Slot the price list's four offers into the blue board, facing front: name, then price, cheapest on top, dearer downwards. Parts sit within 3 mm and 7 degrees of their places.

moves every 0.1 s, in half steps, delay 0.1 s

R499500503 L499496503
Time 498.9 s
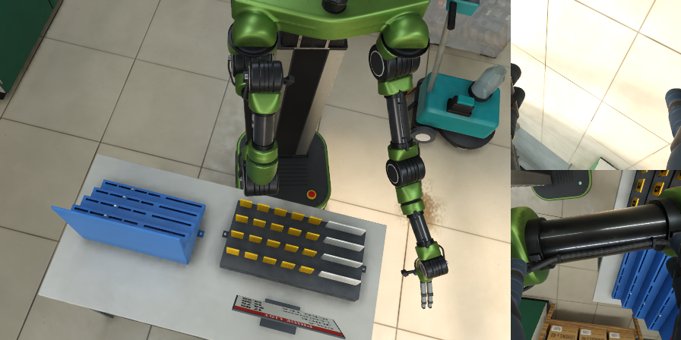C567 R517783419500600500503500400126t500425646i512574647m488574647e520808373 L684950320518588456501545589126t500575645i512426647m488426647e646860404

R499498503 L499494503
R499490503e500496500 L499488503e501486496
R499480503e498486501 L499480503e501476496
R497470503e498474501 L499468504e501464496
R497460503e498464501 L498456505e501452496
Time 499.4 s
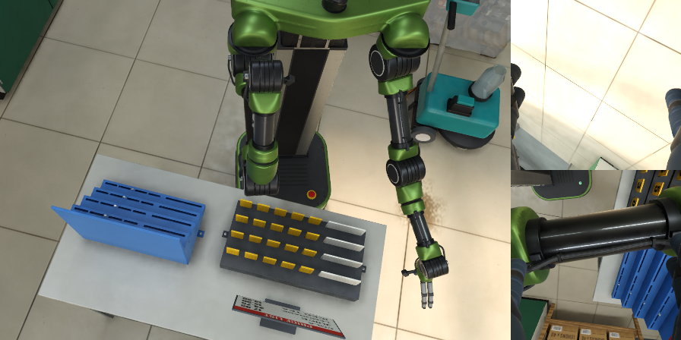C567 R517782419500600500503500400126t500425646i512574647m488574647e520807373 L684949320518588456501545589126t500575645i512426647m488426647e646859404

R497450503e498454501 L498446505e501444496
R499440503e500444500 L497436503e499444498
R499432503e500436500 L499430503e499448503
R499436503e500440500 L499434503e498448501
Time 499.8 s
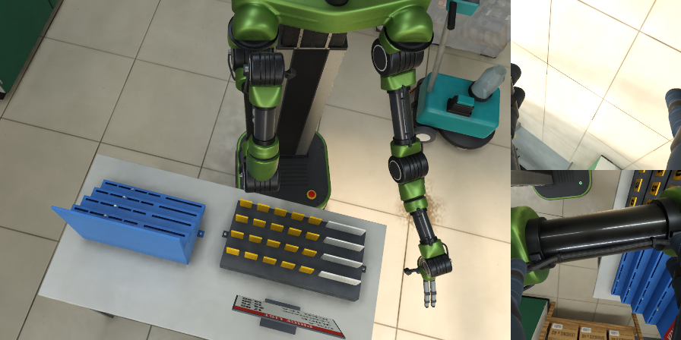C567 R517775419500600500503500400126t500425646i512574647m488574647e520799373 L684941320518588456501545589126t500575645i512426647m488426647e646852405

R499440503e500444500 L499438503e499446498
R499448503e500452500 L499444503e501442496
R499446503e500452500 L499444503e501442496
R497448503e498452501 L499446503e502440495
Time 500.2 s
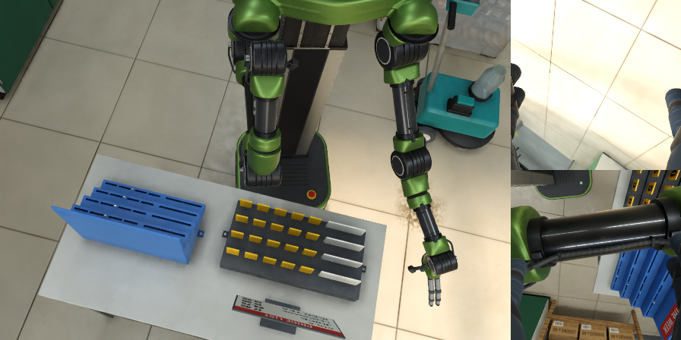C567 R517765419500600500503500400126t500425646i512574647m488574647e520789373 L684931320518588456501545589126t500575645i512426647m488426647e646844406

R498448505e498452501 L499446503e502440493
R498450505e498454501 L499446503e502440493
R499450503e500454500 L499446503e502440493
R499450503e500454500 L499446503e502442495
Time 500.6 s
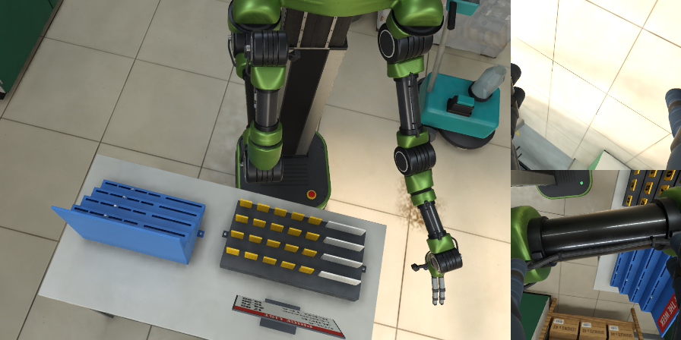C567 R517756419500600500503500400126t500425646i512574647m488574647e520781373 L684923320518588456501545589126t500575645i512426647m488426647e646836406

R499448503e500454500 L499446504e501444496
R499448503e500452500 L498446505e501442496
R499444503e498448501 L498442505e501440496
R497442503e498446501 L497438503e501438496
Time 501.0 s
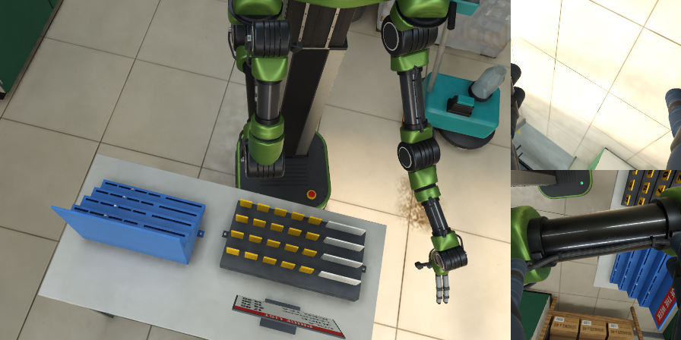C567 R517749419500600500503500400126t500425646i512574647m488574647e520773373 L684916320518588456501545589126t500575645i512426647m488426647e646828406

R497442503e498448501 L499440503e502436493
R497442503e498448501 L499440503e502438495
R499446503e500450500 L499444503e502438493
R499446503e500450500 L499442503e501440496
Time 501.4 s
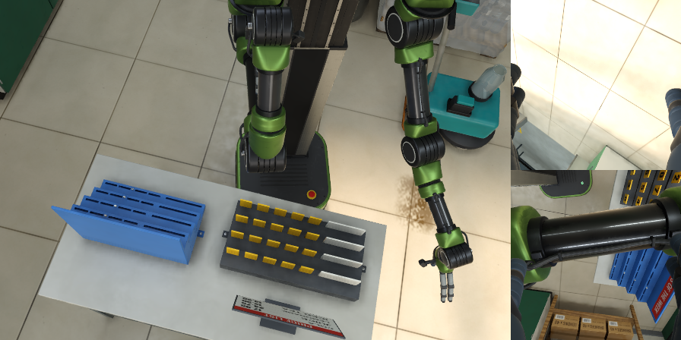C567 R517739419500600500503500400126t500425646i512574647m488574647e520763373 L683906320518588456501545589126t500575645i512426647m488426647e646819406

R499448503e500454500 L499446503e502438493
R499448504e500452500 L499446503e502440493
R498448505e500454500 L497446503e502442493
R498450505e498454501 L498446505e502442493
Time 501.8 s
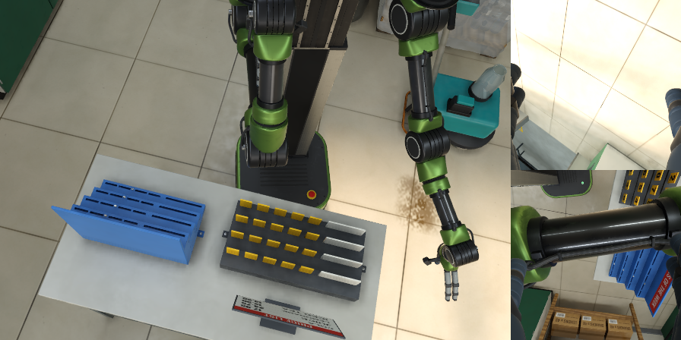C567 R517731419500600500503500400126t500425646i512574647m488574647e520755373 L684897320518588456501545589126t500575645i512426647m488426647e646810406

R497446503e498452501 L498444505e501440496
R499446503e498452501 L499442504e502436493
R499444503e500448500 L499440503e502436493
R499446503e500452500 L499444503e502436493
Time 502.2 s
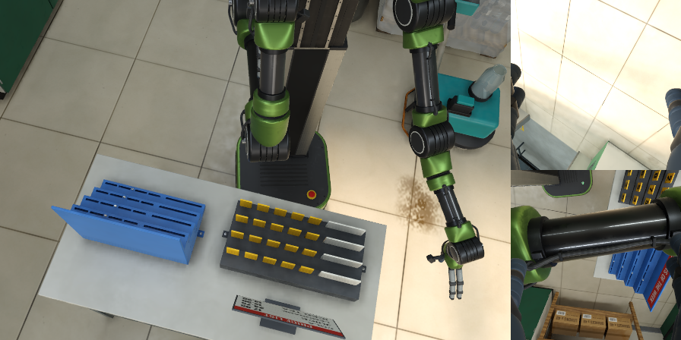C567 R517722419500600500503500400126t500425646i512574647m488574647e520746373 L683889320518588456501545589126t500575645i512426647m488426647e646802406

R499452503e498458501 L499450503e503434490
R497462503e499466503 L497458503e505432485
R497472503 L497468503e503446486
Le503466490
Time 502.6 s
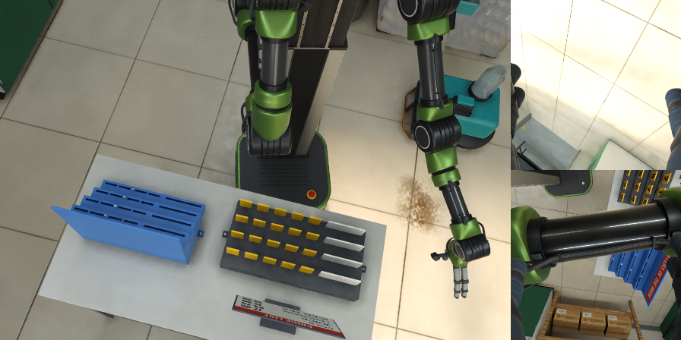C567 R517714419500600500503500400126t500425646i512574647m488574647e520739373 L684881320518588456501545589126t500575645i512426647m488426647e646792405

hold
L499494504
hold
L499496504
hold
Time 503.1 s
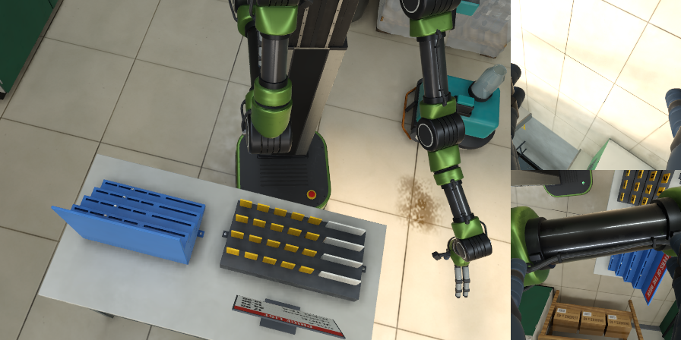C567 R517713419500600500503500400126t500425646i512574647m488574647e520737373 L684879320518588456501545589126t500575645i512426647m488426647e646789405

hold
L491502512497496497500
L483510523496492495500
L459522545494488489500
L438524563491484486500
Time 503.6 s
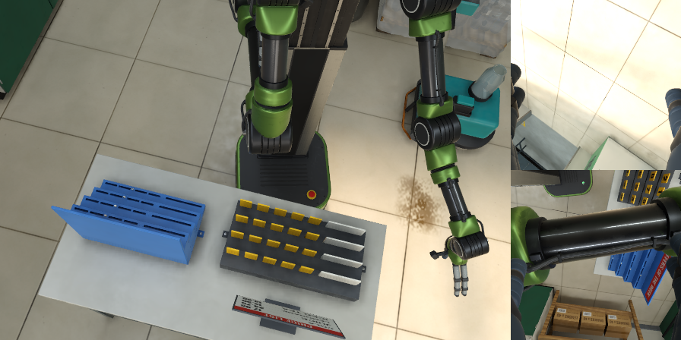C567 R517712419500600500503500400126t500425646i512574647m488574647e520737373 L682880321520587455499546589126t500575645i512426647m488426647e645792407

L413522578490482484500
L398514584488484485500
L388504585488490485500
L386498584489494487500
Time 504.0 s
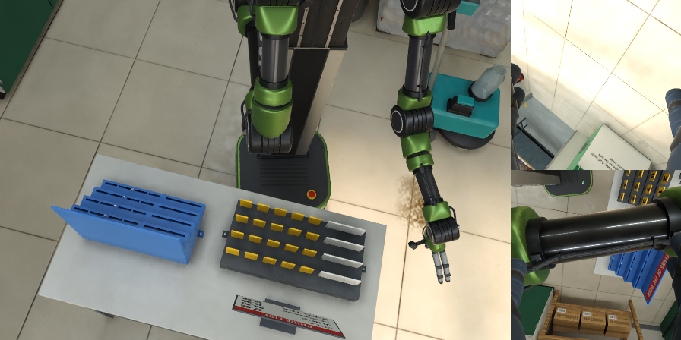C567 R517712419500600500503500400126t500425646i512574647m488574647e520737373 L669884333531583453496551586126t500575645i512426647m488426647e635806424

L385492582490496489500
L387486581490500491500
L388482583488502491500
L390478584489504493500
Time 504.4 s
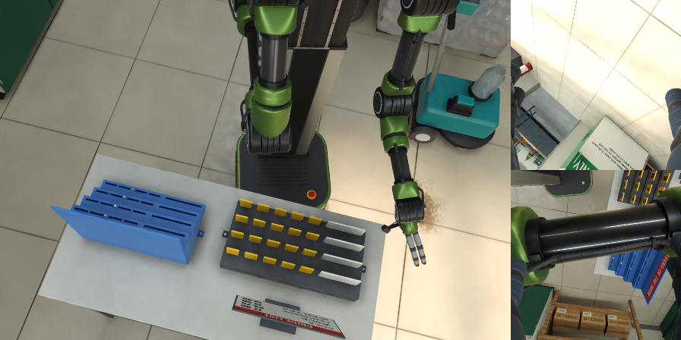C567 R517712419500600500503500400126t500425646i512574647m488574647e520737373 L651883346537577449497556583126t500575645i512426647m488426647e626816443

L393474586489506493500
L395470587489508493500
L398468590492512495500
L399466592490514495500
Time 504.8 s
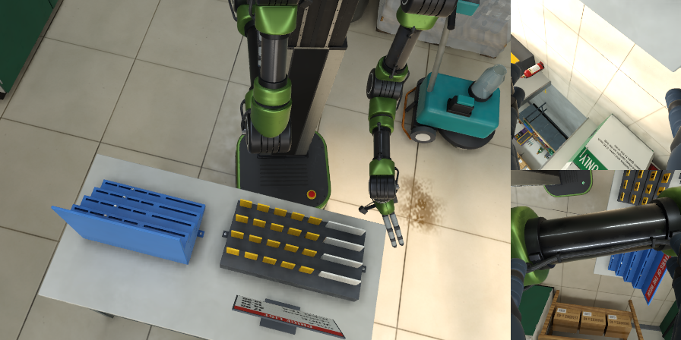C567 R517712419500600500503500400126t500425646i512574647m488574647e520737373 L634878359539573443502561579126t500575645i512426647m488426647e622819461

L404464594490514495500
L408462597490516497500
L412460598490518497500
L415458601490522497500
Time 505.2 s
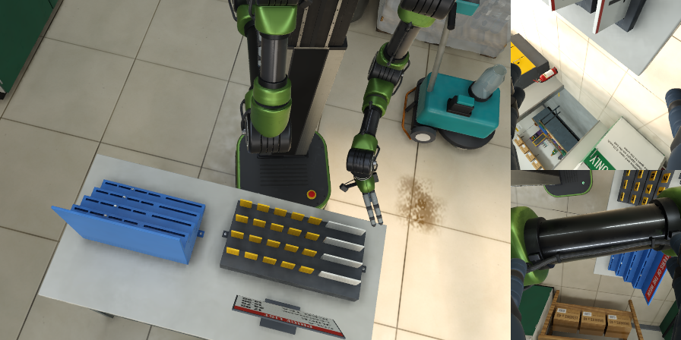C567 R517712419500600500503500400126t500425646i512574647m488574647e520737373 L618873374535568436510565575126t500575645i512426647m488426647e625819476

L418456604490524497500
L424454606489526500500
L429452609489528500500
L434450611489532500500
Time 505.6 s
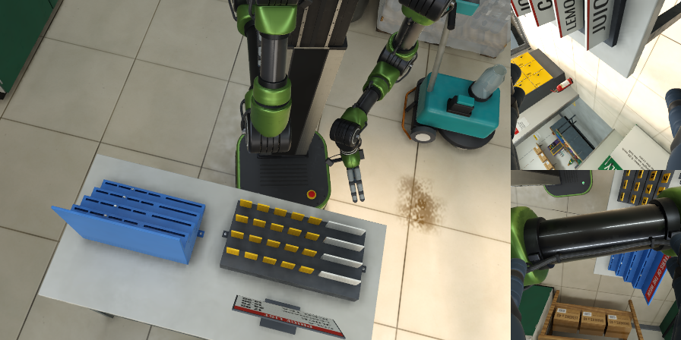C567 R517712419500600500503500400126t500425646i512574647m488574647e520737373 L605865391528564428521569570126t500575645i512426647m488426647e635817487

L441448613489536500500
L445446613490540502500
L453446611491542503500
L459450604491542503500
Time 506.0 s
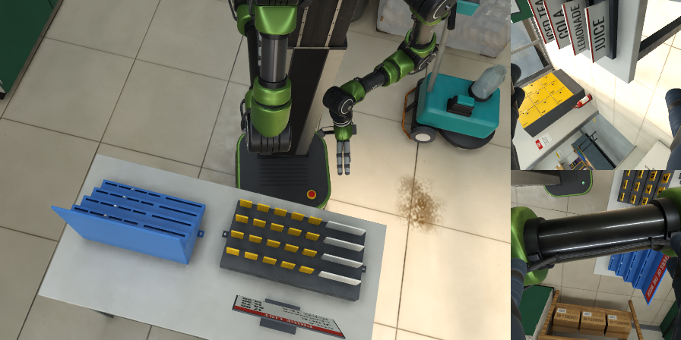C567 R517712419500600500503500400126t500425646i512574647m488574647e520737373 L595857408513559421534573560126t500575645i512426647m488426647e651813490

L469456590491538503500
L477464572492534503500
L484474550494524502500
L489482534496516501500
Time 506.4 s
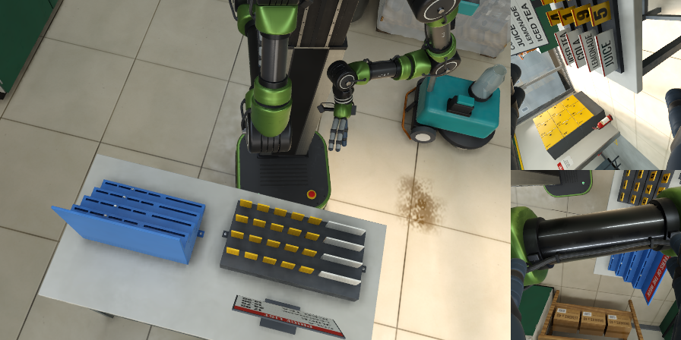C567 R517712419500600500503500400126t500425646i512574647m488574647e520737373 L590850421497556417543576549126t500575645i512426647m488426647e667808482

L492490520498510501500
hold
hold
hold
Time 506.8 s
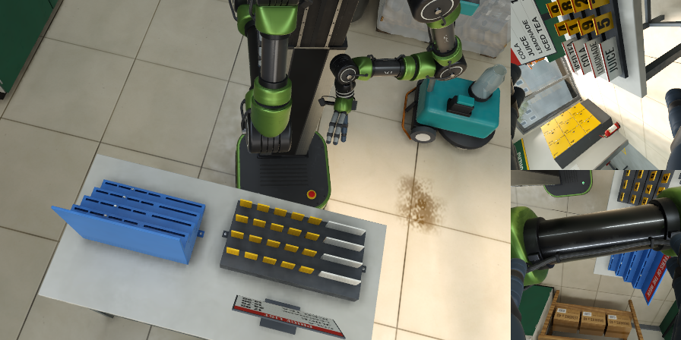C567 R517712419500600500503500400126t500425646i512574647m488574647e520737373 L588848425490555417546577545126t500575645i512426647m488426647e671806477

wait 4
L498500505
hold
hold
hold
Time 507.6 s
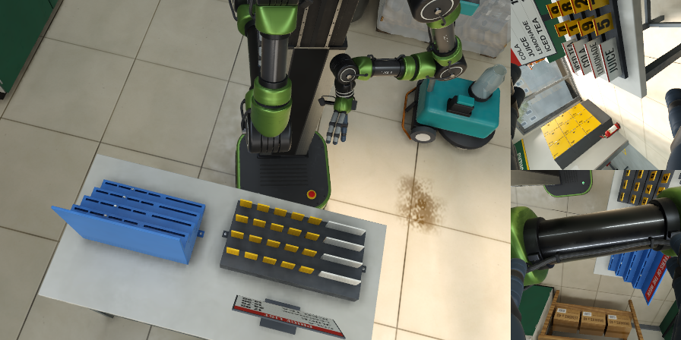C567 R517712419500600500503500400126t500425646i512574647m488574647e520737373 L588848425490555417546577545126t500575645i512426647m488426647e671806477

hold
B501494500
B503484499
L496498501 B505473499
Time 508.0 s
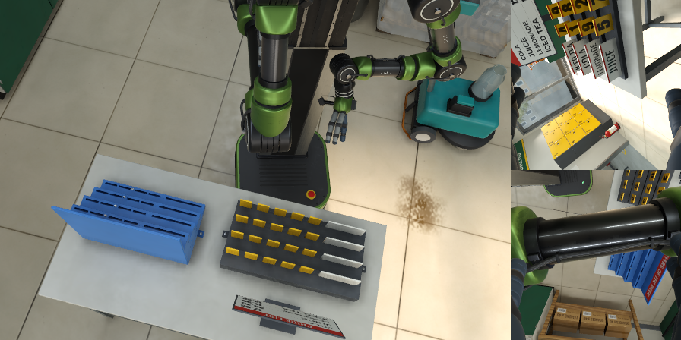C567 R517712419500600500503500400126t500425646i512574647m488574647e519737373 L587848425489555417546577545126t500575645i512426647m488426647e670806477

B507462498
L487498498 B508453497
B509445497
R492500503 B510441497
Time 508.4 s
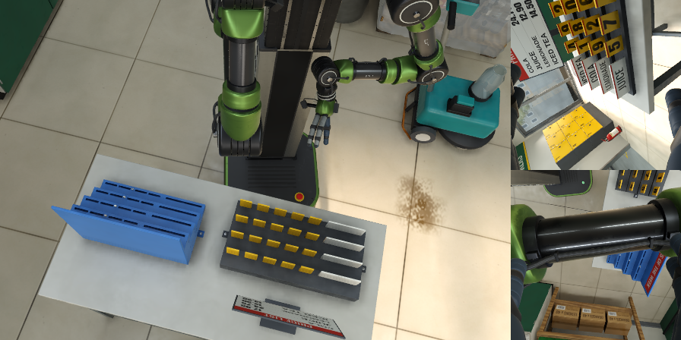C567 R498712416500600500502500400126t500425646i512574647m488574647e502738370 L569848421489555417546577544126t500575645i512426647m488426647e654807473

B511437497
B512437496
B511438497
B510441497
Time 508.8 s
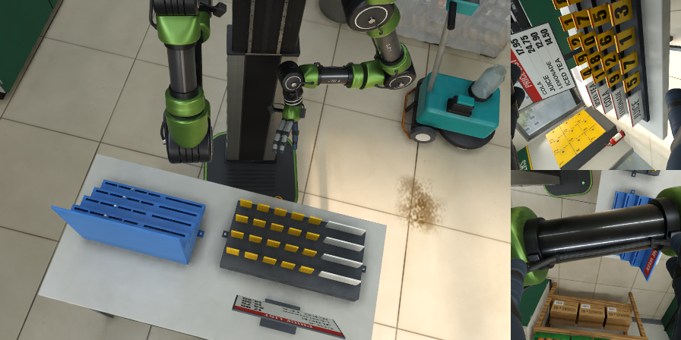C567 R471712411500600500501500400126t500425646i512574647m488574647e477737365 L542848416488555417547577544126t500575645i512426647m488426647e629806467

B509446497
B509454497
B507462498
B505472499
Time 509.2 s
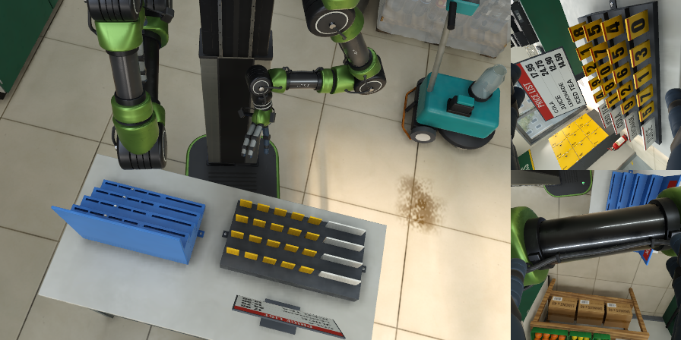C567 R447713407500600500501500400126t500425646i512574647m488574647e452737361 L518848411488555417547576544126t500575645i512426647m488426647e606806461

B503483499
hold
hold
hold
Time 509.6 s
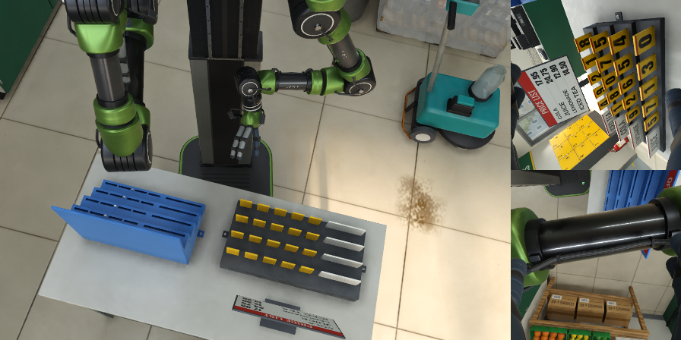C567 R441712406500600500500500400126t500425646i512574647m488574647e445737360 L513848410488555417547577544126t500575645i512426647m488426647e598806460

hold
hold
hold
hold
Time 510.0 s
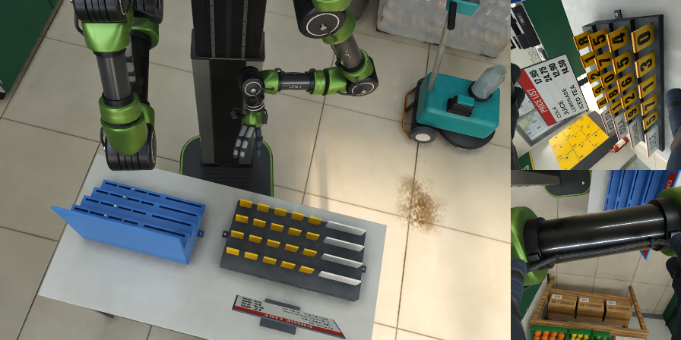C567 R443712406500600500500500400126t500425646i512574647m488574647e444737360 L514848410487555417547577543126t500575645i512426647m488426647e598806460

hold
hold
hold
Lt500499499i500501499m500501499
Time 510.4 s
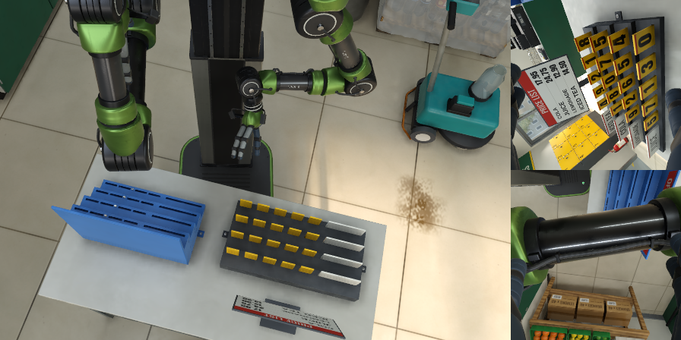C567 R442712406500600500500500400126t500425646i512574647m488574647e444737360 L513848410488555417547577543126t500575645i512426647m488426647e597806460

Lt500491502i500510503m500510503
Lt500475507i500513504m500513504
Lt500475505i500513503m500513503
Lt500474503i500509501m500509501
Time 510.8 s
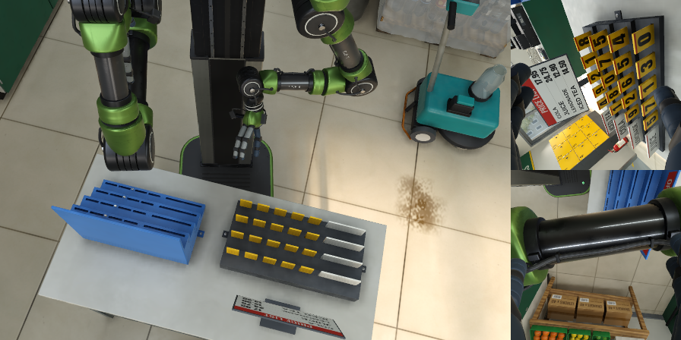C567 R443712406500600500500500400126t500425646i512574647m488574647e444737360 L513848410487555417547577543106t500559650i512436649m488436649e597806460

Lt500474500i500507500m500507500
Lt500475498i500506500m500506500
Lt500475496i500507500m500507500
Lt500476494i500506500m500506500
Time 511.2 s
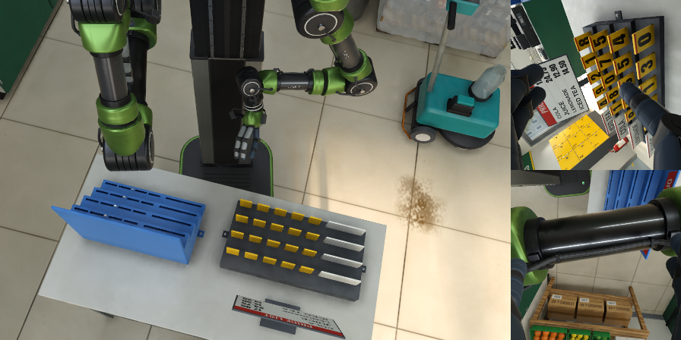C567 R442712406500600500500500400126t500425646i512574647m488574647e444737360 L513848410487555417547577543065t500527650i512446650m488446650e597806460

Lt500477492i500506499m500506499
Lt500478490i500505499m500505499
Lt500483491i500505499m500505499
Li500505499m500505499
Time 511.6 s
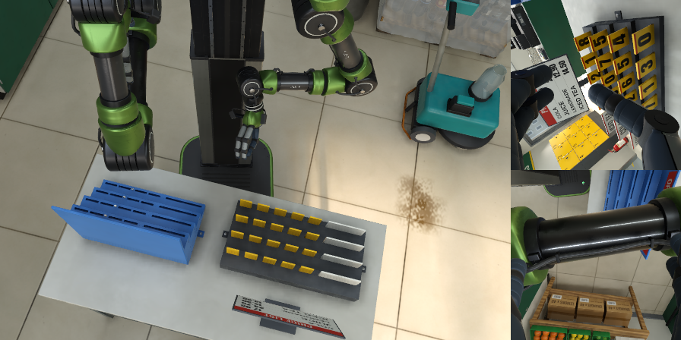C567 R442712406500600500500500400126t500425646i512574647m488574647e444737360 L513848410487555417547577543028t500499640i512453649m488453649e597806460

Lt500496497i500505498m500505498
L505502496i500503499m500503499
L511508485i500503499m500503499
L525518464503500501500i500502499m500502499
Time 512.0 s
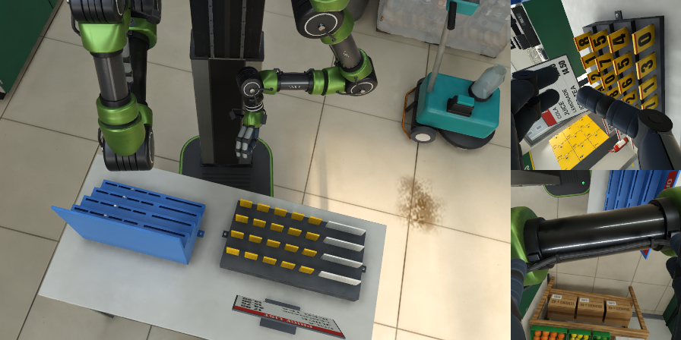C567 R442712406500600500500500400126t500425646i512574647m488574647e444737360 L514848410487555417547577543017t500492636i512458647m488458647e597806460

L540528443504500505500
L554534429507498506500
L559536425510498509500
L559536425513498510500
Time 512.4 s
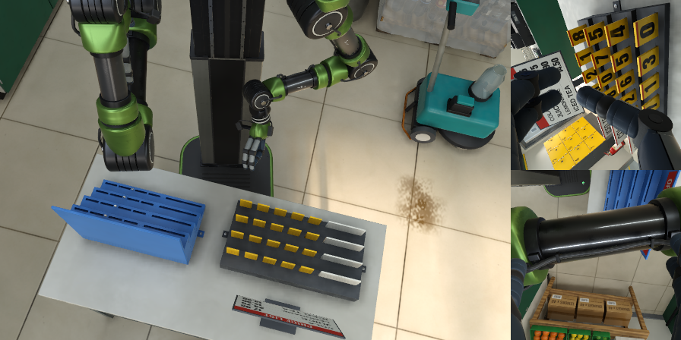C567 R443712406500600500500500400126t500425646i512574647m488574647e444737360 L520853400487557419545576546014t500492636i512460647m488460647e597804474

L560534427513496512500
L562532428515496516500
L567532429517494517500
L573534428520494518500
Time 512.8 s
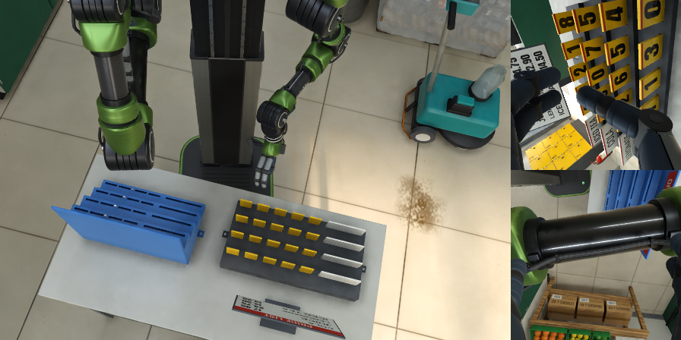C567 R442712406500600500500500400126t500425646i512574647m488574647e444737360 L529859389484563424539575553015t500492636i512460646m488460646e578805495

L582534425523494521500
L595536424527494524500
L607536423530494527500
L617538426533492528500
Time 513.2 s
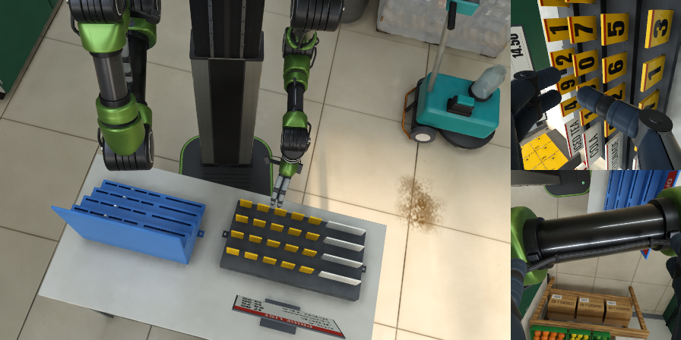C567 R442712406500600500500500400126t500425646i512574647m488574647e444737360 L540864378479569431530572563015t500492636i512460646m488460646e552811492

L625536429533492530500
L629534434535492529500
L632530437532494526500
L636528440529494525500
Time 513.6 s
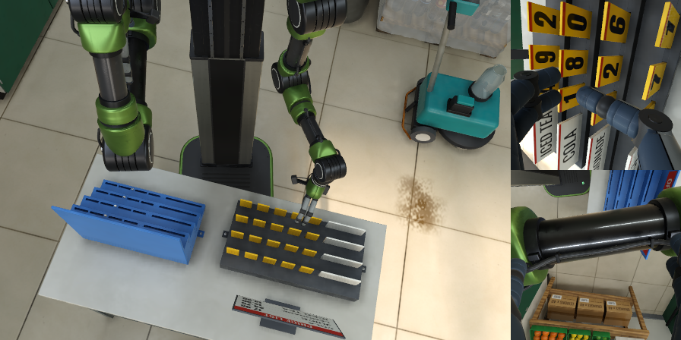C567 R442712406500600500500500400126t500425646i512574647m488574647e444737360 L561872365468577445515562577015t500492636i512460646m488460646e545819467

L636526442525494520500
L635524445522494517500
L625514451515496511500
L610506463511498506500
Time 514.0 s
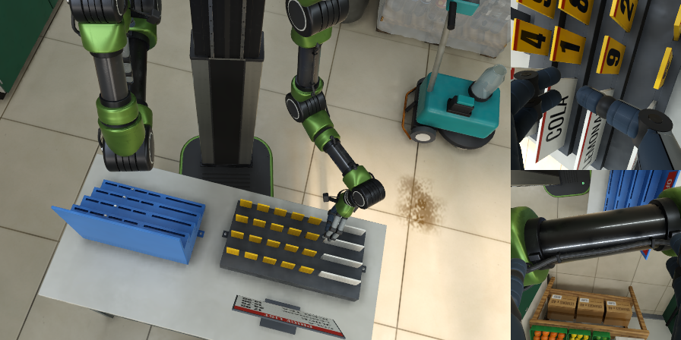C567 R443712406500600500500500400126t500425646i512574647m488574647e444737360 L580876356461579454506553585015t500492636i512460646m488460646e557818442

L582502479
L555506493
L529516502
L512520504
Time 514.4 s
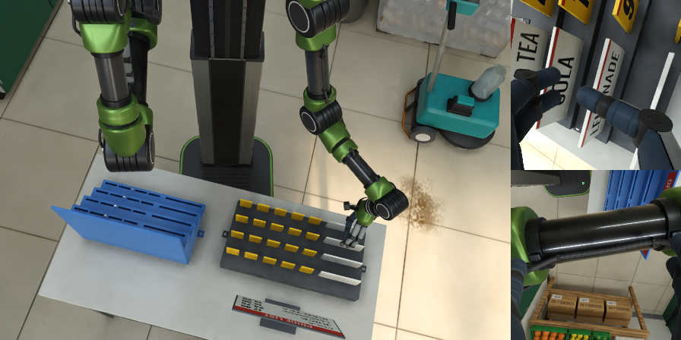C567 R443712406500600500500500400126t500425646i512574647m488574647e444737360 L596878351458580457504549587015t500492636i512460646m488460646e567815430

L501516504
L498508501
hold
L498500501
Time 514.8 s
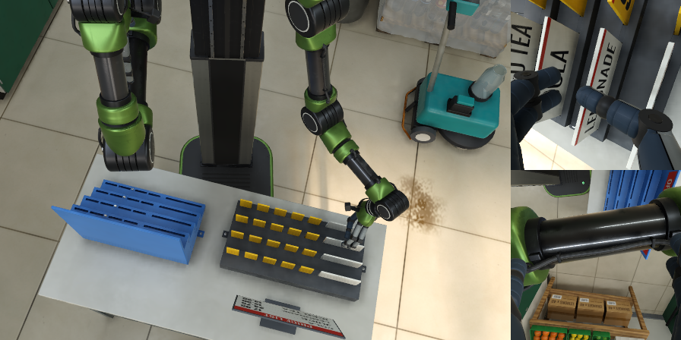C567 R443712406500600500500500400126t500425646i512574647m488574647e444737360 L597880352459580457504548587015t500492636i512460646m488460646e568814429

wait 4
L498496501
hold
hold
hold
L499500503
L500506504
L500514506
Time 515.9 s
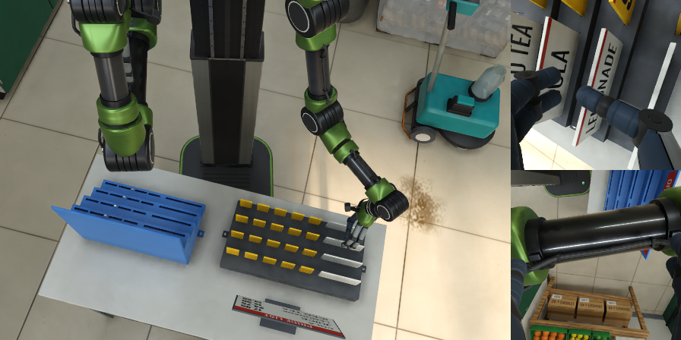C567 R443712406500600500500500400126t500425646i512574647m488574647e444737360 L597880351459581457504548587015t500492636i512460646m488460646e568814429

L500526506508502499500
L500536504516504496500
L499538498517506495500
L499534496517506495500
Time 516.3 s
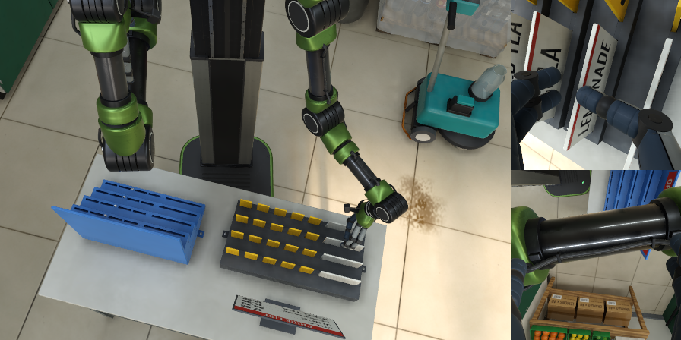C567 R443712406500600500500500400126t500425646i512574647m488574647e444737360 L597883352459581459505547588015t500492636i512460646m488460646e569813427

hold
L498510501
hold
hold
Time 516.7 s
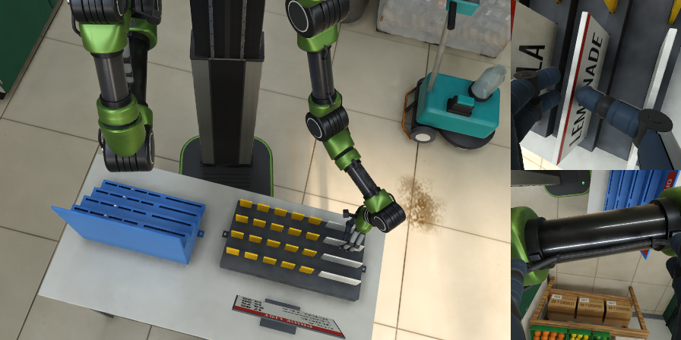C567 R443712406500600500500500400126t500425646i512574647m488574647e444737360 L597888351459585467508539592015t500492636i512460646m488460646e571811422

hold
hold
Lt500497498i500507500m500507500
Li500505501m500505501
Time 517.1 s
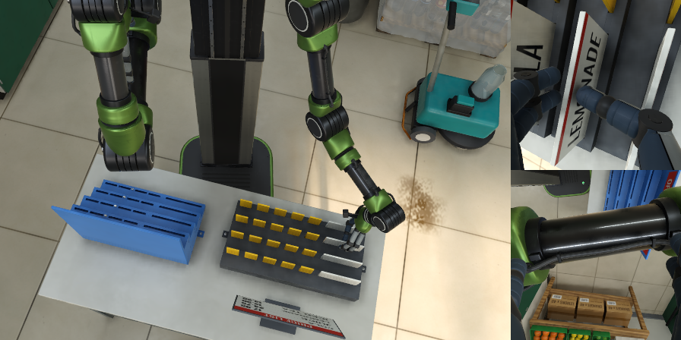C567 R443712406500600500500500400126t500425646i512574647m488574647e444737360 L597889351460586468508538592015t500492636i512460646m488460646e571811422

Li500505501m500505501
Li500505501m500505501
Li500506500m500506500
Li500507500m500507500
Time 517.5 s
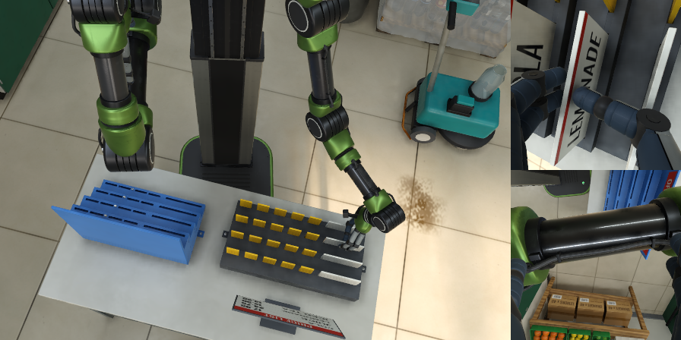C567 R443712406500600500500500400126t500425646i512574647m488574647e444737360 L597889351460586468508538592006t500490634i512467647m488467647e571811422

Li500507500m500507500
Li500506500m500506500
Li500507500m500507500
Li500507499m500507499
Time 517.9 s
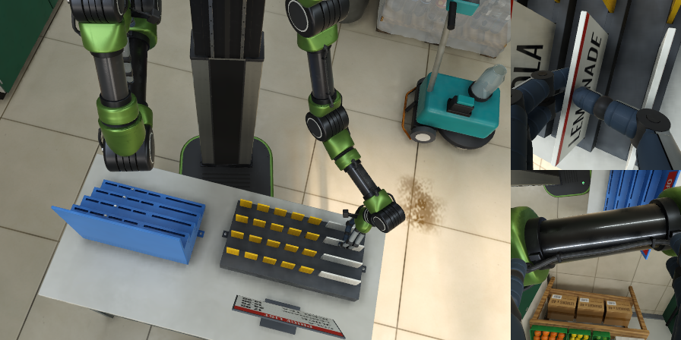C567 R443712406500600500500500400126t500425646i512574647m488574647e444737360 L597889351460586468508538592000t500490634i512474648m488474648e571811422

Lt500500499
hold
Lt500498498
Lt500496498
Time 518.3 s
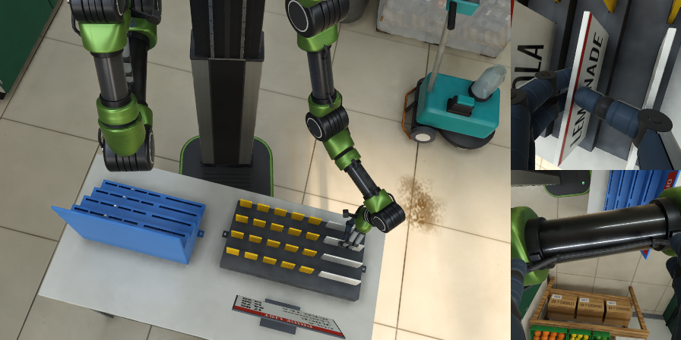C567 R443712406500600500500500400126t500425646i512574647m488574647e444737360 L597889351460586468508539592000t500491634i512476648m488476648e571811422

L497494503496498501500
L497482503486496503500
L494462502478494504500
L490438502474494506500
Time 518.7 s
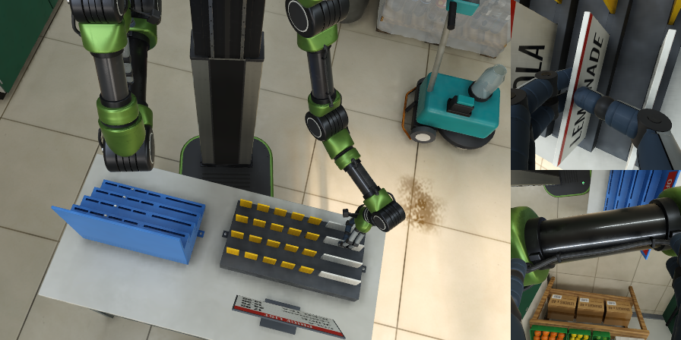C567 R443712406500600500500500400126t500425646i512574647m488574647e444737360 L597888351459585466507540591000t500490634i512476648m488476648e571812424

L470422499474496506500
L442416495471498507500
L410424490473500508500
L383436488
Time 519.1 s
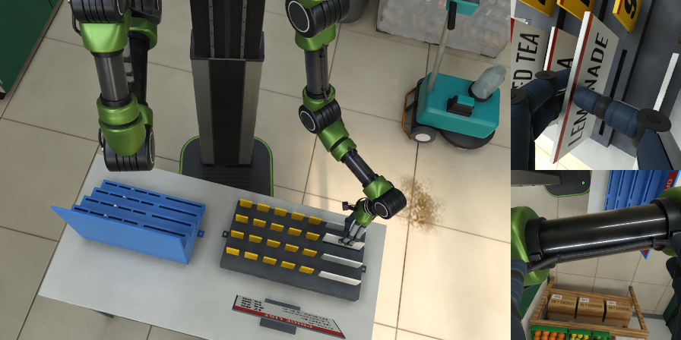C567 R443712406500600500500500400126t500425646i512574647m488574647e444737360 L595879351458579454504552586000t500490634i512476648m488476648e566816432

L366446486
L357452485
L354456484497500503500
L356456484
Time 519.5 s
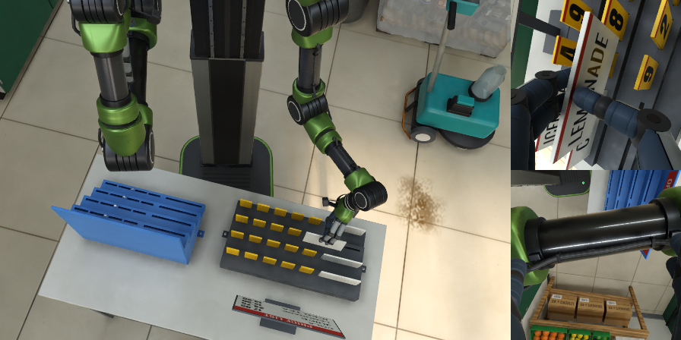C567 R442712406500600500500500400126t500425646i512574647m488574647e444737360 L574868348456573447502559580000t500490634i512476648m488476648e557818440

L357456485
L357456485500500504500
L357456485500502504500
L356458484
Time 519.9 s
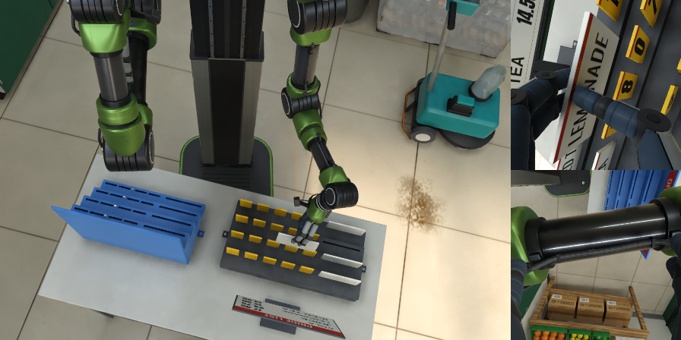C567 R442712406500600500500500400126t500425646i512574647m488574647e444737360 L551861345456572446501560580000t500490634i512476648m488476648e552819444

L356458484498502505500
L356458484
L357456485498500505500
L357456485
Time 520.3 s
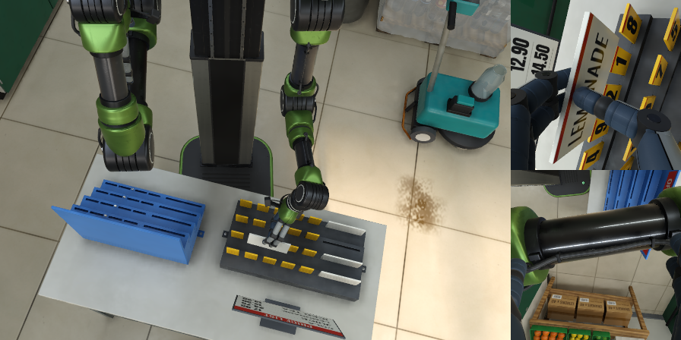C567 R442712406500600500500500400126t500425646i512574647m488574647e444737360 L527855342454571447501560580000t500490634i512476648m488476648e550819443

L355456486500502504500
L356456488500502504500
L355456492
L357458502500500504500
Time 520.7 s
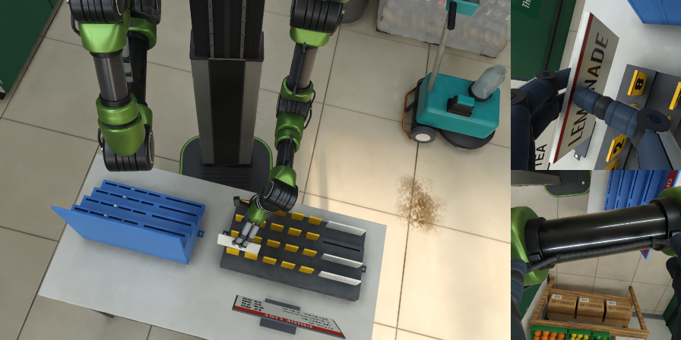C567 R442712406500600500500500400126t500425646i512574647m488574647e444737360 L504848340453570446500561580000t500490634i512476648m488476648e547818438

L358458515501500504500
L361460533505502502500
L365460551509502501500
L373464569514502499500
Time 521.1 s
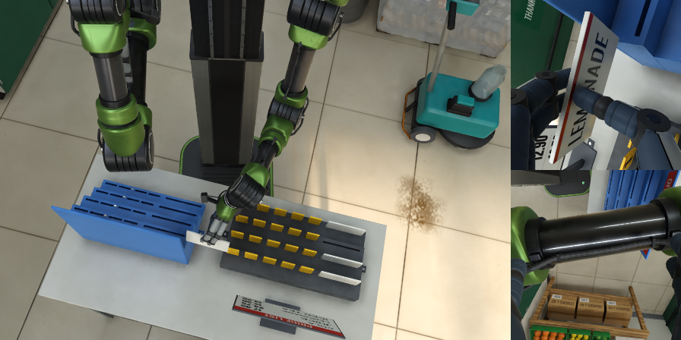C567 R442712406500600500500500400126t500425646i512574647m488574647e444737360 L481841341452570447499560580000t500490634i512476648m488476648e541817433

L384468582516500498500
L399474587516500498500
L416486576513500499500
L428500547
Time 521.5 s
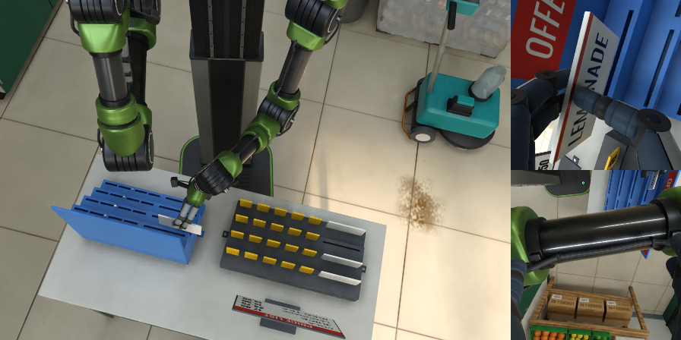C567 R442712406500600500500500400126t500425646i512574647m488574647e444737360 L463837351453574452500554584000t500490634i512476648m488476648e534815431

L445510517504502500500
L462514496
L480512488
L492506490
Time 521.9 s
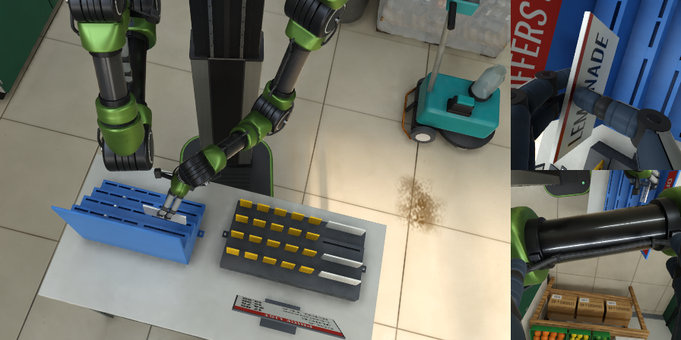C567 R442712406500600500500500400126t500425646i512574647m488574647e444737360 L452837358453576456500550586000t500490634i512476648m488476648e530814430

L499502496
hold
hold
hold
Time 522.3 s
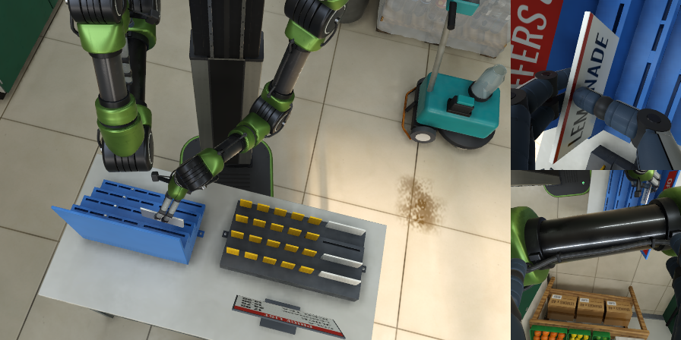C567 R442712406500600500500500400126t500425646i512574647m488574647e444737360 L450838356453577456500550587000t500490634i512476648m488476648e529814429

hold
hold
L503500501
L505500502
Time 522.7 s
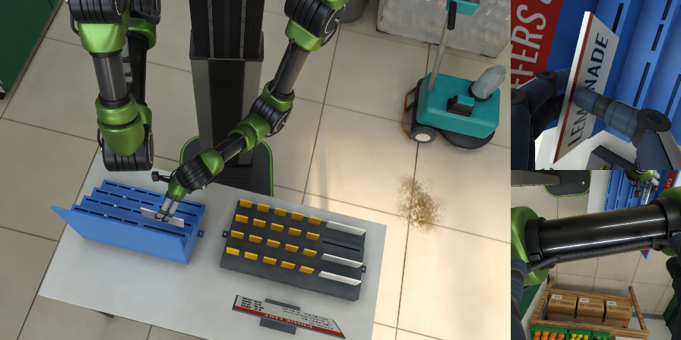C567 R442712406500600500500500400126t500425646i512574647m488574647e444737360 L450838356453577456500550587000t500490634i512476648m488476648e529814429

hold
hold
hold
hold
L499502487500498500500
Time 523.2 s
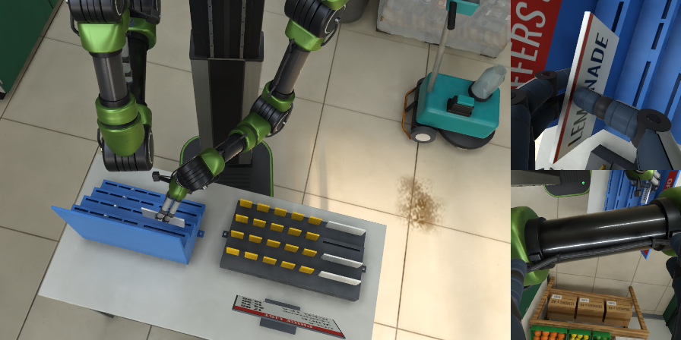C567 R442712406500600500500500400126t500425646i512574647m488574647e444737360 L450839356453577456500550587000t500490634i512476648m488476648e529814429

L499508475
L498512468498498501500
L498514473498498501500
L498510484
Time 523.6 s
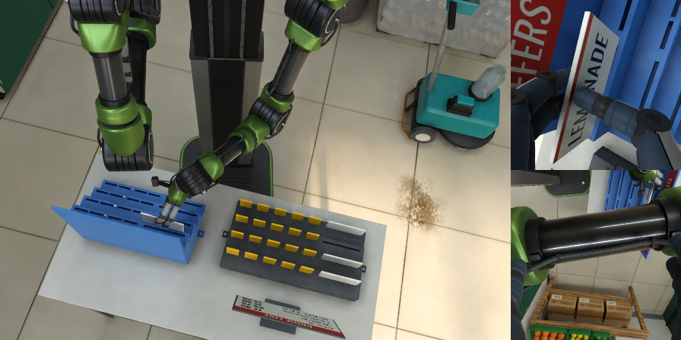C567 R442712406500600500500500400126t500425646i512574647m488574647e444737360 L450840353453577456500550587000t500490634i512476648m488476648e528813427

hold
hold
hold
hold
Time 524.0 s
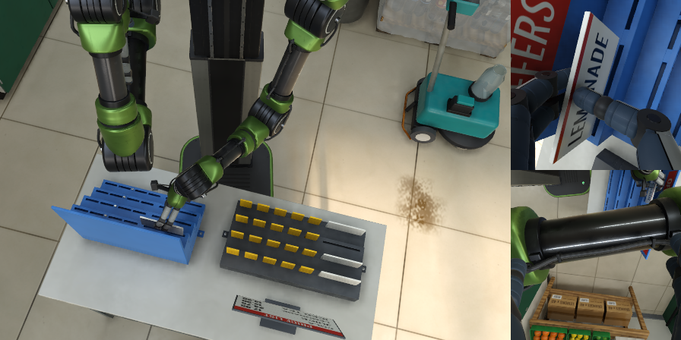C567 R442712406500600500500500400126t500425646i512574647m488574647e444737360 L450841351454576455499550586000t500490634i512476648m488476648e528813426

hold
L503506503
L503514503
L506518504
L505518502498500501500
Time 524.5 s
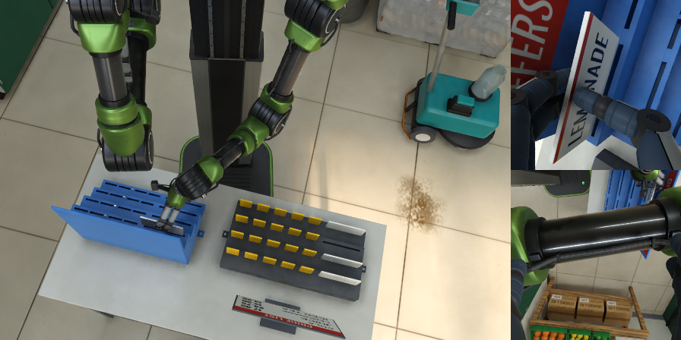C567 R442712406500600500500500400126t500425646i512574647m488574647e444737360 L450842351454576455499550586000t500490634i512476648m488476648e528813427

L507514502
L507510502
L505508502499500496500
L501512504497500493500
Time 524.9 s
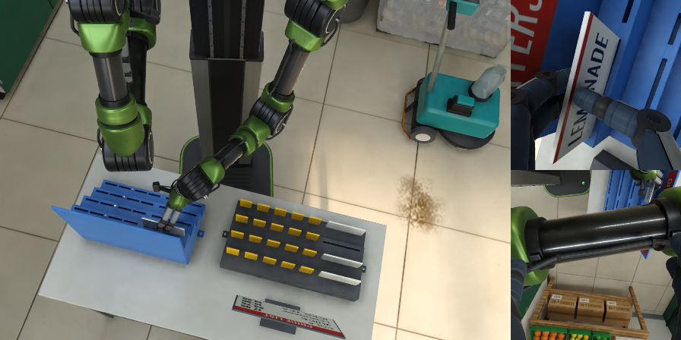C567 R442712406500600500500500400126t500425646i512574647m488574647e444737360 L450845351453576455499551586000t500490634i512476648m488476648e529813427

L497518503496500491500
L495520504496500491500
L495516504497500493500
hold
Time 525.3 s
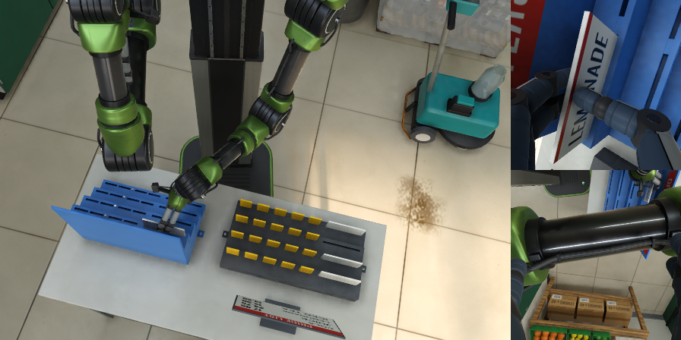C567 R442712406500600500500500400126t500425646i512574647m488574647e444737360 L450848351456577454501552585000t500490634i512476648m488476648e528813428

hold
hold
hold
Lt500505504i500492501m500492501
Lt500507505
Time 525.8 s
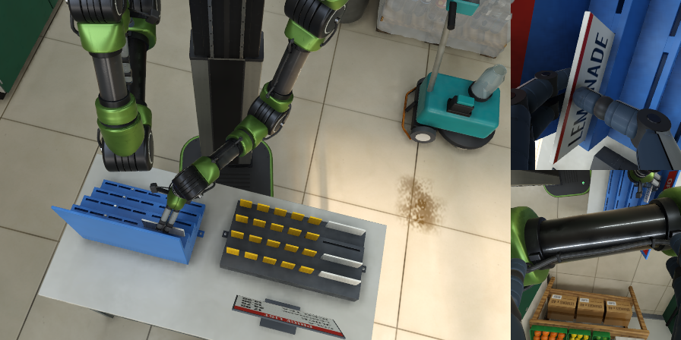C567 R442712406500600500500500400126t500425646i512574647m488574647e444737360 L450849351458578453502553585000t500490634i512476648m488476648e527813428

Lt500509506i500492501m500491501
Lt500502501i500494499m500494499
Lt500497498m500495499
Lt500495497i500496499m500496499
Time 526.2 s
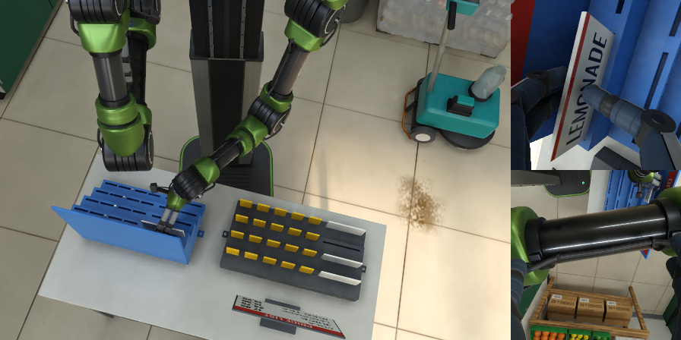C567 R442712406500600500500500400126t500425646i512574647m488574647e444737360 L450849351458578453502553585013t500497639i512468649m488467649e527813428

Li500495499m500495499
Li500495499
Lt500499499
hold
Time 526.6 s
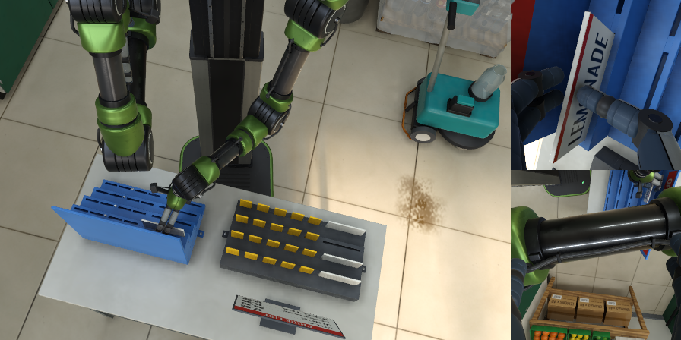C567 R442712406500600500500500400126t500425646i512574647m488574647e444737360 L450849351458578453502553585013t500493637i512462647m488462647e527813428

hold
hold
L502484506
L509472512
L530462516
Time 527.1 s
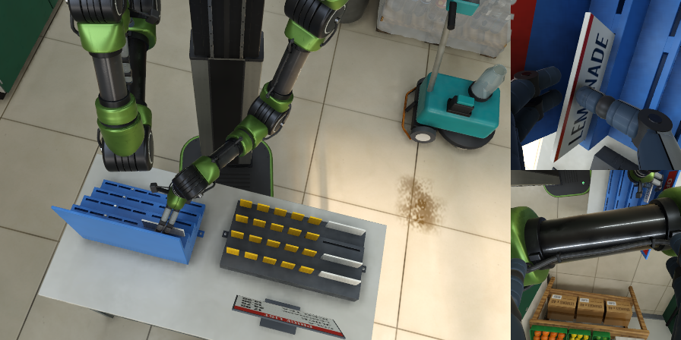C567 R442712406500600500500500400126t500425646i512574647m488574647e444737360 L450848351458578453502553585014t500492636i512461647m488461647e527813428

L556462521
L592476526498500501500
L618496531
L635518526
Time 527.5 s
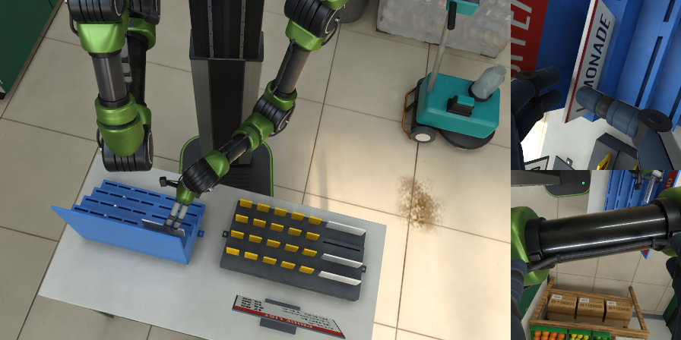C567 R442712406500600500500500400126t500425646i512574647m488574647e444737360 L459843354458577453502553585014t500492636i512460647m488461647e531815431

L640534518498500501500
L636548502
L633560489499500498500
L625568474503500497500
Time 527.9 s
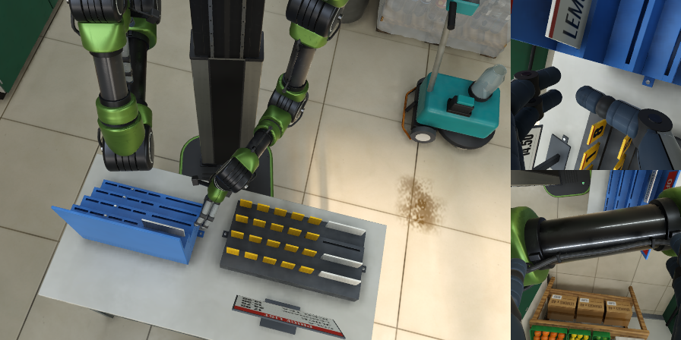C567 R442712406500600500500500400126t500425646i512574647m488574647e444737360 L479847357457577452502554584014t500492636i512460647m488461647e542818441

L621574463505500496500
L613578454506500498500
L609580449507500497500
L604584446
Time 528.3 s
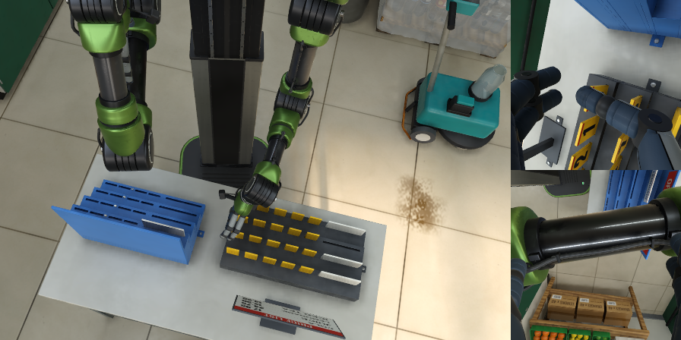C567 R442712406500600500500500400126t500425646i512574647m488574647e444737360 L500861350458578454503551586014t500492636i512460647m488461647e546819443

L595586447507500497500
L579584456511502496500
L558576467517506495500
L534560478519506495500
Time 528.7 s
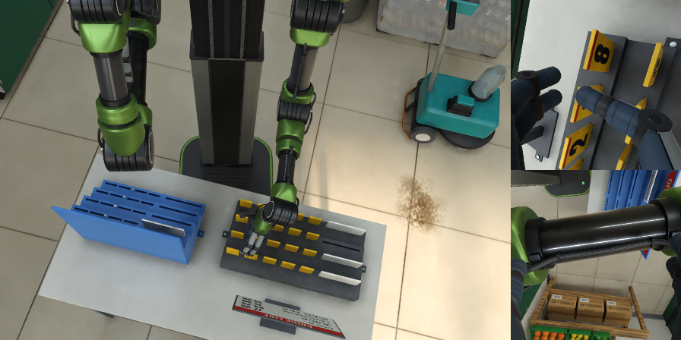C567 R442712406500600500500500400126t500425646i512574647m488574647e444737360 L515875342458581459504547588014t500492636i512460647m488461647e547818436

L516542487517506493500
L507522495511504496500
L502510499
hold
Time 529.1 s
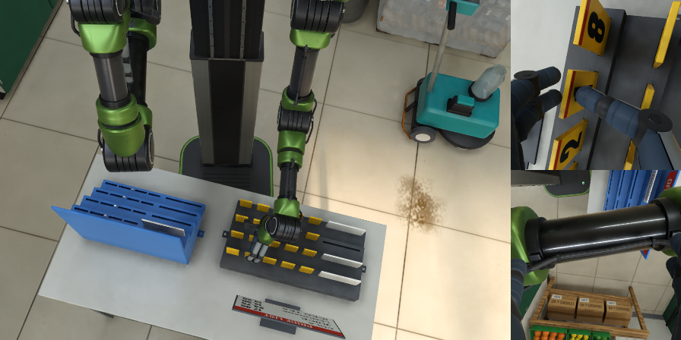C567 R442712406500600500500500400126t500425646i512574647m488574647e444737360 L518882339459585468508539592014t500492636i512460647m488461647e547816427

hold
hold
hold
Lt500498498i500507500m500507500
Li500506501
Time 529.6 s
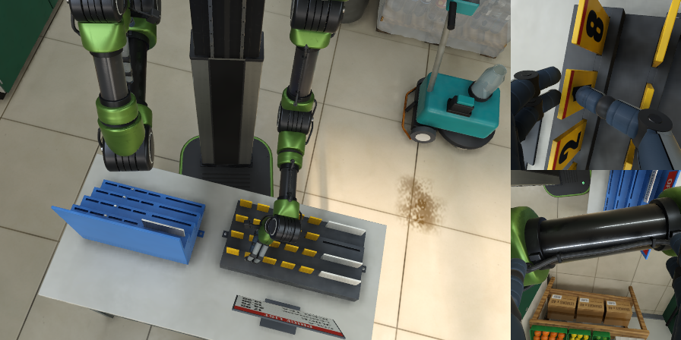C567 R442712406500600500500500400126t500425646i512574647m488574647e444737360 L518882339459586468509538592014t500492636i512460647m488461647e547815426

Li500506501
Li500506501m500506501
Li500507500m500506501
Li500507500m500506500
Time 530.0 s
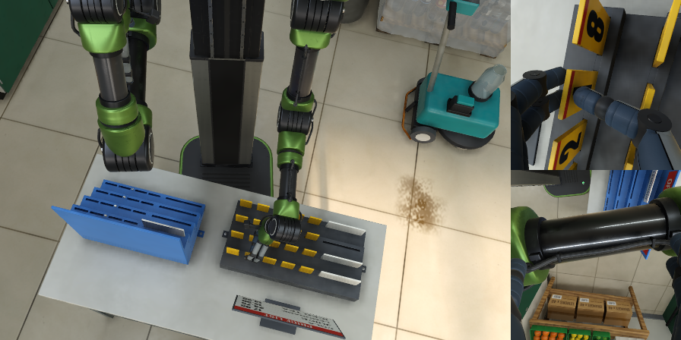C567 R442712406500600500500500400126t500425646i512574647m488574647e444737360 L518882339459586468509538592006t500490634i512467648m488467647e547815426

Li500507500m500507500
Li500507499m500507499
Lt500499500i500507499m500507499
Lt500498500i500508499m500508499
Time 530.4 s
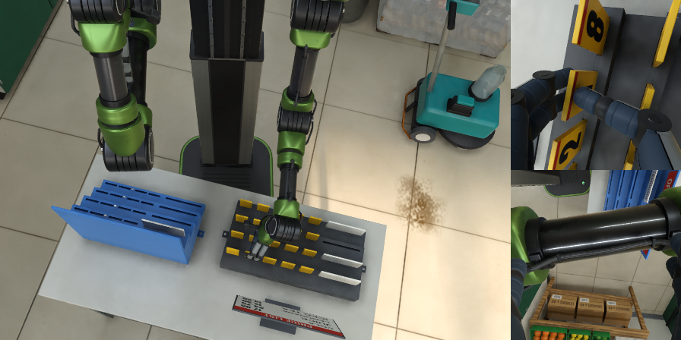C567 R442712406500600500500500400126t500425646i512574647m488574647e444737360 L518882339459586468509538592000t500490634i512475648m488475648e547815426

Lt500497499i500508498
Lt500496498
L500500504m500507498
Lt500495496
L499494503496498500500
L499484503486494503500
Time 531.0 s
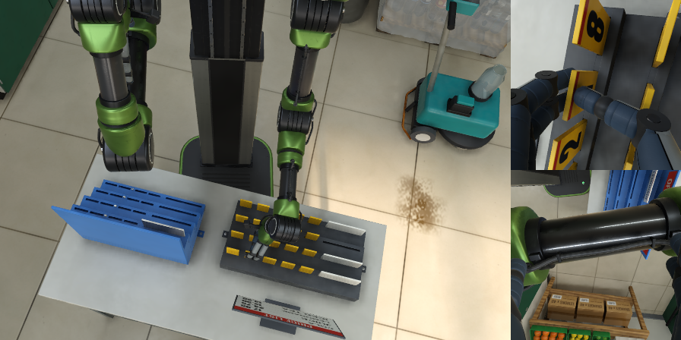C567 R442712406500600500500500400126t500425646i512574647m488574647e444737360 L518882339460586468509539592000t500490634i512476648m488476648e547815426

L499466503479492506500
L500444504477494507500
L494418507474496506500
L486394508471498507500
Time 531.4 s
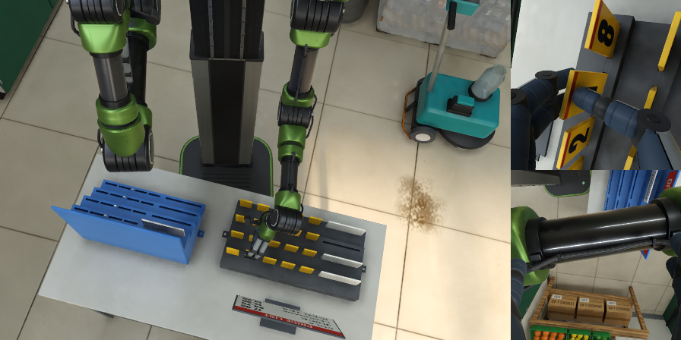C567 R442712406500600500500500400126t500425646i512574647m488574647e444737360 L518876339459581458504548588000t500489634i512476648m488476648e548817432

L466384513472498507500
L444388522481500505500
L418404532
L393424540494500502500
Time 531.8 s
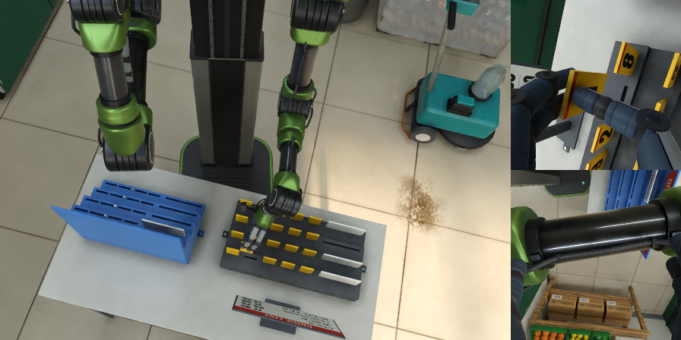C567 R442712406500600500500500400126t500425646i512574647m488574647e444737360 L512858341457573447502559580000t500489634i512476648m488476648e548819441

L378442546
L371456549
L368464547
L366470548496502501500
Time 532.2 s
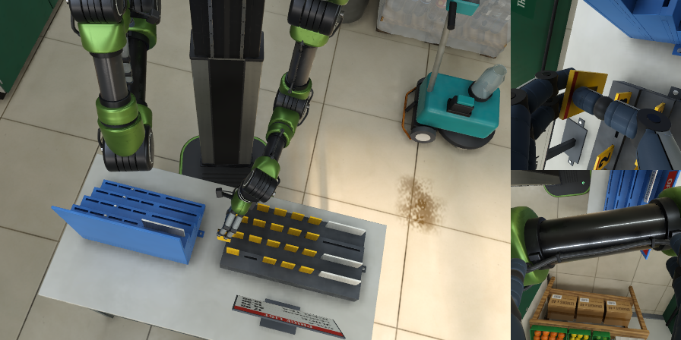C567 R442712406500600500500500400126t500425646i512574647m488574647e444737360 L496850347457572446502560580000t500489634i512476648m488476648e546819443

L366476546
L364480547
L363484545501500502500
L362486543503500501500
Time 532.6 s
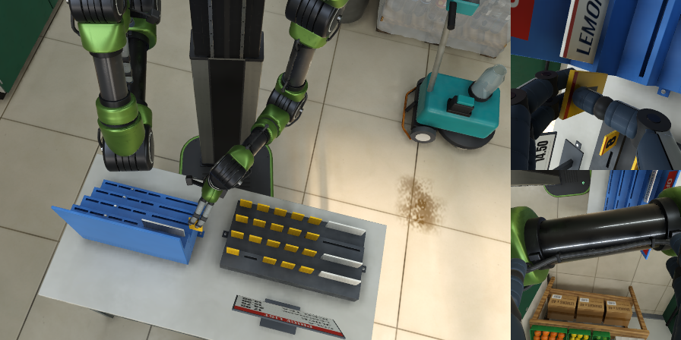C567 R442712406500600500500500400126t500425646i512574647m488574647e444737360 L474846354457571445502562579000t500489634i512476648m488476648e542818442

L362488541508500499500
L360488538513500499500
L362490526514500499500
L363490511516502498500
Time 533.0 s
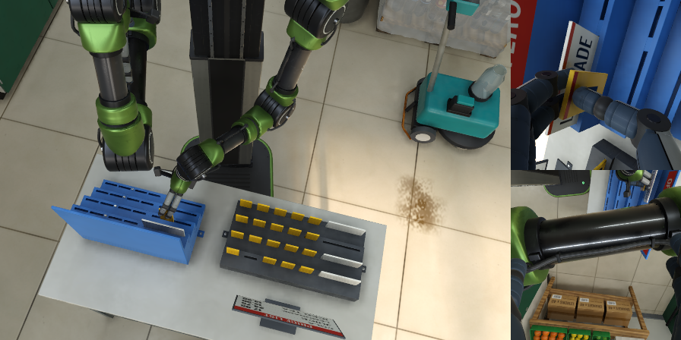C567 R442712406500600500500500400126t500425646i512574647m488574647e444737360 L452844360458573447502559581000t500489634i512476648m488476648e532816436

L375492493514502497500
L391492480510502498500
L417494475
L443496480503500501500
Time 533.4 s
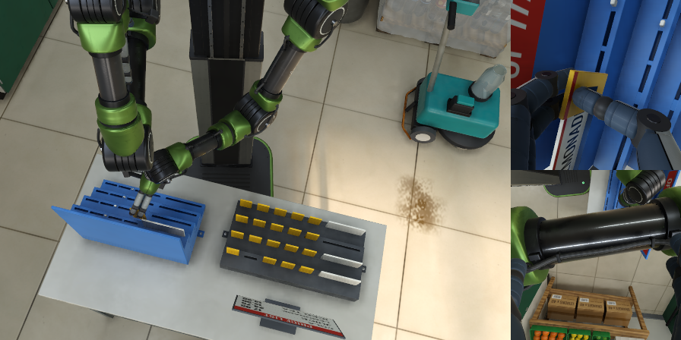C567 R442712406500600500500500400126t500425646i512574647m488574647e444737360 L431843360459578453503553585000t500489634i512476648m488476648e517809427

L467496487
hold
L497498499
hold
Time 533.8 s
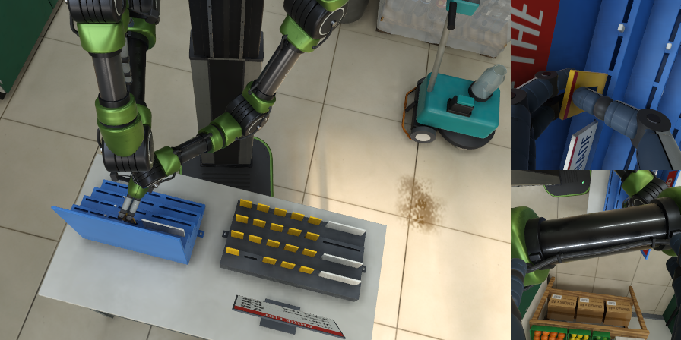C567 R442712406500600500500500400126t500425646i512574647m488574647e444737360 L423843357459579454503551586000t500489634i512476648m488476648e511805422

hold
hold
L504502500
L507506502502498499500
L507510502
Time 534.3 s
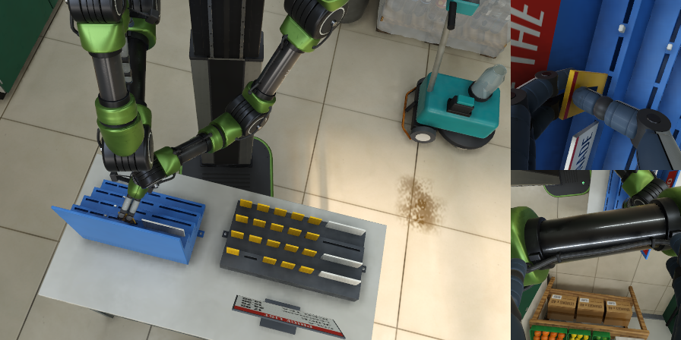C567 R442712406500600500500500400126t500425646i512574647m488574647e444737360 L422843357458579454503552586000t500489634i512476648m488476648e511805422

L505512502
L503514503
L503518503
L503522503498500501500
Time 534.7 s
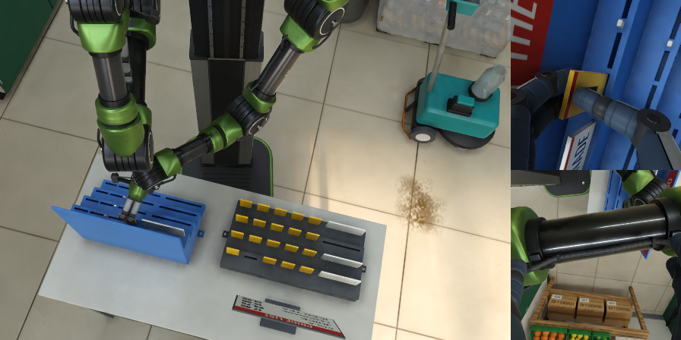C567 R442712406500600500500500400126t500425646i512574647m488574647e444737360 L423845357459579455502551586000t500489634i512476648m488476648e511805422

L503526503
L503520503
L503510503498500501500
hold
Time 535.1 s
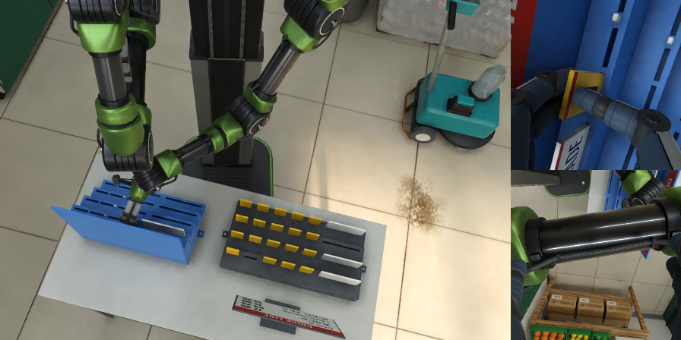C567 R442712406500600500500500400126t500425646i512574647m488574647e444737360 L423849357459579454502551586000t500489634i512476648m488476648e512806423

hold
L501500502
L501500502
Lt500505504i500492501m500492501
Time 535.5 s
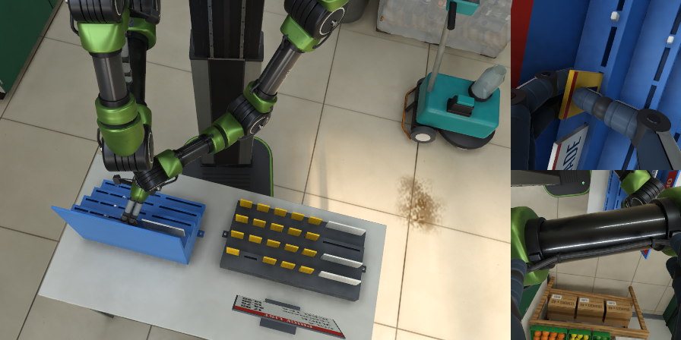C567 R442712406500600500500500400126t500425646i512574647m488574647e444737360 L423849357459578454502552586000t500489634i512476648m488476648e512806423

Lt500507505
Lt500509507i500491501m500491501
Lt500502502i500494500m500494500
Lt500498498i500495499m500496499
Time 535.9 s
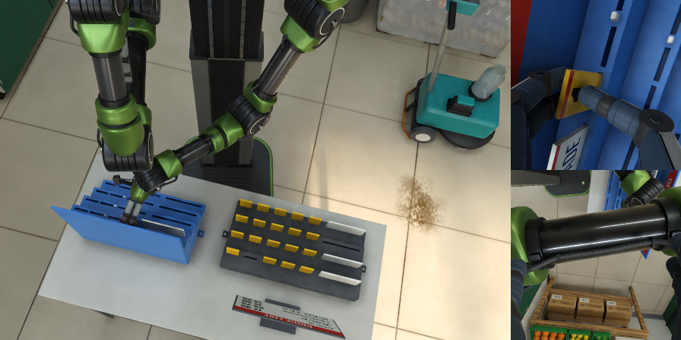C567 R442712406500600500500500400126t500425646i512574647m488574647e444737360 L423850357459579454502552586009t500495638i512469649m488469649e512806423

Lt500496497i500496499m500496499
Li500496499m500496499
Lt500498499i500496499m500495499
Lm500497499
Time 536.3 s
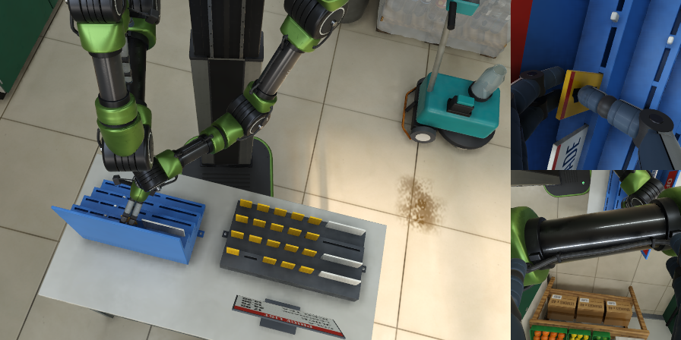C567 R442712406500600500500500400126t500425646i512574647m488574647e444737360 L423850357459578454502552586012t500493637i512464648m488464648e512806423

hold
hold
hold
hold
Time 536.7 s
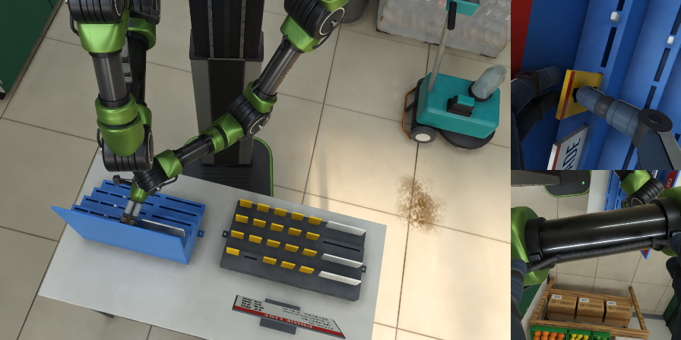C567 R442712406500600500500500400126t500425646i512574647m488574647e444737360 L423850357459578454502552586014t500492636i512461647m488461647e512806423

hold
hold
hold
hold
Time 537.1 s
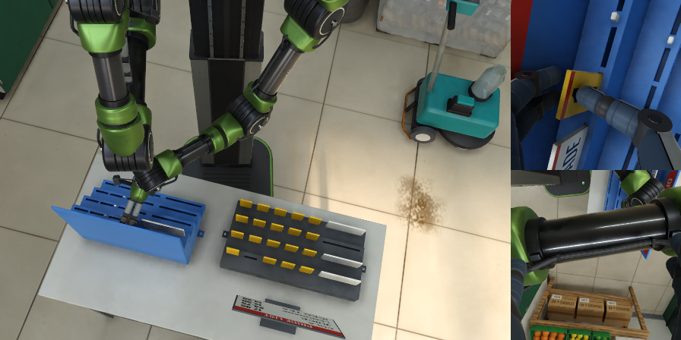C567 R442712406500600500500500400126t500425646i512574647m488574647e444737360 L423850357459578454502552586014t500492636i512461647m488461647e512806423

hold
L505484507
L510468509
L534454510
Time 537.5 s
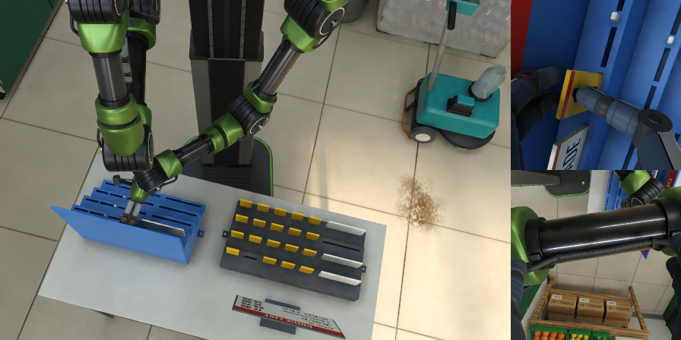C567 R442712406500600500500500400126t500425646i512574647m488574647e444737360 L423849357459578454502552586014t500492636i512461647m488461647e512806423

L561450508498500501500
L598460504494500500500
L626476502488500503500
L643494502484500504500
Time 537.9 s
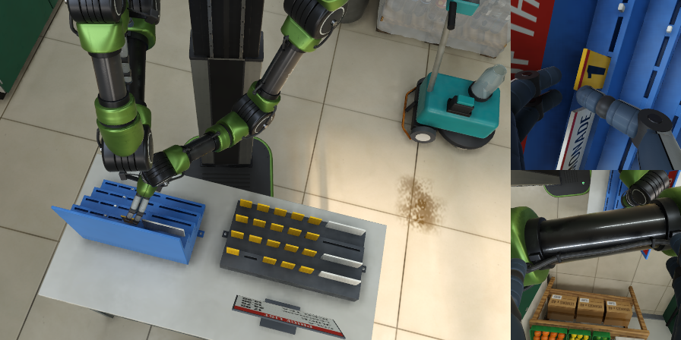C567 R442712406500600500500500400126t500425646i512574647m488574647e444737360 L431842358459578453502553585014t500492636i512461647m488461647e517809425

L648506500483500505500
L649514497484500504500
L649522491488500503500
L647530485494500500500
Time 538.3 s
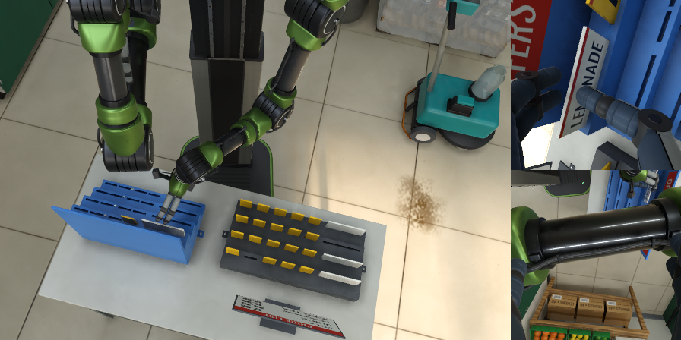C567 R442712406500600500500500400126t500425646i512574647m488574647e444737360 L454842357456572447501560580014t500492636i512461647m488461647e533816435

L645536480
L641544475501500497500
L637548472
L634554469
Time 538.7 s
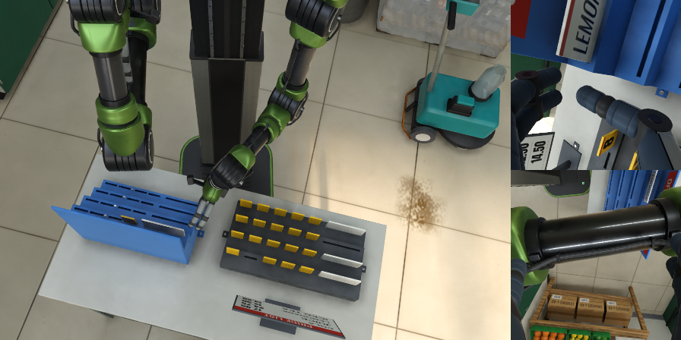C567 R442712406500600500500500400126t500425646i512574647m488574647e444737360 L477847354456571445501562579014t500492636i512461647m488461647e544819443

L632558463502500499500
L629562462506500498500
L628562458509500496500
L627562457515500494500
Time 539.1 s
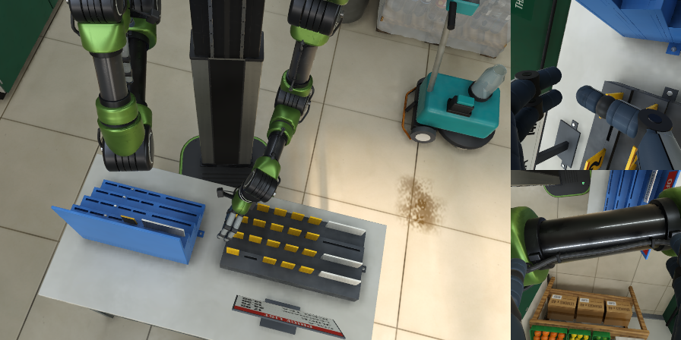C567 R442712406500600500500500400126t500425646i512574647m488574647e444737360 L498857348456572447502560580014t500492636i512461647m488461647e547819446

L627564457517500495500
L623566458519500495500
L616568461517500495500
L597568468519502495500
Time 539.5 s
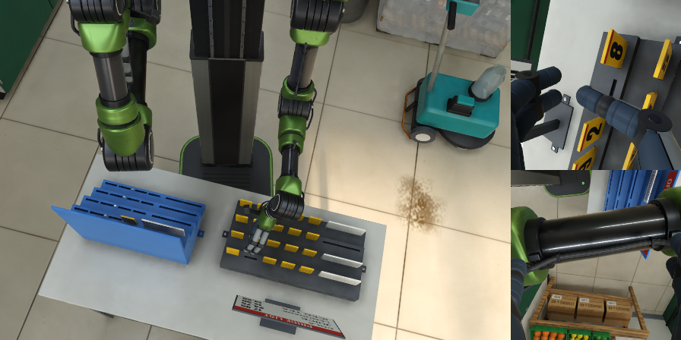C567 R442712406500600500500500400126t500425646i512574647m488574647e444737360 L519867341457577453503553585014t500492636i512461647m488461647e548818438

L575566477520504492500
L545554484520506492500
L522540489517506493500
L507522495511504496500
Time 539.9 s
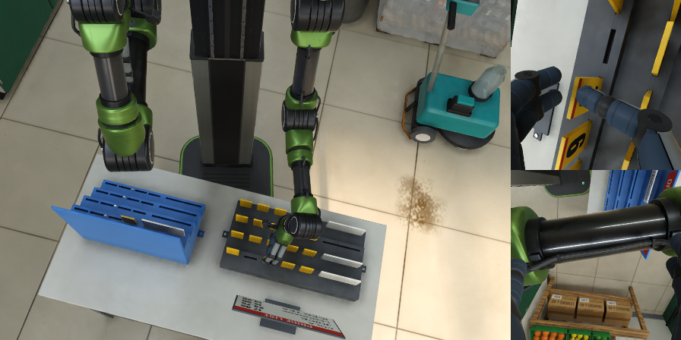C567 R442712406500600500500500400126t500425646i512574647m488574647e444737360 L532879336459583463506543590014t500492636i512461647m488461647e551816427

hold
hold
L499500503
hold
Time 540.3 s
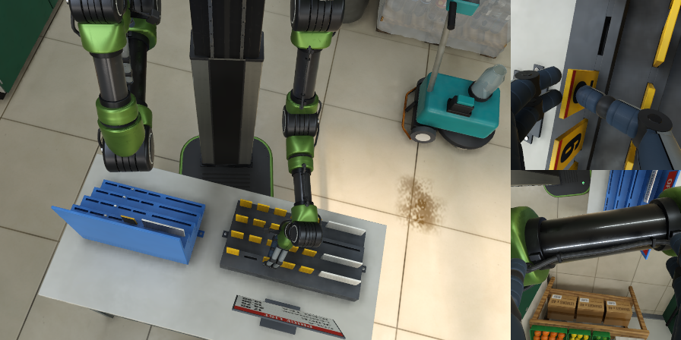C567 R442712406500600500500500400126t500425646i512574647m488574647e444737360 L533882335460586468509538592014t500492636i512461647m488461647e551814423

hold
Lt500497498i500507500m500507500
Li500506501
Lt500498498i500506500
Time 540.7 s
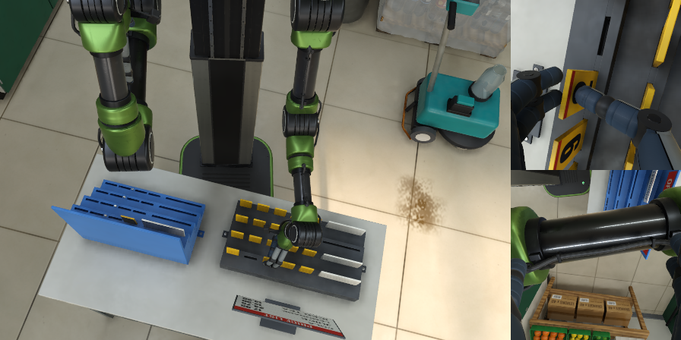C567 R442712406500600500500500400126t500425646i512574647m488574647e444737360 L533882335460586468509538592012t500491636i512462647m488462647e551814423

Li500506500m500506500
Li500507500m500506500
Li500506500m500506500
Li500506500m500506500
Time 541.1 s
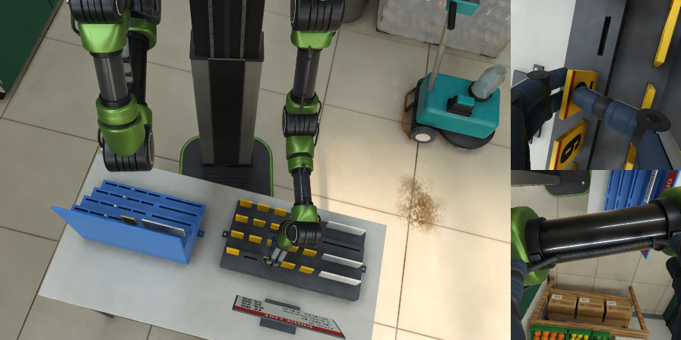C567 R442712406500600500500500400126t500425646i512574647m488574647e444737360 L533882335460586468509538592001t500489634i512471647m488471647e551814423

Li500506500m500506500
Li500506500m500506500
Li500507500
Li500507499m500506500
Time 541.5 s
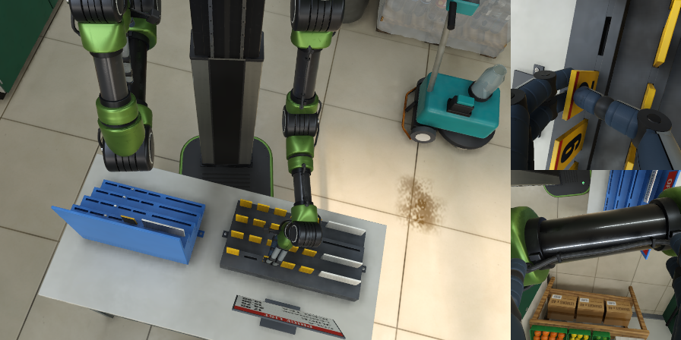C567 R442712406500600500500500400126t500425646i512574647m488574647e444737360 L533882335460586468509539592000t500490634i512475648m488475648e551814423

Lt500498499m500506500
Lt500497499
Lt500496498
L499494503496498501500
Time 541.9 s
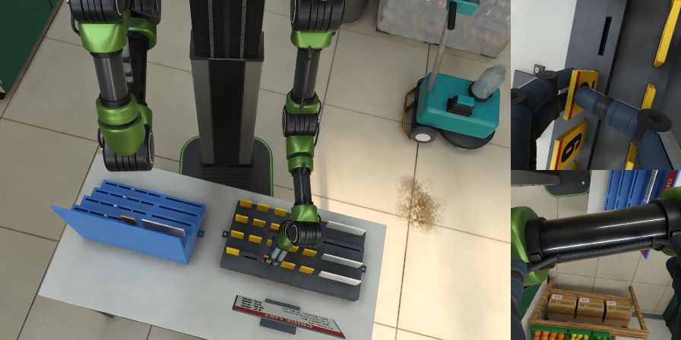C567 R442712406500600500500500400126t500425646i512574647m488574647e444737360 L533881335460586468509539592000t500490635i512476648m488476649e551814423

L499486503486494503500
L495466504479492506500
L491444506477494507500
L480418510474496506500
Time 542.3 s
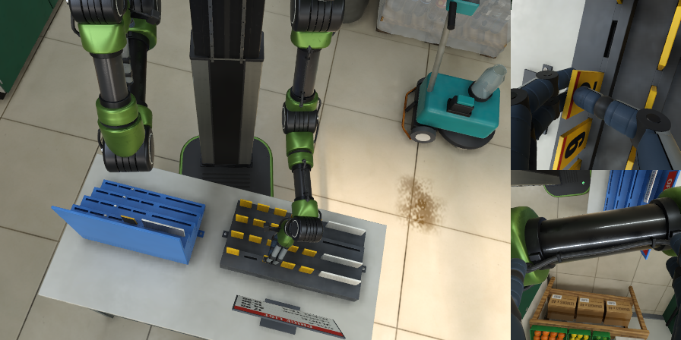C567 R442712406500600500500500400126t500425646i512574647m488574647e444737360 L533879335459582461505545589000t500490635i512476648m488476649e551816427

L464400512471498507500
L440392517472498507500
L419396523481500505500
L400406529
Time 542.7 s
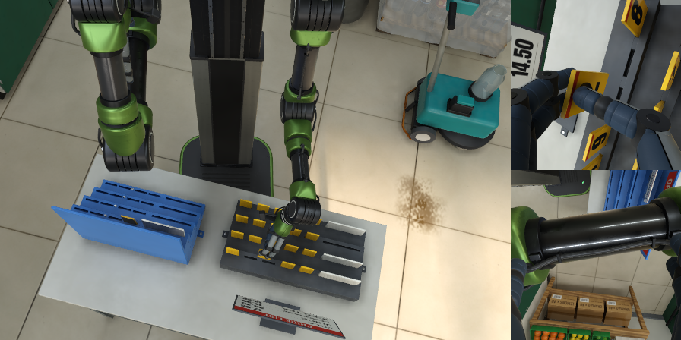C567 R442712406500600500500500400126t500425646i512574647m488574647e444737360 L528865336457575450502557582000t500490634i512476648m488476649e550818436

L384422533
L375436536
L371446538498500501500
L367454539
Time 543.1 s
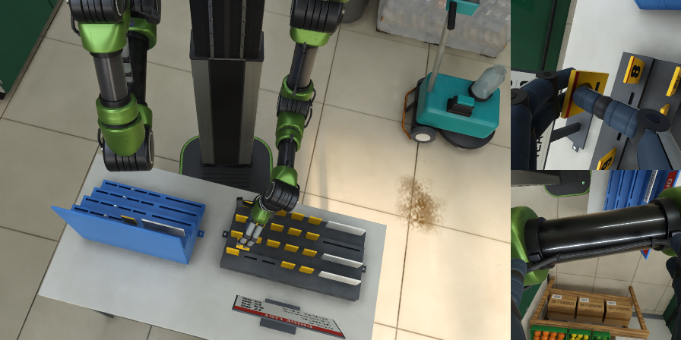C567 R442712406500600500500500400126t500425646i512574647m488574647e444737360 L511852341457573446502560580000t500490634i512476648m488476649e548819440

L365458540
L363464541499500503500
L364470543
L362476543499500503500
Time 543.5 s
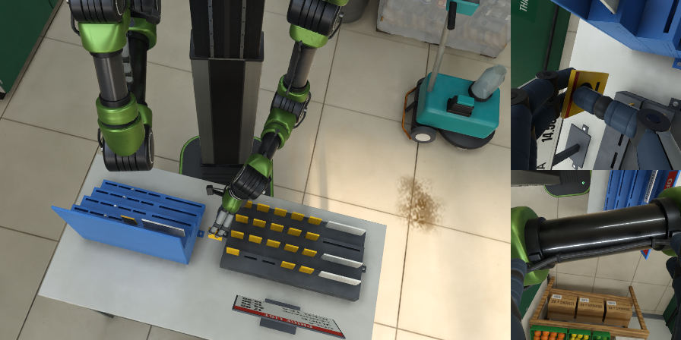C567 R442712406500600500500500400126t500425646i512574647m488574647e444737360 L486844348457572446502561579000t500490634i512476648m488476649e544818440

L363482545
L363486545498502501500
L364492547
L364496547
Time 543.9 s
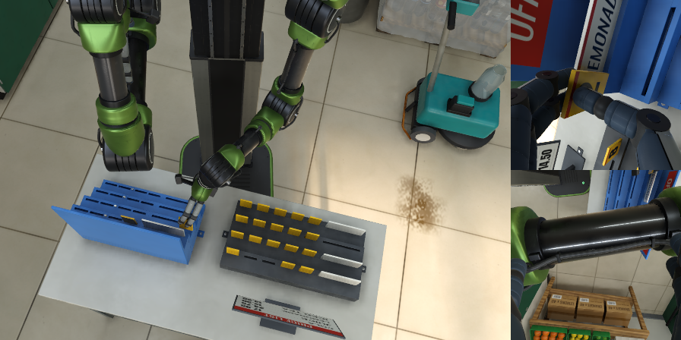C567 R442712406500600500500500400126t500425646i512574647m488574647e444737360 L467842353457572445501561579000t500490634i512476648m488476649e538817438

L363500550503500501500
L362500548506500500500
L362502548513500499500
L363500539516500498500
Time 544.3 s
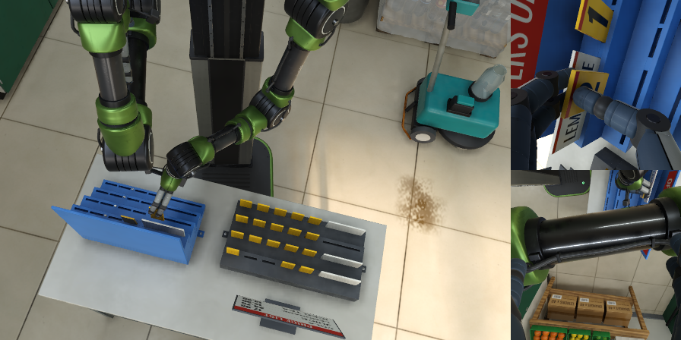C567 R442712406500600500500500400126t500425646i512574647m488574647e444737360 L442842362457573446502560580000t500490634i512476648m488476649e529815434

L365500523516500498500
L376498501514502497500
L394498482510502498500
L420496471
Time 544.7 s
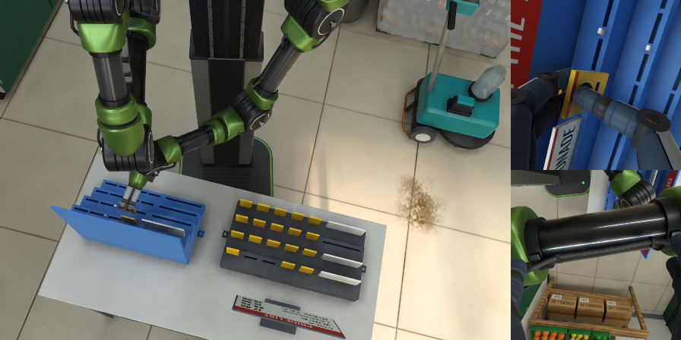C567 R442712406500600500500500400126t500425646i512574647m488574647e444737360 L420843365459578453503553585000t500490634i512476648m488476649e513808427

L448496471
L471496481
hold
hold
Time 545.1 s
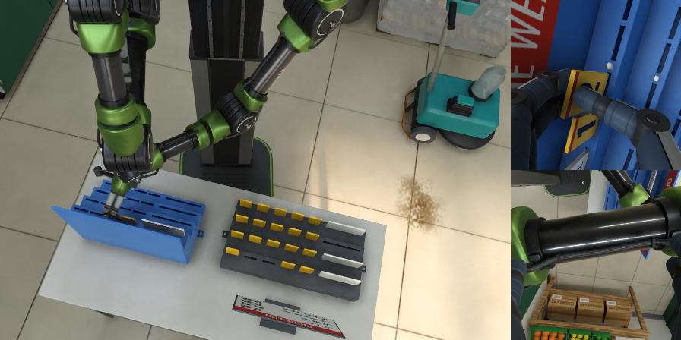C567 R442712406500600500500500400126t500425646i512574647m488574647e444737360 L411842360459579454503551586000t500490634i512476648m488476649e504801421

hold
hold
hold
L503506501500498500500
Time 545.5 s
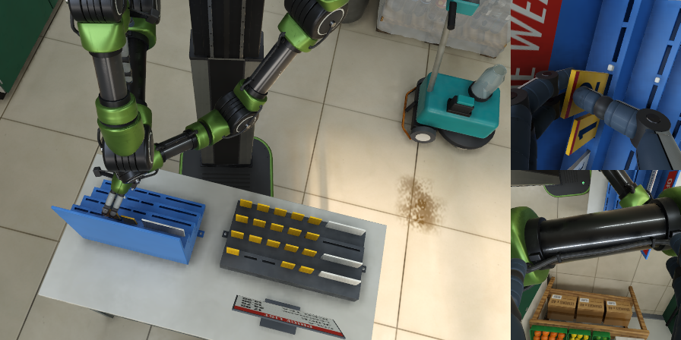C567 R442712406500600500500500400126t500425646i512574647m488574647e444737360 L411842360459579454503551586000t500490634i512476648m488476649e503800421

L504514500
L506520500
L505522502
L505526502497498499500
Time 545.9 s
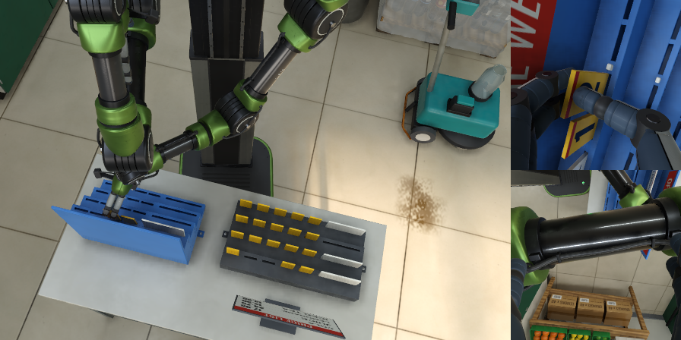C567 R442712406500600500500500400126t500425646i512574647m488574647e444737360 L411845360459579454502551586000t500490634i512476648m488476649e503800421

L503528503
L501522504
L501512504498500501500
hold
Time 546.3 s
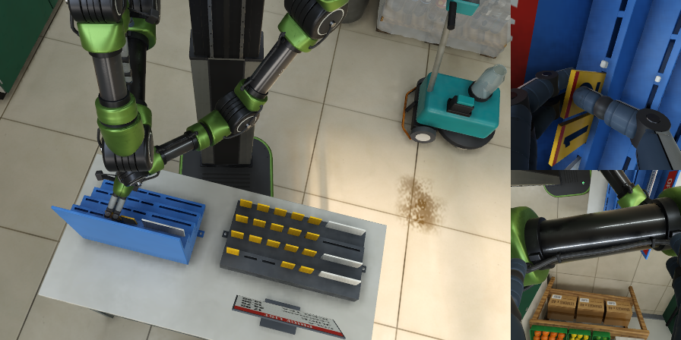C567 R442712406500600500500500400126t500425646i512574647m488574647e444737360 L411849360460579453502552585000t500490634i512476648m488476649e504801421

hold
hold
Lt500505504i500492501m500492501
Lt500507505
L503500501t500509506i500491501m500491501
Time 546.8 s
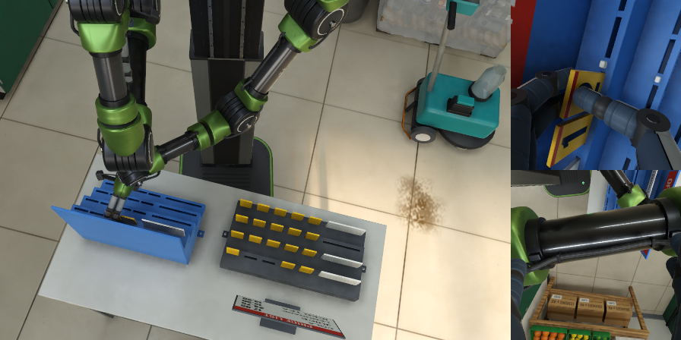C567 R442712406500600500500500400126t500425646i512574647m488574647e444737360 L411849360460578452502553585000t500490635i512475648m488475649e504801422

Lt500502501i500494499m500495499
Lt500497498m500496499
Lt500496497i500496499m500496499
Li500496499m500496499
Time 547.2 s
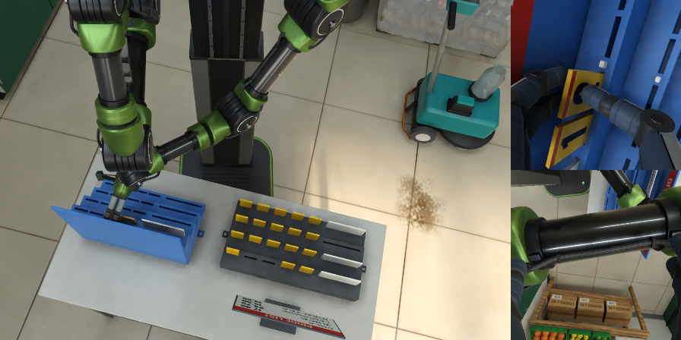C567 R442712406500600500500500400126t500425646i512574647m488574647e444737360 L411849360460578453502553585012t500496639i512467649m488467649e504801422

Lt500498499i500495499m500496499
Lt500499499m500496498
Li500498499
hold
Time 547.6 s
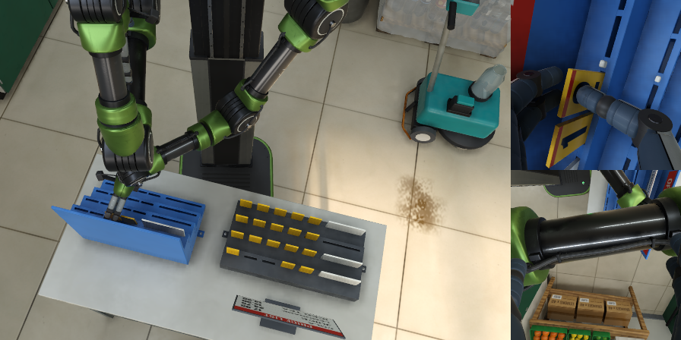C567 R442712406500600500500500400126t500425646i512574647m488574647e444737360 L411849360460578453502553585013t500492636i512461647m488462648e504801422

hold
L503486507
L508470510
L525454509
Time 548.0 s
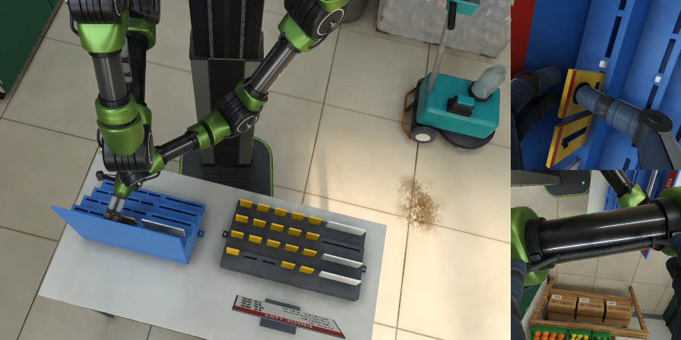C567 R442712406500600500500500400126t500425646i512574647m488574647e444737360 L411849360460578453502553585014t500492636i512461647m488460647e504801422

L549444504498500501500
L584452499496500501500
L615466498493500503500
L634484497490500502500
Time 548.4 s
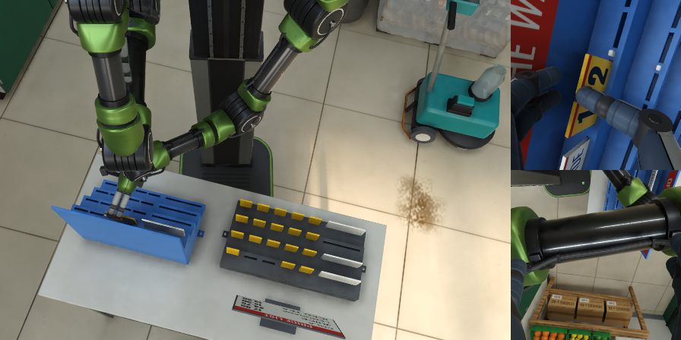C567 R442712406500600500500500400126t500425646i512574647m488574647e444737360 L417841361459578452502553585014t500492636i512461647m488460647e508804423

L643496498488500503500
L645506497488500503500
L644512495490500502500
L643518491
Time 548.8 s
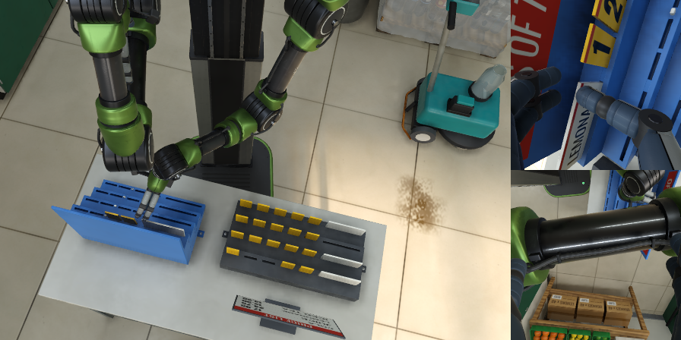C567 R442712406500600500500500400126t500425646i512574647m488574647e444737360 L439840359458574448501558582014t500492636i512461647m488460647e524813430

L641520488
L640524484500500500500
L639528482
L638534478502500499500
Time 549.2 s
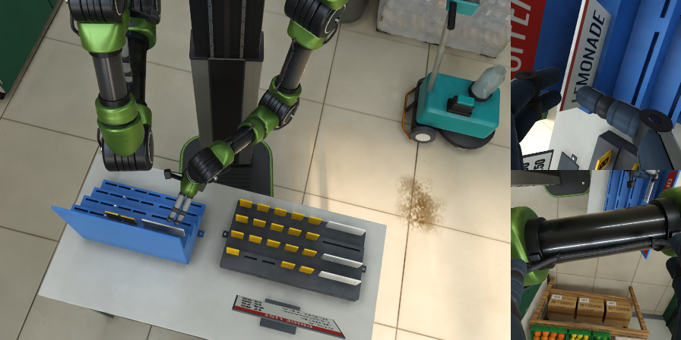C567 R442712406500600500500500400126t500425646i512574647m488574647e444737360 L462843357457573446501560580014t500492636i512461647m488460647e537817438

L634536475
L633540471502500499500
L631544468
L630548464502500499500
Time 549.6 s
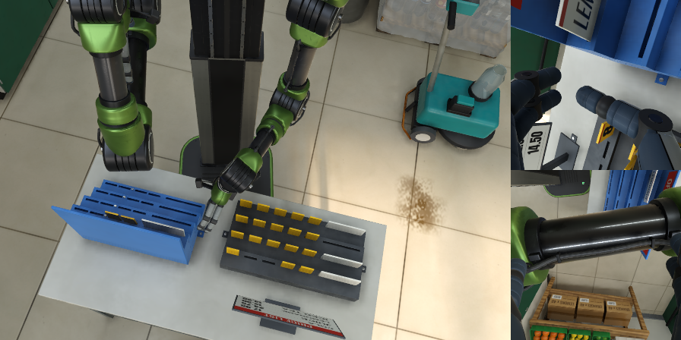C567 R442712406500600500500500400126t500425646i512574647m488574647e444737360 L483849353457573447501559581014t500492636i512461647m488460647e544819443

L627550463
L627552461501500497500
L627552461503500497500
L627550461506500498500
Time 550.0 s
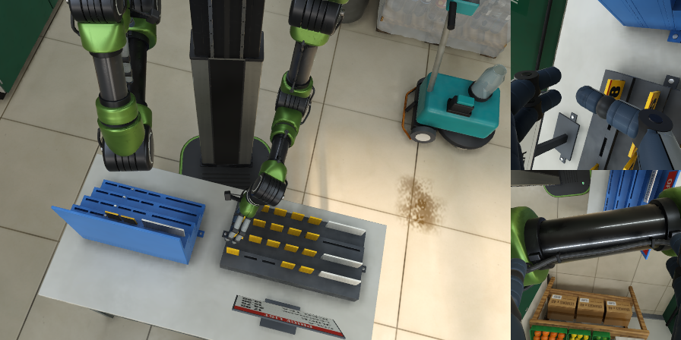C567 R442712406500600500500500400126t500425646i512574647m488574647e444737360 L504857346456574448502558581014t500492636i512461647m488460647e547819444

L627550461509500496500
L627548461511500496500
L625550462513500495500
L623550462513500495500
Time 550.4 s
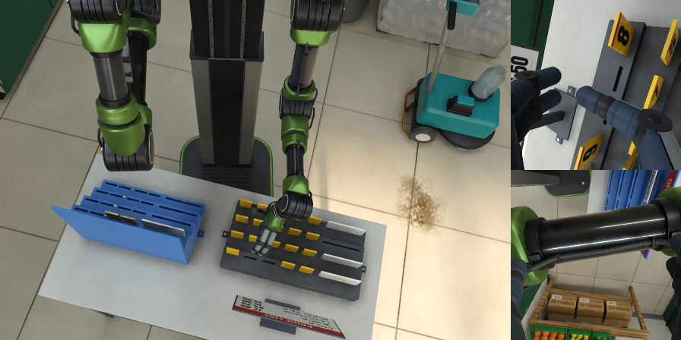C567 R442712406500600500500500400126t500425646i512574647m488574647e444737360 L524865340457576452503555584014t500492636i512461647m488460647e549818438

L615554464513500495500
L594556472516502496500
L569558479519504495500
L540550486519506495500
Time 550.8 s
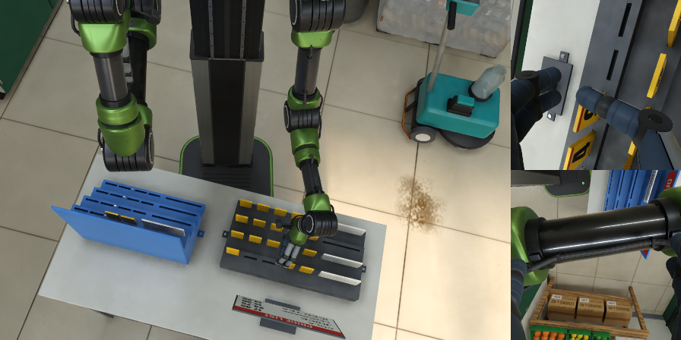C567 R442712406500600500500500400126t500425646i512574647m488574647e444737360 L543874333458580458504548588014t500492636i512461647m488460647e553816427

L518536491517506493500
L505520496511504496500
hold
L499502503
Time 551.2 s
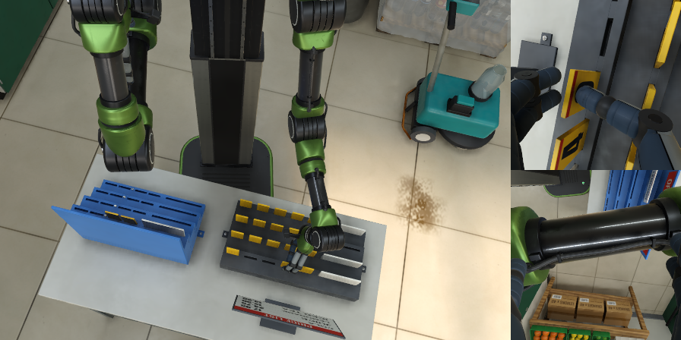C567 R443712406500600500500500400126t500425646i512574647m488574647e444737360 L548881332459585466508540591014t500492636i512461647m488460647e556812418

hold
hold
hold
hold
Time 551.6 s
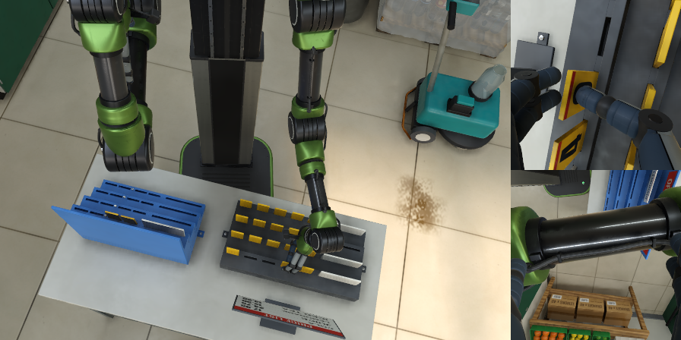C567 R442712406500600500500500400126t500425646i512574647m488574647e444737360 L548882332459586468509538592014t500492636i512461647m488460647e556812418

hold
L498498501
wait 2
Lt500497498i500506500m500507500
Li500506501m500506501
Lm500506501
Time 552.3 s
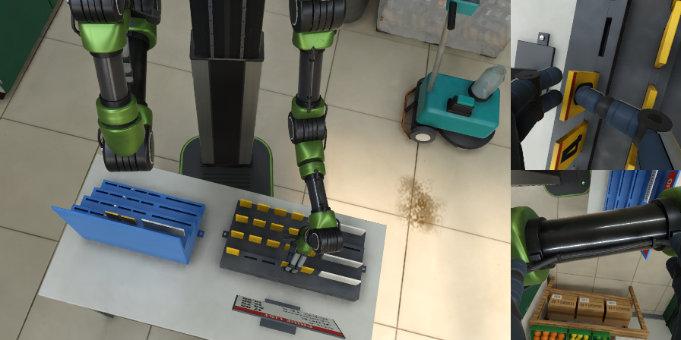C567 R442712406500600500500500400126t500425646i512574647m488574647e444737360 L548882331459586468509538592010t500491635i512463647m488463647e556812417

Li500506501m500506501
Li500506500m500506500
Li500507500m500507500
Li500507500m500507500
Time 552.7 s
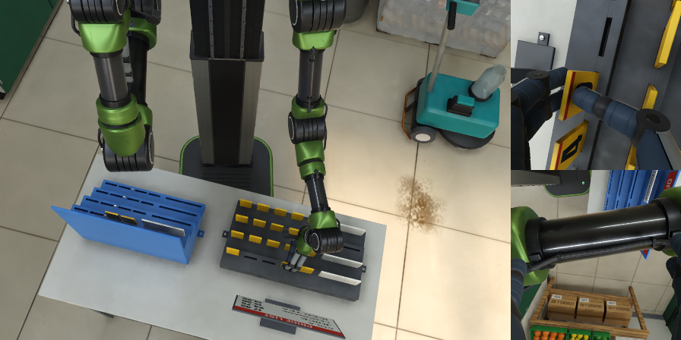C567 R442712406500600500500500400126t500425646i512574647m488574647e444737360 L548882331459586468509538592002t500489634i512470648m488470648e556812417

Li500507500m500507500
L499498503i500507499m500507499
Li500507499m500507499
hold
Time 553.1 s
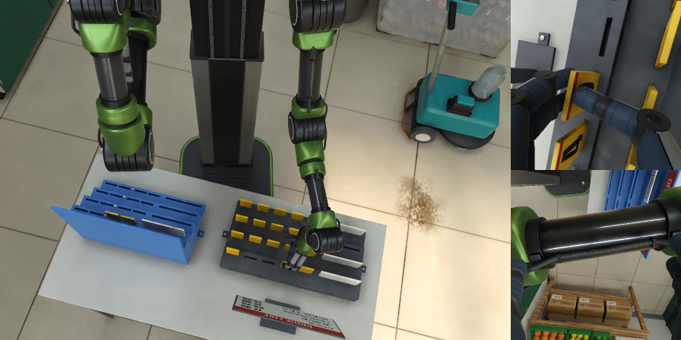C567 R442712406500600500500500400126t500425646i512574647m488574647e444737360 L548882331459586468509538592000t500490634i512475648m488475648e556812417

Lt500499499m500506499
Lt500498498
Lt500497498
L499494503496498500500
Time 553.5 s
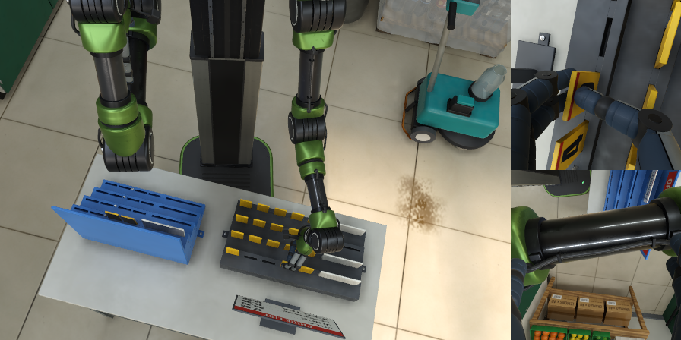C567 R442712406500600500500500400126t500425646i512574647m488574647e444737360 L548882331459586468509539592000t500490634i512476648m488476648e556812417

L499484503486494503500
L493470505481492505500
L488454509483494505500
L465448516486496503500
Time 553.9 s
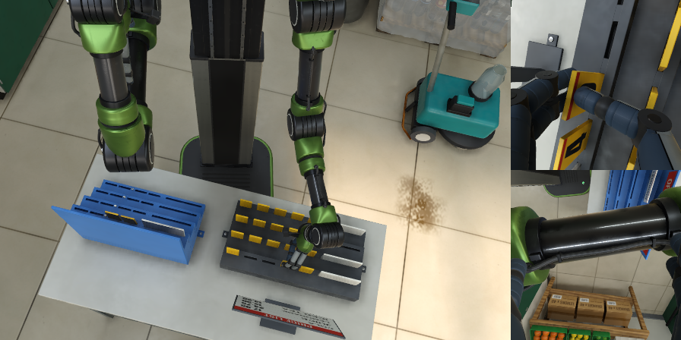C567 R442712406500600500500500400126t500425646i512574647m488574647e444737360 L547879331459583461505545589000t500490634i512477648m488477648e555814421

L435450526
L402456536
L383458542
L372458546
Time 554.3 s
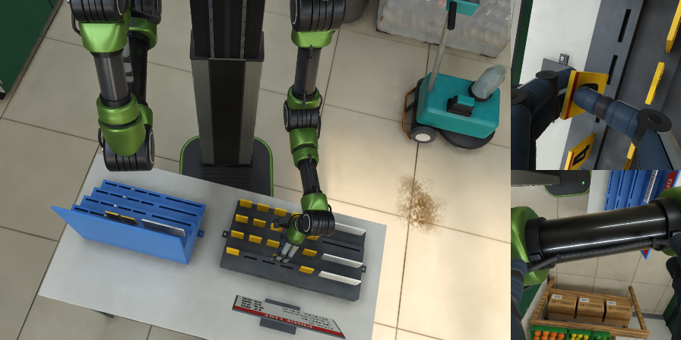C567 R443712406500600500500500400126t500425646i512574647m488574647e444737360 L539872334459581457504548587000t500490634i512476648m488477648e552816429

L368458547
L367456550
L369456549
L369456549498500501500
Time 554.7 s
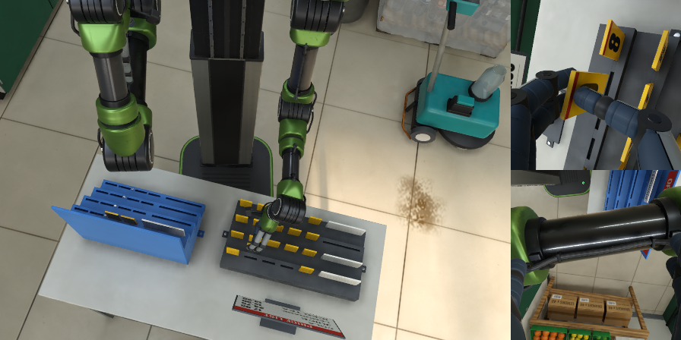C567 R442712406500600500500500400126t500425646i512574647m488574647e444737360 L516865342459581457504549587000t500490634i512477648m488477648e548818436

L369458549
L367458550
L367458550499500503500
L366458548
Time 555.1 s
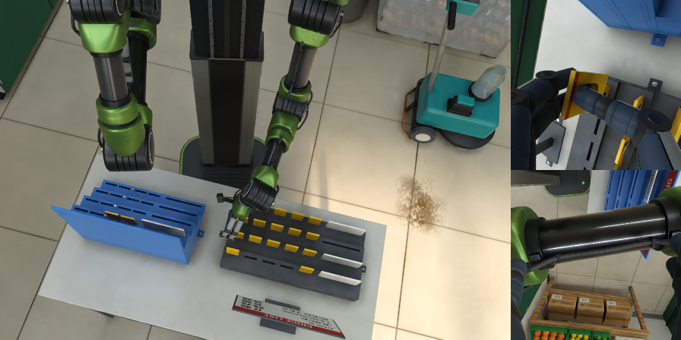C567 R442712406500600500500500400126t500425646i512574647m488574647e444737360 L495858350460580456504549587000t500490634i512477648m488477648e545818440

L366460546
L365462544
L364464543498500501500
L363466541
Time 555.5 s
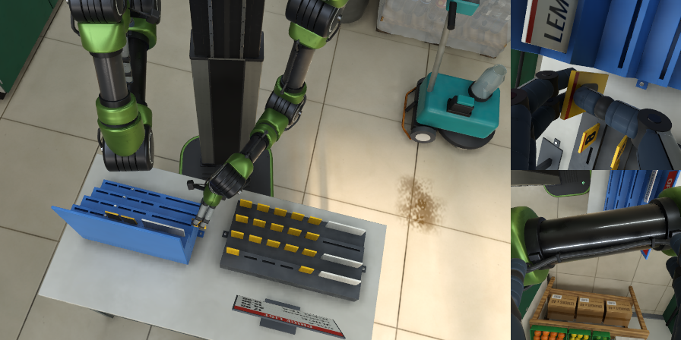C567 R442712406500600500500500400126t500425646i512574647m488574647e444737360 L476853356459580456503550587000t500490634i512477648m488477648e541818439

L363470539
L362474537
L359476536
L359480534
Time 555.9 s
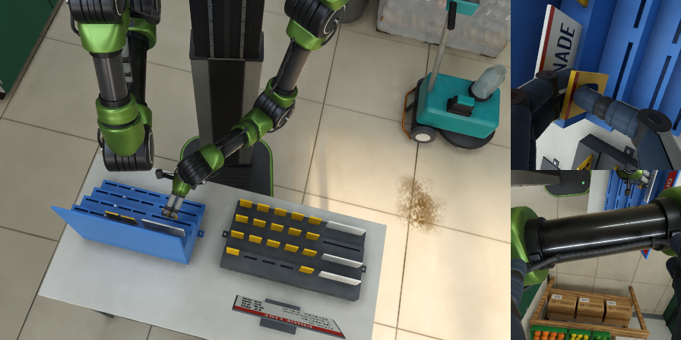C567 R442712406500600500500500400126t500425646i512574647m488574647e444737360 L451847363460580455503550586000t500490634i512477648m488477648e532816434

L357480530499500503500
L358484528
L358484528
L359486523498502501500
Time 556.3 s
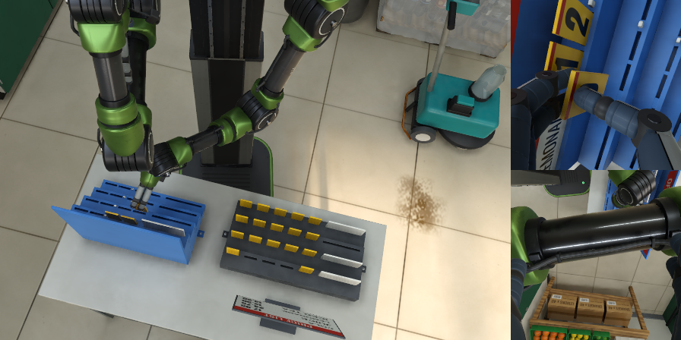C567 R442712406500600500500500400126t500425646i512574647m488574647e444737360 L430845367460579455503551586000t500490634i512477648m488477648e519811430

L360486514
L373486498
L392488482
L422490471
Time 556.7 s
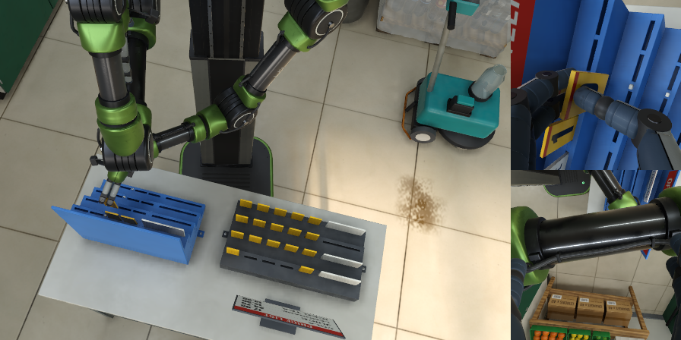C567 R442712406500600500500500400126t500425646i512574647m488574647e444737360 L405843369460579454503551586000t500490634i512477648m488477648e502802425

L452494470
L476496477
L491496488
hold
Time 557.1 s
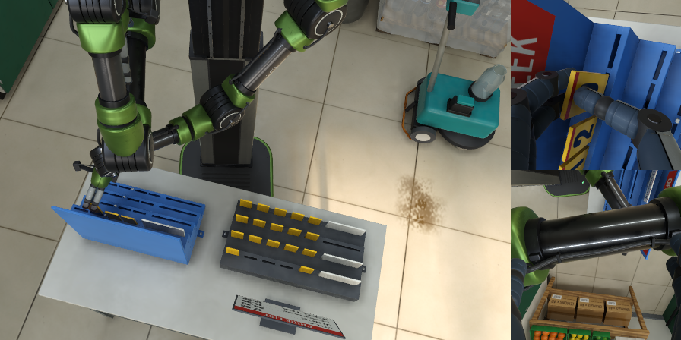C567 R442712406500600500500500400126t500425646i512574647m488574647e444737360 L396843364459579454503551586000t500490634i512477648m488477648e493793420

hold
hold
hold
hold
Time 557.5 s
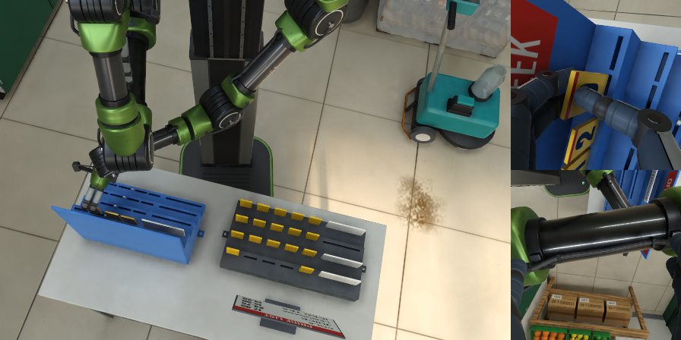C567 R442712406500600500500500400126t500425646i512574647m488574647e444737360 L396842364459579454503551586000t500490634i512477648m488477648e492792419

hold
hold
L505498502
hold
hold
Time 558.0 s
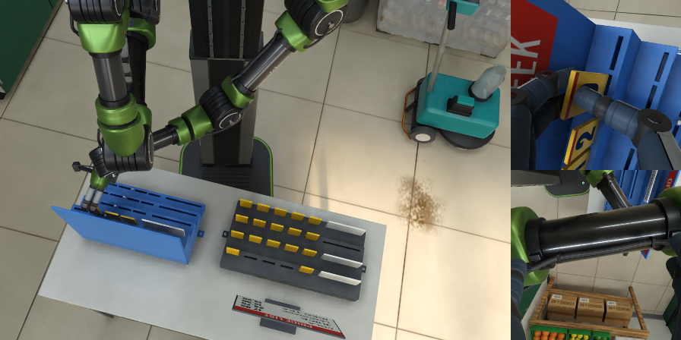C567 R442712406500600500500500400126t500425646i512574647m488574647e444737360 L396842364459579454503551586000t500490634i512477648m488477648e492792419

hold
L503506503501500502500
L504514500499500503500
L505520502
L505522502
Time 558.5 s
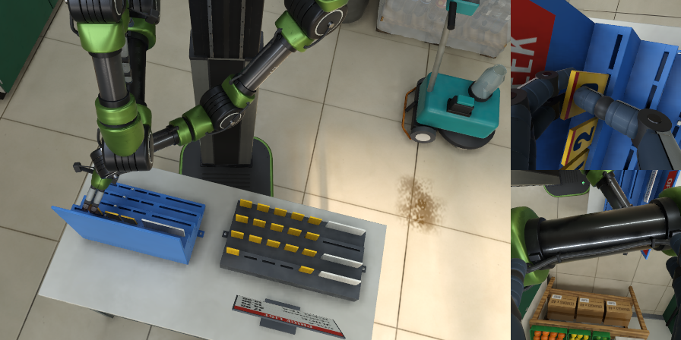C567 R442712406500600500500500400126t500425646i512574647m488574647e444737360 L396843364459579454503551586000t500490634i512477648m488477648e493792419

L503526503
L503528503498500501500
L501522504
hold
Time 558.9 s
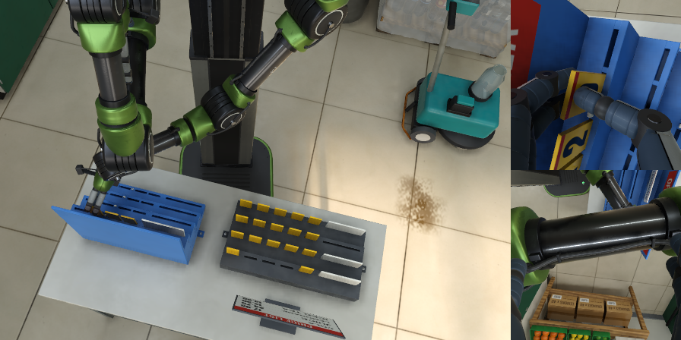C567 R442712406500600500500500400126t500425646i512574647m488574647e444737360 L397848364458578454503552585000t500490634i512477648m488477648e493793420

hold
hold
Lt500504502i500493500m500493500
L503500501t500506505i500492501m500492501
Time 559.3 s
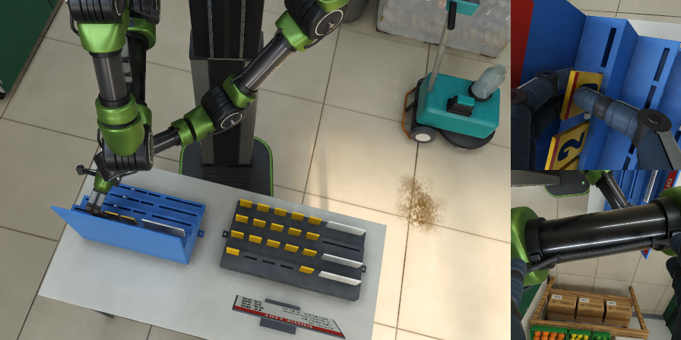C567 R442712406500600500500500400126t500425646i512574647m488574647e444737360 L397849364458578453503552585000t500490634i512476648m488476648e493793420

Lt500508506i500491501m500491501
Lt500502502i500493500m500493500
Lt500498498i500495499m500495499
Lt500496497i500496498m500496498
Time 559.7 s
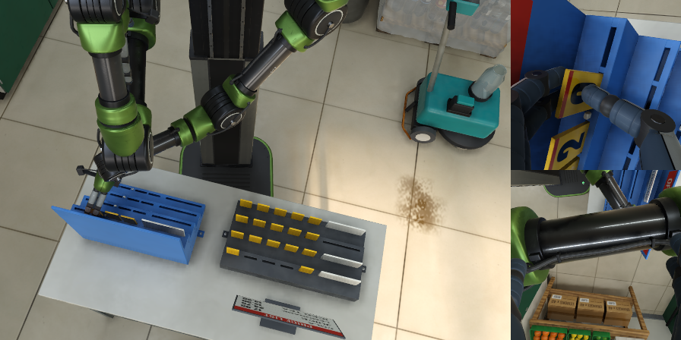C567 R442712406500600500500500400126t500425646i512574647m488574647e444737360 L397849364458578454503552585012t500496639i512467649m488467649e493793420

Li500496499m500496499
Li500496499m500496499
hold
hold
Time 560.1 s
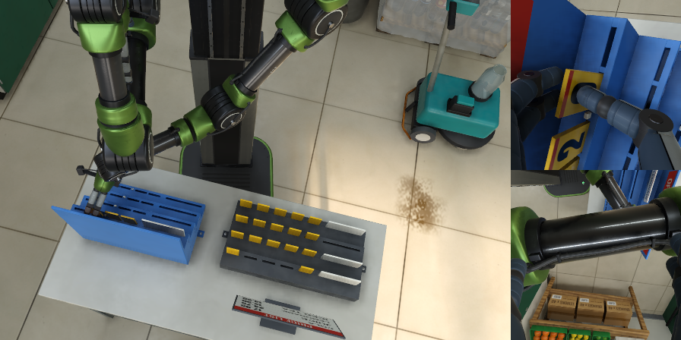C567 R442712406500600500500500400126t500425646i512574647m488574647e444737360 L397849364458578454503552585013t500493636i512462647m488462647e493793420

hold
Lm500499500
hold
hold
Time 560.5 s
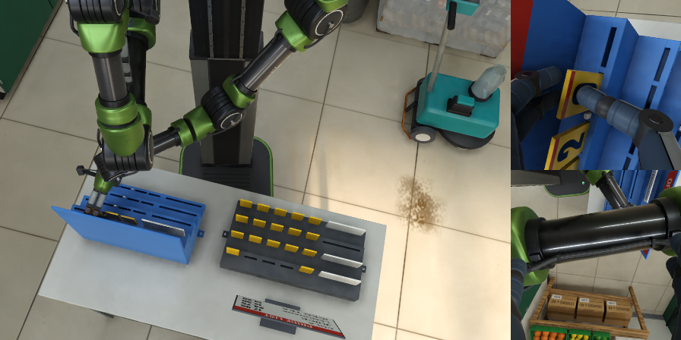C567 R442712406500600500500500400126t500425646i512574647m488574647e444737360 L397849364458578454503552585014t500493636i512461647m488461647e493793420

hold
hold
hold
hold
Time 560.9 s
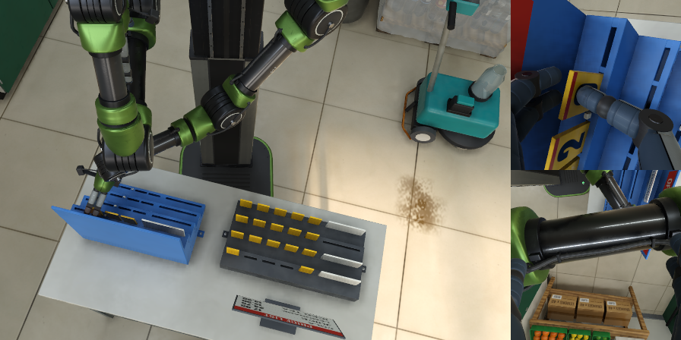C567 R442712406500600500500500400126t500425646i512574647m488574647e444737360 L397849364458578454503552585014t500493636i512461647m488461647e493793420

hold
L505484507
L508470510
L529456512
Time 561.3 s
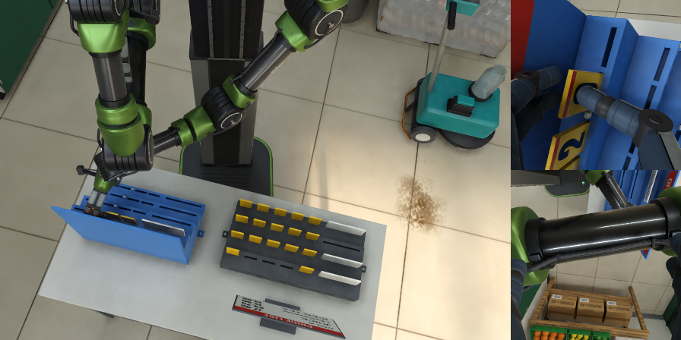C567 R442712406500600500500500400126t500425646i512574647m488574647e444737360 L397848364458578454503552585014t500493636i512461647m488461647e494793420

L556452510
L591462512
L618476511
L638494512
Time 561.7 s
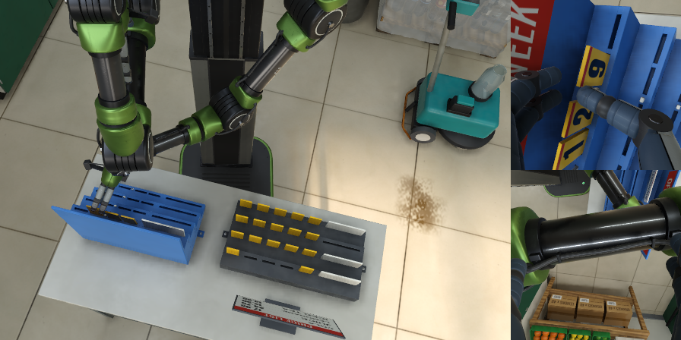C567 R442712406500600500500500400126t500425646i512574647m488574647e444737360 L406842366458578454503552585014t500493636i512461647m488461647e499798422

L644506512
L647516513
L645518514502500499500
L645520514
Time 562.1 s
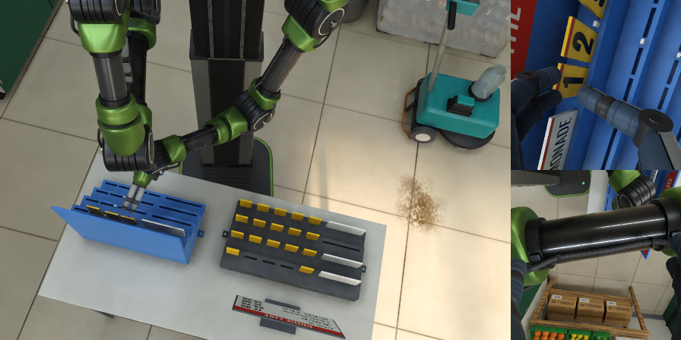C567 R442712406500600500500500400126t500425646i512574647m488574647e444737360 L428843367458578454502552585014t500493636i512461647m488461647e516809428

L645520514
L647520513
L647520513502500499500
L644522512
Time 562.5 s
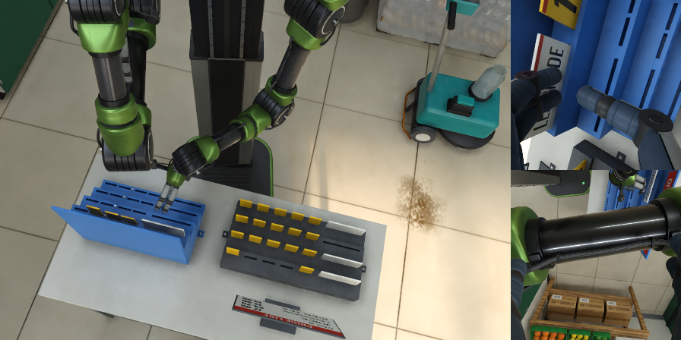C567 R442712406500600500500500400126t500425646i512574647m488574647e444737360 L449846368458578454503551586014t500493636i512461647m488461647e532816437

L644524510
L643528504501500497500
L641532498
L639536493
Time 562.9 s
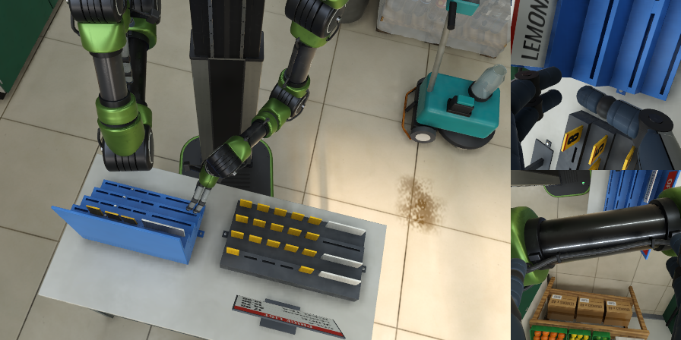C567 R442712406500600500500500400126t500425646i512574647m488574647e444737360 L475850369458579456503550586014t500493636i512461647m488461647e544819447

L639542486502500499500
L636546479
L633552471
L628556465501498497500
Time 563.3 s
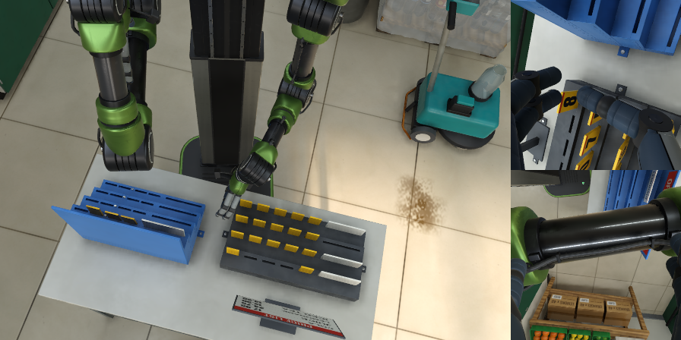C567 R442712406500600500500500400126t500425646i512574647m488574647e444737360 L497857367457579456504549587014t500493636i512461647m488461647e550819455

L624560460
L622564454
L618566451501500497500
L617568452
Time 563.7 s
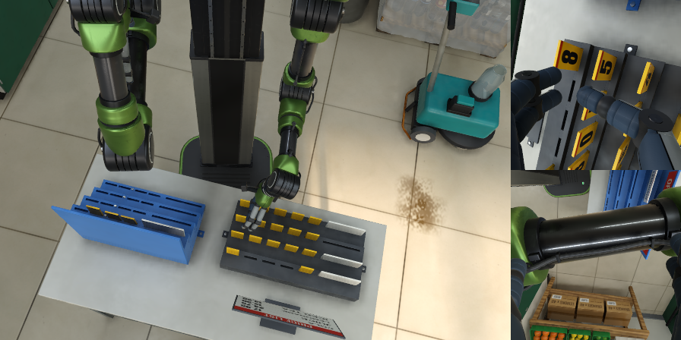C567 R442712406500600500500500400126t500425646i512574647m488574647e444737360 L517867360458580457503549587014t500493636i512461647m488461647e550819455

L609570455
L589570463509502496500
L564566473515504494500
L538554481519506493500
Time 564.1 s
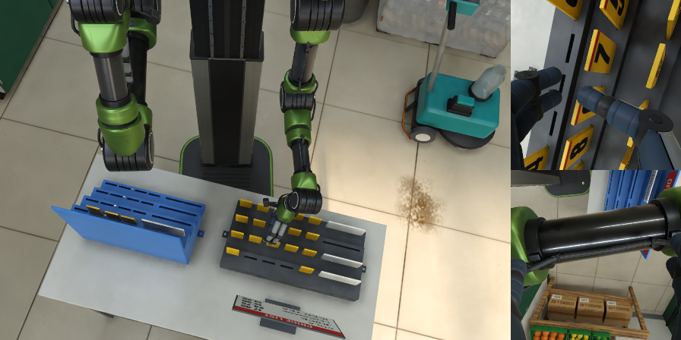C567 R442712406500600500500500400126t500425646i512574647m488574647e444737360 L533878352458581459505547588014t500493636i512461647m488461647e550819447

L517540489517506493500
L507522495
L502510499506502498500
hold
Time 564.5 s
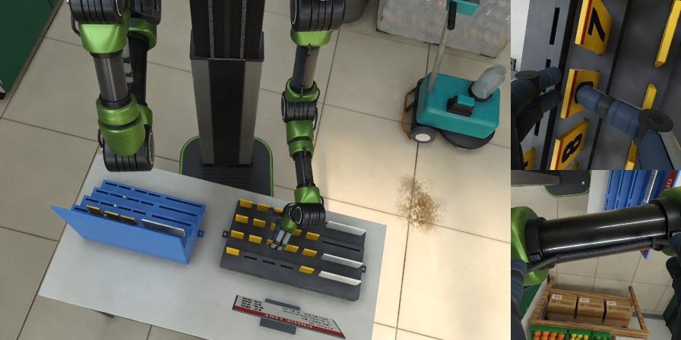C567 R442712406500600500500500400126t500425646i512574647m488574647e444737360 L537885350459585468509539592014t500493636i512461647m488461647e551818438

hold
hold
hold
hold
L498498501
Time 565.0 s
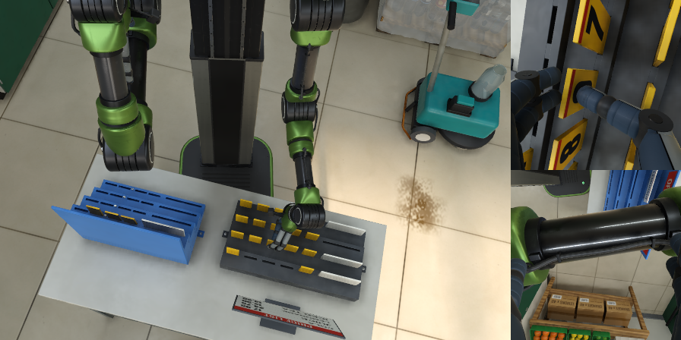C567 R442712406500600500500500400126t500425646i512574647m488574647e444737360 L537885350460586468509538592014t500493636i512461647m488461647e551818437

L496498501
hold
hold
hold
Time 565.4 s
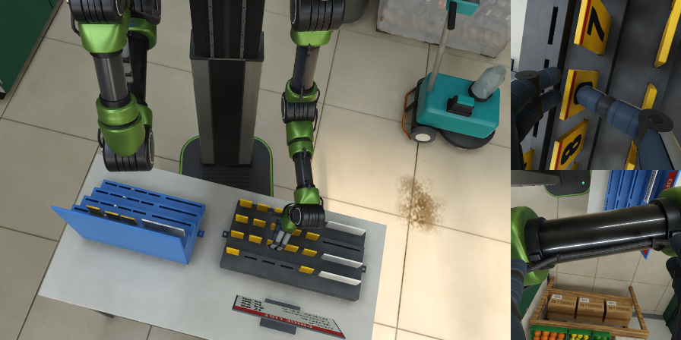C567 R442712406500600500500500400126t500425646i512574647m488574647e444737360 L537885350460586468509538592014t500493636i512461647m488461647e551818437

hold
Lt500497498i500507500m500507500
Li500506501m500506501
Li500506501m500506501
Li500506500m500506500
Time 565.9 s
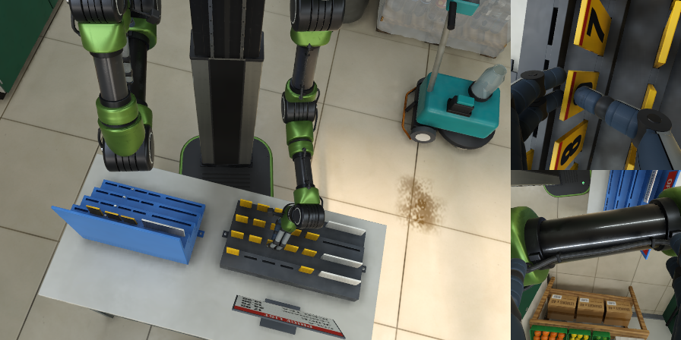C567 R442712406500600500500500400126t500425646i512574647m488574647e444737360 L537885350460586468509538592007t500490635i512466647m488466647e551818437

Li500507500m500507500
Li500507500m500507500
Li500506500m500507500
Li500507500m500507500
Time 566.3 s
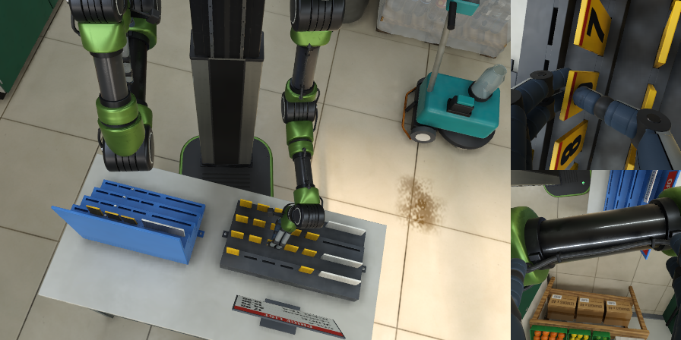C567 R442712406500600500500500400126t500425646i512574647m488574647e444737360 L537885350460586468509538592000t500490634i512473647m488473648e551818437

Li500507499m500507499
Lt500499499m500507499
Lt500498498
Lt500496497i500505499
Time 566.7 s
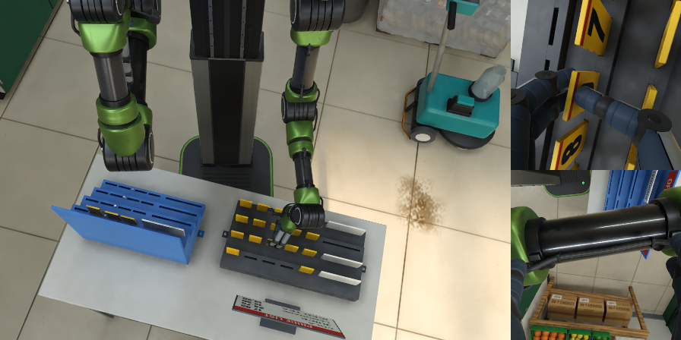C567 R442712406500600500500500400126t500425646i512574647m488574647e444737360 L537885350460586468509538592000t500491635i512476648m488476648e551818437

hold
Lt500495497
hold
L499498503498500501500
L499488503490496502500
L499474503481492505500
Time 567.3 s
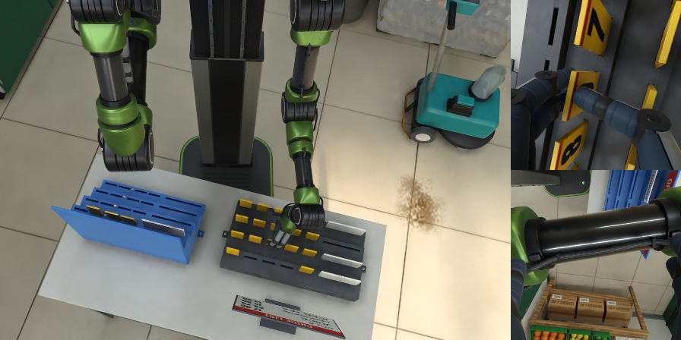C567 R442712406500600500500500400126t500425646i512574647m488574647e444737360 L537885350460586468509539592000t500490634i512476648m488476648e551818437

L494450502477492507500
L487428501477494507500
L465410499474498506500
L440400494471498507500
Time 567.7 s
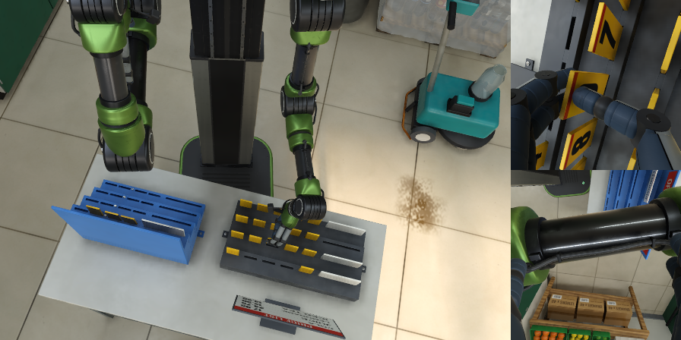C567 R442712406500600500500500400126t500425646i512574647m488574647e444737360 L536881350459581459505547588000t500489634i512476648m488476648e550819444

L414398489476500505500
L396402487
L383406488
L377414493
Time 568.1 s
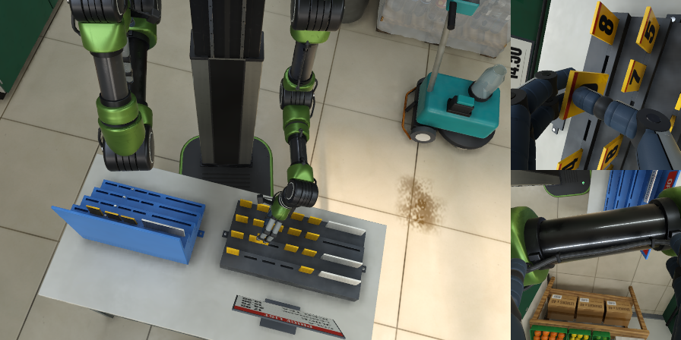C567 R442712406500600500500500400126t500425646i512574647m488574647e444737360 L524863348457573447502559581000t500489634i512476648m488476648e550819449

L371422499499500503500
L367432507499500503500
L363442513
L359452519
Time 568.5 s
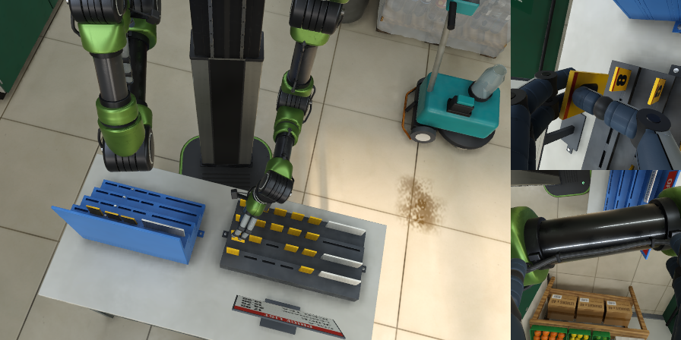C567 R442712406500600500500500400126t500425646i512574647m488574647e444737360 L504850347457573447502560580000t500489634i512476648m488476648e547819445

L358464526498500501500
L355474531
L357484535
L356490539499502503500
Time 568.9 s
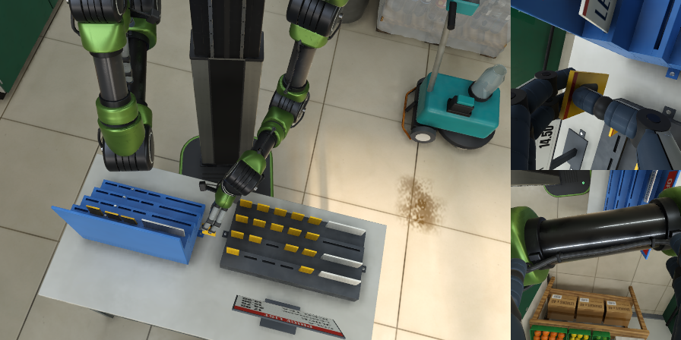C567 R442712406500600500500500400126t500425646i512574647m488574647e444737360 L481844350457572446501561580000t500489634i512476648m488476648e542818440

L357494541
L356496544496502501500
L356496544
L357496546498500501500
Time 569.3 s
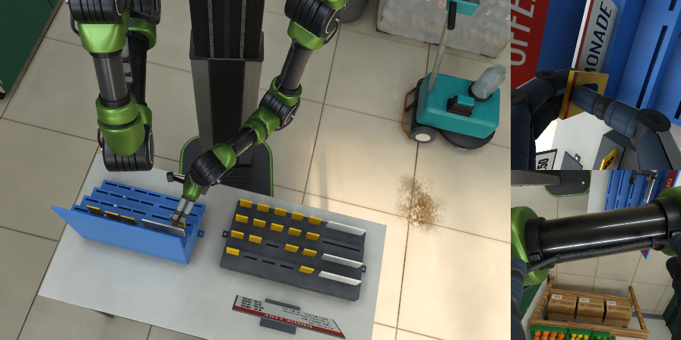C567 R442712406500600500500500400126t500425646i512574647m488574647e444737360 L458843356457572445502561579000t500489634i512476648m488476648e535817436

L359496545
L359496545
L358496543
L358496543504500500500
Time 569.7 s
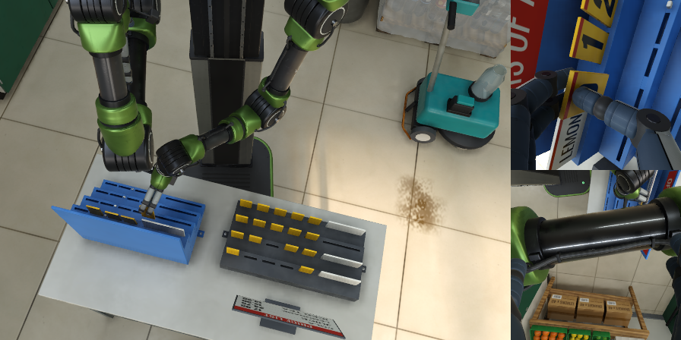C567 R442712406500600500500500400126t500425646i512574647m488574647e444737360 L435842363457571445501562579000t500489634i512476648m488476648e523813433

L358494543511500500500
L358492543514500499500
L357494530516502498500
L360494516516502496500
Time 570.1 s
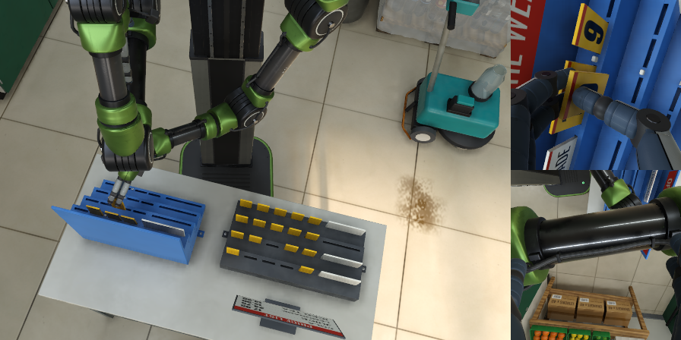C567 R442712406500600500500500400126t500425646i512574647m488574647e444737360 L411842369458574447501558581000t500489634i512476648m488476648e507806429

L377498494512502497500
L399498479510500498500
L430500474
L456498476
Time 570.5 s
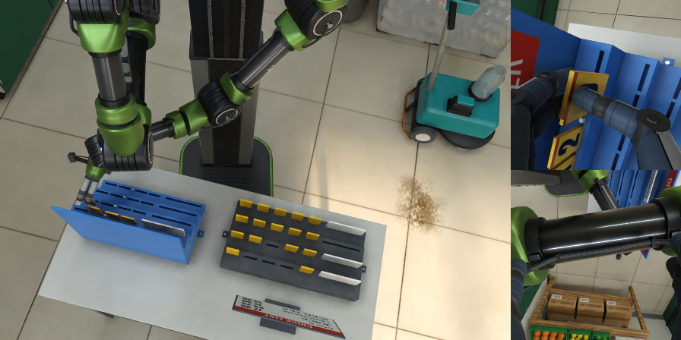C567 R442712406500600500500500400126t500425646i512574647m488574647e444737360 L392842371459578453503553585000t500489634i512476648m488476648e489790422

L480498487
hold
hold
hold
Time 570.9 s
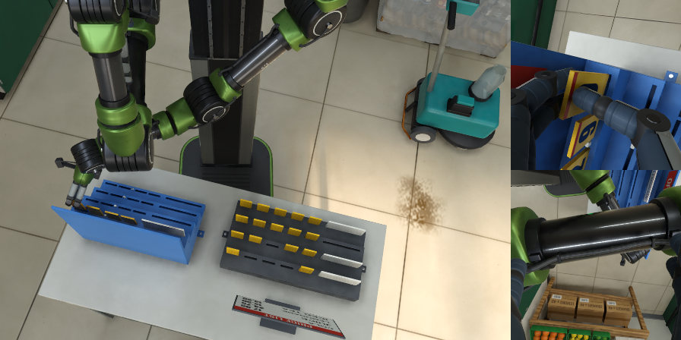C567 R442712406500600500500500400126t500425646i512574647m488574647e444737360 L384843367460579454503551586000t500489634i512476648m488476648e482781418

hold
hold
hold
hold
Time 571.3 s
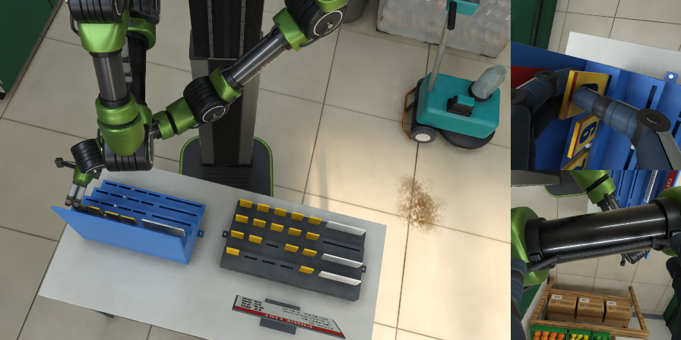C567 R442712406500600500500500400126t500425646i512574647m488574647e444737360 L384842367459579454503551586000t500489634i512476648m488476648e482781418

L506498504
hold
hold
L503496503
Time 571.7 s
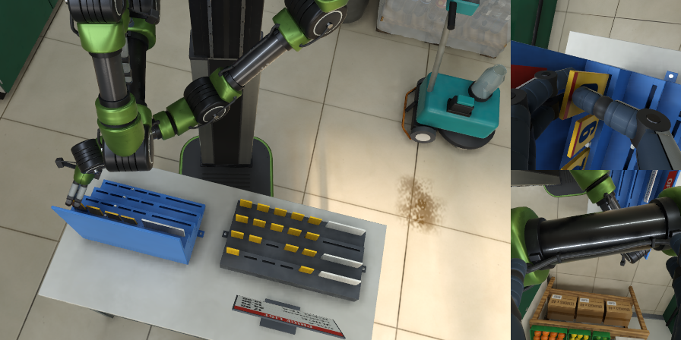C567 R442712406500600500500500400126t500425646i512574647m488574647e444737360 L384843367459579454503551586000t500489634i512476648m488476648e483781418

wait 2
L503504501496500501500
L503512503
L503520503494500502500
L503524503
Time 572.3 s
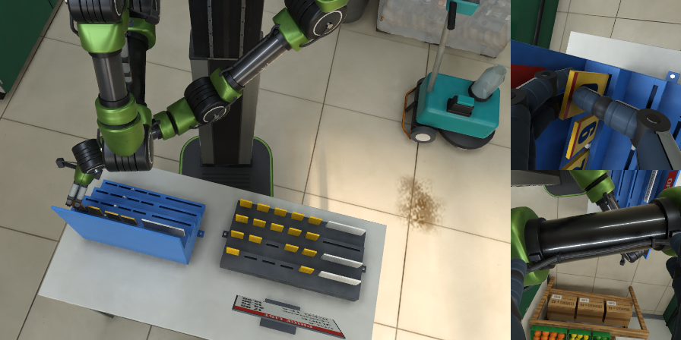C567 R442712406500600500500500400126t500425646i512574647m488574647e444737360 L384844367459578453503552585000t500489634i512476648m488476648e483782419

L503528503
L503528503498498501500
L503520503
L503510503498500501500
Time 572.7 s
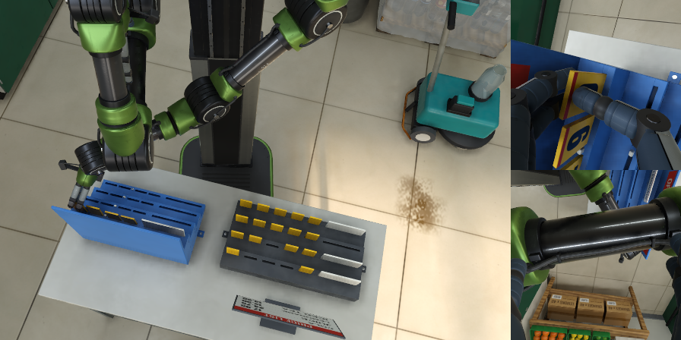C567 R442712406500600500500500400126t500425646i512574647m488574647e444737360 L384848367459577452502553585000t500489634i512476648m488476648e483782419

L503502503
hold
hold
Lt500505504i500492501m500492501
Lt500507505
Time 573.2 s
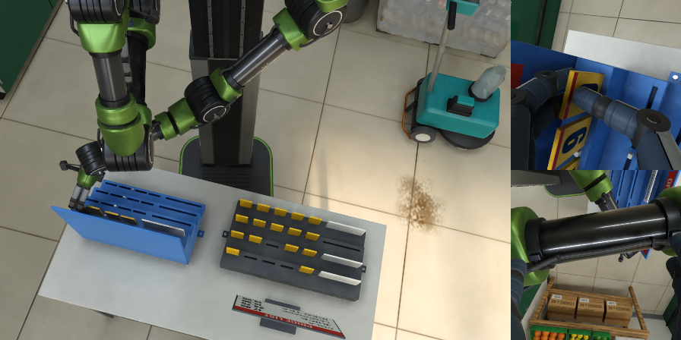C567 R442712406500600500500500400126t500425646i512574647m488574647e444737360 L384849367459577452502554584000t500489634i512476648m488476648e483782419

Lt500509506i500491501m500491501
Lt500502501i500494499m500494499
Lt500498498
Lt500496497i500496498m500496498
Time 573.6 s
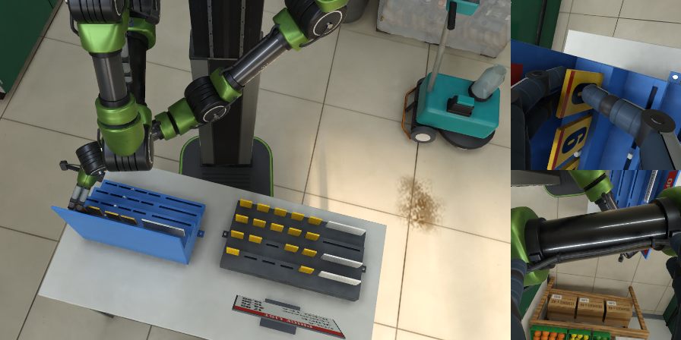C567 R442712406500600500500500400126t500425646i512574647m488574647e444737360 L384849367459577452502554584012t500497639i512467649m488467649e483782419

L503498503t500497498i500495499m500495499
hold
Lm500497499
hold
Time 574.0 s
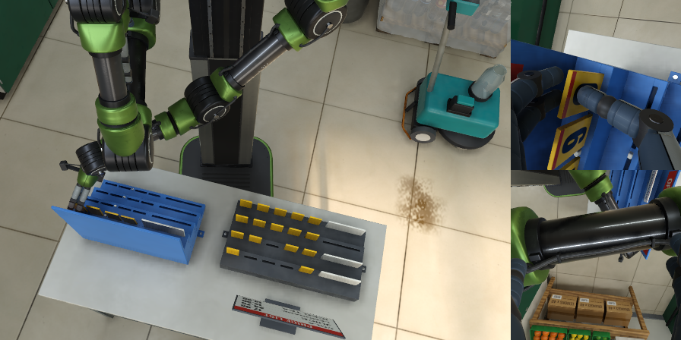C567 R442712406500600500500500400126t500425646i512574647m488574647e444737360 L384849367459577452502554584013t500493636i512463647m488463647e483782419

hold
L505484507
L510470509
L531456507
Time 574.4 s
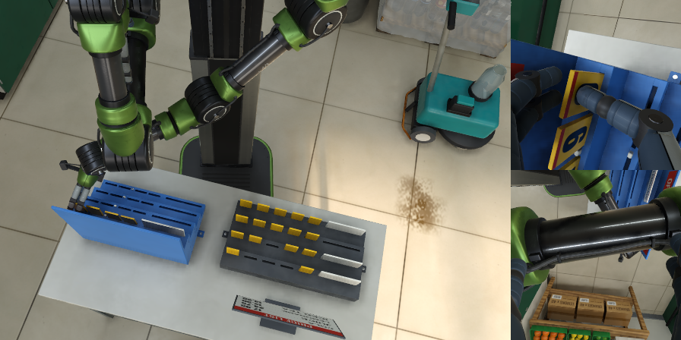C567 R442712406500600500500500400126t500425646i512574647m488574647e444737360 L384849367459577452502554584014t500493636i512461647m488461646e483782419

L556450501498500501500
L593456496496500500500
L619468492492500501500
L638484491488498503500
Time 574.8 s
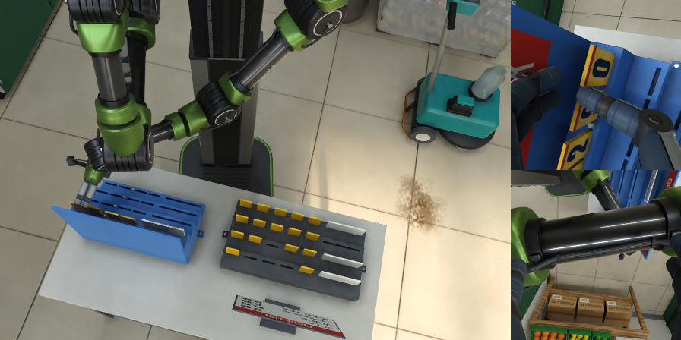C567 R442712406500600500500500400126t500425646i512574647m488574647e444737360 L393841367458576451502555584014t500493636i512461647m488461646e490791422

L646496490486498503500
L648502489488500503500
L648506489490500502500
L646506488
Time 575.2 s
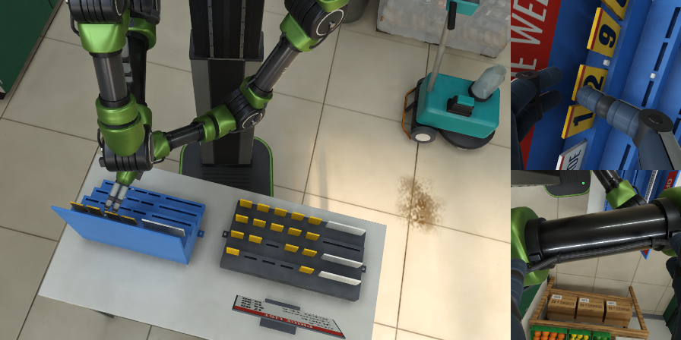C567 R442712406500600500500500400126t500425646i512574647m488574647e444737360 L416840365457572446501560580014t500493636i512461647m488461646e508806427

L646506488
L646506488
L647508485502500499500
L646510483
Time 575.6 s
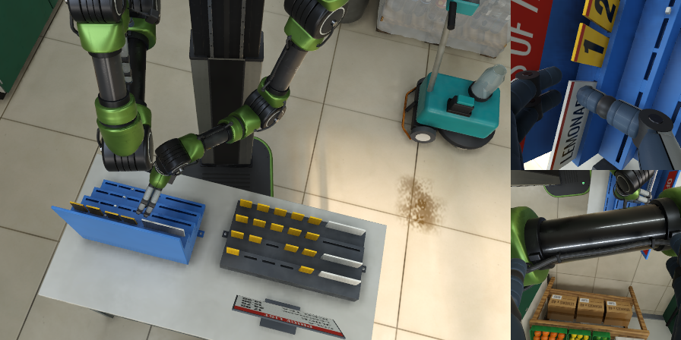C567 R442712406500600500500500400126t500425646i512574647m488574647e444737360 L439841362457571445501562579014t500493636i512461647m488461646e525814433

L645514482
L643516480
L641520477
L640522473501500497500
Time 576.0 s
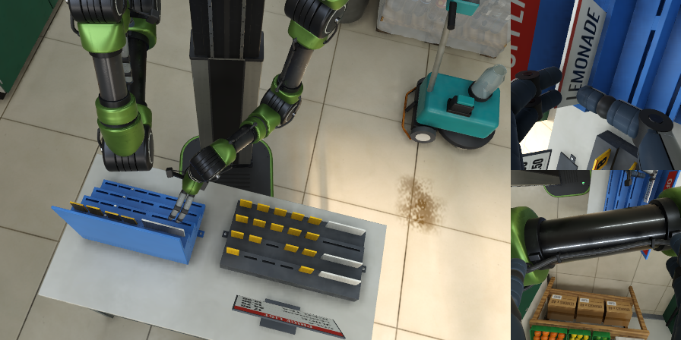C567 R442712406500600500500500400126t500425646i512574647m488574647e444737360 L463844359456572446501561579014t500493636i512461647m488461646e537818439

L638526469
L638528467502500499500
L637530466502500499500
L636532464
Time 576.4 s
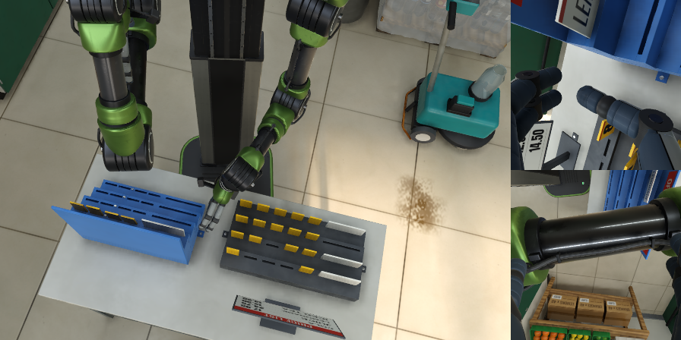C567 R442712406500600500500500400126t500425646i512574647m488574647e444737360 L485848353456572446501560580014t500493636i512461647m488461646e545819444

L636534464
L635534462502498499500
L635534462
L635534462
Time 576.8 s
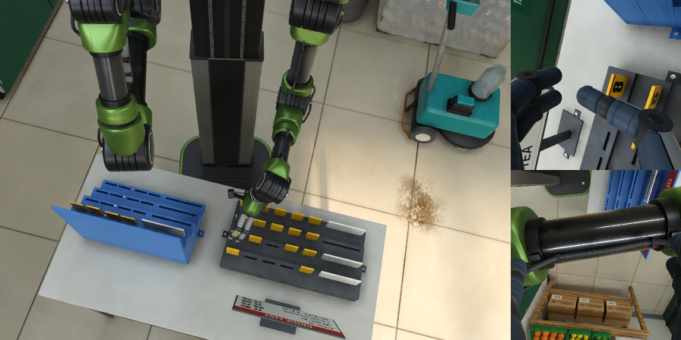C567 R442712406500600500500500400126t500425646i512574647m488574647e444737360 L504853348456573447502559580014t500493636i512461647m488461646e548819446

L635534462501500497500
L635534462501500497500
L635532462
L634532463502500499500
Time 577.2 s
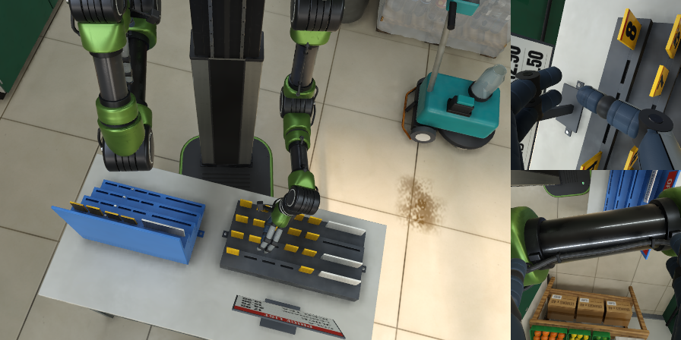C567 R442712406500600500500500400126t500425646i512574647m488574647e444737360 L528859340456573448502559581014t500493636i512461647m488461646e550819442

L634534463
L634534463503500497500
L635532462505500496500
L635532462507500497500
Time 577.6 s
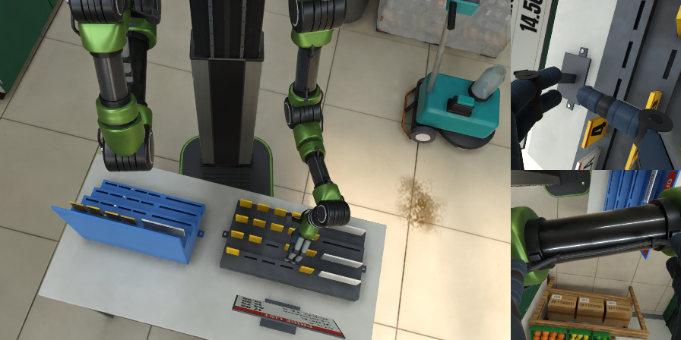C567 R442712406500600500500500400126t500425646i512574647m488574647e444737360 L550865333456574449502558582014t500493636i512461647m488461646e554817433

L635532462511498496500
L634530463513498495500
L632530463513498495500
L622526465511500496500
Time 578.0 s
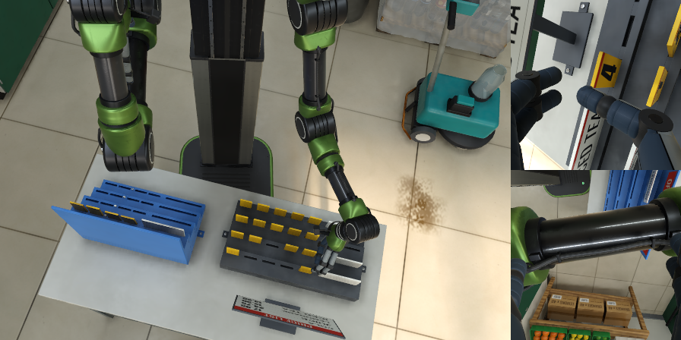C567 R442712406500600500500500400126t500425646i512574647m488574647e444737360 L572871327457577453503553585014t500493636i512461647m488461646e562812420

L607528471509500496500
L578536480513502495500
L549544487519506493500
L523542493519506495500
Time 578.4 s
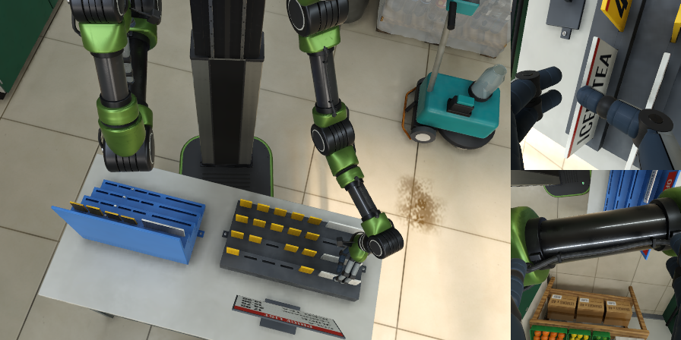C567 R443712406500600500500500400126t500425646i512574647m488574647e444737360 L588877322458581459504547588014t500493636i512461647m488461646e573804407

L507532495517506495500
L499518498511504496500
hold
L497500503
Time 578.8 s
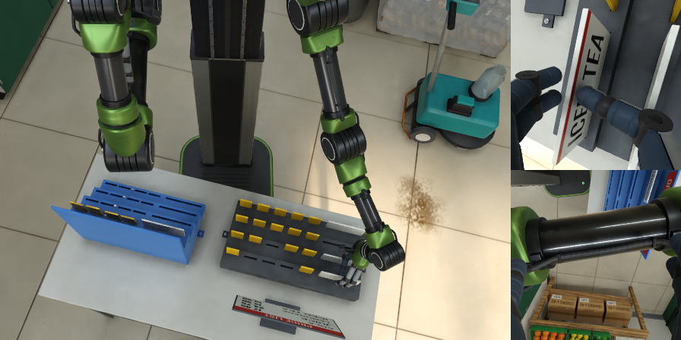C567 R443712406500600500500500400126t500425646i512574647m488574647e444737360 L590882321459585468508539592014t500493636i512461647m488461646e577794396

hold
hold
hold
hold
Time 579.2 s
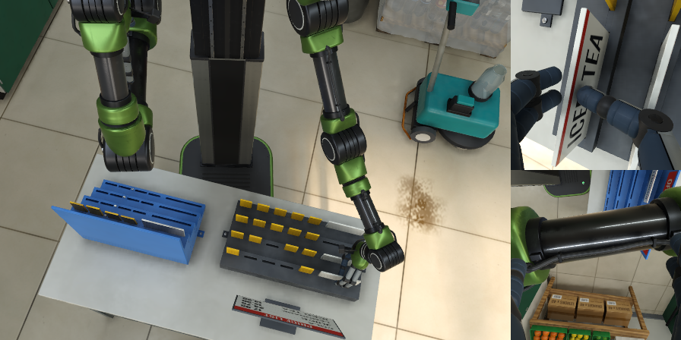C567 R443712406500600500500500400126t500425646i512574647m488574647e444737360 L590882321460586468509538592014t500493636i512461647m488461646e577793395

hold
L495498504
L493496505
hold
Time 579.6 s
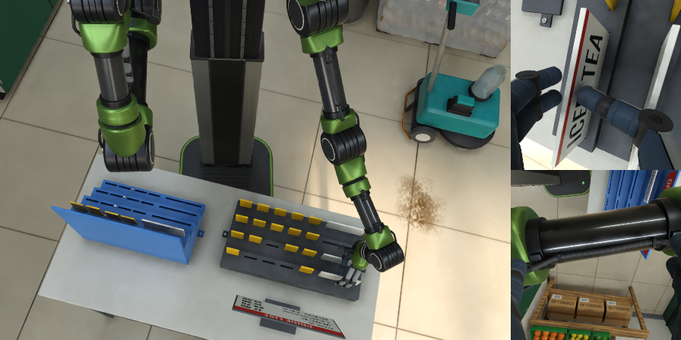C567 R443712406500600500500500400126t500425646i512574647m488574647e444737360 L590882321460586468509538592014t500493636i512461647m488461646e577793395

L495496504
hold
hold
Lt500497498i500508500m500507500
Li500506501m500505501
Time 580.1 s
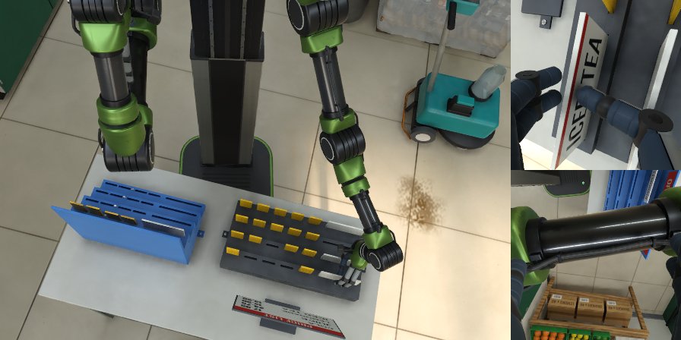C567 R443712406500600500500500400126t500425646i512574647m488574647e444737360 L590882321460586468509538592014t500493636i512461647m488461646e577794395

Li500506500m500505501
Li500506500m500505501
Li500507500m500506500
Li500506500m500506500
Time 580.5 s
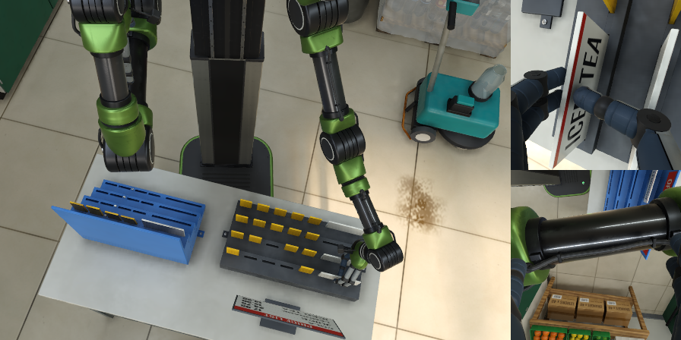C567 R443712406500600500500500400126t500425646i512574647m488574647e444737360 L590882321460586468509538592006t500490634i512468647m488466647e577794395

Li500506500m500507500
Li500506500m500506500
Lt500499499i500506500m500506500
Li500507500m500507500
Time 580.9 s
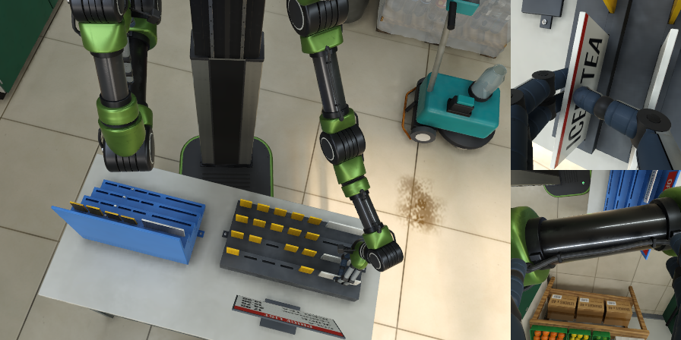C567 R443712406500600500500500400126t500425646i512574647m488574647e444737360 L590882321460586468509538592000t500490634i512474648m488474647e577794395

Lt500498498i500506499m500507499
hold
Lt500497497
Lt500496497
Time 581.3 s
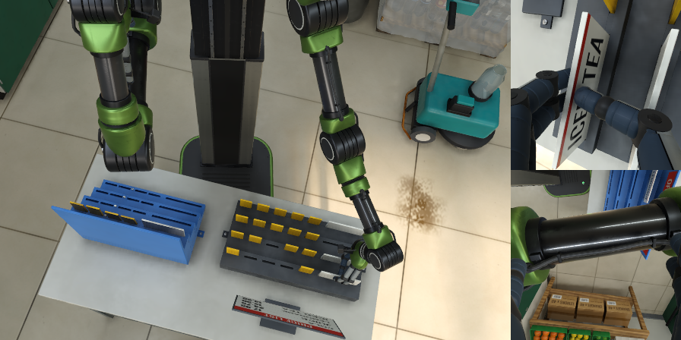C567 R443712406500600500500500400126t500425646i512574647m488574647e444737360 L590882321460586468509538592000t500491634i512477648m488477648e577794395

L499494503494498502500
L497482503484494504500
L497462503479492506500
L496434506481494505500
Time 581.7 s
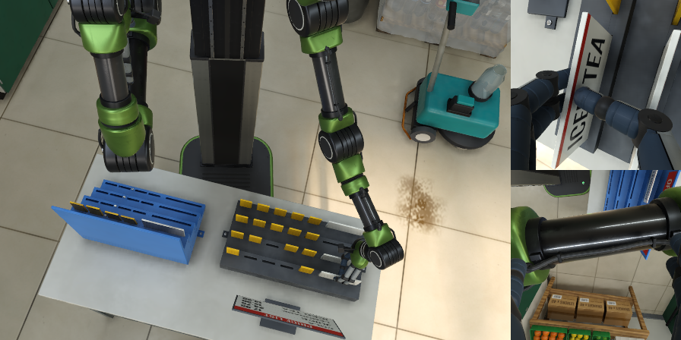C567 R443712406500600500500500400126t500425646i512574647m488574647e444737360 L590881321459584464506542590000t500490634i512477648m488477648e576796397

L491410506481496505500
L485394506476498505500
L465400509474500506500
L436420517479500506500
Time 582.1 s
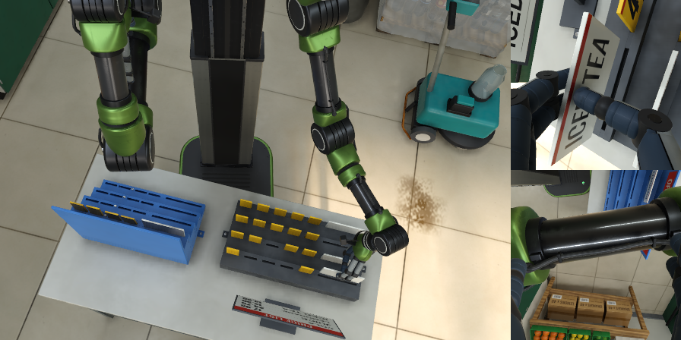C567 R443712406500600500500500400126t500425646i512574647m488574647e444737360 L589870321458579455503551586000t500490634i512477648m488477648e573804408

L404450525485500506500
L377476531
L359494536
L354500538497502503500
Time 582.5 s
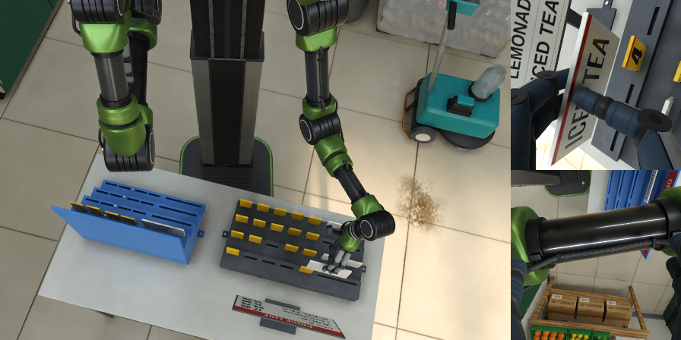C567 R443712406500600500500500400126t500425646i512574647m488574647e444737360 L573859324456573447501559580000t500490634i512477648m488477648e565811418

L353502541
L353502543
L353500543500500504500
L354498544
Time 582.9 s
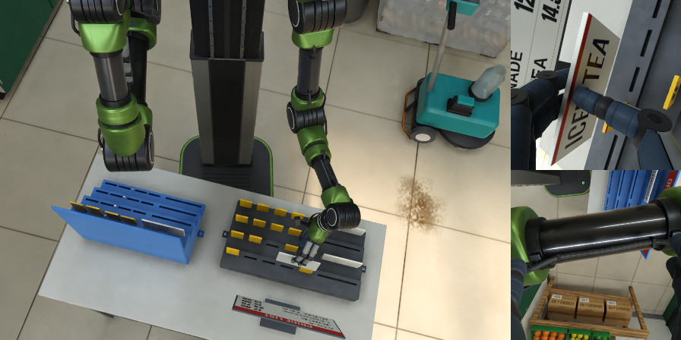C567 R442712406500600500500500400126t500425646i512574647m488574647e444737360 L553860329456572447501560580000t500490634i512477648m488477648e556816429

L355496546500500504500
L354494549498502505500
L356492550498502505500
L357490552
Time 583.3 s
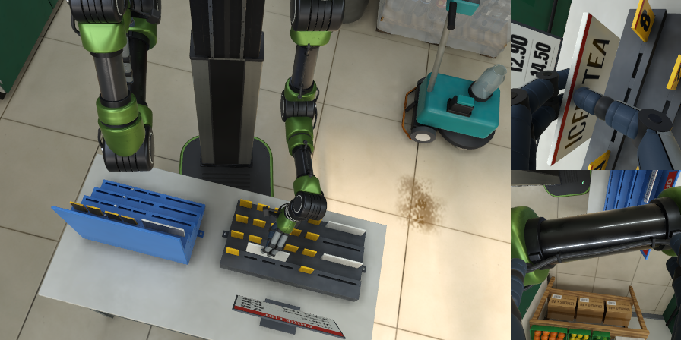C567 R442712406500600500500500400126t500425646i512574647m488574647e444737360 L526859337454571446500560580000t500490634i512477648m488477648e550818438

L358486554500500504500
L358486554500500504500
L358484554
L360486553501502504500
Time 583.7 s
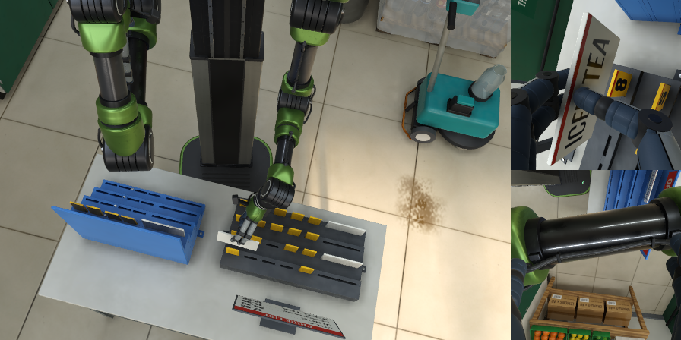C567 R442712406500600500500500400126t500425646i512574647m488574647e444737360 L503858346453570446499561579000t500490634i512477648m488477648e548819445

L360484553506502504500
L360484553512502502500
L358486554517500500500
L359488551518500497500
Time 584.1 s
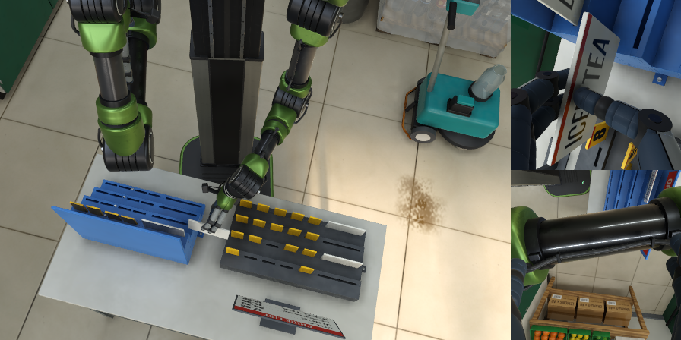C567 R442712406500600500500500400126t500425646i512574647m488574647e444737360 L481855354452571449499558582000t500490634i512477648m488477648e546819446

L366494548516502498500
L382498540
L405500533506502500500
L433502522
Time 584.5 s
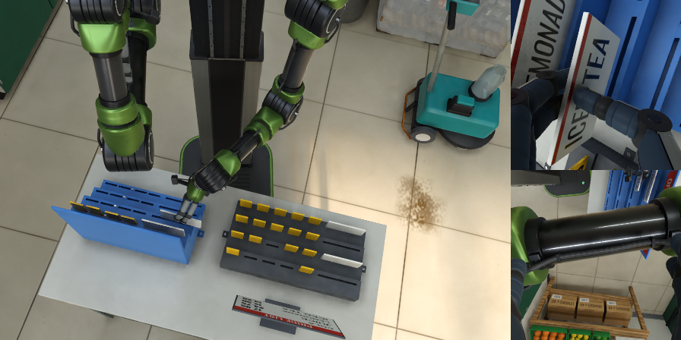C567 R442712406500600500500500400126t500425646i512574647m488574647e444737360 L459855361454576455500551586000t500490634i512477648m488477648e539818439

L458502514
L481500507501500502500
hold
hold
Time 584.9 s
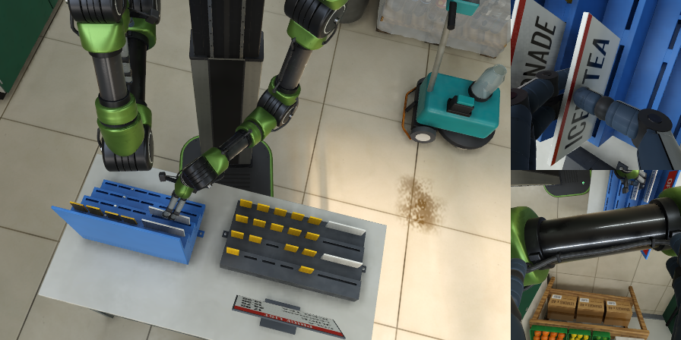C567 R442712406500600500500500400126t500425646i512574647m488574647e444737360 L452855363453577456500550587000t500490634i512477648m488477648e535817437

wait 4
L503500503
L505500502
hold
hold
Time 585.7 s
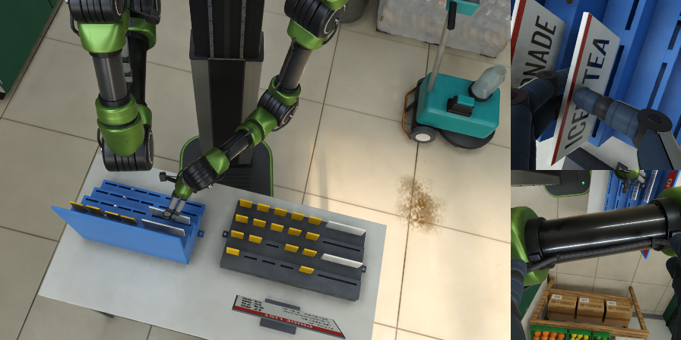C567 R442712406500600500500500400126t500425646i512574647m488574647e444737360 L453855363453576456499550587000t500490634i512477648m488477648e535817437

hold
hold
L500508504496498501500
L498518505494498500500
L498522507494498500500
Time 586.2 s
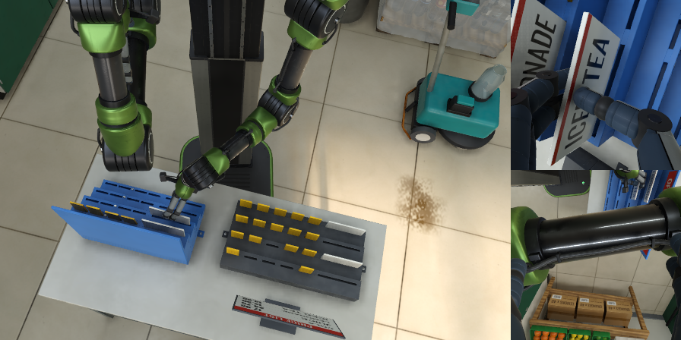C567 R442712406500600500500500400126t500425646i512574647m488574647e444737360 L453856363453576455499551586000t500490634i512477648m488477648e535817437

L501520504
L505514502
L507510502
L504510500497500497500
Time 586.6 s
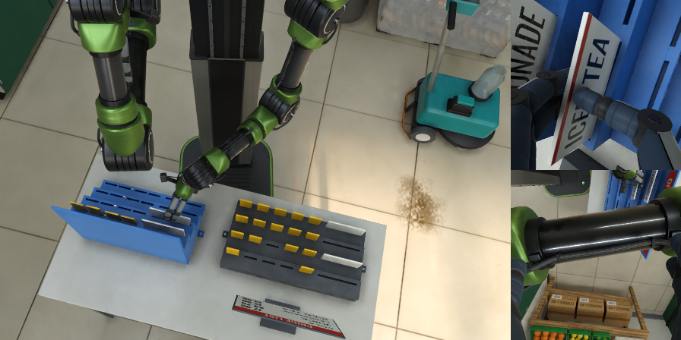C567 R442712406500600500500500400126t500425646i512574647m488574647e444737360 L453859363453575453498552585000t500490634i512477648m488477648e536817439

L501512502495500493500
L497518503496500491500
L493520505496500489500
L495516504
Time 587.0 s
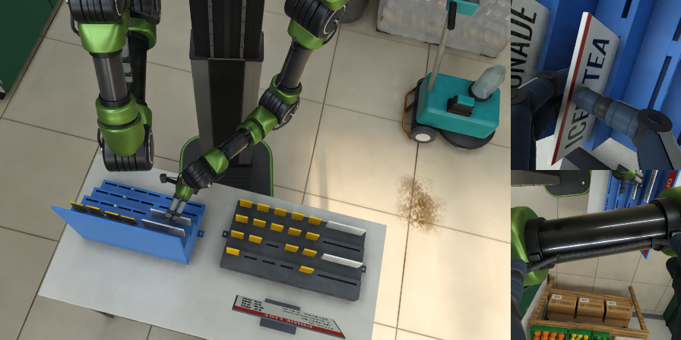C567 R442712406500600500500500400126t500425646i512574647m488574647e444737360 L453862363456576452500554584000t500490634i512477648m488477648e536817439

hold
hold
L501500504
hold
hold
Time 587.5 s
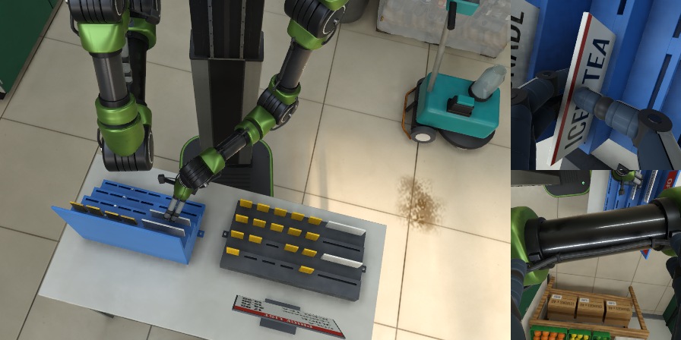C567 R442712406500600500500500400126t500425646i512574647m488574647e444737360 L452864363458576451502555584000t500490634i512477648m488477648e535817439

hold
Lt500505503i500493500m500493500
Lt500509506i500492501m500492501
Lt500511507i500491501m500491501
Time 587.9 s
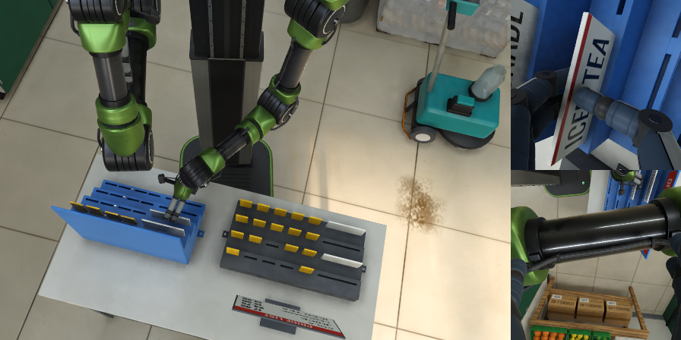C567 R442712406500600500500500400126t500425646i512574647m488574647e444737360 L452864364458576451502555584001t500492635i512474648m488474648e535817439

Lt500503503i500493500m500493500
Lt500496498i500496499m500495499
Lt500494496i500496498m500496498
Lt500495497i500496499m500495499
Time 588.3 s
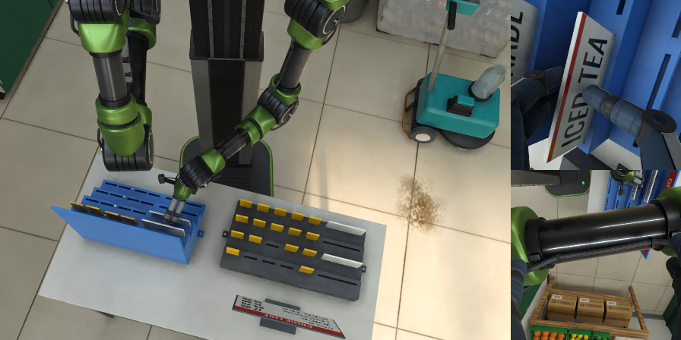C567 R442712406500600500500500400126t500425646i512574647m488574647e444737360 L452864364458576451502555584013t500496638i512466648m488466648e535817439

Li500495499m500495499
hold
hold
hold
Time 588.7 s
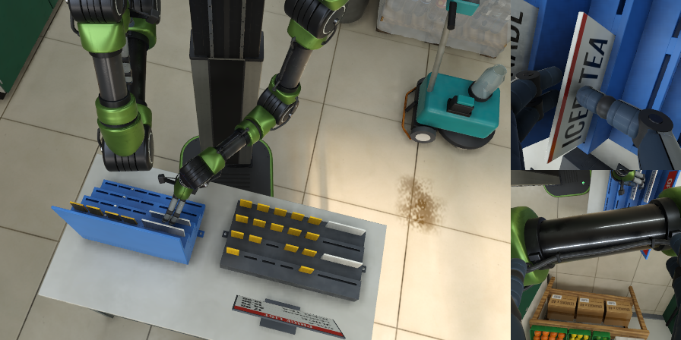C567 R442712406500600500500500400126t500425646i512574647m488574647e444737360 L452864364458576451502555584014t500492636i512461647m488461647e535817439

hold
hold
hold
hold
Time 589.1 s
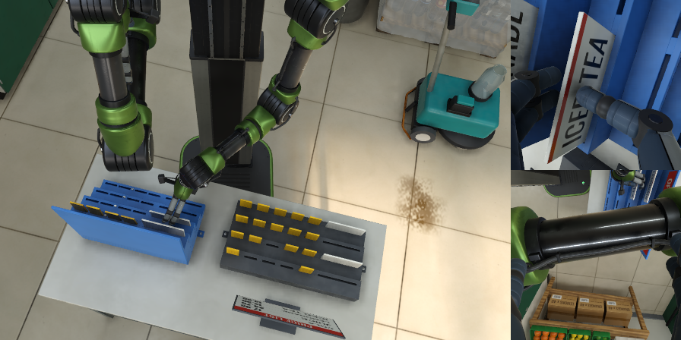C567 R442712406500600500500500400126t500425646i512574647m488574647e444737360 L452864364458576451502555584014t500492636i512461647m488460647e535817439

hold
hold
L502486506
L507474508
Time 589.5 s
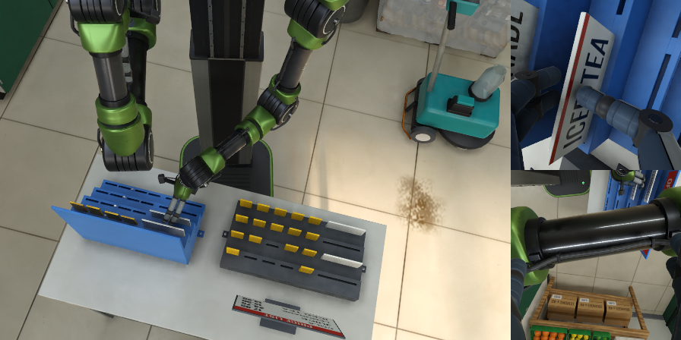C567 R442712406500600500500500400126t500425646i512574647m488574647e444737360 L452864364458576451502555584014t500492636i512461647m488460647e535817439

L525458509
L549454509
L582462506
L612478506
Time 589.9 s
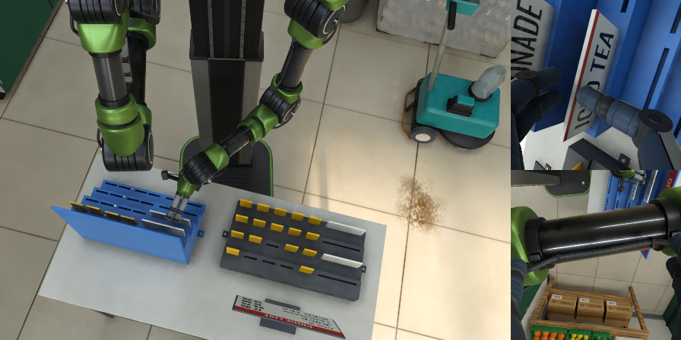C567 R442712406500600500500500400126t500425646i512574647m488574647e444737360 L455859365458576451502555584014t500492636i512461647m488460647e537818440

L632494502502500499500
L639504499
L642512494501500497500
L639518488503500497500
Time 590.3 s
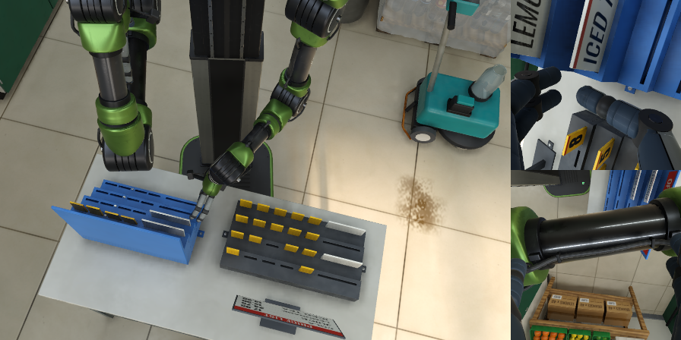C567 R442712406500600500500500400126t500425646i512574647m488574647e444737360 L477857364458577452502554584014t500492636i512461647m488460647e545819447

L637524483
L636528479503500497500
L634530475503500497500
L635532473
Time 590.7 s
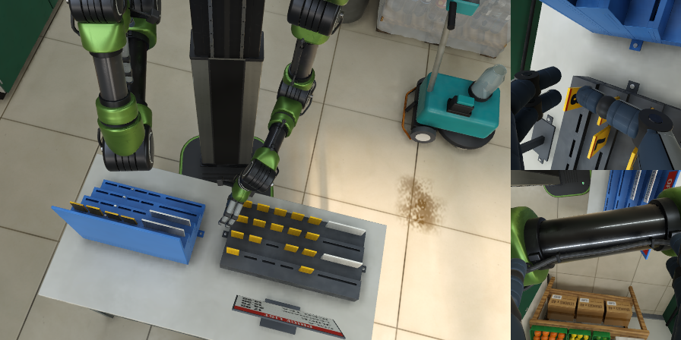C567 R442712406500600500500500400126t500425646i512574647m488574647e444737360 L496860362458578453503553585014t500492636i512461647m488460647e549819453

L634532469502500495500
L633534467
L632534465502500495500
L633534467
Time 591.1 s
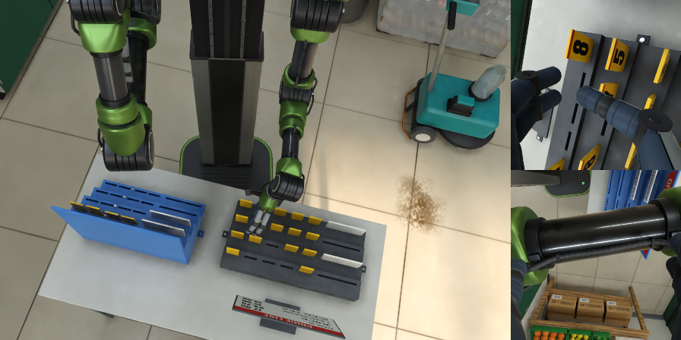C567 R442712406500600500500500400126t500425646i512574647m488574647e444737360 L521866356459579454504552586014t500492636i512461647m488460647e549819453

L632534465505498496500
L632534465
L632534465503500497500
L631534468
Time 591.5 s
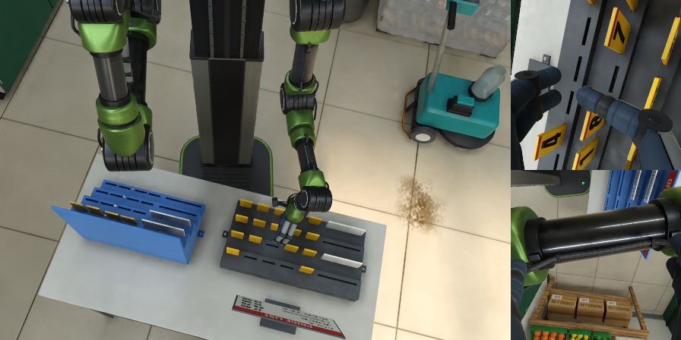C567 R442712406500600500500500400126t500425646i512574647m488574647e444737360 L539871351460580456504550587014t500492636i512461647m488460647e551819446

L625534468501500497500
L613534471503500497500
L586542479509502496500
L559548486517504493500
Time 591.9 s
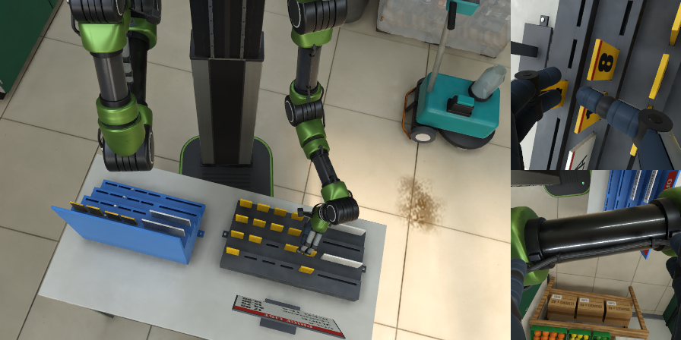C567 R442712406500600500500500400126t500425646i512574647m488574647e444737360 L562878344461581457505549587014t500492636i512461647m488460647e555818436

L531544490519506493500
L512534493517506493500
hold
L498508501
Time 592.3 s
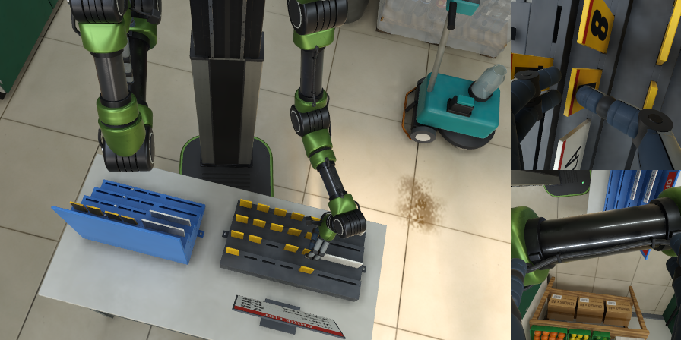C567 R443712406500600500500500400126t500425646i512574647m488574647e444737360 L567885343462586466510540591014t500492636i512461647m488460647e559815427

hold
hold
hold
hold
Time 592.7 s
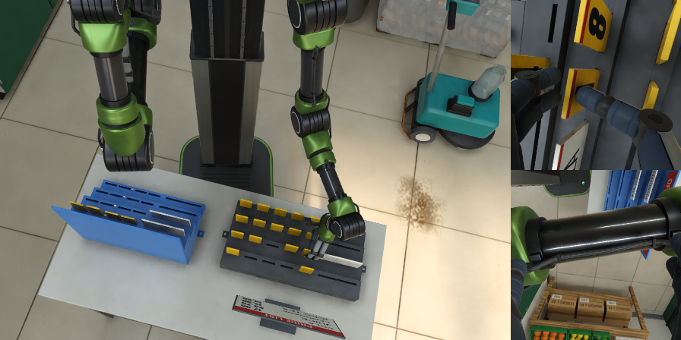C567 R442712406500600500500500400126t500425646i512574647m488574647e444737360 L567885343462587467510539592014t500492636i512461647m488460647e559815426

hold
hold
L498500501
hold
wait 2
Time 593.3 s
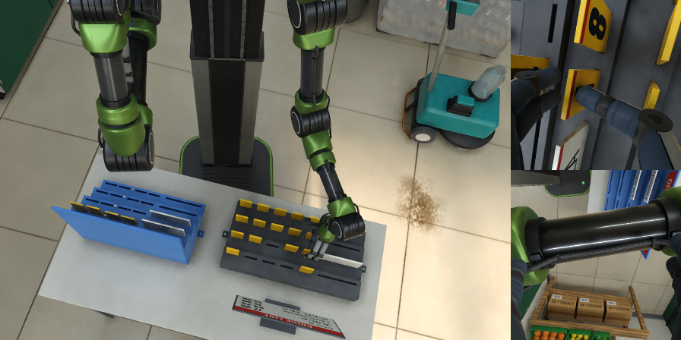C567 R442712406500600500500500400126t500425646i512574647m488574647e444737360 L567886342462587467510539592014t500492636i512461647m488460647e559815425

Lt500497498i500508500m500508500
L499498503i500506501m500506501
Li500506501m500506501
Li500506500m500506500
Li500507500m500507500
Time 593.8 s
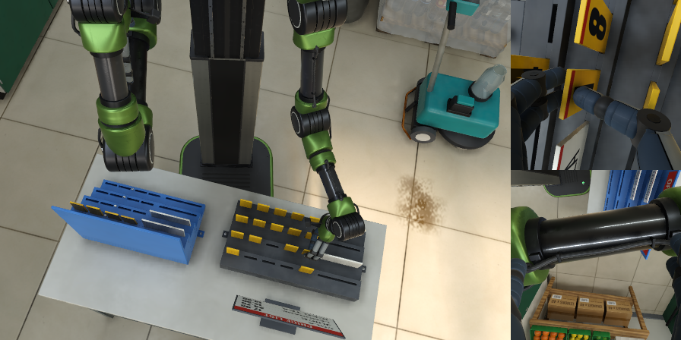C567 R442712406500600500500500400126t500425646i512574647m488574647e444737360 L567886342462587467510539592007t500490634i512466647m488466647e559815425

Li500507500m500507500
Li500507500m500506500
Li500507500m500506500
Li500507499m500507499
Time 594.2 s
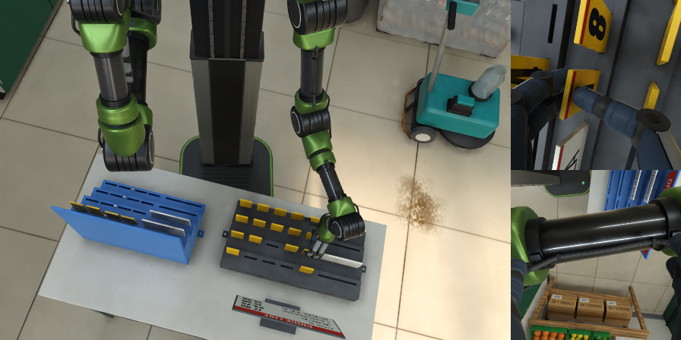C567 R442712406500600500500500400126t500425646i512574647m488574647e444737360 L567886342462587467510539592000t500490634i512474648m488473648e559815425

Li500507499m500507499
Lt500499499
Lt500498498
Lt500497497
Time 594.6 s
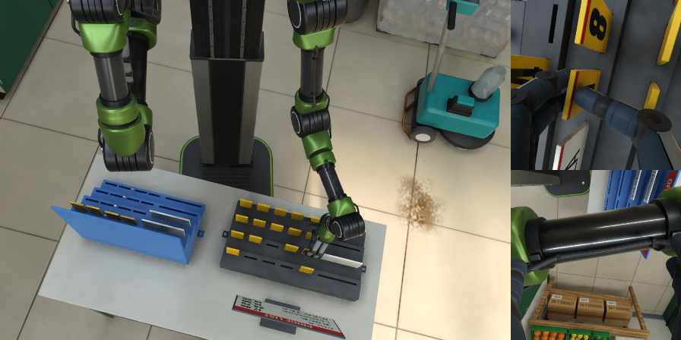C567 R442712406500600500500500400126t500425646i512574647m488574647e444737360 L567885342462587467510539592000t500491635i512476648m488476648e559815425

Lt500496497
L499494503496498501500
L497484503486494503500
L497464503478492504500
L499440503476494505500
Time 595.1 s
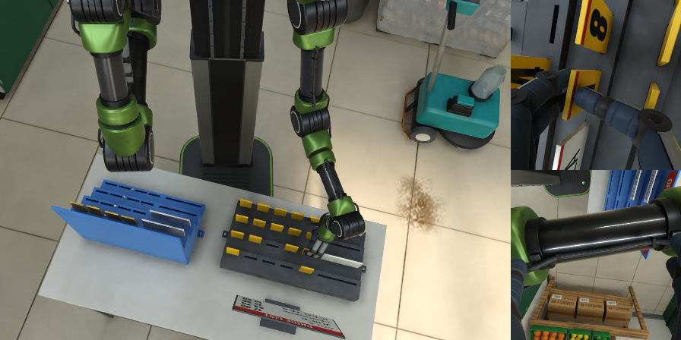C567 R442712406500600500500500400126t500425646i512574647m488574647e444737360 L567885342462586465509541591000t500490634i512477648m488476648e559815427

L499420503474496506500
L498404501472498507500
L484408504475500508500
L463424510481500505500
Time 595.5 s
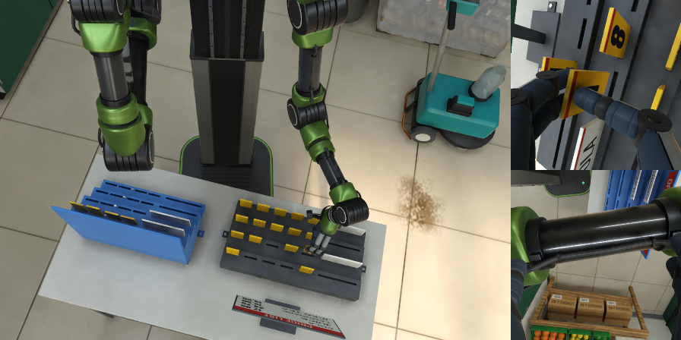C567 R442712406500600500500500400126t500425646i512574647m488574647e444737360 L567874342461579452505553584000t500490634i512477648m488476648e557817435

L432446518
L400466524
L375478532
L363484534498500501500
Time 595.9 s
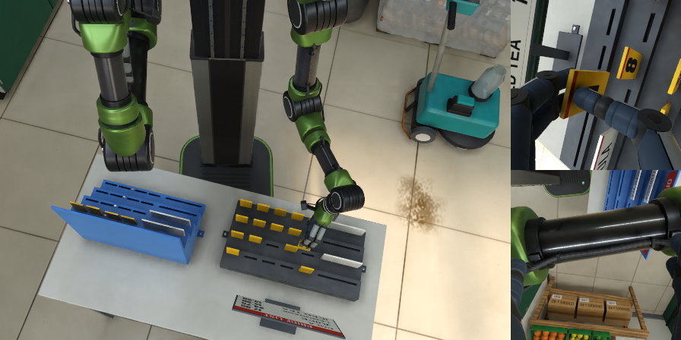C567 R443712406500600500500500400126t500425646i512574647m488574647e444737360 L558864344459574446504560580000t500490634i512477648m488476648e553819442

L359486536
L358486537
L359486536
L359486536497500503500
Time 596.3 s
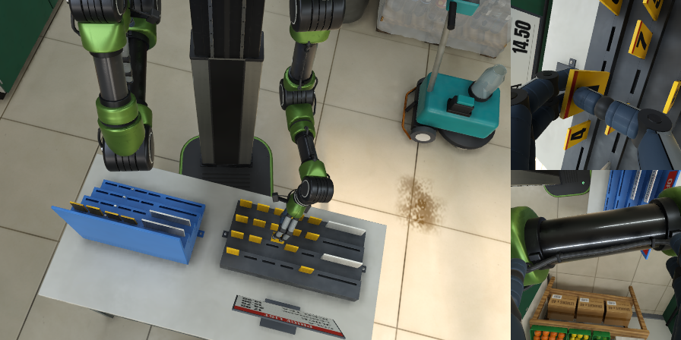C567 R442712406500600500500500400126t500425646i512574647m488574647e444737360 L539862348460574446503560580000t500490634i512477648m488476648e550819451

L359486536
L358486537
L358486537
L358486537498502501500
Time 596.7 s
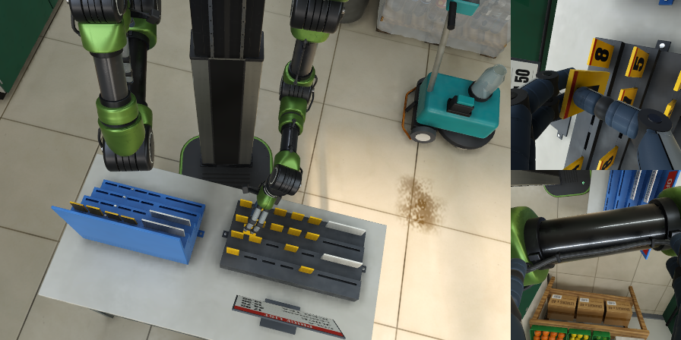C567 R442712406500600500500500400126t500425646i512574647m488574647e444737360 L513859355460573445503561579000t500490634i512477648m488476648e550819456

L359486536
L359486536
L359486536498500501500
L358488539
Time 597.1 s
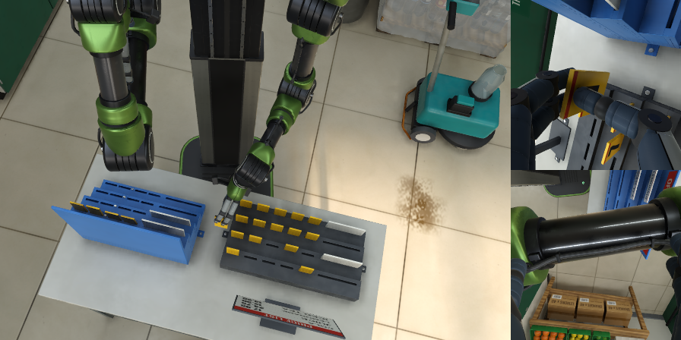C567 R442712406500600500500500400126t500425646i512574647m488574647e444737360 L490857360460573444503562578000t500490634i512477648m488476648e550819454

L359488540
L358490543503500501500
L360492544507500502500
L360494544513502499500
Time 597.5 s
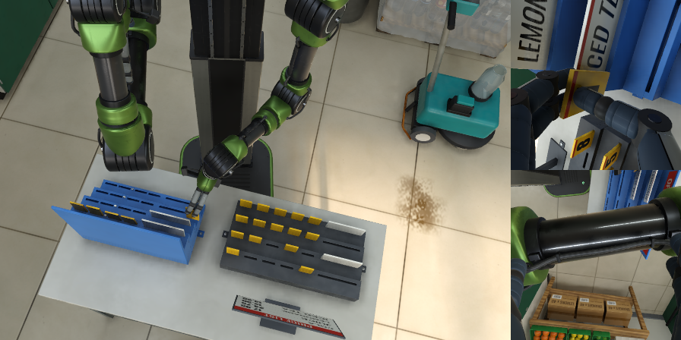C567 R442712406500600500500500400126t500425646i512574647m488574647e444737360 L470856365460572444503562578000t500490634i512477648m488476648e545819448

L362498533516502498500
L362500516518502497500
L371504501514500497500
L385504492510500498500
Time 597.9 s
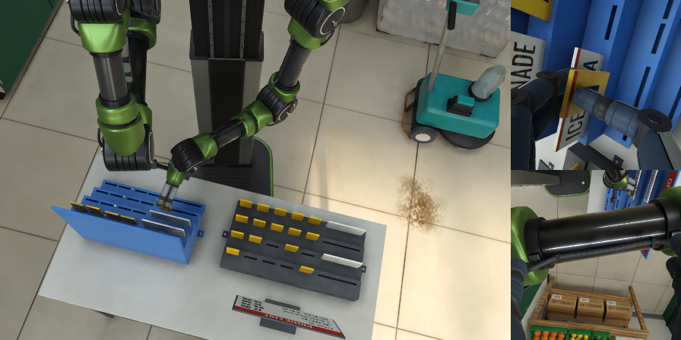C567 R442712406500600500500500400126t500425646i512574647m488574647e444737360 L448855371461576448503557582000t500490634i512477648m488476648e532817440

L410504490
L437502493
L464500497
L482498498
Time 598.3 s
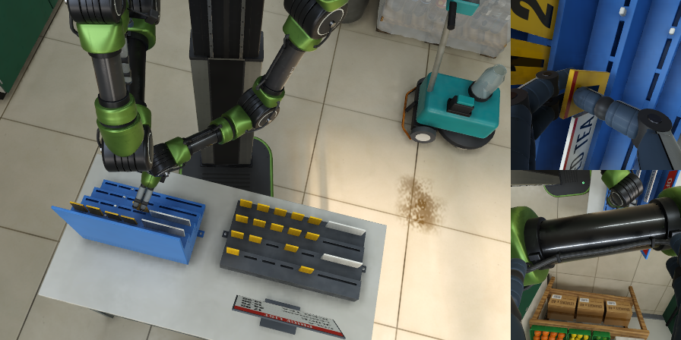C567 R442712406500600500500500400126t500425646i512574647m488574647e444737360 L430857370462580453504553585000t500490634i512477648m488476648e519812432

hold
hold
hold
hold
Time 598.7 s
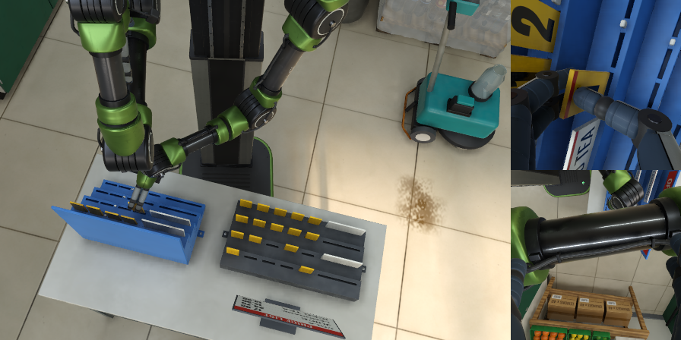C567 R442712406500600500500500400126t500425646i512574647m488574647e444737360 L426857370462579453504552585000t500490634i512477648m488476648e517811431

hold
L503498503
L506498504
hold
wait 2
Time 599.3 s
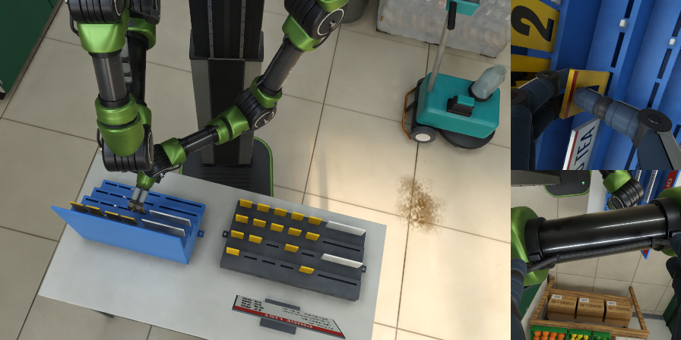C567 R442712406500600500500500400126t500425646i512574647m488574647e444737360 L426857370462579453504552585000t500490634i512477648m488476648e517811431

hold
L503506501499500503500
L503512503497500503500
L503520503
L503522503496500501500
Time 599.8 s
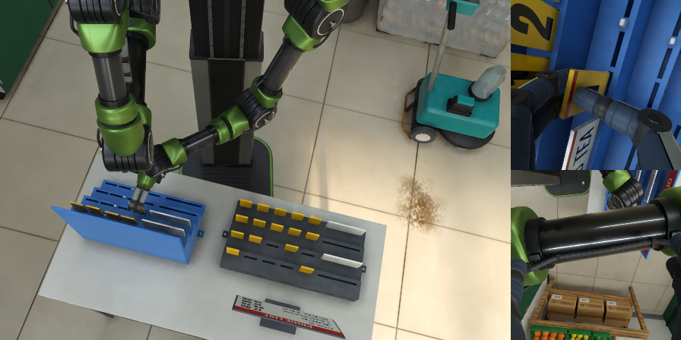C567 R442712406500600500500500400126t500425646i512574647m488574647e444737360 L426858370461579452504553585000t500490634i512477648m488476648e518811431

L503528503
L503530503496500501500
hold
L503512503
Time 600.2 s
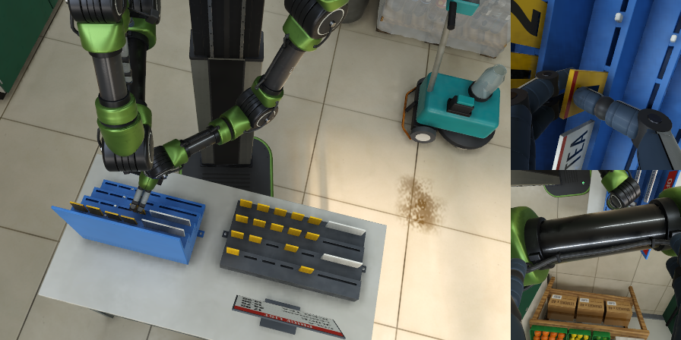C567 R442712406500600500500500400126t500425646i512574647m488574647e444737360 L427862370461578451503554584000t500490634i512477648m488476648e519812432

hold
hold
hold
Lt500507505i500492501m500492501
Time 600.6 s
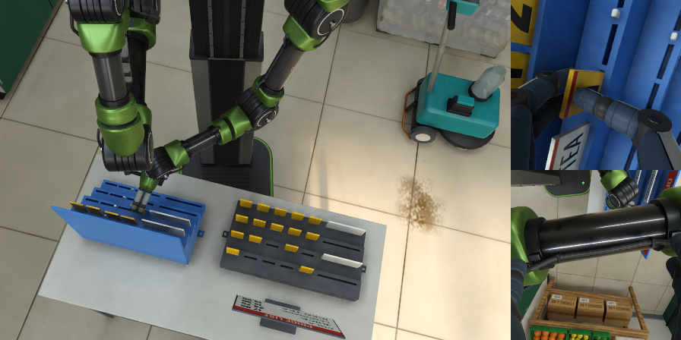C567 R442712406500600500500500400126t500425646i512574647m488574647e444737360 L427863370460577451503555584000t500490634i512477648m488476648e519812433

Lt500510507
Lt500512507i500492501m500492501
L501498502t500502501i500494499m500494499
Lt500495498
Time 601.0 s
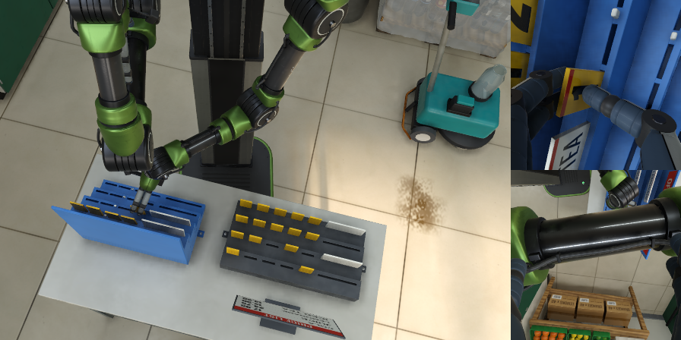C567 R442712406500600500500500400126t500425646i512574647m488574647e444737360 L427864370460577451503555584009t500497639i512471649m488470649e519812433

Lt500493496i500496498m500496498
Lt500495497i500495499m500495499
Lt500497498i500495499m500495499
hold
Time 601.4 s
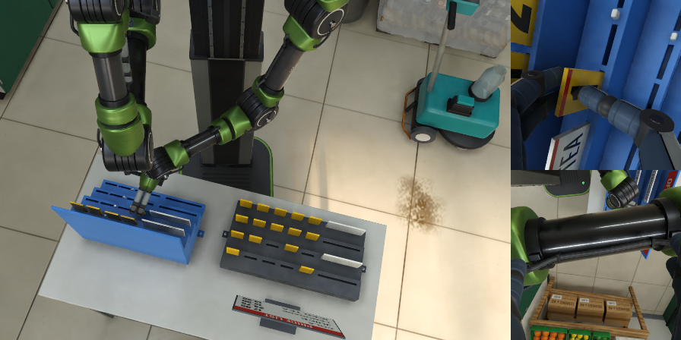C567 R442712406500600500500500400126t500425646i512574647m488574647e444737360 L427863370460577451503555584012t500494637i512466647m488465647e519812433

hold
Li500499500
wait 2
L504484505
L510470509
L536458510
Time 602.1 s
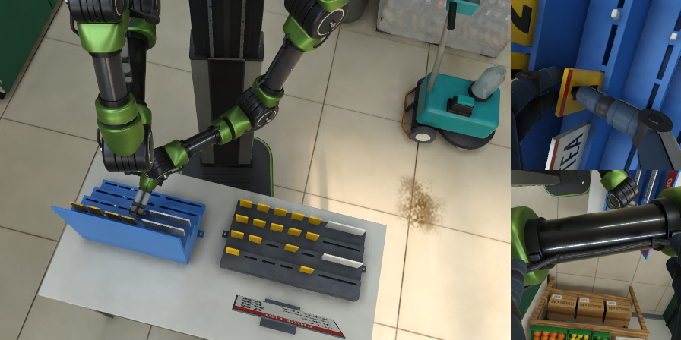C567 R442712406500600500500500400126t500425646i512574647m488574647e444737360 L427863370460577451503555584014t500492636i512461647m488461646e519812433

L566456509
L604464507
L629476505
L644490501502500499500
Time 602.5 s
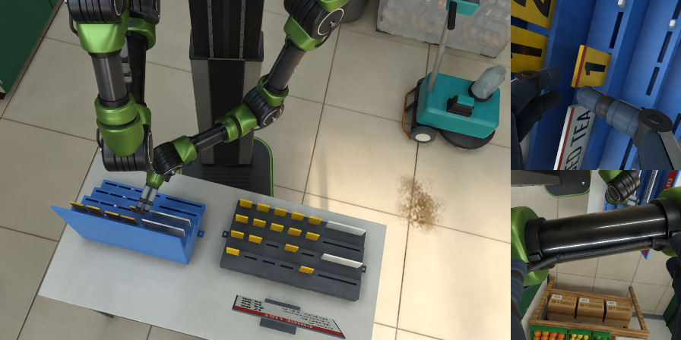C567 R442712406500600500500500400126t500425646i512574647m488574647e444737360 L435857371460577451503555584014t500492636i512461647m488461646e525814436

L650500499
L650506493
L649510486503500501500
L648514476
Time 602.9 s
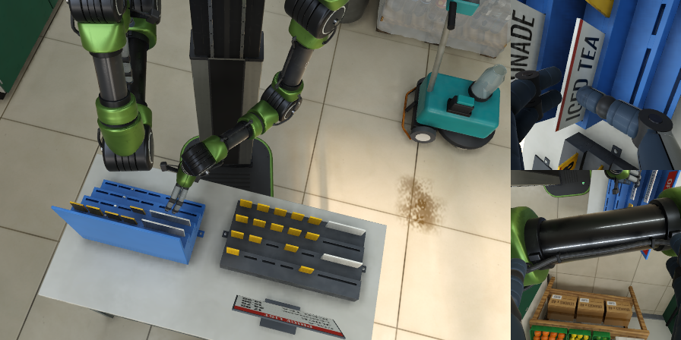C567 R442712406500600500500500400126t500425646i512574647m488574647e444737360 L458856370460578452503554584014t500492636i512461647m488461646e539818443

L645518469
L644520461502500499500
L641522455504500499500
L639524450
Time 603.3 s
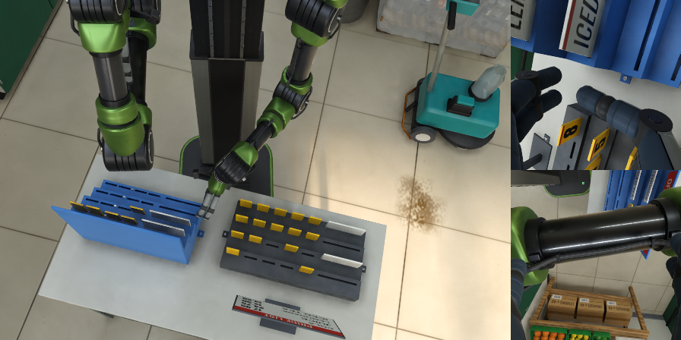C567 R442712406500600500500500400126t500425646i512574647m488574647e444737360 L479858366459578453503553585014t500492636i512461647m488461646e548819450

L638526446504500499500
L636526442
L635526438502500499500
L635528438502500499500
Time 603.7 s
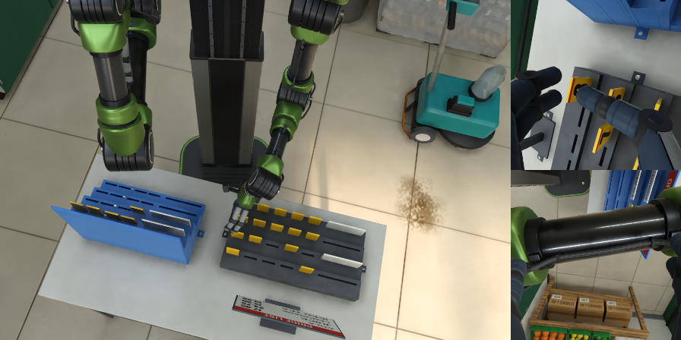C567 R442712406500600500500500400126t500425646i512574647m488574647e444737360 L504863357459579455504551586014t500492636i512461647m488461646e549819450

L635528438504498499500
L635528438
L635526438
L635528438502500499500
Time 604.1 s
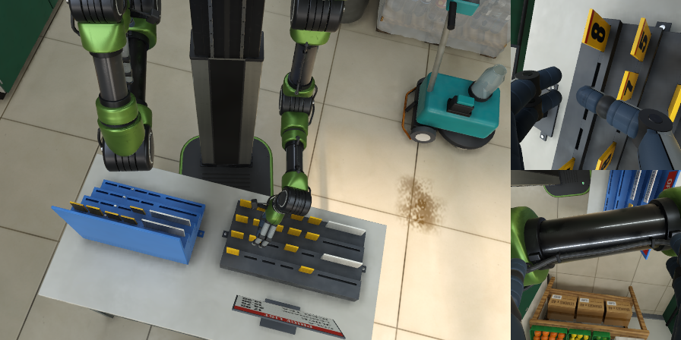C567 R442712406500600500500500400126t500425646i512574647m488574647e444737360 L525867346459580456503550587014t500492636i512461647m488461646e549819442

L633530439
L631534440
L626538444502500499500
L610542452504500499500
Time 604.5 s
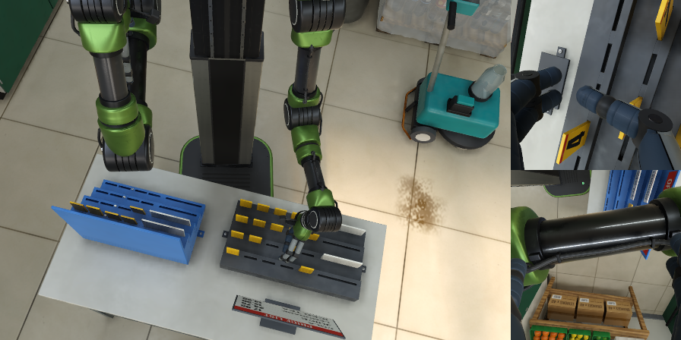C567 R442712406500600500500500400126t500425646i512574647m488574647e444737360 L547872336458580457503549587014t500492636i512461647m488461646e554816430

L588544461507502497500
L554542474507502495500
L526534485507502495500
hold
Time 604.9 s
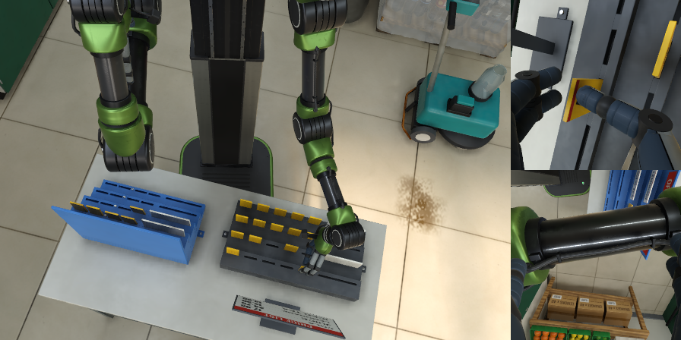C567 R443712406500600500500500400126t500425646i512574647m488574647e444737360 L561879329458581459504547588014t500492636i512461647m488461646e560812417

L500508500
hold
hold
hold
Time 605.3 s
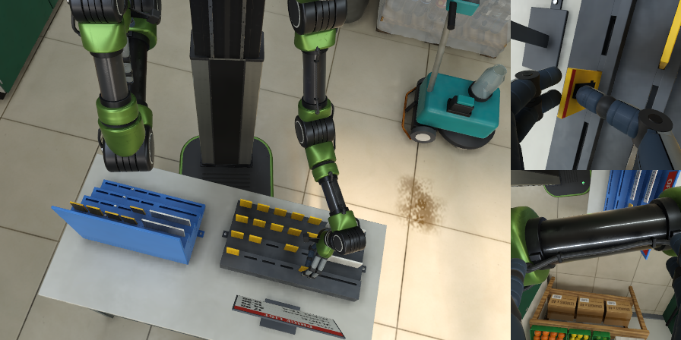C567 R442712406500600500500500400126t500425646i512574647m488574647e444737360 L563883328459583462506544589014t500492636i512461647m488461646e561810415

hold
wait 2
L496498501
hold
hold
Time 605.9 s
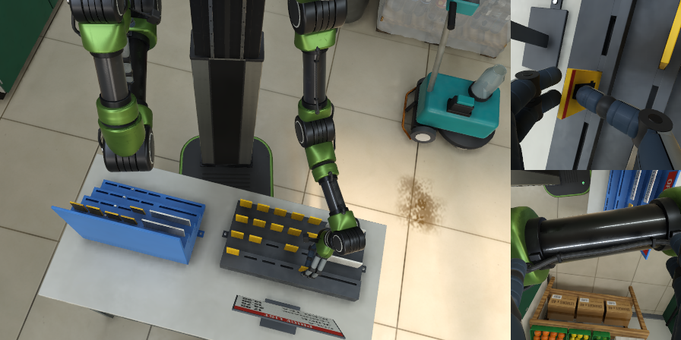C567 R442712406500600500500500400126t500425646i512574647m488574647e444737360 L563883328459583461506544589014t500492636i512461647m488461646e561810415

hold
hold
Lt500497498i500507500m500506501
Li500506501m500505501
Li500506501m500506501
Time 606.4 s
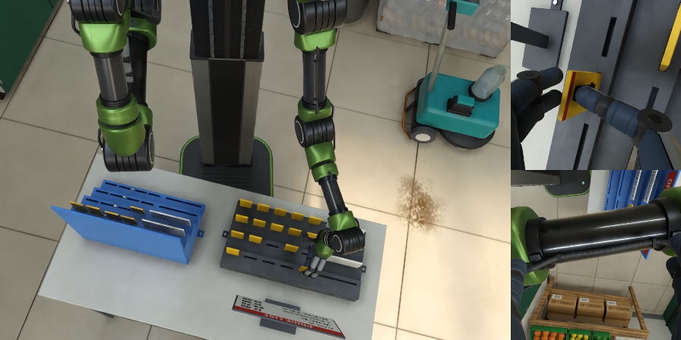C567 R442712406500600500500500400126t500425646i512574647m488574647e444737360 L563883327459583461506544589010t500491635i512464647m488463647e561810415

Li500506500m500506500
Li500507500m500507500
Li500507500m500507500
Li500507500m500506500
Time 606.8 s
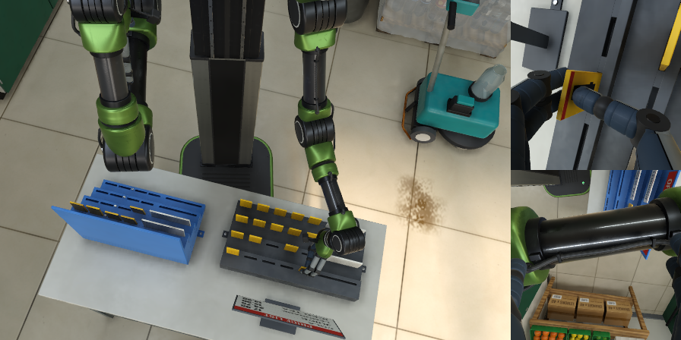C567 R442712406500600500500500400126t500425646i512574647m488574647e444737360 L563883327459583461506544589001t500489634i512472648m488471647e561810415

Li500507500m500506500
Li500507499m500507499
Lt500500499i500507499
L499500503m500506499
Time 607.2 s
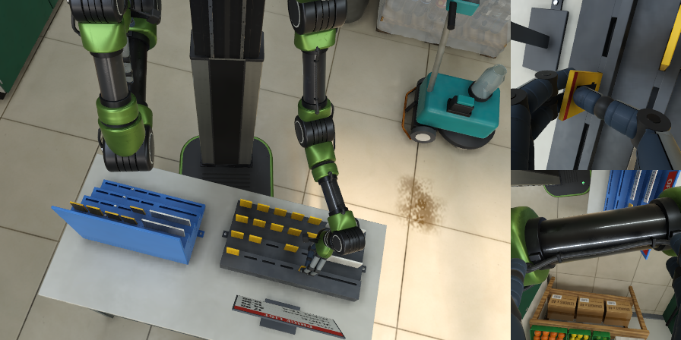C567 R442712406500600500500500400126t500425646i512574647m488574647e444737360 L563882327459583461506544589000t500490635i512476648m488475648e561810415

Lt500498498
Lt500497498
Lt500496498
L499492503498500501500
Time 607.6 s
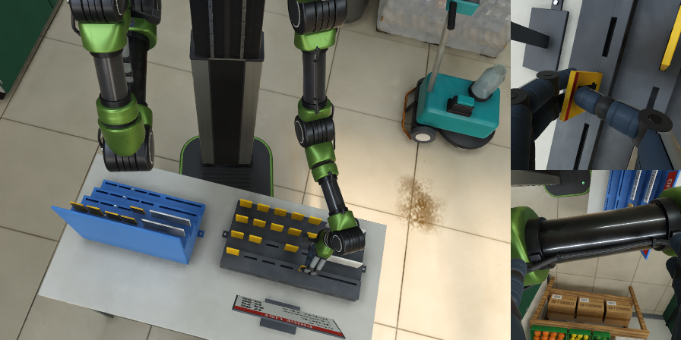C567 R442712406500600500500500400126t500425646i512574647m488574647e444737360 L563883327459583461506545589000t500491634i512477648m488476647e561810415

L499478503493498503500
L490460506490496502500
L471442514
L441440525
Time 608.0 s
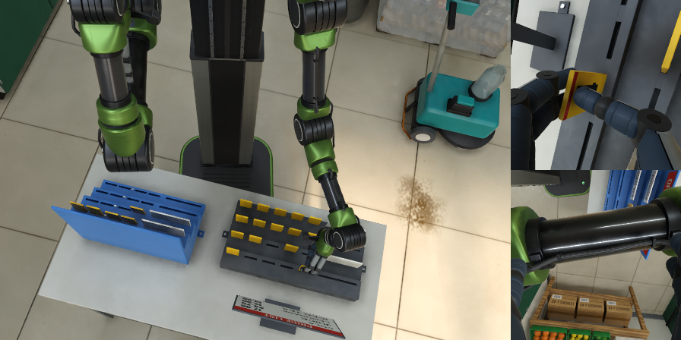C567 R443712406500600500500500400126t500425646i512574647m488574647e444737360 L562879328459581458504548588000t500490634i512477648m488476648e561811417

L410448538498500501500
L383460548
L369466556
L364468558
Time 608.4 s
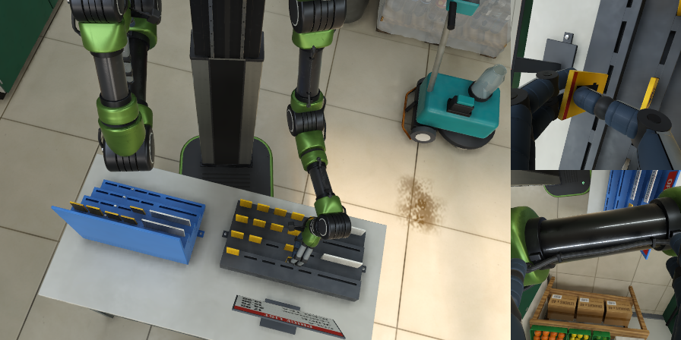C567 R442712406500600500500500400126t500425646i512574647m488574647e444737360 L548871333459581457504548587000t500490634i512477648m488476648e555815426

L362470559
L362470559
L362470559499500503500
L364470558
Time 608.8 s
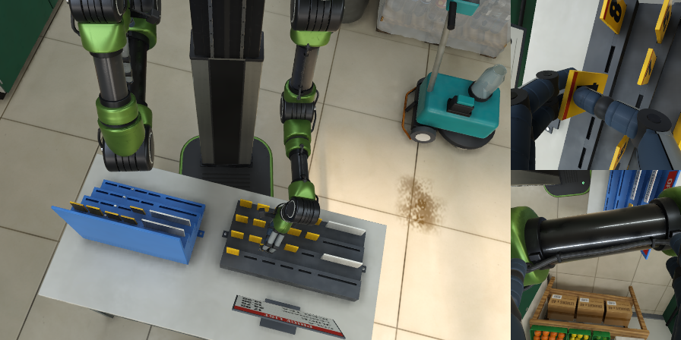C567 R442712406500600500500500400126t500425646i512574647m488574647e444737360 L526866342460581457504549587000t500490634i512477648m488476648e550818436

L364470558
L364470558498500501500
L362472559
L362472559496500501500
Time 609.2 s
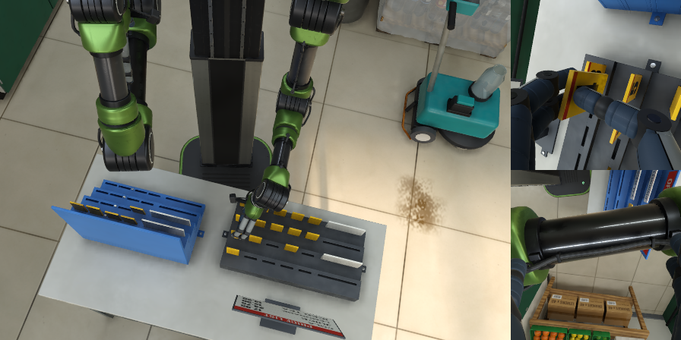C567 R442712406500600500500500400126t500425646i512574647m488574647e444737360 L504862351460580456503549587000t500490634i512477648m488476648e547819443

L362474559
L361474557
L361476557
L360480555
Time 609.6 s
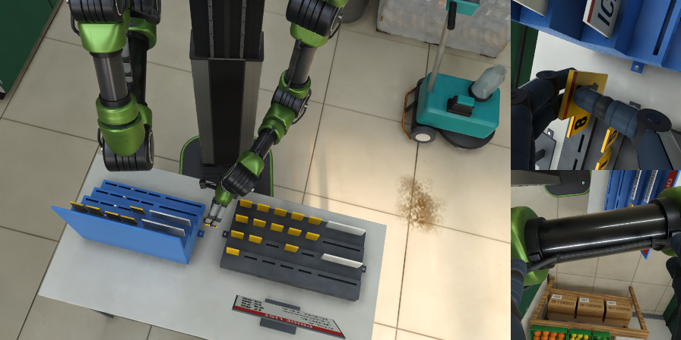C567 R442712406500600500500500400126t500425646i512574647m488574647e444737360 L482858360460580455503551586000t500490634i512477648m488476648e545819445

L360484555499502503500
L360486553
L360488553
L359490551498500501500
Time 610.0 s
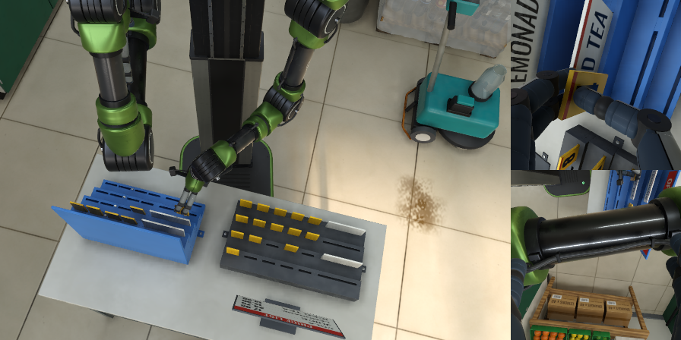C567 R442712406500600500500500400126t500425646i512574647m488574647e444737360 L459855369459579454503551586000t500490634i512477648m488476648e540818442

L357494547
L356498539
L355502529
L364506510
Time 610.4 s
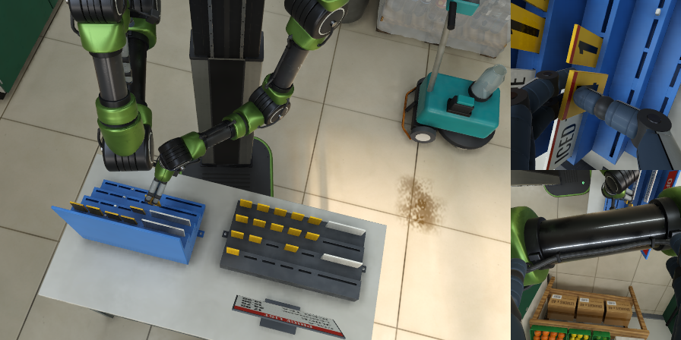C567 R442712406500600500500500400126t500425646i512574647m488574647e444737360 L439855375460579454503552586000t500490634i512477648m488476648e528816438

L383508492
L411510481
L440508478
L466506483
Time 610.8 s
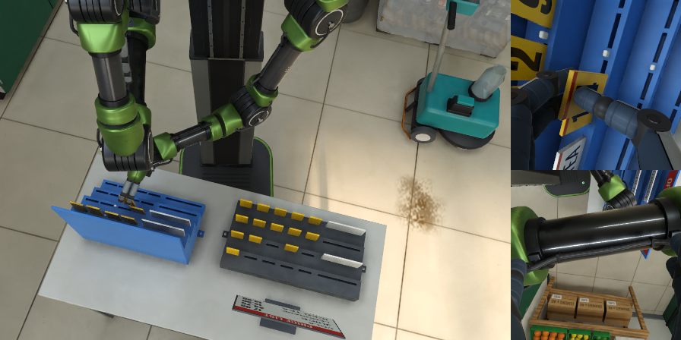C567 R442712406500600500500500400126t500425646i512574647m488574647e444737360 L418856375460579454503552586000t500490634i512477648m488476648e514809432

hold
hold
hold
hold
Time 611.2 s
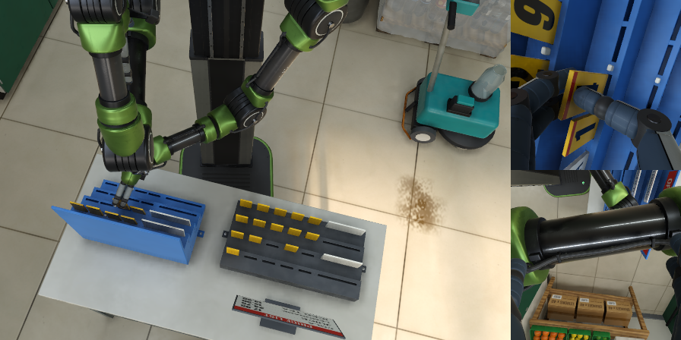C567 R442712406500600500500500400126t500425646i512574647m488574647e444737360 L414857373459579454503552586000t500490634i512477648m488476648e510807429

hold
hold
hold
hold
L505498502
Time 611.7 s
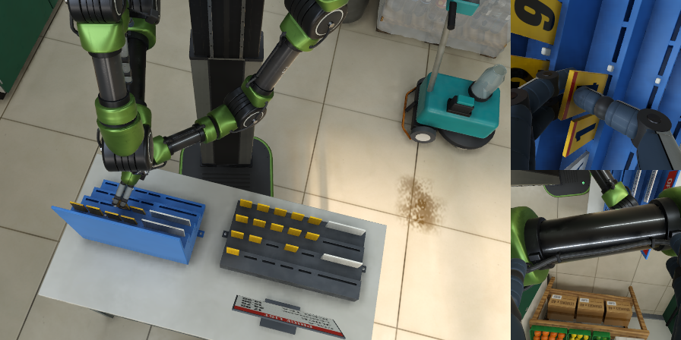C567 R442712406500600500500500400126t500425646i512574647m488574647e444737360 L414857373459579454503552586000t500490634i512477648m488476648e510807429

hold
hold
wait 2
L503504503501500502500
L503512503
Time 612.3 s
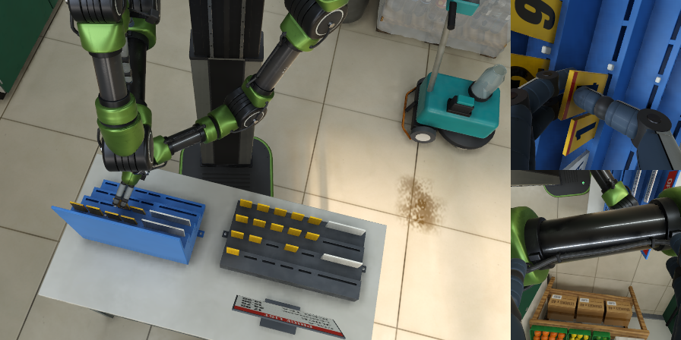C567 R442712406500600500500500400126t500425646i512574647m488574647e444737360 L414857373459579454503552586000t500490634i512477648m488476648e510807429

L503518503
L503522503499500503500
L503526503
L503530503
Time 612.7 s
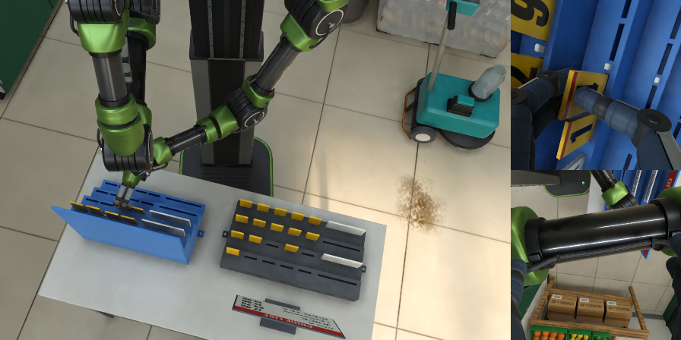C567 R442712406500600500500500400126t500425646i512574647m488574647e444737360 L414860373459579454502551586000t500490634i512477648m488476648e510807429

L503522503498500501500
hold
hold
hold
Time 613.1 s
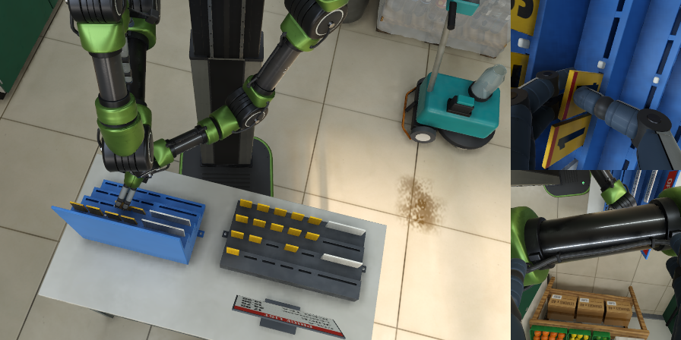C567 R442712406500600500500500400126t500425646i512574647m488574647e444737360 L414864373458578454502552585000t500490634i512477648m488476648e511808430

L501500502t500503502i500493500m500493500
Lt500506504i500492501m500492501
Lt500508506i500491501m500491501
Lt500503502i500493500m500493500
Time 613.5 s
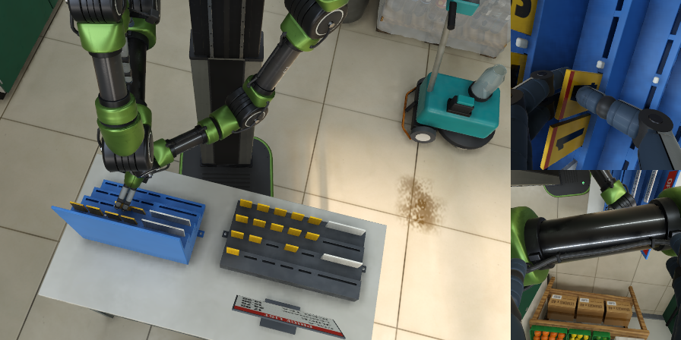C567 R442712406500600500500500400126t500425646i512574647m488574647e444737360 L414864373458578453502552585006t500494637i512471649m488470648e511808430

Lt500498499i500496499m500495499
Li500496498m500496498
Lt500497498i500496499m500495499
Li500495499
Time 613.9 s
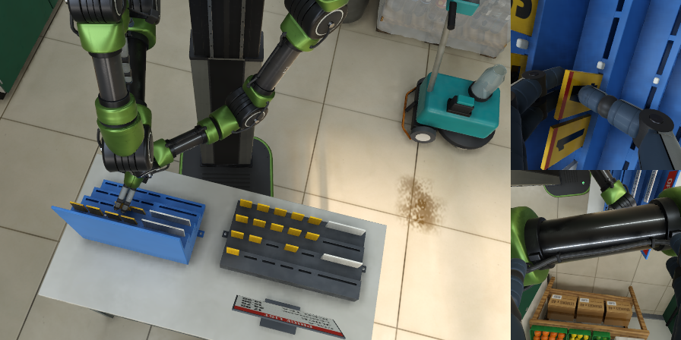C567 R442712406500600500500500400126t500425646i512574647m488574647e444737360 L414864373458578453502552585012t500494637i512465648m488464647e511808430

hold
hold
hold
L504486505
L508470510
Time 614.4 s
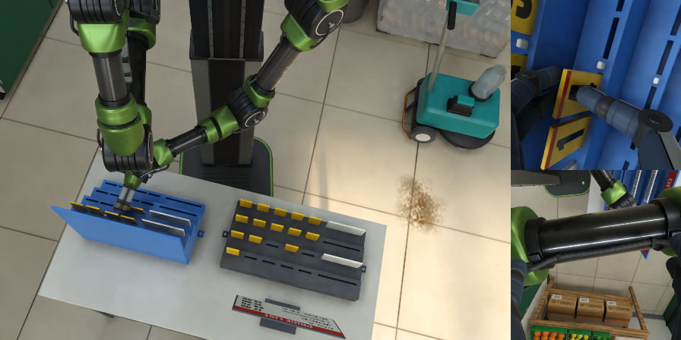C567 R442712406500600500500500400126t500425646i512574647m488574647e444737360 L414864373458578453502552585014t500492636i512461647m488461647e511808430

L523456510
L545450510
L576462509
L607480510
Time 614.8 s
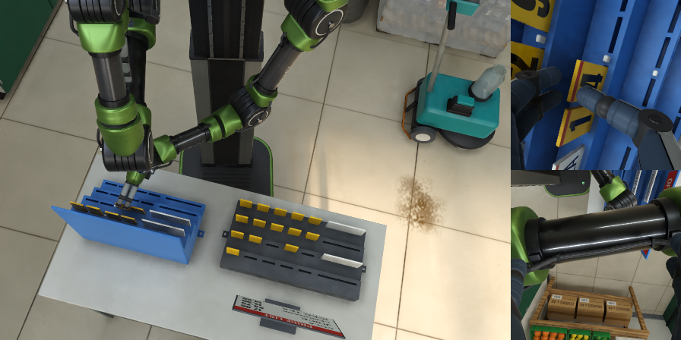C567 R442712406500600500500500400126t500425646i512574647m488574647e444737360 L418857374458578453502552585014t500492636i512461647m488461647e513809431

L630494509
L641502509
L644504510
L644506510
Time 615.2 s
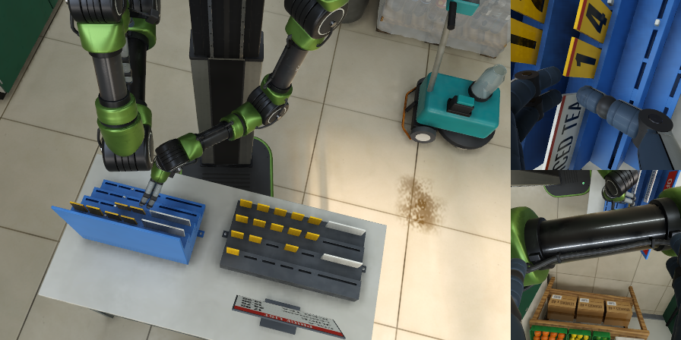C567 R442712406500600500500500400126t500425646i512574647m488574647e444737360 L438856375458578453502552585014t500492636i512461647m488461647e527815437

L644508512502500499500
L644508510
L644510510
L643512508
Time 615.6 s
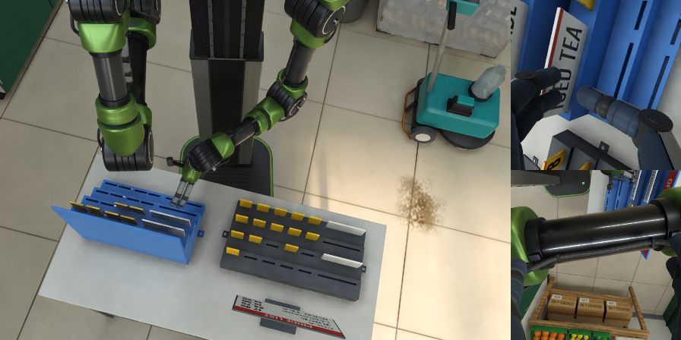C567 R442712406500600500500500400126t500425646i512574647m488574647e444737360 L458857376458578454502551586014t500492636i512461647m488461647e542819447

L645514508501500497500
L644518506
L643520504
L641524505
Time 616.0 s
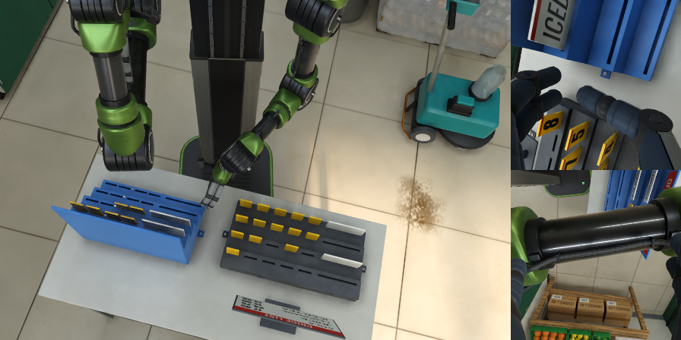C567 R442712406500600500500500400126t500425646i512574647m488574647e444737360 L481860377458579455503551586014t500492636i512461647m488461647e552819458

L641526503501500497500
L640530501
L639534497
L639536497502498499500
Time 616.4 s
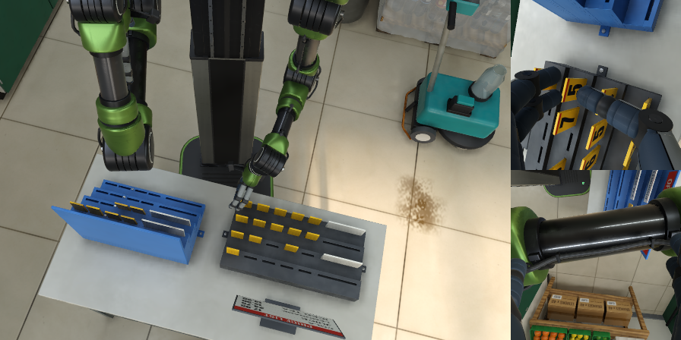C567 R442712406500600500500500400126t500425646i512574647m488574647e444737360 L507864377458579456503550586014t500492636i512461647m488461647e554818468

L640538496
L640538495501500497500
L640540495501500497500
L640540495
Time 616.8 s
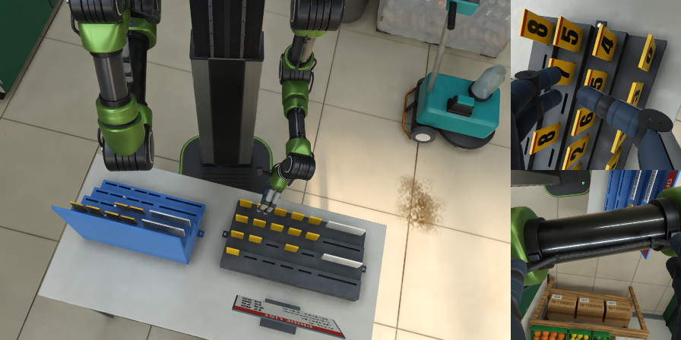C567 R442712406500600500500500400126t500425646i512574647m488574647e444737360 L527870376458579456503549587014t500492636i512461647m488461647e550818472

L640540495
L640540495501500497500
L640540495
L638540495
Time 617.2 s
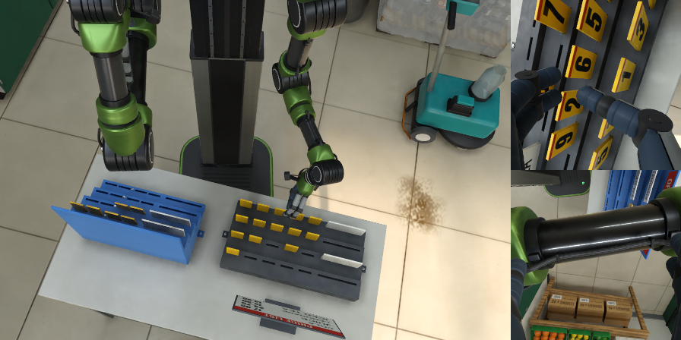C567 R442712406500600500500500400126t500425646i512574647m488574647e444737360 L551877375458579457503549587014t500492636i512461647m488461647e546819466

L625540496
L607542494503500497500
L576554496505500496500
L544562498507502495500
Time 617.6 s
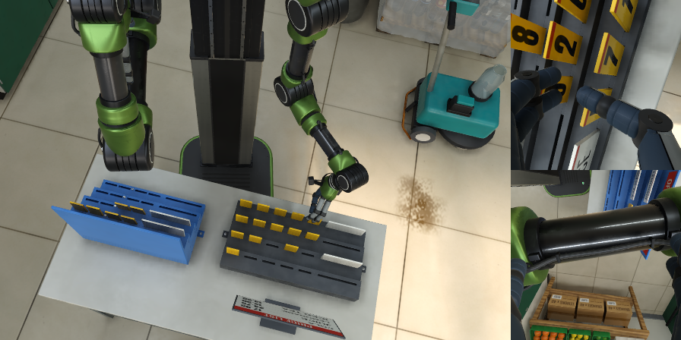C567 R442712406500600500500500400126t500425646i512574647m488574647e444737360 L571884374458580457504549587014t500492636i512461647m488461647e548819456

L519556499509502496500
L506542498
L501524497506502498500
hold
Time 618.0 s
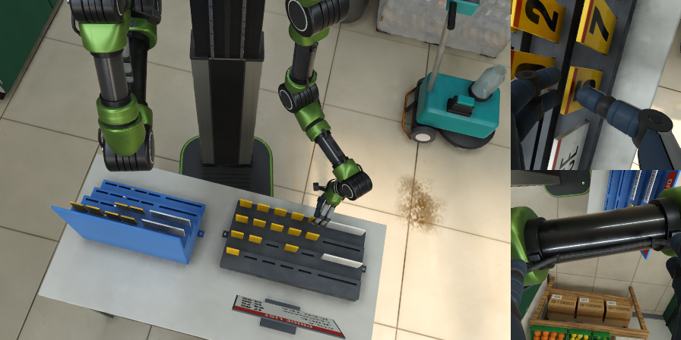C567 R443712406500600500500500400126t500425646i512574647m488574647e444737360 L575892373458582461505545589014t500492636i512461647m488461647e552819451

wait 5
L498498501
hold
hold
Lt500497498i500508500m500507500
Li500506501
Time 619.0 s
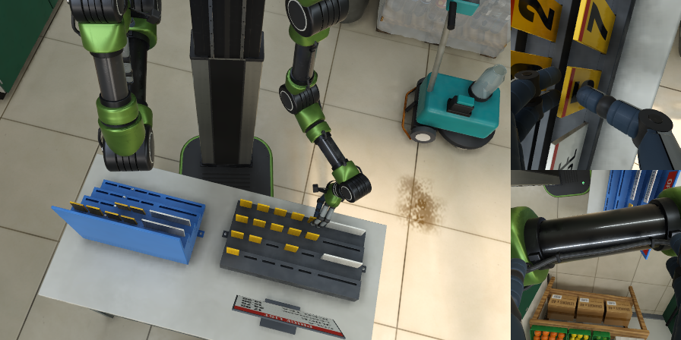C567 R442712406500600500500500400126t500425646i512574647m488574647e444737360 L575893373459583462506544590014t500492636i512461647m488461647e552819450

Li500506500
Li500506500m500506500
Li500507500m500506500
Li500506500m500506500
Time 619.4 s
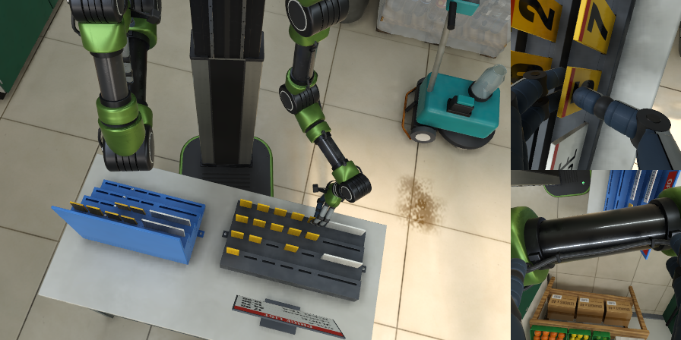C567 R442712406500600500500500400126t500425646i512574647m488574647e444737360 L575893373459583462506544590005t500490634i512467647m488467647e552819450

Li500506500m500506500
Li500506500m500506500
Li500506500m500506500
Lt500499499i500507499m500506500
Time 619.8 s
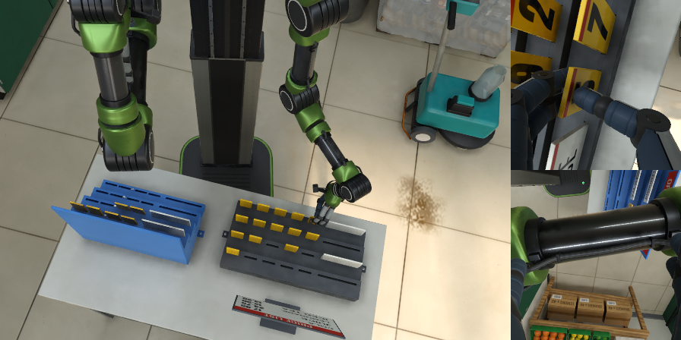C567 R442712406500600500500500400126t500425646i512574647m488574647e444737360 L575893373459583462506544590000t500490634i512474647m488474647e552819450

Lt500499498i500507499m500506500
Lm500506499
Lt500497497
Lt500496497i500505499m500505499
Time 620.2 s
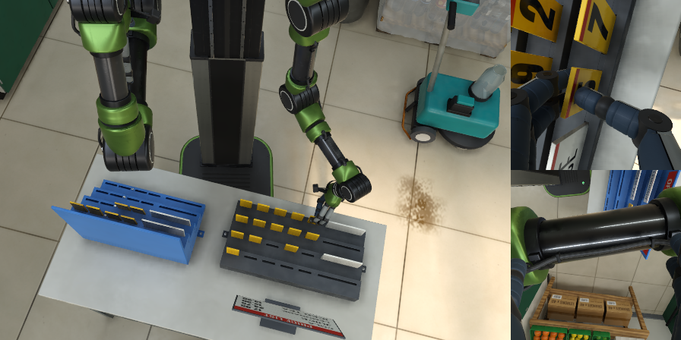C567 R442712406500600500500500400126t500425646i512574647m488574647e444737360 L575893373459583462506544590000t500491634i512477648m488477648e552819450

L499492503497498499500
L499478503492496501500
L499452503486496503500
L499418503481498505500
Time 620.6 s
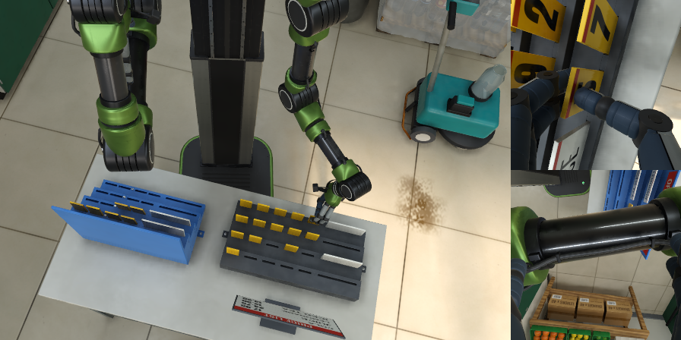C567 R442712406500600500500500400126t500425646i512574647m488574647e444737360 L575892373459582461505545589000t500491634i512477648m488477648e552819451

L490396502476498505500
L476388499474500506500
L448404494481500505500
L416428488486500503500
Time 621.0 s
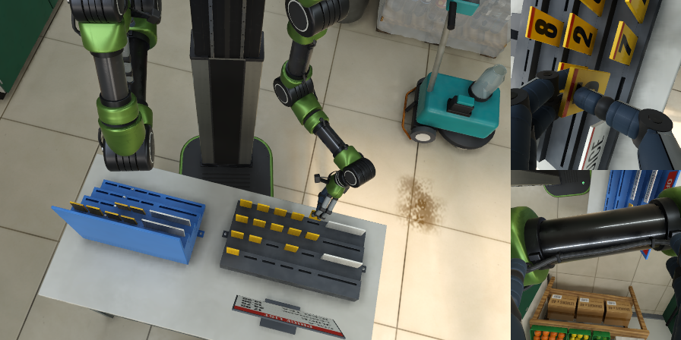C567 R443712406500600500500500400126t500425646i512574647m488574647e444737360 L573876372457575450502557582000t500490633i512477648m488477648e548819456

L386456484
L368476481
L358486483
L353492482
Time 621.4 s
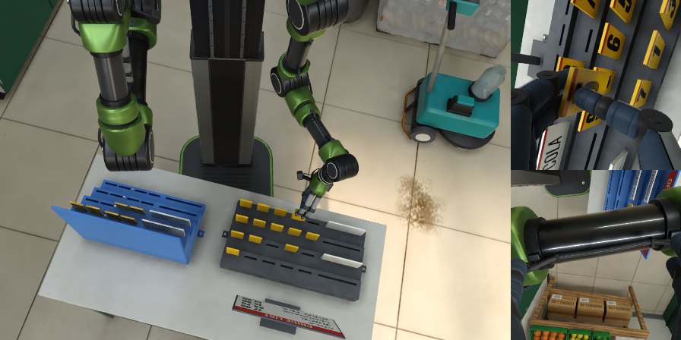C567 R442712406500600500500500400126t500425646i512574647m488574647e444737360 L555869369457573447502560580000t500490633i512477648m488477648e545819464

L353494481
L351494481
L350494486499500503500
L349492488
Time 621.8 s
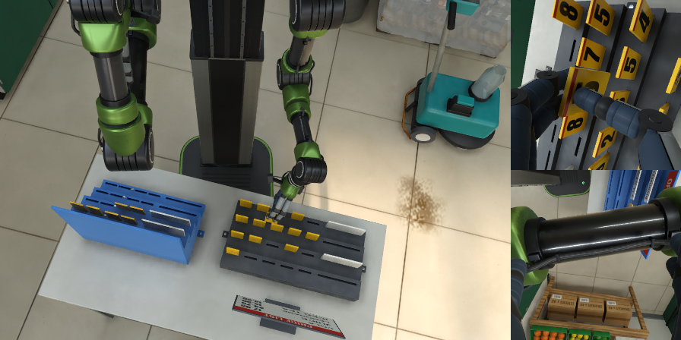C567 R442712406500600500500500400126t500425646i512574647m488574647e444737360 L532867366457573446502560580000t500490633i512477648m488477648e548818468

L351492492497500503500
L351490498
L350490505
L349488510
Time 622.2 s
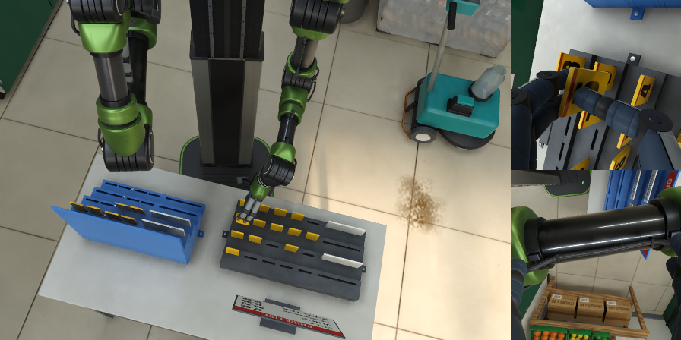C567 R442712406500600500500500400126t500425646i512574647m488574647e444737360 L508866365457572446501561579000t500490633i512477648m488477648e552819466

L349486516498500501500
L351484520
L351484526
L353482530
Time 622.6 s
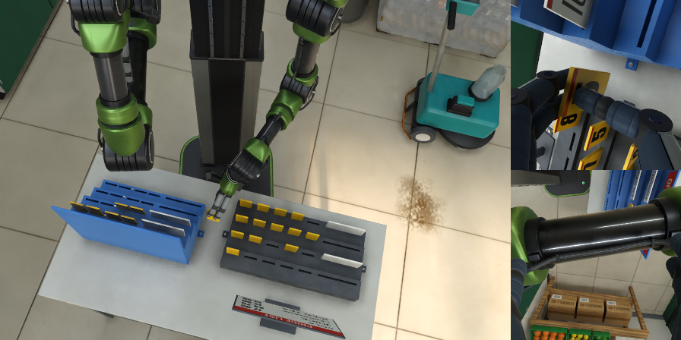C567 R442712406500600500500500400126t500425646i512574647m488574647e444737360 L484864367457571445501562579000t500490633i512477648m488477648e552819459

L354482534499502503500
L355480536
L356480537
L356480537498500501500
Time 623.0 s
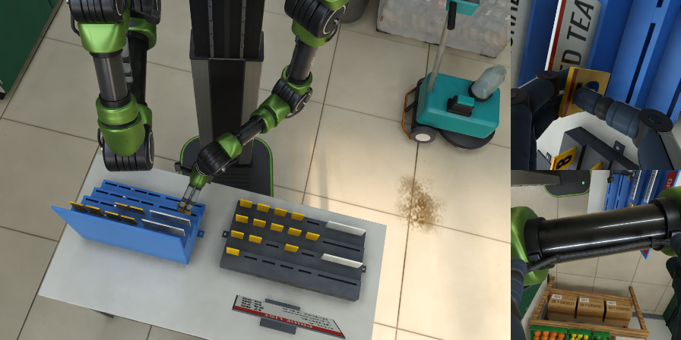C567 R442712406500600500500500400126t500425646i512574647m488574647e444737360 L460861372457571444501562578000t500490633i512477648m488477648e547819451

L356480539500500500500
L356480539503500501500
L356480539508500499500
L358478537512502497500
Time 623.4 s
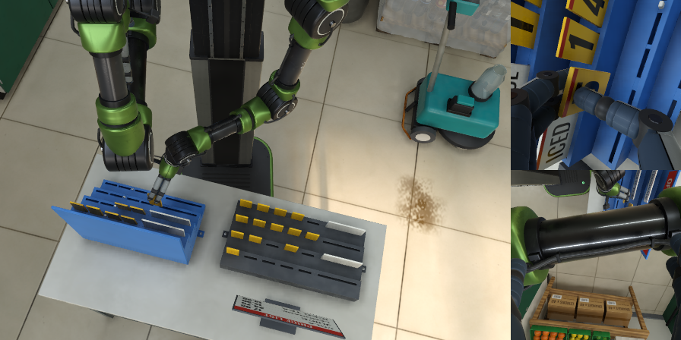C567 R442712406500600500500500400126t500425646i512574647m488574647e444737360 L437859378457571444501562579000t500490633i512477648m488477648e534818443

L357480530516502496500
L358482517516502498500
L371490499516500498500
L392498478
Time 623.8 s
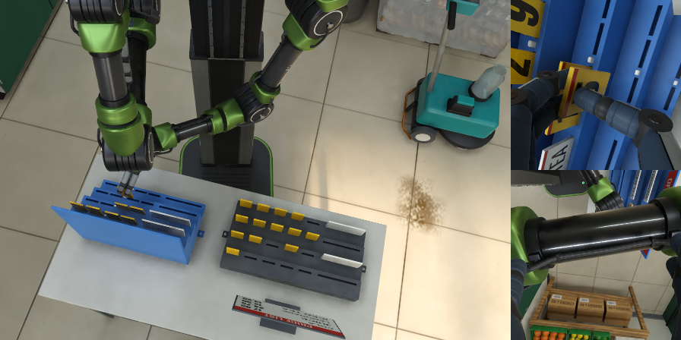C567 R442712406500600500500500400126t500425646i512574647m488574647e444737360 L414856382458576450502555583000t500490633i512477648m488477648e516811436

L420502467508500499500
L450504466
L473502476
hold
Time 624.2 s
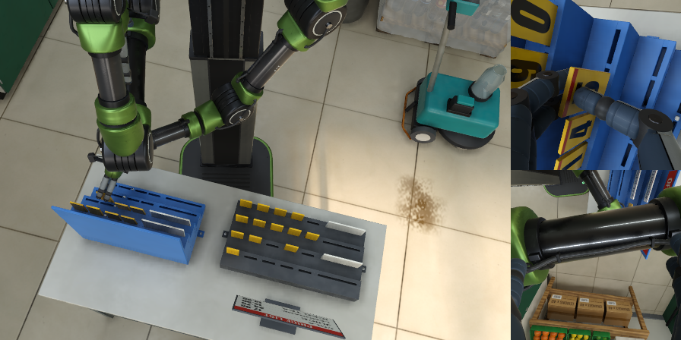C567 R442712406500600500500500400126t500425646i512574647m488574647e444737360 L401857377459579454503552586000t500490633i512477648m488477648e500802429

hold
hold
L501498502
hold
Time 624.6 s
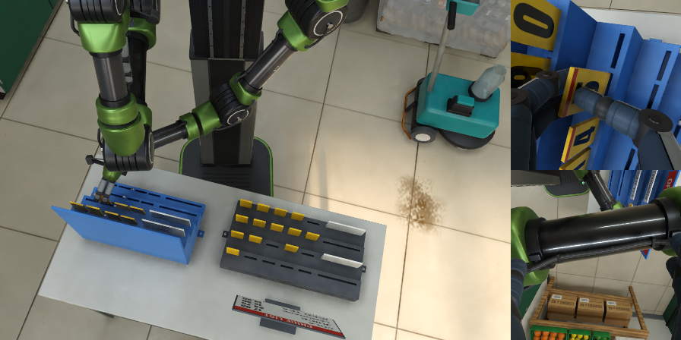C567 R442712406500600500500500400126t500425646i512574647m488574647e444737360 L400857376459579454503551586000t500490633i512477648m488477648e499800427

hold
L504508500497498503500
L507516502493498505500
L508522503493498505500
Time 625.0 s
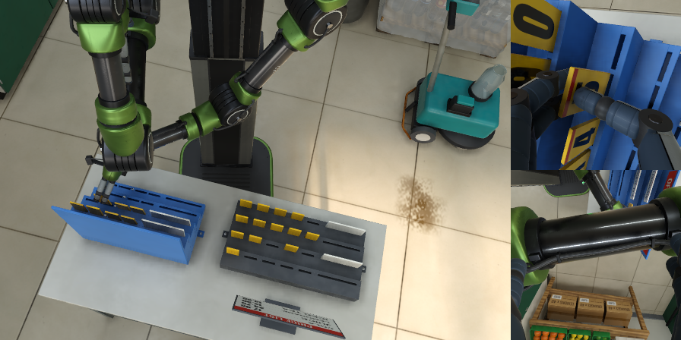C567 R442712406500600500500500400126t500425646i512574647m488574647e444737360 L399857376459579454502552586000t500490633i512477648m488477648e499800427

L504522505
L503526503496500501500
L503530503496500501500
L503522501
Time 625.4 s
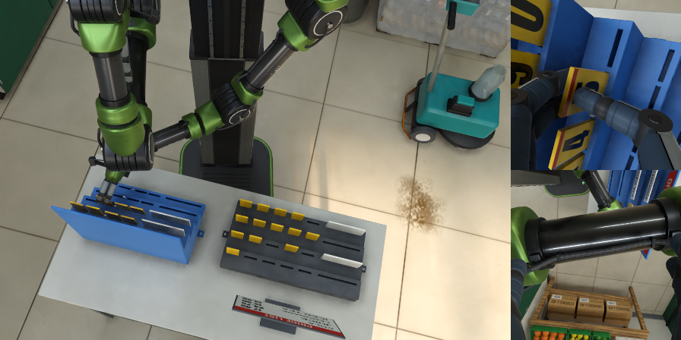C567 R442712406500600500500500400126t500425646i512574647m488574647e444737360 L400861376458576451501554584000t500490633i512477648m488477648e500801428

hold
hold
L503500503
hold
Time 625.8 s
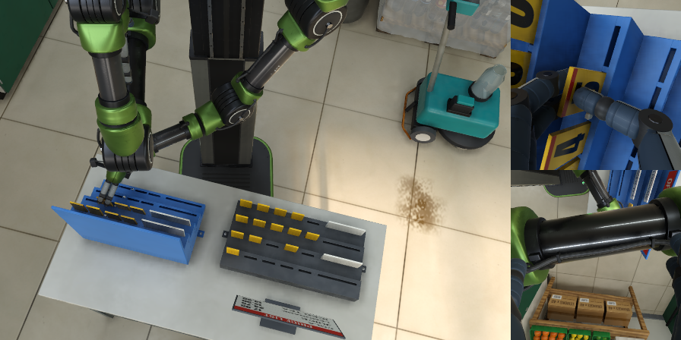C567 R442712406500600500500500400126t500425646i512574647m488574647e444737360 L400864376457576450500555583000t500490633i512477648m488477648e500801429

hold
Lt500509507i500492501m500492501
Lt500511507
Lt500512507i500491501m500492501
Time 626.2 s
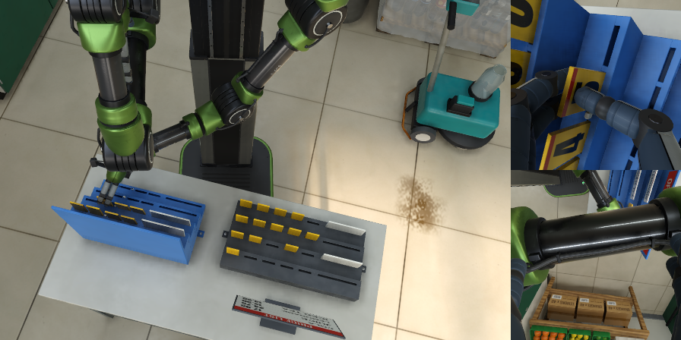C567 R442712406500600500500500400126t500425646i512574647m488574647e444737360 L400864376457576450500555583003t500494636i512474648m488474649e500801429

Lt500502501i500494499m500494499
Lt500495498
Lt500492496i500496498m500496498
Li500495499m500495499
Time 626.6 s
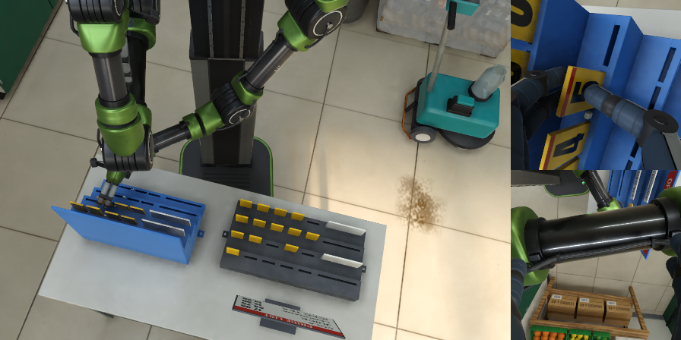C567 R442712406500600500500500400126t500425646i512574647m488574647e444737360 L400864376457576450500555583013t500497639i512467648m488467648e500801429

Li500494499m500495499
Lt500498499m500496499
hold
hold
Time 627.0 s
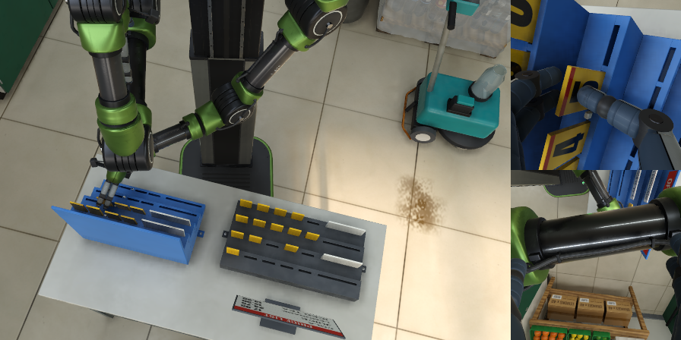C567 R442712406500600500500500400126t500425646i512574647m488574647e444737360 L400864376457576450500555583014t500493636i512461647m488462647e500801429

hold
hold
hold
L503498503
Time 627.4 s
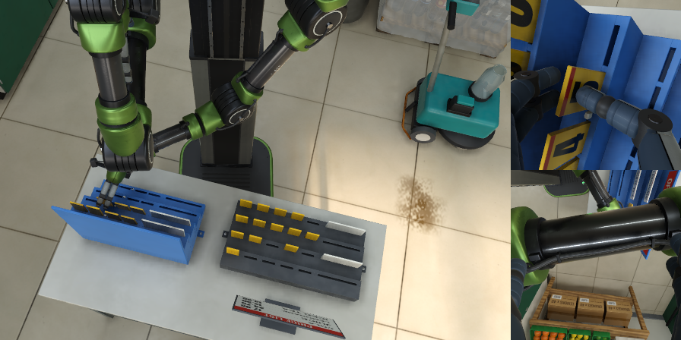C567 R442712406500600500500500400126t500425646i512574647m488574647e444737360 L400864376457576450500555583014t500492636i512460647m488461646e500801429

hold
hold
hold
hold
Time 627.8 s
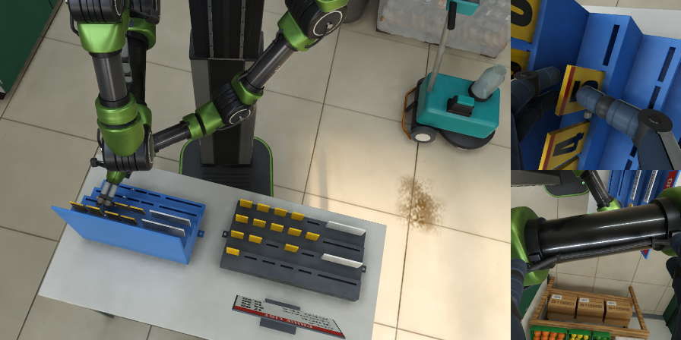C567 R442712406500600500500500400126t500425646i512574647m488574647e444737360 L400864376457576450500555583014t500492636i512460647m488461646e500801429

hold
hold
L505484507
L509472512
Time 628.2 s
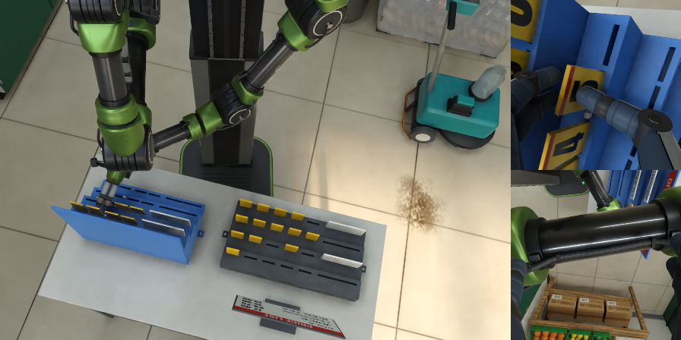C567 R442712406500600500500500400126t500425646i512574647m488574647e444737360 L400864376457576450500555583014t500492636i512460647m488461646e500802429

L527458515
L550454519
L584464527
L612478533
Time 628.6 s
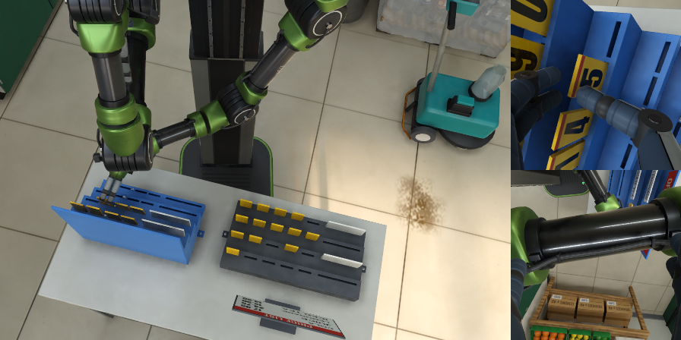C567 R442712406500600500500500400126t500425646i512574647m488574647e444737360 L405858378457576450500555583014t500492636i512460647m488461646e504804431

L629496539502500499500
L636508541
L638516540502500499500
L638520540502500499500
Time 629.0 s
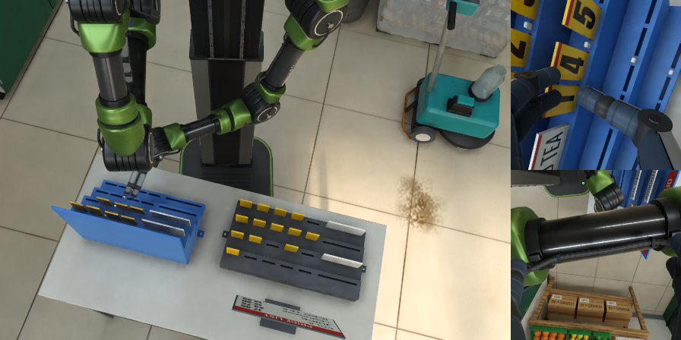C567 R442712406500600500500500400126t500425646i512574647m488574647e444737360 L425857384457576451500554584014t500492636i512460647m488461646e521814438

L636522541504500499500
L636522541
L636522541504502499500
L638522540503502497500
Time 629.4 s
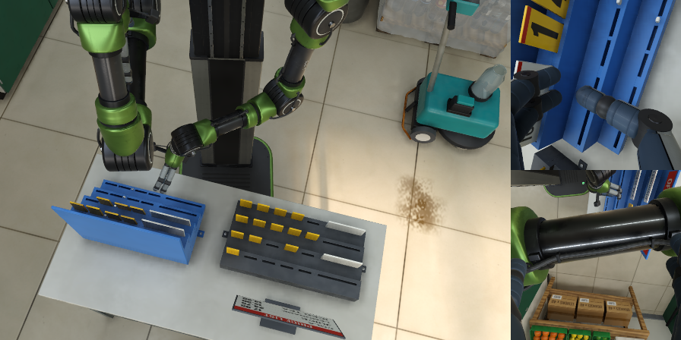C567 R442712406500600500500500400126t500425646i512574647m488574647e444737360 L444860389457577452501553585014t500492636i512460647m488461646e540819447

L638522538503502497500
L637524536503500497500
L636530530504500499500
L637536521504500499500
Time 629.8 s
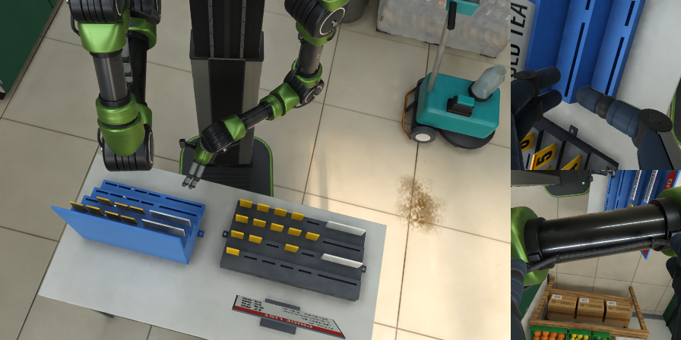C567 R442712406500600500500500400126t500425646i512574647m488574647e444737360 L466864395458578454502551586014t500492636i512460647m488461646e556819459

L635542511
L634546501504500499500
L629554488
L622560478
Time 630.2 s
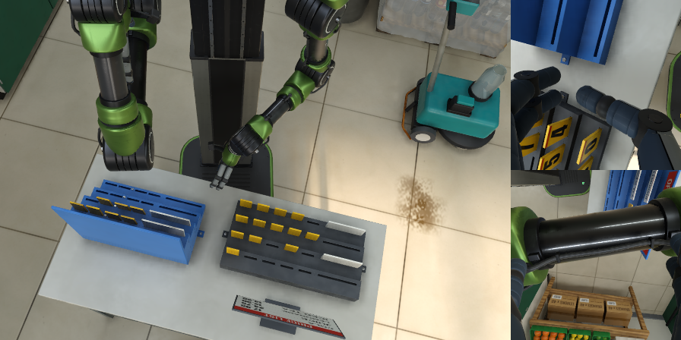C567 R442712406500600500500500400126t500425646i512574647m488574647e444737360 L491872397458579456503549587014t500492636i512460647m488461646e565816473

L614568468501500497500
L603574462
L583576465503502497500
L558572473507502495500
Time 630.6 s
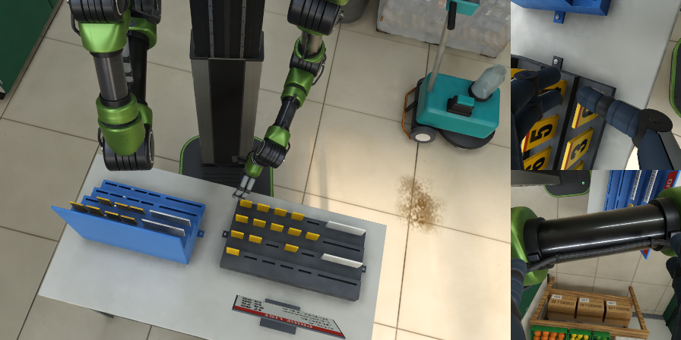C567 R442712406500600500500500400126t500425646i512574647m488574647e444737360 L507881392458580457503548587014t500492636i512460647m488461646e560815481

L534560482509502494500
L515542490507502497500
L505524496
hold
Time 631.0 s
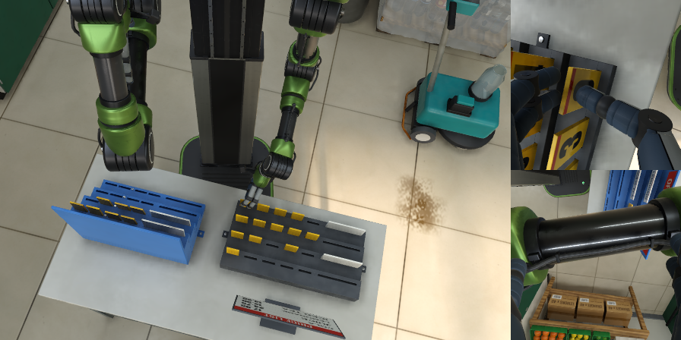C567 R442712406500600500500500400126t500425646i512574647m488574647e444737360 L514892388459582461505545589014t500492636i512460647m488461646e555817476

hold
hold
hold
hold
hold
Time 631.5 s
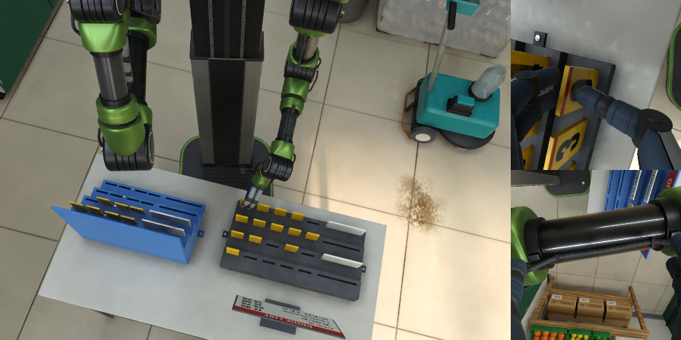C567 R442712406500600500500500400126t500425646i512574647m488574647e444737360 L514893388459583462506544590014t500492636i512460647m488461646e554817475

L500500500
L498500501
L498500501
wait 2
Lt500497498i500508500m500507500
Li500506501m500505501
Li500506501m500505501
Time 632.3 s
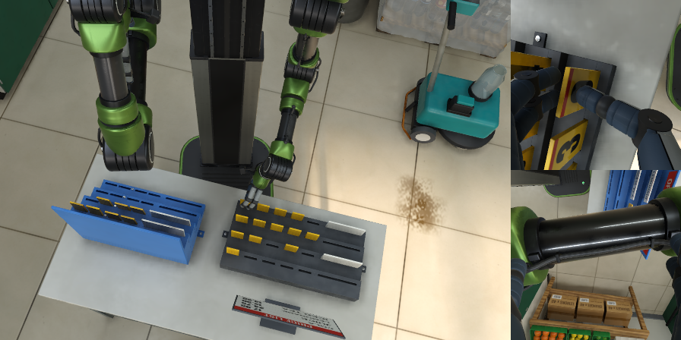C567 R442712406500600500500500400126t500425646i512574647m488574647e444737360 L514893388459583462506544590012t500491636i512462647m488462646e554817475

Li500506501m500505501
Li500507500m500506500
Li500507500m500506500
Li500507500m500507500
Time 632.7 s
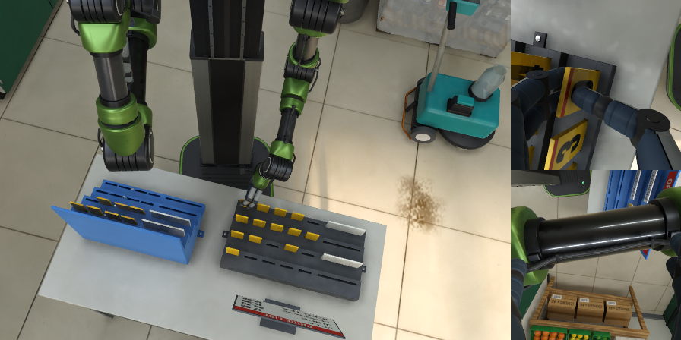C567 R442712406500600500500500400126t500425646i512574647m488574647e444737360 L514893388459583462506544590003t500489634i512470648m488469647e554817475

Li500507500m500506500
Li500507499m500507500
Lt500500499i500508498m500507499
hold
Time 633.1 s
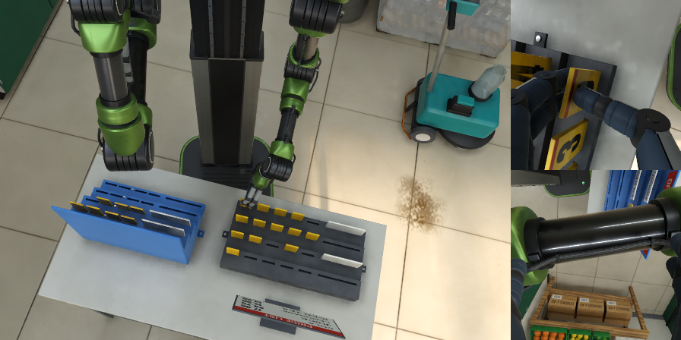C567 R442712406500600500500500400126t500425646i512574647m488574647e444737360 L514893388459583462506544589000t500490634i512475648m488475648e554817475

Lt500499498
Lt500498498i500506499
Lt500496498
L499492503497498499500
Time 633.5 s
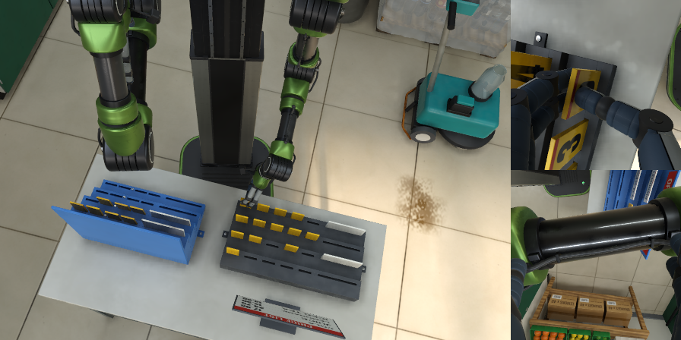C567 R442712406500600500500500400126t500425646i512574647m488574647e444737360 L514893388459583462506544589000t500491634i512477647m488476648e554817475

L494480502492496501500
L480456504490496502500
L455430507
L428412507
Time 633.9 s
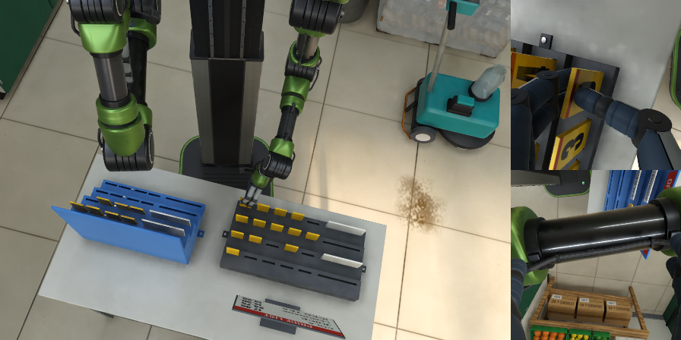C567 R442712406500600500500500400126t500425646i512574647m488574647e444737360 L513891388459581459504547588000t500490634i512477648m488476648e555816477

L402408508
L386410510
L375414510
L371420512499500503500
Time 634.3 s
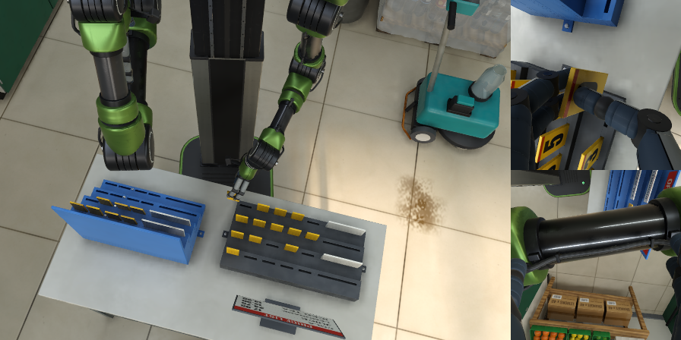C567 R442712406500600500500500400126t500425646i512574647m488574647e444737360 L500877389459581457504548587000t500490634i512477648m488476648e560817475

L367426511
L365432512
L360438510498500501500
L357448509
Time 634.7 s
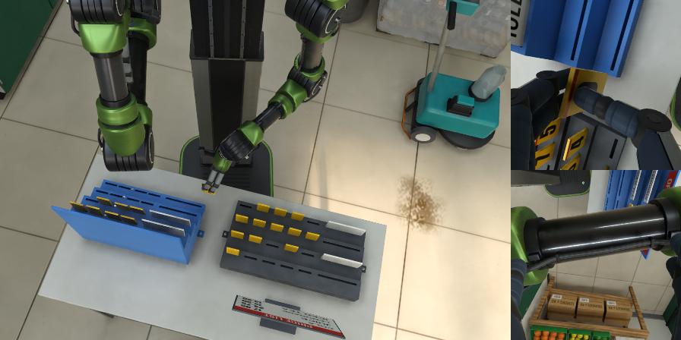C567 R442712406500600500500500400126t500425646i512574647m488574647e444737360 L482866390459580456503549587000t500490634i512477648m488476648e558819464

L355458508498500501500
L353466504
L353474502
L350482501499500503500
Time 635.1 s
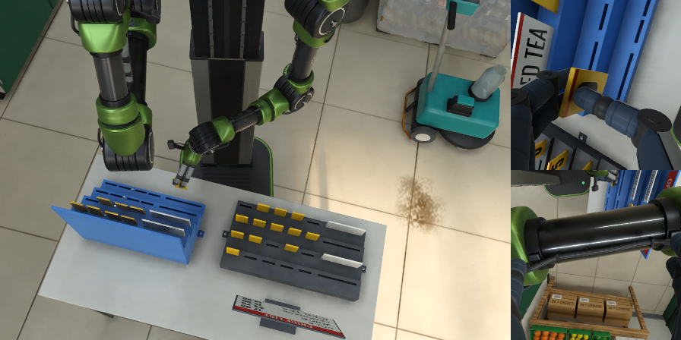C567 R442712406500600500500500400126t500425646i512574647m488574647e444737360 L456857391460580455503550587000t500490634i512477648m488476648e546819451

L350490501497500503500
L350494501
L352498500
L352498500498502501500
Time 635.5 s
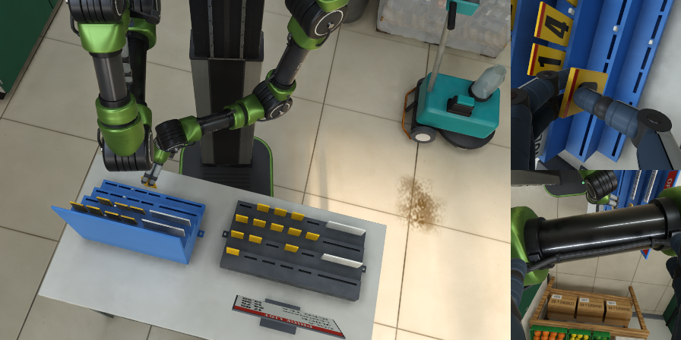C567 R442712406500600500500500400126t500425646i512574647m488574647e444737360 L431855391459579454502551586000t500490634i512477648m488476648e528816442

L352498500
L354498495
L361500486498500501500
L379502470
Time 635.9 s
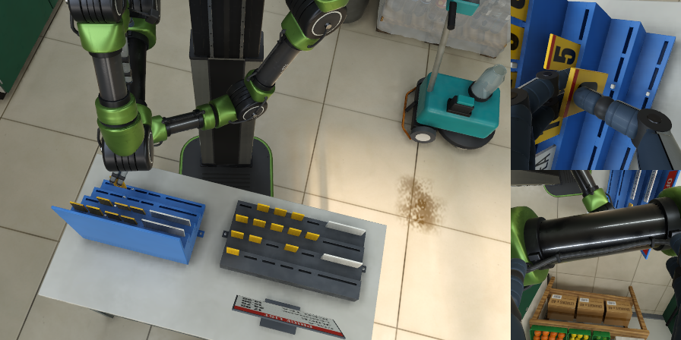C567 R442712406500600500500500400126t500425646i512574647m488574647e444737360 L407855390459579454503552586000t500490634i512477648m488476648e508808436

L407506450
L439506444
L469506448
L488504464
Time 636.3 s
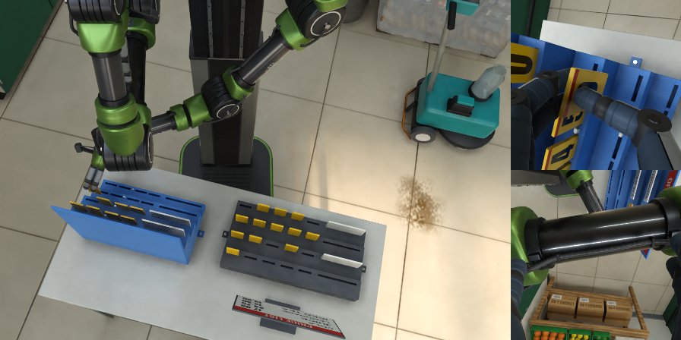C567 R442712406500600500500500400126t500425646i512574647m488574647e444737360 L390856385459579453503552585000t500490634i512477648m488476648e491795429

hold
hold
hold
hold
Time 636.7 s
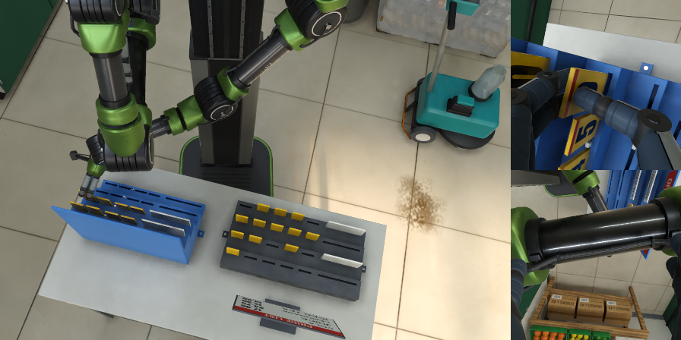C567 R442712406500600500500500400126t500425646i512574647m488574647e444737360 L388857379459578453503552585000t500490634i512477648m488476648e488791426

hold
hold
L503498501
L503502501501500502500
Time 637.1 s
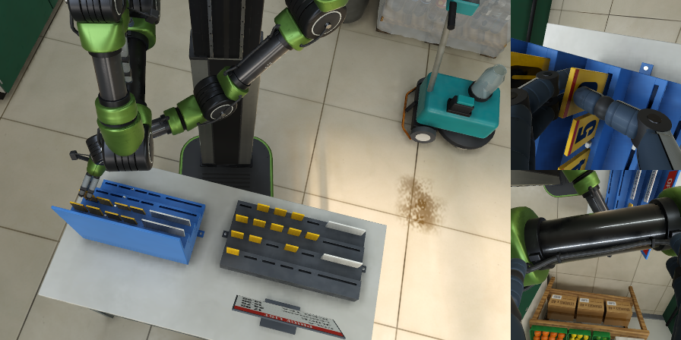C567 R442712406500600500500500400126t500425646i512574647m488574647e444737360 L387857379459578453503552585000t500490634i512477648m488476648e488791426

L504506500504500505500
L505514502505500507500
L505518502
L505524502
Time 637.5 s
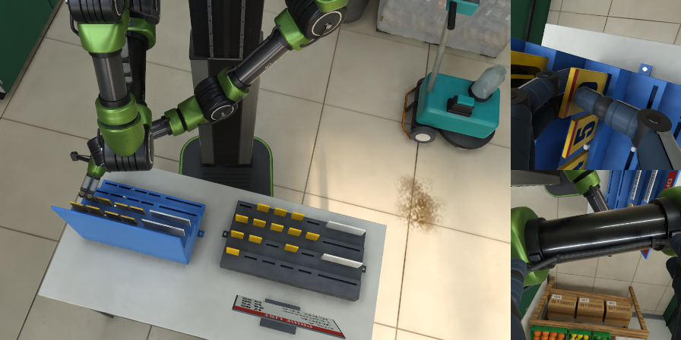C567 R442712406500600500500500400126t500425646i512574647m488574647e444737360 L388858379458578455502551586000t500490634i512477648m488476648e488791425

L503528503498500501500
L503526503
hold
hold
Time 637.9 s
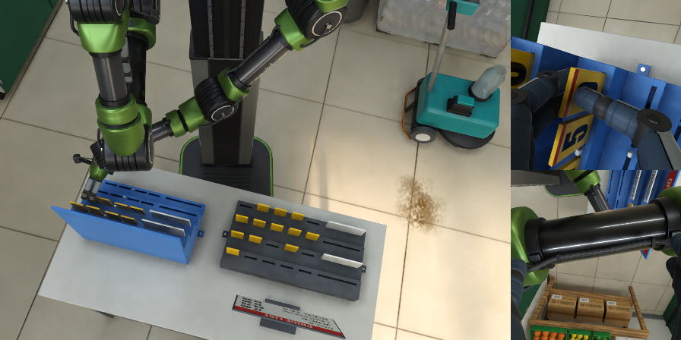C567 R442712406500600500500500400126t500425646i512574647m488574647e444737360 L388863379457578455501551586000t500490634i512477648m488476648e488791425

hold
Lt500499500
L503500501
hold
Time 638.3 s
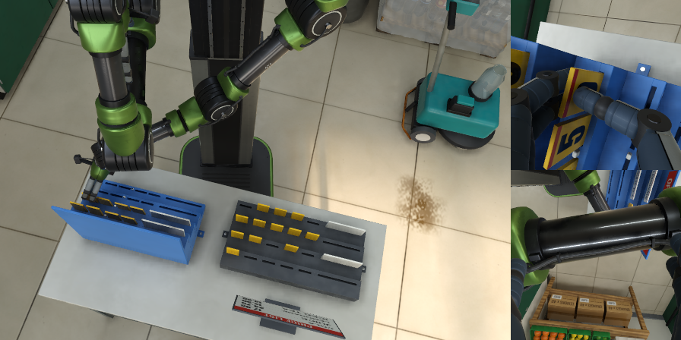C567 R442712406500600500500500400126t500425646i512574647m488574647e444737360 L388864379457578454501551586000t500490634i512477648m488476648e488791425

Lt500498500
Lt500502502i500493500m500493500
Lt500505504i500492501m500492501
Lt500507505i500492501m500492501
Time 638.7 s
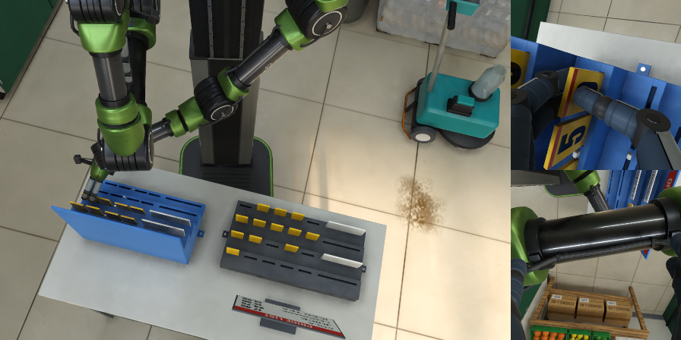C567 R442712406500600500500500400126t500425646i512574647m488574647e444737360 L388864379457578454501551586000t500490635i512475648m488475648e488791425

Lt500504502i500493500m500493500
Lt500499499i500495499m500495499
Lt500497498m500496499
Lt500497498i500496499m500495499
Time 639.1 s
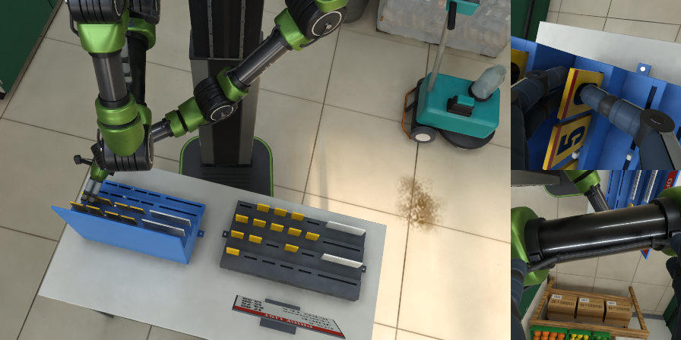C567 R442712406500600500500500400126t500425646i512574647m488574647e444737360 L388864379457578454501551586012t500496638i512467649m488466648e488791425

Li500495499m500496499
Li500496499
hold
hold
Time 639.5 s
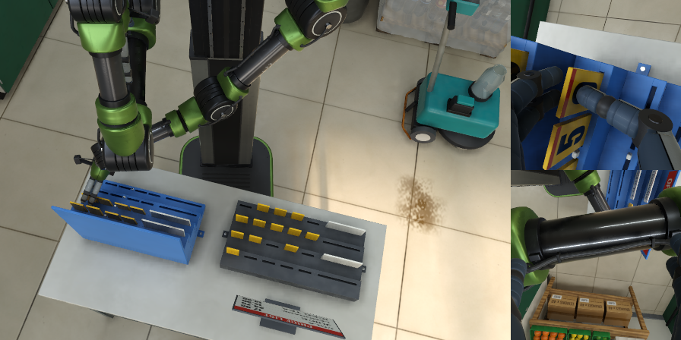C567 R442712406500600500500500400126t500425646i512574647m488574647e444737360 L388864379457578454501551586013t500492636i512462647m488462647e488791425

hold
hold
L503496503
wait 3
L505484507
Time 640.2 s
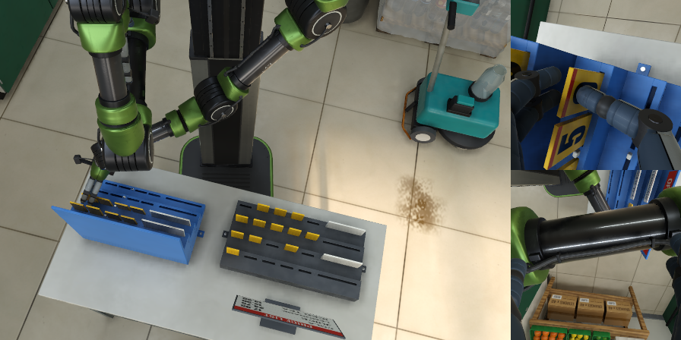C567 R442712406500600500500500400126t500425646i512574647m488574647e444737360 L388864379457578454501551586014t500492636i512461647m488461647e488791425

L508468510
L523448510
L546438508
L581448505498500501500
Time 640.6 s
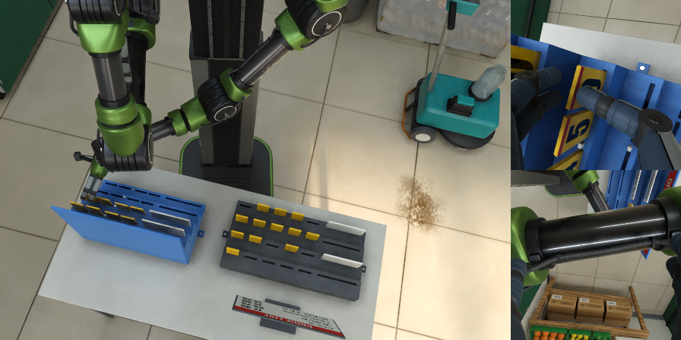C567 R442712406500600500500500400126t500425646i512574647m488574647e444737360 L389860380457578455501551586014t500492636i512461647m488461647e490793426

L613468503496500501500
L636490502
L648504504496498500500
L652512503496498500500
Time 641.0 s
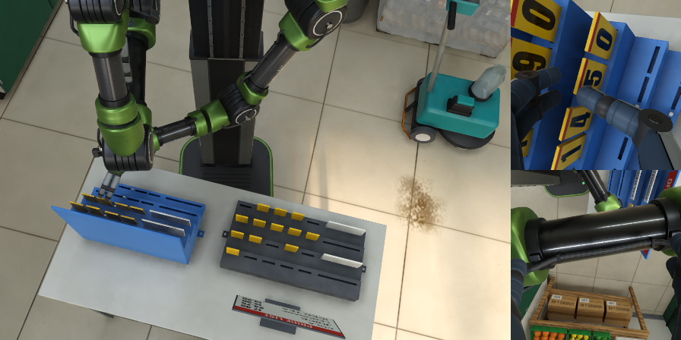C567 R442712406500600500500500400126t500425646i512574647m488574647e444737360 L406853380456577454501552585014t500492636i512461647m488461647e505805431

L650516504496500500500
L651516501
L650516499
L650516495
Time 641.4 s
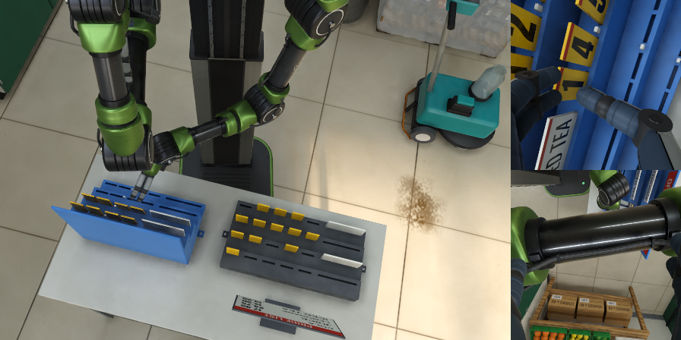C567 R442712406500600500500500400126t500425646i512574647m488574647e444737360 L427856380456576452501553585014t500492636i512461647m488461647e524815438

L650516493
L649518486
L648518483501500497500
L646518479
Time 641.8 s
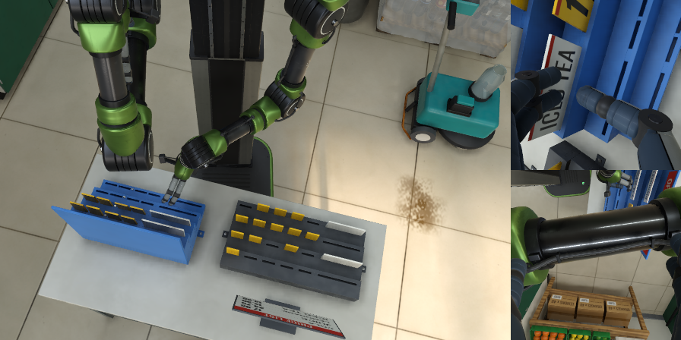C567 R442712406500600500500500400126t500425646i512574647m488574647e444737360 L455859378456576452501553584014t500492636i512461647m488461647e541819446

L645518475
L645520469
L643520465
L642520461
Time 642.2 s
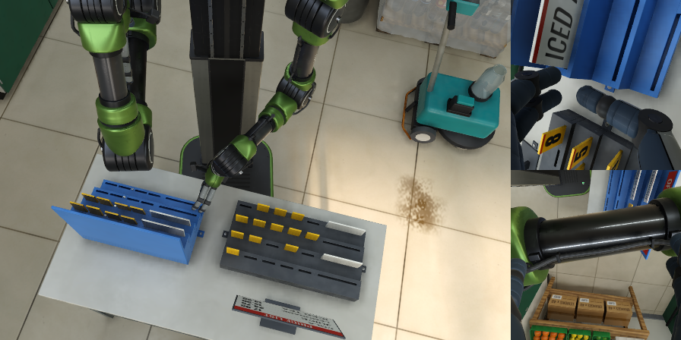C567 R442712406500600500500500400126t500425646i512574647m488574647e444737360 L478862373456577453502553585014t500492636i512461647m488461647e550819454

L643520459501500497500
L642520457
L642520457
L642520457
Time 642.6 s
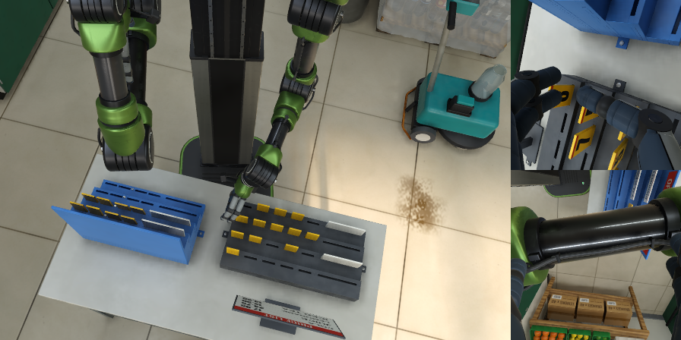C567 R442712406500600500500500400126t500425646i512574647m488574647e444737360 L498865367456577454502553585014t500492636i512461647m488461647e552819459

L642520457501498497500
L642522457
L642522457
L641520455
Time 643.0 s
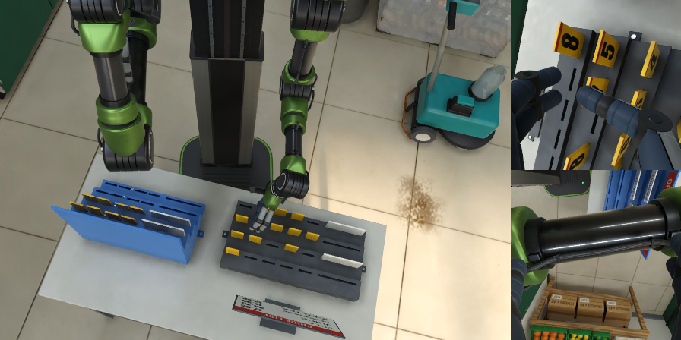C567 R442712406500600500500500400126t500425646i512574647m488574647e444737360 L523869359456577454502552585014t500492636i512461647m488461647e550819457

L642520457500500496500
L643520454
L644520456
L644520456503500497500
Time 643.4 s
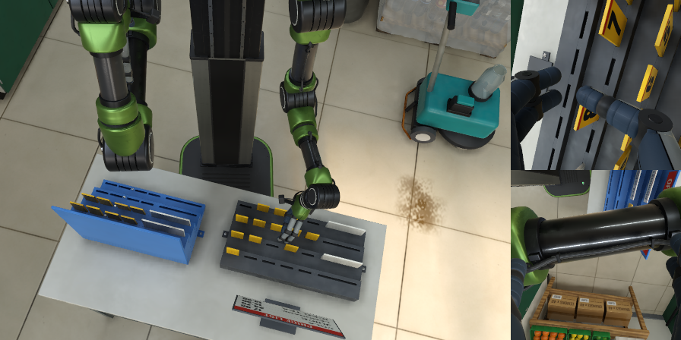C567 R442712406500600500500500400126t500425646i512574647m488574647e444737360 L546872352457578454503552585014t500492636i512461647m488461647e551819448

L642518457
L642518457505500496500
L640518458
L638520459505498496500
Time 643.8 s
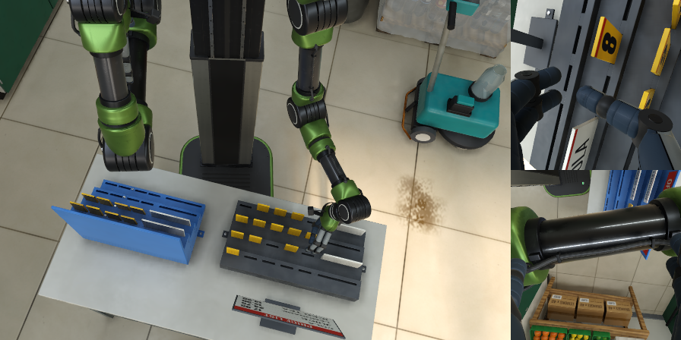C567 R442712406500600500500500400126t500425646i512574647m488574647e444737360 L569876344457579456504550586014t500492636i512461647m488461647e557817435

L633524461
L610534468507500497500
L584542478507502497500
L548542485509502496500
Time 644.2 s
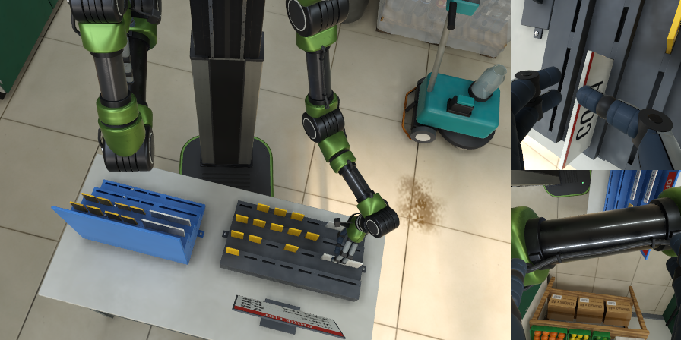C567 R443712406500600500500500400126t500425646i512574647m488574647e444737360 L589880338458580458504548588014t500492636i512461647m488461647e568812421

L522536491507502497500
hold
hold
L498502501
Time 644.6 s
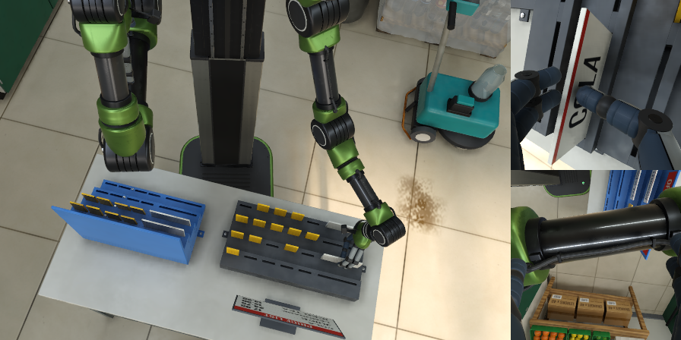C567 R443712406500600500500500400126t500425646i512574647m488574647e444737360 L594886336458582462505544589014t500492636i512461647m488461647e574807413

hold
hold
hold
Lt500497498i500508500m500507500
Li500506501m500506501
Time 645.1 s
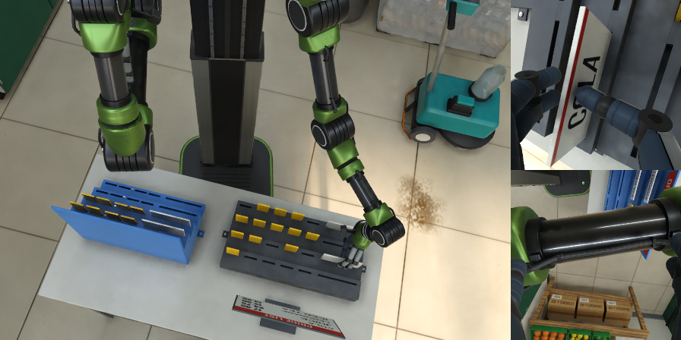C567 R443712406500600500500500400126t500425646i512574647m488574647e444737360 L594887336459583462505544590014t500492636i512461647m488461647e574807413

Li500506501m500506501
Li500506500m500506500
Li500507500m500507500
Li500507500m500507500
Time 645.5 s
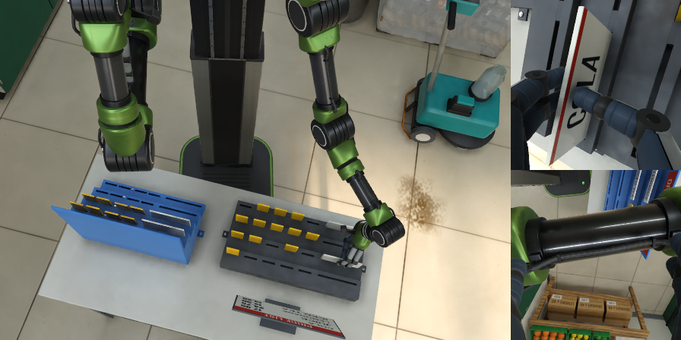C567 R443712406500600500500500400126t500425646i512574647m488574647e444737360 L594887336459583462505544590003t500490634i512469648m488469647e574807413

Li500507500m500506500
Li500507500m500507500
Lt500500499i500508499m500507499
Lm500507499
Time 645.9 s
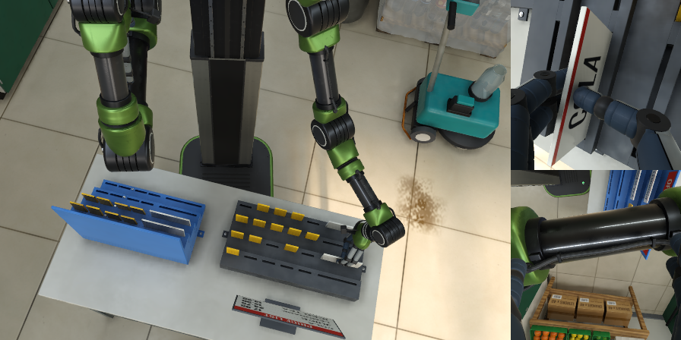C567 R443712406500600500500500400126t500425646i512574647m488574647e444737360 L594886336459583462505544590000t500490635i512475648m488475648e574807413

Lt500499498
Lt500497497
Lt500496497
Lt500494497
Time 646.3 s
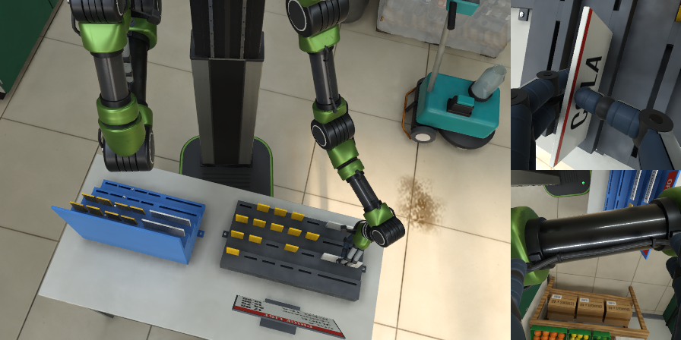C567 R443712406500600500500500400126t500425646i512574647m488574647e444737360 L594886336459583462505544589000t500491634i512477648m488477648e574807413

hold
hold
L495498504
Lt500499500
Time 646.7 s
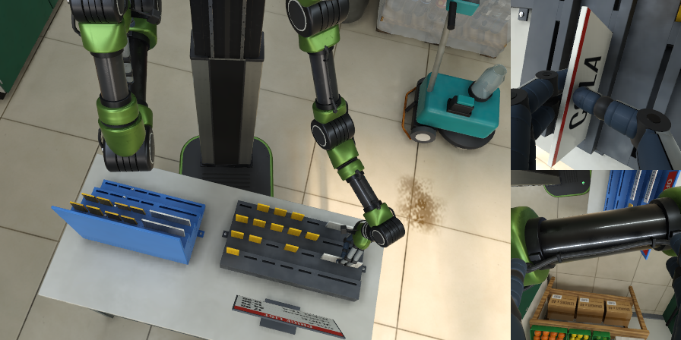C567 R443712406500600500500500400126t500425646i512574647m488574647e444737360 L594886336459583462505544590000t500490634i512476648m488476648e574807413

Lt500500499
hold
Lt500499499
Lt500498499
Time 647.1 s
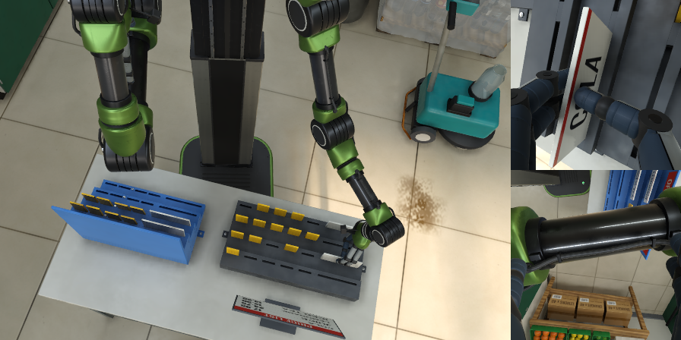C567 R443712406500600500500500400126t500425646i512574647m488574647e444737360 L594886336459583462505544589000t500491634i512477648m488477648e574807413

Lt500496499
L497492503497500499500
L495478504494498500500
L486460508490496502500t500499499
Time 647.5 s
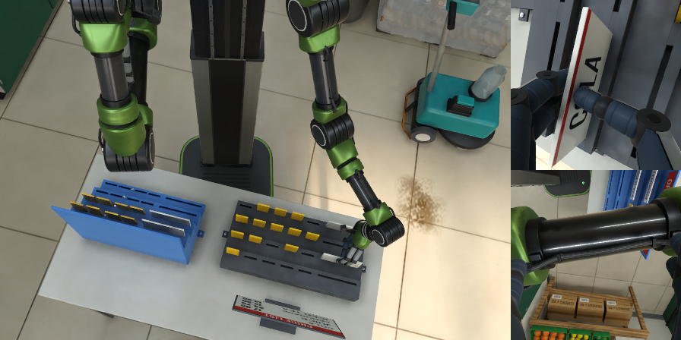C567 R443712406500600500500500400126t500425646i512574647m488574647e444737360 L594886336459583461505544589000t500490635i512477648m488476648e574807414

L469440514t500499498
L441438525
L411450537494500502500t500497497
L386468549494500502500t500496497
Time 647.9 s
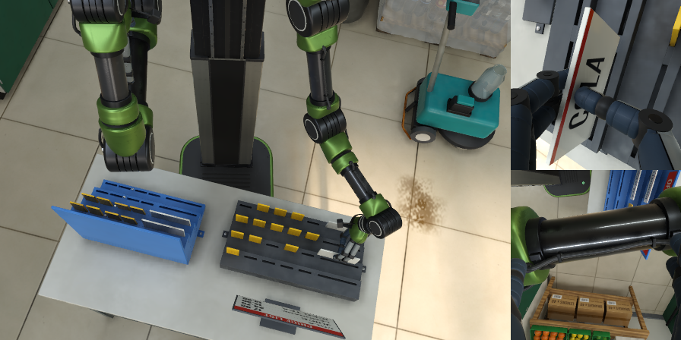C567 R443712406500600500500500400126t500425646i512574647m488574647e444737360 L588878338459581457503548588000t500491634i512477648m488477648e569811420

L371480555491500504500t500495497
L366484557491500504500
L364486558491502506500
L364486558491502506500
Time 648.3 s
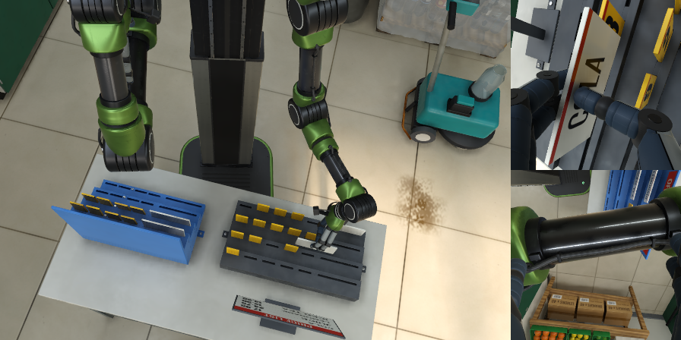C567 R442712406500600500500500400126t500425646i512574647m488574647e444737360 L571875345458579454503551586000t500490634i512477648m488477648e558817435

L364486558
L364486560496500506500
L364486560
L364486560498500505500
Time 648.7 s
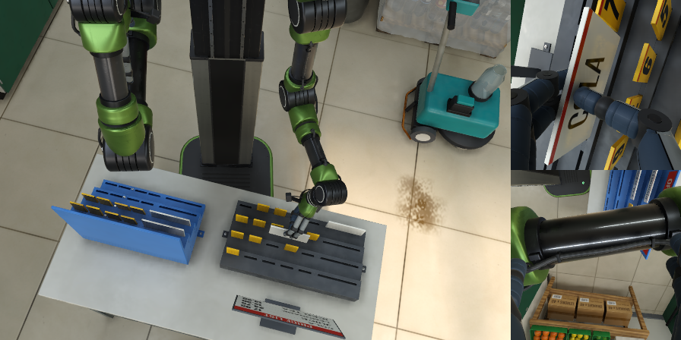C567 R442712406500600500500500400126t500425646i512574647m488574647e444737360 L546872355457576451502555584000t500490634i512477648m488477648e551819450

L364486558498500505500
L363486556
L364488553498500505500
L363490550
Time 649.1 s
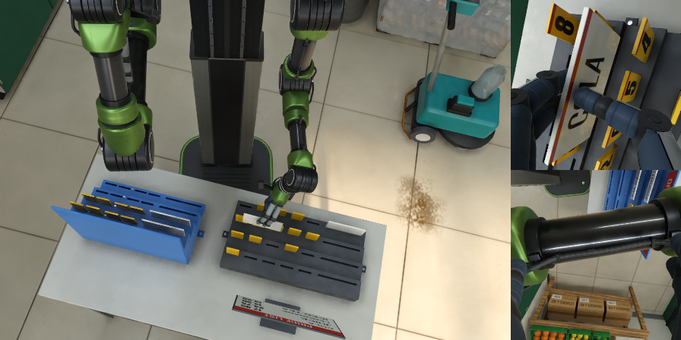C567 R442712406500600500500500400126t500425646i512574647m488574647e444737360 L524870364456575451500555583000t500490634i512477648m488477648e549819463

L361492546498502505500
L356492539500502506500
L355494536
L354498527503500503500
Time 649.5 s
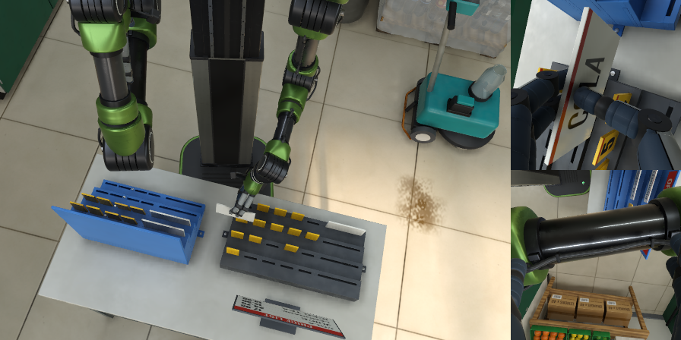C567 R442712406500600500500500400126t500425646i512574647m488574647e444737360 L502869371454574450499556583000t500490634i512477648m488477648e553818467

L354500523505500502500
L353500515507500502500
L354502510509502501500
L363502507507502502500
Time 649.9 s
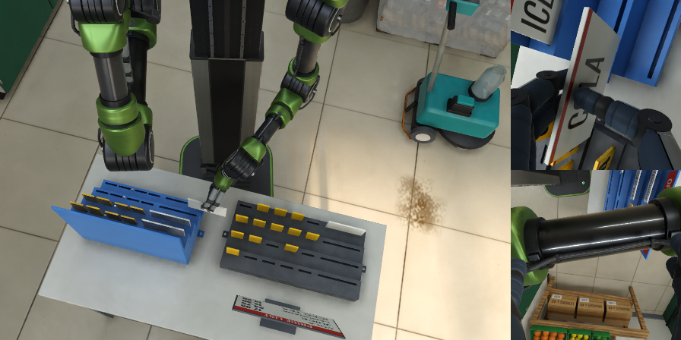C567 R442712406500600500500500400126t500425646i512574647m488574647e444737360 L478869375454575452499553585000t500490634i512477648m488477648e553819460

L377504505
L405502503503500501500
L432500503
L458500503
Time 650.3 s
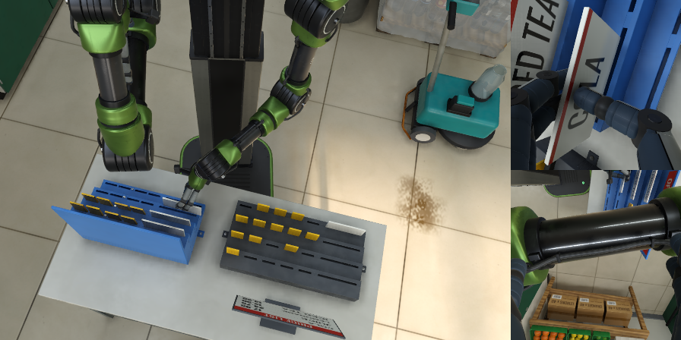C567 R442712406500600500500500400126t500425646i512574647m488574647e444737360 L459870376454576454499551586000t500490634i512477648m488477648e546819450

hold
hold
hold
hold
hold
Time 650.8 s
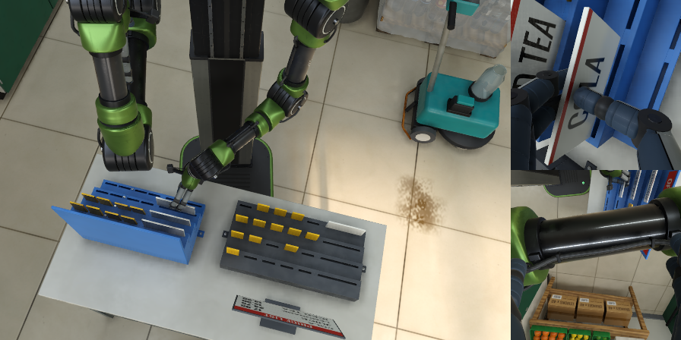C567 R442712406500600500500500400126t500425646i512574647m488574647e444737360 L456870376453576455499551586000t500490634i512477648m488477648e543819447

hold
L503500501
L504500500
hold
L503498501
hold
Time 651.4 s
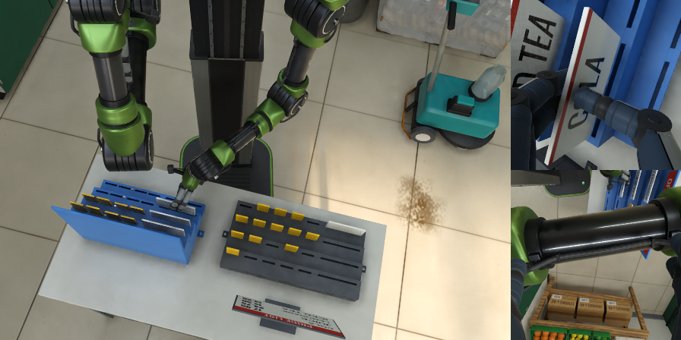C567 R442712406500600500500500400126t500425646i512574647m488574647e444737360 L456870375453576455499551586000t500490634i512477648m488477648e543819447

hold
L501506504499500503500
L501514508497498503500
L503520507
L502518506
L505514502
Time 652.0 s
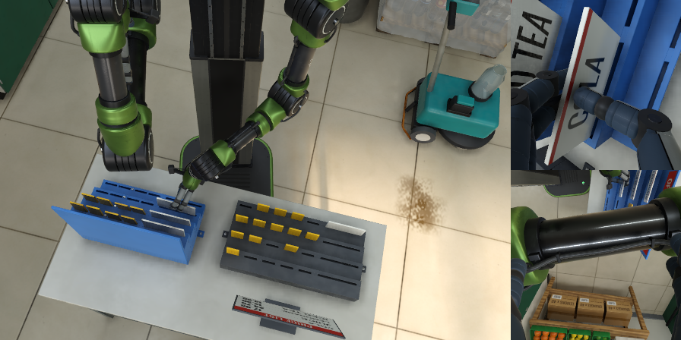C567 R442712406500600500500500400126t500425646i512574647m488574647e444737360 L456872376453575454498552586000t500490634i512477648m488477648e544819448

L506510500
L504510500499500496500
L501512502497500493500
L497518503496500491500
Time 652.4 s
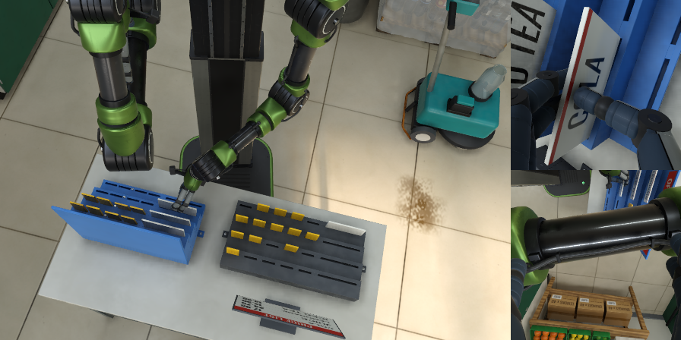C567 R442712406500600500500500400126t500425646i512574647m488574647e444737360 L457874376453575453497552585000t500490634i512477648m488477648e544819448

L495520504496500489500
L495516504
hold
hold
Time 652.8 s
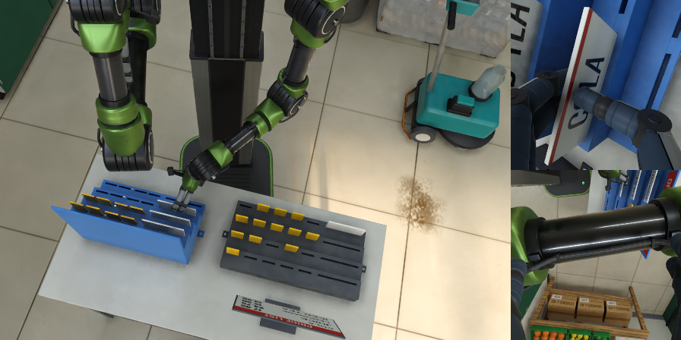C567 R442712406500600500500500400126t500425646i512574647m488574647e444737360 L456877376457576452500554584000t500490634i512477648m488477648e543819447

hold
hold
Lt500505504i500492501m500492501
Lt500507505
Lt500509506i500491501m500491501
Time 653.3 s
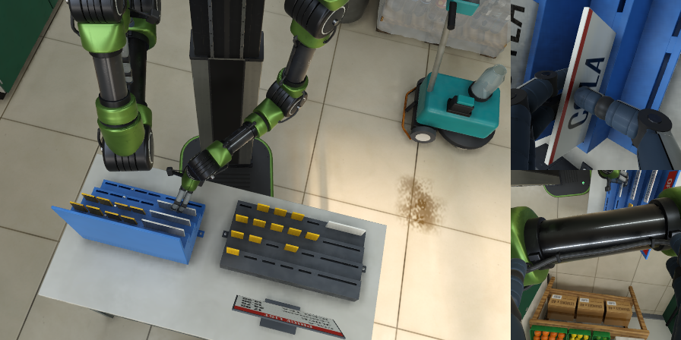C567 R442712406500600500500500400126t500425646i512574647m488574647e444737360 L456878376458576452501554584001t500492636i512474649m488474648e542819447

Lt500502501i500494499m500494499
Lt500497498m500496499
Lt500495497i500496498m500496498
Li500495499m500495499
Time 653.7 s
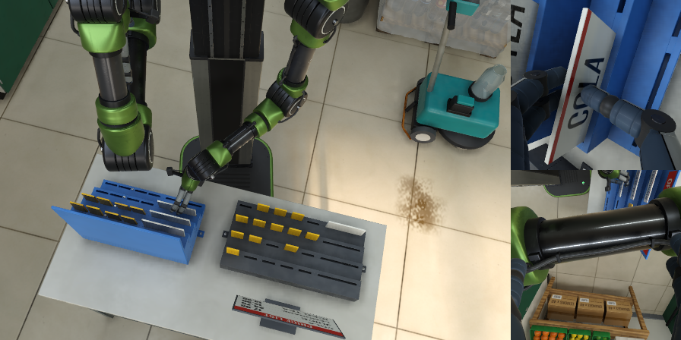C567 R442712406500600500500500400126t500425646i512574647m488574647e444737360 L456878376458576452501554584011t500495638i512467648m488466648e542819447

Li500495499m500495499
hold
hold
hold
L502488506
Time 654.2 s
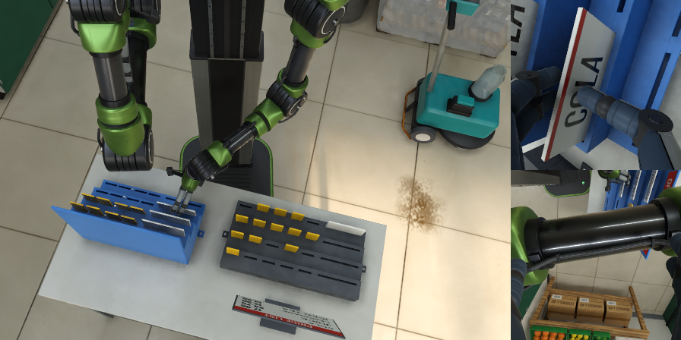C567 R442712406500600500500500400126t500425646i512574647m488574647e444737360 L456878376458576452501554584014t500493636i512461647m488461647e542819447

L506474510
L524458512
L546452512
L579460510
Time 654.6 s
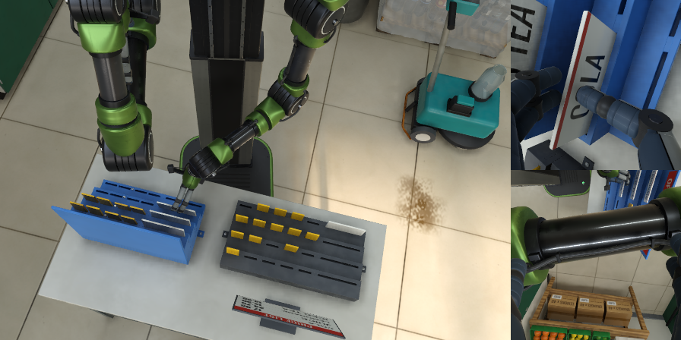C567 R442712406500600500500500400126t500425646i512574647m488574647e444737360 L457875377457577452501554584014t500493636i512461647m488461647e544819448

L608476511
L628490514
L637500515502500499500
L641506513
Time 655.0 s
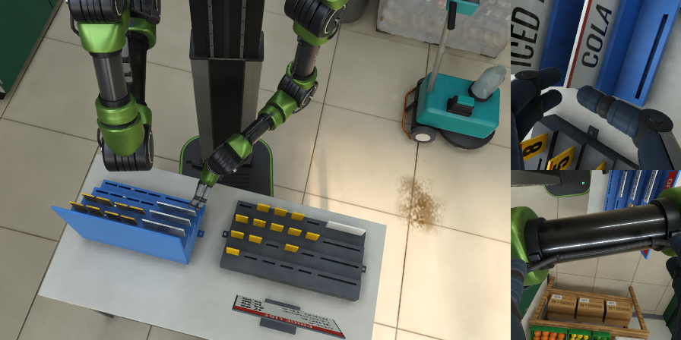C567 R442712406500600500500500400126t500425646i512574647m488574647e444737360 L474870379457576452501554584014t500493636i512461647m488461647e552819456

L640508512503500497500
L638510512503500497500
L637512511503500497500
L638516508504500499500
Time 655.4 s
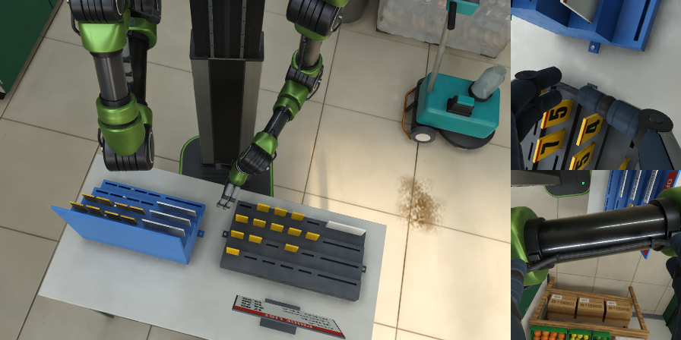C567 R442712406500600500500500400126t500425646i512574647m488574647e444737360 L497871380458578454502552585014t500493636i512461647m488461647e557818468

L638516506506500498500
L640518505
L639520503503500497500
L636524502503502497500
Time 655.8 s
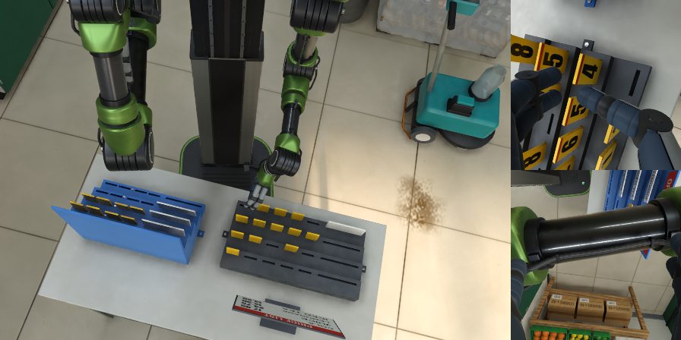C567 R442712406500600500500500400126t500425646i512574647m488574647e444737360 L519874381458579456502550587014t500493636i512461647m488461647e553817476

L630530503
L610544502503500497500
L586560501
L556572500505500496500
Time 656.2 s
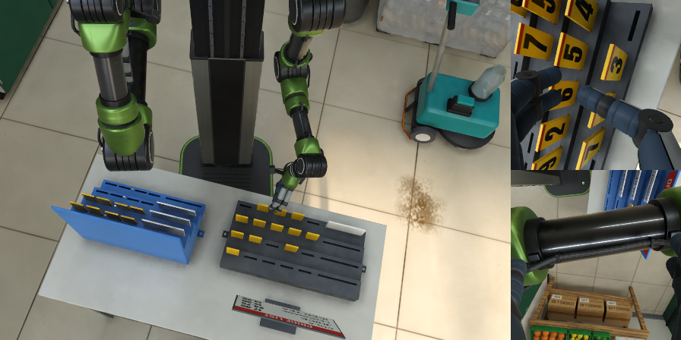C567 R442712406500600500500500400126t500425646i512574647m488574647e444737360 L539879381458580457503549587014t500493636i512461647m488461647e546817475

L530576499507502495500
L513564499509504496500
L503544497
L499524498
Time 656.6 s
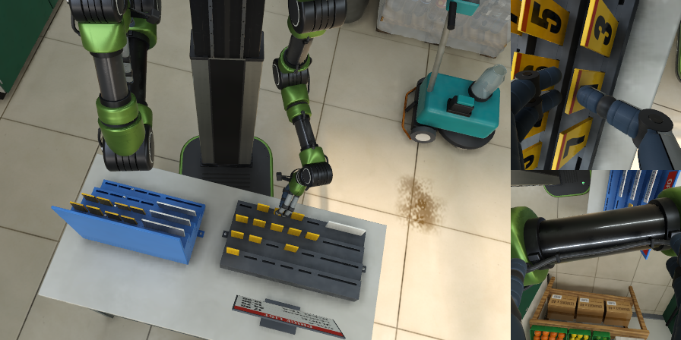C567 R442712406500600500500500400126t500425646i512574647m488574647e444737360 L544890381458582460505546589014t500493636i512461647m488461647e546818469

hold
L500504500501500497500
hold
hold
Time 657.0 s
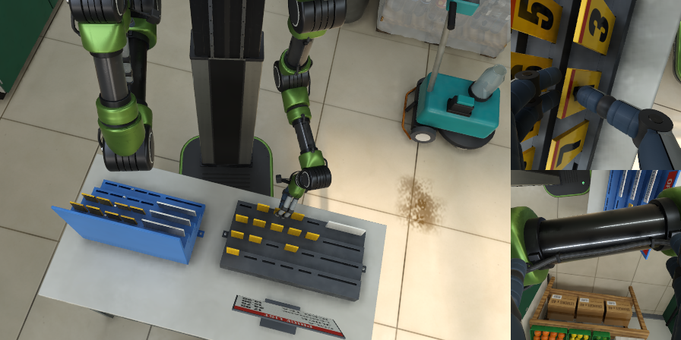C567 R442712406500600500500500400126t500425646i512574647m488574647e444737360 L544893380459583462506544589014t500493636i512461647m488461647e546818468

L499498503500500500500
Lt500497497i500507500m500507500
Lt500497498i500506501m500506501
Li500506501m500506501
L501500502i500506501m500506501
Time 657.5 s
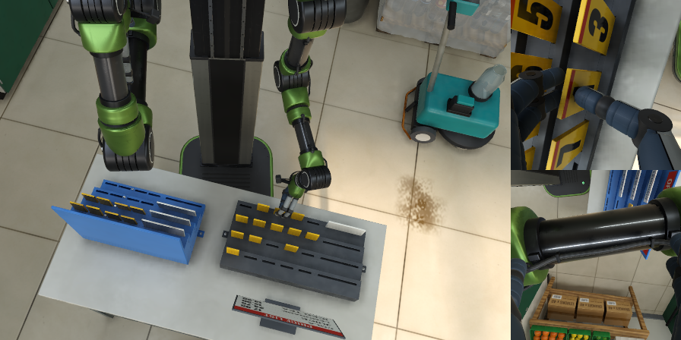C567 R442712406500600500500500400126t500425646i512574647m488574647e444737360 L544893380459583462506544590008t500491634i512465647m488465647e546818467

Li500507500m500507500
Li500507500m500507500
Li500507500m500507500
Li500507499m500507499
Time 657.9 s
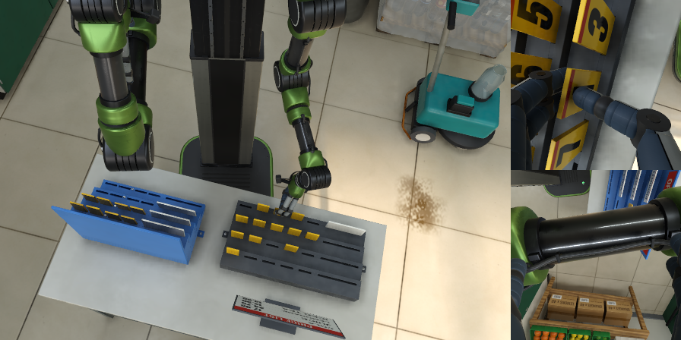C567 R442712406500600500500500400126t500425646i512574647m488574647e444737360 L544893380459583462506544590001t500490634i512472648m488471648e546818467

Li500508499m500508499
Lt500499499i500509498m500508498
Lt500498498i500509498m500509498
Lt500497497
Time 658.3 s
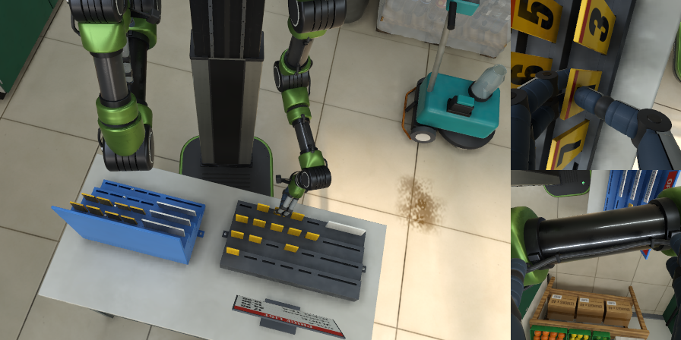C567 R442712406500600500500500400126t500425646i512574647m488574647e444737360 L544893380459583462506544589000t500491635i512476648m488476648e546818467

Lt500496497
Lt500494497
L499498503
L499486503496498501500
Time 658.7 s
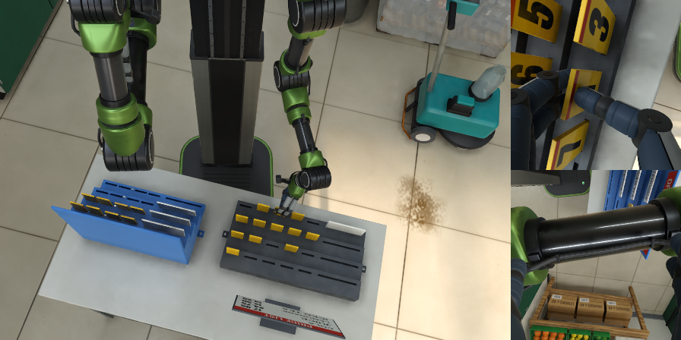C567 R442712406500600500500500400126t500425646i512574647m488574647e444737360 L544893380459583462506544589000t500490634i512477648m488477648e546818467

L499468503490496502500
L499434503488496503500
L499404503490498502500
L487388501488498503500t500499499
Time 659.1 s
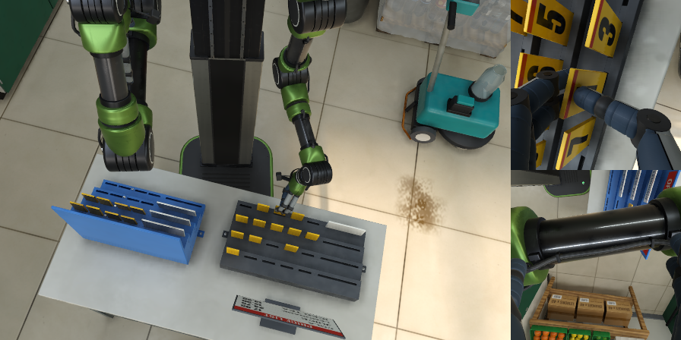C567 R442712406500600500500500400126t500425646i512574647m488574647e444737360 L544887380459581457504548588000t500490635i512477648m488477648e545818470

L471388498484500504500
L442408495481500505500t500498498
L413434491481500505500t500496497
L387458491484500504500t500495496
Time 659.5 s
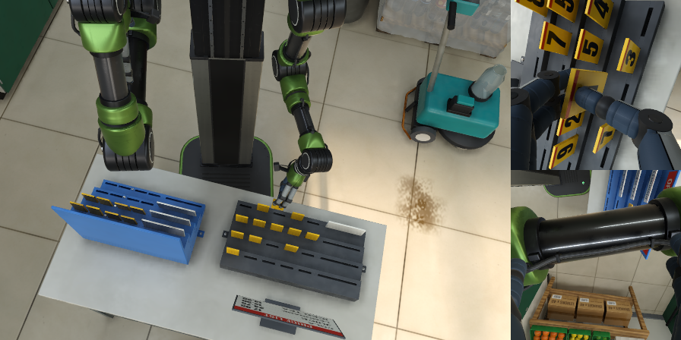C567 R442712406500600500500500400126t500425646i512574647m488574647e444737360 L539870379458576451503555583000t500491635i512478648m488478648e545817476

L368474492489500504500t500493496
L359484495
L354492501495500504500
L353496504
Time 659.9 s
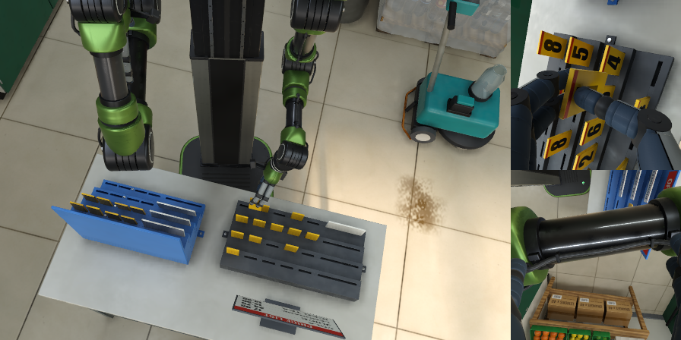C567 R442712406500600500500500400126t500425646i512574647m488574647e444737360 L521866378457573447502560580000t500490634i512477648m488477648e552816480

L354498510
L352502513
L354504517496500501500
L353508519
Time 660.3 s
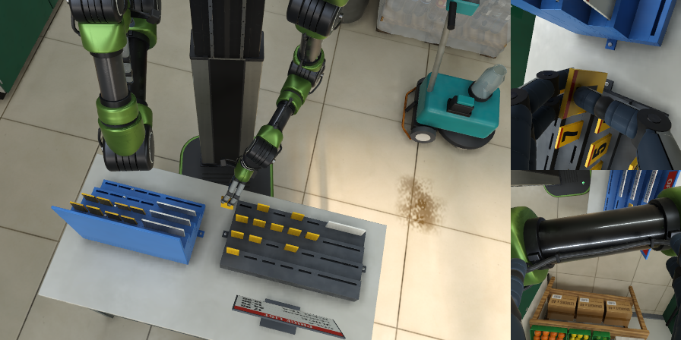C567 R442712406500600500500500400126t500425646i512574647m488574647e444737360 L495866379457572445501561579000t500490635i512477648m488477648e559817473

L354508523
L354510523501500502500
L354510523504500500500
L354508521511502500500
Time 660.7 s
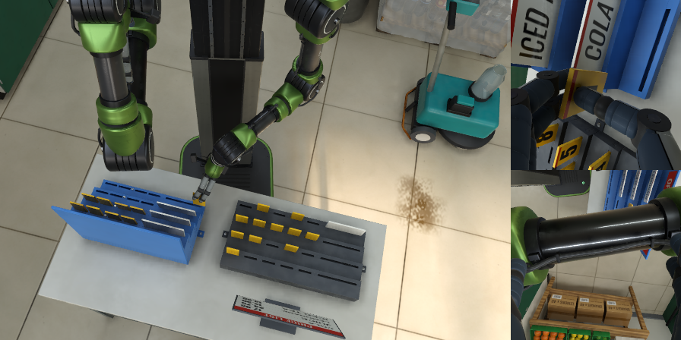C567 R442712406500600500500500400126t500425646i512574647m488574647e444737360 L474867381457571444501562578000t500490635i512477648m488477648e557819462

L353508519514502499500
L357508513516502498500
L360508505516500496500
L376508497512500497500
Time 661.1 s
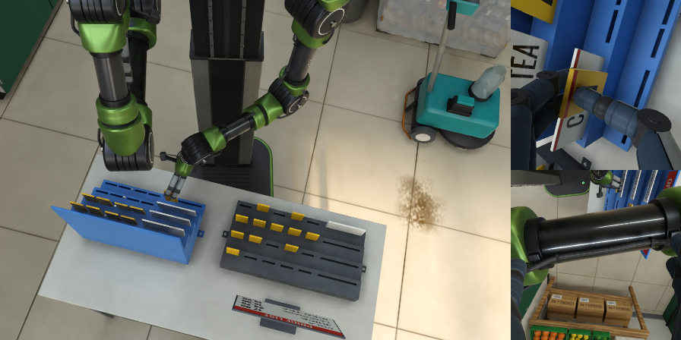C567 R442712406500600500500500400126t500425646i512574647m488574647e444737360 L448869384458575450501556583000t500490635i512477648m488477648e544819450

L396508492508500499500
L427508490
L451504491
L476502494
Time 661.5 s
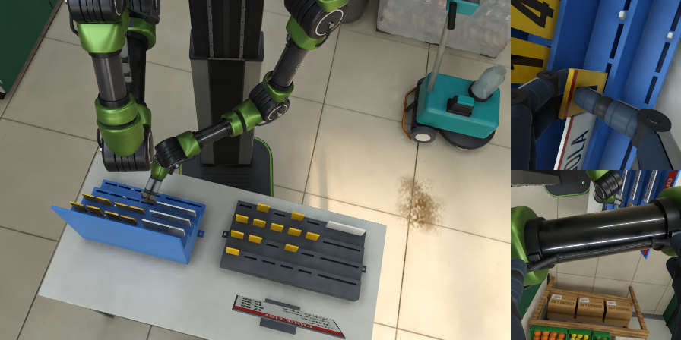C567 R442712406500600500500500400126t500425646i512574647m488574647e444737360 L432871383459578453502552585000t500490635i512477648m488477648e529816441

hold
hold
hold
L501498502
hold
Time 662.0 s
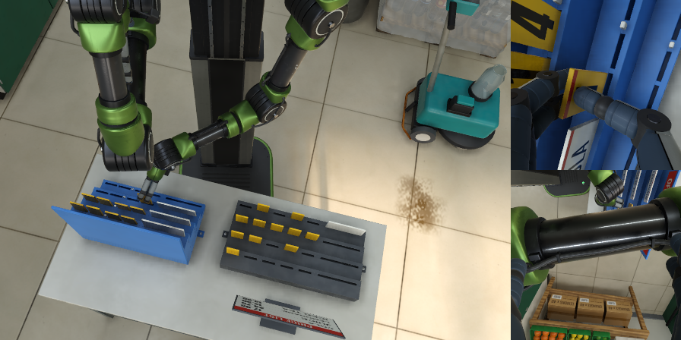C567 R442712406500600500500500400126t500425646i512574647m488574647e444737360 L429871382459578453502552585000t500490635i512477648m488477648e526815439

L501502502502502499500
L503508501504502499500
L503514501
L503520501
L503524501
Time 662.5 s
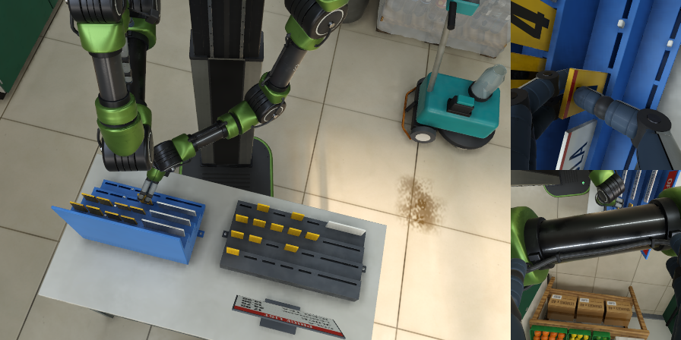C567 R442712406500600500500500400126t500425646i512574647m488574647e444737360 L429873382459579455503551586000t500490635i512477648m488477648e525815439

L503528503498500501500
L503526503
hold
hold
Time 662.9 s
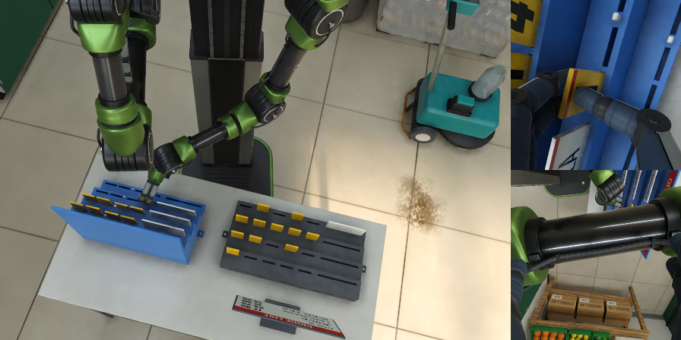C567 R442712406500600500500500400126t500425646i512574647m488574647e444737360 L430877382459579455503551586000t500490634i512477648m488477648e525815438

L501502502
hold
hold
Lt500504502i500493500m500493500
Lt500506504i500492501m500492501
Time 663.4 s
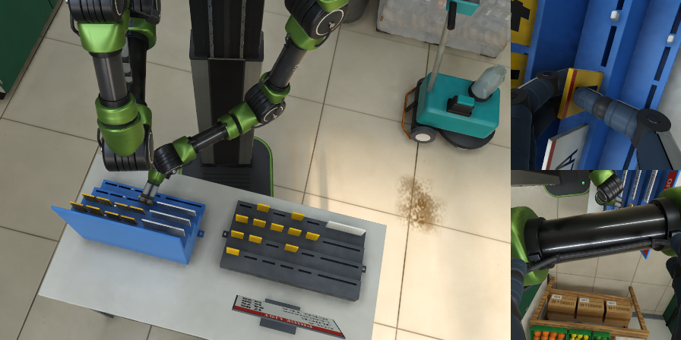C567 R442712406500600500500500400126t500425646i512574647m488574647e444737360 L430878382459579454503551586000t500490634i512477648m488477648e525815438

Lt500509506i500491501m500491501
Lt500504503i500493500m500493500
Lt500498499i500495499m500495499
Lt500496497i500496498m500496498
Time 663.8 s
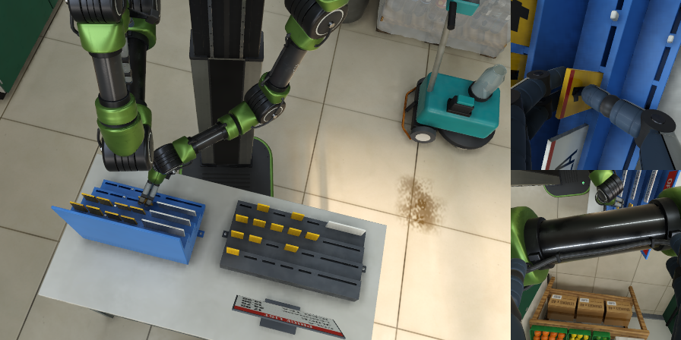C567 R442712406500600500500500400126t500425646i512574647m488574647e444737360 L429878382459579454503551586012t500497639i512468649m488468649e525815438

Li500496499m500495499
Lt500498499i500495499m500495499
Lt500499499
hold
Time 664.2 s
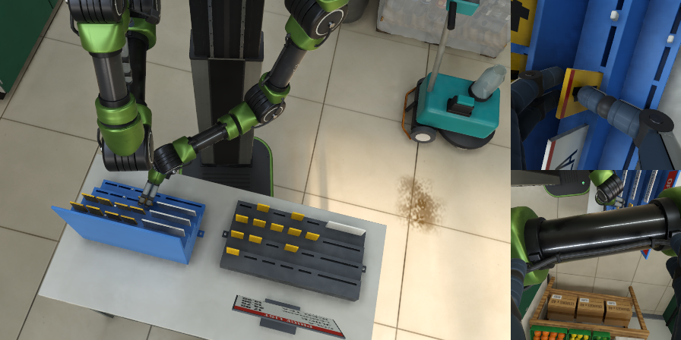C567 R442712406500600500500500400126t500425646i512574647m488574647e444737360 L429878382459579454503551586013t500493636i512463647m488462647e525815438

hold
hold
hold
L505484507
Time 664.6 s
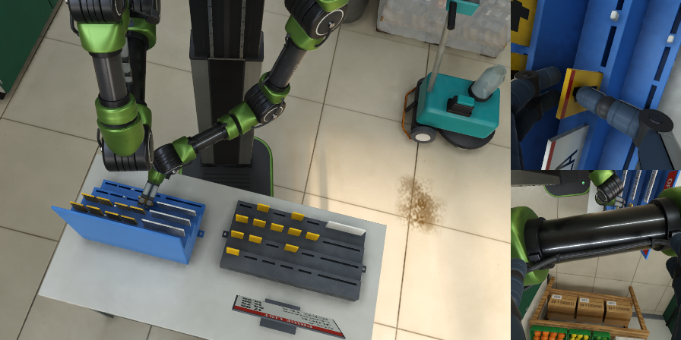C567 R442712406500600500500500400126t500425646i512574647m488574647e444737360 L429878382459579454503551586015t500492636i512460647m488460647e525815438

L513470510
L537458513
L569456516
L604464519
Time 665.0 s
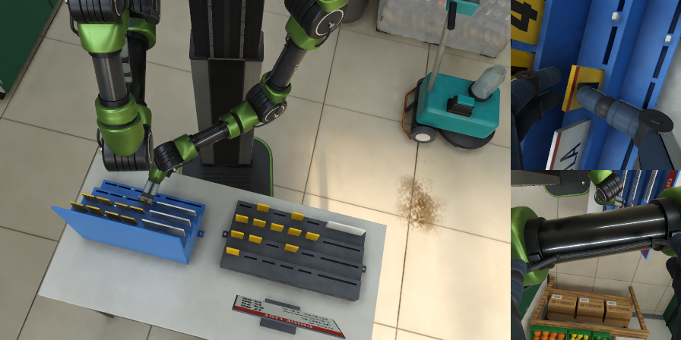C567 R442712406500600500500500400126t500425646i512574647m488574647e444737360 L431874383459579454503551586015t500492636i512460647m488460647e527816440

L629474522
L643486525
L650494525
L651498524
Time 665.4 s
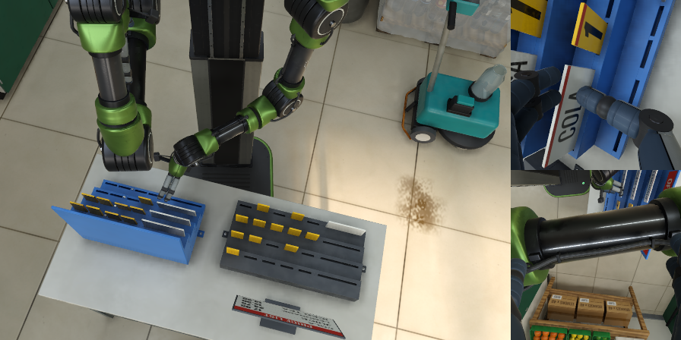C567 R442712406500600500500500400126t500425646i512574647m488574647e444737360 L446870386458579454503551586015t500492636i512460647m488460647e541819448

L651502524502500499500
L650502525
L650502525
L649502523
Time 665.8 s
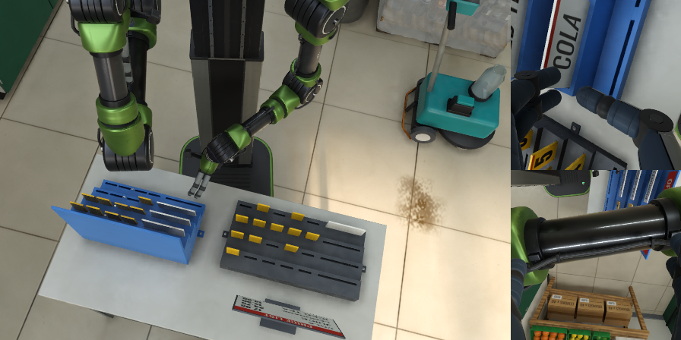C567 R442712406500600500500500400126t500425646i512574647m488574647e444737360 L471870389458579455503551586015t500492636i512460647m488460647e557819461

L648504521501500497500
L650508514
L649512508
L648516500
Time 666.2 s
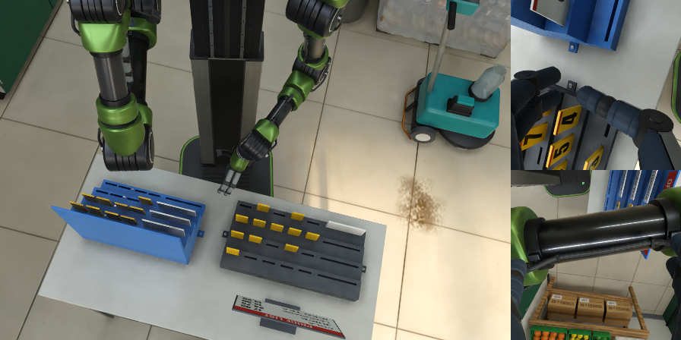C567 R442712406500600500500500400126t500425646i512574647m488574647e444737360 L495870392458579456503550587015t500492636i512460647m488460647e563816477

L647522492502500499500
L645528482
L644534472
L642538461501498497500
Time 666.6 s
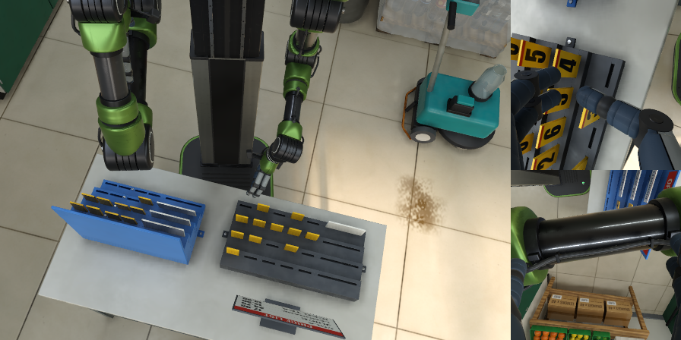C567 R442712406500600500500500400126t500425646i512574647m488574647e444737360 L519873392458580457504549587015t500492636i512460647m488460647e553814486

L639542454
L634548447
L627554446501500497500
L608560451505502496500
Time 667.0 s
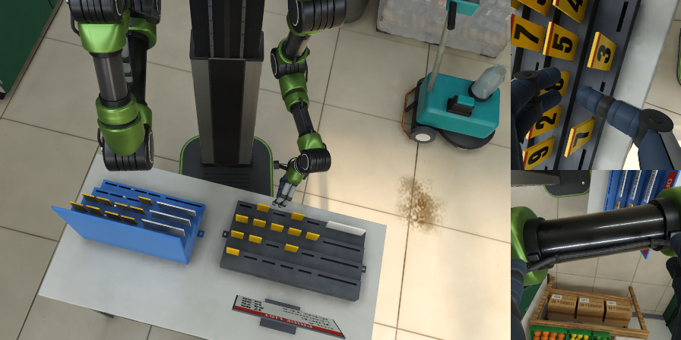C567 R442712406500600500500500400126t500425646i512574647m488574647e444737360 L541879385458580457503549587015t500492636i512460647m488460647e543817476

L584562463507502497500
L553554475509502496500
L526542485507502497500
L508524493505502496500
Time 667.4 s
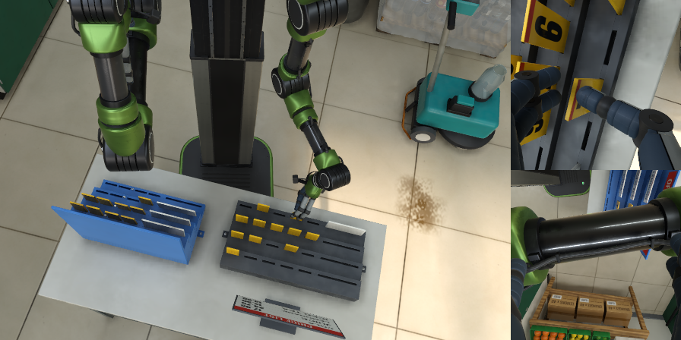C567 R442712406500600500500500400126t500425646i512574647m488574647e444737360 L557889378458581459504547588015t500492636i512460647m488460647e546819462

hold
hold
hold
hold
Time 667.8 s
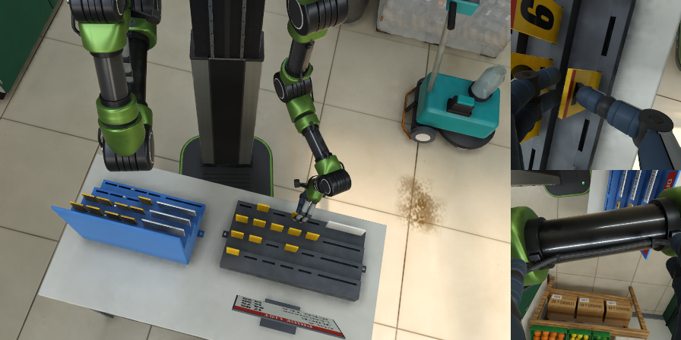C567 R442712406500600500500500400126t500425646i512574647m488574647e444737360 L559893376459583462506544590015t500492636i512460647m488460647e547819459

hold
L501500502t500497498i500507500m500507500
Li500506501m500506501
Li500506501m500506501
Li500506501m500506501
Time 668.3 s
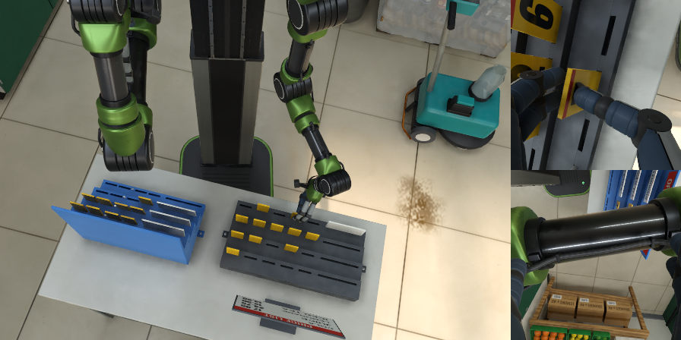C567 R442712406500600500500500400126t500425646i512574647m488574647e444737360 L559893376459583462506544590007t500490634i512465647m488465647e547819459

Li500507500m500507500
Li500507500m500507500
Li500507499m500507499
Li500507499m500507499
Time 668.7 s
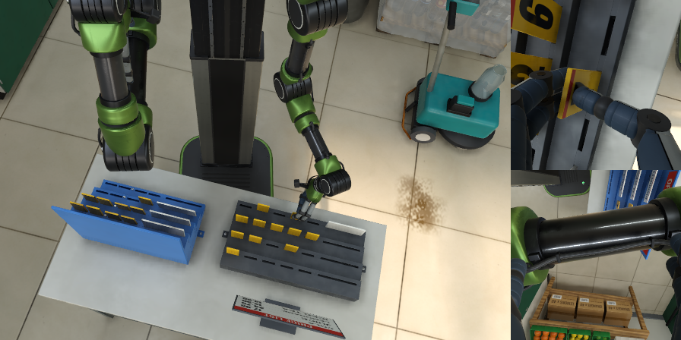C567 R442712406500600500500500400126t500425646i512574647m488574647e444737360 L559893376459583462506544590000t500490634i512473648m488473648e547819459

Li500507499m500507499
Li500507499
Lt500499500
Lt500498500
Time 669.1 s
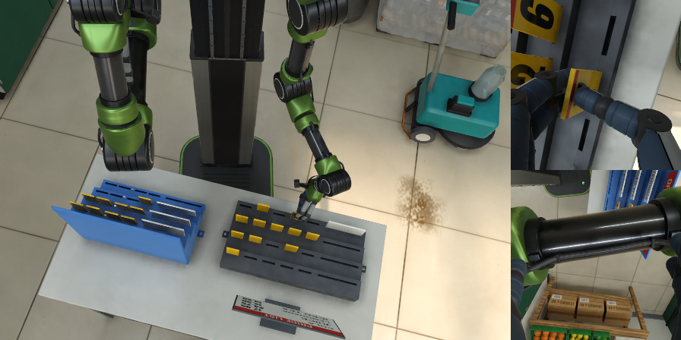C567 R442712406500600500500500400126t500425646i512574647m488574647e444737360 L559893376459583462506544590000t500490634i512476647m488476647e547819459

hold
Lt500497499
L498492501498498501500t500497498i500505499
L496480501493496503500
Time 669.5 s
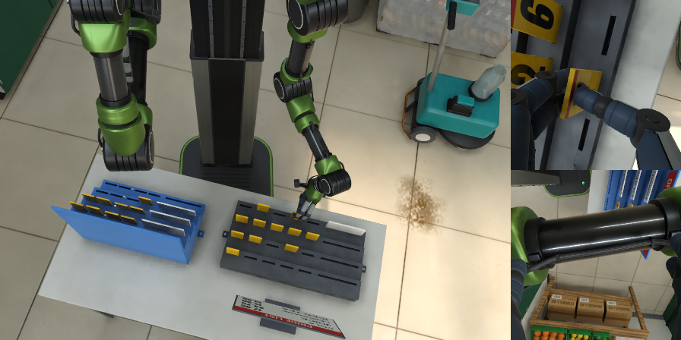C567 R442712406500600500500500400126t500425646i512574647m488574647e444737360 L559893376459583462506544589000t500490635i512476648m488476648e547819459

L484458502490496502500
L463432504
L433422505
L403426506
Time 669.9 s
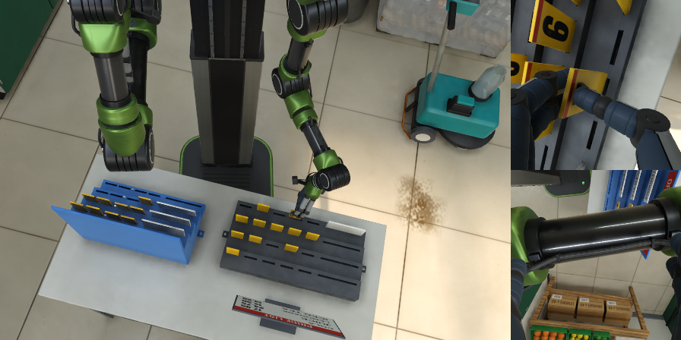C567 R443712406500600500500500400126t500425646i512574647m488574647e444737360 L556886376459581458504548588000t500490634i512476648m488476648e546819463

L378444507
L366462508499500503500
L357476509
L355484510497500503500
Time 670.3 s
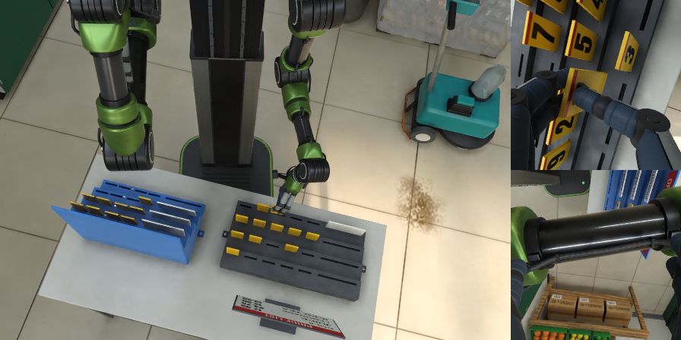C567 R442712406500600500500500400126t500425646i512574647m488574647e444737360 L537877377460581457504548588000t500490634i512476648m488476648e547818470

L353488508
L354488510
L354490510
L352490513499500503500
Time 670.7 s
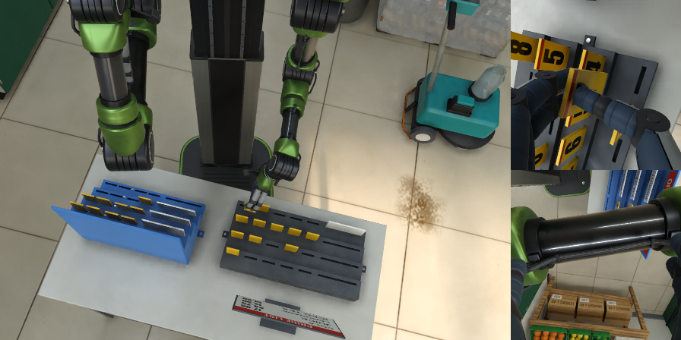C567 R442712406500600500500500400126t500425646i512574647m488574647e444737360 L517875378459580456504549587000t500490634i512476648m488476648e553818472

L352490513
L351490515497500503500
L352490517
L353490519
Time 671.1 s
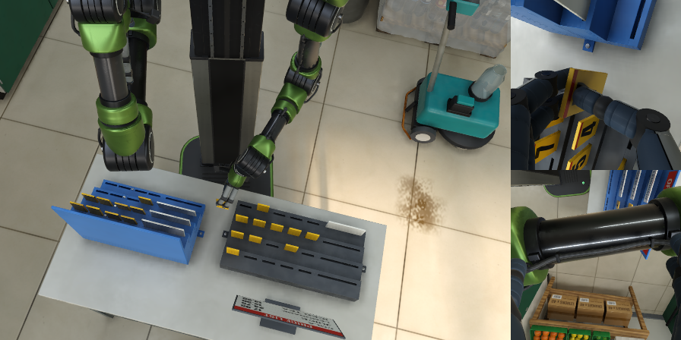C567 R442712406500600500500500400126t500425646i512574647m488574647e444737360 L491874380459580456503550587000t500490634i512476648m488476648e556819466

L354488521
L354488523498500501500
L353488525
L354488527
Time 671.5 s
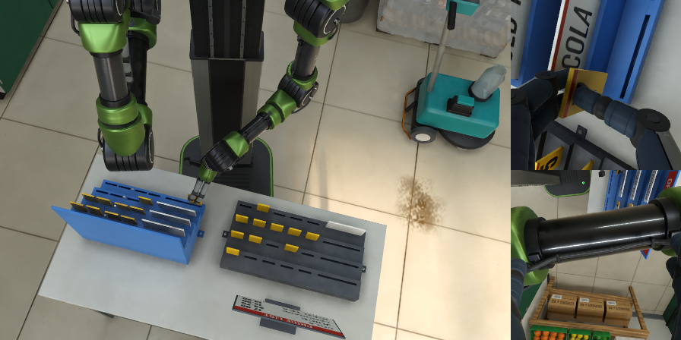C567 R442712406500600500500500400126t500425646i512574647m488574647e444737360 L467872383459579455503551586000t500490634i512476648m488476648e552819456

L354488527499500503500
L356488528
L358490526
L361490523
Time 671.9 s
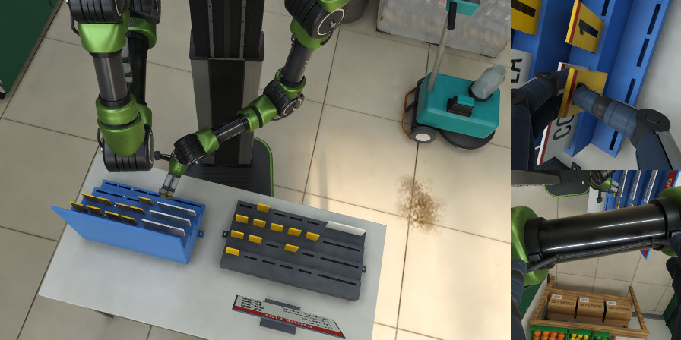C567 R442712406500600500500500400126t500425646i512574647m488574647e444737360 L444870387459579454502551586000t500490634i512476648m488476648e540819447

L371494510
L388500494
L415504482
L444504477
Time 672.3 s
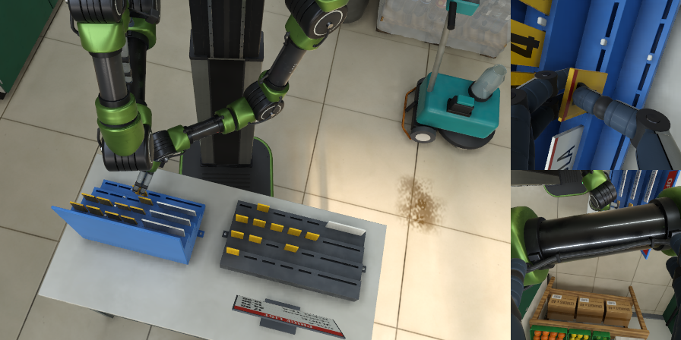C567 R442712406500600500500500400126t500425646i512574647m488574647e444737360 L425870389459579454502551586000t500490634i512476648m488476648e524815440

L469502482
hold
hold
hold
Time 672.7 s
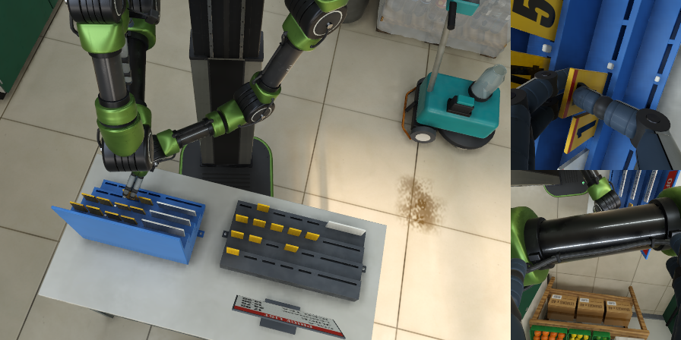C567 R442712406500600500500500400126t500425646i512574647m488574647e444737360 L417871385459579454502551586000t500490634i512476648m488476648e517812437

hold
hold
L501508502
L501514502503502501500
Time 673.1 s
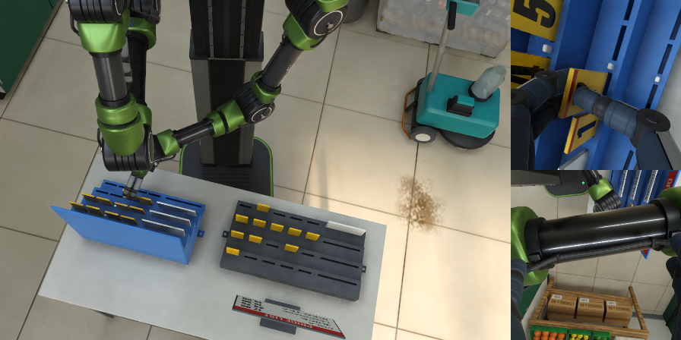C567 R442712406500600500500500400126t500425646i512574647m488574647e444737360 L417871385459579454502551586000t500490634i512476648m488476648e516812436

L503520501
L503522501501502502500
L503528503
L503530503498500501500
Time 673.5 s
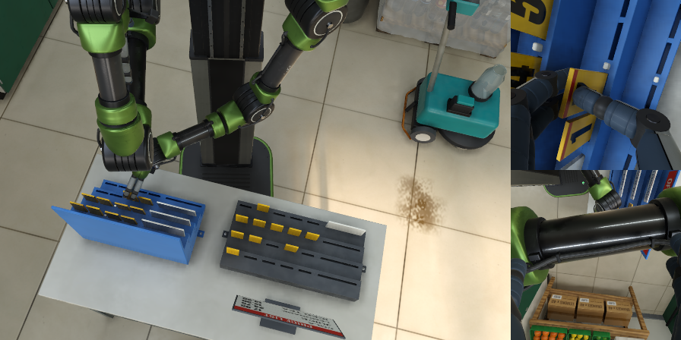C567 R442712406500600500500500400126t500425646i512574647m488574647e444737360 L417874385458579455503550586000t500489634i512476648m488476648e516812436

L503522503498500501500
hold
hold
hold
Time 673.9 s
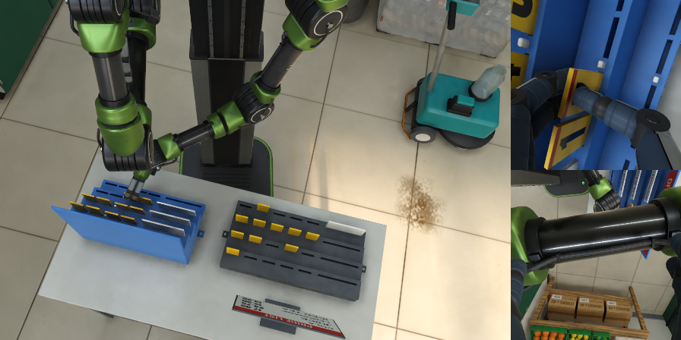C567 R442712406500600500500500400126t500425646i512574647m488574647e444737360 L417877385457578455503551586000t500489634i512476648m488476648e516811436

Lt500503502i500493500m500493500
Lt500506504i500492501m500492501
Lt500508506i500491501m500491501
L501498502t500503502i500493500m500493500
Lt500499499i500495499m500495499
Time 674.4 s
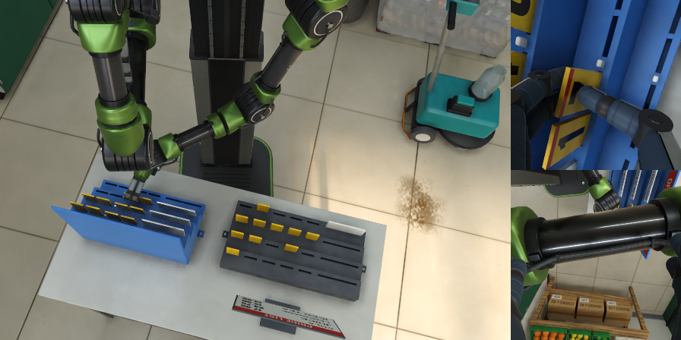C567 R442712406500600500500500400126t500425646i512574647m488574647e444737360 L418878385458578455503551586006t500493637i512470648m488470648e516812436

Lt500497497i500496498m500496498
Li500496499m500496499
Lt500498499i500496499
hold
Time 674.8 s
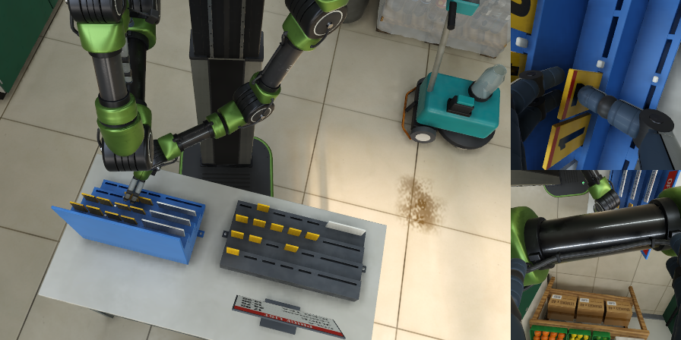C567 R442712406500600500500500400126t500425646i512574647m488574647e444737360 L417878385458578455503551586013t500493636i512463647m488463647e516812436

hold
hold
hold
hold
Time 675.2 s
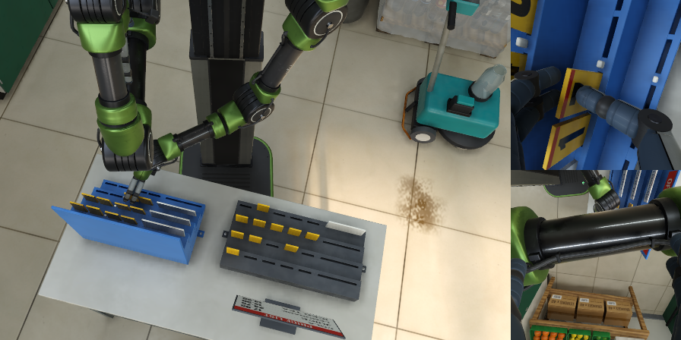C567 R442712406500600500500500400126t500425646i512574647m488574647e444737360 L417878385458578455503551586014t500492636i512461647m488461647e516812436

L502486506
L506472509
L521456509
L539448506
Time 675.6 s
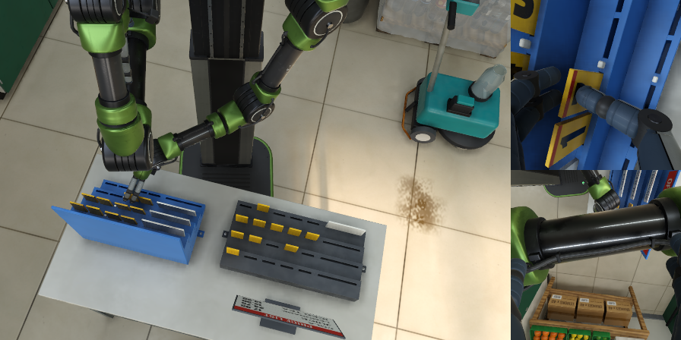C567 R442712406500600500500500400126t500425646i512574647m488574647e444737360 L418876386458578455503551586014t500492636i512460647m488461647e517812436

L571460500
L602478497
L625494496
L639500497
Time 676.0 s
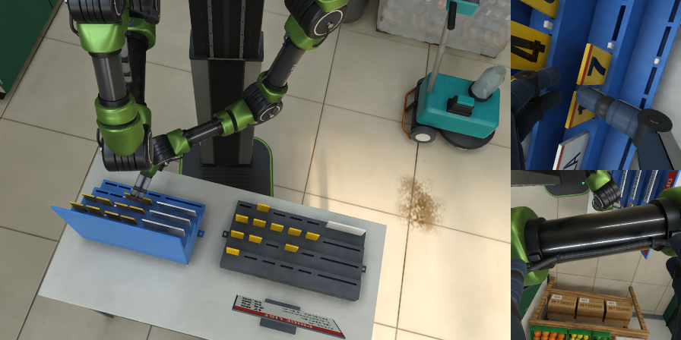C567 R442712406500600500500500400126t500425646i512574647m488574647e444737360 L426870386457578455503551586014t500492636i512460647m488461647e525815440

L643502498
L645504497499500498500
L645504497
L645504497501500497500
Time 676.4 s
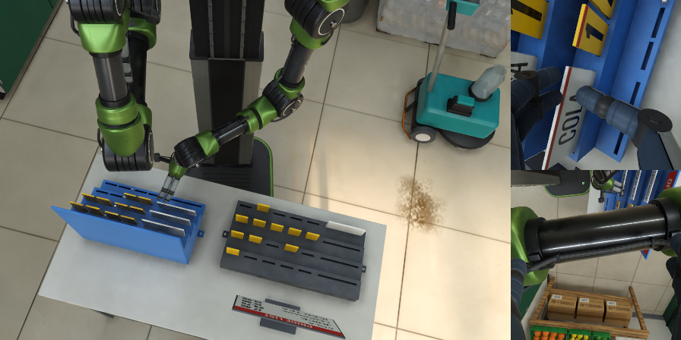C567 R442712406500600500500500400126t500425646i512574647m488574647e444737360 L449870385457578455503551586014t500492636i512460647m488461647e541819447

L645504497
L644504495501498497500
L645506497
L645504497
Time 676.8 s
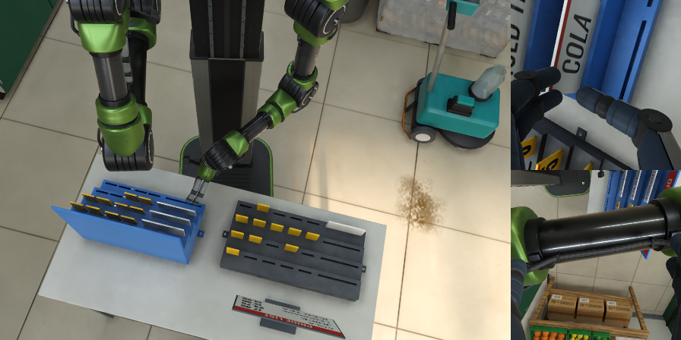C567 R442712406500600500500500400126t500425646i512574647m488574647e444737360 L472871384458579456503550586014t500492636i512460647m488461647e553819458

L645504497500500496500
L644504495
L643506493
L642508489
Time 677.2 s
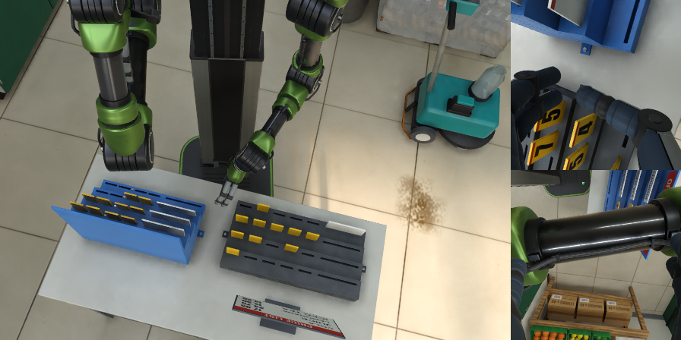C567 R442712406500600500500500400126t500425646i512574647m488574647e444737360 L496872383459580456504550587014t500492636i512460647m488461647e557818469

L642510485500498496500
L643512480
L642514472
L639516465
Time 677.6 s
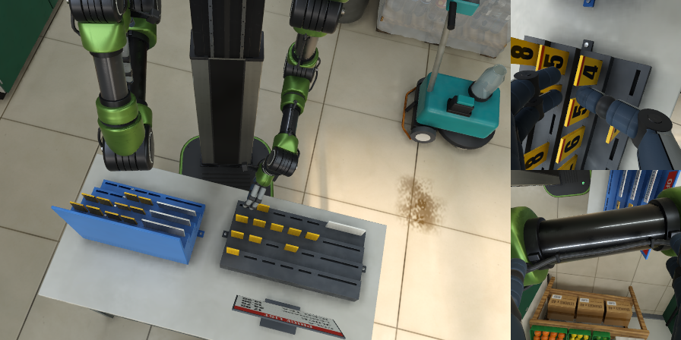C567 R442712406500600500500500400126t500425646i512574647m488574647e444737360 L516873381459580456504550587014t500492636i512460647m488461647e553817475

L638518457500500496500
L635520451
L633524444
L629528439
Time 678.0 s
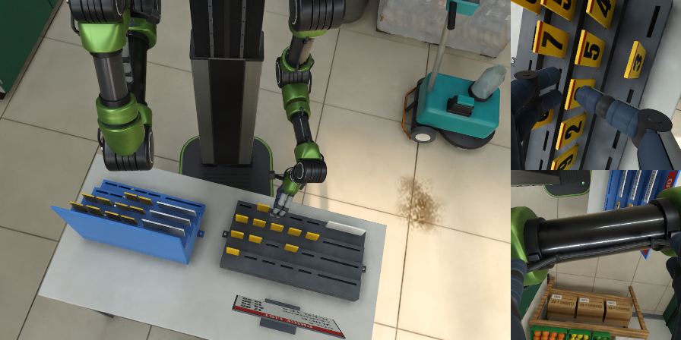C567 R442712406500600500500500400126t500425646i512574647m488574647e444737360 L540876374460581456505549587014t500492636i512460647m488461647e547818468

L624532434
L619538436501500497500
L599544446503500497500
L576546459507502495500
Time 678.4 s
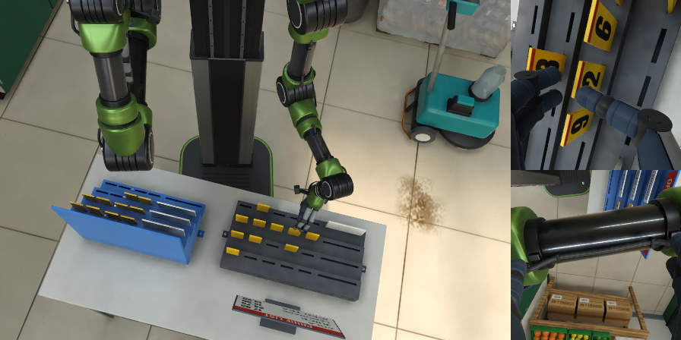C567 R442712406500600500500500400126t500425646i512574647m488574647e444737360 L558880365460581456505549587014t500492636i512460647m488461647e550819453

L546542475509502496500
L522534485
hold
L501510497501500497500
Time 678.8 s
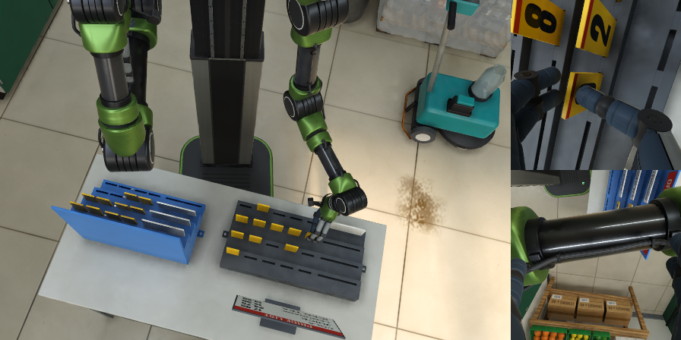C567 R443712406500600500500500400126t500425646i512574647m488574647e444737360 L570888358461583460507546589014t500492636i512460647m488461647e555819442

L500502500501500497500
hold
hold
hold
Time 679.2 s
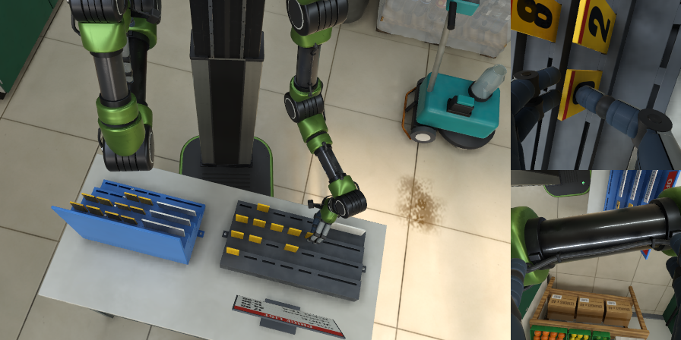C567 R442712406500600500500500400126t500425646i512574647m488574647e444737360 L571890357462584461507545589014t500492636i512460647m488461647e556818441

hold
hold
L496498501
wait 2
L499498503
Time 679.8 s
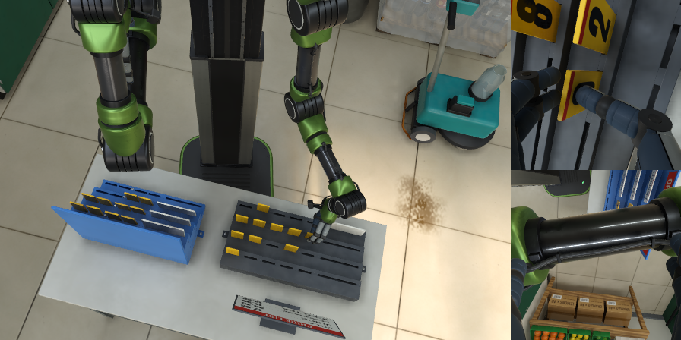C567 R442712406500600500500500400126t500425646i512574647m488574647e444737360 L570890357462584461507544589014t500492636i512460647m488461647e555818441

hold
hold
Lt500498498i500507500m500507500
Li500506501
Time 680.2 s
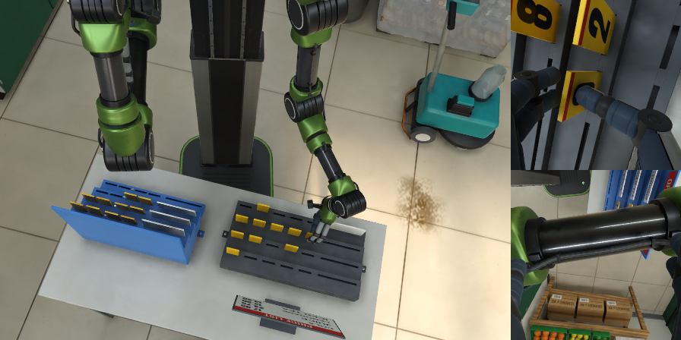C567 R442712406500600500500500400126t500425646i512574647m488574647e444737360 L570890357462584461507544589014t500492636i512460647m488461647e555818441

Li500506501
Li500506500m500506500
Li500507500m500506500
Li500507500m500506500
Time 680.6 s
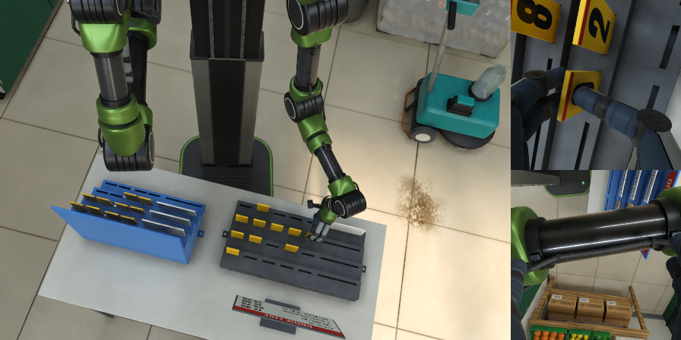C567 R442712406500600500500500400126t500425646i512574647m488574647e444737360 L570890357462584461507545589004t500490634i512469647m488470647e555818441

Li500506500m500506500
Li500506500m500506500
Lt500499500i500507500m500506500
Lt500498499i500507499m500506500
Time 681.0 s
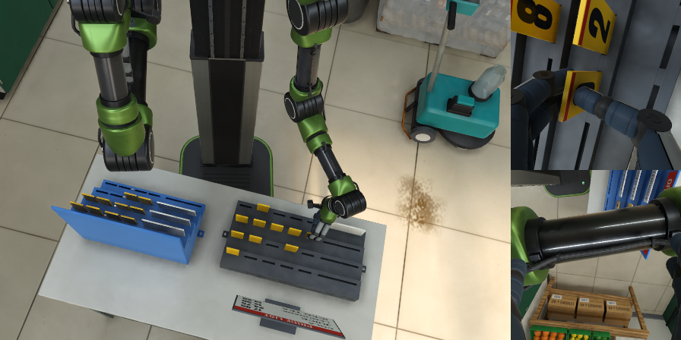C567 R442712406500600500500500400126t500425646i512574647m488574647e444737360 L570890357462584461507545589000t500490634i512475648m488475647e555818441

Li500507499m500506500
Lt500497498m500506499
Lt500496497m500506499
Lt500495497
L499492503498500501500t500495496
L499480503493498503500
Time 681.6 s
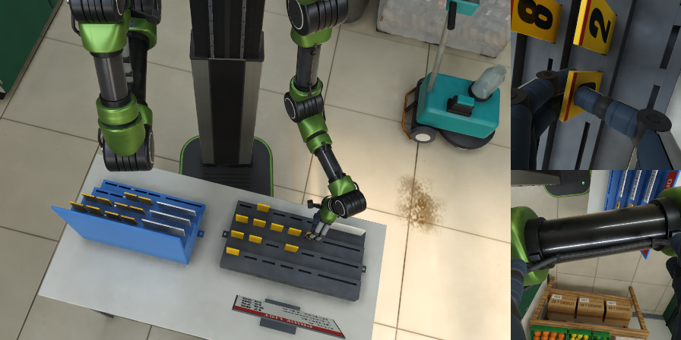C567 R442712406500600500500500400126t500425646i512574647m488574647e444737360 L570890357462584461507545589000t500490634i512477648m488477648e555818441

L499452503488496503500
L499420503484498504500
L493398503478498504500
L481392505469500508500
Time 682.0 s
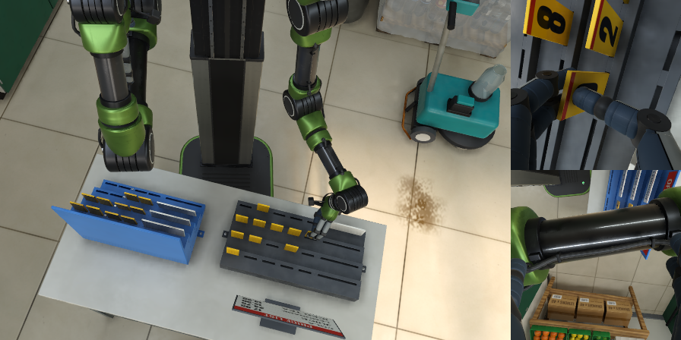C567 R443712406500600500500500400126t500425646i512574647m488574647e444737360 L570884357461581456505549587000t500490634i512476648m488476648e554819444

L454408509463500510500
L423432513461500511500
L395456518467500509500
L374476524
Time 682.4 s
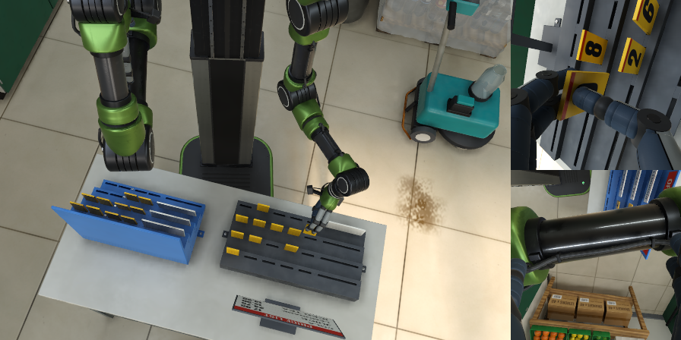C567 R443712406500600500500500400126t500425646i512574647m488574647e444737360 L565869358458571443503564577000t500490634i512476648m488476648e549820454

L365486527488500503500
L359494530
L358498532
L356500533
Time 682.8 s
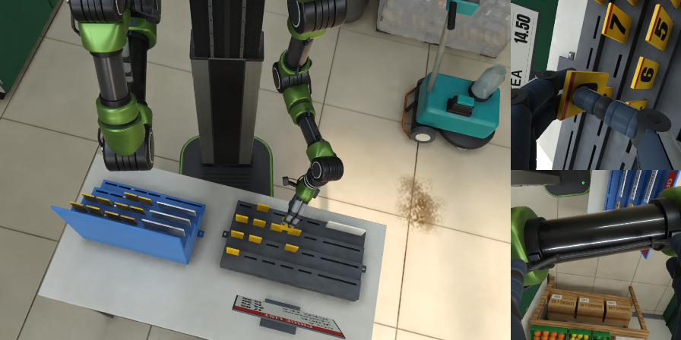C567 R442712406500600500500500400126t500425646i512574647m488574647e444737360 L544865361457564436501571571000t500490634i512476648m488476648e546818468

L358502537499500503500
L358502537
L358504539
L359506540
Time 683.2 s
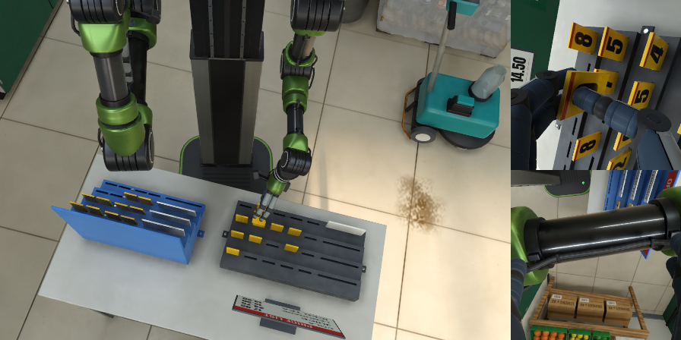C567 R442712406500600500500500400126t500425646i512574647m488574647e444737360 L521866366457564436501571570000t500490634i512476648m488476648e551817476

L359506540498502501500
L360508542
L357508541
L358508543499500503500
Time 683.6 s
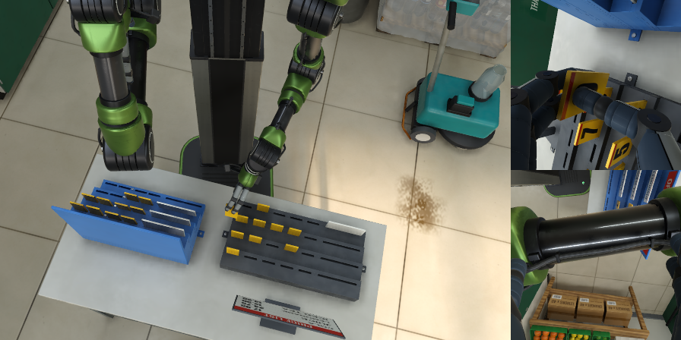C567 R442712406500600500500500400126t500425646i512574647m488574647e444737360 L498866372457563435501572570000t500490634i512476648m488476648e559817474

L358508543499500503500
L358508543
L358508543
L358508543498502501500
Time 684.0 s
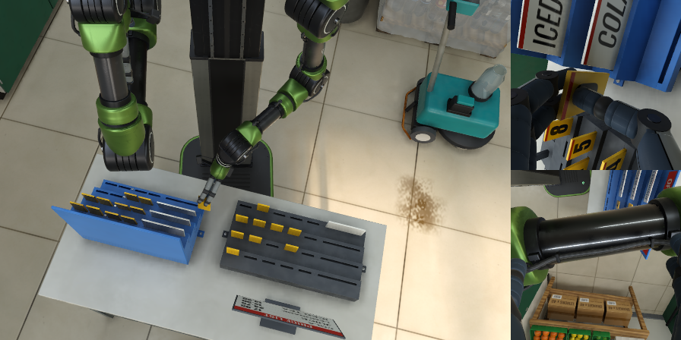C567 R442712406500600500500500400126t500425646i512574647m488574647e444737360 L476868379457562435500572569000t500490634i512476648m488476648e560818465

L358508543
L358508543
L360506542503500501500
L360506544508500499500
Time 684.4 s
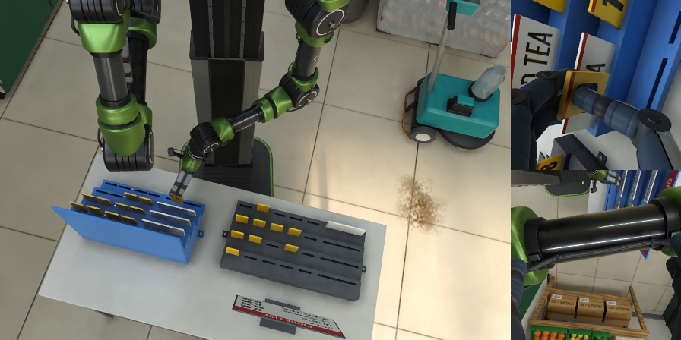C567 R442712406500600500500500400126t500425646i512574647m488574647e444737360 L453869385457562434500573568000t500490634i512476648m488476648e551819455

L360502544518500497500
L360502544526502494500
L361500535532502494500
L362498522534502493500
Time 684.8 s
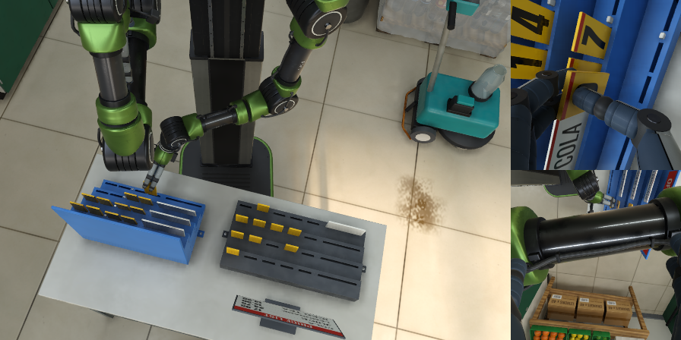C567 R442712406500600500500500400126t500425646i512574647m488574647e444737360 L430871392458567439501568574000t500490634i512476648m488476648e533818447

L373496500529500493500
L395496479522500496500
L423496468514500497500
L451498468
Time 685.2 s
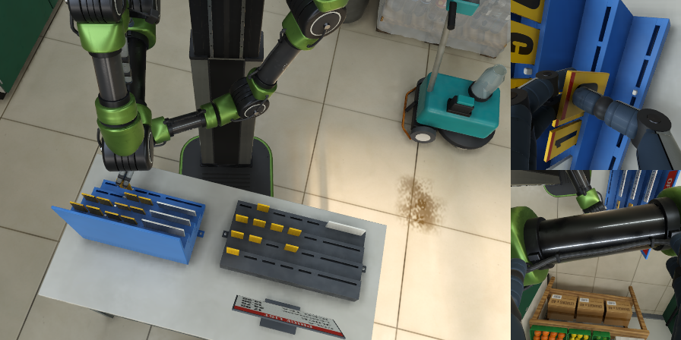C567 R442712406500600500500500400126t500425646i512574647m488574647e444737360 L409871394461578450504555583000t500490634i512476648m488476648e510810439

L474496478
L491498488
L499496496
hold
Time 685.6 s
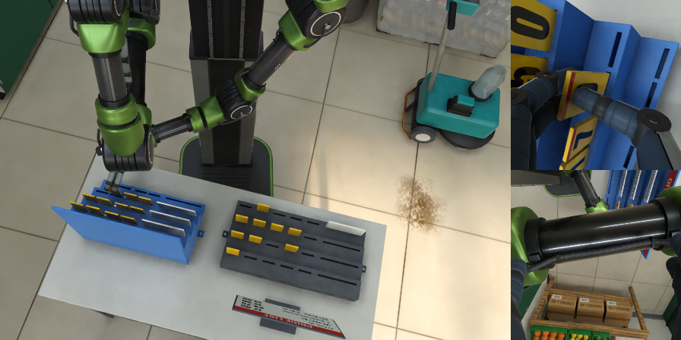C567 R442712406500600500500500400126t500425646i512574647m488574647e444737360 L402871389462579453504552585000t500490634i512476648m488476648e502804434

L501498502
hold
L501500502
L503506501496498501500
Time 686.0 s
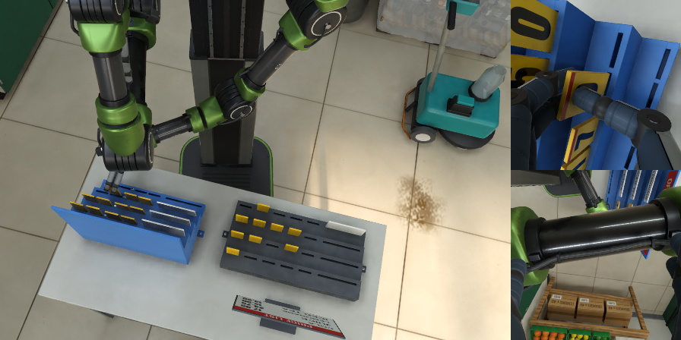C567 R442712406500600500500500400126t500425646i512574647m488574647e444737360 L402871389462579453504552585000t500490634i512476648m488476648e502804434

L503512501493498503500
L503514503493498503500
L503514503
L503516503
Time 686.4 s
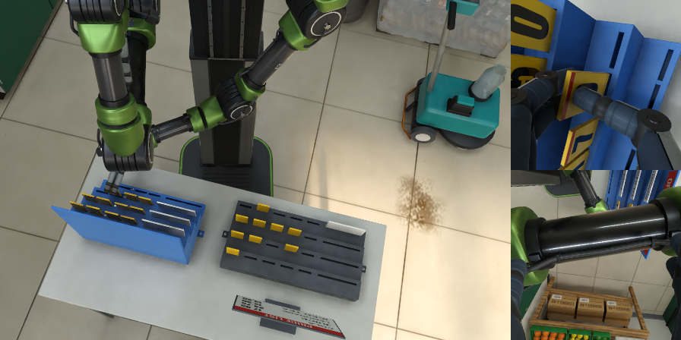C567 R442712406500600500500500400126t500425646i512574647m488574647e444737360 L402873389461578451503554584000t500490634i512476648m488476648e502804435

L503520501498500501500
L501524502
L501524502498500501500
L501518504
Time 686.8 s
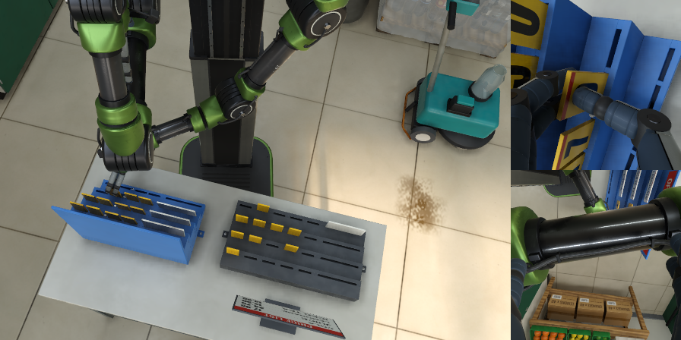C567 R442712406500600500500500400126t500425646i512574647m488574647e444737360 L402875389461577450502555583000t500490634i512476648m488476648e502804435

L503510503498500501500
hold
hold
hold
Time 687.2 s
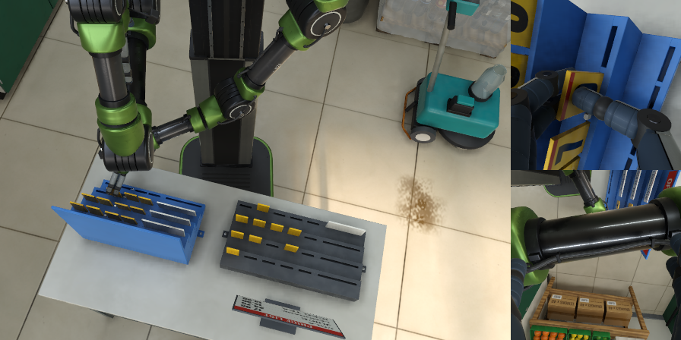C567 R442712406500600500500500400126t500425646i512574647m488574647e444737360 L402878389461577449502556583000t500489633i512476648m488476648e502804435

hold
Lt500507505i500492501m500492501
Lt500510507
Lt500512507i500492501m500491501
Lt500502501i500494499m500495499
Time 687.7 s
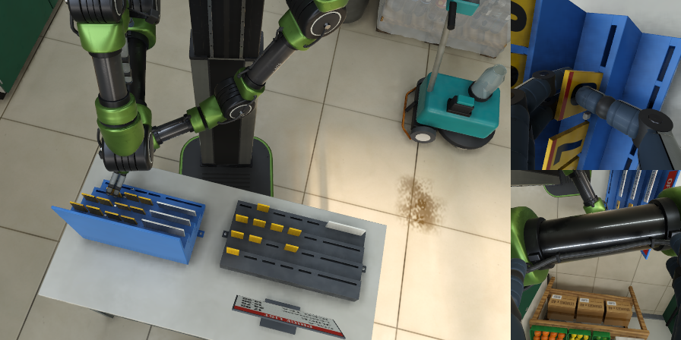C567 R442712406500600500500500400126t500425646i512574647m488574647e444737360 L403879389461576449502556583005t500494637i512472649m488472649e502804435

L501496502t500496498m500496499
Lt500494497i500496499m500496499
Lt500495498i500495499m500496499
Lt500497498m500496498
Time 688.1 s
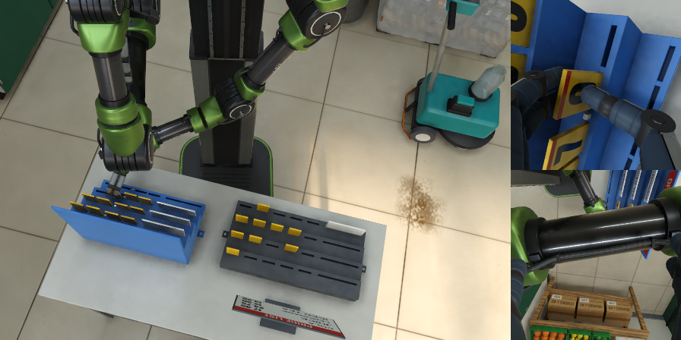C567 R442712406500600500500500400126t500425646i512574647m488574647e444737360 L402878389461576449502556583012t500495638i512466648m488466648e502804435

Li500496499m500496499
Li500498499m500497499
hold
hold
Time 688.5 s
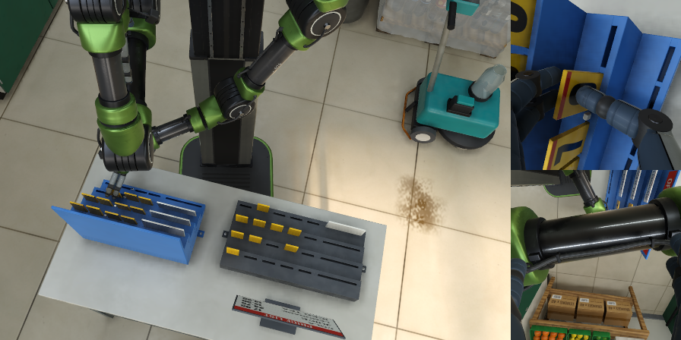C567 R442712406500600500500500400126t500425646i512574647m488574647e444737360 L402878389461576449502556583014t500492636i512461647m488461647e502804435

hold
hold
L503498503
hold
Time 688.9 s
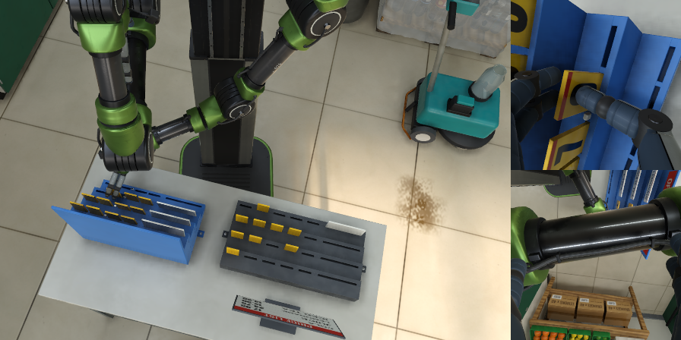C567 R442712406500600500500500400126t500425646i512574647m488574647e444737360 L402878389461576449502556583014t500492636i512461647m488461647e502804435

hold
hold
L505486507
L512472508
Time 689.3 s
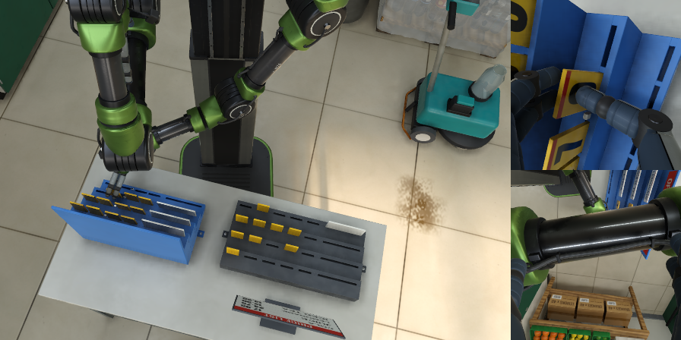C567 R442712406500600500500500400126t500425646i512574647m488574647e444737360 L402878389461576449502556583014t500492636i512461647m488461647e502804435

L534458510
L563452507
L597458507
L623468507500500500500
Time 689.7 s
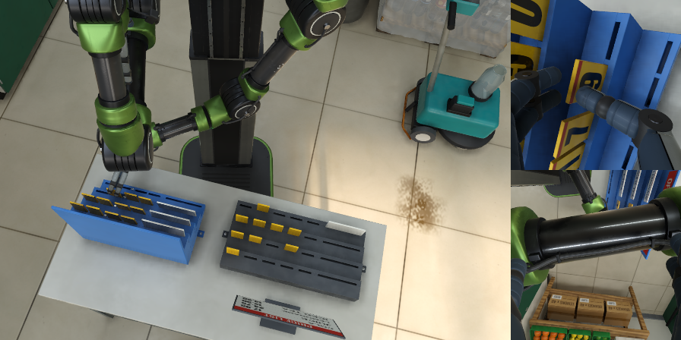C567 R442712406500600500500500400126t500425646i512574647m488574647e444737360 L406873390461577449502556583014t500492636i512461647m488461647e507808437

L638478508
L645486508502500499500
L647490507503500501500
L647494507504500500500
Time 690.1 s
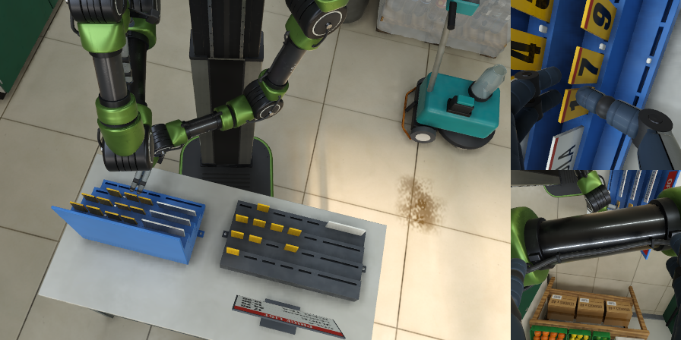C567 R442712406500600500500500400126t500425646i512574647m488574647e444737360 L427869391460577450502556583014t500492636i512461647m488461647e526816442

L646496505
L645498503504500499500
L645500497504502500500
L645504490
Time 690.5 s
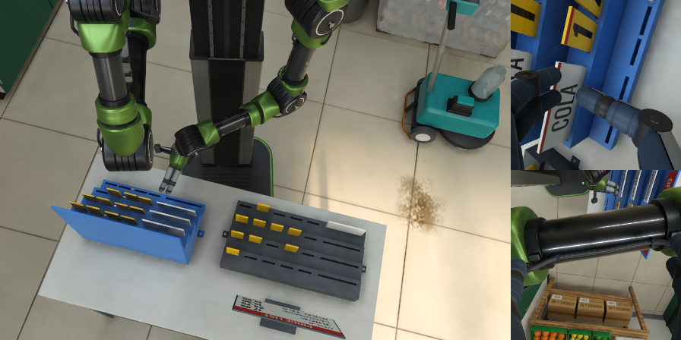C567 R442712406500600500500500400126t500425646i512574647m488574647e444737360 L450868391460578452502554584014t500492636i512461647m488461647e544819451

L644510484
L642514479502500499500
L642518472504500499500
L638522467504500500500
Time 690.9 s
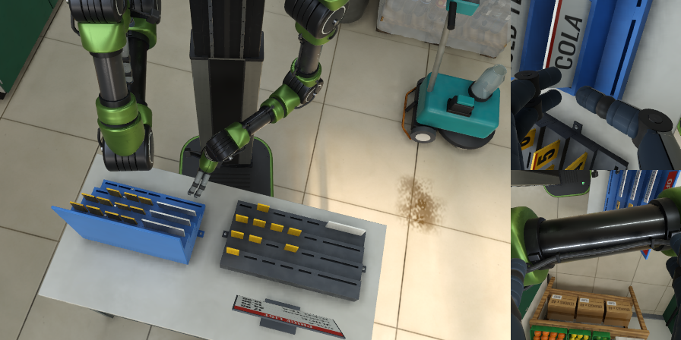C567 R442712406500600500500500400126t500425646i512574647m488574647e444737360 L473869389459579454503552585014t500492636i512461647m488461647e557819461

L635526460504500500500
L632530454
L631532451504500499500
L630536449
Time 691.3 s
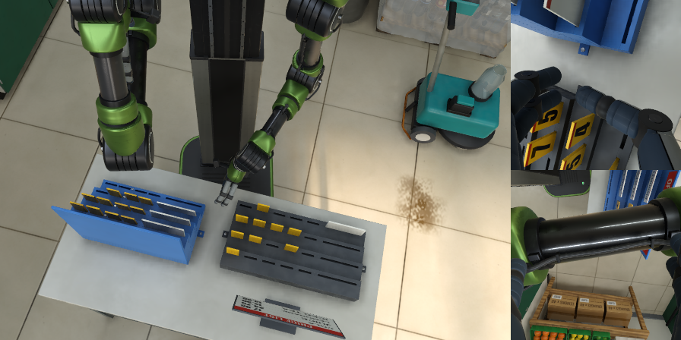C567 R442712406500600500500500400126t500425646i512574647m488574647e444737360 L495873382458579456503550587014t500492636i512461647m488461647e557818469

L628540448
L620546449501500497500
L601550456509502496500
L577552467515506494500
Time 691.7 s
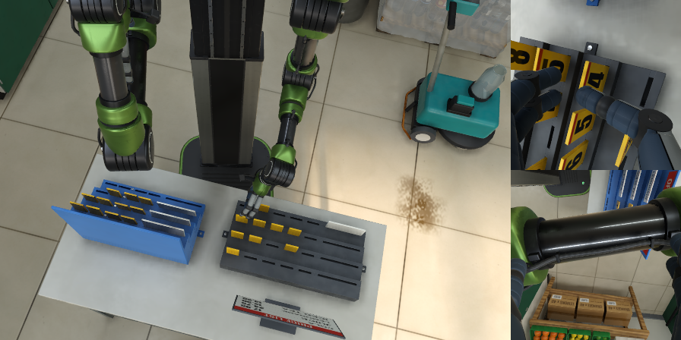C567 R442712406500600500500500400126t500425646i512574647m488574647e444737360 L516879374458580457504549587014t500492636i512461647m488461647e552818468

L549546477519506493500
L525536486517506493500
hold
hold
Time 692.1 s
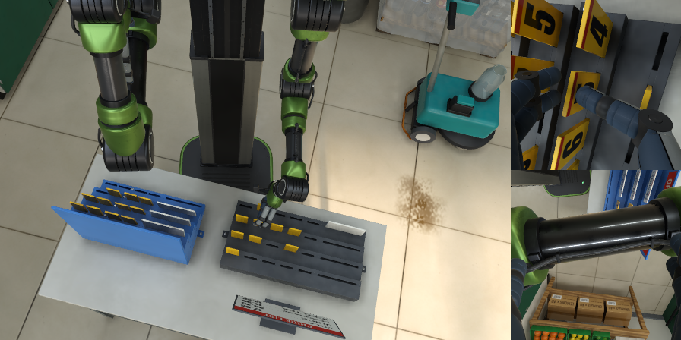C567 R442712406500600500500500400126t500425646i512574647m488574647e444737360 L525887370458584465507542591014t500492636i512461647m488461647e550819458

L500502500
hold
hold
hold
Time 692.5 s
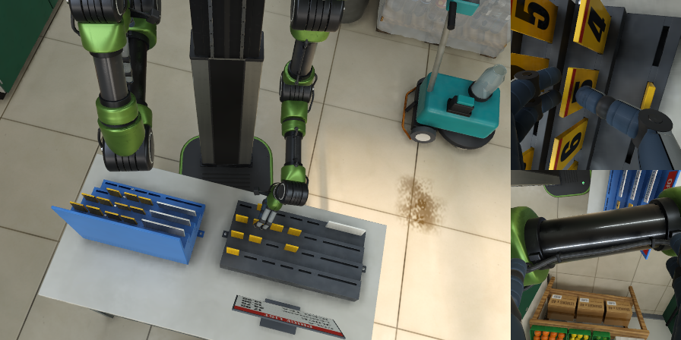C567 R442712406500600500500500400126t500425646i512574647m488574647e444737360 L526889369459586468509539592014t500492636i512461647m488461647e550819456

hold
hold
L498500501
hold
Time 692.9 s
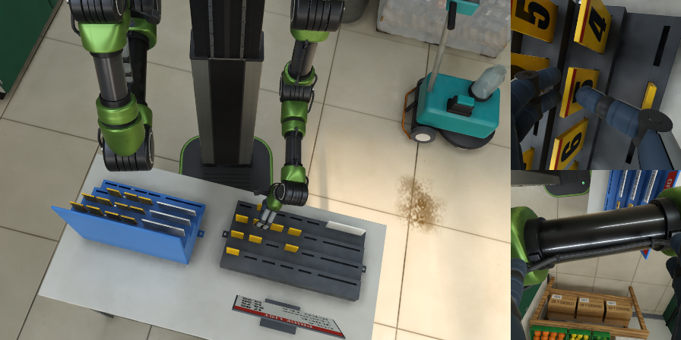C567 R442712406500600500500500400126t500425646i512574647m488574647e444737360 L526889369460586468509539592014t500492636i512461647m488461647e550819456

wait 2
Lt500498498i500508500m500508500
Li500506501m500506501
Li500506501m500506501
Li500506501m500506501
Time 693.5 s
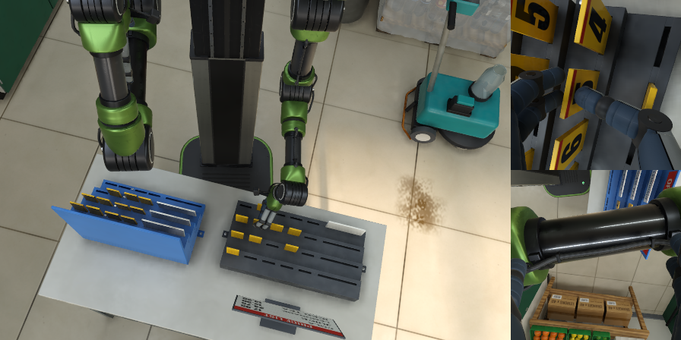C567 R442712406500600500500500400126t500425646i512574647m488574647e444737360 L526889369460586468509539592008t500491634i512466647m488465647e550819456

Li500506500m500507500
Li500507500m500507500
Li500507500m500507500
Li500507499m500507499
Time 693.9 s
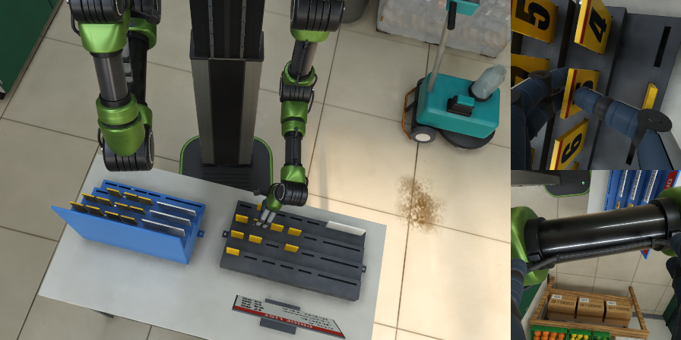C567 R442712406500600500500500400126t500425646i512574647m488574647e444737360 L526889369460586468509539592001t500490634i512472648m488472648e550819456

Lt500499500i500507499m500507499
Lt500498500i500508499m500508499
Lt500497500i500508499m500508499
Lt500496499
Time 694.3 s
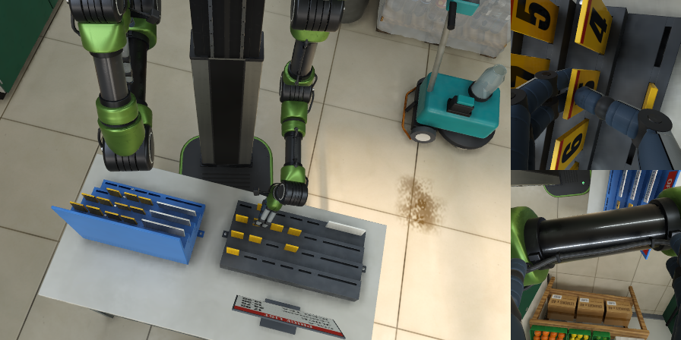C567 R442712406500600500500500400126t500425646i512574647m488574647e444737360 L526889369460586468509539592000t500491635i512476648m488476648e550819456

Lt500495498i500507498
Lt500495496
L499496503496498501500
L499486503486494503500
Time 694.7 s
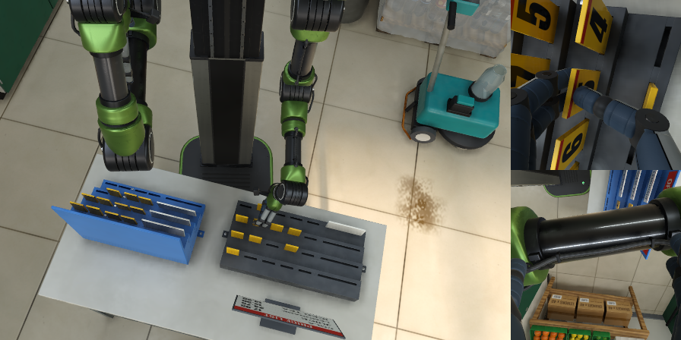C567 R442712406500600500500500400126t500425646i512574647m488574647e444737360 L526889369460586468509539592000t500489635i512476648m488476648e550819456

L499464503481492505500
L500438504483494505500
L498410505488496503500
L492390507
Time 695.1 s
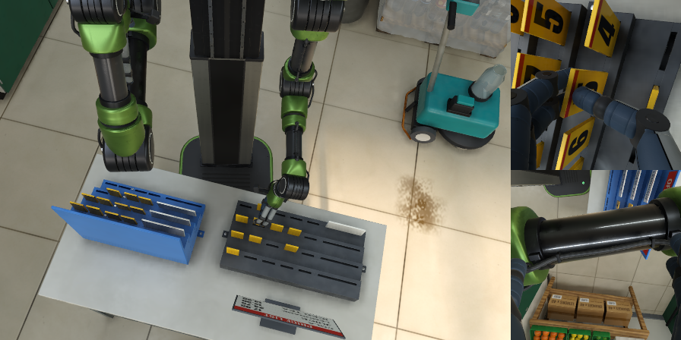C567 R442712406500600500500500400126t500425646i512574647m488574647e444737360 L525884369459582460505546589000t500489634i512476648m488476648e550819461

L477394513
L458416523498500501500
L428448537
L401476550
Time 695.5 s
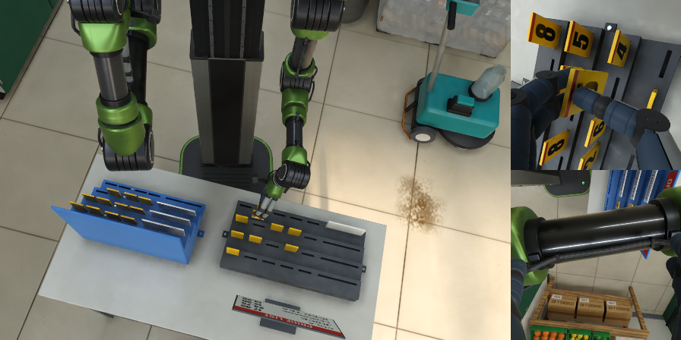C567 R442712406500600500500500400126t500425646i512574647m488574647e444737360 L523868370459581457504548587000t500489634i512476648m488476648e550819465

L380492556
L367500556499500503500
L359504551
L356504544
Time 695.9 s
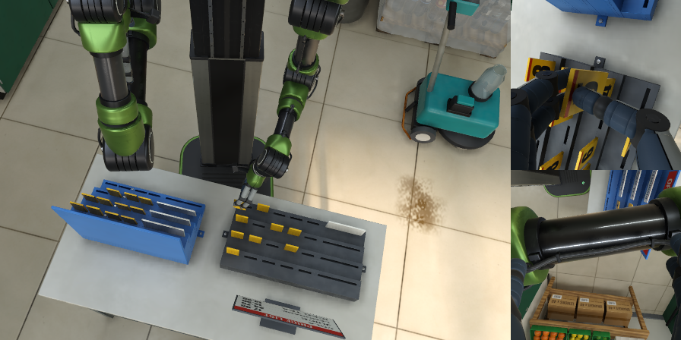C567 R442712406500600500500500400126t500425646i512574647m488574647e444737360 L505865378460581457504549587000t500489634i512476648m488476648e555818469

L351504537499500503500
L352504533
L351504531499500503500
L350504529
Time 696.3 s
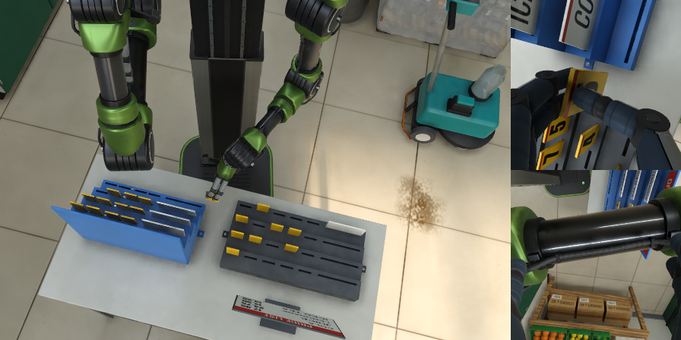C567 R442712406500600500500500400126t500425646i512574647m488574647e444737360 L482866384459580456503549587000t500489634i512476648m488476648e556819462

L348504528496500501500
L347504526
L349504525
L351502524
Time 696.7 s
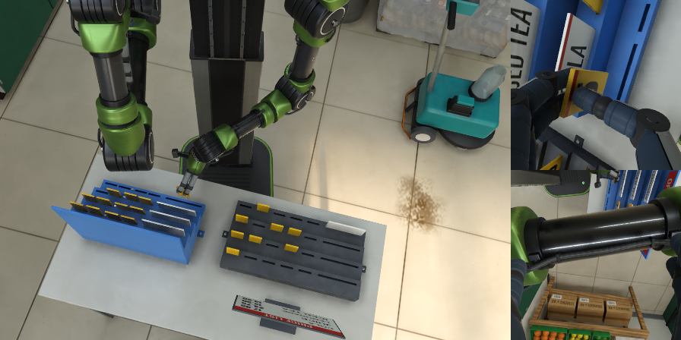C567 R442712406500600500500500400126t500425646i512574647m488574647e444737360 L458867388460579455503551586000t500489634i512476648m488476648e548819452

L351502524
L351502526
L351502526499500503500
L351502526
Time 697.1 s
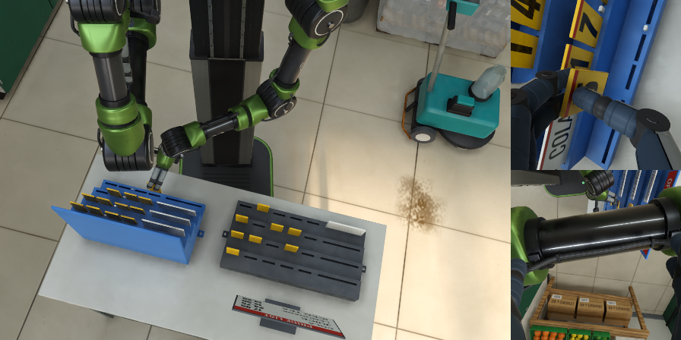C567 R442712406500600500500500400126t500425646i512574647m488574647e444737360 L437868391459579454503551586000t500489634i512476648m488476648e532817444

L354502521
L355504514
L364506504
L381508493
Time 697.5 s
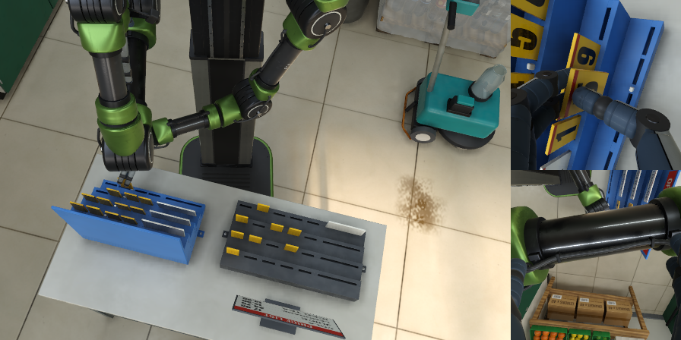C567 R442712406500600500500500400126t500425646i512574647m488574647e444737360 L410869395459579454502552586000t500489634i512476648m488476648e512810439

L408508485
L440506483
L466502485
L486500492
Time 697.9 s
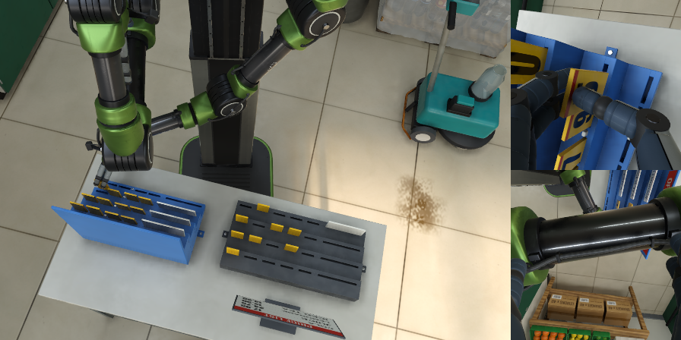C567 R442712406500600500500500400126t500425646i512574647m488574647e444737360 L394870394459579454502552586000t500489634i512476648m488476648e495799434

hold
hold
hold
hold
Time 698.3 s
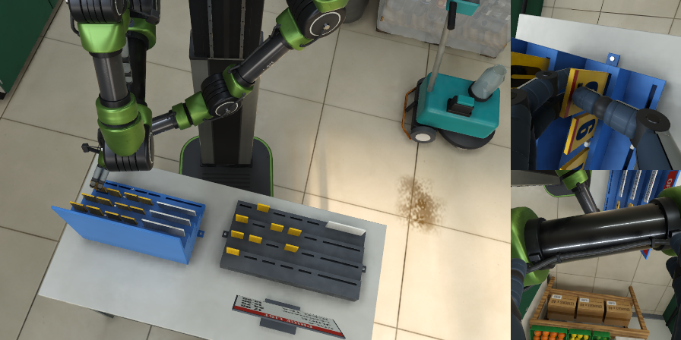C567 R442712406500600500500500400126t500425646i512574647m488574647e444737360 L391871392459579454502551586000t500489634i512476648m488476648e492797432

hold
hold
L503496503
hold
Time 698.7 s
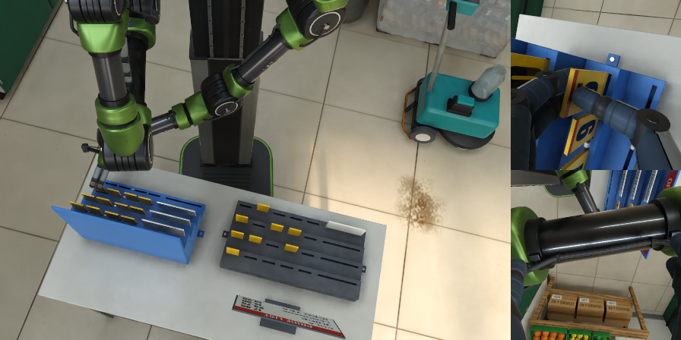C567 R442712406500600500500500400126t500425646i512574647m488574647e444737360 L390871392459579454502551586000t500489634i512476648m488476648e492797432

hold
hold
L503498503
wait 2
L503504501
L504512500499502498500
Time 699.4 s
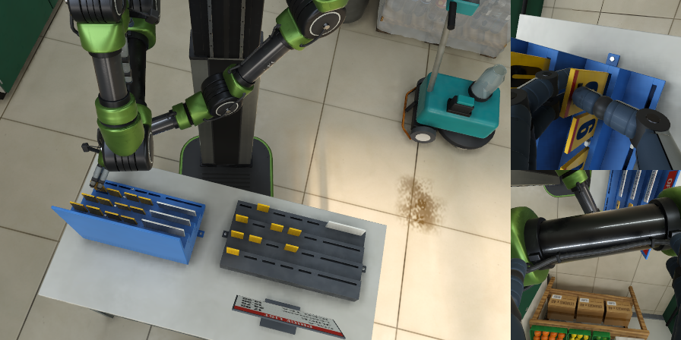C567 R442712406500600500500500400126t500425646i512574647m488574647e444737360 L391871392459579454502551586000t500489634i512476648m488476648e492797433

L504518499
L503522501
L503526501498500501500
L501528504
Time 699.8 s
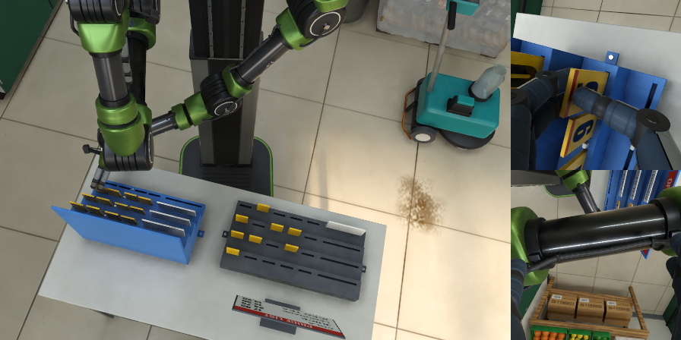C567 R442712406500600500500500400126t500425646i512574647m488574647e444737360 L391873392459579454503552586000t500489634i512476648m488476648e491796432

L503522503
hold
hold
hold
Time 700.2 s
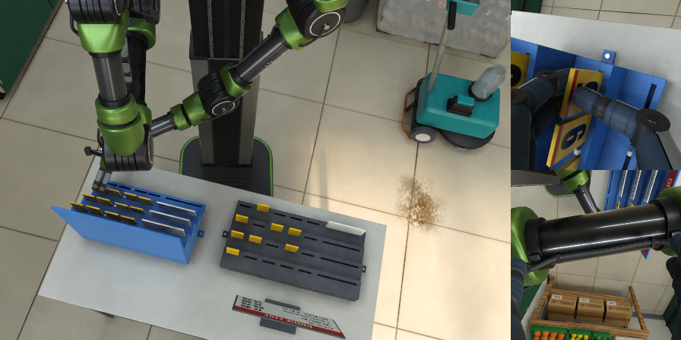C567 R442712406500600500500500400126t500425646i512574647m488574647e444737360 L391877392459578453503552585000t500489634i512476648m488476648e490794432

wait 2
Lt500503502i500493500m500493500
Lt500506504i500492501m500492501
Lt500508506i500491501m500491501
Lt500504503i500493500m500493500
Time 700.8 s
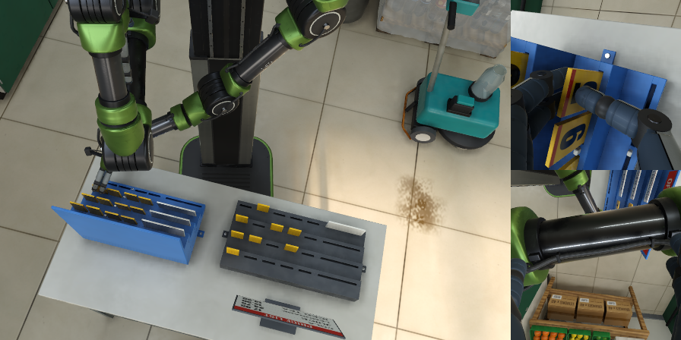C567 R442712406500600500500500400126t500425646i512574647m488574647e444737360 L391877392459578453503552585005t500493637i512470649m488470649e490794432

Lt500499499i500495499m500496499
Lt500497497i500496498m500496498
Li500496499m500496499
Lt500498499i500496499m500495499
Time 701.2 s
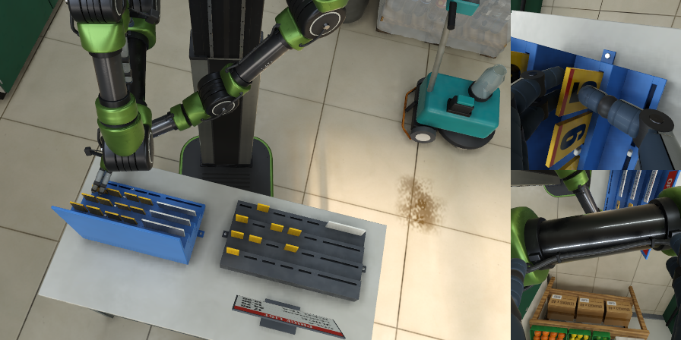C567 R442712406500600500500500400126t500425646i512574647m488574647e444737360 L391877392459578453503552585012t500493637i512464647m488465648e490794432

Lm500497499
hold
hold
hold
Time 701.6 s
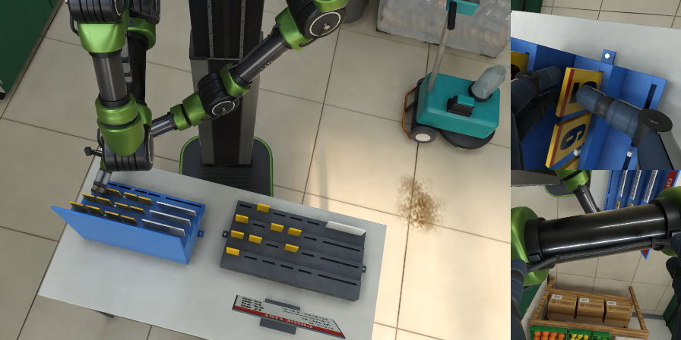C567 R442712406500600500500500400126t500425646i512574647m488574647e444737360 L391877392459578453503552585014t500492636i512461647m488461647e490794432

hold
hold
hold
hold
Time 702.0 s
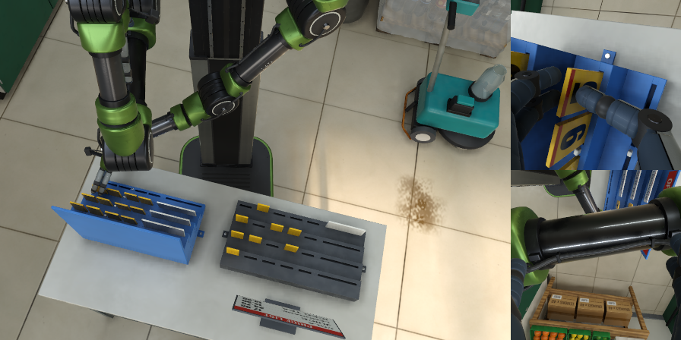C567 R442712406500600500500500400126t500425646i512574647m488574647e444737360 L391877392459578453503552585014t500492636i512461647m488461647e490794432

L501496504
L504484505
L508470510
L526456507
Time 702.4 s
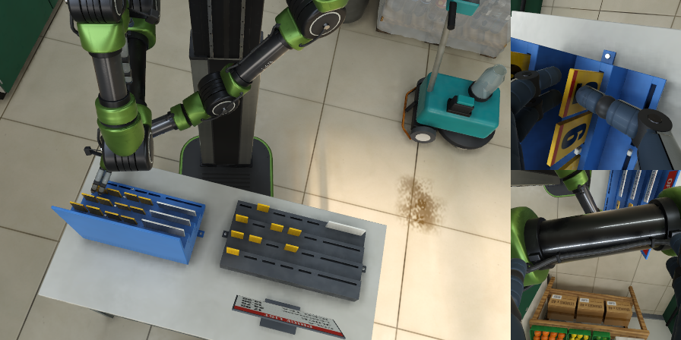C567 R442712406500600500500500400126t500425646i512574647m488574647e444737360 L391877392459578453503552585014t500492636i512461647m488461647e490795432

L550452502
L584460495498500501500
L614474490496500501500
L635488488
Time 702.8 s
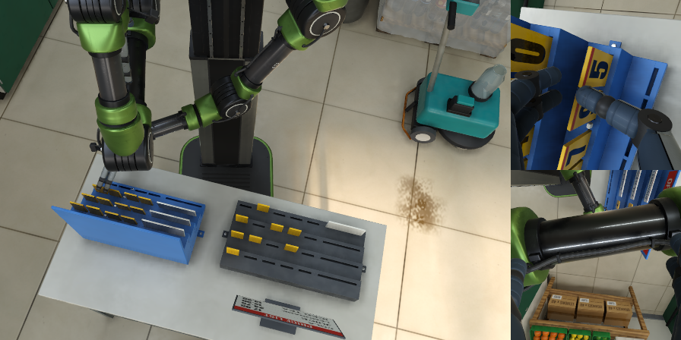C567 R442712406500600500500500400126t500425646i512574647m488574647e444737360 L397870392459578454503552585014t500492636i512461647m488461647e499802434

L645496486494500500500
L648498487
L648500487
L648500487
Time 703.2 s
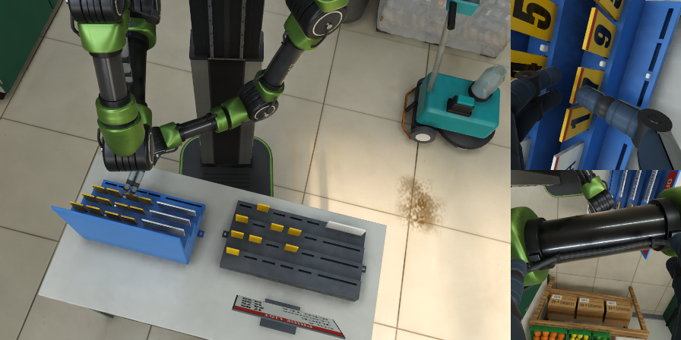C567 R442712406500600500500500400126t500425646i512574647m488574647e444737360 L422869390458577452503554584014t500492636i512461647m488461647e520813440

L648500487
L647500485
L645500486
L645502486
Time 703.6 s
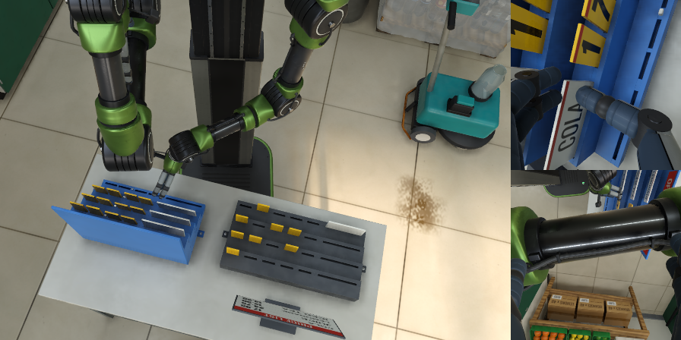C567 R442712406500600500500500400126t500425646i512574647m488574647e444737360 L445869387458577452503554584014t500492636i512461647m488461647e538818446

L645504486
L645506486502500499500
L645508486
L645508486
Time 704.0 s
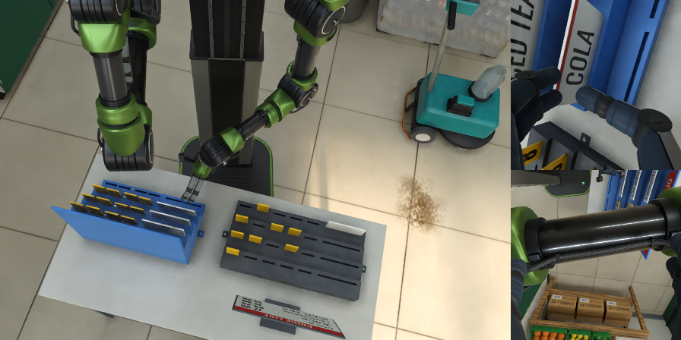C567 R442712406500600500500500400126t500425646i512574647m488574647e444737360 L468870384458577452503554584014t500492636i512461647m488461647e552819456

L643510487
L642512485
L642512485
L644514484
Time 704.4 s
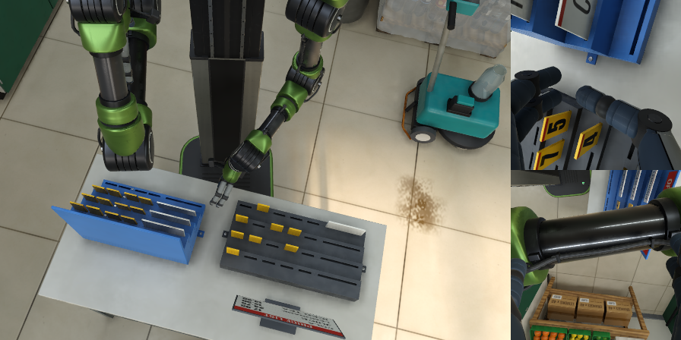C567 R442712406500600500500500400126t500425646i512574647m488574647e444737360 L489871382457577453503553584014t500492636i512461647m488461647e558818467

L644514484502498499500
L643514482
L643516482
L643516482501500497500
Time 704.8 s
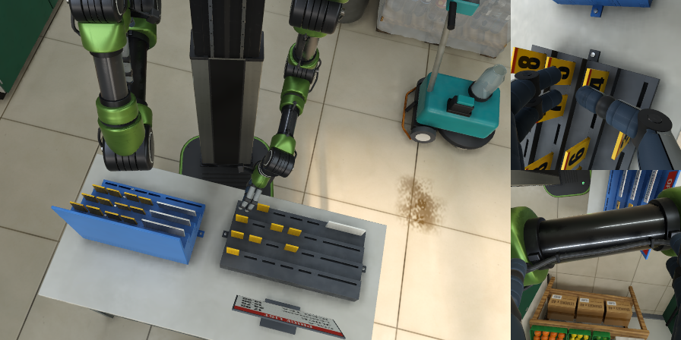C567 R442712406500600500500500400126t500425646i512574647m488574647e444737360 L515873378457577453502553585014t500492636i512461647m488461647e554817474

L643516482
L645514482
L645516482
L645514482
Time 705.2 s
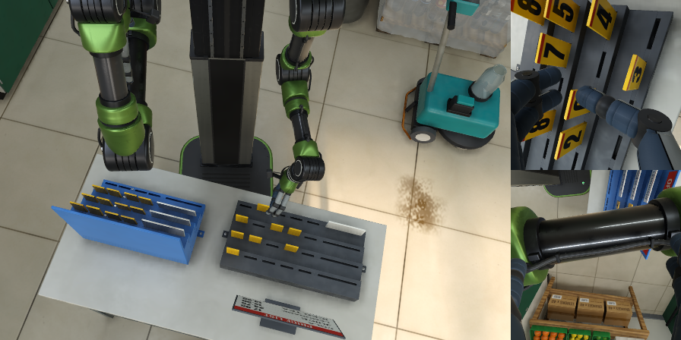C567 R442712406500600500500500400126t500425646i512574647m488574647e444737360 L537876375457577454503553585014t500492636i512461647m488461647e547818472

L645516482
L645514482503500497500
L647516481
L647514481506500498500
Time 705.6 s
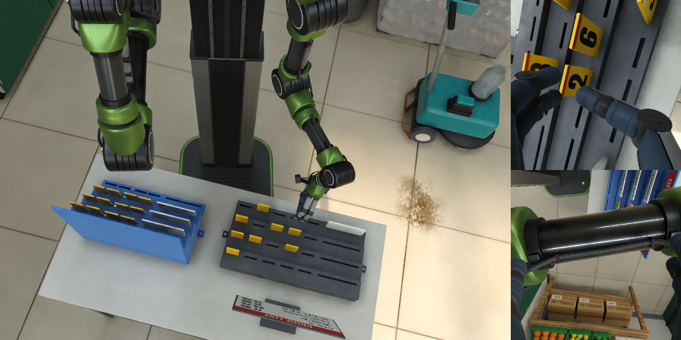C567 R442712406500600500500500400126t500425646i512574647m488574647e444737360 L560878372457578454503552585014t500492636i512461647m488461647e546819462

L647514481
L645512482506498498500
L640514484505498496500
L625518485
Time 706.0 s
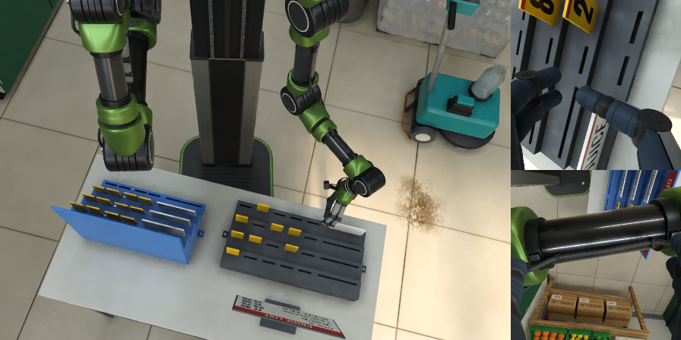C567 R442712406500600500500500400126t500425646i512574647m488574647e444737360 L584881369457579456503550586014t500492636i512461647m488461647e554819449

L603528489505500496500
L570544492506502498500
L541556495507502497500
L516554496509502496500
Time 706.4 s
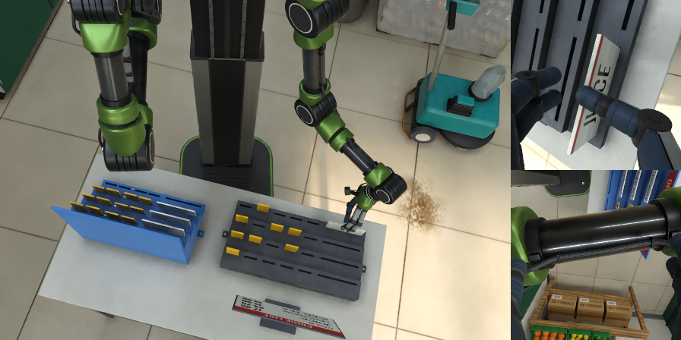C567 R443712406500600500500500400126t500425646i512574647m488574647e444737360 L599885367458580457504548587014t500492636i512461647m488461647e564817438

L504540499
L499524498505502496500
hold
hold
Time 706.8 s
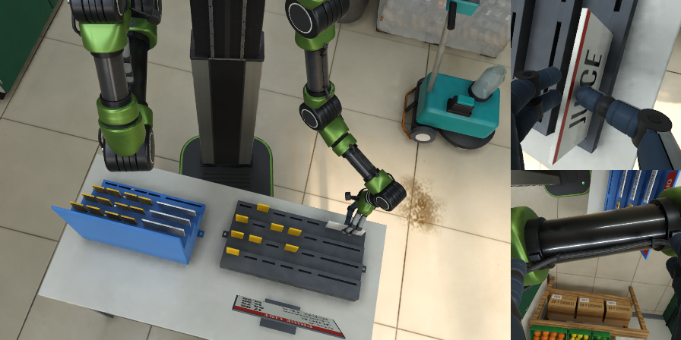C567 R443712406500600500500500400126t500425646i512574647m488574647e444737360 L601893366459583461505545589014t500492636i512461647m488461647e567816434

hold
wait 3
L496498501
L494498502
hold
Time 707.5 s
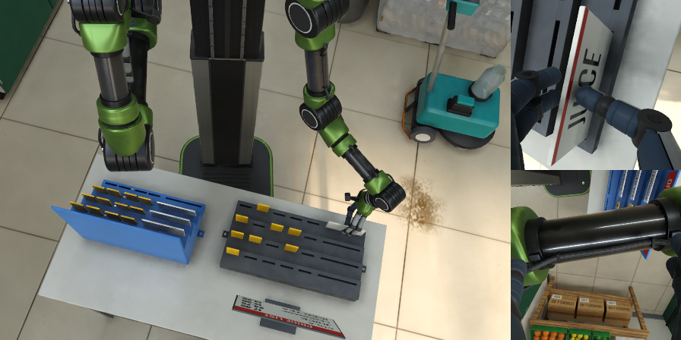C567 R443712406500600500500500400126t500425646i512574647m488574647e444737360 L601893366459583462506544589014t500492636i512461647m488461647e568816434

hold
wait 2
Lt500498498i500507500m500507500
Li500506501m500506501
Li500506501m500506501
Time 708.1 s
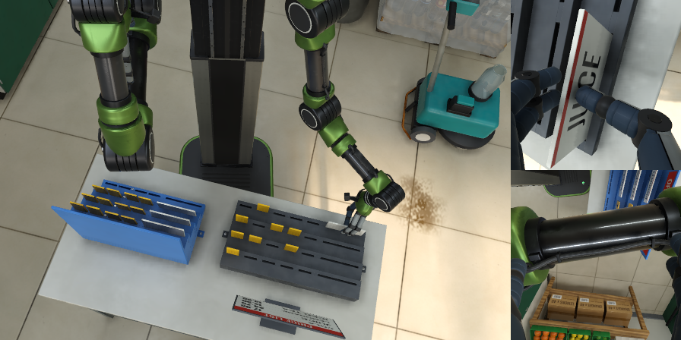C567 R443712406500600500500500400126t500425646i512574647m488574647e444737360 L601893366459583462506544589012t500492636i512462647m488462647e567816434

Lt500499499i500506500m500506500
Li500507500m500507500
Li500507500m500507500
Li500507500m500506500
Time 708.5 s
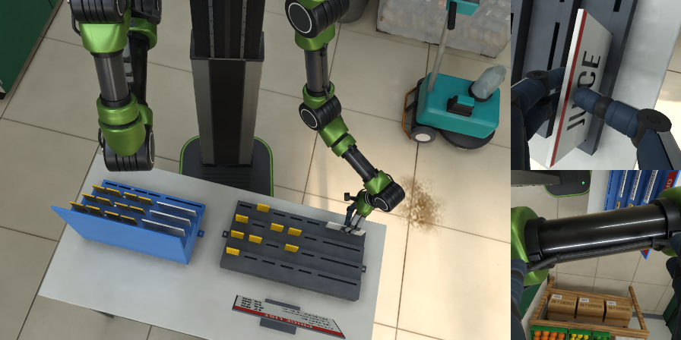C567 R443712406500600500500500400126t500425646i512574647m488574647e444737360 L601893366459583462506544589003t500490634i512470647m488470647e567816434

Li500507500m500507500
Li500507499m500507499
Lt500499500i500508499m500507499
L499500503t500498500
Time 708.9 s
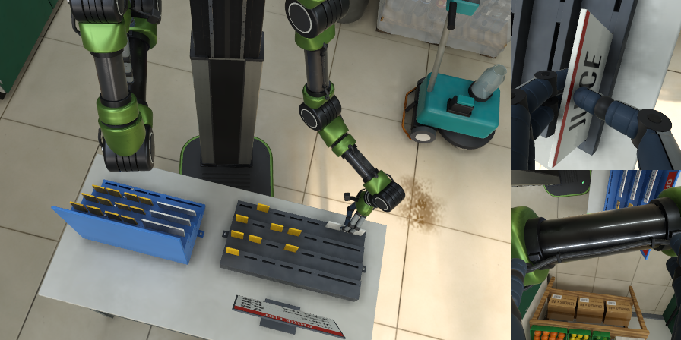C567 R443712406500600500500500400126t500425646i512574647m488574647e444737360 L601893366459583462506544589000t500490634i512476648m488476648e567816434

Lt500497499i500506499m500506499
Lt500496498
Lt500496497
L496494501498500501500
L494480502493498503500
L483458505491496504500
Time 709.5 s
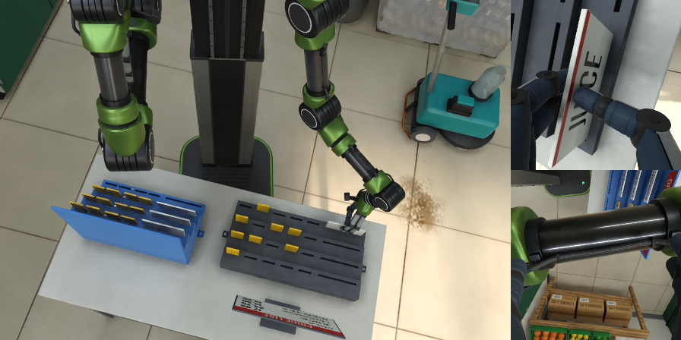C567 R443712406500600500500500400126t500425646i512574647m488574647e444737360 L601893366459583461506545589000t500490634i512476648m488476648e567816434

L462432508
L432424514490498502500
L402430519488500503500
L378448524484500504500
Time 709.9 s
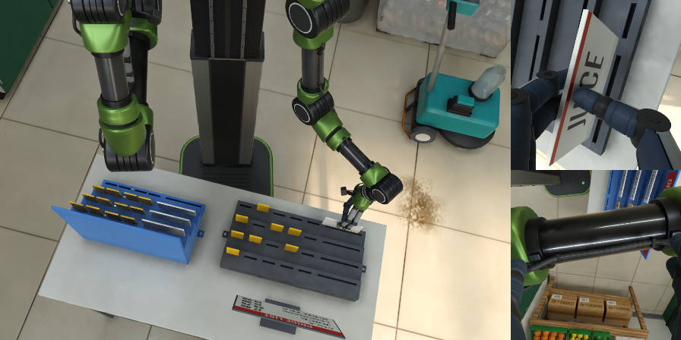C567 R443712406500600500500500400126t500425646i512574647m488574647e444737360 L594884367459580456504549587000t500490634i512477648m488476648e562818440

L364466526483500507500
L358482526485500506500
L358492526490500506500
L358498526
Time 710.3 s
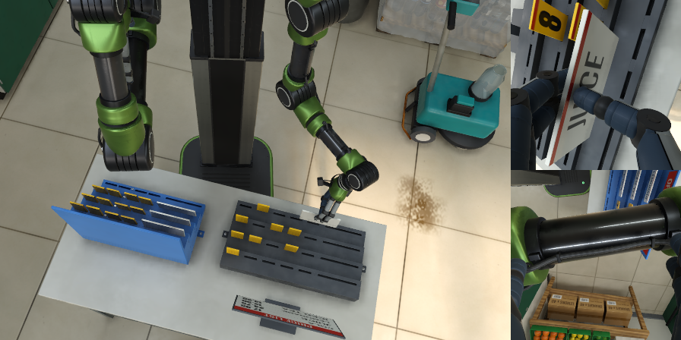C567 R442712406500600500500500400126t500425646i512574647m488574647e444737360 L573878370457575450502556583000t500490634i512477648m488476648e550820454

L358502528496500506500
L356504528
L356506528498500505500
L356504527
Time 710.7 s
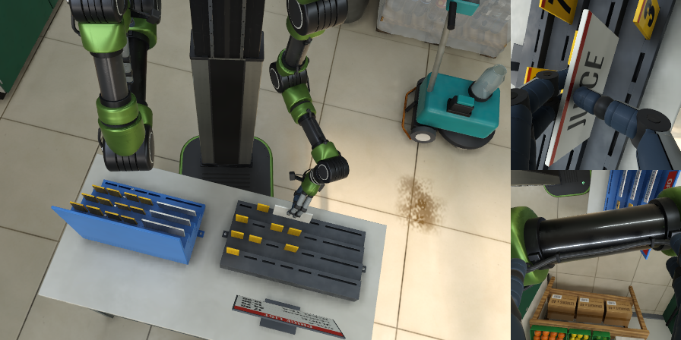C567 R442712406500600500500500400126t500425646i512574647m488574647e444737360 L550879374456574449501558582000t500490634i512477648m488476648e544818467

L356506527498502505500
L358506526498502505500
L357506524
L356506522498500505500
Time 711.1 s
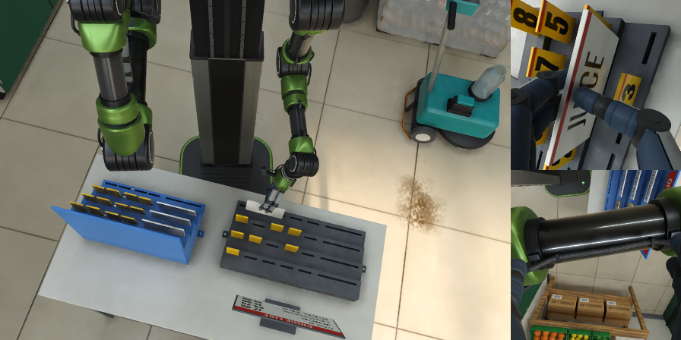C567 R442712406500600500500500400126t500425646i512574647m488574647e444737360 L527880378454572448500558581000t500490634i512477648m488476648e548816478

L355506520498500505500
L354508521500500506500
L354506521502500506500
L353506519506500504500
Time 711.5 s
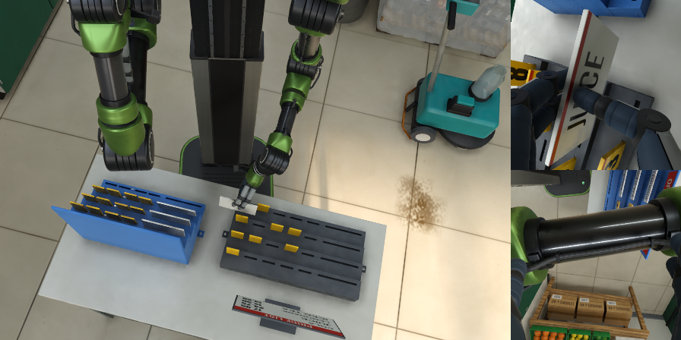C567 R442712406500600500500500400126t500425646i512574647m488574647e444737360 L504881381453571448499559581000t500490634i512477648m488476648e557816478

L354506517509502501500
L354508517511502500500
L355508520513502499500
L366508520511500500500
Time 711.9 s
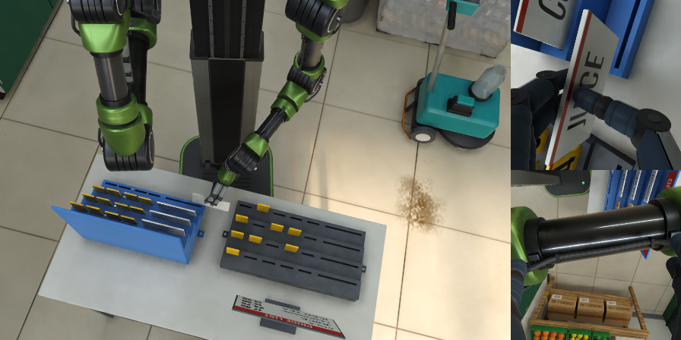C567 R442712406500600500500500400126t500425646i512574647m488574647e444737360 L481882384453574451499555584000t500490634i512477648m488476648e559818467

L382508523
L407508519504500500500
L435506515
L461504511
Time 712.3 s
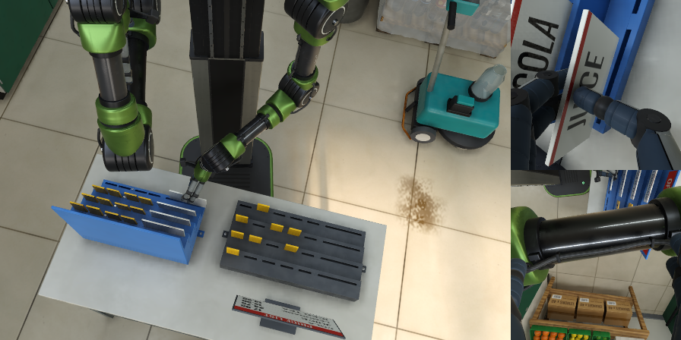C567 R442712406500600500500500400126t500425646i512574647m488574647e444737360 L462884388454576454498551586000t500490634i512477648m488476648e552819456

hold
hold
hold
hold
hold
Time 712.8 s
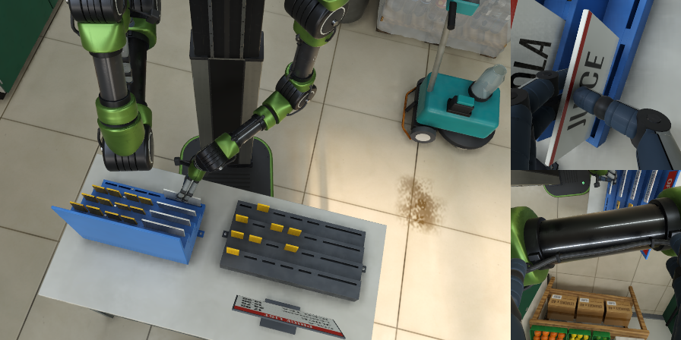C567 R442712406500600500500500400126t500425646i512574647m488574647e444737360 L459884388453576454498551586000t500490634i512477648m488476648e550819454

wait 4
L503506503501500502500
L504514505
L504518505
L503518503
L505514502
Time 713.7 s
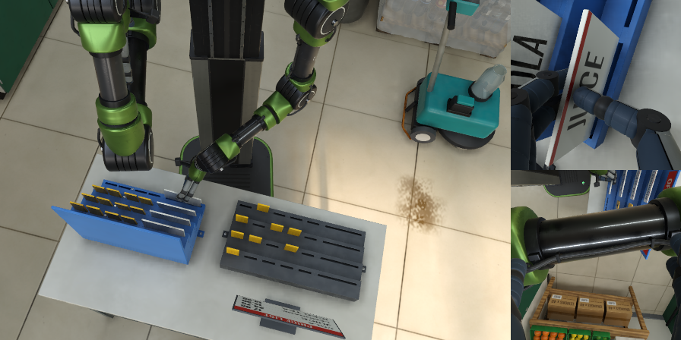C567 R442712406500600500500500400126t500425646i512574647m488574647e444737360 L459886389453576455498551586000t500490634i512477648m488476648e550819454

L506510500
L505510502499500496500
L501512502497500493500
L497518503496500491500
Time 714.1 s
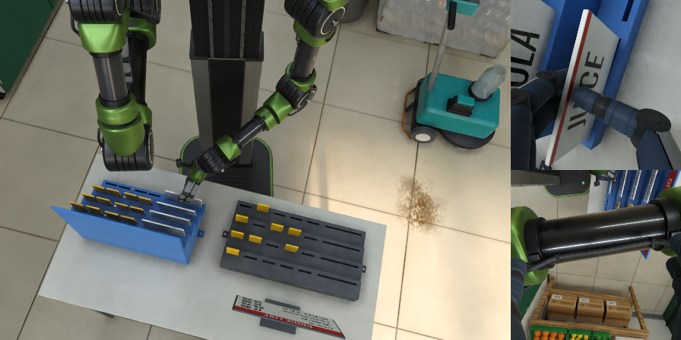C567 R442712406500600500500500400126t500425646i512574647m488574647e444737360 L460888389453576455498551586000t500490634i512477648m488476648e550819454

L493520505496500489500
L495518504
hold
hold
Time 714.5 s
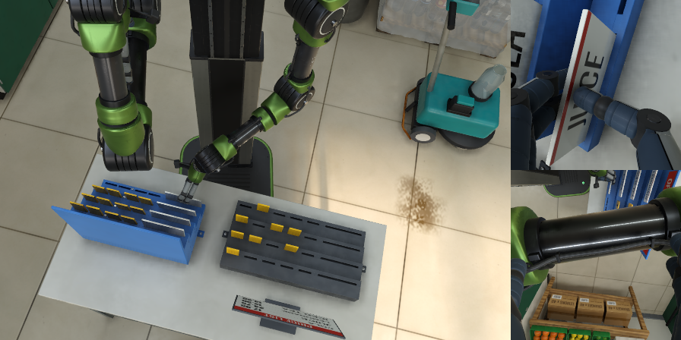C567 R442712406500600500500500400126t500425646i512574647m488574647e444737360 L459891389456577453501552585000t500490634i512477648m488476648e548819453

hold
hold
Lt500505504i500492501m500492501
Lt500507505
Lt500509506i500492501m500492501
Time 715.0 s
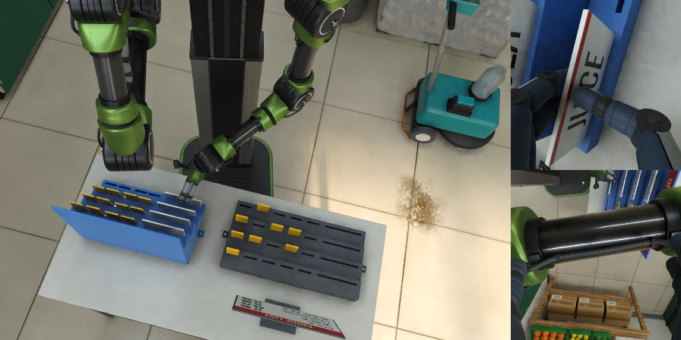C567 R442712406500600500500500400126t500425646i512574647m488574647e444737360 L459892389457577453501553585000t500490635i512475648m488475648e548819453

Lt500502501i500494499m500494499
Lt500497498
Lt500495497i500496499m500496499
Li500496499m500495499
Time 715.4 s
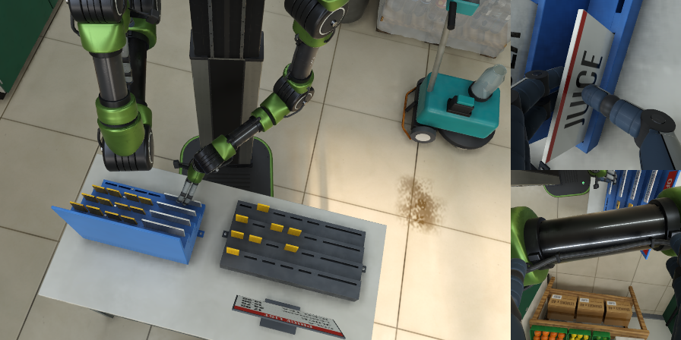C567 R442712406500600500500500400126t500425646i512574647m488574647e444737360 L459892389457577453501553585012t500497639i512467649m488467648e548819453

Li500495499m500495499
Lt500499499i500496499
hold
hold
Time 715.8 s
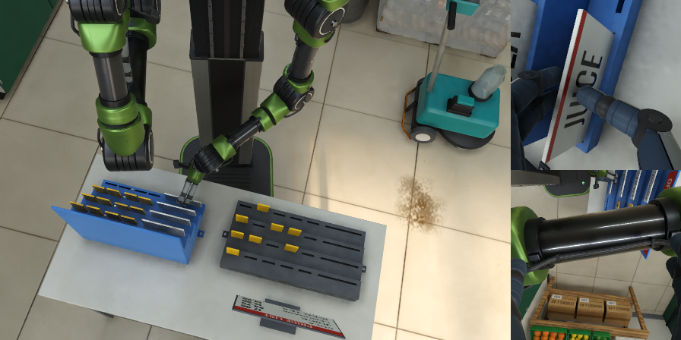C567 R442712406500600500500500400126t500425646i512574647m488574647e444737360 L459892389457577453501553585013t500492637i512463647m488462647e548819453

hold
L502486506
L507474508
L528460506
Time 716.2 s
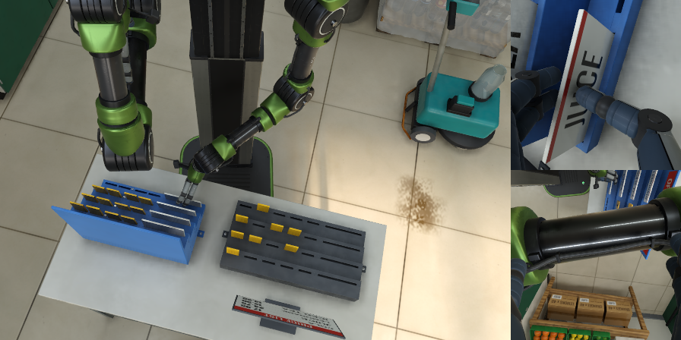C567 R442712406500600500500500400126t500425646i512574647m488574647e444737360 L459892389457577453501553585014t500492636i512461647m488461647e548819453

L554454500
L587458492
L613468486
L631480483499500498500
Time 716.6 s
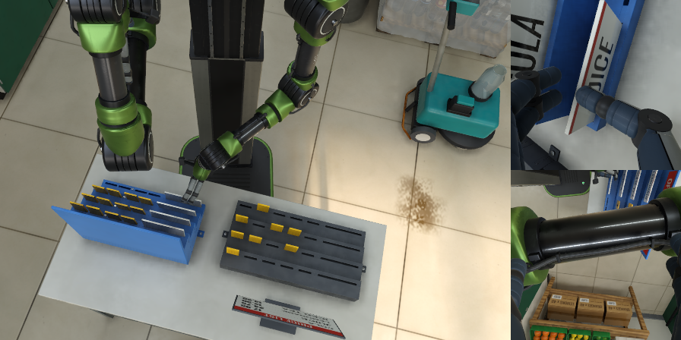C567 R442712406500600500500500400126t500425646i512574647m488574647e444737360 L466885389457577453502552585014t500492636i512461647m488461647e553819457

L637490483501500497500
L638494480
L639496477501500497500
L638498474500500496500
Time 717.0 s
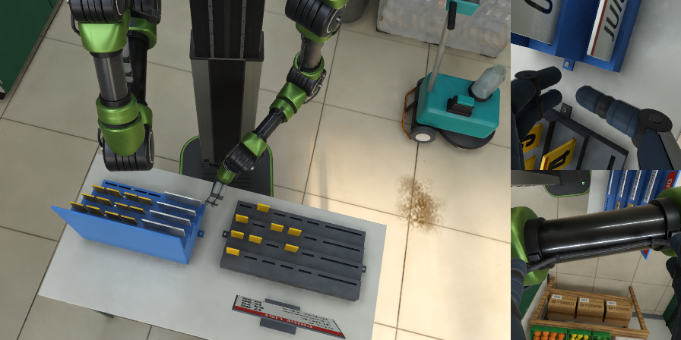C567 R442712406500600500500500400126t500425646i512574647m488574647e444737360 L487883386457578454502552585014t500492636i512461647m488461647e559818467

L636498470502500495500
L637498466502500495500
L637498461502500495500
L636500457502500495500
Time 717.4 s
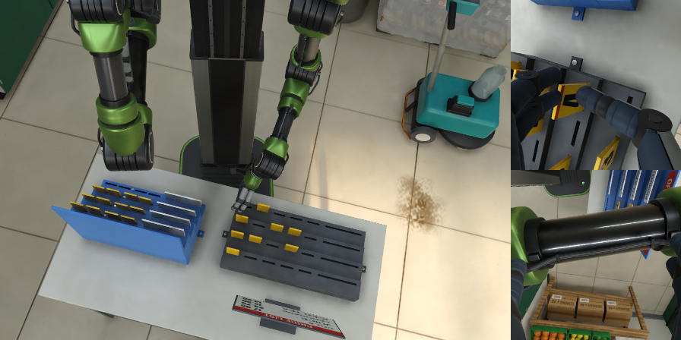C567 R442712406500600500500500400126t500425646i512574647m488574647e444737360 L509882381458579455503551586014t500492636i512461647m488461647e555817473

L634500454502500495500
L632500448
L631502446502500495500
L627506446
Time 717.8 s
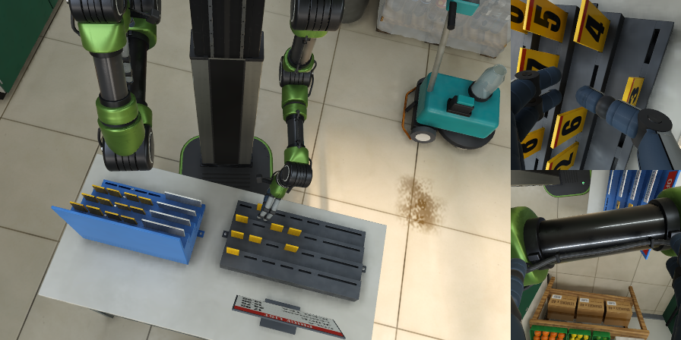C567 R442712406500600500500500400126t500425646i512574647m488574647e444737360 L528882374459580456505550587014t500492636i512461647m488461647e549818468

L621512448
L601524456505500496500
L577532466507502495500
L547534477509502494500
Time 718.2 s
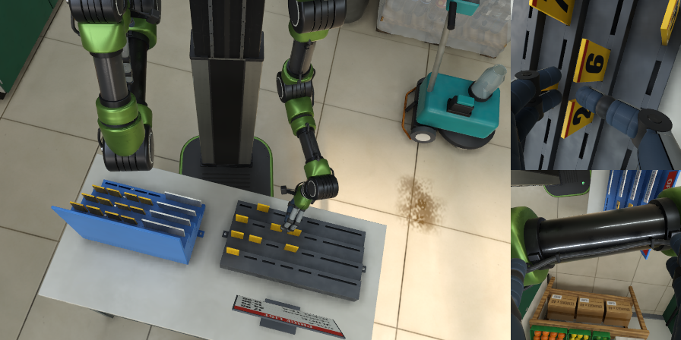C567 R442712406500600500500500400126t500425646i512574647m488574647e444737360 L550884365460581457505549587014t500492636i512461647m488461647e549819456

L523528487
L508518493
L501508497502500499500
L498502501
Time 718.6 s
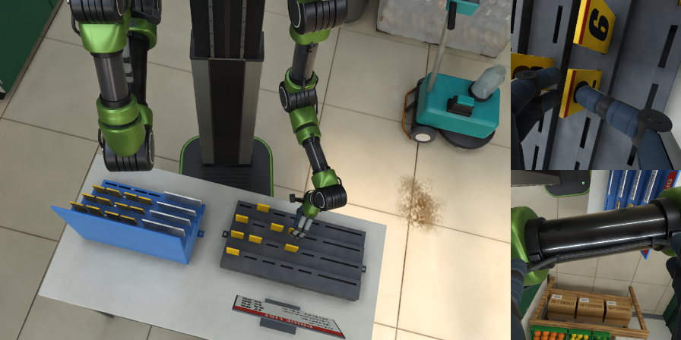C567 R443712406500600500500500400126t500425646i512574647m488574647e444737360 L556889361462583461507545589014t500492636i512461647m488461647e551819450

hold
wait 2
Lt500498498i500507500m500507500
hold
Li500506500m500506500
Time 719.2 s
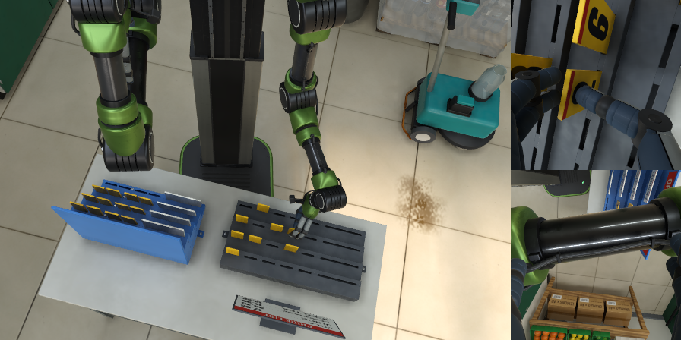C567 R442712406500600500500500400126t500425646i512574647m488574647e444737360 L555890361462584461507545589012t500491636i512462647m488462647e551819449

Li500506500m500506500
Li500506501m500506501
Li500506500m500506500
Li500506500m500506500
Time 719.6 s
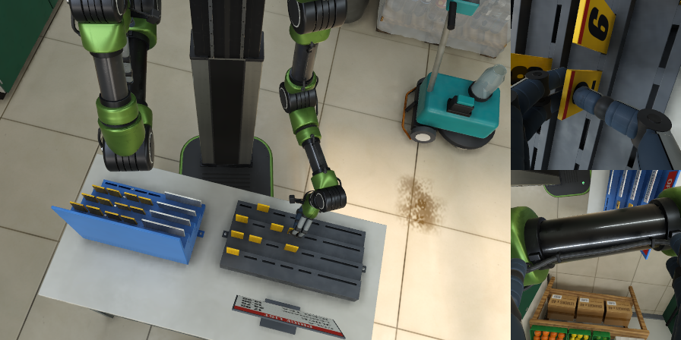C567 R442712406500600500500500400126t500425646i512574647m488574647e444737360 L555890361462584461507545589003t500490634i512470647m488470647e551819449

Li500507500m500507500
Lt500499500i500507500m500507500
Li500507499m500507499
Lt500498499i500507499m500507499
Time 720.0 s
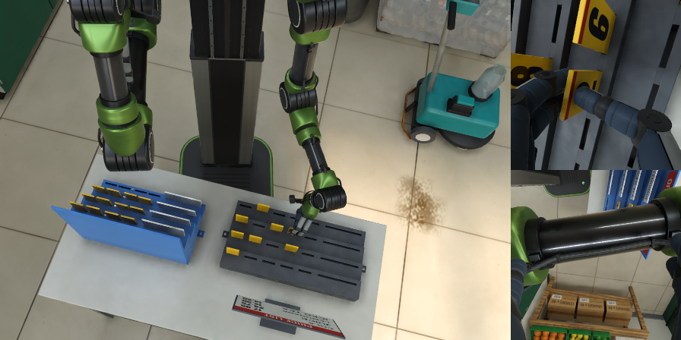C567 R442712406500600500500500400126t500425646i512574647m488574647e444737360 L555889361462584461507545589000t500490635i512476648m488476648e551819449

Lt500497498
Lt500496497
Lt500495497
L499494503498500501500t500494496
L499480503494498500500
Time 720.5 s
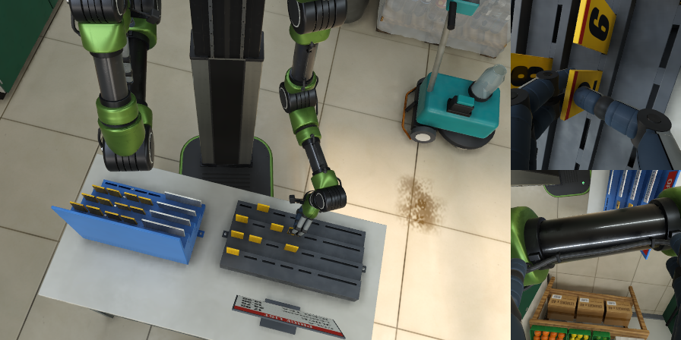C567 R442712406500600500500500400126t500425646i512574647m488574647e444737360 L555889361462584461507545589000t500490634i512477648m488477648e551819449

L495456509490496502500
L485426517
L468410534493498503500
L447408551493500503500
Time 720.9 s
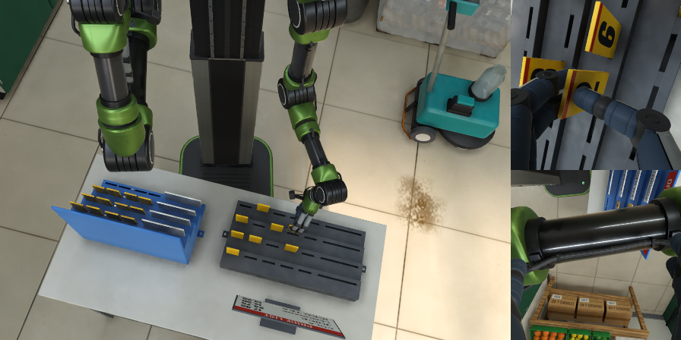C567 R442712406500600500500500400126t500425646i512574647m488574647e444737360 L554882362462582457505549587000t500489634i512476648m488476648e550820453

L426426570488500503500
L412452582484500504500
L401478593483500505500
L396498597483500505500
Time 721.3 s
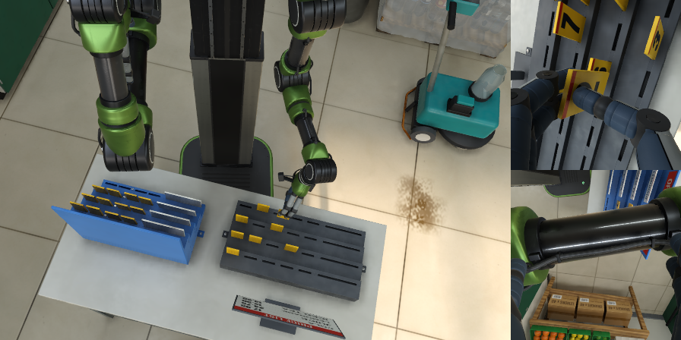C567 R442712406500600500500500400126t500425646i512574647m488574647e444737360 L543871373461578452505554584000t500489634i512476648m488476648e547818467

L394512596485500506500
L392520592489500504500
L387524583
L381524575
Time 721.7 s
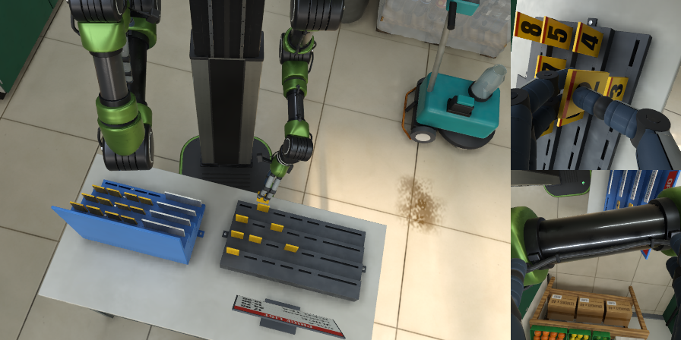C567 R442712406500600500500500400126t500425646i512574647m488574647e444737360 L525873388460574446503560580000t500489634i512476648m488476648e550813488

L374522562496500501500
L368522552
L363522539
L358520528
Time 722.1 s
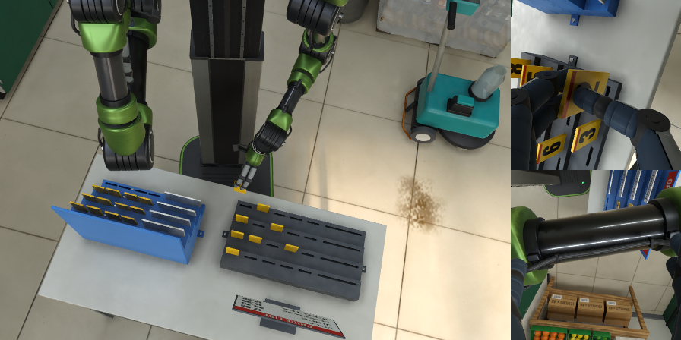C567 R442712406500600500500500400126t500425646i512574647m488574647e444737360 L506876397460573444503562578000t500489634i512476648m488476648e567810490

L354518517499502503500
L351516505
L351514498
L353512493503500501500
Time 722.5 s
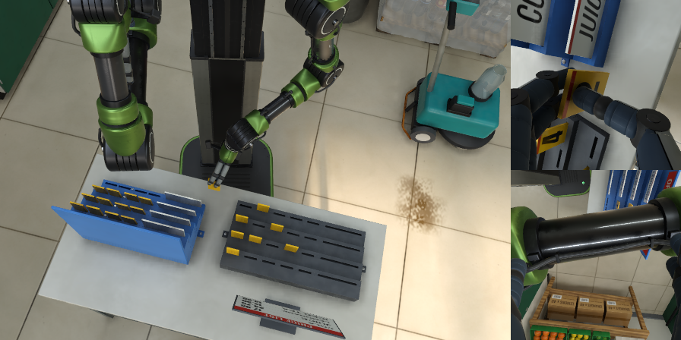C567 R443712406500600500500500400126t500425646i512574647m488574647e444737360 L483880399459572444503563578000t500489634i512476648m488476648e572815473

L355510492508500499500
L355508492512500497500
L357508492516500496500
L358508489516500498500
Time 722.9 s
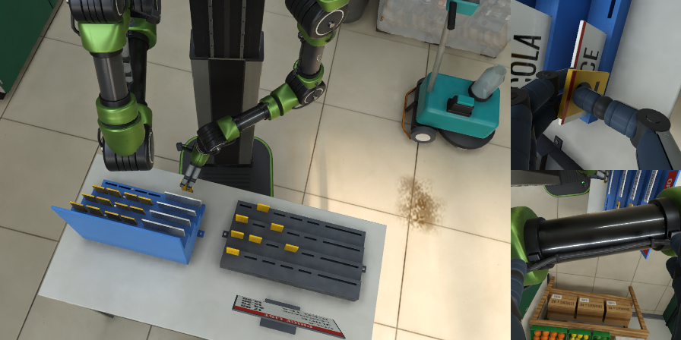C567 R442712406500600500500500400126t500425646i512574647m488574647e444737360 L459882398460574446503559580000t500489634i512476648m488476648e558819459

L371510488514500497500
L388512488510500498500
L412512489506502500500
L439510492
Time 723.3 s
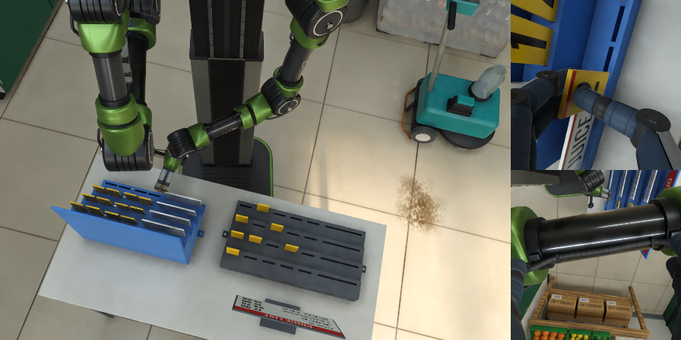C567 R442712406500600500500500400126t500425646i512574647m488574647e444737360 L439884396462579452504554584000t500489634i512476648m488476648e538819448

L464506495
hold
L496500500500500500500
L501500502
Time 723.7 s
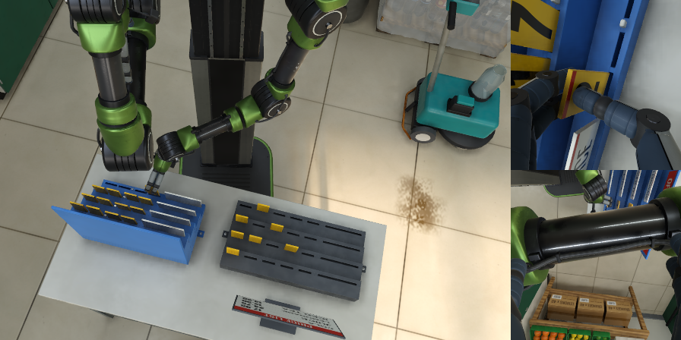C567 R442712406500600500500500400126t500425646i512574647m488574647e444737360 L432885395461579453504553585000t500489634i512476648m488476648e530817444

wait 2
L501504504498498501500
L504512505495498504500
L505518507
L504522505
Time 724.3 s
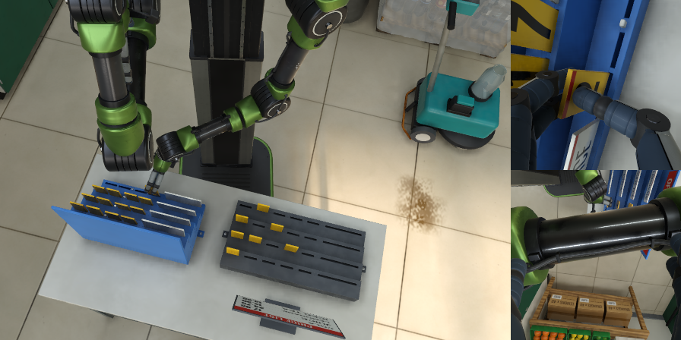C567 R442712406500600500500500400126t500425646i512574647m488574647e444737360 L432886395461579452503553585000t500489634i512476648m488476648e530817444

L503526503496500501500
L503528501
L503522503
L501512502
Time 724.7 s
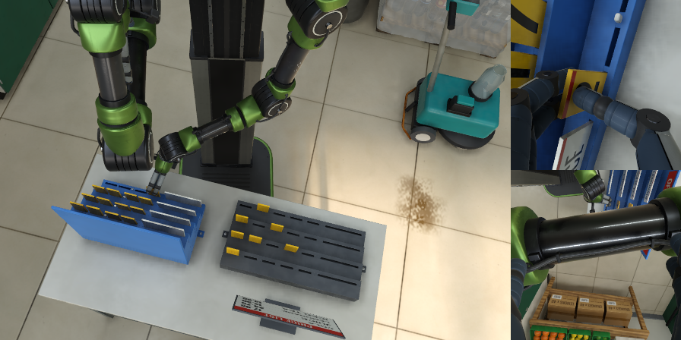C567 R442712406500600500500500400126t500425646i512574647m488574647e444737360 L433890395460577450502555583000t500489634i512476648m488476648e530817445

hold
hold
hold
Lt500503502i500493500m500493500
Lt500506504i500492501m500492501
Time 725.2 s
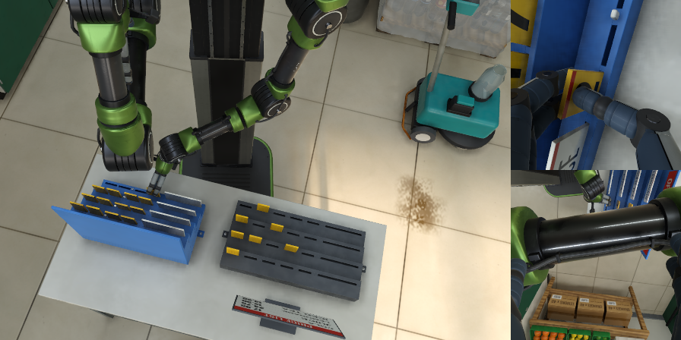C567 R442712406500600500500500400126t500425646i512574647m488574647e444737360 L433892395460577450502555583000t500489634i512476648m488476648e530817445

Lt500508506i500491501m500491501
Lt500503503i500493500m500493500
Lt500499499i500496499m500496499
Lt500497497i500496498m500496498
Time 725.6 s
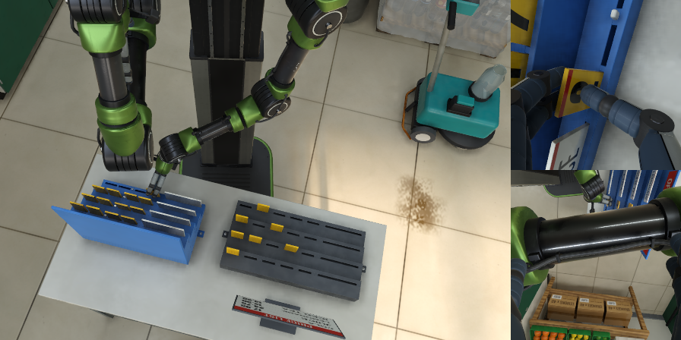C567 R442712406500600500500500400126t500425646i512574647m488574647e444737360 L433892395460577450502555583011t500496639i512467649m488467649e530817444

Li500496498m500496498
Lt500498499i500496499m500496499
Li500497499m500497499
hold
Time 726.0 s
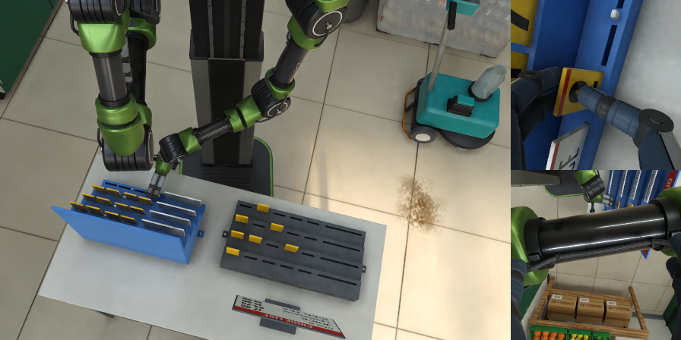C567 R442712406500600500500500400126t500425646i512574647m488574647e444737360 L433892395460577450502555583013t500493636i512462647m488462647e530817444

hold
L504486505i500499500m500499500
L509472507
L529458504
L557452497
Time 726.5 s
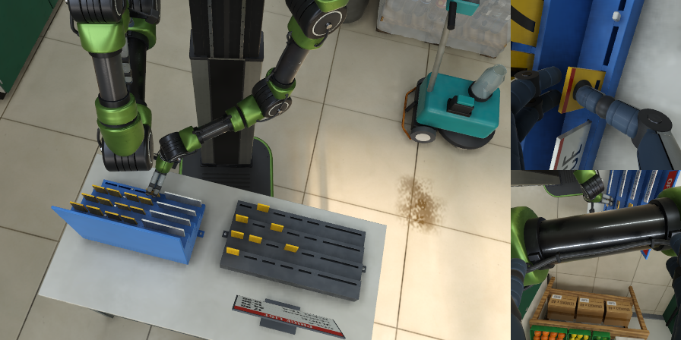C567 R442712406500600500500500400126t500425646i512574647m488574647e444737360 L433889396460577450503555583014t500492636i512461647m488461647e531817445

L591458486
L619470479502500499500
L636482474503500501500
L642490472504500500500
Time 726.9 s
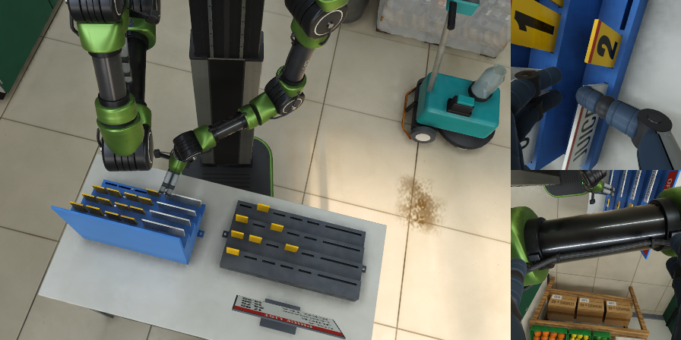C567 R442712406500600500500500400126t500425646i512574647m488574647e444737360 L447883393460577451503555584014t500492636i512461647m488461647e541819449

L643494470504502500500
L641496466504502500500
L638496463504502500500
L637498461506500500500
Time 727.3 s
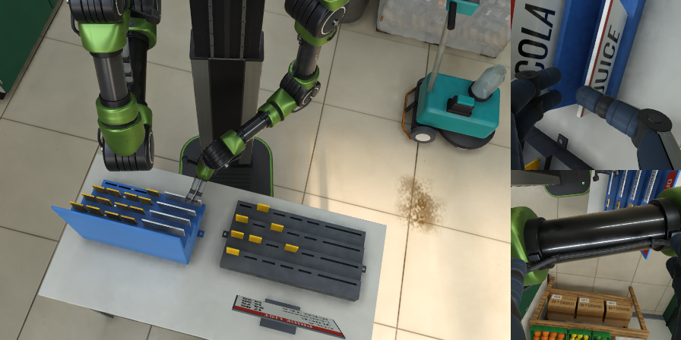C567 R442712406500600500500500400126t500425646i512574647m488574647e444737360 L470882388459579454503552585014t500492636i512461647m488461647e553819457

L638498457506500500500
L637500455
L634504454504500499500
L625510453502500499500
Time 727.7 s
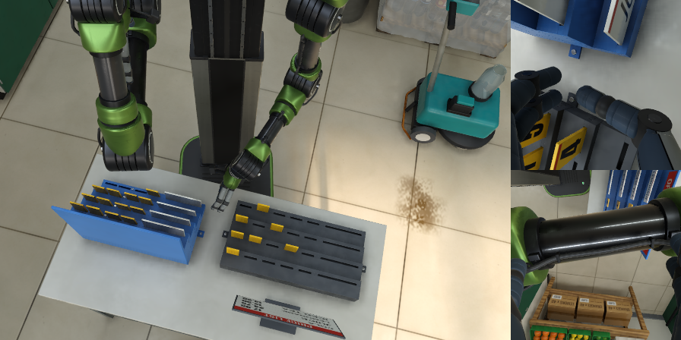C567 R442712406500600500500500400126t500425646i512574647m488574647e444737360 L492882381458580457504549587014t500492636i512461647m488461647e556819464

L607522460504500499500
L582534468507502497500
L550536478507502497500
L525532486507502497500
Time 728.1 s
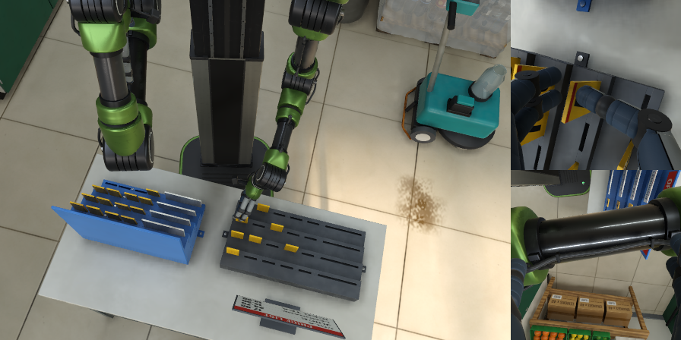C567 R442712406500600500500500400126t500425646i512574647m488574647e444737360 L508885375458581459504547588014t500492636i512461647m488461647e553819465

L509520494
L501510497
hold
hold
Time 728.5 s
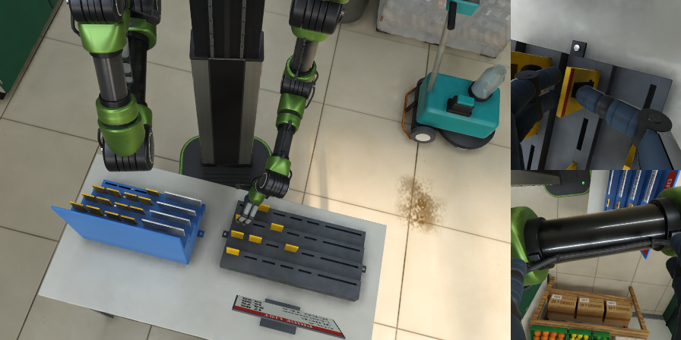C567 R442712406500600500500500400126t500425646i512574647m488574647e444737360 L511889373459583462505544590014t500492636i512461647m488461647e551819461

hold
hold
Lt500498498i500507501m500507501
Li500506501m500506501
Lt500498498i500506500m500506500
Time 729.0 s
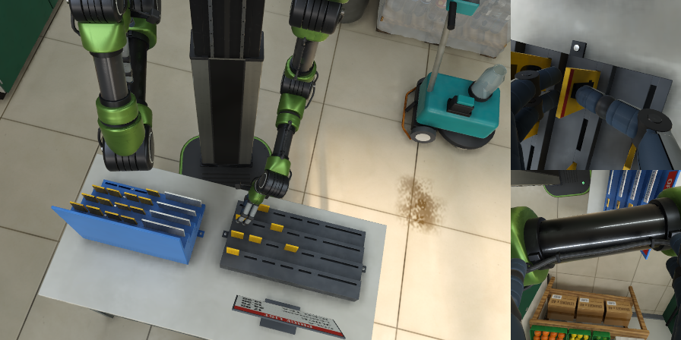C567 R442712406500600500500500400126t500425646i512574647m488574647e444737360 L510890373459583462506544590012t500492636i512462647m488462647e551819461

Li500507500m500507500
Li500507500m500507500
Li500506500m500506500
Li500506500m500506500
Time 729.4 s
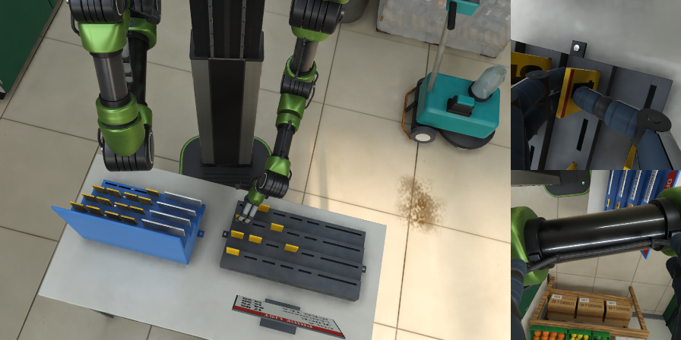C567 R442712406500600500500500400126t500425646i512574647m488574647e444737360 L510889373459583462506544590002t500490634i512471647m488471647e551819461

Li500506500m500506500
Li500507500m500507500
Li500507499m500507499
Lt500498499
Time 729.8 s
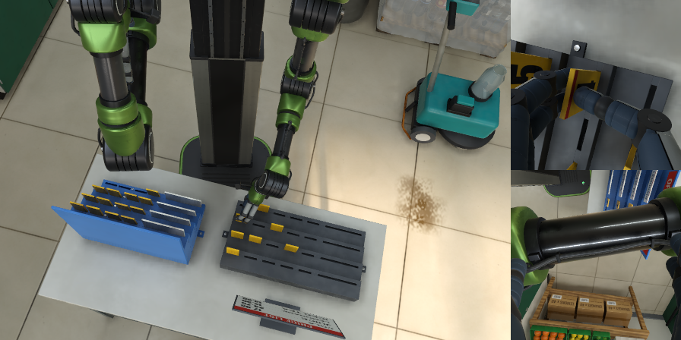C567 R442712406500600500500500400126t500425646i512574647m488574647e444737360 L510889373459583462505544590000t500490634i512476648m488475648e551819461

Lt500497499
Lt500496498
Lt500495498
L499492503497500499500
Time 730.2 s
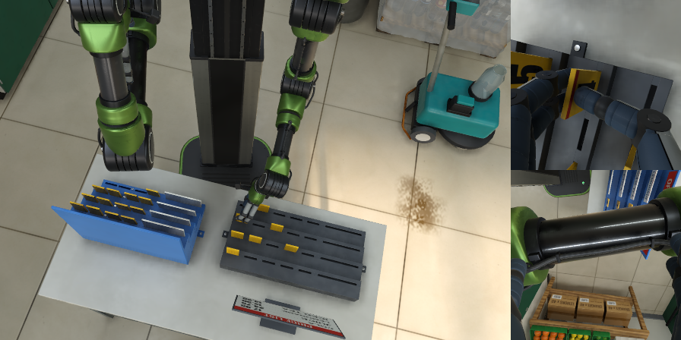C567 R442712406500600500500500400126t500425646i512574647m488574647e444737360 L510889373459583462505544590000t500490635i512476648m488476648e551819461

L498480505492498501500
L485456510490496502500
L465430520
L436414529
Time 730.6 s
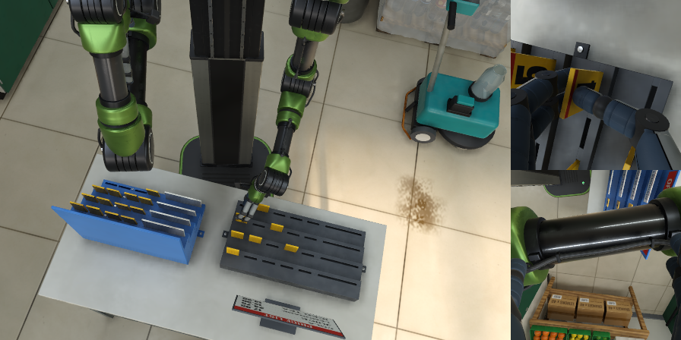C567 R442712406500600500500500400126t500425646i512574647m488574647e444737360 L510888373459582460505546589000t500489635i512476648m488476648e552819464

L411416541498500501500
L390430548
L377450555498500501500
L369472556
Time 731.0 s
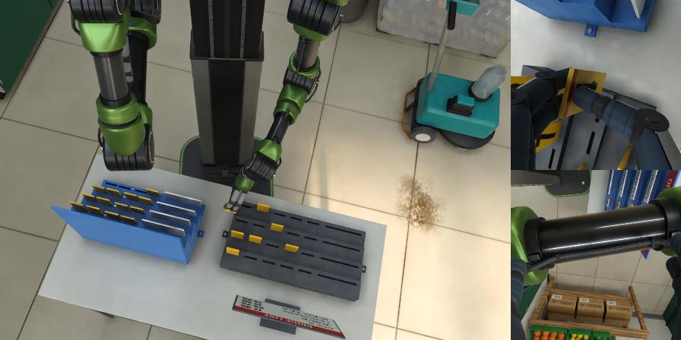C567 R442712406500600500500500400126t500425646i512574647m488574647e444737360 L500875377459581457504548587000t500489635i512476648m488476648e555819466

L366490557497500503500
L363504556
L363516556
L362526554499500503500
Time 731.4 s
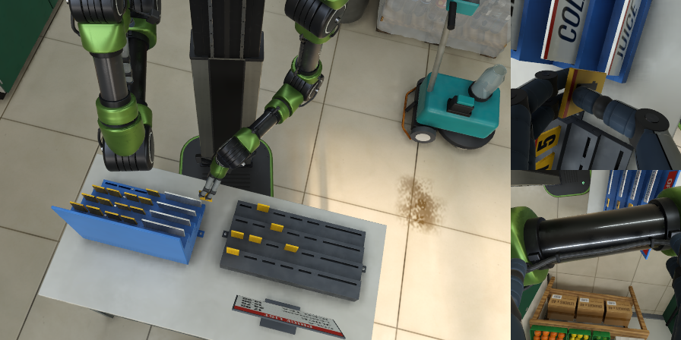C567 R442712406500600500500500400126t500425646i512574647m488574647e444737360 L477871387459580456503550587000t500489635i512476648m488476648e556819461

L364532553496500501500
L363534552
L363536552
L363536545
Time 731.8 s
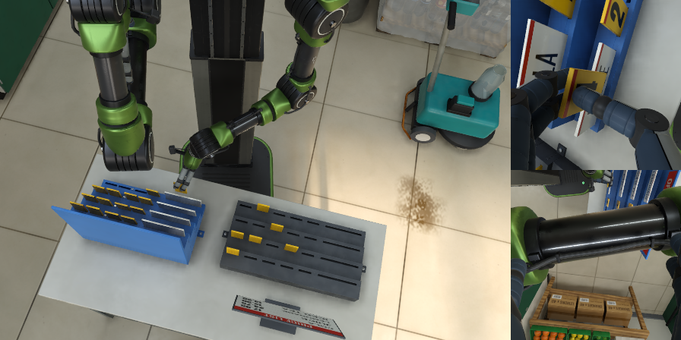C567 R442712406500600500500500400126t500425646i512574647m488574647e444737360 L455876395459579454503551586000t500489635i512476648m488476648e549819453

L364538536499500503500
L372534520
L389530501
L415522486
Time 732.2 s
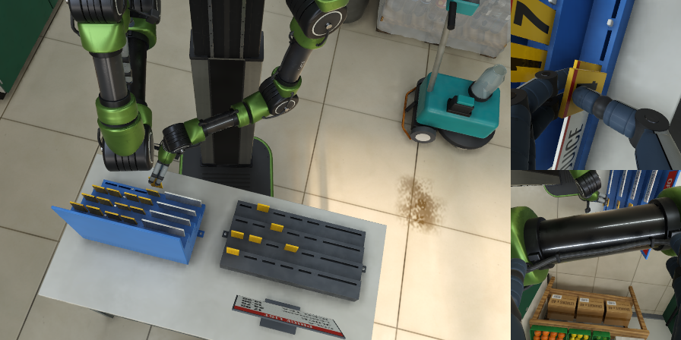C567 R442712406500600500500500400126t500425646i512574647m488574647e444737360 L433882401459578453502552585000t500489635i512476648m488476648e534818447

L444516479
L469508482
hold
hold
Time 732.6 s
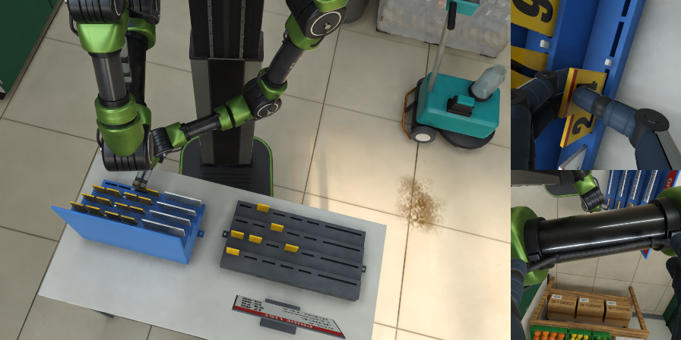C567 R442712406500600500500500400126t500425646i512574647m488574647e444737360 L421885399459578453502552585000t500489635i512476648m488476648e522815442

hold
hold
hold
L501506502503502501500
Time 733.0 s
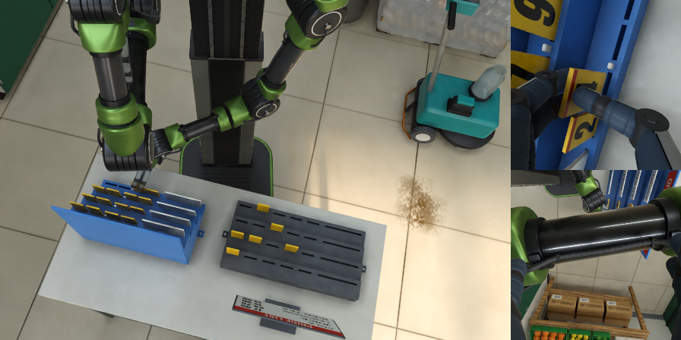C567 R442712406500600500500500400126t500425646i512574647m488574647e444737360 L421885398459578454502552586000t500489635i512476648m488476648e521814442

L501512502505502502500
L501518502
L503522501
L503526501500500500500
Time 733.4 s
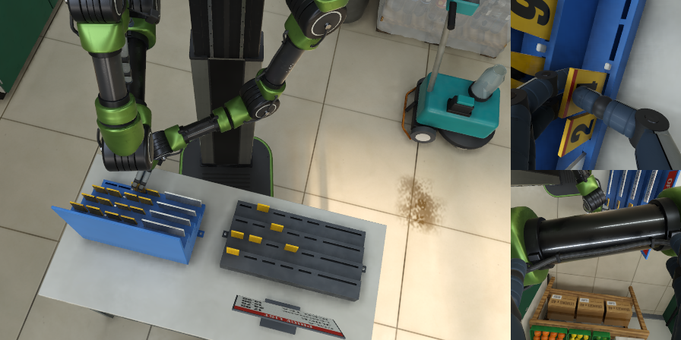C567 R442712406500600500500500400126t500425646i512574647m488574647e444737360 L420887398458579456502550587000t500489635i512476648m488476648e521814441

L503528503
L501522504
L501512504498500501500
hold
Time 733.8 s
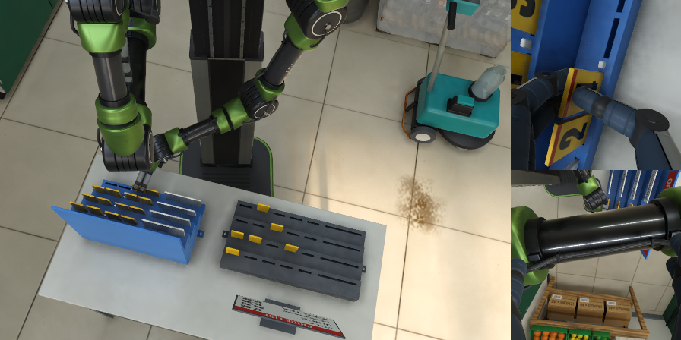C567 R442712406500600500500500400126t500425646i512574647m488574647e444737360 L421891398458579456502550587000t500489635i512476648m488476648e520814441

hold
hold
Lt500505502i500493500m500493500
Lt500507503i500492501m500492501
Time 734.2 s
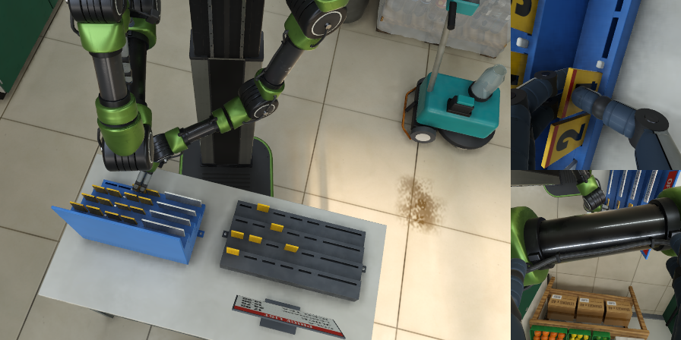C567 R442712406500600500500500400126t500425646i512574647m488574647e444737360 L420892398458579455502551586000t500489634i512475648m488475648e520814441

Lt500507503i500491501m500491501
Lt500503501i500493500m500493500
Lt500499500i500496499m500496499
L503498501t500497499i500496498m500496498
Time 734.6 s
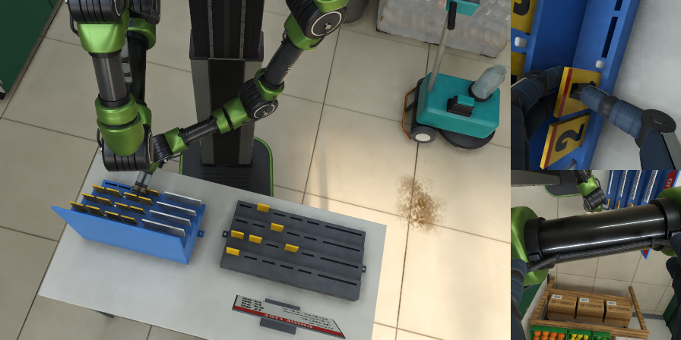C567 R442712406500600500500500400126t500425646i512574647m488574647e444737360 L420892398458579455502551586012t500495637i512466649m488465649e520814441

Li500496498m500496498
hold
hold
hold
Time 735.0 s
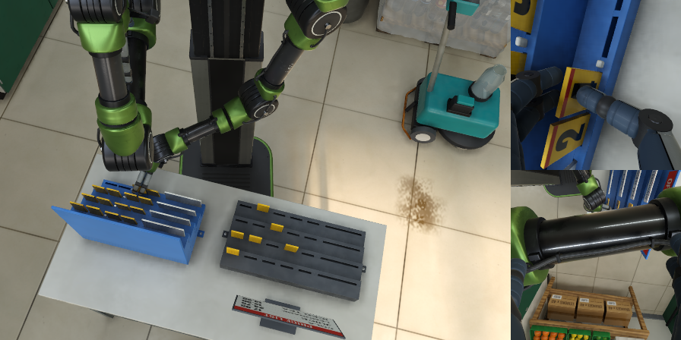C567 R442712406500600500500500400126t500425646i512574647m488574647e444737360 L421892398458579455502551586013t500492636i512462647m488462647e520814441

Li500499500
hold
hold
hold
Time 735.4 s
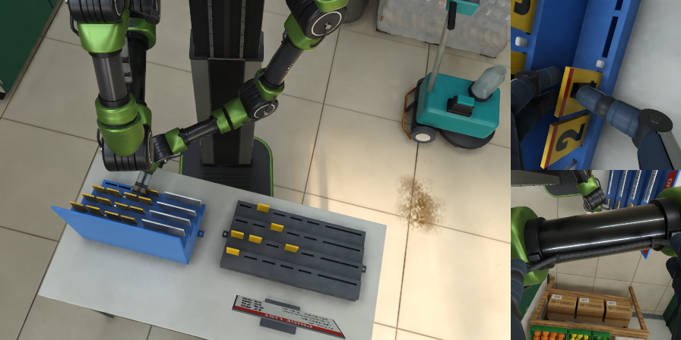C567 R442712406500600500500500400126t500425646i512574647m488574647e444737360 L421892398458579455502551586014t500492636i512461647m488461647e520814441

hold
hold
L502486506
L507470508
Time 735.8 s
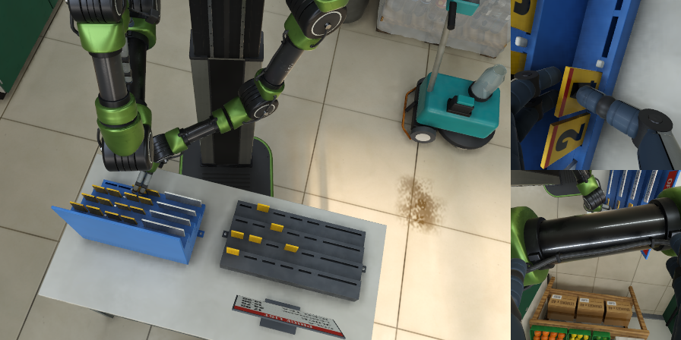C567 R442712406500600500500500400126t500425646i512574647m488574647e444737360 L421892398458579455502551586014t500492636i512461647m488461647e520814441

L526448505
L551432497
L581428487
L606434480
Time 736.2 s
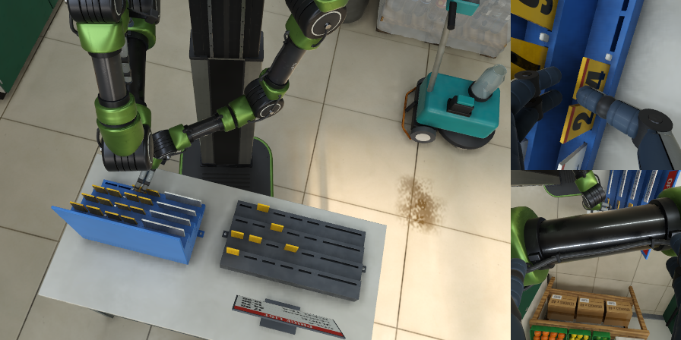C567 R442712406500600500500500400126t500425646i512574647m488574647e444737360 L425884398457579455502550586014t500492636i512461647m488461647e524815443

L623444473
L630454470
L632464465502500499500
L633472461
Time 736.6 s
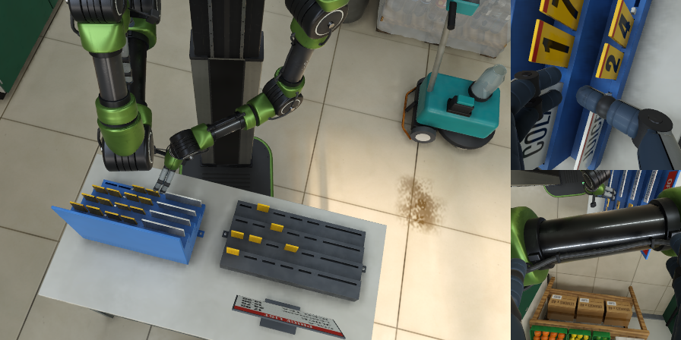C567 R442712406500600500500500400126t500425646i512574647m488574647e444737360 L441876394457579455502550586014t500492636i512461647m488461647e539819448

L633480454501500497500
L633486450
L631494444
L630500442
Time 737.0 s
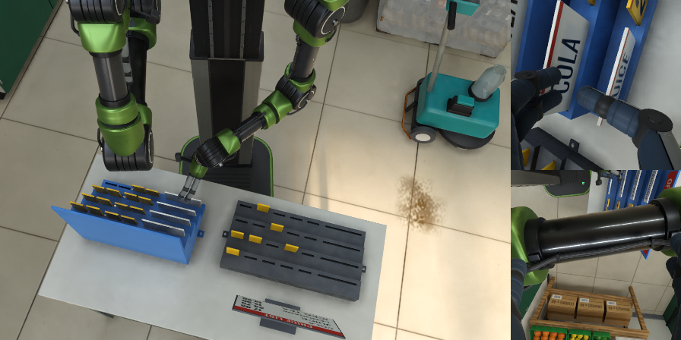C567 R442712406500600500500500400126t500425646i512574647m488574647e444737360 L462872387457579456503549587014t500492636i512461647m488461647e550820454

L626508438
L624512434501500497500
L624518432
L624520432
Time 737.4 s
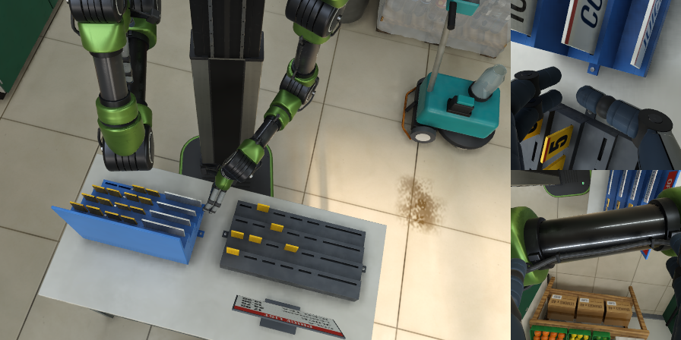C567 R442712406500600500500500400126t500425646i512574647m488574647e444737360 L485873375458580457503549587014t500492636i512461647m488461647e553819459

L624520432
L622522433
L619526432
L614530436
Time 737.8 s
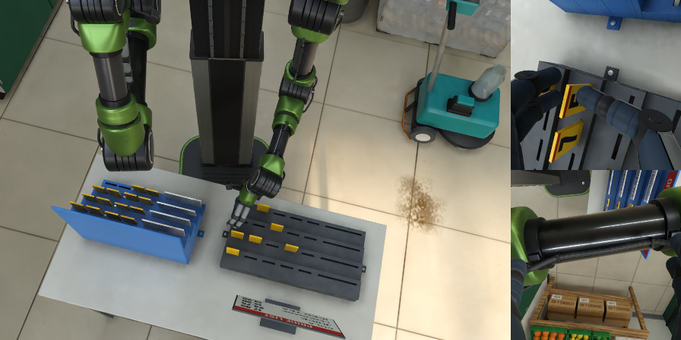C567 R442712406500600500500500400126t500425646i512574647m488574647e444737360 L503876366458580457504548587014t500492636i512461647m488461647e551819457

L597538445503500497500
L574542458507502495500
L545540474509502496500
L522534485507502497500
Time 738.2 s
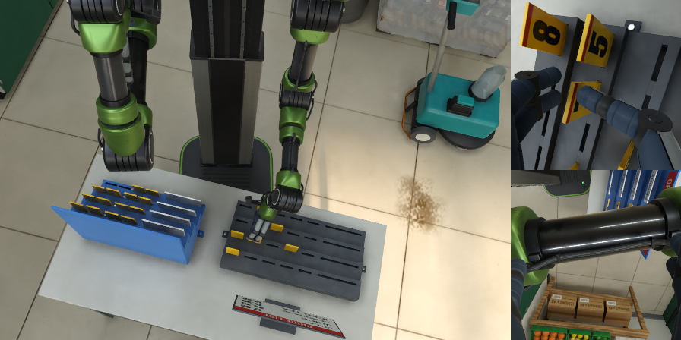C567 R442712406500600500500500400126t500425646i512574647m488574647e444737360 L520882355458581459505547588014t500492636i512461647m488461647e549819449

hold
L502510499
hold
hold
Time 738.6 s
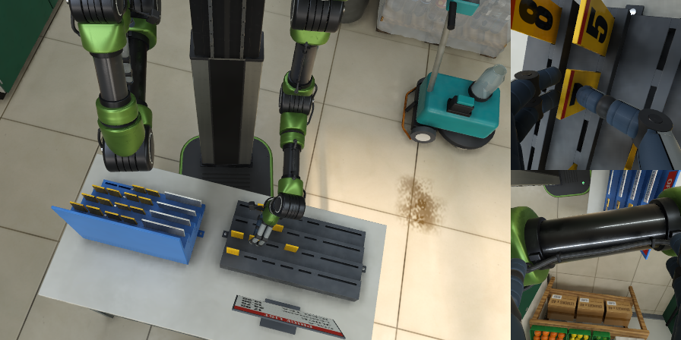C567 R442712406500600500500500400126t500425646i512574647m488574647e444737360 L522886354458583462506544590014t500492636i512461647m488461647e549819445

hold
hold
Lt500497498i500507501m500506501
Li500506501
Li500506501m500506501
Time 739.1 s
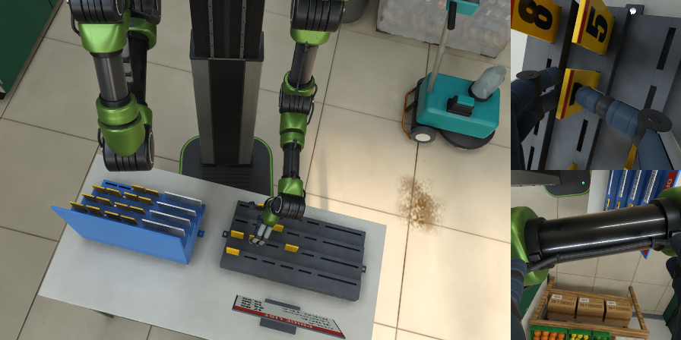C567 R442712406500600500500500400126t500425646i512574647m488574647e444737360 L522886354459583462506544590012t500492636i512462647m488462647e549819445

Li500507500m500506500
Li500507500m500507500
Li500507500m500507500
Li500507500m500507500
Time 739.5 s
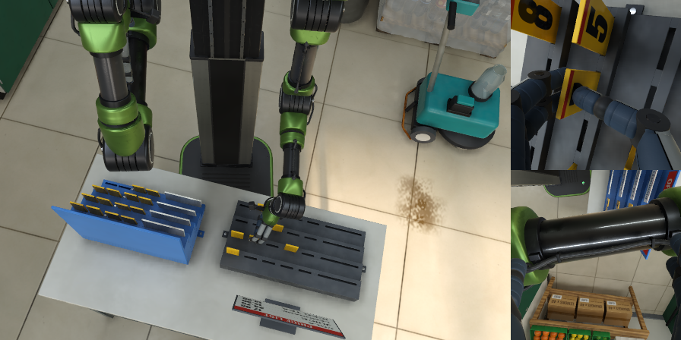C567 R442712406500600500500500400126t500425646i512574647m488574647e444737360 L522886354459583462506544590001t500490634i512472648m488471647e549819445

Li500507500m500507500
Lt500500499i500508499m500507499
Lm500507499
Lt500499498
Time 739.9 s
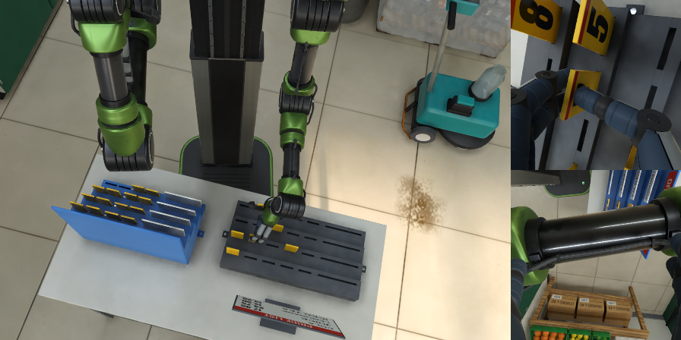C567 R442712406500600500500500400126t500425646i512574647m488574647e444737360 L522886354459583462506544589000t500491634i512476648m488476648e549819445

Lt500497498
Lt500496498
Lt500495498
L499492503498500501500
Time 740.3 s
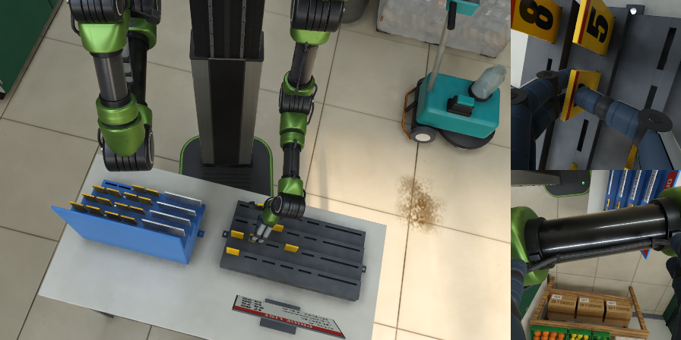C567 R442712406500600500500500400126t500425646i512574647m488574647e444737360 L522886354459583462506544589000t500491634i512477648m488477648e549819445

L497478503492498501500
L488458513490496502500
L474434527
L453426551
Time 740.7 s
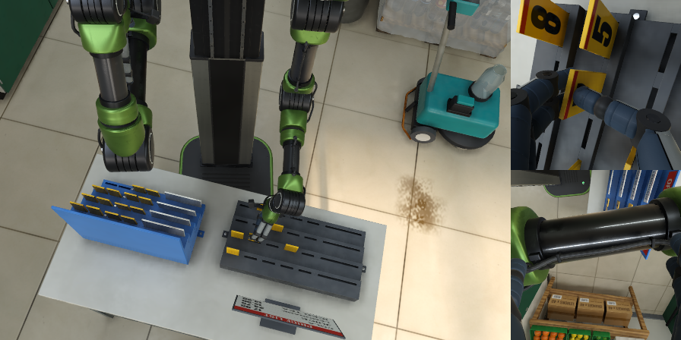C567 R442712406500600500500500400126t500425646i512574647m488574647e444737360 L521882355459581458504547588000t500490634i512476648m488476648e549819448

L429430571t500500499
L411446586
L397460592
L390470591t500498498
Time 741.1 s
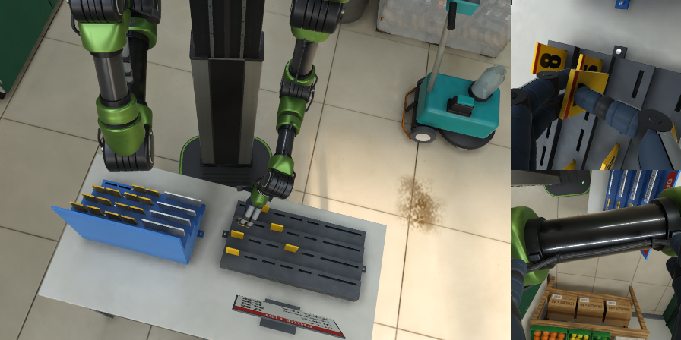C567 R442712406500600500500500400126t500425646i512574647m488574647e444737360 L510872365459581457504548587000t500491634i512477648m488477648e550819457

L382478587499500503500t500496498
L378488582t500495498
L373496576497500503500
L370504568
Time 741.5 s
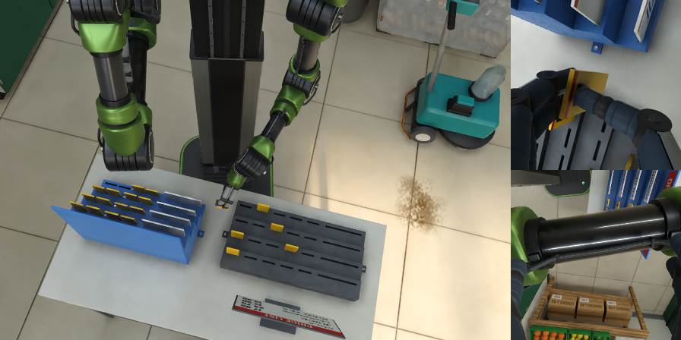C567 R442712406500600500500500400126t500425646i512574647m488574647e444737360 L491868379459580456503549587000t500490634i512477648m488477648e555819463

L365512562
L362518554
L361524550498500501500
L362526548
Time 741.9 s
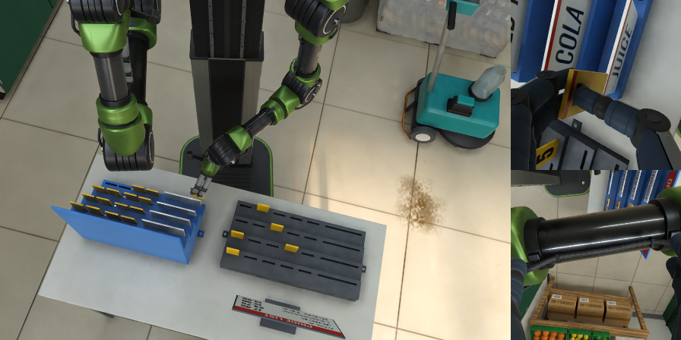C567 R442712406500600500500500400126t500425646i512574647m488574647e444737360 L469870389459580455503550587000t500490634i512476648m488476648e555819459

L361528546
L359528545499502503500
L359528545
L361528546499500503500
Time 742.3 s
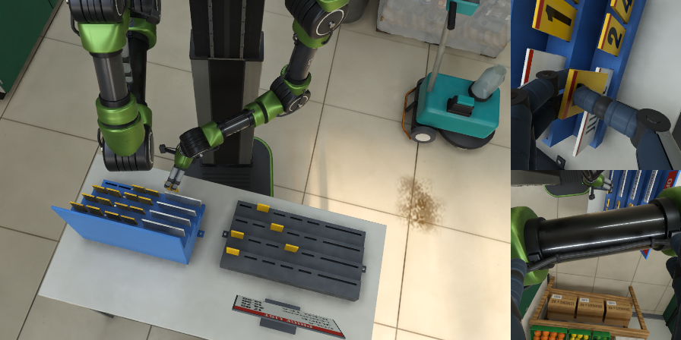C567 R442712406500600500500500400126t500425646i512574647m488574647e444737360 L450874395459579455503551586000t500490634i512476648m488476648e545819451

L361526546
L362526543498500501500
L363526541
L375526527
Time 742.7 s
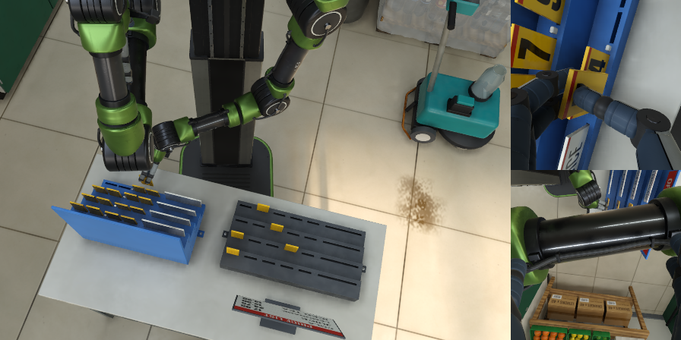C567 R442712406500600500500500400126t500425646i512574647m488574647e444737360 L425880403459579454502552586000t500490634i512476648m488476648e529817446

L393526508
L420522488
L451516479
L477508479
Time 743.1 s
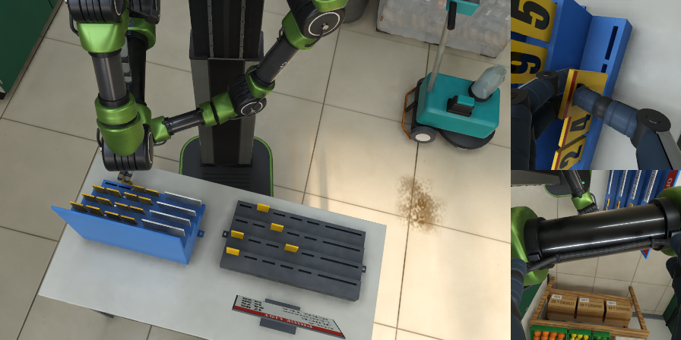C567 R442712406500600500500500400126t500425646i512574647m488574647e444737360 L409884404459578453502552585000t500490634i512476648m488476648e511810441

hold
L500500496
hold
hold
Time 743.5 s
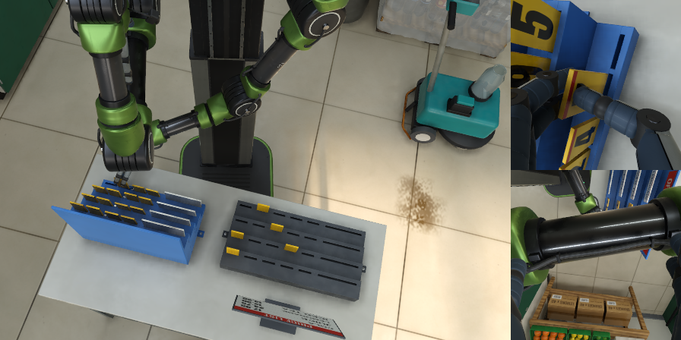C567 R442712406500600500500500400126t500425646i512574647m488574647e444737360 L406885401459579454502552586000t500490634i512476648m488476648e507808439

hold
L501506504
L501512504
L502518506
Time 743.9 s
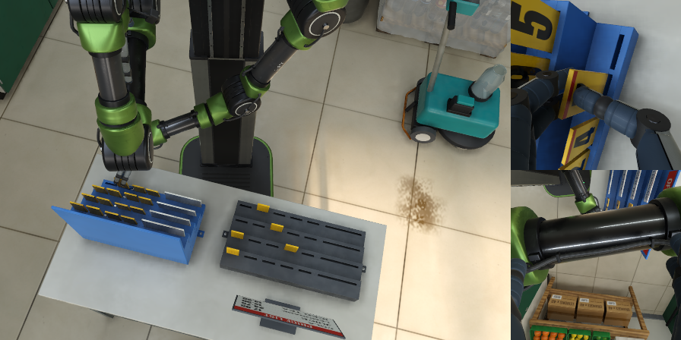C567 R442712406500600500500500400126t500425646i512574647m488574647e444737360 L405886401459579454503552586000t500490634i512476648m488476648e507808439

L501520504
L503526503499500503500
L503528503
L503522503
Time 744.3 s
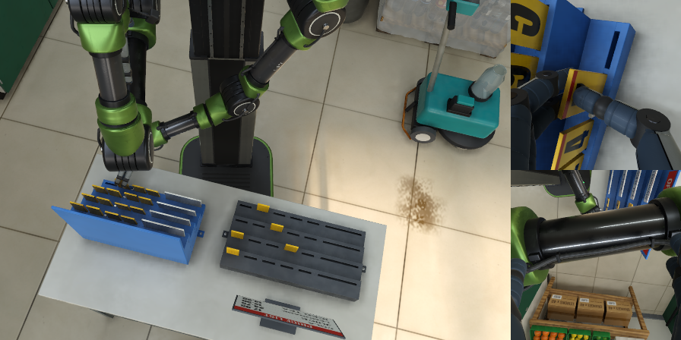C567 R442712406500600500500500400126t500425646i512574647m488574647e444737360 L405889402459578454502552585000t500490634i512476648m488476648e505807439

L501512502498500501500
hold
hold
Lt500501500
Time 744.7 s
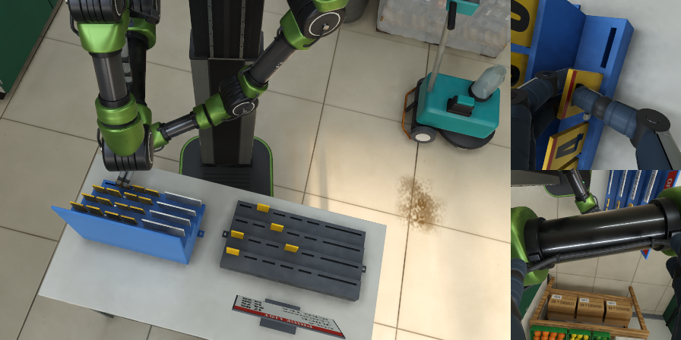C567 R442712406500600500500500400126t500425646i512574647m488574647e444737360 L406892402458578453502553585000t500489634i512476648m488476648e505807439

hold
Lt500505504i500492501m500492501
Lt500506505i500491501
Lt500506505i500490501m500490501
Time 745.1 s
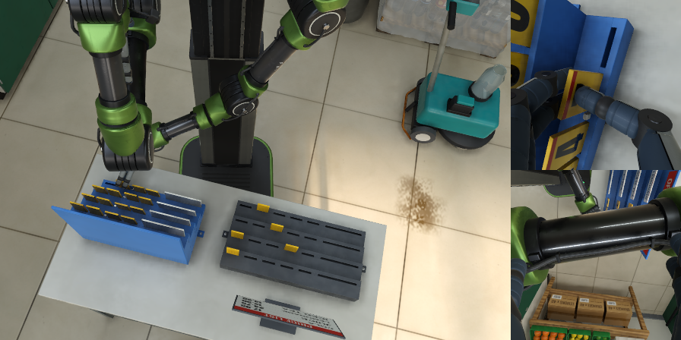C567 R442712406500600500500500400126t500425646i512574647m488574647e444737360 L406892402458578453502553585002t500492636i512473649m488473649e505807439

Lt500500501i500494499m500494499
Lt500497498i500496499
Li500496498m500496498
L503498503t500498498i500496499m500495499
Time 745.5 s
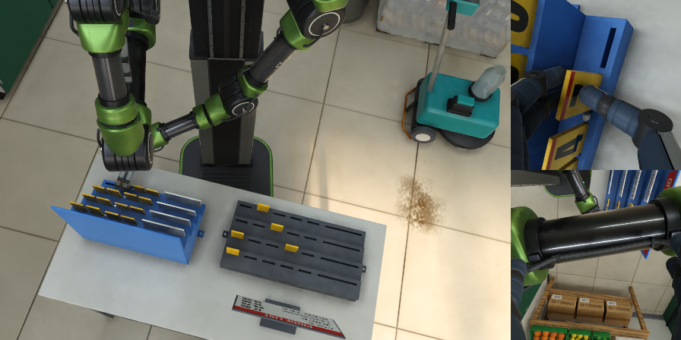C567 R442712406500600500500500400126t500425646i512574647m488574647e444737360 L405892402458578453502553585011t500494638i512465648m488466648e504807439

Li500496499
Lm500497499
hold
hold
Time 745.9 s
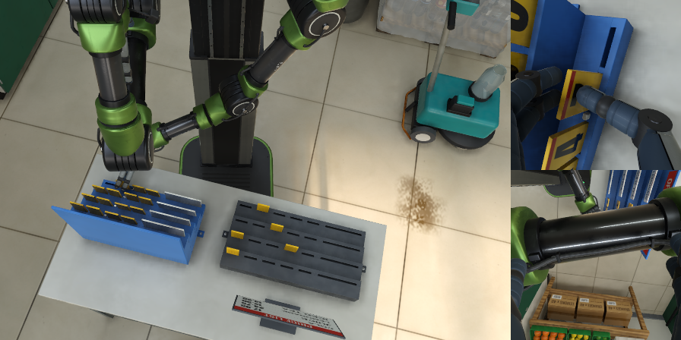C567 R442712406500600500500500400126t500425646i512574647m488574647e444737360 L406892402458578453502553585014t500492636i512461647m488461647e505807439

hold
hold
hold
hold
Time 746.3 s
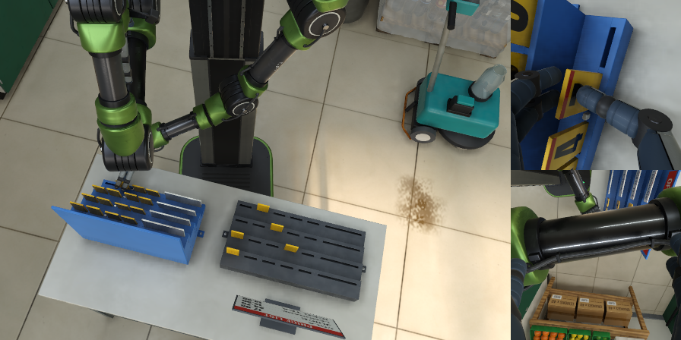C567 R442712406500600500500500400126t500425646i512574647m488574647e444737360 L406892402458578453502553585014t500492636i512461647m488461646e505807439

hold
L504486505
L509472507
L530454505
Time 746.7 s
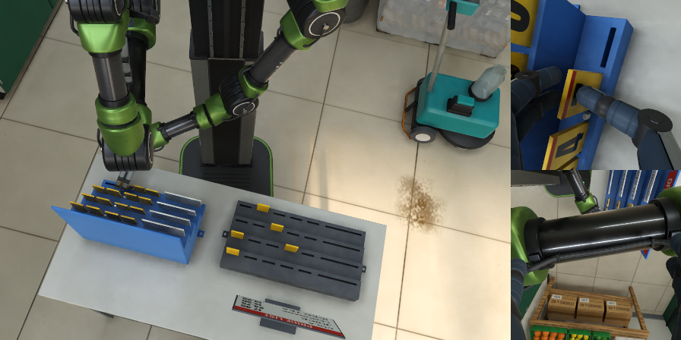C567 R442712406500600500500500400126t500425646i512574647m488574647e444737360 L406892402458578453502553585014t500492636i512461647m488461646e505807439

L556446500498500501500
L589446491494500502500
L614452485491500504500
L633462482487500505500
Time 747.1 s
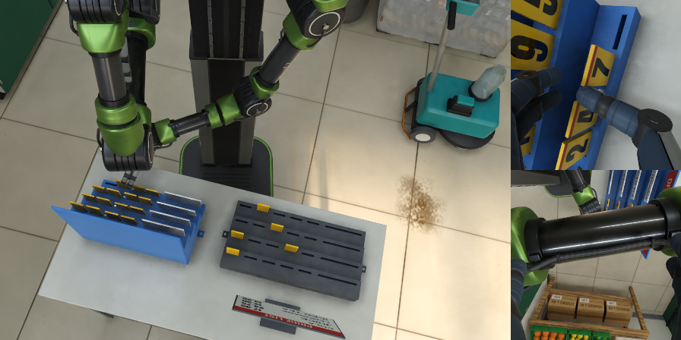C567 R442712406500600500500500400126t500425646i512574647m488574647e444737360 L414883401458577452502554584014t500492636i512461647m488461646e515812442

L638470480485500506500
L641478477486500508500
L640480473488500507500
L639484467492500507500
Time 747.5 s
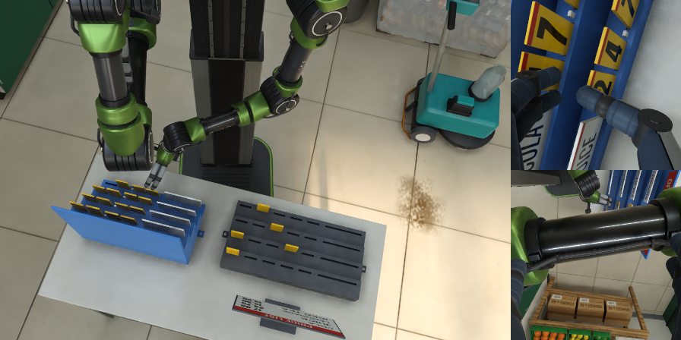C567 R442712406500600500500500400126t500425646i512574647m488574647e444737360 L433879398455572448501559581014t500492636i512461647m488461646e537818448

L637486461496500506500
L634490454500500504500
L630492449501502504500
L627496441503502503500
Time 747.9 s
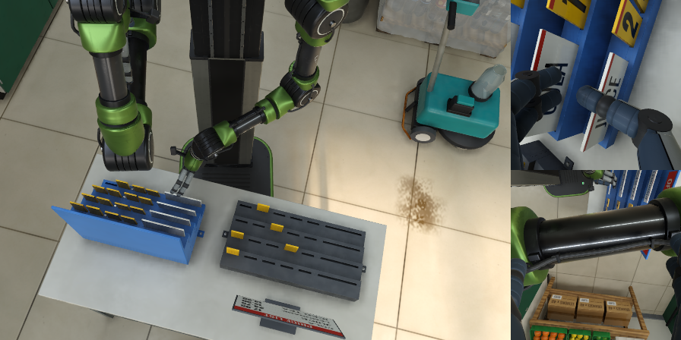C567 R442712406500600500500500400126t500425646i512574647m488574647e444737360 L458876391452569446499561579014t500492636i512461647m488461646e553819456

L623500435506500504500
L620502427510500503500
L618506423513500501500
L614506419517500500500
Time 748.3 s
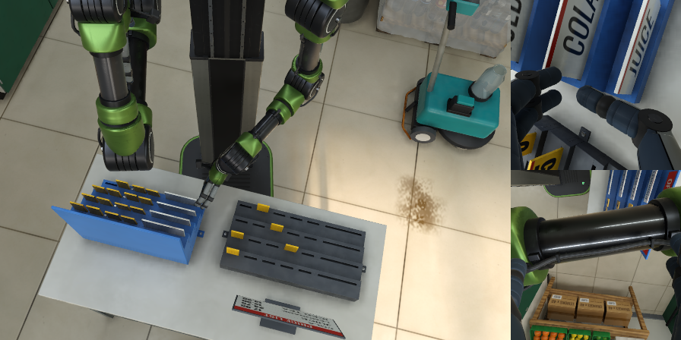C567 R442712406500600500500500400126t500425646i512574647m488574647e444737360 L478876380450570450498557582014t500492636i512461647m488461646e557819463

L613510417518500497500
L610512418516500498500
L605520422514500497500
L588530435514500497500
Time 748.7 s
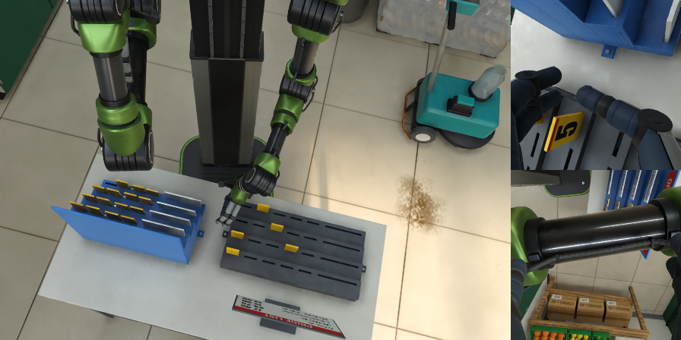C567 R442712406500600500500500400126t500425646i512574647m488574647e444737360 L496878366450575457499549587014t500492636i512461647m488461646e551819458

L568538450511502496500
L541538469509502496500
L519532482507502497500
hold
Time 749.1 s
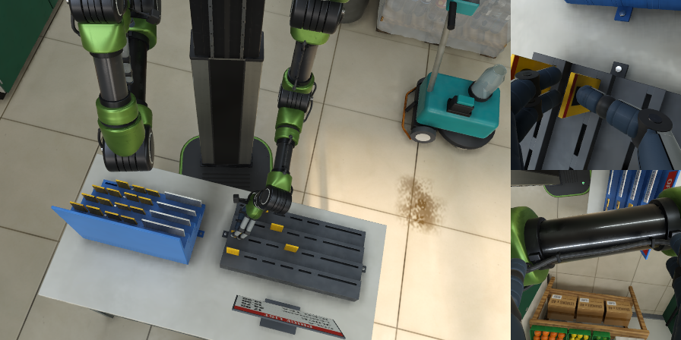C567 R442712406500600500500500400126t500425646i512574647m488574647e444737360 L506884358450578463501543590014t500492636i512461647m488461646e549819449

hold
hold
L501500502
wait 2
Lt500497498i500507501m500506501
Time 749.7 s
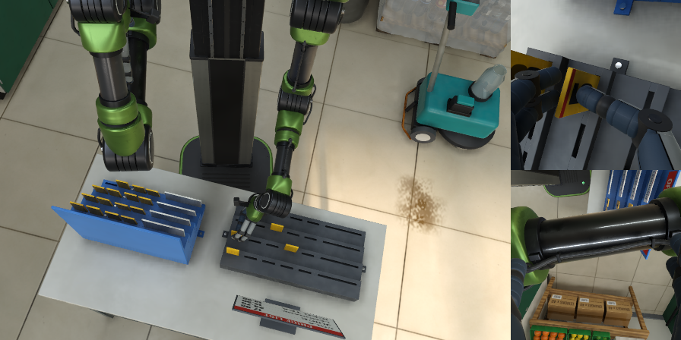C567 R442712406500600500500500400126t500425646i512574647m488574647e444737360 L507886358451579464501542591014t500492636i512461647m488461646e548819446

Li500506501m500505501
Lt500498498i500507500m500506501
Li500507500m500506501
Li500507500m500506500
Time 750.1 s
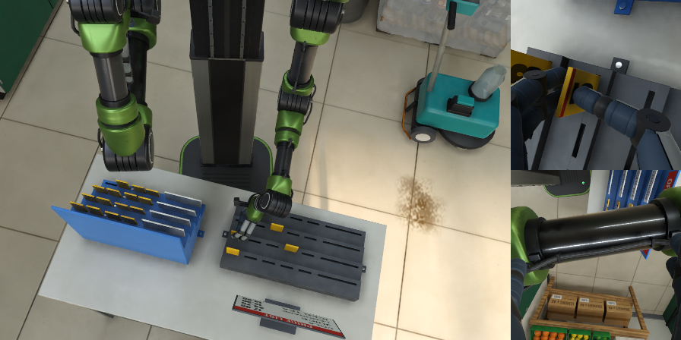C567 R442712406500600500500500400126t500425646i512574647m488574647e444737360 L507886358451579464501542591005t500490634i512468648m488466647e548819446

Li500507500m500507500
Li500507500m500507500
Li500507500m500507500
Li500507499m500507499
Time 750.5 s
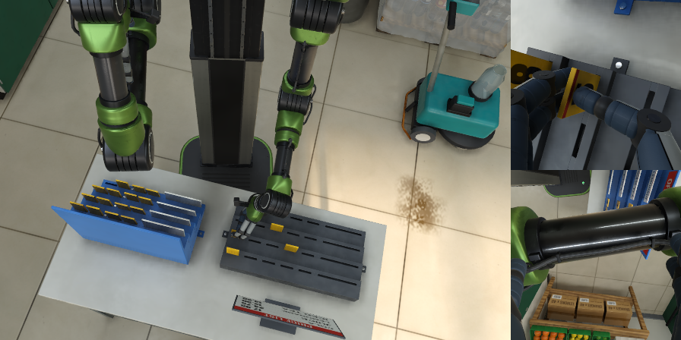C567 R442712406500600500500500400126t500425646i512574647m488574647e444737360 L507886358451579464501542591000t500490634i512475648m488474648e548819446

Li500507499m500508499
L499500503t500498499
Lt500497499
Lt500496498
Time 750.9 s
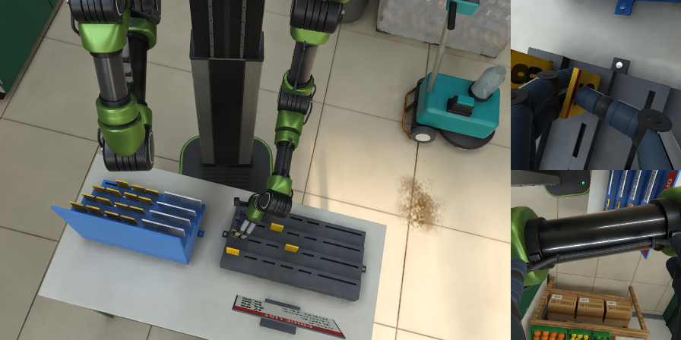C567 R442712406500600500500500400126t500425646i512574647m488574647e444737360 L507886358451579464501542591000t500491635i512477648m488476648e548819446

Lt500495497
L499494503498500501500
L497480503494498500500
L488458509492496501500
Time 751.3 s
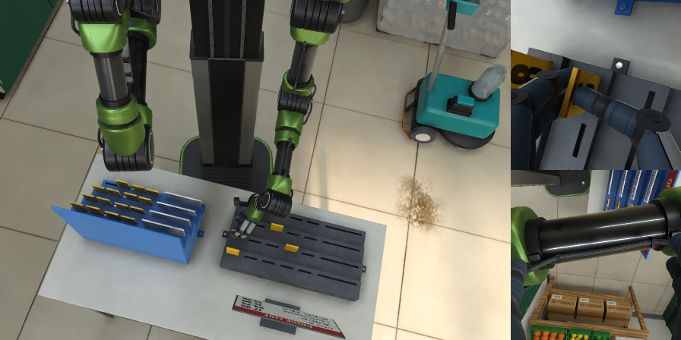C567 R442712406500600500500500400126t500425646i512574647m488574647e444737360 L506886358451579463501543591000t500490634i512477648m488476648e548819446

L475430518
L451418534494498502500
L427420548
L405436563
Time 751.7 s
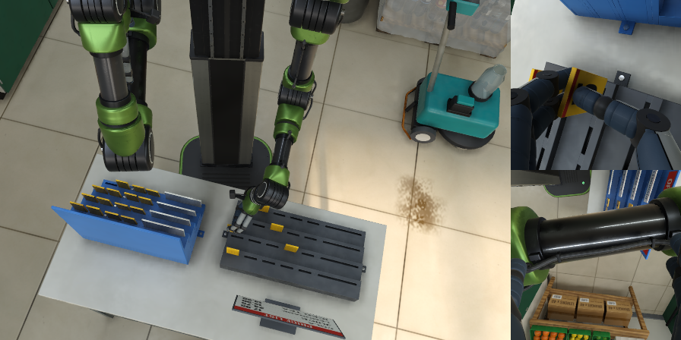C567 R442712406500600500500500400126t500425646i512574647m488574647e444737360 L503877360451577460499546589000t500490634i512476648m488476648e549819451

L390454571
L382470577
L378478578
L378484578
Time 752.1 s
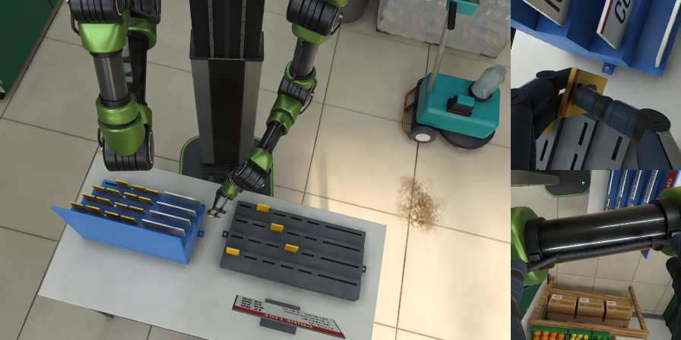C567 R442712406500600500500500400126t500425646i512574647m488574647e444737360 L484868371451577459499547588000t500490634i512476648m488476648e551819456

L378488578499500503500
L377494574
L374500573
L373508569498500501500
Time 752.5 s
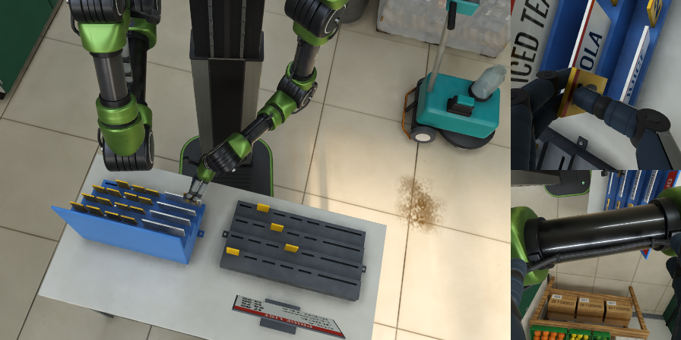C567 R442712406500600500500500400126t500425646i512574647m488574647e444737360 L465866383451576458498547588000t500490634i512476648m488476648e551819455

L371514566
L370520562496500501500
L369524560
L369532556
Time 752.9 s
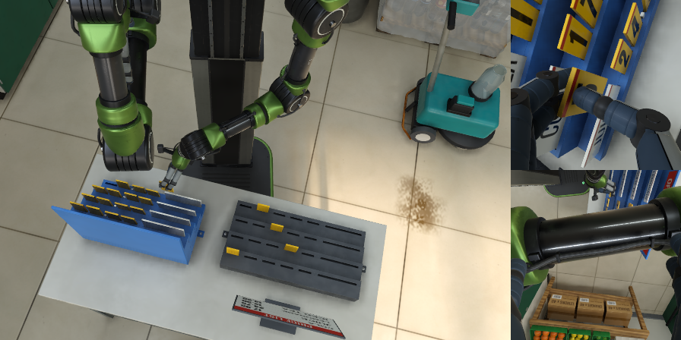C567 R442712406500600500500500400126t500425646i512574647m488574647e444737360 L444869394451576457498549587000t500490634i512476648m488476648e545819451

L370536553
L372540550
L371542549
L372544546499500503500
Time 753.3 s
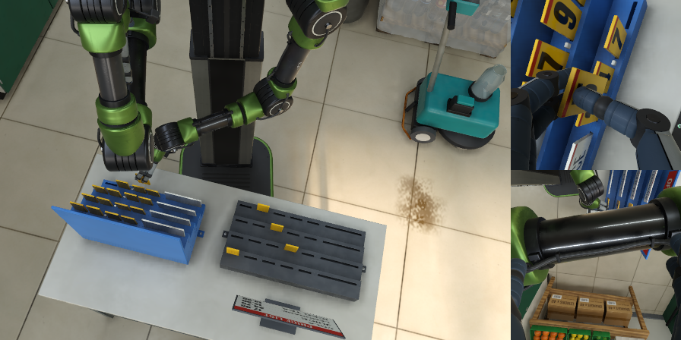C567 R442712406500600500500500400126t500425646i512574647m488574647e444737360 L425874401451575456498549587000t500490634i512476648m488476648e532817446

L372544542
L384540526
L398534503
L422526488500502500500
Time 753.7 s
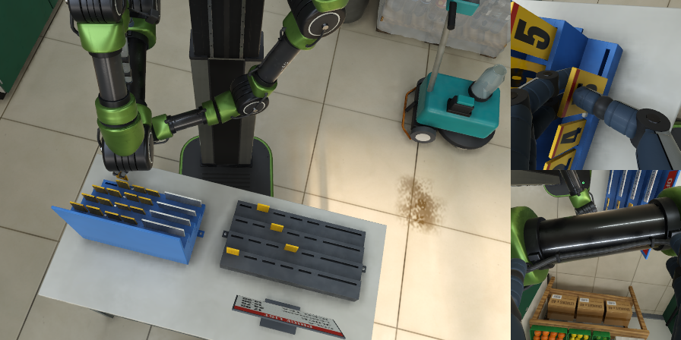C567 R442712406500600500500500400126t500425646i512574647m488574647e444737360 L402882408451575455497550587000t500490634i512476648m488476648e513811443

L447516480
L472508483
hold
hold
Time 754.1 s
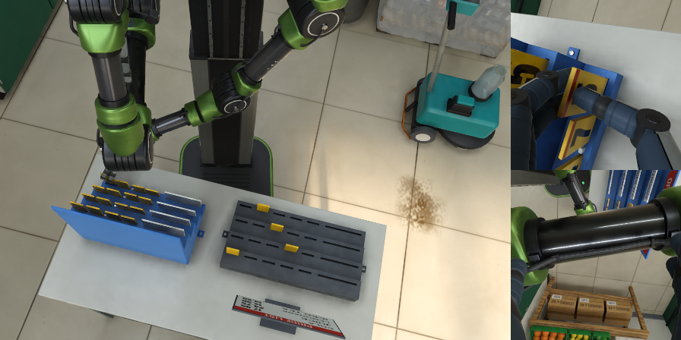C567 R442712406500600500500500400126t500425646i512574647m488574647e444737360 L394885405451575456498550587000t500490634i512476648m488476648e499803439

hold
hold
L501498502
hold
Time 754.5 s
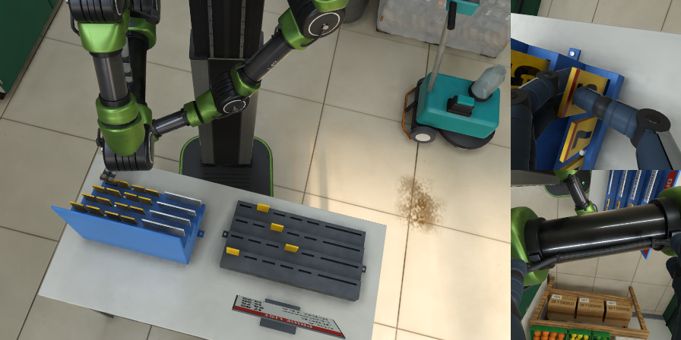C567 R442712406500600500500500400126t500425646i512574647m488574647e444737360 L393885405451575456498549587000t500490634i512476648m488476648e498802438

L503502501
L504508500501498502500
L504512500
L505514502
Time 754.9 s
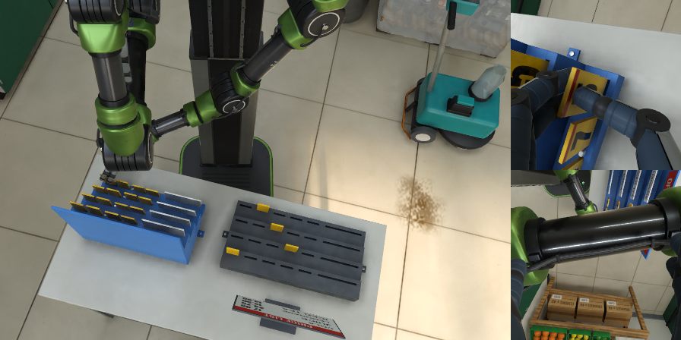C567 R442712406500600500500500400126t500425646i512574647m488574647e444737360 L393886405450575456497549587000t500490634i512476648m488476648e498802438

L503512503498500501500
L503512501
L501514502
L501514502
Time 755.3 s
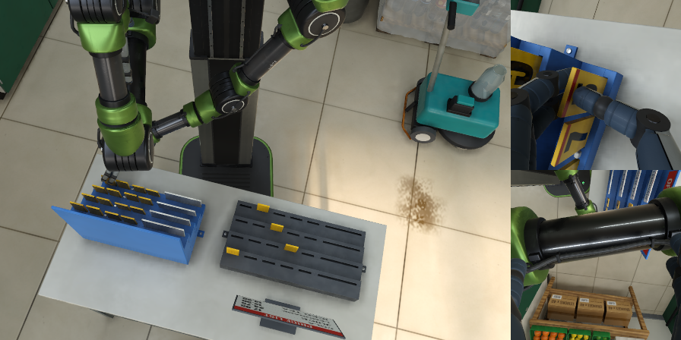C567 R442712406500600500500500400126t500425646i512574647m488574647e444737360 L394888405450575456497550587000t500490634i512476648m488476648e497802438

L501514504
L503514503498500501500
hold
hold
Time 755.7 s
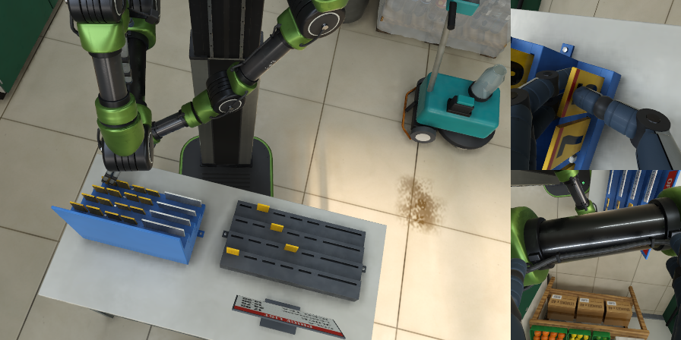C567 R442712406500600500500500400126t500425646i512574647m488574647e444737360 L393891405450574455497550587000t500490634i512476648m488476648e495800437

hold
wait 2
Lt500503502i500495500m500495500
Lt500505504i500492501m500492501
Lt500508505i500491501m500491501
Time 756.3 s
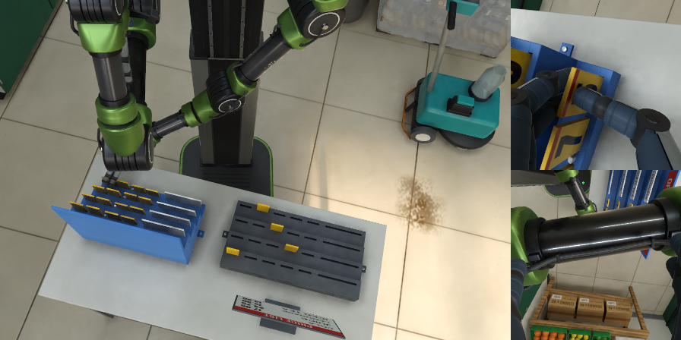C567 R442712406500600500500500400126t500425646i512574647m488574647e444737360 L393891405450574455497551586000t500489634i512476648m488476648e495800437

Lt500504503i500493500m500493500
Lt500499499i500496499m500495499
Lt500497498i500496499m500496499
Li500496498m500496498
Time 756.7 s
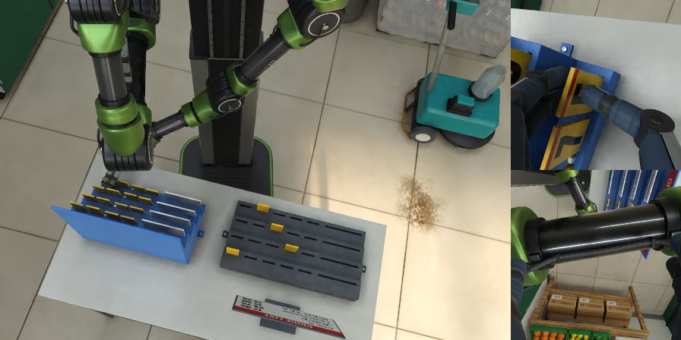C567 R442712406500600500500500400126t500425646i512574647m488574647e444737360 L393891405450574455497550586012t500495638i512467649m488466649e495800437

Lt500498499i500496499m500496499
Lt500499499i500496499m500497499
hold
hold
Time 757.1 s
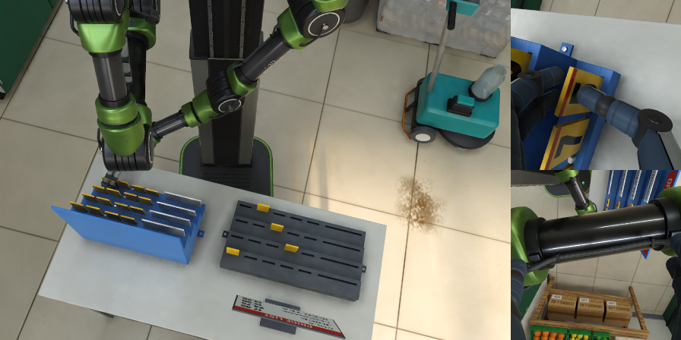C567 R442712406500600500500500400126t500425646i512574647m488574647e444737360 L393891405450574455497550586013t500492636i512462647m488462647e495800437

hold
hold
hold
hold
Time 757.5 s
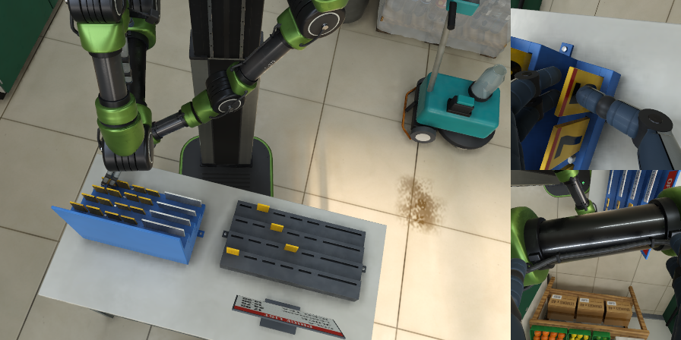C567 R442712406500600500500500400126t500425646i512574647m488574647e444737360 L393891405450574455497550586014t500492636i512461647m488461647e495800437

L503498503
hold
hold
hold
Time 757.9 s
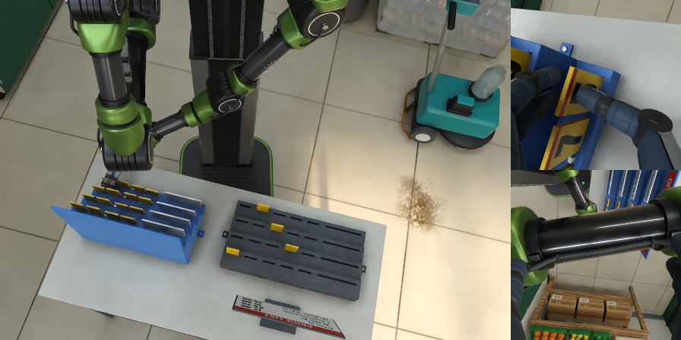C567 R442712406500600500500500400126t500425646i512574647m488574647e444737360 L394891405450574455497550586014t500492636i512461647m488461647e495800437

hold
L502486506
L503472507
L504444509
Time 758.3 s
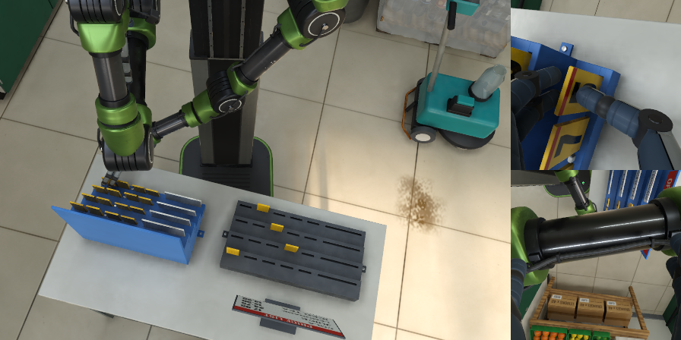C567 R442712406500600500500500400126t500425646i512574647m488574647e444737360 L394891405450574455497550586014t500492636i512461647m488461647e495800437

L508420510
L514408518496498501500
L521412532492494501500
L535430557486492503500
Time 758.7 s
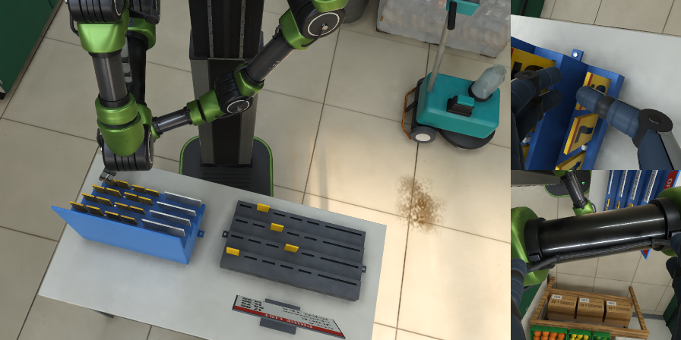C567 R442712406500600500500500400126t500425646i512574647m488574647e444737360 L394881406450574455497551586014t500492636i512461647m488461647e502806440

L544446575482490503500
L547462581483490505500
L544472573486492503500
L533480556
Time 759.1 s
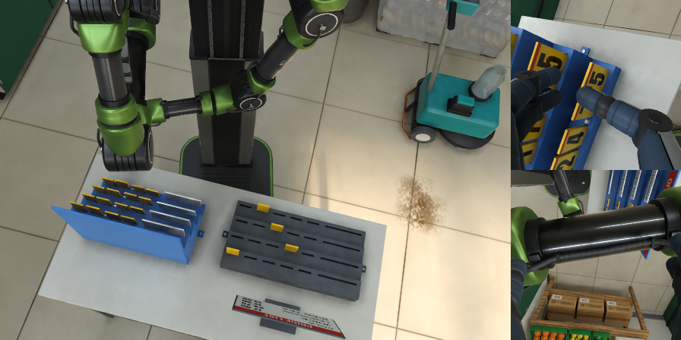C567 R442712406500600500500500400126t500425646i512574647m488574647e444737360 L400871416451569447492557582014t500492636i512461647m488461647e513812447

L524488538
L513492523498498501500
hold
hold
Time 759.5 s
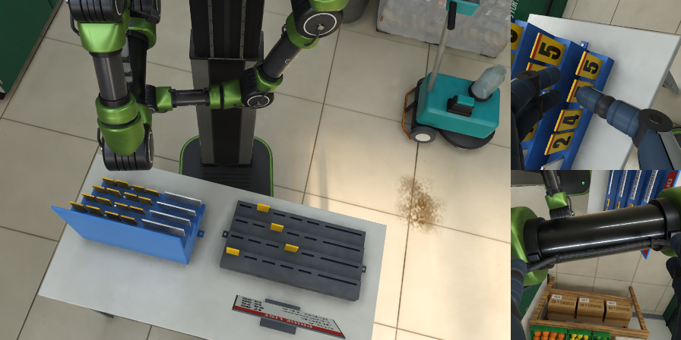C567 R442712406500600500500500400126t500425646i512574647m488574647e444737360 L404868423452567443490560579014t500492636i512461647m488461647e519814450

hold
hold
hold
hold
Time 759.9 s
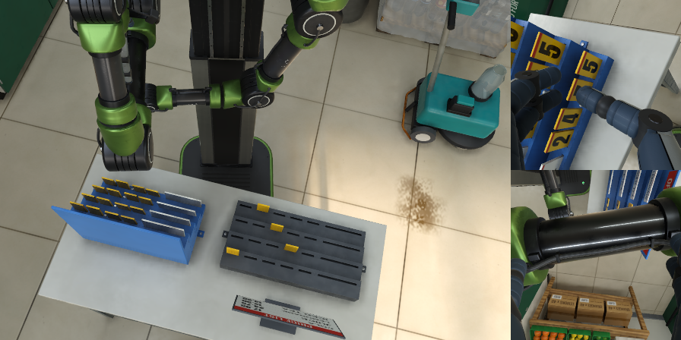C567 R442712406500600500500500400126t500425646i512574647m488574647e444737360 L405868424452567443489560579014t500492636i512461647m488461647e519814451

hold
hold
hold
hold
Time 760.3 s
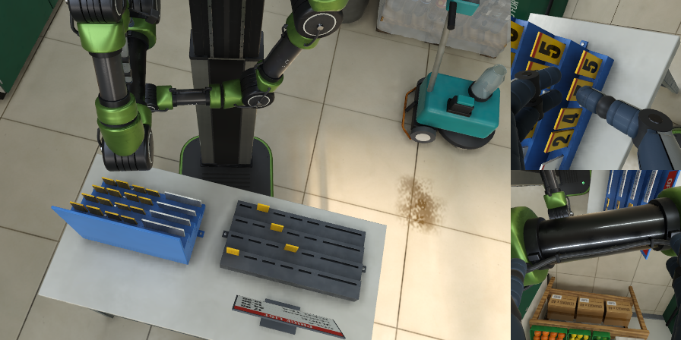C567 R442712406500600500500500400126t500425646i512574647m488574647e444737360 L405868424452567443489560579014t500492636i512461647m488461647e519814451

hold
hold
hold
hold
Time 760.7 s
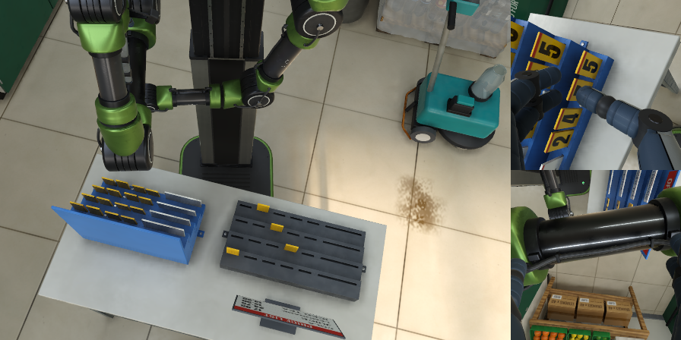C567 R442712406500600500500500400126t500425646i512574647m488574647e444737360 L405868423452567443489560579014t500492636i512461647m488461647e519814451

done
